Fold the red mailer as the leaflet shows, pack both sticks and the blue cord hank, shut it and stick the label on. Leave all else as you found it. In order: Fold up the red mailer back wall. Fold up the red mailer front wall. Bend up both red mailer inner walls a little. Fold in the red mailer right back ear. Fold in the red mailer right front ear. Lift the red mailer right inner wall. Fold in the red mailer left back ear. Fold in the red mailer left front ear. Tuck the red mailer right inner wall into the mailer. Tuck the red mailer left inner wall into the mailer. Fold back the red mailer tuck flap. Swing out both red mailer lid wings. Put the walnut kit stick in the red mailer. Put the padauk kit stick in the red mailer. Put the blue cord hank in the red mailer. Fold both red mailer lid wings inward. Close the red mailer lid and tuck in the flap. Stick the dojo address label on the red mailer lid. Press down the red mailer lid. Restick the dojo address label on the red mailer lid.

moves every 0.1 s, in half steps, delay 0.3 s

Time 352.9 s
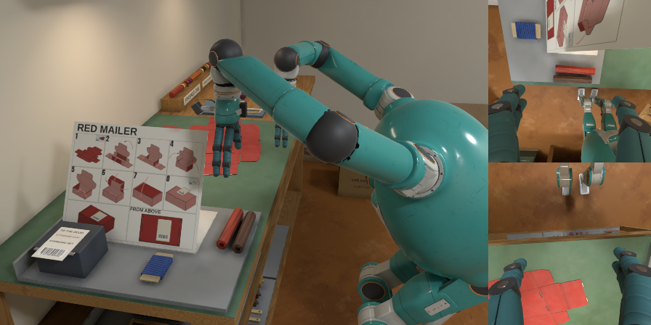C526 R530634577500600500476500403126t500425646i512574647m488574647e564588643 L491611487500600500524500597126t500575645i512426647m488426647e538578435

hold
L490496485505492503500
L475488463516478509500
L465484448521468512500e517528459
L463484444523466513500
L462486446523466513500
L462484446522466515500
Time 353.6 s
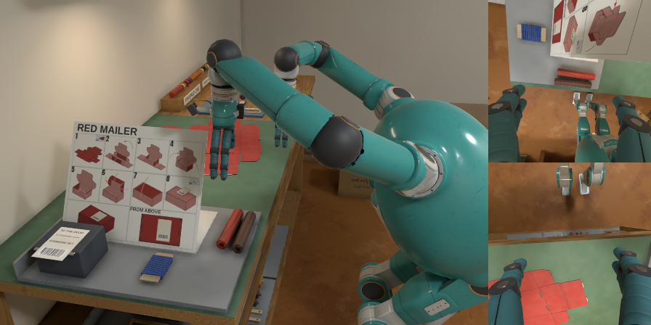C526 R530634577500600500476500403126t500425646i512574647m488574647e564588643 L488610484497600506516495599126t500575645i512426647m488426647e540580432

L461484448520466514500
L461486452521468512500
L458488457523468513500e512522479
L454490460522466515500e508524482
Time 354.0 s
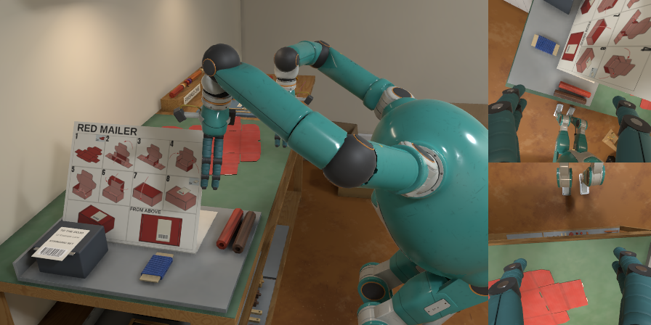C526 R530634577500600500476500403126t500425646i512574647m488574647e564588643 L479606472483597520492478597126t500575645i512426647m488426647e544585424

L452492463520466514500
L451492469520466514500
L451492472523468513500
L450494471523466513500
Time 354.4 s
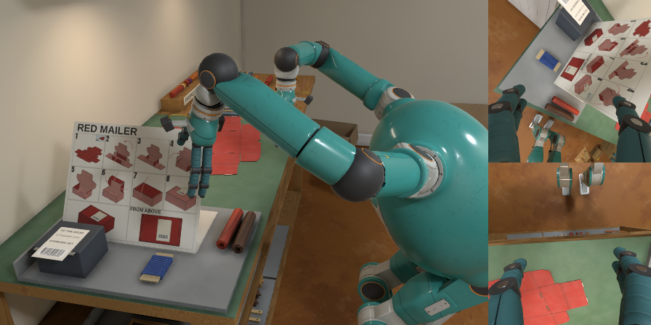C526 R530634577500600500476500403126t500425646i512574647m488574647e564588643 L470603462468590529471461588126t500575645i512426647m488426647e547590420

L449494473522466515500
L449494473522466515500
L463494481515476511500
L483498490506490506500
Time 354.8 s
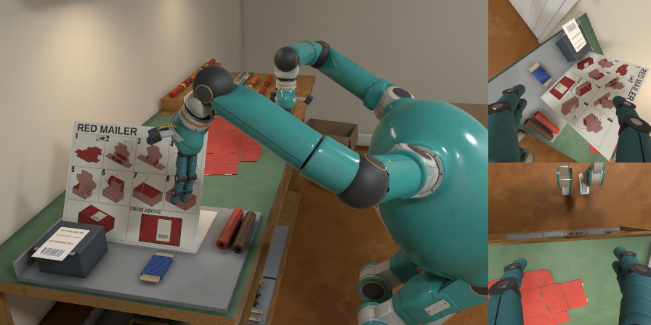C526 R530634577500600500476500403126t500425646i512574647m488574647e564588643 L457601455449580533454442568126t500575645i512426647m488426647e548592418

hold
L502500501500500500500
hold
R500496500 L501496503
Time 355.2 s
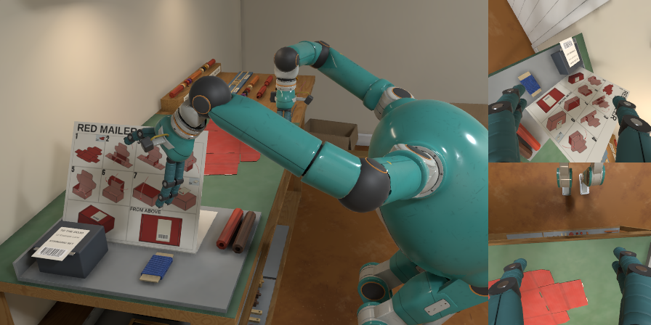C526 R530634577500600500476500403126t500425646i512574647m488574647e564588643 L450600451440573532449434555126t500575645i512426647m488426647e549593417

R500486500e491508499 L502484501e497492501
R500472500e487506499 L503470499e497482501
R500460500e490492497 L500460500e497472501
R503452499501500503500e494480494 L501450498e495464504
R503442499e497472494 L503440499499500502500e496458507
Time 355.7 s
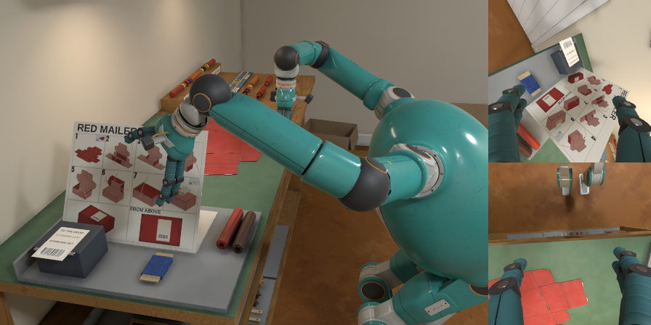C526 R530634577500600500476500403126t500425646i512574647m488574647e563589643 L450599452440573532449434555126t500575645i512426647m488426647e549592417

R501448498e498472492 L502446501e497462505
R500454500e501470494 L501454498e501460503
R500458500e505464496 L500458500502500501500e504456500
R500454500e506462494 L502452501e503454502
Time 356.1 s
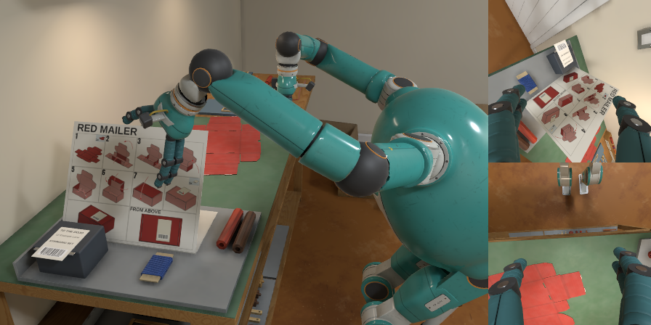C526 R531622577499600500476500403126t500425646i512574647m488574647e562585642 L451587451439573532450433555126t500575645i512426647m488426647e548585418

R500454500502500501500e508460493 L503450499e504454505
R502460501e510464494 L503458499e505458503
R503460499e513464494 L501458498e505456503
R501452498499500502500e517458491 L501452498e506450506
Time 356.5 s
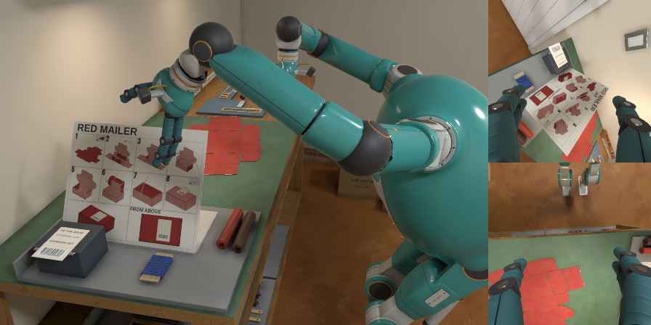C526 R531613577499600500476500403126t500425646i512574647m488574647e563577640 L451577451439572533450433555126t500575645i512426647m488426647e548575418

R500454500e518458489 L502454501e508450507
R500458500e519462488 L500460500e508452509
R499466502e520468486 L497468501e506458513
R497480501499500497500e521476484 L495482501e504464516
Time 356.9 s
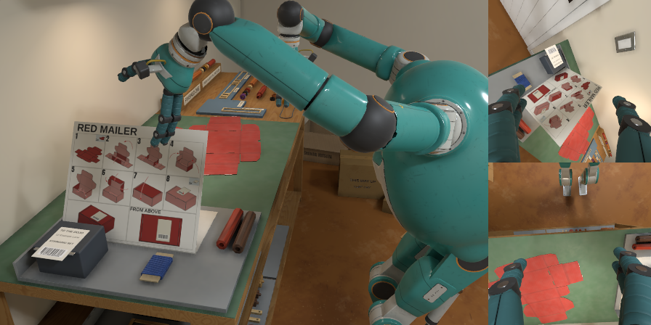C526 R531602577498600501476500403126t500425646i512574647m488574647e565568639 L452567451439572533451432555126t500575645i512426647m488426647e549565420

R496492500499500497500e519488483 L492496502499500497500e502474517
R496506500499500497500e506506490 L492512502498500496500e495492516
R497510501499500497500e497514498 L492516502
hold
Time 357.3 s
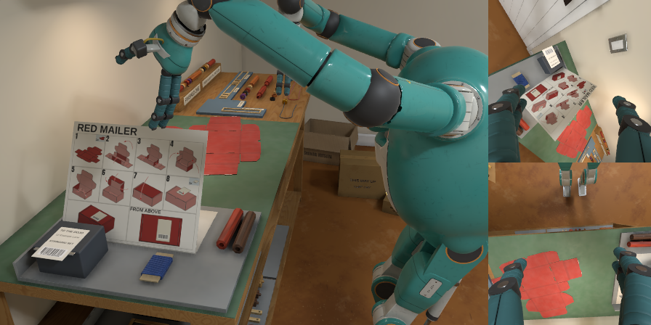C526 R531593577498600500476500403126t500425646i512574647m488574647e570561636 L451558451439572533451433555126t500575645i512426647m488426647e550555422

L503488499
hold
R495496501500500504500t500504500i500496500m500496500 L507498504t500496500i500504500m500504500
R449500508497504521500t500512500i500488500m500488500e509482508 L522520538495508504500t500488500i500512500m500512500
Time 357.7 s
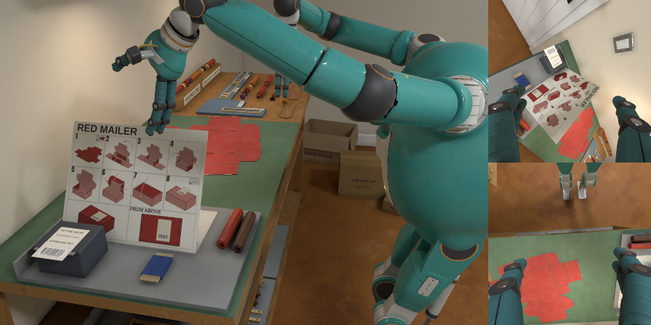C526 R530595577501600499476499403126t500425646i512574647m488574647e570563634 L449561452441574532449434556126t500575645i512426647m488426647e549555425

R403502516494508538500e512484511 L541544572489518507500t500488500i500512500m500512500
R384496521493508549500t500510499i500489499m500489499e509500512 L555554589485522510500t500490500i500511500m500511500
R381492526495506553500t500507499i500490499m500490499e506516513 L558554591485522510500t500493500i500511500m500511500
R382484533499504555500t500506500i500489500m500489500e505526512 L557556593485522510500t500494500i500511500m500511500
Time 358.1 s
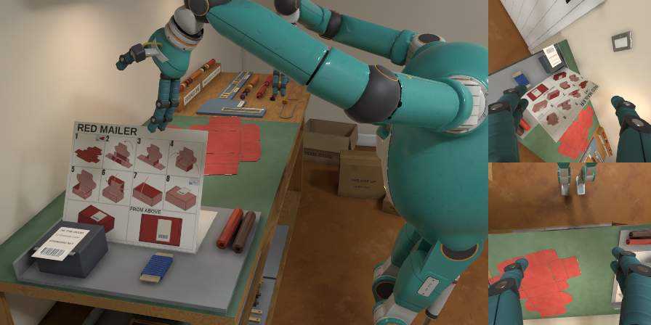C526 R526595577494600498475497403122t500430646i512569647m488569647e571561635 L452562455440573533451434558123t500570646i512431647m488431647e551556422

R385476540502502557500t500506500i500488500m500488500 L555558594485522510500t500494500i500511500m500511500
R393468545509498556500t500506500i500487500m500487500 L556558592486522508500t500494500i500511500m500511500
R400460549514496556500t500508500i500488500m500488500 L557558593486524508500t500493500i500511500m500511500
R408454551517494554500t500508500i500488500m500488500 L556556595485524510500t500492500i500511500m500511500
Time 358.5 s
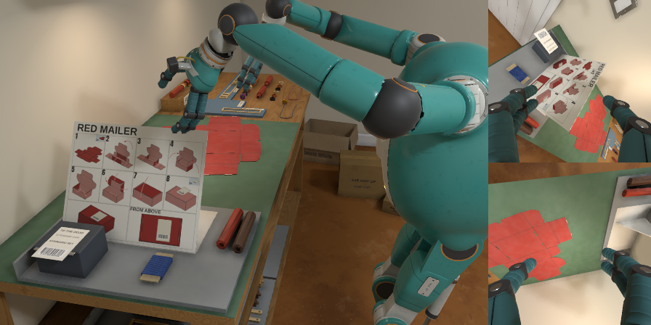C526 R502594582462593496474485405099t500440645i512556646m488556646e572564637 L462573472440573533464438570099t500560646i512444647m488444647e557559416

R417450552521494551500t500509500i500495500m500495500 L555556594485522510500t500491500i500511500m500511500
R428448549524492551500t500509500i500495500m500495500 L555558594486522508500t500491500i500505500m500505500
R439446546528490548500t500509500i500496500m500496500 L556558592486522508500t500491500i500504500m500504500
R448446542531488546500t500509500 L557558593485522510500t500492500e459518543
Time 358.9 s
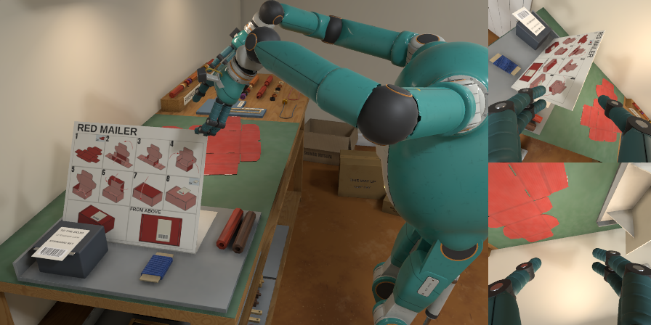C526 R476585593426567501484483403074t500449646i512541647m488541647e573567640 L476588496440572535484446583076t500551646i512458647m488458647e555562416

R457448535533486542500t500502500i500497500m500497500 L556558592485522510500t500500499e454520552
R467452529537486540500t500508499i500492499m500492499 L555558594485522510500t500493499i500507499m500507499e451526562
R474458524539486536500t500501500i500499500m500499500 L555560594485522510500t500499500i500501500m500501500
R480456519541486533500t500508499i500496499m500496499 L555554594485522510500t500491499i500505499m500505499
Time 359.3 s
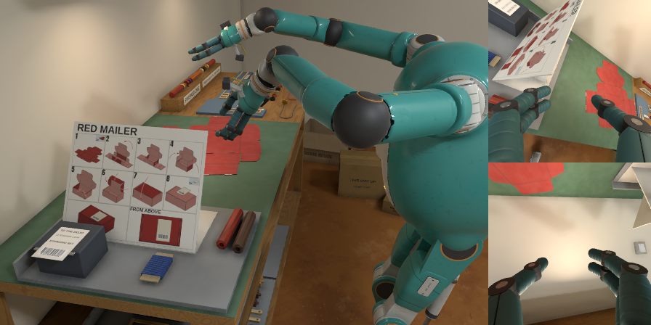C526 R461573603407536505495499400058t500460646i512535647m488535647e575570642 L488601516441572537502455590059t500541646i512464647m488464647e546566424

R486470513543486529500t500500501i500504500m500504500 L557560593485522510500t500498500i500498500m500498500
R492478507544484528500 L557560593485522510500t500499500i500498500m500498500
R494484503546484524500 L556558592485522510500e471530599
R498492499548482521500t500499500 L556558592485522510500e478526603
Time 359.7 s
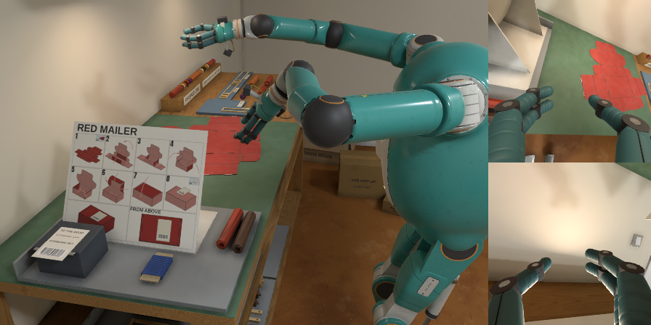C526 R455562608400508501502528404050t500464645i512531646m488531646e577572644 L500614537442572538520467592052t500537645i512468647m488468647e535573440

R501500494547482518500 L553556588485522510500
R504514493548482516500 L534538557490514506500
R506516494549482515500 L512510519
R507526492550484510500
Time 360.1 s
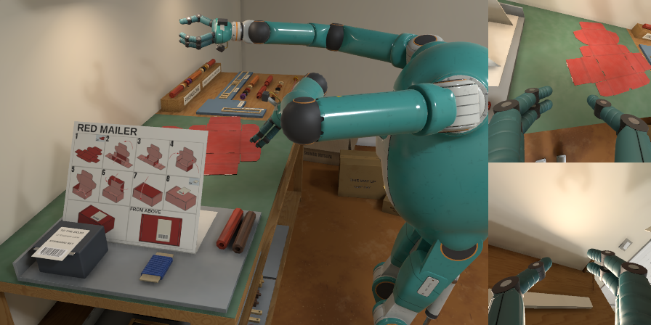C526 R453558609401491488505560420053t500464646i512534646m488534646e579574646 L513627557443572539537480591052t500535645i512466647m488466647e528580462

R509538492549484507500
R510548494550482506500
R513552498549482503500 L499500502
R514560504551482499500
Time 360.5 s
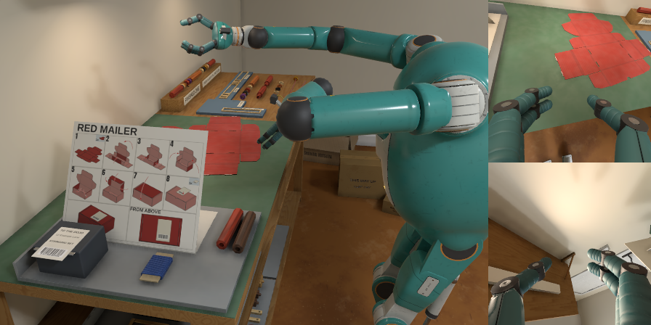C526 R454561607405488473505583444053t500464646i512535646m488535646e580577648 L517632565444573540543485589052t500535645i512466647m488466647e527583471

R517568507552482498500 L500500500
R516574512551482495500
R519580515551484492500
R523584525550484489500
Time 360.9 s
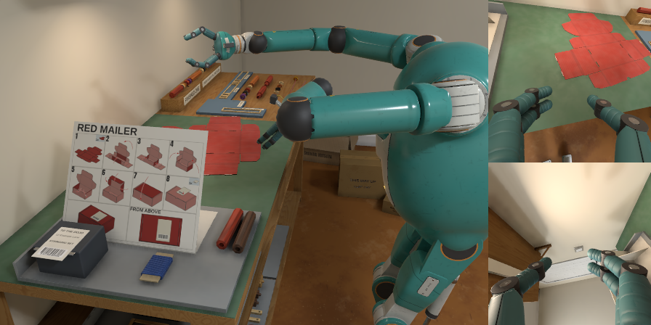C526 R457574606410500456507599485053t500464646i512535646m488535646e582577650 L517632565444573540543485589052t500535645i512466647m488466647e527583470

R527590534549484487500
R530590540550484485500
R531590546549484482500
R536590553549486480500
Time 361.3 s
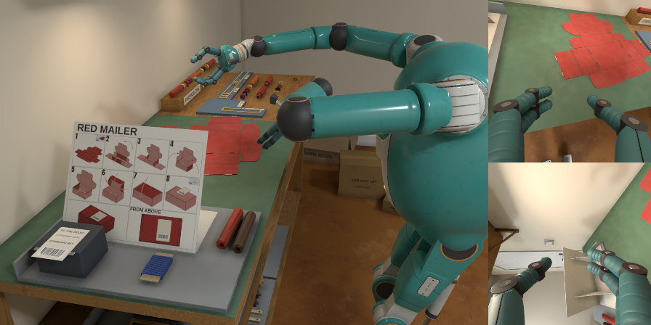C526 R461593609417523449511596525053t500464646i512535646m488535646e584575651 L517632565444573540543485589052t500535645i512466647m488466647e527583470

R542590563547486479500
R547588571546488476500
R549584572547488474500
R550574577545490473500
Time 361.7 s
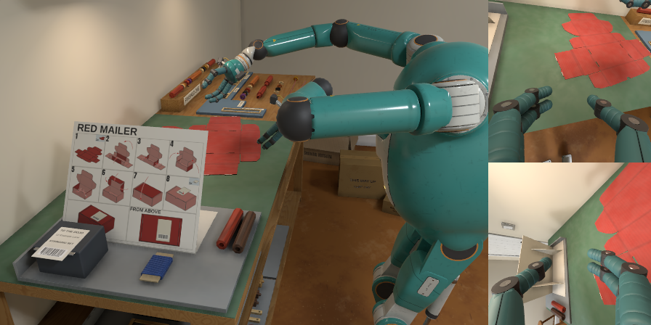C526 R469613620427551454517578560053t500464646i512535646m488535646e585572652 L517632565444573540543485589052t500535645i512466647m488466647e527583470

R556568583542490471500
R560564588540492470500
R558562584539492472500
R536538553526494483500
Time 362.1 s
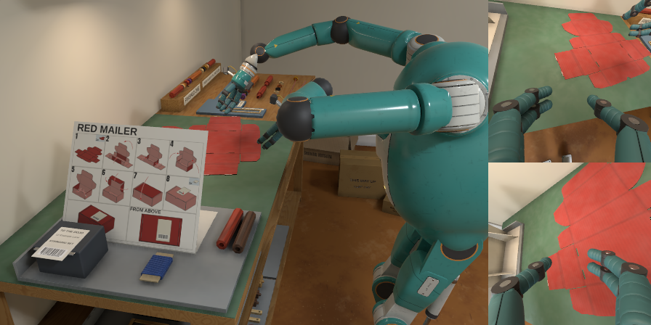C526 R478631634441574468521552582053t500464646i512535646m488535646e586569652 L517632565444573540543485589052t500535645i512466647m488466647e527583470

R512514516
hold
R499500497501502498500
hold
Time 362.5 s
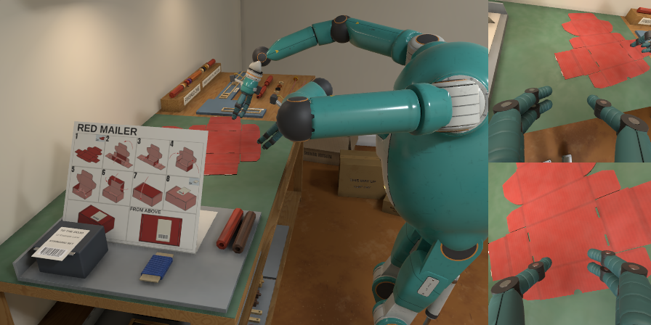C526 R491645653459591490523520595053t500464646i512535646m488535646e586569652 L517632565444573540543485589052t500535645i512466647m488466647e527583470

R500498500500500500500
hold
hold
B500498501
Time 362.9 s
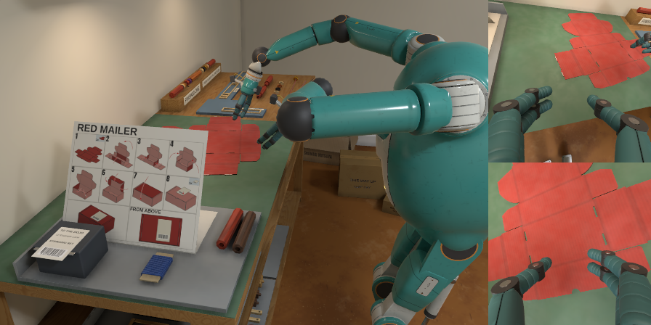C526 R491646653460591492524519595053t500464646i512535646m488535646e585568652 L517632565444573540543485589052t500535645i512466647m488466647e527583470

B501495503
B502491505
B503487506
B503483508
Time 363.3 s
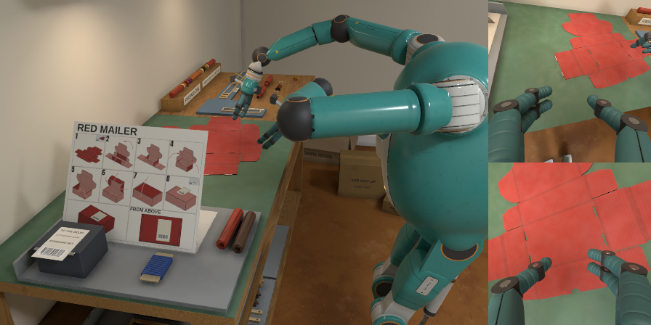C526 R491645653460591492523519595053t500464646i512535646m488535646e585568652 L517632565444573540543485589052t500535645i512466647m488466647e528583471

B504480510
B505477512
B506474513
B506471515
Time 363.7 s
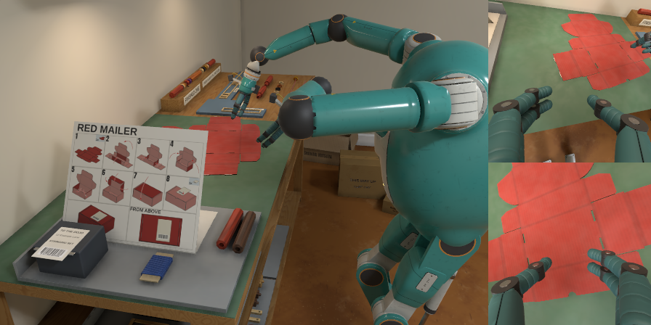C526 R489645656460591491521519596053t500464646i512535646m488535646e583568657 L517632568443573539541485590052t500535645i512466647m488466647e529583474

R499502502 B507468516
B507466517
B507465518
B508464518
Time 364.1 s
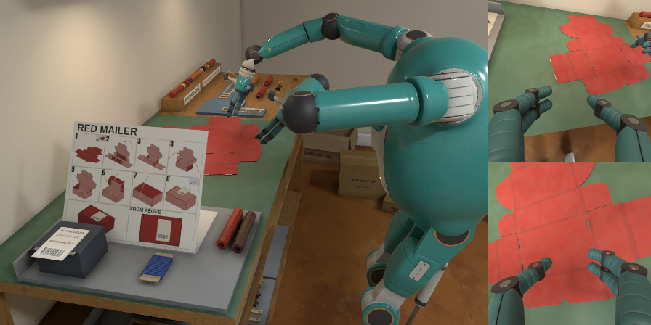C526 R484645662460591489518519597053t500464646i512535646m488535646e578568666 L515632575442573536538485591052t500535645i512466647m488466647e531583482

B508463519
B508463519
B508462519
B508462519
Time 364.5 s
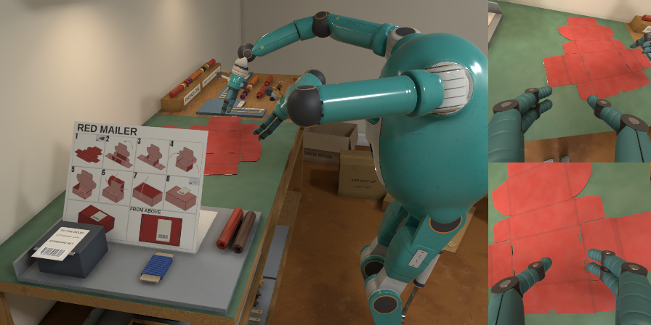C526 R478646670461591487512519597053t500464646i512535646m488535646e571569679 L514632585440573533533485593052t500535645i512466647m488466647e535583492

B508463519
B508465518
B507466517
B507468517
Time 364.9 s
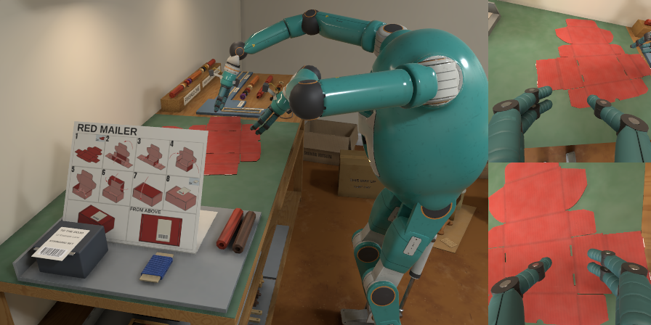C526 R471646677462591485507519598053t500464646i512535646m488535646e563569693 L511632594438573530528485595052t500535645i512466647m488466647e537583504

B506470516
B506472514
B505475512
B505479511
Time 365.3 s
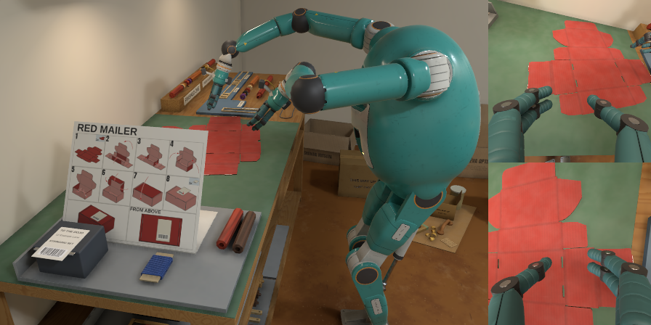C526 R463646684463591483501519598053t500464646i512535646m488535646e555569704 L508632604436573526522485596052t500535645i512466647m488466647e539583514

B504482509
B503486507
B502489505
B501493504
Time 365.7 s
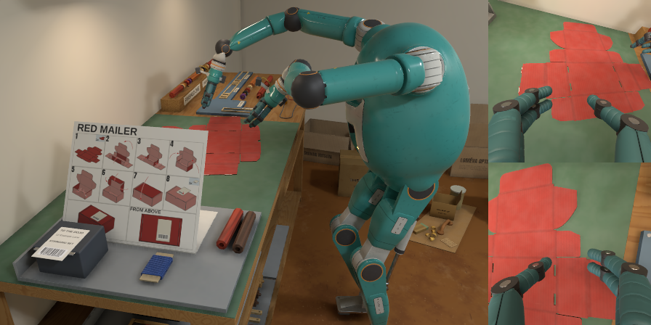C526 R458646689463591481498519598053t500464646i512535646m488535646e548569712 L505632610435573524518485597052t500535645i512466647m488466647e540583522

hold
hold
hold
hold
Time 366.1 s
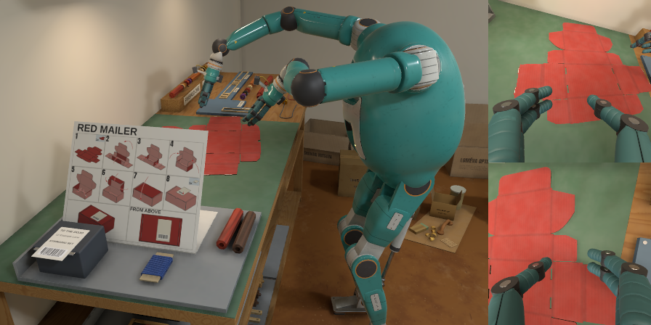C526 R454646691464591481496519598053t500464646i512535646m488535646e545569716 L504632614435573522516485597052t500535645i512466647m488466647e540583526

hold
R490504490500498500500 L460512498
R484508479 L420522491
R488508481 L406528487
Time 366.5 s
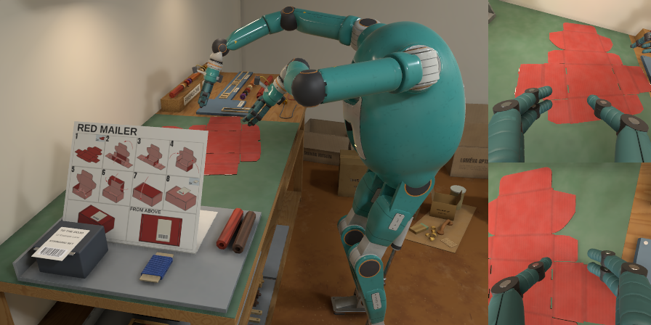C526 R454646691464591481496519598053t500464646i512535646m488535646e545569716 L504632613435573522516485597052t500535645i512466647m488466647e541583525

L407526490
L406524492
L407524490
L408526488
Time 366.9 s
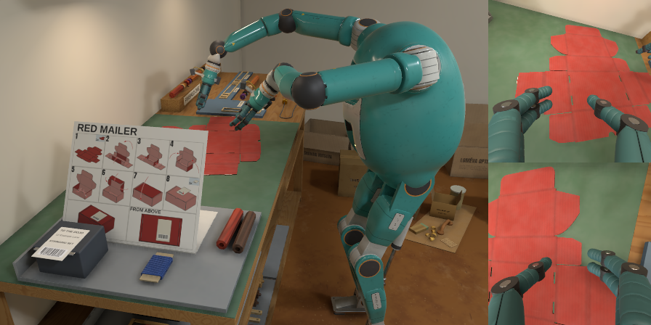C526 R452647688464591480495519598053t500464646i512535646m488535646e543570713 L490636612435573522516485597052t500535645i512466647m488466647e541585525

L409528489500498500500
L408526491
L413522491
L447512495
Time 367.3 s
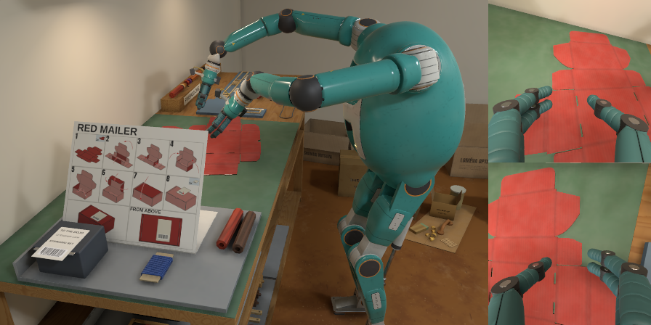C526 R452647688464591480495519598053t500464646i512535646m488535646e543570713 L472641610435573522516485597052t500535645i512466647m488466647e540588530

L482504499
hold
hold
hold
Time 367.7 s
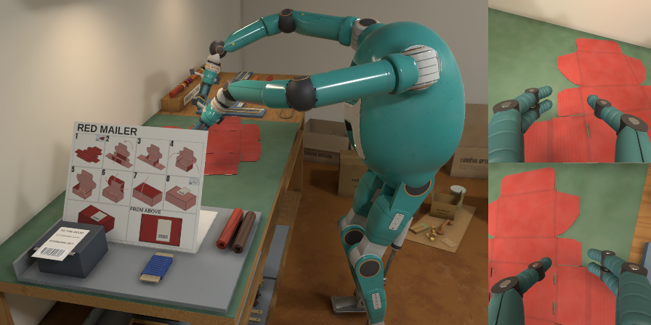C526 R452647688464591480495519598053t500464646i512535646m488535646e543570713 L453646608435573522515484598052t500535645i512466647m488466647e538591538

hold
R503530499499498506500 L503530502
R505558496499498513500 L505560503
R506570497500498516500 L505570503
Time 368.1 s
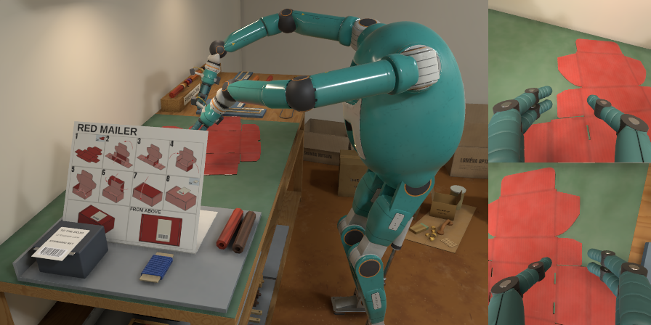C526 R452647688464591480495519598053t500464646i512535646m488535646e543570713 L452646608435573522515484598052t500535645i512466647m488466647e538591539

R505556496499500513500 L502556501499500502500
R505546496500500507500 L505546503
R505536496 L505536503
R510520494499500502500 L510522506e501504505
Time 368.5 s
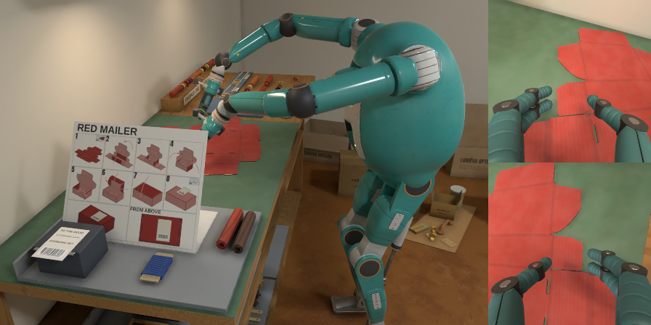C526 R453658687456588480492519598053t500464646i512535646m488535646e544574715 L453658608435573522515485598052t500535645i512466647m488466647e539596540

R518510489 L518512506501500498500e500498496
R524506475500498496500m500500501 L526504487500500493500
R527506460501498491500 L532504465499498486500
R531506451499498490500 L532504452501496482500
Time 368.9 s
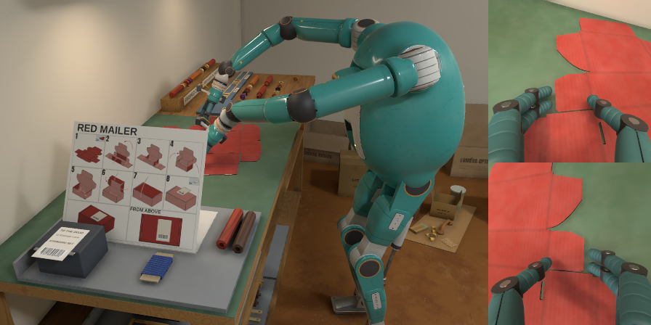C526 R454664686454586479491519598053t500464646i512535646m488535646e544578716 L455664609434572522515485598052t500535645i512466647m488466646e539600542

R531506451499498490500e490478485 L533502450501496482500m500497501
R531506451499496490500e489480482 L535502451499496481500
R531506451499496490500m500498501 L534502453499498481500m500495501
R532506449499498490500m500497501 L532502452501498482500m500493501
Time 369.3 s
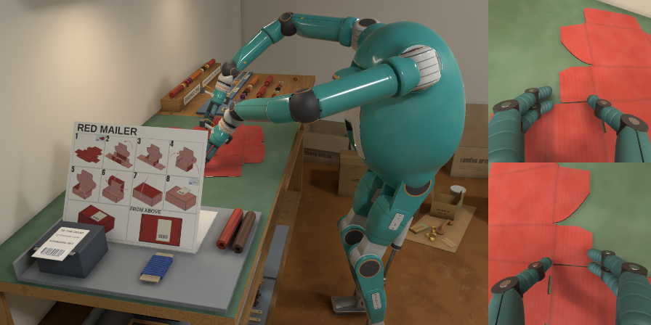C526 R460664678458588479491519598054t500464646i512535646m488536646e544574715 L462665602441578521512483598051t500535645i512466647m488469646e540598535

R532506449499498490500 L533504450500496484500m500493501
R532506449499496490500m500496501 L535504451498496483500m500493501
R531506451498498492500m500495500 L535504451499496481500m500492501
R531506451496498491500 L535504451501496482500
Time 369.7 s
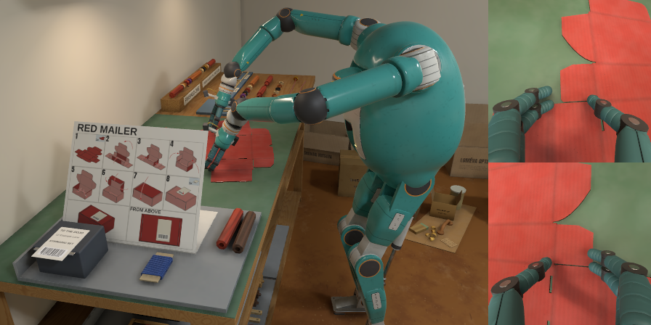C526 R466664670463591479490518598054t500464646i512535646m488537647e542569711 L468664594450584520509482598051t500535645i512466647m488469646e542595525

R531506451497498489500 L535504451501498482500m500492501
R531506451499498490500 L535504451501498482500
R529504450499496490500 L533504450501496482500m500492501
R528504451498496492500 L534504453501496482500
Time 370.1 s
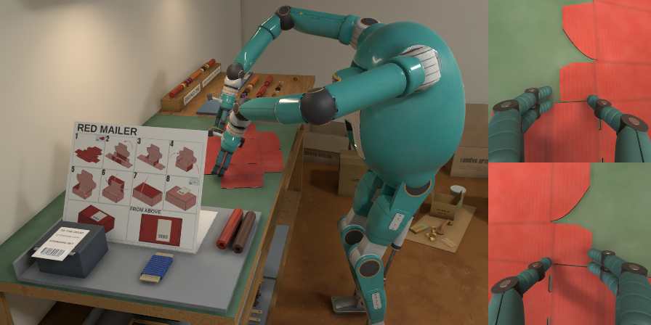C526 R473664659470593478489519597053t500464646i512535646m488535647e540566707 L477665583461590519504481598052t500535645i512466647m488467646e545592517

R524504458500498493500 L529504457500498484500
R514502476 L516502472502498489500m500494502
R502500492 L504502486
R498500499498500499500
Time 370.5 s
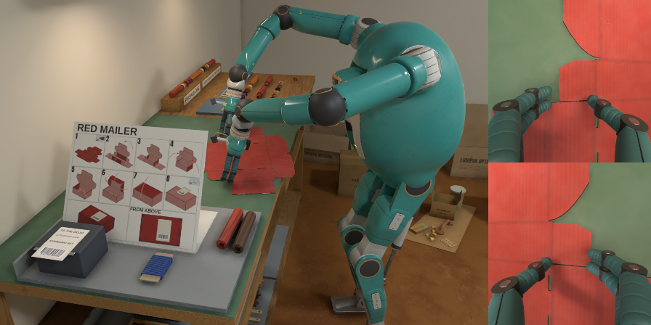C526 R479665649476595478488520597053t500464646i512535646m488533646e538565702 L484665573472594519500481598053t500535645i512466647m488465646e549590509

Rm500500501 L498502496
R498500499m500501500 Lm500495501
hold
Rm500501500 Lm500496500
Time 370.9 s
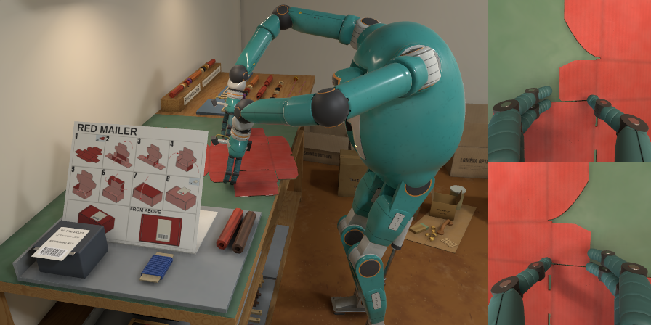C526 R480665647478595478488520597052t500464646i512535646m488532647e537565701 L486664570475595519498480598053t500535645i512466647m488464647e550590507

Rm500501500
R494484503m500502500 L492486502500502500500m500497500
R481454512500502500500 L476454509500504500500
R479448513500504500500m500501500 L473446515m500502499
R489472507 L488472509500502500500m500504499
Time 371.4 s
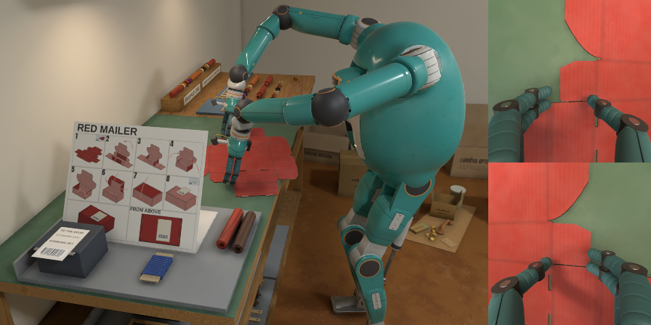C526 R480664647478595478488520597052t500464646i512535646m488533647e537565701 L485664570475595519498480598054t500535645i512466647m488464647e550590507

L499498502
R500502500
hold
hold
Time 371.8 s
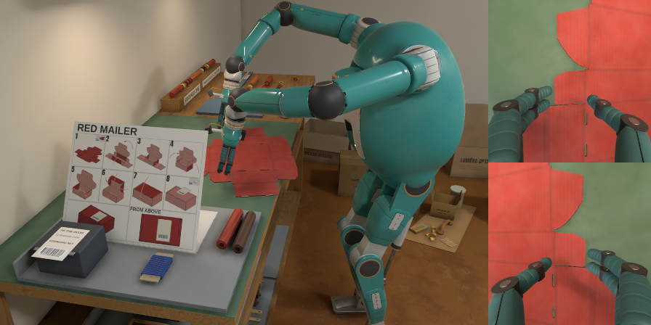C526 R477656649478595478490520597053t500464646i512535646m488534647e539562703 L482656572475595519500480598054t500535645i512466647m488463647e549586509

hold
R500504500
hold
hold
hold
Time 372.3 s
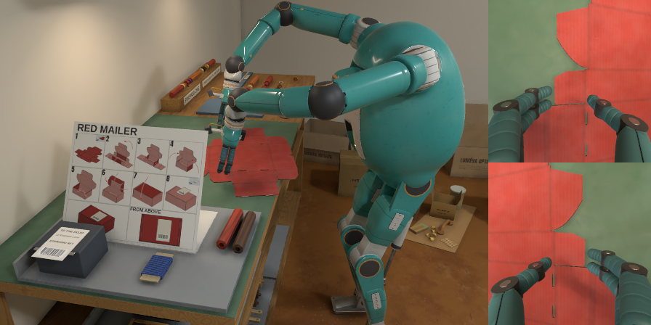C526 R477656649477595478490520597053t500464646i512535646m488534647e539562703 L481656572475595519500480598053t500535645i512466647m488465646e549586509

B500501505
B499503519
B497506536
B496508545
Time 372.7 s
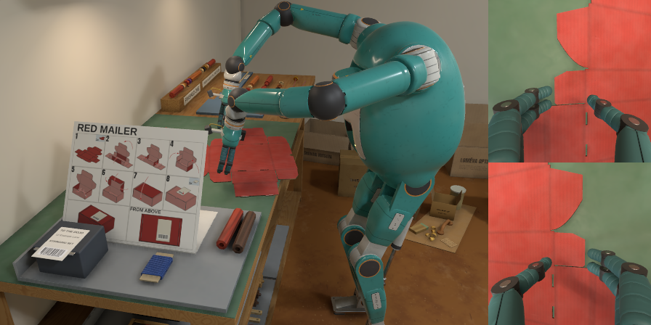C526 R477656649478595478490520597053t500464646i512535646m488534647e539562703 L481656572475595519500480598053t500535645i512466647m488465646e549586509

B497507542
B498504527
hold
hold
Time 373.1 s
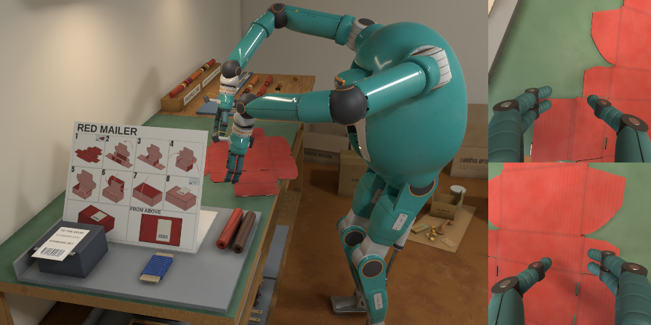C526 R475656630480595476479520596053t500464646i512535646m488534647e532562693 L488656554473595516490480597053t500535645i512466647m488465646e559586501

hold
hold
hold
R505504544500508500500 L485504542500508500500
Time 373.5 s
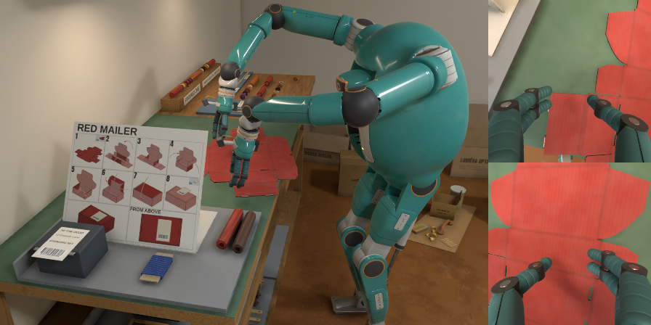C526 R475656625481595475476520595053t500464646i512535646m488534647e529562687 L490656550473595516487480597053t500535645i512466647m488465646e565586497

R508508590500516500500 L467508585500514500500
R511508605500518500500 L462508603500516500500
R510508596498522499500 L471506594500512500500
R503500564493536489500 L507498568504490500500
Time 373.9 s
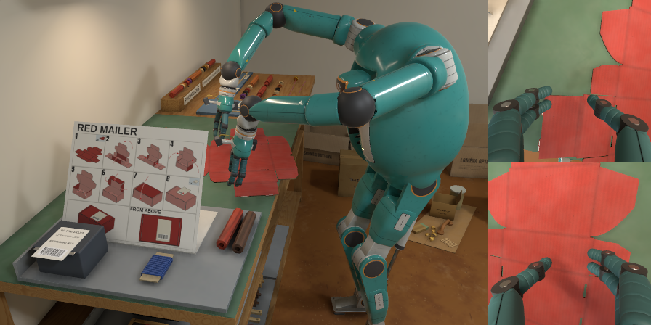C526 R476657632480595476481520596053t500464646i512535646m488534647e530561690 L488657556474595517491480598053t500535645i512466647m488465646e563587500

R496494535488548481500 L545490547508464498500
R490490517485554478500e502502504 L566486529511448497500
R489490515482558476500e500502500 L577482526512444495500
R489492515482560476500 L578482524512442495500
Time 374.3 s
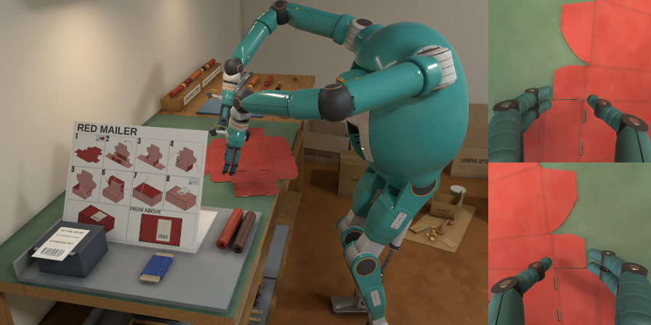C526 R476658649479595477504524597053t500464646i512535646m488534647e535560703 L486657574474595518489478597053t500535645i512466647m488465646e555589513

R489492515482560476500 L579482527513440494500
R488490514482560476500 L577482526513440494500
R488488514483558477500 L576482525512440495500
R489490515483558477500 L573488526514442496500
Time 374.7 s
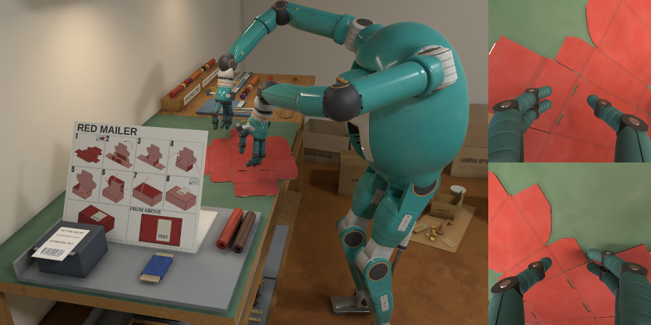C526 R474656653486595472550531581053t500464646i512535646m488534647e536561704 L502653580470594514450471582053t500535645i512466647m488465646e558587508

R489490515482560476500 L568494526516444500500
R489492512482558476500 L559506522519446507500
R489494507483558474500 L553518521523446513500e503542506
R488498500485556470500 L548524521522446517500
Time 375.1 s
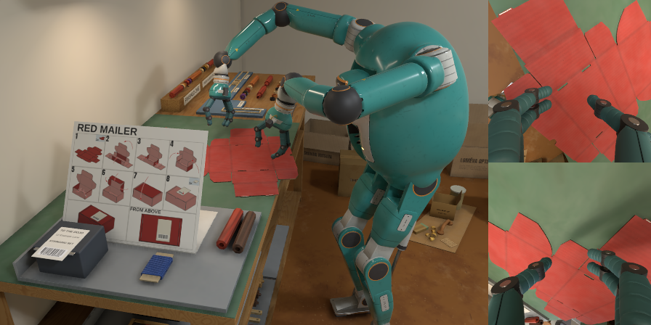C526 R472653655489593465585527546053t500464646i512535646m488534647e536563705 L519650585467594510420466549053t500535645i512466647m488465646e558588507

R487502495484554468500 L543526518521452516500
R487504490483552465500 L529534514515468511500
R488506489484552463500 L513540505507484504500
R487506486484552463500 L504528500
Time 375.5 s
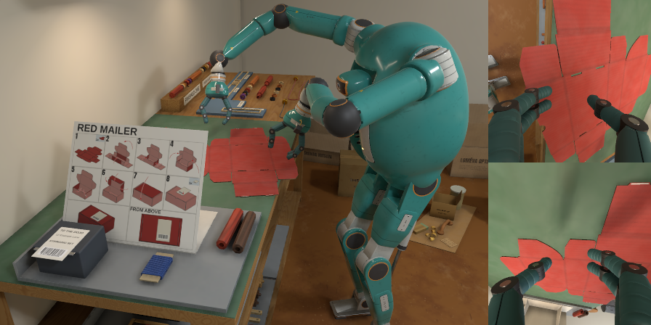C526 R469652656492590457600509502053t500464646i512535646m488534647e536565705 L530654590454588509412453508053t500535645i512466647m488465646e559598509

R488506484484552463500
R490508485484552463500e489520480 L500502500500500500500
R489508487483552462500
R489508487484552463500
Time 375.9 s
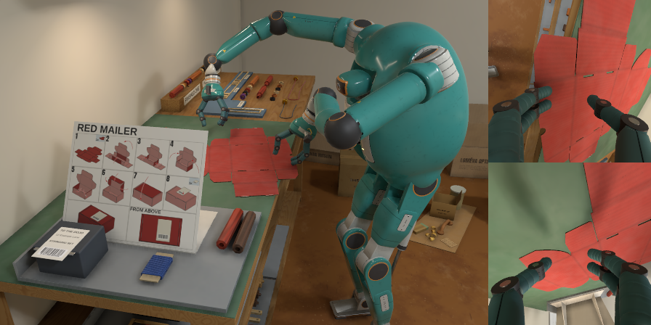C526 R466653653498585448591480464053t500464646i512535646m488534647e533570701 L533660591450586508414450496053t500535645i512466647m488465646e561607511

R489508487484552463500
R488506484483552465500
R490510485483550465500 L500502500
R490522485486544469500 L500510500
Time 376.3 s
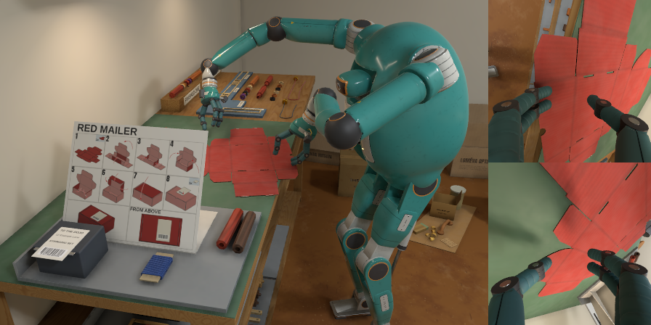C526 R464654650500579438560451437053t500464646i512535646m488534647e531575698 L533660591450586508414450496053t500535645i512466647m488465646e561607512

R495536485489534475500 L500520500
R497526489494518487500 L500524500
R500508493 L500522500
R504500477 L498516499i500498501
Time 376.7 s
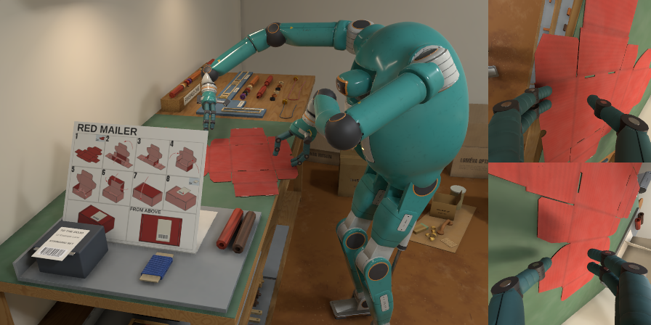C526 R462658646496572430522433429053t500464646i512535646m488534647e530580696 L533662591450586508413450496053t500535645i512466647m488465646e561607512

R507502456 Li500496501m500499501
R508500447 Lm500498501
R508500447 Li500495501
R508500447 Li500494501
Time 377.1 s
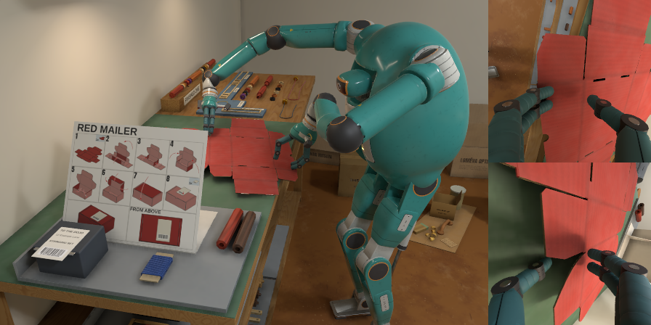C526 R462660643495571429516431430053t500464646i512535646m488534647e530583695 L533664591450586508413450496051t500535645i512469646m488467646e562610512

R506500450
R504500470 Li500493502m500497502
R501500491
L498506499i500493502
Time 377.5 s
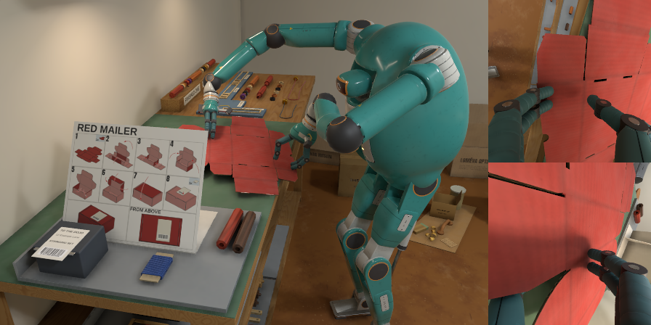C526 R464660630495571429516431430053t500464646i512535646m488534647e529581692 L533664591450586508413450496051t500535645i512468646m488467646e562610512

Li500493501
Li500492501m500497501
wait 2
R497498501 Li500491501m500496501
hold
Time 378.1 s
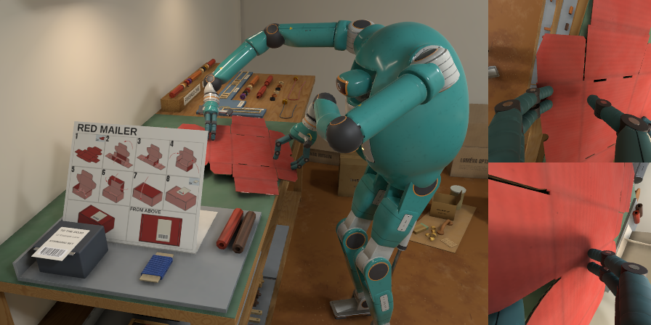C526 R465660628495571429516431430053t500464646i512535646m488534647e528580690 L533664591450586508413450496052t500535645i512467647m488466647e562610512

hold
Li500490500
hold
R502500501495496504500
R506496506490488510500
R511494509485482514500e507514520 L498498499503500499500i500493501m500496501
R511492509484480516500 L496478500507502495500
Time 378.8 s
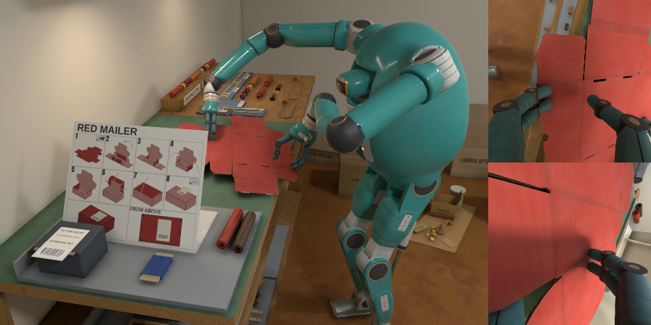C526 R465660628495571429516431430053t500464646i512535646m488534647e528580690 L533664591450586508413450496053t500535645i512466646m488466647e562610512

R512494507483480518500 L494466503513502489500i500495501m500497500
R509490508483480518500 L493464505518500485500i500499500m500501499e504472477
R511494509484478516500 L490474510525498477500i500505500m500503499
R512494507484478516500 L486488520533496471500i500507499
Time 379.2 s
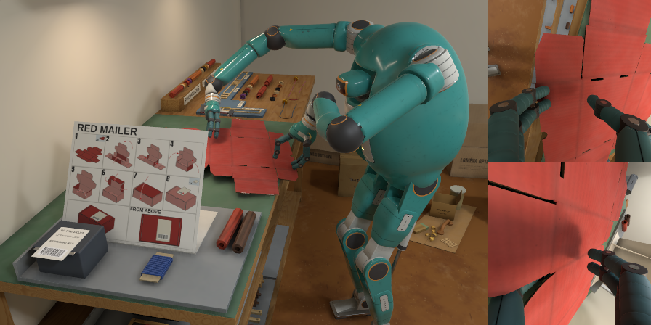C526 R467659629497563422531427439053t500464646i512535646m488534647e529583694 L532662591452587511412452495057t500535645i512460647m488463648e562608510

R511498504486484513500 L485498526541494466500
L482498527543494465500
L482498527543494465500
R500500500 L484498528543494465500
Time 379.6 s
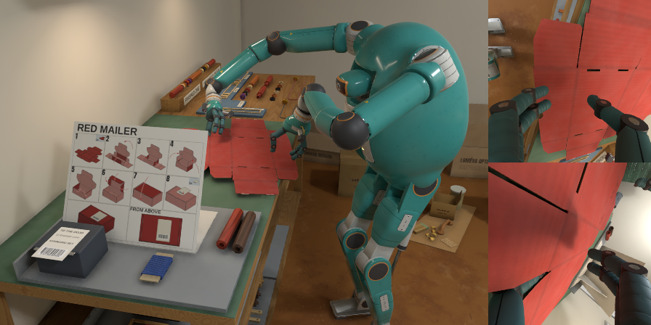C526 R469657631503553415549425455053t500464646i512535646m488534647e531589697 L531657594467590527406469487055t500535645i512462647m488465647e564605505

L484510528539494469500
L480526530530494476500
L484536523519496483500
Rt500501499 L493540512508500493500
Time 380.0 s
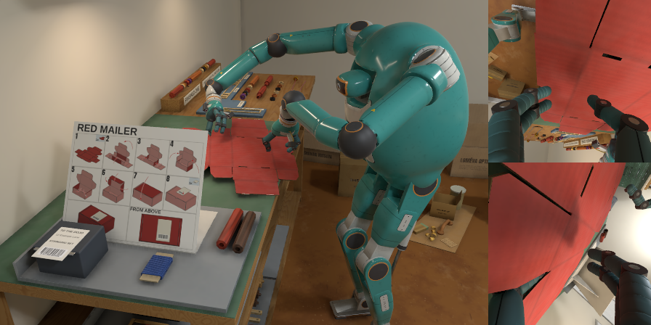C526 R470656631504550413552425459053t500464646i512535646m488534647e531591697 L528656600486585551403497478053t500535645i512465646m488465647e568610502

L498540503
L502540501
R505498503499492509500 L504536500
R515494506497480526500 Lt500503501
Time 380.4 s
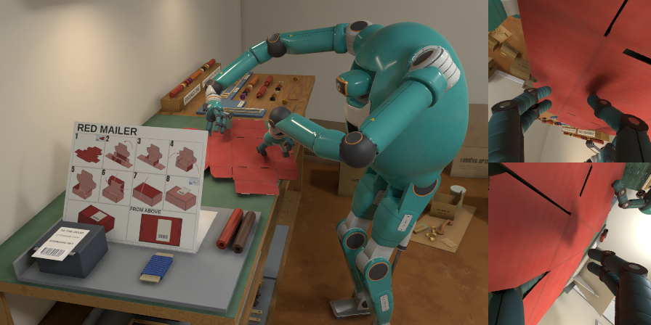C526 R470656631504550413552425459054t500464646i512535646m488534647e531591697 L524662606497574567404517476053t500535645i512465646m488465647e570618506

R522490510496472539500t500503500 L510530499t500505502
R525486512497470542500t500504500 Lt500506503
R528484511497470542500t500505500 Lt500507503
R533484510496472544500 Lt500508503
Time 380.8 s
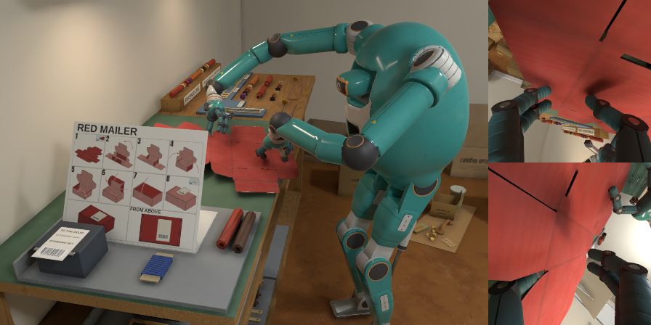C526 R472656631505549413561430464055t500462645i512535646m488534647e532591698 L523665606494573568404514476049t500532644i512465646m488465647e571620506

R536486509495472545500t500505500 Lt500509503
R536486509496472544500t500505500 Lt500510503
R534488508496474544500t500506500
R536494509497474545500 Lt500510502
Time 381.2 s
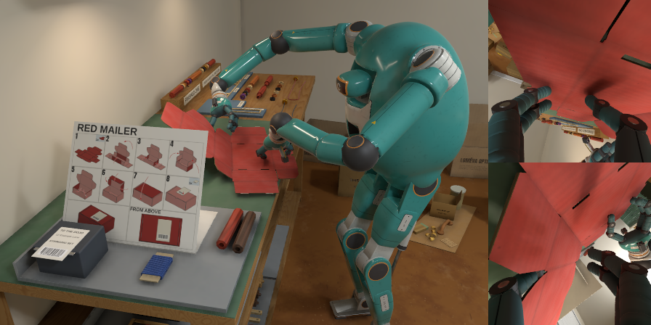C526 R478654634509549413587453482055t500463645i512535646m488534647e535589706 L523665606494573568404514476050t500532644i512465646m488465647e571620506

R536500509499474546500 Lt500511502
R536504509500476544500t500506499e522486529
R532508509502476545500 Lt500512502
R527512509506476545500
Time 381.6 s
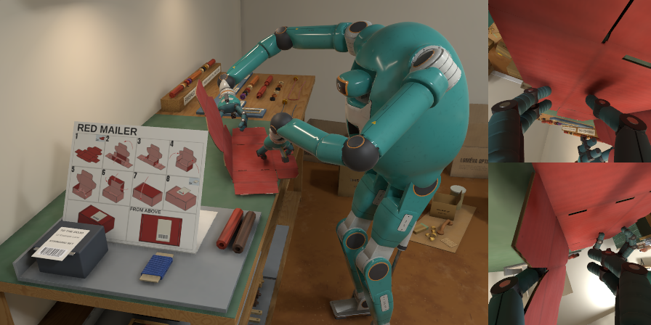C526 R487652636509549413599485502054t500463646i512535646m488534647e540587714 L523665606494573568404514476051t500533645i512465646m488465647e571620506

R525516510510476543500 Lt500513502
R520516509513474542500t500505499
R513516510517472539500
R507514511519472539500 Lt500513502
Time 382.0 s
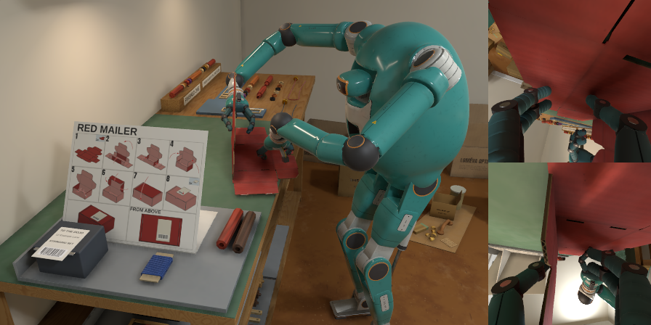C526 R493653638508552415597515518053t500464646i512535646m488534647e545585720 L523665606494573568404514476051t500533645i512465646m488465647e571620506

R505514512521470535500
R503514511525470533500 Lt500514501
R502512508526470531500t500504499
R500510507527470529500 Lt500514501
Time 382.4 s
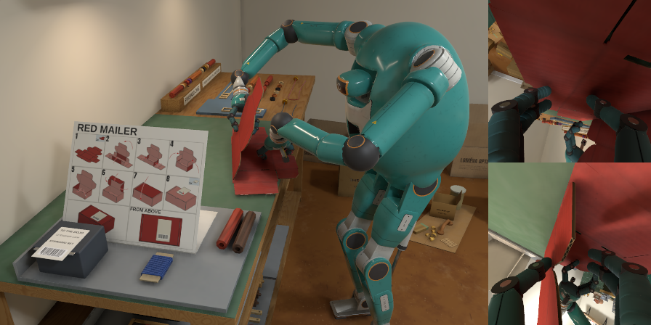C526 R497656639505564424580544542052t500465645i512535646m488534647e547582722 L524665606494573568404514476052t500534645i512465646m488465647e571620506

R500510507529470526500
R502510504534470522500t500503500
R503512502531474518500t500502500e478464471
R507516504525478512500e481474473
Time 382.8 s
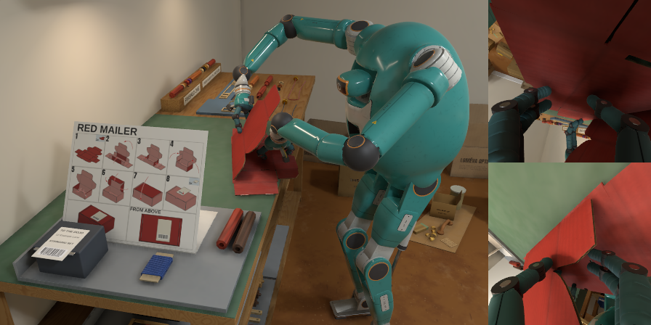C526 R498659642503578438555550567052t500466645i512535646m488534647e545576720 L524665606494573568404514476053t500535645i512465646m488465647e571620506

R508518502515484506500
R506516501509492501500t500503500 Lt500512502
hold
Lt500512502
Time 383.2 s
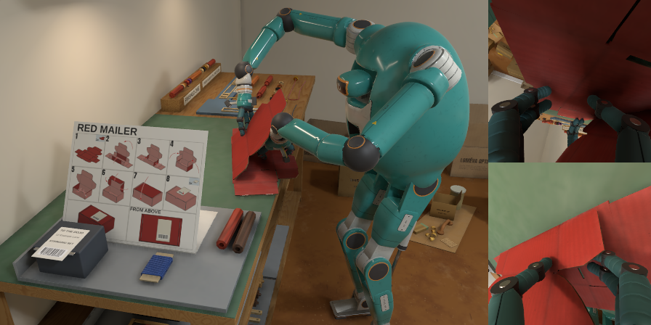C526 R499660643501590456533541585053t500464645i512535646m488534647e542569715 L524665606494573568404514476054t500536645i512465646m488465647e571620506

Lt500511502
Rt500505501
hold
Rt500506501
Lt500511502
Rt500506500
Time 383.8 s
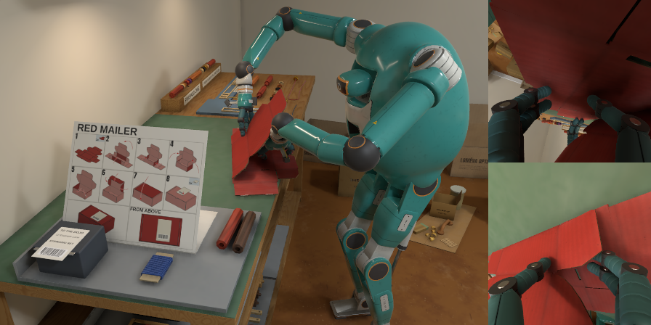C526 R499660643500591458530540587054t500463645i512535646m488534647e541569715 L524665606493573568404514476053t500535645i512465646m488465647e572620506

Rt500506500 Lt500510503
hold
Rt500506500
Lt500510502
hold
Rt500507500
hold
Lt500510501
Rt500507499
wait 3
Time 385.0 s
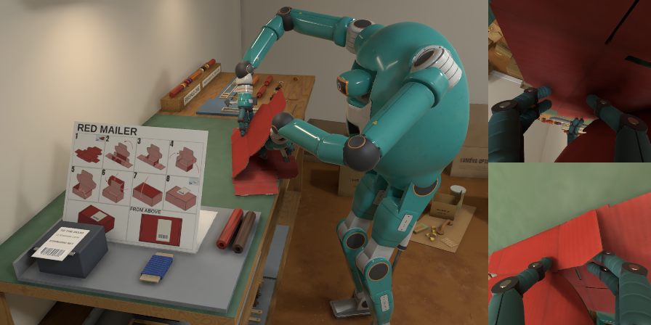C526 R499660643500591458530540587053t500464646i512535646m488534647e541569715 L524665606493573568404513476052t500534646i512465646m488465647e572620506

hold
hold
hold
hold
hold
Lt500509501
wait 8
R500506500486514488500 Lt500509502
R497498498472528477500
R494496499467534474500
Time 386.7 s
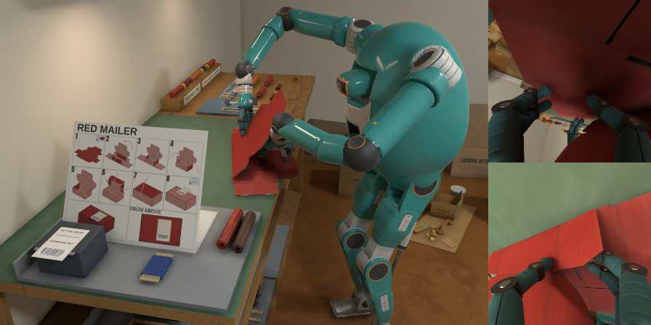C526 R499660643500591458530540587053t500464645i512535646m488534647e541569714 L524665606493573568404513476053t500535645i512465646m488465647e572620506

R493496496466534471500t500504500
R494494494468536468500
R494494494470536464500t500501500
R493492492474534462500t500499500
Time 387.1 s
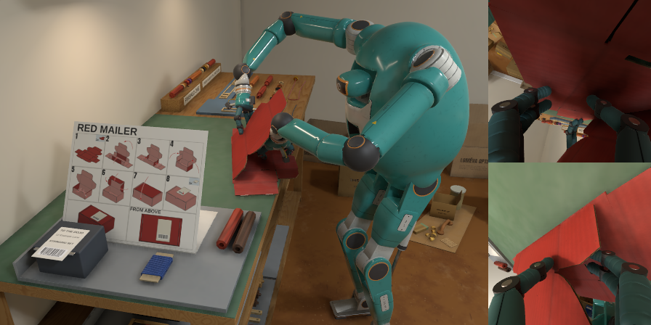C526 R498659642503581441552549570050t500468645i512535646m488534647e544574719 L524665606493573568404514476052t500534645i512465646m488465647e572620506

R493492492475532460500t500498500
R489492491480530459500t500498500
R483492493484530456500t500498500 Lt500510502
R475488490486528453500t500498500
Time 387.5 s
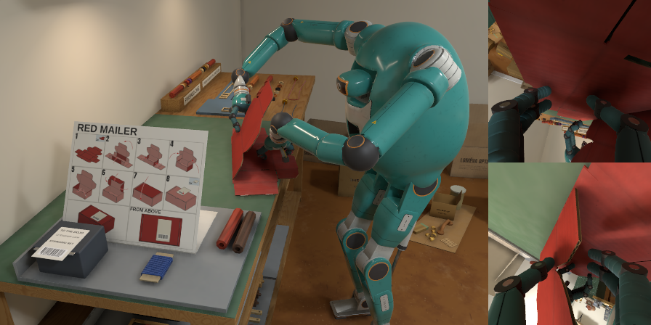C526 R497656640505565424580543542049t500468645i512535646m488534647e547581722 L524665606494573568404514476052t500534645i512465646m488465647e571620506

R471490490488526452500t500498500
R466494492496526451500
R463498492498528451500e472500468 Lt500511502
R458500492500528452500
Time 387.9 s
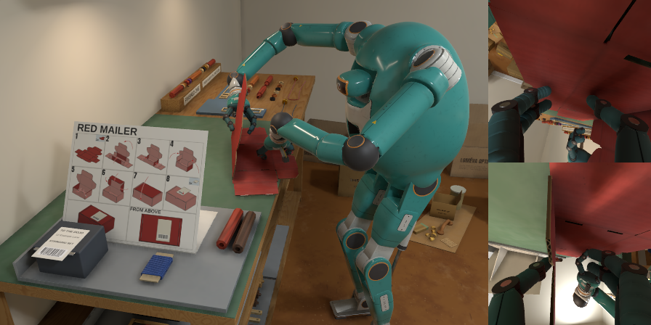C526 R494653638507554416596520521052t500466645i512535646m488534647e545585720 L524665606494573568404514476052t500534645i512465646m488465647e571620506

R457500498503526455500
R463498536502520464500
R474494577501512478500
R484486599
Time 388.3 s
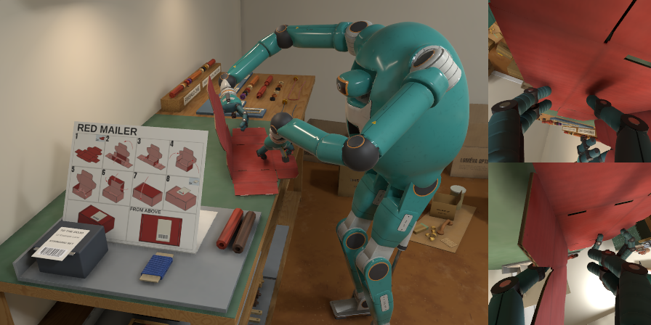C526 R485652636509549413598479499053t500465645i512535646m488534647e540586713 L524665606494573568404514476052t500534645i512465646m488465647e571620506

R490476605
R493472604
R495472596501498503500 Lt500511502
R497484558
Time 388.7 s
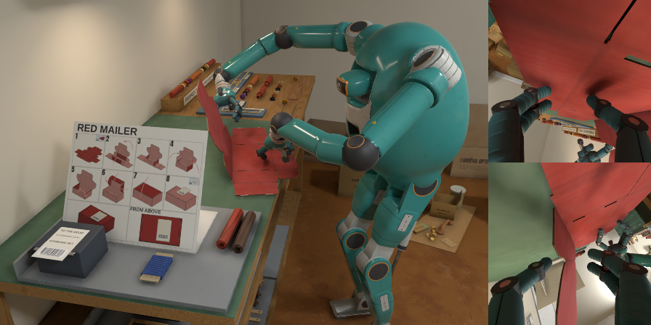C526 R481649650509549413594466491053t500465645i512535646m488534647e540586713 L524665606494573568404514476052t500534645i512465646m488465647e571620506

hold
hold
hold
hold
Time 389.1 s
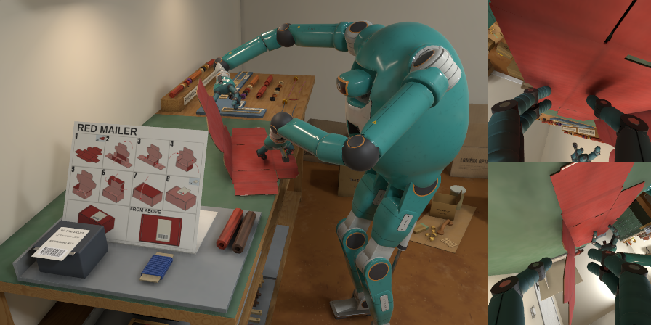C526 R480643669509549413594468492053t500465645i512535646m488534647e543585717 L524665606494573568404514476052t500534645i512465646m488465647e571620506

hold
R497504501
R496506500
Lt500512502
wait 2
R516502500508488523500t500505500i500496501m500495500 L516488488495502493500
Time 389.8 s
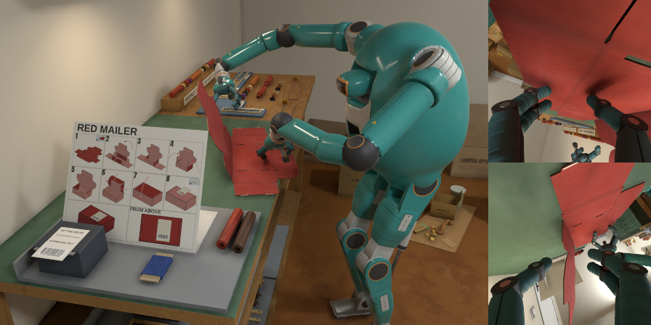C526 R480644669509549413594468492053t500465645i512535646m488534647e542585716 L524665606494573568404514476052t500534645i512465646m488465647e571620506

R535502499515476546500e539448545 L529454478491504495500
R542496499518472557500t500505500i500495500m500495500 L532440472482506511500t500503500
R545498498518472557500t500505500i500495500m500495500 L537458468469508521500t500493499
R544500495519472555500t500505500i500494500m500494500 L540476467461510528500t500491499
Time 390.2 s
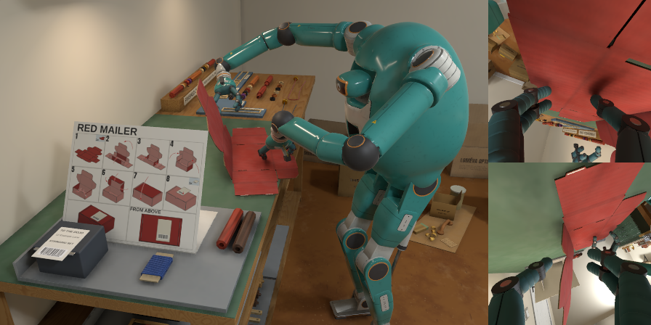C526 R482645669508553416598479496049t500467646i512534647m488533647e544584719 L526663604496575566404515477061t500543647i512465646m488465647e571619505

R544504495519472555500t500505500i500495500m500494500 L538482466456510532500
R542504494520472553500t500505500i500495500m500494500 L536486465453510533500t500496499
R541504489521470551500t500505500i500495500m500494500 L537488468453508533500e472460521
R531504474521466547500t500505500i500495500m500494500 L531504479461506528500e469476533
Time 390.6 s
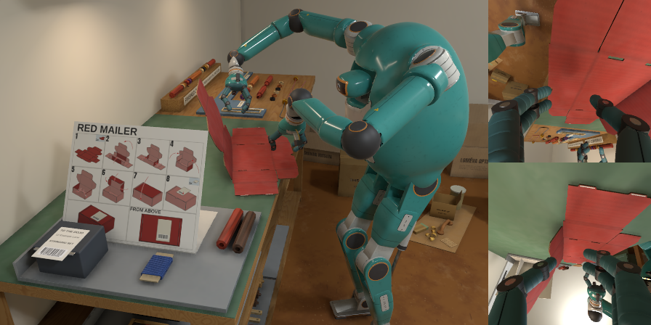C526 R491644668499566425596521517037t500473646i512528647m488526647e555573729 L534654597484587547402492482056t500538646i512465646m488465647e569608500

R521508459526462543500t500505500i500495500m500494500 L519524490465504521500
R511514441529460538500t500505500i500495500m500494500 L505560512473500510500
R503508430533460535500t500505500i500495500m500494500 L493578528480496502500
R502510428536460534500t500505500i500495500m500494500e452482463 L484572528487496499500
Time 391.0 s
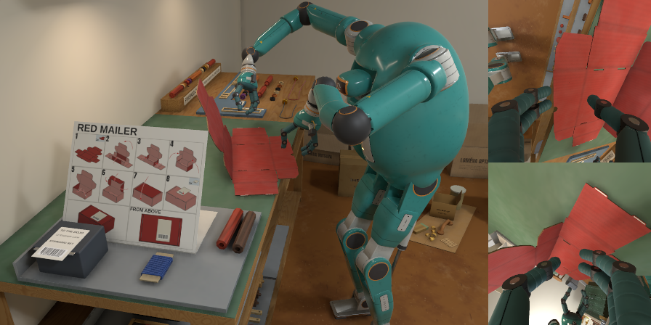C526 R499645665488575435574550544025t500478645i512522647m488520647e564567734 L541653591465592519406465494053t500536645i512465646m488465647e564600503

R502510428535458536500t500505500i500495500m500494500e447482456 L476550518491498499500
R504512429533458535500t500505500i500495500m500494500e446484450 L466526506496498500500
R504514429534458533500t500505500i500495500m500494500 L464508502
R502512428535458536500t500505500i500495500m500494500 L477500500
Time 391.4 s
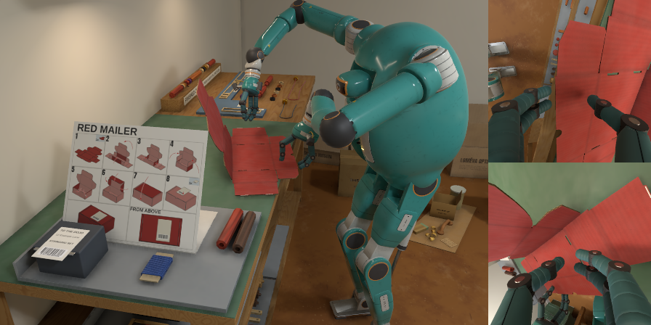C526 R500647652484584449545552572015t500484645i512517647m488514647e557564729 L539666595462592506407462497053t500536645i512465646m488465647e559608516

R500516428533462535500t500505500i500494500
R488532433523472525500t500505500i500494500
R478550439514482515500t500504500i500494500
R472564452507492508500t500503499i500497499m500497499
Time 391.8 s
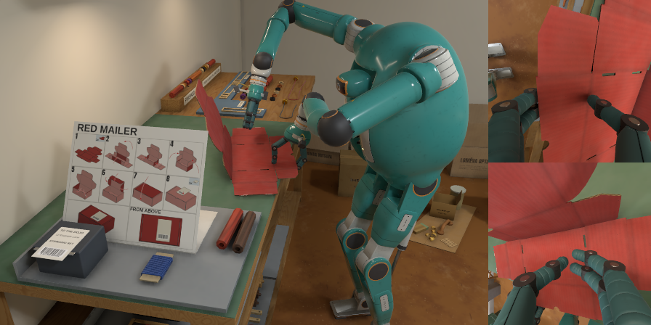C526 R501650634473590466501536593001t500490645i512511647m488506647e544561717 L532669595462592504407462497053t500536645i512465646m488465647e558608519

R473564463t500508496i500494497m500493497e468544452
R480558479t500511495i500492496m500491496e481536466
R488546493t500513493i500490495m500489494 L500500500499500497500
R494528499t500506497i500496498m500495498 L497494501501500482500
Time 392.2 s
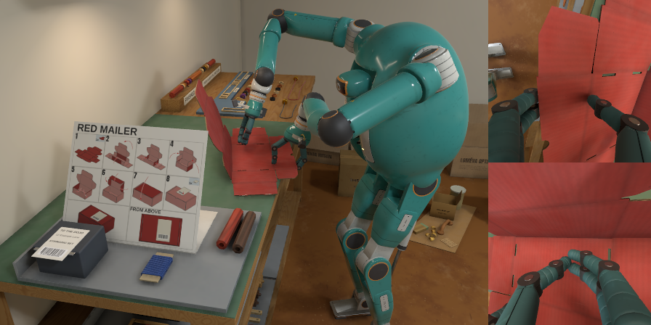C526 R496661622467590471487526596000t500494645i512505647m488505647e533569702 L532670595462592504407462497053t500536645i512465646m488465647e558608519

Rt500501500i500501500m500501502 L493490500502500464500
Rt500500499m500504503 L488482497502500457500
Rt500501499 L487474499501500459500
Ri500499500 L481464501501500470500
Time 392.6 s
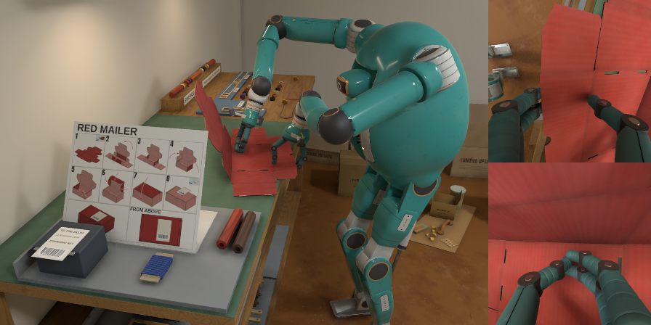C526 R493667620466589471487527596000t500496644i512503645m488499642e531574697 L532669596471596504404471497054t500536645i512465646m488465647e558607519

Rt500501499 L477458500501500482500i500501500
Rm500506504 L472454500501500498500m500503499
L465452501501500510500i500502500
Rt500501500 L459454499500500521500
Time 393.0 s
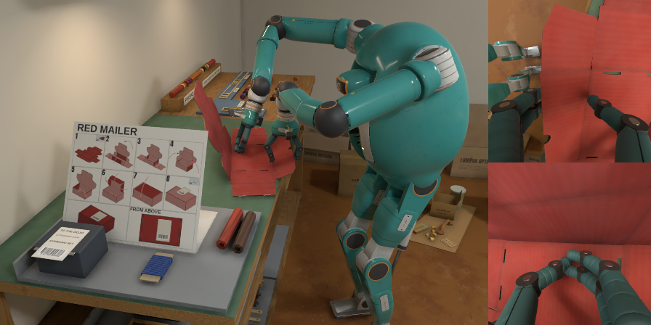C526 R493667620466589471487527596000t500494644i512504646m488498642e531574697 L530663595496600505400496497055t500536645i512464646m488464647e555603521

L454462499498498527500i500503500m500503499
Rm500507504 L452472500499498534500m500504499
L450480499499500538500i500504500m500505499
Rt500501500 L451490497499500541500m500506500
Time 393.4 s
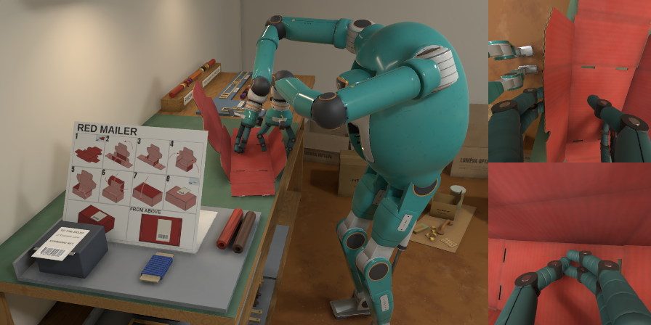C526 R493667620466589471487527596000t500493644i512504646m488498641e531574697 L523654595487599505401487497055t500536645i512464647m488463647e553597521

L453502498499500541500i500505500
R506516501t500500499 L462510499500500537500m500506500
Rm500507505 L469516498499500530500i500506500
Rt500506497i500496498m500503503 L474518497499500522500
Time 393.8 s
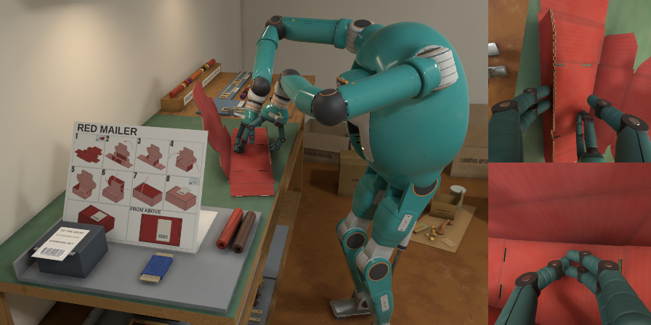C526 R493667620466589470487527596000t500493644i512504646m488498641e531574697 L513650595463593504407463497055t500536645i512463647m488464646e553594520

Rt500513494i500491496m500498501 L480520498499500513500
Rt500515493i500490495m500496500 L487514499500500507500i500506499m500499500
Rt500514493 L493510500m500497500
Rt500514494m500496500 Lm500496501
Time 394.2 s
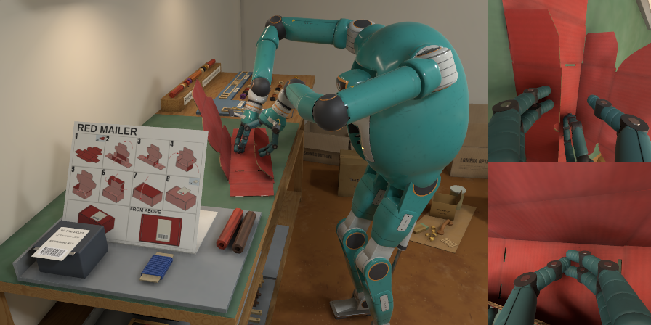C526 R493667620466589470487527596000t500494643i512503645m488498641e531574697 L506653595443582503418443497052t500536645i512464647m488469646e554598520

Lm500495501
Rt500508497i500497498m500500502 Lm500494501
Rt500513493i500493496m500496499
Rt500514493i500492496 Li500502501m500494501
Rm500495499 Lm500494501
Li500501501m500494501
Rt500514493
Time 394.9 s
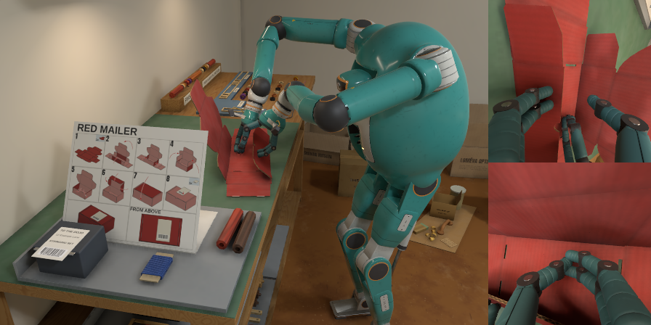C526 R493667620466589470487527596000t500496644i512502645m488497642e531574697 L505653595441581504419442497051t500536645i512467646m488468646e554598520

hold
Li500500501m500498501
Rm500494499 Lm500499501
hold
Li500499501m500501500
hold
Lm500502500
hold
Li500498501m500503500
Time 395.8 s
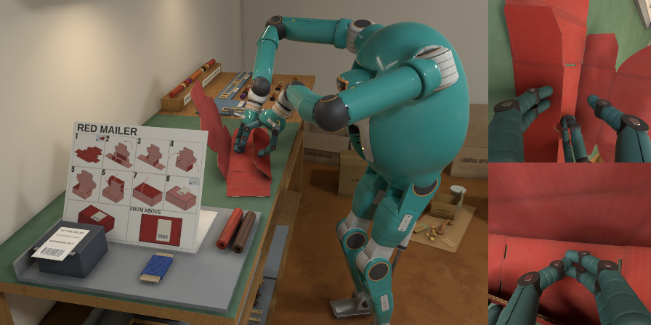C526 R493667620466589470487527595000t500496644i512502645m488497642e531574697 L505653595442581503419442498054t500536645i512467647m488463647e554598520

hold
hold
Lm500504499
Li500497500
Lm500504499
Li500497501m500501500
Li500497501
hold
hold
hold
Li500496502m500500501
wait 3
Li500496501
hold
hold
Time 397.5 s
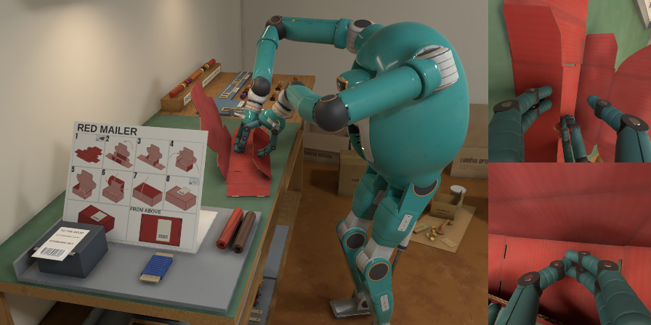C526 R493667620466589470487527595000t500496644i512502645m488497642e531574697 L505653595441581503419441498053t500536645i512466647m488465647e554598520

L516496500501500482500e495484501
L535482499500498463500
L544484500502498457500i500498500
L548496500502500457500i500502499
L556496495504504461500i500503499
L558486487506512469500
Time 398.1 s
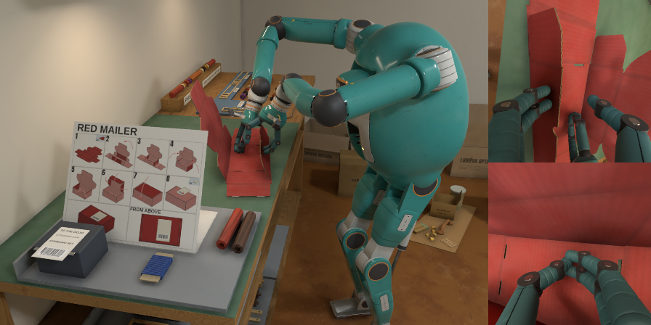C526 R493667620466589470487527595000t500496644i512502645m488497642e531574697 L510650595456590504410456497055t500536645i512463648m488465647e553595520

L542464471503528479500
R508508502 L520444456497542489500
R515472511502500497500 L503450446495552497500
R521432524 L494468441494556499500
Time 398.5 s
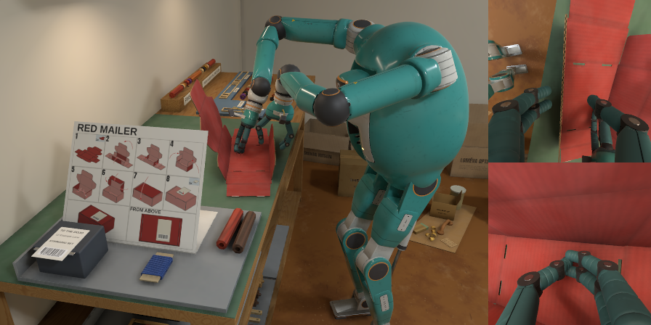C526 R493667620466589470487527595000t500496644i512502645m488497642e531574697 L521648594478597508402478500053t500536645i512465647m488465647e554593517

R520414546504500493500 L491480439495556501500
R525430572508502486500e544432553 L488488440496556502500
R525440586507502483500e552442558 L487492439496556502500
R522446591507502483500 L486490444496552502500
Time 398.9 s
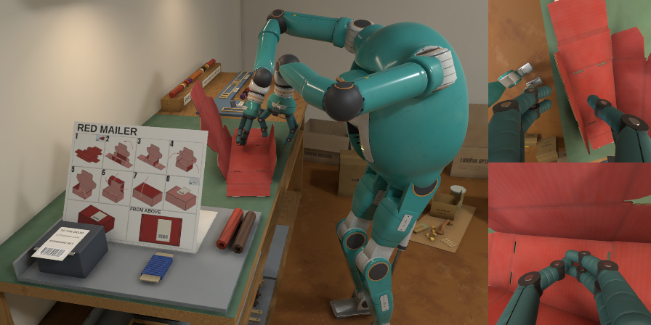C526 R496657623467590471487526596000t500497644i512502645m488499644e533569701 L523638581486598511410483541053t500536645i512465647m488465647e558586506

R517460595508502482500 L492496465497532501500
R512476599511502481500t500508496i500496498m500497499 L497502489498512499500
R504490606511502481500t500501499i500501500m500502501
R498502600511502481500t500499500i500502501m500504502
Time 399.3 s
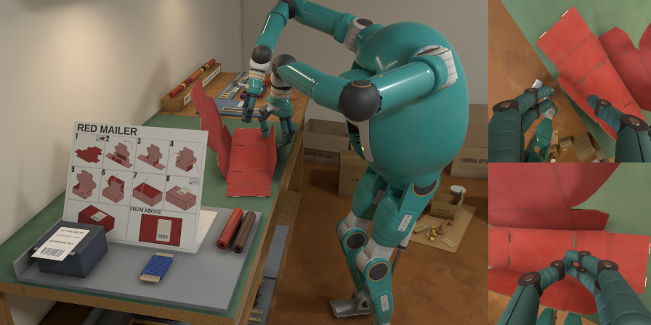C526 R500645640476594476491522597000t500497644i512502645m488499644e544557714 L521635570488598514431482570053t500536645i512465647m488465647e565582497

R499506562
R501504519i500501500m500503501
R499504502503500499500m500503501
Rt500500499
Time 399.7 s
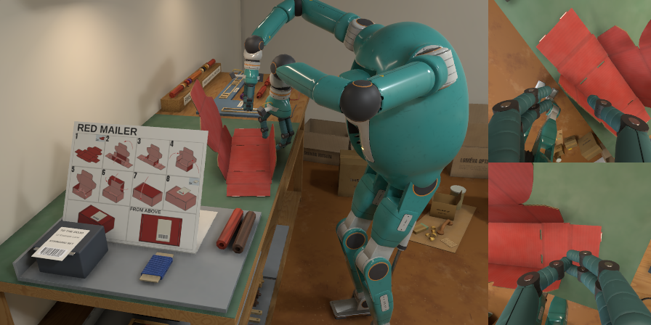C526 R502642662489598484495516599000t500495644i512504645m488500645e554555724 L521635568489598514435482574053t500536645i512465647m488465647e566582496

Rm500503501
L500502500
R502500501i500499500
Rm500504502 L500504500
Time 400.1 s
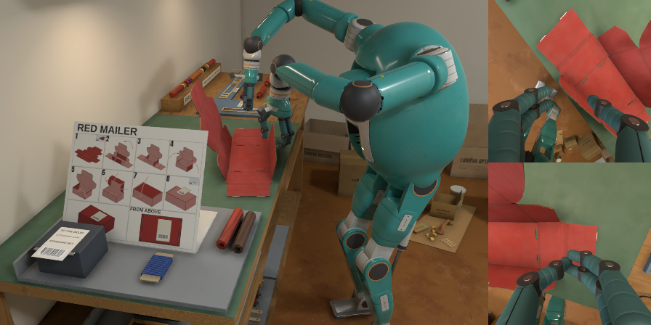C526 R501642665490598485496514599000t500495644i512504645m488501644e554556724 L521635568489598514435483574053t500536645i512465647m488465647e566582496

hold
Rt500499500
hold
hold
Lt500502501i500498500m500498500
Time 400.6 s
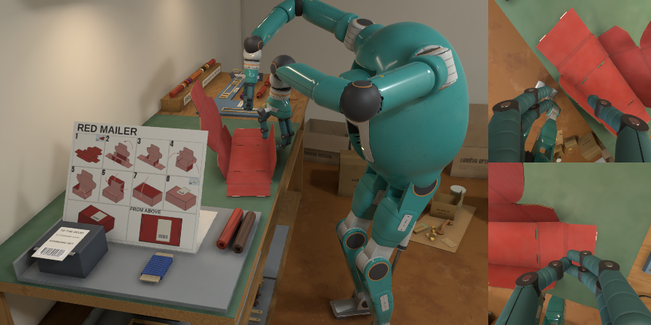C526 R502642665490598485496514599000t500494644i512504646m488501644e554556724 L521635568489598514435483574053t500536645i512465647m488465647e566583496

Rt500501500 Lt500512503i500489502m500489502
Lt500526503i500477503m500479502
Lt500532501i500466500m500467500
Lt500528497i500475498m500470497
Rm500499500 Lt500516497i500482497m500480497
Lt500508498
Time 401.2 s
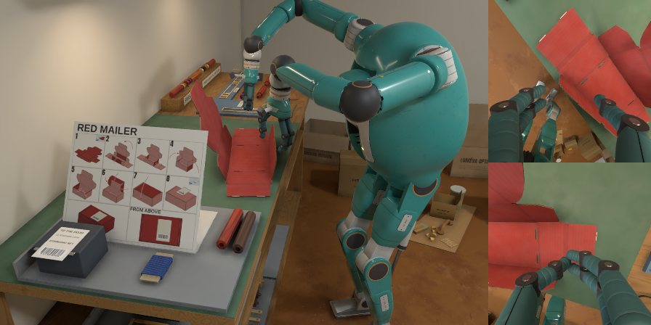C526 R502642665490598485496514599000t500494644i512504646m488504646e554556724 L521635568489598514435483574085t500552649i512450650m488451649e566583496

Rt500501500 Lt500504499
hold
Rt500498501i500503501m500503501 Lt500500499
Rt500485505i500518505m500517505
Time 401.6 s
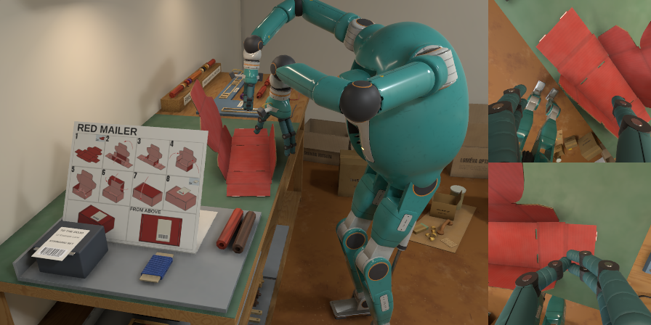C526 R502642665490598485496514599000t500494644i512504646m488504646e554556724 L521635568489598514435483574126t500575646i512427647m488426647e566583496

Rt500459508i500544507m500540507
Rt500444504i500553504m500554504
Rt500451499i500552497m500549498
Rt500468494i500533494m500532495
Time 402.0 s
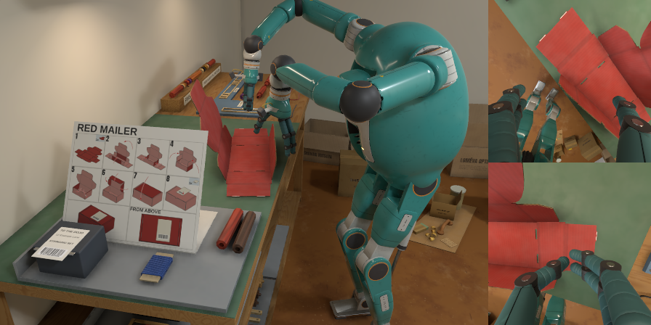C526 R502642665490598485496514599000t500491646i512508647m488508648e554556724 L521635568489598514435483574126t500575645i512426647m488426647e566583496

Rt500481494i500519494m500519494
Rt500489496m500511496
hold
R501518503503504495500t500507499i500493499m500495498 L491508492498512499500t500490501i500508500m500509500
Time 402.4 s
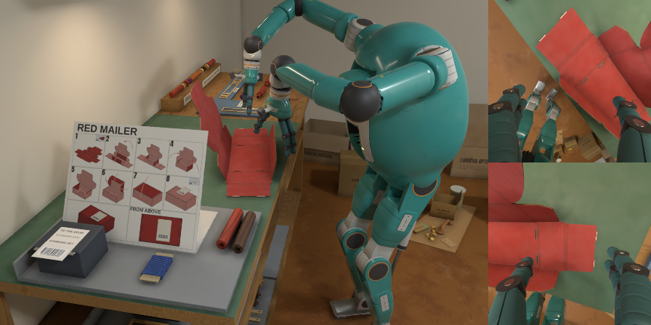C526 R502642665490598485496514599118t500431649i512568649m488566650e554556724 L521635568489598514435483574126t500575645i512426647m488426647e566583496

R501548505507510483500t500513500i500488500m500489499e467510474 L470520480496532500500t500487501i500512500m500512500
R493570517507510481500i500488500e460520470 L454528471496546500500t500488500i500511499m500511499
R477574533503506490500t500509499i500489500m500490499 L451530469497550498500t500492499i500510499m500510499
R477556535t500507500i500489500m500489500 L452528470495552497500t500494500i500511500m500511500
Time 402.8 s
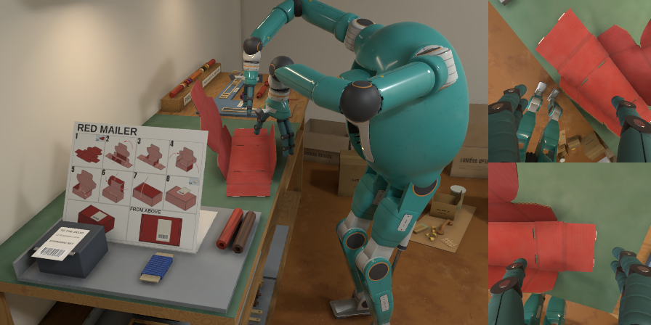C526 R502645666493599487498513599123t500428647i512569647m488569648e553556724 L519637567490599513440483578122t500570646i512431647m488431647e566583497

R489526519500500500500t500507500i500488500m500488500 L454528471494552499500t500495500i500512500m500513500
Rt500506500i500488500m500488500 L453532469496548500500t500494500i500512500m500513500
Rt500507500i500488496m500488497 L454538467496544500500t500493500i500512497m500512496
Rt500507499i500488491m500488492 L455548462497534501500t500493500i500512492m500512491
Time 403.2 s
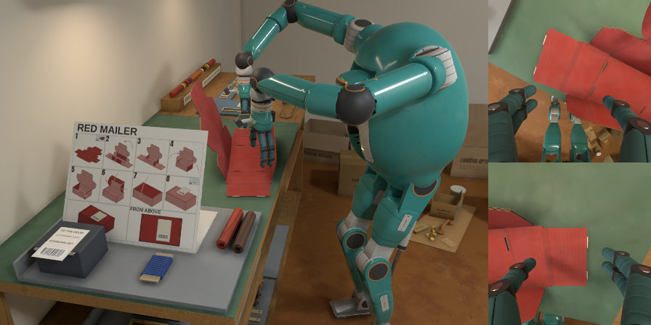C526 R498658671500599490503510599097t500441646i512554647m488555647e547562720 L508643561497599512473487596097t500559646i512445647m488445646e563586499

Rt500508500i500487485m500487487 L453562454497520501500t500492500i500513486m500514485
Rt500509498i500494492m500490487 L464556463t500491498i500510487m500506492
Rt500509494i500497493m500496493 L485528482t500491494i500504493m500504493
Rt500510491i500499497m500498496 Lt500491490i500502496
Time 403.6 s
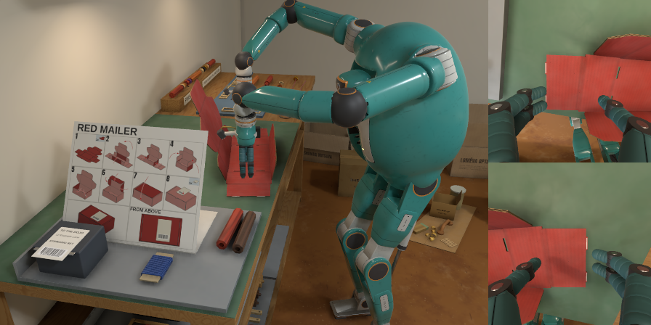C526 R498659671500599490503510599073t500449646i512538641m488540642e547562719 L498653553500599511502489599073t500551646i512461642m488461641e560589504

Rt500510487 L500500500t500490487m500502497
Rt500504493i500499498 Lt500495493
Rt500502495 Lt500497495
Rt500502496 Lt500498497
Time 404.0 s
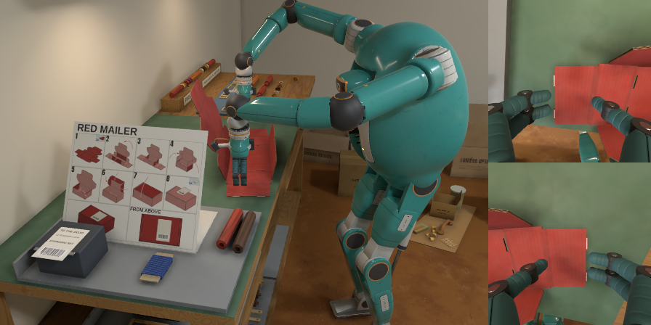C526 R498658671500599490503510599054t500461639i512533632m488532632e547562719 L495658549500600510503490599054t500539639i512468631m488468632e560592506

Rt500502500i500499500m500499500 Lt500499500i500501500m500501499
Rt500503501i500497499m500498499 Lt500498502i500502500m500503499
Rt500501499i500501500m500501500 Lt500499499i500499500m500499500
Ri500501500m500501500 Li500499500
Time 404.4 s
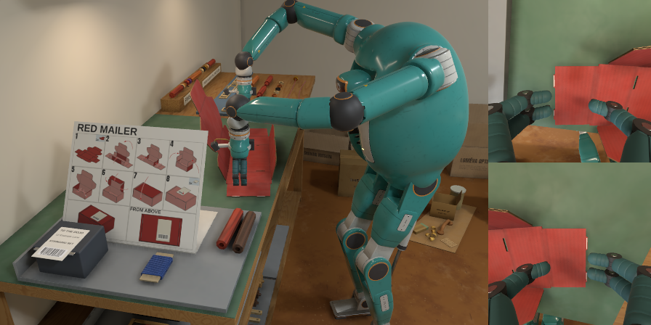C526 R498659671500599490503510599049t500466631i512532631m488531631e547562719 L495658549500600510503490599048t500534631i512469630m488469631e560592506

hold
Lm500499500
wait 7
R500498500 L500498500
hold
hold
hold
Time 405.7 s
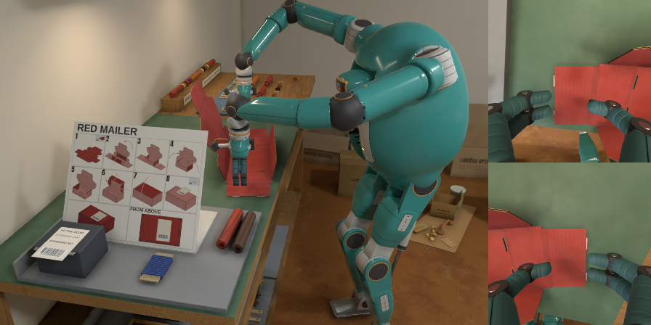C526 R498659671500599490503510599047t500467630i512532630m488532631e547562719 L495658549500600510503490599047t500533630i512469630m488468630e560592506

R499528509 L499528495
R500554516 L497554489
R499554513 L499554490
R498534508 L499534495502502501500
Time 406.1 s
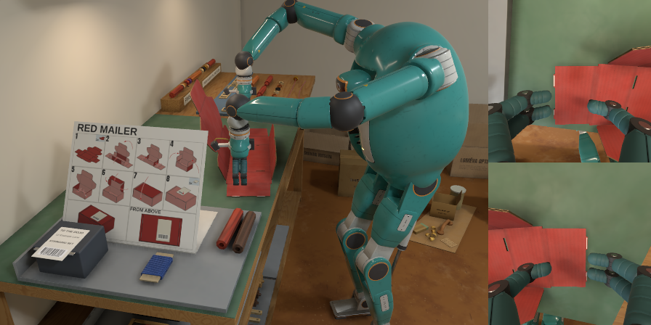C526 R498659671499599490503510599047t500467630i512532630m488532631e547562720 L495658549500599510503490599047t500533630i512469630m488468630e560592506

R501528503 L501528494
R501526503 L502528497500500500500
R501516503 L499516497
hold
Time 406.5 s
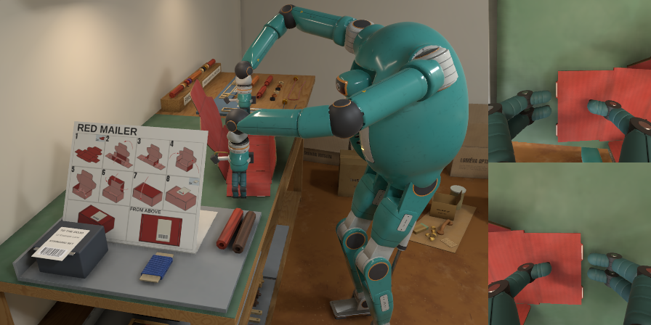C526 R498669674500599490503510599047t500467630i512532630m488532631e545567719 L494669547500599511504489599047t500533630i512469630m488468630e560597507

Li500499501
Lm500499501
R500506500i500502502m500502502 Lm500499502
Rm500503502 L501504503i500498502
R499506490 L501504510
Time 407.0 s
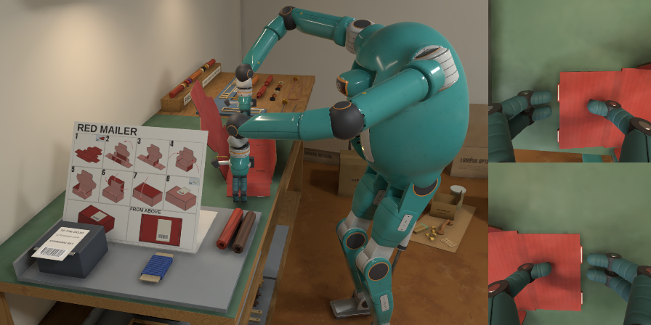C526 R498671674499599490503510599046t500467630i512531629m488530629e545568718 L495671546500599510503490599047t500533630i512469630m488469630e560599508

R498506483i500503503m500503503 L501506519i500498502
R500506477m500502503 L499508525m500499502
R500506477 L500508523
R499506481 L501506519
R500506484i500498502 L502504517
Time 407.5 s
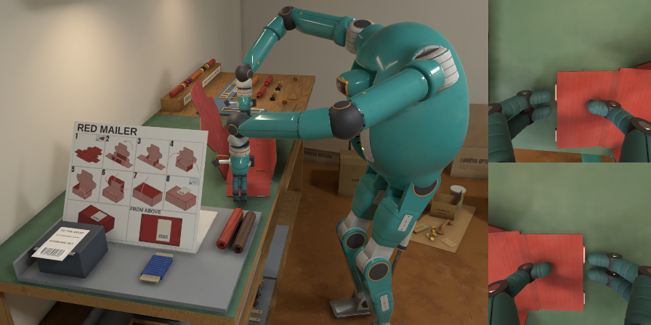C526 R498671673499600491503509600048t500467630i512532630m488533630e544568718 L495671548500600510503490599048t500533630i512468630m488468630e560599508

R500498488i500496502m500499502 L502498513i500503501
R500490488i500494501m500497501 L500490512i500505501
R500484488i500492500m500496500 L500484512i500507500m500503500
R499480490i500490499m500495499 L501478510i500508499m500504499
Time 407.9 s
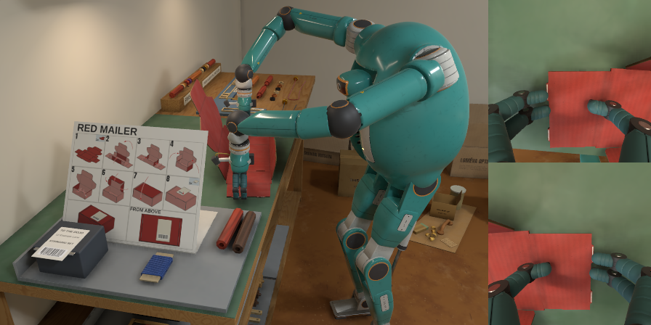C526 R498670670499600491503509600052t500467630i512537631m488535631e543568716 L495670550500600509503491600051t500533630i512463631m488466631e559598510

R500476488i500489498m500494498 L502476513i500510498
R501478487i500488497e502484497 L501480514i500511498m500506498
R500486488i500487497m500493497 L501488514i500512497m500506497
Ri500486496m500493497 Li500513496m500507497
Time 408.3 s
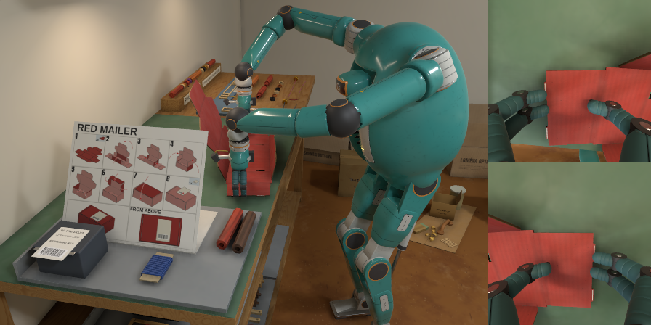C526 R498668670500600491503509600053t500467630i512538633m488536633e543567717 L495668551500600510503490599052t500533630i512462633m488465633e559597509

Ri500486496m500493497 Li500514496m500507497
Ri500485495m500498499 Li500514496
R499496486i500484495m500502501 L503498515i500515496m500507498
R501480475498500503500i500483494m500503501 L505482528503502502500i500515496m500507498
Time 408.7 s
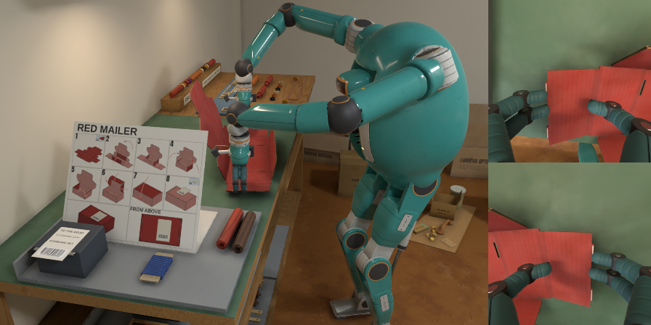C526 R498665670499600491503509599051t500467630i512537633m488534632e544565717 L495665551500600510503490600051t500533630i512463632m488466632e559595509

R503466463497498505500i500482494 L507466541502502504500i500516496
R508464449498498508500i500480493 L513464554503502506500
R512470442497498510500i500477493m500501500 L519474559504502509500i500520495m500499501
R510482434496498511500i500474492 L517486567506502510500i500523495m500496502
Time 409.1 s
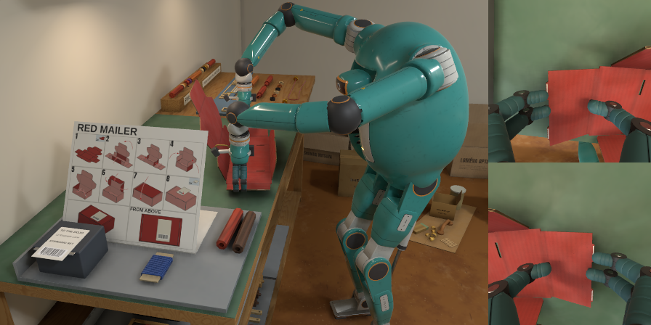C526 R498664669499600491504509600049t500467629i512538632m488530630e544564717 L495664551500600509503491600050t500533630i512464631m488467631e559595508

R507496428496498511500i500472493 L515500573506504510500i500525494m500496501
R508514426495498509500i500473495 L514518572507504508500i500524496
R506532437497500510500i500483499m500505504e469510466 L511536564505500507500i500517499m500494503
R494512446497500517500i500507505m500501501e479498469 L500510553503500515500i500494504
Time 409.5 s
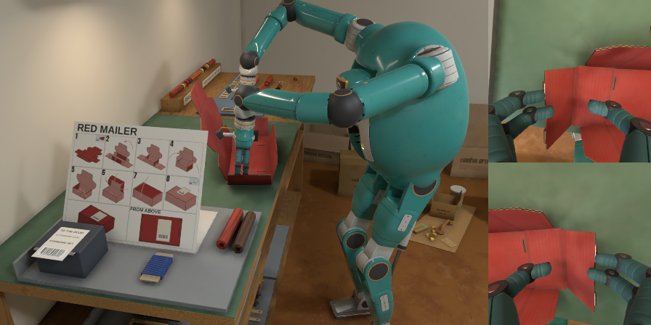C526 R498655661490599492503508600051t500467630i512540628m488530629e545559716 L496654560491599508503492600049t500533630i512462629m488472630e559590508

R501516454498500515500i500515506 L505516547503500515500i500487505
R503516471i500514505 L506518529502500508500i500486504
R500510488 L500510512501500503500
R498504496499500502500i500504501 L498504503
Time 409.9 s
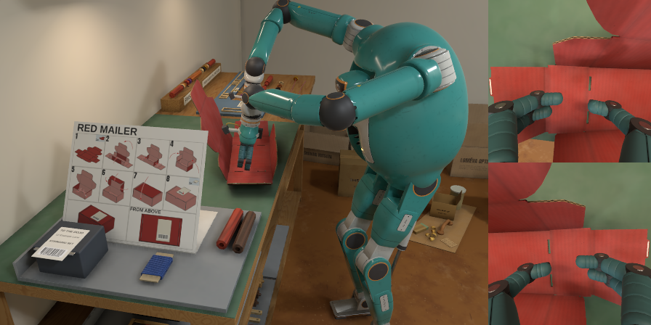C526 R499658647482598491501510600040t500467630i512517626m488532631e538560708 L497658574483598510506490599040t500533630i512482627m488468631e556594511

hold
hold
R502500504501500498500 L502500497
R501492519501500494500 L498490483500500496500
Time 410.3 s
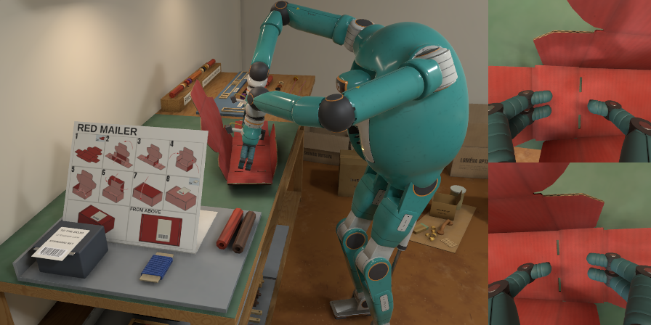C526 R499660643478597490501510599047t500467630i512531631m488532631e536562705 L498660578479597511506490599047t500533630i512469630m488468631e556595513

R500480537500500488500 L498480464500500488500
R501478554499500486500 L497478445500500484500
R501486567498500483500 L494486434498500483500
R494500570498500483500 L489500431498500483500
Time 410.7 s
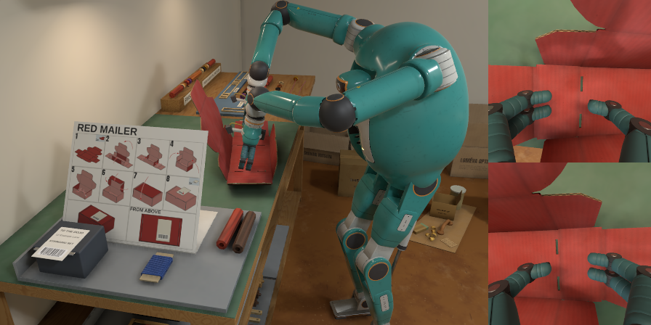C526 R499659644479597491501510600047t500467630i512531631m488532631e537561706 L498659576480597511506490599047t500533630i512469630m488468631e557595512

R492506567499500486500 L487506435502500485500
R501482551498500496500 L495482449505500496500
R511446529492498507500e549472542 L507448467508500507500
R516428505483498509500e553468540 L516428493518502508500
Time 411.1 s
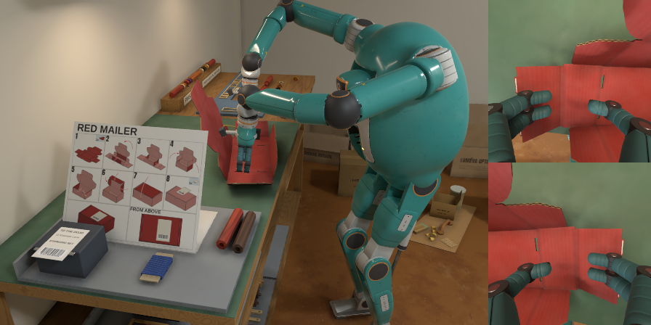C526 R499656658491599489503511599047t500467630i512531631m488532631e543560715 L497656563491599511505490599047t500533630i512469630m488468631e558592508

R516432484476498505500 L517432514526502503500
R508458486483498502500 L510460515517502498500
hold
R498500499498500499500 L499500502
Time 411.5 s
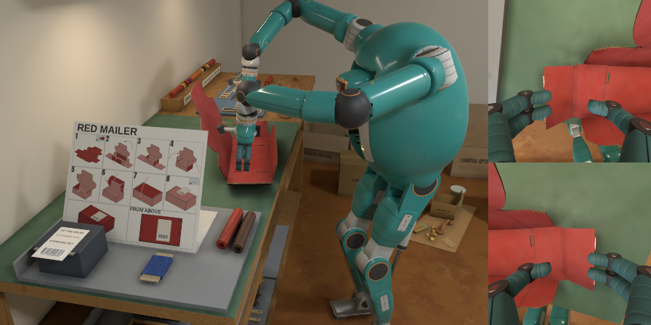C526 R500649665490598485502516599047t500467630i512532631m488532631e553556723 L497649556491598516505484599047t500533630i512469630m488468631e563588500

hold
hold
hold
R500502500e501512505
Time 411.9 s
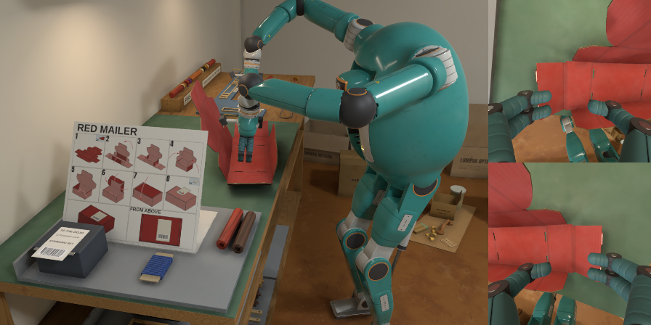C526 R501641663489596475500525597047t500467630i512532631m488532631e556555726 L499641558491596526506474596047t500533630i512469630m488468631e564587498

Re500522507 L498502499502500501500
Re503526511
Re503528511
Re505528512
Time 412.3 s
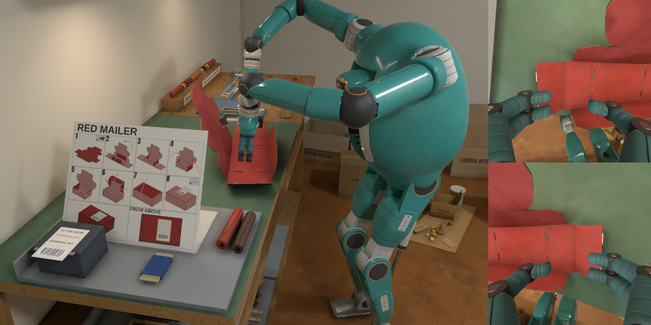C526 R501641662489596475500526597047t500467630i512532631m488532631e556556726 L499641558491596526506475597047t500533630i512469630m488468631e564587499

Re504524509 L500498500
Re504526509
Re504528509
Re501528505
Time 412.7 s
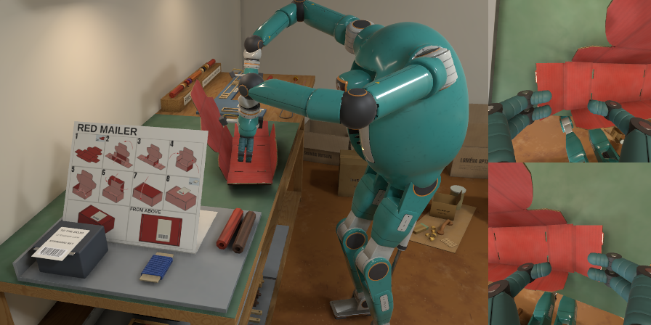C526 R501641662489596475500526597047t500467630i512532631m488532631e557562729 L499641558491596527506474596047t500533630i512469630m488468631e564587498

Re501526505
hold
hold
hold
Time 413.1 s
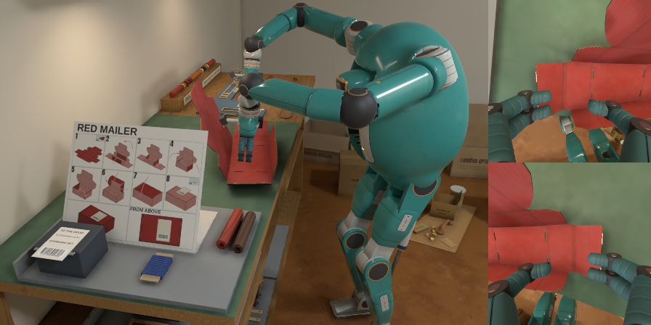C526 R501641662489596475500526597047t500467630i512532631m488532631e558568730 L499641558491596527506474596047t500533630i512469630m488468631e565587498

hold
L500500500
hold
Lt500504504i500495504m500496504
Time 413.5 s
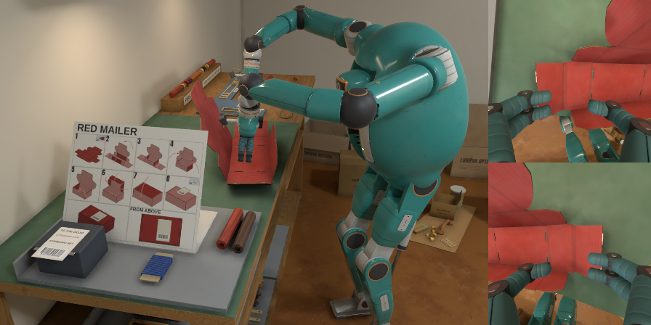C526 R501641662489596475500526597047t500467630i512532631m488532631e558570731 L499641558491596527506474596047t500533630i512469630m488468631e564587498

Lt500514513i500483513m500484513
Lt500528516i500468516m500469515
Lt500535512i500465512m500466511
Lt500525505i500478505m500478505
Lt500514500m500491501
Lt500507498i500495499m500495499
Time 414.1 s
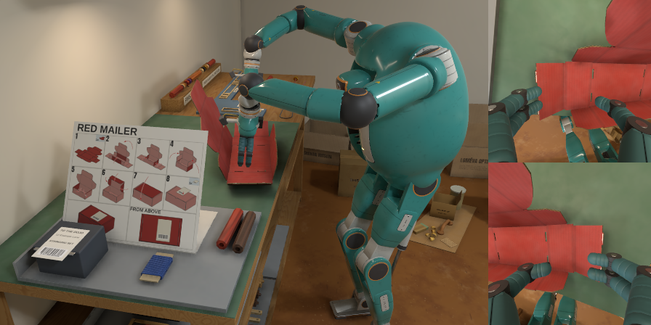C526 R501641662489596474500526597047t500467630i512532631m488532631e558570731 L499641558491596527506474596090t500552645i512445645m488445645e564587498

Lm500496499
Li500497499
Rt500496504i500504504m500504504 Lt500501500
Rt500486513i500517513m500516513
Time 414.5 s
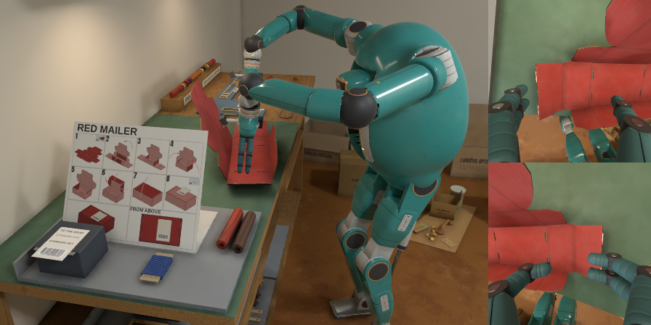C526 R501641662489596474500526597047t500467630i512532631m488532631e558570731 L499641558491596527506474596126t500573646i512428647m488429647e564587498

Rt500472517i500532516m500532516
Rt500465512i500535511m500535511
Rt500475504i500522504m500522504
Rt500486499
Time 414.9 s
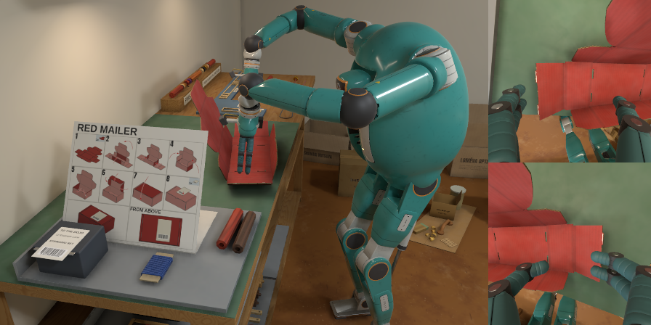C526 R501641662489596474500526597066t500459638i512542640m488542640e558570731 L499641558491596527506474596126t500575645i512426647m488426646e564587498

Rt500493499i500505500m500505500
Rt500496499
hold
R497500501500502500500t500505500i500495500m500496500 L501500505t500495500i500505500m500506500
R496500502498504499500i500495500 L504500514499500502500
R494502503496506500500t500505500 L506498522i500505500m500505500
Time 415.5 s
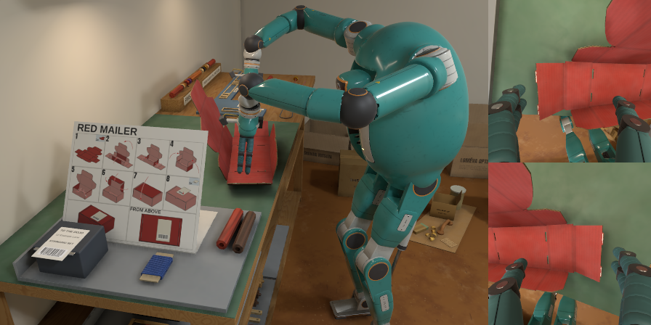C526 R501641662489596474500526597126t500425646i512574647m488573647e558570731 L499641558491596527506474596126t500575646i512426647m488426646e564587498

R493502505496506500500t500504499i500497499m500497499 L507498525501500503500t500497500i500504500m500505500
R493500505497506501500t500503500i500496500m500496500 L507498525501500503500t500497500i500505500m500505500
R494500503497508501500t500503500i500496500 L508498523t500496500m500505500
R494500503496508500500t500503500i500495500m500496500 L506498522501500503500i500504500m500504500
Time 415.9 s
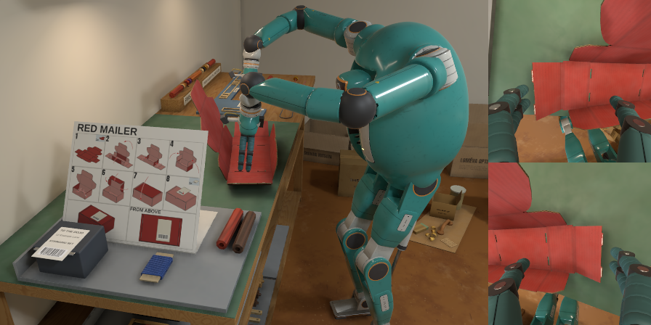C526 R501641663489596474502527596122t500430646i512569647m488570647e558570731 L499641560490596526507474596123t500571646i512431647m488431647e564587499

R493500505496506500500t500503500m500496500 L506498522t500497500i500504500m500504500
R493500505496506500500t500503500i500496500m500496500 L507498525499500502500t500497500i500504500m500505500
R493500505497506501500t500503500i500496500m500496500 L507498525500500504500t500497500i500504500
R493502505497506501500i500496500m500496500 L505498524t500497500i500504500m500505500
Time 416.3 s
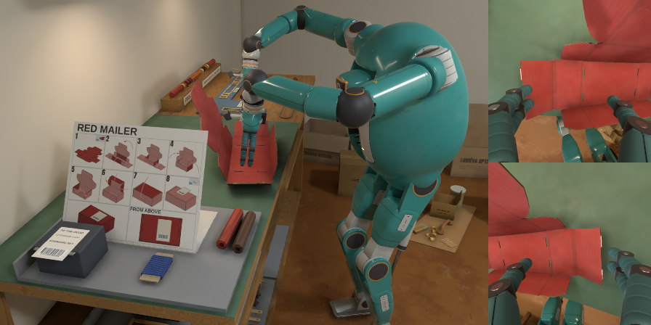C526 R499641664487595471508530595113t500434646i512564647m488565647e559570732 L501641566488596527507474596112t500566646i512437647m488438647e563588500

R494502503496508500500t500503500i500496500m500496500 L506500522t500497500i500504500m500505500
R494500503496508500500t500503500i500496500m500496500 L507500525501498503500t500496500i500504500m500505500
R493500505496506500500t500503500i500496500m500496500 L505500524i500504500m500505500
R493500505496506500500t500503500i500496500m500496500 L506498522499500502500t500496499i500505500m500505500
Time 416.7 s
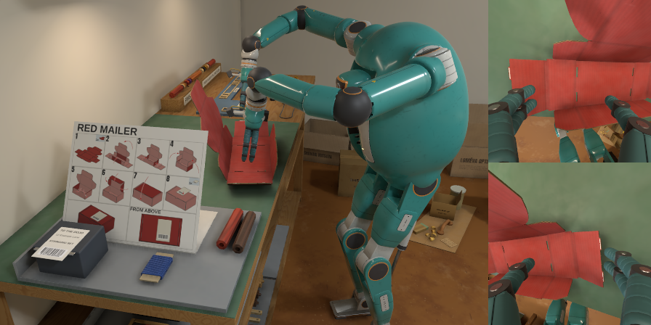C526 R497641664486594470512532594105t500438646i512560647m488561647e559570732 L502640570486595526507474596105t500563646i512441647m488442647e562588501

R493500505497508501500t500503500i500496500m500496500 L506498522499500502500t500496499i500505500m500505500
R493500505497508501500t500503500i500495500m500496500 L505500524t500496500i500505500m500505500
R494502503496506500500t500503500i500495500m500496500 L505502524501500503500t500496500i500505500m500505500
R494502503496506500500t500504500i500495500m500496500 L505502524t500496500i500505500m500505500
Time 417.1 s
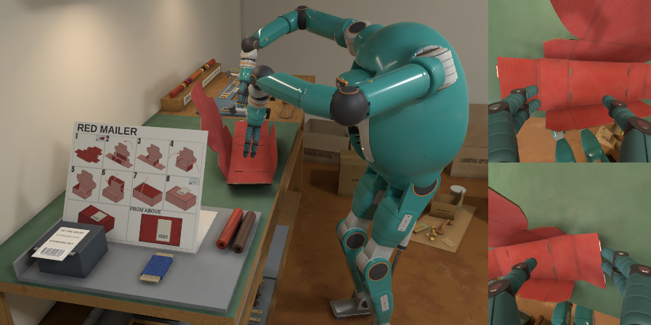C526 R496642665484593467517536592096t500441646i512555647m488556647e560570732 L503640576484595526507475596094t500558646i512446647m488448647e561588503

R493500505498506499500t500504500i500495500m500496500 L505502524499500502500t500496500i500505500m500505500
R493500505498506499500t500504500i500495500m500496500 L504500525499500502500t500496500i500505500m500505500
R492500502496506500500t500504500i500495500m500496500 L502502524t500496500i500505500m500505500
R494500503496508500500t500504500i500495500m500496500 L503502523501500503500t500495500i500505500m500505500
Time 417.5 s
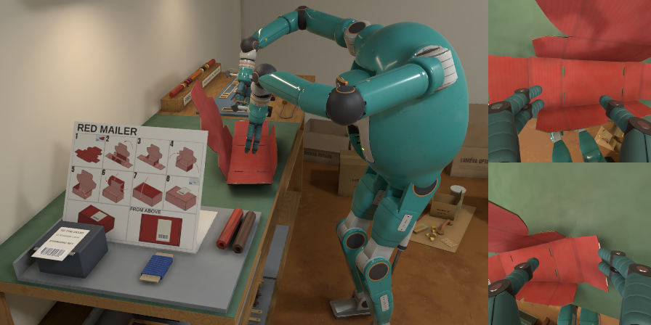C526 R494642666482592465522538590088t500445646i512549647m488551647e560570733 L504640581483595526507475596084t500553645i512452647m488454647e559588506

R493500505496508500500t500504500i500495500m500496500 L503502523t500495500i500505500m500505500
R493500505497506501500t500504500i500495500m500495500 L505502524499500502500t500496500i500505500m500505500
R494502503497506501500t500504500i500495500m500495500 L502502524499500502500t500496500i500505500m500505500
R494502503496506500500t500504500i500495500m500495500 L502504524499500502500t500495500i500505500m500505500
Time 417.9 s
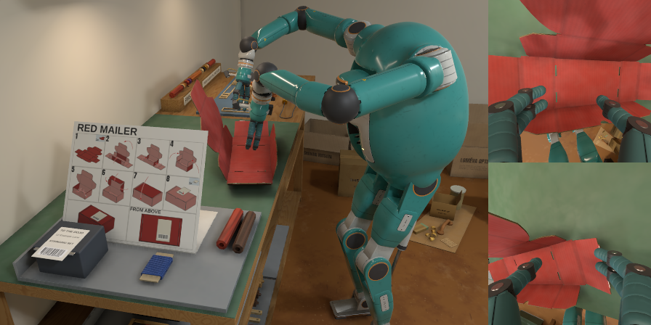C526 R492642667481591464527540587078t500450646i512544647m488547647e561571733 L505641587481595526508475597073t500549645i512457647m488459647e557588509

R493500505496506500500t500504500i500495500m500495500 L503504523499500502500t500495500i500505500m500505500
R491500504496506500500t500504500i500495500m500495500 L502506520499500502500t500495500i500505500m500505500
R494500503496508500500t500504500i500495500m500495500 L501508519t500495500i500505500m500505500
R494500503497508501500t500505500i500495500m500495500 L500510516499500502500t500495500i500505500m500505500
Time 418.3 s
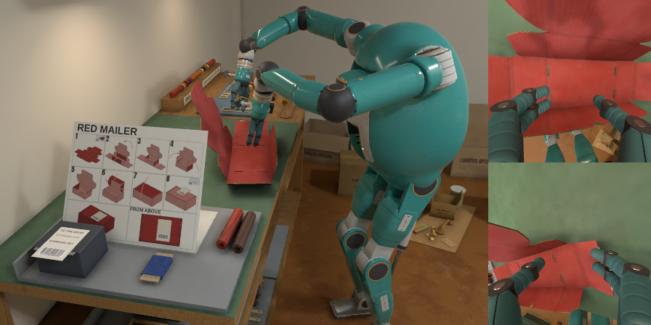C526 R491642668479590462531543585069t500454646i512538647m488542647e561571733 L506641592480595525508476597063t500544645i512463647m488465647e555589512

R493500505497506501500t500505500i500495500m500495500 L500510516t500495500i500505500m500505500
R490506501497504501500t500505500i500495500m500495500 L499512513t500495500i500505500m500505500
R482514494498502503500t500505500i500495500m500495500 L499516513t500495500i500505500m500505500
R475518490499502506500t500505500i500495500m500495500 L498520511498500499500t500495500i500505500m500505500
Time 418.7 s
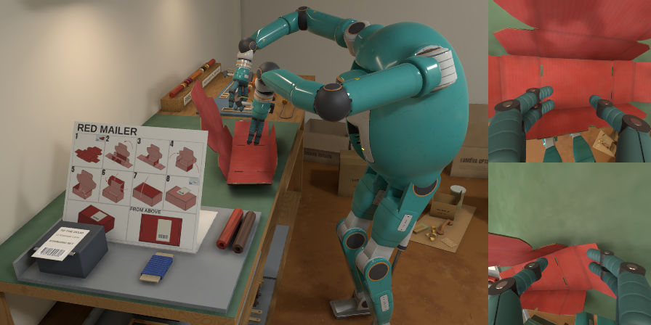C526 R489642669477589461536545582058t500459646i512533647m488536647e561571734 L506643596479595525508477597051t500538645i512468647m488470647e554590516

R474520490500500507500t500505500i500495500m500494500 L498520508t500495500i500505500m500505500
R474520490500500507500t500505500i500495500m500494500 L496520507t500495500i500505500m500505500
R475520490500500507500t500505500i500495500m500494500 L496522507497498501500t500495500i500505500m500505500
R475522490500500507500t500506500i500495500m500494500 L496522507t500495500i500505500m500505500
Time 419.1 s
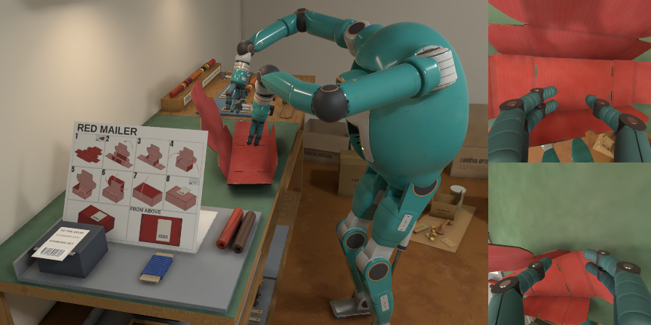C526 R485644668474588460537547580047t500465646i512527647m488531647e560573733 L506646599479595524508477597040t500532646i512474647m488476647e553591519

R475522490500500507500t500506500i500495500m500494500 L494522506498500499500t500495500i500505500m500505500
R475520490501500505500t500506500i500495500m500494500 L494524506t500495500i500505500m500505500
R474520490501500505500t500506500i500495500m500494500 L497524505498500499500t500495500i500505500m500505500
R477520487500500507500t500506500i500495500m500494500 L498534503t500495500i500505500m500505500
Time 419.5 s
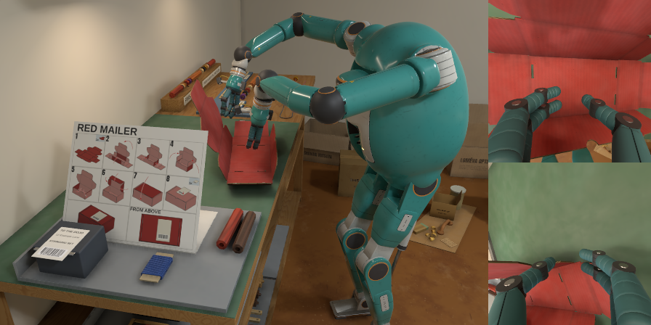C526 R479649666470587460534549580035t500471646i512522647m488524647e556577730 L505651600479595522507479597029t500526646i512479647m488482647e552593521

R484522484t500506500i500495500m500494500 L498554503t500495500i500505500m500505500
R488520481t500506500i500494500m500494500 L500566500t500495500i500505500m500505500
R492520477501500503500t500506500i500494500m500494500 L500558500t500495500i500505500m500505500
R496520475t500506500i500494500m500494500 L500540500t500495500i500506500m500505500
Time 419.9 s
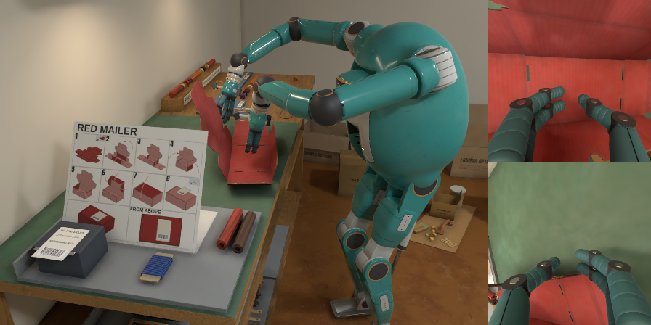C526 R474653663466585461532550581021t500478646i512516647m488517647e552581727 L504657602480596521507480598017t500520645i512485647m488487647e552596524

R501524475t500506500i500494500m500494500 L503528502t500495500i500506500m500500502
R500524477t500506500i500494500m500494500 Lt500495500i500504500m500497504
R498522476t500506500 Lt500495500
R498516480t500506500 Lt500496500
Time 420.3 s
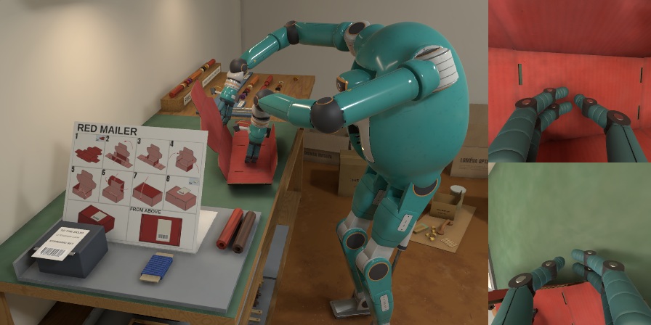C526 R472658658464585461531550581008t500485646i512510647m488510647e549584724 L503667601479595521507480598002t500514646i512492646m488499643e553601525

R497506489t500503499i500497499m500497499 Lt500496500
Rt500506497i500495497m500494497 Lt500495500
Rt500508496i500493497m500493497 Lt500495498i500504499m500497502
Rt500513493i500490495m500490495 Lt500488494i500509496m500503500
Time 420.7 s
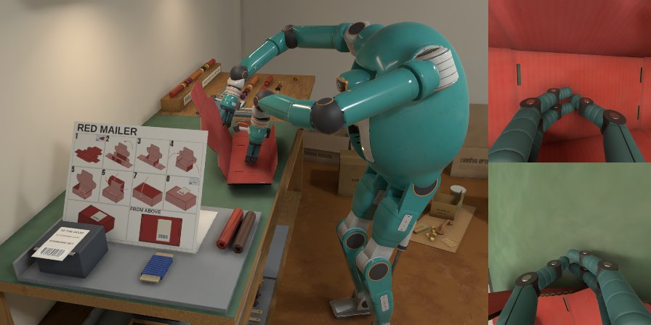C526 R473663653465585461531550581000t500492646i512504647m488505647e547588721 L503667602479595522507479597000t500510645i512495646m488500643e553602525

Rt500507497i500495498m500495498 Lt500483491i500513494m500507497
Rt500501500i500499500m500499500
R496496500 Lm500506498
R496496500t500501500m500499500 Lt500486493i500508496
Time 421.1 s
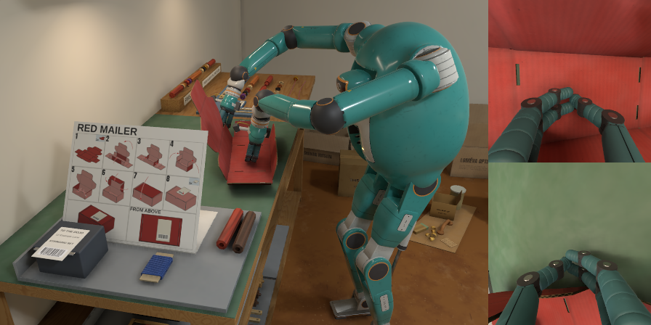C526 R473663653465585461531550581000t500495644i512502646m488502646e547588721 L503667602479595523508478597000t500508645i512498645m488500643e553602525

Rt500501499i500500499m500499499
hold
hold
Rt500502499i500498499
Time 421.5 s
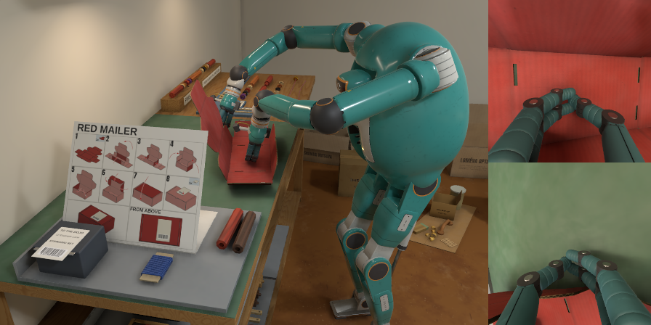C526 R472662653464585461531550581000t500494645i512503646m488503647e547588721 L503667603479595523508478597000t500507644i512501644m488501642e553602525

R500500500498502499500
R510498499497516489500i500498500
R523498497494530478500
R530498496493538473500
R532500497493540473500
R533500496493538473500
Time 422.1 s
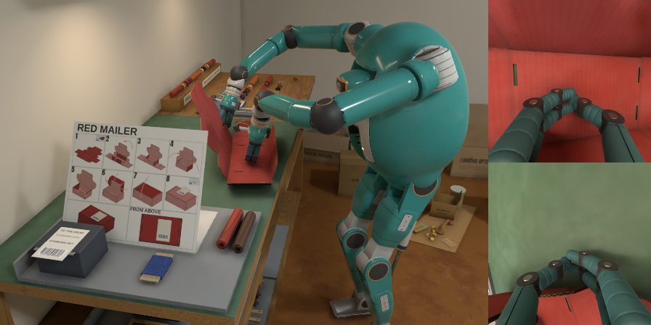C526 R473662653465585461534550580000t500494645i512503646m488503646e547587721 L503667603479595523508478597000t500507644i512501644m488502642e553602525

R532500493489538471500e500490500
R534502489486538471500
R535504488484534472500
R537508484483522481500
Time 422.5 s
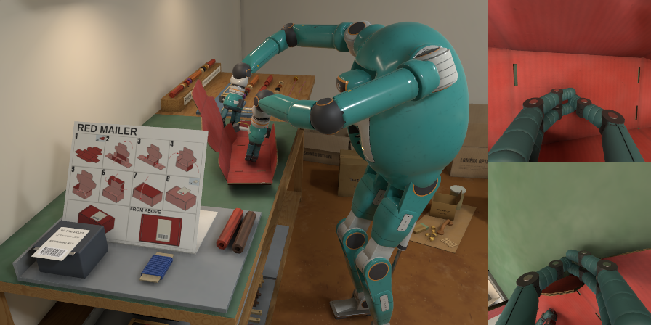C526 R481662652473590466567543561000t500494645i512503646m488503646e547586722 L503667603479595523508478597000t500507644i512501644m488502642e553602525

R535506479485506494500
R537504475491486511500
R537502473496472523500
R530504476503466532500
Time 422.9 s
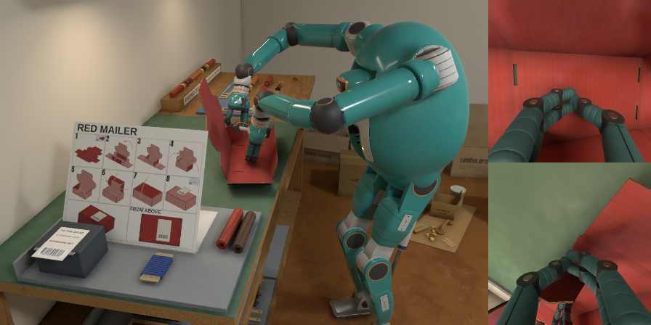C526 R489663649482590461586534538000t500494645i512503646m488503646e548585723 L503667603479595523508478597000t500507644i512501644m488502642e553602525

R522504478508466535500
R518506476511466534500
R516504472511466534500i500497499m500497499
R513502469514466531500t500506497i500495497m500495498
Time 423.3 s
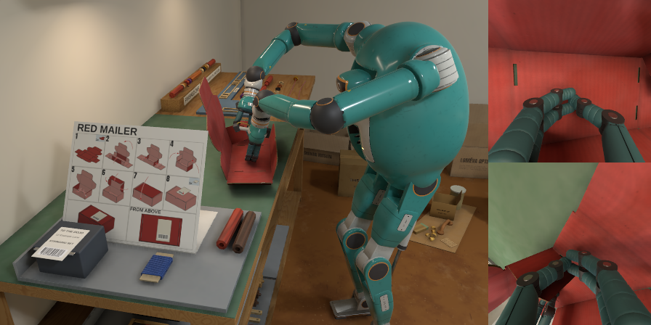C526 R496663644476586454573547550000t500494645i512503646m488503646e552586727 L503667603479595523508478597000t500507644i512501644m488502642e553602525

R509500464518468529500t500512494i500491495m500491496
R496500459523468525500t500515492i500488494m500488494e469506470
R484500456528468519500i500489495
R467500458531470513500
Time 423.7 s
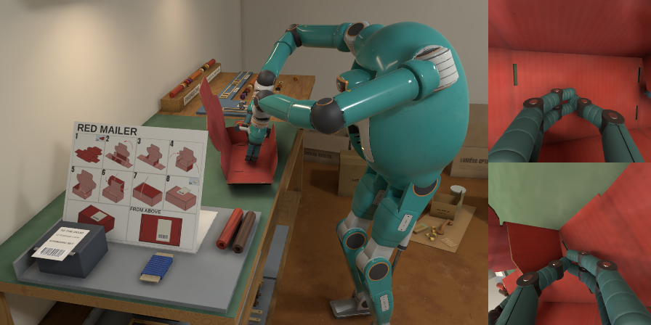C526 R500664639466582454544557570000t500494645i512502646m488502646e552588727 L503667603479595523508478597000t500507644i512501644m488502642e553602525

R455502462528474507500i500490495m500490495
R457502471518482506500t500508496i500491497m500492497
R468502479509492505500t500501499i500499499m500499499
R483502490t500498500i500501500m500501500
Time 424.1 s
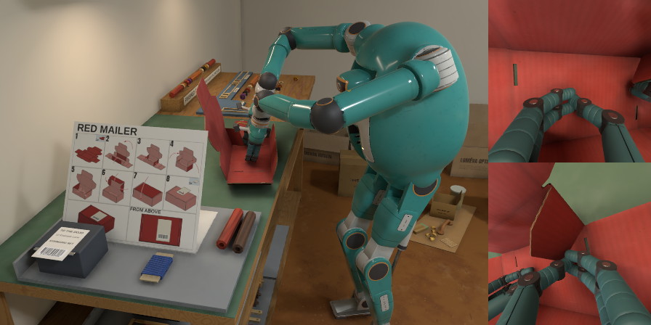C526 R499664631463584461519548586000t500497644i512501645m488501645e543589717 L503667603479595523508478597000t500507644i512501644m488502642e553602525

Rt500499500m500501500
R497500501500500500500
hold
hold
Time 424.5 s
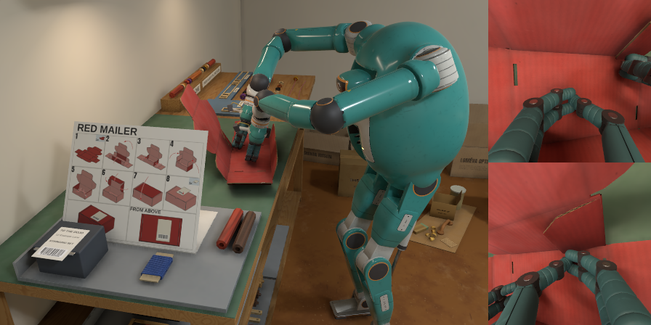C526 R491664625464587467507538592000t500495644i512502646m488502646e538589710 L503667603479595523508478597000t500507644i512501644m488502642e553602525

R501502503498502499500
R529502521486512496500t500501500
R557502545473526491500
R552500553467532486500m500499500
R531498550469530482500
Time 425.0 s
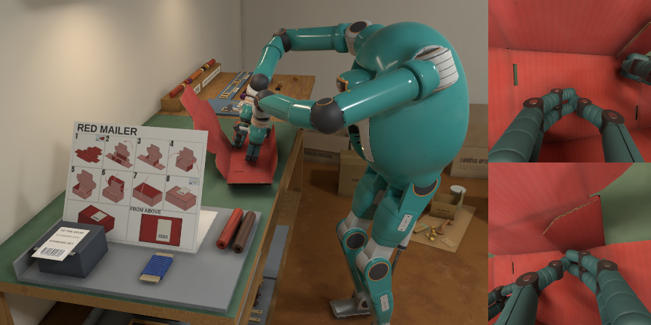C526 R491664625463587466509540591000t500494644i512502646m488503646e538589710 L503667602479595523508478597000t500507644i512501644m488502642e553602525

R516494556476530474500e541468545
R512484560482530467500
R516462556487522467500
R528438548487512470500
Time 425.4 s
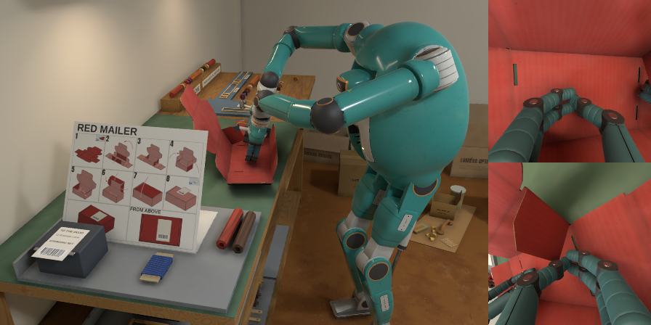C526 R501664637464582455534556576000t500494644i512503646m488503646e550589725 L503667603479595523508478597000t500507644i512501644m488502642e553602525

R535424539488506472500i500499500
R539422532488502472500
R527450518492500482500
R509484505t500502499
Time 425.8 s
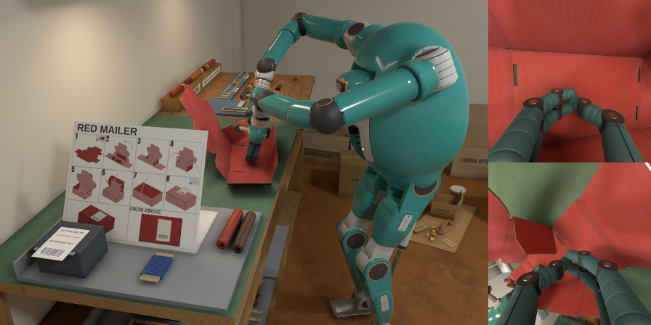C526 R506653649477584451557552563000t500494644i512503646m488503646e559577732 L503667602479595523508478597000t500507644i512501644m488502642e553602525

R501500498499500497500
Rt500501499
Rt500501500
hold
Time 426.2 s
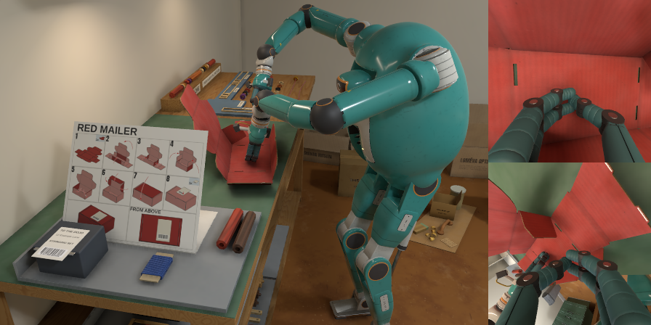C526 R511644652485584447563549561000t500494644i512503646m488503646e566569736 L503667602479595523508478597000t500507644i512501644m488502642e553602525

R498504499
R500506500
hold
hold
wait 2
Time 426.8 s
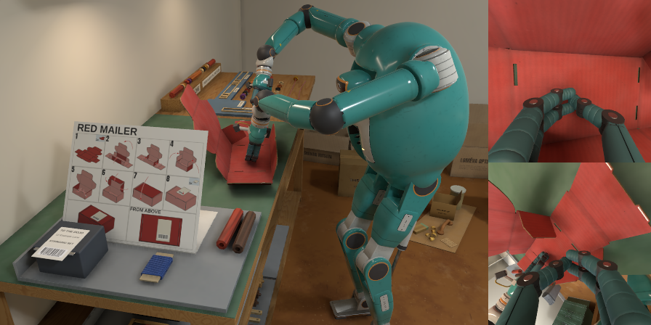C526 R512645652486584447563549561000t500495645i512503646m488503646e566570736 L503667602479595523508478597000t500507644i512501644m488502642e553602525

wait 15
R545504505489494496500
R591508511477486491500
R603512513473484491500
R587524509474486492500
R550556497481492496500
R516584488489496498500
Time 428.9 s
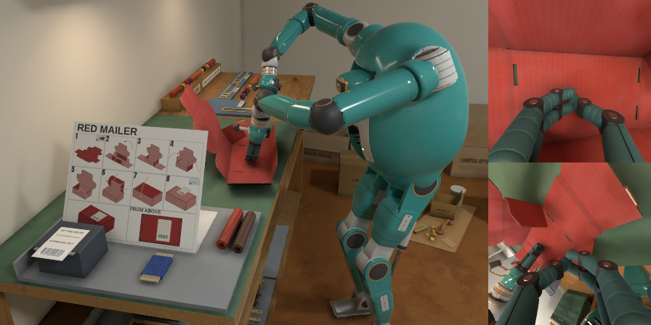C526 R522645653491580440561552560000t500495645i512503646m488503646e572568739 L503667602479595523508478597000t500507644i512501644m488502642e553602525

R489578487498500499500
R473556491507506500500
R464528495513510501500
R455510497518512501500e466492483
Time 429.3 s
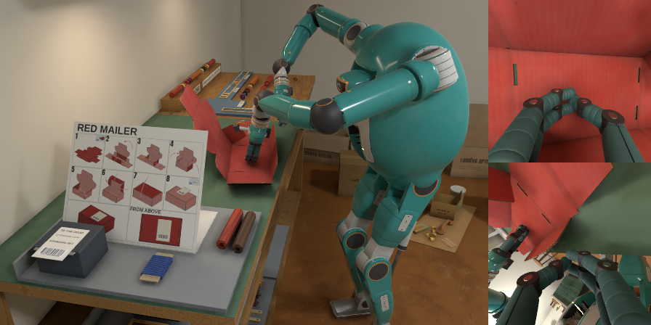C526 R534656653498570429559558556000t500495645i512503646m488503646e575572741 L503667602479595523508478597000t500507644i512501644m488502642e553602525

R453502494523514500500
R451500488527518502500
R455500481528518504500
R456500477527514506500
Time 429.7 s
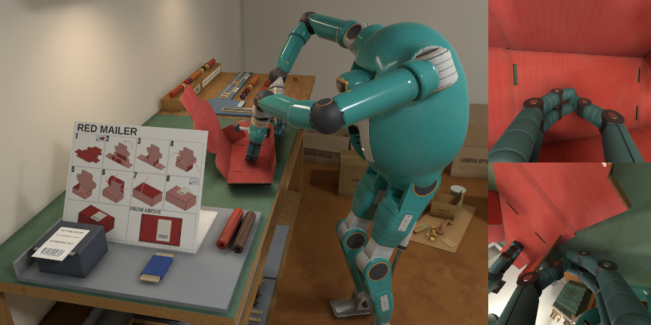C526 R527664652493576435563554556000t500495645i512503646m488503646e568576738 L503667602479595523508478597000t500507644i512501644m488502642e553602525

R455502470523506509500
R453502461519494511500e446512457
R457504450509476508500
R467504442501458503500
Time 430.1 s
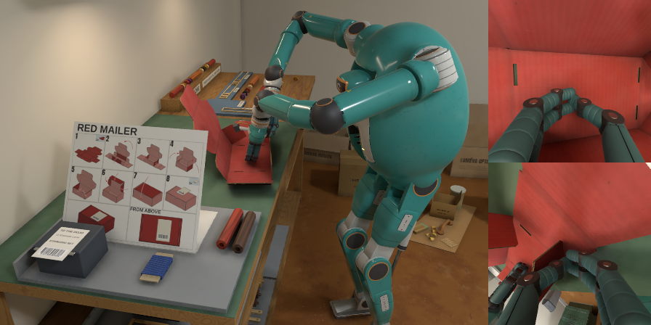C526 R518664649484587452568544558000t500495645i512503646m488503646e558575732 L503667602479595523508478597000t500506644i512501644m488502642e553602525

R479506444498452503500
R490502446498452511500i500497499m500497499
R506502453501452514500i500499499m500498499
R520502461503454515500
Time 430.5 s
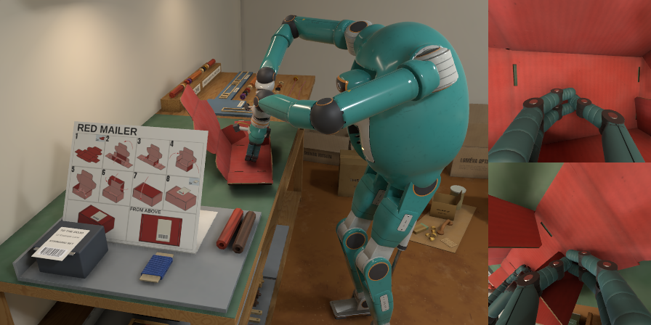C526 R509665638487589456554544572000t500495645i512503646m488503646e547578723 L503667602479595523508478597000t500506644i512501644m488502642e553602525

R524502470502458513500
R522502478501464510500
R514502487500478504500
hold
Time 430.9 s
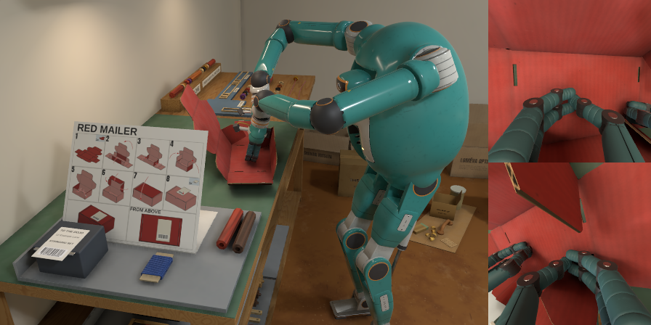C526 R510665629494588453525547585000t500495645i512503646m488503646e542581716 L503667602479595523508478597000t500506644i512501644m488502642e553602525

R500500500500500500500
hold
hold
R496502502501504498500
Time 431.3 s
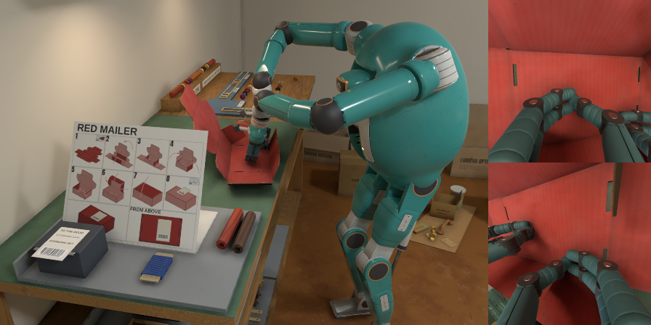C526 R514665625499588453503547588000t500495645i512503646m488503646e541582715 L503667602479595523508478597000t500506644i512501644m488502642e553602525

R485500514500520493500
R473500526498538487500
R473500535497548485500e513488517
R479500541497546485500
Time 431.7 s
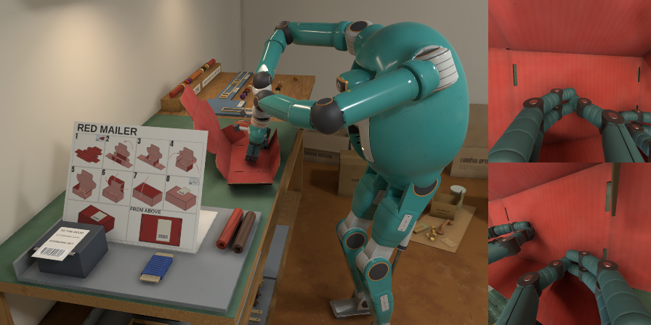C526 R514665625498588453504547588000t500495645i512503646m488503646e541582715 L503667602479595523508478597000t500506644i512501644m488502642e553602525

R490492554497532489500
R503480564499516495500
R505456560499492502500
R504432546499472509500
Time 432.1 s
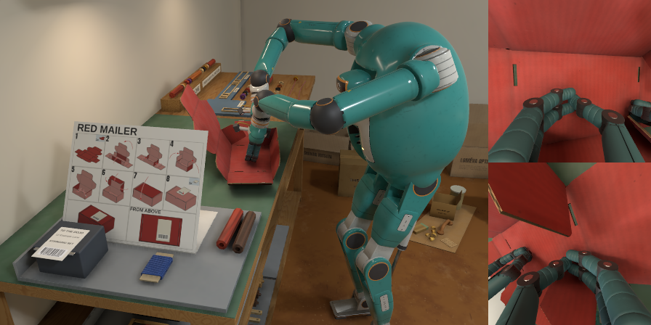C526 R509665631494588453532546582000t500495645i512503646m488503646e544580719 L503667602479595523508478597000t500506644i512501644m488502642e553602525

R499410525499464513500
R499406509498464515500
R499442502499476509500
R498480499
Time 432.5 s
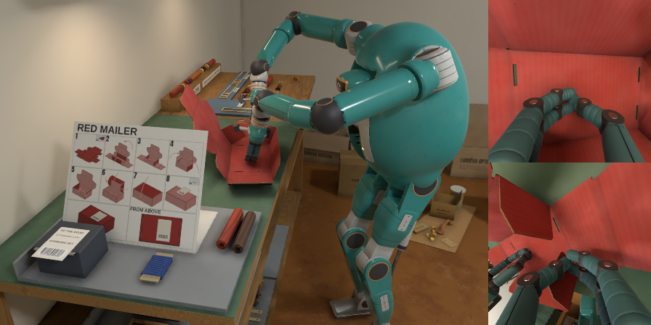C526 R509655645493587452533547581000t500495645i512503646m488503646e553574728 L503667602479595523508478597000t500506644i512501644m488502642e553602525

hold
hold
R486500529491490511500
R479498557485480522500t500496500i500504500m500504500
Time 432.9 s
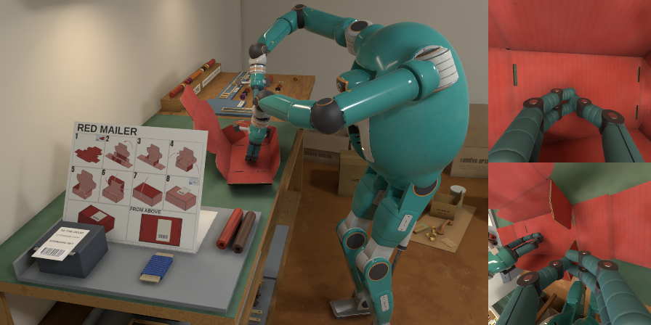C526 R509642646496587451515549586000t500495645i512503646m488503646e557569730 L503667602479595523508478597000t500506644i512501644m488502642e553602525

R481506572485480519500t500488501i500513501m500513501
R487516571488486514500t500485501i500516501m500518501
R495528573489492507500t500485501i500517501m500517501
R500538576490496501500i500511500m500511500
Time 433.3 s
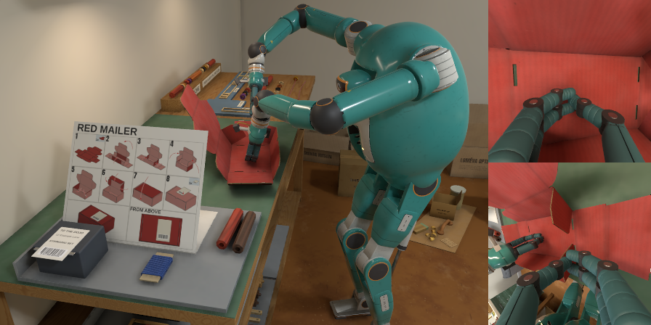C526 R507642650493584447508554584000t500495645i512503646m488503646e562569733 L503667602479595523508478597000t500506644i512501644m488502642e553602525

R502542577492498498500t500495500
R504542574492498498500
R506538559492498498500e507508504
R501536538494500499500
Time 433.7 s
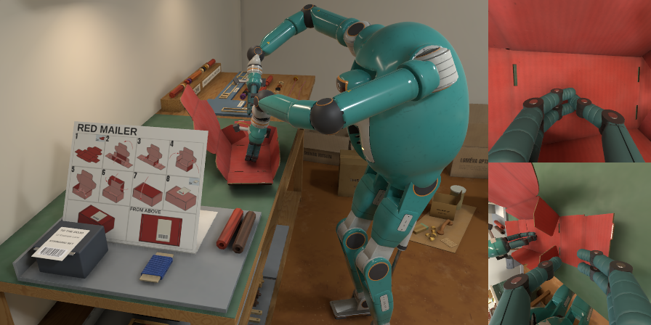C526 R505646666492578438496562579023t500479646i512519647m488520647e569570738 L503667602479595523508478597000t500506644i512501644m488502642e553602525

R498534499
R500534468
R499528453
R496526454
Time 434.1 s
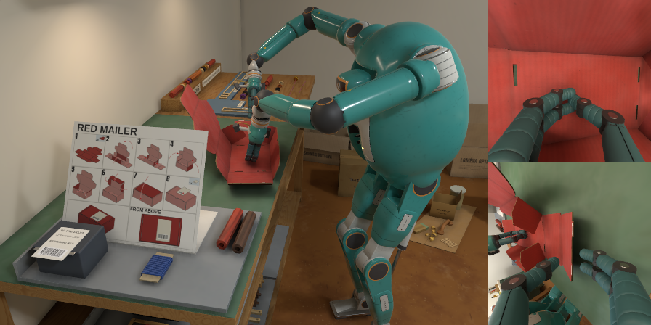C526 R506655681493574433496567574030t500476646i512523647m488523647e571573739 L503667602479595523508478597000t500506644i512501644m488502642e553602525

R498518471
hold
hold
hold
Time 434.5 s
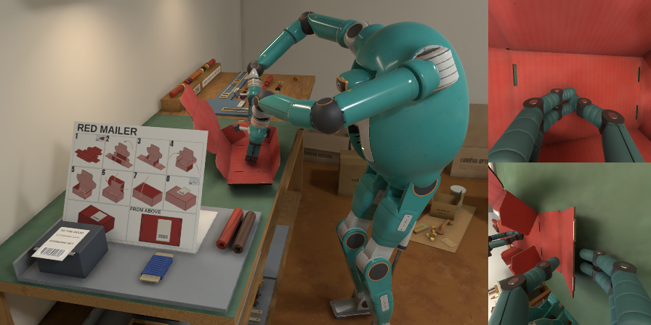C526 R506661673493574433496567574030t500476646i512523647m488523647e567577737 L503667602479595523508478597000t500506644i512501644m488502642e553602525

hold
Rt500505500i500496500m500495500
Ri500495500
Rt500506500i500495500m500495500
Rt500506500i500495500m500494500
Rt500505500i500495500m500494500
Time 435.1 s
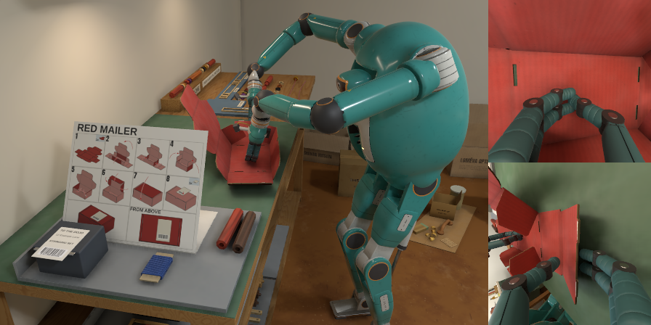C526 R506662671493574433496567574026t500478646i512522647m488521647e566578737 L503667602479595523508478597000t500506644i512501644m488502642e553602525

Rt500505500i500495500m500494500
Rt500505500i500495500m500494500
Rt500505500i500495500m500494500
Rt500505500i500495500m500494500
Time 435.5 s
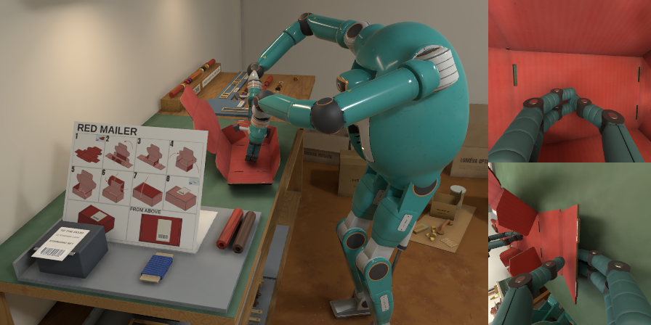C526 R506662671493574433496567574013t500485646i512516647m488515647e566578737 L503667602479595523508478597000t500506644i512501644m488502642e553602525

Rt500505500i500495500m500494500
Rt500505500i500495500m500495500
Rt500502499i500499499m500498499
R498496496t500509495i500493497m500492496
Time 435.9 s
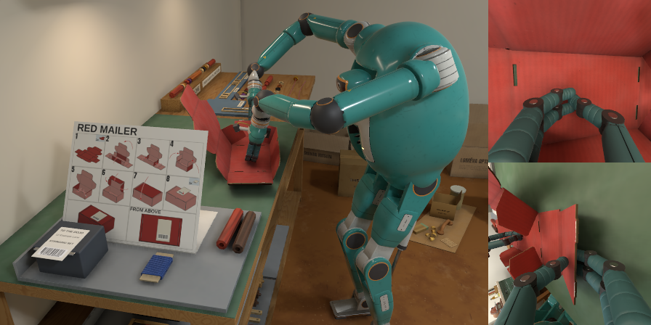C526 R506662671493574433496567574002t500490646i512511647m488509647e566578737 L503667602479595523508478597000t500506644i512501644m488502642e553602525

R498472487501500503500t500516491i500488494m500486493
R499448478503500506500t500521488i500484492m500483491
R498442471516500509500
R499446465528502507500
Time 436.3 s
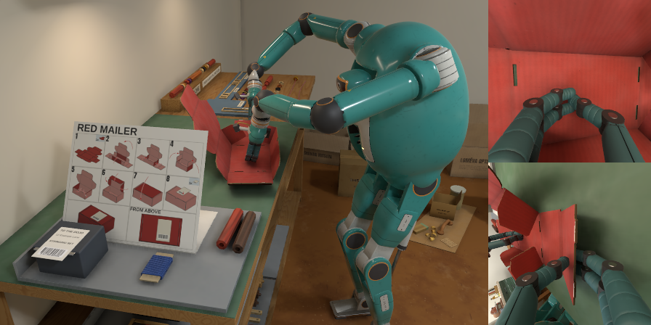C526 R506662671493574433496567574000t500492646i512509647m488508647e566578737 L503667602479595523508478597000t500506644i512501644m488502642e553602525

R500448461538506506500
R499452458545508505500m500485493
R497458452547508506500
R495466449547510506500
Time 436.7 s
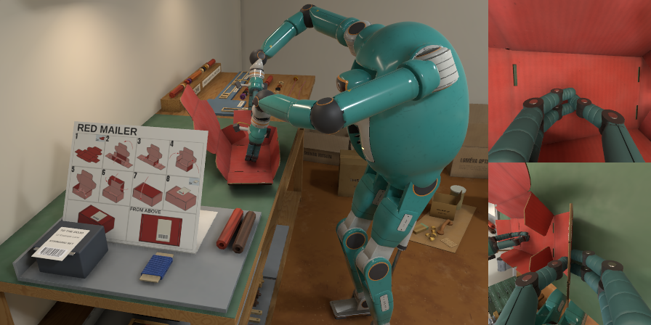C526 R506650665489581442493558581000t500493645i512508646m488506646e568569737 L503667602479595523508478597000t500506644i512501644m488502642e553602525

R495468444547512506500
R493472443546512508500
R494478441546512508500e406490399
R494484439547512506500e408488380
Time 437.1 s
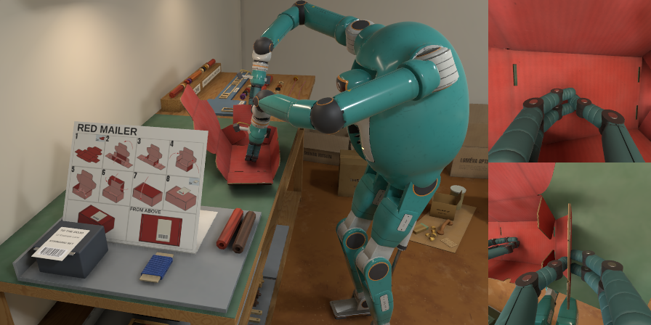C526 R506641656482595474496526596000t500493645i512508646m488506646e558565730 L503667602479595523508478597000t500506644i512501644m488502642e553602525

R493490436547512506500e414494365
R494492439542512508500e433496364
R497496461528508504500
Ri500488494m500483492
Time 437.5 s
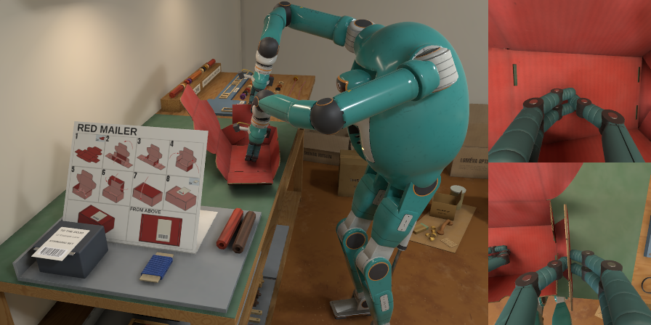C526 R506636642476596514504486599000t500492645i512507646m488507646e538563709 L503667602479595523508478597000t500506644i512501644m488502642e553602525

hold
hold
hold
hold
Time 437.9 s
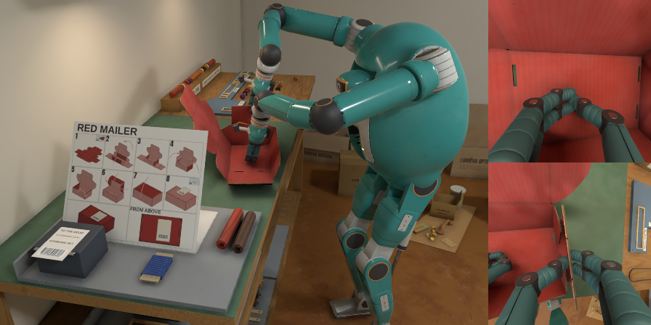C526 R506635636474592531509470595000t500492645i512507646m488507646e529562690 L503667602479595523507478597000t500506644i512501644m488502642e553602525

hold
R498500503497500501500
R498504524482496499500
R499508546465492496500
R500510560457490494500
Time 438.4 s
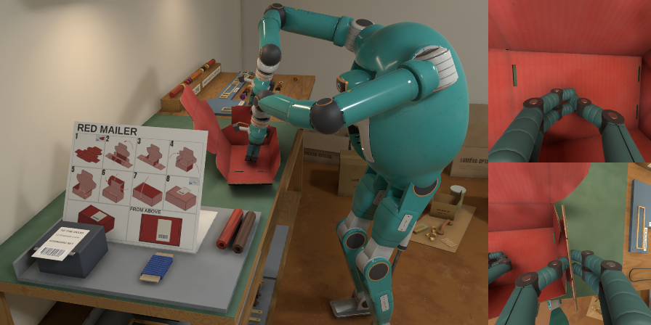C526 R506635636475592531509471595000t500493645i512507646m488507646e529562690 L503667602479595523507478597000t500506644i512501644m488502642e553602525

R500514560456488493500
R501520558455490495500
R501524554455490495500
R502528552456490493500
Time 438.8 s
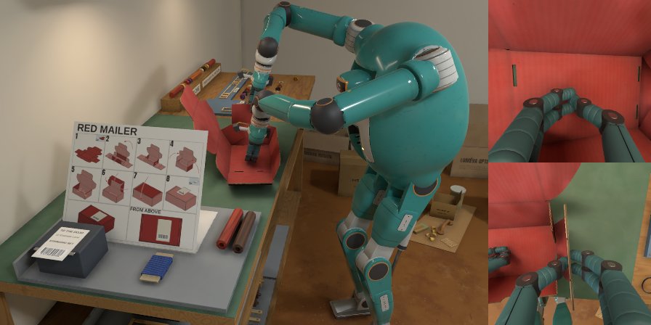C526 R506637646477597505503495600000t500493645i512507646m488507646e538563709 L503667602479595523507478597000t500506644i512501644m488502642e553602525

R502526549459492495500
R501516531474496497500
hold
hold
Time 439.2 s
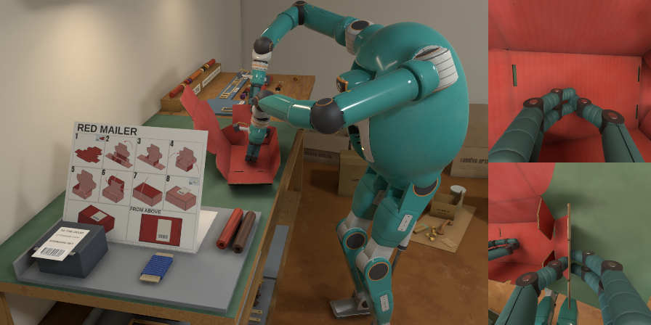C526 R506642657482594471496528596000t500492645i512507645m488506646e557565729 L503667602479595523507478597000t500506644i512501644m488502642e553602525

hold
R500502500t500516492i500490496m500488495
Rt500506498i500496499m500496499
Rt500499500i500501500m500501500
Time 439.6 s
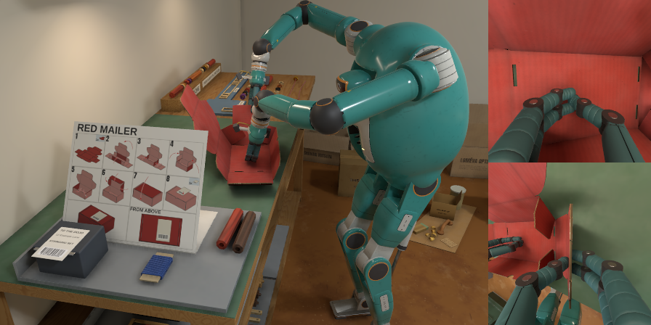C526 R506643659483592464495536593000t500493645i512508646m488506646e562565733 L503667602479595523508478597000t500506644i512501644m488502642e553602525

Rt500498500i500502500m500502500
Rt500497499i500503499m500503499
Rt500496499i500504499m500504499
Rt500491500i500509501m500509500
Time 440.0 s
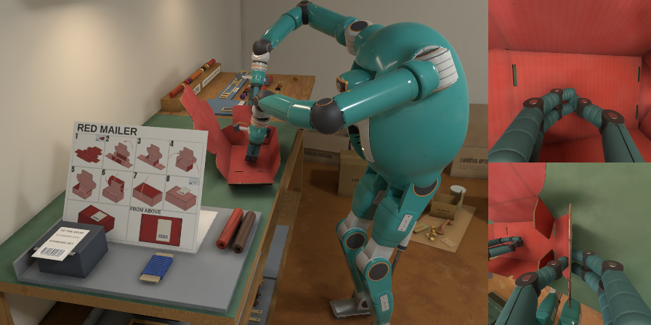C526 R506643659483592464496535593000t500491646i512508646m488507647e562565733 L503667602479595523508478597000t500506644i512501644m488502642e553602525

Ri500507501
hold
Rm500503500
L505516496
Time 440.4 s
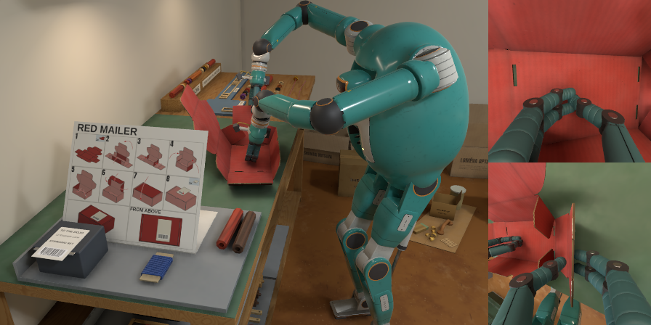C526 R506643659483592464495535593009t500486645i512513645m488512646e562565733 L503667602479595523507478597000t500506644i512501644m488502642e553602525

L505488496
R499496502 L506454494
R499476509 L503420490502500501500
R500458516 L509412480504500500500
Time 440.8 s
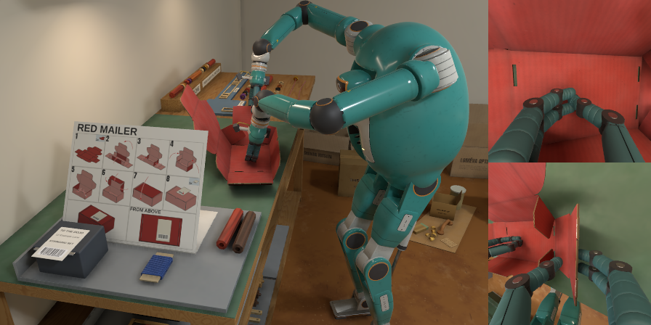C526 R506643659484592464495535593020t500481646i512518646m488518646e562565733 L503667602479595522507479597000t500506644i512501644m488502642e553602525

R501452514500500500500 L512418470508498498500
R501452503 L511422460512496495500
R502460460502500504500 L506444441512486491500
R502470425503500506500e458496473 L498468423513476485500
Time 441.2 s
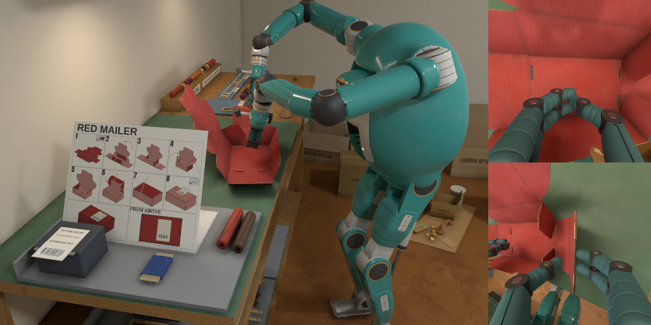C526 R506636661483592464495535593020t500481646i512518646m488518646e565563734 L505650599479595524507477597000t500506644i512501644m488501643e553595520

R500486440e465494477 L492486410515470478500t500492496i500504498m500502499
R499496478e485498489 L488494405516466477500t500499500i500499501m500497502
L489496406516464477500t500501500i500497501m500495502
R501504503500500500500 L491498412513466477500m500496502
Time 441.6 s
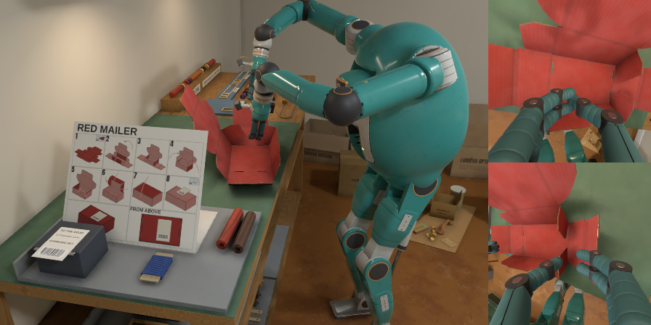C526 R506628652480592465494534594020t500481646i512518646m488518646e562561732 L506639585483594531492468594000t500506644i512500644m488501643e558589507

L493500443508480486500
hold
L500502500t500499500m500500501
hold
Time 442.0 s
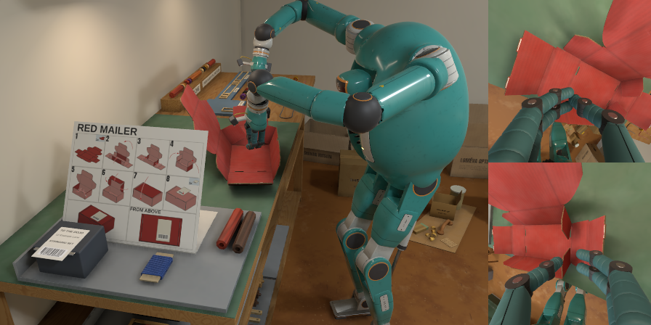C526 R506628651480592466494534594020t500481646i512518646m488518646e561561731 L504638565490592537464461585000t500507644i512498645m488497645e567590496

Li500501500
R501502498
L500504500
Lm500501499
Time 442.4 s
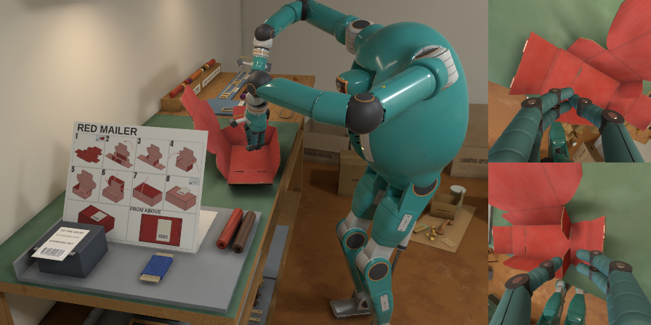C526 R506628651480592466494534594020t500481646i512518646m488518646e561561731 L504638565490592538463461584000t500507645i512498645m488496646e568590495

hold
hold
R501506459506502501500t500505500i500496500m500495500 L475508483502498504500
R501510415511504502500 L450514467502498508500
R500512396511504502500t500505500i500496500 L441516459503498511500
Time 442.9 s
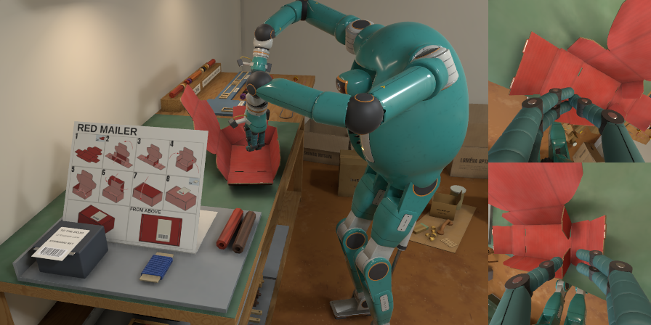C526 R506628651480592466494534594020t500481646i512518646m488518646e561561731 L504638565490592538463461585000t500507645i512498646m488497646e568590495

R500514401510502503500t500505500i500496500m500495500 L439514462505498512500
R502526413508502502500t500505500i500496500m500495500e430512421 L441518471506496510500
R499542430507502500500t500505500i500496500m500495500 L443524479508494509500
R494564455505502499500t500505500i500496500m500495500 L442532492514492508500
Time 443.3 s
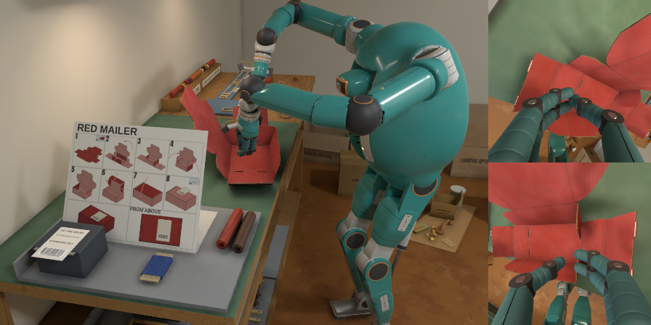C526 R507630636479593472496528596012t500485646i512515646m488514646e548563721 L495640559485591539464458583000t500507645i512498646m488497645e567591496

R492586477t500505500i500496500m500495500 L442536504518490506500
R491596488501500498500i500496500m500496500 L444540514520488505500
R492596491503500499500i500495500m500497500 L448542518520488505500
R493588492503500499500t500502499i500499499m500498499e486546476 L460544525517490503500
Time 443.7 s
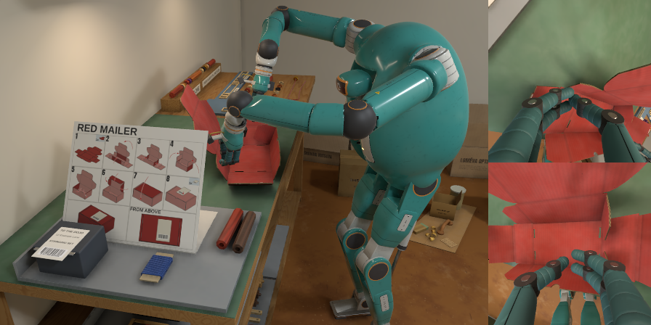C526 R507637622478595477497523597002t500490646i512511646m488509647e535568706 L484644554478587544464451580000t500507645i512498646m488497645e565596500

R497574494t500508497i500496498m500494498e490538481 L475546536511494502500
R499558497t500513493i500492496m500490495 L492546546
R500546500500500500500t500513493i500491496m500489495 L502542549
R500526500t500506497i500497499m500496499 L503526532
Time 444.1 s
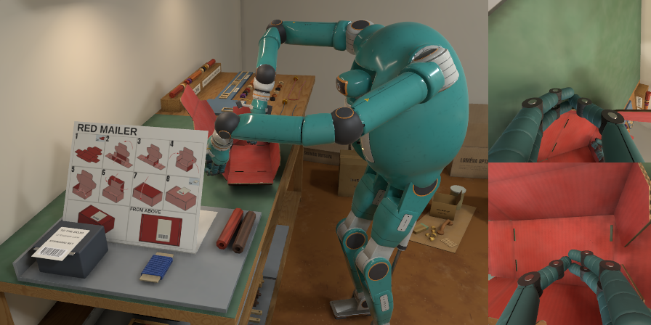C526 R505660619479596479498520598000t500494646i512506646m488505647e532580700 L471654558471578555459438567000t500507645i512498646m488497645e560603510

R501522498t500501500i500501501m500502503
Rt500507497i500497499m500498501
Rt500512494i500491496m500493499 L498500499
Rt500514492i500489494m500491497
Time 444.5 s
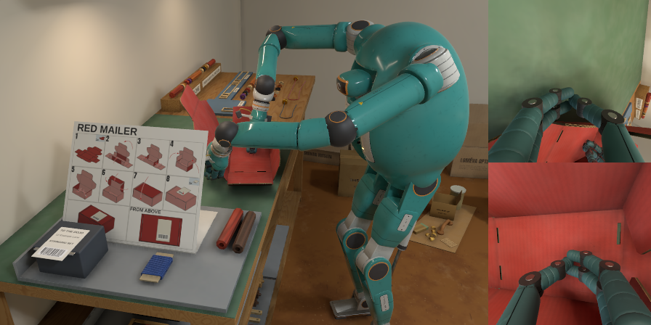C526 R504667618479595479497521598000t500497644i512504645m488501643e531584698 L470662568470577556459437566000t500507645i512498646m488497645e559608516

Ri500490495
hold
hold
L494496499
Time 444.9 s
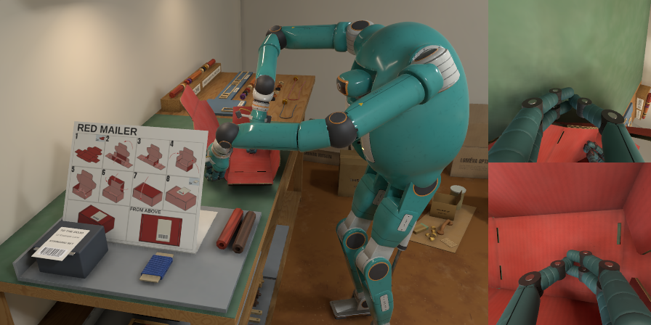C526 R504667618479595479497521598000t500497644i512503645m488501643e531584699 L470663568470577556459437566000t500507645i512498646m488497645e559608516

Rm500492498 L492494498
L494494499
hold
hold
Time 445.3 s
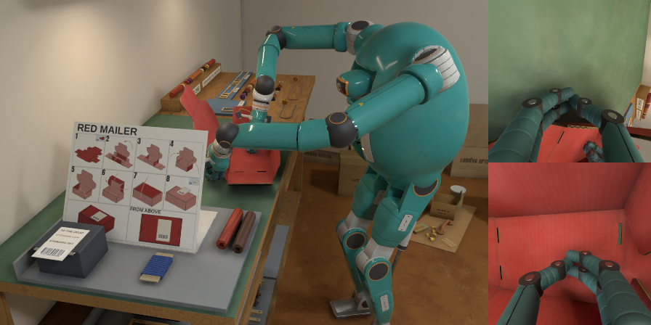C526 R504667618479595479497521598000t500498643i512503645m488500643e531584698 L470662567470577556459437566000t500507645i512498646m488497645e559608516

hold
R502524501 L517498503495484485500
L538496506489470471500
R502526501 L547496506488466468500
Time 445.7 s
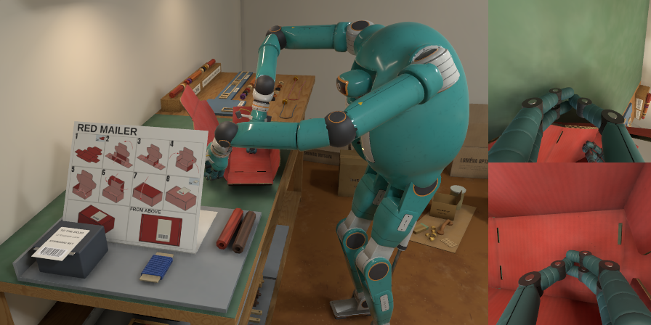C526 R504667618479595479497521598000t500498643i512503645m488500643e531584699 L469662567470577556459437566000t500507645i512498646m488497645e559608516

L546500508489466466500
L541502512497464466500
L538504515502464469500
L538506515506474478500
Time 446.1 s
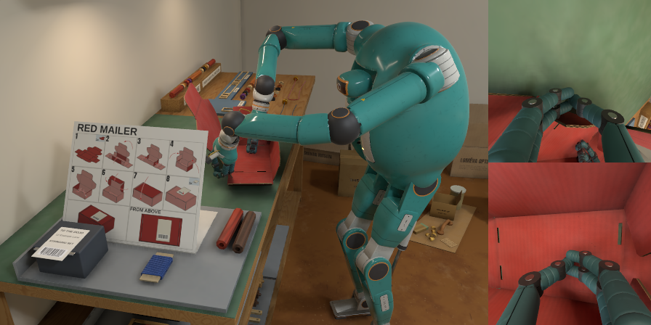C526 R504667618479595479497521598000t500498643i512503645m488500643e531584699 L478661568476586545435452558000t500507645i512498646m488497645e559604512

L538504517506490490500
L538504522505512507500
L534504524505528524500
L529506521501534531500
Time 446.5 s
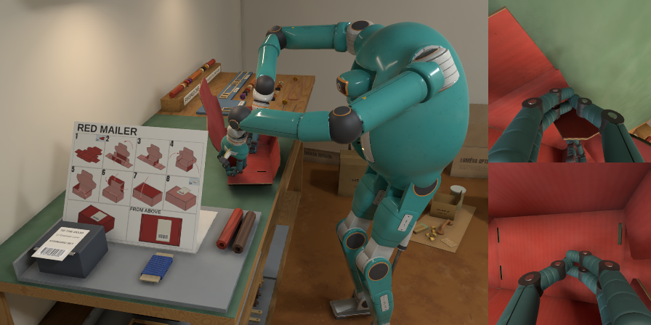C526 R504667618479595479497521598000t500498643i512503645m488500643e531584699 L488662572484589542416465542000t500507645i512498646m488497645e560602510

L523504520496536535500
L519504523492534534500
L517504523490534533500
L514502529488536532500
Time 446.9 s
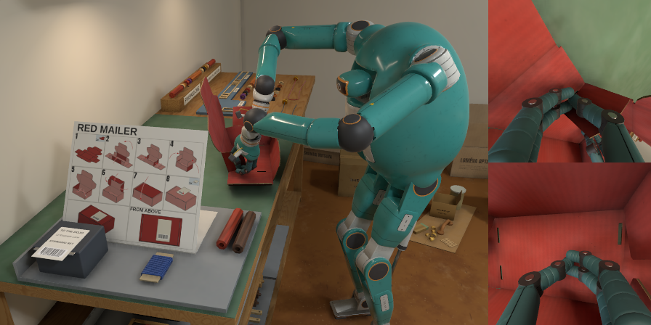C526 R504667618479595479497521598000t500498643i512503645m488500643e531584699 L494663576479586546430453554000t500507645i512498646m488497645e565605503

L511502534485534530500
L497500542478534526500
L481500545472532521500
L463502544471530514500
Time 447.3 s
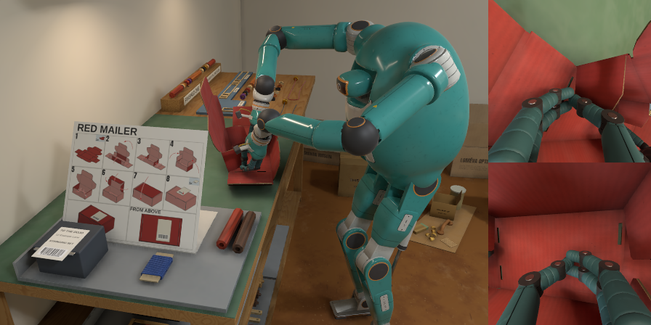C526 R504667618479595479497521598000t500498643i512503645m488500643e531584699 L499663582468583546465444575000t500507645i512498646m488497645e568606500

L452502539474526508500
L457502531483516506500
L469502521493508505500
L483502509
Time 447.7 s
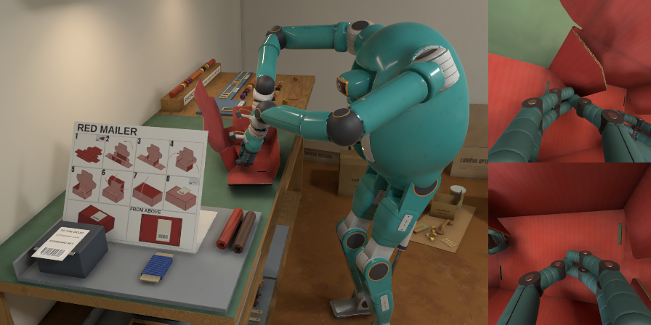C526 R504667618479595479497521598000t500498643i512503645m488500643e531584699 L496663591466586539489455589000t500507645i512498646m488497645e561604509

L492500502
hold
hold
hold
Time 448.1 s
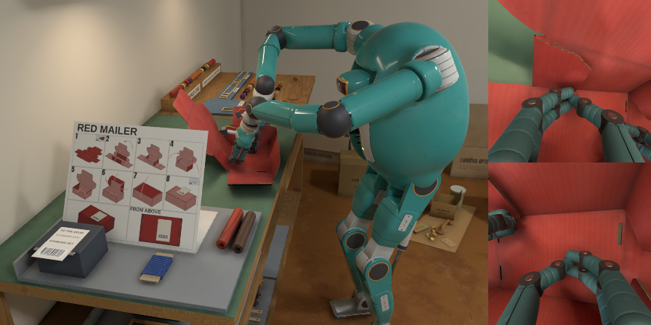C526 R504667618479595479497521598000t500498643i512503645m488500643e531584699 L489663596466587535498462593000t500507645i512498646m488497645e556602518

L503502495503498499500
L529502473515486495500
L557502450526472487500
L550502441531468483500
L527498444531468479500
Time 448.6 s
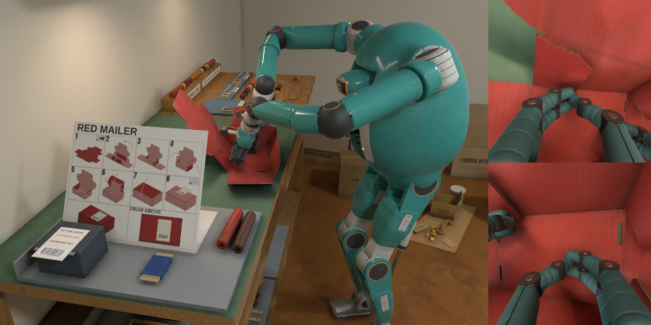C526 R504667618479595479497521598000t500498643i512503645m488500643e531584699 L490663595466587536496460592000t500507645i512498645m488497645e556602517

L510494443523468472500
L504484440514472467500
L512460442512480468500
L523438451511488469500
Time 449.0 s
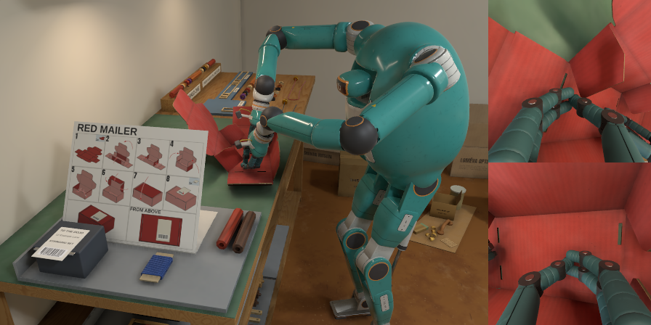C526 R504667618479595479497521598000t500498643i512503645m488500643e531584699 L500662583467582546468444577000t500507645i512498646m488497645e567606501

L531422458510494471500
L533422466509498473500
L521454480506500482500
L504486493
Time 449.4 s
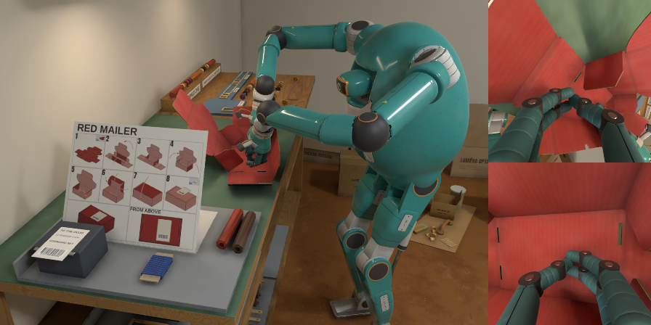C526 R504667618479595479497521598000t500498643i512503645m488500643e531584699 L504652571481584550446448566000t500507645i512498646m488497645e572601494

hold
hold
hold
hold
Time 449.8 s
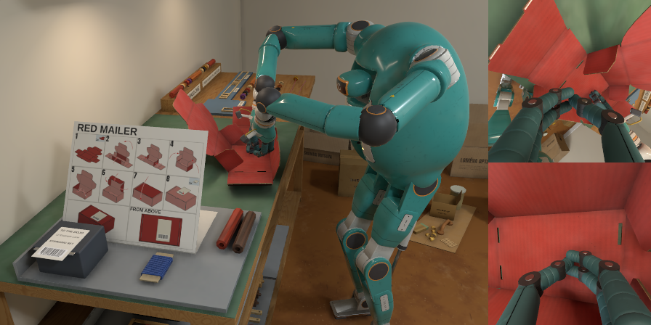C526 R504667618479595479497521598000t500498643i512503645m488500643e531584699 L509643568489584553440452564000t500507645i512498646m488497645e574595490

L498504499
L498508499
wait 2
L504502498501500498500
L540506491510504494500e531502474
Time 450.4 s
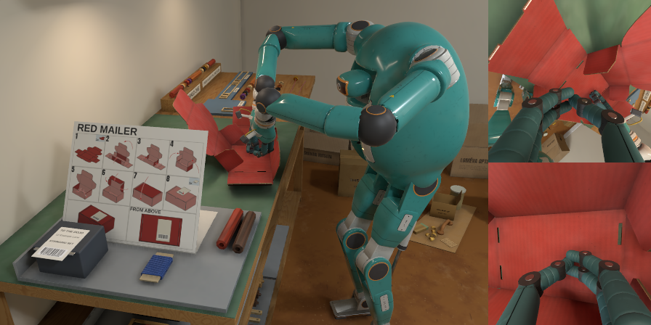C526 R504667618479595479497521598000t500498643i512503645m488500643e531584699 L509643568489584553441452564000t500507645i512498646m488497645e574596490

L582508482520510493500
L601510477523514492500
L594516480524514491500
L565542491518510492500
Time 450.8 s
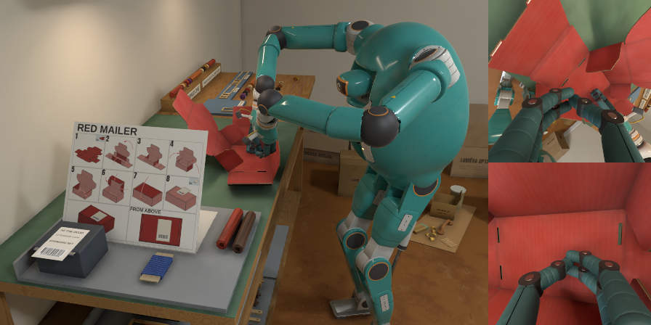C526 R504667618479595479497521598000t500498643i512503645m488500643e531584699 L511644567490583554440451564000t500507645i512498646m488497645e577596488

L531570502512504495500
L506582510508502498500
L487580511503498499500
L472550509494494499500
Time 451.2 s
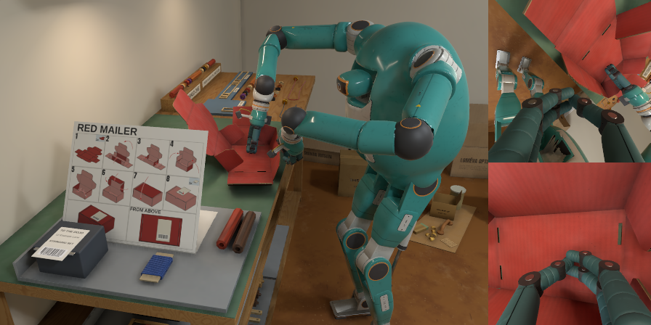C526 R504667618479595479497521598000t500498643i512503645m488500643e531584699 L533648564500573568443444560000t500507645i512498646m488497645e592600479

L458518506488492500500
L451502504485490503500
L453502505483488502500
L455502511476484502500
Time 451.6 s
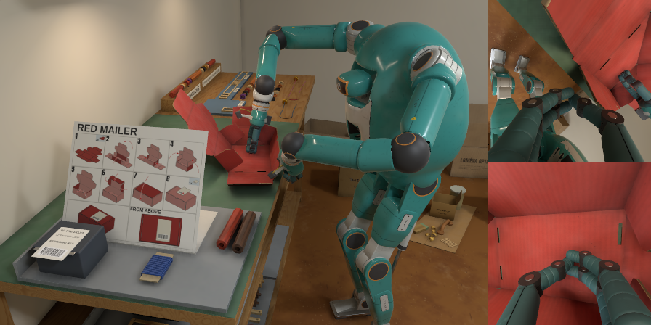C526 R504667618479595479497521598000t500498643i512503645m488500643e531584699 L531663566500572570442443558000t500507645i512498646m488497645e591609482

L454502515472482505500
L458500522474484506500
L459500527477490508500
L461502535481502510500
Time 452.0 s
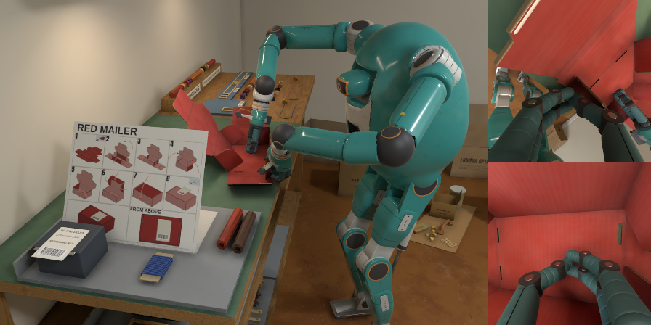C526 R504667618479595479497521598000t500498643i512503645m488500643e531584699 L522664567494579561438449560000t500507645i512498646m488497645e583606486

L462504543487514511500
L467504550496530507500
L475504555503542502500
L484504556504546505500
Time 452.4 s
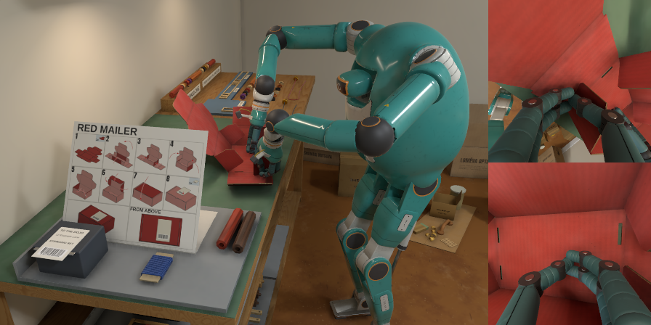C526 R504667618479595479497521598000t500498643i512503645m488500643e531584699 L512664573484589543436457564000t500507645i512498646m488497645e573603494

L495504553500546512500
L512504544498546515500m500501500
L527504534498544515500
L527502525500540512500
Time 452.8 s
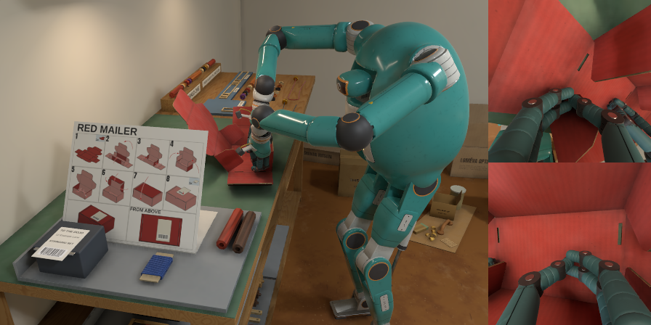C526 R504667618479595479497521598000t500498643i512503645m488500643e531584699 L508664583491588546455455577000t500507645i512498646m488497645e564605505

L523502520500536507500
L512502511500522504500
hold
hold
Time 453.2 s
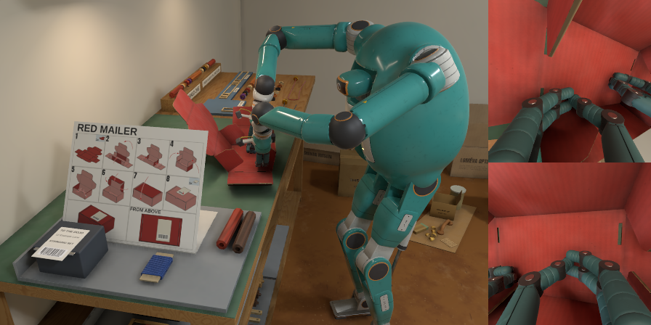C526 R504667618479595479497521598000t500498643i512503645m488500643e531584699 L512665592498588547492453588000t500507645i512498646m488497646e562606509

hold
hold
L496502495499496497500
L483502486500478493500
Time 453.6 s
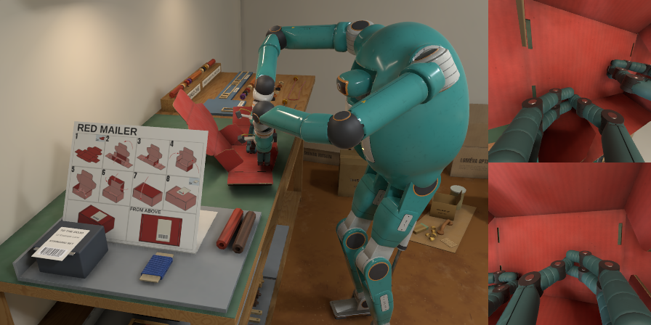C526 R504667618479595479497521598000t500498643i512503645m488500643e531584699 L514665594501588547502453588000t500507645i512498646m488497646e561606510

L468500475503460488500
L466500467502452485500
L474500462502454485500
L485494445502468489500
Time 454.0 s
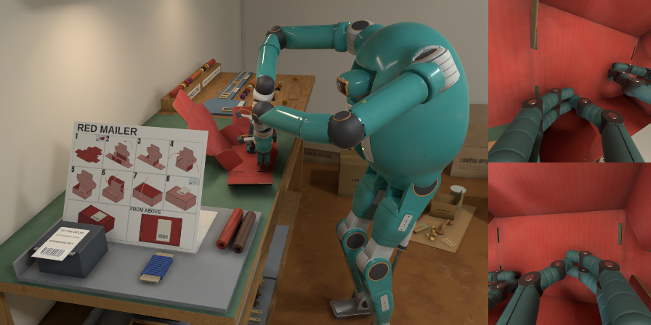C526 R504667618479595479497521598000t500498643i512503645m488500643e531584699 L513665593500588547495453588000t500507645i512498646m488497646e562605509

L497482434501486494500
L498456439502508501500
L498432455502526508500
L497412473502536513500
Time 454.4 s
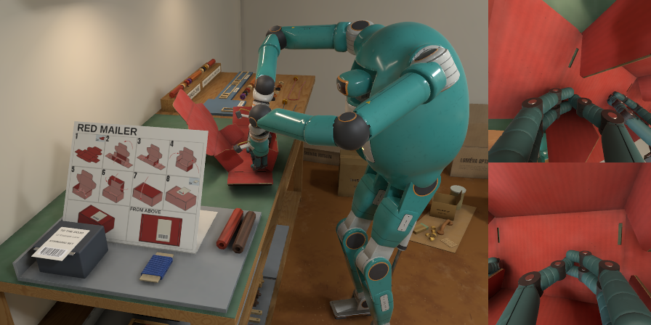C526 R504667618479595479497521598000t500498643i512503645m488500643e531584699 L507664584494588547463454581000t500507645i512498646m488497646e564605504

L497408489502538513500
L497440498502524508500
hold
hold
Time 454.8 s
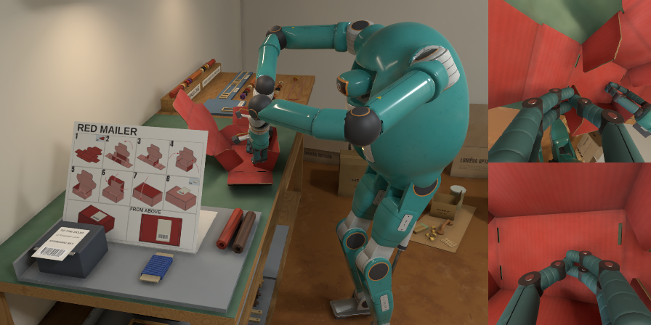C526 R504667618479595479497521598000t500498643i512503645m488500643e531584699 L508649573496587549478452585000t500507645i512498646m488497646e568598497

hold
L495502497502480485500
L494500494505458471500
L495500493506450466500e502490497
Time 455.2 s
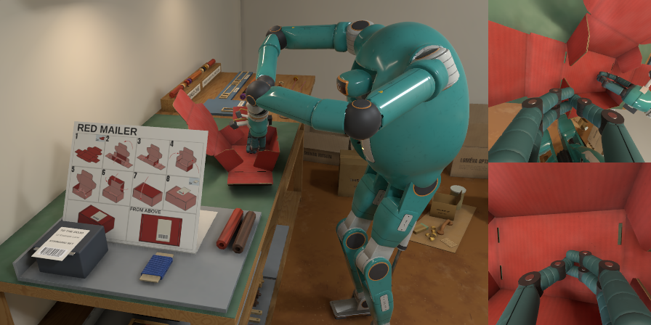C526 R504667618479595479497521598000t500498643i512503645m488500643e531584699 L508642573498587550489450586000t500507645i512498646m488497646e567594497

L495502493504448465500
L495502493504448465500
L493506492506450466500
L491512492504450465500
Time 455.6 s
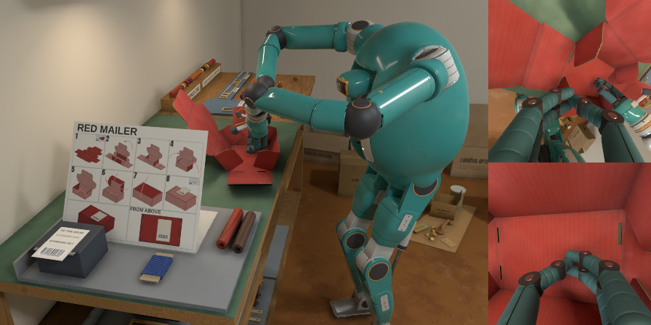C526 R504667618479595479497521598000t500498643i512503645m488500643e531584699 L507641572500585552465451580000t500507645i512498646m488497646e567593497

L488516493504450465500
L485522494502448464500
L485526494502448464500
L484526495501450466500
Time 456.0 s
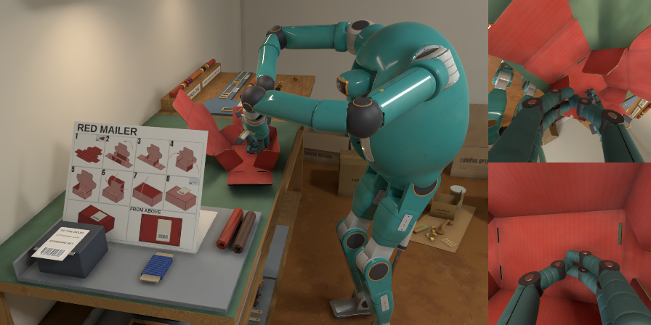C526 R504667618479595479497521598000t500498643i512503645m488500643e531584699 L507642571502583556423466554000t500507645i512498646m488497646e567593496

L486526496502454469500
L490516497502472480500
L495508497500490493500
L498502499
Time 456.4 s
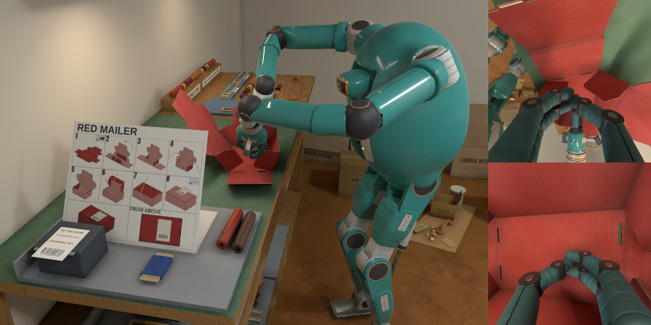C526 R504667618479595479497521598000t500498643i512503645m488500643e531584699 L504647570502582558402489518000t500507645i512498646m488497646e567595497

hold
Li500499500
Lt500514505i500486505m500487505
Lt500540507i500453507m500452506
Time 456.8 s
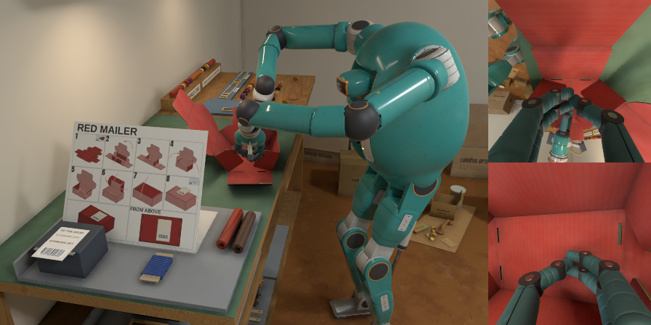C526 R504667618479595479497521598000t500498643i512503645m488500643e531584699 L503649569502581559400498506000t500507645i512498646m488497646e566595498

Lt500577493i500427498m500426497
Lt500576482i500421484m500422484
Lt500554478i500445481m500442477
Lt500527483i500471485m500468482
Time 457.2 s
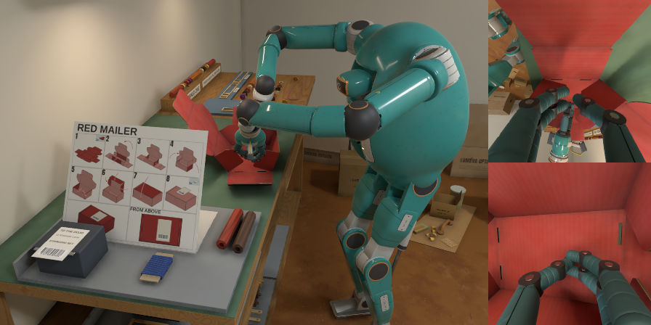C526 R504667618479595479497521598000t500498643i512503645m488500643e531584699 L503649569502581558400498506020t500520649i512484651m488483651e566595498

Rt500512493i500492496m500493498 Lt500513489i500483488m500484488
Li500489492
Li500493494m500496497
hold
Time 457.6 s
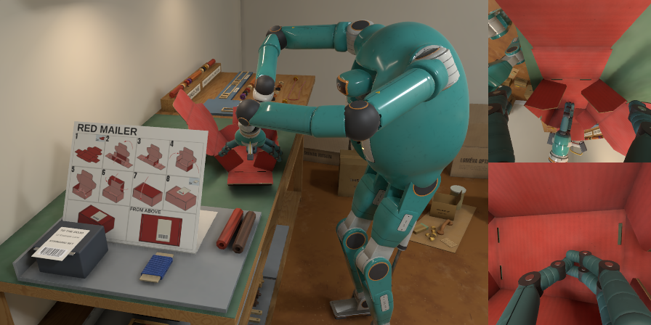C526 R504667618479595479497521598000t500498643i512503645m488500643e531584699 L503649569502581558400498506126t500595632i512408637m488405634e566595498

L496508502
L490542517501498498500
Rt500513493 L486578533
L490582538503498499500
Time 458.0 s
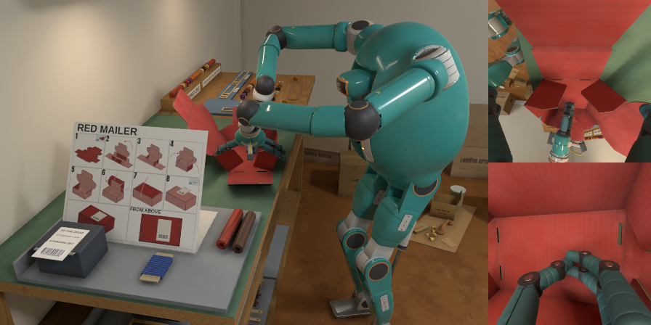C526 R504667618479595479497521598000t500498643i512503644m488500642e531584699 L503649569502581558400498506126t500602626i512398629m488398629e566595498

Rm500492498 L492562537
L497538533507500500500
L499518534510500499500
L500508532512500500500
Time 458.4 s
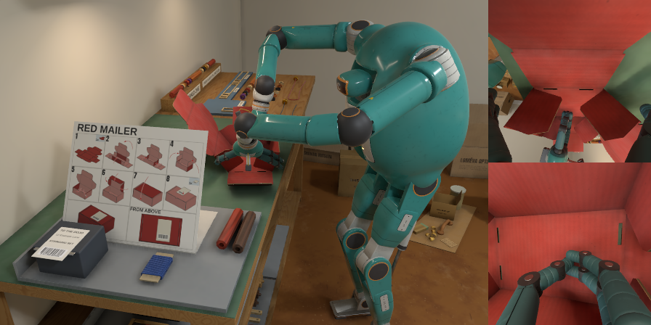C526 R504667618479595479497521598000t500498643i512503644m488500642e531584699 L501661575502580560400498505126t500602626i512398629m488398628e564602504

L498504531512500500500
L498502520
hold
Rt500513494
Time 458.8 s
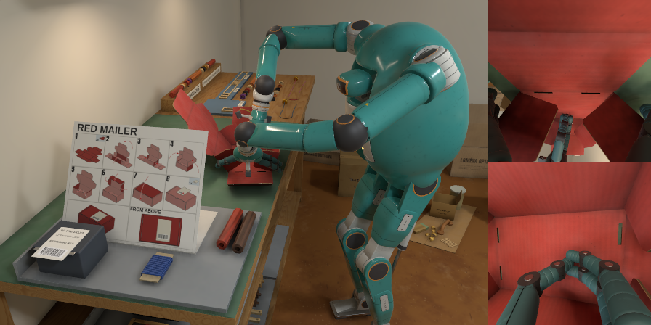C526 R504667618479595479497521598000t500498643i512503644m488500642e531584699 L501666583502576565400498505126t500602626i512398629m488398628e563608508

hold
Lm500502501
hold
L499500509501496498500i500505503
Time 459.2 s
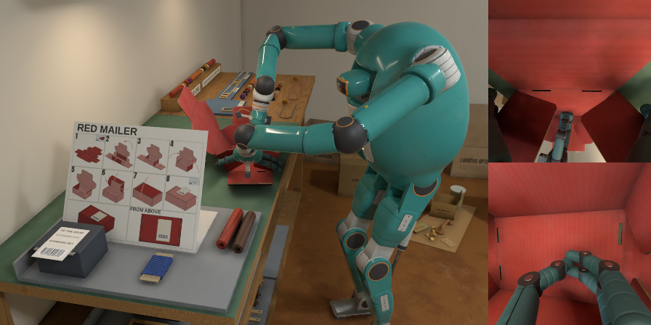C526 R504667618479595479497521598000t500498643i512503644m488500642e531584699 L501666584502574567400498506126t500602625i512398629m488397628e563609509

L498494511500488493500i500513508
L498486515498482487500i500513508m500499499
L498478520499478486500i500512508
L498478515497478485500i500511508
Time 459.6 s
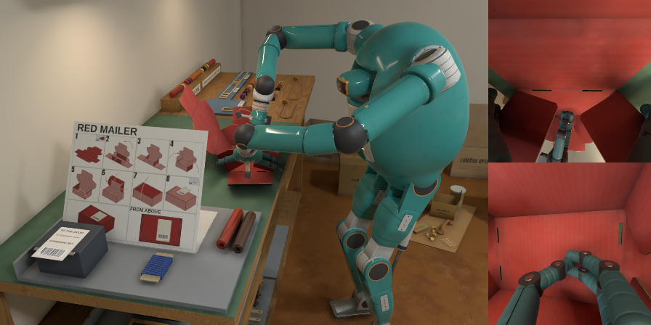C526 R504667618479595479497521598000t500498643i512503644m488500642e531584699 L501666584503574567400498506126t500602625i512400630m488399629e563609509

L497476512499478486500t500498502i500501501m500502502
L495474516500478484500t500496503i500500499m500504503
L496480514497478482500t500494504i500501499m500506504
L498480511497480485500t500496503i500506502
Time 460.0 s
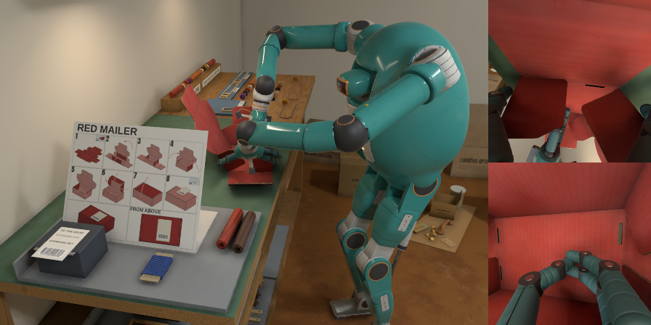C526 R504667618479595479497521598000t500498643i512503644m488500642e531584699 L502663586502574567400507495126t500602625i512414639m488399629e563607508

L496486507499488490500i500509505m500503502
hold
Lm500502501
L497502501
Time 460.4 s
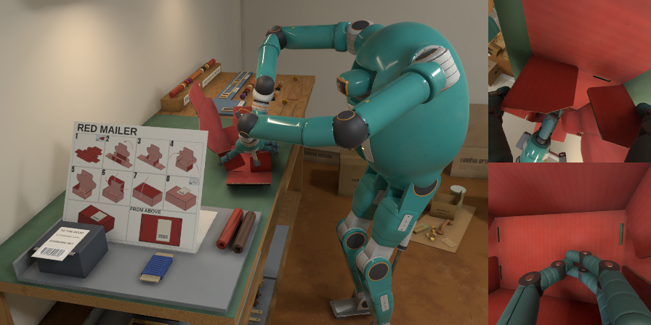C526 R504667618478595479497521598000t500498643i512503644m488500642e531584699 L502659588501574567403517482126t500599628i512412637m488403632e563604506

L499504502
L499506502i500504503
L500508500i500505503m500501501
L500510500
L502512501i500506503
L502512501
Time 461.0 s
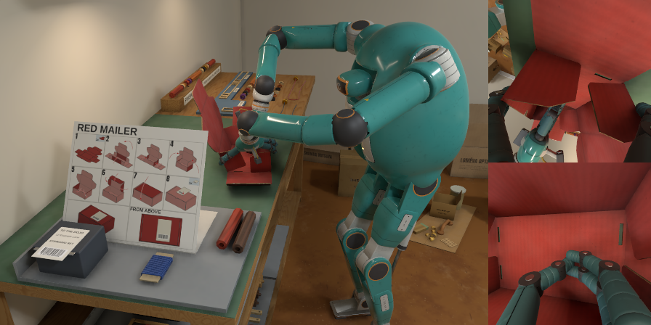C526 R504667618478595479497521598000t500498643i512503644m488500642e531584699 L502658588500574567404520479126t500598628i512417640m488407634e562603507

Lt500498502
hold
hold
L497508498501502503500t500499501i500502501
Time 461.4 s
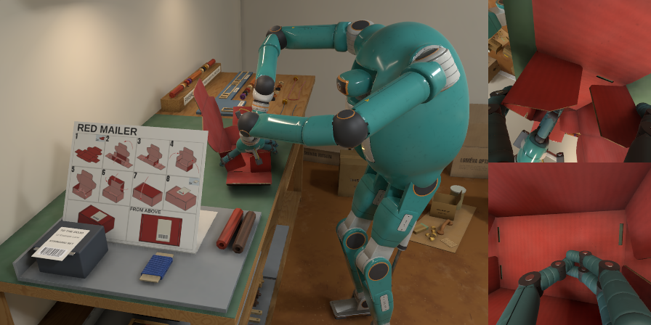C526 R504667618478595479497521598000t500498643i512503644m488500642e531584699 L503659589501574567404520479126t500599628i512417641m488407635e563604507

L496508495500504504500t500500499i500500501
L494510494500506504500t500502498i500499499m500498499
L492510493500506504500t500503497i500498498m500496498
L492510491501506505500i500499498m500494497
L490512490501506505500i500492495m500494496
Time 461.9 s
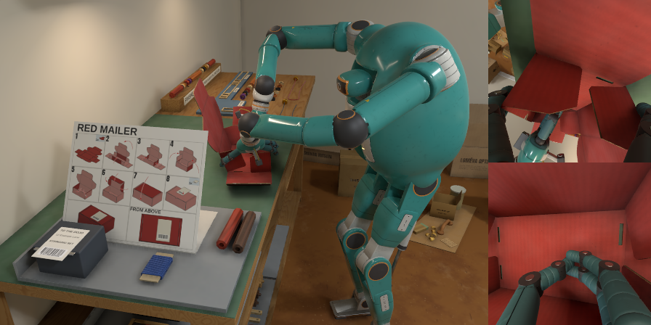C526 R504667618478595479497521598000t500498643i512503644m488500642e531584699 L503659588501574567404519480126t500599628i512414639m488407635e563604506

L489512491500508507500i500488493
L489512498500510507500i500487492m500497497
L491510504500506504500i500489493m500498498
L495510509501504503500i500496497m500499499
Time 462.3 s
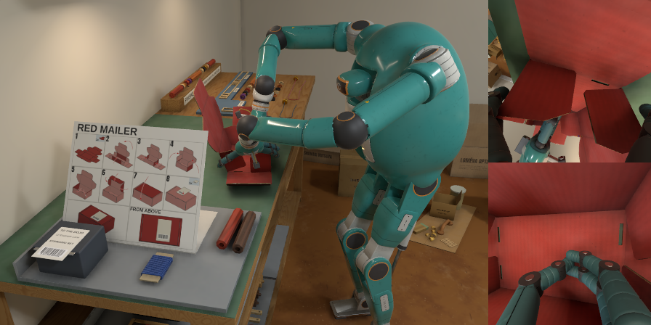C526 R504667618478595479497521598000t500498643i512503644m488500642e531584699 L502661587501574567403516483126t500601626i512410635m488401632e563605507

L497508517
L499508522499500502500i500503502
L496506519i500503502
hold
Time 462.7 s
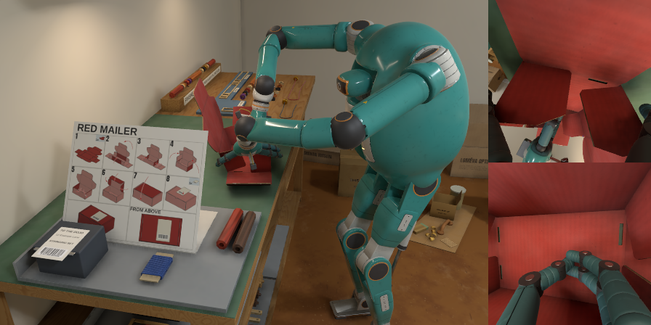C526 R504667618478595479497521598000t500498643i512503644m488500642e531584699 L501662588502574567402513488126t500601626i512395626m488397628e562606509

hold
L496504514t500496503i500502502m500504503
L499504513498494499500t500496504
L504502514
L504500514499494497500i500503503m500501501
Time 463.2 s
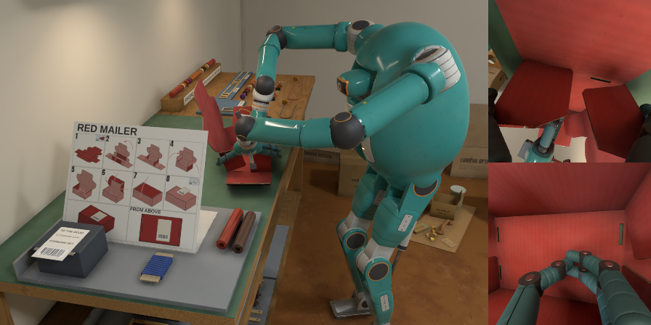C526 R504667618478595479497521598000t500498643i512503644m488500642e531584699 L501662589502574567401513490126t500601626i512399629m488397628e562606510

L504500514498494496500t500497502i500504503
L505498515499494495500t500496503i500506505
L505498515499494495500t500497502m500503502
L505498515499492495500
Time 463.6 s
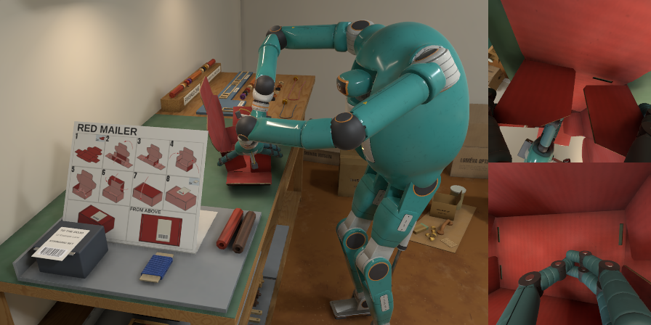C526 R504667618478595479497521598000t500498643i512503644m488500642e531584699 L502662589501574568402513488126t500600627i512398629m488400630e562606509

L504498514497492494500
L503500511499494495500
L502500508i500502501
Lt500497503
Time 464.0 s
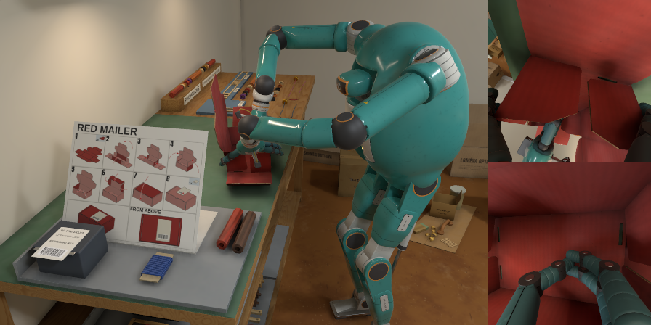C526 R504667618478595479497521598000t500498643i512503644m488500642e531584699 L504661590501574568403516484126t500599628i512400630m488402631e563606508

L501502505t500496503i500499499
hold
hold
hold
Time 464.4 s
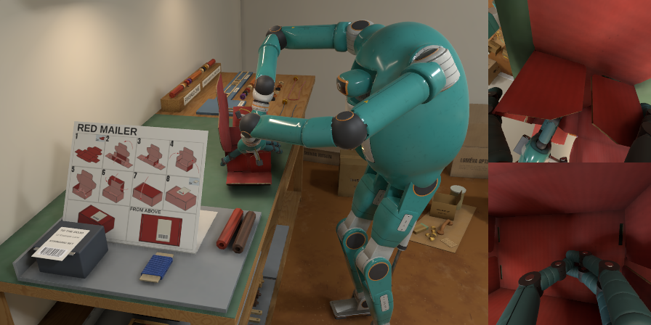C526 R504667618478595479497521598000t500498643i512503644m488500642e531584699 L504660591500574567404518480126t500599627i512403632m488403632e563605507

hold
hold
L501500503
hold
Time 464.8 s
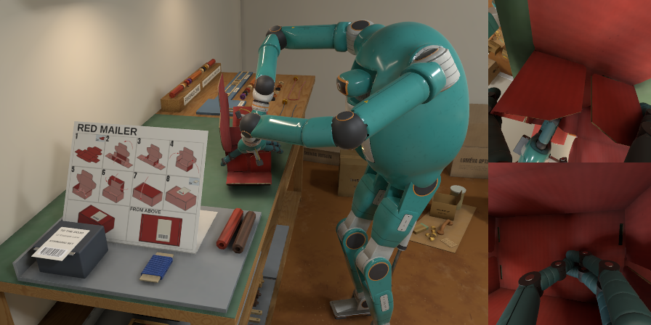C526 R504667618478595479497521598000t500498643i512503644m488500642e531584699 L504660591500574567404518480126t500598628i512401631m488403632e563605507

L501498503i500502502
L502498501
L502498501
Lt500497503i500502501m500502501
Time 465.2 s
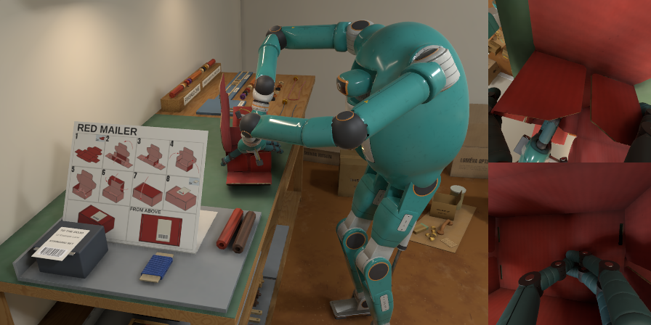C526 R504667618478595479497521598000t500498643i512503644m488500642e531584699 L504660591500574567404518480126t500598628i512401631m488403632e563605507

hold
hold
Lt500496503i500502501m500501501
Lm500501501
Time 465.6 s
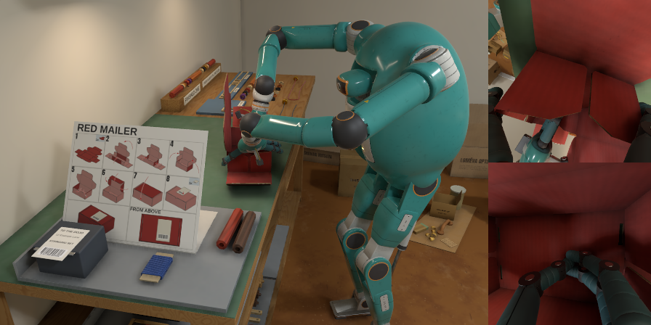C526 R504667618478595479497521598000t500498643i512503644m488500642e531584699 L504660591501574567404518481126t500598629i512403633m488403632e563605507

hold
R504518500m500493498
R504488500t500501499i500502500m500503502
R502450501502500501500t500481503i500514502m500520505
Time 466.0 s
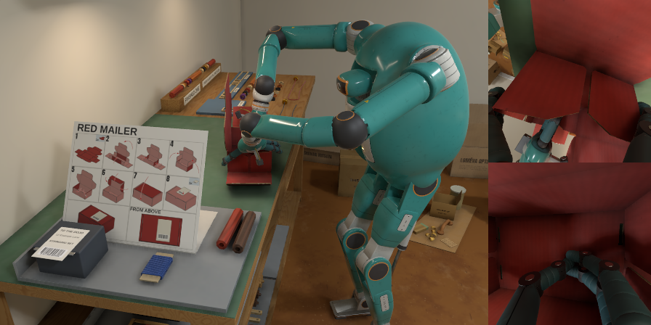C526 R504667618478595479497521598000t500498643i512503644m488500642e531584699 L504660591500574567404518480126t500597630i512405634m488405634e563605507

R489414503498500515500t500468503i500528503m500532503 Li500501501m500501500
R481402505497500526500t500471502i500526502m500528502 Li500502501
R473406510496498535500t500477500i500522501m500521500e516450528 Lt500498502m500501501
R466410511495498541500i500514499m500512499e518456529 Lt500497502i500502501m500501501
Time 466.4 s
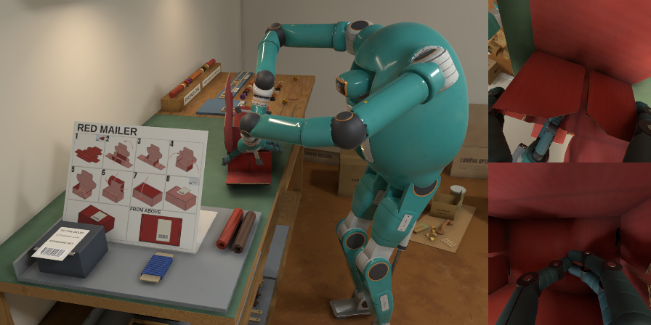C526 R503659618477595479497521598002t500490645i512509645m488509646e531582699 L504660591501574567404518481126t500595631i512405634m488405634e563605507

R460426509494498538500 Lt500496503m500502502
R452446507497498533500 Li500502501m500502501
R446470506499500525500
R443488502500500521500 Lt500497502i500503502m500502501
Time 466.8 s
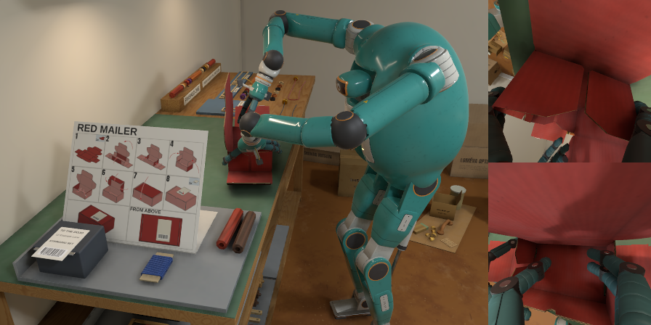C526 R498641620455586476491522597054t500463646i512534647m488534647e535571706 L504660591501574567403518481126t500594632i512407635m488406635e562605507

R443500502501500519500 Lt500494504i500505503m500504502
R448508502502500517500 Lt500493505i500506503m500505502
R452518503502500517500 Lt500491506i500507504
R457524503500500516500 L502504501500502500500m500503501
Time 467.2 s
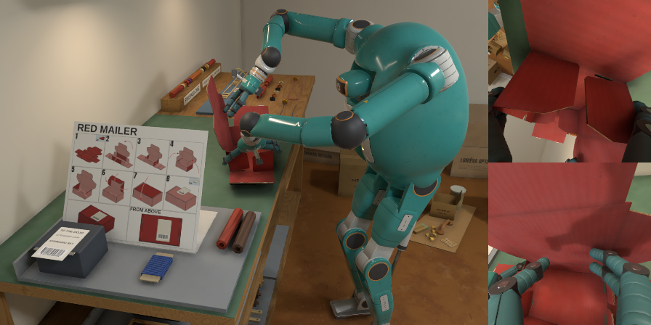C526 R484632621437574474485521597060t500461646i512538646m488538646e536570707 L504659591501574567404518481126t500594632i512407634m488409636e562604507

R467524502500500512500i500502501e495518493 Lt500489507m500501501
R476518502500500507500i500503501
R487510502500500504500
Ri500503501 L504504500
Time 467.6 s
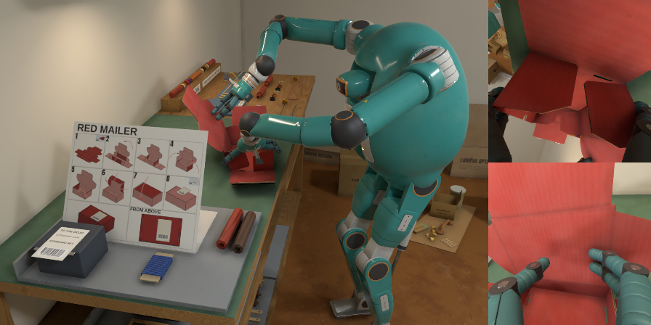C526 R475635621429566475483519597059t500461646i512536646m488538646e535575706 L504660591501574567404519480126t500595632i512408634m488413637e562604507

Rm500502501
R504502500499500497500i500503501m500503501
R538490499499500486500
R573478501499498474500m500503501
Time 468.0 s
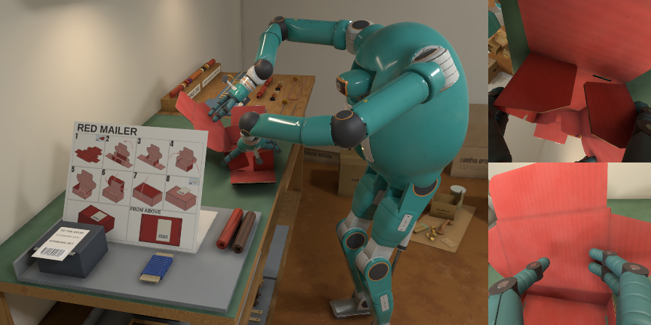C526 R472636621427563475483518597059t500461646i512537647m488536646e534576705 L504660591501574567404520479126t500595631i512408634m488412637e562604507

R589474514494496466500i500502500m500501500
R587478536489494463500m500499500 Lt500491506i500508505m500503502
R581482560484492463500e569454577 Lt500493505i500508505m500505502
R574486575482488464500i500499500 Lt500495503i500509505m500505502
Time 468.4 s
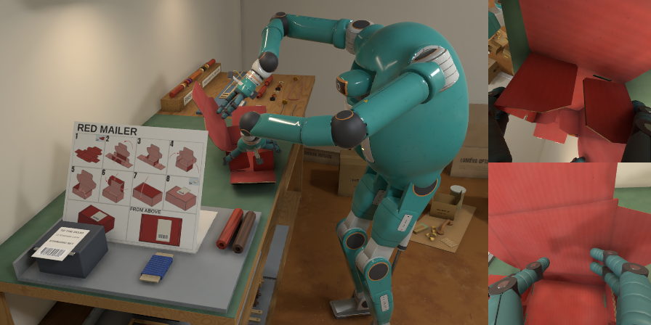C526 R483632622435572474484521597061t500461646i512539647m488539647e536573707 L504659591501574567404519480126t500591634i512409635m488412638e562604507

R562488584480488463500 Lt500495503i500510506m500506503
R548492592477490464500
R527494597475492467500 Lt500494503m500505503
R512496599475494472500 Li500508504
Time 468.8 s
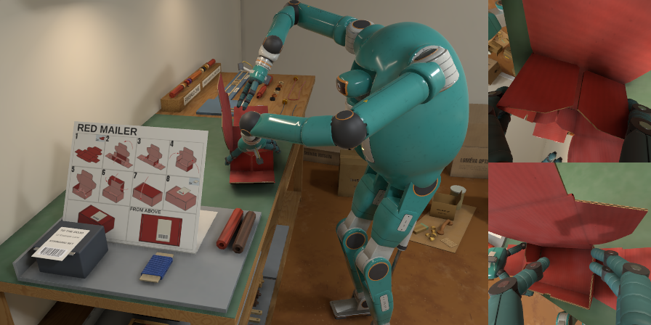C526 R500629636458582462486536592061t500461646i512540647m488538647e550564723 L504659591501574567404519481126t500587638i512412637m488416639e562604507

R506498602475494472500e562506533 Lt500493504i500509505m500506503
R506498602475492472500 Lt500493504i500510505m500507503e499500502
R504498569480494482500i500499499 Lt500492504m500508503
R499492525 Lt500491505i500510505m500508504
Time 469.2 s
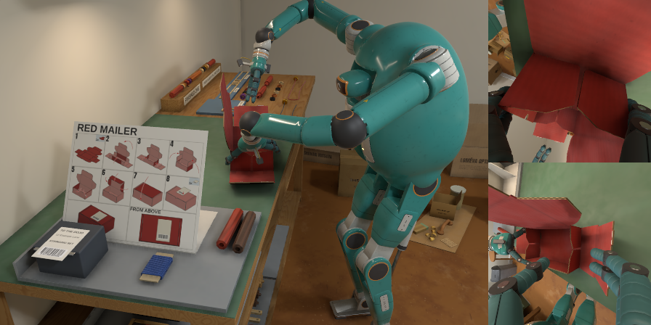C526 R505627657479581445492554584060t500461646i512539647m488538647e569560736 L505659591502574567404519481126t500586638i512414638m488417640e562604507

R502504501499498497500 Lt500489505i500510505m500509504
Lt500488506
R500504500 Lt500487506i500510505m500510504
R503532518490498497500 Lt500486507i500511506m500511505
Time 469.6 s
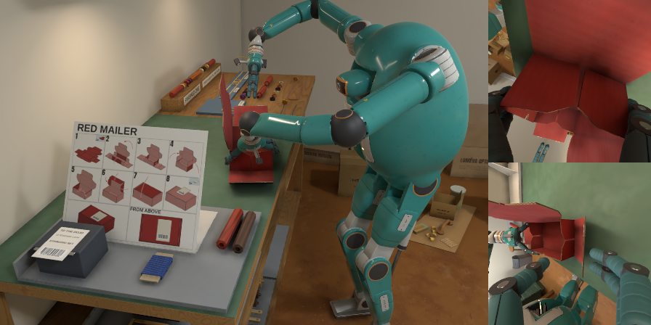C526 R506627669489576436496564577060t500461646i512538647m488538647e576561739 L504659591502574567404519481126t500587638i512416639m488419640e562604507

R509570540477494491500
R510588543466494492500 Lt500485507i500512506m500512506
R505588531456496496500
R502582520453496501500
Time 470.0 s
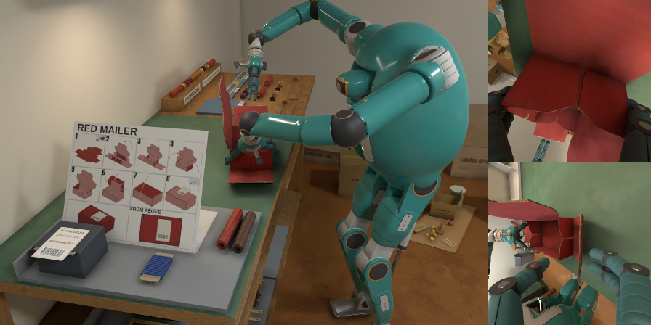C526 R507632671492573432496568573060t500461646i512538646m488538647e575562739 L504659591502574567404519481126t500586638i512416639m488419641e562604507

R499576509452498503500
R499552478460498502500 Li500511505m500514505
R498522443471498502500
R497500429481500501500
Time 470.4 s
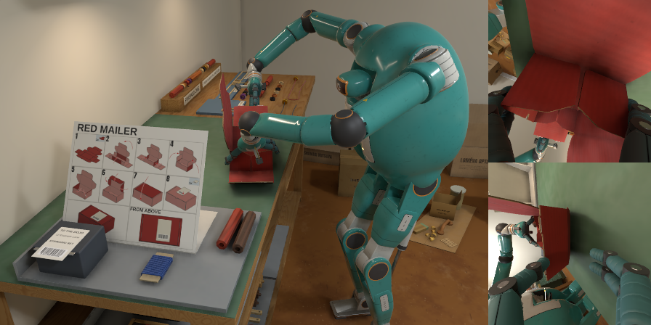C526 R508650677497548412496588548060t500461646i512538646m488538647e570575739 L504659591502574567404519481126t500587638i512417640m488419642e562604507

R499490433487500502500
R503482439493500505500
R504476440497500510500
R509476440501500514500
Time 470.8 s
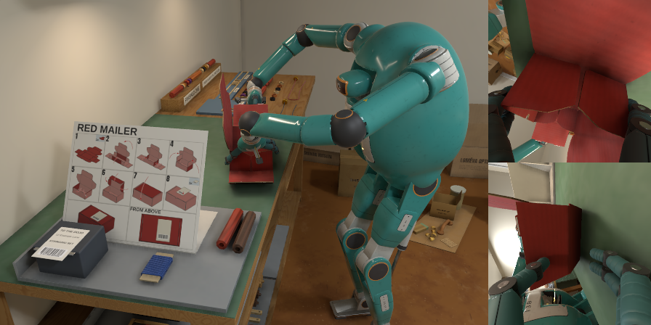C526 R508654666497528404495596528060t500461646i512538646m488538647e565589736 L504659591502574567404519481126t500587638i512418640m488420642e562604507

R509478440503500515500 Lt500486506m500514505
R511484441513502514500e497476501
R509490440524504514500e494462499
R509496445536506509500
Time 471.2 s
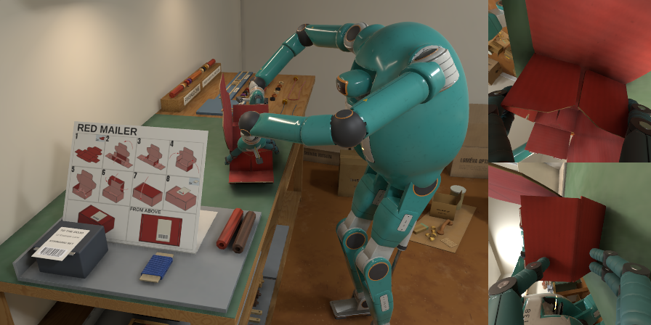C526 R509649654496526404488596526060t500461646i512538646m488538647e565589736 L504659591502574567404519481126t500587638i512417640m488420641e562604507

R506500450543510506500
R501498466530508504500
Li500509505m500514506
R498500496502500501500
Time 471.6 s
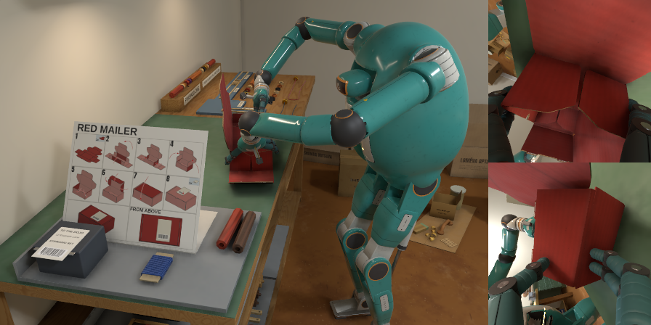C526 R511647640489545411480586546060t500461646i512539646m488538647e564582736 L504659591502574567404519482126t500587637i512418640m488420641e562604507

R499502497i500498500
Rt500500499
Rm500497499
Ri500497500e502514501
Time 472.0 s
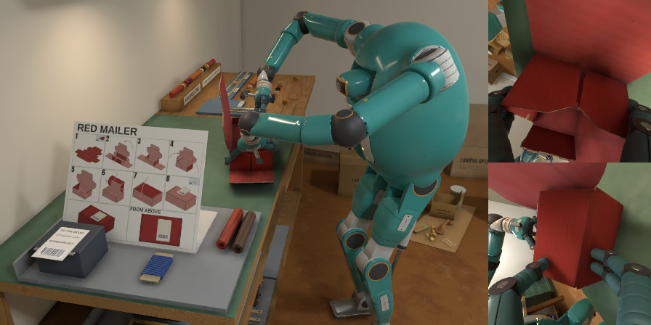C526 R511647638486553417480581555062t500461646i512539646m488540647e561576734 L504659591502574567404519481126t500587637i512417640m488420642e562604507

Ri500497501m500496500e509524508
Rm500496500e511528509 Lt500487506i500509504m500516506
Rt500500501e510532506
Rt500501501i500497500e512532507
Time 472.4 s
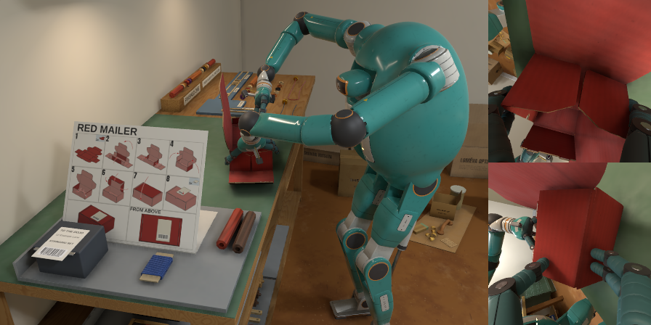C526 R511647638485553417480581555062t500461645i512539646m488539646e562576734 L504659591502574567404519481126t500587637i512417640m488420642e562604507

Ri500496500e512534507
Re511538504
Re513538505
Re514540504
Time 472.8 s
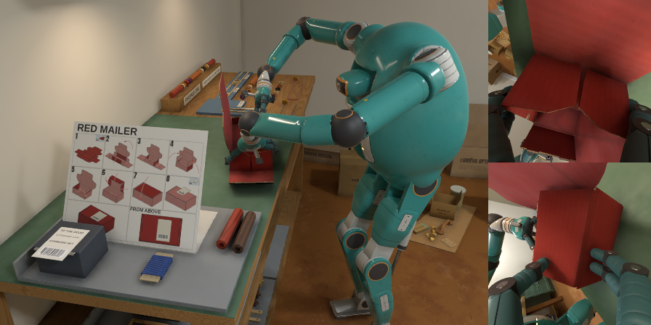C526 R511647638485553417480581555061t500461645i512539647m488539646e564582736 L504659591502574567404520481126t500587637i512418640m488421642e562604507

Rm500496500e516544505
Ri500495499e517548503
Rt500501500i500497499m500497500e517554498
R499506495512502500500t500509500i500499500m500499500e502522497 Li500507503m500517506
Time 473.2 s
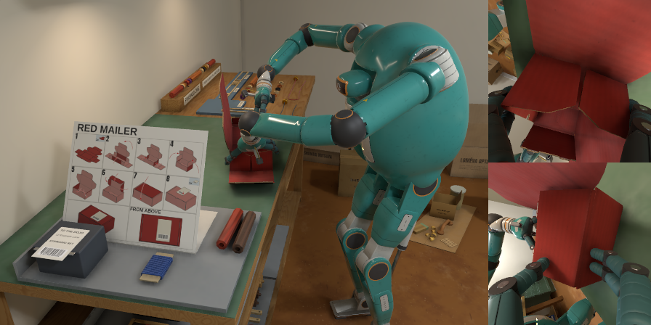C526 R511647638485553417480581555061t500461646i512539647m488538646e567589737 L504659591502574567404520481126t500587637i512418640m488421642e562604507

R499510490531508502500t500512500m500499500e475474490
R498514487544512504500t500512500i500501500m500501500e458452485
R495514488547514506500t500513499
R493518492548514505500t500513499
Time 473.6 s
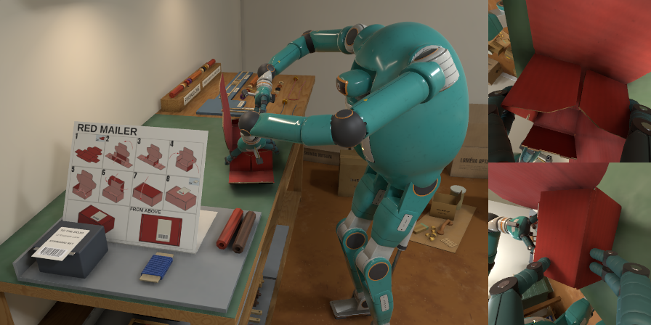C526 R511647637484559421480577561057t500464646i512538647m488538646e570596738 L504659591502574567404519481126t500587637i512418640m488421642e562604507

R493516496545516505500t500505499i500499500m500499500
R494516499544516507500t500504499i500495500m500495500
R497518498542516508500t500502499
R498520499538514506500t500503499
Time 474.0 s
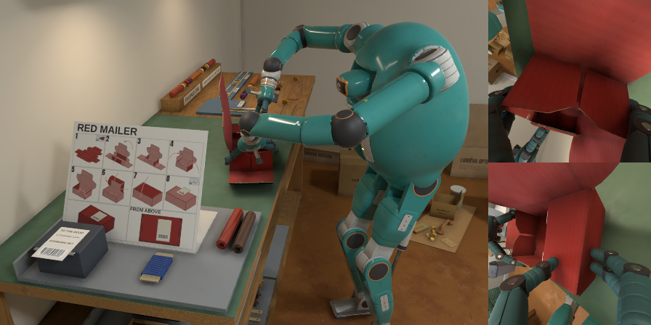C526 R511650635475581447484551585046t500476646i512539647m488539646e560590733 L504659591502574567404519481126t500587637i512419640m488421642e562604507

R497518501530512504500t500505499i500495500m500495500
R498516503526510503500i500496499
R499518506521508503500
R499516509519508504500
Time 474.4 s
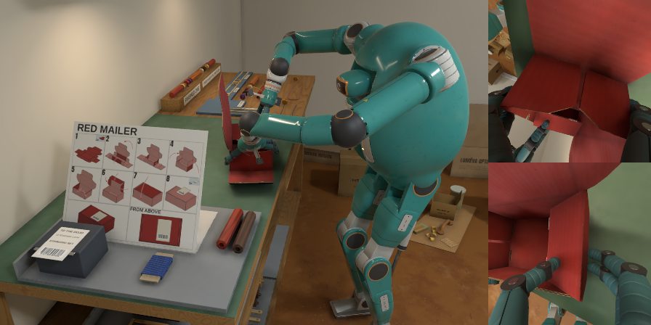C526 R511653634465590474491524597040t500478645i512535647m488535646e549594723 L504659591502574567404519481126t500588637i512418640m488421642e562604507

R499516509515508502500
R499518509513506501500
R499518509511504502500 Li500505504m500518507
R499518509508502502500
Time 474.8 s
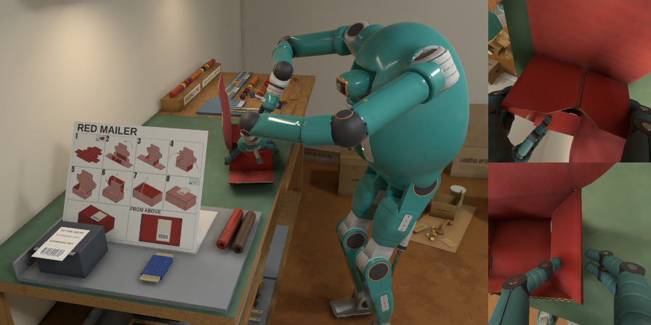C526 R511655635461591489496510599034t500480644i512531646m488531647e544597716 L504659591502574567404519481126t500588637i512418640m488421642e562604507

R500518512506502501500
R501518510507504500500
R501518510507504500500
R501516510
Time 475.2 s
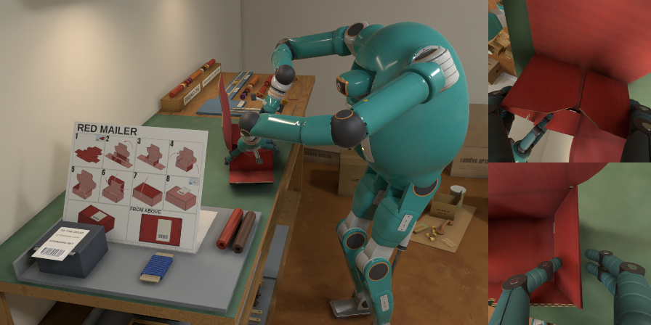C526 R510658636458591496499504600034t500480644i512531646m488531647e542599713 L504659591502574567404520481126t500588637i512415639m488420642e562604507

hold
Rt500503499i500499500m500499499
R500510507t500504499m500498499
Rt500505498i500498500m500498499
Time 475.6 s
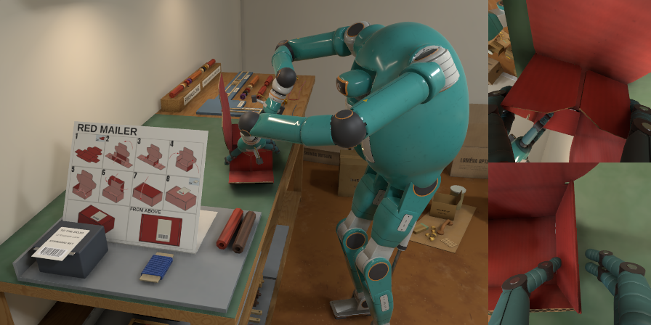C526 R511659637457590499500501600034t500479644i512531646m488531647e542601712 L504659591502574567404520482126t500588637i512415639m488421642e562604507

R500510507504500498500t500506499i500498500m500498500
Rt500509498i500495499m500495499
Rt500509498i500494499m500495499
Rt500510497i500494499m500494499
Rt500511497i500494499m500494499
Rt500511497i500495500m500494500
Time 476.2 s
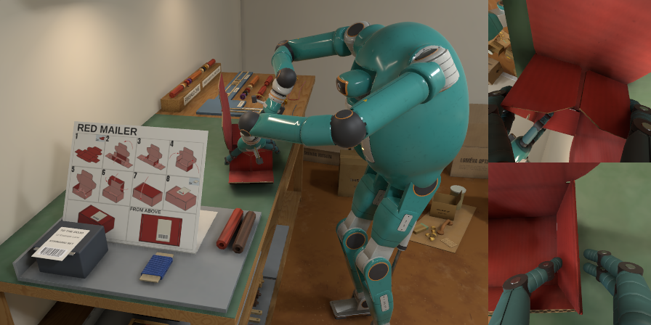C526 R510660637457590500500501600028t500482644i512528645m488527645e542601712 L504659591502574567404520482126t500588637i512415639m488421642e562604507

Rt500512496i500495499m500495499
Rt500513495i500494499m500494499
Rt500514495i500494499m500494499
R501508510t500515495i500493499m500493499
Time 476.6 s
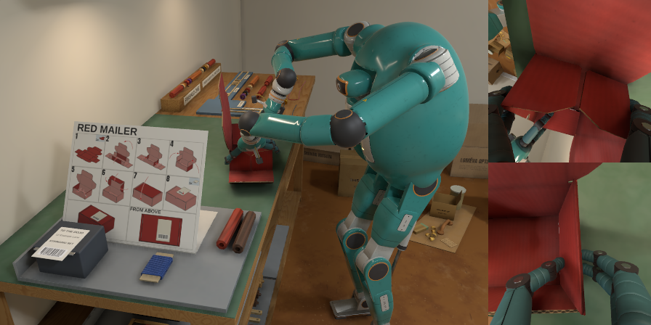C526 R511660637457590499500501600019t500485644i512522645m488521645e542601711 L504659591502574567404520482126t500588637i512415639m488421642e562604507

R501508510501502498500t500516494i500493498m500492498
Rt500516493i500492498
Rt500517492m500491497
Ri500491497
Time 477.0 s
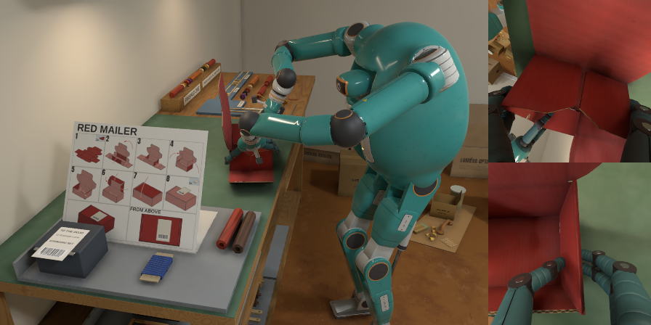C526 R511660637457590500500501600017t500486644i512520645m488520645e542601711 L504659591502574567404520482126t500588637i512415639m488421642e562604507

R501508510495500497500t500518491m500490497
R501506510486500496500t500519491i500490497
R501506510483500497500t500520490m500489497
R501504510482500499500t500521490i500489497m500488496
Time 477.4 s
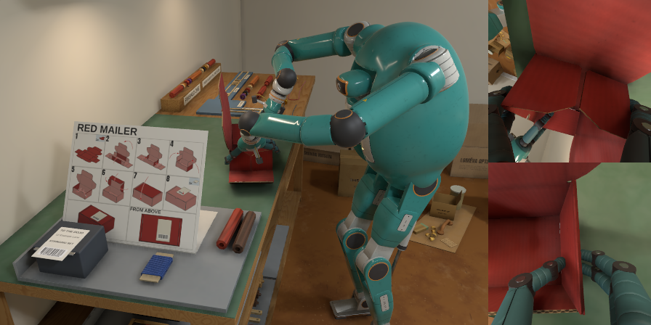C526 R511660637457590499500501600016t500487644i512520645m488520645e542601712 L504659591502574567404520482126t500588637i512415639m488421642e562604507

R500504507482502499500
R500504507483502497500
R500504507489500498500
R501504505
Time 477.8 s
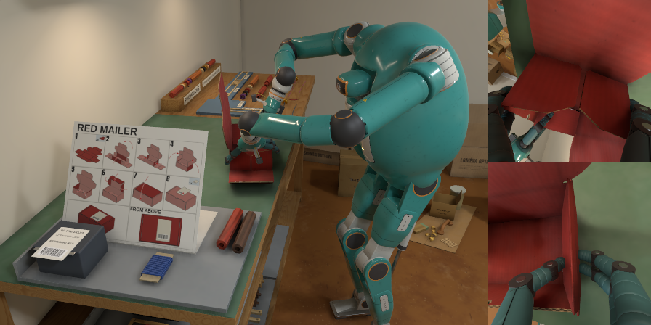C526 R511660637457589488500513599015t500487644i512519644m488520645e546600718 L504659591502574567404520482126t500588637i512415639m488421642e562604507

Ri500492498m500488497
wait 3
R501504503
hold
R500504500
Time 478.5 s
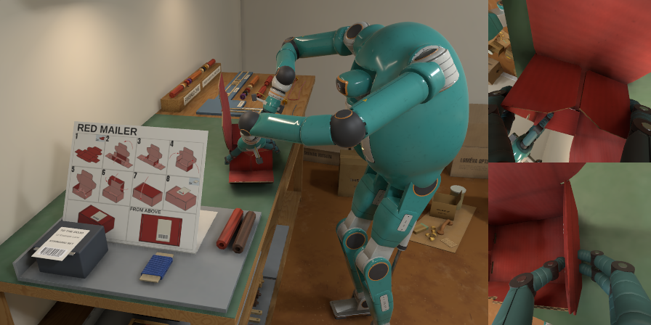C526 R511659637457588482500520598015t500487645i512518645m488520645e549599721 L504659592502574567404520482126t500588637i512415639m488421642e562604507

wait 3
R501504503491500499500
R500504504482500499500
R501504505480500498500
R501504505480500498500
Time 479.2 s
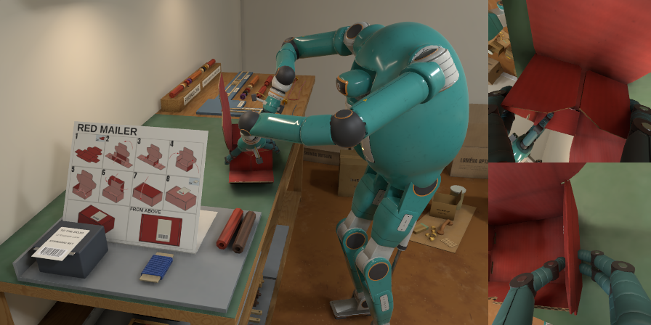C526 R511659637457589482500520598015t500487645i512519645m488520645e549600721 L504659591502574567404520482126t500588637i512415639m488421642e562604507

R501504503479500500500t500521489
R502504504481500501500
R501504503487500499500
hold
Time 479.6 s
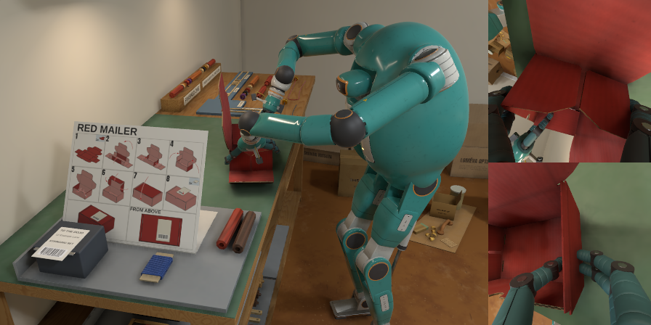C526 R510659638458586471500532595015t500487645i512517644m488520645e554598726 L504659591502574567404520482126t500588637i512415639m488421642e562604507

Rt500522488i500494499
hold
hold
R501510498508500498500t500519490i500497499m500490498e485500489
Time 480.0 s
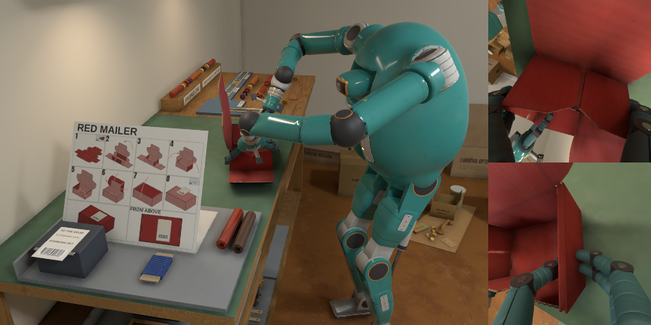C526 R510659638457583464500540592015t500487645i512517644m488521645e557597729 L504659591502574567404520482126t500588637i512415639m488421642e562604507

R499514497519500495500t500518491i500498499m500491498
R499520497523500492500t500516492i500499500m500493499
R499524497525500493500t500514493
R498528499525500493500t500512494i500498500
R498532499526498492500t500510496i500496499m500494499
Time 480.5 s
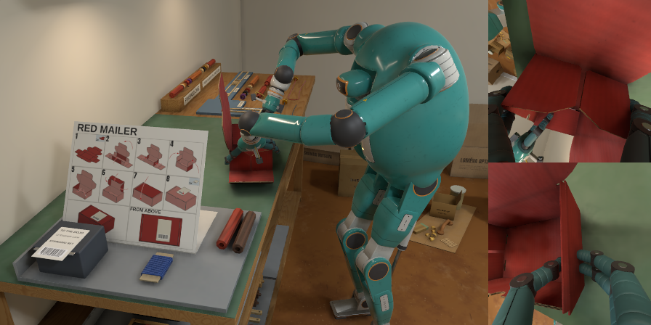C526 R510659638459587472500531595014t500488644i512518644m488520645e554597726 L504659591502574567404520482126t500588637i512415639m488421642e562604507

R498532499526498492500t500509497
R497530501525500493500
R499524502516500496500t500509497m500494499
Rt500509497
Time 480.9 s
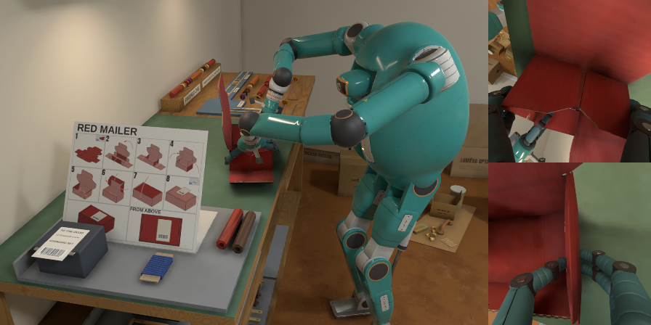C526 R510661637461591486499515599015t500489643i512521645m488522645e546600718 L505659592502574567404520482126t500588636i512415639m488421642e562604508

hold
hold
R500512507495498497500t500514494i500489497m500489497
R500510507488496497500t500517492i500486496m500486496 Lt500487507i500507503m500519507
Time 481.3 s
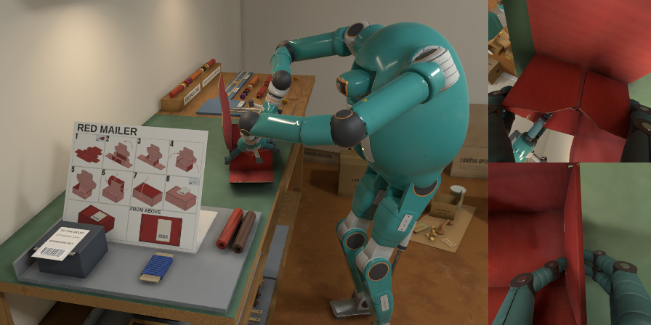C526 R510663636463593496499503600015t500489643i512522645m488522645e542601712 L505659592502574567404520482126t500588636i512415639m488421642e562604508

R502508508485494498500t500518491i500486496
R502506508483494497500
R500504507483494497500t500519490
R500502507485494498500
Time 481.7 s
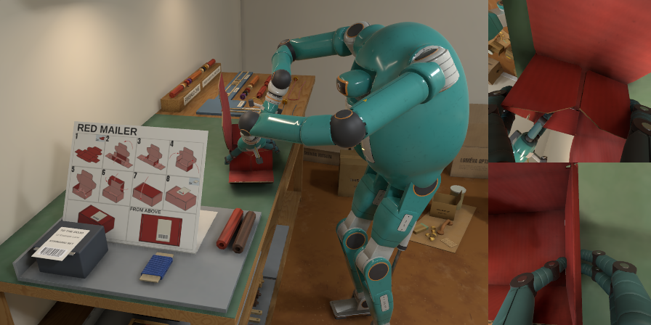C526 R510663637463593492498508600014t500489644i512521645m488521645e544601715 L505659592502574567404520482126t500588636i512415639m488421642e562604507

R501502505491496499500
hold
hold
R502504501506502501500 Lt500493504i500503502m500510504
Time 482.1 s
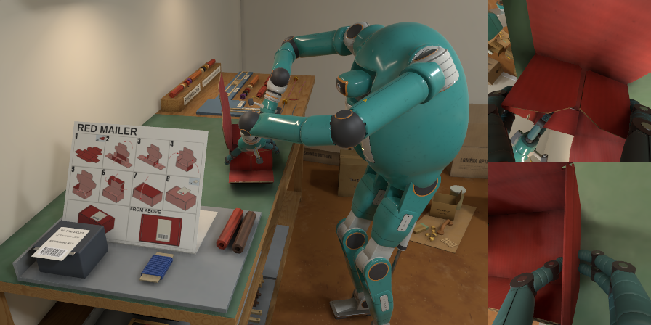C526 R510663637464591479493520598014t500488644i512519645m488519645e549599721 L505659591502574567404519482126t500589637i512417640m488421642e562604507

R502504501512504503500 L498506496t500501500i500500501m500500501
R502504501514506504500 L497502494t500502499i500498499m500499499
R501504498516506505500 L497494489t500502498i500498498m500498498
R501504498516506505500 L497484482t500503497i500497498m500497498
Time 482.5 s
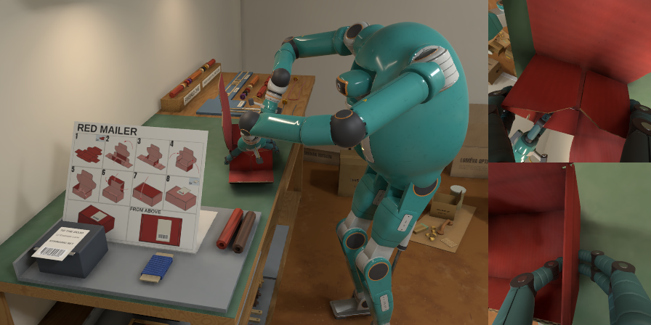C526 R510663637463591480493519598014t500488644i512519645m488519645e549599721 L505659592502574567404519482126t500589636i512417640m488421642e562604507

R499502497513506505500t500517492i500491498m500492498 L496474475t500508493i500490494m500486492
R501502498509504505500t500513494i500494498m500495499 L494468466t500507494i500489494m500485492
R500502500503502502500i500493498m500494498 L494468466i500491495m500488493
Rt500511495m500492498 L497480477i500495497m500493496
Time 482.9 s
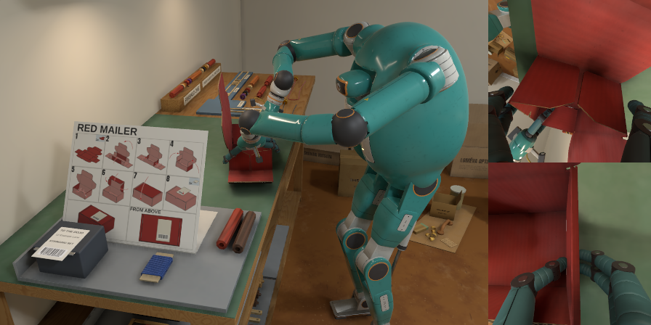C526 R510663637459591494498506600012t500490644i512519645m488519645e545602715 L504657589501574567404519481126t500592634i512413638m488417640e562603506

Rt500512495i500490497m500490498 Lt500501499i500497498
hold
hold
hold
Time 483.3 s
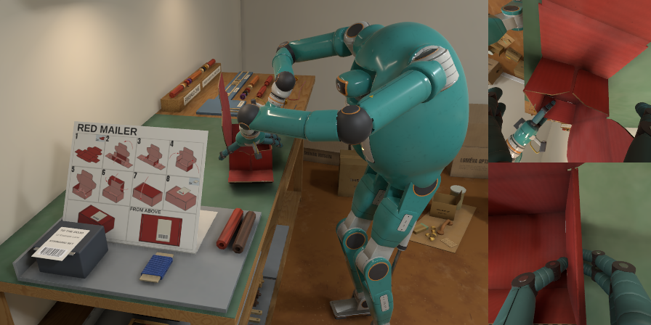C526 R510663637457590497500503600013t500491644i512521646m488521645e543602713 L503651583501574567404518481126t500598629i512403632m488403632e564599502

hold
L502502501
Rt500515492i500488496m500489496
Rt500517492i500486496m500487496
Rt500518490i500485495m500485495
Rt500513494i500490497m500490497
Rt500511494m500491497 L502500501
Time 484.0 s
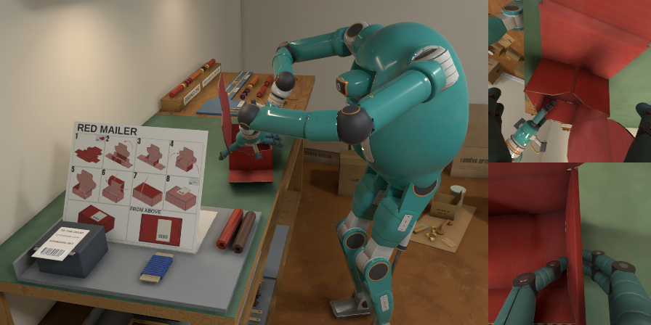C526 R510663637458591497499503600012t500491644i512521646m488520646e543602713 L503651583501574567404518481126t500599628i512402631m488401631e564599502

L502502492499502502500t500495504i500506503m500504501
Rt500514493i500489496m500489497 L504504477497506505500
Rt500516491i500487495m500488496 L506506466496508507500t500496504i500506503m500504502
Rt500518490i500485495m500486496 L507506465496508507500t500497503i500505504m500505504
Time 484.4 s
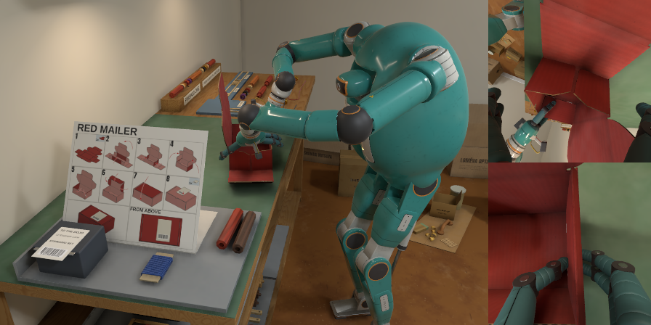C526 R510663637458591497499503600011t500492644i512520646m488520645e543602713 L503651583501574567404519481126t500599628i512402631m488401631e564599502

Rt500516492i500488496m500488497 L513502473498508508500t500497503i500505504m500506504
Rt500511495i500491498m500492498 L523494488499506506500t500495504m500505503
Rt500512494i500490497m500491498 L530488496498504503500t500495504i500506504m500505503
Rm500491497 L530484501501504503500t500495504i500506504m500505504
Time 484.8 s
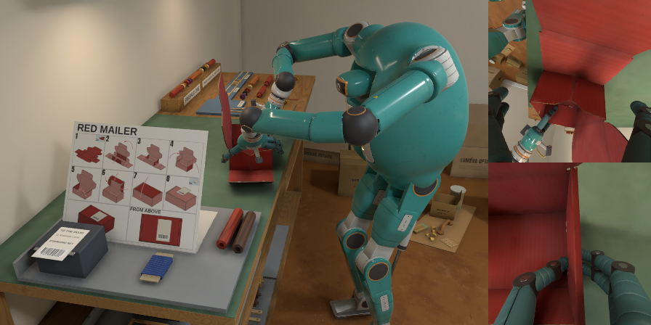C526 R510663637458591497499503600010t500492643i512520645m488519645e543603713 L505652576501576565402513486126t500594633i512409636m488408635e567599499

Rt500512494i500491497m500491498 L526484503500504504500t500495503
L520484505499506506500t500495503i500505503m500505503
Rt500514493i500489496m500490497 L513482505500506507500t500495504i500505503m500506504
Rt500512494i500490497m500491497 L506482506499506509500t500497503i500504503m500506504
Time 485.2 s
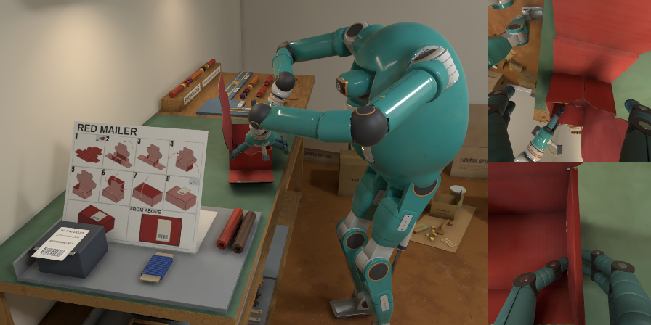C526 R510663637458591497499503600011t500492644i512520646m488520645e543603713 L511649575500577564401509490126t500588638i512416640m488414639e570597494

Rt500513494 L501484505498508511500t500496503i500504503
Rt500515492i500488496m500489496 L500484507498508511500t500494503i500504502m500506503
Rt500513493i500489496m500490497 L503484506499508509500t500493504i500506503m500507503
Rt500514492i500488496m500489497 L501482505499508509500t500495502i500506502m500507502
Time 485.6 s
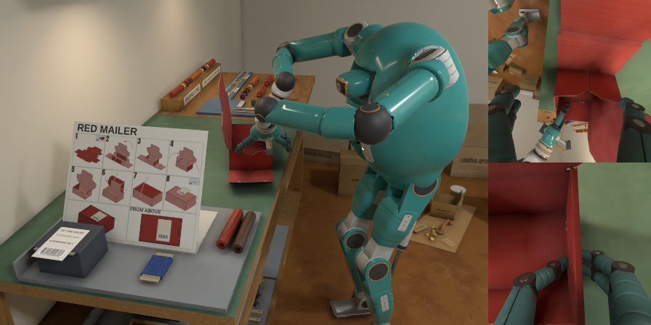C526 R510663637458591497499503600011t500492644i512520646m488520645e543603713 L514645577498577564400502494126t500583641i512420644m488420643e572595491

Rt500511494i500491497m500492498 L501482505498508511500t500497501
L503482506498508511500t500497501i500505501m500506501
L501484505498508511500t500497501i500505500m500505500
L500484507498508511500t500496501i500505500m500505500
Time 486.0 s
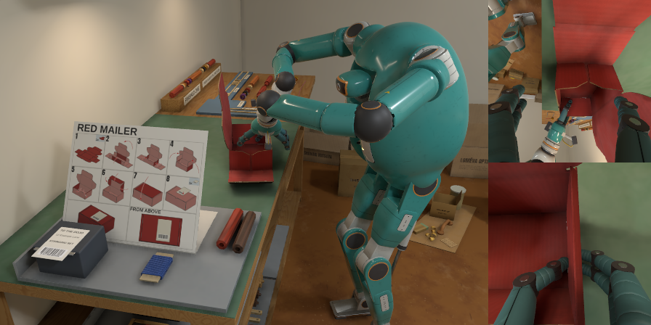C526 R510663637458591497499503600010t500492644i512519645m488519645e543603713 L514642578496577563400495500126t500576645i512427646m488427646e572593491

L500484507498508511500t500495500i500504500m500504500
Rt500512494i500490497m500491498 L501484505498508511500t500496500i500504500m500504500
Ri500491497m500492498 L502484508498508511500t500496500i500504500m500504500
L501486510498508511500t500496500i500504500m500504500
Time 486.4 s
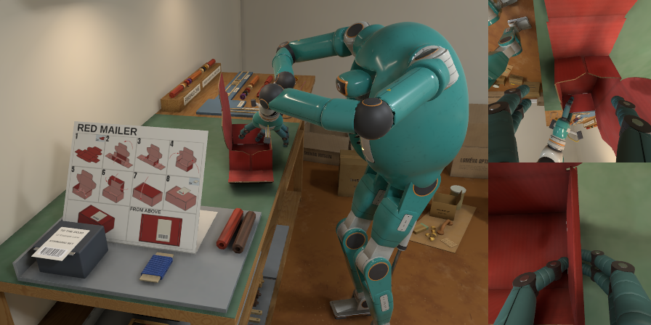C526 R510663637458591497499503600010t500492644i512520645m488519645e543603713 L514638579494578562401487506123t500573646i512432647m488433647e572591491

L499488513499508509500t500496500i500504500m500504500
L498488515499508509500t500496500i500504500m500504500
L498490520498508511500t500496500i500504500m500504500
Ri500490497m500491498 L497494521498508511500t500496500i500504500m500504500
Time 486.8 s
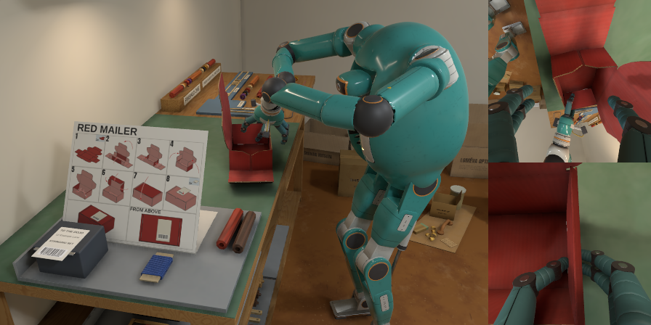C526 R510663637458591497499503600010t500492644i512520645m488520645e543603713 L515635581491578562403478513112t500567646i512438647m488438647e572590491

Ri500491497 L496498523498508511500t500496500i500504500m500504500
L494500527498508511500t500497500i500504500m500504500
Rt500513493i500489496m500490497 L493500528498508508500t500497500i500504500m500505500
Rt500512494i500490497m500491497 L493500528498508508500t500497500i500504500m500505500
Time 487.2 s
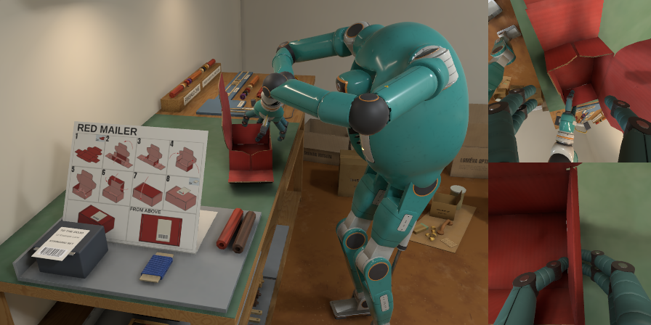C526 R510663637458591497499503600010t500492644i512520645m488519645e543603713 L514633585488578562406471519102t500562646i512442647m488443647e570589492

Rt500513493m500490497 L493502528498508511500t500496500i500504500m500505500
Rt500511495i500491498m500492498 L493502528498508511500t500496500i500504500m500505500
Ri500491497 L495500529498508511500t500496500i500504500m500505500
L493498528498508511500t500496500i500504500m500505500
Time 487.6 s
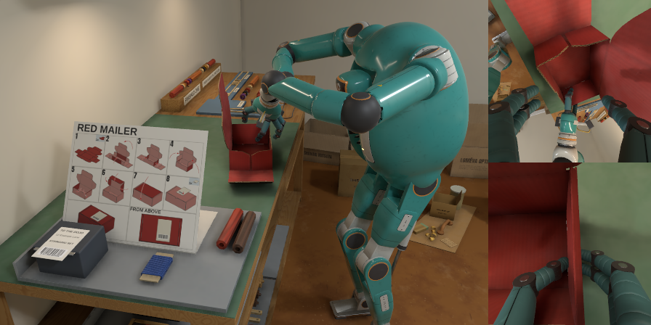C526 R510663637458591497499503600010t500492644i512519645m488519645e543603713 L512633592487578561410465525093t500558646i512447647m488448647e566589496

Rt500514493i500489496m500490497 L495500529499510509500t500496500i500504500m500505500
Rt500512494i500491497m500492498 L493500528499510509500t500496500i500505500m500505500
L493502528498508511500t500496500i500505500m500505500
Rt500512494m500491498 L493500528498508511500t500496500i500505500m500505500
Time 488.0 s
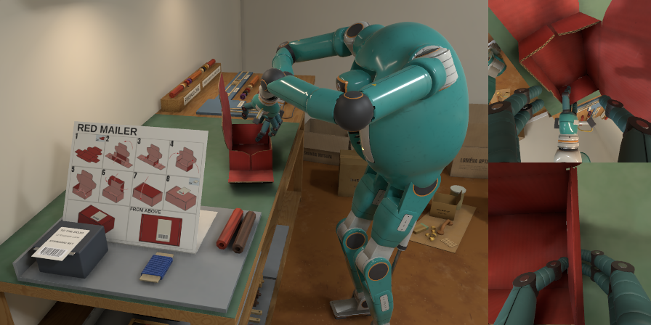C526 R510663637458591497499503600010t500492644i512519646m488519645e543603713 L511633598484578561415458531084t500553646i512451647m488454647e563590500

Rt500511494m500492498 L495500529498508511500t500496500i500505500m500505500
L493500528498508511500t500496500i500505500m500505500
L493500528498508508500t500496500i500505500m500505500
L493502528498508508500t500496500i500505500m500505500
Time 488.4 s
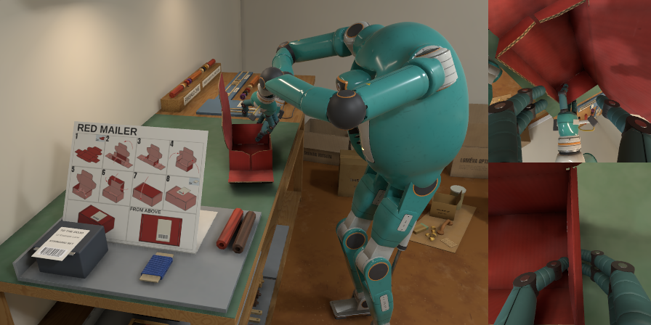C526 R510663637458591497499503600010t500492644i512519645m488519645e543603713 L509633604483577562420452537074t500549646i512457647m488459647e560591505

L492502530499508509500t500496500i500505500m500505500
L492502530499508509500t500496500i500505500m500505500
Rt500512494m500491497 L491504532499508509500t500496500i500505500m500505500
Rt500511494m500492497 L492504534499506509500t500495500i500505500m500505500
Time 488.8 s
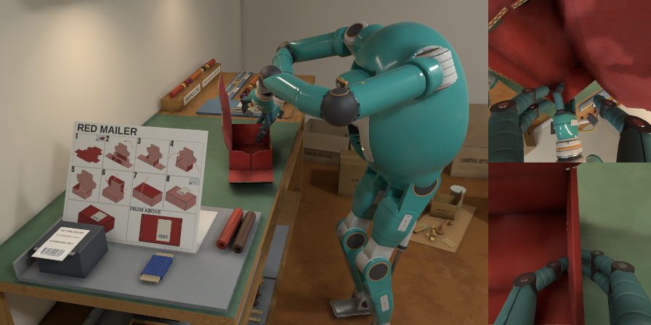C526 R510663637458591497499503600010t500492644i512519645m488519645e543603713 L508633611481577561426448543064t500544646i512462647m488465647e557591510

L490506533498506508500t500495500i500505500m500505500
Rt500512494m500491498 L490506533499506506500t500495500i500505500m500505500
Rt500511494m500492498 L489506535499506506500t500495500i500506500m500505500
L489506535499506506500t500494500i500506500m500505500
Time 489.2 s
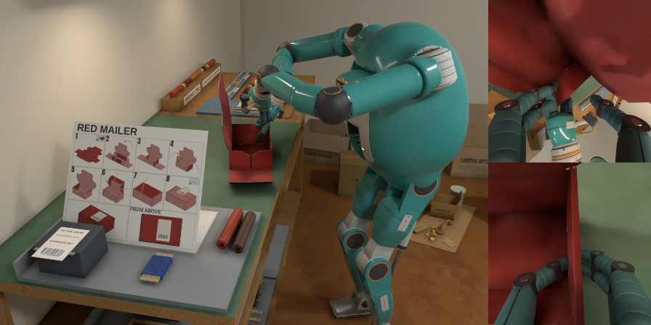C526 R510663637458591497499503600010t500492644i512519645m488519645e543603713 L506634618480576562432443547053t500539646i512467647m488470647e554592515

L489508535499506506500t500494500i500506500m500505500
L489508535500504507500t500494500i500506500m500505500
L489508535500504507500t500494500i500506500m500505500
L489508535499506506500t500494500i500506500m500505500
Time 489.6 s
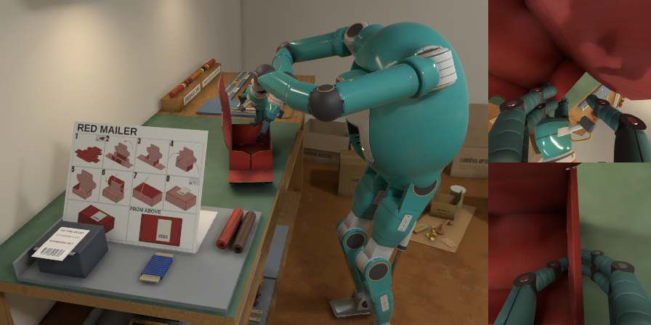C526 R510663637458591497499503600010t500492644i512519645m488519645e543603713 L504635625479576562437441551043t500534646i512473647m488475647e551592523

L489508535499506506500t500494500i500506500m500505500
L491508536500506504500t500494500i500506500m500505500
L492512534500504504500t500494500i500506500m500505500
L494516534t500494500i500506500m500505500
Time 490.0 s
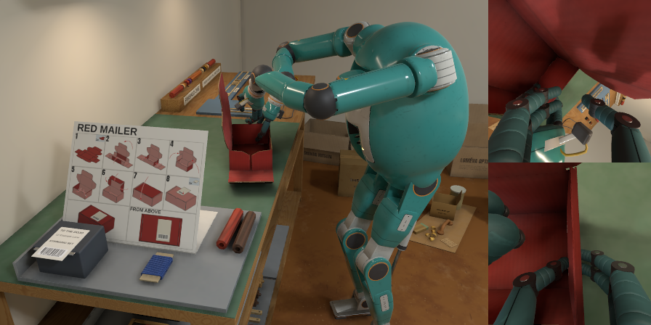C526 R510663637458591497499503600010t500492644i512519645m488519645e543603713 L501637634478575563443438554028t500526646i512481647m488481647e549593530

L498514524t500494500i500506500m500505500
L501508510t500494500i500506500m500506500
Lt500494500i500506500m500506500
Lt500494500i500506500m500506500
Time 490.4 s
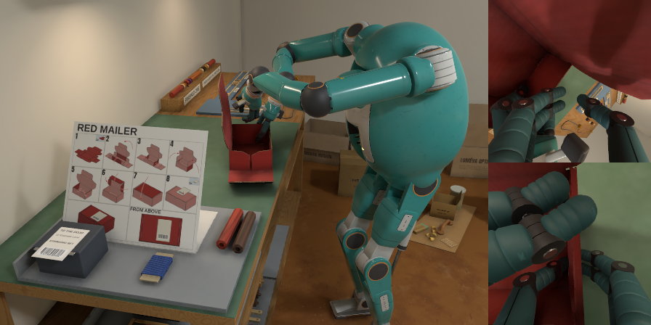C526 R510663637458591497499503600010t500492644i512519645m488519645e543603713 L499640641478574563446437555015t500519646i512487647m488487647e548595538

Lt500494500m500505500
Lt500494499
Lt500498499i500502499
L500498500t500494498i500505498m500505498
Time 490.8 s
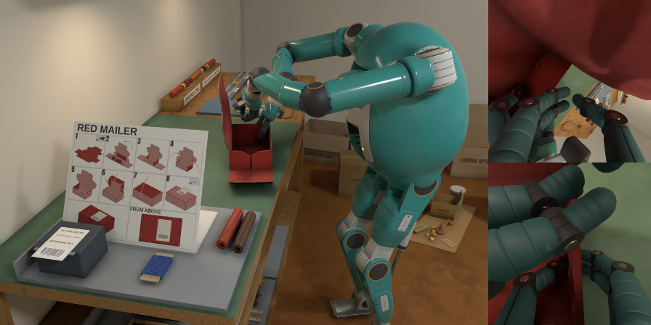C526 R510663637458591497499503600010t500492644i512519645m488519645e543603713 L499640642478574563446437555001t500512646i512494647m488493647e548595539

Lt500490495i500509496m500508496
Lt500484492i500512494m500512494
Lt500488494i500510495m500510495
Lt500495498i500504498m500504498
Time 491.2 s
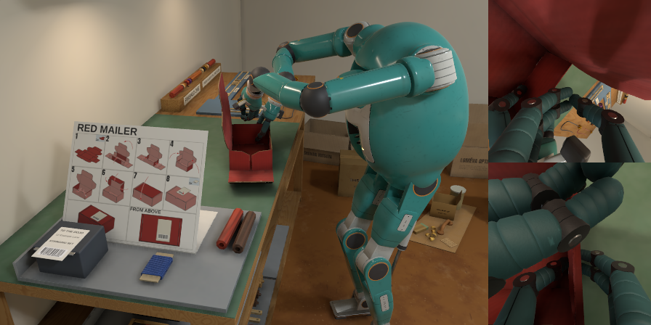C526 R510663637458591497499503600010t500492644i512519645m488519645e543603713 L499640642478574563445437555000t500507645i512497646m488497646e548595539

Rt500511495 L500502500t500501500i500499500m500499500
Rt500509496i500493498m500494499 L500518504
Rt500507497i500494498m500495499 L500536504
Ri500495499m500496500 L499536502
Rt500507497 L499528497t500499500i500501500m500502500
L500526493499500502500
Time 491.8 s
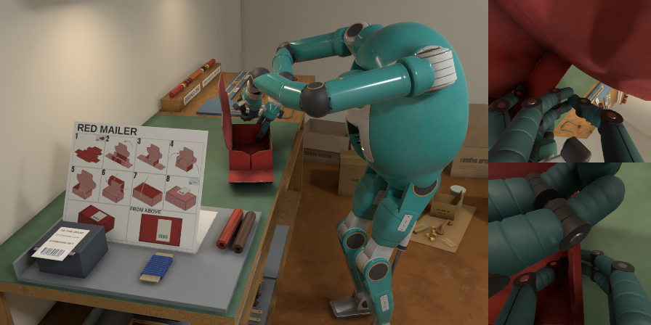C526 R510663637458591497499503600010t500492644i512519645m488519645e543603713 L499642642478574563445437555000t500506644i512497646m488497646e548596539

Rt500505498i500496499m500497499 L499532490m500501500
L497540489t500498499
Rt500505498m500496499 L495546488i500494503
Ri500494498m500495498 L494544490497500498500m500497501
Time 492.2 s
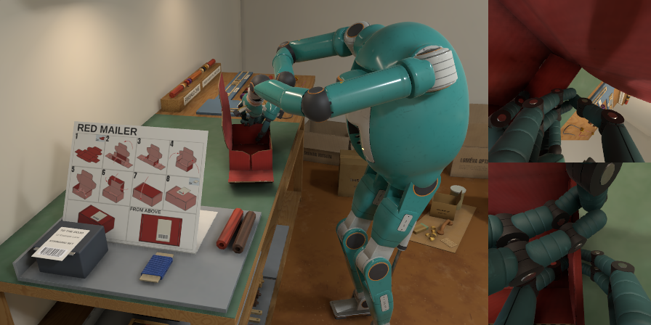C526 R510663637458590497499503600011t500492644i512520646m488520646e543602713 L500646642478574564446436555000t500507645i512501644m488498646e549599540

Rt500503499i500495499 Lt500496498i500491504
Ri500496499 Lt500496498
Rt500504498i500495499m500495499 Li500489505
Rt500503499i500496499m500496499
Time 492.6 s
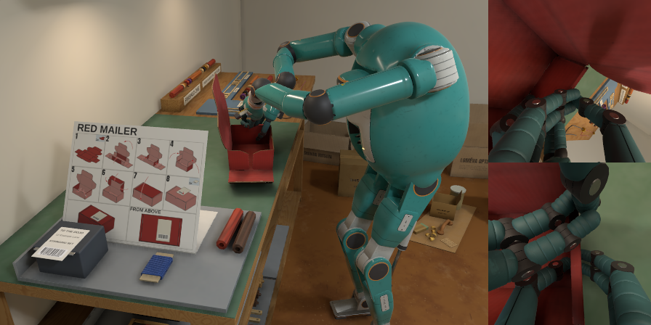C526 R511664638458591497500503600007t500495643i512519646m488519646e543603713 L500649641478573564447435555000t500511646i512507641m488503644e550601538

Rt500502500m500497500 Lt500496499
Rt500501500i500498500
Rm500498500 L492534493i500488505m500493503
Rt500499500 L492536493t500496499
Ri500498499
Lt500497499
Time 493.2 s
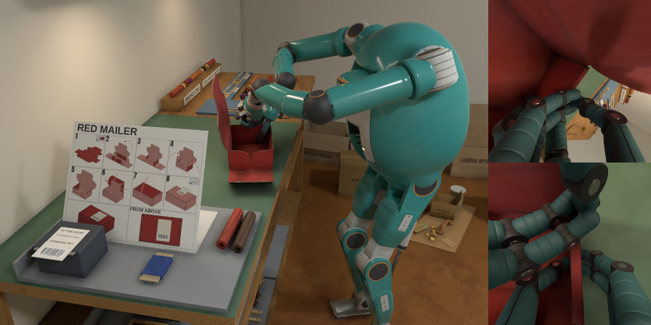C526 R511664638458591497500503600007t500495643i512519646m488519646e543603713 L500649641478573564447436555000t500511645i512507641m488504643e550601538

Rm500498499 Lm500492503
Ri500499500 Li500487506
L496528495
Rt500496501m500499500 L497500498t500502500i500482507m500486505
Rt500489502i500500501m500501500 L499472495t500511500i500479506m500480504
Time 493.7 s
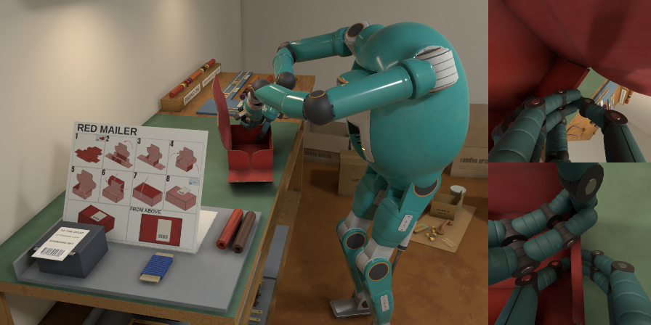C526 R511664638458591497500503600008t500494643i512520646m488519646e543603713 L500649641478573564447435555000t500512645i512507640m488505642e550601538

Rt500485502i500501501m500502501 L507460467t500517501i500469506m500478503e500468463
Rt500487501 L517460434m500481501
Ri500501500 L525472408500502500500t500507500i500486501
Rt500497500 L526486399498504499500t500501500i500495500
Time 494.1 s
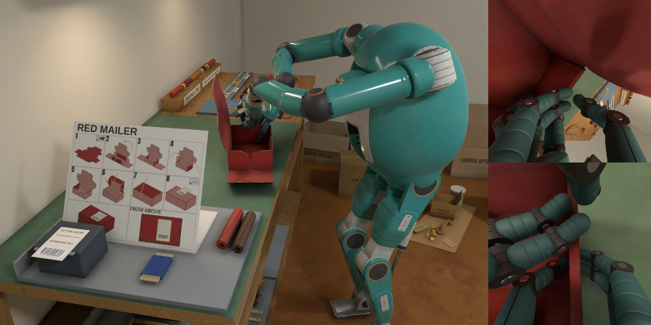C526 R510664637458591497499503600014t500488645i512520647m488520646e543603713 L500646639478574563446437556007t500517645i512492645m488492646e549599538

R502494504 L519490395493510500500i500499500
R503482506 L514494395487514502500t500499500i500501500
R505474507 L514494395486516504500t500499500
R505470507499500497500 L515496393485518503500
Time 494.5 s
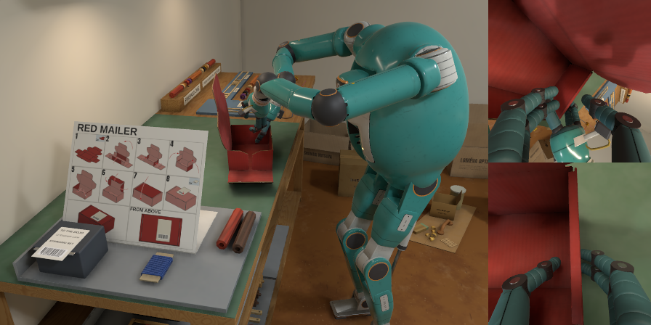C526 R510663637458590497499503600026t500478645i512521647m488521647e543602713 L505640619478575562448437558034t500527646i512475647m488477647e553594520

R504460505496498495500 L513498392486520501500t500499500i500501500
R500450504494496494500 L511500396490520501500
R500444504494496494500 L510506395496520500500t500499500i500501500m500501500
R497442501491498492500 L509510399499520497500t500499500
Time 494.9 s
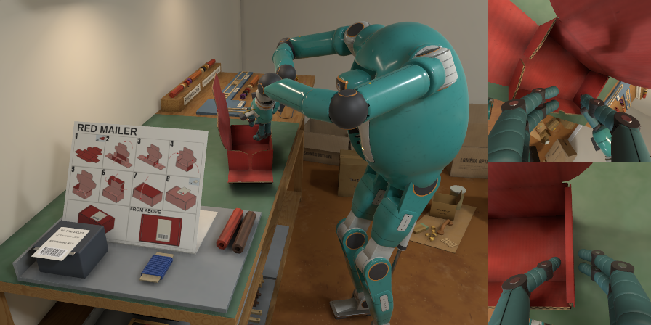C526 R511656639458591496499504600026t500478645i512521647m488521647e544599715 L508638595483581556458443570033t500526646i512476647m488476647e561590504

R489450482484494484500 L505508436501512498500
R483464465478492478500
R487480474484496484500
hold
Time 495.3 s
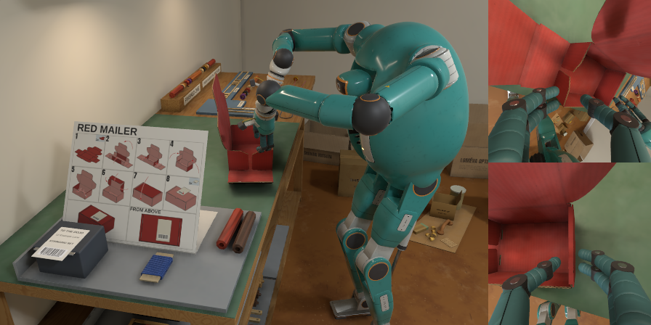C526 R511644639464592489497511599026t500478645i512521647m488521647e545591719 L511639573491582556468445577031t500525646i512476647m488477647e571589492

R501502498
R501502498
R499502495t500504500i500495500m500496500
R493504464498498496500t500505500i500494500m500495500e476506470
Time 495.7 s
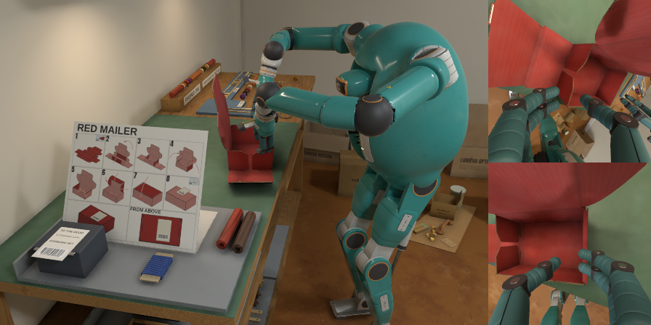C526 R509640634473594479495520598026t500478645i512521647m488521647e544589718 L511639573491582556469444577030t500524646i512477647m488477647e572589491

R488510433495498493500t500505500m500495500e460516445
R486532436t500505500i500494500m500495500
R486556455501500498500t500505500i500494500m500495500
R490578473502502501500t500505500i500494500m500495500
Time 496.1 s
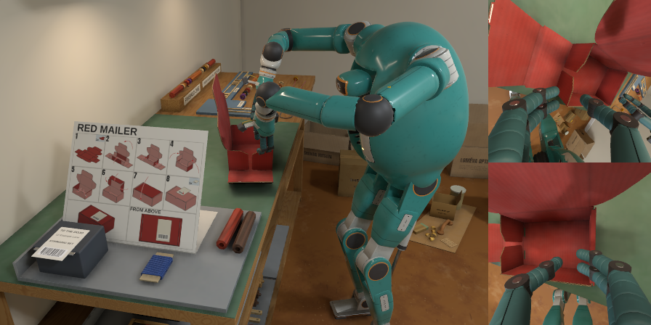C526 R508640628475594478495522598018t500482645i512517647m488518647e542589716 L511639573491583556469445577030t500524646i512477647m488477647e572589491

R491586483502502504500t500505500i500494500m500494500
R493578489502500504500t500505500i500494500m500494500
R494564494t500505500i500494500m500494500
R497554498t500505500m500494500
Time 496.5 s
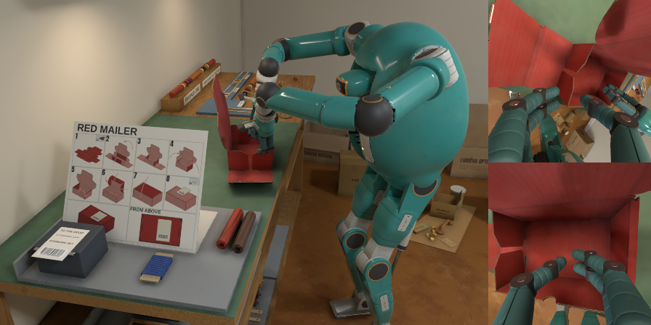C526 R506651620476595478496521598008t500487645i512511647m488513647e537597705 L511639573491583556469445577030t500524646i512477647m488477647e572589491

R500544500t500502499i500497499m500498499
R503528499t500507497i500493497m500496499
R505522499501500498500t500508496i500493497m500498500
Rt500507497i500495498m500500502
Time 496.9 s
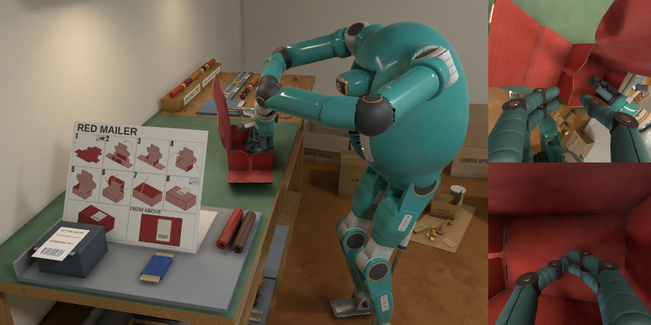C526 R504666618474594479495520598000t500493646i512505647m488502645e538605703 L511639573491583556469445577030t500524646i512477647m488477647e572589491

R505520499t500512494i500492496m500496500 L498500499500502500500
Rt500516492i500489494m500493498
hold
L495498497501502503500
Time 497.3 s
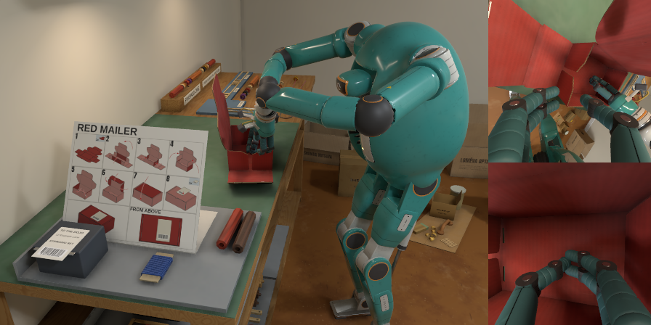C526 R504667618474594479495520598000t500493645i512502646m488500642e538606703 L511640573492582556469445577030t500524646i512477647m488477647e572589491

L485498487500516512500
L475502476501530519500
L471506470500536523500
L474508464501534522500
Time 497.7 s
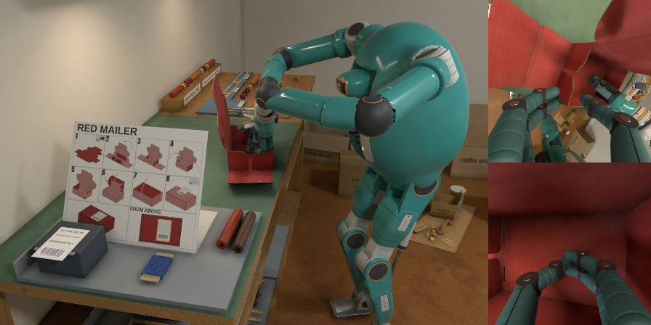C526 R504667618474594479495521598000t500495644i512500645m488499642e538606703 L510640572492582556472444578030t500524646i512477647m488477647e572590491

L480516451504526516500
L487528435507516508500
L495538421508508502500
L498542416508504498500
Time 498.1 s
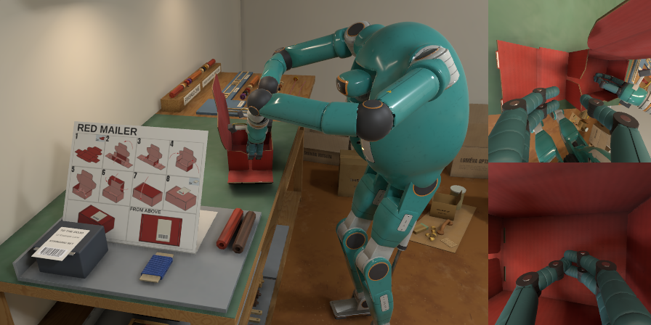C526 R504667618474594479495521598000t500495644i512500645m488499642e538606703 L505641565493580559501441581030t500524646i512477647m488477647e572593491

L500544417508502498500
L499542433508500498500
L500540477
L500536521501500498500
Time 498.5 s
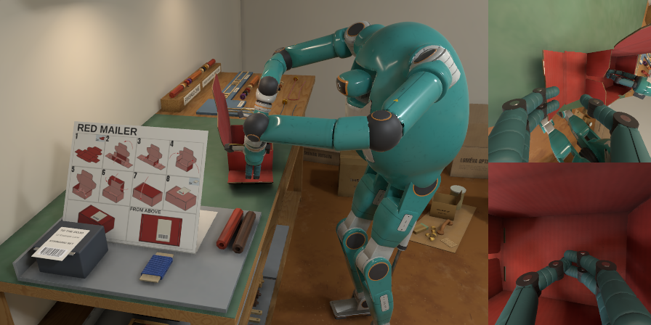C526 R504667618474594479495521598000t500495644i512500645m488499642e538606703 L504649548495576564507436577030t500524646i512477647m488477647e577598488

L501534547
L501532551500500500500
L500520532
hold
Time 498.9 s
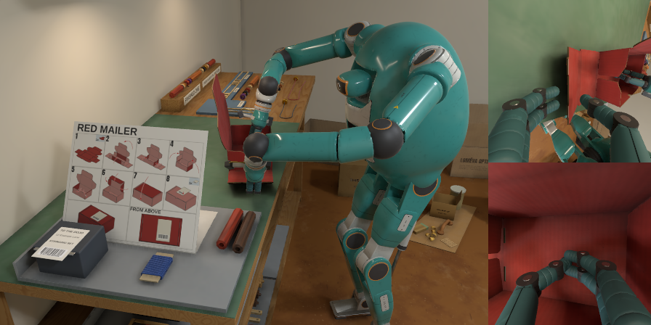C526 R504667618474594479495521598000t500495644i512500645m488499642e538606703 L504658546496574567506433574030t500524646i512477647m488477647e578603489

hold
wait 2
L497500501
hold
hold
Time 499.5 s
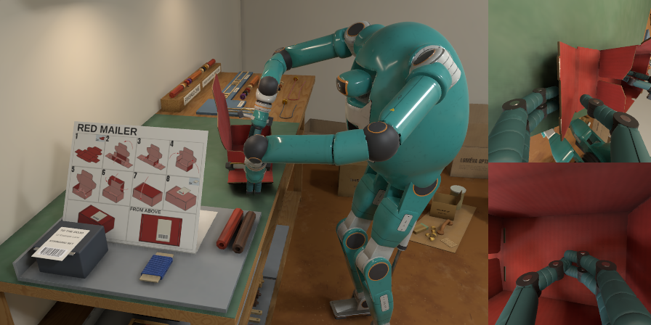C526 R504667618474594479495521598000t500495644i512500645m488499642e538606703 L504661551496574567506433574030t500524646i512477647m488477647e577606491

hold
Lt500494500i500505500m500505500
hold
Lt500494500i500505500m500505500
Lt500494500i500505500m500505500
Lt500494500i500505500m500505500
Lt500494500i500505500m500505500
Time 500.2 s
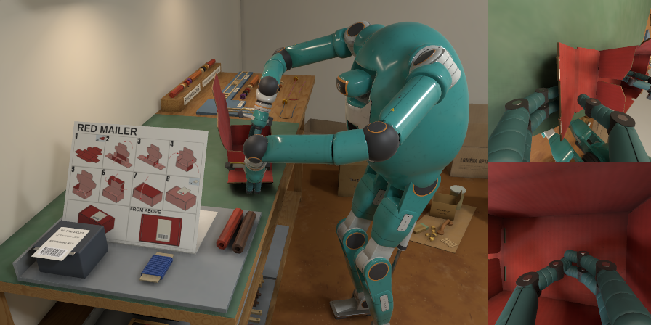C526 R504667618474594479495521598000t500495644i512500645m488499642e538606703 L504661551496574567506433574022t500520646i512480647m488481647e577606491

Lt500494500i500505500m500505500
Lt500494500i500505500m500505500
Lt500494500i500505500m500505500
Lt500495500i500505500m500505500
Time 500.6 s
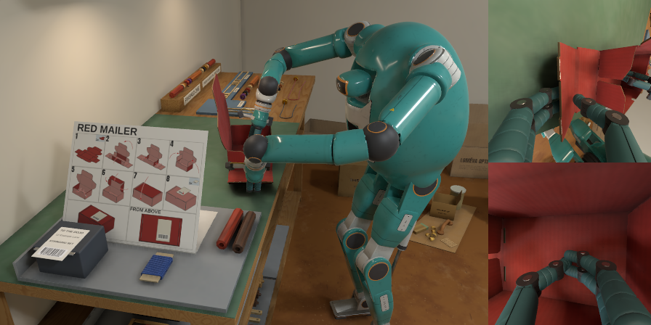C526 R504667618474594479495521598000t500495644i512500645m488499642e538606703 L504661551496574567506433574010t500513646i512485647m488486647e577606491

Li500503500m500505500
Lt500495497i500504498m500504498
L499486506499500502500t500487493i500510495m500509495
L498460515499500506500t500480488i500515492m500514492
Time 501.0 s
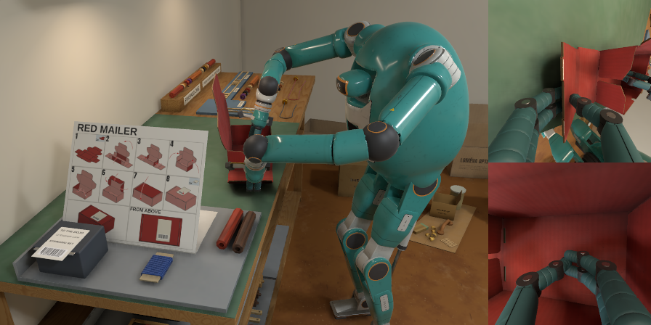C526 R504667618474594479495521598000t500495644i512500645m488499642e538606703 L504661551496574567506433574001t500508646i512489647m488490647e577606491

L499442525492498509500t500480488i500516492m500515492e500458484
L500440532478496510500m500515493
L500446537464496510500t500480489
L498450540458494508500m500514494
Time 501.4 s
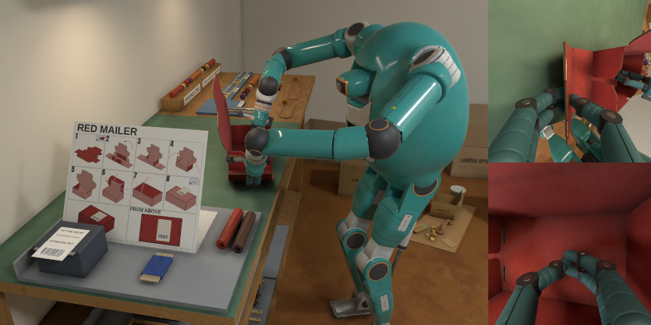C526 R504667618474594479495521598000t500495644i512500645m488499642e538606703 L504655553494575566508435575000t500506645i512491646m488492646e577604490

L498454543454492508500
L500460548454492508500
L499464555454492508500
L499468555454490508500
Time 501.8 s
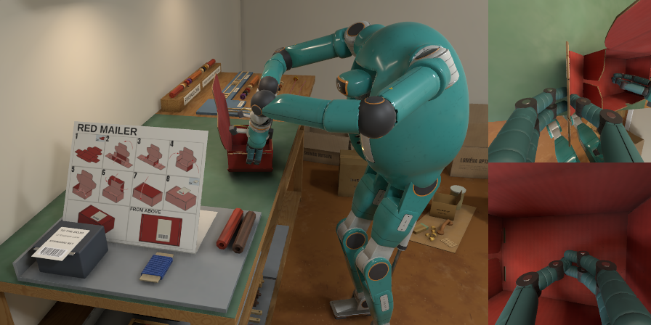C526 R504667618474594479495521598000t500495644i512500645m488499642e538606703 L505646560487587547509454588000t500506645i512491646m488493645e573590490

L499472557455488511500
L499480562455488511500
L499484562453488510500
L498488564453488510500
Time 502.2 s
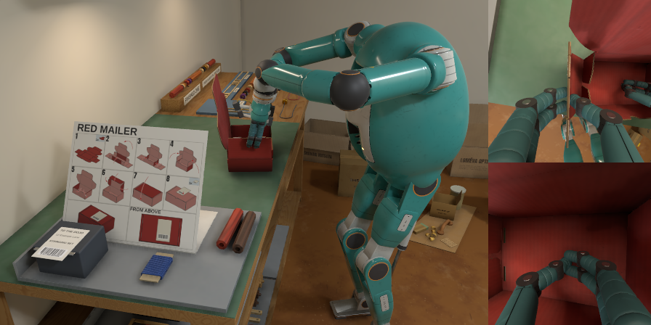C526 R504667618474594479495521598000t500495644i512500645m488499642e538606703 L505638571481597513505488599000t500506645i512491646m488492646e560578503

L499490550465490508500t500479488i500513494
L499492525484496504500
hold
hold
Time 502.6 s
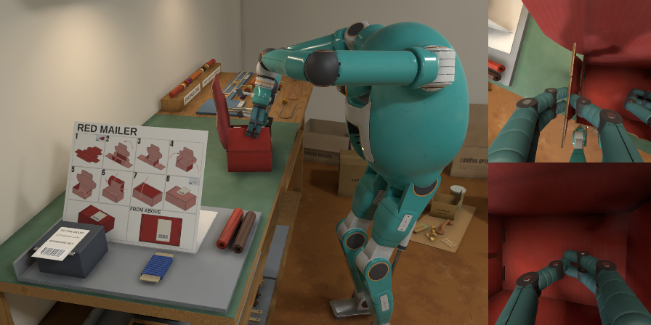C526 R504667618474594479495521598000t500495644i512500645m488499642e538606703 L505635583474594477496523597000t500507645i512492646m488492646e549571529

hold
hold
hold
hold
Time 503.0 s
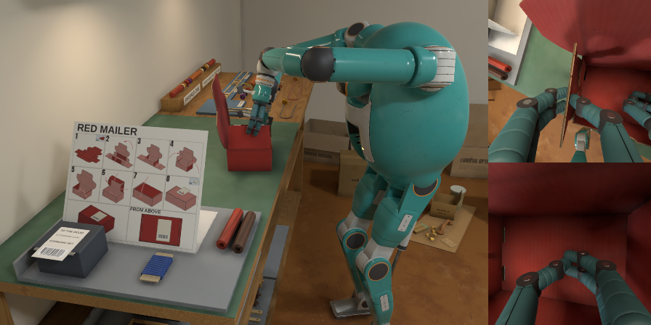C526 R504667618473594479495521598000t500495644i512500645m488499642e538606703 L505635586473591469494530595000t500507645i512492646m488492646e547570535

L498500487510502499500
L499502462527506497500
L498504443539508492500
L498506439542510492500
L498514443543512493500
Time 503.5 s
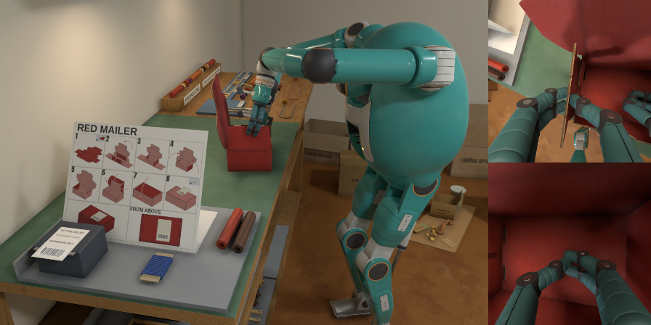C526 R504667618474594478495521598000t500495644i512500645m488499642e538606703 L505635584474593475495525597000t500507645i512492646m488492646e548570533

L497520445544510491500
L497526445543510490500
L499530446543510490500
L499524458534506494500
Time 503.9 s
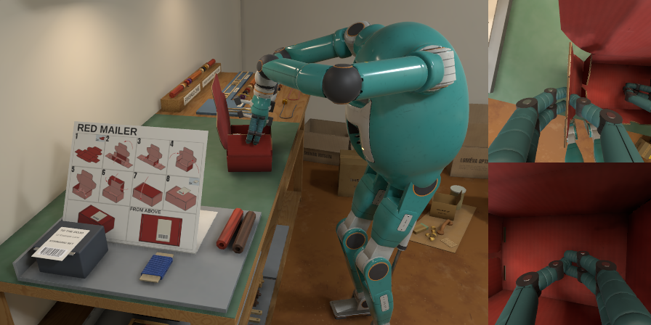C526 R504667618474594479495521598000t500495644i512500645m488499642e538606703 L505637574477597503503497600000t500506645i512492646m488492646e557575508

L499512481515502497500
hold
hold
L500500500500502500500
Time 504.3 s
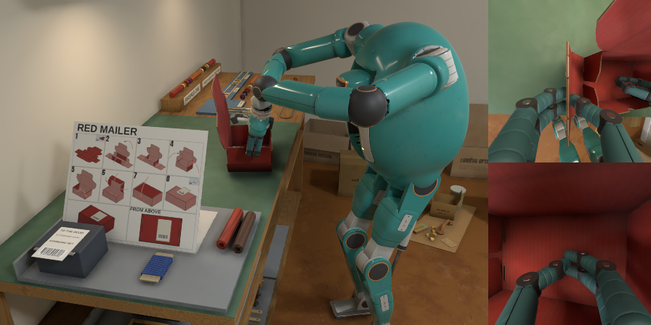C526 R504667618474594479495521598000t500495644i512500645m488499642e538606703 L504642564484593534507467594000t500506645i512491646m488493646e569584493

hold
hold
Lt500489494i500507497m500507497
L501498498t500501500i500501500m500501500
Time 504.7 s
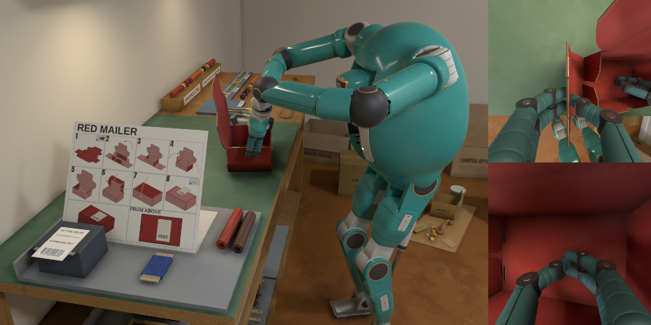C526 R504667618474594479495521598000t500495644i512500645m488499642e538606703 L504642563484592535508466594000t500506645i512491646m488493646e569585493

Lt500502500i500499500m500498500
L500496500t500502500i500497500m500497500
L499492497t500502500i500496500m500496500
L499486495t500509499i500492500m500492500
L499474490t500517499i500484500m500484500
L497460485t500522499i500478500m500479500
L498454480503500499500t500522500i500478500m500478500
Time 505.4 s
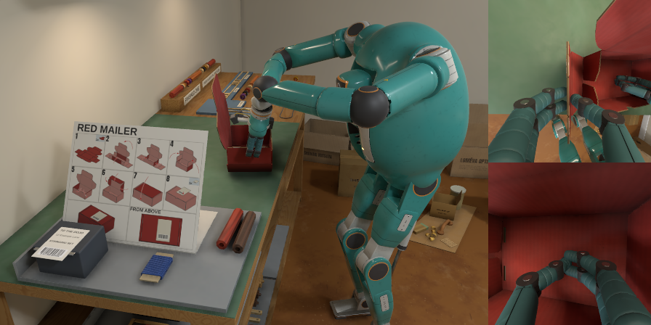C526 R504667618474594479495521598000t500495644i512500645m488499642e538606703 L505641563484592535508466594003t500510646i512489646m488490646e569584492

L497458477509500496500i500486500
L496472470523502492500
L498484464537506491500
L498488460544506491500
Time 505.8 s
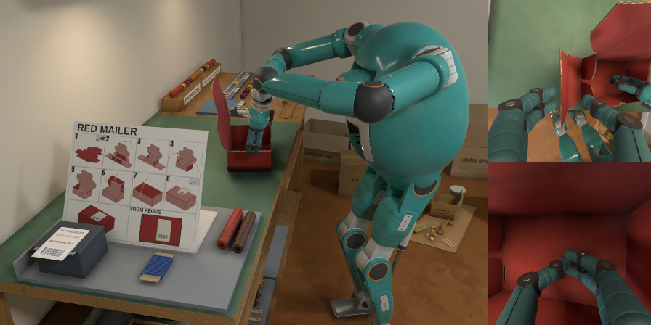C526 R504667618474594479495521598000t500495644i512500645m488499642e538606703 L504633560484592536508465593044t500531645i512469646m488470647e571581491

L496488463542506492500t500501500
L497494477526504494500
L499500495510502499500
L497500501
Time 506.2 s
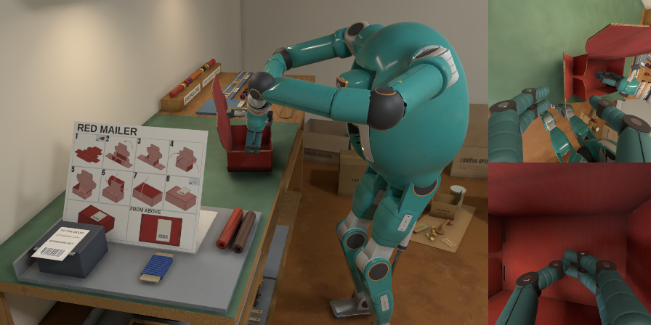C526 R504667618474594479495521598000t500495644i512500645m488499642e538606703 L504628554490584554508447584059t500538645i512462646m488463646e577585486

hold
L498508499501500498500
L497546494510502494500
L495584488522504490500
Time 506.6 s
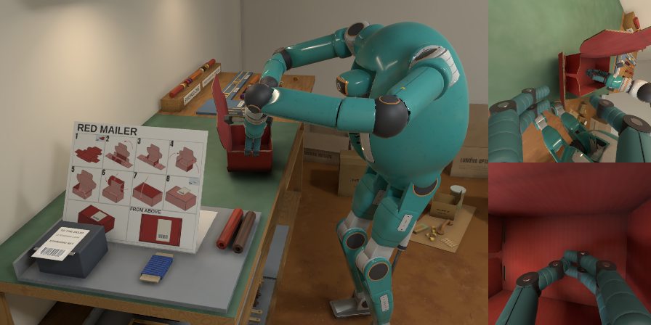C526 R504667618474594479495521598000t500495644i512500645m488499642e538606703 L504626550493574567509433574060t500539645i512462646m488462646e578588485

L497592485534504489500
L497582485542502494500
L497576489545502498500
L500568500543502497500
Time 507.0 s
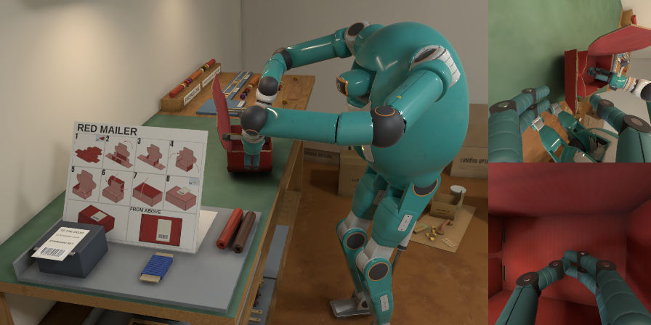C526 R504667618474594479495521598000t500495644i512500645m488499642e538606703 L504638549498565576507425565060t500539645i512462646m488462646e577595487

L502544529536502498500
L501520558526502499500
L501500567516500500500
L503490564508500502500
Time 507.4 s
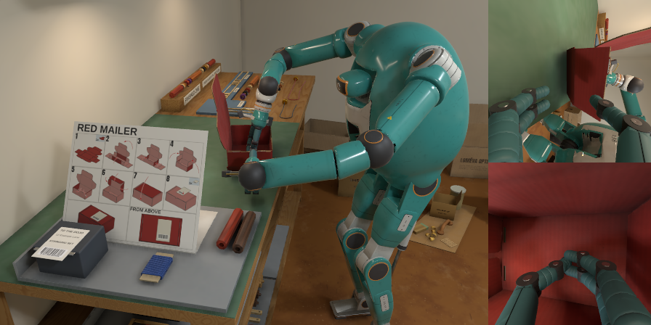C526 R504667618474594479495521598000t500495644i512500645m488499642e538606703 L504653548501537593505407537060t500539645i512462646m488462646e576612495

L507484560503500506500
L511478557500500512500e515502486
L512480555499500513500e513500485
L513484558496500514500
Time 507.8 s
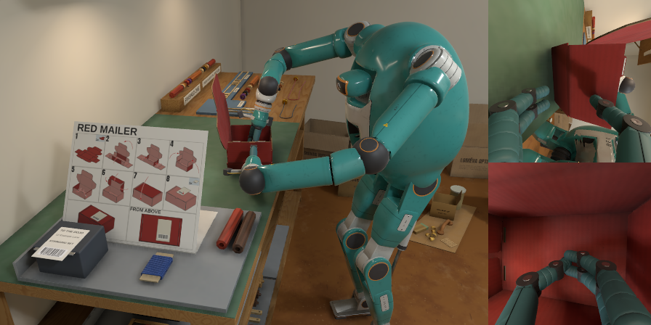C526 R504667618474594479495521598000t500495644i512500645m488499642e538606703 L504652562501527596507404527060t500539645i512462646m488462646e576619500

L511490557485498514500
L510490554475494516500
L510496552465492512500
L506500545460492509500
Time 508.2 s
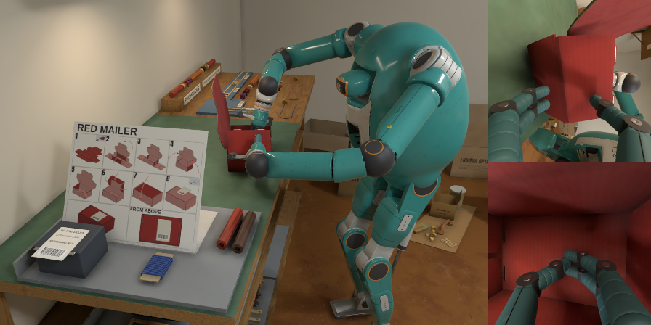C526 R504667618474594479495521598000t500495644i512500645m488499642e538606703 L507648575498529596517406529060t500539645i512462646m488462646e578620498

L503500527474494506500
hold
L499502502
hold
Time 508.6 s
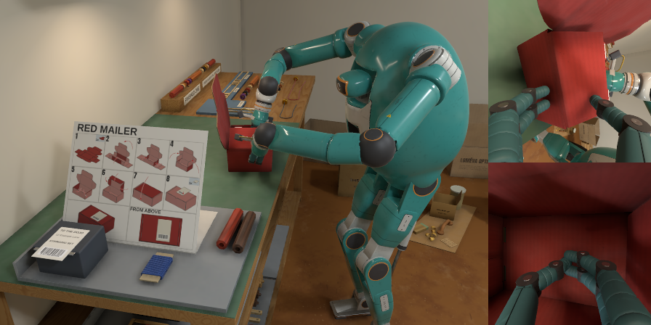C526 R504667618474594479495521598000t500495644i512500645m488499642e538606703 L509647584491550586522417551060t500539645i512462646m488462646e577611494

hold
hold
L499506506477494503500t500492500
L502510513454486508500t500488500
L503510515447484511500t500488500
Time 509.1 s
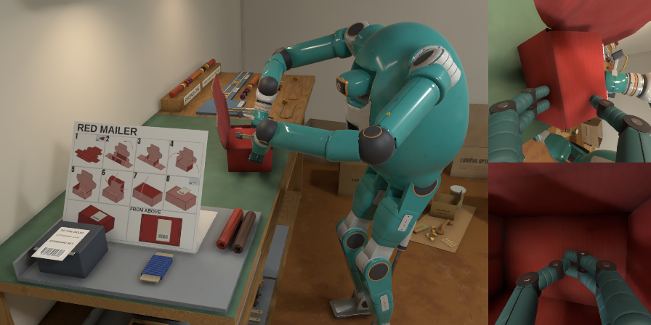C526 R504667618474594479495521598000t500495644i512500645m488499642e538606703 L509647585489553584522419554060t500539645i512462646m488462646e576609493

L504514514448486510500t500488500
L499514509451484509500t500494500
L499514506456484509500t500496499i500505500m500505500
L499514506461486508500
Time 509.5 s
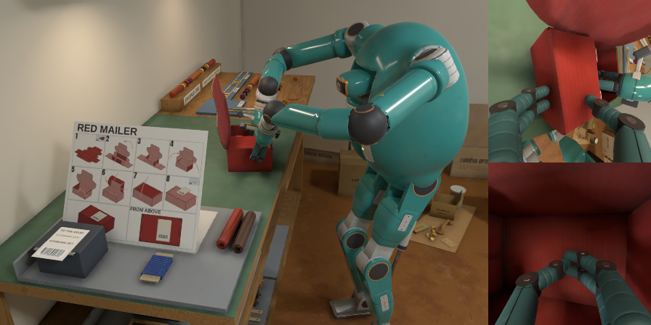C526 R504667618474594479495521598000t500495644i512500645m488499642e538606703 L509649588481572566521437575053t500532646i512462646m488462646e570596494

L498516503463486509500t500496499i500507500m500507500
L497514501470488508500t500496499i500505500m500505500
L498512499475490507500t500496499i500504499m500504499
L499512497479492504500t500496499i500504499m500504499
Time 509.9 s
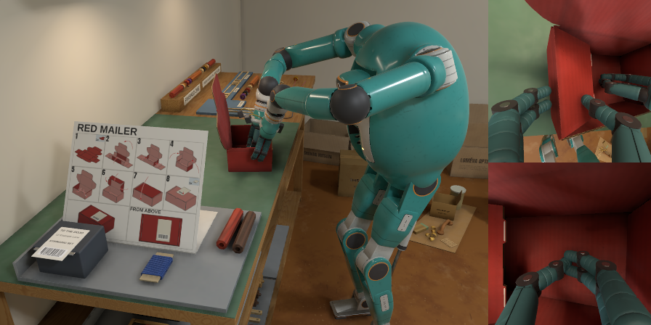C526 R504667618474594479495521598000t500495644i512500645m488499642e538606703 L510653589469589533514470594043t500526645i512465646m488466646e561586502

L499512497482494503500
L499512497486494504500i500503500m500503500e488494525
R505514503 L500514496488494505500t500497500
R507486500 L499514495491496504500i500502500m500502500
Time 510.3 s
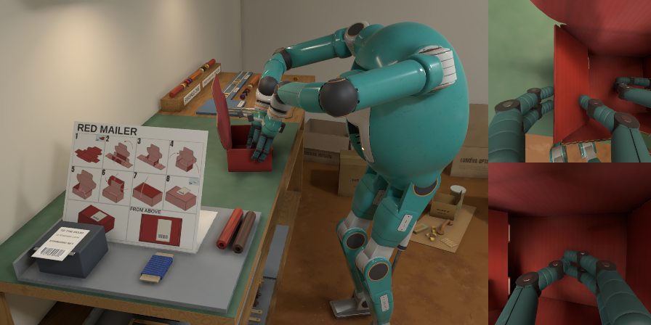C526 R504667618474594479495521598000t500495644i512500645m488499642e538606703 L510655588463592514508488599034t500522644i512470646m488471646e556585510

R506456497499502497500 L499512495494498503500t500497500
R500438488490510497500 L499510495495498501500t500497500i500502500m500502500
R498448483482516492500 L502512497495498501500i500502500
R495464476475522488500 L503514495495498501500i500502500m500502500
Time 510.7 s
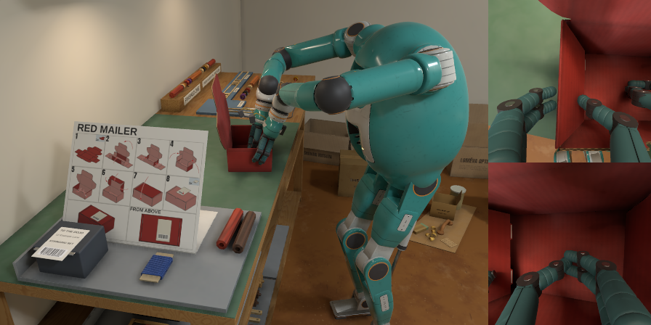C526 R505665618475595479496520598000t500495644i512500645m488500643e538606702 L510658587460592505504496600030t500520644i512473646m488473646e554584514

R493474473470528485500 L501514494496498502500t500498500i500502500m500502500
R495478469467530486500 Lt500498500m500502500
R495480469465532485500 L501508498t500497500i500502500m500502500
R495480469465530485500t500508496i500495498m500497499 Lt500496499i500503500m500503500
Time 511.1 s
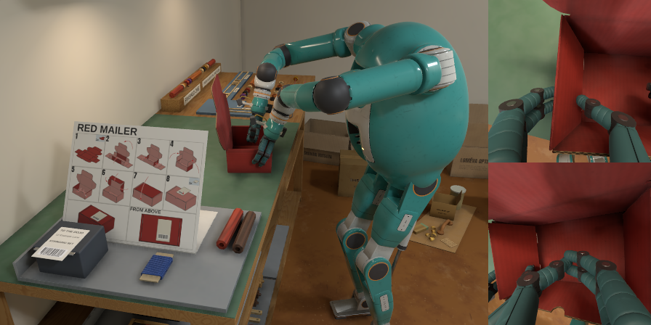C526 R504654613477592468511535593000t500495644i512500645m488500643e537603704 L510660586458591501503500600027t500518644i512475646m488474646e553585516

R492480470467530486500t500502499i500501500m500503501 L500506500498500499500t500495499i500504500m500504500
R493478468468530484500t500499500i500502501m500504502 Lt500494498i500504499m500505499
R493478464470528485500 Lt500493498i500505499m500506499
R489482447478520490500e493518473 Lt500492498i500506499m500507499
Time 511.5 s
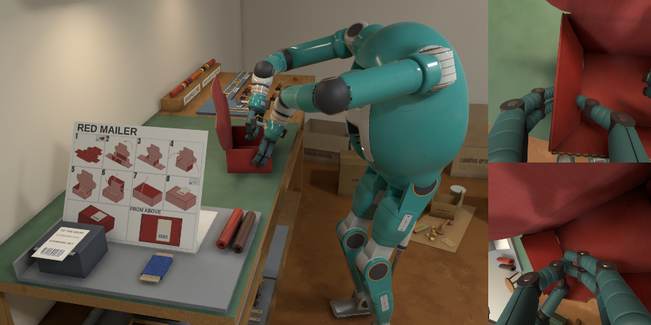C526 R503648606478584450536554576000t500495644i512501645m488500644e540607705 L510660586458591501503500600025t500517644i512476646m488475646e553585516

R483486430485514494500e477512448 Li500506499
R481490413 Lt500491497i500507498m500508498
R485498413t500501500 Lt500490497i500508498m500509498
R491500444 L500504500t500489496i500509498m500510497
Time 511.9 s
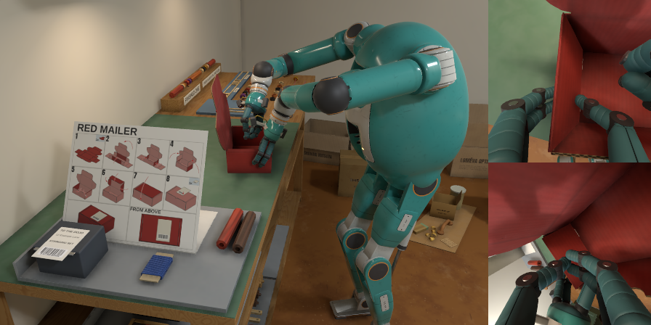C526 R501643596476576439554562556000t500494645i512503646m488503645e540612702 L510660586458591500502501600023t500516644i512477646m488476646e553585516

R497502482 Lt500488496i500509498
Rt500502499 Lt500487495i500510498m500510497
hold
Ri500499499 Lt500486494i500511497m500512497
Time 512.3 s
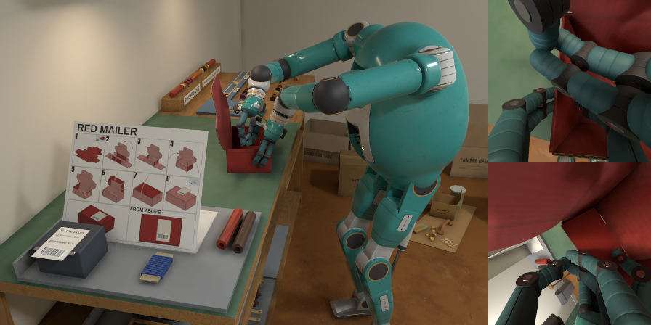C526 R498643581476575438556563554000t500494645i512503646m488503645e535613688 L510660585458591500503501600020t500515644i512478646m488478646e553585516

Rm500500501 Lt500485493i500512496m500513496
hold
Ri500499500m500499500 Lt500483492i500513496m500514496
hold
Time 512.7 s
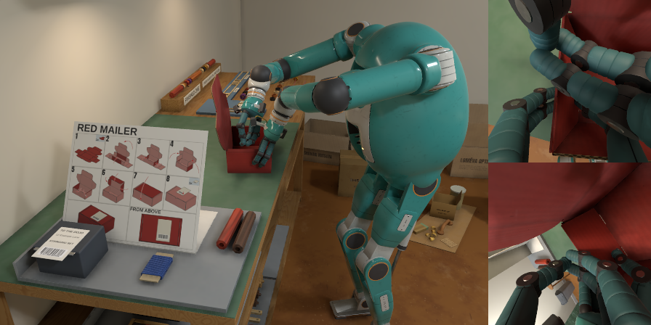C526 R498642581476575438556563554000t500494645i512503646m488503645e535613687 L510660585458591500502501600019t500515644i512478646m488478646e553585516

Lt500482492i500514496m500514496
hold
Lt500481491i500514496m500515496
hold
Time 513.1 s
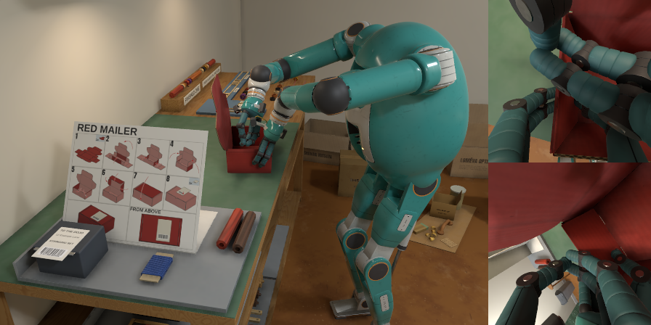C526 R498642581476575438556563554000t500494645i512503646m488503646e535613688 L510660585458591500502501600018t500514644i512479645m488479645e553585516

hold
hold
hold
hold
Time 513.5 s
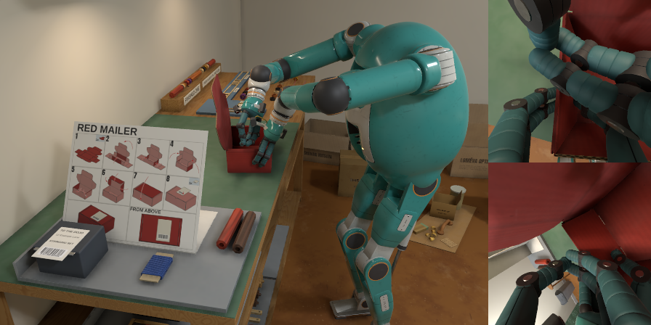C526 R498643581476575438556563554000t500494645i512503646m488503646e535613688 L510661585458591500503501600016t500513644i512480645m488480646e553585516

L500506500503500499500t500485493i500511497m500511496
L499510502t500488494i500509497m500509497
R501502498 L499514502504502500500t500490495i500507498m500508498
R498504499 L499516502t500491496i500506499m500507499
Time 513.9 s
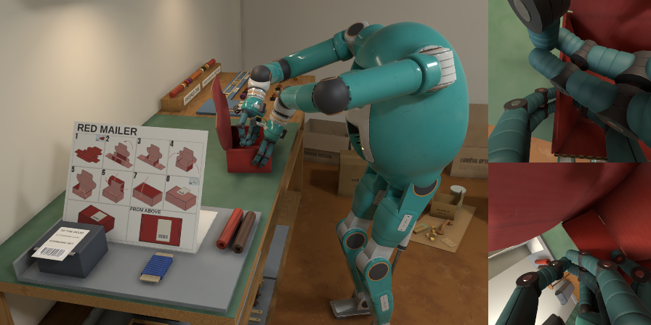C526 R498643581476575438556563554000t500494645i512503646m488503646e535613688 L510661585458591500503501600016t500513644i512480645m488480646e553585516

L500518500503502499500t500493497m500507499
R498502499 L499518502504502498500t500495498i500506499
L500516500t500497499
Lt500497500
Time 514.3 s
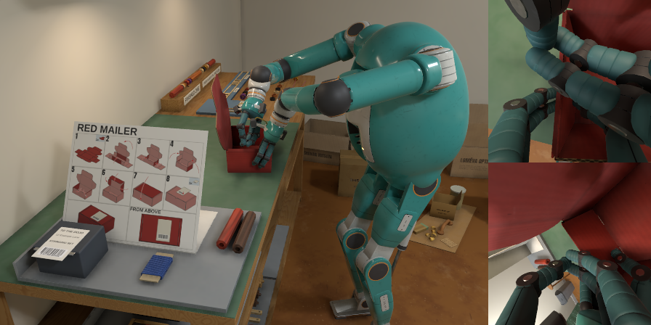C526 R498643581476575438556563554000t500494645i512503646m488503646e535614687 L509662586457590502504499600015t500511643i512479645m488479646e554586516

Lm500507498
hold
Lt500497499
hold
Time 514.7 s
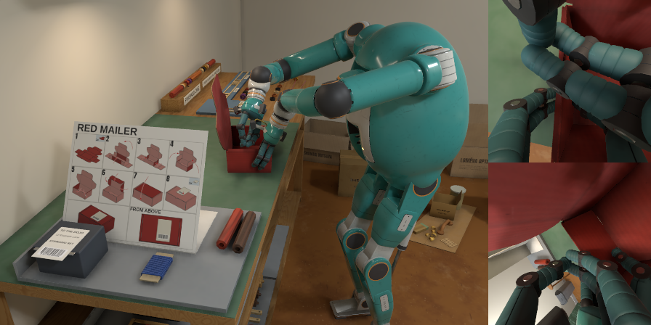C526 R498643581476575438556563554000t500494645i512503646m488503646e535614687 L509663586458591504504498600015t500511643i512479646m488479646e554587515

R499498502 Li500506499
hold
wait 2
Lt500491497i500510497m500510497
Lt500485493i500515495m500515495
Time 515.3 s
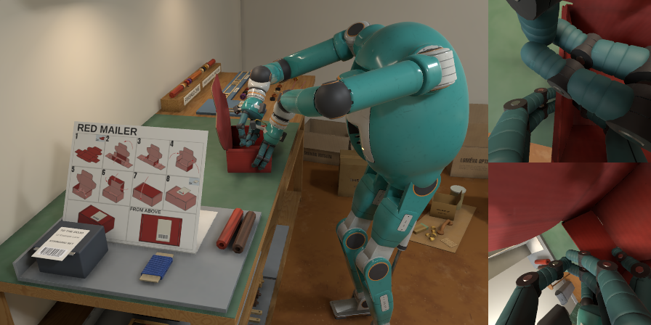C526 R498643581476575438556563554000t500494645i512503646m488503646e535614687 L509663586458591504504498600015t500511643i512479646m488479646e554587515

Lm500516495
Lt500485493i500516495m500517495
hold
Lt500485493
Lm500513496
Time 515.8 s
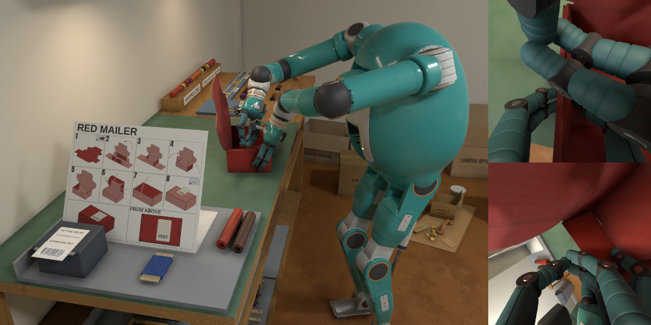C526 R498643581476575438556563554000t500494645i512503646m488503646e535614687 L509663586458591504504498600011t500509643i512481645m488481645e554587515

R500500500
hold
R499502502 Lt500487493i500511496m500511496
R495514504500502500500 Lt500490495i500509497m500509497
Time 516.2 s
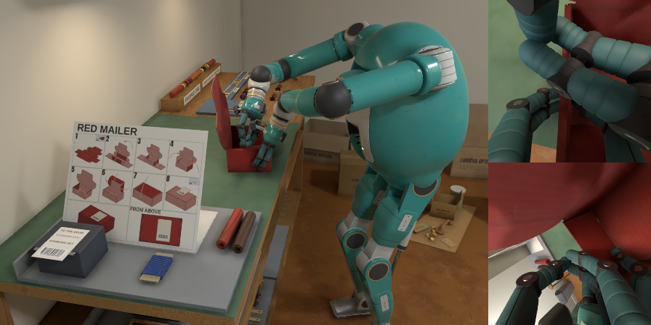C526 R498643581476575438556563554000t500494645i512503646m488503646e535614687 L509663586458591504504498600009t500509643i512483645m488483645e554587515

R492526509500504500500 Lt500492497i500507498m500508498
R495528509 Lt500493497i500506498m500506498
R498524508 Lt500494498i500505499
R498528508 Lt500494498m500505499
R497534510t500502499 Lt500495498i500505499
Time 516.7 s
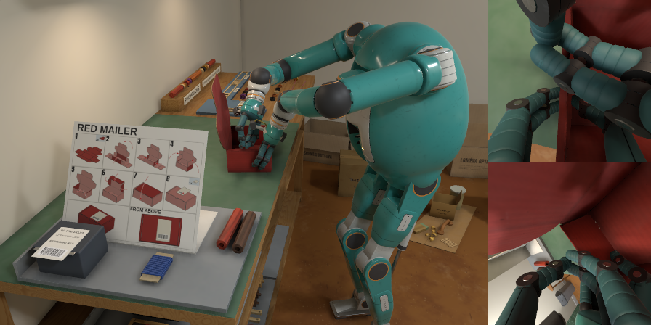C526 R497645582475575439556563553000t500494645i512503646m488503646e536615688 L509663586458591504504498600009t500509643i512483645m488483645e554587515

R496540511 Lt500496498
R496544511t500503499i500506503 Lt500495499i500506499m500506499
R494540510i500508504 L498502503t500497500m500506499
hold
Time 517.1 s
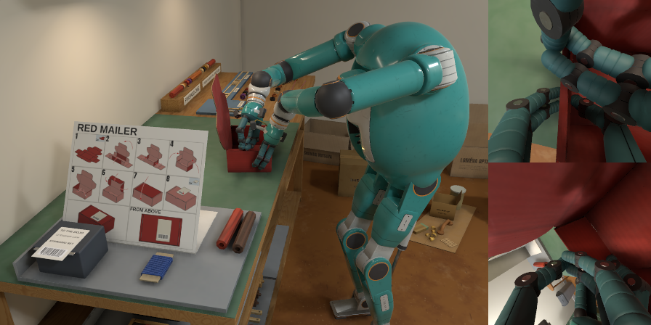C526 R498647583474574437556564552000t500492645i512496642m488500644e537616689 L510663586458591504504498600009t500508643i512483645m488483645e554587515

Rm500506503 Lt500497499i500507498m500507498
Rt500504499i500510505
Li500505499m500506499
Lt500499499i500504499m500504499
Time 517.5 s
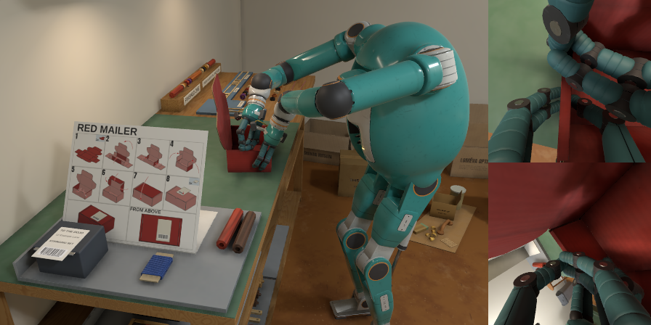C526 R498649584474573437556565552000t500490646i512494641m488497643e538617690 L510664585458591504504498600006t500507644i512484645m488484646e554588515

R493534508t500503499 Lt500500499i500503499
Rt500503498i500511504 Lt500501500m500503499
R493536508m500507503
Lt500501501i500503500
Rt500503499 Lt500499500i500502500m500502500
Ri500512506 Lt500499500
Rm500509504 Li500502500
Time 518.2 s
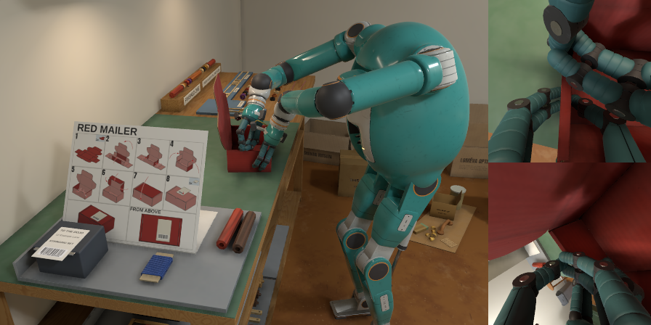C526 R498649584474573437556565552000t500489645i512493640m488496642e538618691 L510664585458591504504498600007t500508643i512483646m488484646e554588515

R492528507t500502499i500513506 Lt500501500
R493502505t500495500i500520507m500517505 Lt500504501i500501500m500501500
R496474507t500481502i500532508m500529506 Lt500510501i500498500m500498500
R506460529t500475501i500535505m500531504 Lt500513501i500496500m500496500
R522462559t500477500i500532502m500530501 Lt500511501
R531474582t500487499i500519499
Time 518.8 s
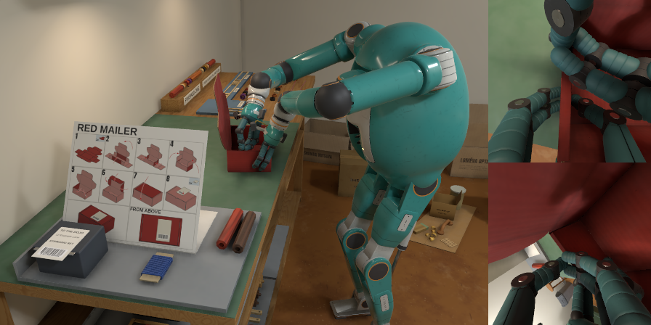C526 R498649585474574438556564553000t500489645i512497641m488498643e537617691 L510664586458591504504498600009t500509644i512483646m488483646e554588515

R530484591503496499500i500509500m500510500 L500502500
R525490597506492501500t500499500 L499494497
R524494599511488502500t500501500 L500484496500502500500
R523496601513484501500i500499500 L500474496
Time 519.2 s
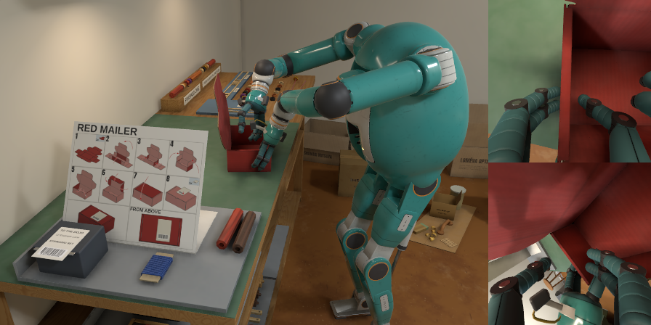C526 R502641599474575439556563553055t500463646i512535646m488533646e540612701 L509663586458591504504497600025t500522645i512479646m488479646e554588515

R519496599513482501500 L498468496502502497500
R518496601513484501500t500501500m500499500 L498460496505502496500
R517494600512486500500i500499500 L498452496506502494500
R508480595498496492500t500501500i500498500 L499444497506504494500
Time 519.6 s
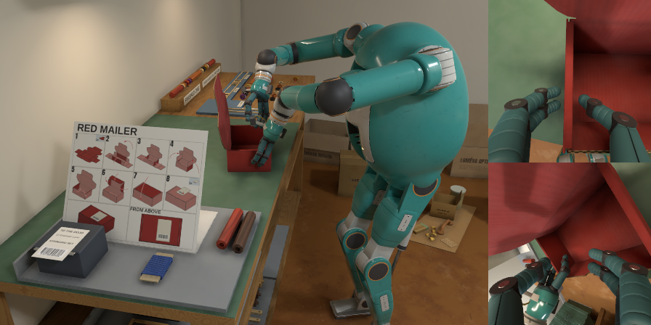C526 R507639621478579443549560563056t500463646i512536647m488535647e549604720 L509658585458591505505497600026t500522645i512479646m488479646e554585514

R498466591482508483500t500501500 L497442501508504491500
R490456589473516480500i500499500 L492452518514506483500
R489454579469520478500 L486466536520508477500
R492470546479514484500 L490484529514506483500
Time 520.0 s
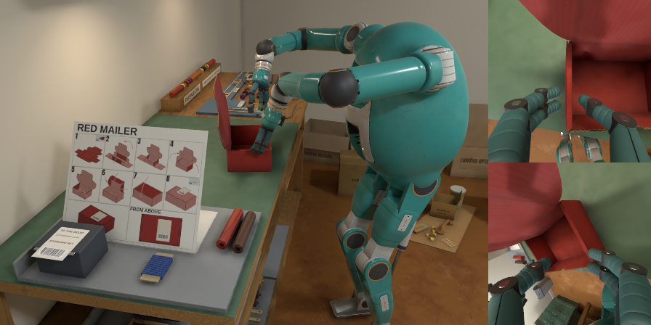C526 R509636640483581444546557569055t500463646i512536647m488535647e562592734 L509648584461592509507493600026t500522645i512479646m488479646e556579510

R496490514 L496496511
L500502500
hold
hold
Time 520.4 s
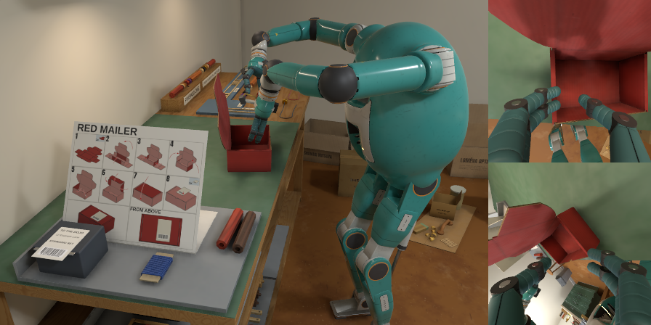C526 R507627656487571431561560551054t500464646i512535647m488535647e574583741 L507640590474594521510481598026t500522645i512479646m488479646e555576511

R500502500
R500502500
R500504500 L503504499
hold
hold
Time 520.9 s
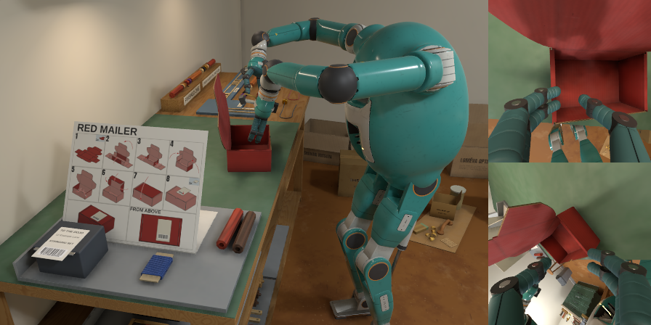C526 R507627655487572431561560551054t500464646i512535647m488535647e574583741 L507640590474594521510481598026t500522645i512479646m488479646e555576511

hold
R473482503492502491500 L497500537503498495500t500495500i500505500m500504500e486498529
R446464506485504482500 L494502570508498491500e474504557
R433458508482506478500 L490528566t500495500m500504500
R434456506483506477500 L489556542500498500500t500495500i500505500m500504500
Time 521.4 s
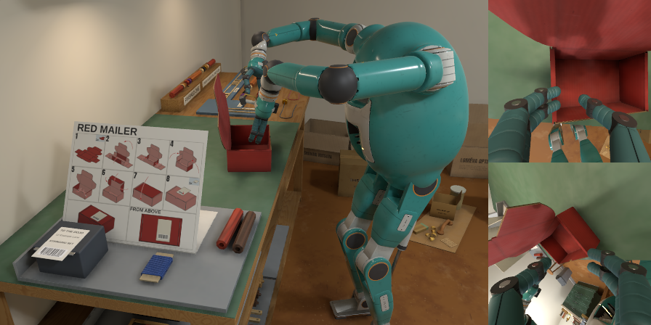C526 R507627655487572431561560551054t500464646i512535647m488535647e574584741 L507640590474594521510481598026t500522645i512479646m488479646e555576511

R437456505483506477500 L493578524498498503500t500495500i500505500m500504500
R437454505483506477500 L493584517497500505500t500495500i500505500m500504500
R439458506483506477500 L493578512497500505500t500495500i500505500m500505500
R441462498484506479500 L496564507t500495500i500505500m500504500
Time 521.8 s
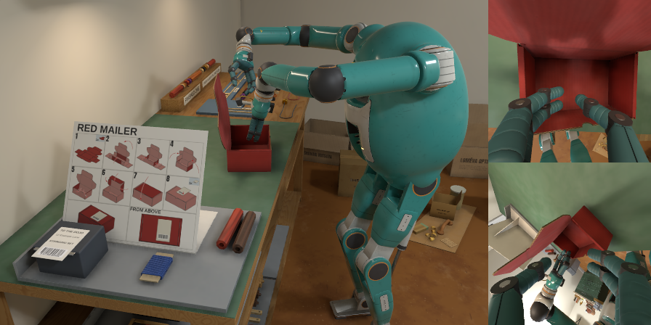C526 R494618657495564423572555542054t500464646i512535647m488535647e564590735 L506646603478595523508478597016t500516645i512484647m488483646e551580522

R463484460489504487500 L498552503t500495500i500505500m500505500
R485506418 L500544500t500495500i500505500m500505500
R497514406500500504500 L503526499i500505500
R497514417500496512500 L506520501500500500500m500499503
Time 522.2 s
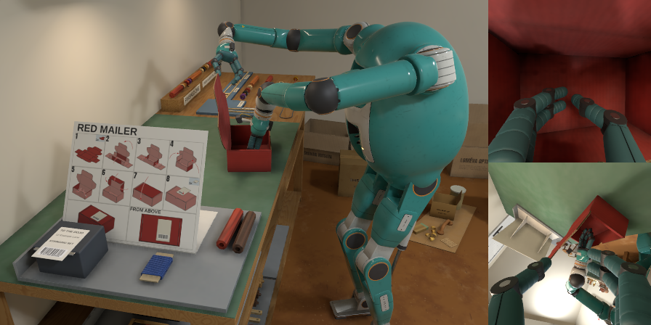C526 R481608657502554416583546532054t500464646i512535647m488535647e551592725 L504663606475594521508480598004t500510646i512490647m488488646e550590527

R494510446499486525500 Lm500497504
R495506469500478537500
R498502480499474541500 Lm500498504
R499502481499474541500 Lt500495498i500503499m500496503
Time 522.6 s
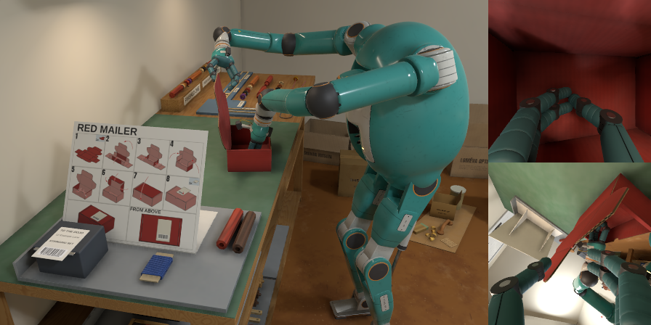C526 R480610639502553415582548532054t500464646i512535647m488535647e545595718 L504666605473594522508480598000t500507646i512495647m488498643e550592527

R502502485503478543500 Lt500488494i500508496m500500501
R506502490506482545500 Lt500482491i500512494m500504499
R512500495508486546500 Lt500482490i500512494m500505498
R514504496511490545500
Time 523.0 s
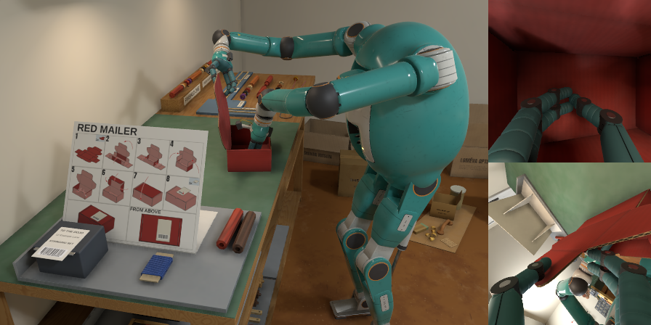C526 R479611633503553415557569545054t500464646i512535647m488535647e543598714 L504666605473594522508480598000t500508646i512496647m488499643e550592527

R514506496517492547500t500501500i500498500 Lt500485492
R514508496520494549500 L504516498
R514510496521496547500
R514512496522496545500 L504516498
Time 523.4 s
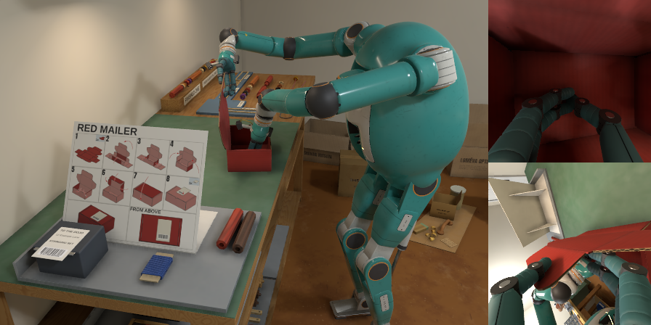C526 R481611631494556418530580553054t500464645i512536647m488535647e546599718 L504667606473594522508479598000t500504644i512499645m488499642e550592528

R512518495525494544500i500499500
R510524494530494540500t500501500
R508530493531496530500
R507532492528498519500i500502500
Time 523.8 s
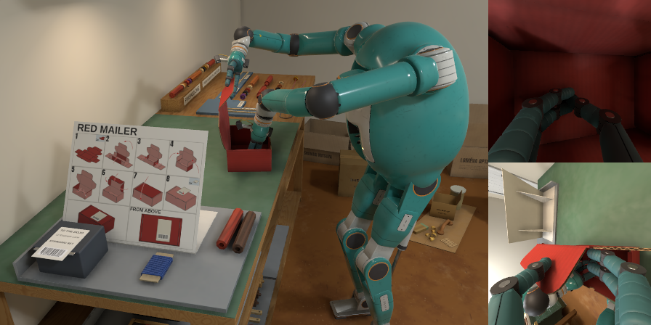C526 R485613631474563427498575566053t500464645i512534647m488535647e551596724 L504667606473594522508479597000t500504644i512499645m488499642e550592528

R500520496515498511500i500503501
R497502501497498501500i500504501
R491488508481502485500i500504501
R486480517473506471500i500504500
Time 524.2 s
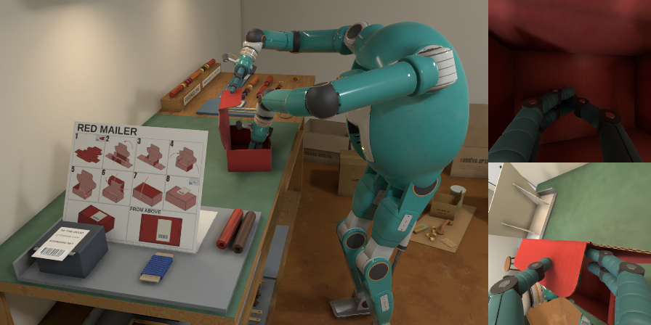C526 R487618630460569439479558579051t500465645i512531646m488535647e552593725 L504667606473594522508479597000t500504644i512499645m488499642e550592528

R486478529474506462500
R488480537476504458500t500502500
R490482545477504457500t500502500
R491482555478502458500
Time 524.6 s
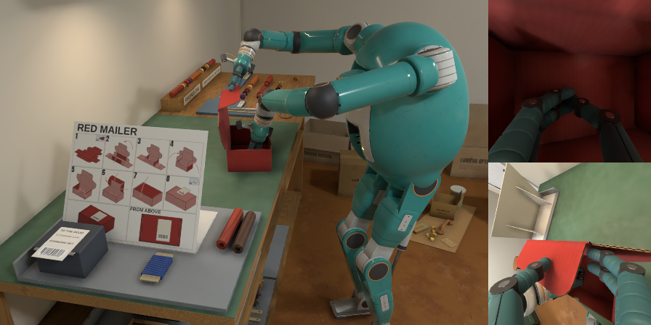C526 R486615631466565432486568572054t500463645i512534647m488535647e553594726 L504667606473594522508479597000t500504644i512499645m488499642e550592528

R492482569484502468500i500499500
R491484580490500481500t500499500i500498500
R490486593496500491500
R491490592
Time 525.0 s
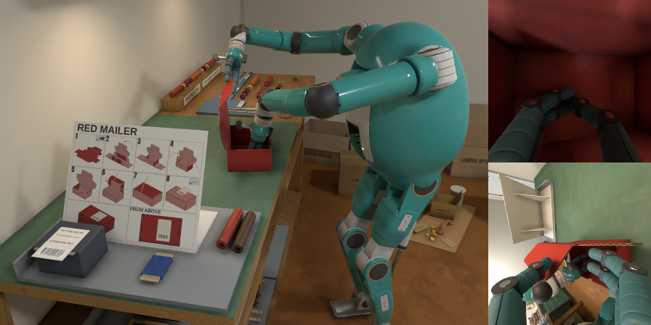C526 R484611641484560422512580559053t500465646i512536647m488535647e554595727 L504667606473594522508479597000t500504644i512499645m488499642e550592528

R492494558
R496500519
hold
hold
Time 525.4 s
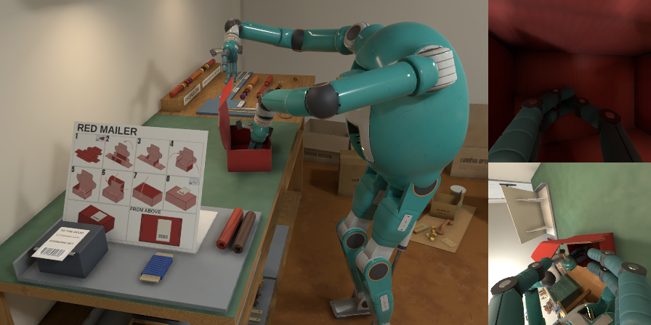C526 R483607660489558419519581555053t500464645i512535647m488535647e557592730 L504667606473594522508479597000t500504644i512499645m488499642e550592528

hold
hold
hold
R496502500
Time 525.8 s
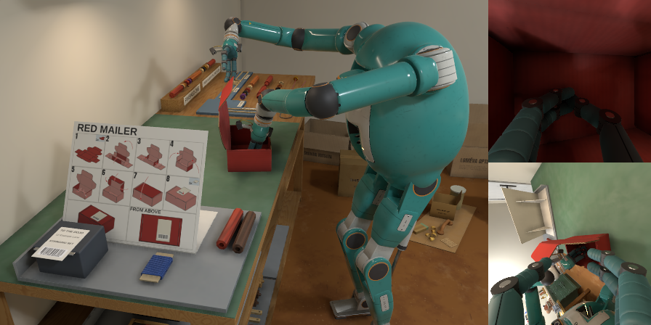C526 R482607662490558419519581556053t500464645i512535647m488535647e558592730 L504667606473594522508479597000t500504644i512499645m488499642e550592528

hold
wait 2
R498506499498510487500t500508500i500491500m500491500 L504478498t500488494i500507496m500503500
R498510499498520476500t500502500i500498500m500498500 L505438496t500501498i500496499m500493502
R499510502500524472500t500508499i500494499m500494499 L505404484505500503500t500514501i500488500m500485503
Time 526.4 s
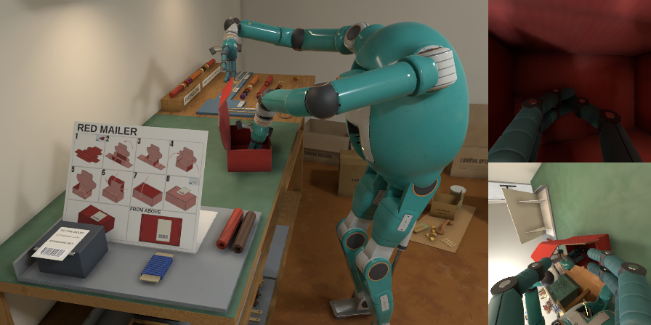C526 R482607662489558419519581556053t500464645i512535647m488535647e557592730 L504667606473594522508479597000t500504644i512499645m488499642e550592528

R499512502500524472500t500505500i500495500m500495500 L514404467510500503500t500517501i500484501m500481503
R498514499498524471500 L517416454513494498500t500518502i500482502m500483503
R498514499497524473500t500504500i500496500m500496500 L513430450516486493500m500490501
R497514501499524474500 L504454445521474484500
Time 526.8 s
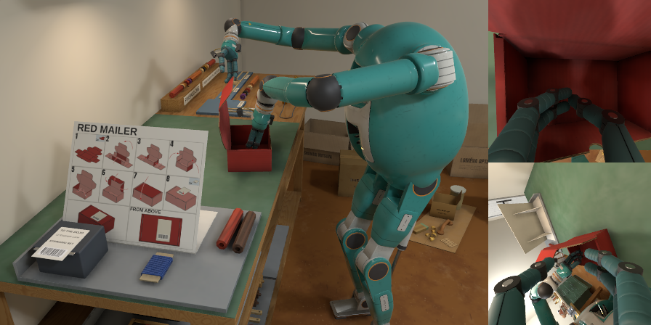C526 R481609663488559420537577552045t500468645i512530647m488530647e558591731 L504655604473594523508479597000t500506644i512495645m488494644e550585524

R499516502500524472500t500509497i500493498m500493498 L500474440526464476500e534496437
R498514499498524471500t500503500i500498500m500498500 L497484436529458470500
R498512499498524471500t500507498i500494499m500494499 L497486436529456470500
R498510499500524472500t500499501i500500501m500500501 L496484435529456470500
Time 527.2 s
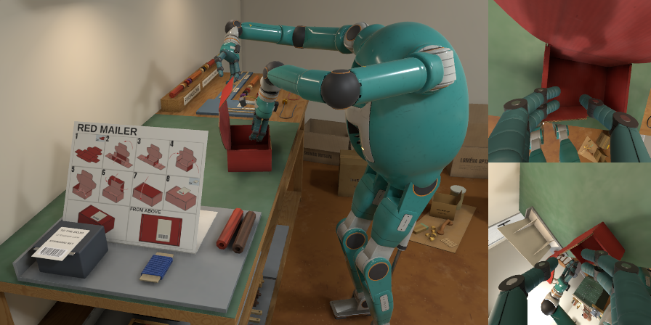C526 R481612663486561422564566540033t500475645i512525646m488525646e559590732 L507638592475591533492465593029t500524646i512478647m488477646e557579509

R498512499499524474500t500497501i500501501m500501501 L496486435529456470500
R497514501499524474500 L495486437527456469500
R499514502498524471500 L492488442527456469500
R497514501498524471500m500501500 L482486455523456467500
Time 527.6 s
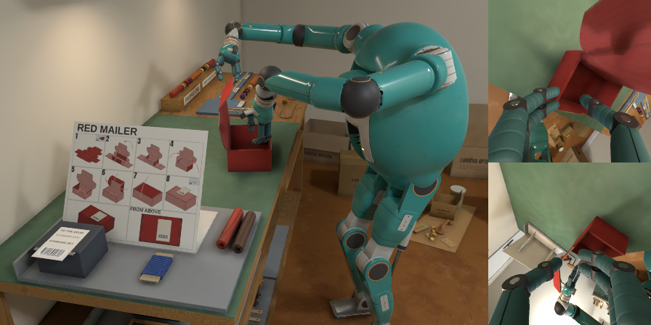C526 R481614663486563424581552528023t500480644i512521646m488521646e559588732 L507635580482588544459453578030t500524646i512477647m488477646e565580496

R497514501500524472500 L470486469520458465500
R497512501500524472500 L457484482518458464500
R497512501498524471500 L448484491516458461500
R497514501497524473500 L446484494516458461500
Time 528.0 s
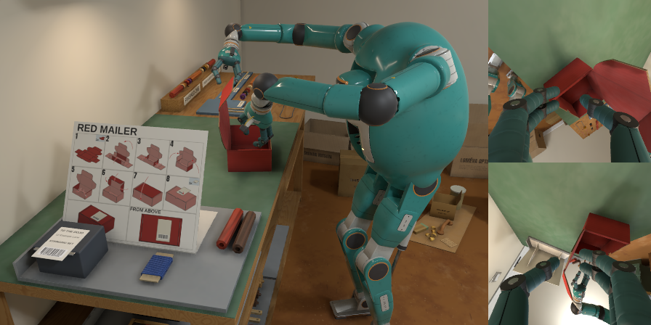C526 R480617663486566426595531509029t500476645i512523647m488523647e558587732 L504631567485581557422455544030t500524646i512477647m488477646e573582489

R498514499499524474500 L446486494516458461500
R500512500500524472500 L447484492515458462500
R499510502498524471500 L448484493515458462500
R497512501498524471500 L448484493516458461500
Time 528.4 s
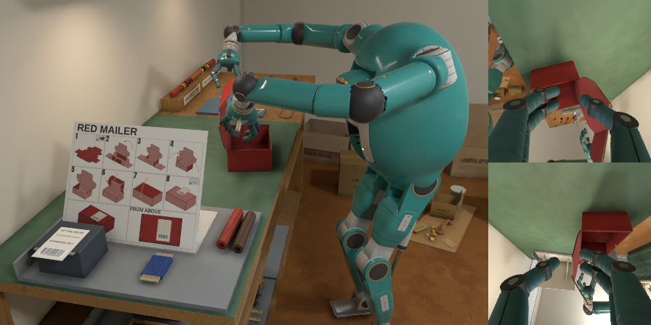C526 R480620663487568428599510491029t500476645i512523647m488523647e558586731 L493627564490577563403478511030t500524646i512477647m488477646e567582494

R497512501499522474500 L451486493514460464500
R498508499499512486500 L470492496508476479500
R501502498500504496500 L491500499502492492500
hold
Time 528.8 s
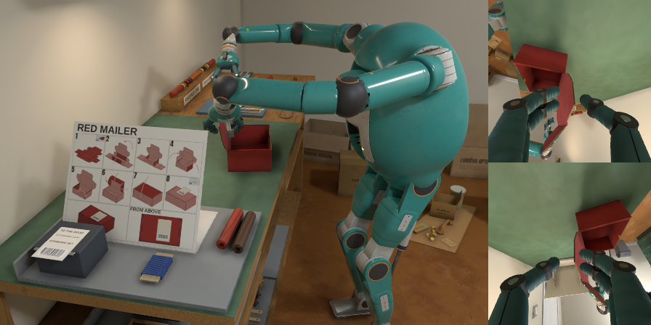C526 R479622663489570430596489473029t500476645i512523647m488523647e556585730 L481623563492571569403509479030t500524646i512477647m488477646e560582503

R500500500 L500500500
R499504497 L499504502
R503518474498498499500 L501518522
R507532451499498497500 L506534542498502499500
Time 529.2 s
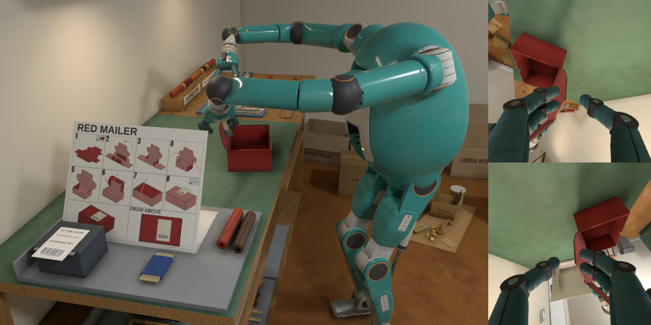C526 R480622663489571430594485470029t500476645i512523647m488523647e556585730 L479622563491570570405516473030t500524646i512477647m488477646e557582507

R509538445 L508538551
R506532450 L508532546
R503520471 L506520529
R502506489
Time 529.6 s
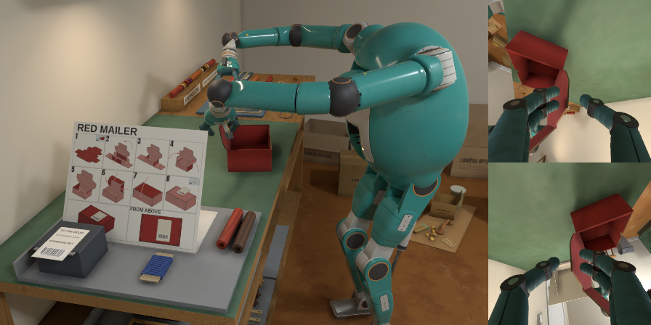C526 R480626657490571430594484471029t500476645i512523647m488523647e554587729 L479626567492571570405516473030t500524646i512477647m488477646e557584509

hold
hold
hold
hold
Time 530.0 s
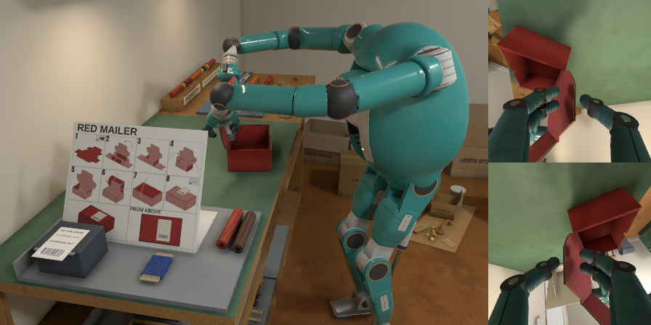C526 R481631650490571430594484471029t500476645i512523647m488523647e553590727 L480630574492571570405516473030t500524646i512477647m488477646e556586510

hold
R502500501 L498500499
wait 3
Rt500504500i500495500m500495500 Lt500495500i500505500m500505500
hold
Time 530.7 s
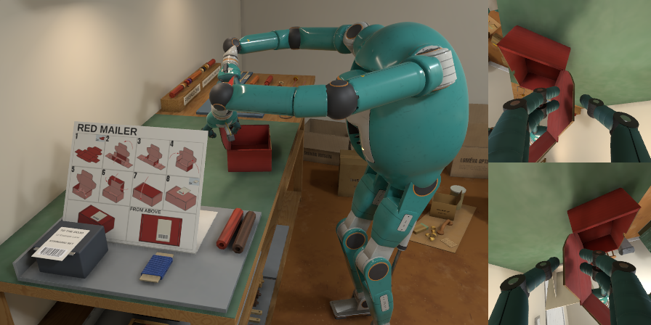C526 R481631651490571430594484471029t500476645i512523647m488523647e553590727 L480630574492571570405516473030t500524646i512477647m488477646e556586510

Rt500504500i500494500m500495500 Lt500495500i500505500
Rt500504500i500494500m500495500 Lt500495500i500505500m500505500
Rt500504500i500494500m500495500 Lt500495500i500505500m500505500
Rt500504500i500494500m500495500 Lt500495500i500505500m500505500
Rt500504501i500494500m500495500 Lt500495500i500505500m500505500
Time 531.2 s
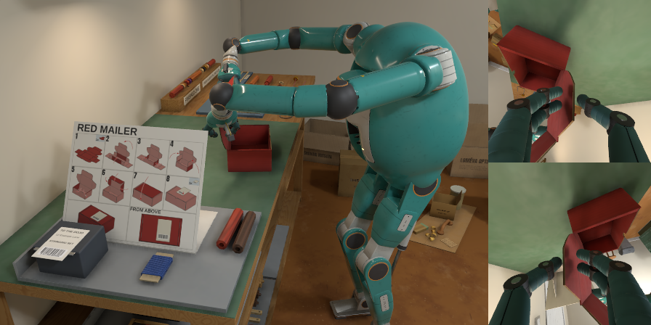C526 R481631651490571430594484471020t500480645i512517647m488518647e553590727 L480630574492571570405516473020t500519646i512482647m488481646e556586510

Rt500504501i500494500m500495500 Lt500495500i500505500m500505500
Rt500505500i500494500m500495500 Lt500495500i500505500m500505500
Rt500506500i500494500m500494500 Lt500495500i500505500m500505500
Rt500506500m500494500 Lt500499500i500505500m500501500
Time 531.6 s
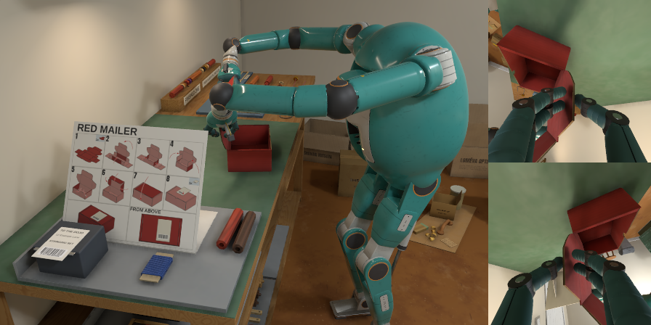C526 R481631651490571430594484471011t500484645i512512647m488513647e553590727 L480630574492571570405516473010t500514646i512487647m488486647e556586510

Rt500502499i500498499m500498499 Lt500498499i500501499m500502499
Rt500506497i500496498m500495497 Lt500494497i500503498m500505498
Rt500510494i500493496m500492495 L500500500t500490495i500505497m500508497
Rm500491495 Lt500489495i500507497m500509496
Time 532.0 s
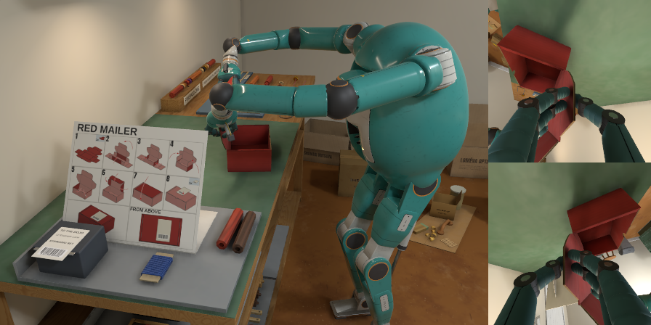C526 R481631651490571430594484471001t500489647i512505647m488509648e553590727 L480630574492571570405516473002t500510646i512493647m488489647e556586510

Rt500511495i500492496m500490496 Lm500510496
R507498500502506501500m500491497 L507498500498492499500m500509496
R520496498504520500500i500493497 L522496501496480500500
R532494493504530500500 L534494506495472501500
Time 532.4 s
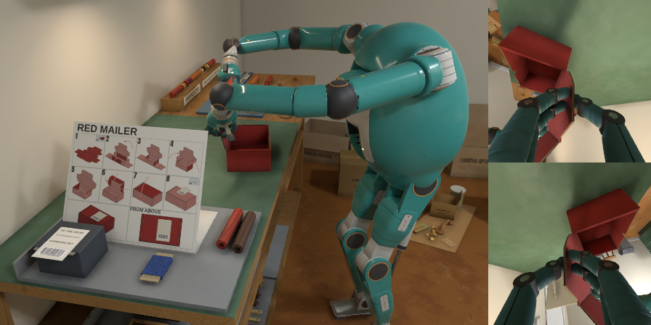C526 R482631650491571430594484471000t500490645i512504646m488508646e553590727 L480630574492571570405516473000t500508645i512494646m488490647e556586510

R535494488504532500500 L535494511495468501500
R532494481504530500500 L531494518496468500500e526456467
R527494477504530500500 L530494524497468501500
R526494471504530500500 L526494531497470501500
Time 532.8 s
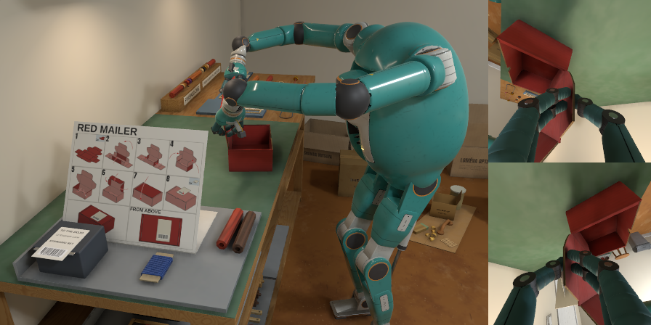C526 R486630650479573435588485455000t500490645i512504646m488508647e558586731 L485630574481573565410514458000t500508645i512494646m488491646e561583502

R524496466504530500500 L524496535496470500500m500505498
R517494462504532500500i500491496m500495498 L518494536496468500500
R511494460504532500500e473500482 L515496538495468501500i500510496m500503499
R507498460504530500500i500488495m500498499e464508475 L509498540495470501500
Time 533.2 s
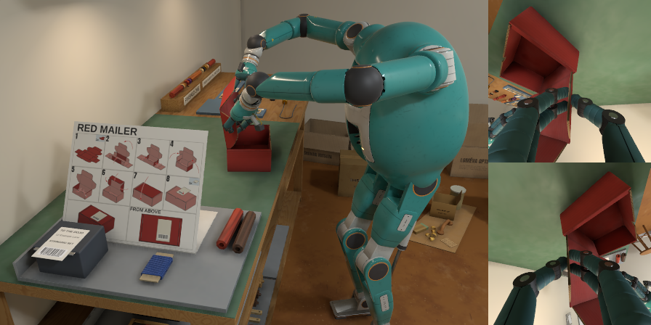C526 R492629646465575444575487436000t500490645i512506647m488505646e562578734 L491629578466575556423513437000t500509645i512492646m488494645e566573496

R504498461504530500500 L505496540495470501500i500513494m500501500
R500498461504530500500 L501500542496470500500
R493498459504530500500 L496498544495470501500i500512494e469486554
R494498474 Lt500490496m500504498
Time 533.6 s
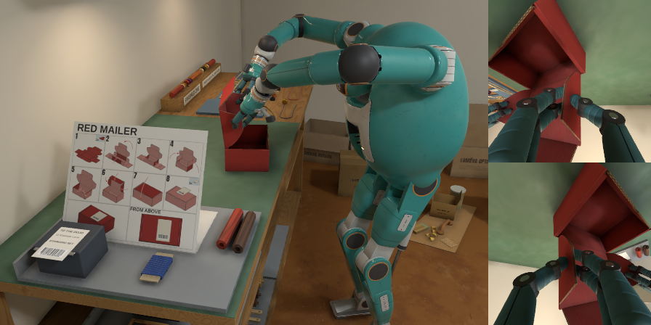C526 R494629639453577457558490419000t500490645i512509648m488504645e557578731 L494628585454577544441510420000t500509645i512489648m488495645e564562501

R502498501499490502500i500485493m500501500 L502496501500510500500
R504498521497472501500t500511496m500496498 L505498480503528499500
R504500530496464500500 L501498470504536500500
R497502533496464500500i500484492 L493500468506536501500t500490496i500516493
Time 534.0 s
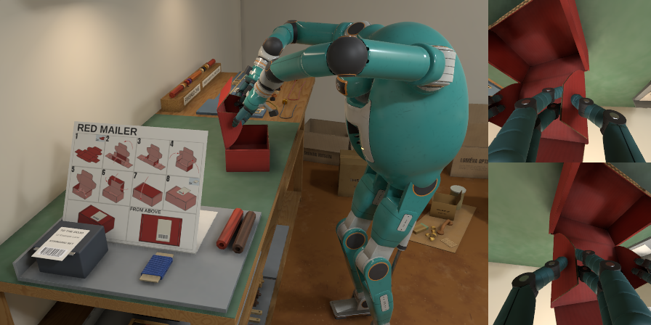C526 R494629634447578467543491410001t500489645i512510649m488503645e549583724 L493629590448579533455508411002t500510645i512487648m488496645e559559509

R491502532496466500500 L488502468504534500500
R487502531495468501500 L485502470504532500500
R485502530495468501500 L482504471504532500500
R487502523496476500500 L487504479504524500500i500511494
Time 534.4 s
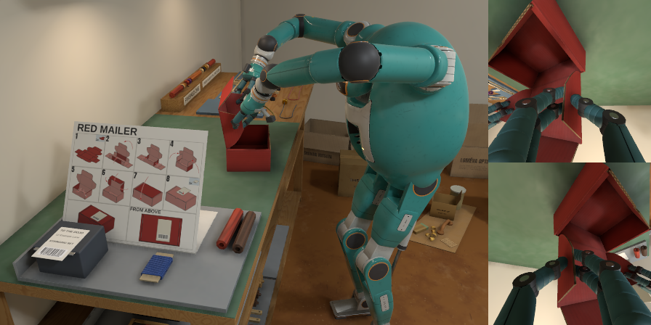C526 R494629641457577453563489424000t500489645i512508648m488503645e558578731 L494628583457577548435511424000t500509645i512490647m488496645e564561501

Ri500489495m500495498 L494502490503512499500
R499500502500496500500 L499500497500504500500
Li500509496m500505498
hold
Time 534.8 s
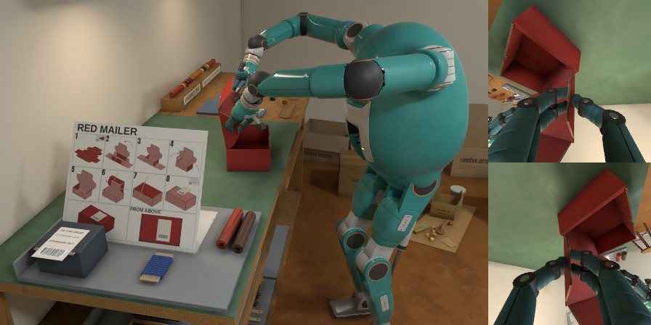C526 R492629646466575443576486437000t500489646i512506647m488504645e562577734 L491629579467575557423513438000t500510645i512493646m488495645e566570497

L500500500
Rt500505498i500495498m500497499 Lt500495498i500505498m500502499
Rt500500499i500499500m500499500 Lt500501500i500501500m500501500
Rt500498500i500502500m500502500 Lt500502500i500499500m500498500
Rt500497500i500503500m500503500 Lt500503500i500497500m500497500
Rt500497500i500504500m500504500 Lt500503500i500496500m500496500
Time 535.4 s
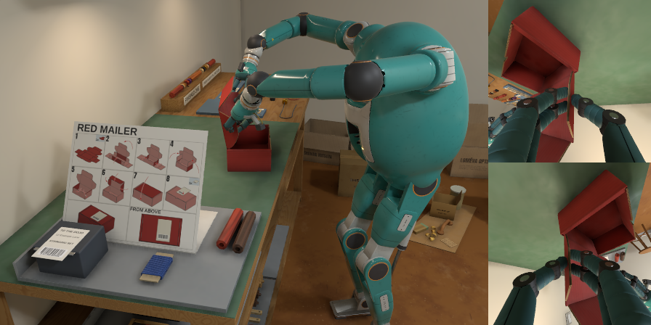C526 R492629646467575442577486438000t500488646i512506647m488504645e562577734 L491629578468575558422513439001t500511646i512492646m488495645e566570497

Rt500493500i500510500m500509501 Lt500507500i500492500m500491501
Rt500489500i500515500m500515501 Lt500511500i500488500m500486501
Rt500492500m500514501 Li500489500
Lm500491501
hold
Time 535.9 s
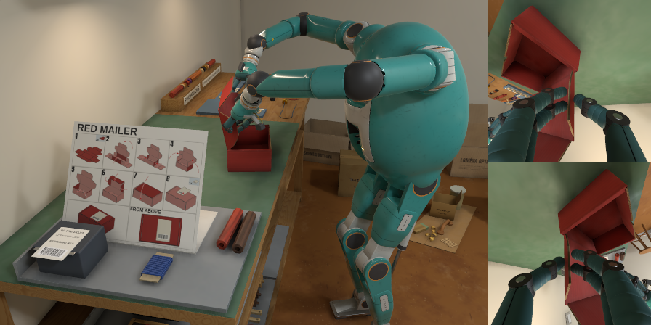C526 R492629646467575442577486438012t500483646i512513647m488510646e562577734 L491629578468575558422513439012t500516646i512487646m488489645e566570497

Rm500502500
Ri500500499
R502498501 L501498498
hold
R502496504 L504496498
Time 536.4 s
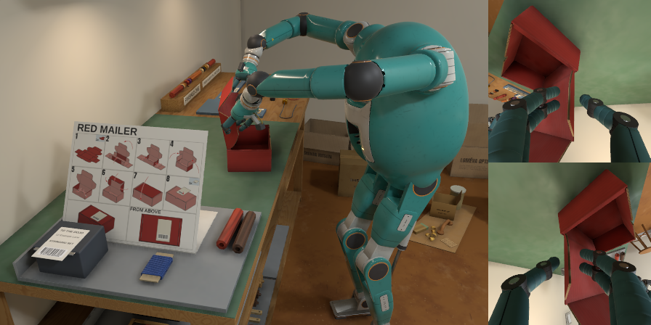C526 R492629646467575442577486438029t500476646i512523647m488522646e562577734 L491629578468575558422513439029t500524646i512478646m488478646e566570497

R506492506 L506492494
R515482513 L512482486
R527468525 L526468476
R532458532 L533458466
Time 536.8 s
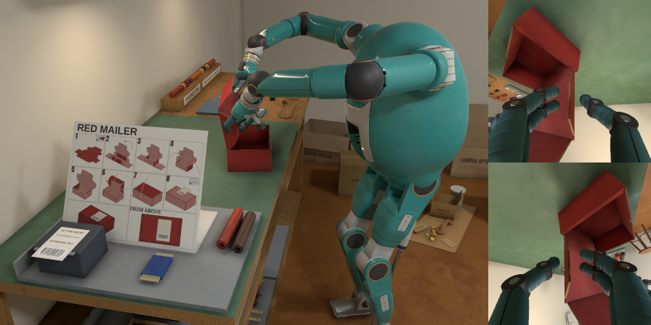C526 R492628647467575442577486438029t500476646i512523646m488523646e562577734 L491628578468575558422513439029t500524646i512477646m488478647e566570496

R534456533 L534454464
R527468525 L527466474
R512484511 L511484488
hold
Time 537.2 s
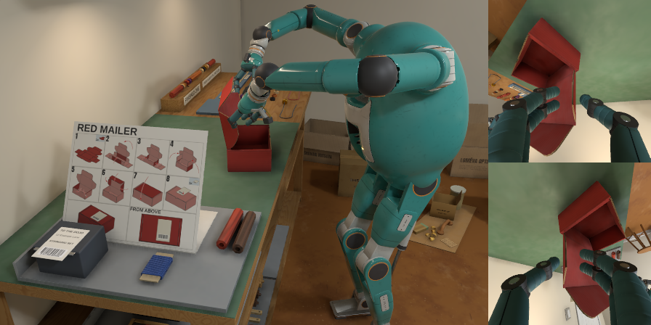C526 R498621652467575442577487438029t500476646i512523646m488523646e569570738 L497620572468575558422513439029t500524646i512477646m488478647e572566491

hold
hold
R505508515508480498500 L528512468491508495500t500506500i500494500m500493500
R512516528516460496500 L552526433482516492500
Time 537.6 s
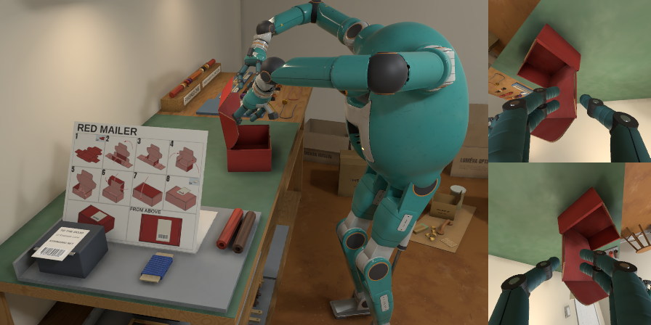C526 R500618655467575442577486438029t500476646i512523646m488523646e574565739 L499617569468575558422513439029t500524646i512477646m488478647e576564488

R514518531518452497500 L560530419478520490500
R513520530520450498500 L562530420478520490500e541488473
R512520532522450499500 L563530423478520490500
R513520533521452500500 L563530423478520490500
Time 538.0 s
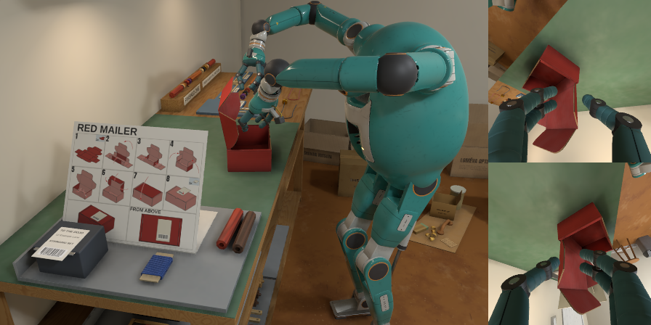C526 R502620659479580443588489453029t500476646i512523646m488523646e573566739 L507621560475581553418511444039t500529646i512473646m488472647e580564485

R514518531520452502500 L561526422477518491500
R515520530520452505500e481504489 L564530421476518493500
R513520530519452507500 L564530421475520495500
R514518531518452508500 L561530422477520496500
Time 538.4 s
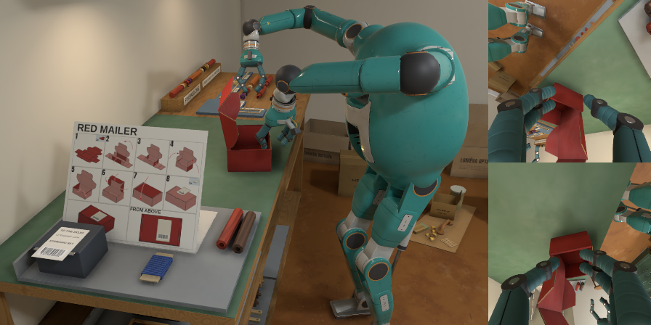C526 R505624666499588452599494487029t500476646i512523646m488523646e568571737 L521628543488590542411509456042t500530646i512472646m488471647e589562479

R517524531518452508500 L563534423478518494500
R515520530517452510500 L563530423477518496500
R515518530515452513500 L563530423475520499500
R515520530513452514500 L563530423475520499500
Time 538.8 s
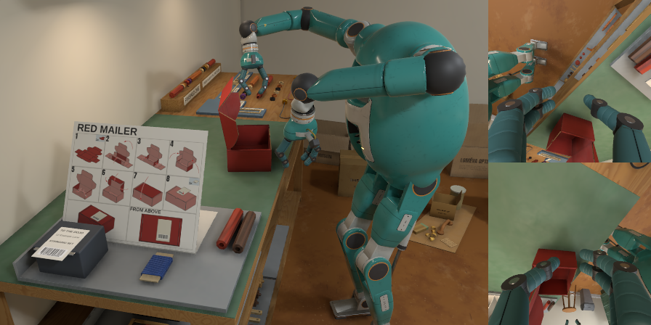C526 R508628672509593464598498519029t500476646i512523646m488523646e565572736 L534634527495596528406505466042t500530646i512472646m488471647e600561475

R516518532512452516500 L563530423475518499500
R517520531512452516500 L559528430478518499500
R517520531511452518500 L537516456487512499500
R515518530510454515500
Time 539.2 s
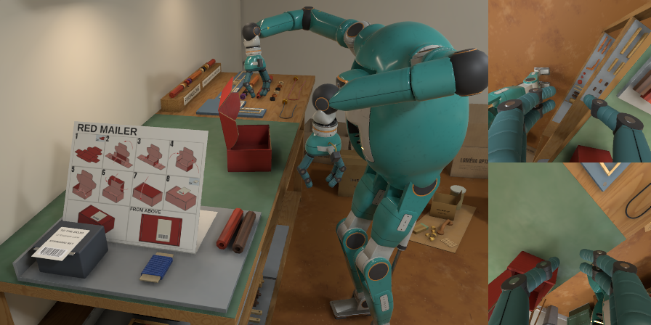C526 R512633680509598480582504557029t500476646i512523646m488523646e566572736 L549641508499600508402501481042t500530646i512472646m488471647e612560472

R510510519506472510500
hold
hold
L500500500
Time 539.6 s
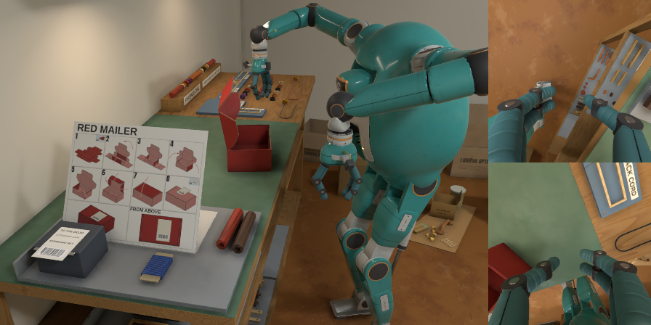C526 R515637687502599490557507582029t500476646i512523646m488523646e571569739 L556644500500600500401500488042t500530646i512472646m488471647e620560471

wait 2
B501501498
B503505493
B506511486
B510518479
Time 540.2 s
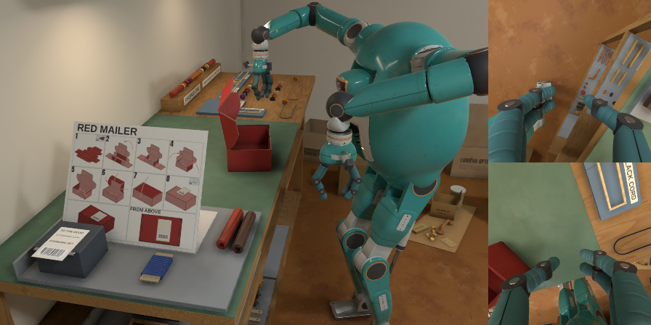C526 R515638687501599490557508582029t500476646i512523646m488523646e573568739 L556644500500600500401500488042t500530646i512472646m488471647e620560471

B513523473
R498500496 B515527467
B518531463
B519533461
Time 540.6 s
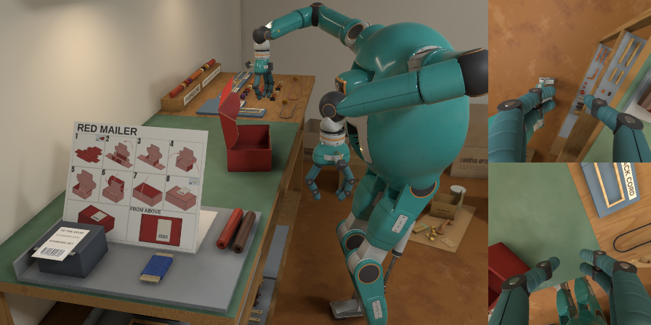C526 R517638687501599489560508580029t500476646i512523646m488523646e576568736 L550644498500600500400500492042t500530646i512472646m488471647e613560466

B520533459
B520534458
B520533458
B518531461
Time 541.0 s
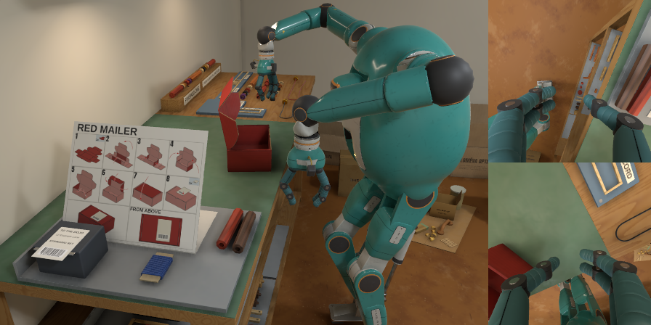C526 R520638684500599490567508574029t500476646i512523646m488523646e585568726 L535644493500600500400500501042t500530646i512472646m488471647e592560454

B516528465
B514525470
B512520475
B508515482
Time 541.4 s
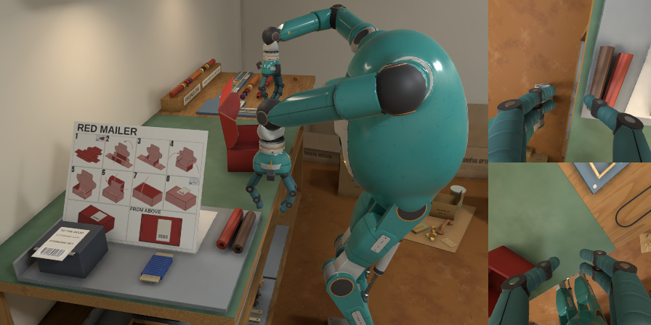C526 R524638680499599490576508565029t500476646i512523646m488523646e594568715 L515645489500600500401500514042t500530646i512472646m488471647e566560444

B505509489
hold
hold
hold
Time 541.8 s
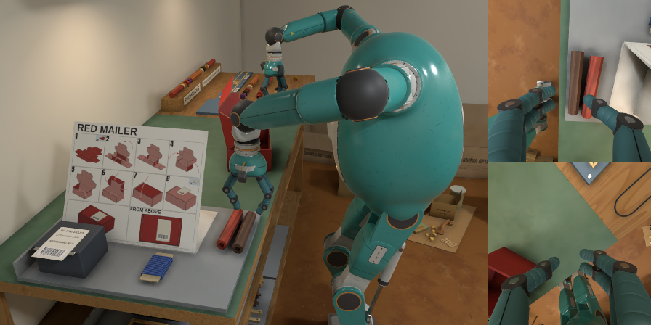C526 R527638677498599490582508557029t500476646i512523646m488523646e599568707 L500645488500600500403500523042t500530646i512472646m488471647e550560439

hold
hold
L501534503
L503566506500498500500
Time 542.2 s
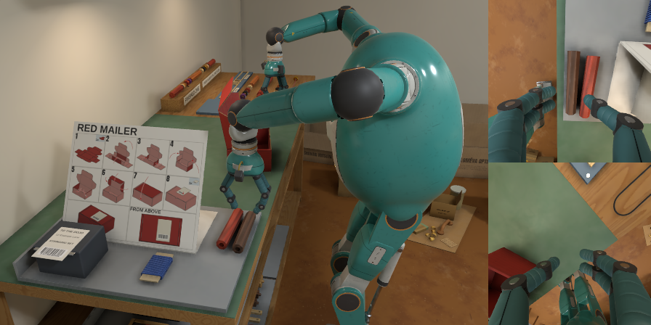C526 R527638678498599490582508557029t500476646i512523646m488523646e599568706 L499644488500600500403500524042t500530646i512472646m488471647e548560438

L503572506
L501558503
L499548502
L497538501
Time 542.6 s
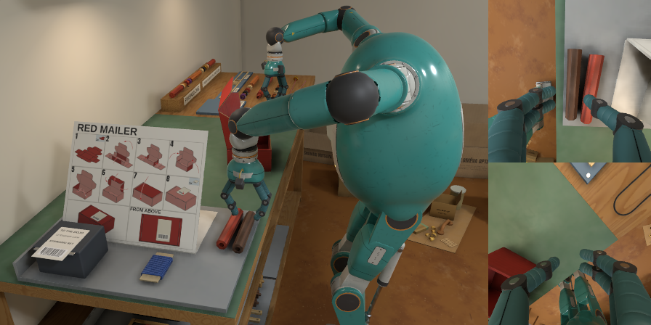C526 R527638677498599490582508557029t500476646i512523646m488523646e599568706 L499649489500600500403500524042t500530646i512472646m488471647e546562439

L497522501
L498506499t500502500
Lt500501500
L502500501
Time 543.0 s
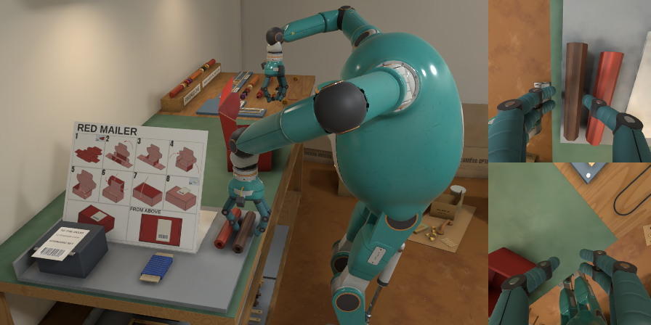C526 R527638677498599490582508557029t500476646i512523646m488523646e599568706 L499663489500600500403500523041t500529645i512472646m488471647e542567440

hold
hold
hold
hold
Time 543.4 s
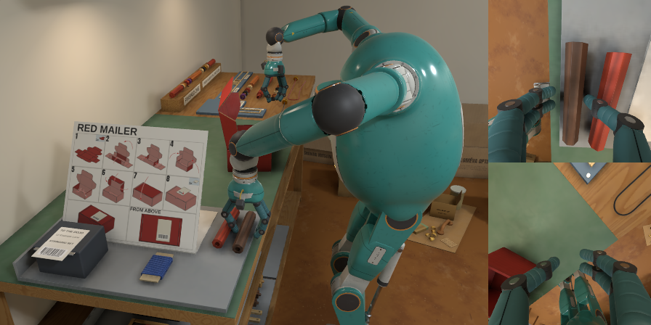C526 R527638677498599490582508557029t500476646i512523646m488523646e599568706 L499663489500600500403500523042t500530646i512472646m488471647e541567440

hold
hold
hold
Lt500491500i500508500m500508500
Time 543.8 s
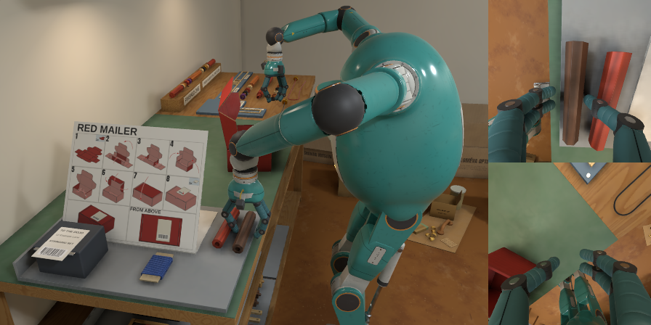C526 R527638677498599490582508557029t500476646i512523646m488523646e599568706 L499663489500600500403500523042t500530646i512472646m488471647e541567440

Lt500488500i500511500m500512500
Lt500488500i500511500m500512500
Lt500499499i500499500m500500499
Lt500494497i500502498m500502498
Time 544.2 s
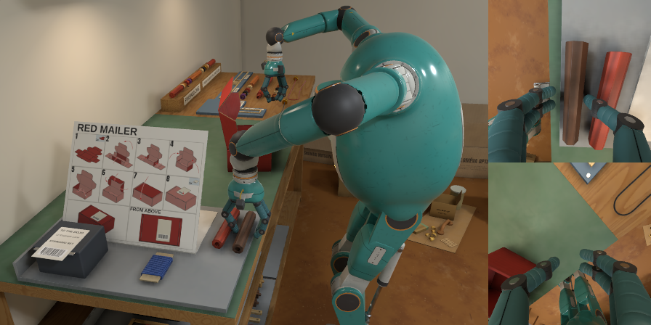C526 R527638677498599490582508557029t500476646i512523646m488523646e599568706 L499663489500600500403500523040t500529646i512473646m488472647e541567440

Lt500485493i500509496m500508496
Lt500481492i500514495m500514495
hold
Lt500482493i500516495m500517495
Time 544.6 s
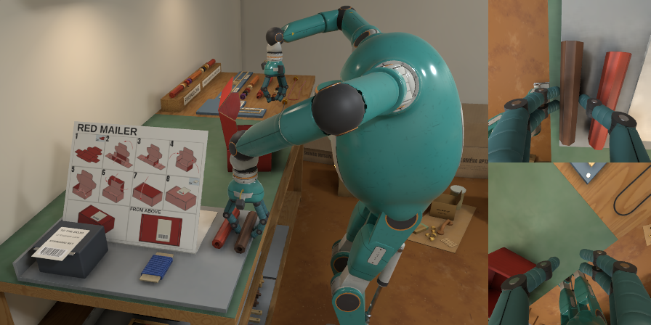C526 R527638677498599490582508557029t500476646i512523646m488523646e599568706 L499663489500600500403500523026t500522646i512479647m488479647e541567440

Li500516495
Lm500516495
Lt500481492
hold
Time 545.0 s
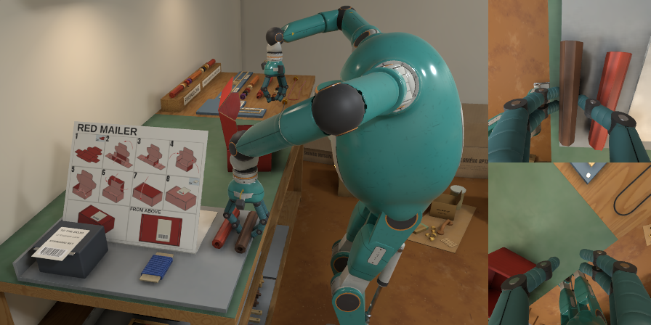C526 R527638677498599490582508557029t500476646i512523646m488523646e599568706 L499663489500600500403500523022t500519644i512480645m488480645e541567440

hold
L500474500
L500446500
L500422500
L500414500
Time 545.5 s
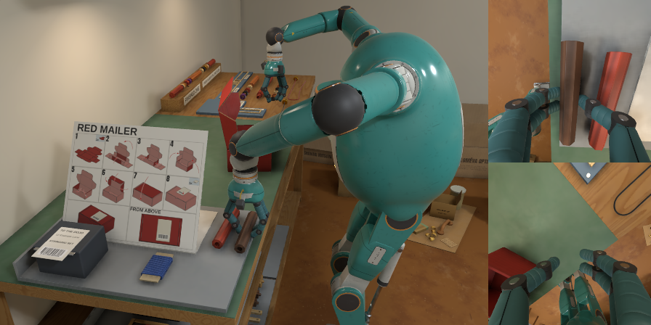C526 R527638677498599490582508557029t500476646i512523646m488523646e599568706 L499663489500600500403500523021t500519644i512481646m488481646e541567440

L500442500
hold
hold
hold
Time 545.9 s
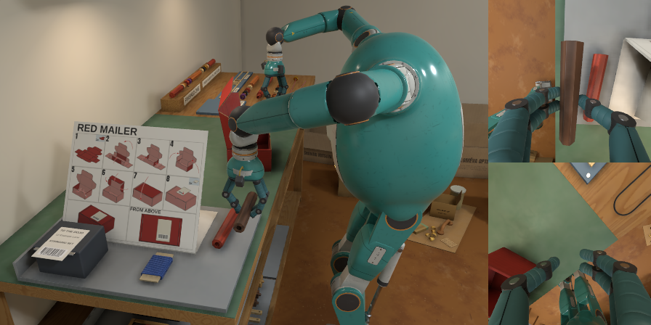C526 R527638677498599490582508557029t500476646i512523646m488523646e599568706 L499646489500600500403500523021t500519644i512481646m488481646e547561439

L509496549501496503500
L519492599501494505500e448504530
L523492617500496507500e434502543
L523492617500496507500
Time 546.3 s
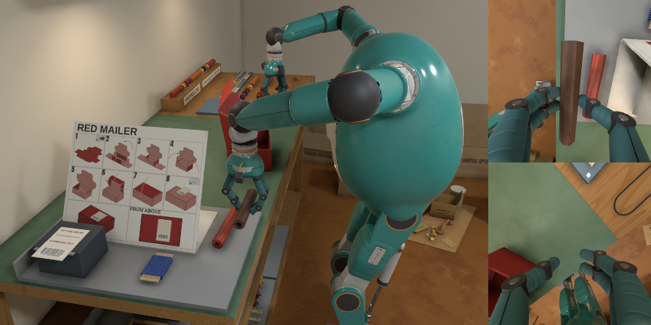C526 R527638677498599490582508557029t500476646i512523646m488523646e599568706 L499646490500600500403500522021t500519644i512481646m488481646e547561439

L524492615501494505500
L526496614501494505500
L524490615502494508500e423508582
L524490615503494506500e426506593
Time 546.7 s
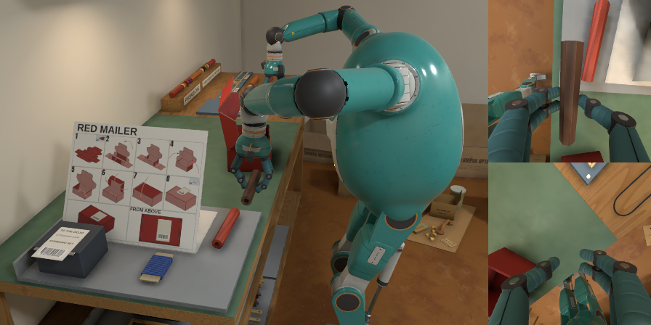C526 R527637677498599490582508557029t500476646i512523646m488523646e599568706 L504644516495600500402495519021t500519644i512481646m488481646e534562447

L525492613501494505500e433508604
L522490614503494506500e441506614
L522490614503494506500e452504620
L526496614501494505500e460506625
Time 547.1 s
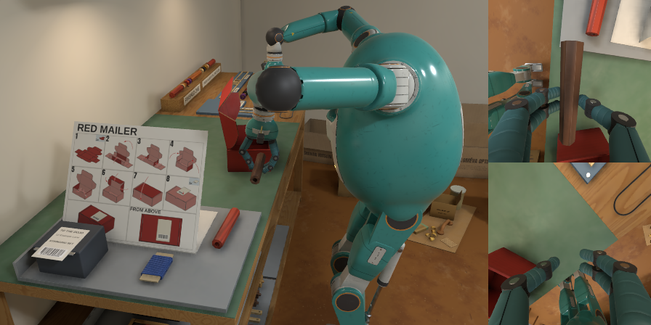C526 R527638677498599490582507557029t500476646i512523646m488523646e599568706 L509643541490600501402490515021t500519644i512481646m488481646e517565465

L524490615500494507500
L523492612501494505500
L520494613503496506500
L514492612502496508500
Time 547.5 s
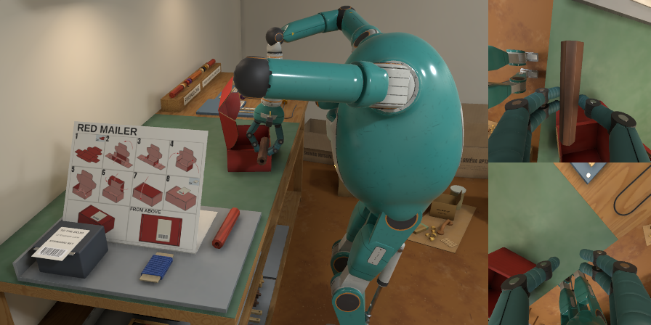C526 R527637677498599490582508557029t500476646i512523646m488523646e599568706 L514640566485599501402485510021t500519644i512481646m488481646e505566491

L497494609500494507500
L479496605501494505500e519498596
L460498602503496506500
L448498590502496508500
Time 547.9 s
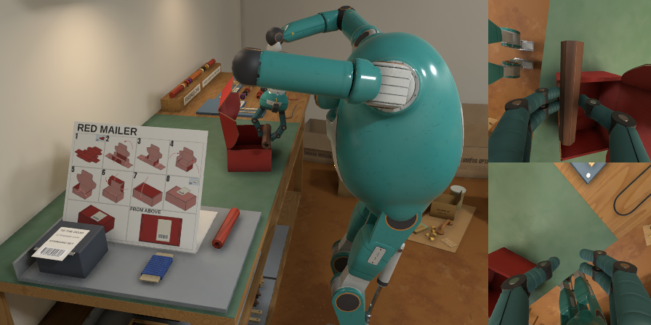C526 R527638677498599490582508557029t500476646i512523646m488523646e599568706 L517639588481598501402481507021t500519644i512481646m488481646e503567518

L464498555
L486500517
hold
hold
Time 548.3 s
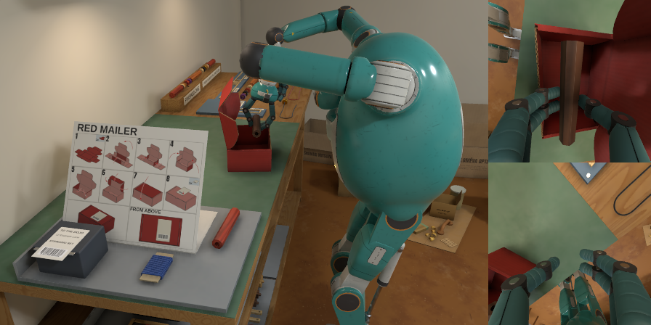C526 R527638677498599490582508557029t500476646i512523646m488523646e599568706 L509639612476597500403476502021t500519644i512481646m488481646e508567538

hold
hold
L479534500500500512500
L462570499500500523500
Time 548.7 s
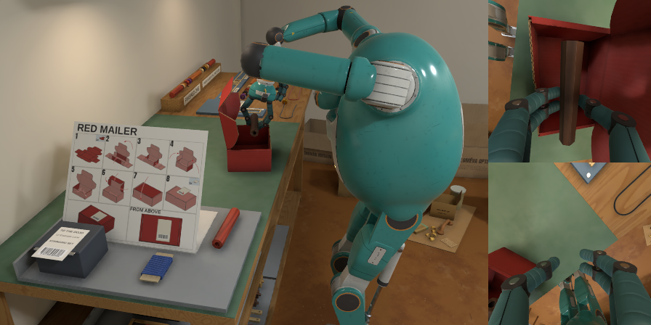C526 R527638677498599490582508557029t500476646i512523646m488523646e599568706 L508639612476597501403476502021t500519644i512481646m488481646e508568539

L463580500500500523500
L471568502501500519500
L481560501499500513500
L488552500501500510500
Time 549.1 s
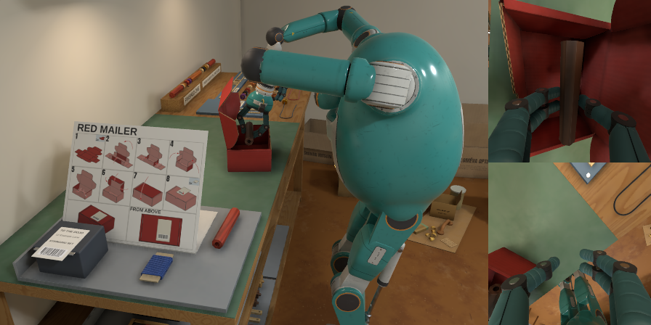C526 R527638677498599490582508557029t500476646i512523646m488523646e599568706 L503649612466594501406466502021t500519644i512481646m488481646e509571541

L494538499500500507500
L498526499
L500514500
hold
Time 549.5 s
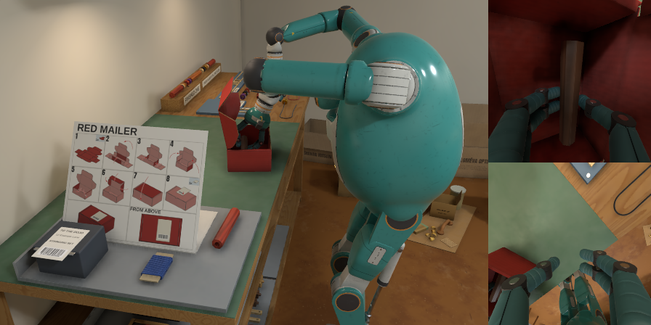C526 R527638677498599490582508557029t500476646i512523646m488523646e599568706 L498661612457590501410457502021t500519644i512481646m488481646e510579544

hold
Lt500486495i500512496m500512496
Lt500495499i500504499m500504499
Lt500501500i500499500m500499500
Lt500502500i500498500m500498500
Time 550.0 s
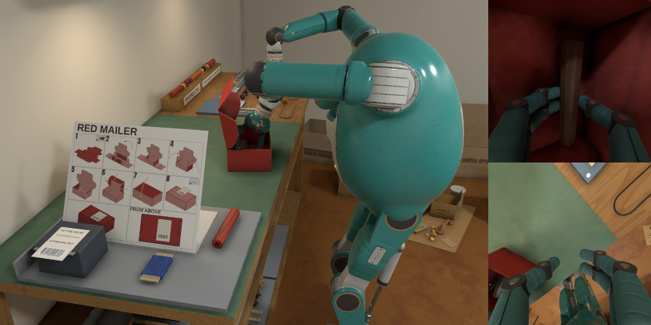C526 R527638677498599490582508557029t500476646i512523646m488523646e599568706 L498664612456590501410456502021t500519644i512481646m488481646e510581544

Lt500503499i500497500m500497500
Li500497500m500497500
Lt500502500i500498500
Lt500502500i500498500m500498500
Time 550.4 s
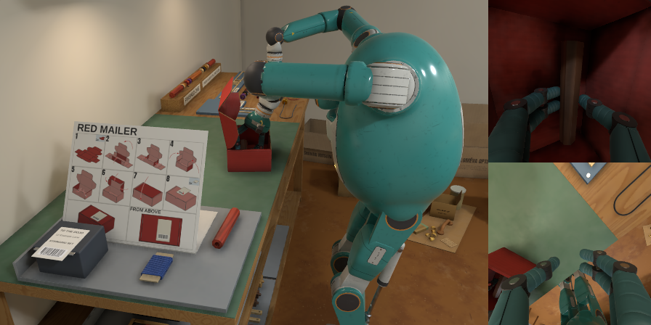C526 R527638677498599490582508557029t500476646i512523646m488523646e599568706 L498664612456590501410456502025t500522645i512479646m488479646e510581544

Lt500502501
Lt500502501i500498501m500498501
L500496500t500502501
L502482501501500498500
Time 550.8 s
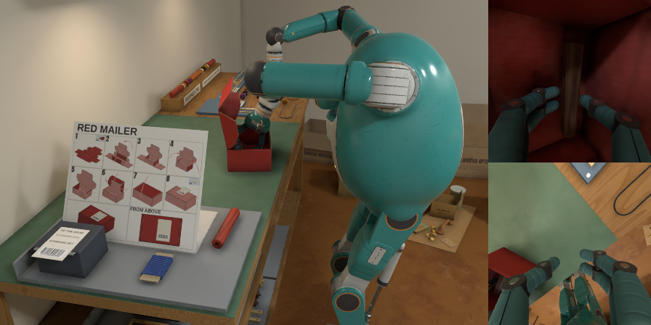C526 R527638677498599490582508557029t500476646i512523646m488523646e599568706 L498664612456590501410456502030t500524645i512477646m488476646e510581544

L504462500500500496500
L512442500499500490500
L516434500500500488500
L512456500500500493500
L503486499
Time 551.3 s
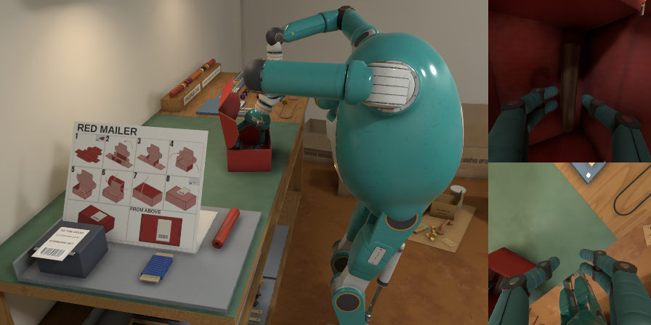C526 R527638677498599490582508557029t500476646i512523646m488523646e599568706 L499659612458591501409458502035t500526646i512474647m488474647e510579543

hold
hold
L525462496501500487500t500504500i500497500m500497500
L551428488501500475500
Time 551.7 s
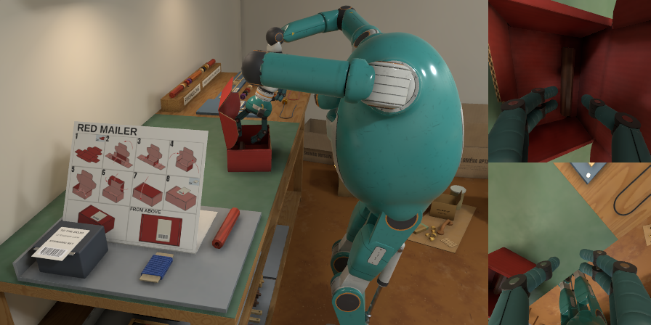C526 R527638677498599490582508557029t500476646i512523646m488523646e599568706 L501650612463593500407463502035t500526646i512474647m488474647e509573542

L561440459499502478500i500497500e489460459
L559472430498504487500
L545492410498506492500
L527502400500508493500
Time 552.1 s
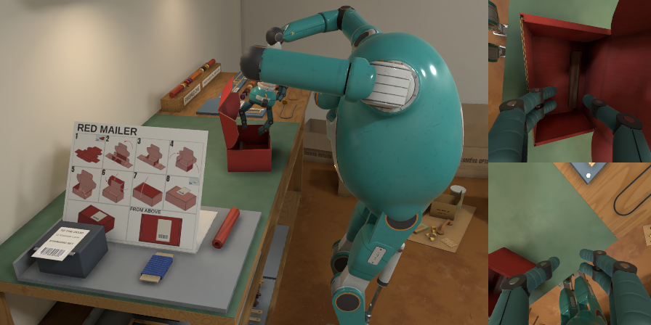C526 R527638677498599490582508557029t500476646i512523646m488523646e599568706 L508641610473596501404473502040t500529646i512472647m488472647e508570539

L505506395499506495500
L485506390499506495500
L471506391499506495500
L464508390499506495500
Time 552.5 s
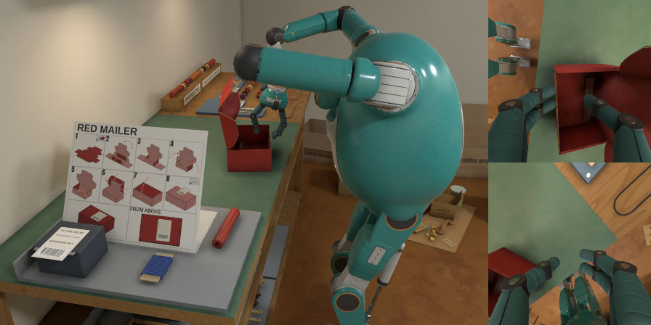C526 R527638677498599490582508557029t500476646i512523646m488523646e599568706 L517639590479598502403478507042t500530646i512471647m488471647e504565523

L464508390499508495500e520494378
L464508390498508496500e532490380
L462506390498506496500e542494383
L462506390499506495500e551494387
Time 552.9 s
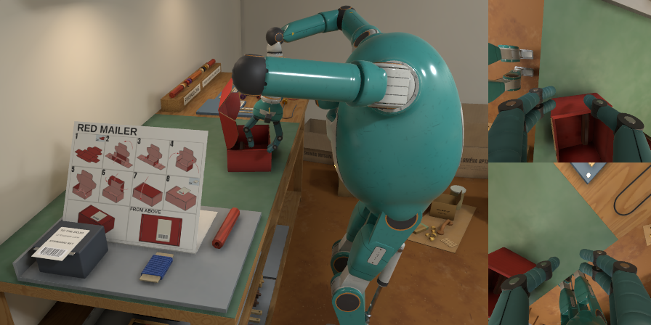C526 R527638677498599490582508557029t500476646i512523646m488523646e599568706 L511640566482598503402482512042t500530646i512471647m488471647e504566497

L464510390499506495500e557494397
L463506389498506496500
L462506390498508496500
L463506389498508496500
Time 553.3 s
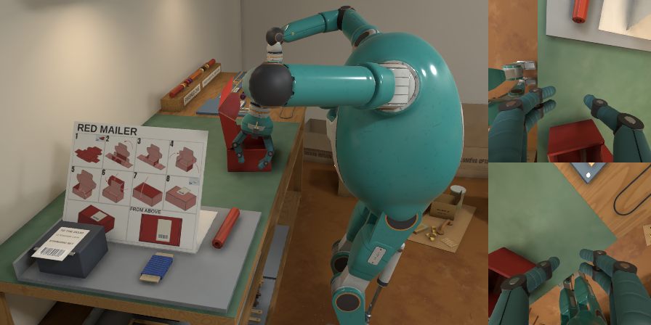C526 R527638677498599490582508557029t500476646i512523646m488523646e599568706 L503642541486599503403485517042t500530646i512471647m488471647e513564471

L463506391498506496500
L463506391499506495500
L463506391499508495500
L465506397499508497500
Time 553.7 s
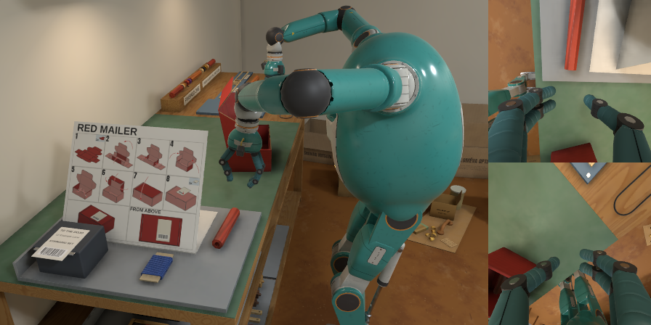C526 R527638677498599490582508557029t500476646i512523646m488523646e599568706 L495643517488599502403488522042t500530646i512471647m488471647e528563452

L480504435
L494502478
hold
L501500503498500499500
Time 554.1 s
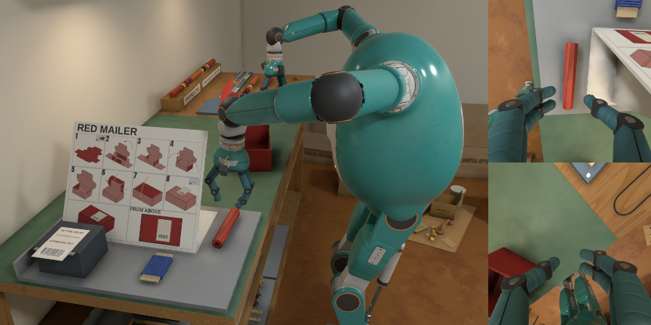C526 R527638677498599490582508557029t500476646i512523646m488523646e599568706 L488645494492600503404491527042t500530646i512471647m488471647e540562442

hold
hold
L496536502e487506506
L494572503e474520513
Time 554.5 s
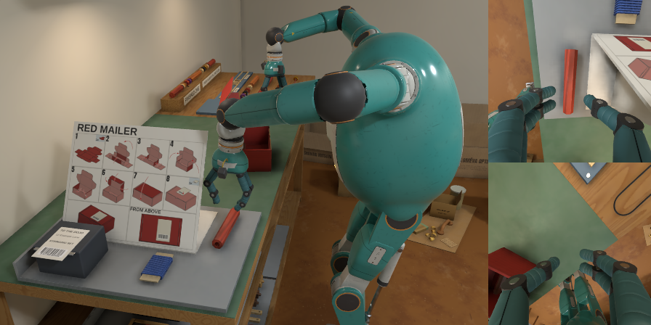C526 R527638677498599490582508557029t500476646i512523646m488523646e599568706 L488645494492600502404492527042t500530646i512471647m488471647e542562441

L494574503499502502500e475526511
L496558500e482522508
L498544499
L497532501
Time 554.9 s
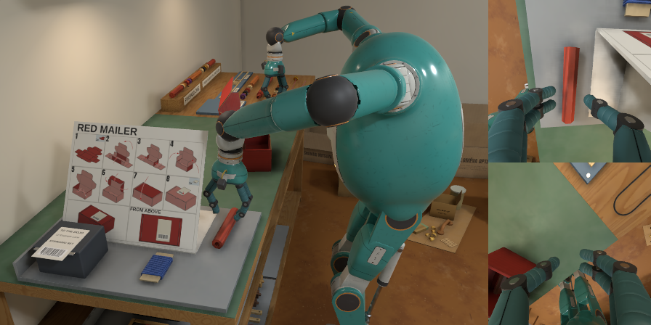C526 R527638677498599490582508557029t500476646i512523646m488523646e599568706 L487652494492600502404492527042t500530646i512471647m488471647e539564443

L499518502
hold
hold
Lt500496500i500505500m500505500
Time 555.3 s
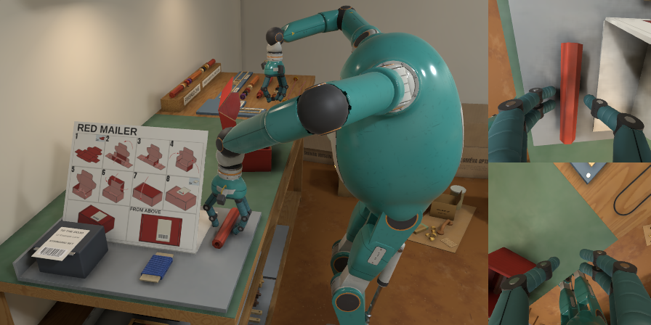C526 R527638677498599490582508557029t500476646i512523646m488523646e599568706 L486663494491600502404491528042t500530646i512471647m488471647e535568444

Lt500488500i500513500m500513500
Lt500488500
Lt500497500i500502500m500502500
Lt500493498i500506498m500505498
Lt500485493i500511495m500511495
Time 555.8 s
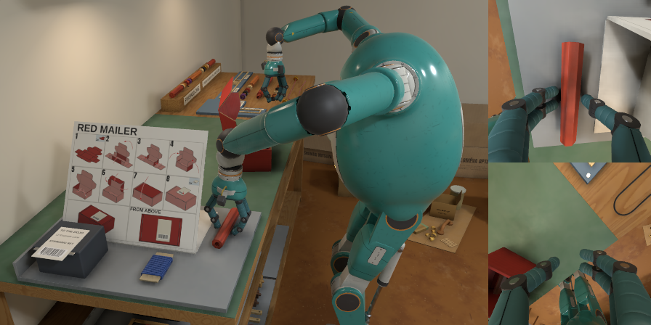C526 R527638677498599490582508557029t500476646i512523646m488523646e599568706 L486664494491600502404491528028t500524646i512478647m488478647e535569445

Lt500478490i500518493m500517493
L500500500m500517494
Lt500480491i500518493
Lm500517494
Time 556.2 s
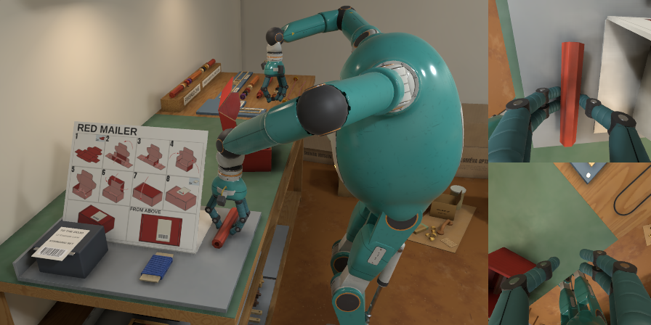C526 R527638677498599490582508557029t500476646i512523646m488523646e599568706 L486664494491600502404491528023t500520645i512481647m488481646e535569445

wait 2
L500474500
L502446501
L503422499
L503414499
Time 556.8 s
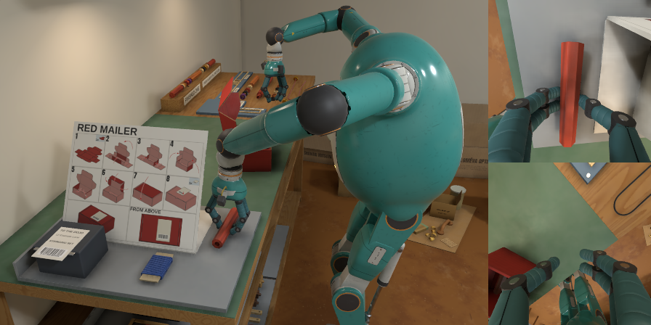C526 R527638677498599490582508557029t500476646i512523646m488523646e599568706 L486664494491600502404491528021t500519644i512481646m488481646e535569445

L503444499
hold
L500500500
hold
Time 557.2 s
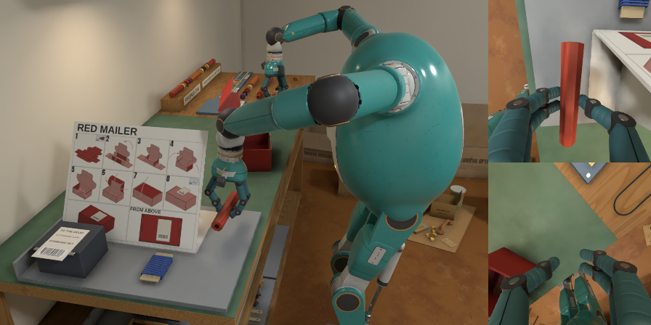C526 R527638677498599490582508557029t500476646i512523646m488523646e599568706 L487648494491600502405491528021t500519644i512481646m488481646e540563442

L505498503
L531498513
L559500529500498500500
L557498558502496501500
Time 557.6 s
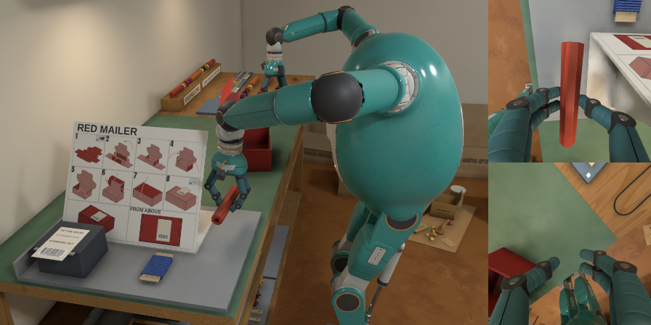C526 R527638677498599490582508557029t500476646i512523646m488523646e599568706 L487646494491600502404491528021t500519644i512481646m488481646e540562442

L542494584501496503500e463500525
L532494601501494503500e441500542
L527494606502492504500
L528494608502494504500
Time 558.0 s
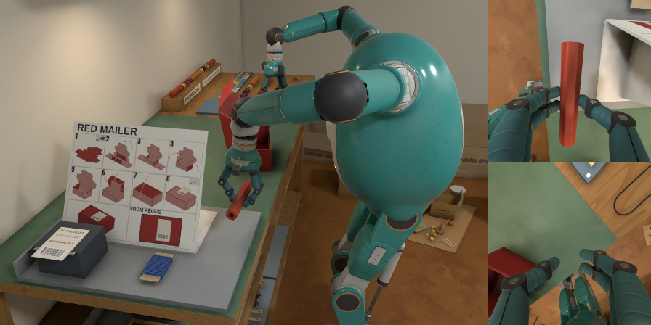C526 R527638677498599490582508557029t500476646i512523646m488523646e599568706 L496646501491600502404490527021t500519644i512481646m488481646e541562442

L528492608501494503500
L528492608502492504500
L528492608502492504500e431506599
L526492607501494505500e437502609
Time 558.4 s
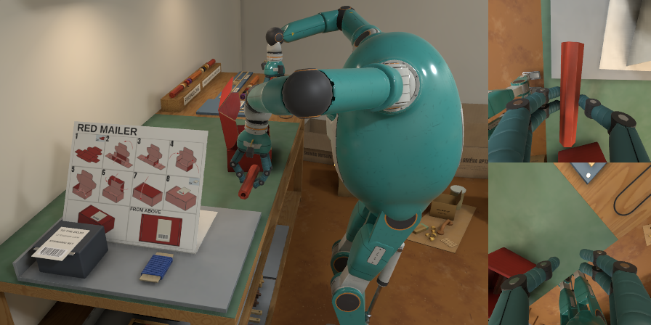C526 R527638677498599490582508557029t500476646i512523646m488523646e599568706 L502645521488599502403488523021t500519644i512481646m488481646e527563453

L526492607501494505500e446504614
L526490607502492504500
L528490608502492504500
L529492607501494505500
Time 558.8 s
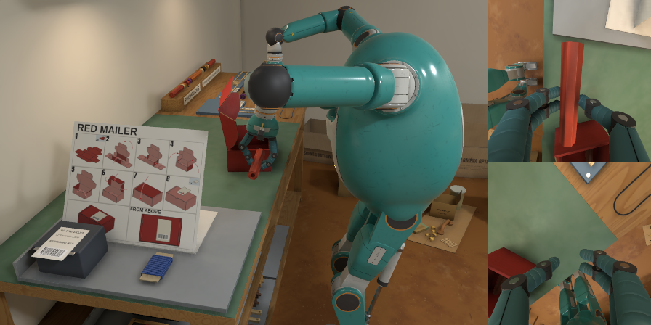C526 R527638677498599490582507557029t500476646i512523646m488523646e599568706 L509643547485599502403484517021t500519644i512481646m488481646e511565474

L526492607500494504500e490500621
L522492607501494503500e499498617
L516494604502494504500e509500609
L501496602502494504500
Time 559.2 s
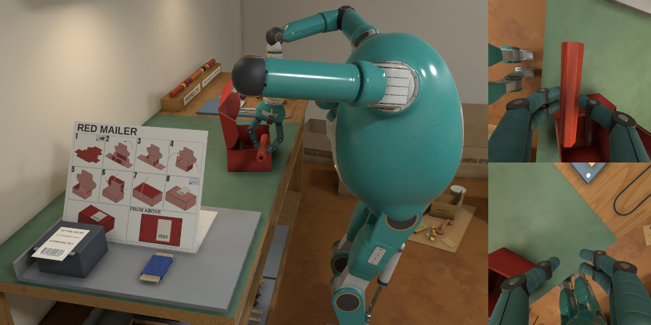C526 R527638677498599490582508557029t500476646i512523646m488523646e599568706 L514641571481598502403481512021t500519644i512481646m488481646e503567501

L482494600501494505500
L463498596501494505500
L455500587501494505500
L469500554
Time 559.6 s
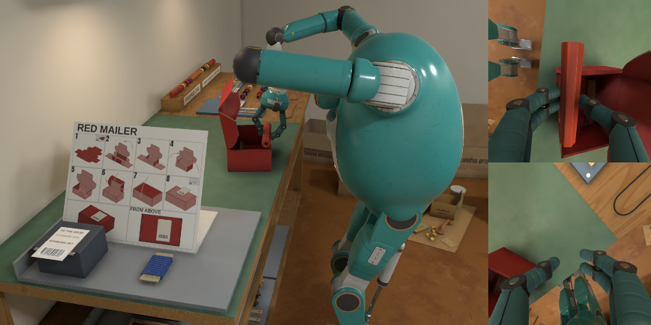C526 R527638677498599490582508557029t500476646i512523646m488523646e599568706 L517639594478598501403478507021t500519644i512481646m488481646e504567525

L487498518502498501500
hold
L499500497
hold
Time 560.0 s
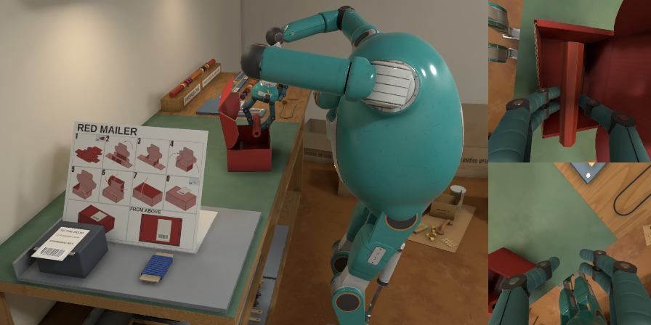C526 R527638677498599490582508557029t500476646i512523646m488523646e599568706 L510639612476597500403476503021t500519644i512481646m488481646e509569540

hold
L479536500500500488500
L462572499498500476500
L467584497498500476500
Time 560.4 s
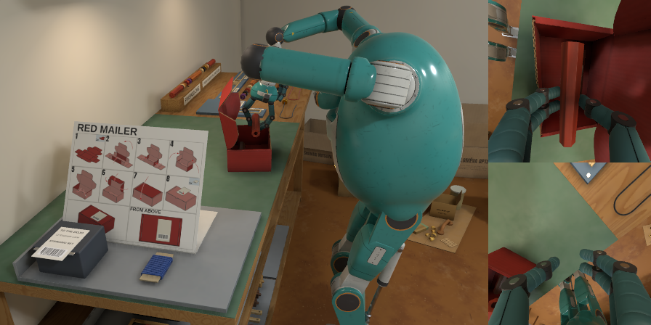C526 R527638677498599490582508557029t500476646i512523646m488523646e599568706 L509639612476597501403476502021t500519644i512481646m488481646e509569540

L482574499500500484500
L495562501502500489500
L498552499501502491500
L500540500
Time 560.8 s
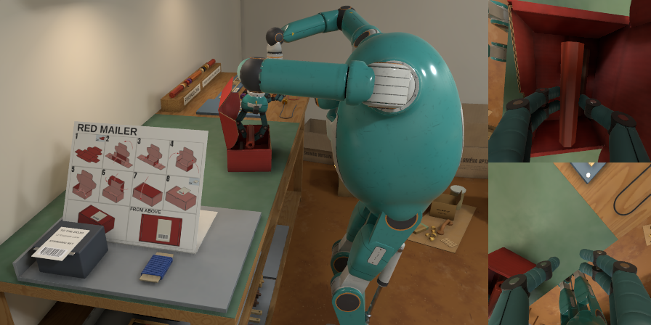C526 R527638677498599490582508557029t500476646i512523646m488523646e599568706 L504652612489599499401489502021t500519644i512481646m488481646e508579539

L498528499499500497500
L498514499
L500504500
hold
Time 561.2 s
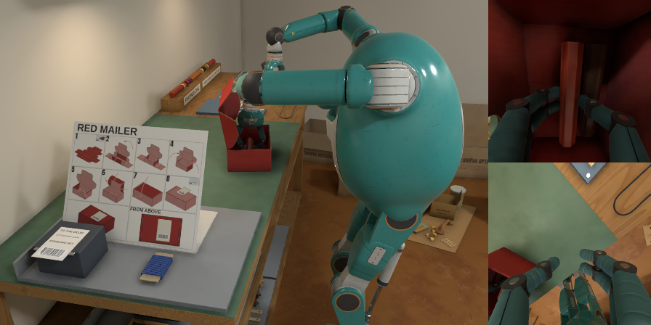C526 R527638677498599490582508557029t500476646i512523646m488523646e599568706 L503663612496600500400496503021t500519644i512481646m488481646e509587539

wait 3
L502500501
Lt500481492m500518493
hold
hold
Lt500490497i500510497m500509497
Lt500499500i500501500m500501500
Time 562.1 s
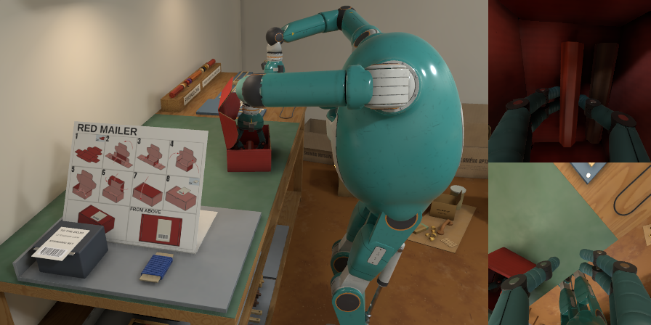C526 R527638677498599490582508557029t500476646i512523646m488523646e599568706 L503665612496600500400496503021t500519644i512481646m488481646e509588540

Lt500501500i500498500m500498500
Lt500502499i500497500m500497500
Lt500503500i500496500m500496500
Lt500503500
hold
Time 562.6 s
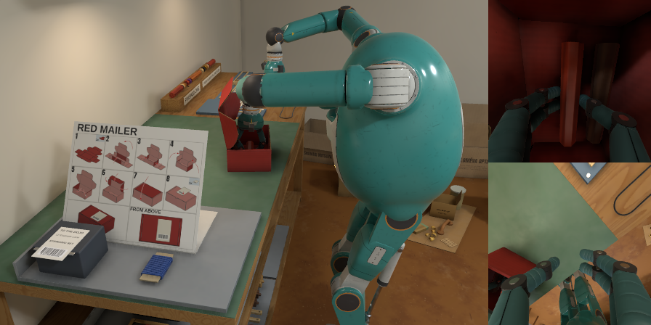C526 R527638677498599490582508557029t500476646i512523646m488523646e599568706 L503665612496600500400496503025t500521645i512479647m488479647e509588540

hold
hold
Li500499500m500499500
L500488500t500501500
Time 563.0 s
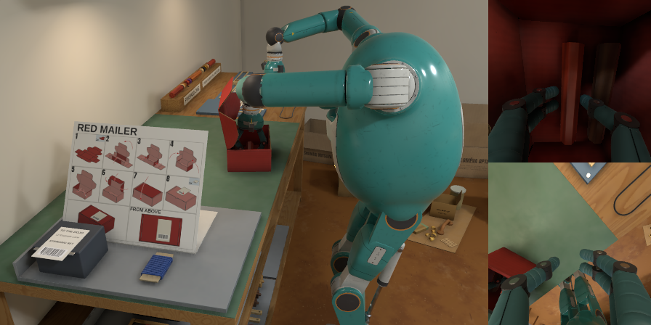C526 R527638677498599490582508557029t500476646i512523646m488523646e599568706 L503665612496600500400496503031t500524645i512476647m488476647e509588540

L500468500501500503500t500502501
L502446501500500507500
L502428501500500512500
L500436500501500510500
L500468500500500504500
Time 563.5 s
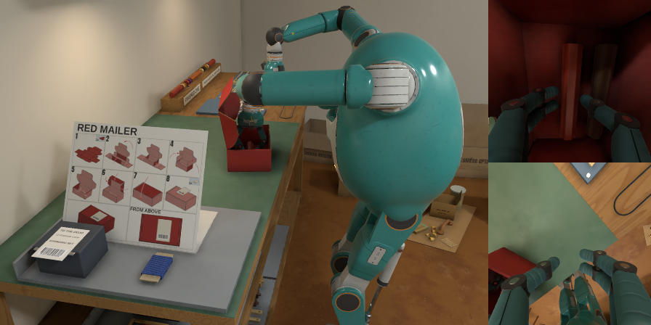C526 R527638677498599490582508557029t500476646i512523646m488523646e599568706 L503662612496600500400496503033t500525645i512475647m488475647e508586539

hold
hold
hold
L524462495501500514500t500508500i500492500m500492500
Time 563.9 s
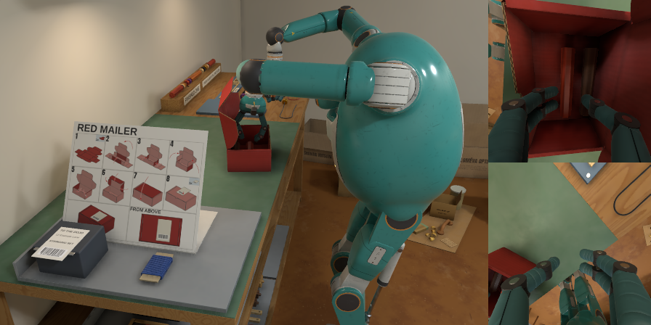C526 R527638677498599490582508557029t500476646i512523646m488523646e599568706 L503650612489599500401489503034t500526646i512475647m488475647e508578538

L547430486502500524500t500516500i500484500m500484500
L559440458502500517500t500518500i500482500m500482500
L557472429499502506500
L540492410498502499500
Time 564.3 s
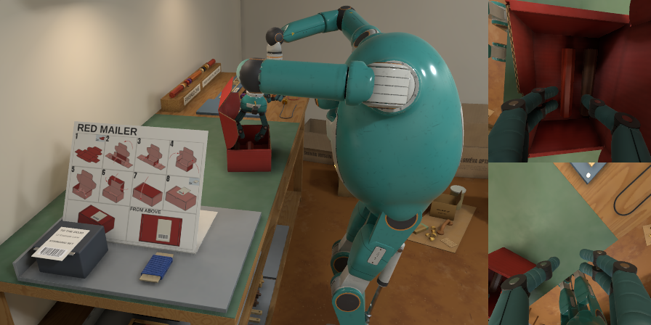C526 R527638677498599490582508557029t500476646i512523646m488523646e599568706 L504650612488599500401488502034t500526646i512475647m488475647e507575538

L524500398499502495500
L506504393499504495500e483492400
L491506391499504495500e490492393
L480506390499502495500e498496383
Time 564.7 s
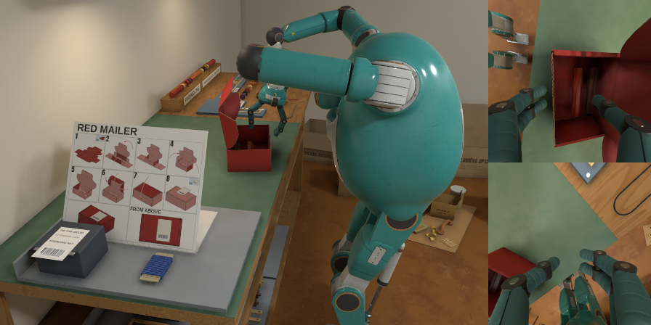C526 R527638677498599490582508557029t500476646i512523646m488523646e599568706 L516639598477597501403477504070t500544646i512457647m488457647e505567529

L474508388499502495500e508498378
L472506389499504495500
L473506390499504495500
L473506390499502495500
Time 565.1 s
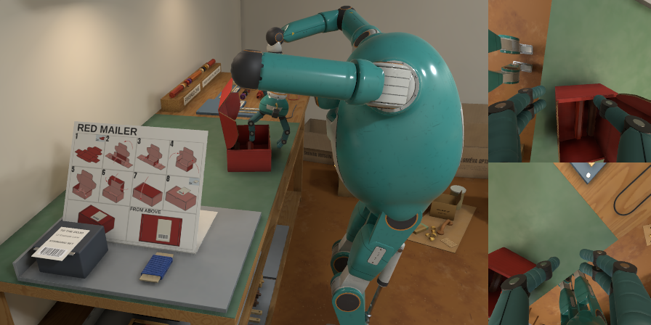C526 R527638677498599490582508557029t500476646i512523646m488523646e599568706 L516640574480598501402480506072t500545646i512456647m488456647e503566505

L473504390498502496500
L472504389498504496500e561486390
L473506390499504495500e570484399
L473506390499502495500e576488408
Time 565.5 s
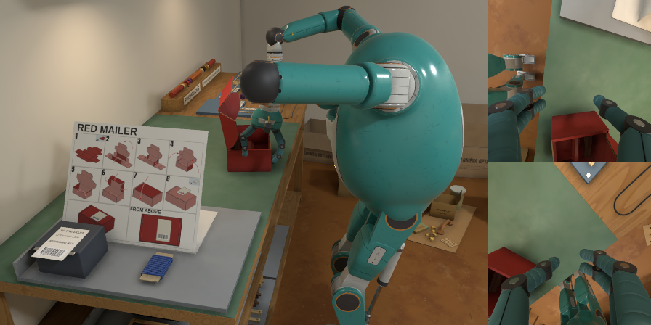C526 R527638677498599490582508557029t500476646i512523646m488523646e599568706 L510641550484599502402484508072t500545646i512456647m488456647e510565477

L473504387498502496500e579488419
L473506387498502496500e579488430
L473506390500504496500e576492444
L472502392499504497500e574488452
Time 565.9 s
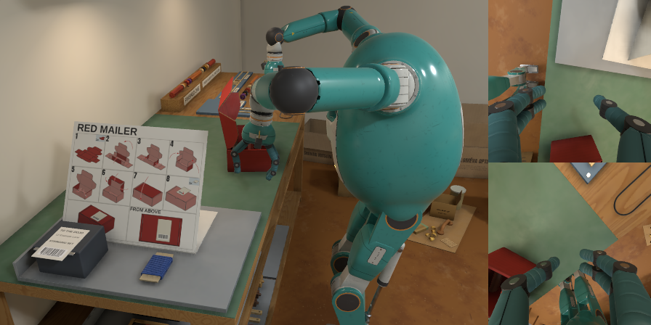C526 R527638677498599490582508557029t500476646i512523646m488523646e599568706 L504642526487599502401487511072t500545646i512456647m488456647e525563454

L473506390498504496500e566488462
L473506390498504496500
L472506389499502495500
L471506393499502495500
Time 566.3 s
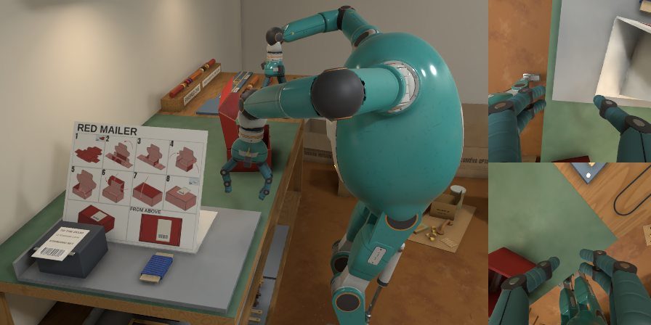C526 R527638677498599490582508557029t500476646i512523646m488523646e599568706 L498643501490599501401490513072t500545646i512456647m488456647e543560441

L465504401499504497500
L449502416499504497500
L433502436498504496500
L413502459498504496500
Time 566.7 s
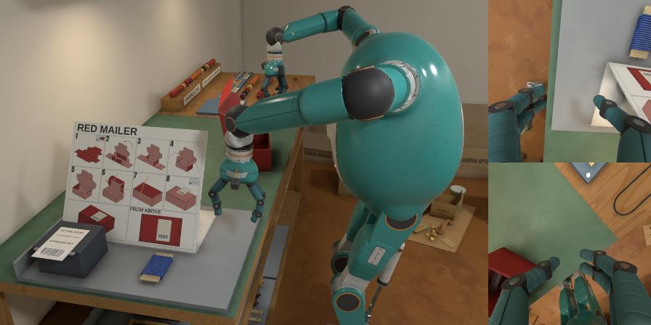C526 R527638677498599490582508557029t500476646i512523646m488523646e599568706 L492645477493600501401493515072t500545646i512456647m488456647e553559436

L399500474498504496500e423522537
L392500484e415526548
L390498487498502499500e409534558
L400496489499502497500e416532565
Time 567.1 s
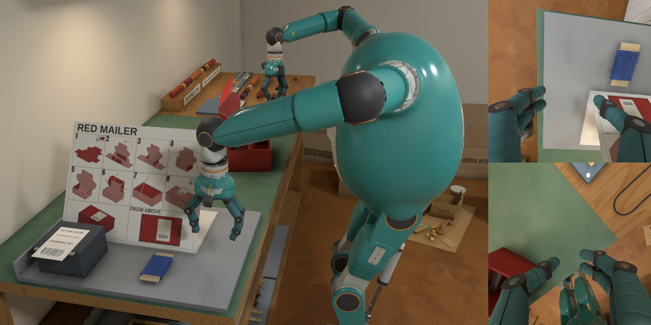C526 R527638677498599490582508557029t500476646i512523646m488523646e599568706 L478645462496600501402496518072t500545646i512456647m488456647e547562439

L413500491498502496500
L429500491
L461500496
hold
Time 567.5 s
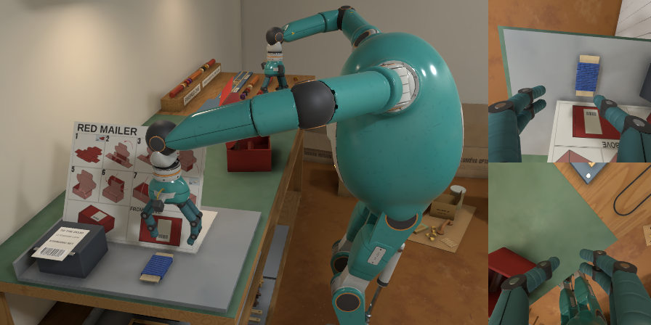C526 R527638677498599490582508557029t500476646i512523646m488523646e599568706 L455645459499600501402499520072t500545646i512456647m488456647e528568451

hold
hold
hold
hold
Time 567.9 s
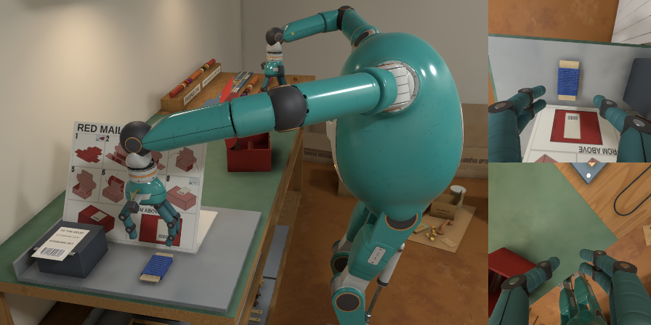C526 R527638677498599490582508557029t500476646i512523646m488523646e599568706 L445645458500600500402500521072t500545646i512456647m488456647e519573460

L499500497
hold
L500502500
hold
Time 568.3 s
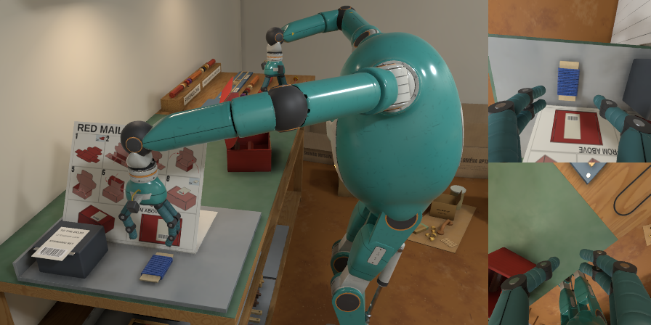C526 R527638677498599490582508557029t500476646i512523646m488523646e599568706 L445645458500600500402500521072t500545646i512456647m488456647e519573460

hold
L506530497500502500500
L511560493500504500500
L511568493500504500500
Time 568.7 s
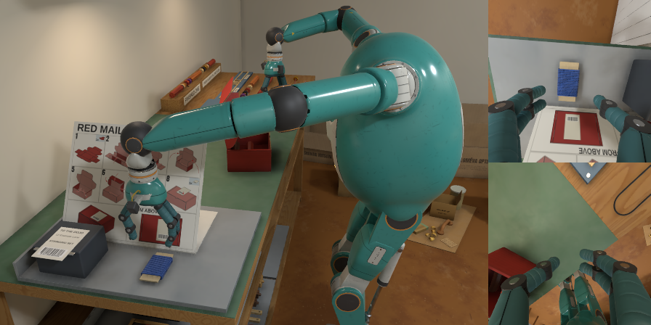C526 R527638677498599490582508557029t500476646i512523646m488523646e599568706 L445645458500600500402500521072t500545646i512456647m488456647e519573460

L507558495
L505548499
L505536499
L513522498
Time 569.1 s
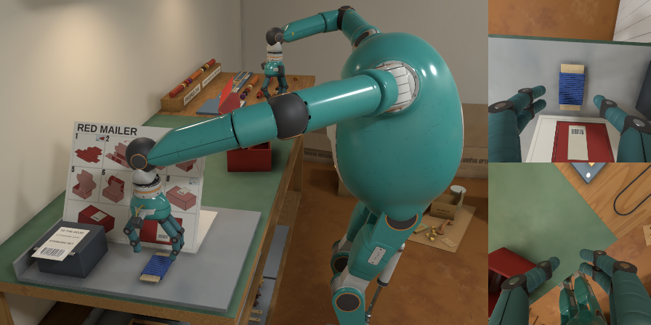C526 R527638677498599490582508557029t500476646i512523646m488523646e599568706 L447655457500600500403500523072t500545646i512456647m488456647e519577459

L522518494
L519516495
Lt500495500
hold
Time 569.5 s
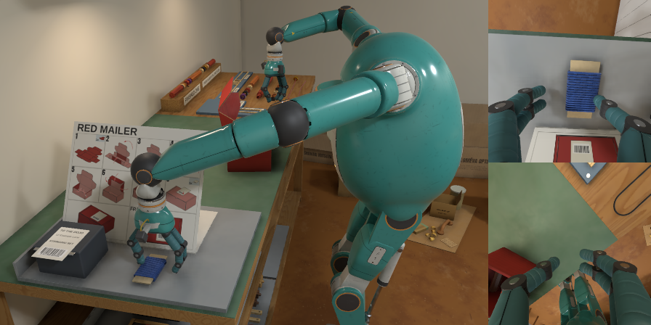C526 R527638677498599490582508557029t500476646i512523646m488523646e599568706 L448662457499600500403499523072t500545646i512456647m488456647e520580458

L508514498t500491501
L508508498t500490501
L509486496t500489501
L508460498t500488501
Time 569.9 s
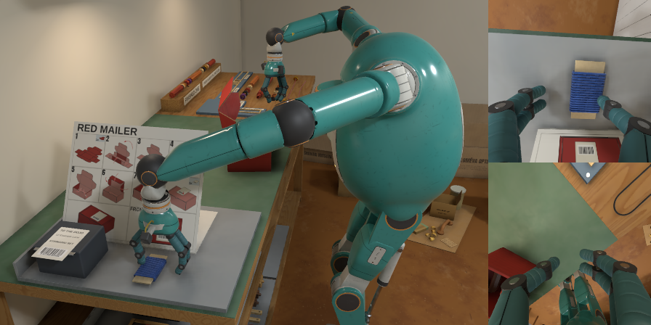C526 R527638678498599490582508557029t500476646i512523646m488523646e599568706 L450663456497600500403497523078t500551645i512456647m488456647e522580456

L503426499
L499412502t500501500
L500442500t500505500
hold
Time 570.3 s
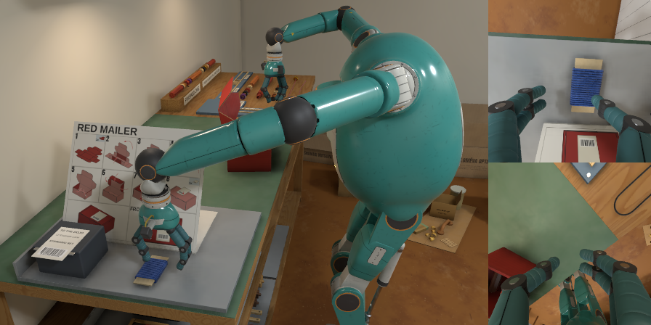C526 R527638677498599490582508557029t500476646i512523646m488523646e599568706 L451657456499600500403499523067t500541646i512456647m488456647e523577455

L501500498
hold
L498504499
L478522494501502498500
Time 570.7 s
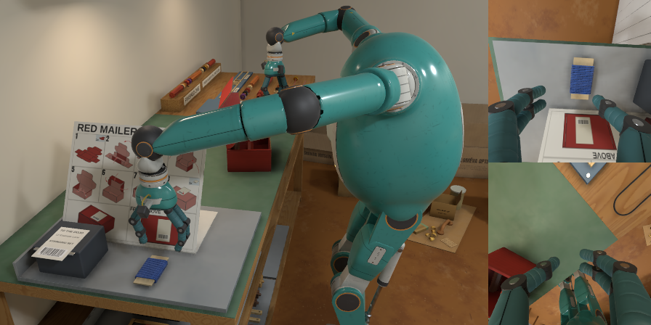C526 R527638677498599490582508557029t500476646i512523646m488523646e599568706 L451647456499600500403500523070t500544646i512456647m488456647e524572454

L462542490501504498500
L472556493
L490558497
L499550497
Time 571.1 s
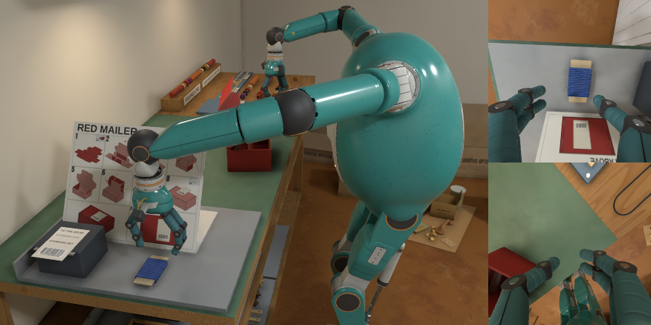C526 R527637677497599490582508557029t500476646i512523646m488523646e599568706 L449648455500600500403500524071t500545646i512456647m488456647e522574456

L504540498
L511526497
L519512495
L527506493
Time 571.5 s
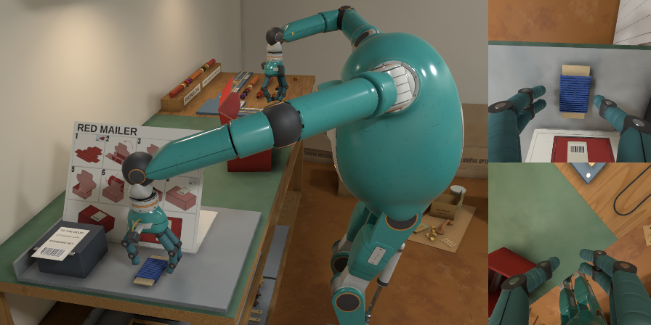C526 R527638677498599490582508557029t500476646i512523646m488523646e599568706 L445660454500600500403500525071t500545646i512456647m488456647e517583462

L529504494
L519502495
hold
hold
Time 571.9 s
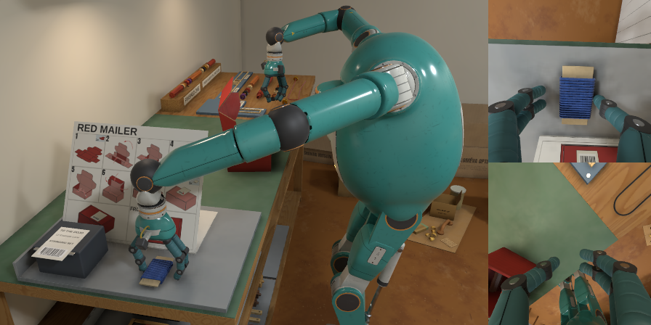C526 R527638677498599490582508557029t500476646i512523646m488523646e599568706 L450664453500600500403500525072t500545646i512456647m488456647e520582458

hold
Lt500496500i500504500m500504500
Lt500489500i500512500m500512500
Lt500488500
Lt500488500i500512500m500512500
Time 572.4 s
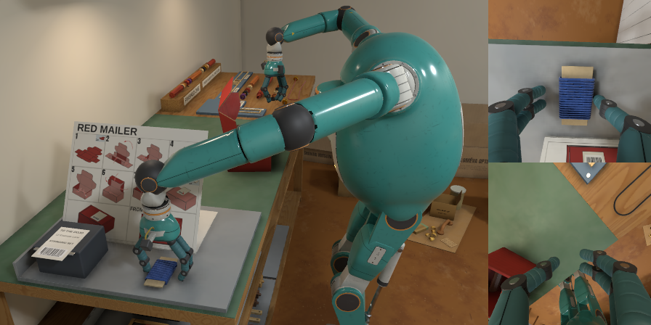C526 R527638677498599490582508557029t500476646i512523646m488523646e599568706 L452664453500600500403500525072t500545646i512456647m488456647e522581456

Lt500498499i500502499m500501499
Lt500494498i500505499m500504499
Lt500489497i500508498m500508498
Lt500486497i500511498m500511498
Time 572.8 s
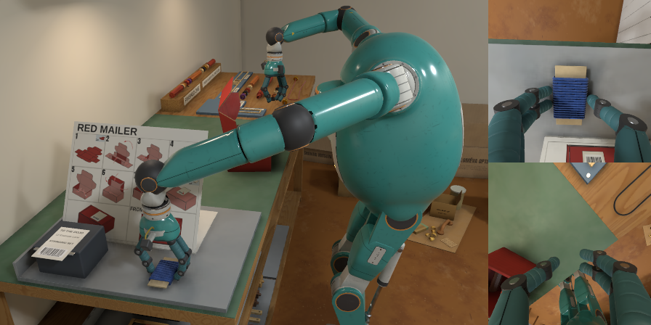C526 R527638677498599490582508557029t500476646i512523646m488523646e599568706 L452664453500600500403500525050t500534646i512467647m488467647e522581456

hold
Lt500487497i500511498m500511498
hold
hold
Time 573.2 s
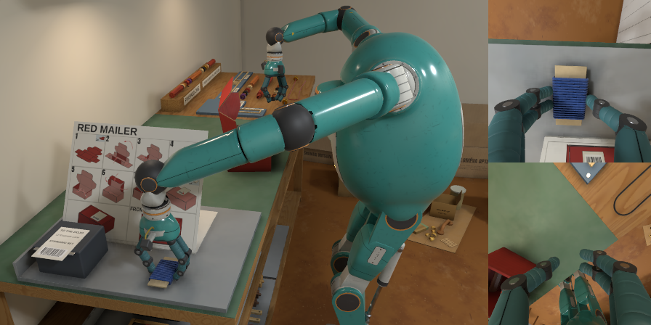C526 R527638677498599490582508557029t500476646i512523646m488523646e599568706 L452664453500600500403500525047t500532645i512468646m488469646e522581456

L500476500
L500448500
L500422500
L500414500
L500442500
hold
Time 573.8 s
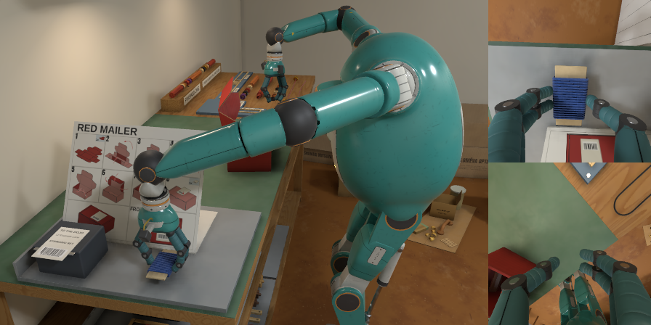C526 R527638677498599490582508557029t500476646i512523646m488523646e599568706 L451657453500600500403500525047t500532645i512468646m488469646e523578455

hold
hold
L538500506499504502500e533474471
L578500513497508501500
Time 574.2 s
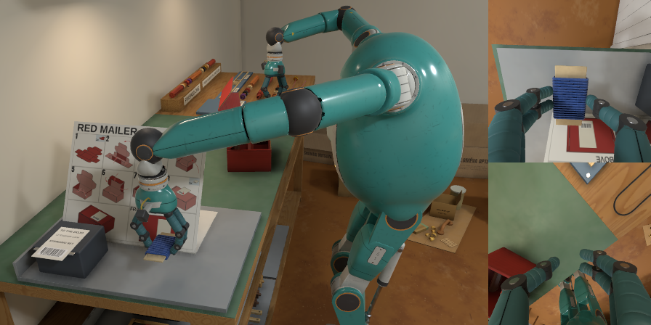C526 R527638677498599490582508557029t500476646i512523646m488523646e599568706 L452647453500600500403500525047t500532645i512468646m488469646e525573453

L601498517496508502500
L608502521496510502500
L605500526499510502500
L596498537499510502500
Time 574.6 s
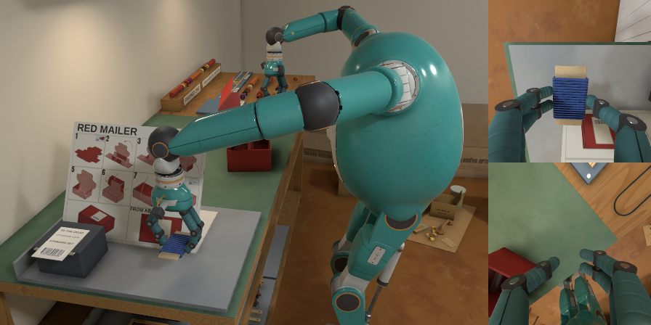C526 R527638677498599490582508557029t500476646i512523646m488523646e599568706 L462647455499600498404500528047t500533645i512468646m488469646e532568447

L580496553497512501500
L564496574496512502500
L547496591496510502500
L533494602499510502500
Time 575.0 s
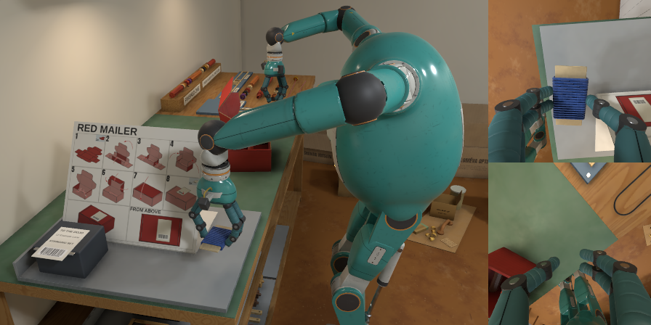C526 R527638677498599490582508557029t500476646i512523646m488523646e599568706 L484646461496600496406498535047t500532645i512468646m488469646e549561437

L527492610499510502500
L526492612496510502500e445504528
L526492612496510502500e434504538
L525492609498510503500e433506544
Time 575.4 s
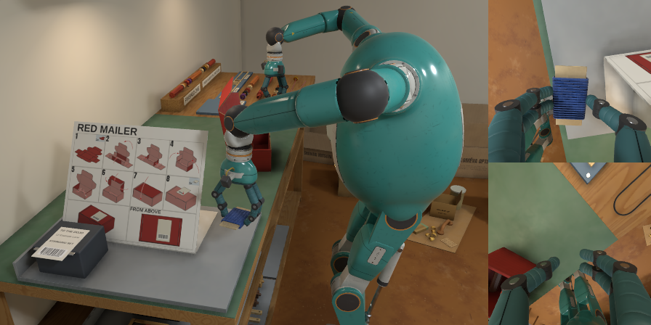C526 R527638677498599490582508557029t500476646i512523646m488523646e599568706 L494645482494600494410497543047t500532645i512468646m488469646e550560437

L527492610498512503500
L527492610498512503500
L526496612498510503500
L527494610498510503500e422508587
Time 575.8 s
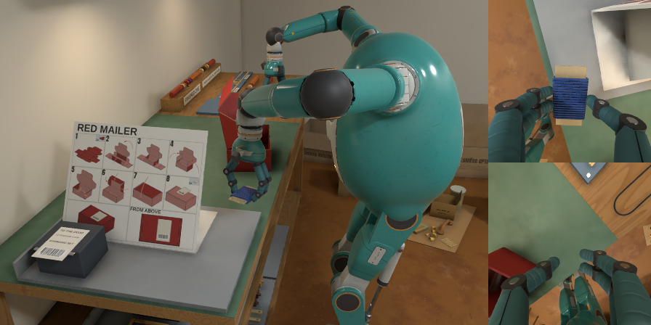C526 R527638677498599490582508557029t500476646i512523646m488523646e599568706 L499644503491599492413496549047t500532645i512468646m488469646e537561445

L527492610498510503500e427504599
L527492610498510503500e436506606
L527490610498510503500e446504614
L528494611498510503500e454504619
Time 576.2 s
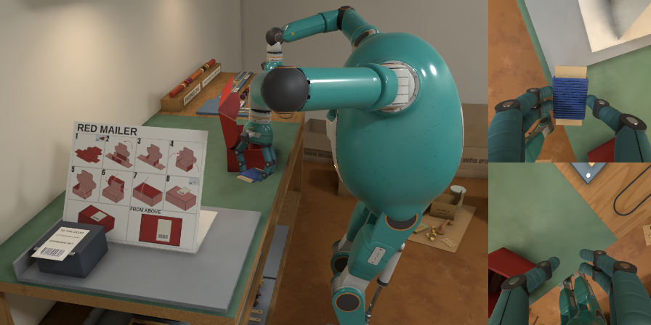C526 R527638677498599490582508557029t500476646i512523646m488523646e599568706 L505642527487599490418495556047t500532645i512468646m488469646e519564461

L527496610498510503500e465504621
L526492612500512504500e478500623
L527492610500512504500
L528492608498510503500
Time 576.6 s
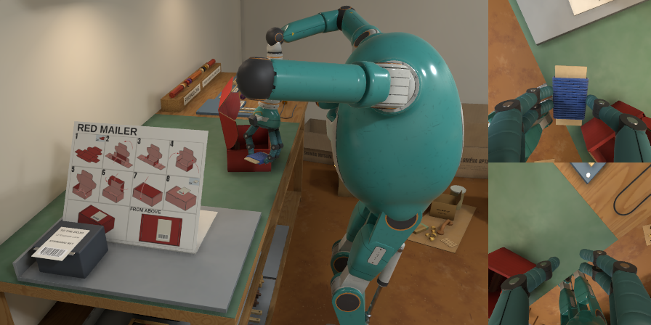C526 R527638677498599490582507557029t500476646i512523646m488523646e599568706 L511641551484598489422494562047t500532645i512468646m488469646e507565486

L522492607498510503500
L513494606500510504500
L497494602500510504500
L476496597500512504500
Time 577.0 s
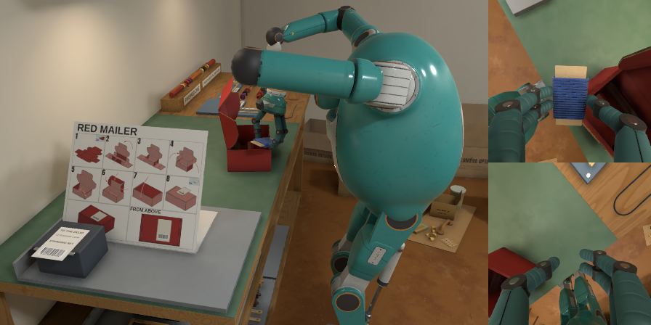C526 R527638677498599490582508557029t500476646i512523646m488523646e599568706 L516639576480597489428493569047t500532645i512468646m488469646e503565513

L455498594500512504500
L441500591499510506500
L450500566500508504500
L477500528
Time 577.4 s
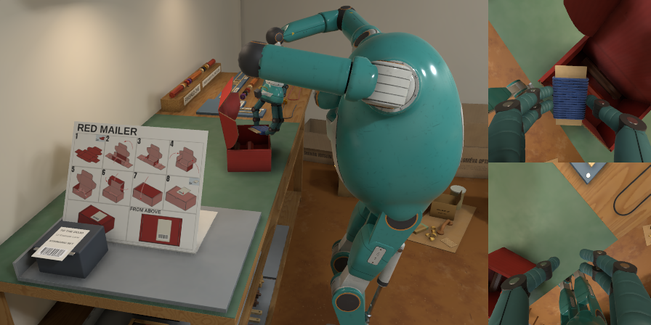C526 R527638677498599490582508557029t500476646i512523646m488523646e599568706 L514638601476596489435492575047t500532645i512468646m488469646e507566535

hold
hold
L497506498500500500500
L476540502500500493500
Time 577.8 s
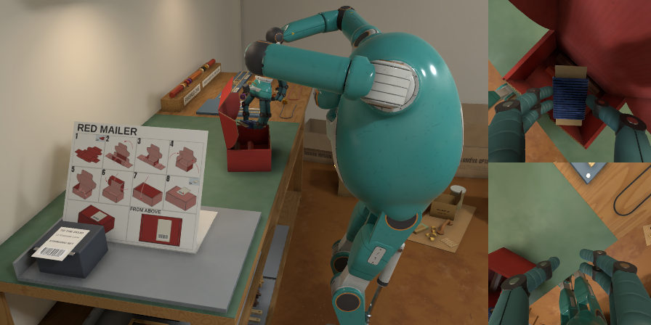C526 R527638677498599490582508557029t500476646i512523646m488523646e599568706 L506638612474596490438491578047t500533645i512468646m488469646e511568545

L457576507499500486500
L463584504497502485500
L478570501498502487500
L493550500501500491500
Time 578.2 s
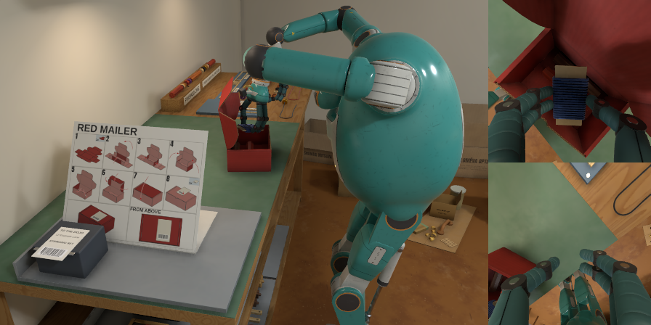C526 R527638677498599490582508557029t500476646i512523646m488523646e599568706 L504641612476596490438493578047t500533645i512468646m488469646e511570545

L498534499
L500516500
hold
hold
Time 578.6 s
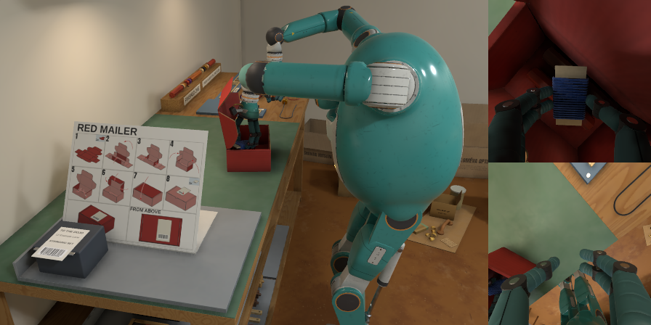C526 R527638677498599490582508557029t500476646i512523646m488523646e599568706 L499657613486598489438500578047t500533645i512468646m488469646e512582547

Lt500490498i500508498m500508499
Lt500497500i500503500m500503500
Lt500501500i500499500m500499500
Lt500502500i500498500m500498500
Lt500503500i500497500m500497500
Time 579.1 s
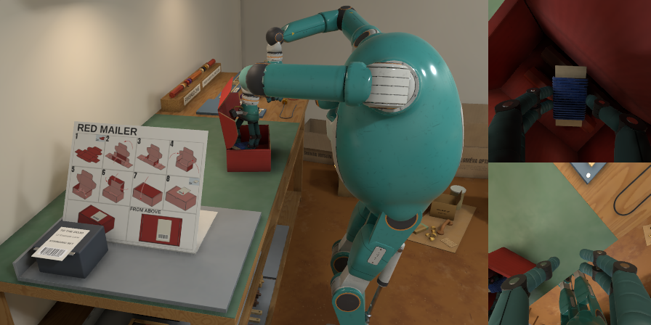C526 R527638677498599490582508557029t500476646i512523646m488523646e599568706 L499659613486598489438500578047t500533645i512468646m488469646e512583547

Lt500504500i500496500m500496500
Lt500505500i500495500m500495500
hold
Lm500497500
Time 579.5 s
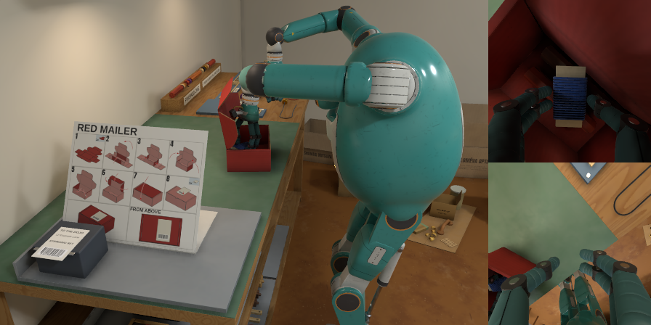C526 R527638677498599490582508557029t500476646i512523646m488523646e599568706 L499659613486598489438500578053t500536645i512466647m488466646e512583547

hold
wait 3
L500488500
L500474500499500502500
L500460500499500506500
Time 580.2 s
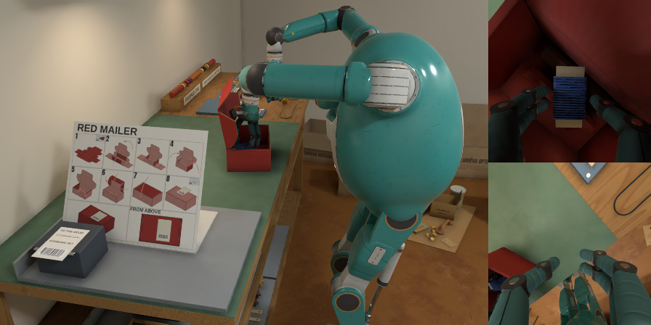C526 R527638677498599490582508557029t500476646i512523646m488523646e599568706 L499659613486598489438500578061t500540645i512461647m488462646e512583547

L502454501499500509500
L502468501501500505500
hold
hold
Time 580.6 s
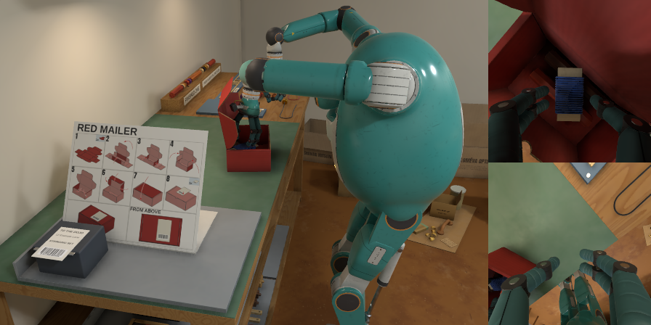C526 R527638677498599490582508557029t500476646i512523646m488523646e599568706 L499652613483598489438498578061t500540645i512461647m488461646e511579547

hold
R461490487488500514500t500496499i500504500m500504500 L513478501500500504500t500499500i500501500m500501500
R422480476474500529500t500487499i500512500m500513500 L526454499500500512500
R406476471468502535500t500485500i500514500m500515500 L530446501499500513500
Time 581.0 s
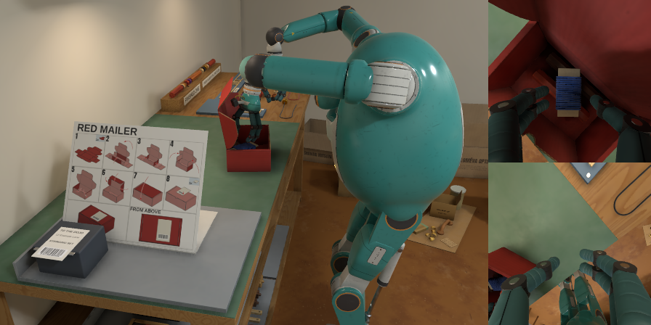C526 R527638677498599490582508557029t500476646i512523646m488523646e599568706 L499650613481598489438497578061t500540645i512461647m488461646e511577546

R407478469468502532500 L528454500501500510500
R407480469468502532500 L516472500501500505500
R407480469467502534500i500503500 L503490499
R407478469467502534500
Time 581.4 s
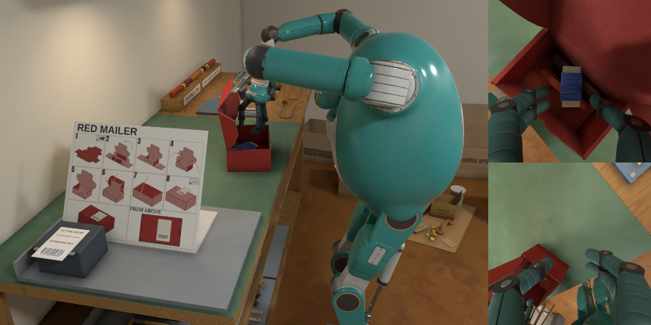C526 R511633671479593472578534552052t500464645i512534646m488534647e596571706 L504640613474596489439492578060t500539645i512462647m488462646e511571546

R407478469468500532500
R410478464468500532500
R413478459468502532500
R417476452466502531500
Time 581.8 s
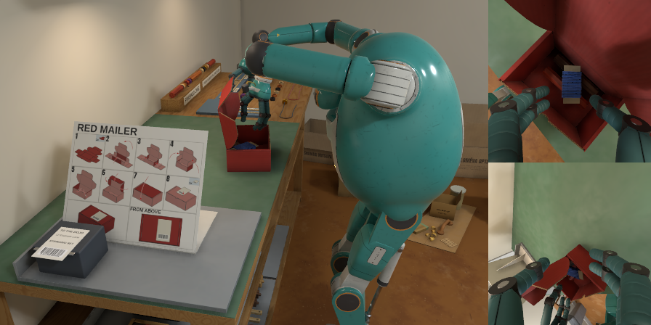C526 R490628664458576450567563539059t500461646i512538646m488538646e589580706 L505638613472596490439491578060t500539645i512462647m488462646e511568546

R420474447464502530500
R422472443465502528500
R423472442465502528500
R421470441464502530500
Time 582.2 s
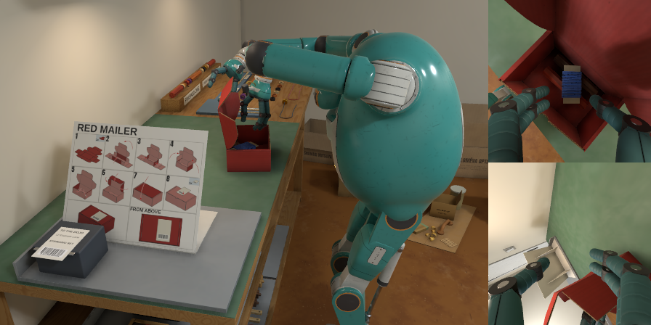C526 R470622654443549434550585519060t500461646i512538646m488538646e579595702 L505638613472596490439491578060t500539645i512462647m488462646e512568546

R427474446466502527500
R454484467479502516500
hold
hold
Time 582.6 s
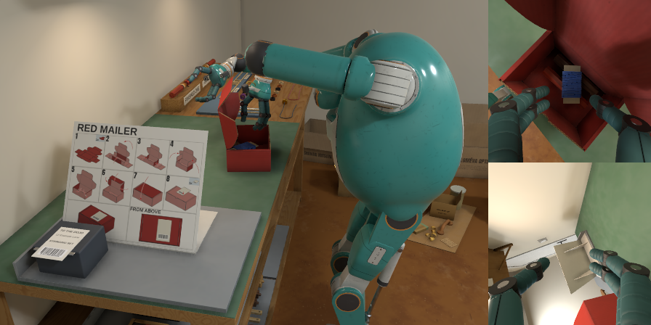C526 R455616642436520426533594497060t500461646i512538646m488538646e567611691 L505638613472596490439491578060t500539645i512462647m488462646e512568546

hold
hold
hold
B499498501
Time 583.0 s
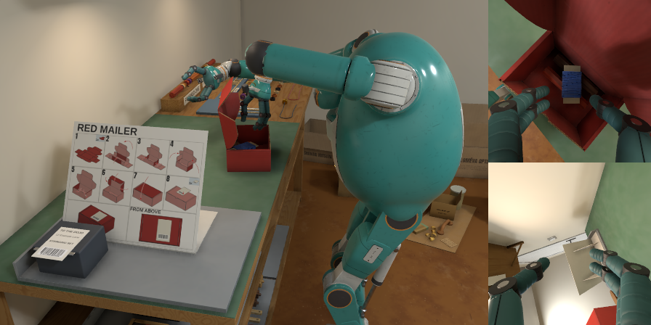C526 R449613638434509425526596488060t500461646i512538646m488538646e562616685 L505638613472596490439491578060t500539645i512462647m488462646e512568546

B495494502
R502500501 B491489504
B486484507
B482478509
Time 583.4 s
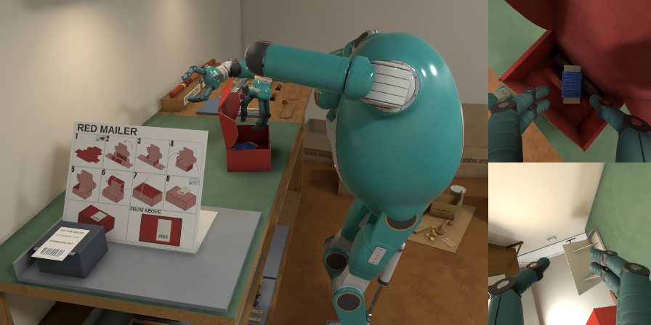C526 R449614638434509425526596488060t500461646i512538646m488538646e562616686 L505638613472596490438491578060t500539645i512462647m488462646e512568546

B478473511
B475470512
B472467514
B471465515
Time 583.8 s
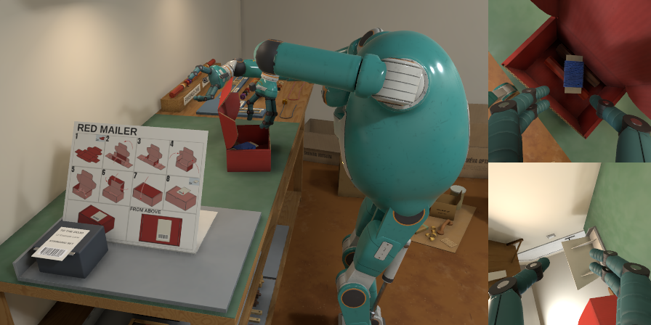C526 R455614641436509424527596489060t500461646i512538646m488538646e567616691 L511638617473596489437491577060t500539645i512462647m488462646e519568550

B470464515
B471465514
L500500500 B471466514
B473468514
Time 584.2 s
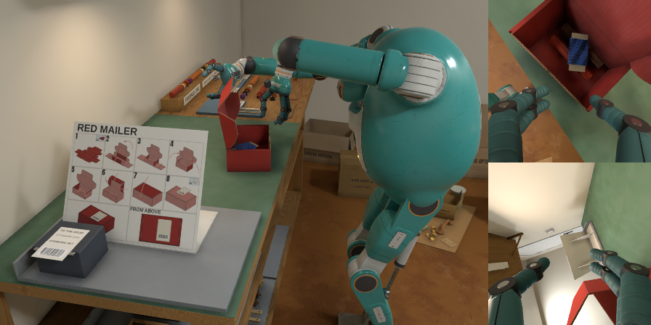C526 R466613647439509421527596490060t500461646i512538646m488538646e576616701 L523638625473596488434491574060t500539645i512462647m488462646e534568559

B475470513
B478473511
B482478509
B486483507
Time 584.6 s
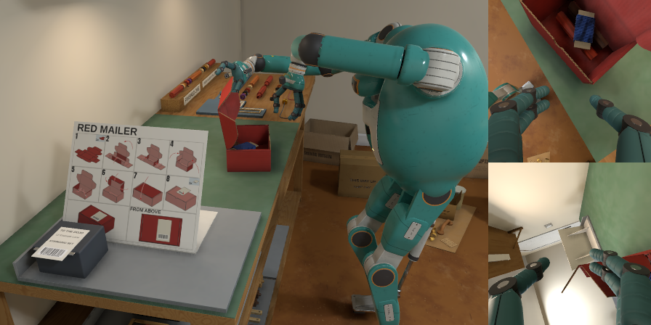C526 R479613655443509419527596491060t500461646i512538646m488538646e585616713 L537638636474596487430491571060t500539645i512462647m488462646e549568569

B491489504
B495495502
hold
hold
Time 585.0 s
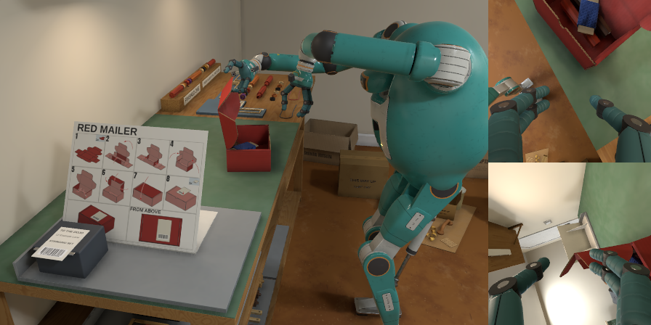C526 R485613659445509417528596492060t500461646i512538646m488538646e591616721 L544638642474595486429491569060t500539645i512462647m488462646e559568576

hold
hold
hold
hold
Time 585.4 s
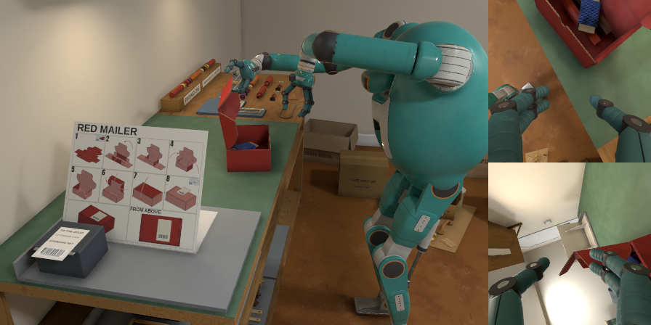C526 R486614659445509417528596492060t500461646i512538646m488538646e592616722 L545638642474596486428491569060t500539645i512462647m488462646e560568577

hold
L484492472512506486500
L465484445528514472500
L457480431533516466500
L458480432532516468500
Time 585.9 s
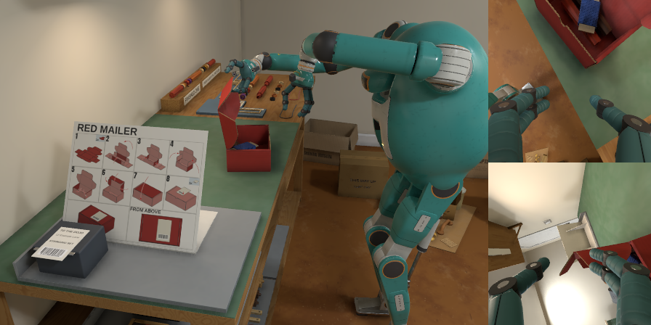C526 R486614659445509417528596492060t500461646i512538646m488538646e592616722 L545638642474596486428491569060t500539645i512462647m488462646e560568577

L461480436533516471500
L461482436535516472500
L459482435537514475500
L458482432539510481500
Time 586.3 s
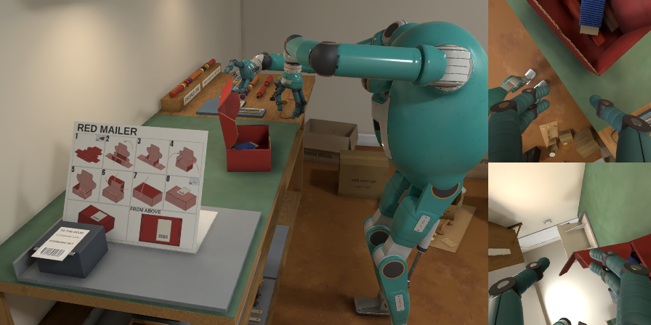C526 R486614659445509417528596492060t500461646i512538646m488538646e592616722 L537634629495599510434490575060t500539645i512462647m488462646e556572551

L458482429543508485500
L459482430544506491500
L459482428545504494500
L459482428545500498500
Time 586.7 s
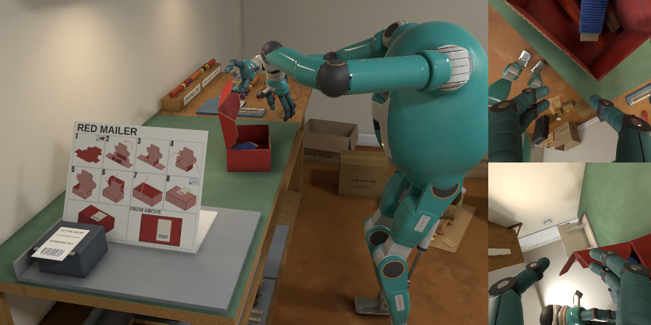C526 R486614659445509417528596492060t500461646i512538646m488538646e592616722 L529629616515592537439479577060t500539645i512462647m488462646e558580530

L458482425544496504500
L457480427541492512500
L459480428538486517500
L460480426536480521500
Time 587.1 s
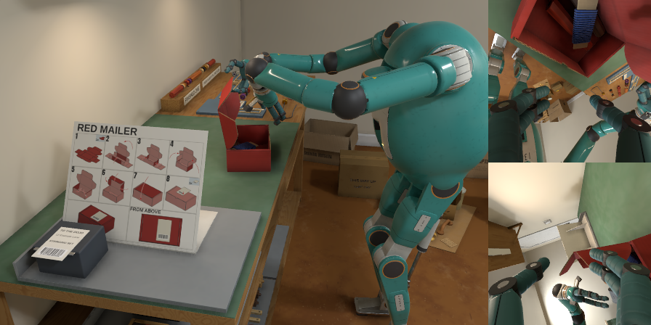C526 R486613659445509417528596492060t500461646i512538646m488538646e592616722 L521625602520576562440460569060t500539645i512462647m488462646e565589514

L460480426535478523500
L460480429534478524500
L457482434532478525500
L453484441532476525500
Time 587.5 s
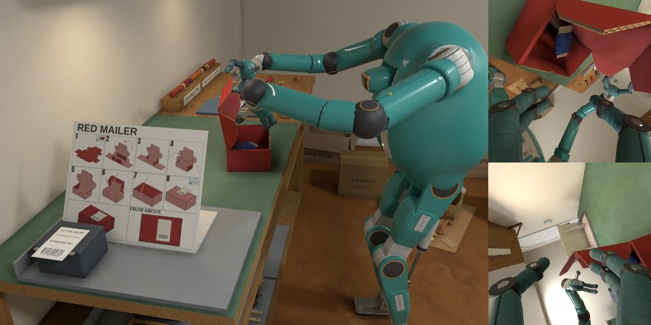C526 R486614659445509417528596492060t500461646i512538646m488538646e592616722 L511620586507555583441435548060t500539645i512462647m488462646e574597501

L447488460526472527500
L440494479519470527500
L433498501514468529500
L434502515509466528500
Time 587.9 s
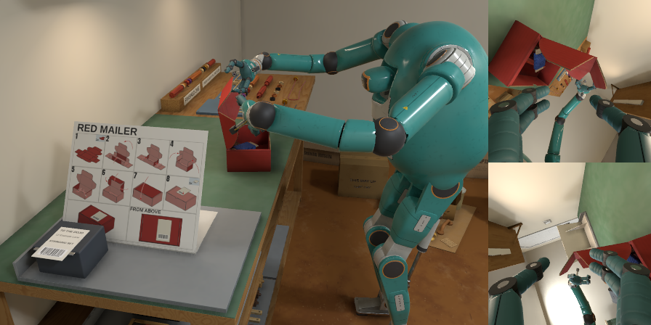C526 R486613659445509417528596492060t500461646i512538646m488538646e592616722 L500614569480528594451414515060t500539645i512462647m488462646e583606495

L458502513505478519500
L486500504
L499500502500498500500
hold
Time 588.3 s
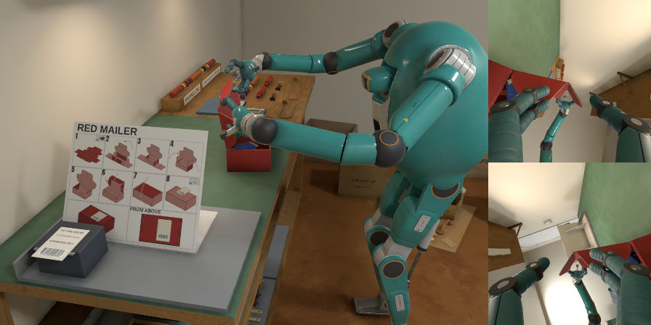C526 R486614659445509417528596492060t500461646i512538646m488538646e592616722 L487613567457512590467406497060t500539645i512462647m488462646e584614498

hold
R497500468500504496500 L504500530499494495500
R495498440501508494500 L506500559496486491500
R496496431504508493500 L506496561492488491500
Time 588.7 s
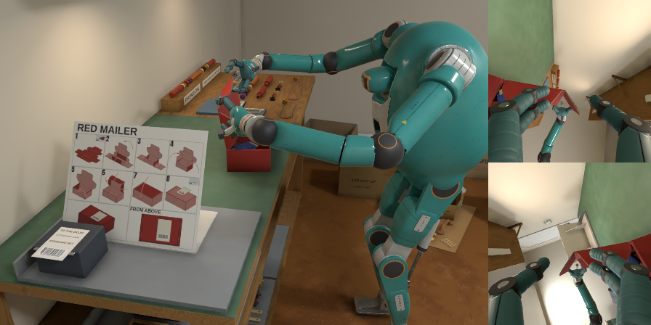C526 R486613659445509417528596492060t500461646i512538646m488538646e592616722 L483613568451509587473404494060t500539645i512462647m488462646e584615499

R496500438508504491500 L506498550485496489500
R498498451515496490500 L505498540478506490500
R499500465525488489500 L504498530474512490500m500499501
R500500472529486489500 L502498524471514490500
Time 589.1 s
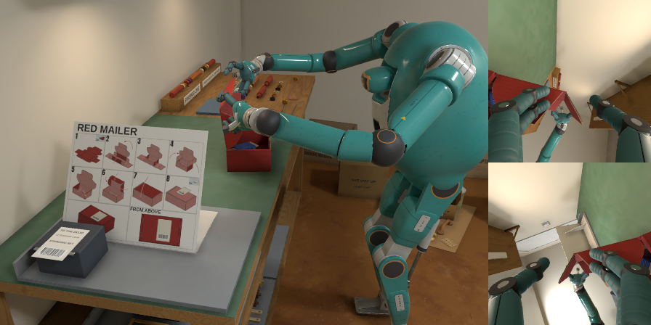C526 R486613651442511419530595492060t500461646i512538646m488538646e590613721 L484613576446513583468405494060t500539645i512462647m488462646e583611498

R499500474530484487500 L501500526471516490500
R499500474530484487500m500502501 L499500525471516490500m500498500
R500498472529484489500 L501498526471516490500
R502498473529484489500 L508498523473516494500
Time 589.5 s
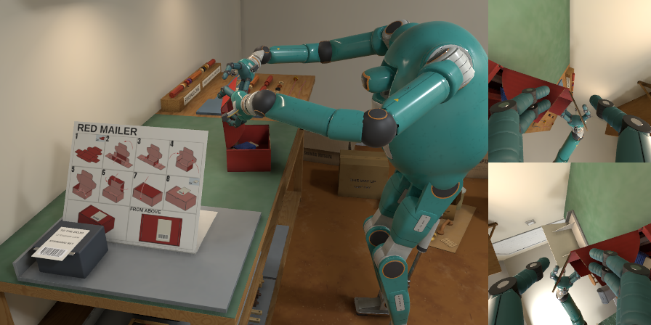C526 R485613641448527419537593507059t500461646i512538646m488537646e583602720 L485613584452531582462408512059t500539645i512462647m488463646e576599499

R505500475527484493500 L514502520477518500500
R520504481520482505500 L525506512481520510500
R537508489516478516500 L535508507487522518500
R542512494513476521500m500499500 L542510503490522522500m500501500
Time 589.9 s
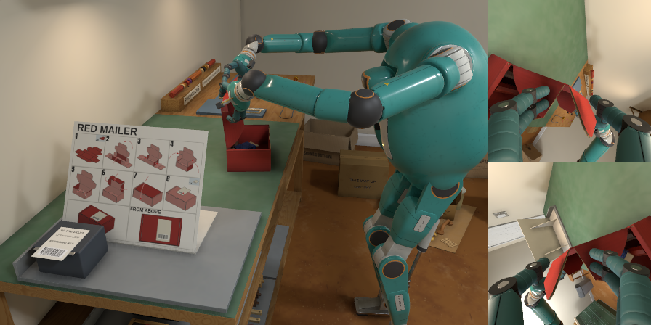C526 R486614635462552423543583535060t500461646i512538646m488539647e575591714 L486614590466553577459418539061t500539645i512462647m488461647e569589506

R541510496511476525500 L542512503490524525500m500502500
R541514496511476525500m500498500 L542516503490524525500
R543518497511478525500 L541520501490522525500
R543520497511478525500 L541522501490520525500m500503500
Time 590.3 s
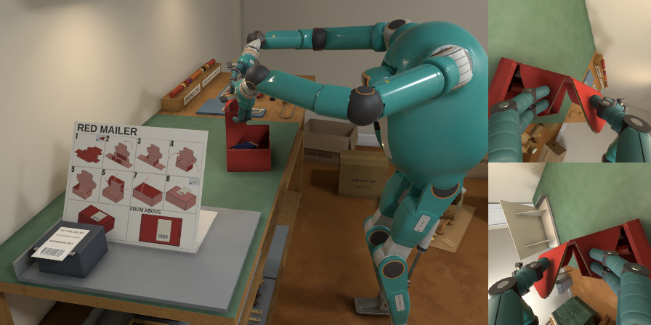C526 R492615633468559426531580551061t500461646i512538646m488540647e575589714 L492615591471559575473419552061t500539645i512462647m488460647e570588504

R543524497511478525500m500497500 L540524502488520525500
R540528495513480526500 L539530504486520524500
R539532497516482525500m500497499 L537534503485518526500
R535536495518484524500i500499501 L536538502485514526500
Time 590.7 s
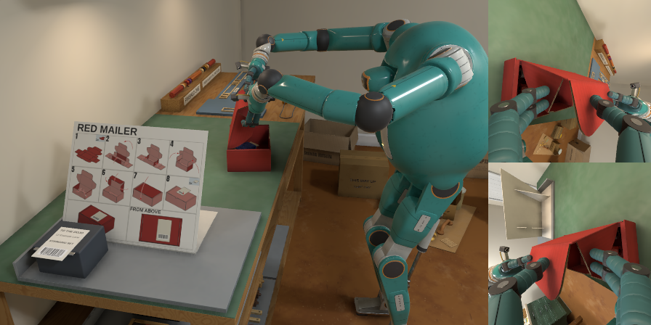C526 R502620632470560426502578562061t500461646i512538646m488539647e580591720 L502620592472559575501422562061t500539645i512462647m488461647e575591498

R533540496518486524500 L531540502483514525500m500500501
R530540496518488524500m500501500 L528540500482512524500m500499500e509494489
R527540502518488524500 L524538498482510524500
R518530513519488520500i500498500 L514530487484510521500
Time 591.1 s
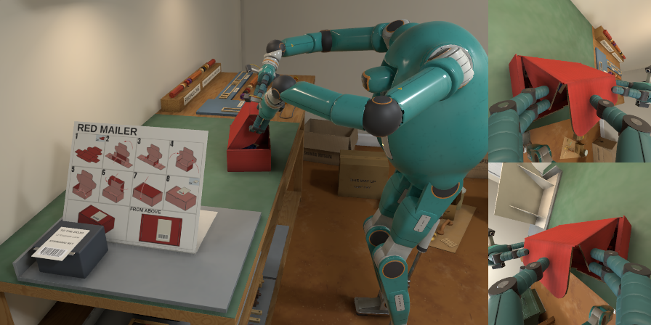C526 R510625632468562428481570569060t500461646i512539646m488537647e584593725 L509625592470562573522430568060t500539645i512461647m488463647e579591494

R509520524519490515500 L506520478484510516500
R502510517511494509500i500497500 L501510482488506509500t500498500i500502500
R500504507503498502500t500502499i500499499 L500504493i500501500
R499502502 Lt500497500
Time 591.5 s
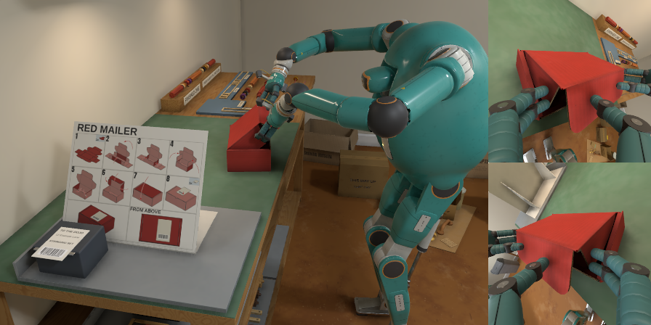C526 R516634632463565434463555575061t500460646i512539647m488537646e588593728 L516634591465565567539445574062t500540645i512461647m488462647e581591492

Ri500501500 L498500499500500500500
Rt500502500
Lt500496500
R498500499
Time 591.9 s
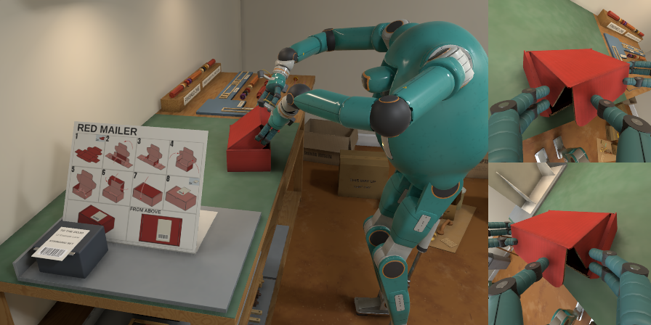C526 R517636635461567437457547577060t500460645i512537646m488537646e589593729 L516635588463567564545453576062t500541646i512462647m488462647e582590491

R497500498
Rt500502500 L498502499
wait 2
R506462506500502500500t500501500i500497500m500498500e504470509
R512428511500508496500t500504500m500497500
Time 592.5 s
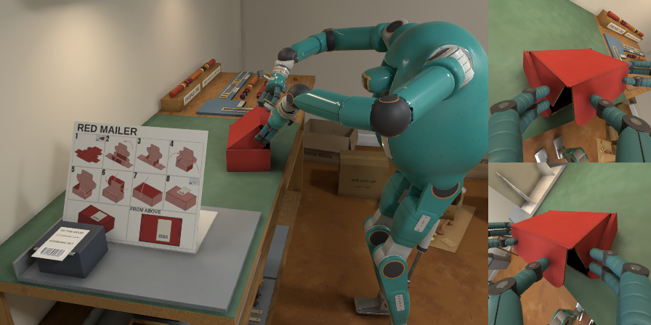C526 R517636635461567437457547577060t500461645i512538647m488537646e588593728 L516635588463567564545453576060t500539646i512462647m488462647e582590491

R508440502499524486500t500507499i500495499m500495499
R503476488498540476500t500508499i500494499m500494499
R495492481497548473500t500499500i500499500m500500501
R493492480498550471500i500502501m500502501
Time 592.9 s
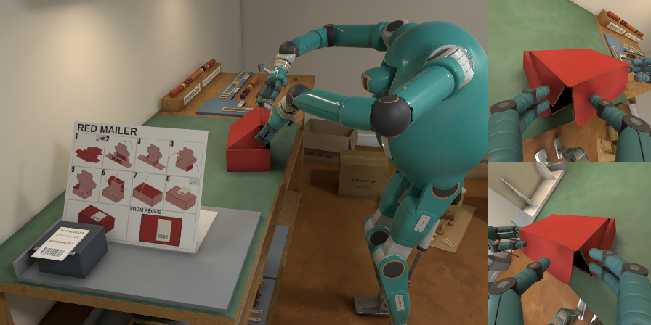C526 R518628636460568438460548578057t500462645i512537647m488536646e589587730 L516635588463567564545453576060t500539646i512462647m488462647e582590491

R495492481496552470500 Lt500497499
R494492483496552470500
R492494482498552471500
R493494480498552471500 Lt500498500
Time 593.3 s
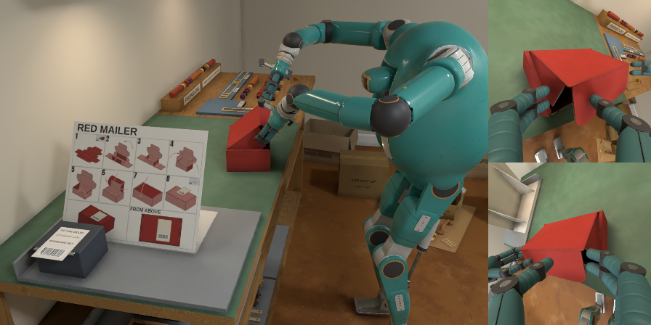C526 R518624634456574449492553584049t500467645i512533646m488533646e583584725 L516635588463567564545453576060t500539646i512462647m488462647e582590491

R493494480497552468500
R492494482497552468500
R492494482498552471500
R494494483498550471500e471480446
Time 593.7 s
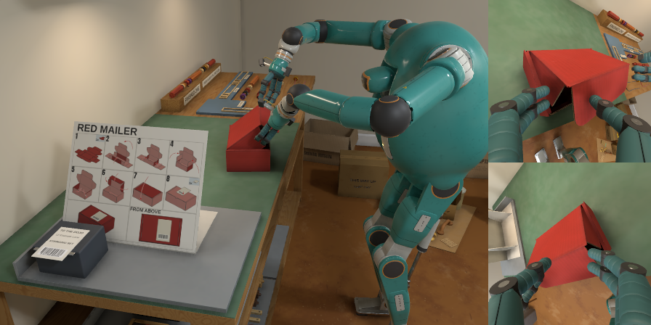C526 R516623630457583465536551578054t500464645i512535647m488535647e575581715 L516635588463567564545453576059t500539645i512462647m488462647e582590491

R494494483498550471500 Lt500498500
R492494482498550471500
R492496482498550471500
R491496483498550471500
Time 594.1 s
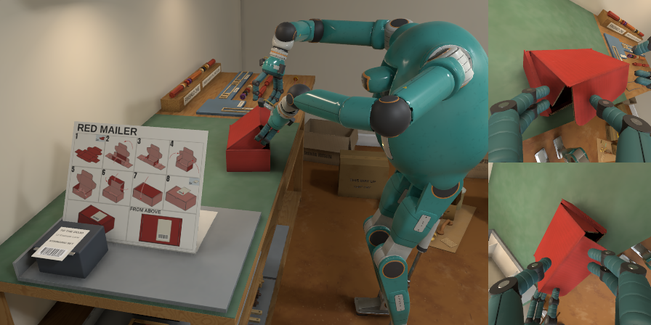C526 R515622626468593480577537552054t500464645i512535647m488535647e568578703 L516635588463567564545453576060t500539645i512462647m488462647e582590491

R493502484496546475500
R494512487499538478500
R495530493499524486500
R499546497
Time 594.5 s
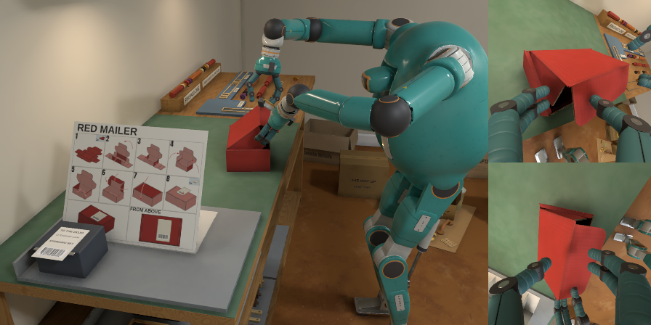C526 R514621622484598488597518517054t500464645i512535647m488535647e563576691 L516635588463567564545453576060t500539645i512462647m488462647e582590491

R500548500500502500500
R500534500 Lt500498500
R500518500
hold
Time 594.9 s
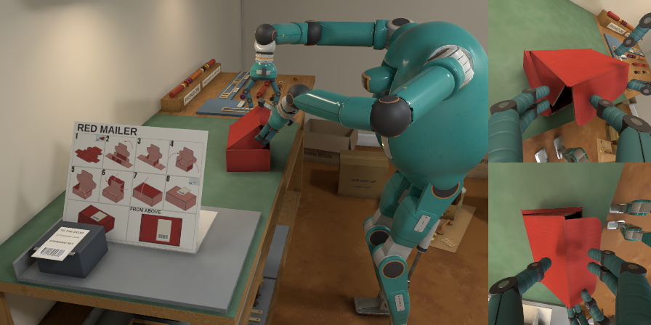C526 R513627620493599490600506498054t500464645i512535647m488535647e562578686 L516635588463567564545453576060t500539645i512462647m488462647e582590491

hold
hold
R496502500501500503500t500508501i500491500m500491500 L509464477t500500501
R493504500499500506500t500511501i500488500m500488500 L517434450t500501500
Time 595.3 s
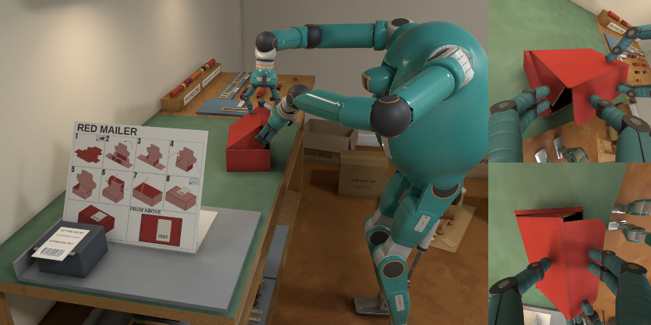C526 R513631620493599490600507498054t500464645i512536647m488535647e562581686 L516635588463567564545453576059t500538645i512462647m488462647e582590491

R496504500501500514500t500511501i500487500 L516442419
R498508499500500523500t500502499i500498499m500499499 L511472400
R498510499500500528500t500502498i500499498m500500499 L507484391
R497508501500500528500 L505486399
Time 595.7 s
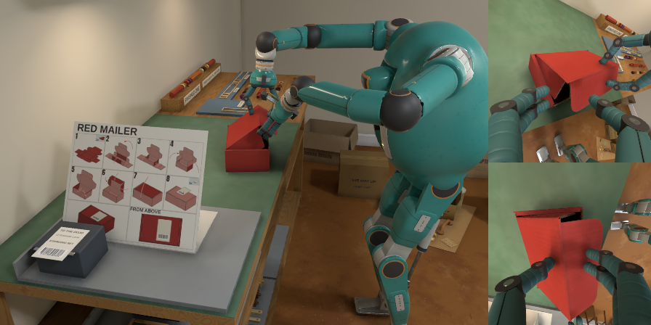C526 R513631621491599490600509498045t500469646i512533647m488529647e562581687 L518628583463567564545453576059t500538646i512462647m488462647e586585487

R497506501500500528500 L504490437
R496508500502500529500t500505500i500495500m500496500
R495510501502500529500t500506499i500494500m500495500 L498502499
R496508500500500528500t500506499i500494500m500495499
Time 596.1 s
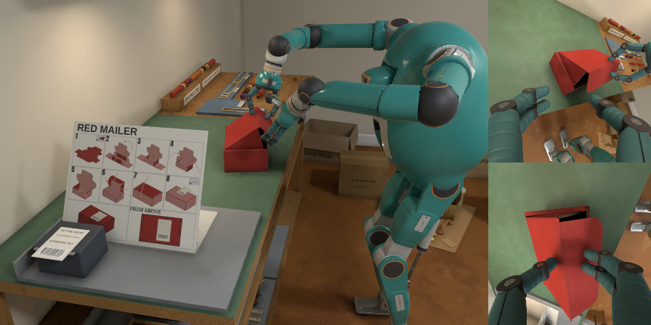C526 R512633620472596490596527498038t500473645i512529646m488526646e563582692 L520623561463567564545453576060t500539646i512462647m488462647e601579477

R501510498500500521500t500503500m500497500
R507512500500500516500t500503500m500497500
R509518501501500514500i500496500
R510520499501500514500t500504499m500498500
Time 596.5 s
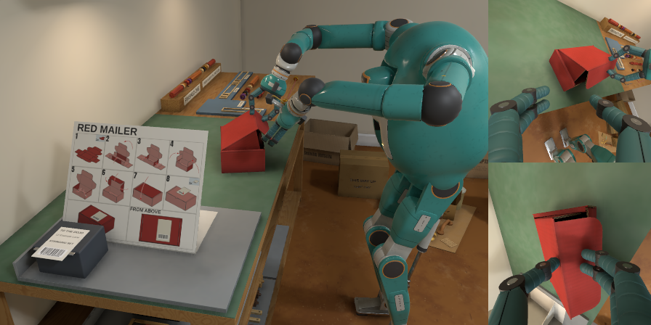C526 R511634621453588491588547498031t500476644i512526646m488523646e565583696 L520623558463567564545453576060t500539646i512462647m488462647e602578476

R510520499501498514500i500496500
R510520499499498513500t500504499m500498500
R507518500498500511500m500498500
R507514500500500507500
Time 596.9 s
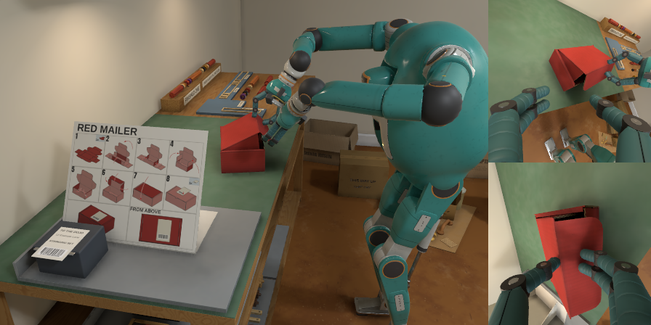C526 R513637620442581491581558498027t500477645i512524646m488520646e566586698 L520623558463567564545453576060t500539646i512462647m488462647e602578476

R505512499501500505500t500504499i500496499
R503510499t500503500i500497500
R500506500499500502500t500501500i500498500
R500502500i500499500m500501500
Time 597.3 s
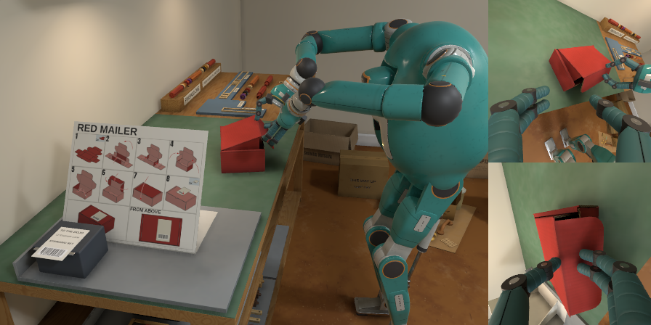C526 R514641620436576491577564498024t500479644i512522646m488518646e567590699 L520623558463567564545453576060t500539646i512462647m488462647e602578476

hold
hold
R498500499t500500501i500500501m500501501
R501500494t500499501 B501500498
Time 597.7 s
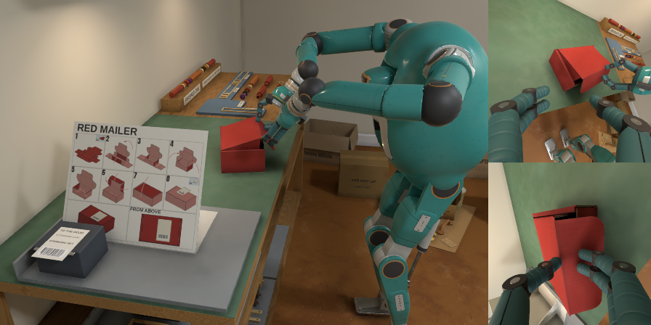C526 R515642620435576491576565498023t500479645i512521646m488518646e567591699 L520623558463567564545453576060t500539646i512462647m488462647e602578476

R505502487500498500500 B504499495
R509502480500496500500t500498500i500501500m500502500 B506498492
R511502472500494500500 B508497488
R515502465500494500500e492498477 B510497485
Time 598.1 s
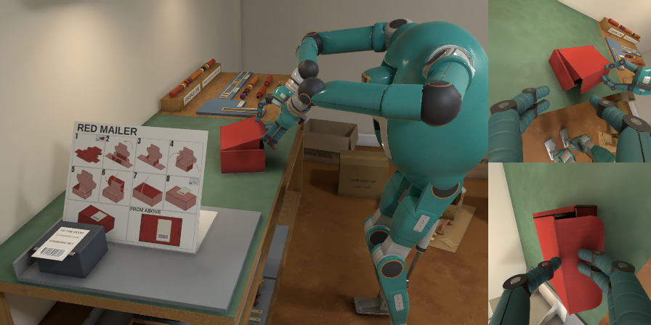C526 R515641620435576491576565498024t500479646i512521646m488520647e567591699 L520623559463567564546453576060t500539646i512462647m488462647e602578476

R520502461500492500500e490496473 B512496483
R520502456500492500500 B513496482
R524504454500492500500t500499500i500502501m500501500 B514496481
R524498454500492500500 B514496480
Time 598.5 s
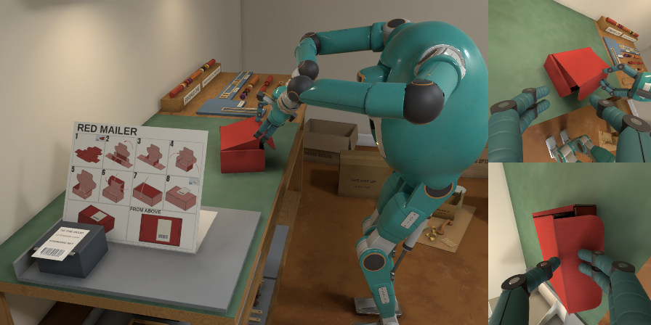C526 R515641620435575491576565498027t500477645i512521646m488521646e565591699 L514622565466567566549453574060t500539646i512462647m488462647e594578479

R524500454500492500500i500503501 B514495480
R523500456500492500500 B514495481
R520502461500492500500 B512496483
R517502466500494500500 B511497484
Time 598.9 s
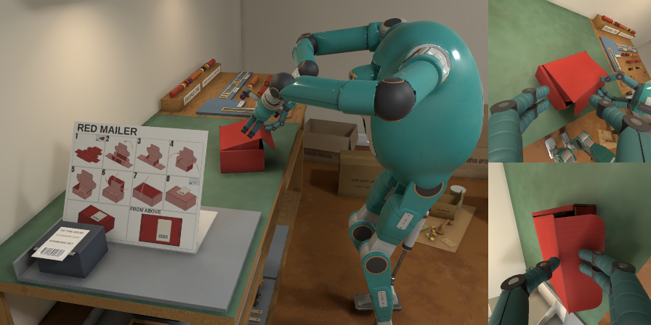C526 R515641620435576491576565499028t500476645i512522646m488522647e562592699 L506623575470567567553453571060t500539646i512462647m488462647e580578485

R515500470500494500500 B509497487
R512500475 B507498490
R509500484499498502500 B505499493
hold
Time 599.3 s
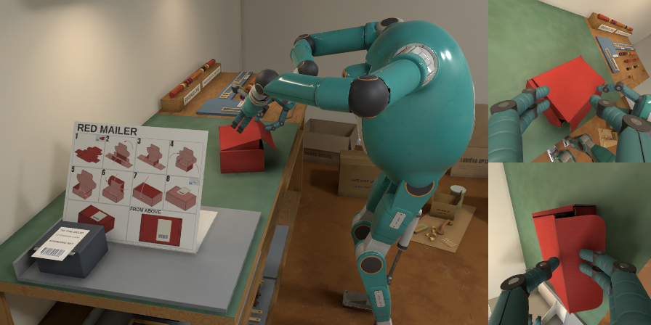C526 R515642620435576491576565499029t500476645i512523647m488522647e560593699 L499623585473567569556453568060t500539646i512462647m488462647e568578491

R501502498
hold
hold
hold
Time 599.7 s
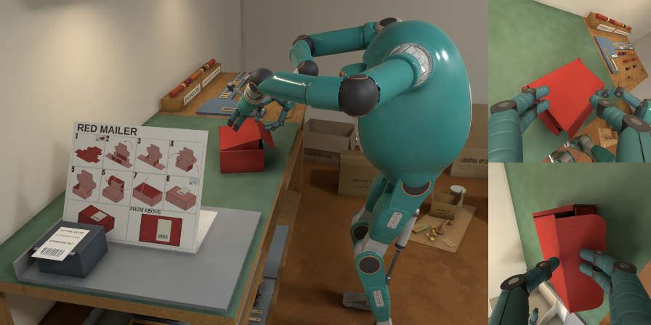C526 R515641620435575491576565499029t500476645i512523647m488522647e559593699 L497623588475567569557453567060t500539646i512462647m488462647e563578493

R492494507500492488500t500498500i500502500m500502500 L463510513488490481500
R483486513500486479500t500490500i500512500m500510500 L427518527477480464500
R481486512500490477500t500487500i500517500m500514500 L412522537471478458500
R486490504500496479500i500517500 L413522535471478458500
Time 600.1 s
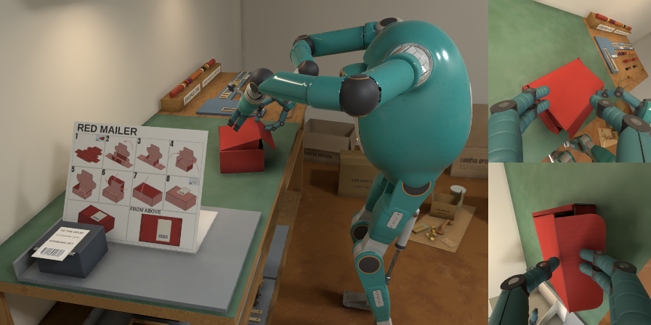C526 R515641620435575491576566499029t500476645i512523647m488522647e559594699 L497623587474567569557453567060t500539646i512462647m488462647e563578493

R491490499501500482500i500513499 L425518531474480464500
R494490499500500484500i500508499 L437518526477482468500
R494492499500500484500i500504499m500501500 L446526529479486472500
R494492499499500481500i500501500 L460546537482490478500
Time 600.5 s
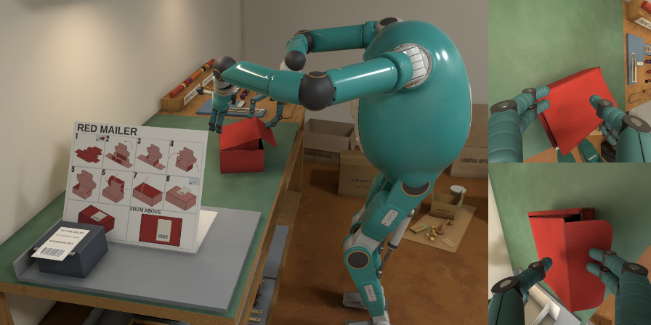C526 R512639621450585487586551504055t500464646i512539647m488535647e559589702 L477628594491586550529454584060t500539645i512462647m488462647e543581514

R493490500500500479500i500498500 L477568544483494486500
R491490499500500479500i500496501 L493584549486498492500
R489490498500500479500i500494501 L505584547490500497500
R489490498500500479500i500493501 L512568535492500498500
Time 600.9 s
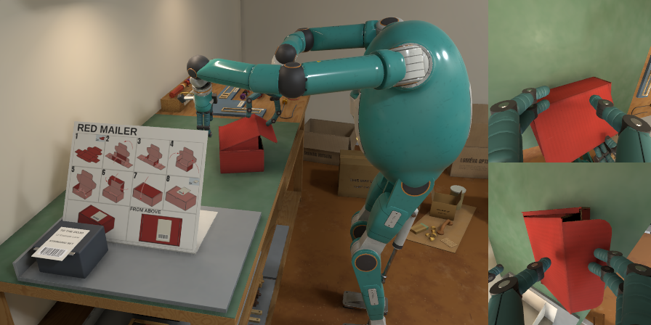C526 R511637621460591487591541504060t500463645i512544646m488536647e558587699 L468635600504592538513462591060t500539645i512462647m488462647e531582541

R488490500502500480500i500494500 L518546522
R486490501502500480500i500495500 L522530510
R486490501502500480500i500496500 L521516500500500500500
R487488499502500480500i500498500 L512506500
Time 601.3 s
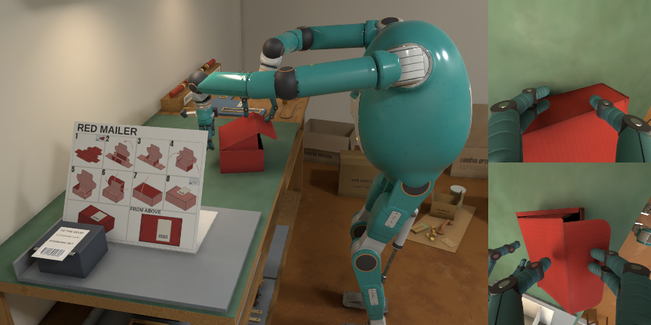C526 R509635621477597488597523505057t500463645i512539647m488536647e556584695 L469653610509595530511469594060t500539645i512462647m488462647e530589557

R491486499500500484500 L504502500
R494490499i500501500
R493494500
hold
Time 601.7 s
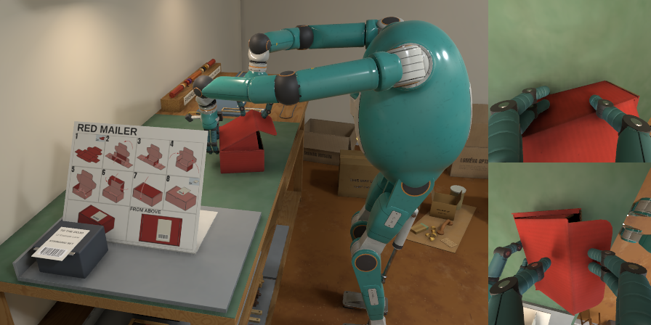C526 R506632621492599489600509505055t500463645i512535647m488536647e555582689 L472656611509595530511469595060t500539645i512462647m488462647e530591553

R500498500
hold
hold
hold
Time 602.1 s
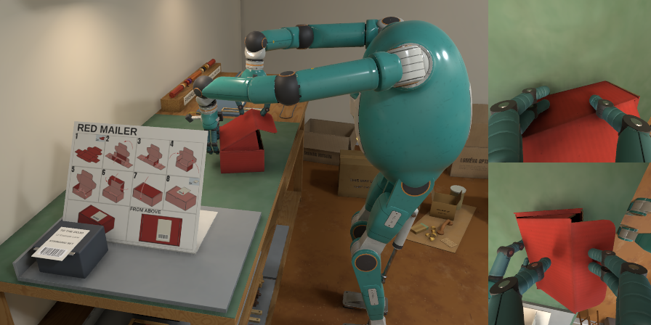C526 R505631621494599489600507505056t500463645i512536647m488536647e554581686 L473656611509595530511469595060t500539645i512462647m488462647e530591553

Lt500501500
hold
R503500499
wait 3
R503506499501500510500t500507500i500493500m500493500
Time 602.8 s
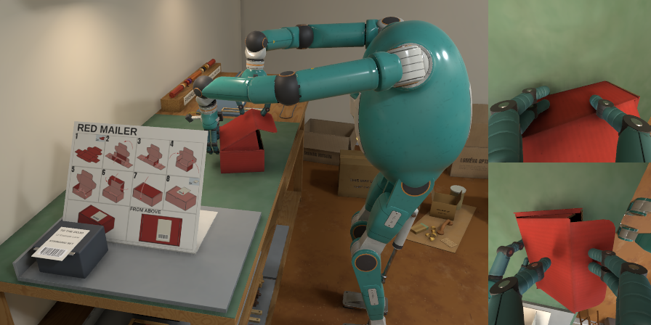C526 R506631621494599489600507505056t500463645i512536647m488536647e554581687 L473656611509595530511469595060t500539645i512462647m488462647e530591553

R505512499500500521500t500512500i500488500m500488500
R504512500499498525500t500512500i500488500m500488500
R502508501498498527500t500502500i500497500m500499500
R500506500498500527500t500506498i500492498m500495499
R500506500498500527500t500512496i500487497m500491498
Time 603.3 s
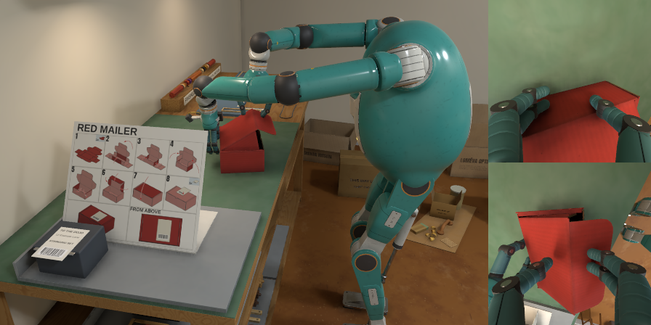C526 R506632621486598489599514505047t500468646i512533647m488531647e555582690 L473656611509595530511469595060t500539645i512462647m488462647e530591553

R498504499498500527500t500516495i500483496m500487497
R494504499498500524500
R490504501498500520500t500507498i500488497m500492498
R487506502499500518500t500489504i500500501m500504502
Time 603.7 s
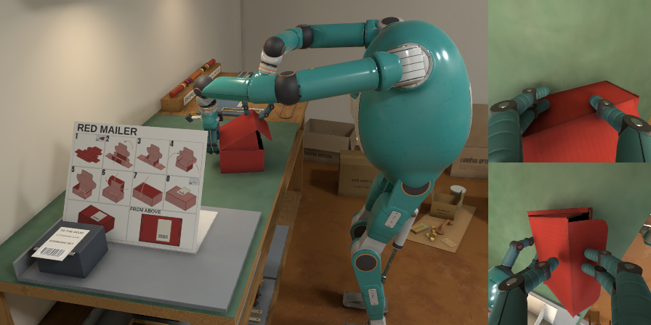C526 R507633621467594488594533506032t500478644i512529647m488524646e556583696 L473656611509595530511469595060t500539645i512462647m488462647e530591553

R484506500499500513500t500486506i500501502m500505503
R481506501500500512500t500485505m500506503
R486504501t500496502
Rt500501499i500496500
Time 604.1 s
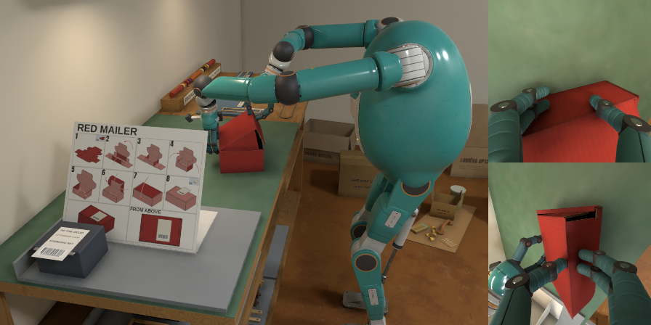C526 R506634620454588487588547505017t500486642i512522645m488519645e557584699 L472656611508595530510469595060t500539645i512462647m488462647e530591553

Rt500503499
Ri500494500m500499499
R489506503
R487502502i500493500m500498499
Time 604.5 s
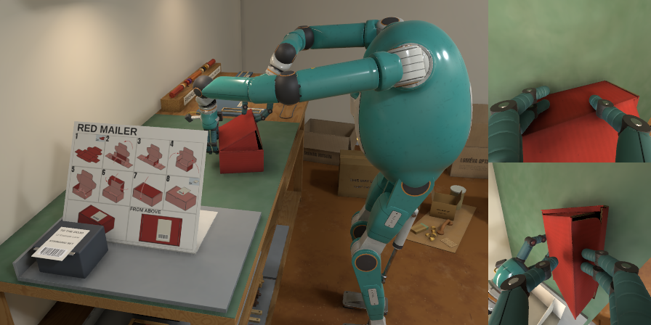C526 R505633620450586487586551505033t500475646i512526647m488525648e557585699 L472656611508595530510469595059t500538645i512462647m488462647e530591553

R487498502i500492500
R487494502i500491500
R489492503i500490499m500497499
R492494502 Lt500502501
R492498502i500490498
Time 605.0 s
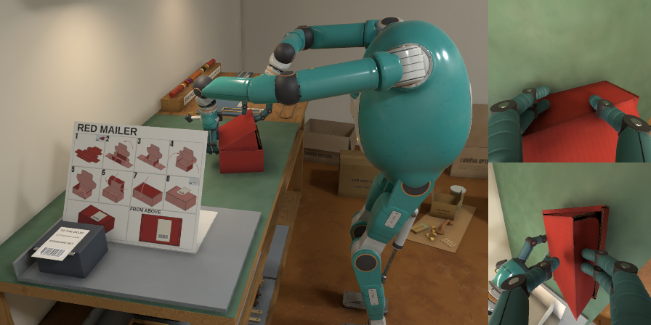C526 R504633620450586487586551505032t500476646i512526648m488525647e557584699 L472656611508595530510469595059t500538645i512462647m488462647e530591553

Rm500499500
Ri500491497 Lt500503500
hold
hold
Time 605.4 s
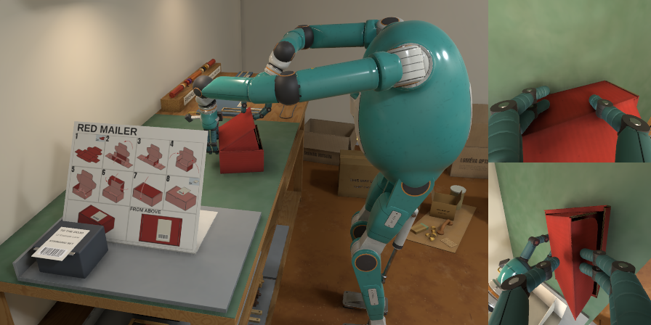C526 R504632620450586487586551505029t500476646i512523648m488522646e557584699 L472656611508595530510469595059t500538646i512462647m488462647e530591553

hold
hold
R496508502501500498500
R496514502500500496500i500495499
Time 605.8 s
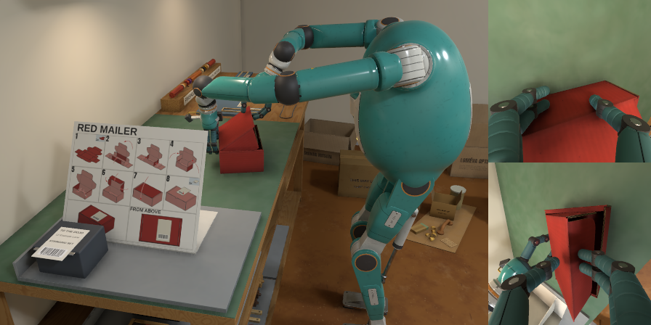C526 R503632620450586487586551505028t500476646i512520646m488522646e557584699 L472656611508595530510469595060t500539646i512462647m488462647e530591553

R498520503i500497500
R501522503
R503524502500500504500i500499501
R505524503499500509500
R503522502500500512500i500499501 Lt500503499
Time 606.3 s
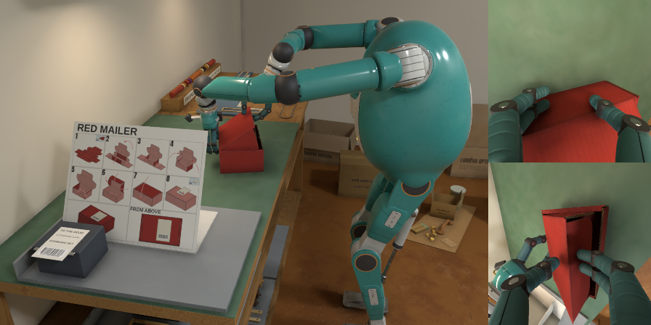C526 R504634620452587487587549505027t500476646i512519645m488522646e557585699 L472656611508595530510469595060t500539646i512462647m488462647e530591553

R503518502499500513500i500499500
R502514501498500511500i500499500
R499510502499500509500i500499500
R497506501i500499500
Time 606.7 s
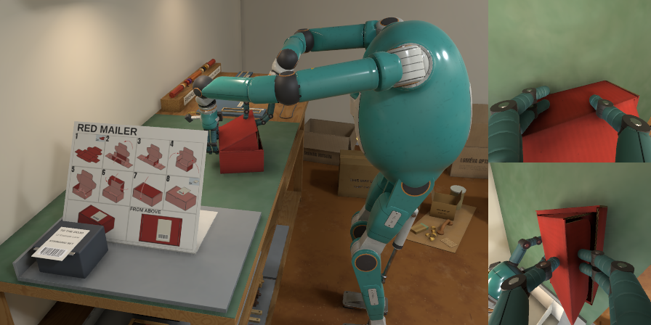C526 R505638620448585487585553505028t500476646i512520646m488522646e558588700 L472656611508595530510469595060t500539646i512462647m488462647e530591553

Ri500499500 Lt500503501
hold
Ri500499500
R497502501499500497500t500496500i500503500m500504500
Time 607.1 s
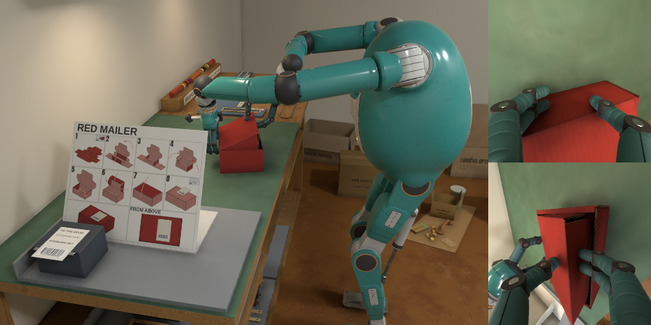C526 R506640620442581486581559505028t500476646i512522647m488522646e558590701 L472656611508595530510469595060t500539645i512462647m488462647e530591553

R498504503500500488500t500488500i500513500m500514500 Lt500502500
R500504504503500479500t500482500i500522500m500519500e495484493
R501500503503500471500i500522499
R504496500502500469500i500512499 L498498499
R506496501501500470500i500502500 L484486495t500500501
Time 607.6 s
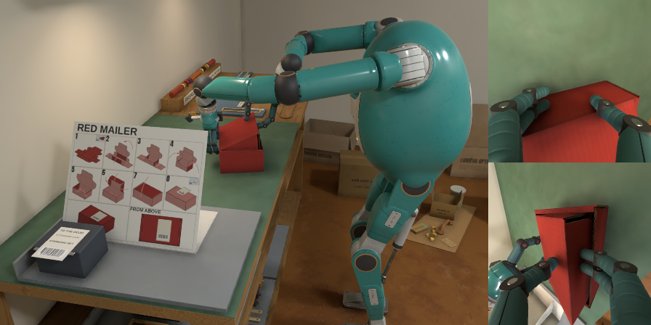C526 R506640621446583486583555505037t500472646i512526647m488526647e558590701 L472656611509595530510469595061t500540646i512462647m488462647e530591553

R506496501502500473500i500497500m500501500 L471468490t500499500
R507498500501500475500 L473446471503500502500t500498500
R507502500501500478500i500498500 L486430453507498504500
R510508499501500482500 L496424438510494503500
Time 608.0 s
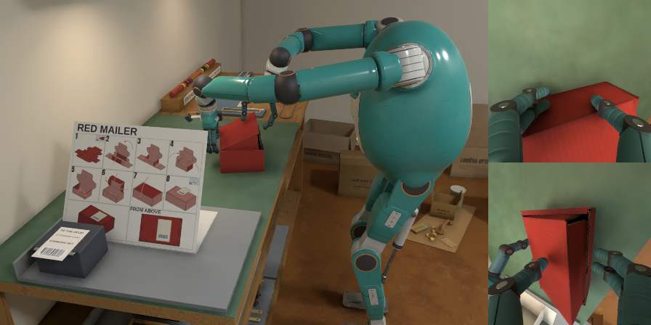C526 R508640621465593488593536506067t500458646i512545646m488541646e557586698 L471655610509595530511469594062t500541646i512462647m488462647e530590555

R513514498500500488500 L505430436511488502500
R513522501500500493500t500502500 L519450430510478499500
R513524501 L535468430508466493500
R512524500t500503500 L546480427508458491500
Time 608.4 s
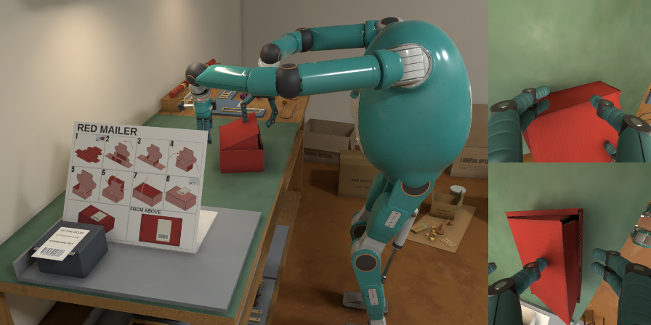C526 R510640621480597488598520506068t500456646i512542646m488541646e556586694 L468640602506594534510465593061t500540646i512462647m488462647e530584546

R509522501 L552484426508456491500
R506522501t500504500 L553486424509456489500e563476398
R504520500 L553486424509454489500
R503516502 L554486427509454489500
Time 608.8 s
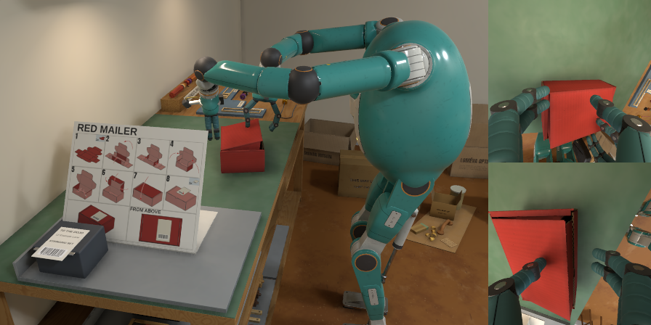C526 R512644621483598488598517506068t500456646i512542646m488541646e556588695 L473632588501592540491460591061t500540646i512462647m488462647e538580522

R502512501t500505499 L551486432509456489500
R502512501 L531492458506474494500
R500510500
Rt500503500 L500502500499500497500
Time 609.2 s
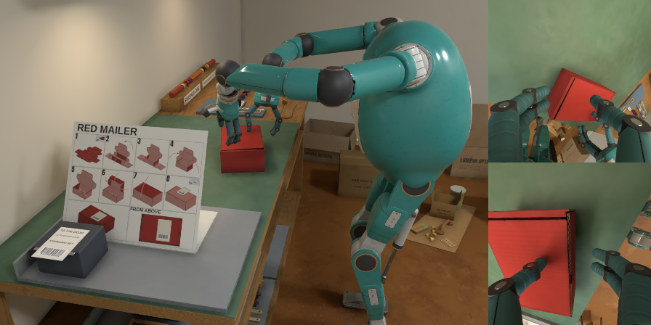C526 R513649621483598488598518506068t500456646i512542646m488541646e557591695 L486629570491589545454456577061t500540646i512462647m488462647e553575501

L497500501
hold
Rt500501501
hold
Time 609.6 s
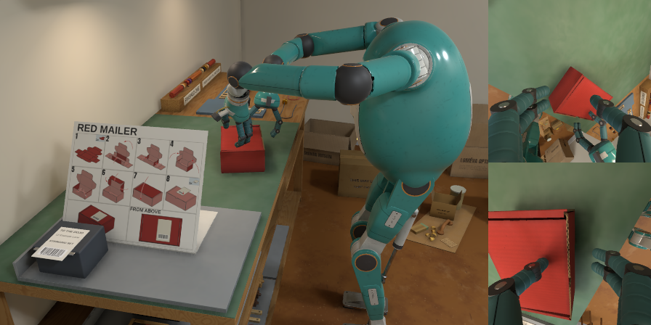C526 R513650621483598488598518506065t500459645i512542646m488541646e557591695 L490628564488588546444456570061t500540646i512462647m488462647e559572496

Rt500500501
R499498502501500498500t500505500i500496500m500496500 L501500491501500503500t500496500i500504500m500504500
R499468502i500495500m500495500 L510504450506502513500t500488500i500512500m500512500
R500434504i500495500m500495500 L521506404511502525500t500488500i500512500m500512500
R508426518500498500500t500505500i500495500m500495500 L528504382514502531500t500495500i500503500m500503500
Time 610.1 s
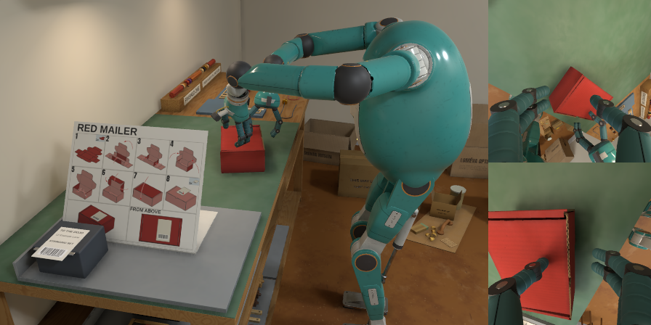C526 R513650621483598488598518506065t500459645i512542646m488541646e557591695 L490628564489588546443456570061t500540646i512462647m488462647e559572497

R517446538501494498500t500505500i500495500m500495500 L528504382514504531500t500494499i500505499m500505499
R528474567500492496500t500505500i500495500m500495500 L525506388513504530500t500496500i500504500m500504500
R539492589500488496500t500505500i500495500m500495500 L522506390511504529500t500494499i500505499m500505499
R543502598501486498500t500505500i500495500m500495500 L523506391511504529500t500498500i500502500m500502500
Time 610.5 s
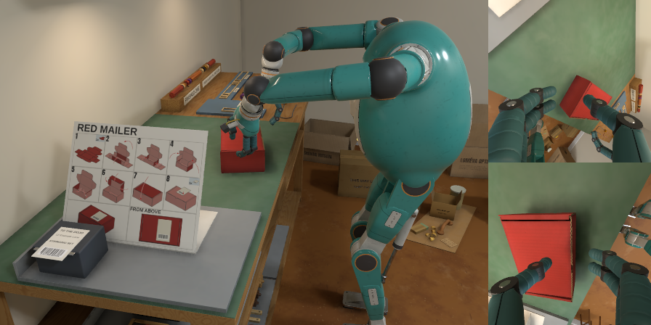C526 R515638624483598489598518507053t500465645i512536646m488535646e557585697 L494629544474580553454441566041t500529646i512472647m488471647e575567487

R544502599502486497500t500505500i500495500m500495500 L524506389513502530500t500496499i500503499m500503499
R545502598502486497500t500505500i500495500m500495500 L524506389514502531500t500501500i500500501m500501500
R545504602502486497500t500505500i500495500m500495500 L523506388514504531500
R545504602502486497500t500505500i500495500m500495500 L513502425509504521500
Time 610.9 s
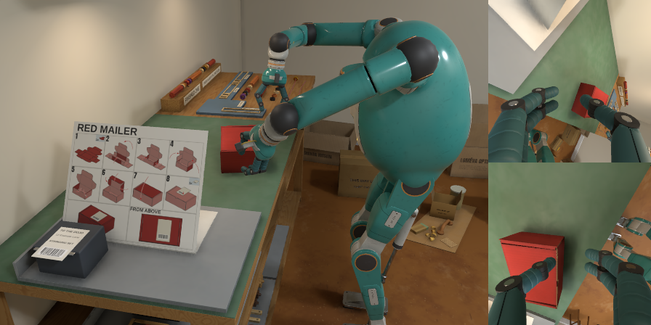C526 R523636644486598488597516516041t500471645i512530646m488530647e564584715 L499630520458568560470427561032t500524645i512476646m488475646e589556485

R545502602502486497500t500505500i500495500m500495500
R547504603503486495500t500505500i500495500m500495500 L500500500501500503500
R547504603503486495500t500505500i500495500m500495500e588476560
R545502602502486497500t500505500i500495500m500495500 L499500502
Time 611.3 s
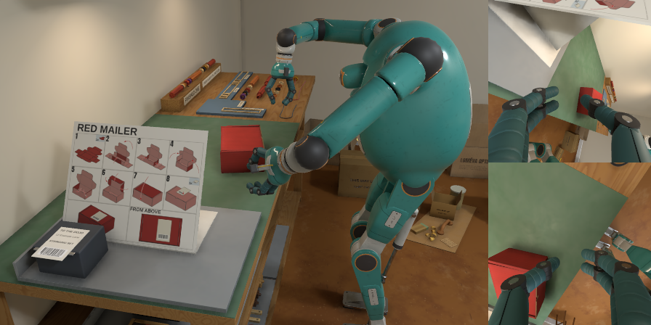C526 R533636666489599488595514527030t500477645i512525646m488524647e578583734 L503630500448555566485418556032t500525645i512476647m488476646e591556484

R547502603502486497500t500505500i500495500m500495500
R547504603502486497500t500505500i500495500m500495500
R546502605502486497500t500505500i500495500m500495500
R545502602502486497500t500505500i500495500m500495500
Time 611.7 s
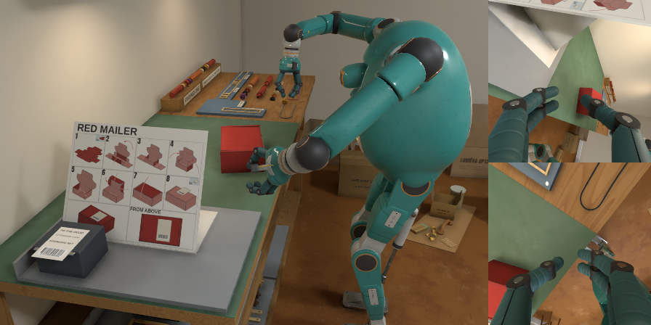C526 R543637689492599488592512537018t500483645i512519646m488518647e598578748 L503630500448554566485418555032t500525645i512476647m488476646e592556484

R545502602502486497500t500505500i500495500m500495500
R545502602504486498500t500505500i500495500m500495500
R546504600504486498500t500505500i500495500m500495500
R531502566501490498500i500495500m500495500
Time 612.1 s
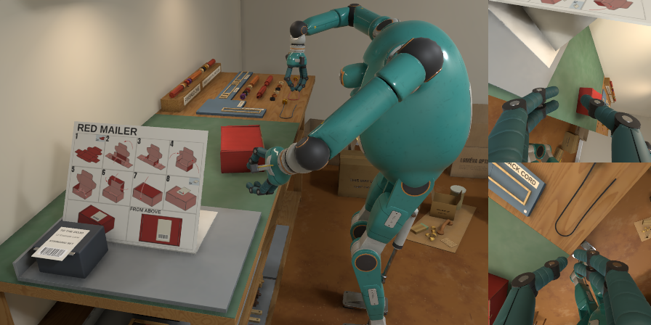C526 R553637712496599489588509547007t500489645i512513647m488513647e618572755 L503630501448554566485418555032t500525645i512476647m488476646e591556484

R511500525i500495500m500495500
R501500503i500499500m500499500
Rt500506497i500496498m500496498
Rt500512494i500492496m500491496
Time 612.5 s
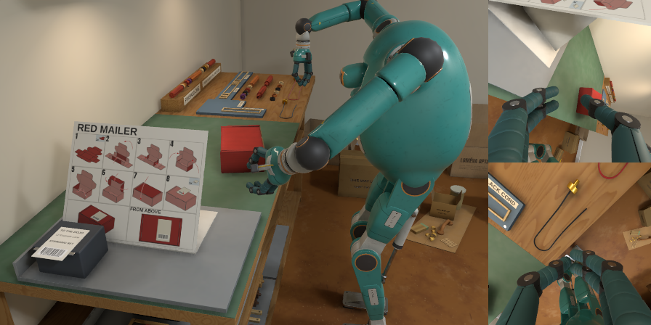C526 R561638730498599489584508554000t500494645i512508647m488507647e632565755 L503630501448554566485418556032t500525645i512476647m488476646e591556484

Rt500517491i500488494m500487494
Rt500510496i500493497m500492497
Rt500502499i500498499m500498499 B500502499
Rt500499500i500500501m500500499 B500504499
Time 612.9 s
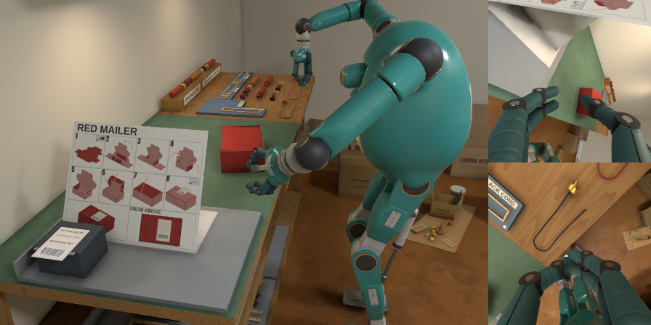C526 R561638729498599490584507554000t500498644i512505646m488505646e632565755 L503630501448554566485418556032t500525645i512476647m488476646e591556484

Rm500499500 B500506498
Ri500499500 B499509497
B499512496
Rm500498499 B500514495
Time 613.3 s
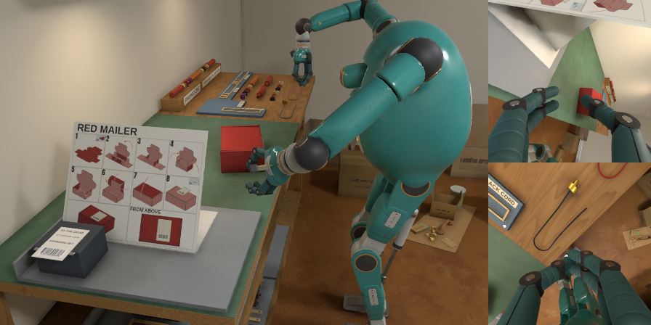C526 R561638729498599490584507554000t500497644i512506646m488505646e633565755 L503630500448554566485418556032t500525645i512476647m488476646e591556483

B500515494
B499517494
B499520493
B499522492
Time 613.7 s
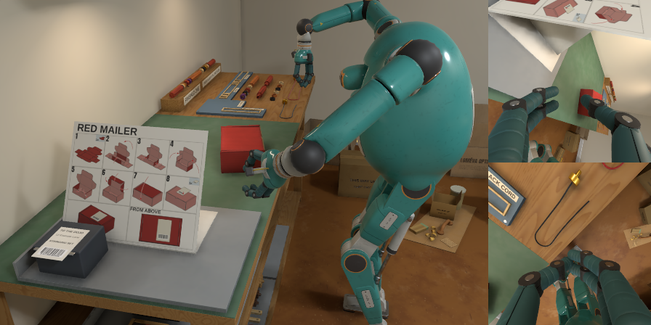C526 R561638724498599490585508553000t500496644i512505646m488505646e633565750 L500630496449554567486418556032t500525645i512476647m488476646e589556479

B499524491
B499525491
B500527490
B500529489
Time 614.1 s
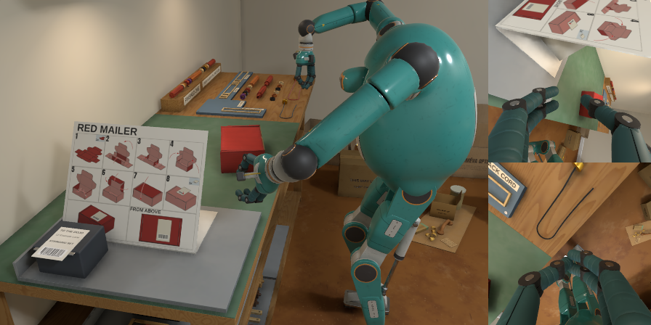C526 R562638718497599490586508551000t500496644i512505646m488505646e635565741 L497630491450554568487418556032t500525645i512476647m488476646e584556471

B499531489
B499532489
B499534488
B499535487
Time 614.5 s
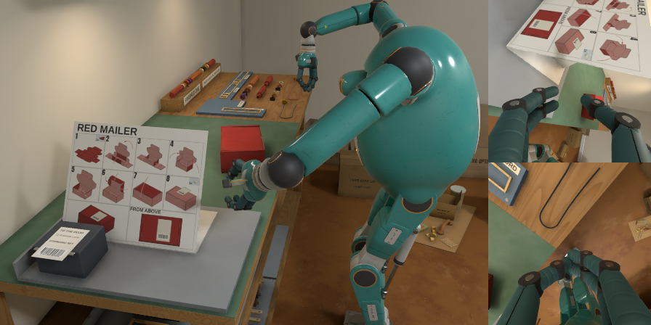C526 R563638707497599490587508548000t500496644i512505646m488505646e636565729 L489630483452554569489418557032t500525645i512476647m488476646e578556461

B499536487
B499536487
B499537487
B499538486
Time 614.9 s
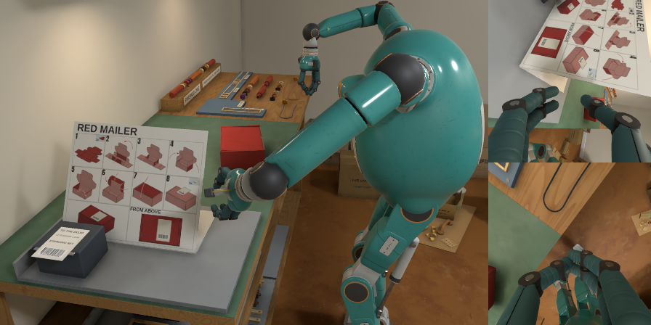C526 R564638694497599490589508545000t500496644i512505646m488505646e638565714 L482630473455554571491418557032t500525645i512476647m488476646e569556449

B499539486
B499539486
B499540486
B499540485
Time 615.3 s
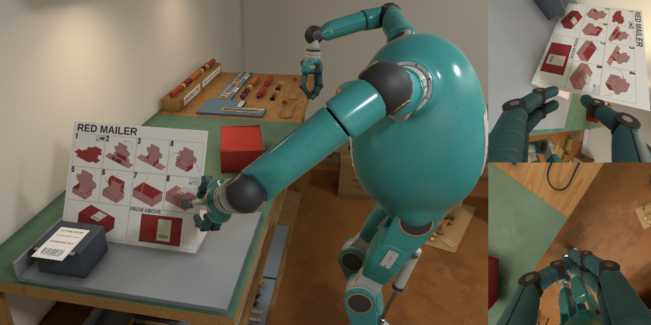C526 R564638681496599490591507541000t500496644i512505646m488505646e639565698 L473630463458554573494418557032t500525645i512476647m488476646e559556435

B499540485
B499539486
B499539486
B499539486
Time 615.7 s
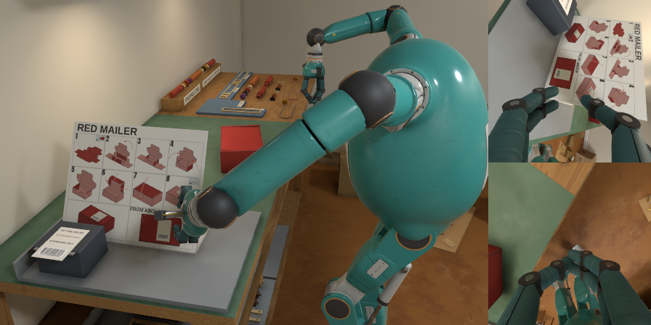C526 R563638666496599490593507537000t500496644i512505646m488505646e639565680 L463630453461554575496418557032t500525645i512476647m488476646e548556421

B499539486
B499538486
B499537486
B499536487
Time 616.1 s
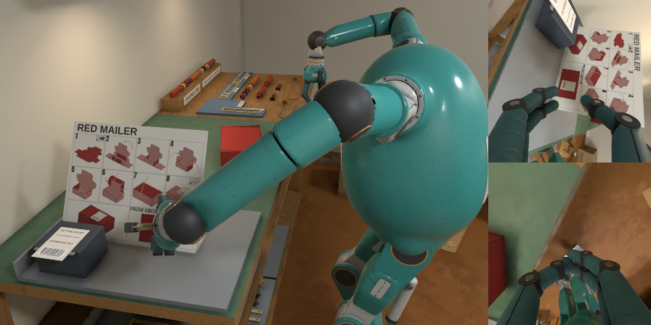C526 R562638652495599491594507533000t500496644i512505646m488505646e638565663 L453630443465554576499418557032t500525645i512476647m488476646e536556408

B499535488
B499534488
B499532488
B499531489
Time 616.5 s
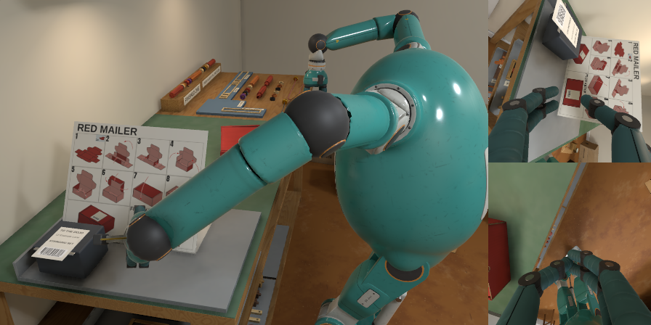C526 R561638639495599491595507529000t500496644i512505646m488505646e637565646 L443630435468554578501418557032t500525645i512476647m488476646e524556396

B499530489
B499528490
B499526491
B499524491
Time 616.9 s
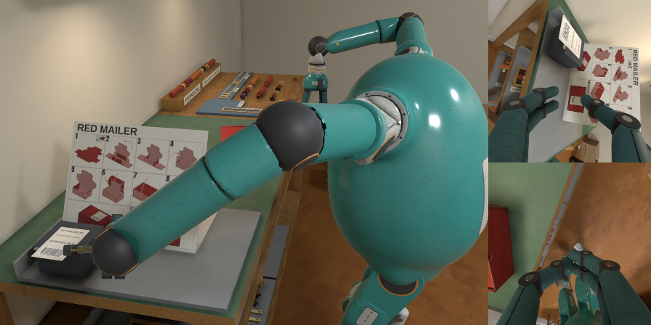C526 R559638629495599491596507526000t500496644i512505646m488505646e636565632 L435630428470554579503418557032t500525645i512476647m488476646e514556385

B500522492
B500520493
B499519493
B499516494
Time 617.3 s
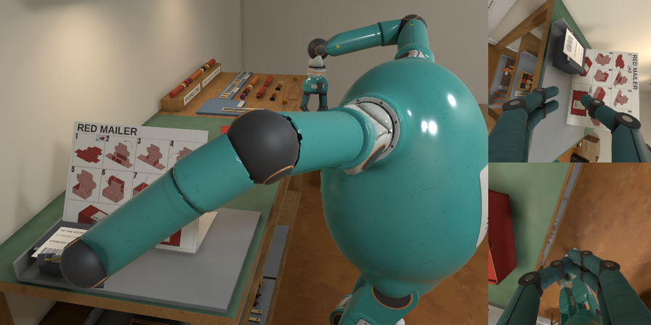C526 R557638619494599491597507523000t500496644i512505646m488505646e634565620 L427630423473554580505418557032t500525645i512476647m488476646e505556377

B499514495
B500512496
B500509496
B500507497
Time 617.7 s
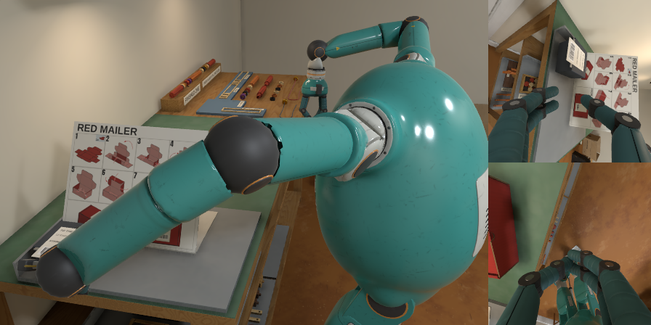C526 R556638612494599491598507521000t500496644i512505646m488505646e633565612 L421630418474554580506418557032t500525645i512476647m488476646e498556372

B500505498
hold
hold
hold
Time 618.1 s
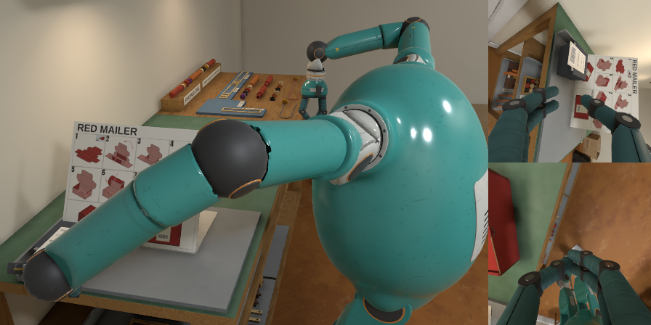C526 R555638609494599491598507520000t500496644i512505646m488505646e632565607 L418631417475554580506418557032t500525645i512476647m488476646e495556369

L465500524
L427502546
L413504556
L413500556
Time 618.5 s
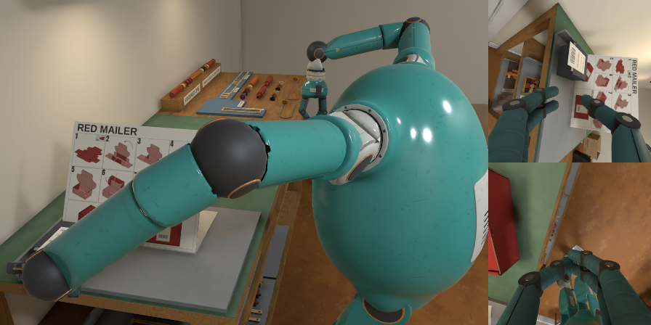C526 R555638609494599491598507520000t500496644i512505646m488505646e632565607 L417630417475554580506418557032t500525645i512476647m488476646e494556369

L416498553498498499500
L423500550
L452500532
L484502512
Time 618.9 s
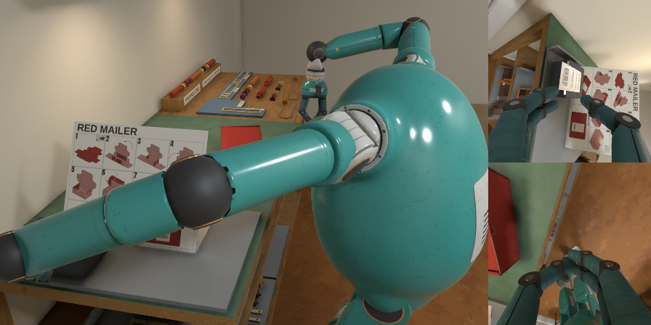C526 R555638609494599491598507520000t500496644i512505646m488505646e632565607 L401631428476554581507418557032t500525645i512476647m488476646e484570374

hold
hold
L500500500
hold
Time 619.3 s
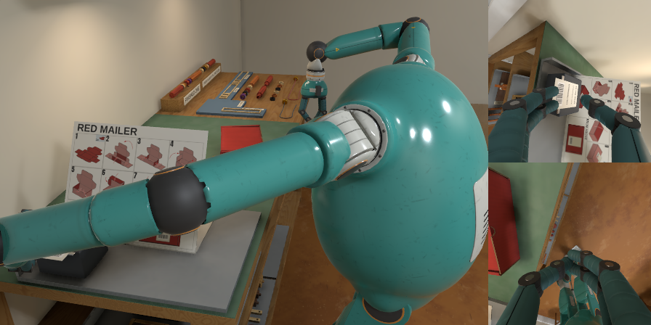C526 R555638609494599491598507520000t500496644i512505646m488505646e632565607 L390631435476555580506418558032t500525645i512476647m488476646e476578381

L502522508
L508560526
L510578538
L508566539500498500500e490526513
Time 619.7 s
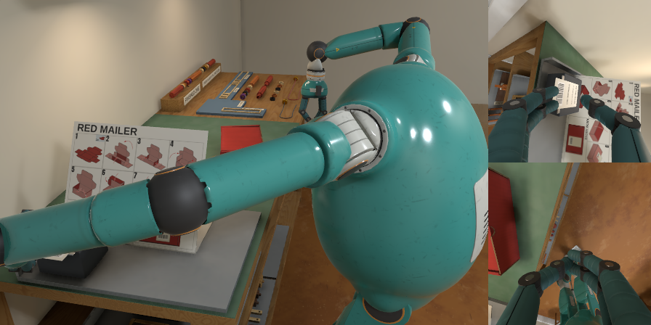C526 R555638609494599491598507520000t500496644i512505646m488505646e632565607 L390631435475555580506418558032t500525645i512476647m488476646e476578381

L503542539
L499518541
L500508532
L500500516
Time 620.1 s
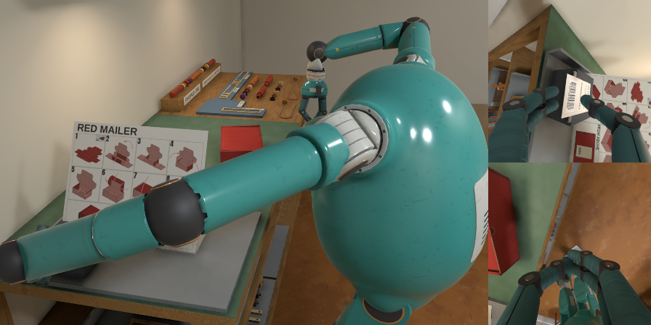C526 R555638609494599491598507520000t500496644i512505646m488505646e632565607 L392645443475555580505418558032t500525645i512476647m488476646e475584383

hold
hold
hold
hold
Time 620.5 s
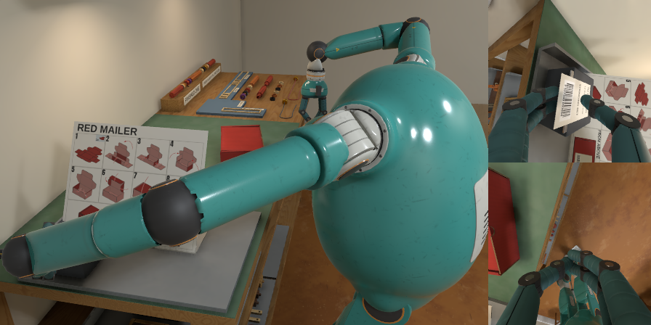C526 R555638609494599491598507520000t500496644i512505646m488505646e632565607 L392647448475555580505418558032t500525645i512476647m488476646e473585385

L498498499t500497500i500505499m500503500
L499496497t500496500i500506499m500504500
L499496497i500506500
L499496497t500496500i500505500m500504500
L501496498t500496500i500505500m500504500
L501496498i500505500
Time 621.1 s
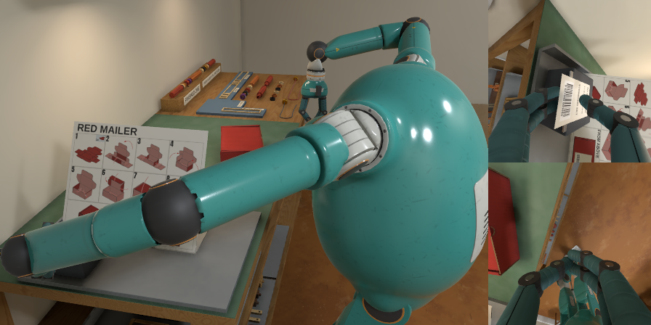C526 R555638609494599491598507520000t500496644i512505646m488505646e632565607 L391646448475555580505418558028t500523645i512479647m488478646e473585385

L501496498t500496501i500505500m500504501
L500496500t500496501i500505500m500504501
L500494500t500496500i500505500m500504500
L502494501t500495500i500505500m500506500
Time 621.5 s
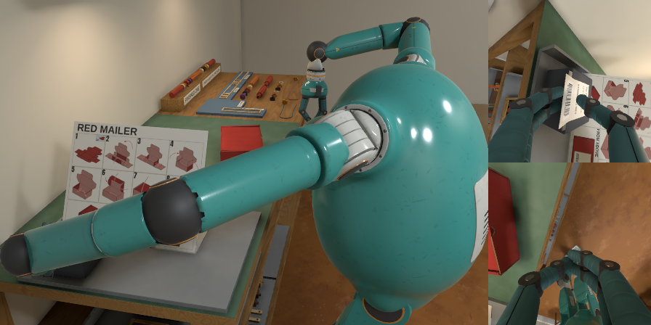C526 R555638609494599491598507520000t500496644i512505646m488505646e632565607 L392645447475555580505418558017t500518645i512485647m488483646e474584385

Lt500494500i500505500m500506500
L501496503i500505500m500505500
Lt500495500i500505500m500506500
Li500501500m500503500
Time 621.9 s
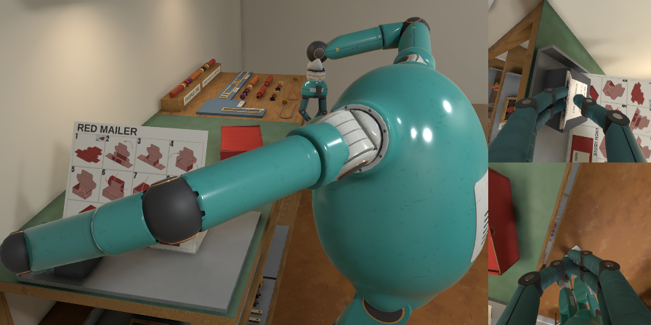C526 R555638609494599491598507520000t500496644i512505646m488505646e632565607 L392644447475555580505418558007t500513646i512491647m488488647e474584384

Lt500493497i500505498m500505498
L500498500t500486493i500510495m500511495
L501486503t500480488i500516491m500517491
L501474505
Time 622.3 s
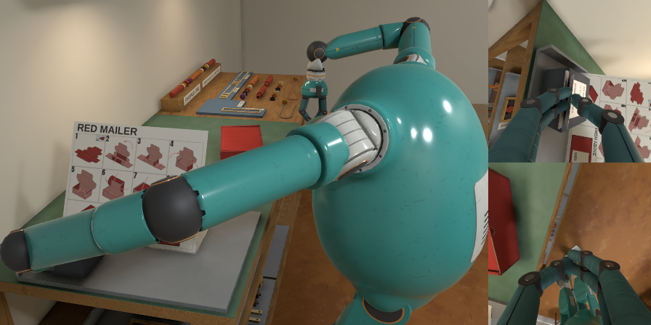C526 R555638609494599491598507520000t500496644i512505646m488505646e632565607 L392644448475555580505419558000t500509646i512495647m488492647e474583384

L502468508t500481489i500516492
L504466509
L502462508
L502456508
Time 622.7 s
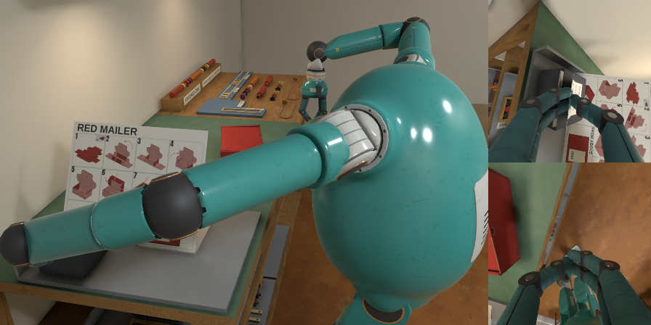C526 R555638609494599491598507520000t500496644i512505646m488505646e632565607 L392640448475555580505418558000t500507645i512496646m488494646e474581384

L501444498
L503434488
L502426476
L501426470
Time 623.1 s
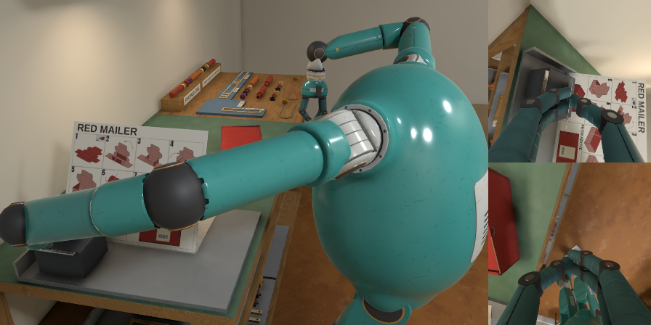C526 R555638609494599491598507520000t500496644i512505646m488505646e632565607 L393631450475555580505419558000t500507645i512496646m488494646e475577383

L499452481
hold
hold
L500500500
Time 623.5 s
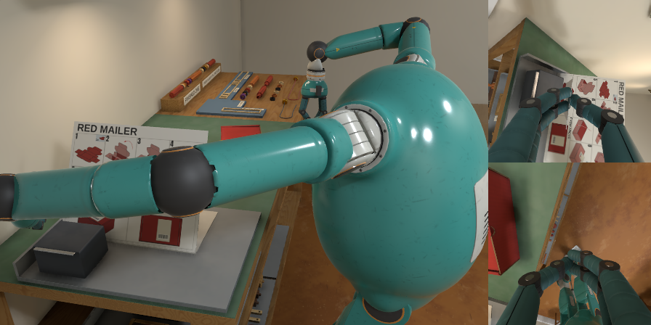C526 R555638609494599491598507520000t500496644i512505646m488505646e632565607 L393615445475555580505419558000t500507645i512496646m488494646e478569380

hold
hold
R459498474501484505500 L536500498495500481500t500482491i500515493m500514494
R418496450502468513500 L573500498489500459500
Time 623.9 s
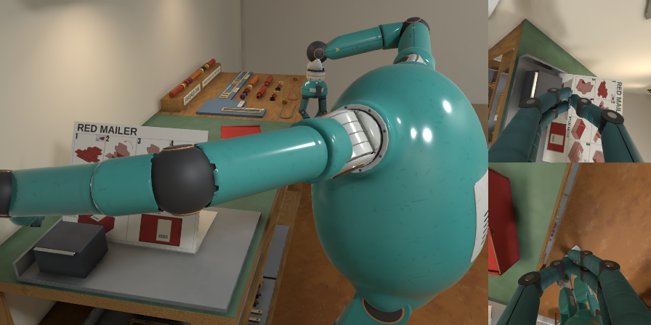C526 R555638609494599491598507520000t500496644i512505646m488505646e632565607 L393615445475555580505419558000t500507645i512496646m488494646e479569379

R404494442503460515500 L584498498484502452500t500484491i500514493m500513494
R405494441503460515500 L584498498484502452500t500484491
R405494441503462515500 L584498498485502450500t500484492
R405494441500462516500 L584500498485502450500m500512494
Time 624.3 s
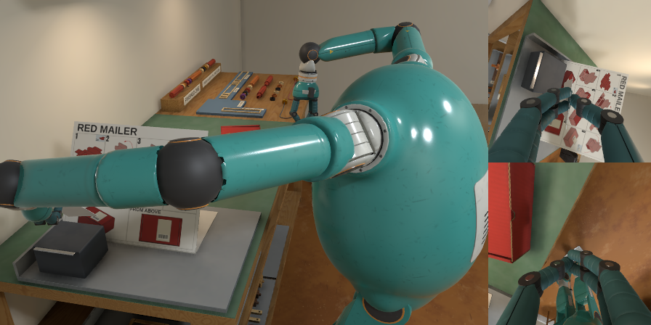C526 R544637602490599491593513535000t500496644i512505646m488505646e626569609 L403615445487563577490422562000t500507645i512496646m488494646e481565378

R406496443498462515500 L584500498484502452500
R406496443498462515500e415526499 L586500499481502452500
R404494442498462515500 L586498499478500455500t500485492i500513494
R404494442495462516500 L586498499474498462500
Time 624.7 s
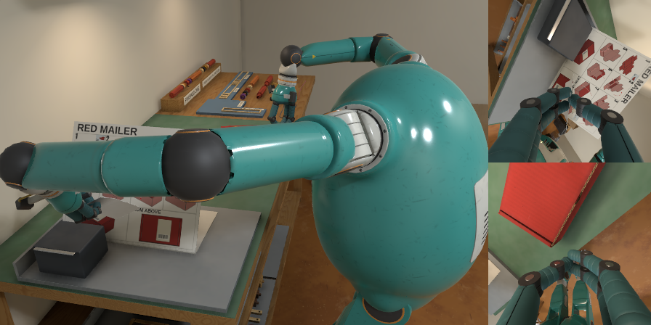C526 R523636588482597487576522560000t500496644i512505646m488505646e609578612 L423615444513571569465439571000t500507645i512496646m488494646e484562376

R406496443494462515500 L591498499465496468500
R406496443494462515500 L594498501458496476500
R406494443494462515500 L593498503456496480500
R406496443492462514500 L588500507454494483500
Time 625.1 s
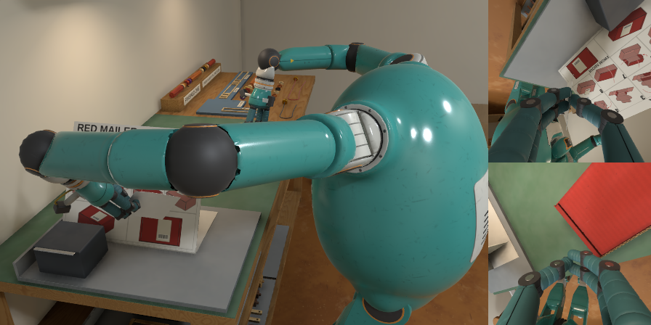C526 R502635575476595478553531579000t500496644i512505646m488505646e589584611 L443615443536575555449466579000t500507645i512496646m488494646e486559375

R404496442492462514500 L580502521458490492500
R406496443490462513500 L569502540461484503500
R406494443490462513500 L558504559466480515500
R410496448491464511500 L549506575469478526500e460506537
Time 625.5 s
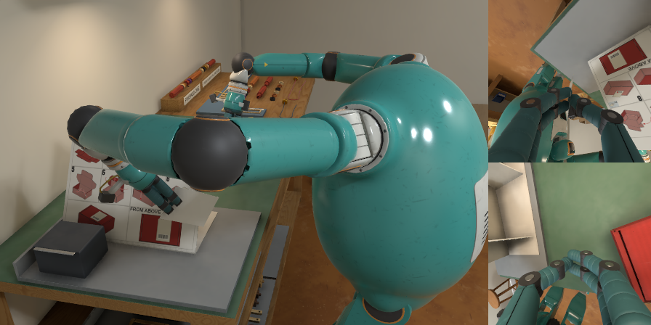C526 R484634564475591467528539588000t500496644i512505646m488505646e570589604 L461615444545583533443498582000t500507645i512496646m488494646e489556373

R445498471496478507500 L544506583470476531500e443506559
R483500493 L543506585470474531500
R500498504 L545506586470474531500
L544510588469474533500
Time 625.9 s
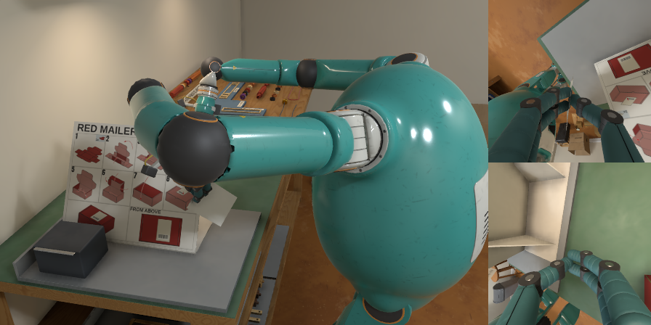C526 R462632549480586453496548588000t500496644i512505646m488505646e549591589 L475617457529595512430512570000t500507645i512496646m488494646e484557378

L542510587471474534500
L543508585471476534500e459490688
L545510586471476534500e486480697
L545510586471474534500e517462695
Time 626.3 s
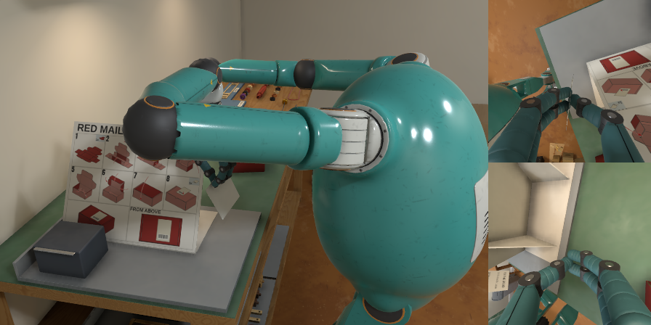C526 R461632549479586453495547588000t500496644i512505646m488505646e547591587 L483618473506600494418508556000t500507645i512496646m488494646e466560403

L542510584474476533500e549448680
L532508581477478535500e571446661
L516508572485480538500e579448631
L497508561496482539500e577456599
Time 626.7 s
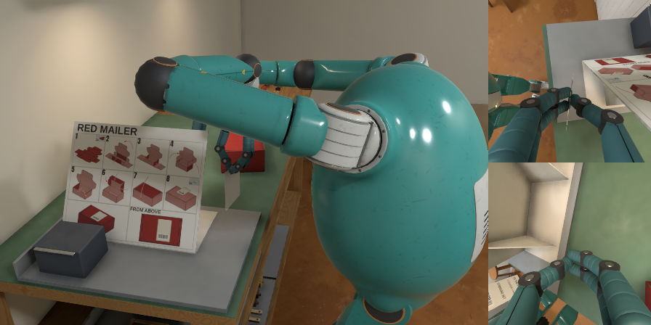C526 R461632549479586453495547588000t500496644i512505646m488505646e547591588 L492620492484594471408497539000t500507645i512496646m488494646e462555445

L476504553505488544500e563470571
L461500547511492545500e547486550
L457500542515492546500e545488542
L454502543516492548500e556484546
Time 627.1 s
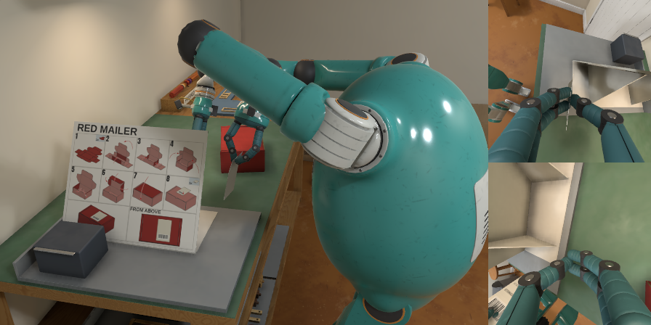C526 R461633549479586453495547588000t500496644i512505646m488505646e547591587 L495622507465582456407474526000t500507645i512496646m488494646e478544475

L452502544516494548500e556492546
L453502542516494548500
L453502542516494548500
L455502539514494545500
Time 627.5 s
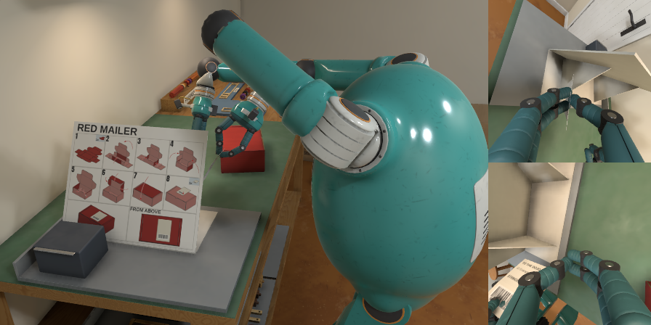C526 R461632549479586453495547588000t500496644i512505646m488505646e547591587 L485622517440569459421441515000t500507645i512496646m488494646e490541486

L473502523509498528500
hold
L500500500
hold
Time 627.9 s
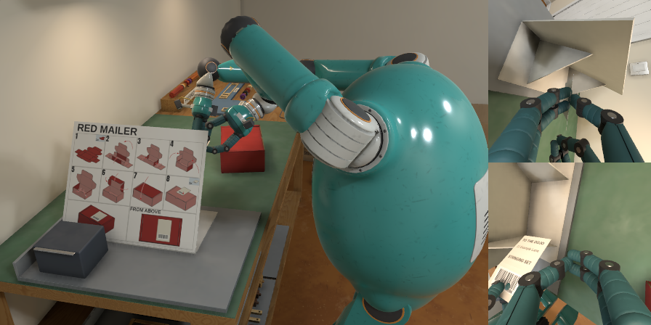C526 R461632549479586453495547588000t500496644i512505646m488505646e547591587 L473622527420546462449414503000t500507645i512496646m488494646e499545496

hold
B500499500
B501496500
B502492501
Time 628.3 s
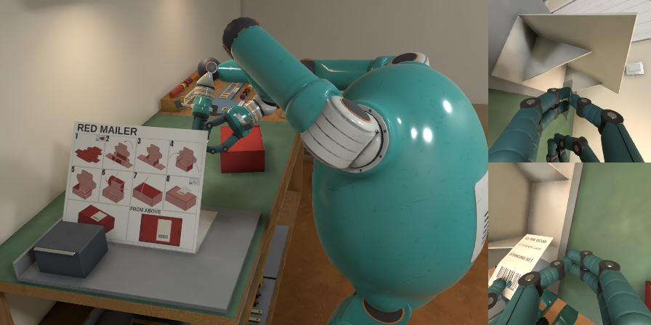C526 R461632549479586453495547588000t500496644i512505646m488505646e547591587 L472622527419545463450413503000t500507645i512496646m488494646e500546497

B503488502
B503486502
B504483502
B505480502
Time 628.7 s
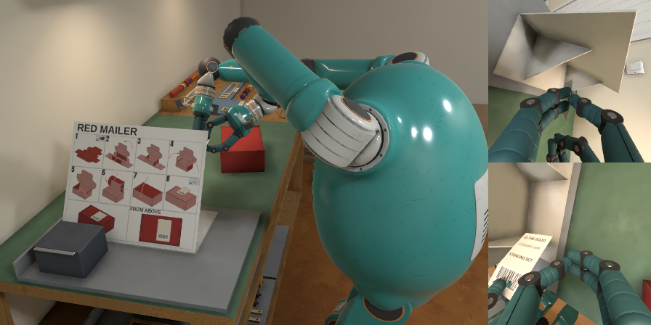C526 R461632551479586453495547588000t500496644i512505646m488505646e548591589 L473622528419545463450413503000t500507645i512496646m488494646e500546498

B506477503
L501500503 B506475503
B506473503
B507470503
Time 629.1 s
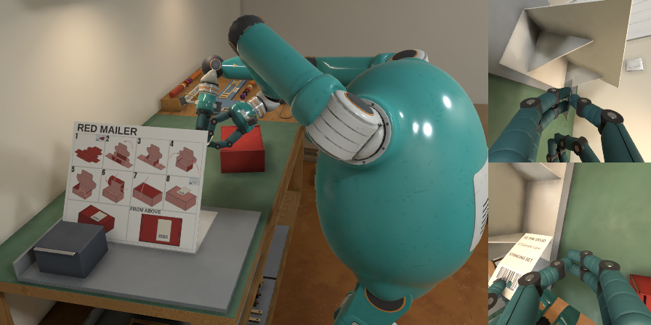C526 R464632557479586453495547588000t500496644i512505646m488505646e549591596 L475622535419545462450413502000t500507645i512496646m488494646e503546505

B508468504
B508466504
B508465504
B509464505
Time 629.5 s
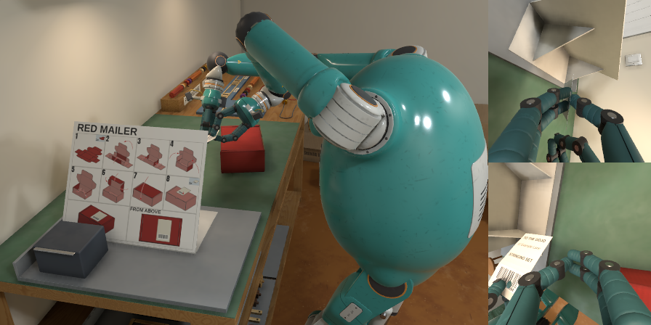C526 R468632569480586453494547588000t500496644i512505646m488505646e552591607 L480622547420545461450413502000t500507645i512496646m488494646e507546516

B509463505
B509462504
B509461504
B509461505
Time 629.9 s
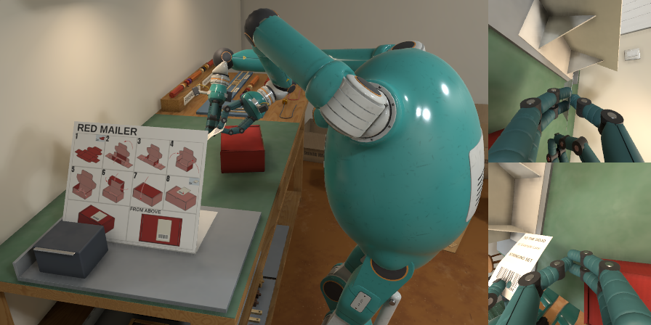C526 R472632583480586452492547588000t500496644i512505646m488505646e556591622 L484622561420545460450413501000t500507645i512496646m488494646e511546530

B509461505
B509462505
B509463505
B509464504
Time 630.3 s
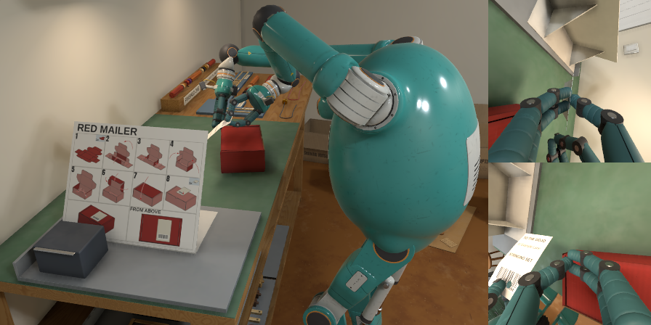C526 R476632598481586452491547588000t500496644i512505646m488505646e560591638 L489622576421545459450413501000t500507645i512496646m488494646e517546545

B509464504
B508465504
B508467504
B507469504
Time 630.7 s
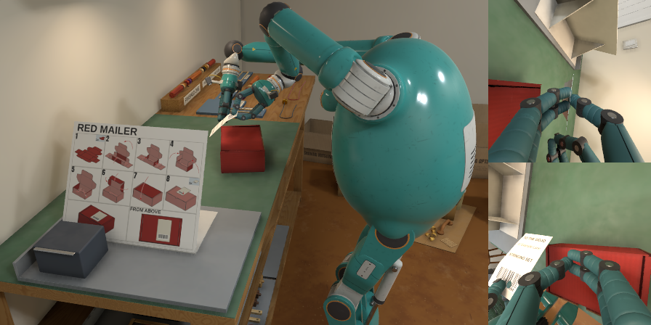C526 R480632611482586452490547588000t500496644i512505646m488505646e564591654 L493622589421545458450413500000t500507645i512496646m488494646e521546560

B507472503
B506474503
B506476503
B505478503
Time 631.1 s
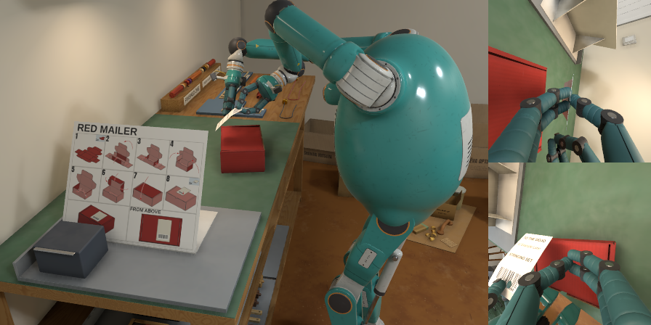C526 R484632624482586452489547587000t500496644i512505646m488505646e567591668 L497622603422545457450413499000t500507645i512496646m488494646e526546574

B505481502
B504485502
B503488502
B502490501
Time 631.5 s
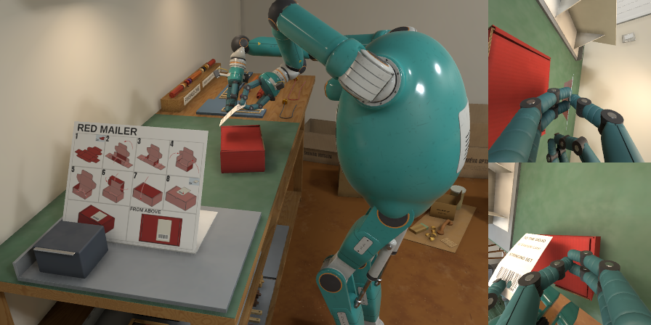C526 R486632635483586451488547587000t500496644i512505646m488505646e569591678 L500622613422545456450413499000t500507645i512496646m488494646e529546584

B501493500
hold
hold
hold
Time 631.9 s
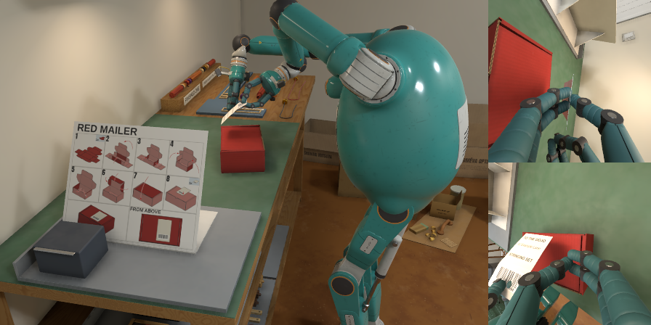C526 R487632639483586451488547587000t500496644i512505646m488505646e570591684 L501622618422545456450413499000t500507645i512496646m488494646e530546589

hold
hold
L500504500
L499526495500498496500
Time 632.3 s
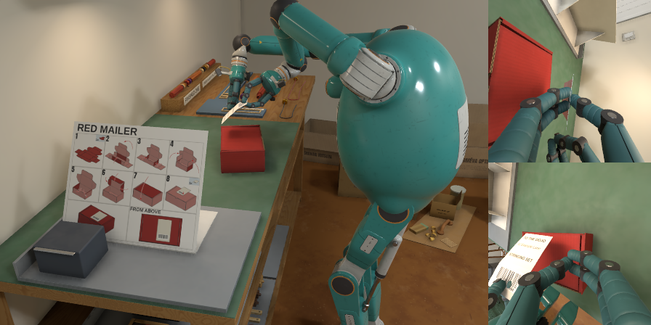C526 R487632639483586451488547587000t500496644i512505646m488505646e570591684 L501622618422545456450413499000t500507645i512496646m488494646e530546590

L500548488500498488500
L503552490499498486500
L506544494500498484500
L511536497501500482500
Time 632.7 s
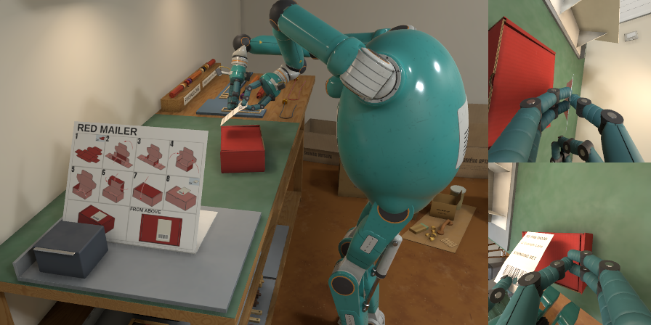C526 R488632639483586451488547587000t500496644i512505646m488505646e570591684 L501624618423546456449414498000t500507645i512496646m488494646e530547590

L512530500501500482500
L512528500500500479500
L512526500502500480500
L507516500502500489500
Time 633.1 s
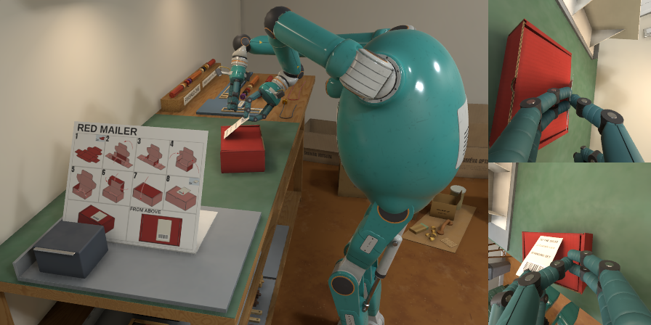C526 R487632639483586451488547587000t500496644i512505646m488505646e570591684 L503635616431556455438422498000t500507645i512496646m488494646e526552589

hold
hold
hold
hold
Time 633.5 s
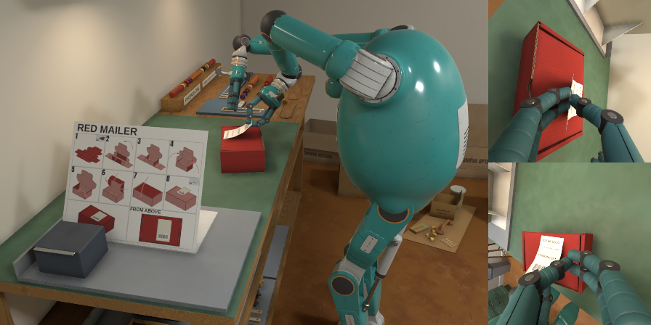C526 R487632639483586451488547587000t500496644i512505646m488505646e570591684 L505640616437564455430429497000t500507645i512496646m488494646e523555588

hold
hold
hold
R495508460 L497500501498498499500
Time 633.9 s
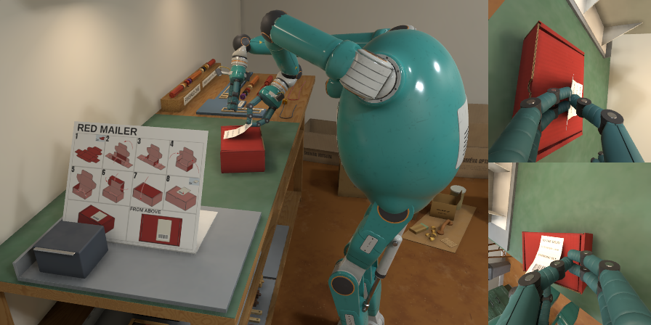C526 R487632639483586451488547587000t500496644i512505646m488505646e570591684 L505640616437564455430429497000t500507645i512496646m488494646e523555588

R491518423500498500500 L495500501497498498500
R488522408 L493500500496498500500
R490522413 L493500500497498501500
R495536425499500502500 L497500501
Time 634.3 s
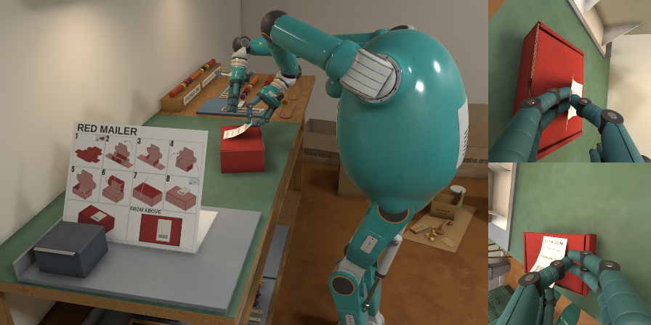C526 R487634634483586451488547587000t500496644i512505646m488505646e569591683 L505640616438564454429429497000t500507645i512496646m488494646e523555588

R497550441
R500546468
R500534488500500500500
R500528500
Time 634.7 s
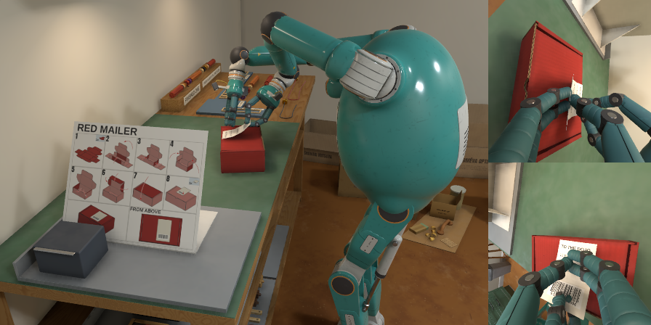C526 R485641616483586451487547587000t500496644i512505646m488505646e564594675 L504640616438563453429429498000t500507645i512496646m488494646e523556588

R502526501
R503522499m500501501 Li500514493m500511495
hold
Rm500504502
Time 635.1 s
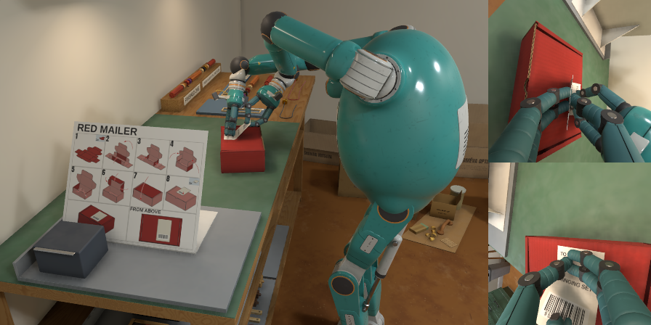C526 R485647613483585451487547587000t500496645i512505646m488501644e564598672 L504640616438563453430429497000t500507645i512495646m488494646e523556588

R502516497
Rt500502499 L499498502500500500500
Rm500505503
Lt500489494i500512494m500508496
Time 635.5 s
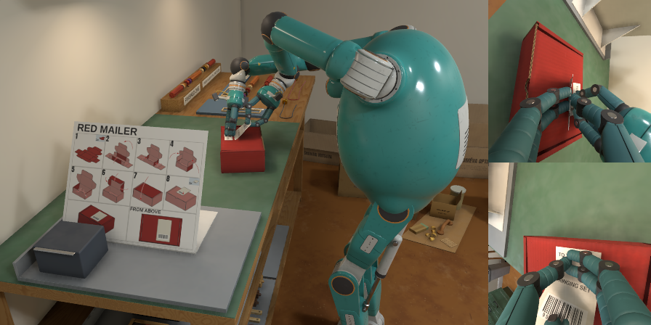C526 R485647614483585451487547587000t500495645i512504646m488500643e564599672 L504640616439563452429429497000t500507645i512495647m488495646e523556588

Lt500496498i500504498m500503499
Rt500502499 Lt500501500i500499500m500499500
Rm500506503 Lt500502500i500498500m500498500
Lt500503500i500496500m500497500
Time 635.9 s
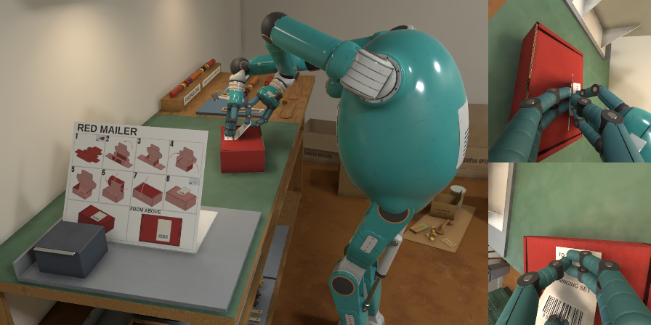C526 R485648614483585451487547587000t500494645i512504645m488500643e564599672 L504640616439563452429429497000t500507645i512495647m488495646e523556588

Rt500501499 Lt500504500i500495500m500496500
Lt500506500i500491500m500493500
Li500491499
Rm500507503 Li500492499
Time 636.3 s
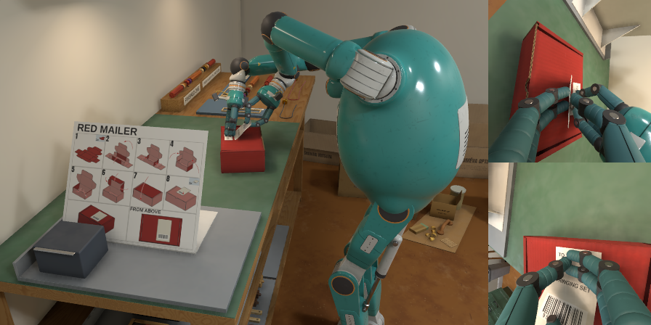C526 R485648614483585451487547587000t500494644i512504645m488500643e564599672 L504640616439563452429429497001t500510645i512492647m488492646e523556588

Lt500502500i500495499m500498500
hold
Rt500501500 Li500501500
L500500500i500503500
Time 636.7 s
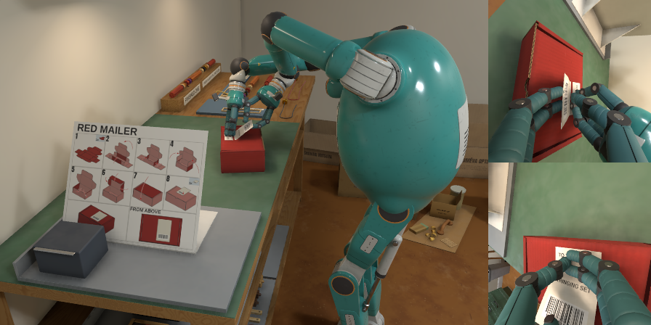C526 R485648613483585451487547587000t500494644i512503645m488500642e564599672 L504640616438563453429429497014t500515645i512484647m488485646e523556588

Rm500507504 L507502500501500503500i500504501
L516504500499500506500
Rt500500499m500508504 L521504500499500506500
R502514501 L522504501500500507500
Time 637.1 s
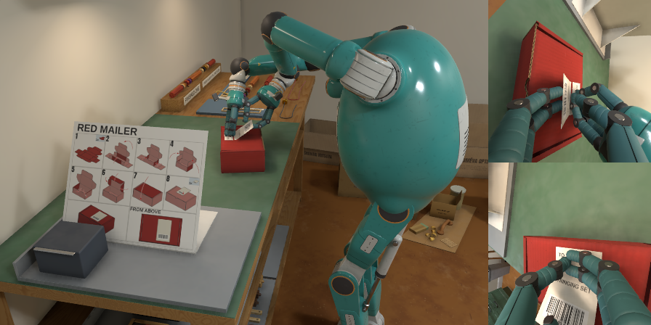C526 R485648613483585451487547587000t500494644i512503645m488500642e564599672 L504640616439563452430429497016t500516645i512482646m488485647e523556588

L529502503i500502499
Rt500501500 L533502503
Rt500501500 L537500503499498502500i500502498
R501510503 L537498496
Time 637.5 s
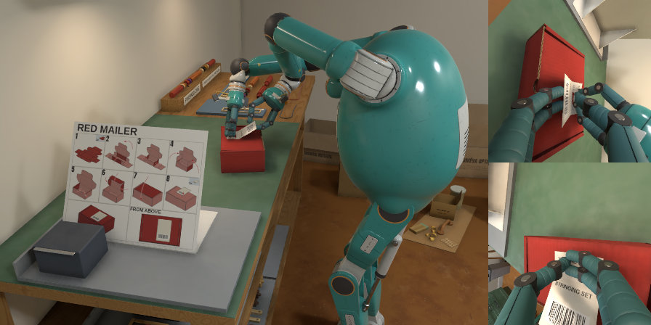C526 R485648613483585451487548587000t500493644i512503645m488499642e564599672 L508641616435559453434425498015t500516645i512484648m488485646e526557591

R503496502 L518490464500500493500
R510482503m500510504 L500482431500500484500i500499500
R530480504 L494478414500500479500i500499501
R550488501t500502499i500499499m500501500 L495478412500500479500
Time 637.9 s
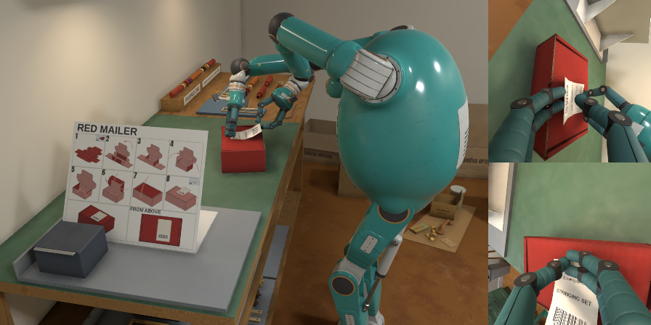C526 R486648613483585451487548587000t500493644i512503645m488500642e564599672 L515641615435559452434425498014t500516645i512486646m488485646e529557593

R543504502t500508496i500494497m500493497 L495478412500498479500
R522516501t500513493i500490495m500487495 L494478414500498479500
R509524501t500510495i500492497m500490497 L493478413499500478500
R505524499t500502499i500498499m500498500 L493478413499500478500
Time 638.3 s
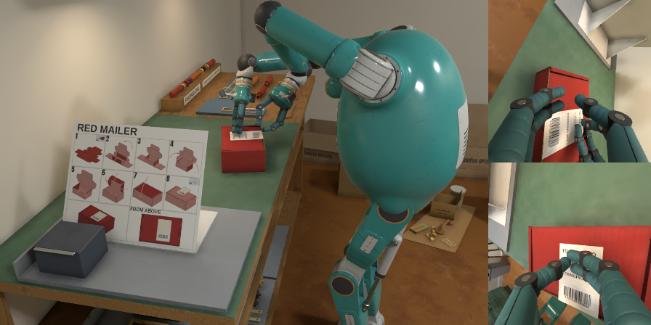C526 R493645613483586451487547587000t500494643i512504645m488508645e567598678 L515636597444568453424435497014t500516645i512485647m488485646e519547580

R503516499t500497502i500502501m500504502 L494478414500498479500e475468400
R504512498t500497501 L495480421499498481500
R505498499i500502501 L496488451498500487500
R510484499
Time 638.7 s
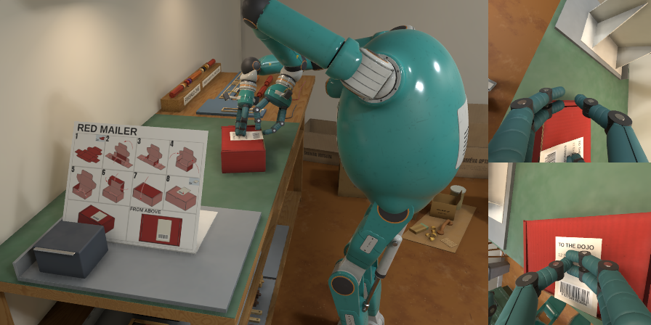C526 R495648614483585451487547587000t500496643i512502645m488502644e569600680 L514631580454575453416447497014t500516645i512485647m488485646e510539559

R531480502 L500498500
R552486502t500502499i500498499m500499500 L501498503
R543504502t500509496i500493497m500493497
R521516500t500515493i500489495m500489495
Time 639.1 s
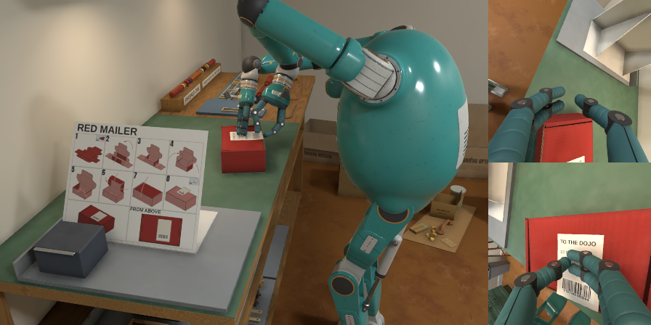C526 R497646613483586451487547587000t500493644i512504646m488505645e570600681 L513629569461579453411455497014t500516645i512485647m488485646e507536545

R507522500t500511495i500492496m500492496
R503522499t500503499i500498499m500498499
R503516499t500498502i500502501m500502502
Rt500498501m500504502
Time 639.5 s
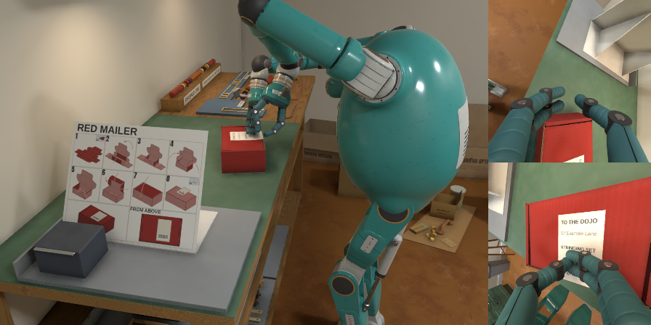C526 R504647614483586451487547587000t500497642i512502645m488503645e575600686 L513628569461579453411455497014t500516645i512485647m488485646e507535545

hold
hold
Rm500505503 L500500500
hold
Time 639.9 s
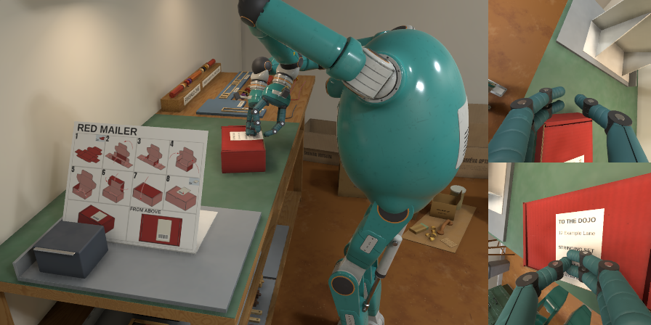C526 R504648614483585451487547587000t500494644i512504646m488501643e575601686 L513628569461579453411455497014t500516645i512485647m488485646e507536546

R502512497t500500499
R498512496t500499500
R493512496m500506503
R489512496
R485510498
R484510500
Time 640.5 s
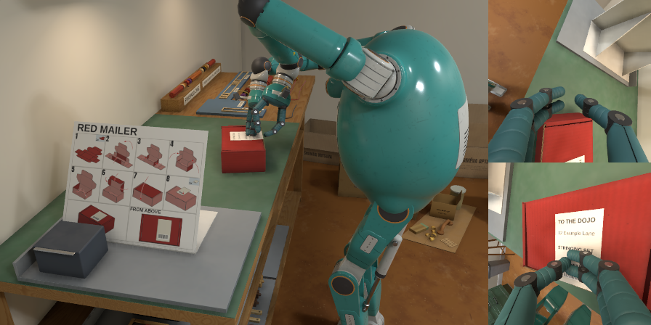C526 R504648614483586451487547587000t500493643i512504646m488500643e575601686 L514629569461579453411455497014t500516645i512485647m488485646e507536546

R484510500
Ri500501500
hold
Rm500507503
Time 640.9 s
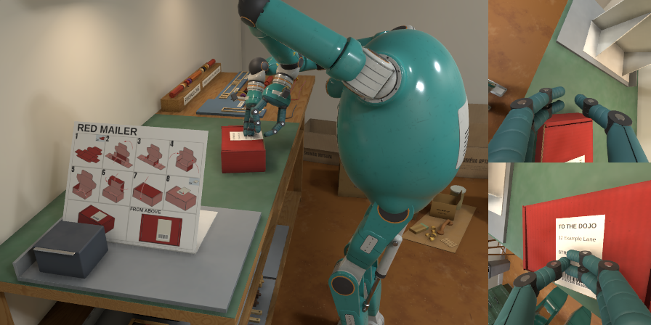C526 R502648614484585451487548587000t500492644i512503646m488500643e573601684 L514628569461579453411455497014t500516645i512485647m488485646e507536546

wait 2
R495508504m500508504 L496500502 B499500501
R495508509500502500500 L493500508 B498500503
R495508513 L491500511500502500500 B497499506
R493508517502504501500 L490500513500504500500 B496499509
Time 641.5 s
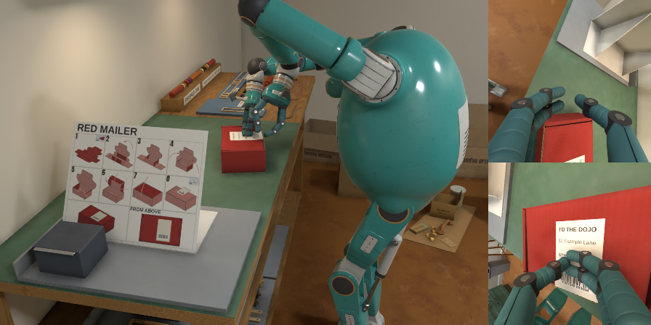C526 R501648614484585451487548587000t500492644i512503645m488500642e573601684 L514628569461579453411455497014t500516645i512485647m488485646e507536546

R491508523502506501500 L487502518500504500500 B494499511
R490508526500506500500 L484502521500506500500 B493498513
R489508528500506500500 L482500524500506500500 B492498515
R488510532500506500500 L479500529500506500500 B491497517
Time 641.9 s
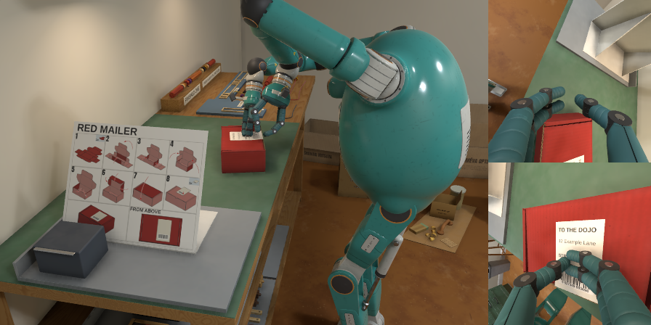C526 R500648614484585451487548587000t500492644i512503645m488500643e573601683 L513628569461579453411455497014t500516645i512485647m488485646e509536544

R487510534500508500500 L479502529500508500500 B490497518
R488510537502508501500t500499500 L478502531500508500500 B489497520
R486510540502508501500 L474500533500508500500 B488497521
R488510541500510500500 L473500535500510500500 B488497522
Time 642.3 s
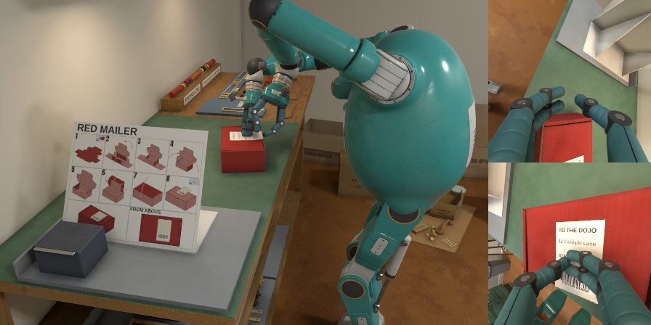C526 R500648614484585450487548587000t500492644i512504645m488500643e573601683 L513628569461579453411455496014t500516645i512485647m488485646e514537541

R487510543500510500500 L474500538502510501500 B488497522
R487510543500510500500 L473500540502510501500 B488497523
R487510543500510500500 L472500537500510500500 B488496523
R485510542500510500500 L472500537500510500500 B487496523
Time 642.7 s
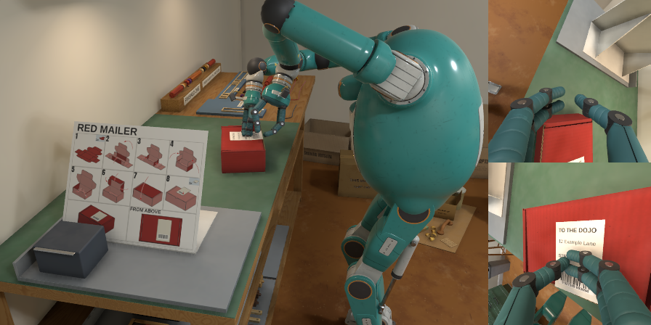C526 R500648614483585451486548587000t500492644i512504645m488500643e573600682 L513628569461579453411455497014t500516645i512485647m488485646e522539538

R485510542502508501500 L472500537500508500500 B487497523
R486510540502508501500t500501500 L475500536500508500500 B488497522
R488510537500510500500 L475500532500508500500 B489497521
R488510537500510500500 L475502532500508500500 B490497520
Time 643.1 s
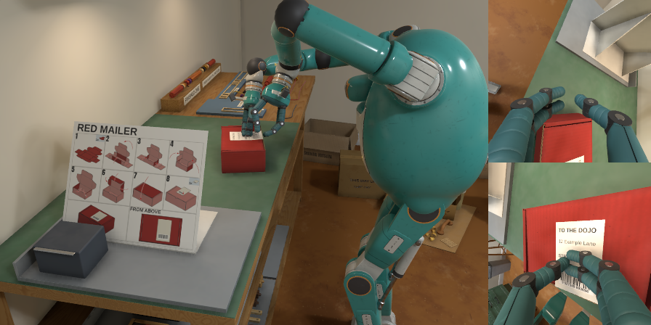C526 R500648614484585450487548587000t500491644i512504645m488500643e574600681 L513628569461579453411454497014t500516645i512485647m488485646e530540535

R488510532500508500500 L476502530500508500500e503502523 B490497519
R489510531500506500500 L480500527500508500500 B491498517
R491510527500506500500 L482498524502506501500 B492498515
R491510523 L484500521502506501500 B493498513
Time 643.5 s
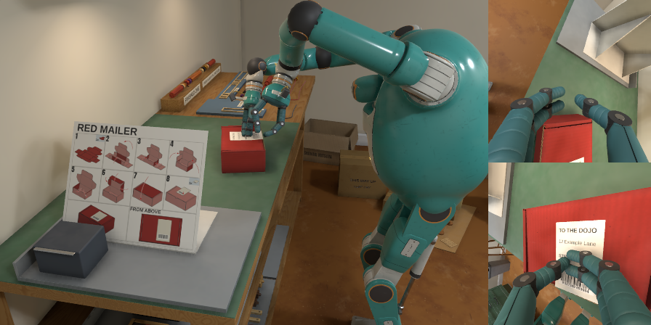C526 R500648613483585451486548587000t500492644i512504645m488500643e574599681 L513629569462579453411455496014t500516645i512485647m488485646e538543533

R492510518500504500500 L486502517500504500500 B494498511
R494510515500504500500 L489502515500504500500 B495499509
R494510510 L490500510 B496499507
R497510505502502501500 L494500506 B498499504
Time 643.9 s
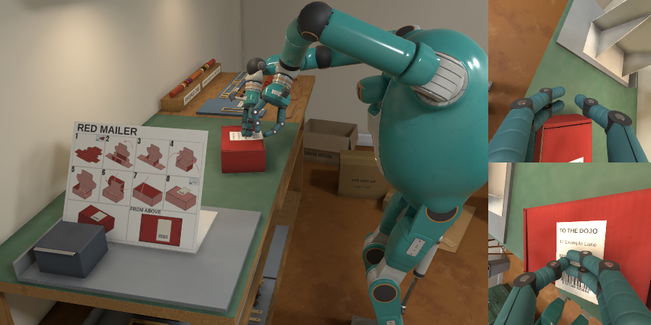C526 R500648613484585450486548587000t500492644i512504645m488500643e574599680 L514628569461579453411454496014t500516645i512485647m488485646e544543533

hold
L497502501
hold
hold
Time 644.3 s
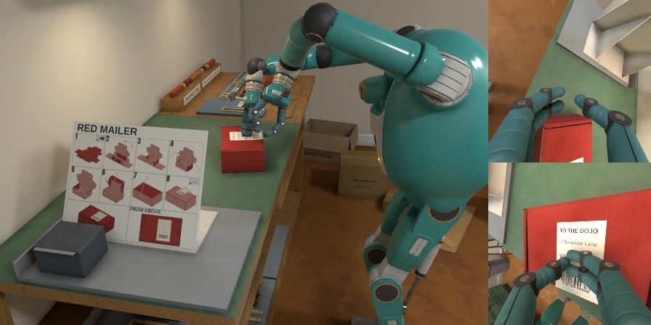C526 R500648613483585451486547587000t500492644i512504645m488500643e574599680 L514628569462579453411454496014t500516645i512485647m488485646e546544532

hold
R499476502 L505508519510508506500t500504500i500495500m500496500
R499454506501506498500 L512514539522516510500t500511500i500489500m500489500
R498458511501526491500t500504498i500498499m500501500 L516514548525518512500
R504482516502544485500t500510496i500494497m500493497 L518516549525518512500
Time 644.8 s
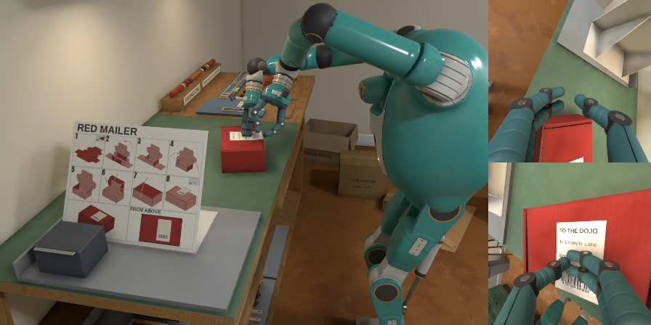C526 R500648613483585451486547587000t500492644i512504645m488500643e574599680 L513628569461579453411454496014t500516645i512485647m488485646e546544533

R504496521504556481500t500516493i500490495m500488495 L517518547524520511500
R501502522503560479500t500511495i500492496m500492496 L515518546524520511500
R501502522504562477500t500503499i500498499m500498499 L515518546525518512500
R501502522504562477500t500497502i500502501m500502501 L515518546525518512500
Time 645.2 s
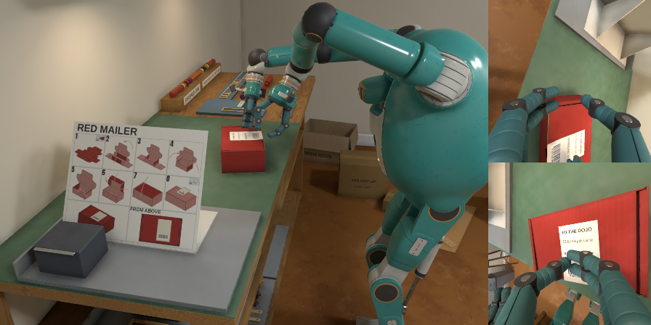C526 R500641615481587454499547588000t500494643i512504645m488506646e575594682 L516631577451582470415448498032t500526645i512476647m488476647e546544532

R501502522503562479500m500502501 L515518546525520512500e495514501
R503504523503562479500 L515518546525520512500e494518503
R503502523503562479500 L515518546524520511500e491524504
R501502522504562477500i500499500 L515520546525518510500e491530504
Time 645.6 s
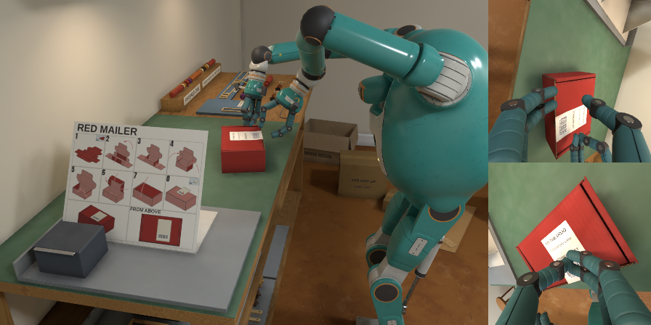C526 R501641621477592468551539577000t500496643i512504645m488505645e575590683 L519635589439579495421439499036t500527645i512474647m488474647e545546531

R501502522504560477500 L512520544523516509500
R500500521503560479500t500501500m500499500 L506516538518514508500
R501510519502554480500 L498518531512510507500
R501512514502544485500 L489516528507506504500
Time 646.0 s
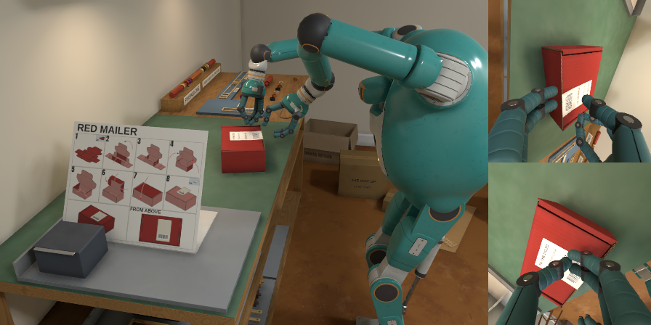C526 R501641626480596479582528550000t500495644i512505646m488506646e573587682 L522638599434574516425433499036t500527645i512474647m488474647e544551532

R501520510502526492500 L483516525
R501528503 L484514523
R500532500 L484514521e501512519
R500530500t500501500m500498500 L483514518e502510517
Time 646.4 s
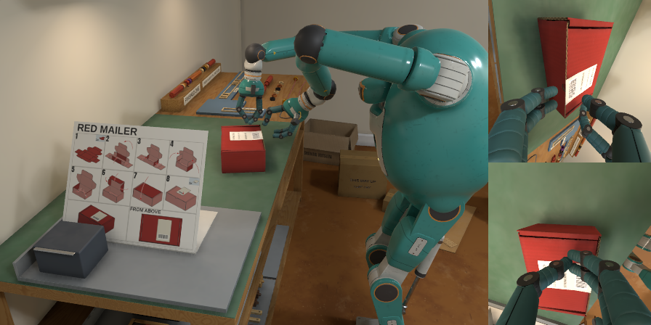C526 R501643630489599488599512508000t500496644i512505646m488506646e571586678 L522642608432567531429429497036t500527645i512474647m488474647e542557534

R500520500 L489510512
Rm500498499
R497516501499500497500t500504498i500499500m500497498
Rt500510495i500494498m500492496
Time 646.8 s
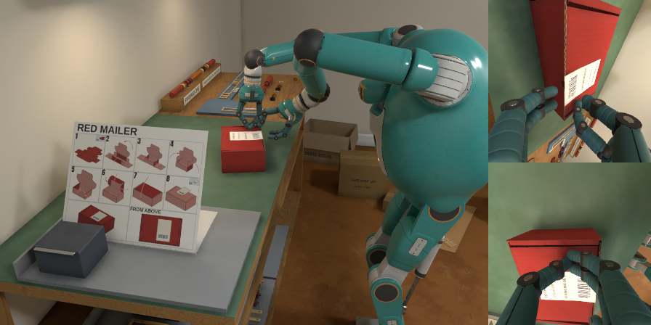C526 R502648631489599489599511504000t500495644i512504645m488505646e571589678 L518645613432567531429429497036t500527645i512474647m488474647e542560537

Rt500515492i500490496m500488494
Rm500489495
hold
Ri500491497 L496498502
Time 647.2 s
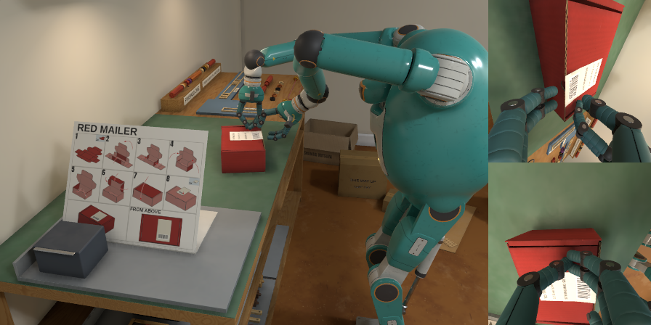C526 R502648631490599490599511503000t500496644i512504644m488504646e570589677 L518646613432567531429430497036t500527645i512474647m488474647e542561538

hold
L496498502
hold
hold
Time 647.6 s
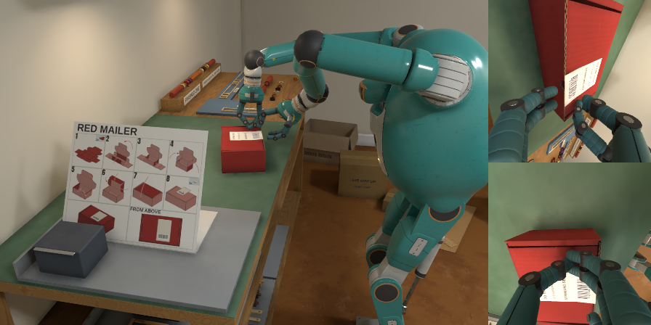C526 R502648631490599490599510503000t500498643i512503644m488503645e570589677 L518646613432567531429429497036t500527645i512474647m488474647e542561538

hold
L492504502
L486508504
L485510503
L485508503
L485504503
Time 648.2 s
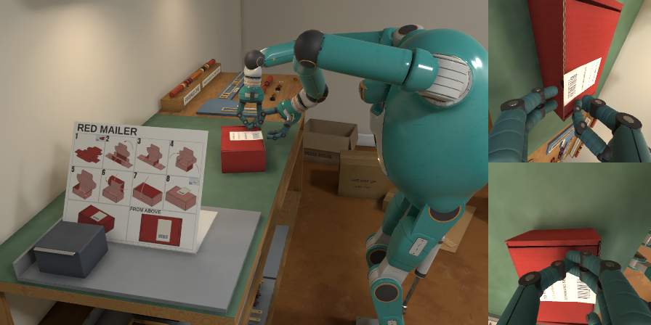C526 R502648631490599490599511503000t500498643i512503644m488503645e570589677 L518645614432567531429429497036t500527645i512474647m488474647e542561538

L487502502
L491500499
hold
hold
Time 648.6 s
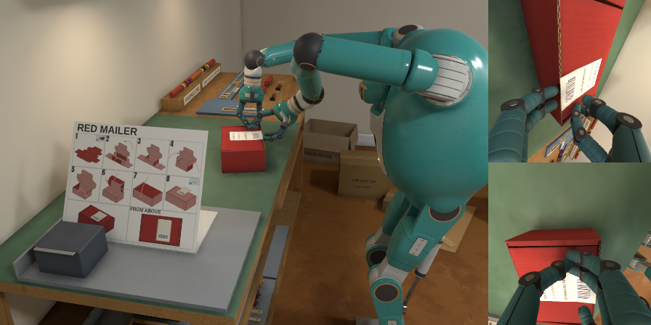C526 R502648631490599490599511503000t500498643i512503644m488503645e570589677 L514647614432567531429429497036t500527645i512474647m488474647e542563538

L496502500
hold
L493498500i500502499
L491494499i500503499
L493492500
L495490501
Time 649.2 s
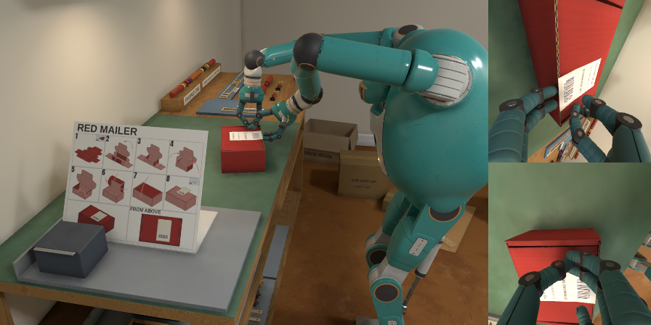C526 R502648631490599490599511504000t500498643i512503644m488503645e570589677 L514647614432567531429430497037t500527645i512473647m488474647e542563537

L493488500i500506499e503486499
L493490500501500498500e502484497
L491490499501500494500i500501500
L488492500501500491500
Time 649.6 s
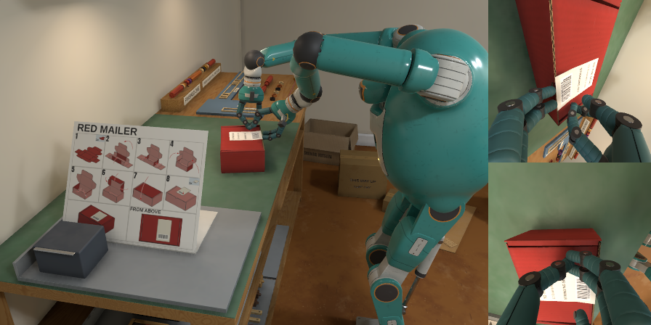C526 R502648631490599490599511504000t500498643i512503644m488503645e570589677 L513645614432567531429429497037t500527645i512472647m488474647e542561537

L484494500500500488500
L482496499499500486500i500499500
hold
hold
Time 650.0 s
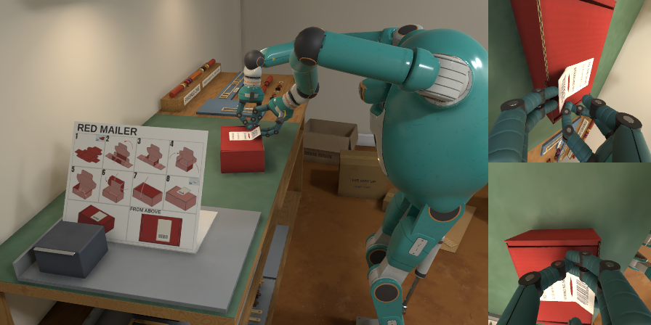C526 R501648631490599490599511504000t500498643i512503644m488503645e570589677 L511643614435569532427432497035t500527645i512475646m488474647e542558535

L499500502
hold
Lt500496500i500503500m500504500
L499504502501500498500i500504500m500505500
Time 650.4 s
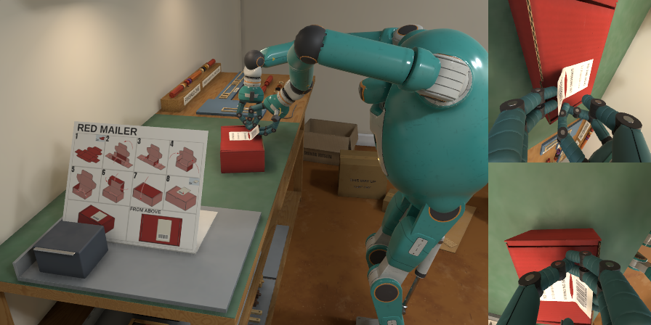C526 R501648631490599490599511504000t500498643i512503644m488503645e570589677 L509642614439573531423437497036t500527645i512475646m488474647e542557534

L499506502t500496500
L499506502499500497500t500496500i500504500m500505500
L498504503500500496500t500496500i500504500m500505500
L498504503t500496500i500504500m500505500
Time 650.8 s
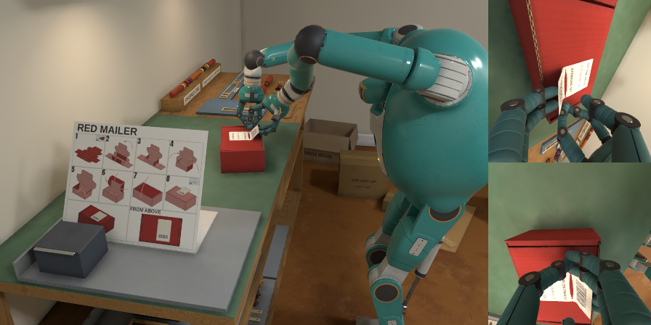C526 R501648631490599490599511504000t500498643i512503644m488503645e570589677 L509642614440573532422437497031t500525645i512476646m488476647e542557534

L499506502499500497500t500496500i500504500m500505500
L499506502499500497500t500496500i500504500m500505500
L499504502t500496500i500504500m500505500
L501506503501500498500t500496500i500504500m500505500
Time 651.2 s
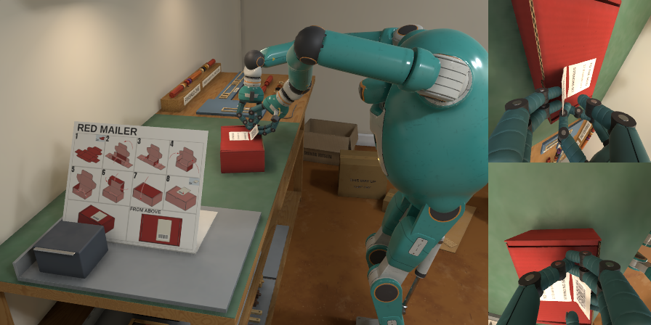C526 R501648631490599490599511504000t500498643i512503644m488503645e570589677 L509643615441574532421439497022t500520645i512481646m488482647e542558534

L501506503t500496500i500504500m500505500
L501506503t500496500i500504500m500505500
L501504503499500497500t500496500i500504500m500505500
L501504503t500496500i500504500m500505500
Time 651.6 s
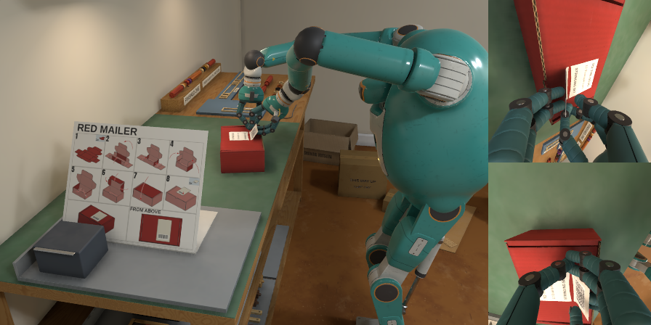C526 R501648631490599490599511504000t500498643i512503644m488503645e570589677 L510644615442575532420440497012t500515645i512485646m488487647e542558534

L499504502t500496500i500504500m500505500
L500504500t500496500i500504500m500503500
Lt500501500i500504500m500501499
Lt500499500i500502500m500502499
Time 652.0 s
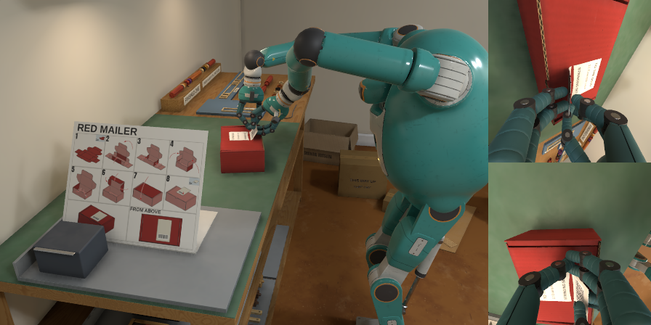C526 R501648631490599490599511504000t500498643i512503644m488503645e570589677 L510645615443576532419441497004t500511645i512489646m488492647e542559534

Lt500494497i500503498m500507497
L497496501t500487494i500507496m500511495
L496490500t500483491i500511494m500514493
L496486500m500513494e503484499
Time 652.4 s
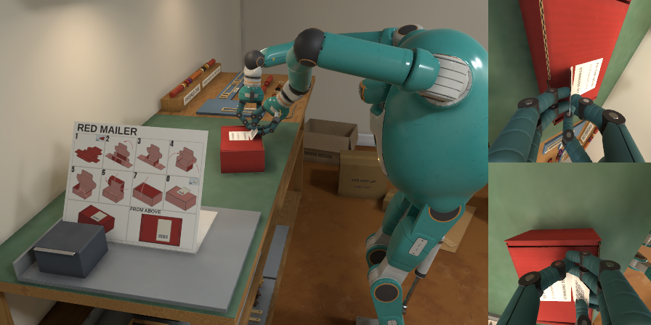C526 R501648631490599490599511504000t500498643i512503644m488503645e570589677 L510645615443576532419441497000t500510646i512493646m488494647e542559535

L496488500e504484500
L493488500i500509496
L490486501
L489488498
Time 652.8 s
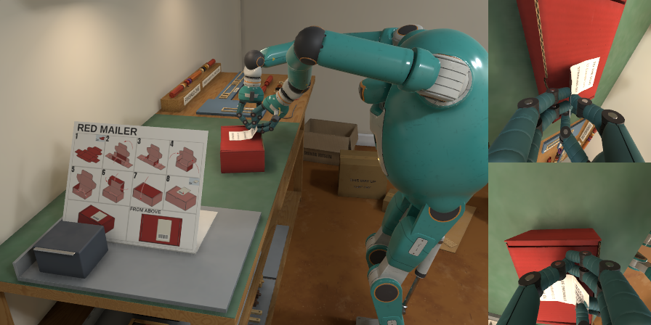C526 R501648631490599490599511504000t500498643i512503644m488503645e570589677 L510643615443576532419441497000t500508645i512495645m488496646e542557534

L488488500
L487488499
L487490499
L488494500
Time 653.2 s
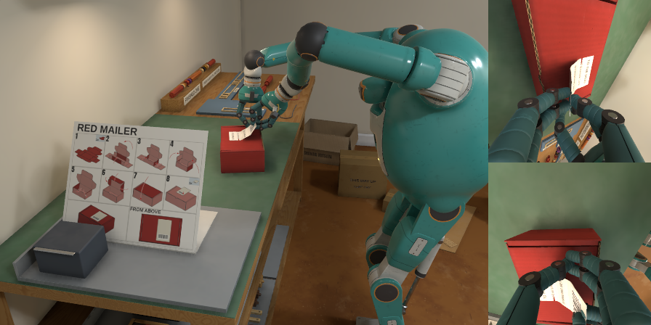C526 R502648631490599490599511504000t500498643i512503644m488503645e570589677 L509640615443576532419441497000t500507645i512495645m488496646e543555534

hold
hold
hold
hold
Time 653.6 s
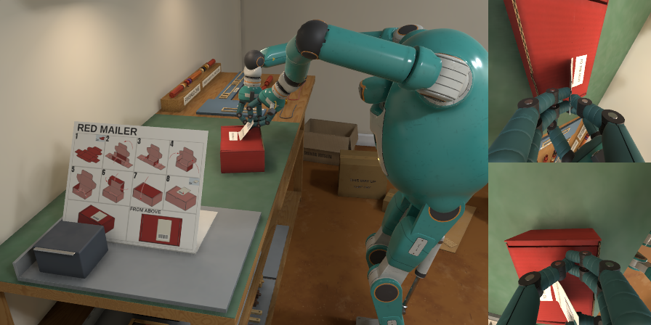C526 R502648631490599490599511504000t500498643i512503644m488503645e570589677 L506637615443576532419441497000t500507645i512495645m488496646e543554533

L497496501
L496488500
L493482500
R501514503 L495478501
Rt500513494 L495474501
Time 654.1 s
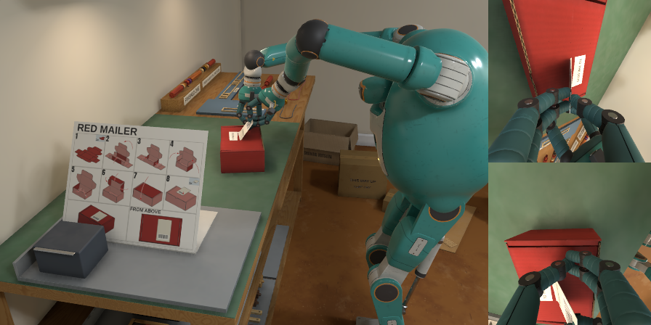C526 R501648631490599490599511504000t500498643i512503644m488503645e570589677 L506637615443576532419441497000t500507645i512495645m488495646e543554533

L493478500e505482499
L490480501500500507500e505484503
L490476501500500516500
L493474500499500522500
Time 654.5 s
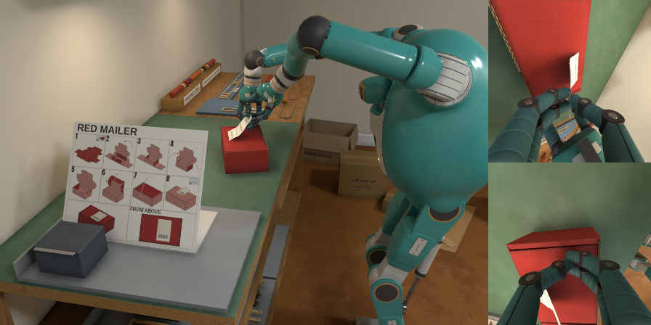C526 R501648630489599489599511504000t500499643i512502644m488503645e570589677 L505632615443576532419441497000t500507645i512494645m488496646e544551532

L495472501499500522500
L497484501500500516500
L497494501
L499502502500500500500
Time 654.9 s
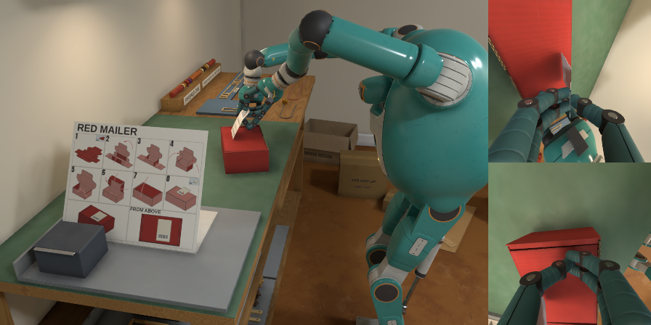C526 R501648630489599489599511504000t500499643i512503644m488503645e570589677 L503627615435570531426433497000t500507645i512494645m488496646e545548532

L499502502
R501510505
R500488512
R500464521500496500500
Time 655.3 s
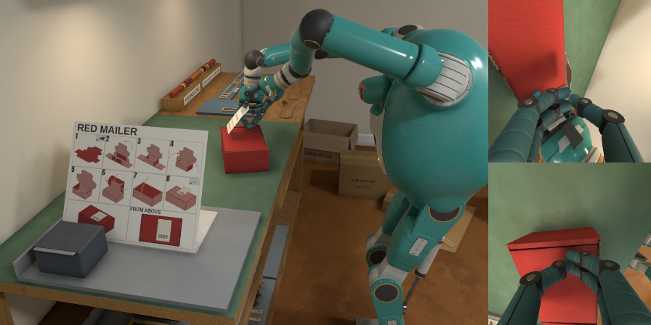C526 R501648630489599489599511504000t500499643i512503644m488503645e570589677 L503625615431565531431428497000t500507645i512494645m488496646e545548533

R493456517498480508500
R489468512497462512500
R485484510497448517500
R481488510495442520500
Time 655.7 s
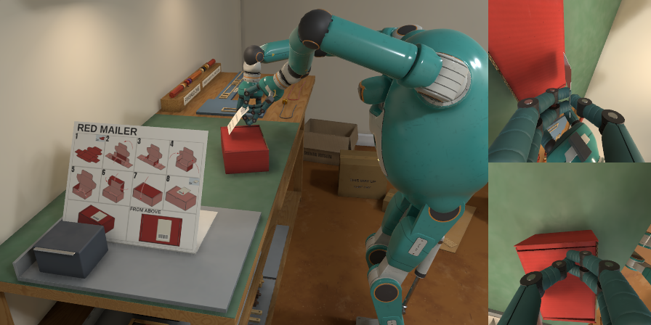C526 R501643633489599489599512507000t500499644i512503645m488504645e571587679 L503625615431565531431428497000t500507645i512494645m488496646e545548533

R481492510495440520500
R479492509497440521500 L500502500
R479490509497440521500t500507496i500495498m500494497
R481490510497440521500t500500499i500500501m500499500
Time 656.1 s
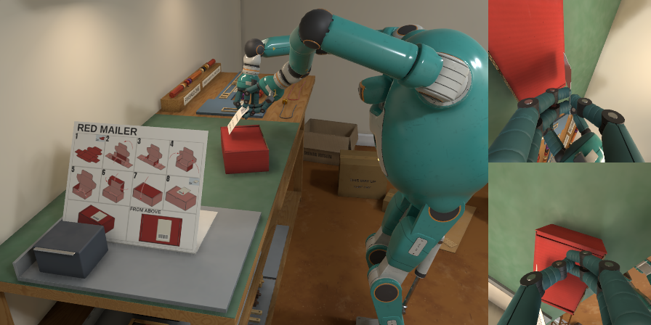C526 R498639635482597482589524539000t500499644i512503645m488504645e573586682 L503625615431565531431428497000t500507645i512494645m488496646e545547533

R480492511497440521500t500498500i500502501m500501500
R478492510495440520500
R477492508495440520500
R479492509497440521500
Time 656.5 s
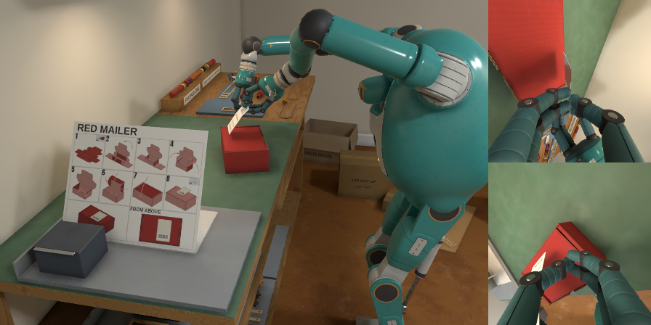C526 R493636636478593470558537572000t500498644i512504645m488504646e575587684 L503625615431565531431428497000t500507645i512494645m488496646e545547533

R480490507497440521500
R480490507498444520500
R488496505499464513500
hold
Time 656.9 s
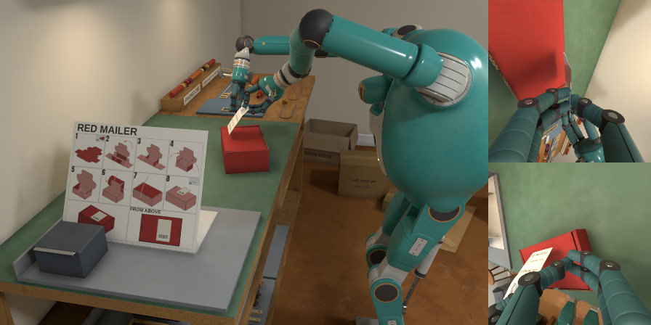C526 R488633639480587456509547588000t500497644i512505646m488505646e573588681 L503625615431565531431428497000t500507645i512494645m488496646e545547533

Rm500499500
hold
hold
hold
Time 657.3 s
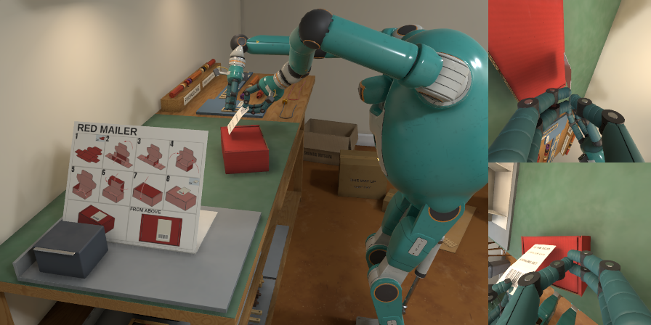C526 R486632639484585451486547587000t500497644i512505646m488505646e569588676 L503625615431565531431428497000t500507645i512494645m488496646e545548533

hold
R497502501 Lm500513493
hold
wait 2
L499508502499498513500
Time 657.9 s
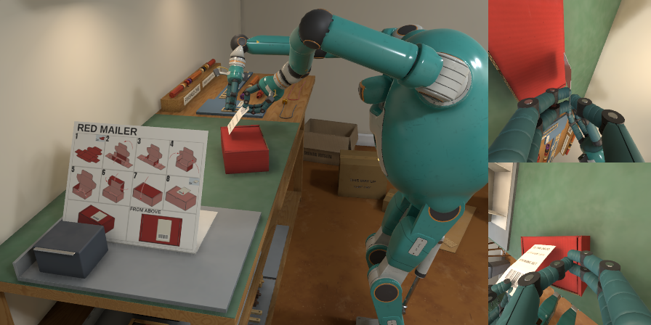C526 R485632639483586451486547587000t500497644i512505646m488505646e569588676 L503625615431565531431428497000t500507645i512494645m488496646e545548533

L495514504500496528500e502520533
Rt500501500 L497522505500494528500
L497524505501496522500
L501534503501498505500
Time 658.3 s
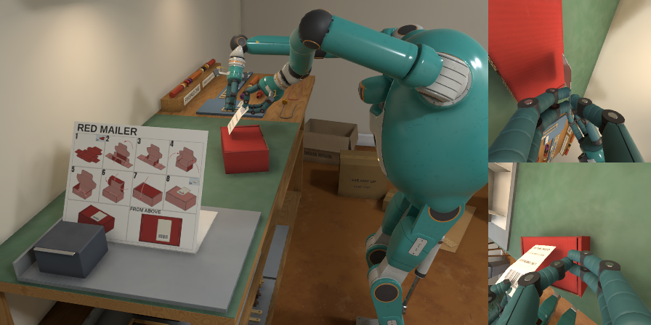C526 R485632639483586451486547587000t500497644i512505646m488505646e569588676 L502625615428563531434425497000t500507645i512494645m488496646e545548534

L504536500502498489500
L509534501501500482500
L512532500502500480500
L513528501503500479500e496504495
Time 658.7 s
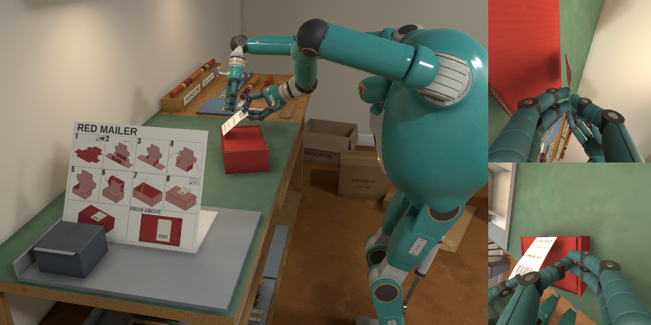C526 R485633639484586451486547587000t500497644i512505646m488505646e569588675 L502631616419552529445417494000t500507645i512494645m488496646e544555540

L512526503502500480500
L508514502500500488500
Rt500501500i500499500 L503504499
hold
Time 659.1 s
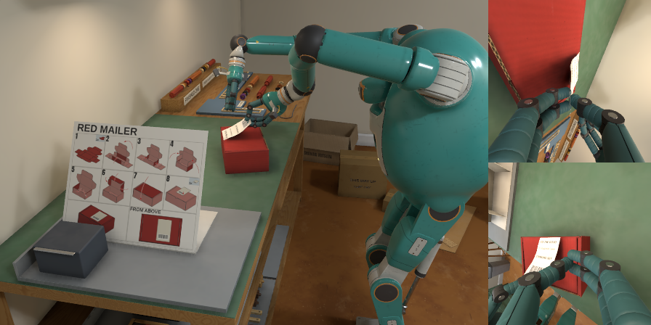C526 R485633639484586451486547587000t500497644i512505646m488505646e569588675 L504638616428562530433426493000t500507645i512494645m488496646e543557539

hold
L500500500
hold
Ri500500499 L502500501
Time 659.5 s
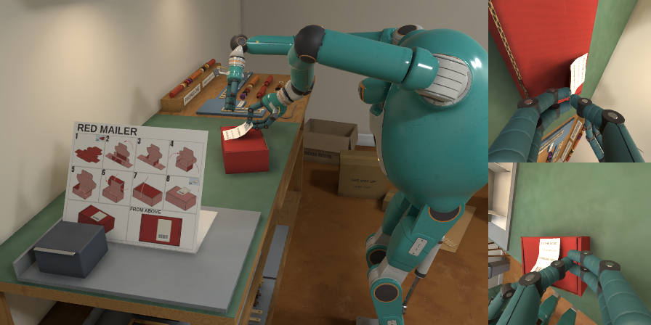C526 R485632639483586451486547587000t500497644i512505646m488505646e569588676 L505640616431566530430429493000t500507645i512494645m488496646e543558538

Ri500500499 L503502499
Ri500501500
Ri500500501
Rm500498499
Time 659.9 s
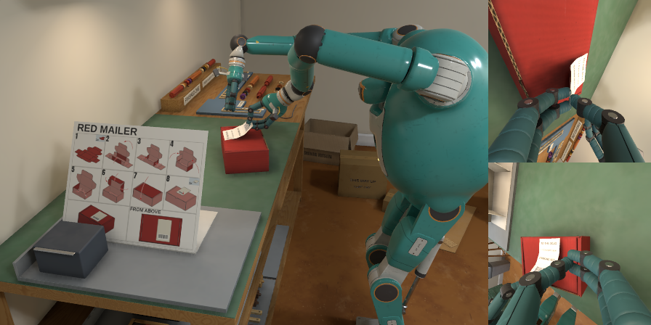C526 R485633639484586451486547587000t500497644i512505646m488505646e569588676 L505640616431566529430429493000t500507645i512494645m488496646e543558538

Ri500499500
R501504478500498500500
R502512441500496500500
R501518415500494500500
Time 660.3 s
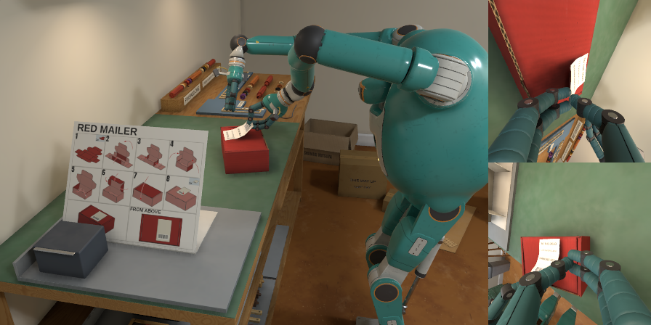C526 R485633639484586451486547587000t500497644i512506646m488505646e569588676 L506640616431566529430429493000t500507645i512494645m488496646e543558538

R500520408500492500500
R501528415500494500500
R502546428500496500500
R503550451
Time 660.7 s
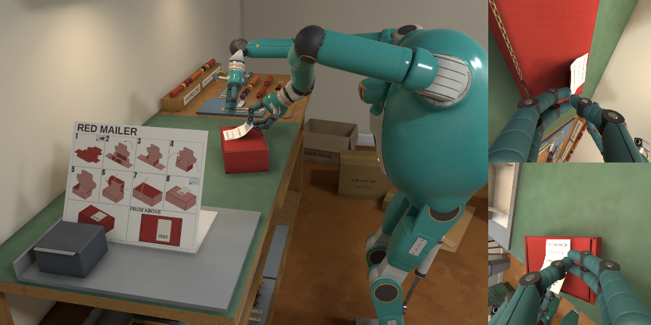C526 R486635628485586450484547587000t500497644i512505646m488505646e568590672 L506640616431566529430429493000t500507645i512494645m488496646e543558538

R501540478
R501530494
R500528500
R502524501
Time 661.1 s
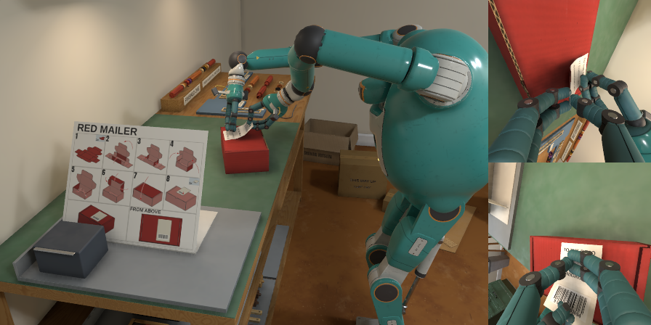C526 R486643613487586450481547586000t500497644i512505646m488505646e565594665 L506640616431566529430429493000t500507645i512494645m488496646e543558538

Rt500501499m500502502
Rt500501499m500504502
R502518497
hold
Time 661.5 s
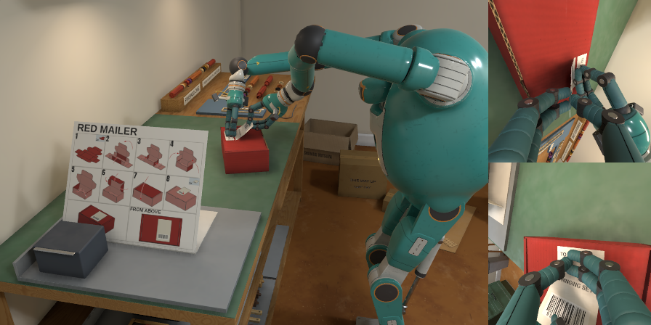C526 R486647612486585450481547586000t500496645i512505646m488501643e565596664 L506640616431566529430429493000t500507645i512495645m488496646e543558538

Rt500501499
Rm500506503
Lt500492496i500504498m500507497
Lt500499500i500501500m500501500
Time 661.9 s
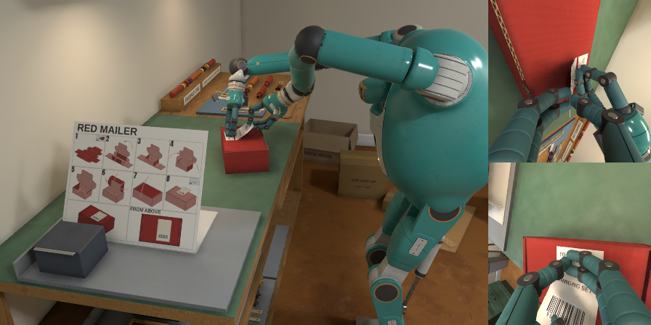C526 R486647612486585450481547586000t500495645i512504645m488500643e565596664 L506641616431566529430429493000t500507645i512494645m488496646e543558538

Rt500501500 Lt500502500i500498500m500499500
Rm500507504 Lt500503500i500497500m500497500
Lt500504500i500496500m500496500
Rt500500499 Lt500507500i500492500m500490499
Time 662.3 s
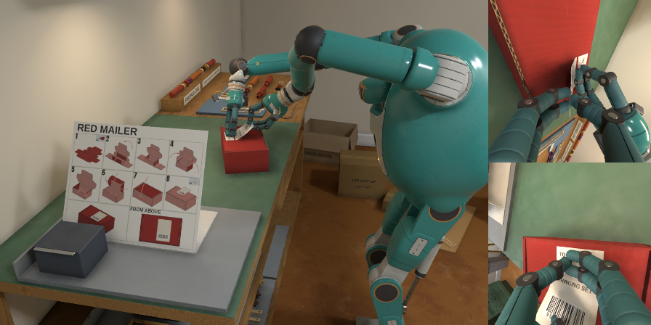C526 R486648612486585450481547586000t500494644i512503645m488500642e565596664 L506641616431566529430429493000t500508645i512494645m488495646e543558538

Li500490501m500490500
Li500490501
Rm500508504 Li500492501m500497500
Li500494501
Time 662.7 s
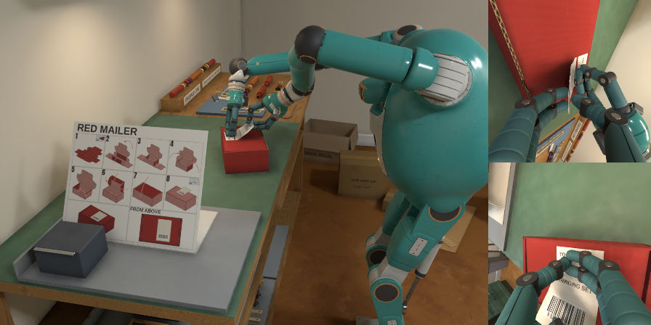C526 R486648612486586450481547586000t500494644i512503645m488500642e565596664 L506640616431566530430429493003t500511645i512491645m488492647e543558538

Lm500502500
Li500502500
Rt500499500 Li500504500
Li500505500m500501500
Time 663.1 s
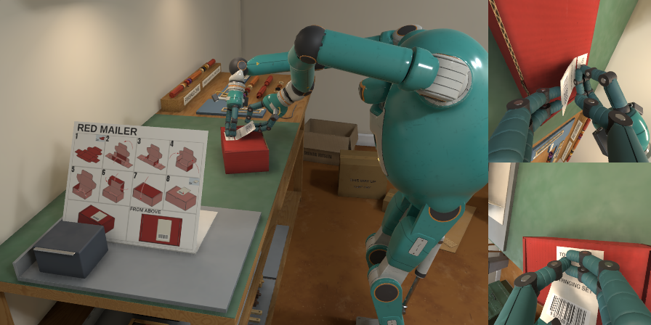C526 R486648612486586450481547586000t500493644i512503645m488500642e565596664 L506640616431566529430429493017t500516645i512481646m488482647e543558538

Rm500509504
hold
hold
Rm500509504 L506502501501500503500
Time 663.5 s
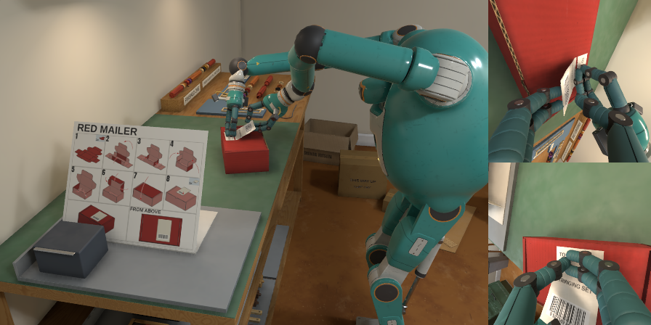C526 R486648612486586450481547586000t500493643i512503645m488500642e565596664 L506640616431566529430429493016t500516645i512482647m488484647e543558538

L515504502500500507500
L521506503499500506500m500501499
L521504503499500506500
L526504503m500499500
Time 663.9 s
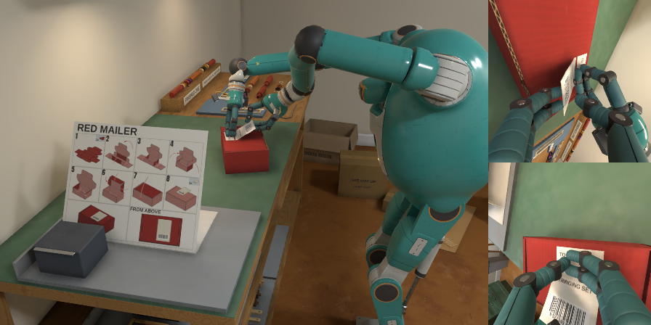C526 R486648612486586450481547586000t500493643i512503645m488500642e565596664 L506640616430565529430429493015t500516645i512484647m488484647e543558538

L529504503501500503500m500499500
L533504503e507498516
L532502497
L517488466501500491500
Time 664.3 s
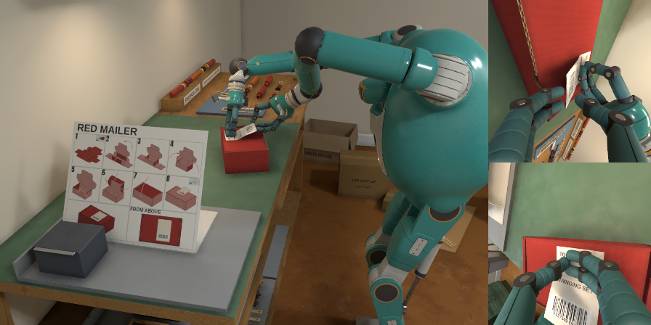C526 R486648612486586450481547586000t500493643i512503645m488500642e565596664 L511641617427562529434426493015t500516645i512484647m488485646e543560541

Rm500509504 L503478430502500480500e489460420
Rt500499500 L494472414502500476500e493450397
L495472412502500473500e500454392
L496470415502500473500e512456391
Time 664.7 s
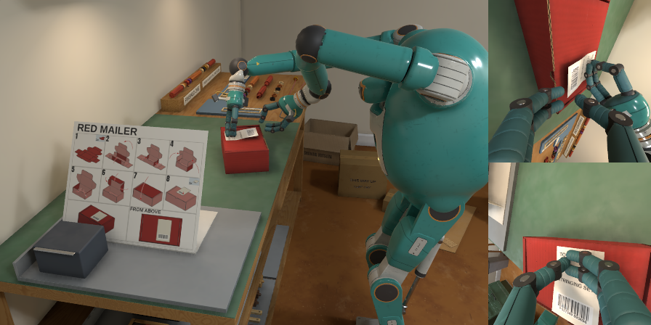C526 R486648612486585450481547586000t500493643i512503645m488500642e565596664 L518640614428563529432427493015t500516645i512484647m488484646e544558540

L496472415502500473500e520458394
L494470414503500474500e529458397
L498476420502500476500e532466408
L496482451501500487500e524478447
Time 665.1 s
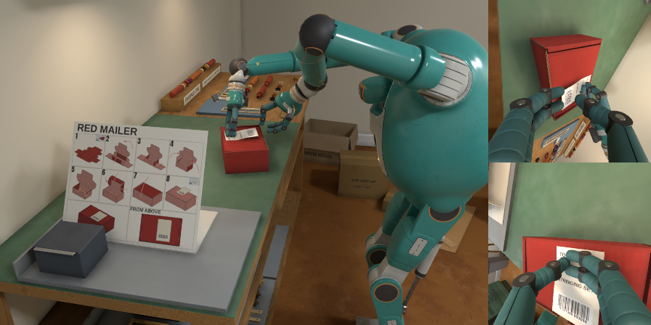C526 R486648612486585450481547586000t500492643i512503645m488500641e565596664 L518634596441575531420441492015t500516645i512484647m488484646e544548516

L497496485
hold
hold
hold
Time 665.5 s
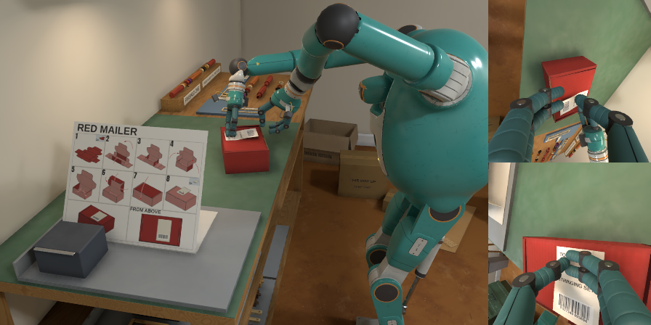C526 R486648612486586450481547586000t500492643i512503645m488500641e565596664 L518628580454582533412454491015t500516645i512484647m488484646e550540498

hold
hold
L497502498
hold
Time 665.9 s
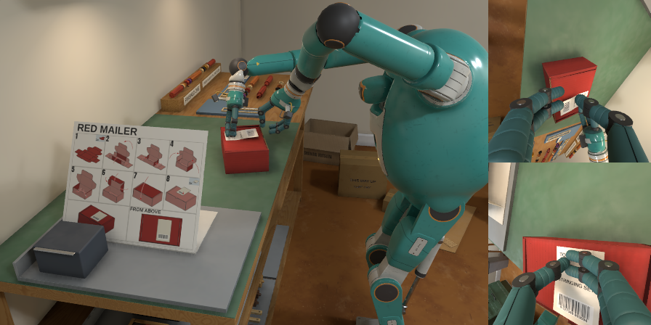C526 R486648612486585450481547586000t500492643i512503645m488500641e565596664 L518629580454583532412454491015t500516645i512484647m488484646e550540498

hold
L497502501
hold
R504506498
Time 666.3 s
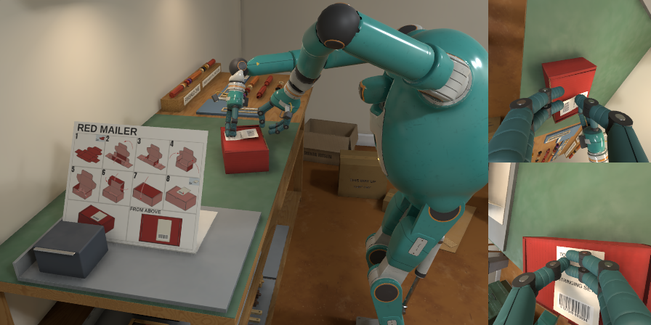C526 R486648612486586450481547586000t500492643i512503645m488500641e565596664 L518629580454583532412454491015t500516645i512484647m488484646e550540498

R505490499
R521480500t500501500
R544480507t500504499i500498499m500502501
R550494506t500511496i500494497m500493498
R533512503t500495502i500500501m500502501
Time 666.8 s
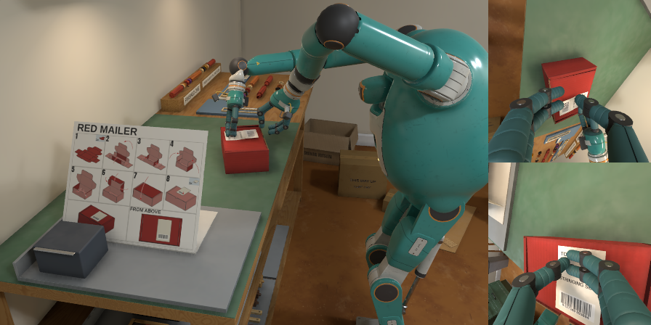C526 R487647612487586450481547586000t500492643i512504645m488504643e565596665 L517629580454583532412454491015t500516645i512484647m488484646e550541498

R513524501t500496503m500501502
R504528500t500496503m500501502
R504522500m500499501
R504518500t500499500i500499500m500504502
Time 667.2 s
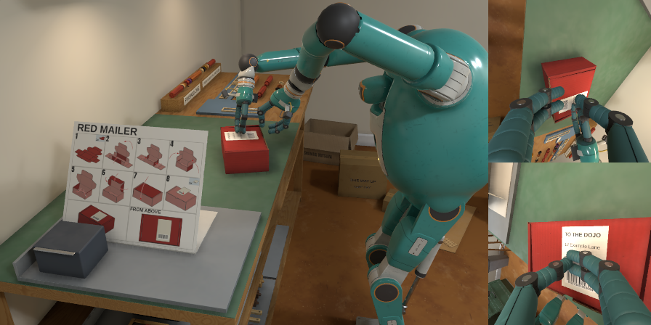C526 R495645613486586450481547586000t500495643i512504645m488505645e570597674 L517629580454582532412454491015t500516645i512484647m488484646e550540498

R504506498t500506496i500494497m500501500 L500502500
R505490499t500513493i500490495m500497499
R521480500t500516491i500488494m500494497
R544478504t500508496i500494497m500497499
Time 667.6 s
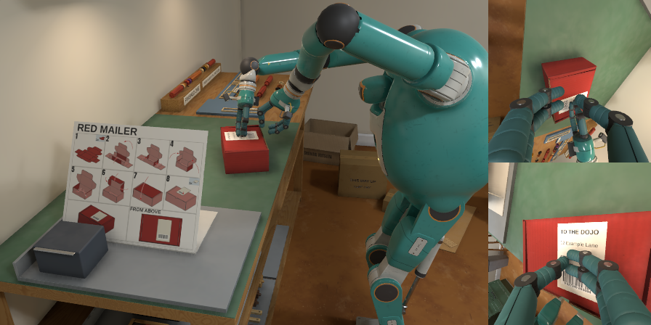C526 R496648613486585450481547586000t500490646i512504646m488500644e571598675 L517629580454583532412454491015t500516645i512484647m488484646e550540498

R550494506t500500501i500500501m500503501
R533512503t500498501i500501501m500504502
R513524501i500501501
R503526499
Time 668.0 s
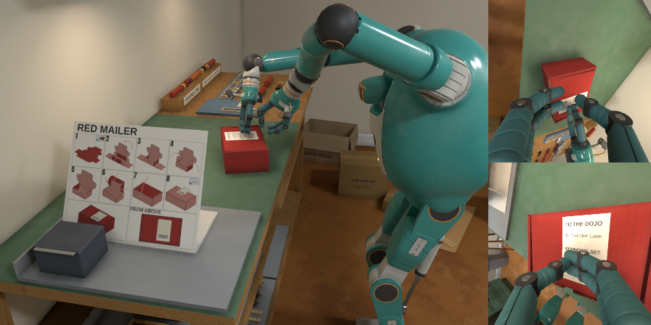C526 R501644613486586450481547586000t500495643i512500645m488501644e574597680 L517629580454582532412454491015t500516645i512484647m488484646e550540498

R503522499
Rm500502501
Rt500501500
hold
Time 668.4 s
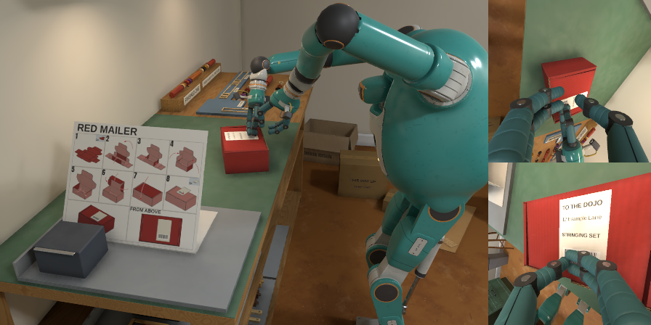C526 R505647614486586450481547586000t500492644i512502646m488503644e577599683 L517629580454583532412454491015t500516645i512484647m488484646e550540498

hold
hold
R501484498t500500499i500501500m500506503 Lt500509500i500491499m500491500
R501458503t500493501i500509501m500512504 Lt500511500i500490499m500490500
R493444524t500486501i500512500m500517502 Li500491500
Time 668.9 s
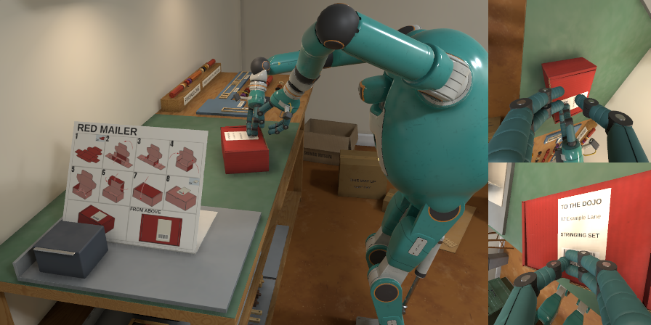C526 R505648614486586450481547586000t500492645i512502646m488500643e577599683 L517629580454583532412454491015t500516645i512484647m488484646e550540498

R491452548t500485501i500518500m500517501
R487460571i500515500
R485464586
R483466594
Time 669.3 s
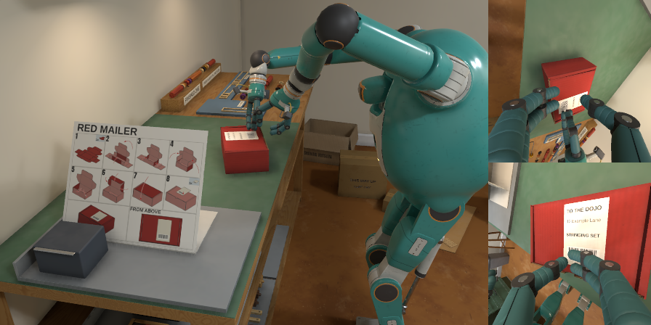C526 R505641616487586450481547586006t500486645i512508646m488511646e576596684 L517629580454583532412454491033t500526645i512476646m488476646e550540498

R483466594
R484468592
R485470586
R491482552
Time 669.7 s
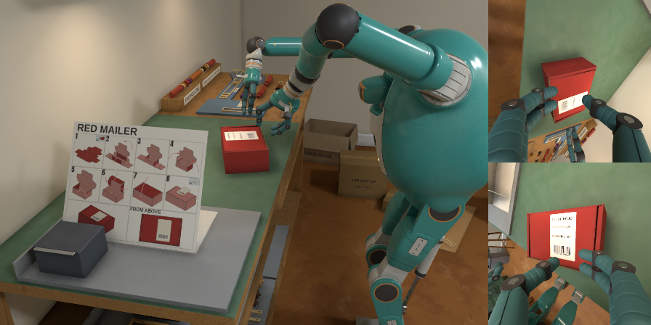C526 R502633631487586450481547586028t500476645i512522646m488522647e579590689 L517629580454583532412454491036t500527645i512474647m488474646e550540498

R497494517
hold
hold
hold
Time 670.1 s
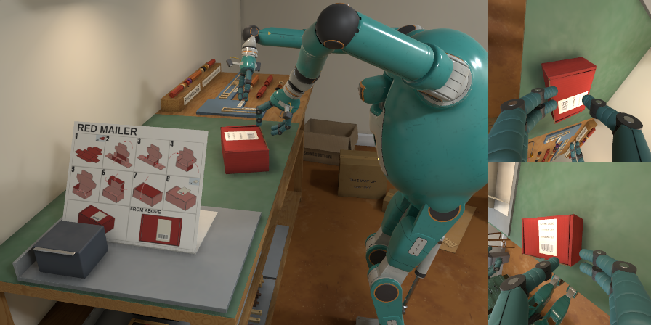C526 R498626650486585450481548586030t500476645i512523646m488523647e580586690 L517629580454583532412454491036t500527645i512474647m488474646e550540498

hold
L502500501
hold
hold
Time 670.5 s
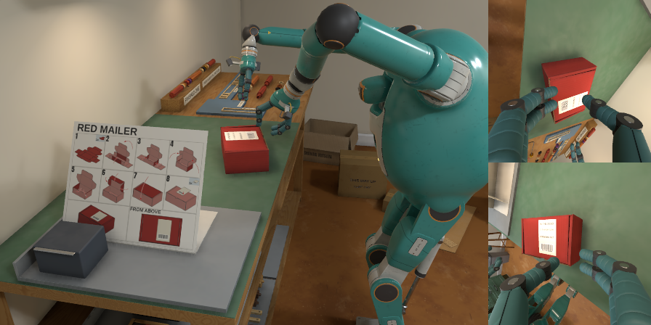C526 R498626651487586450481547586030t500476645i512523646m488523647e580586690 L517629580454583532412454491036t500527645i512474647m488474646e550540498

hold
hold
hold
hold
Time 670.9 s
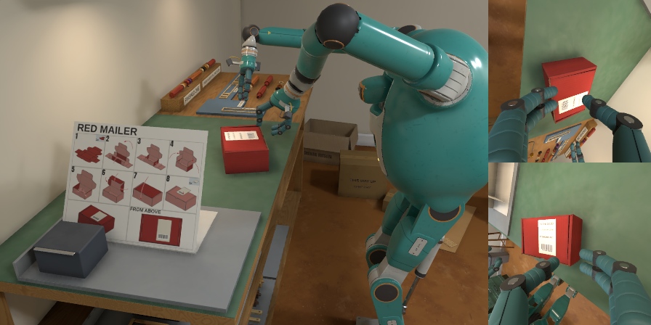C526 R498626651487586450481547586030t500476645i512523646m488523647e580586690 L517629580454583532412454491036t500527645i512474647m488474646e550540498

hold
hold
hold
hold
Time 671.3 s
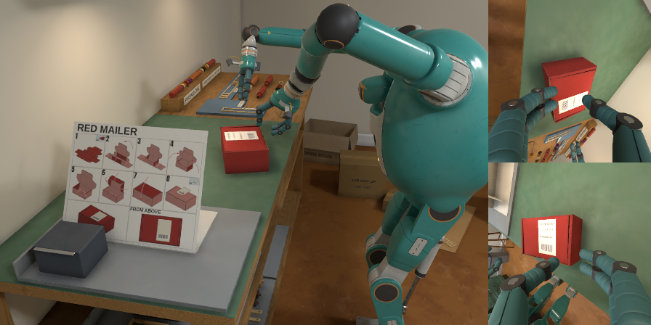C526 R498626651487586450481547586030t500476645i512523646m488523647e580586690 L517629580454583532412454491036t500527645i512474647m488474646e550540498

done
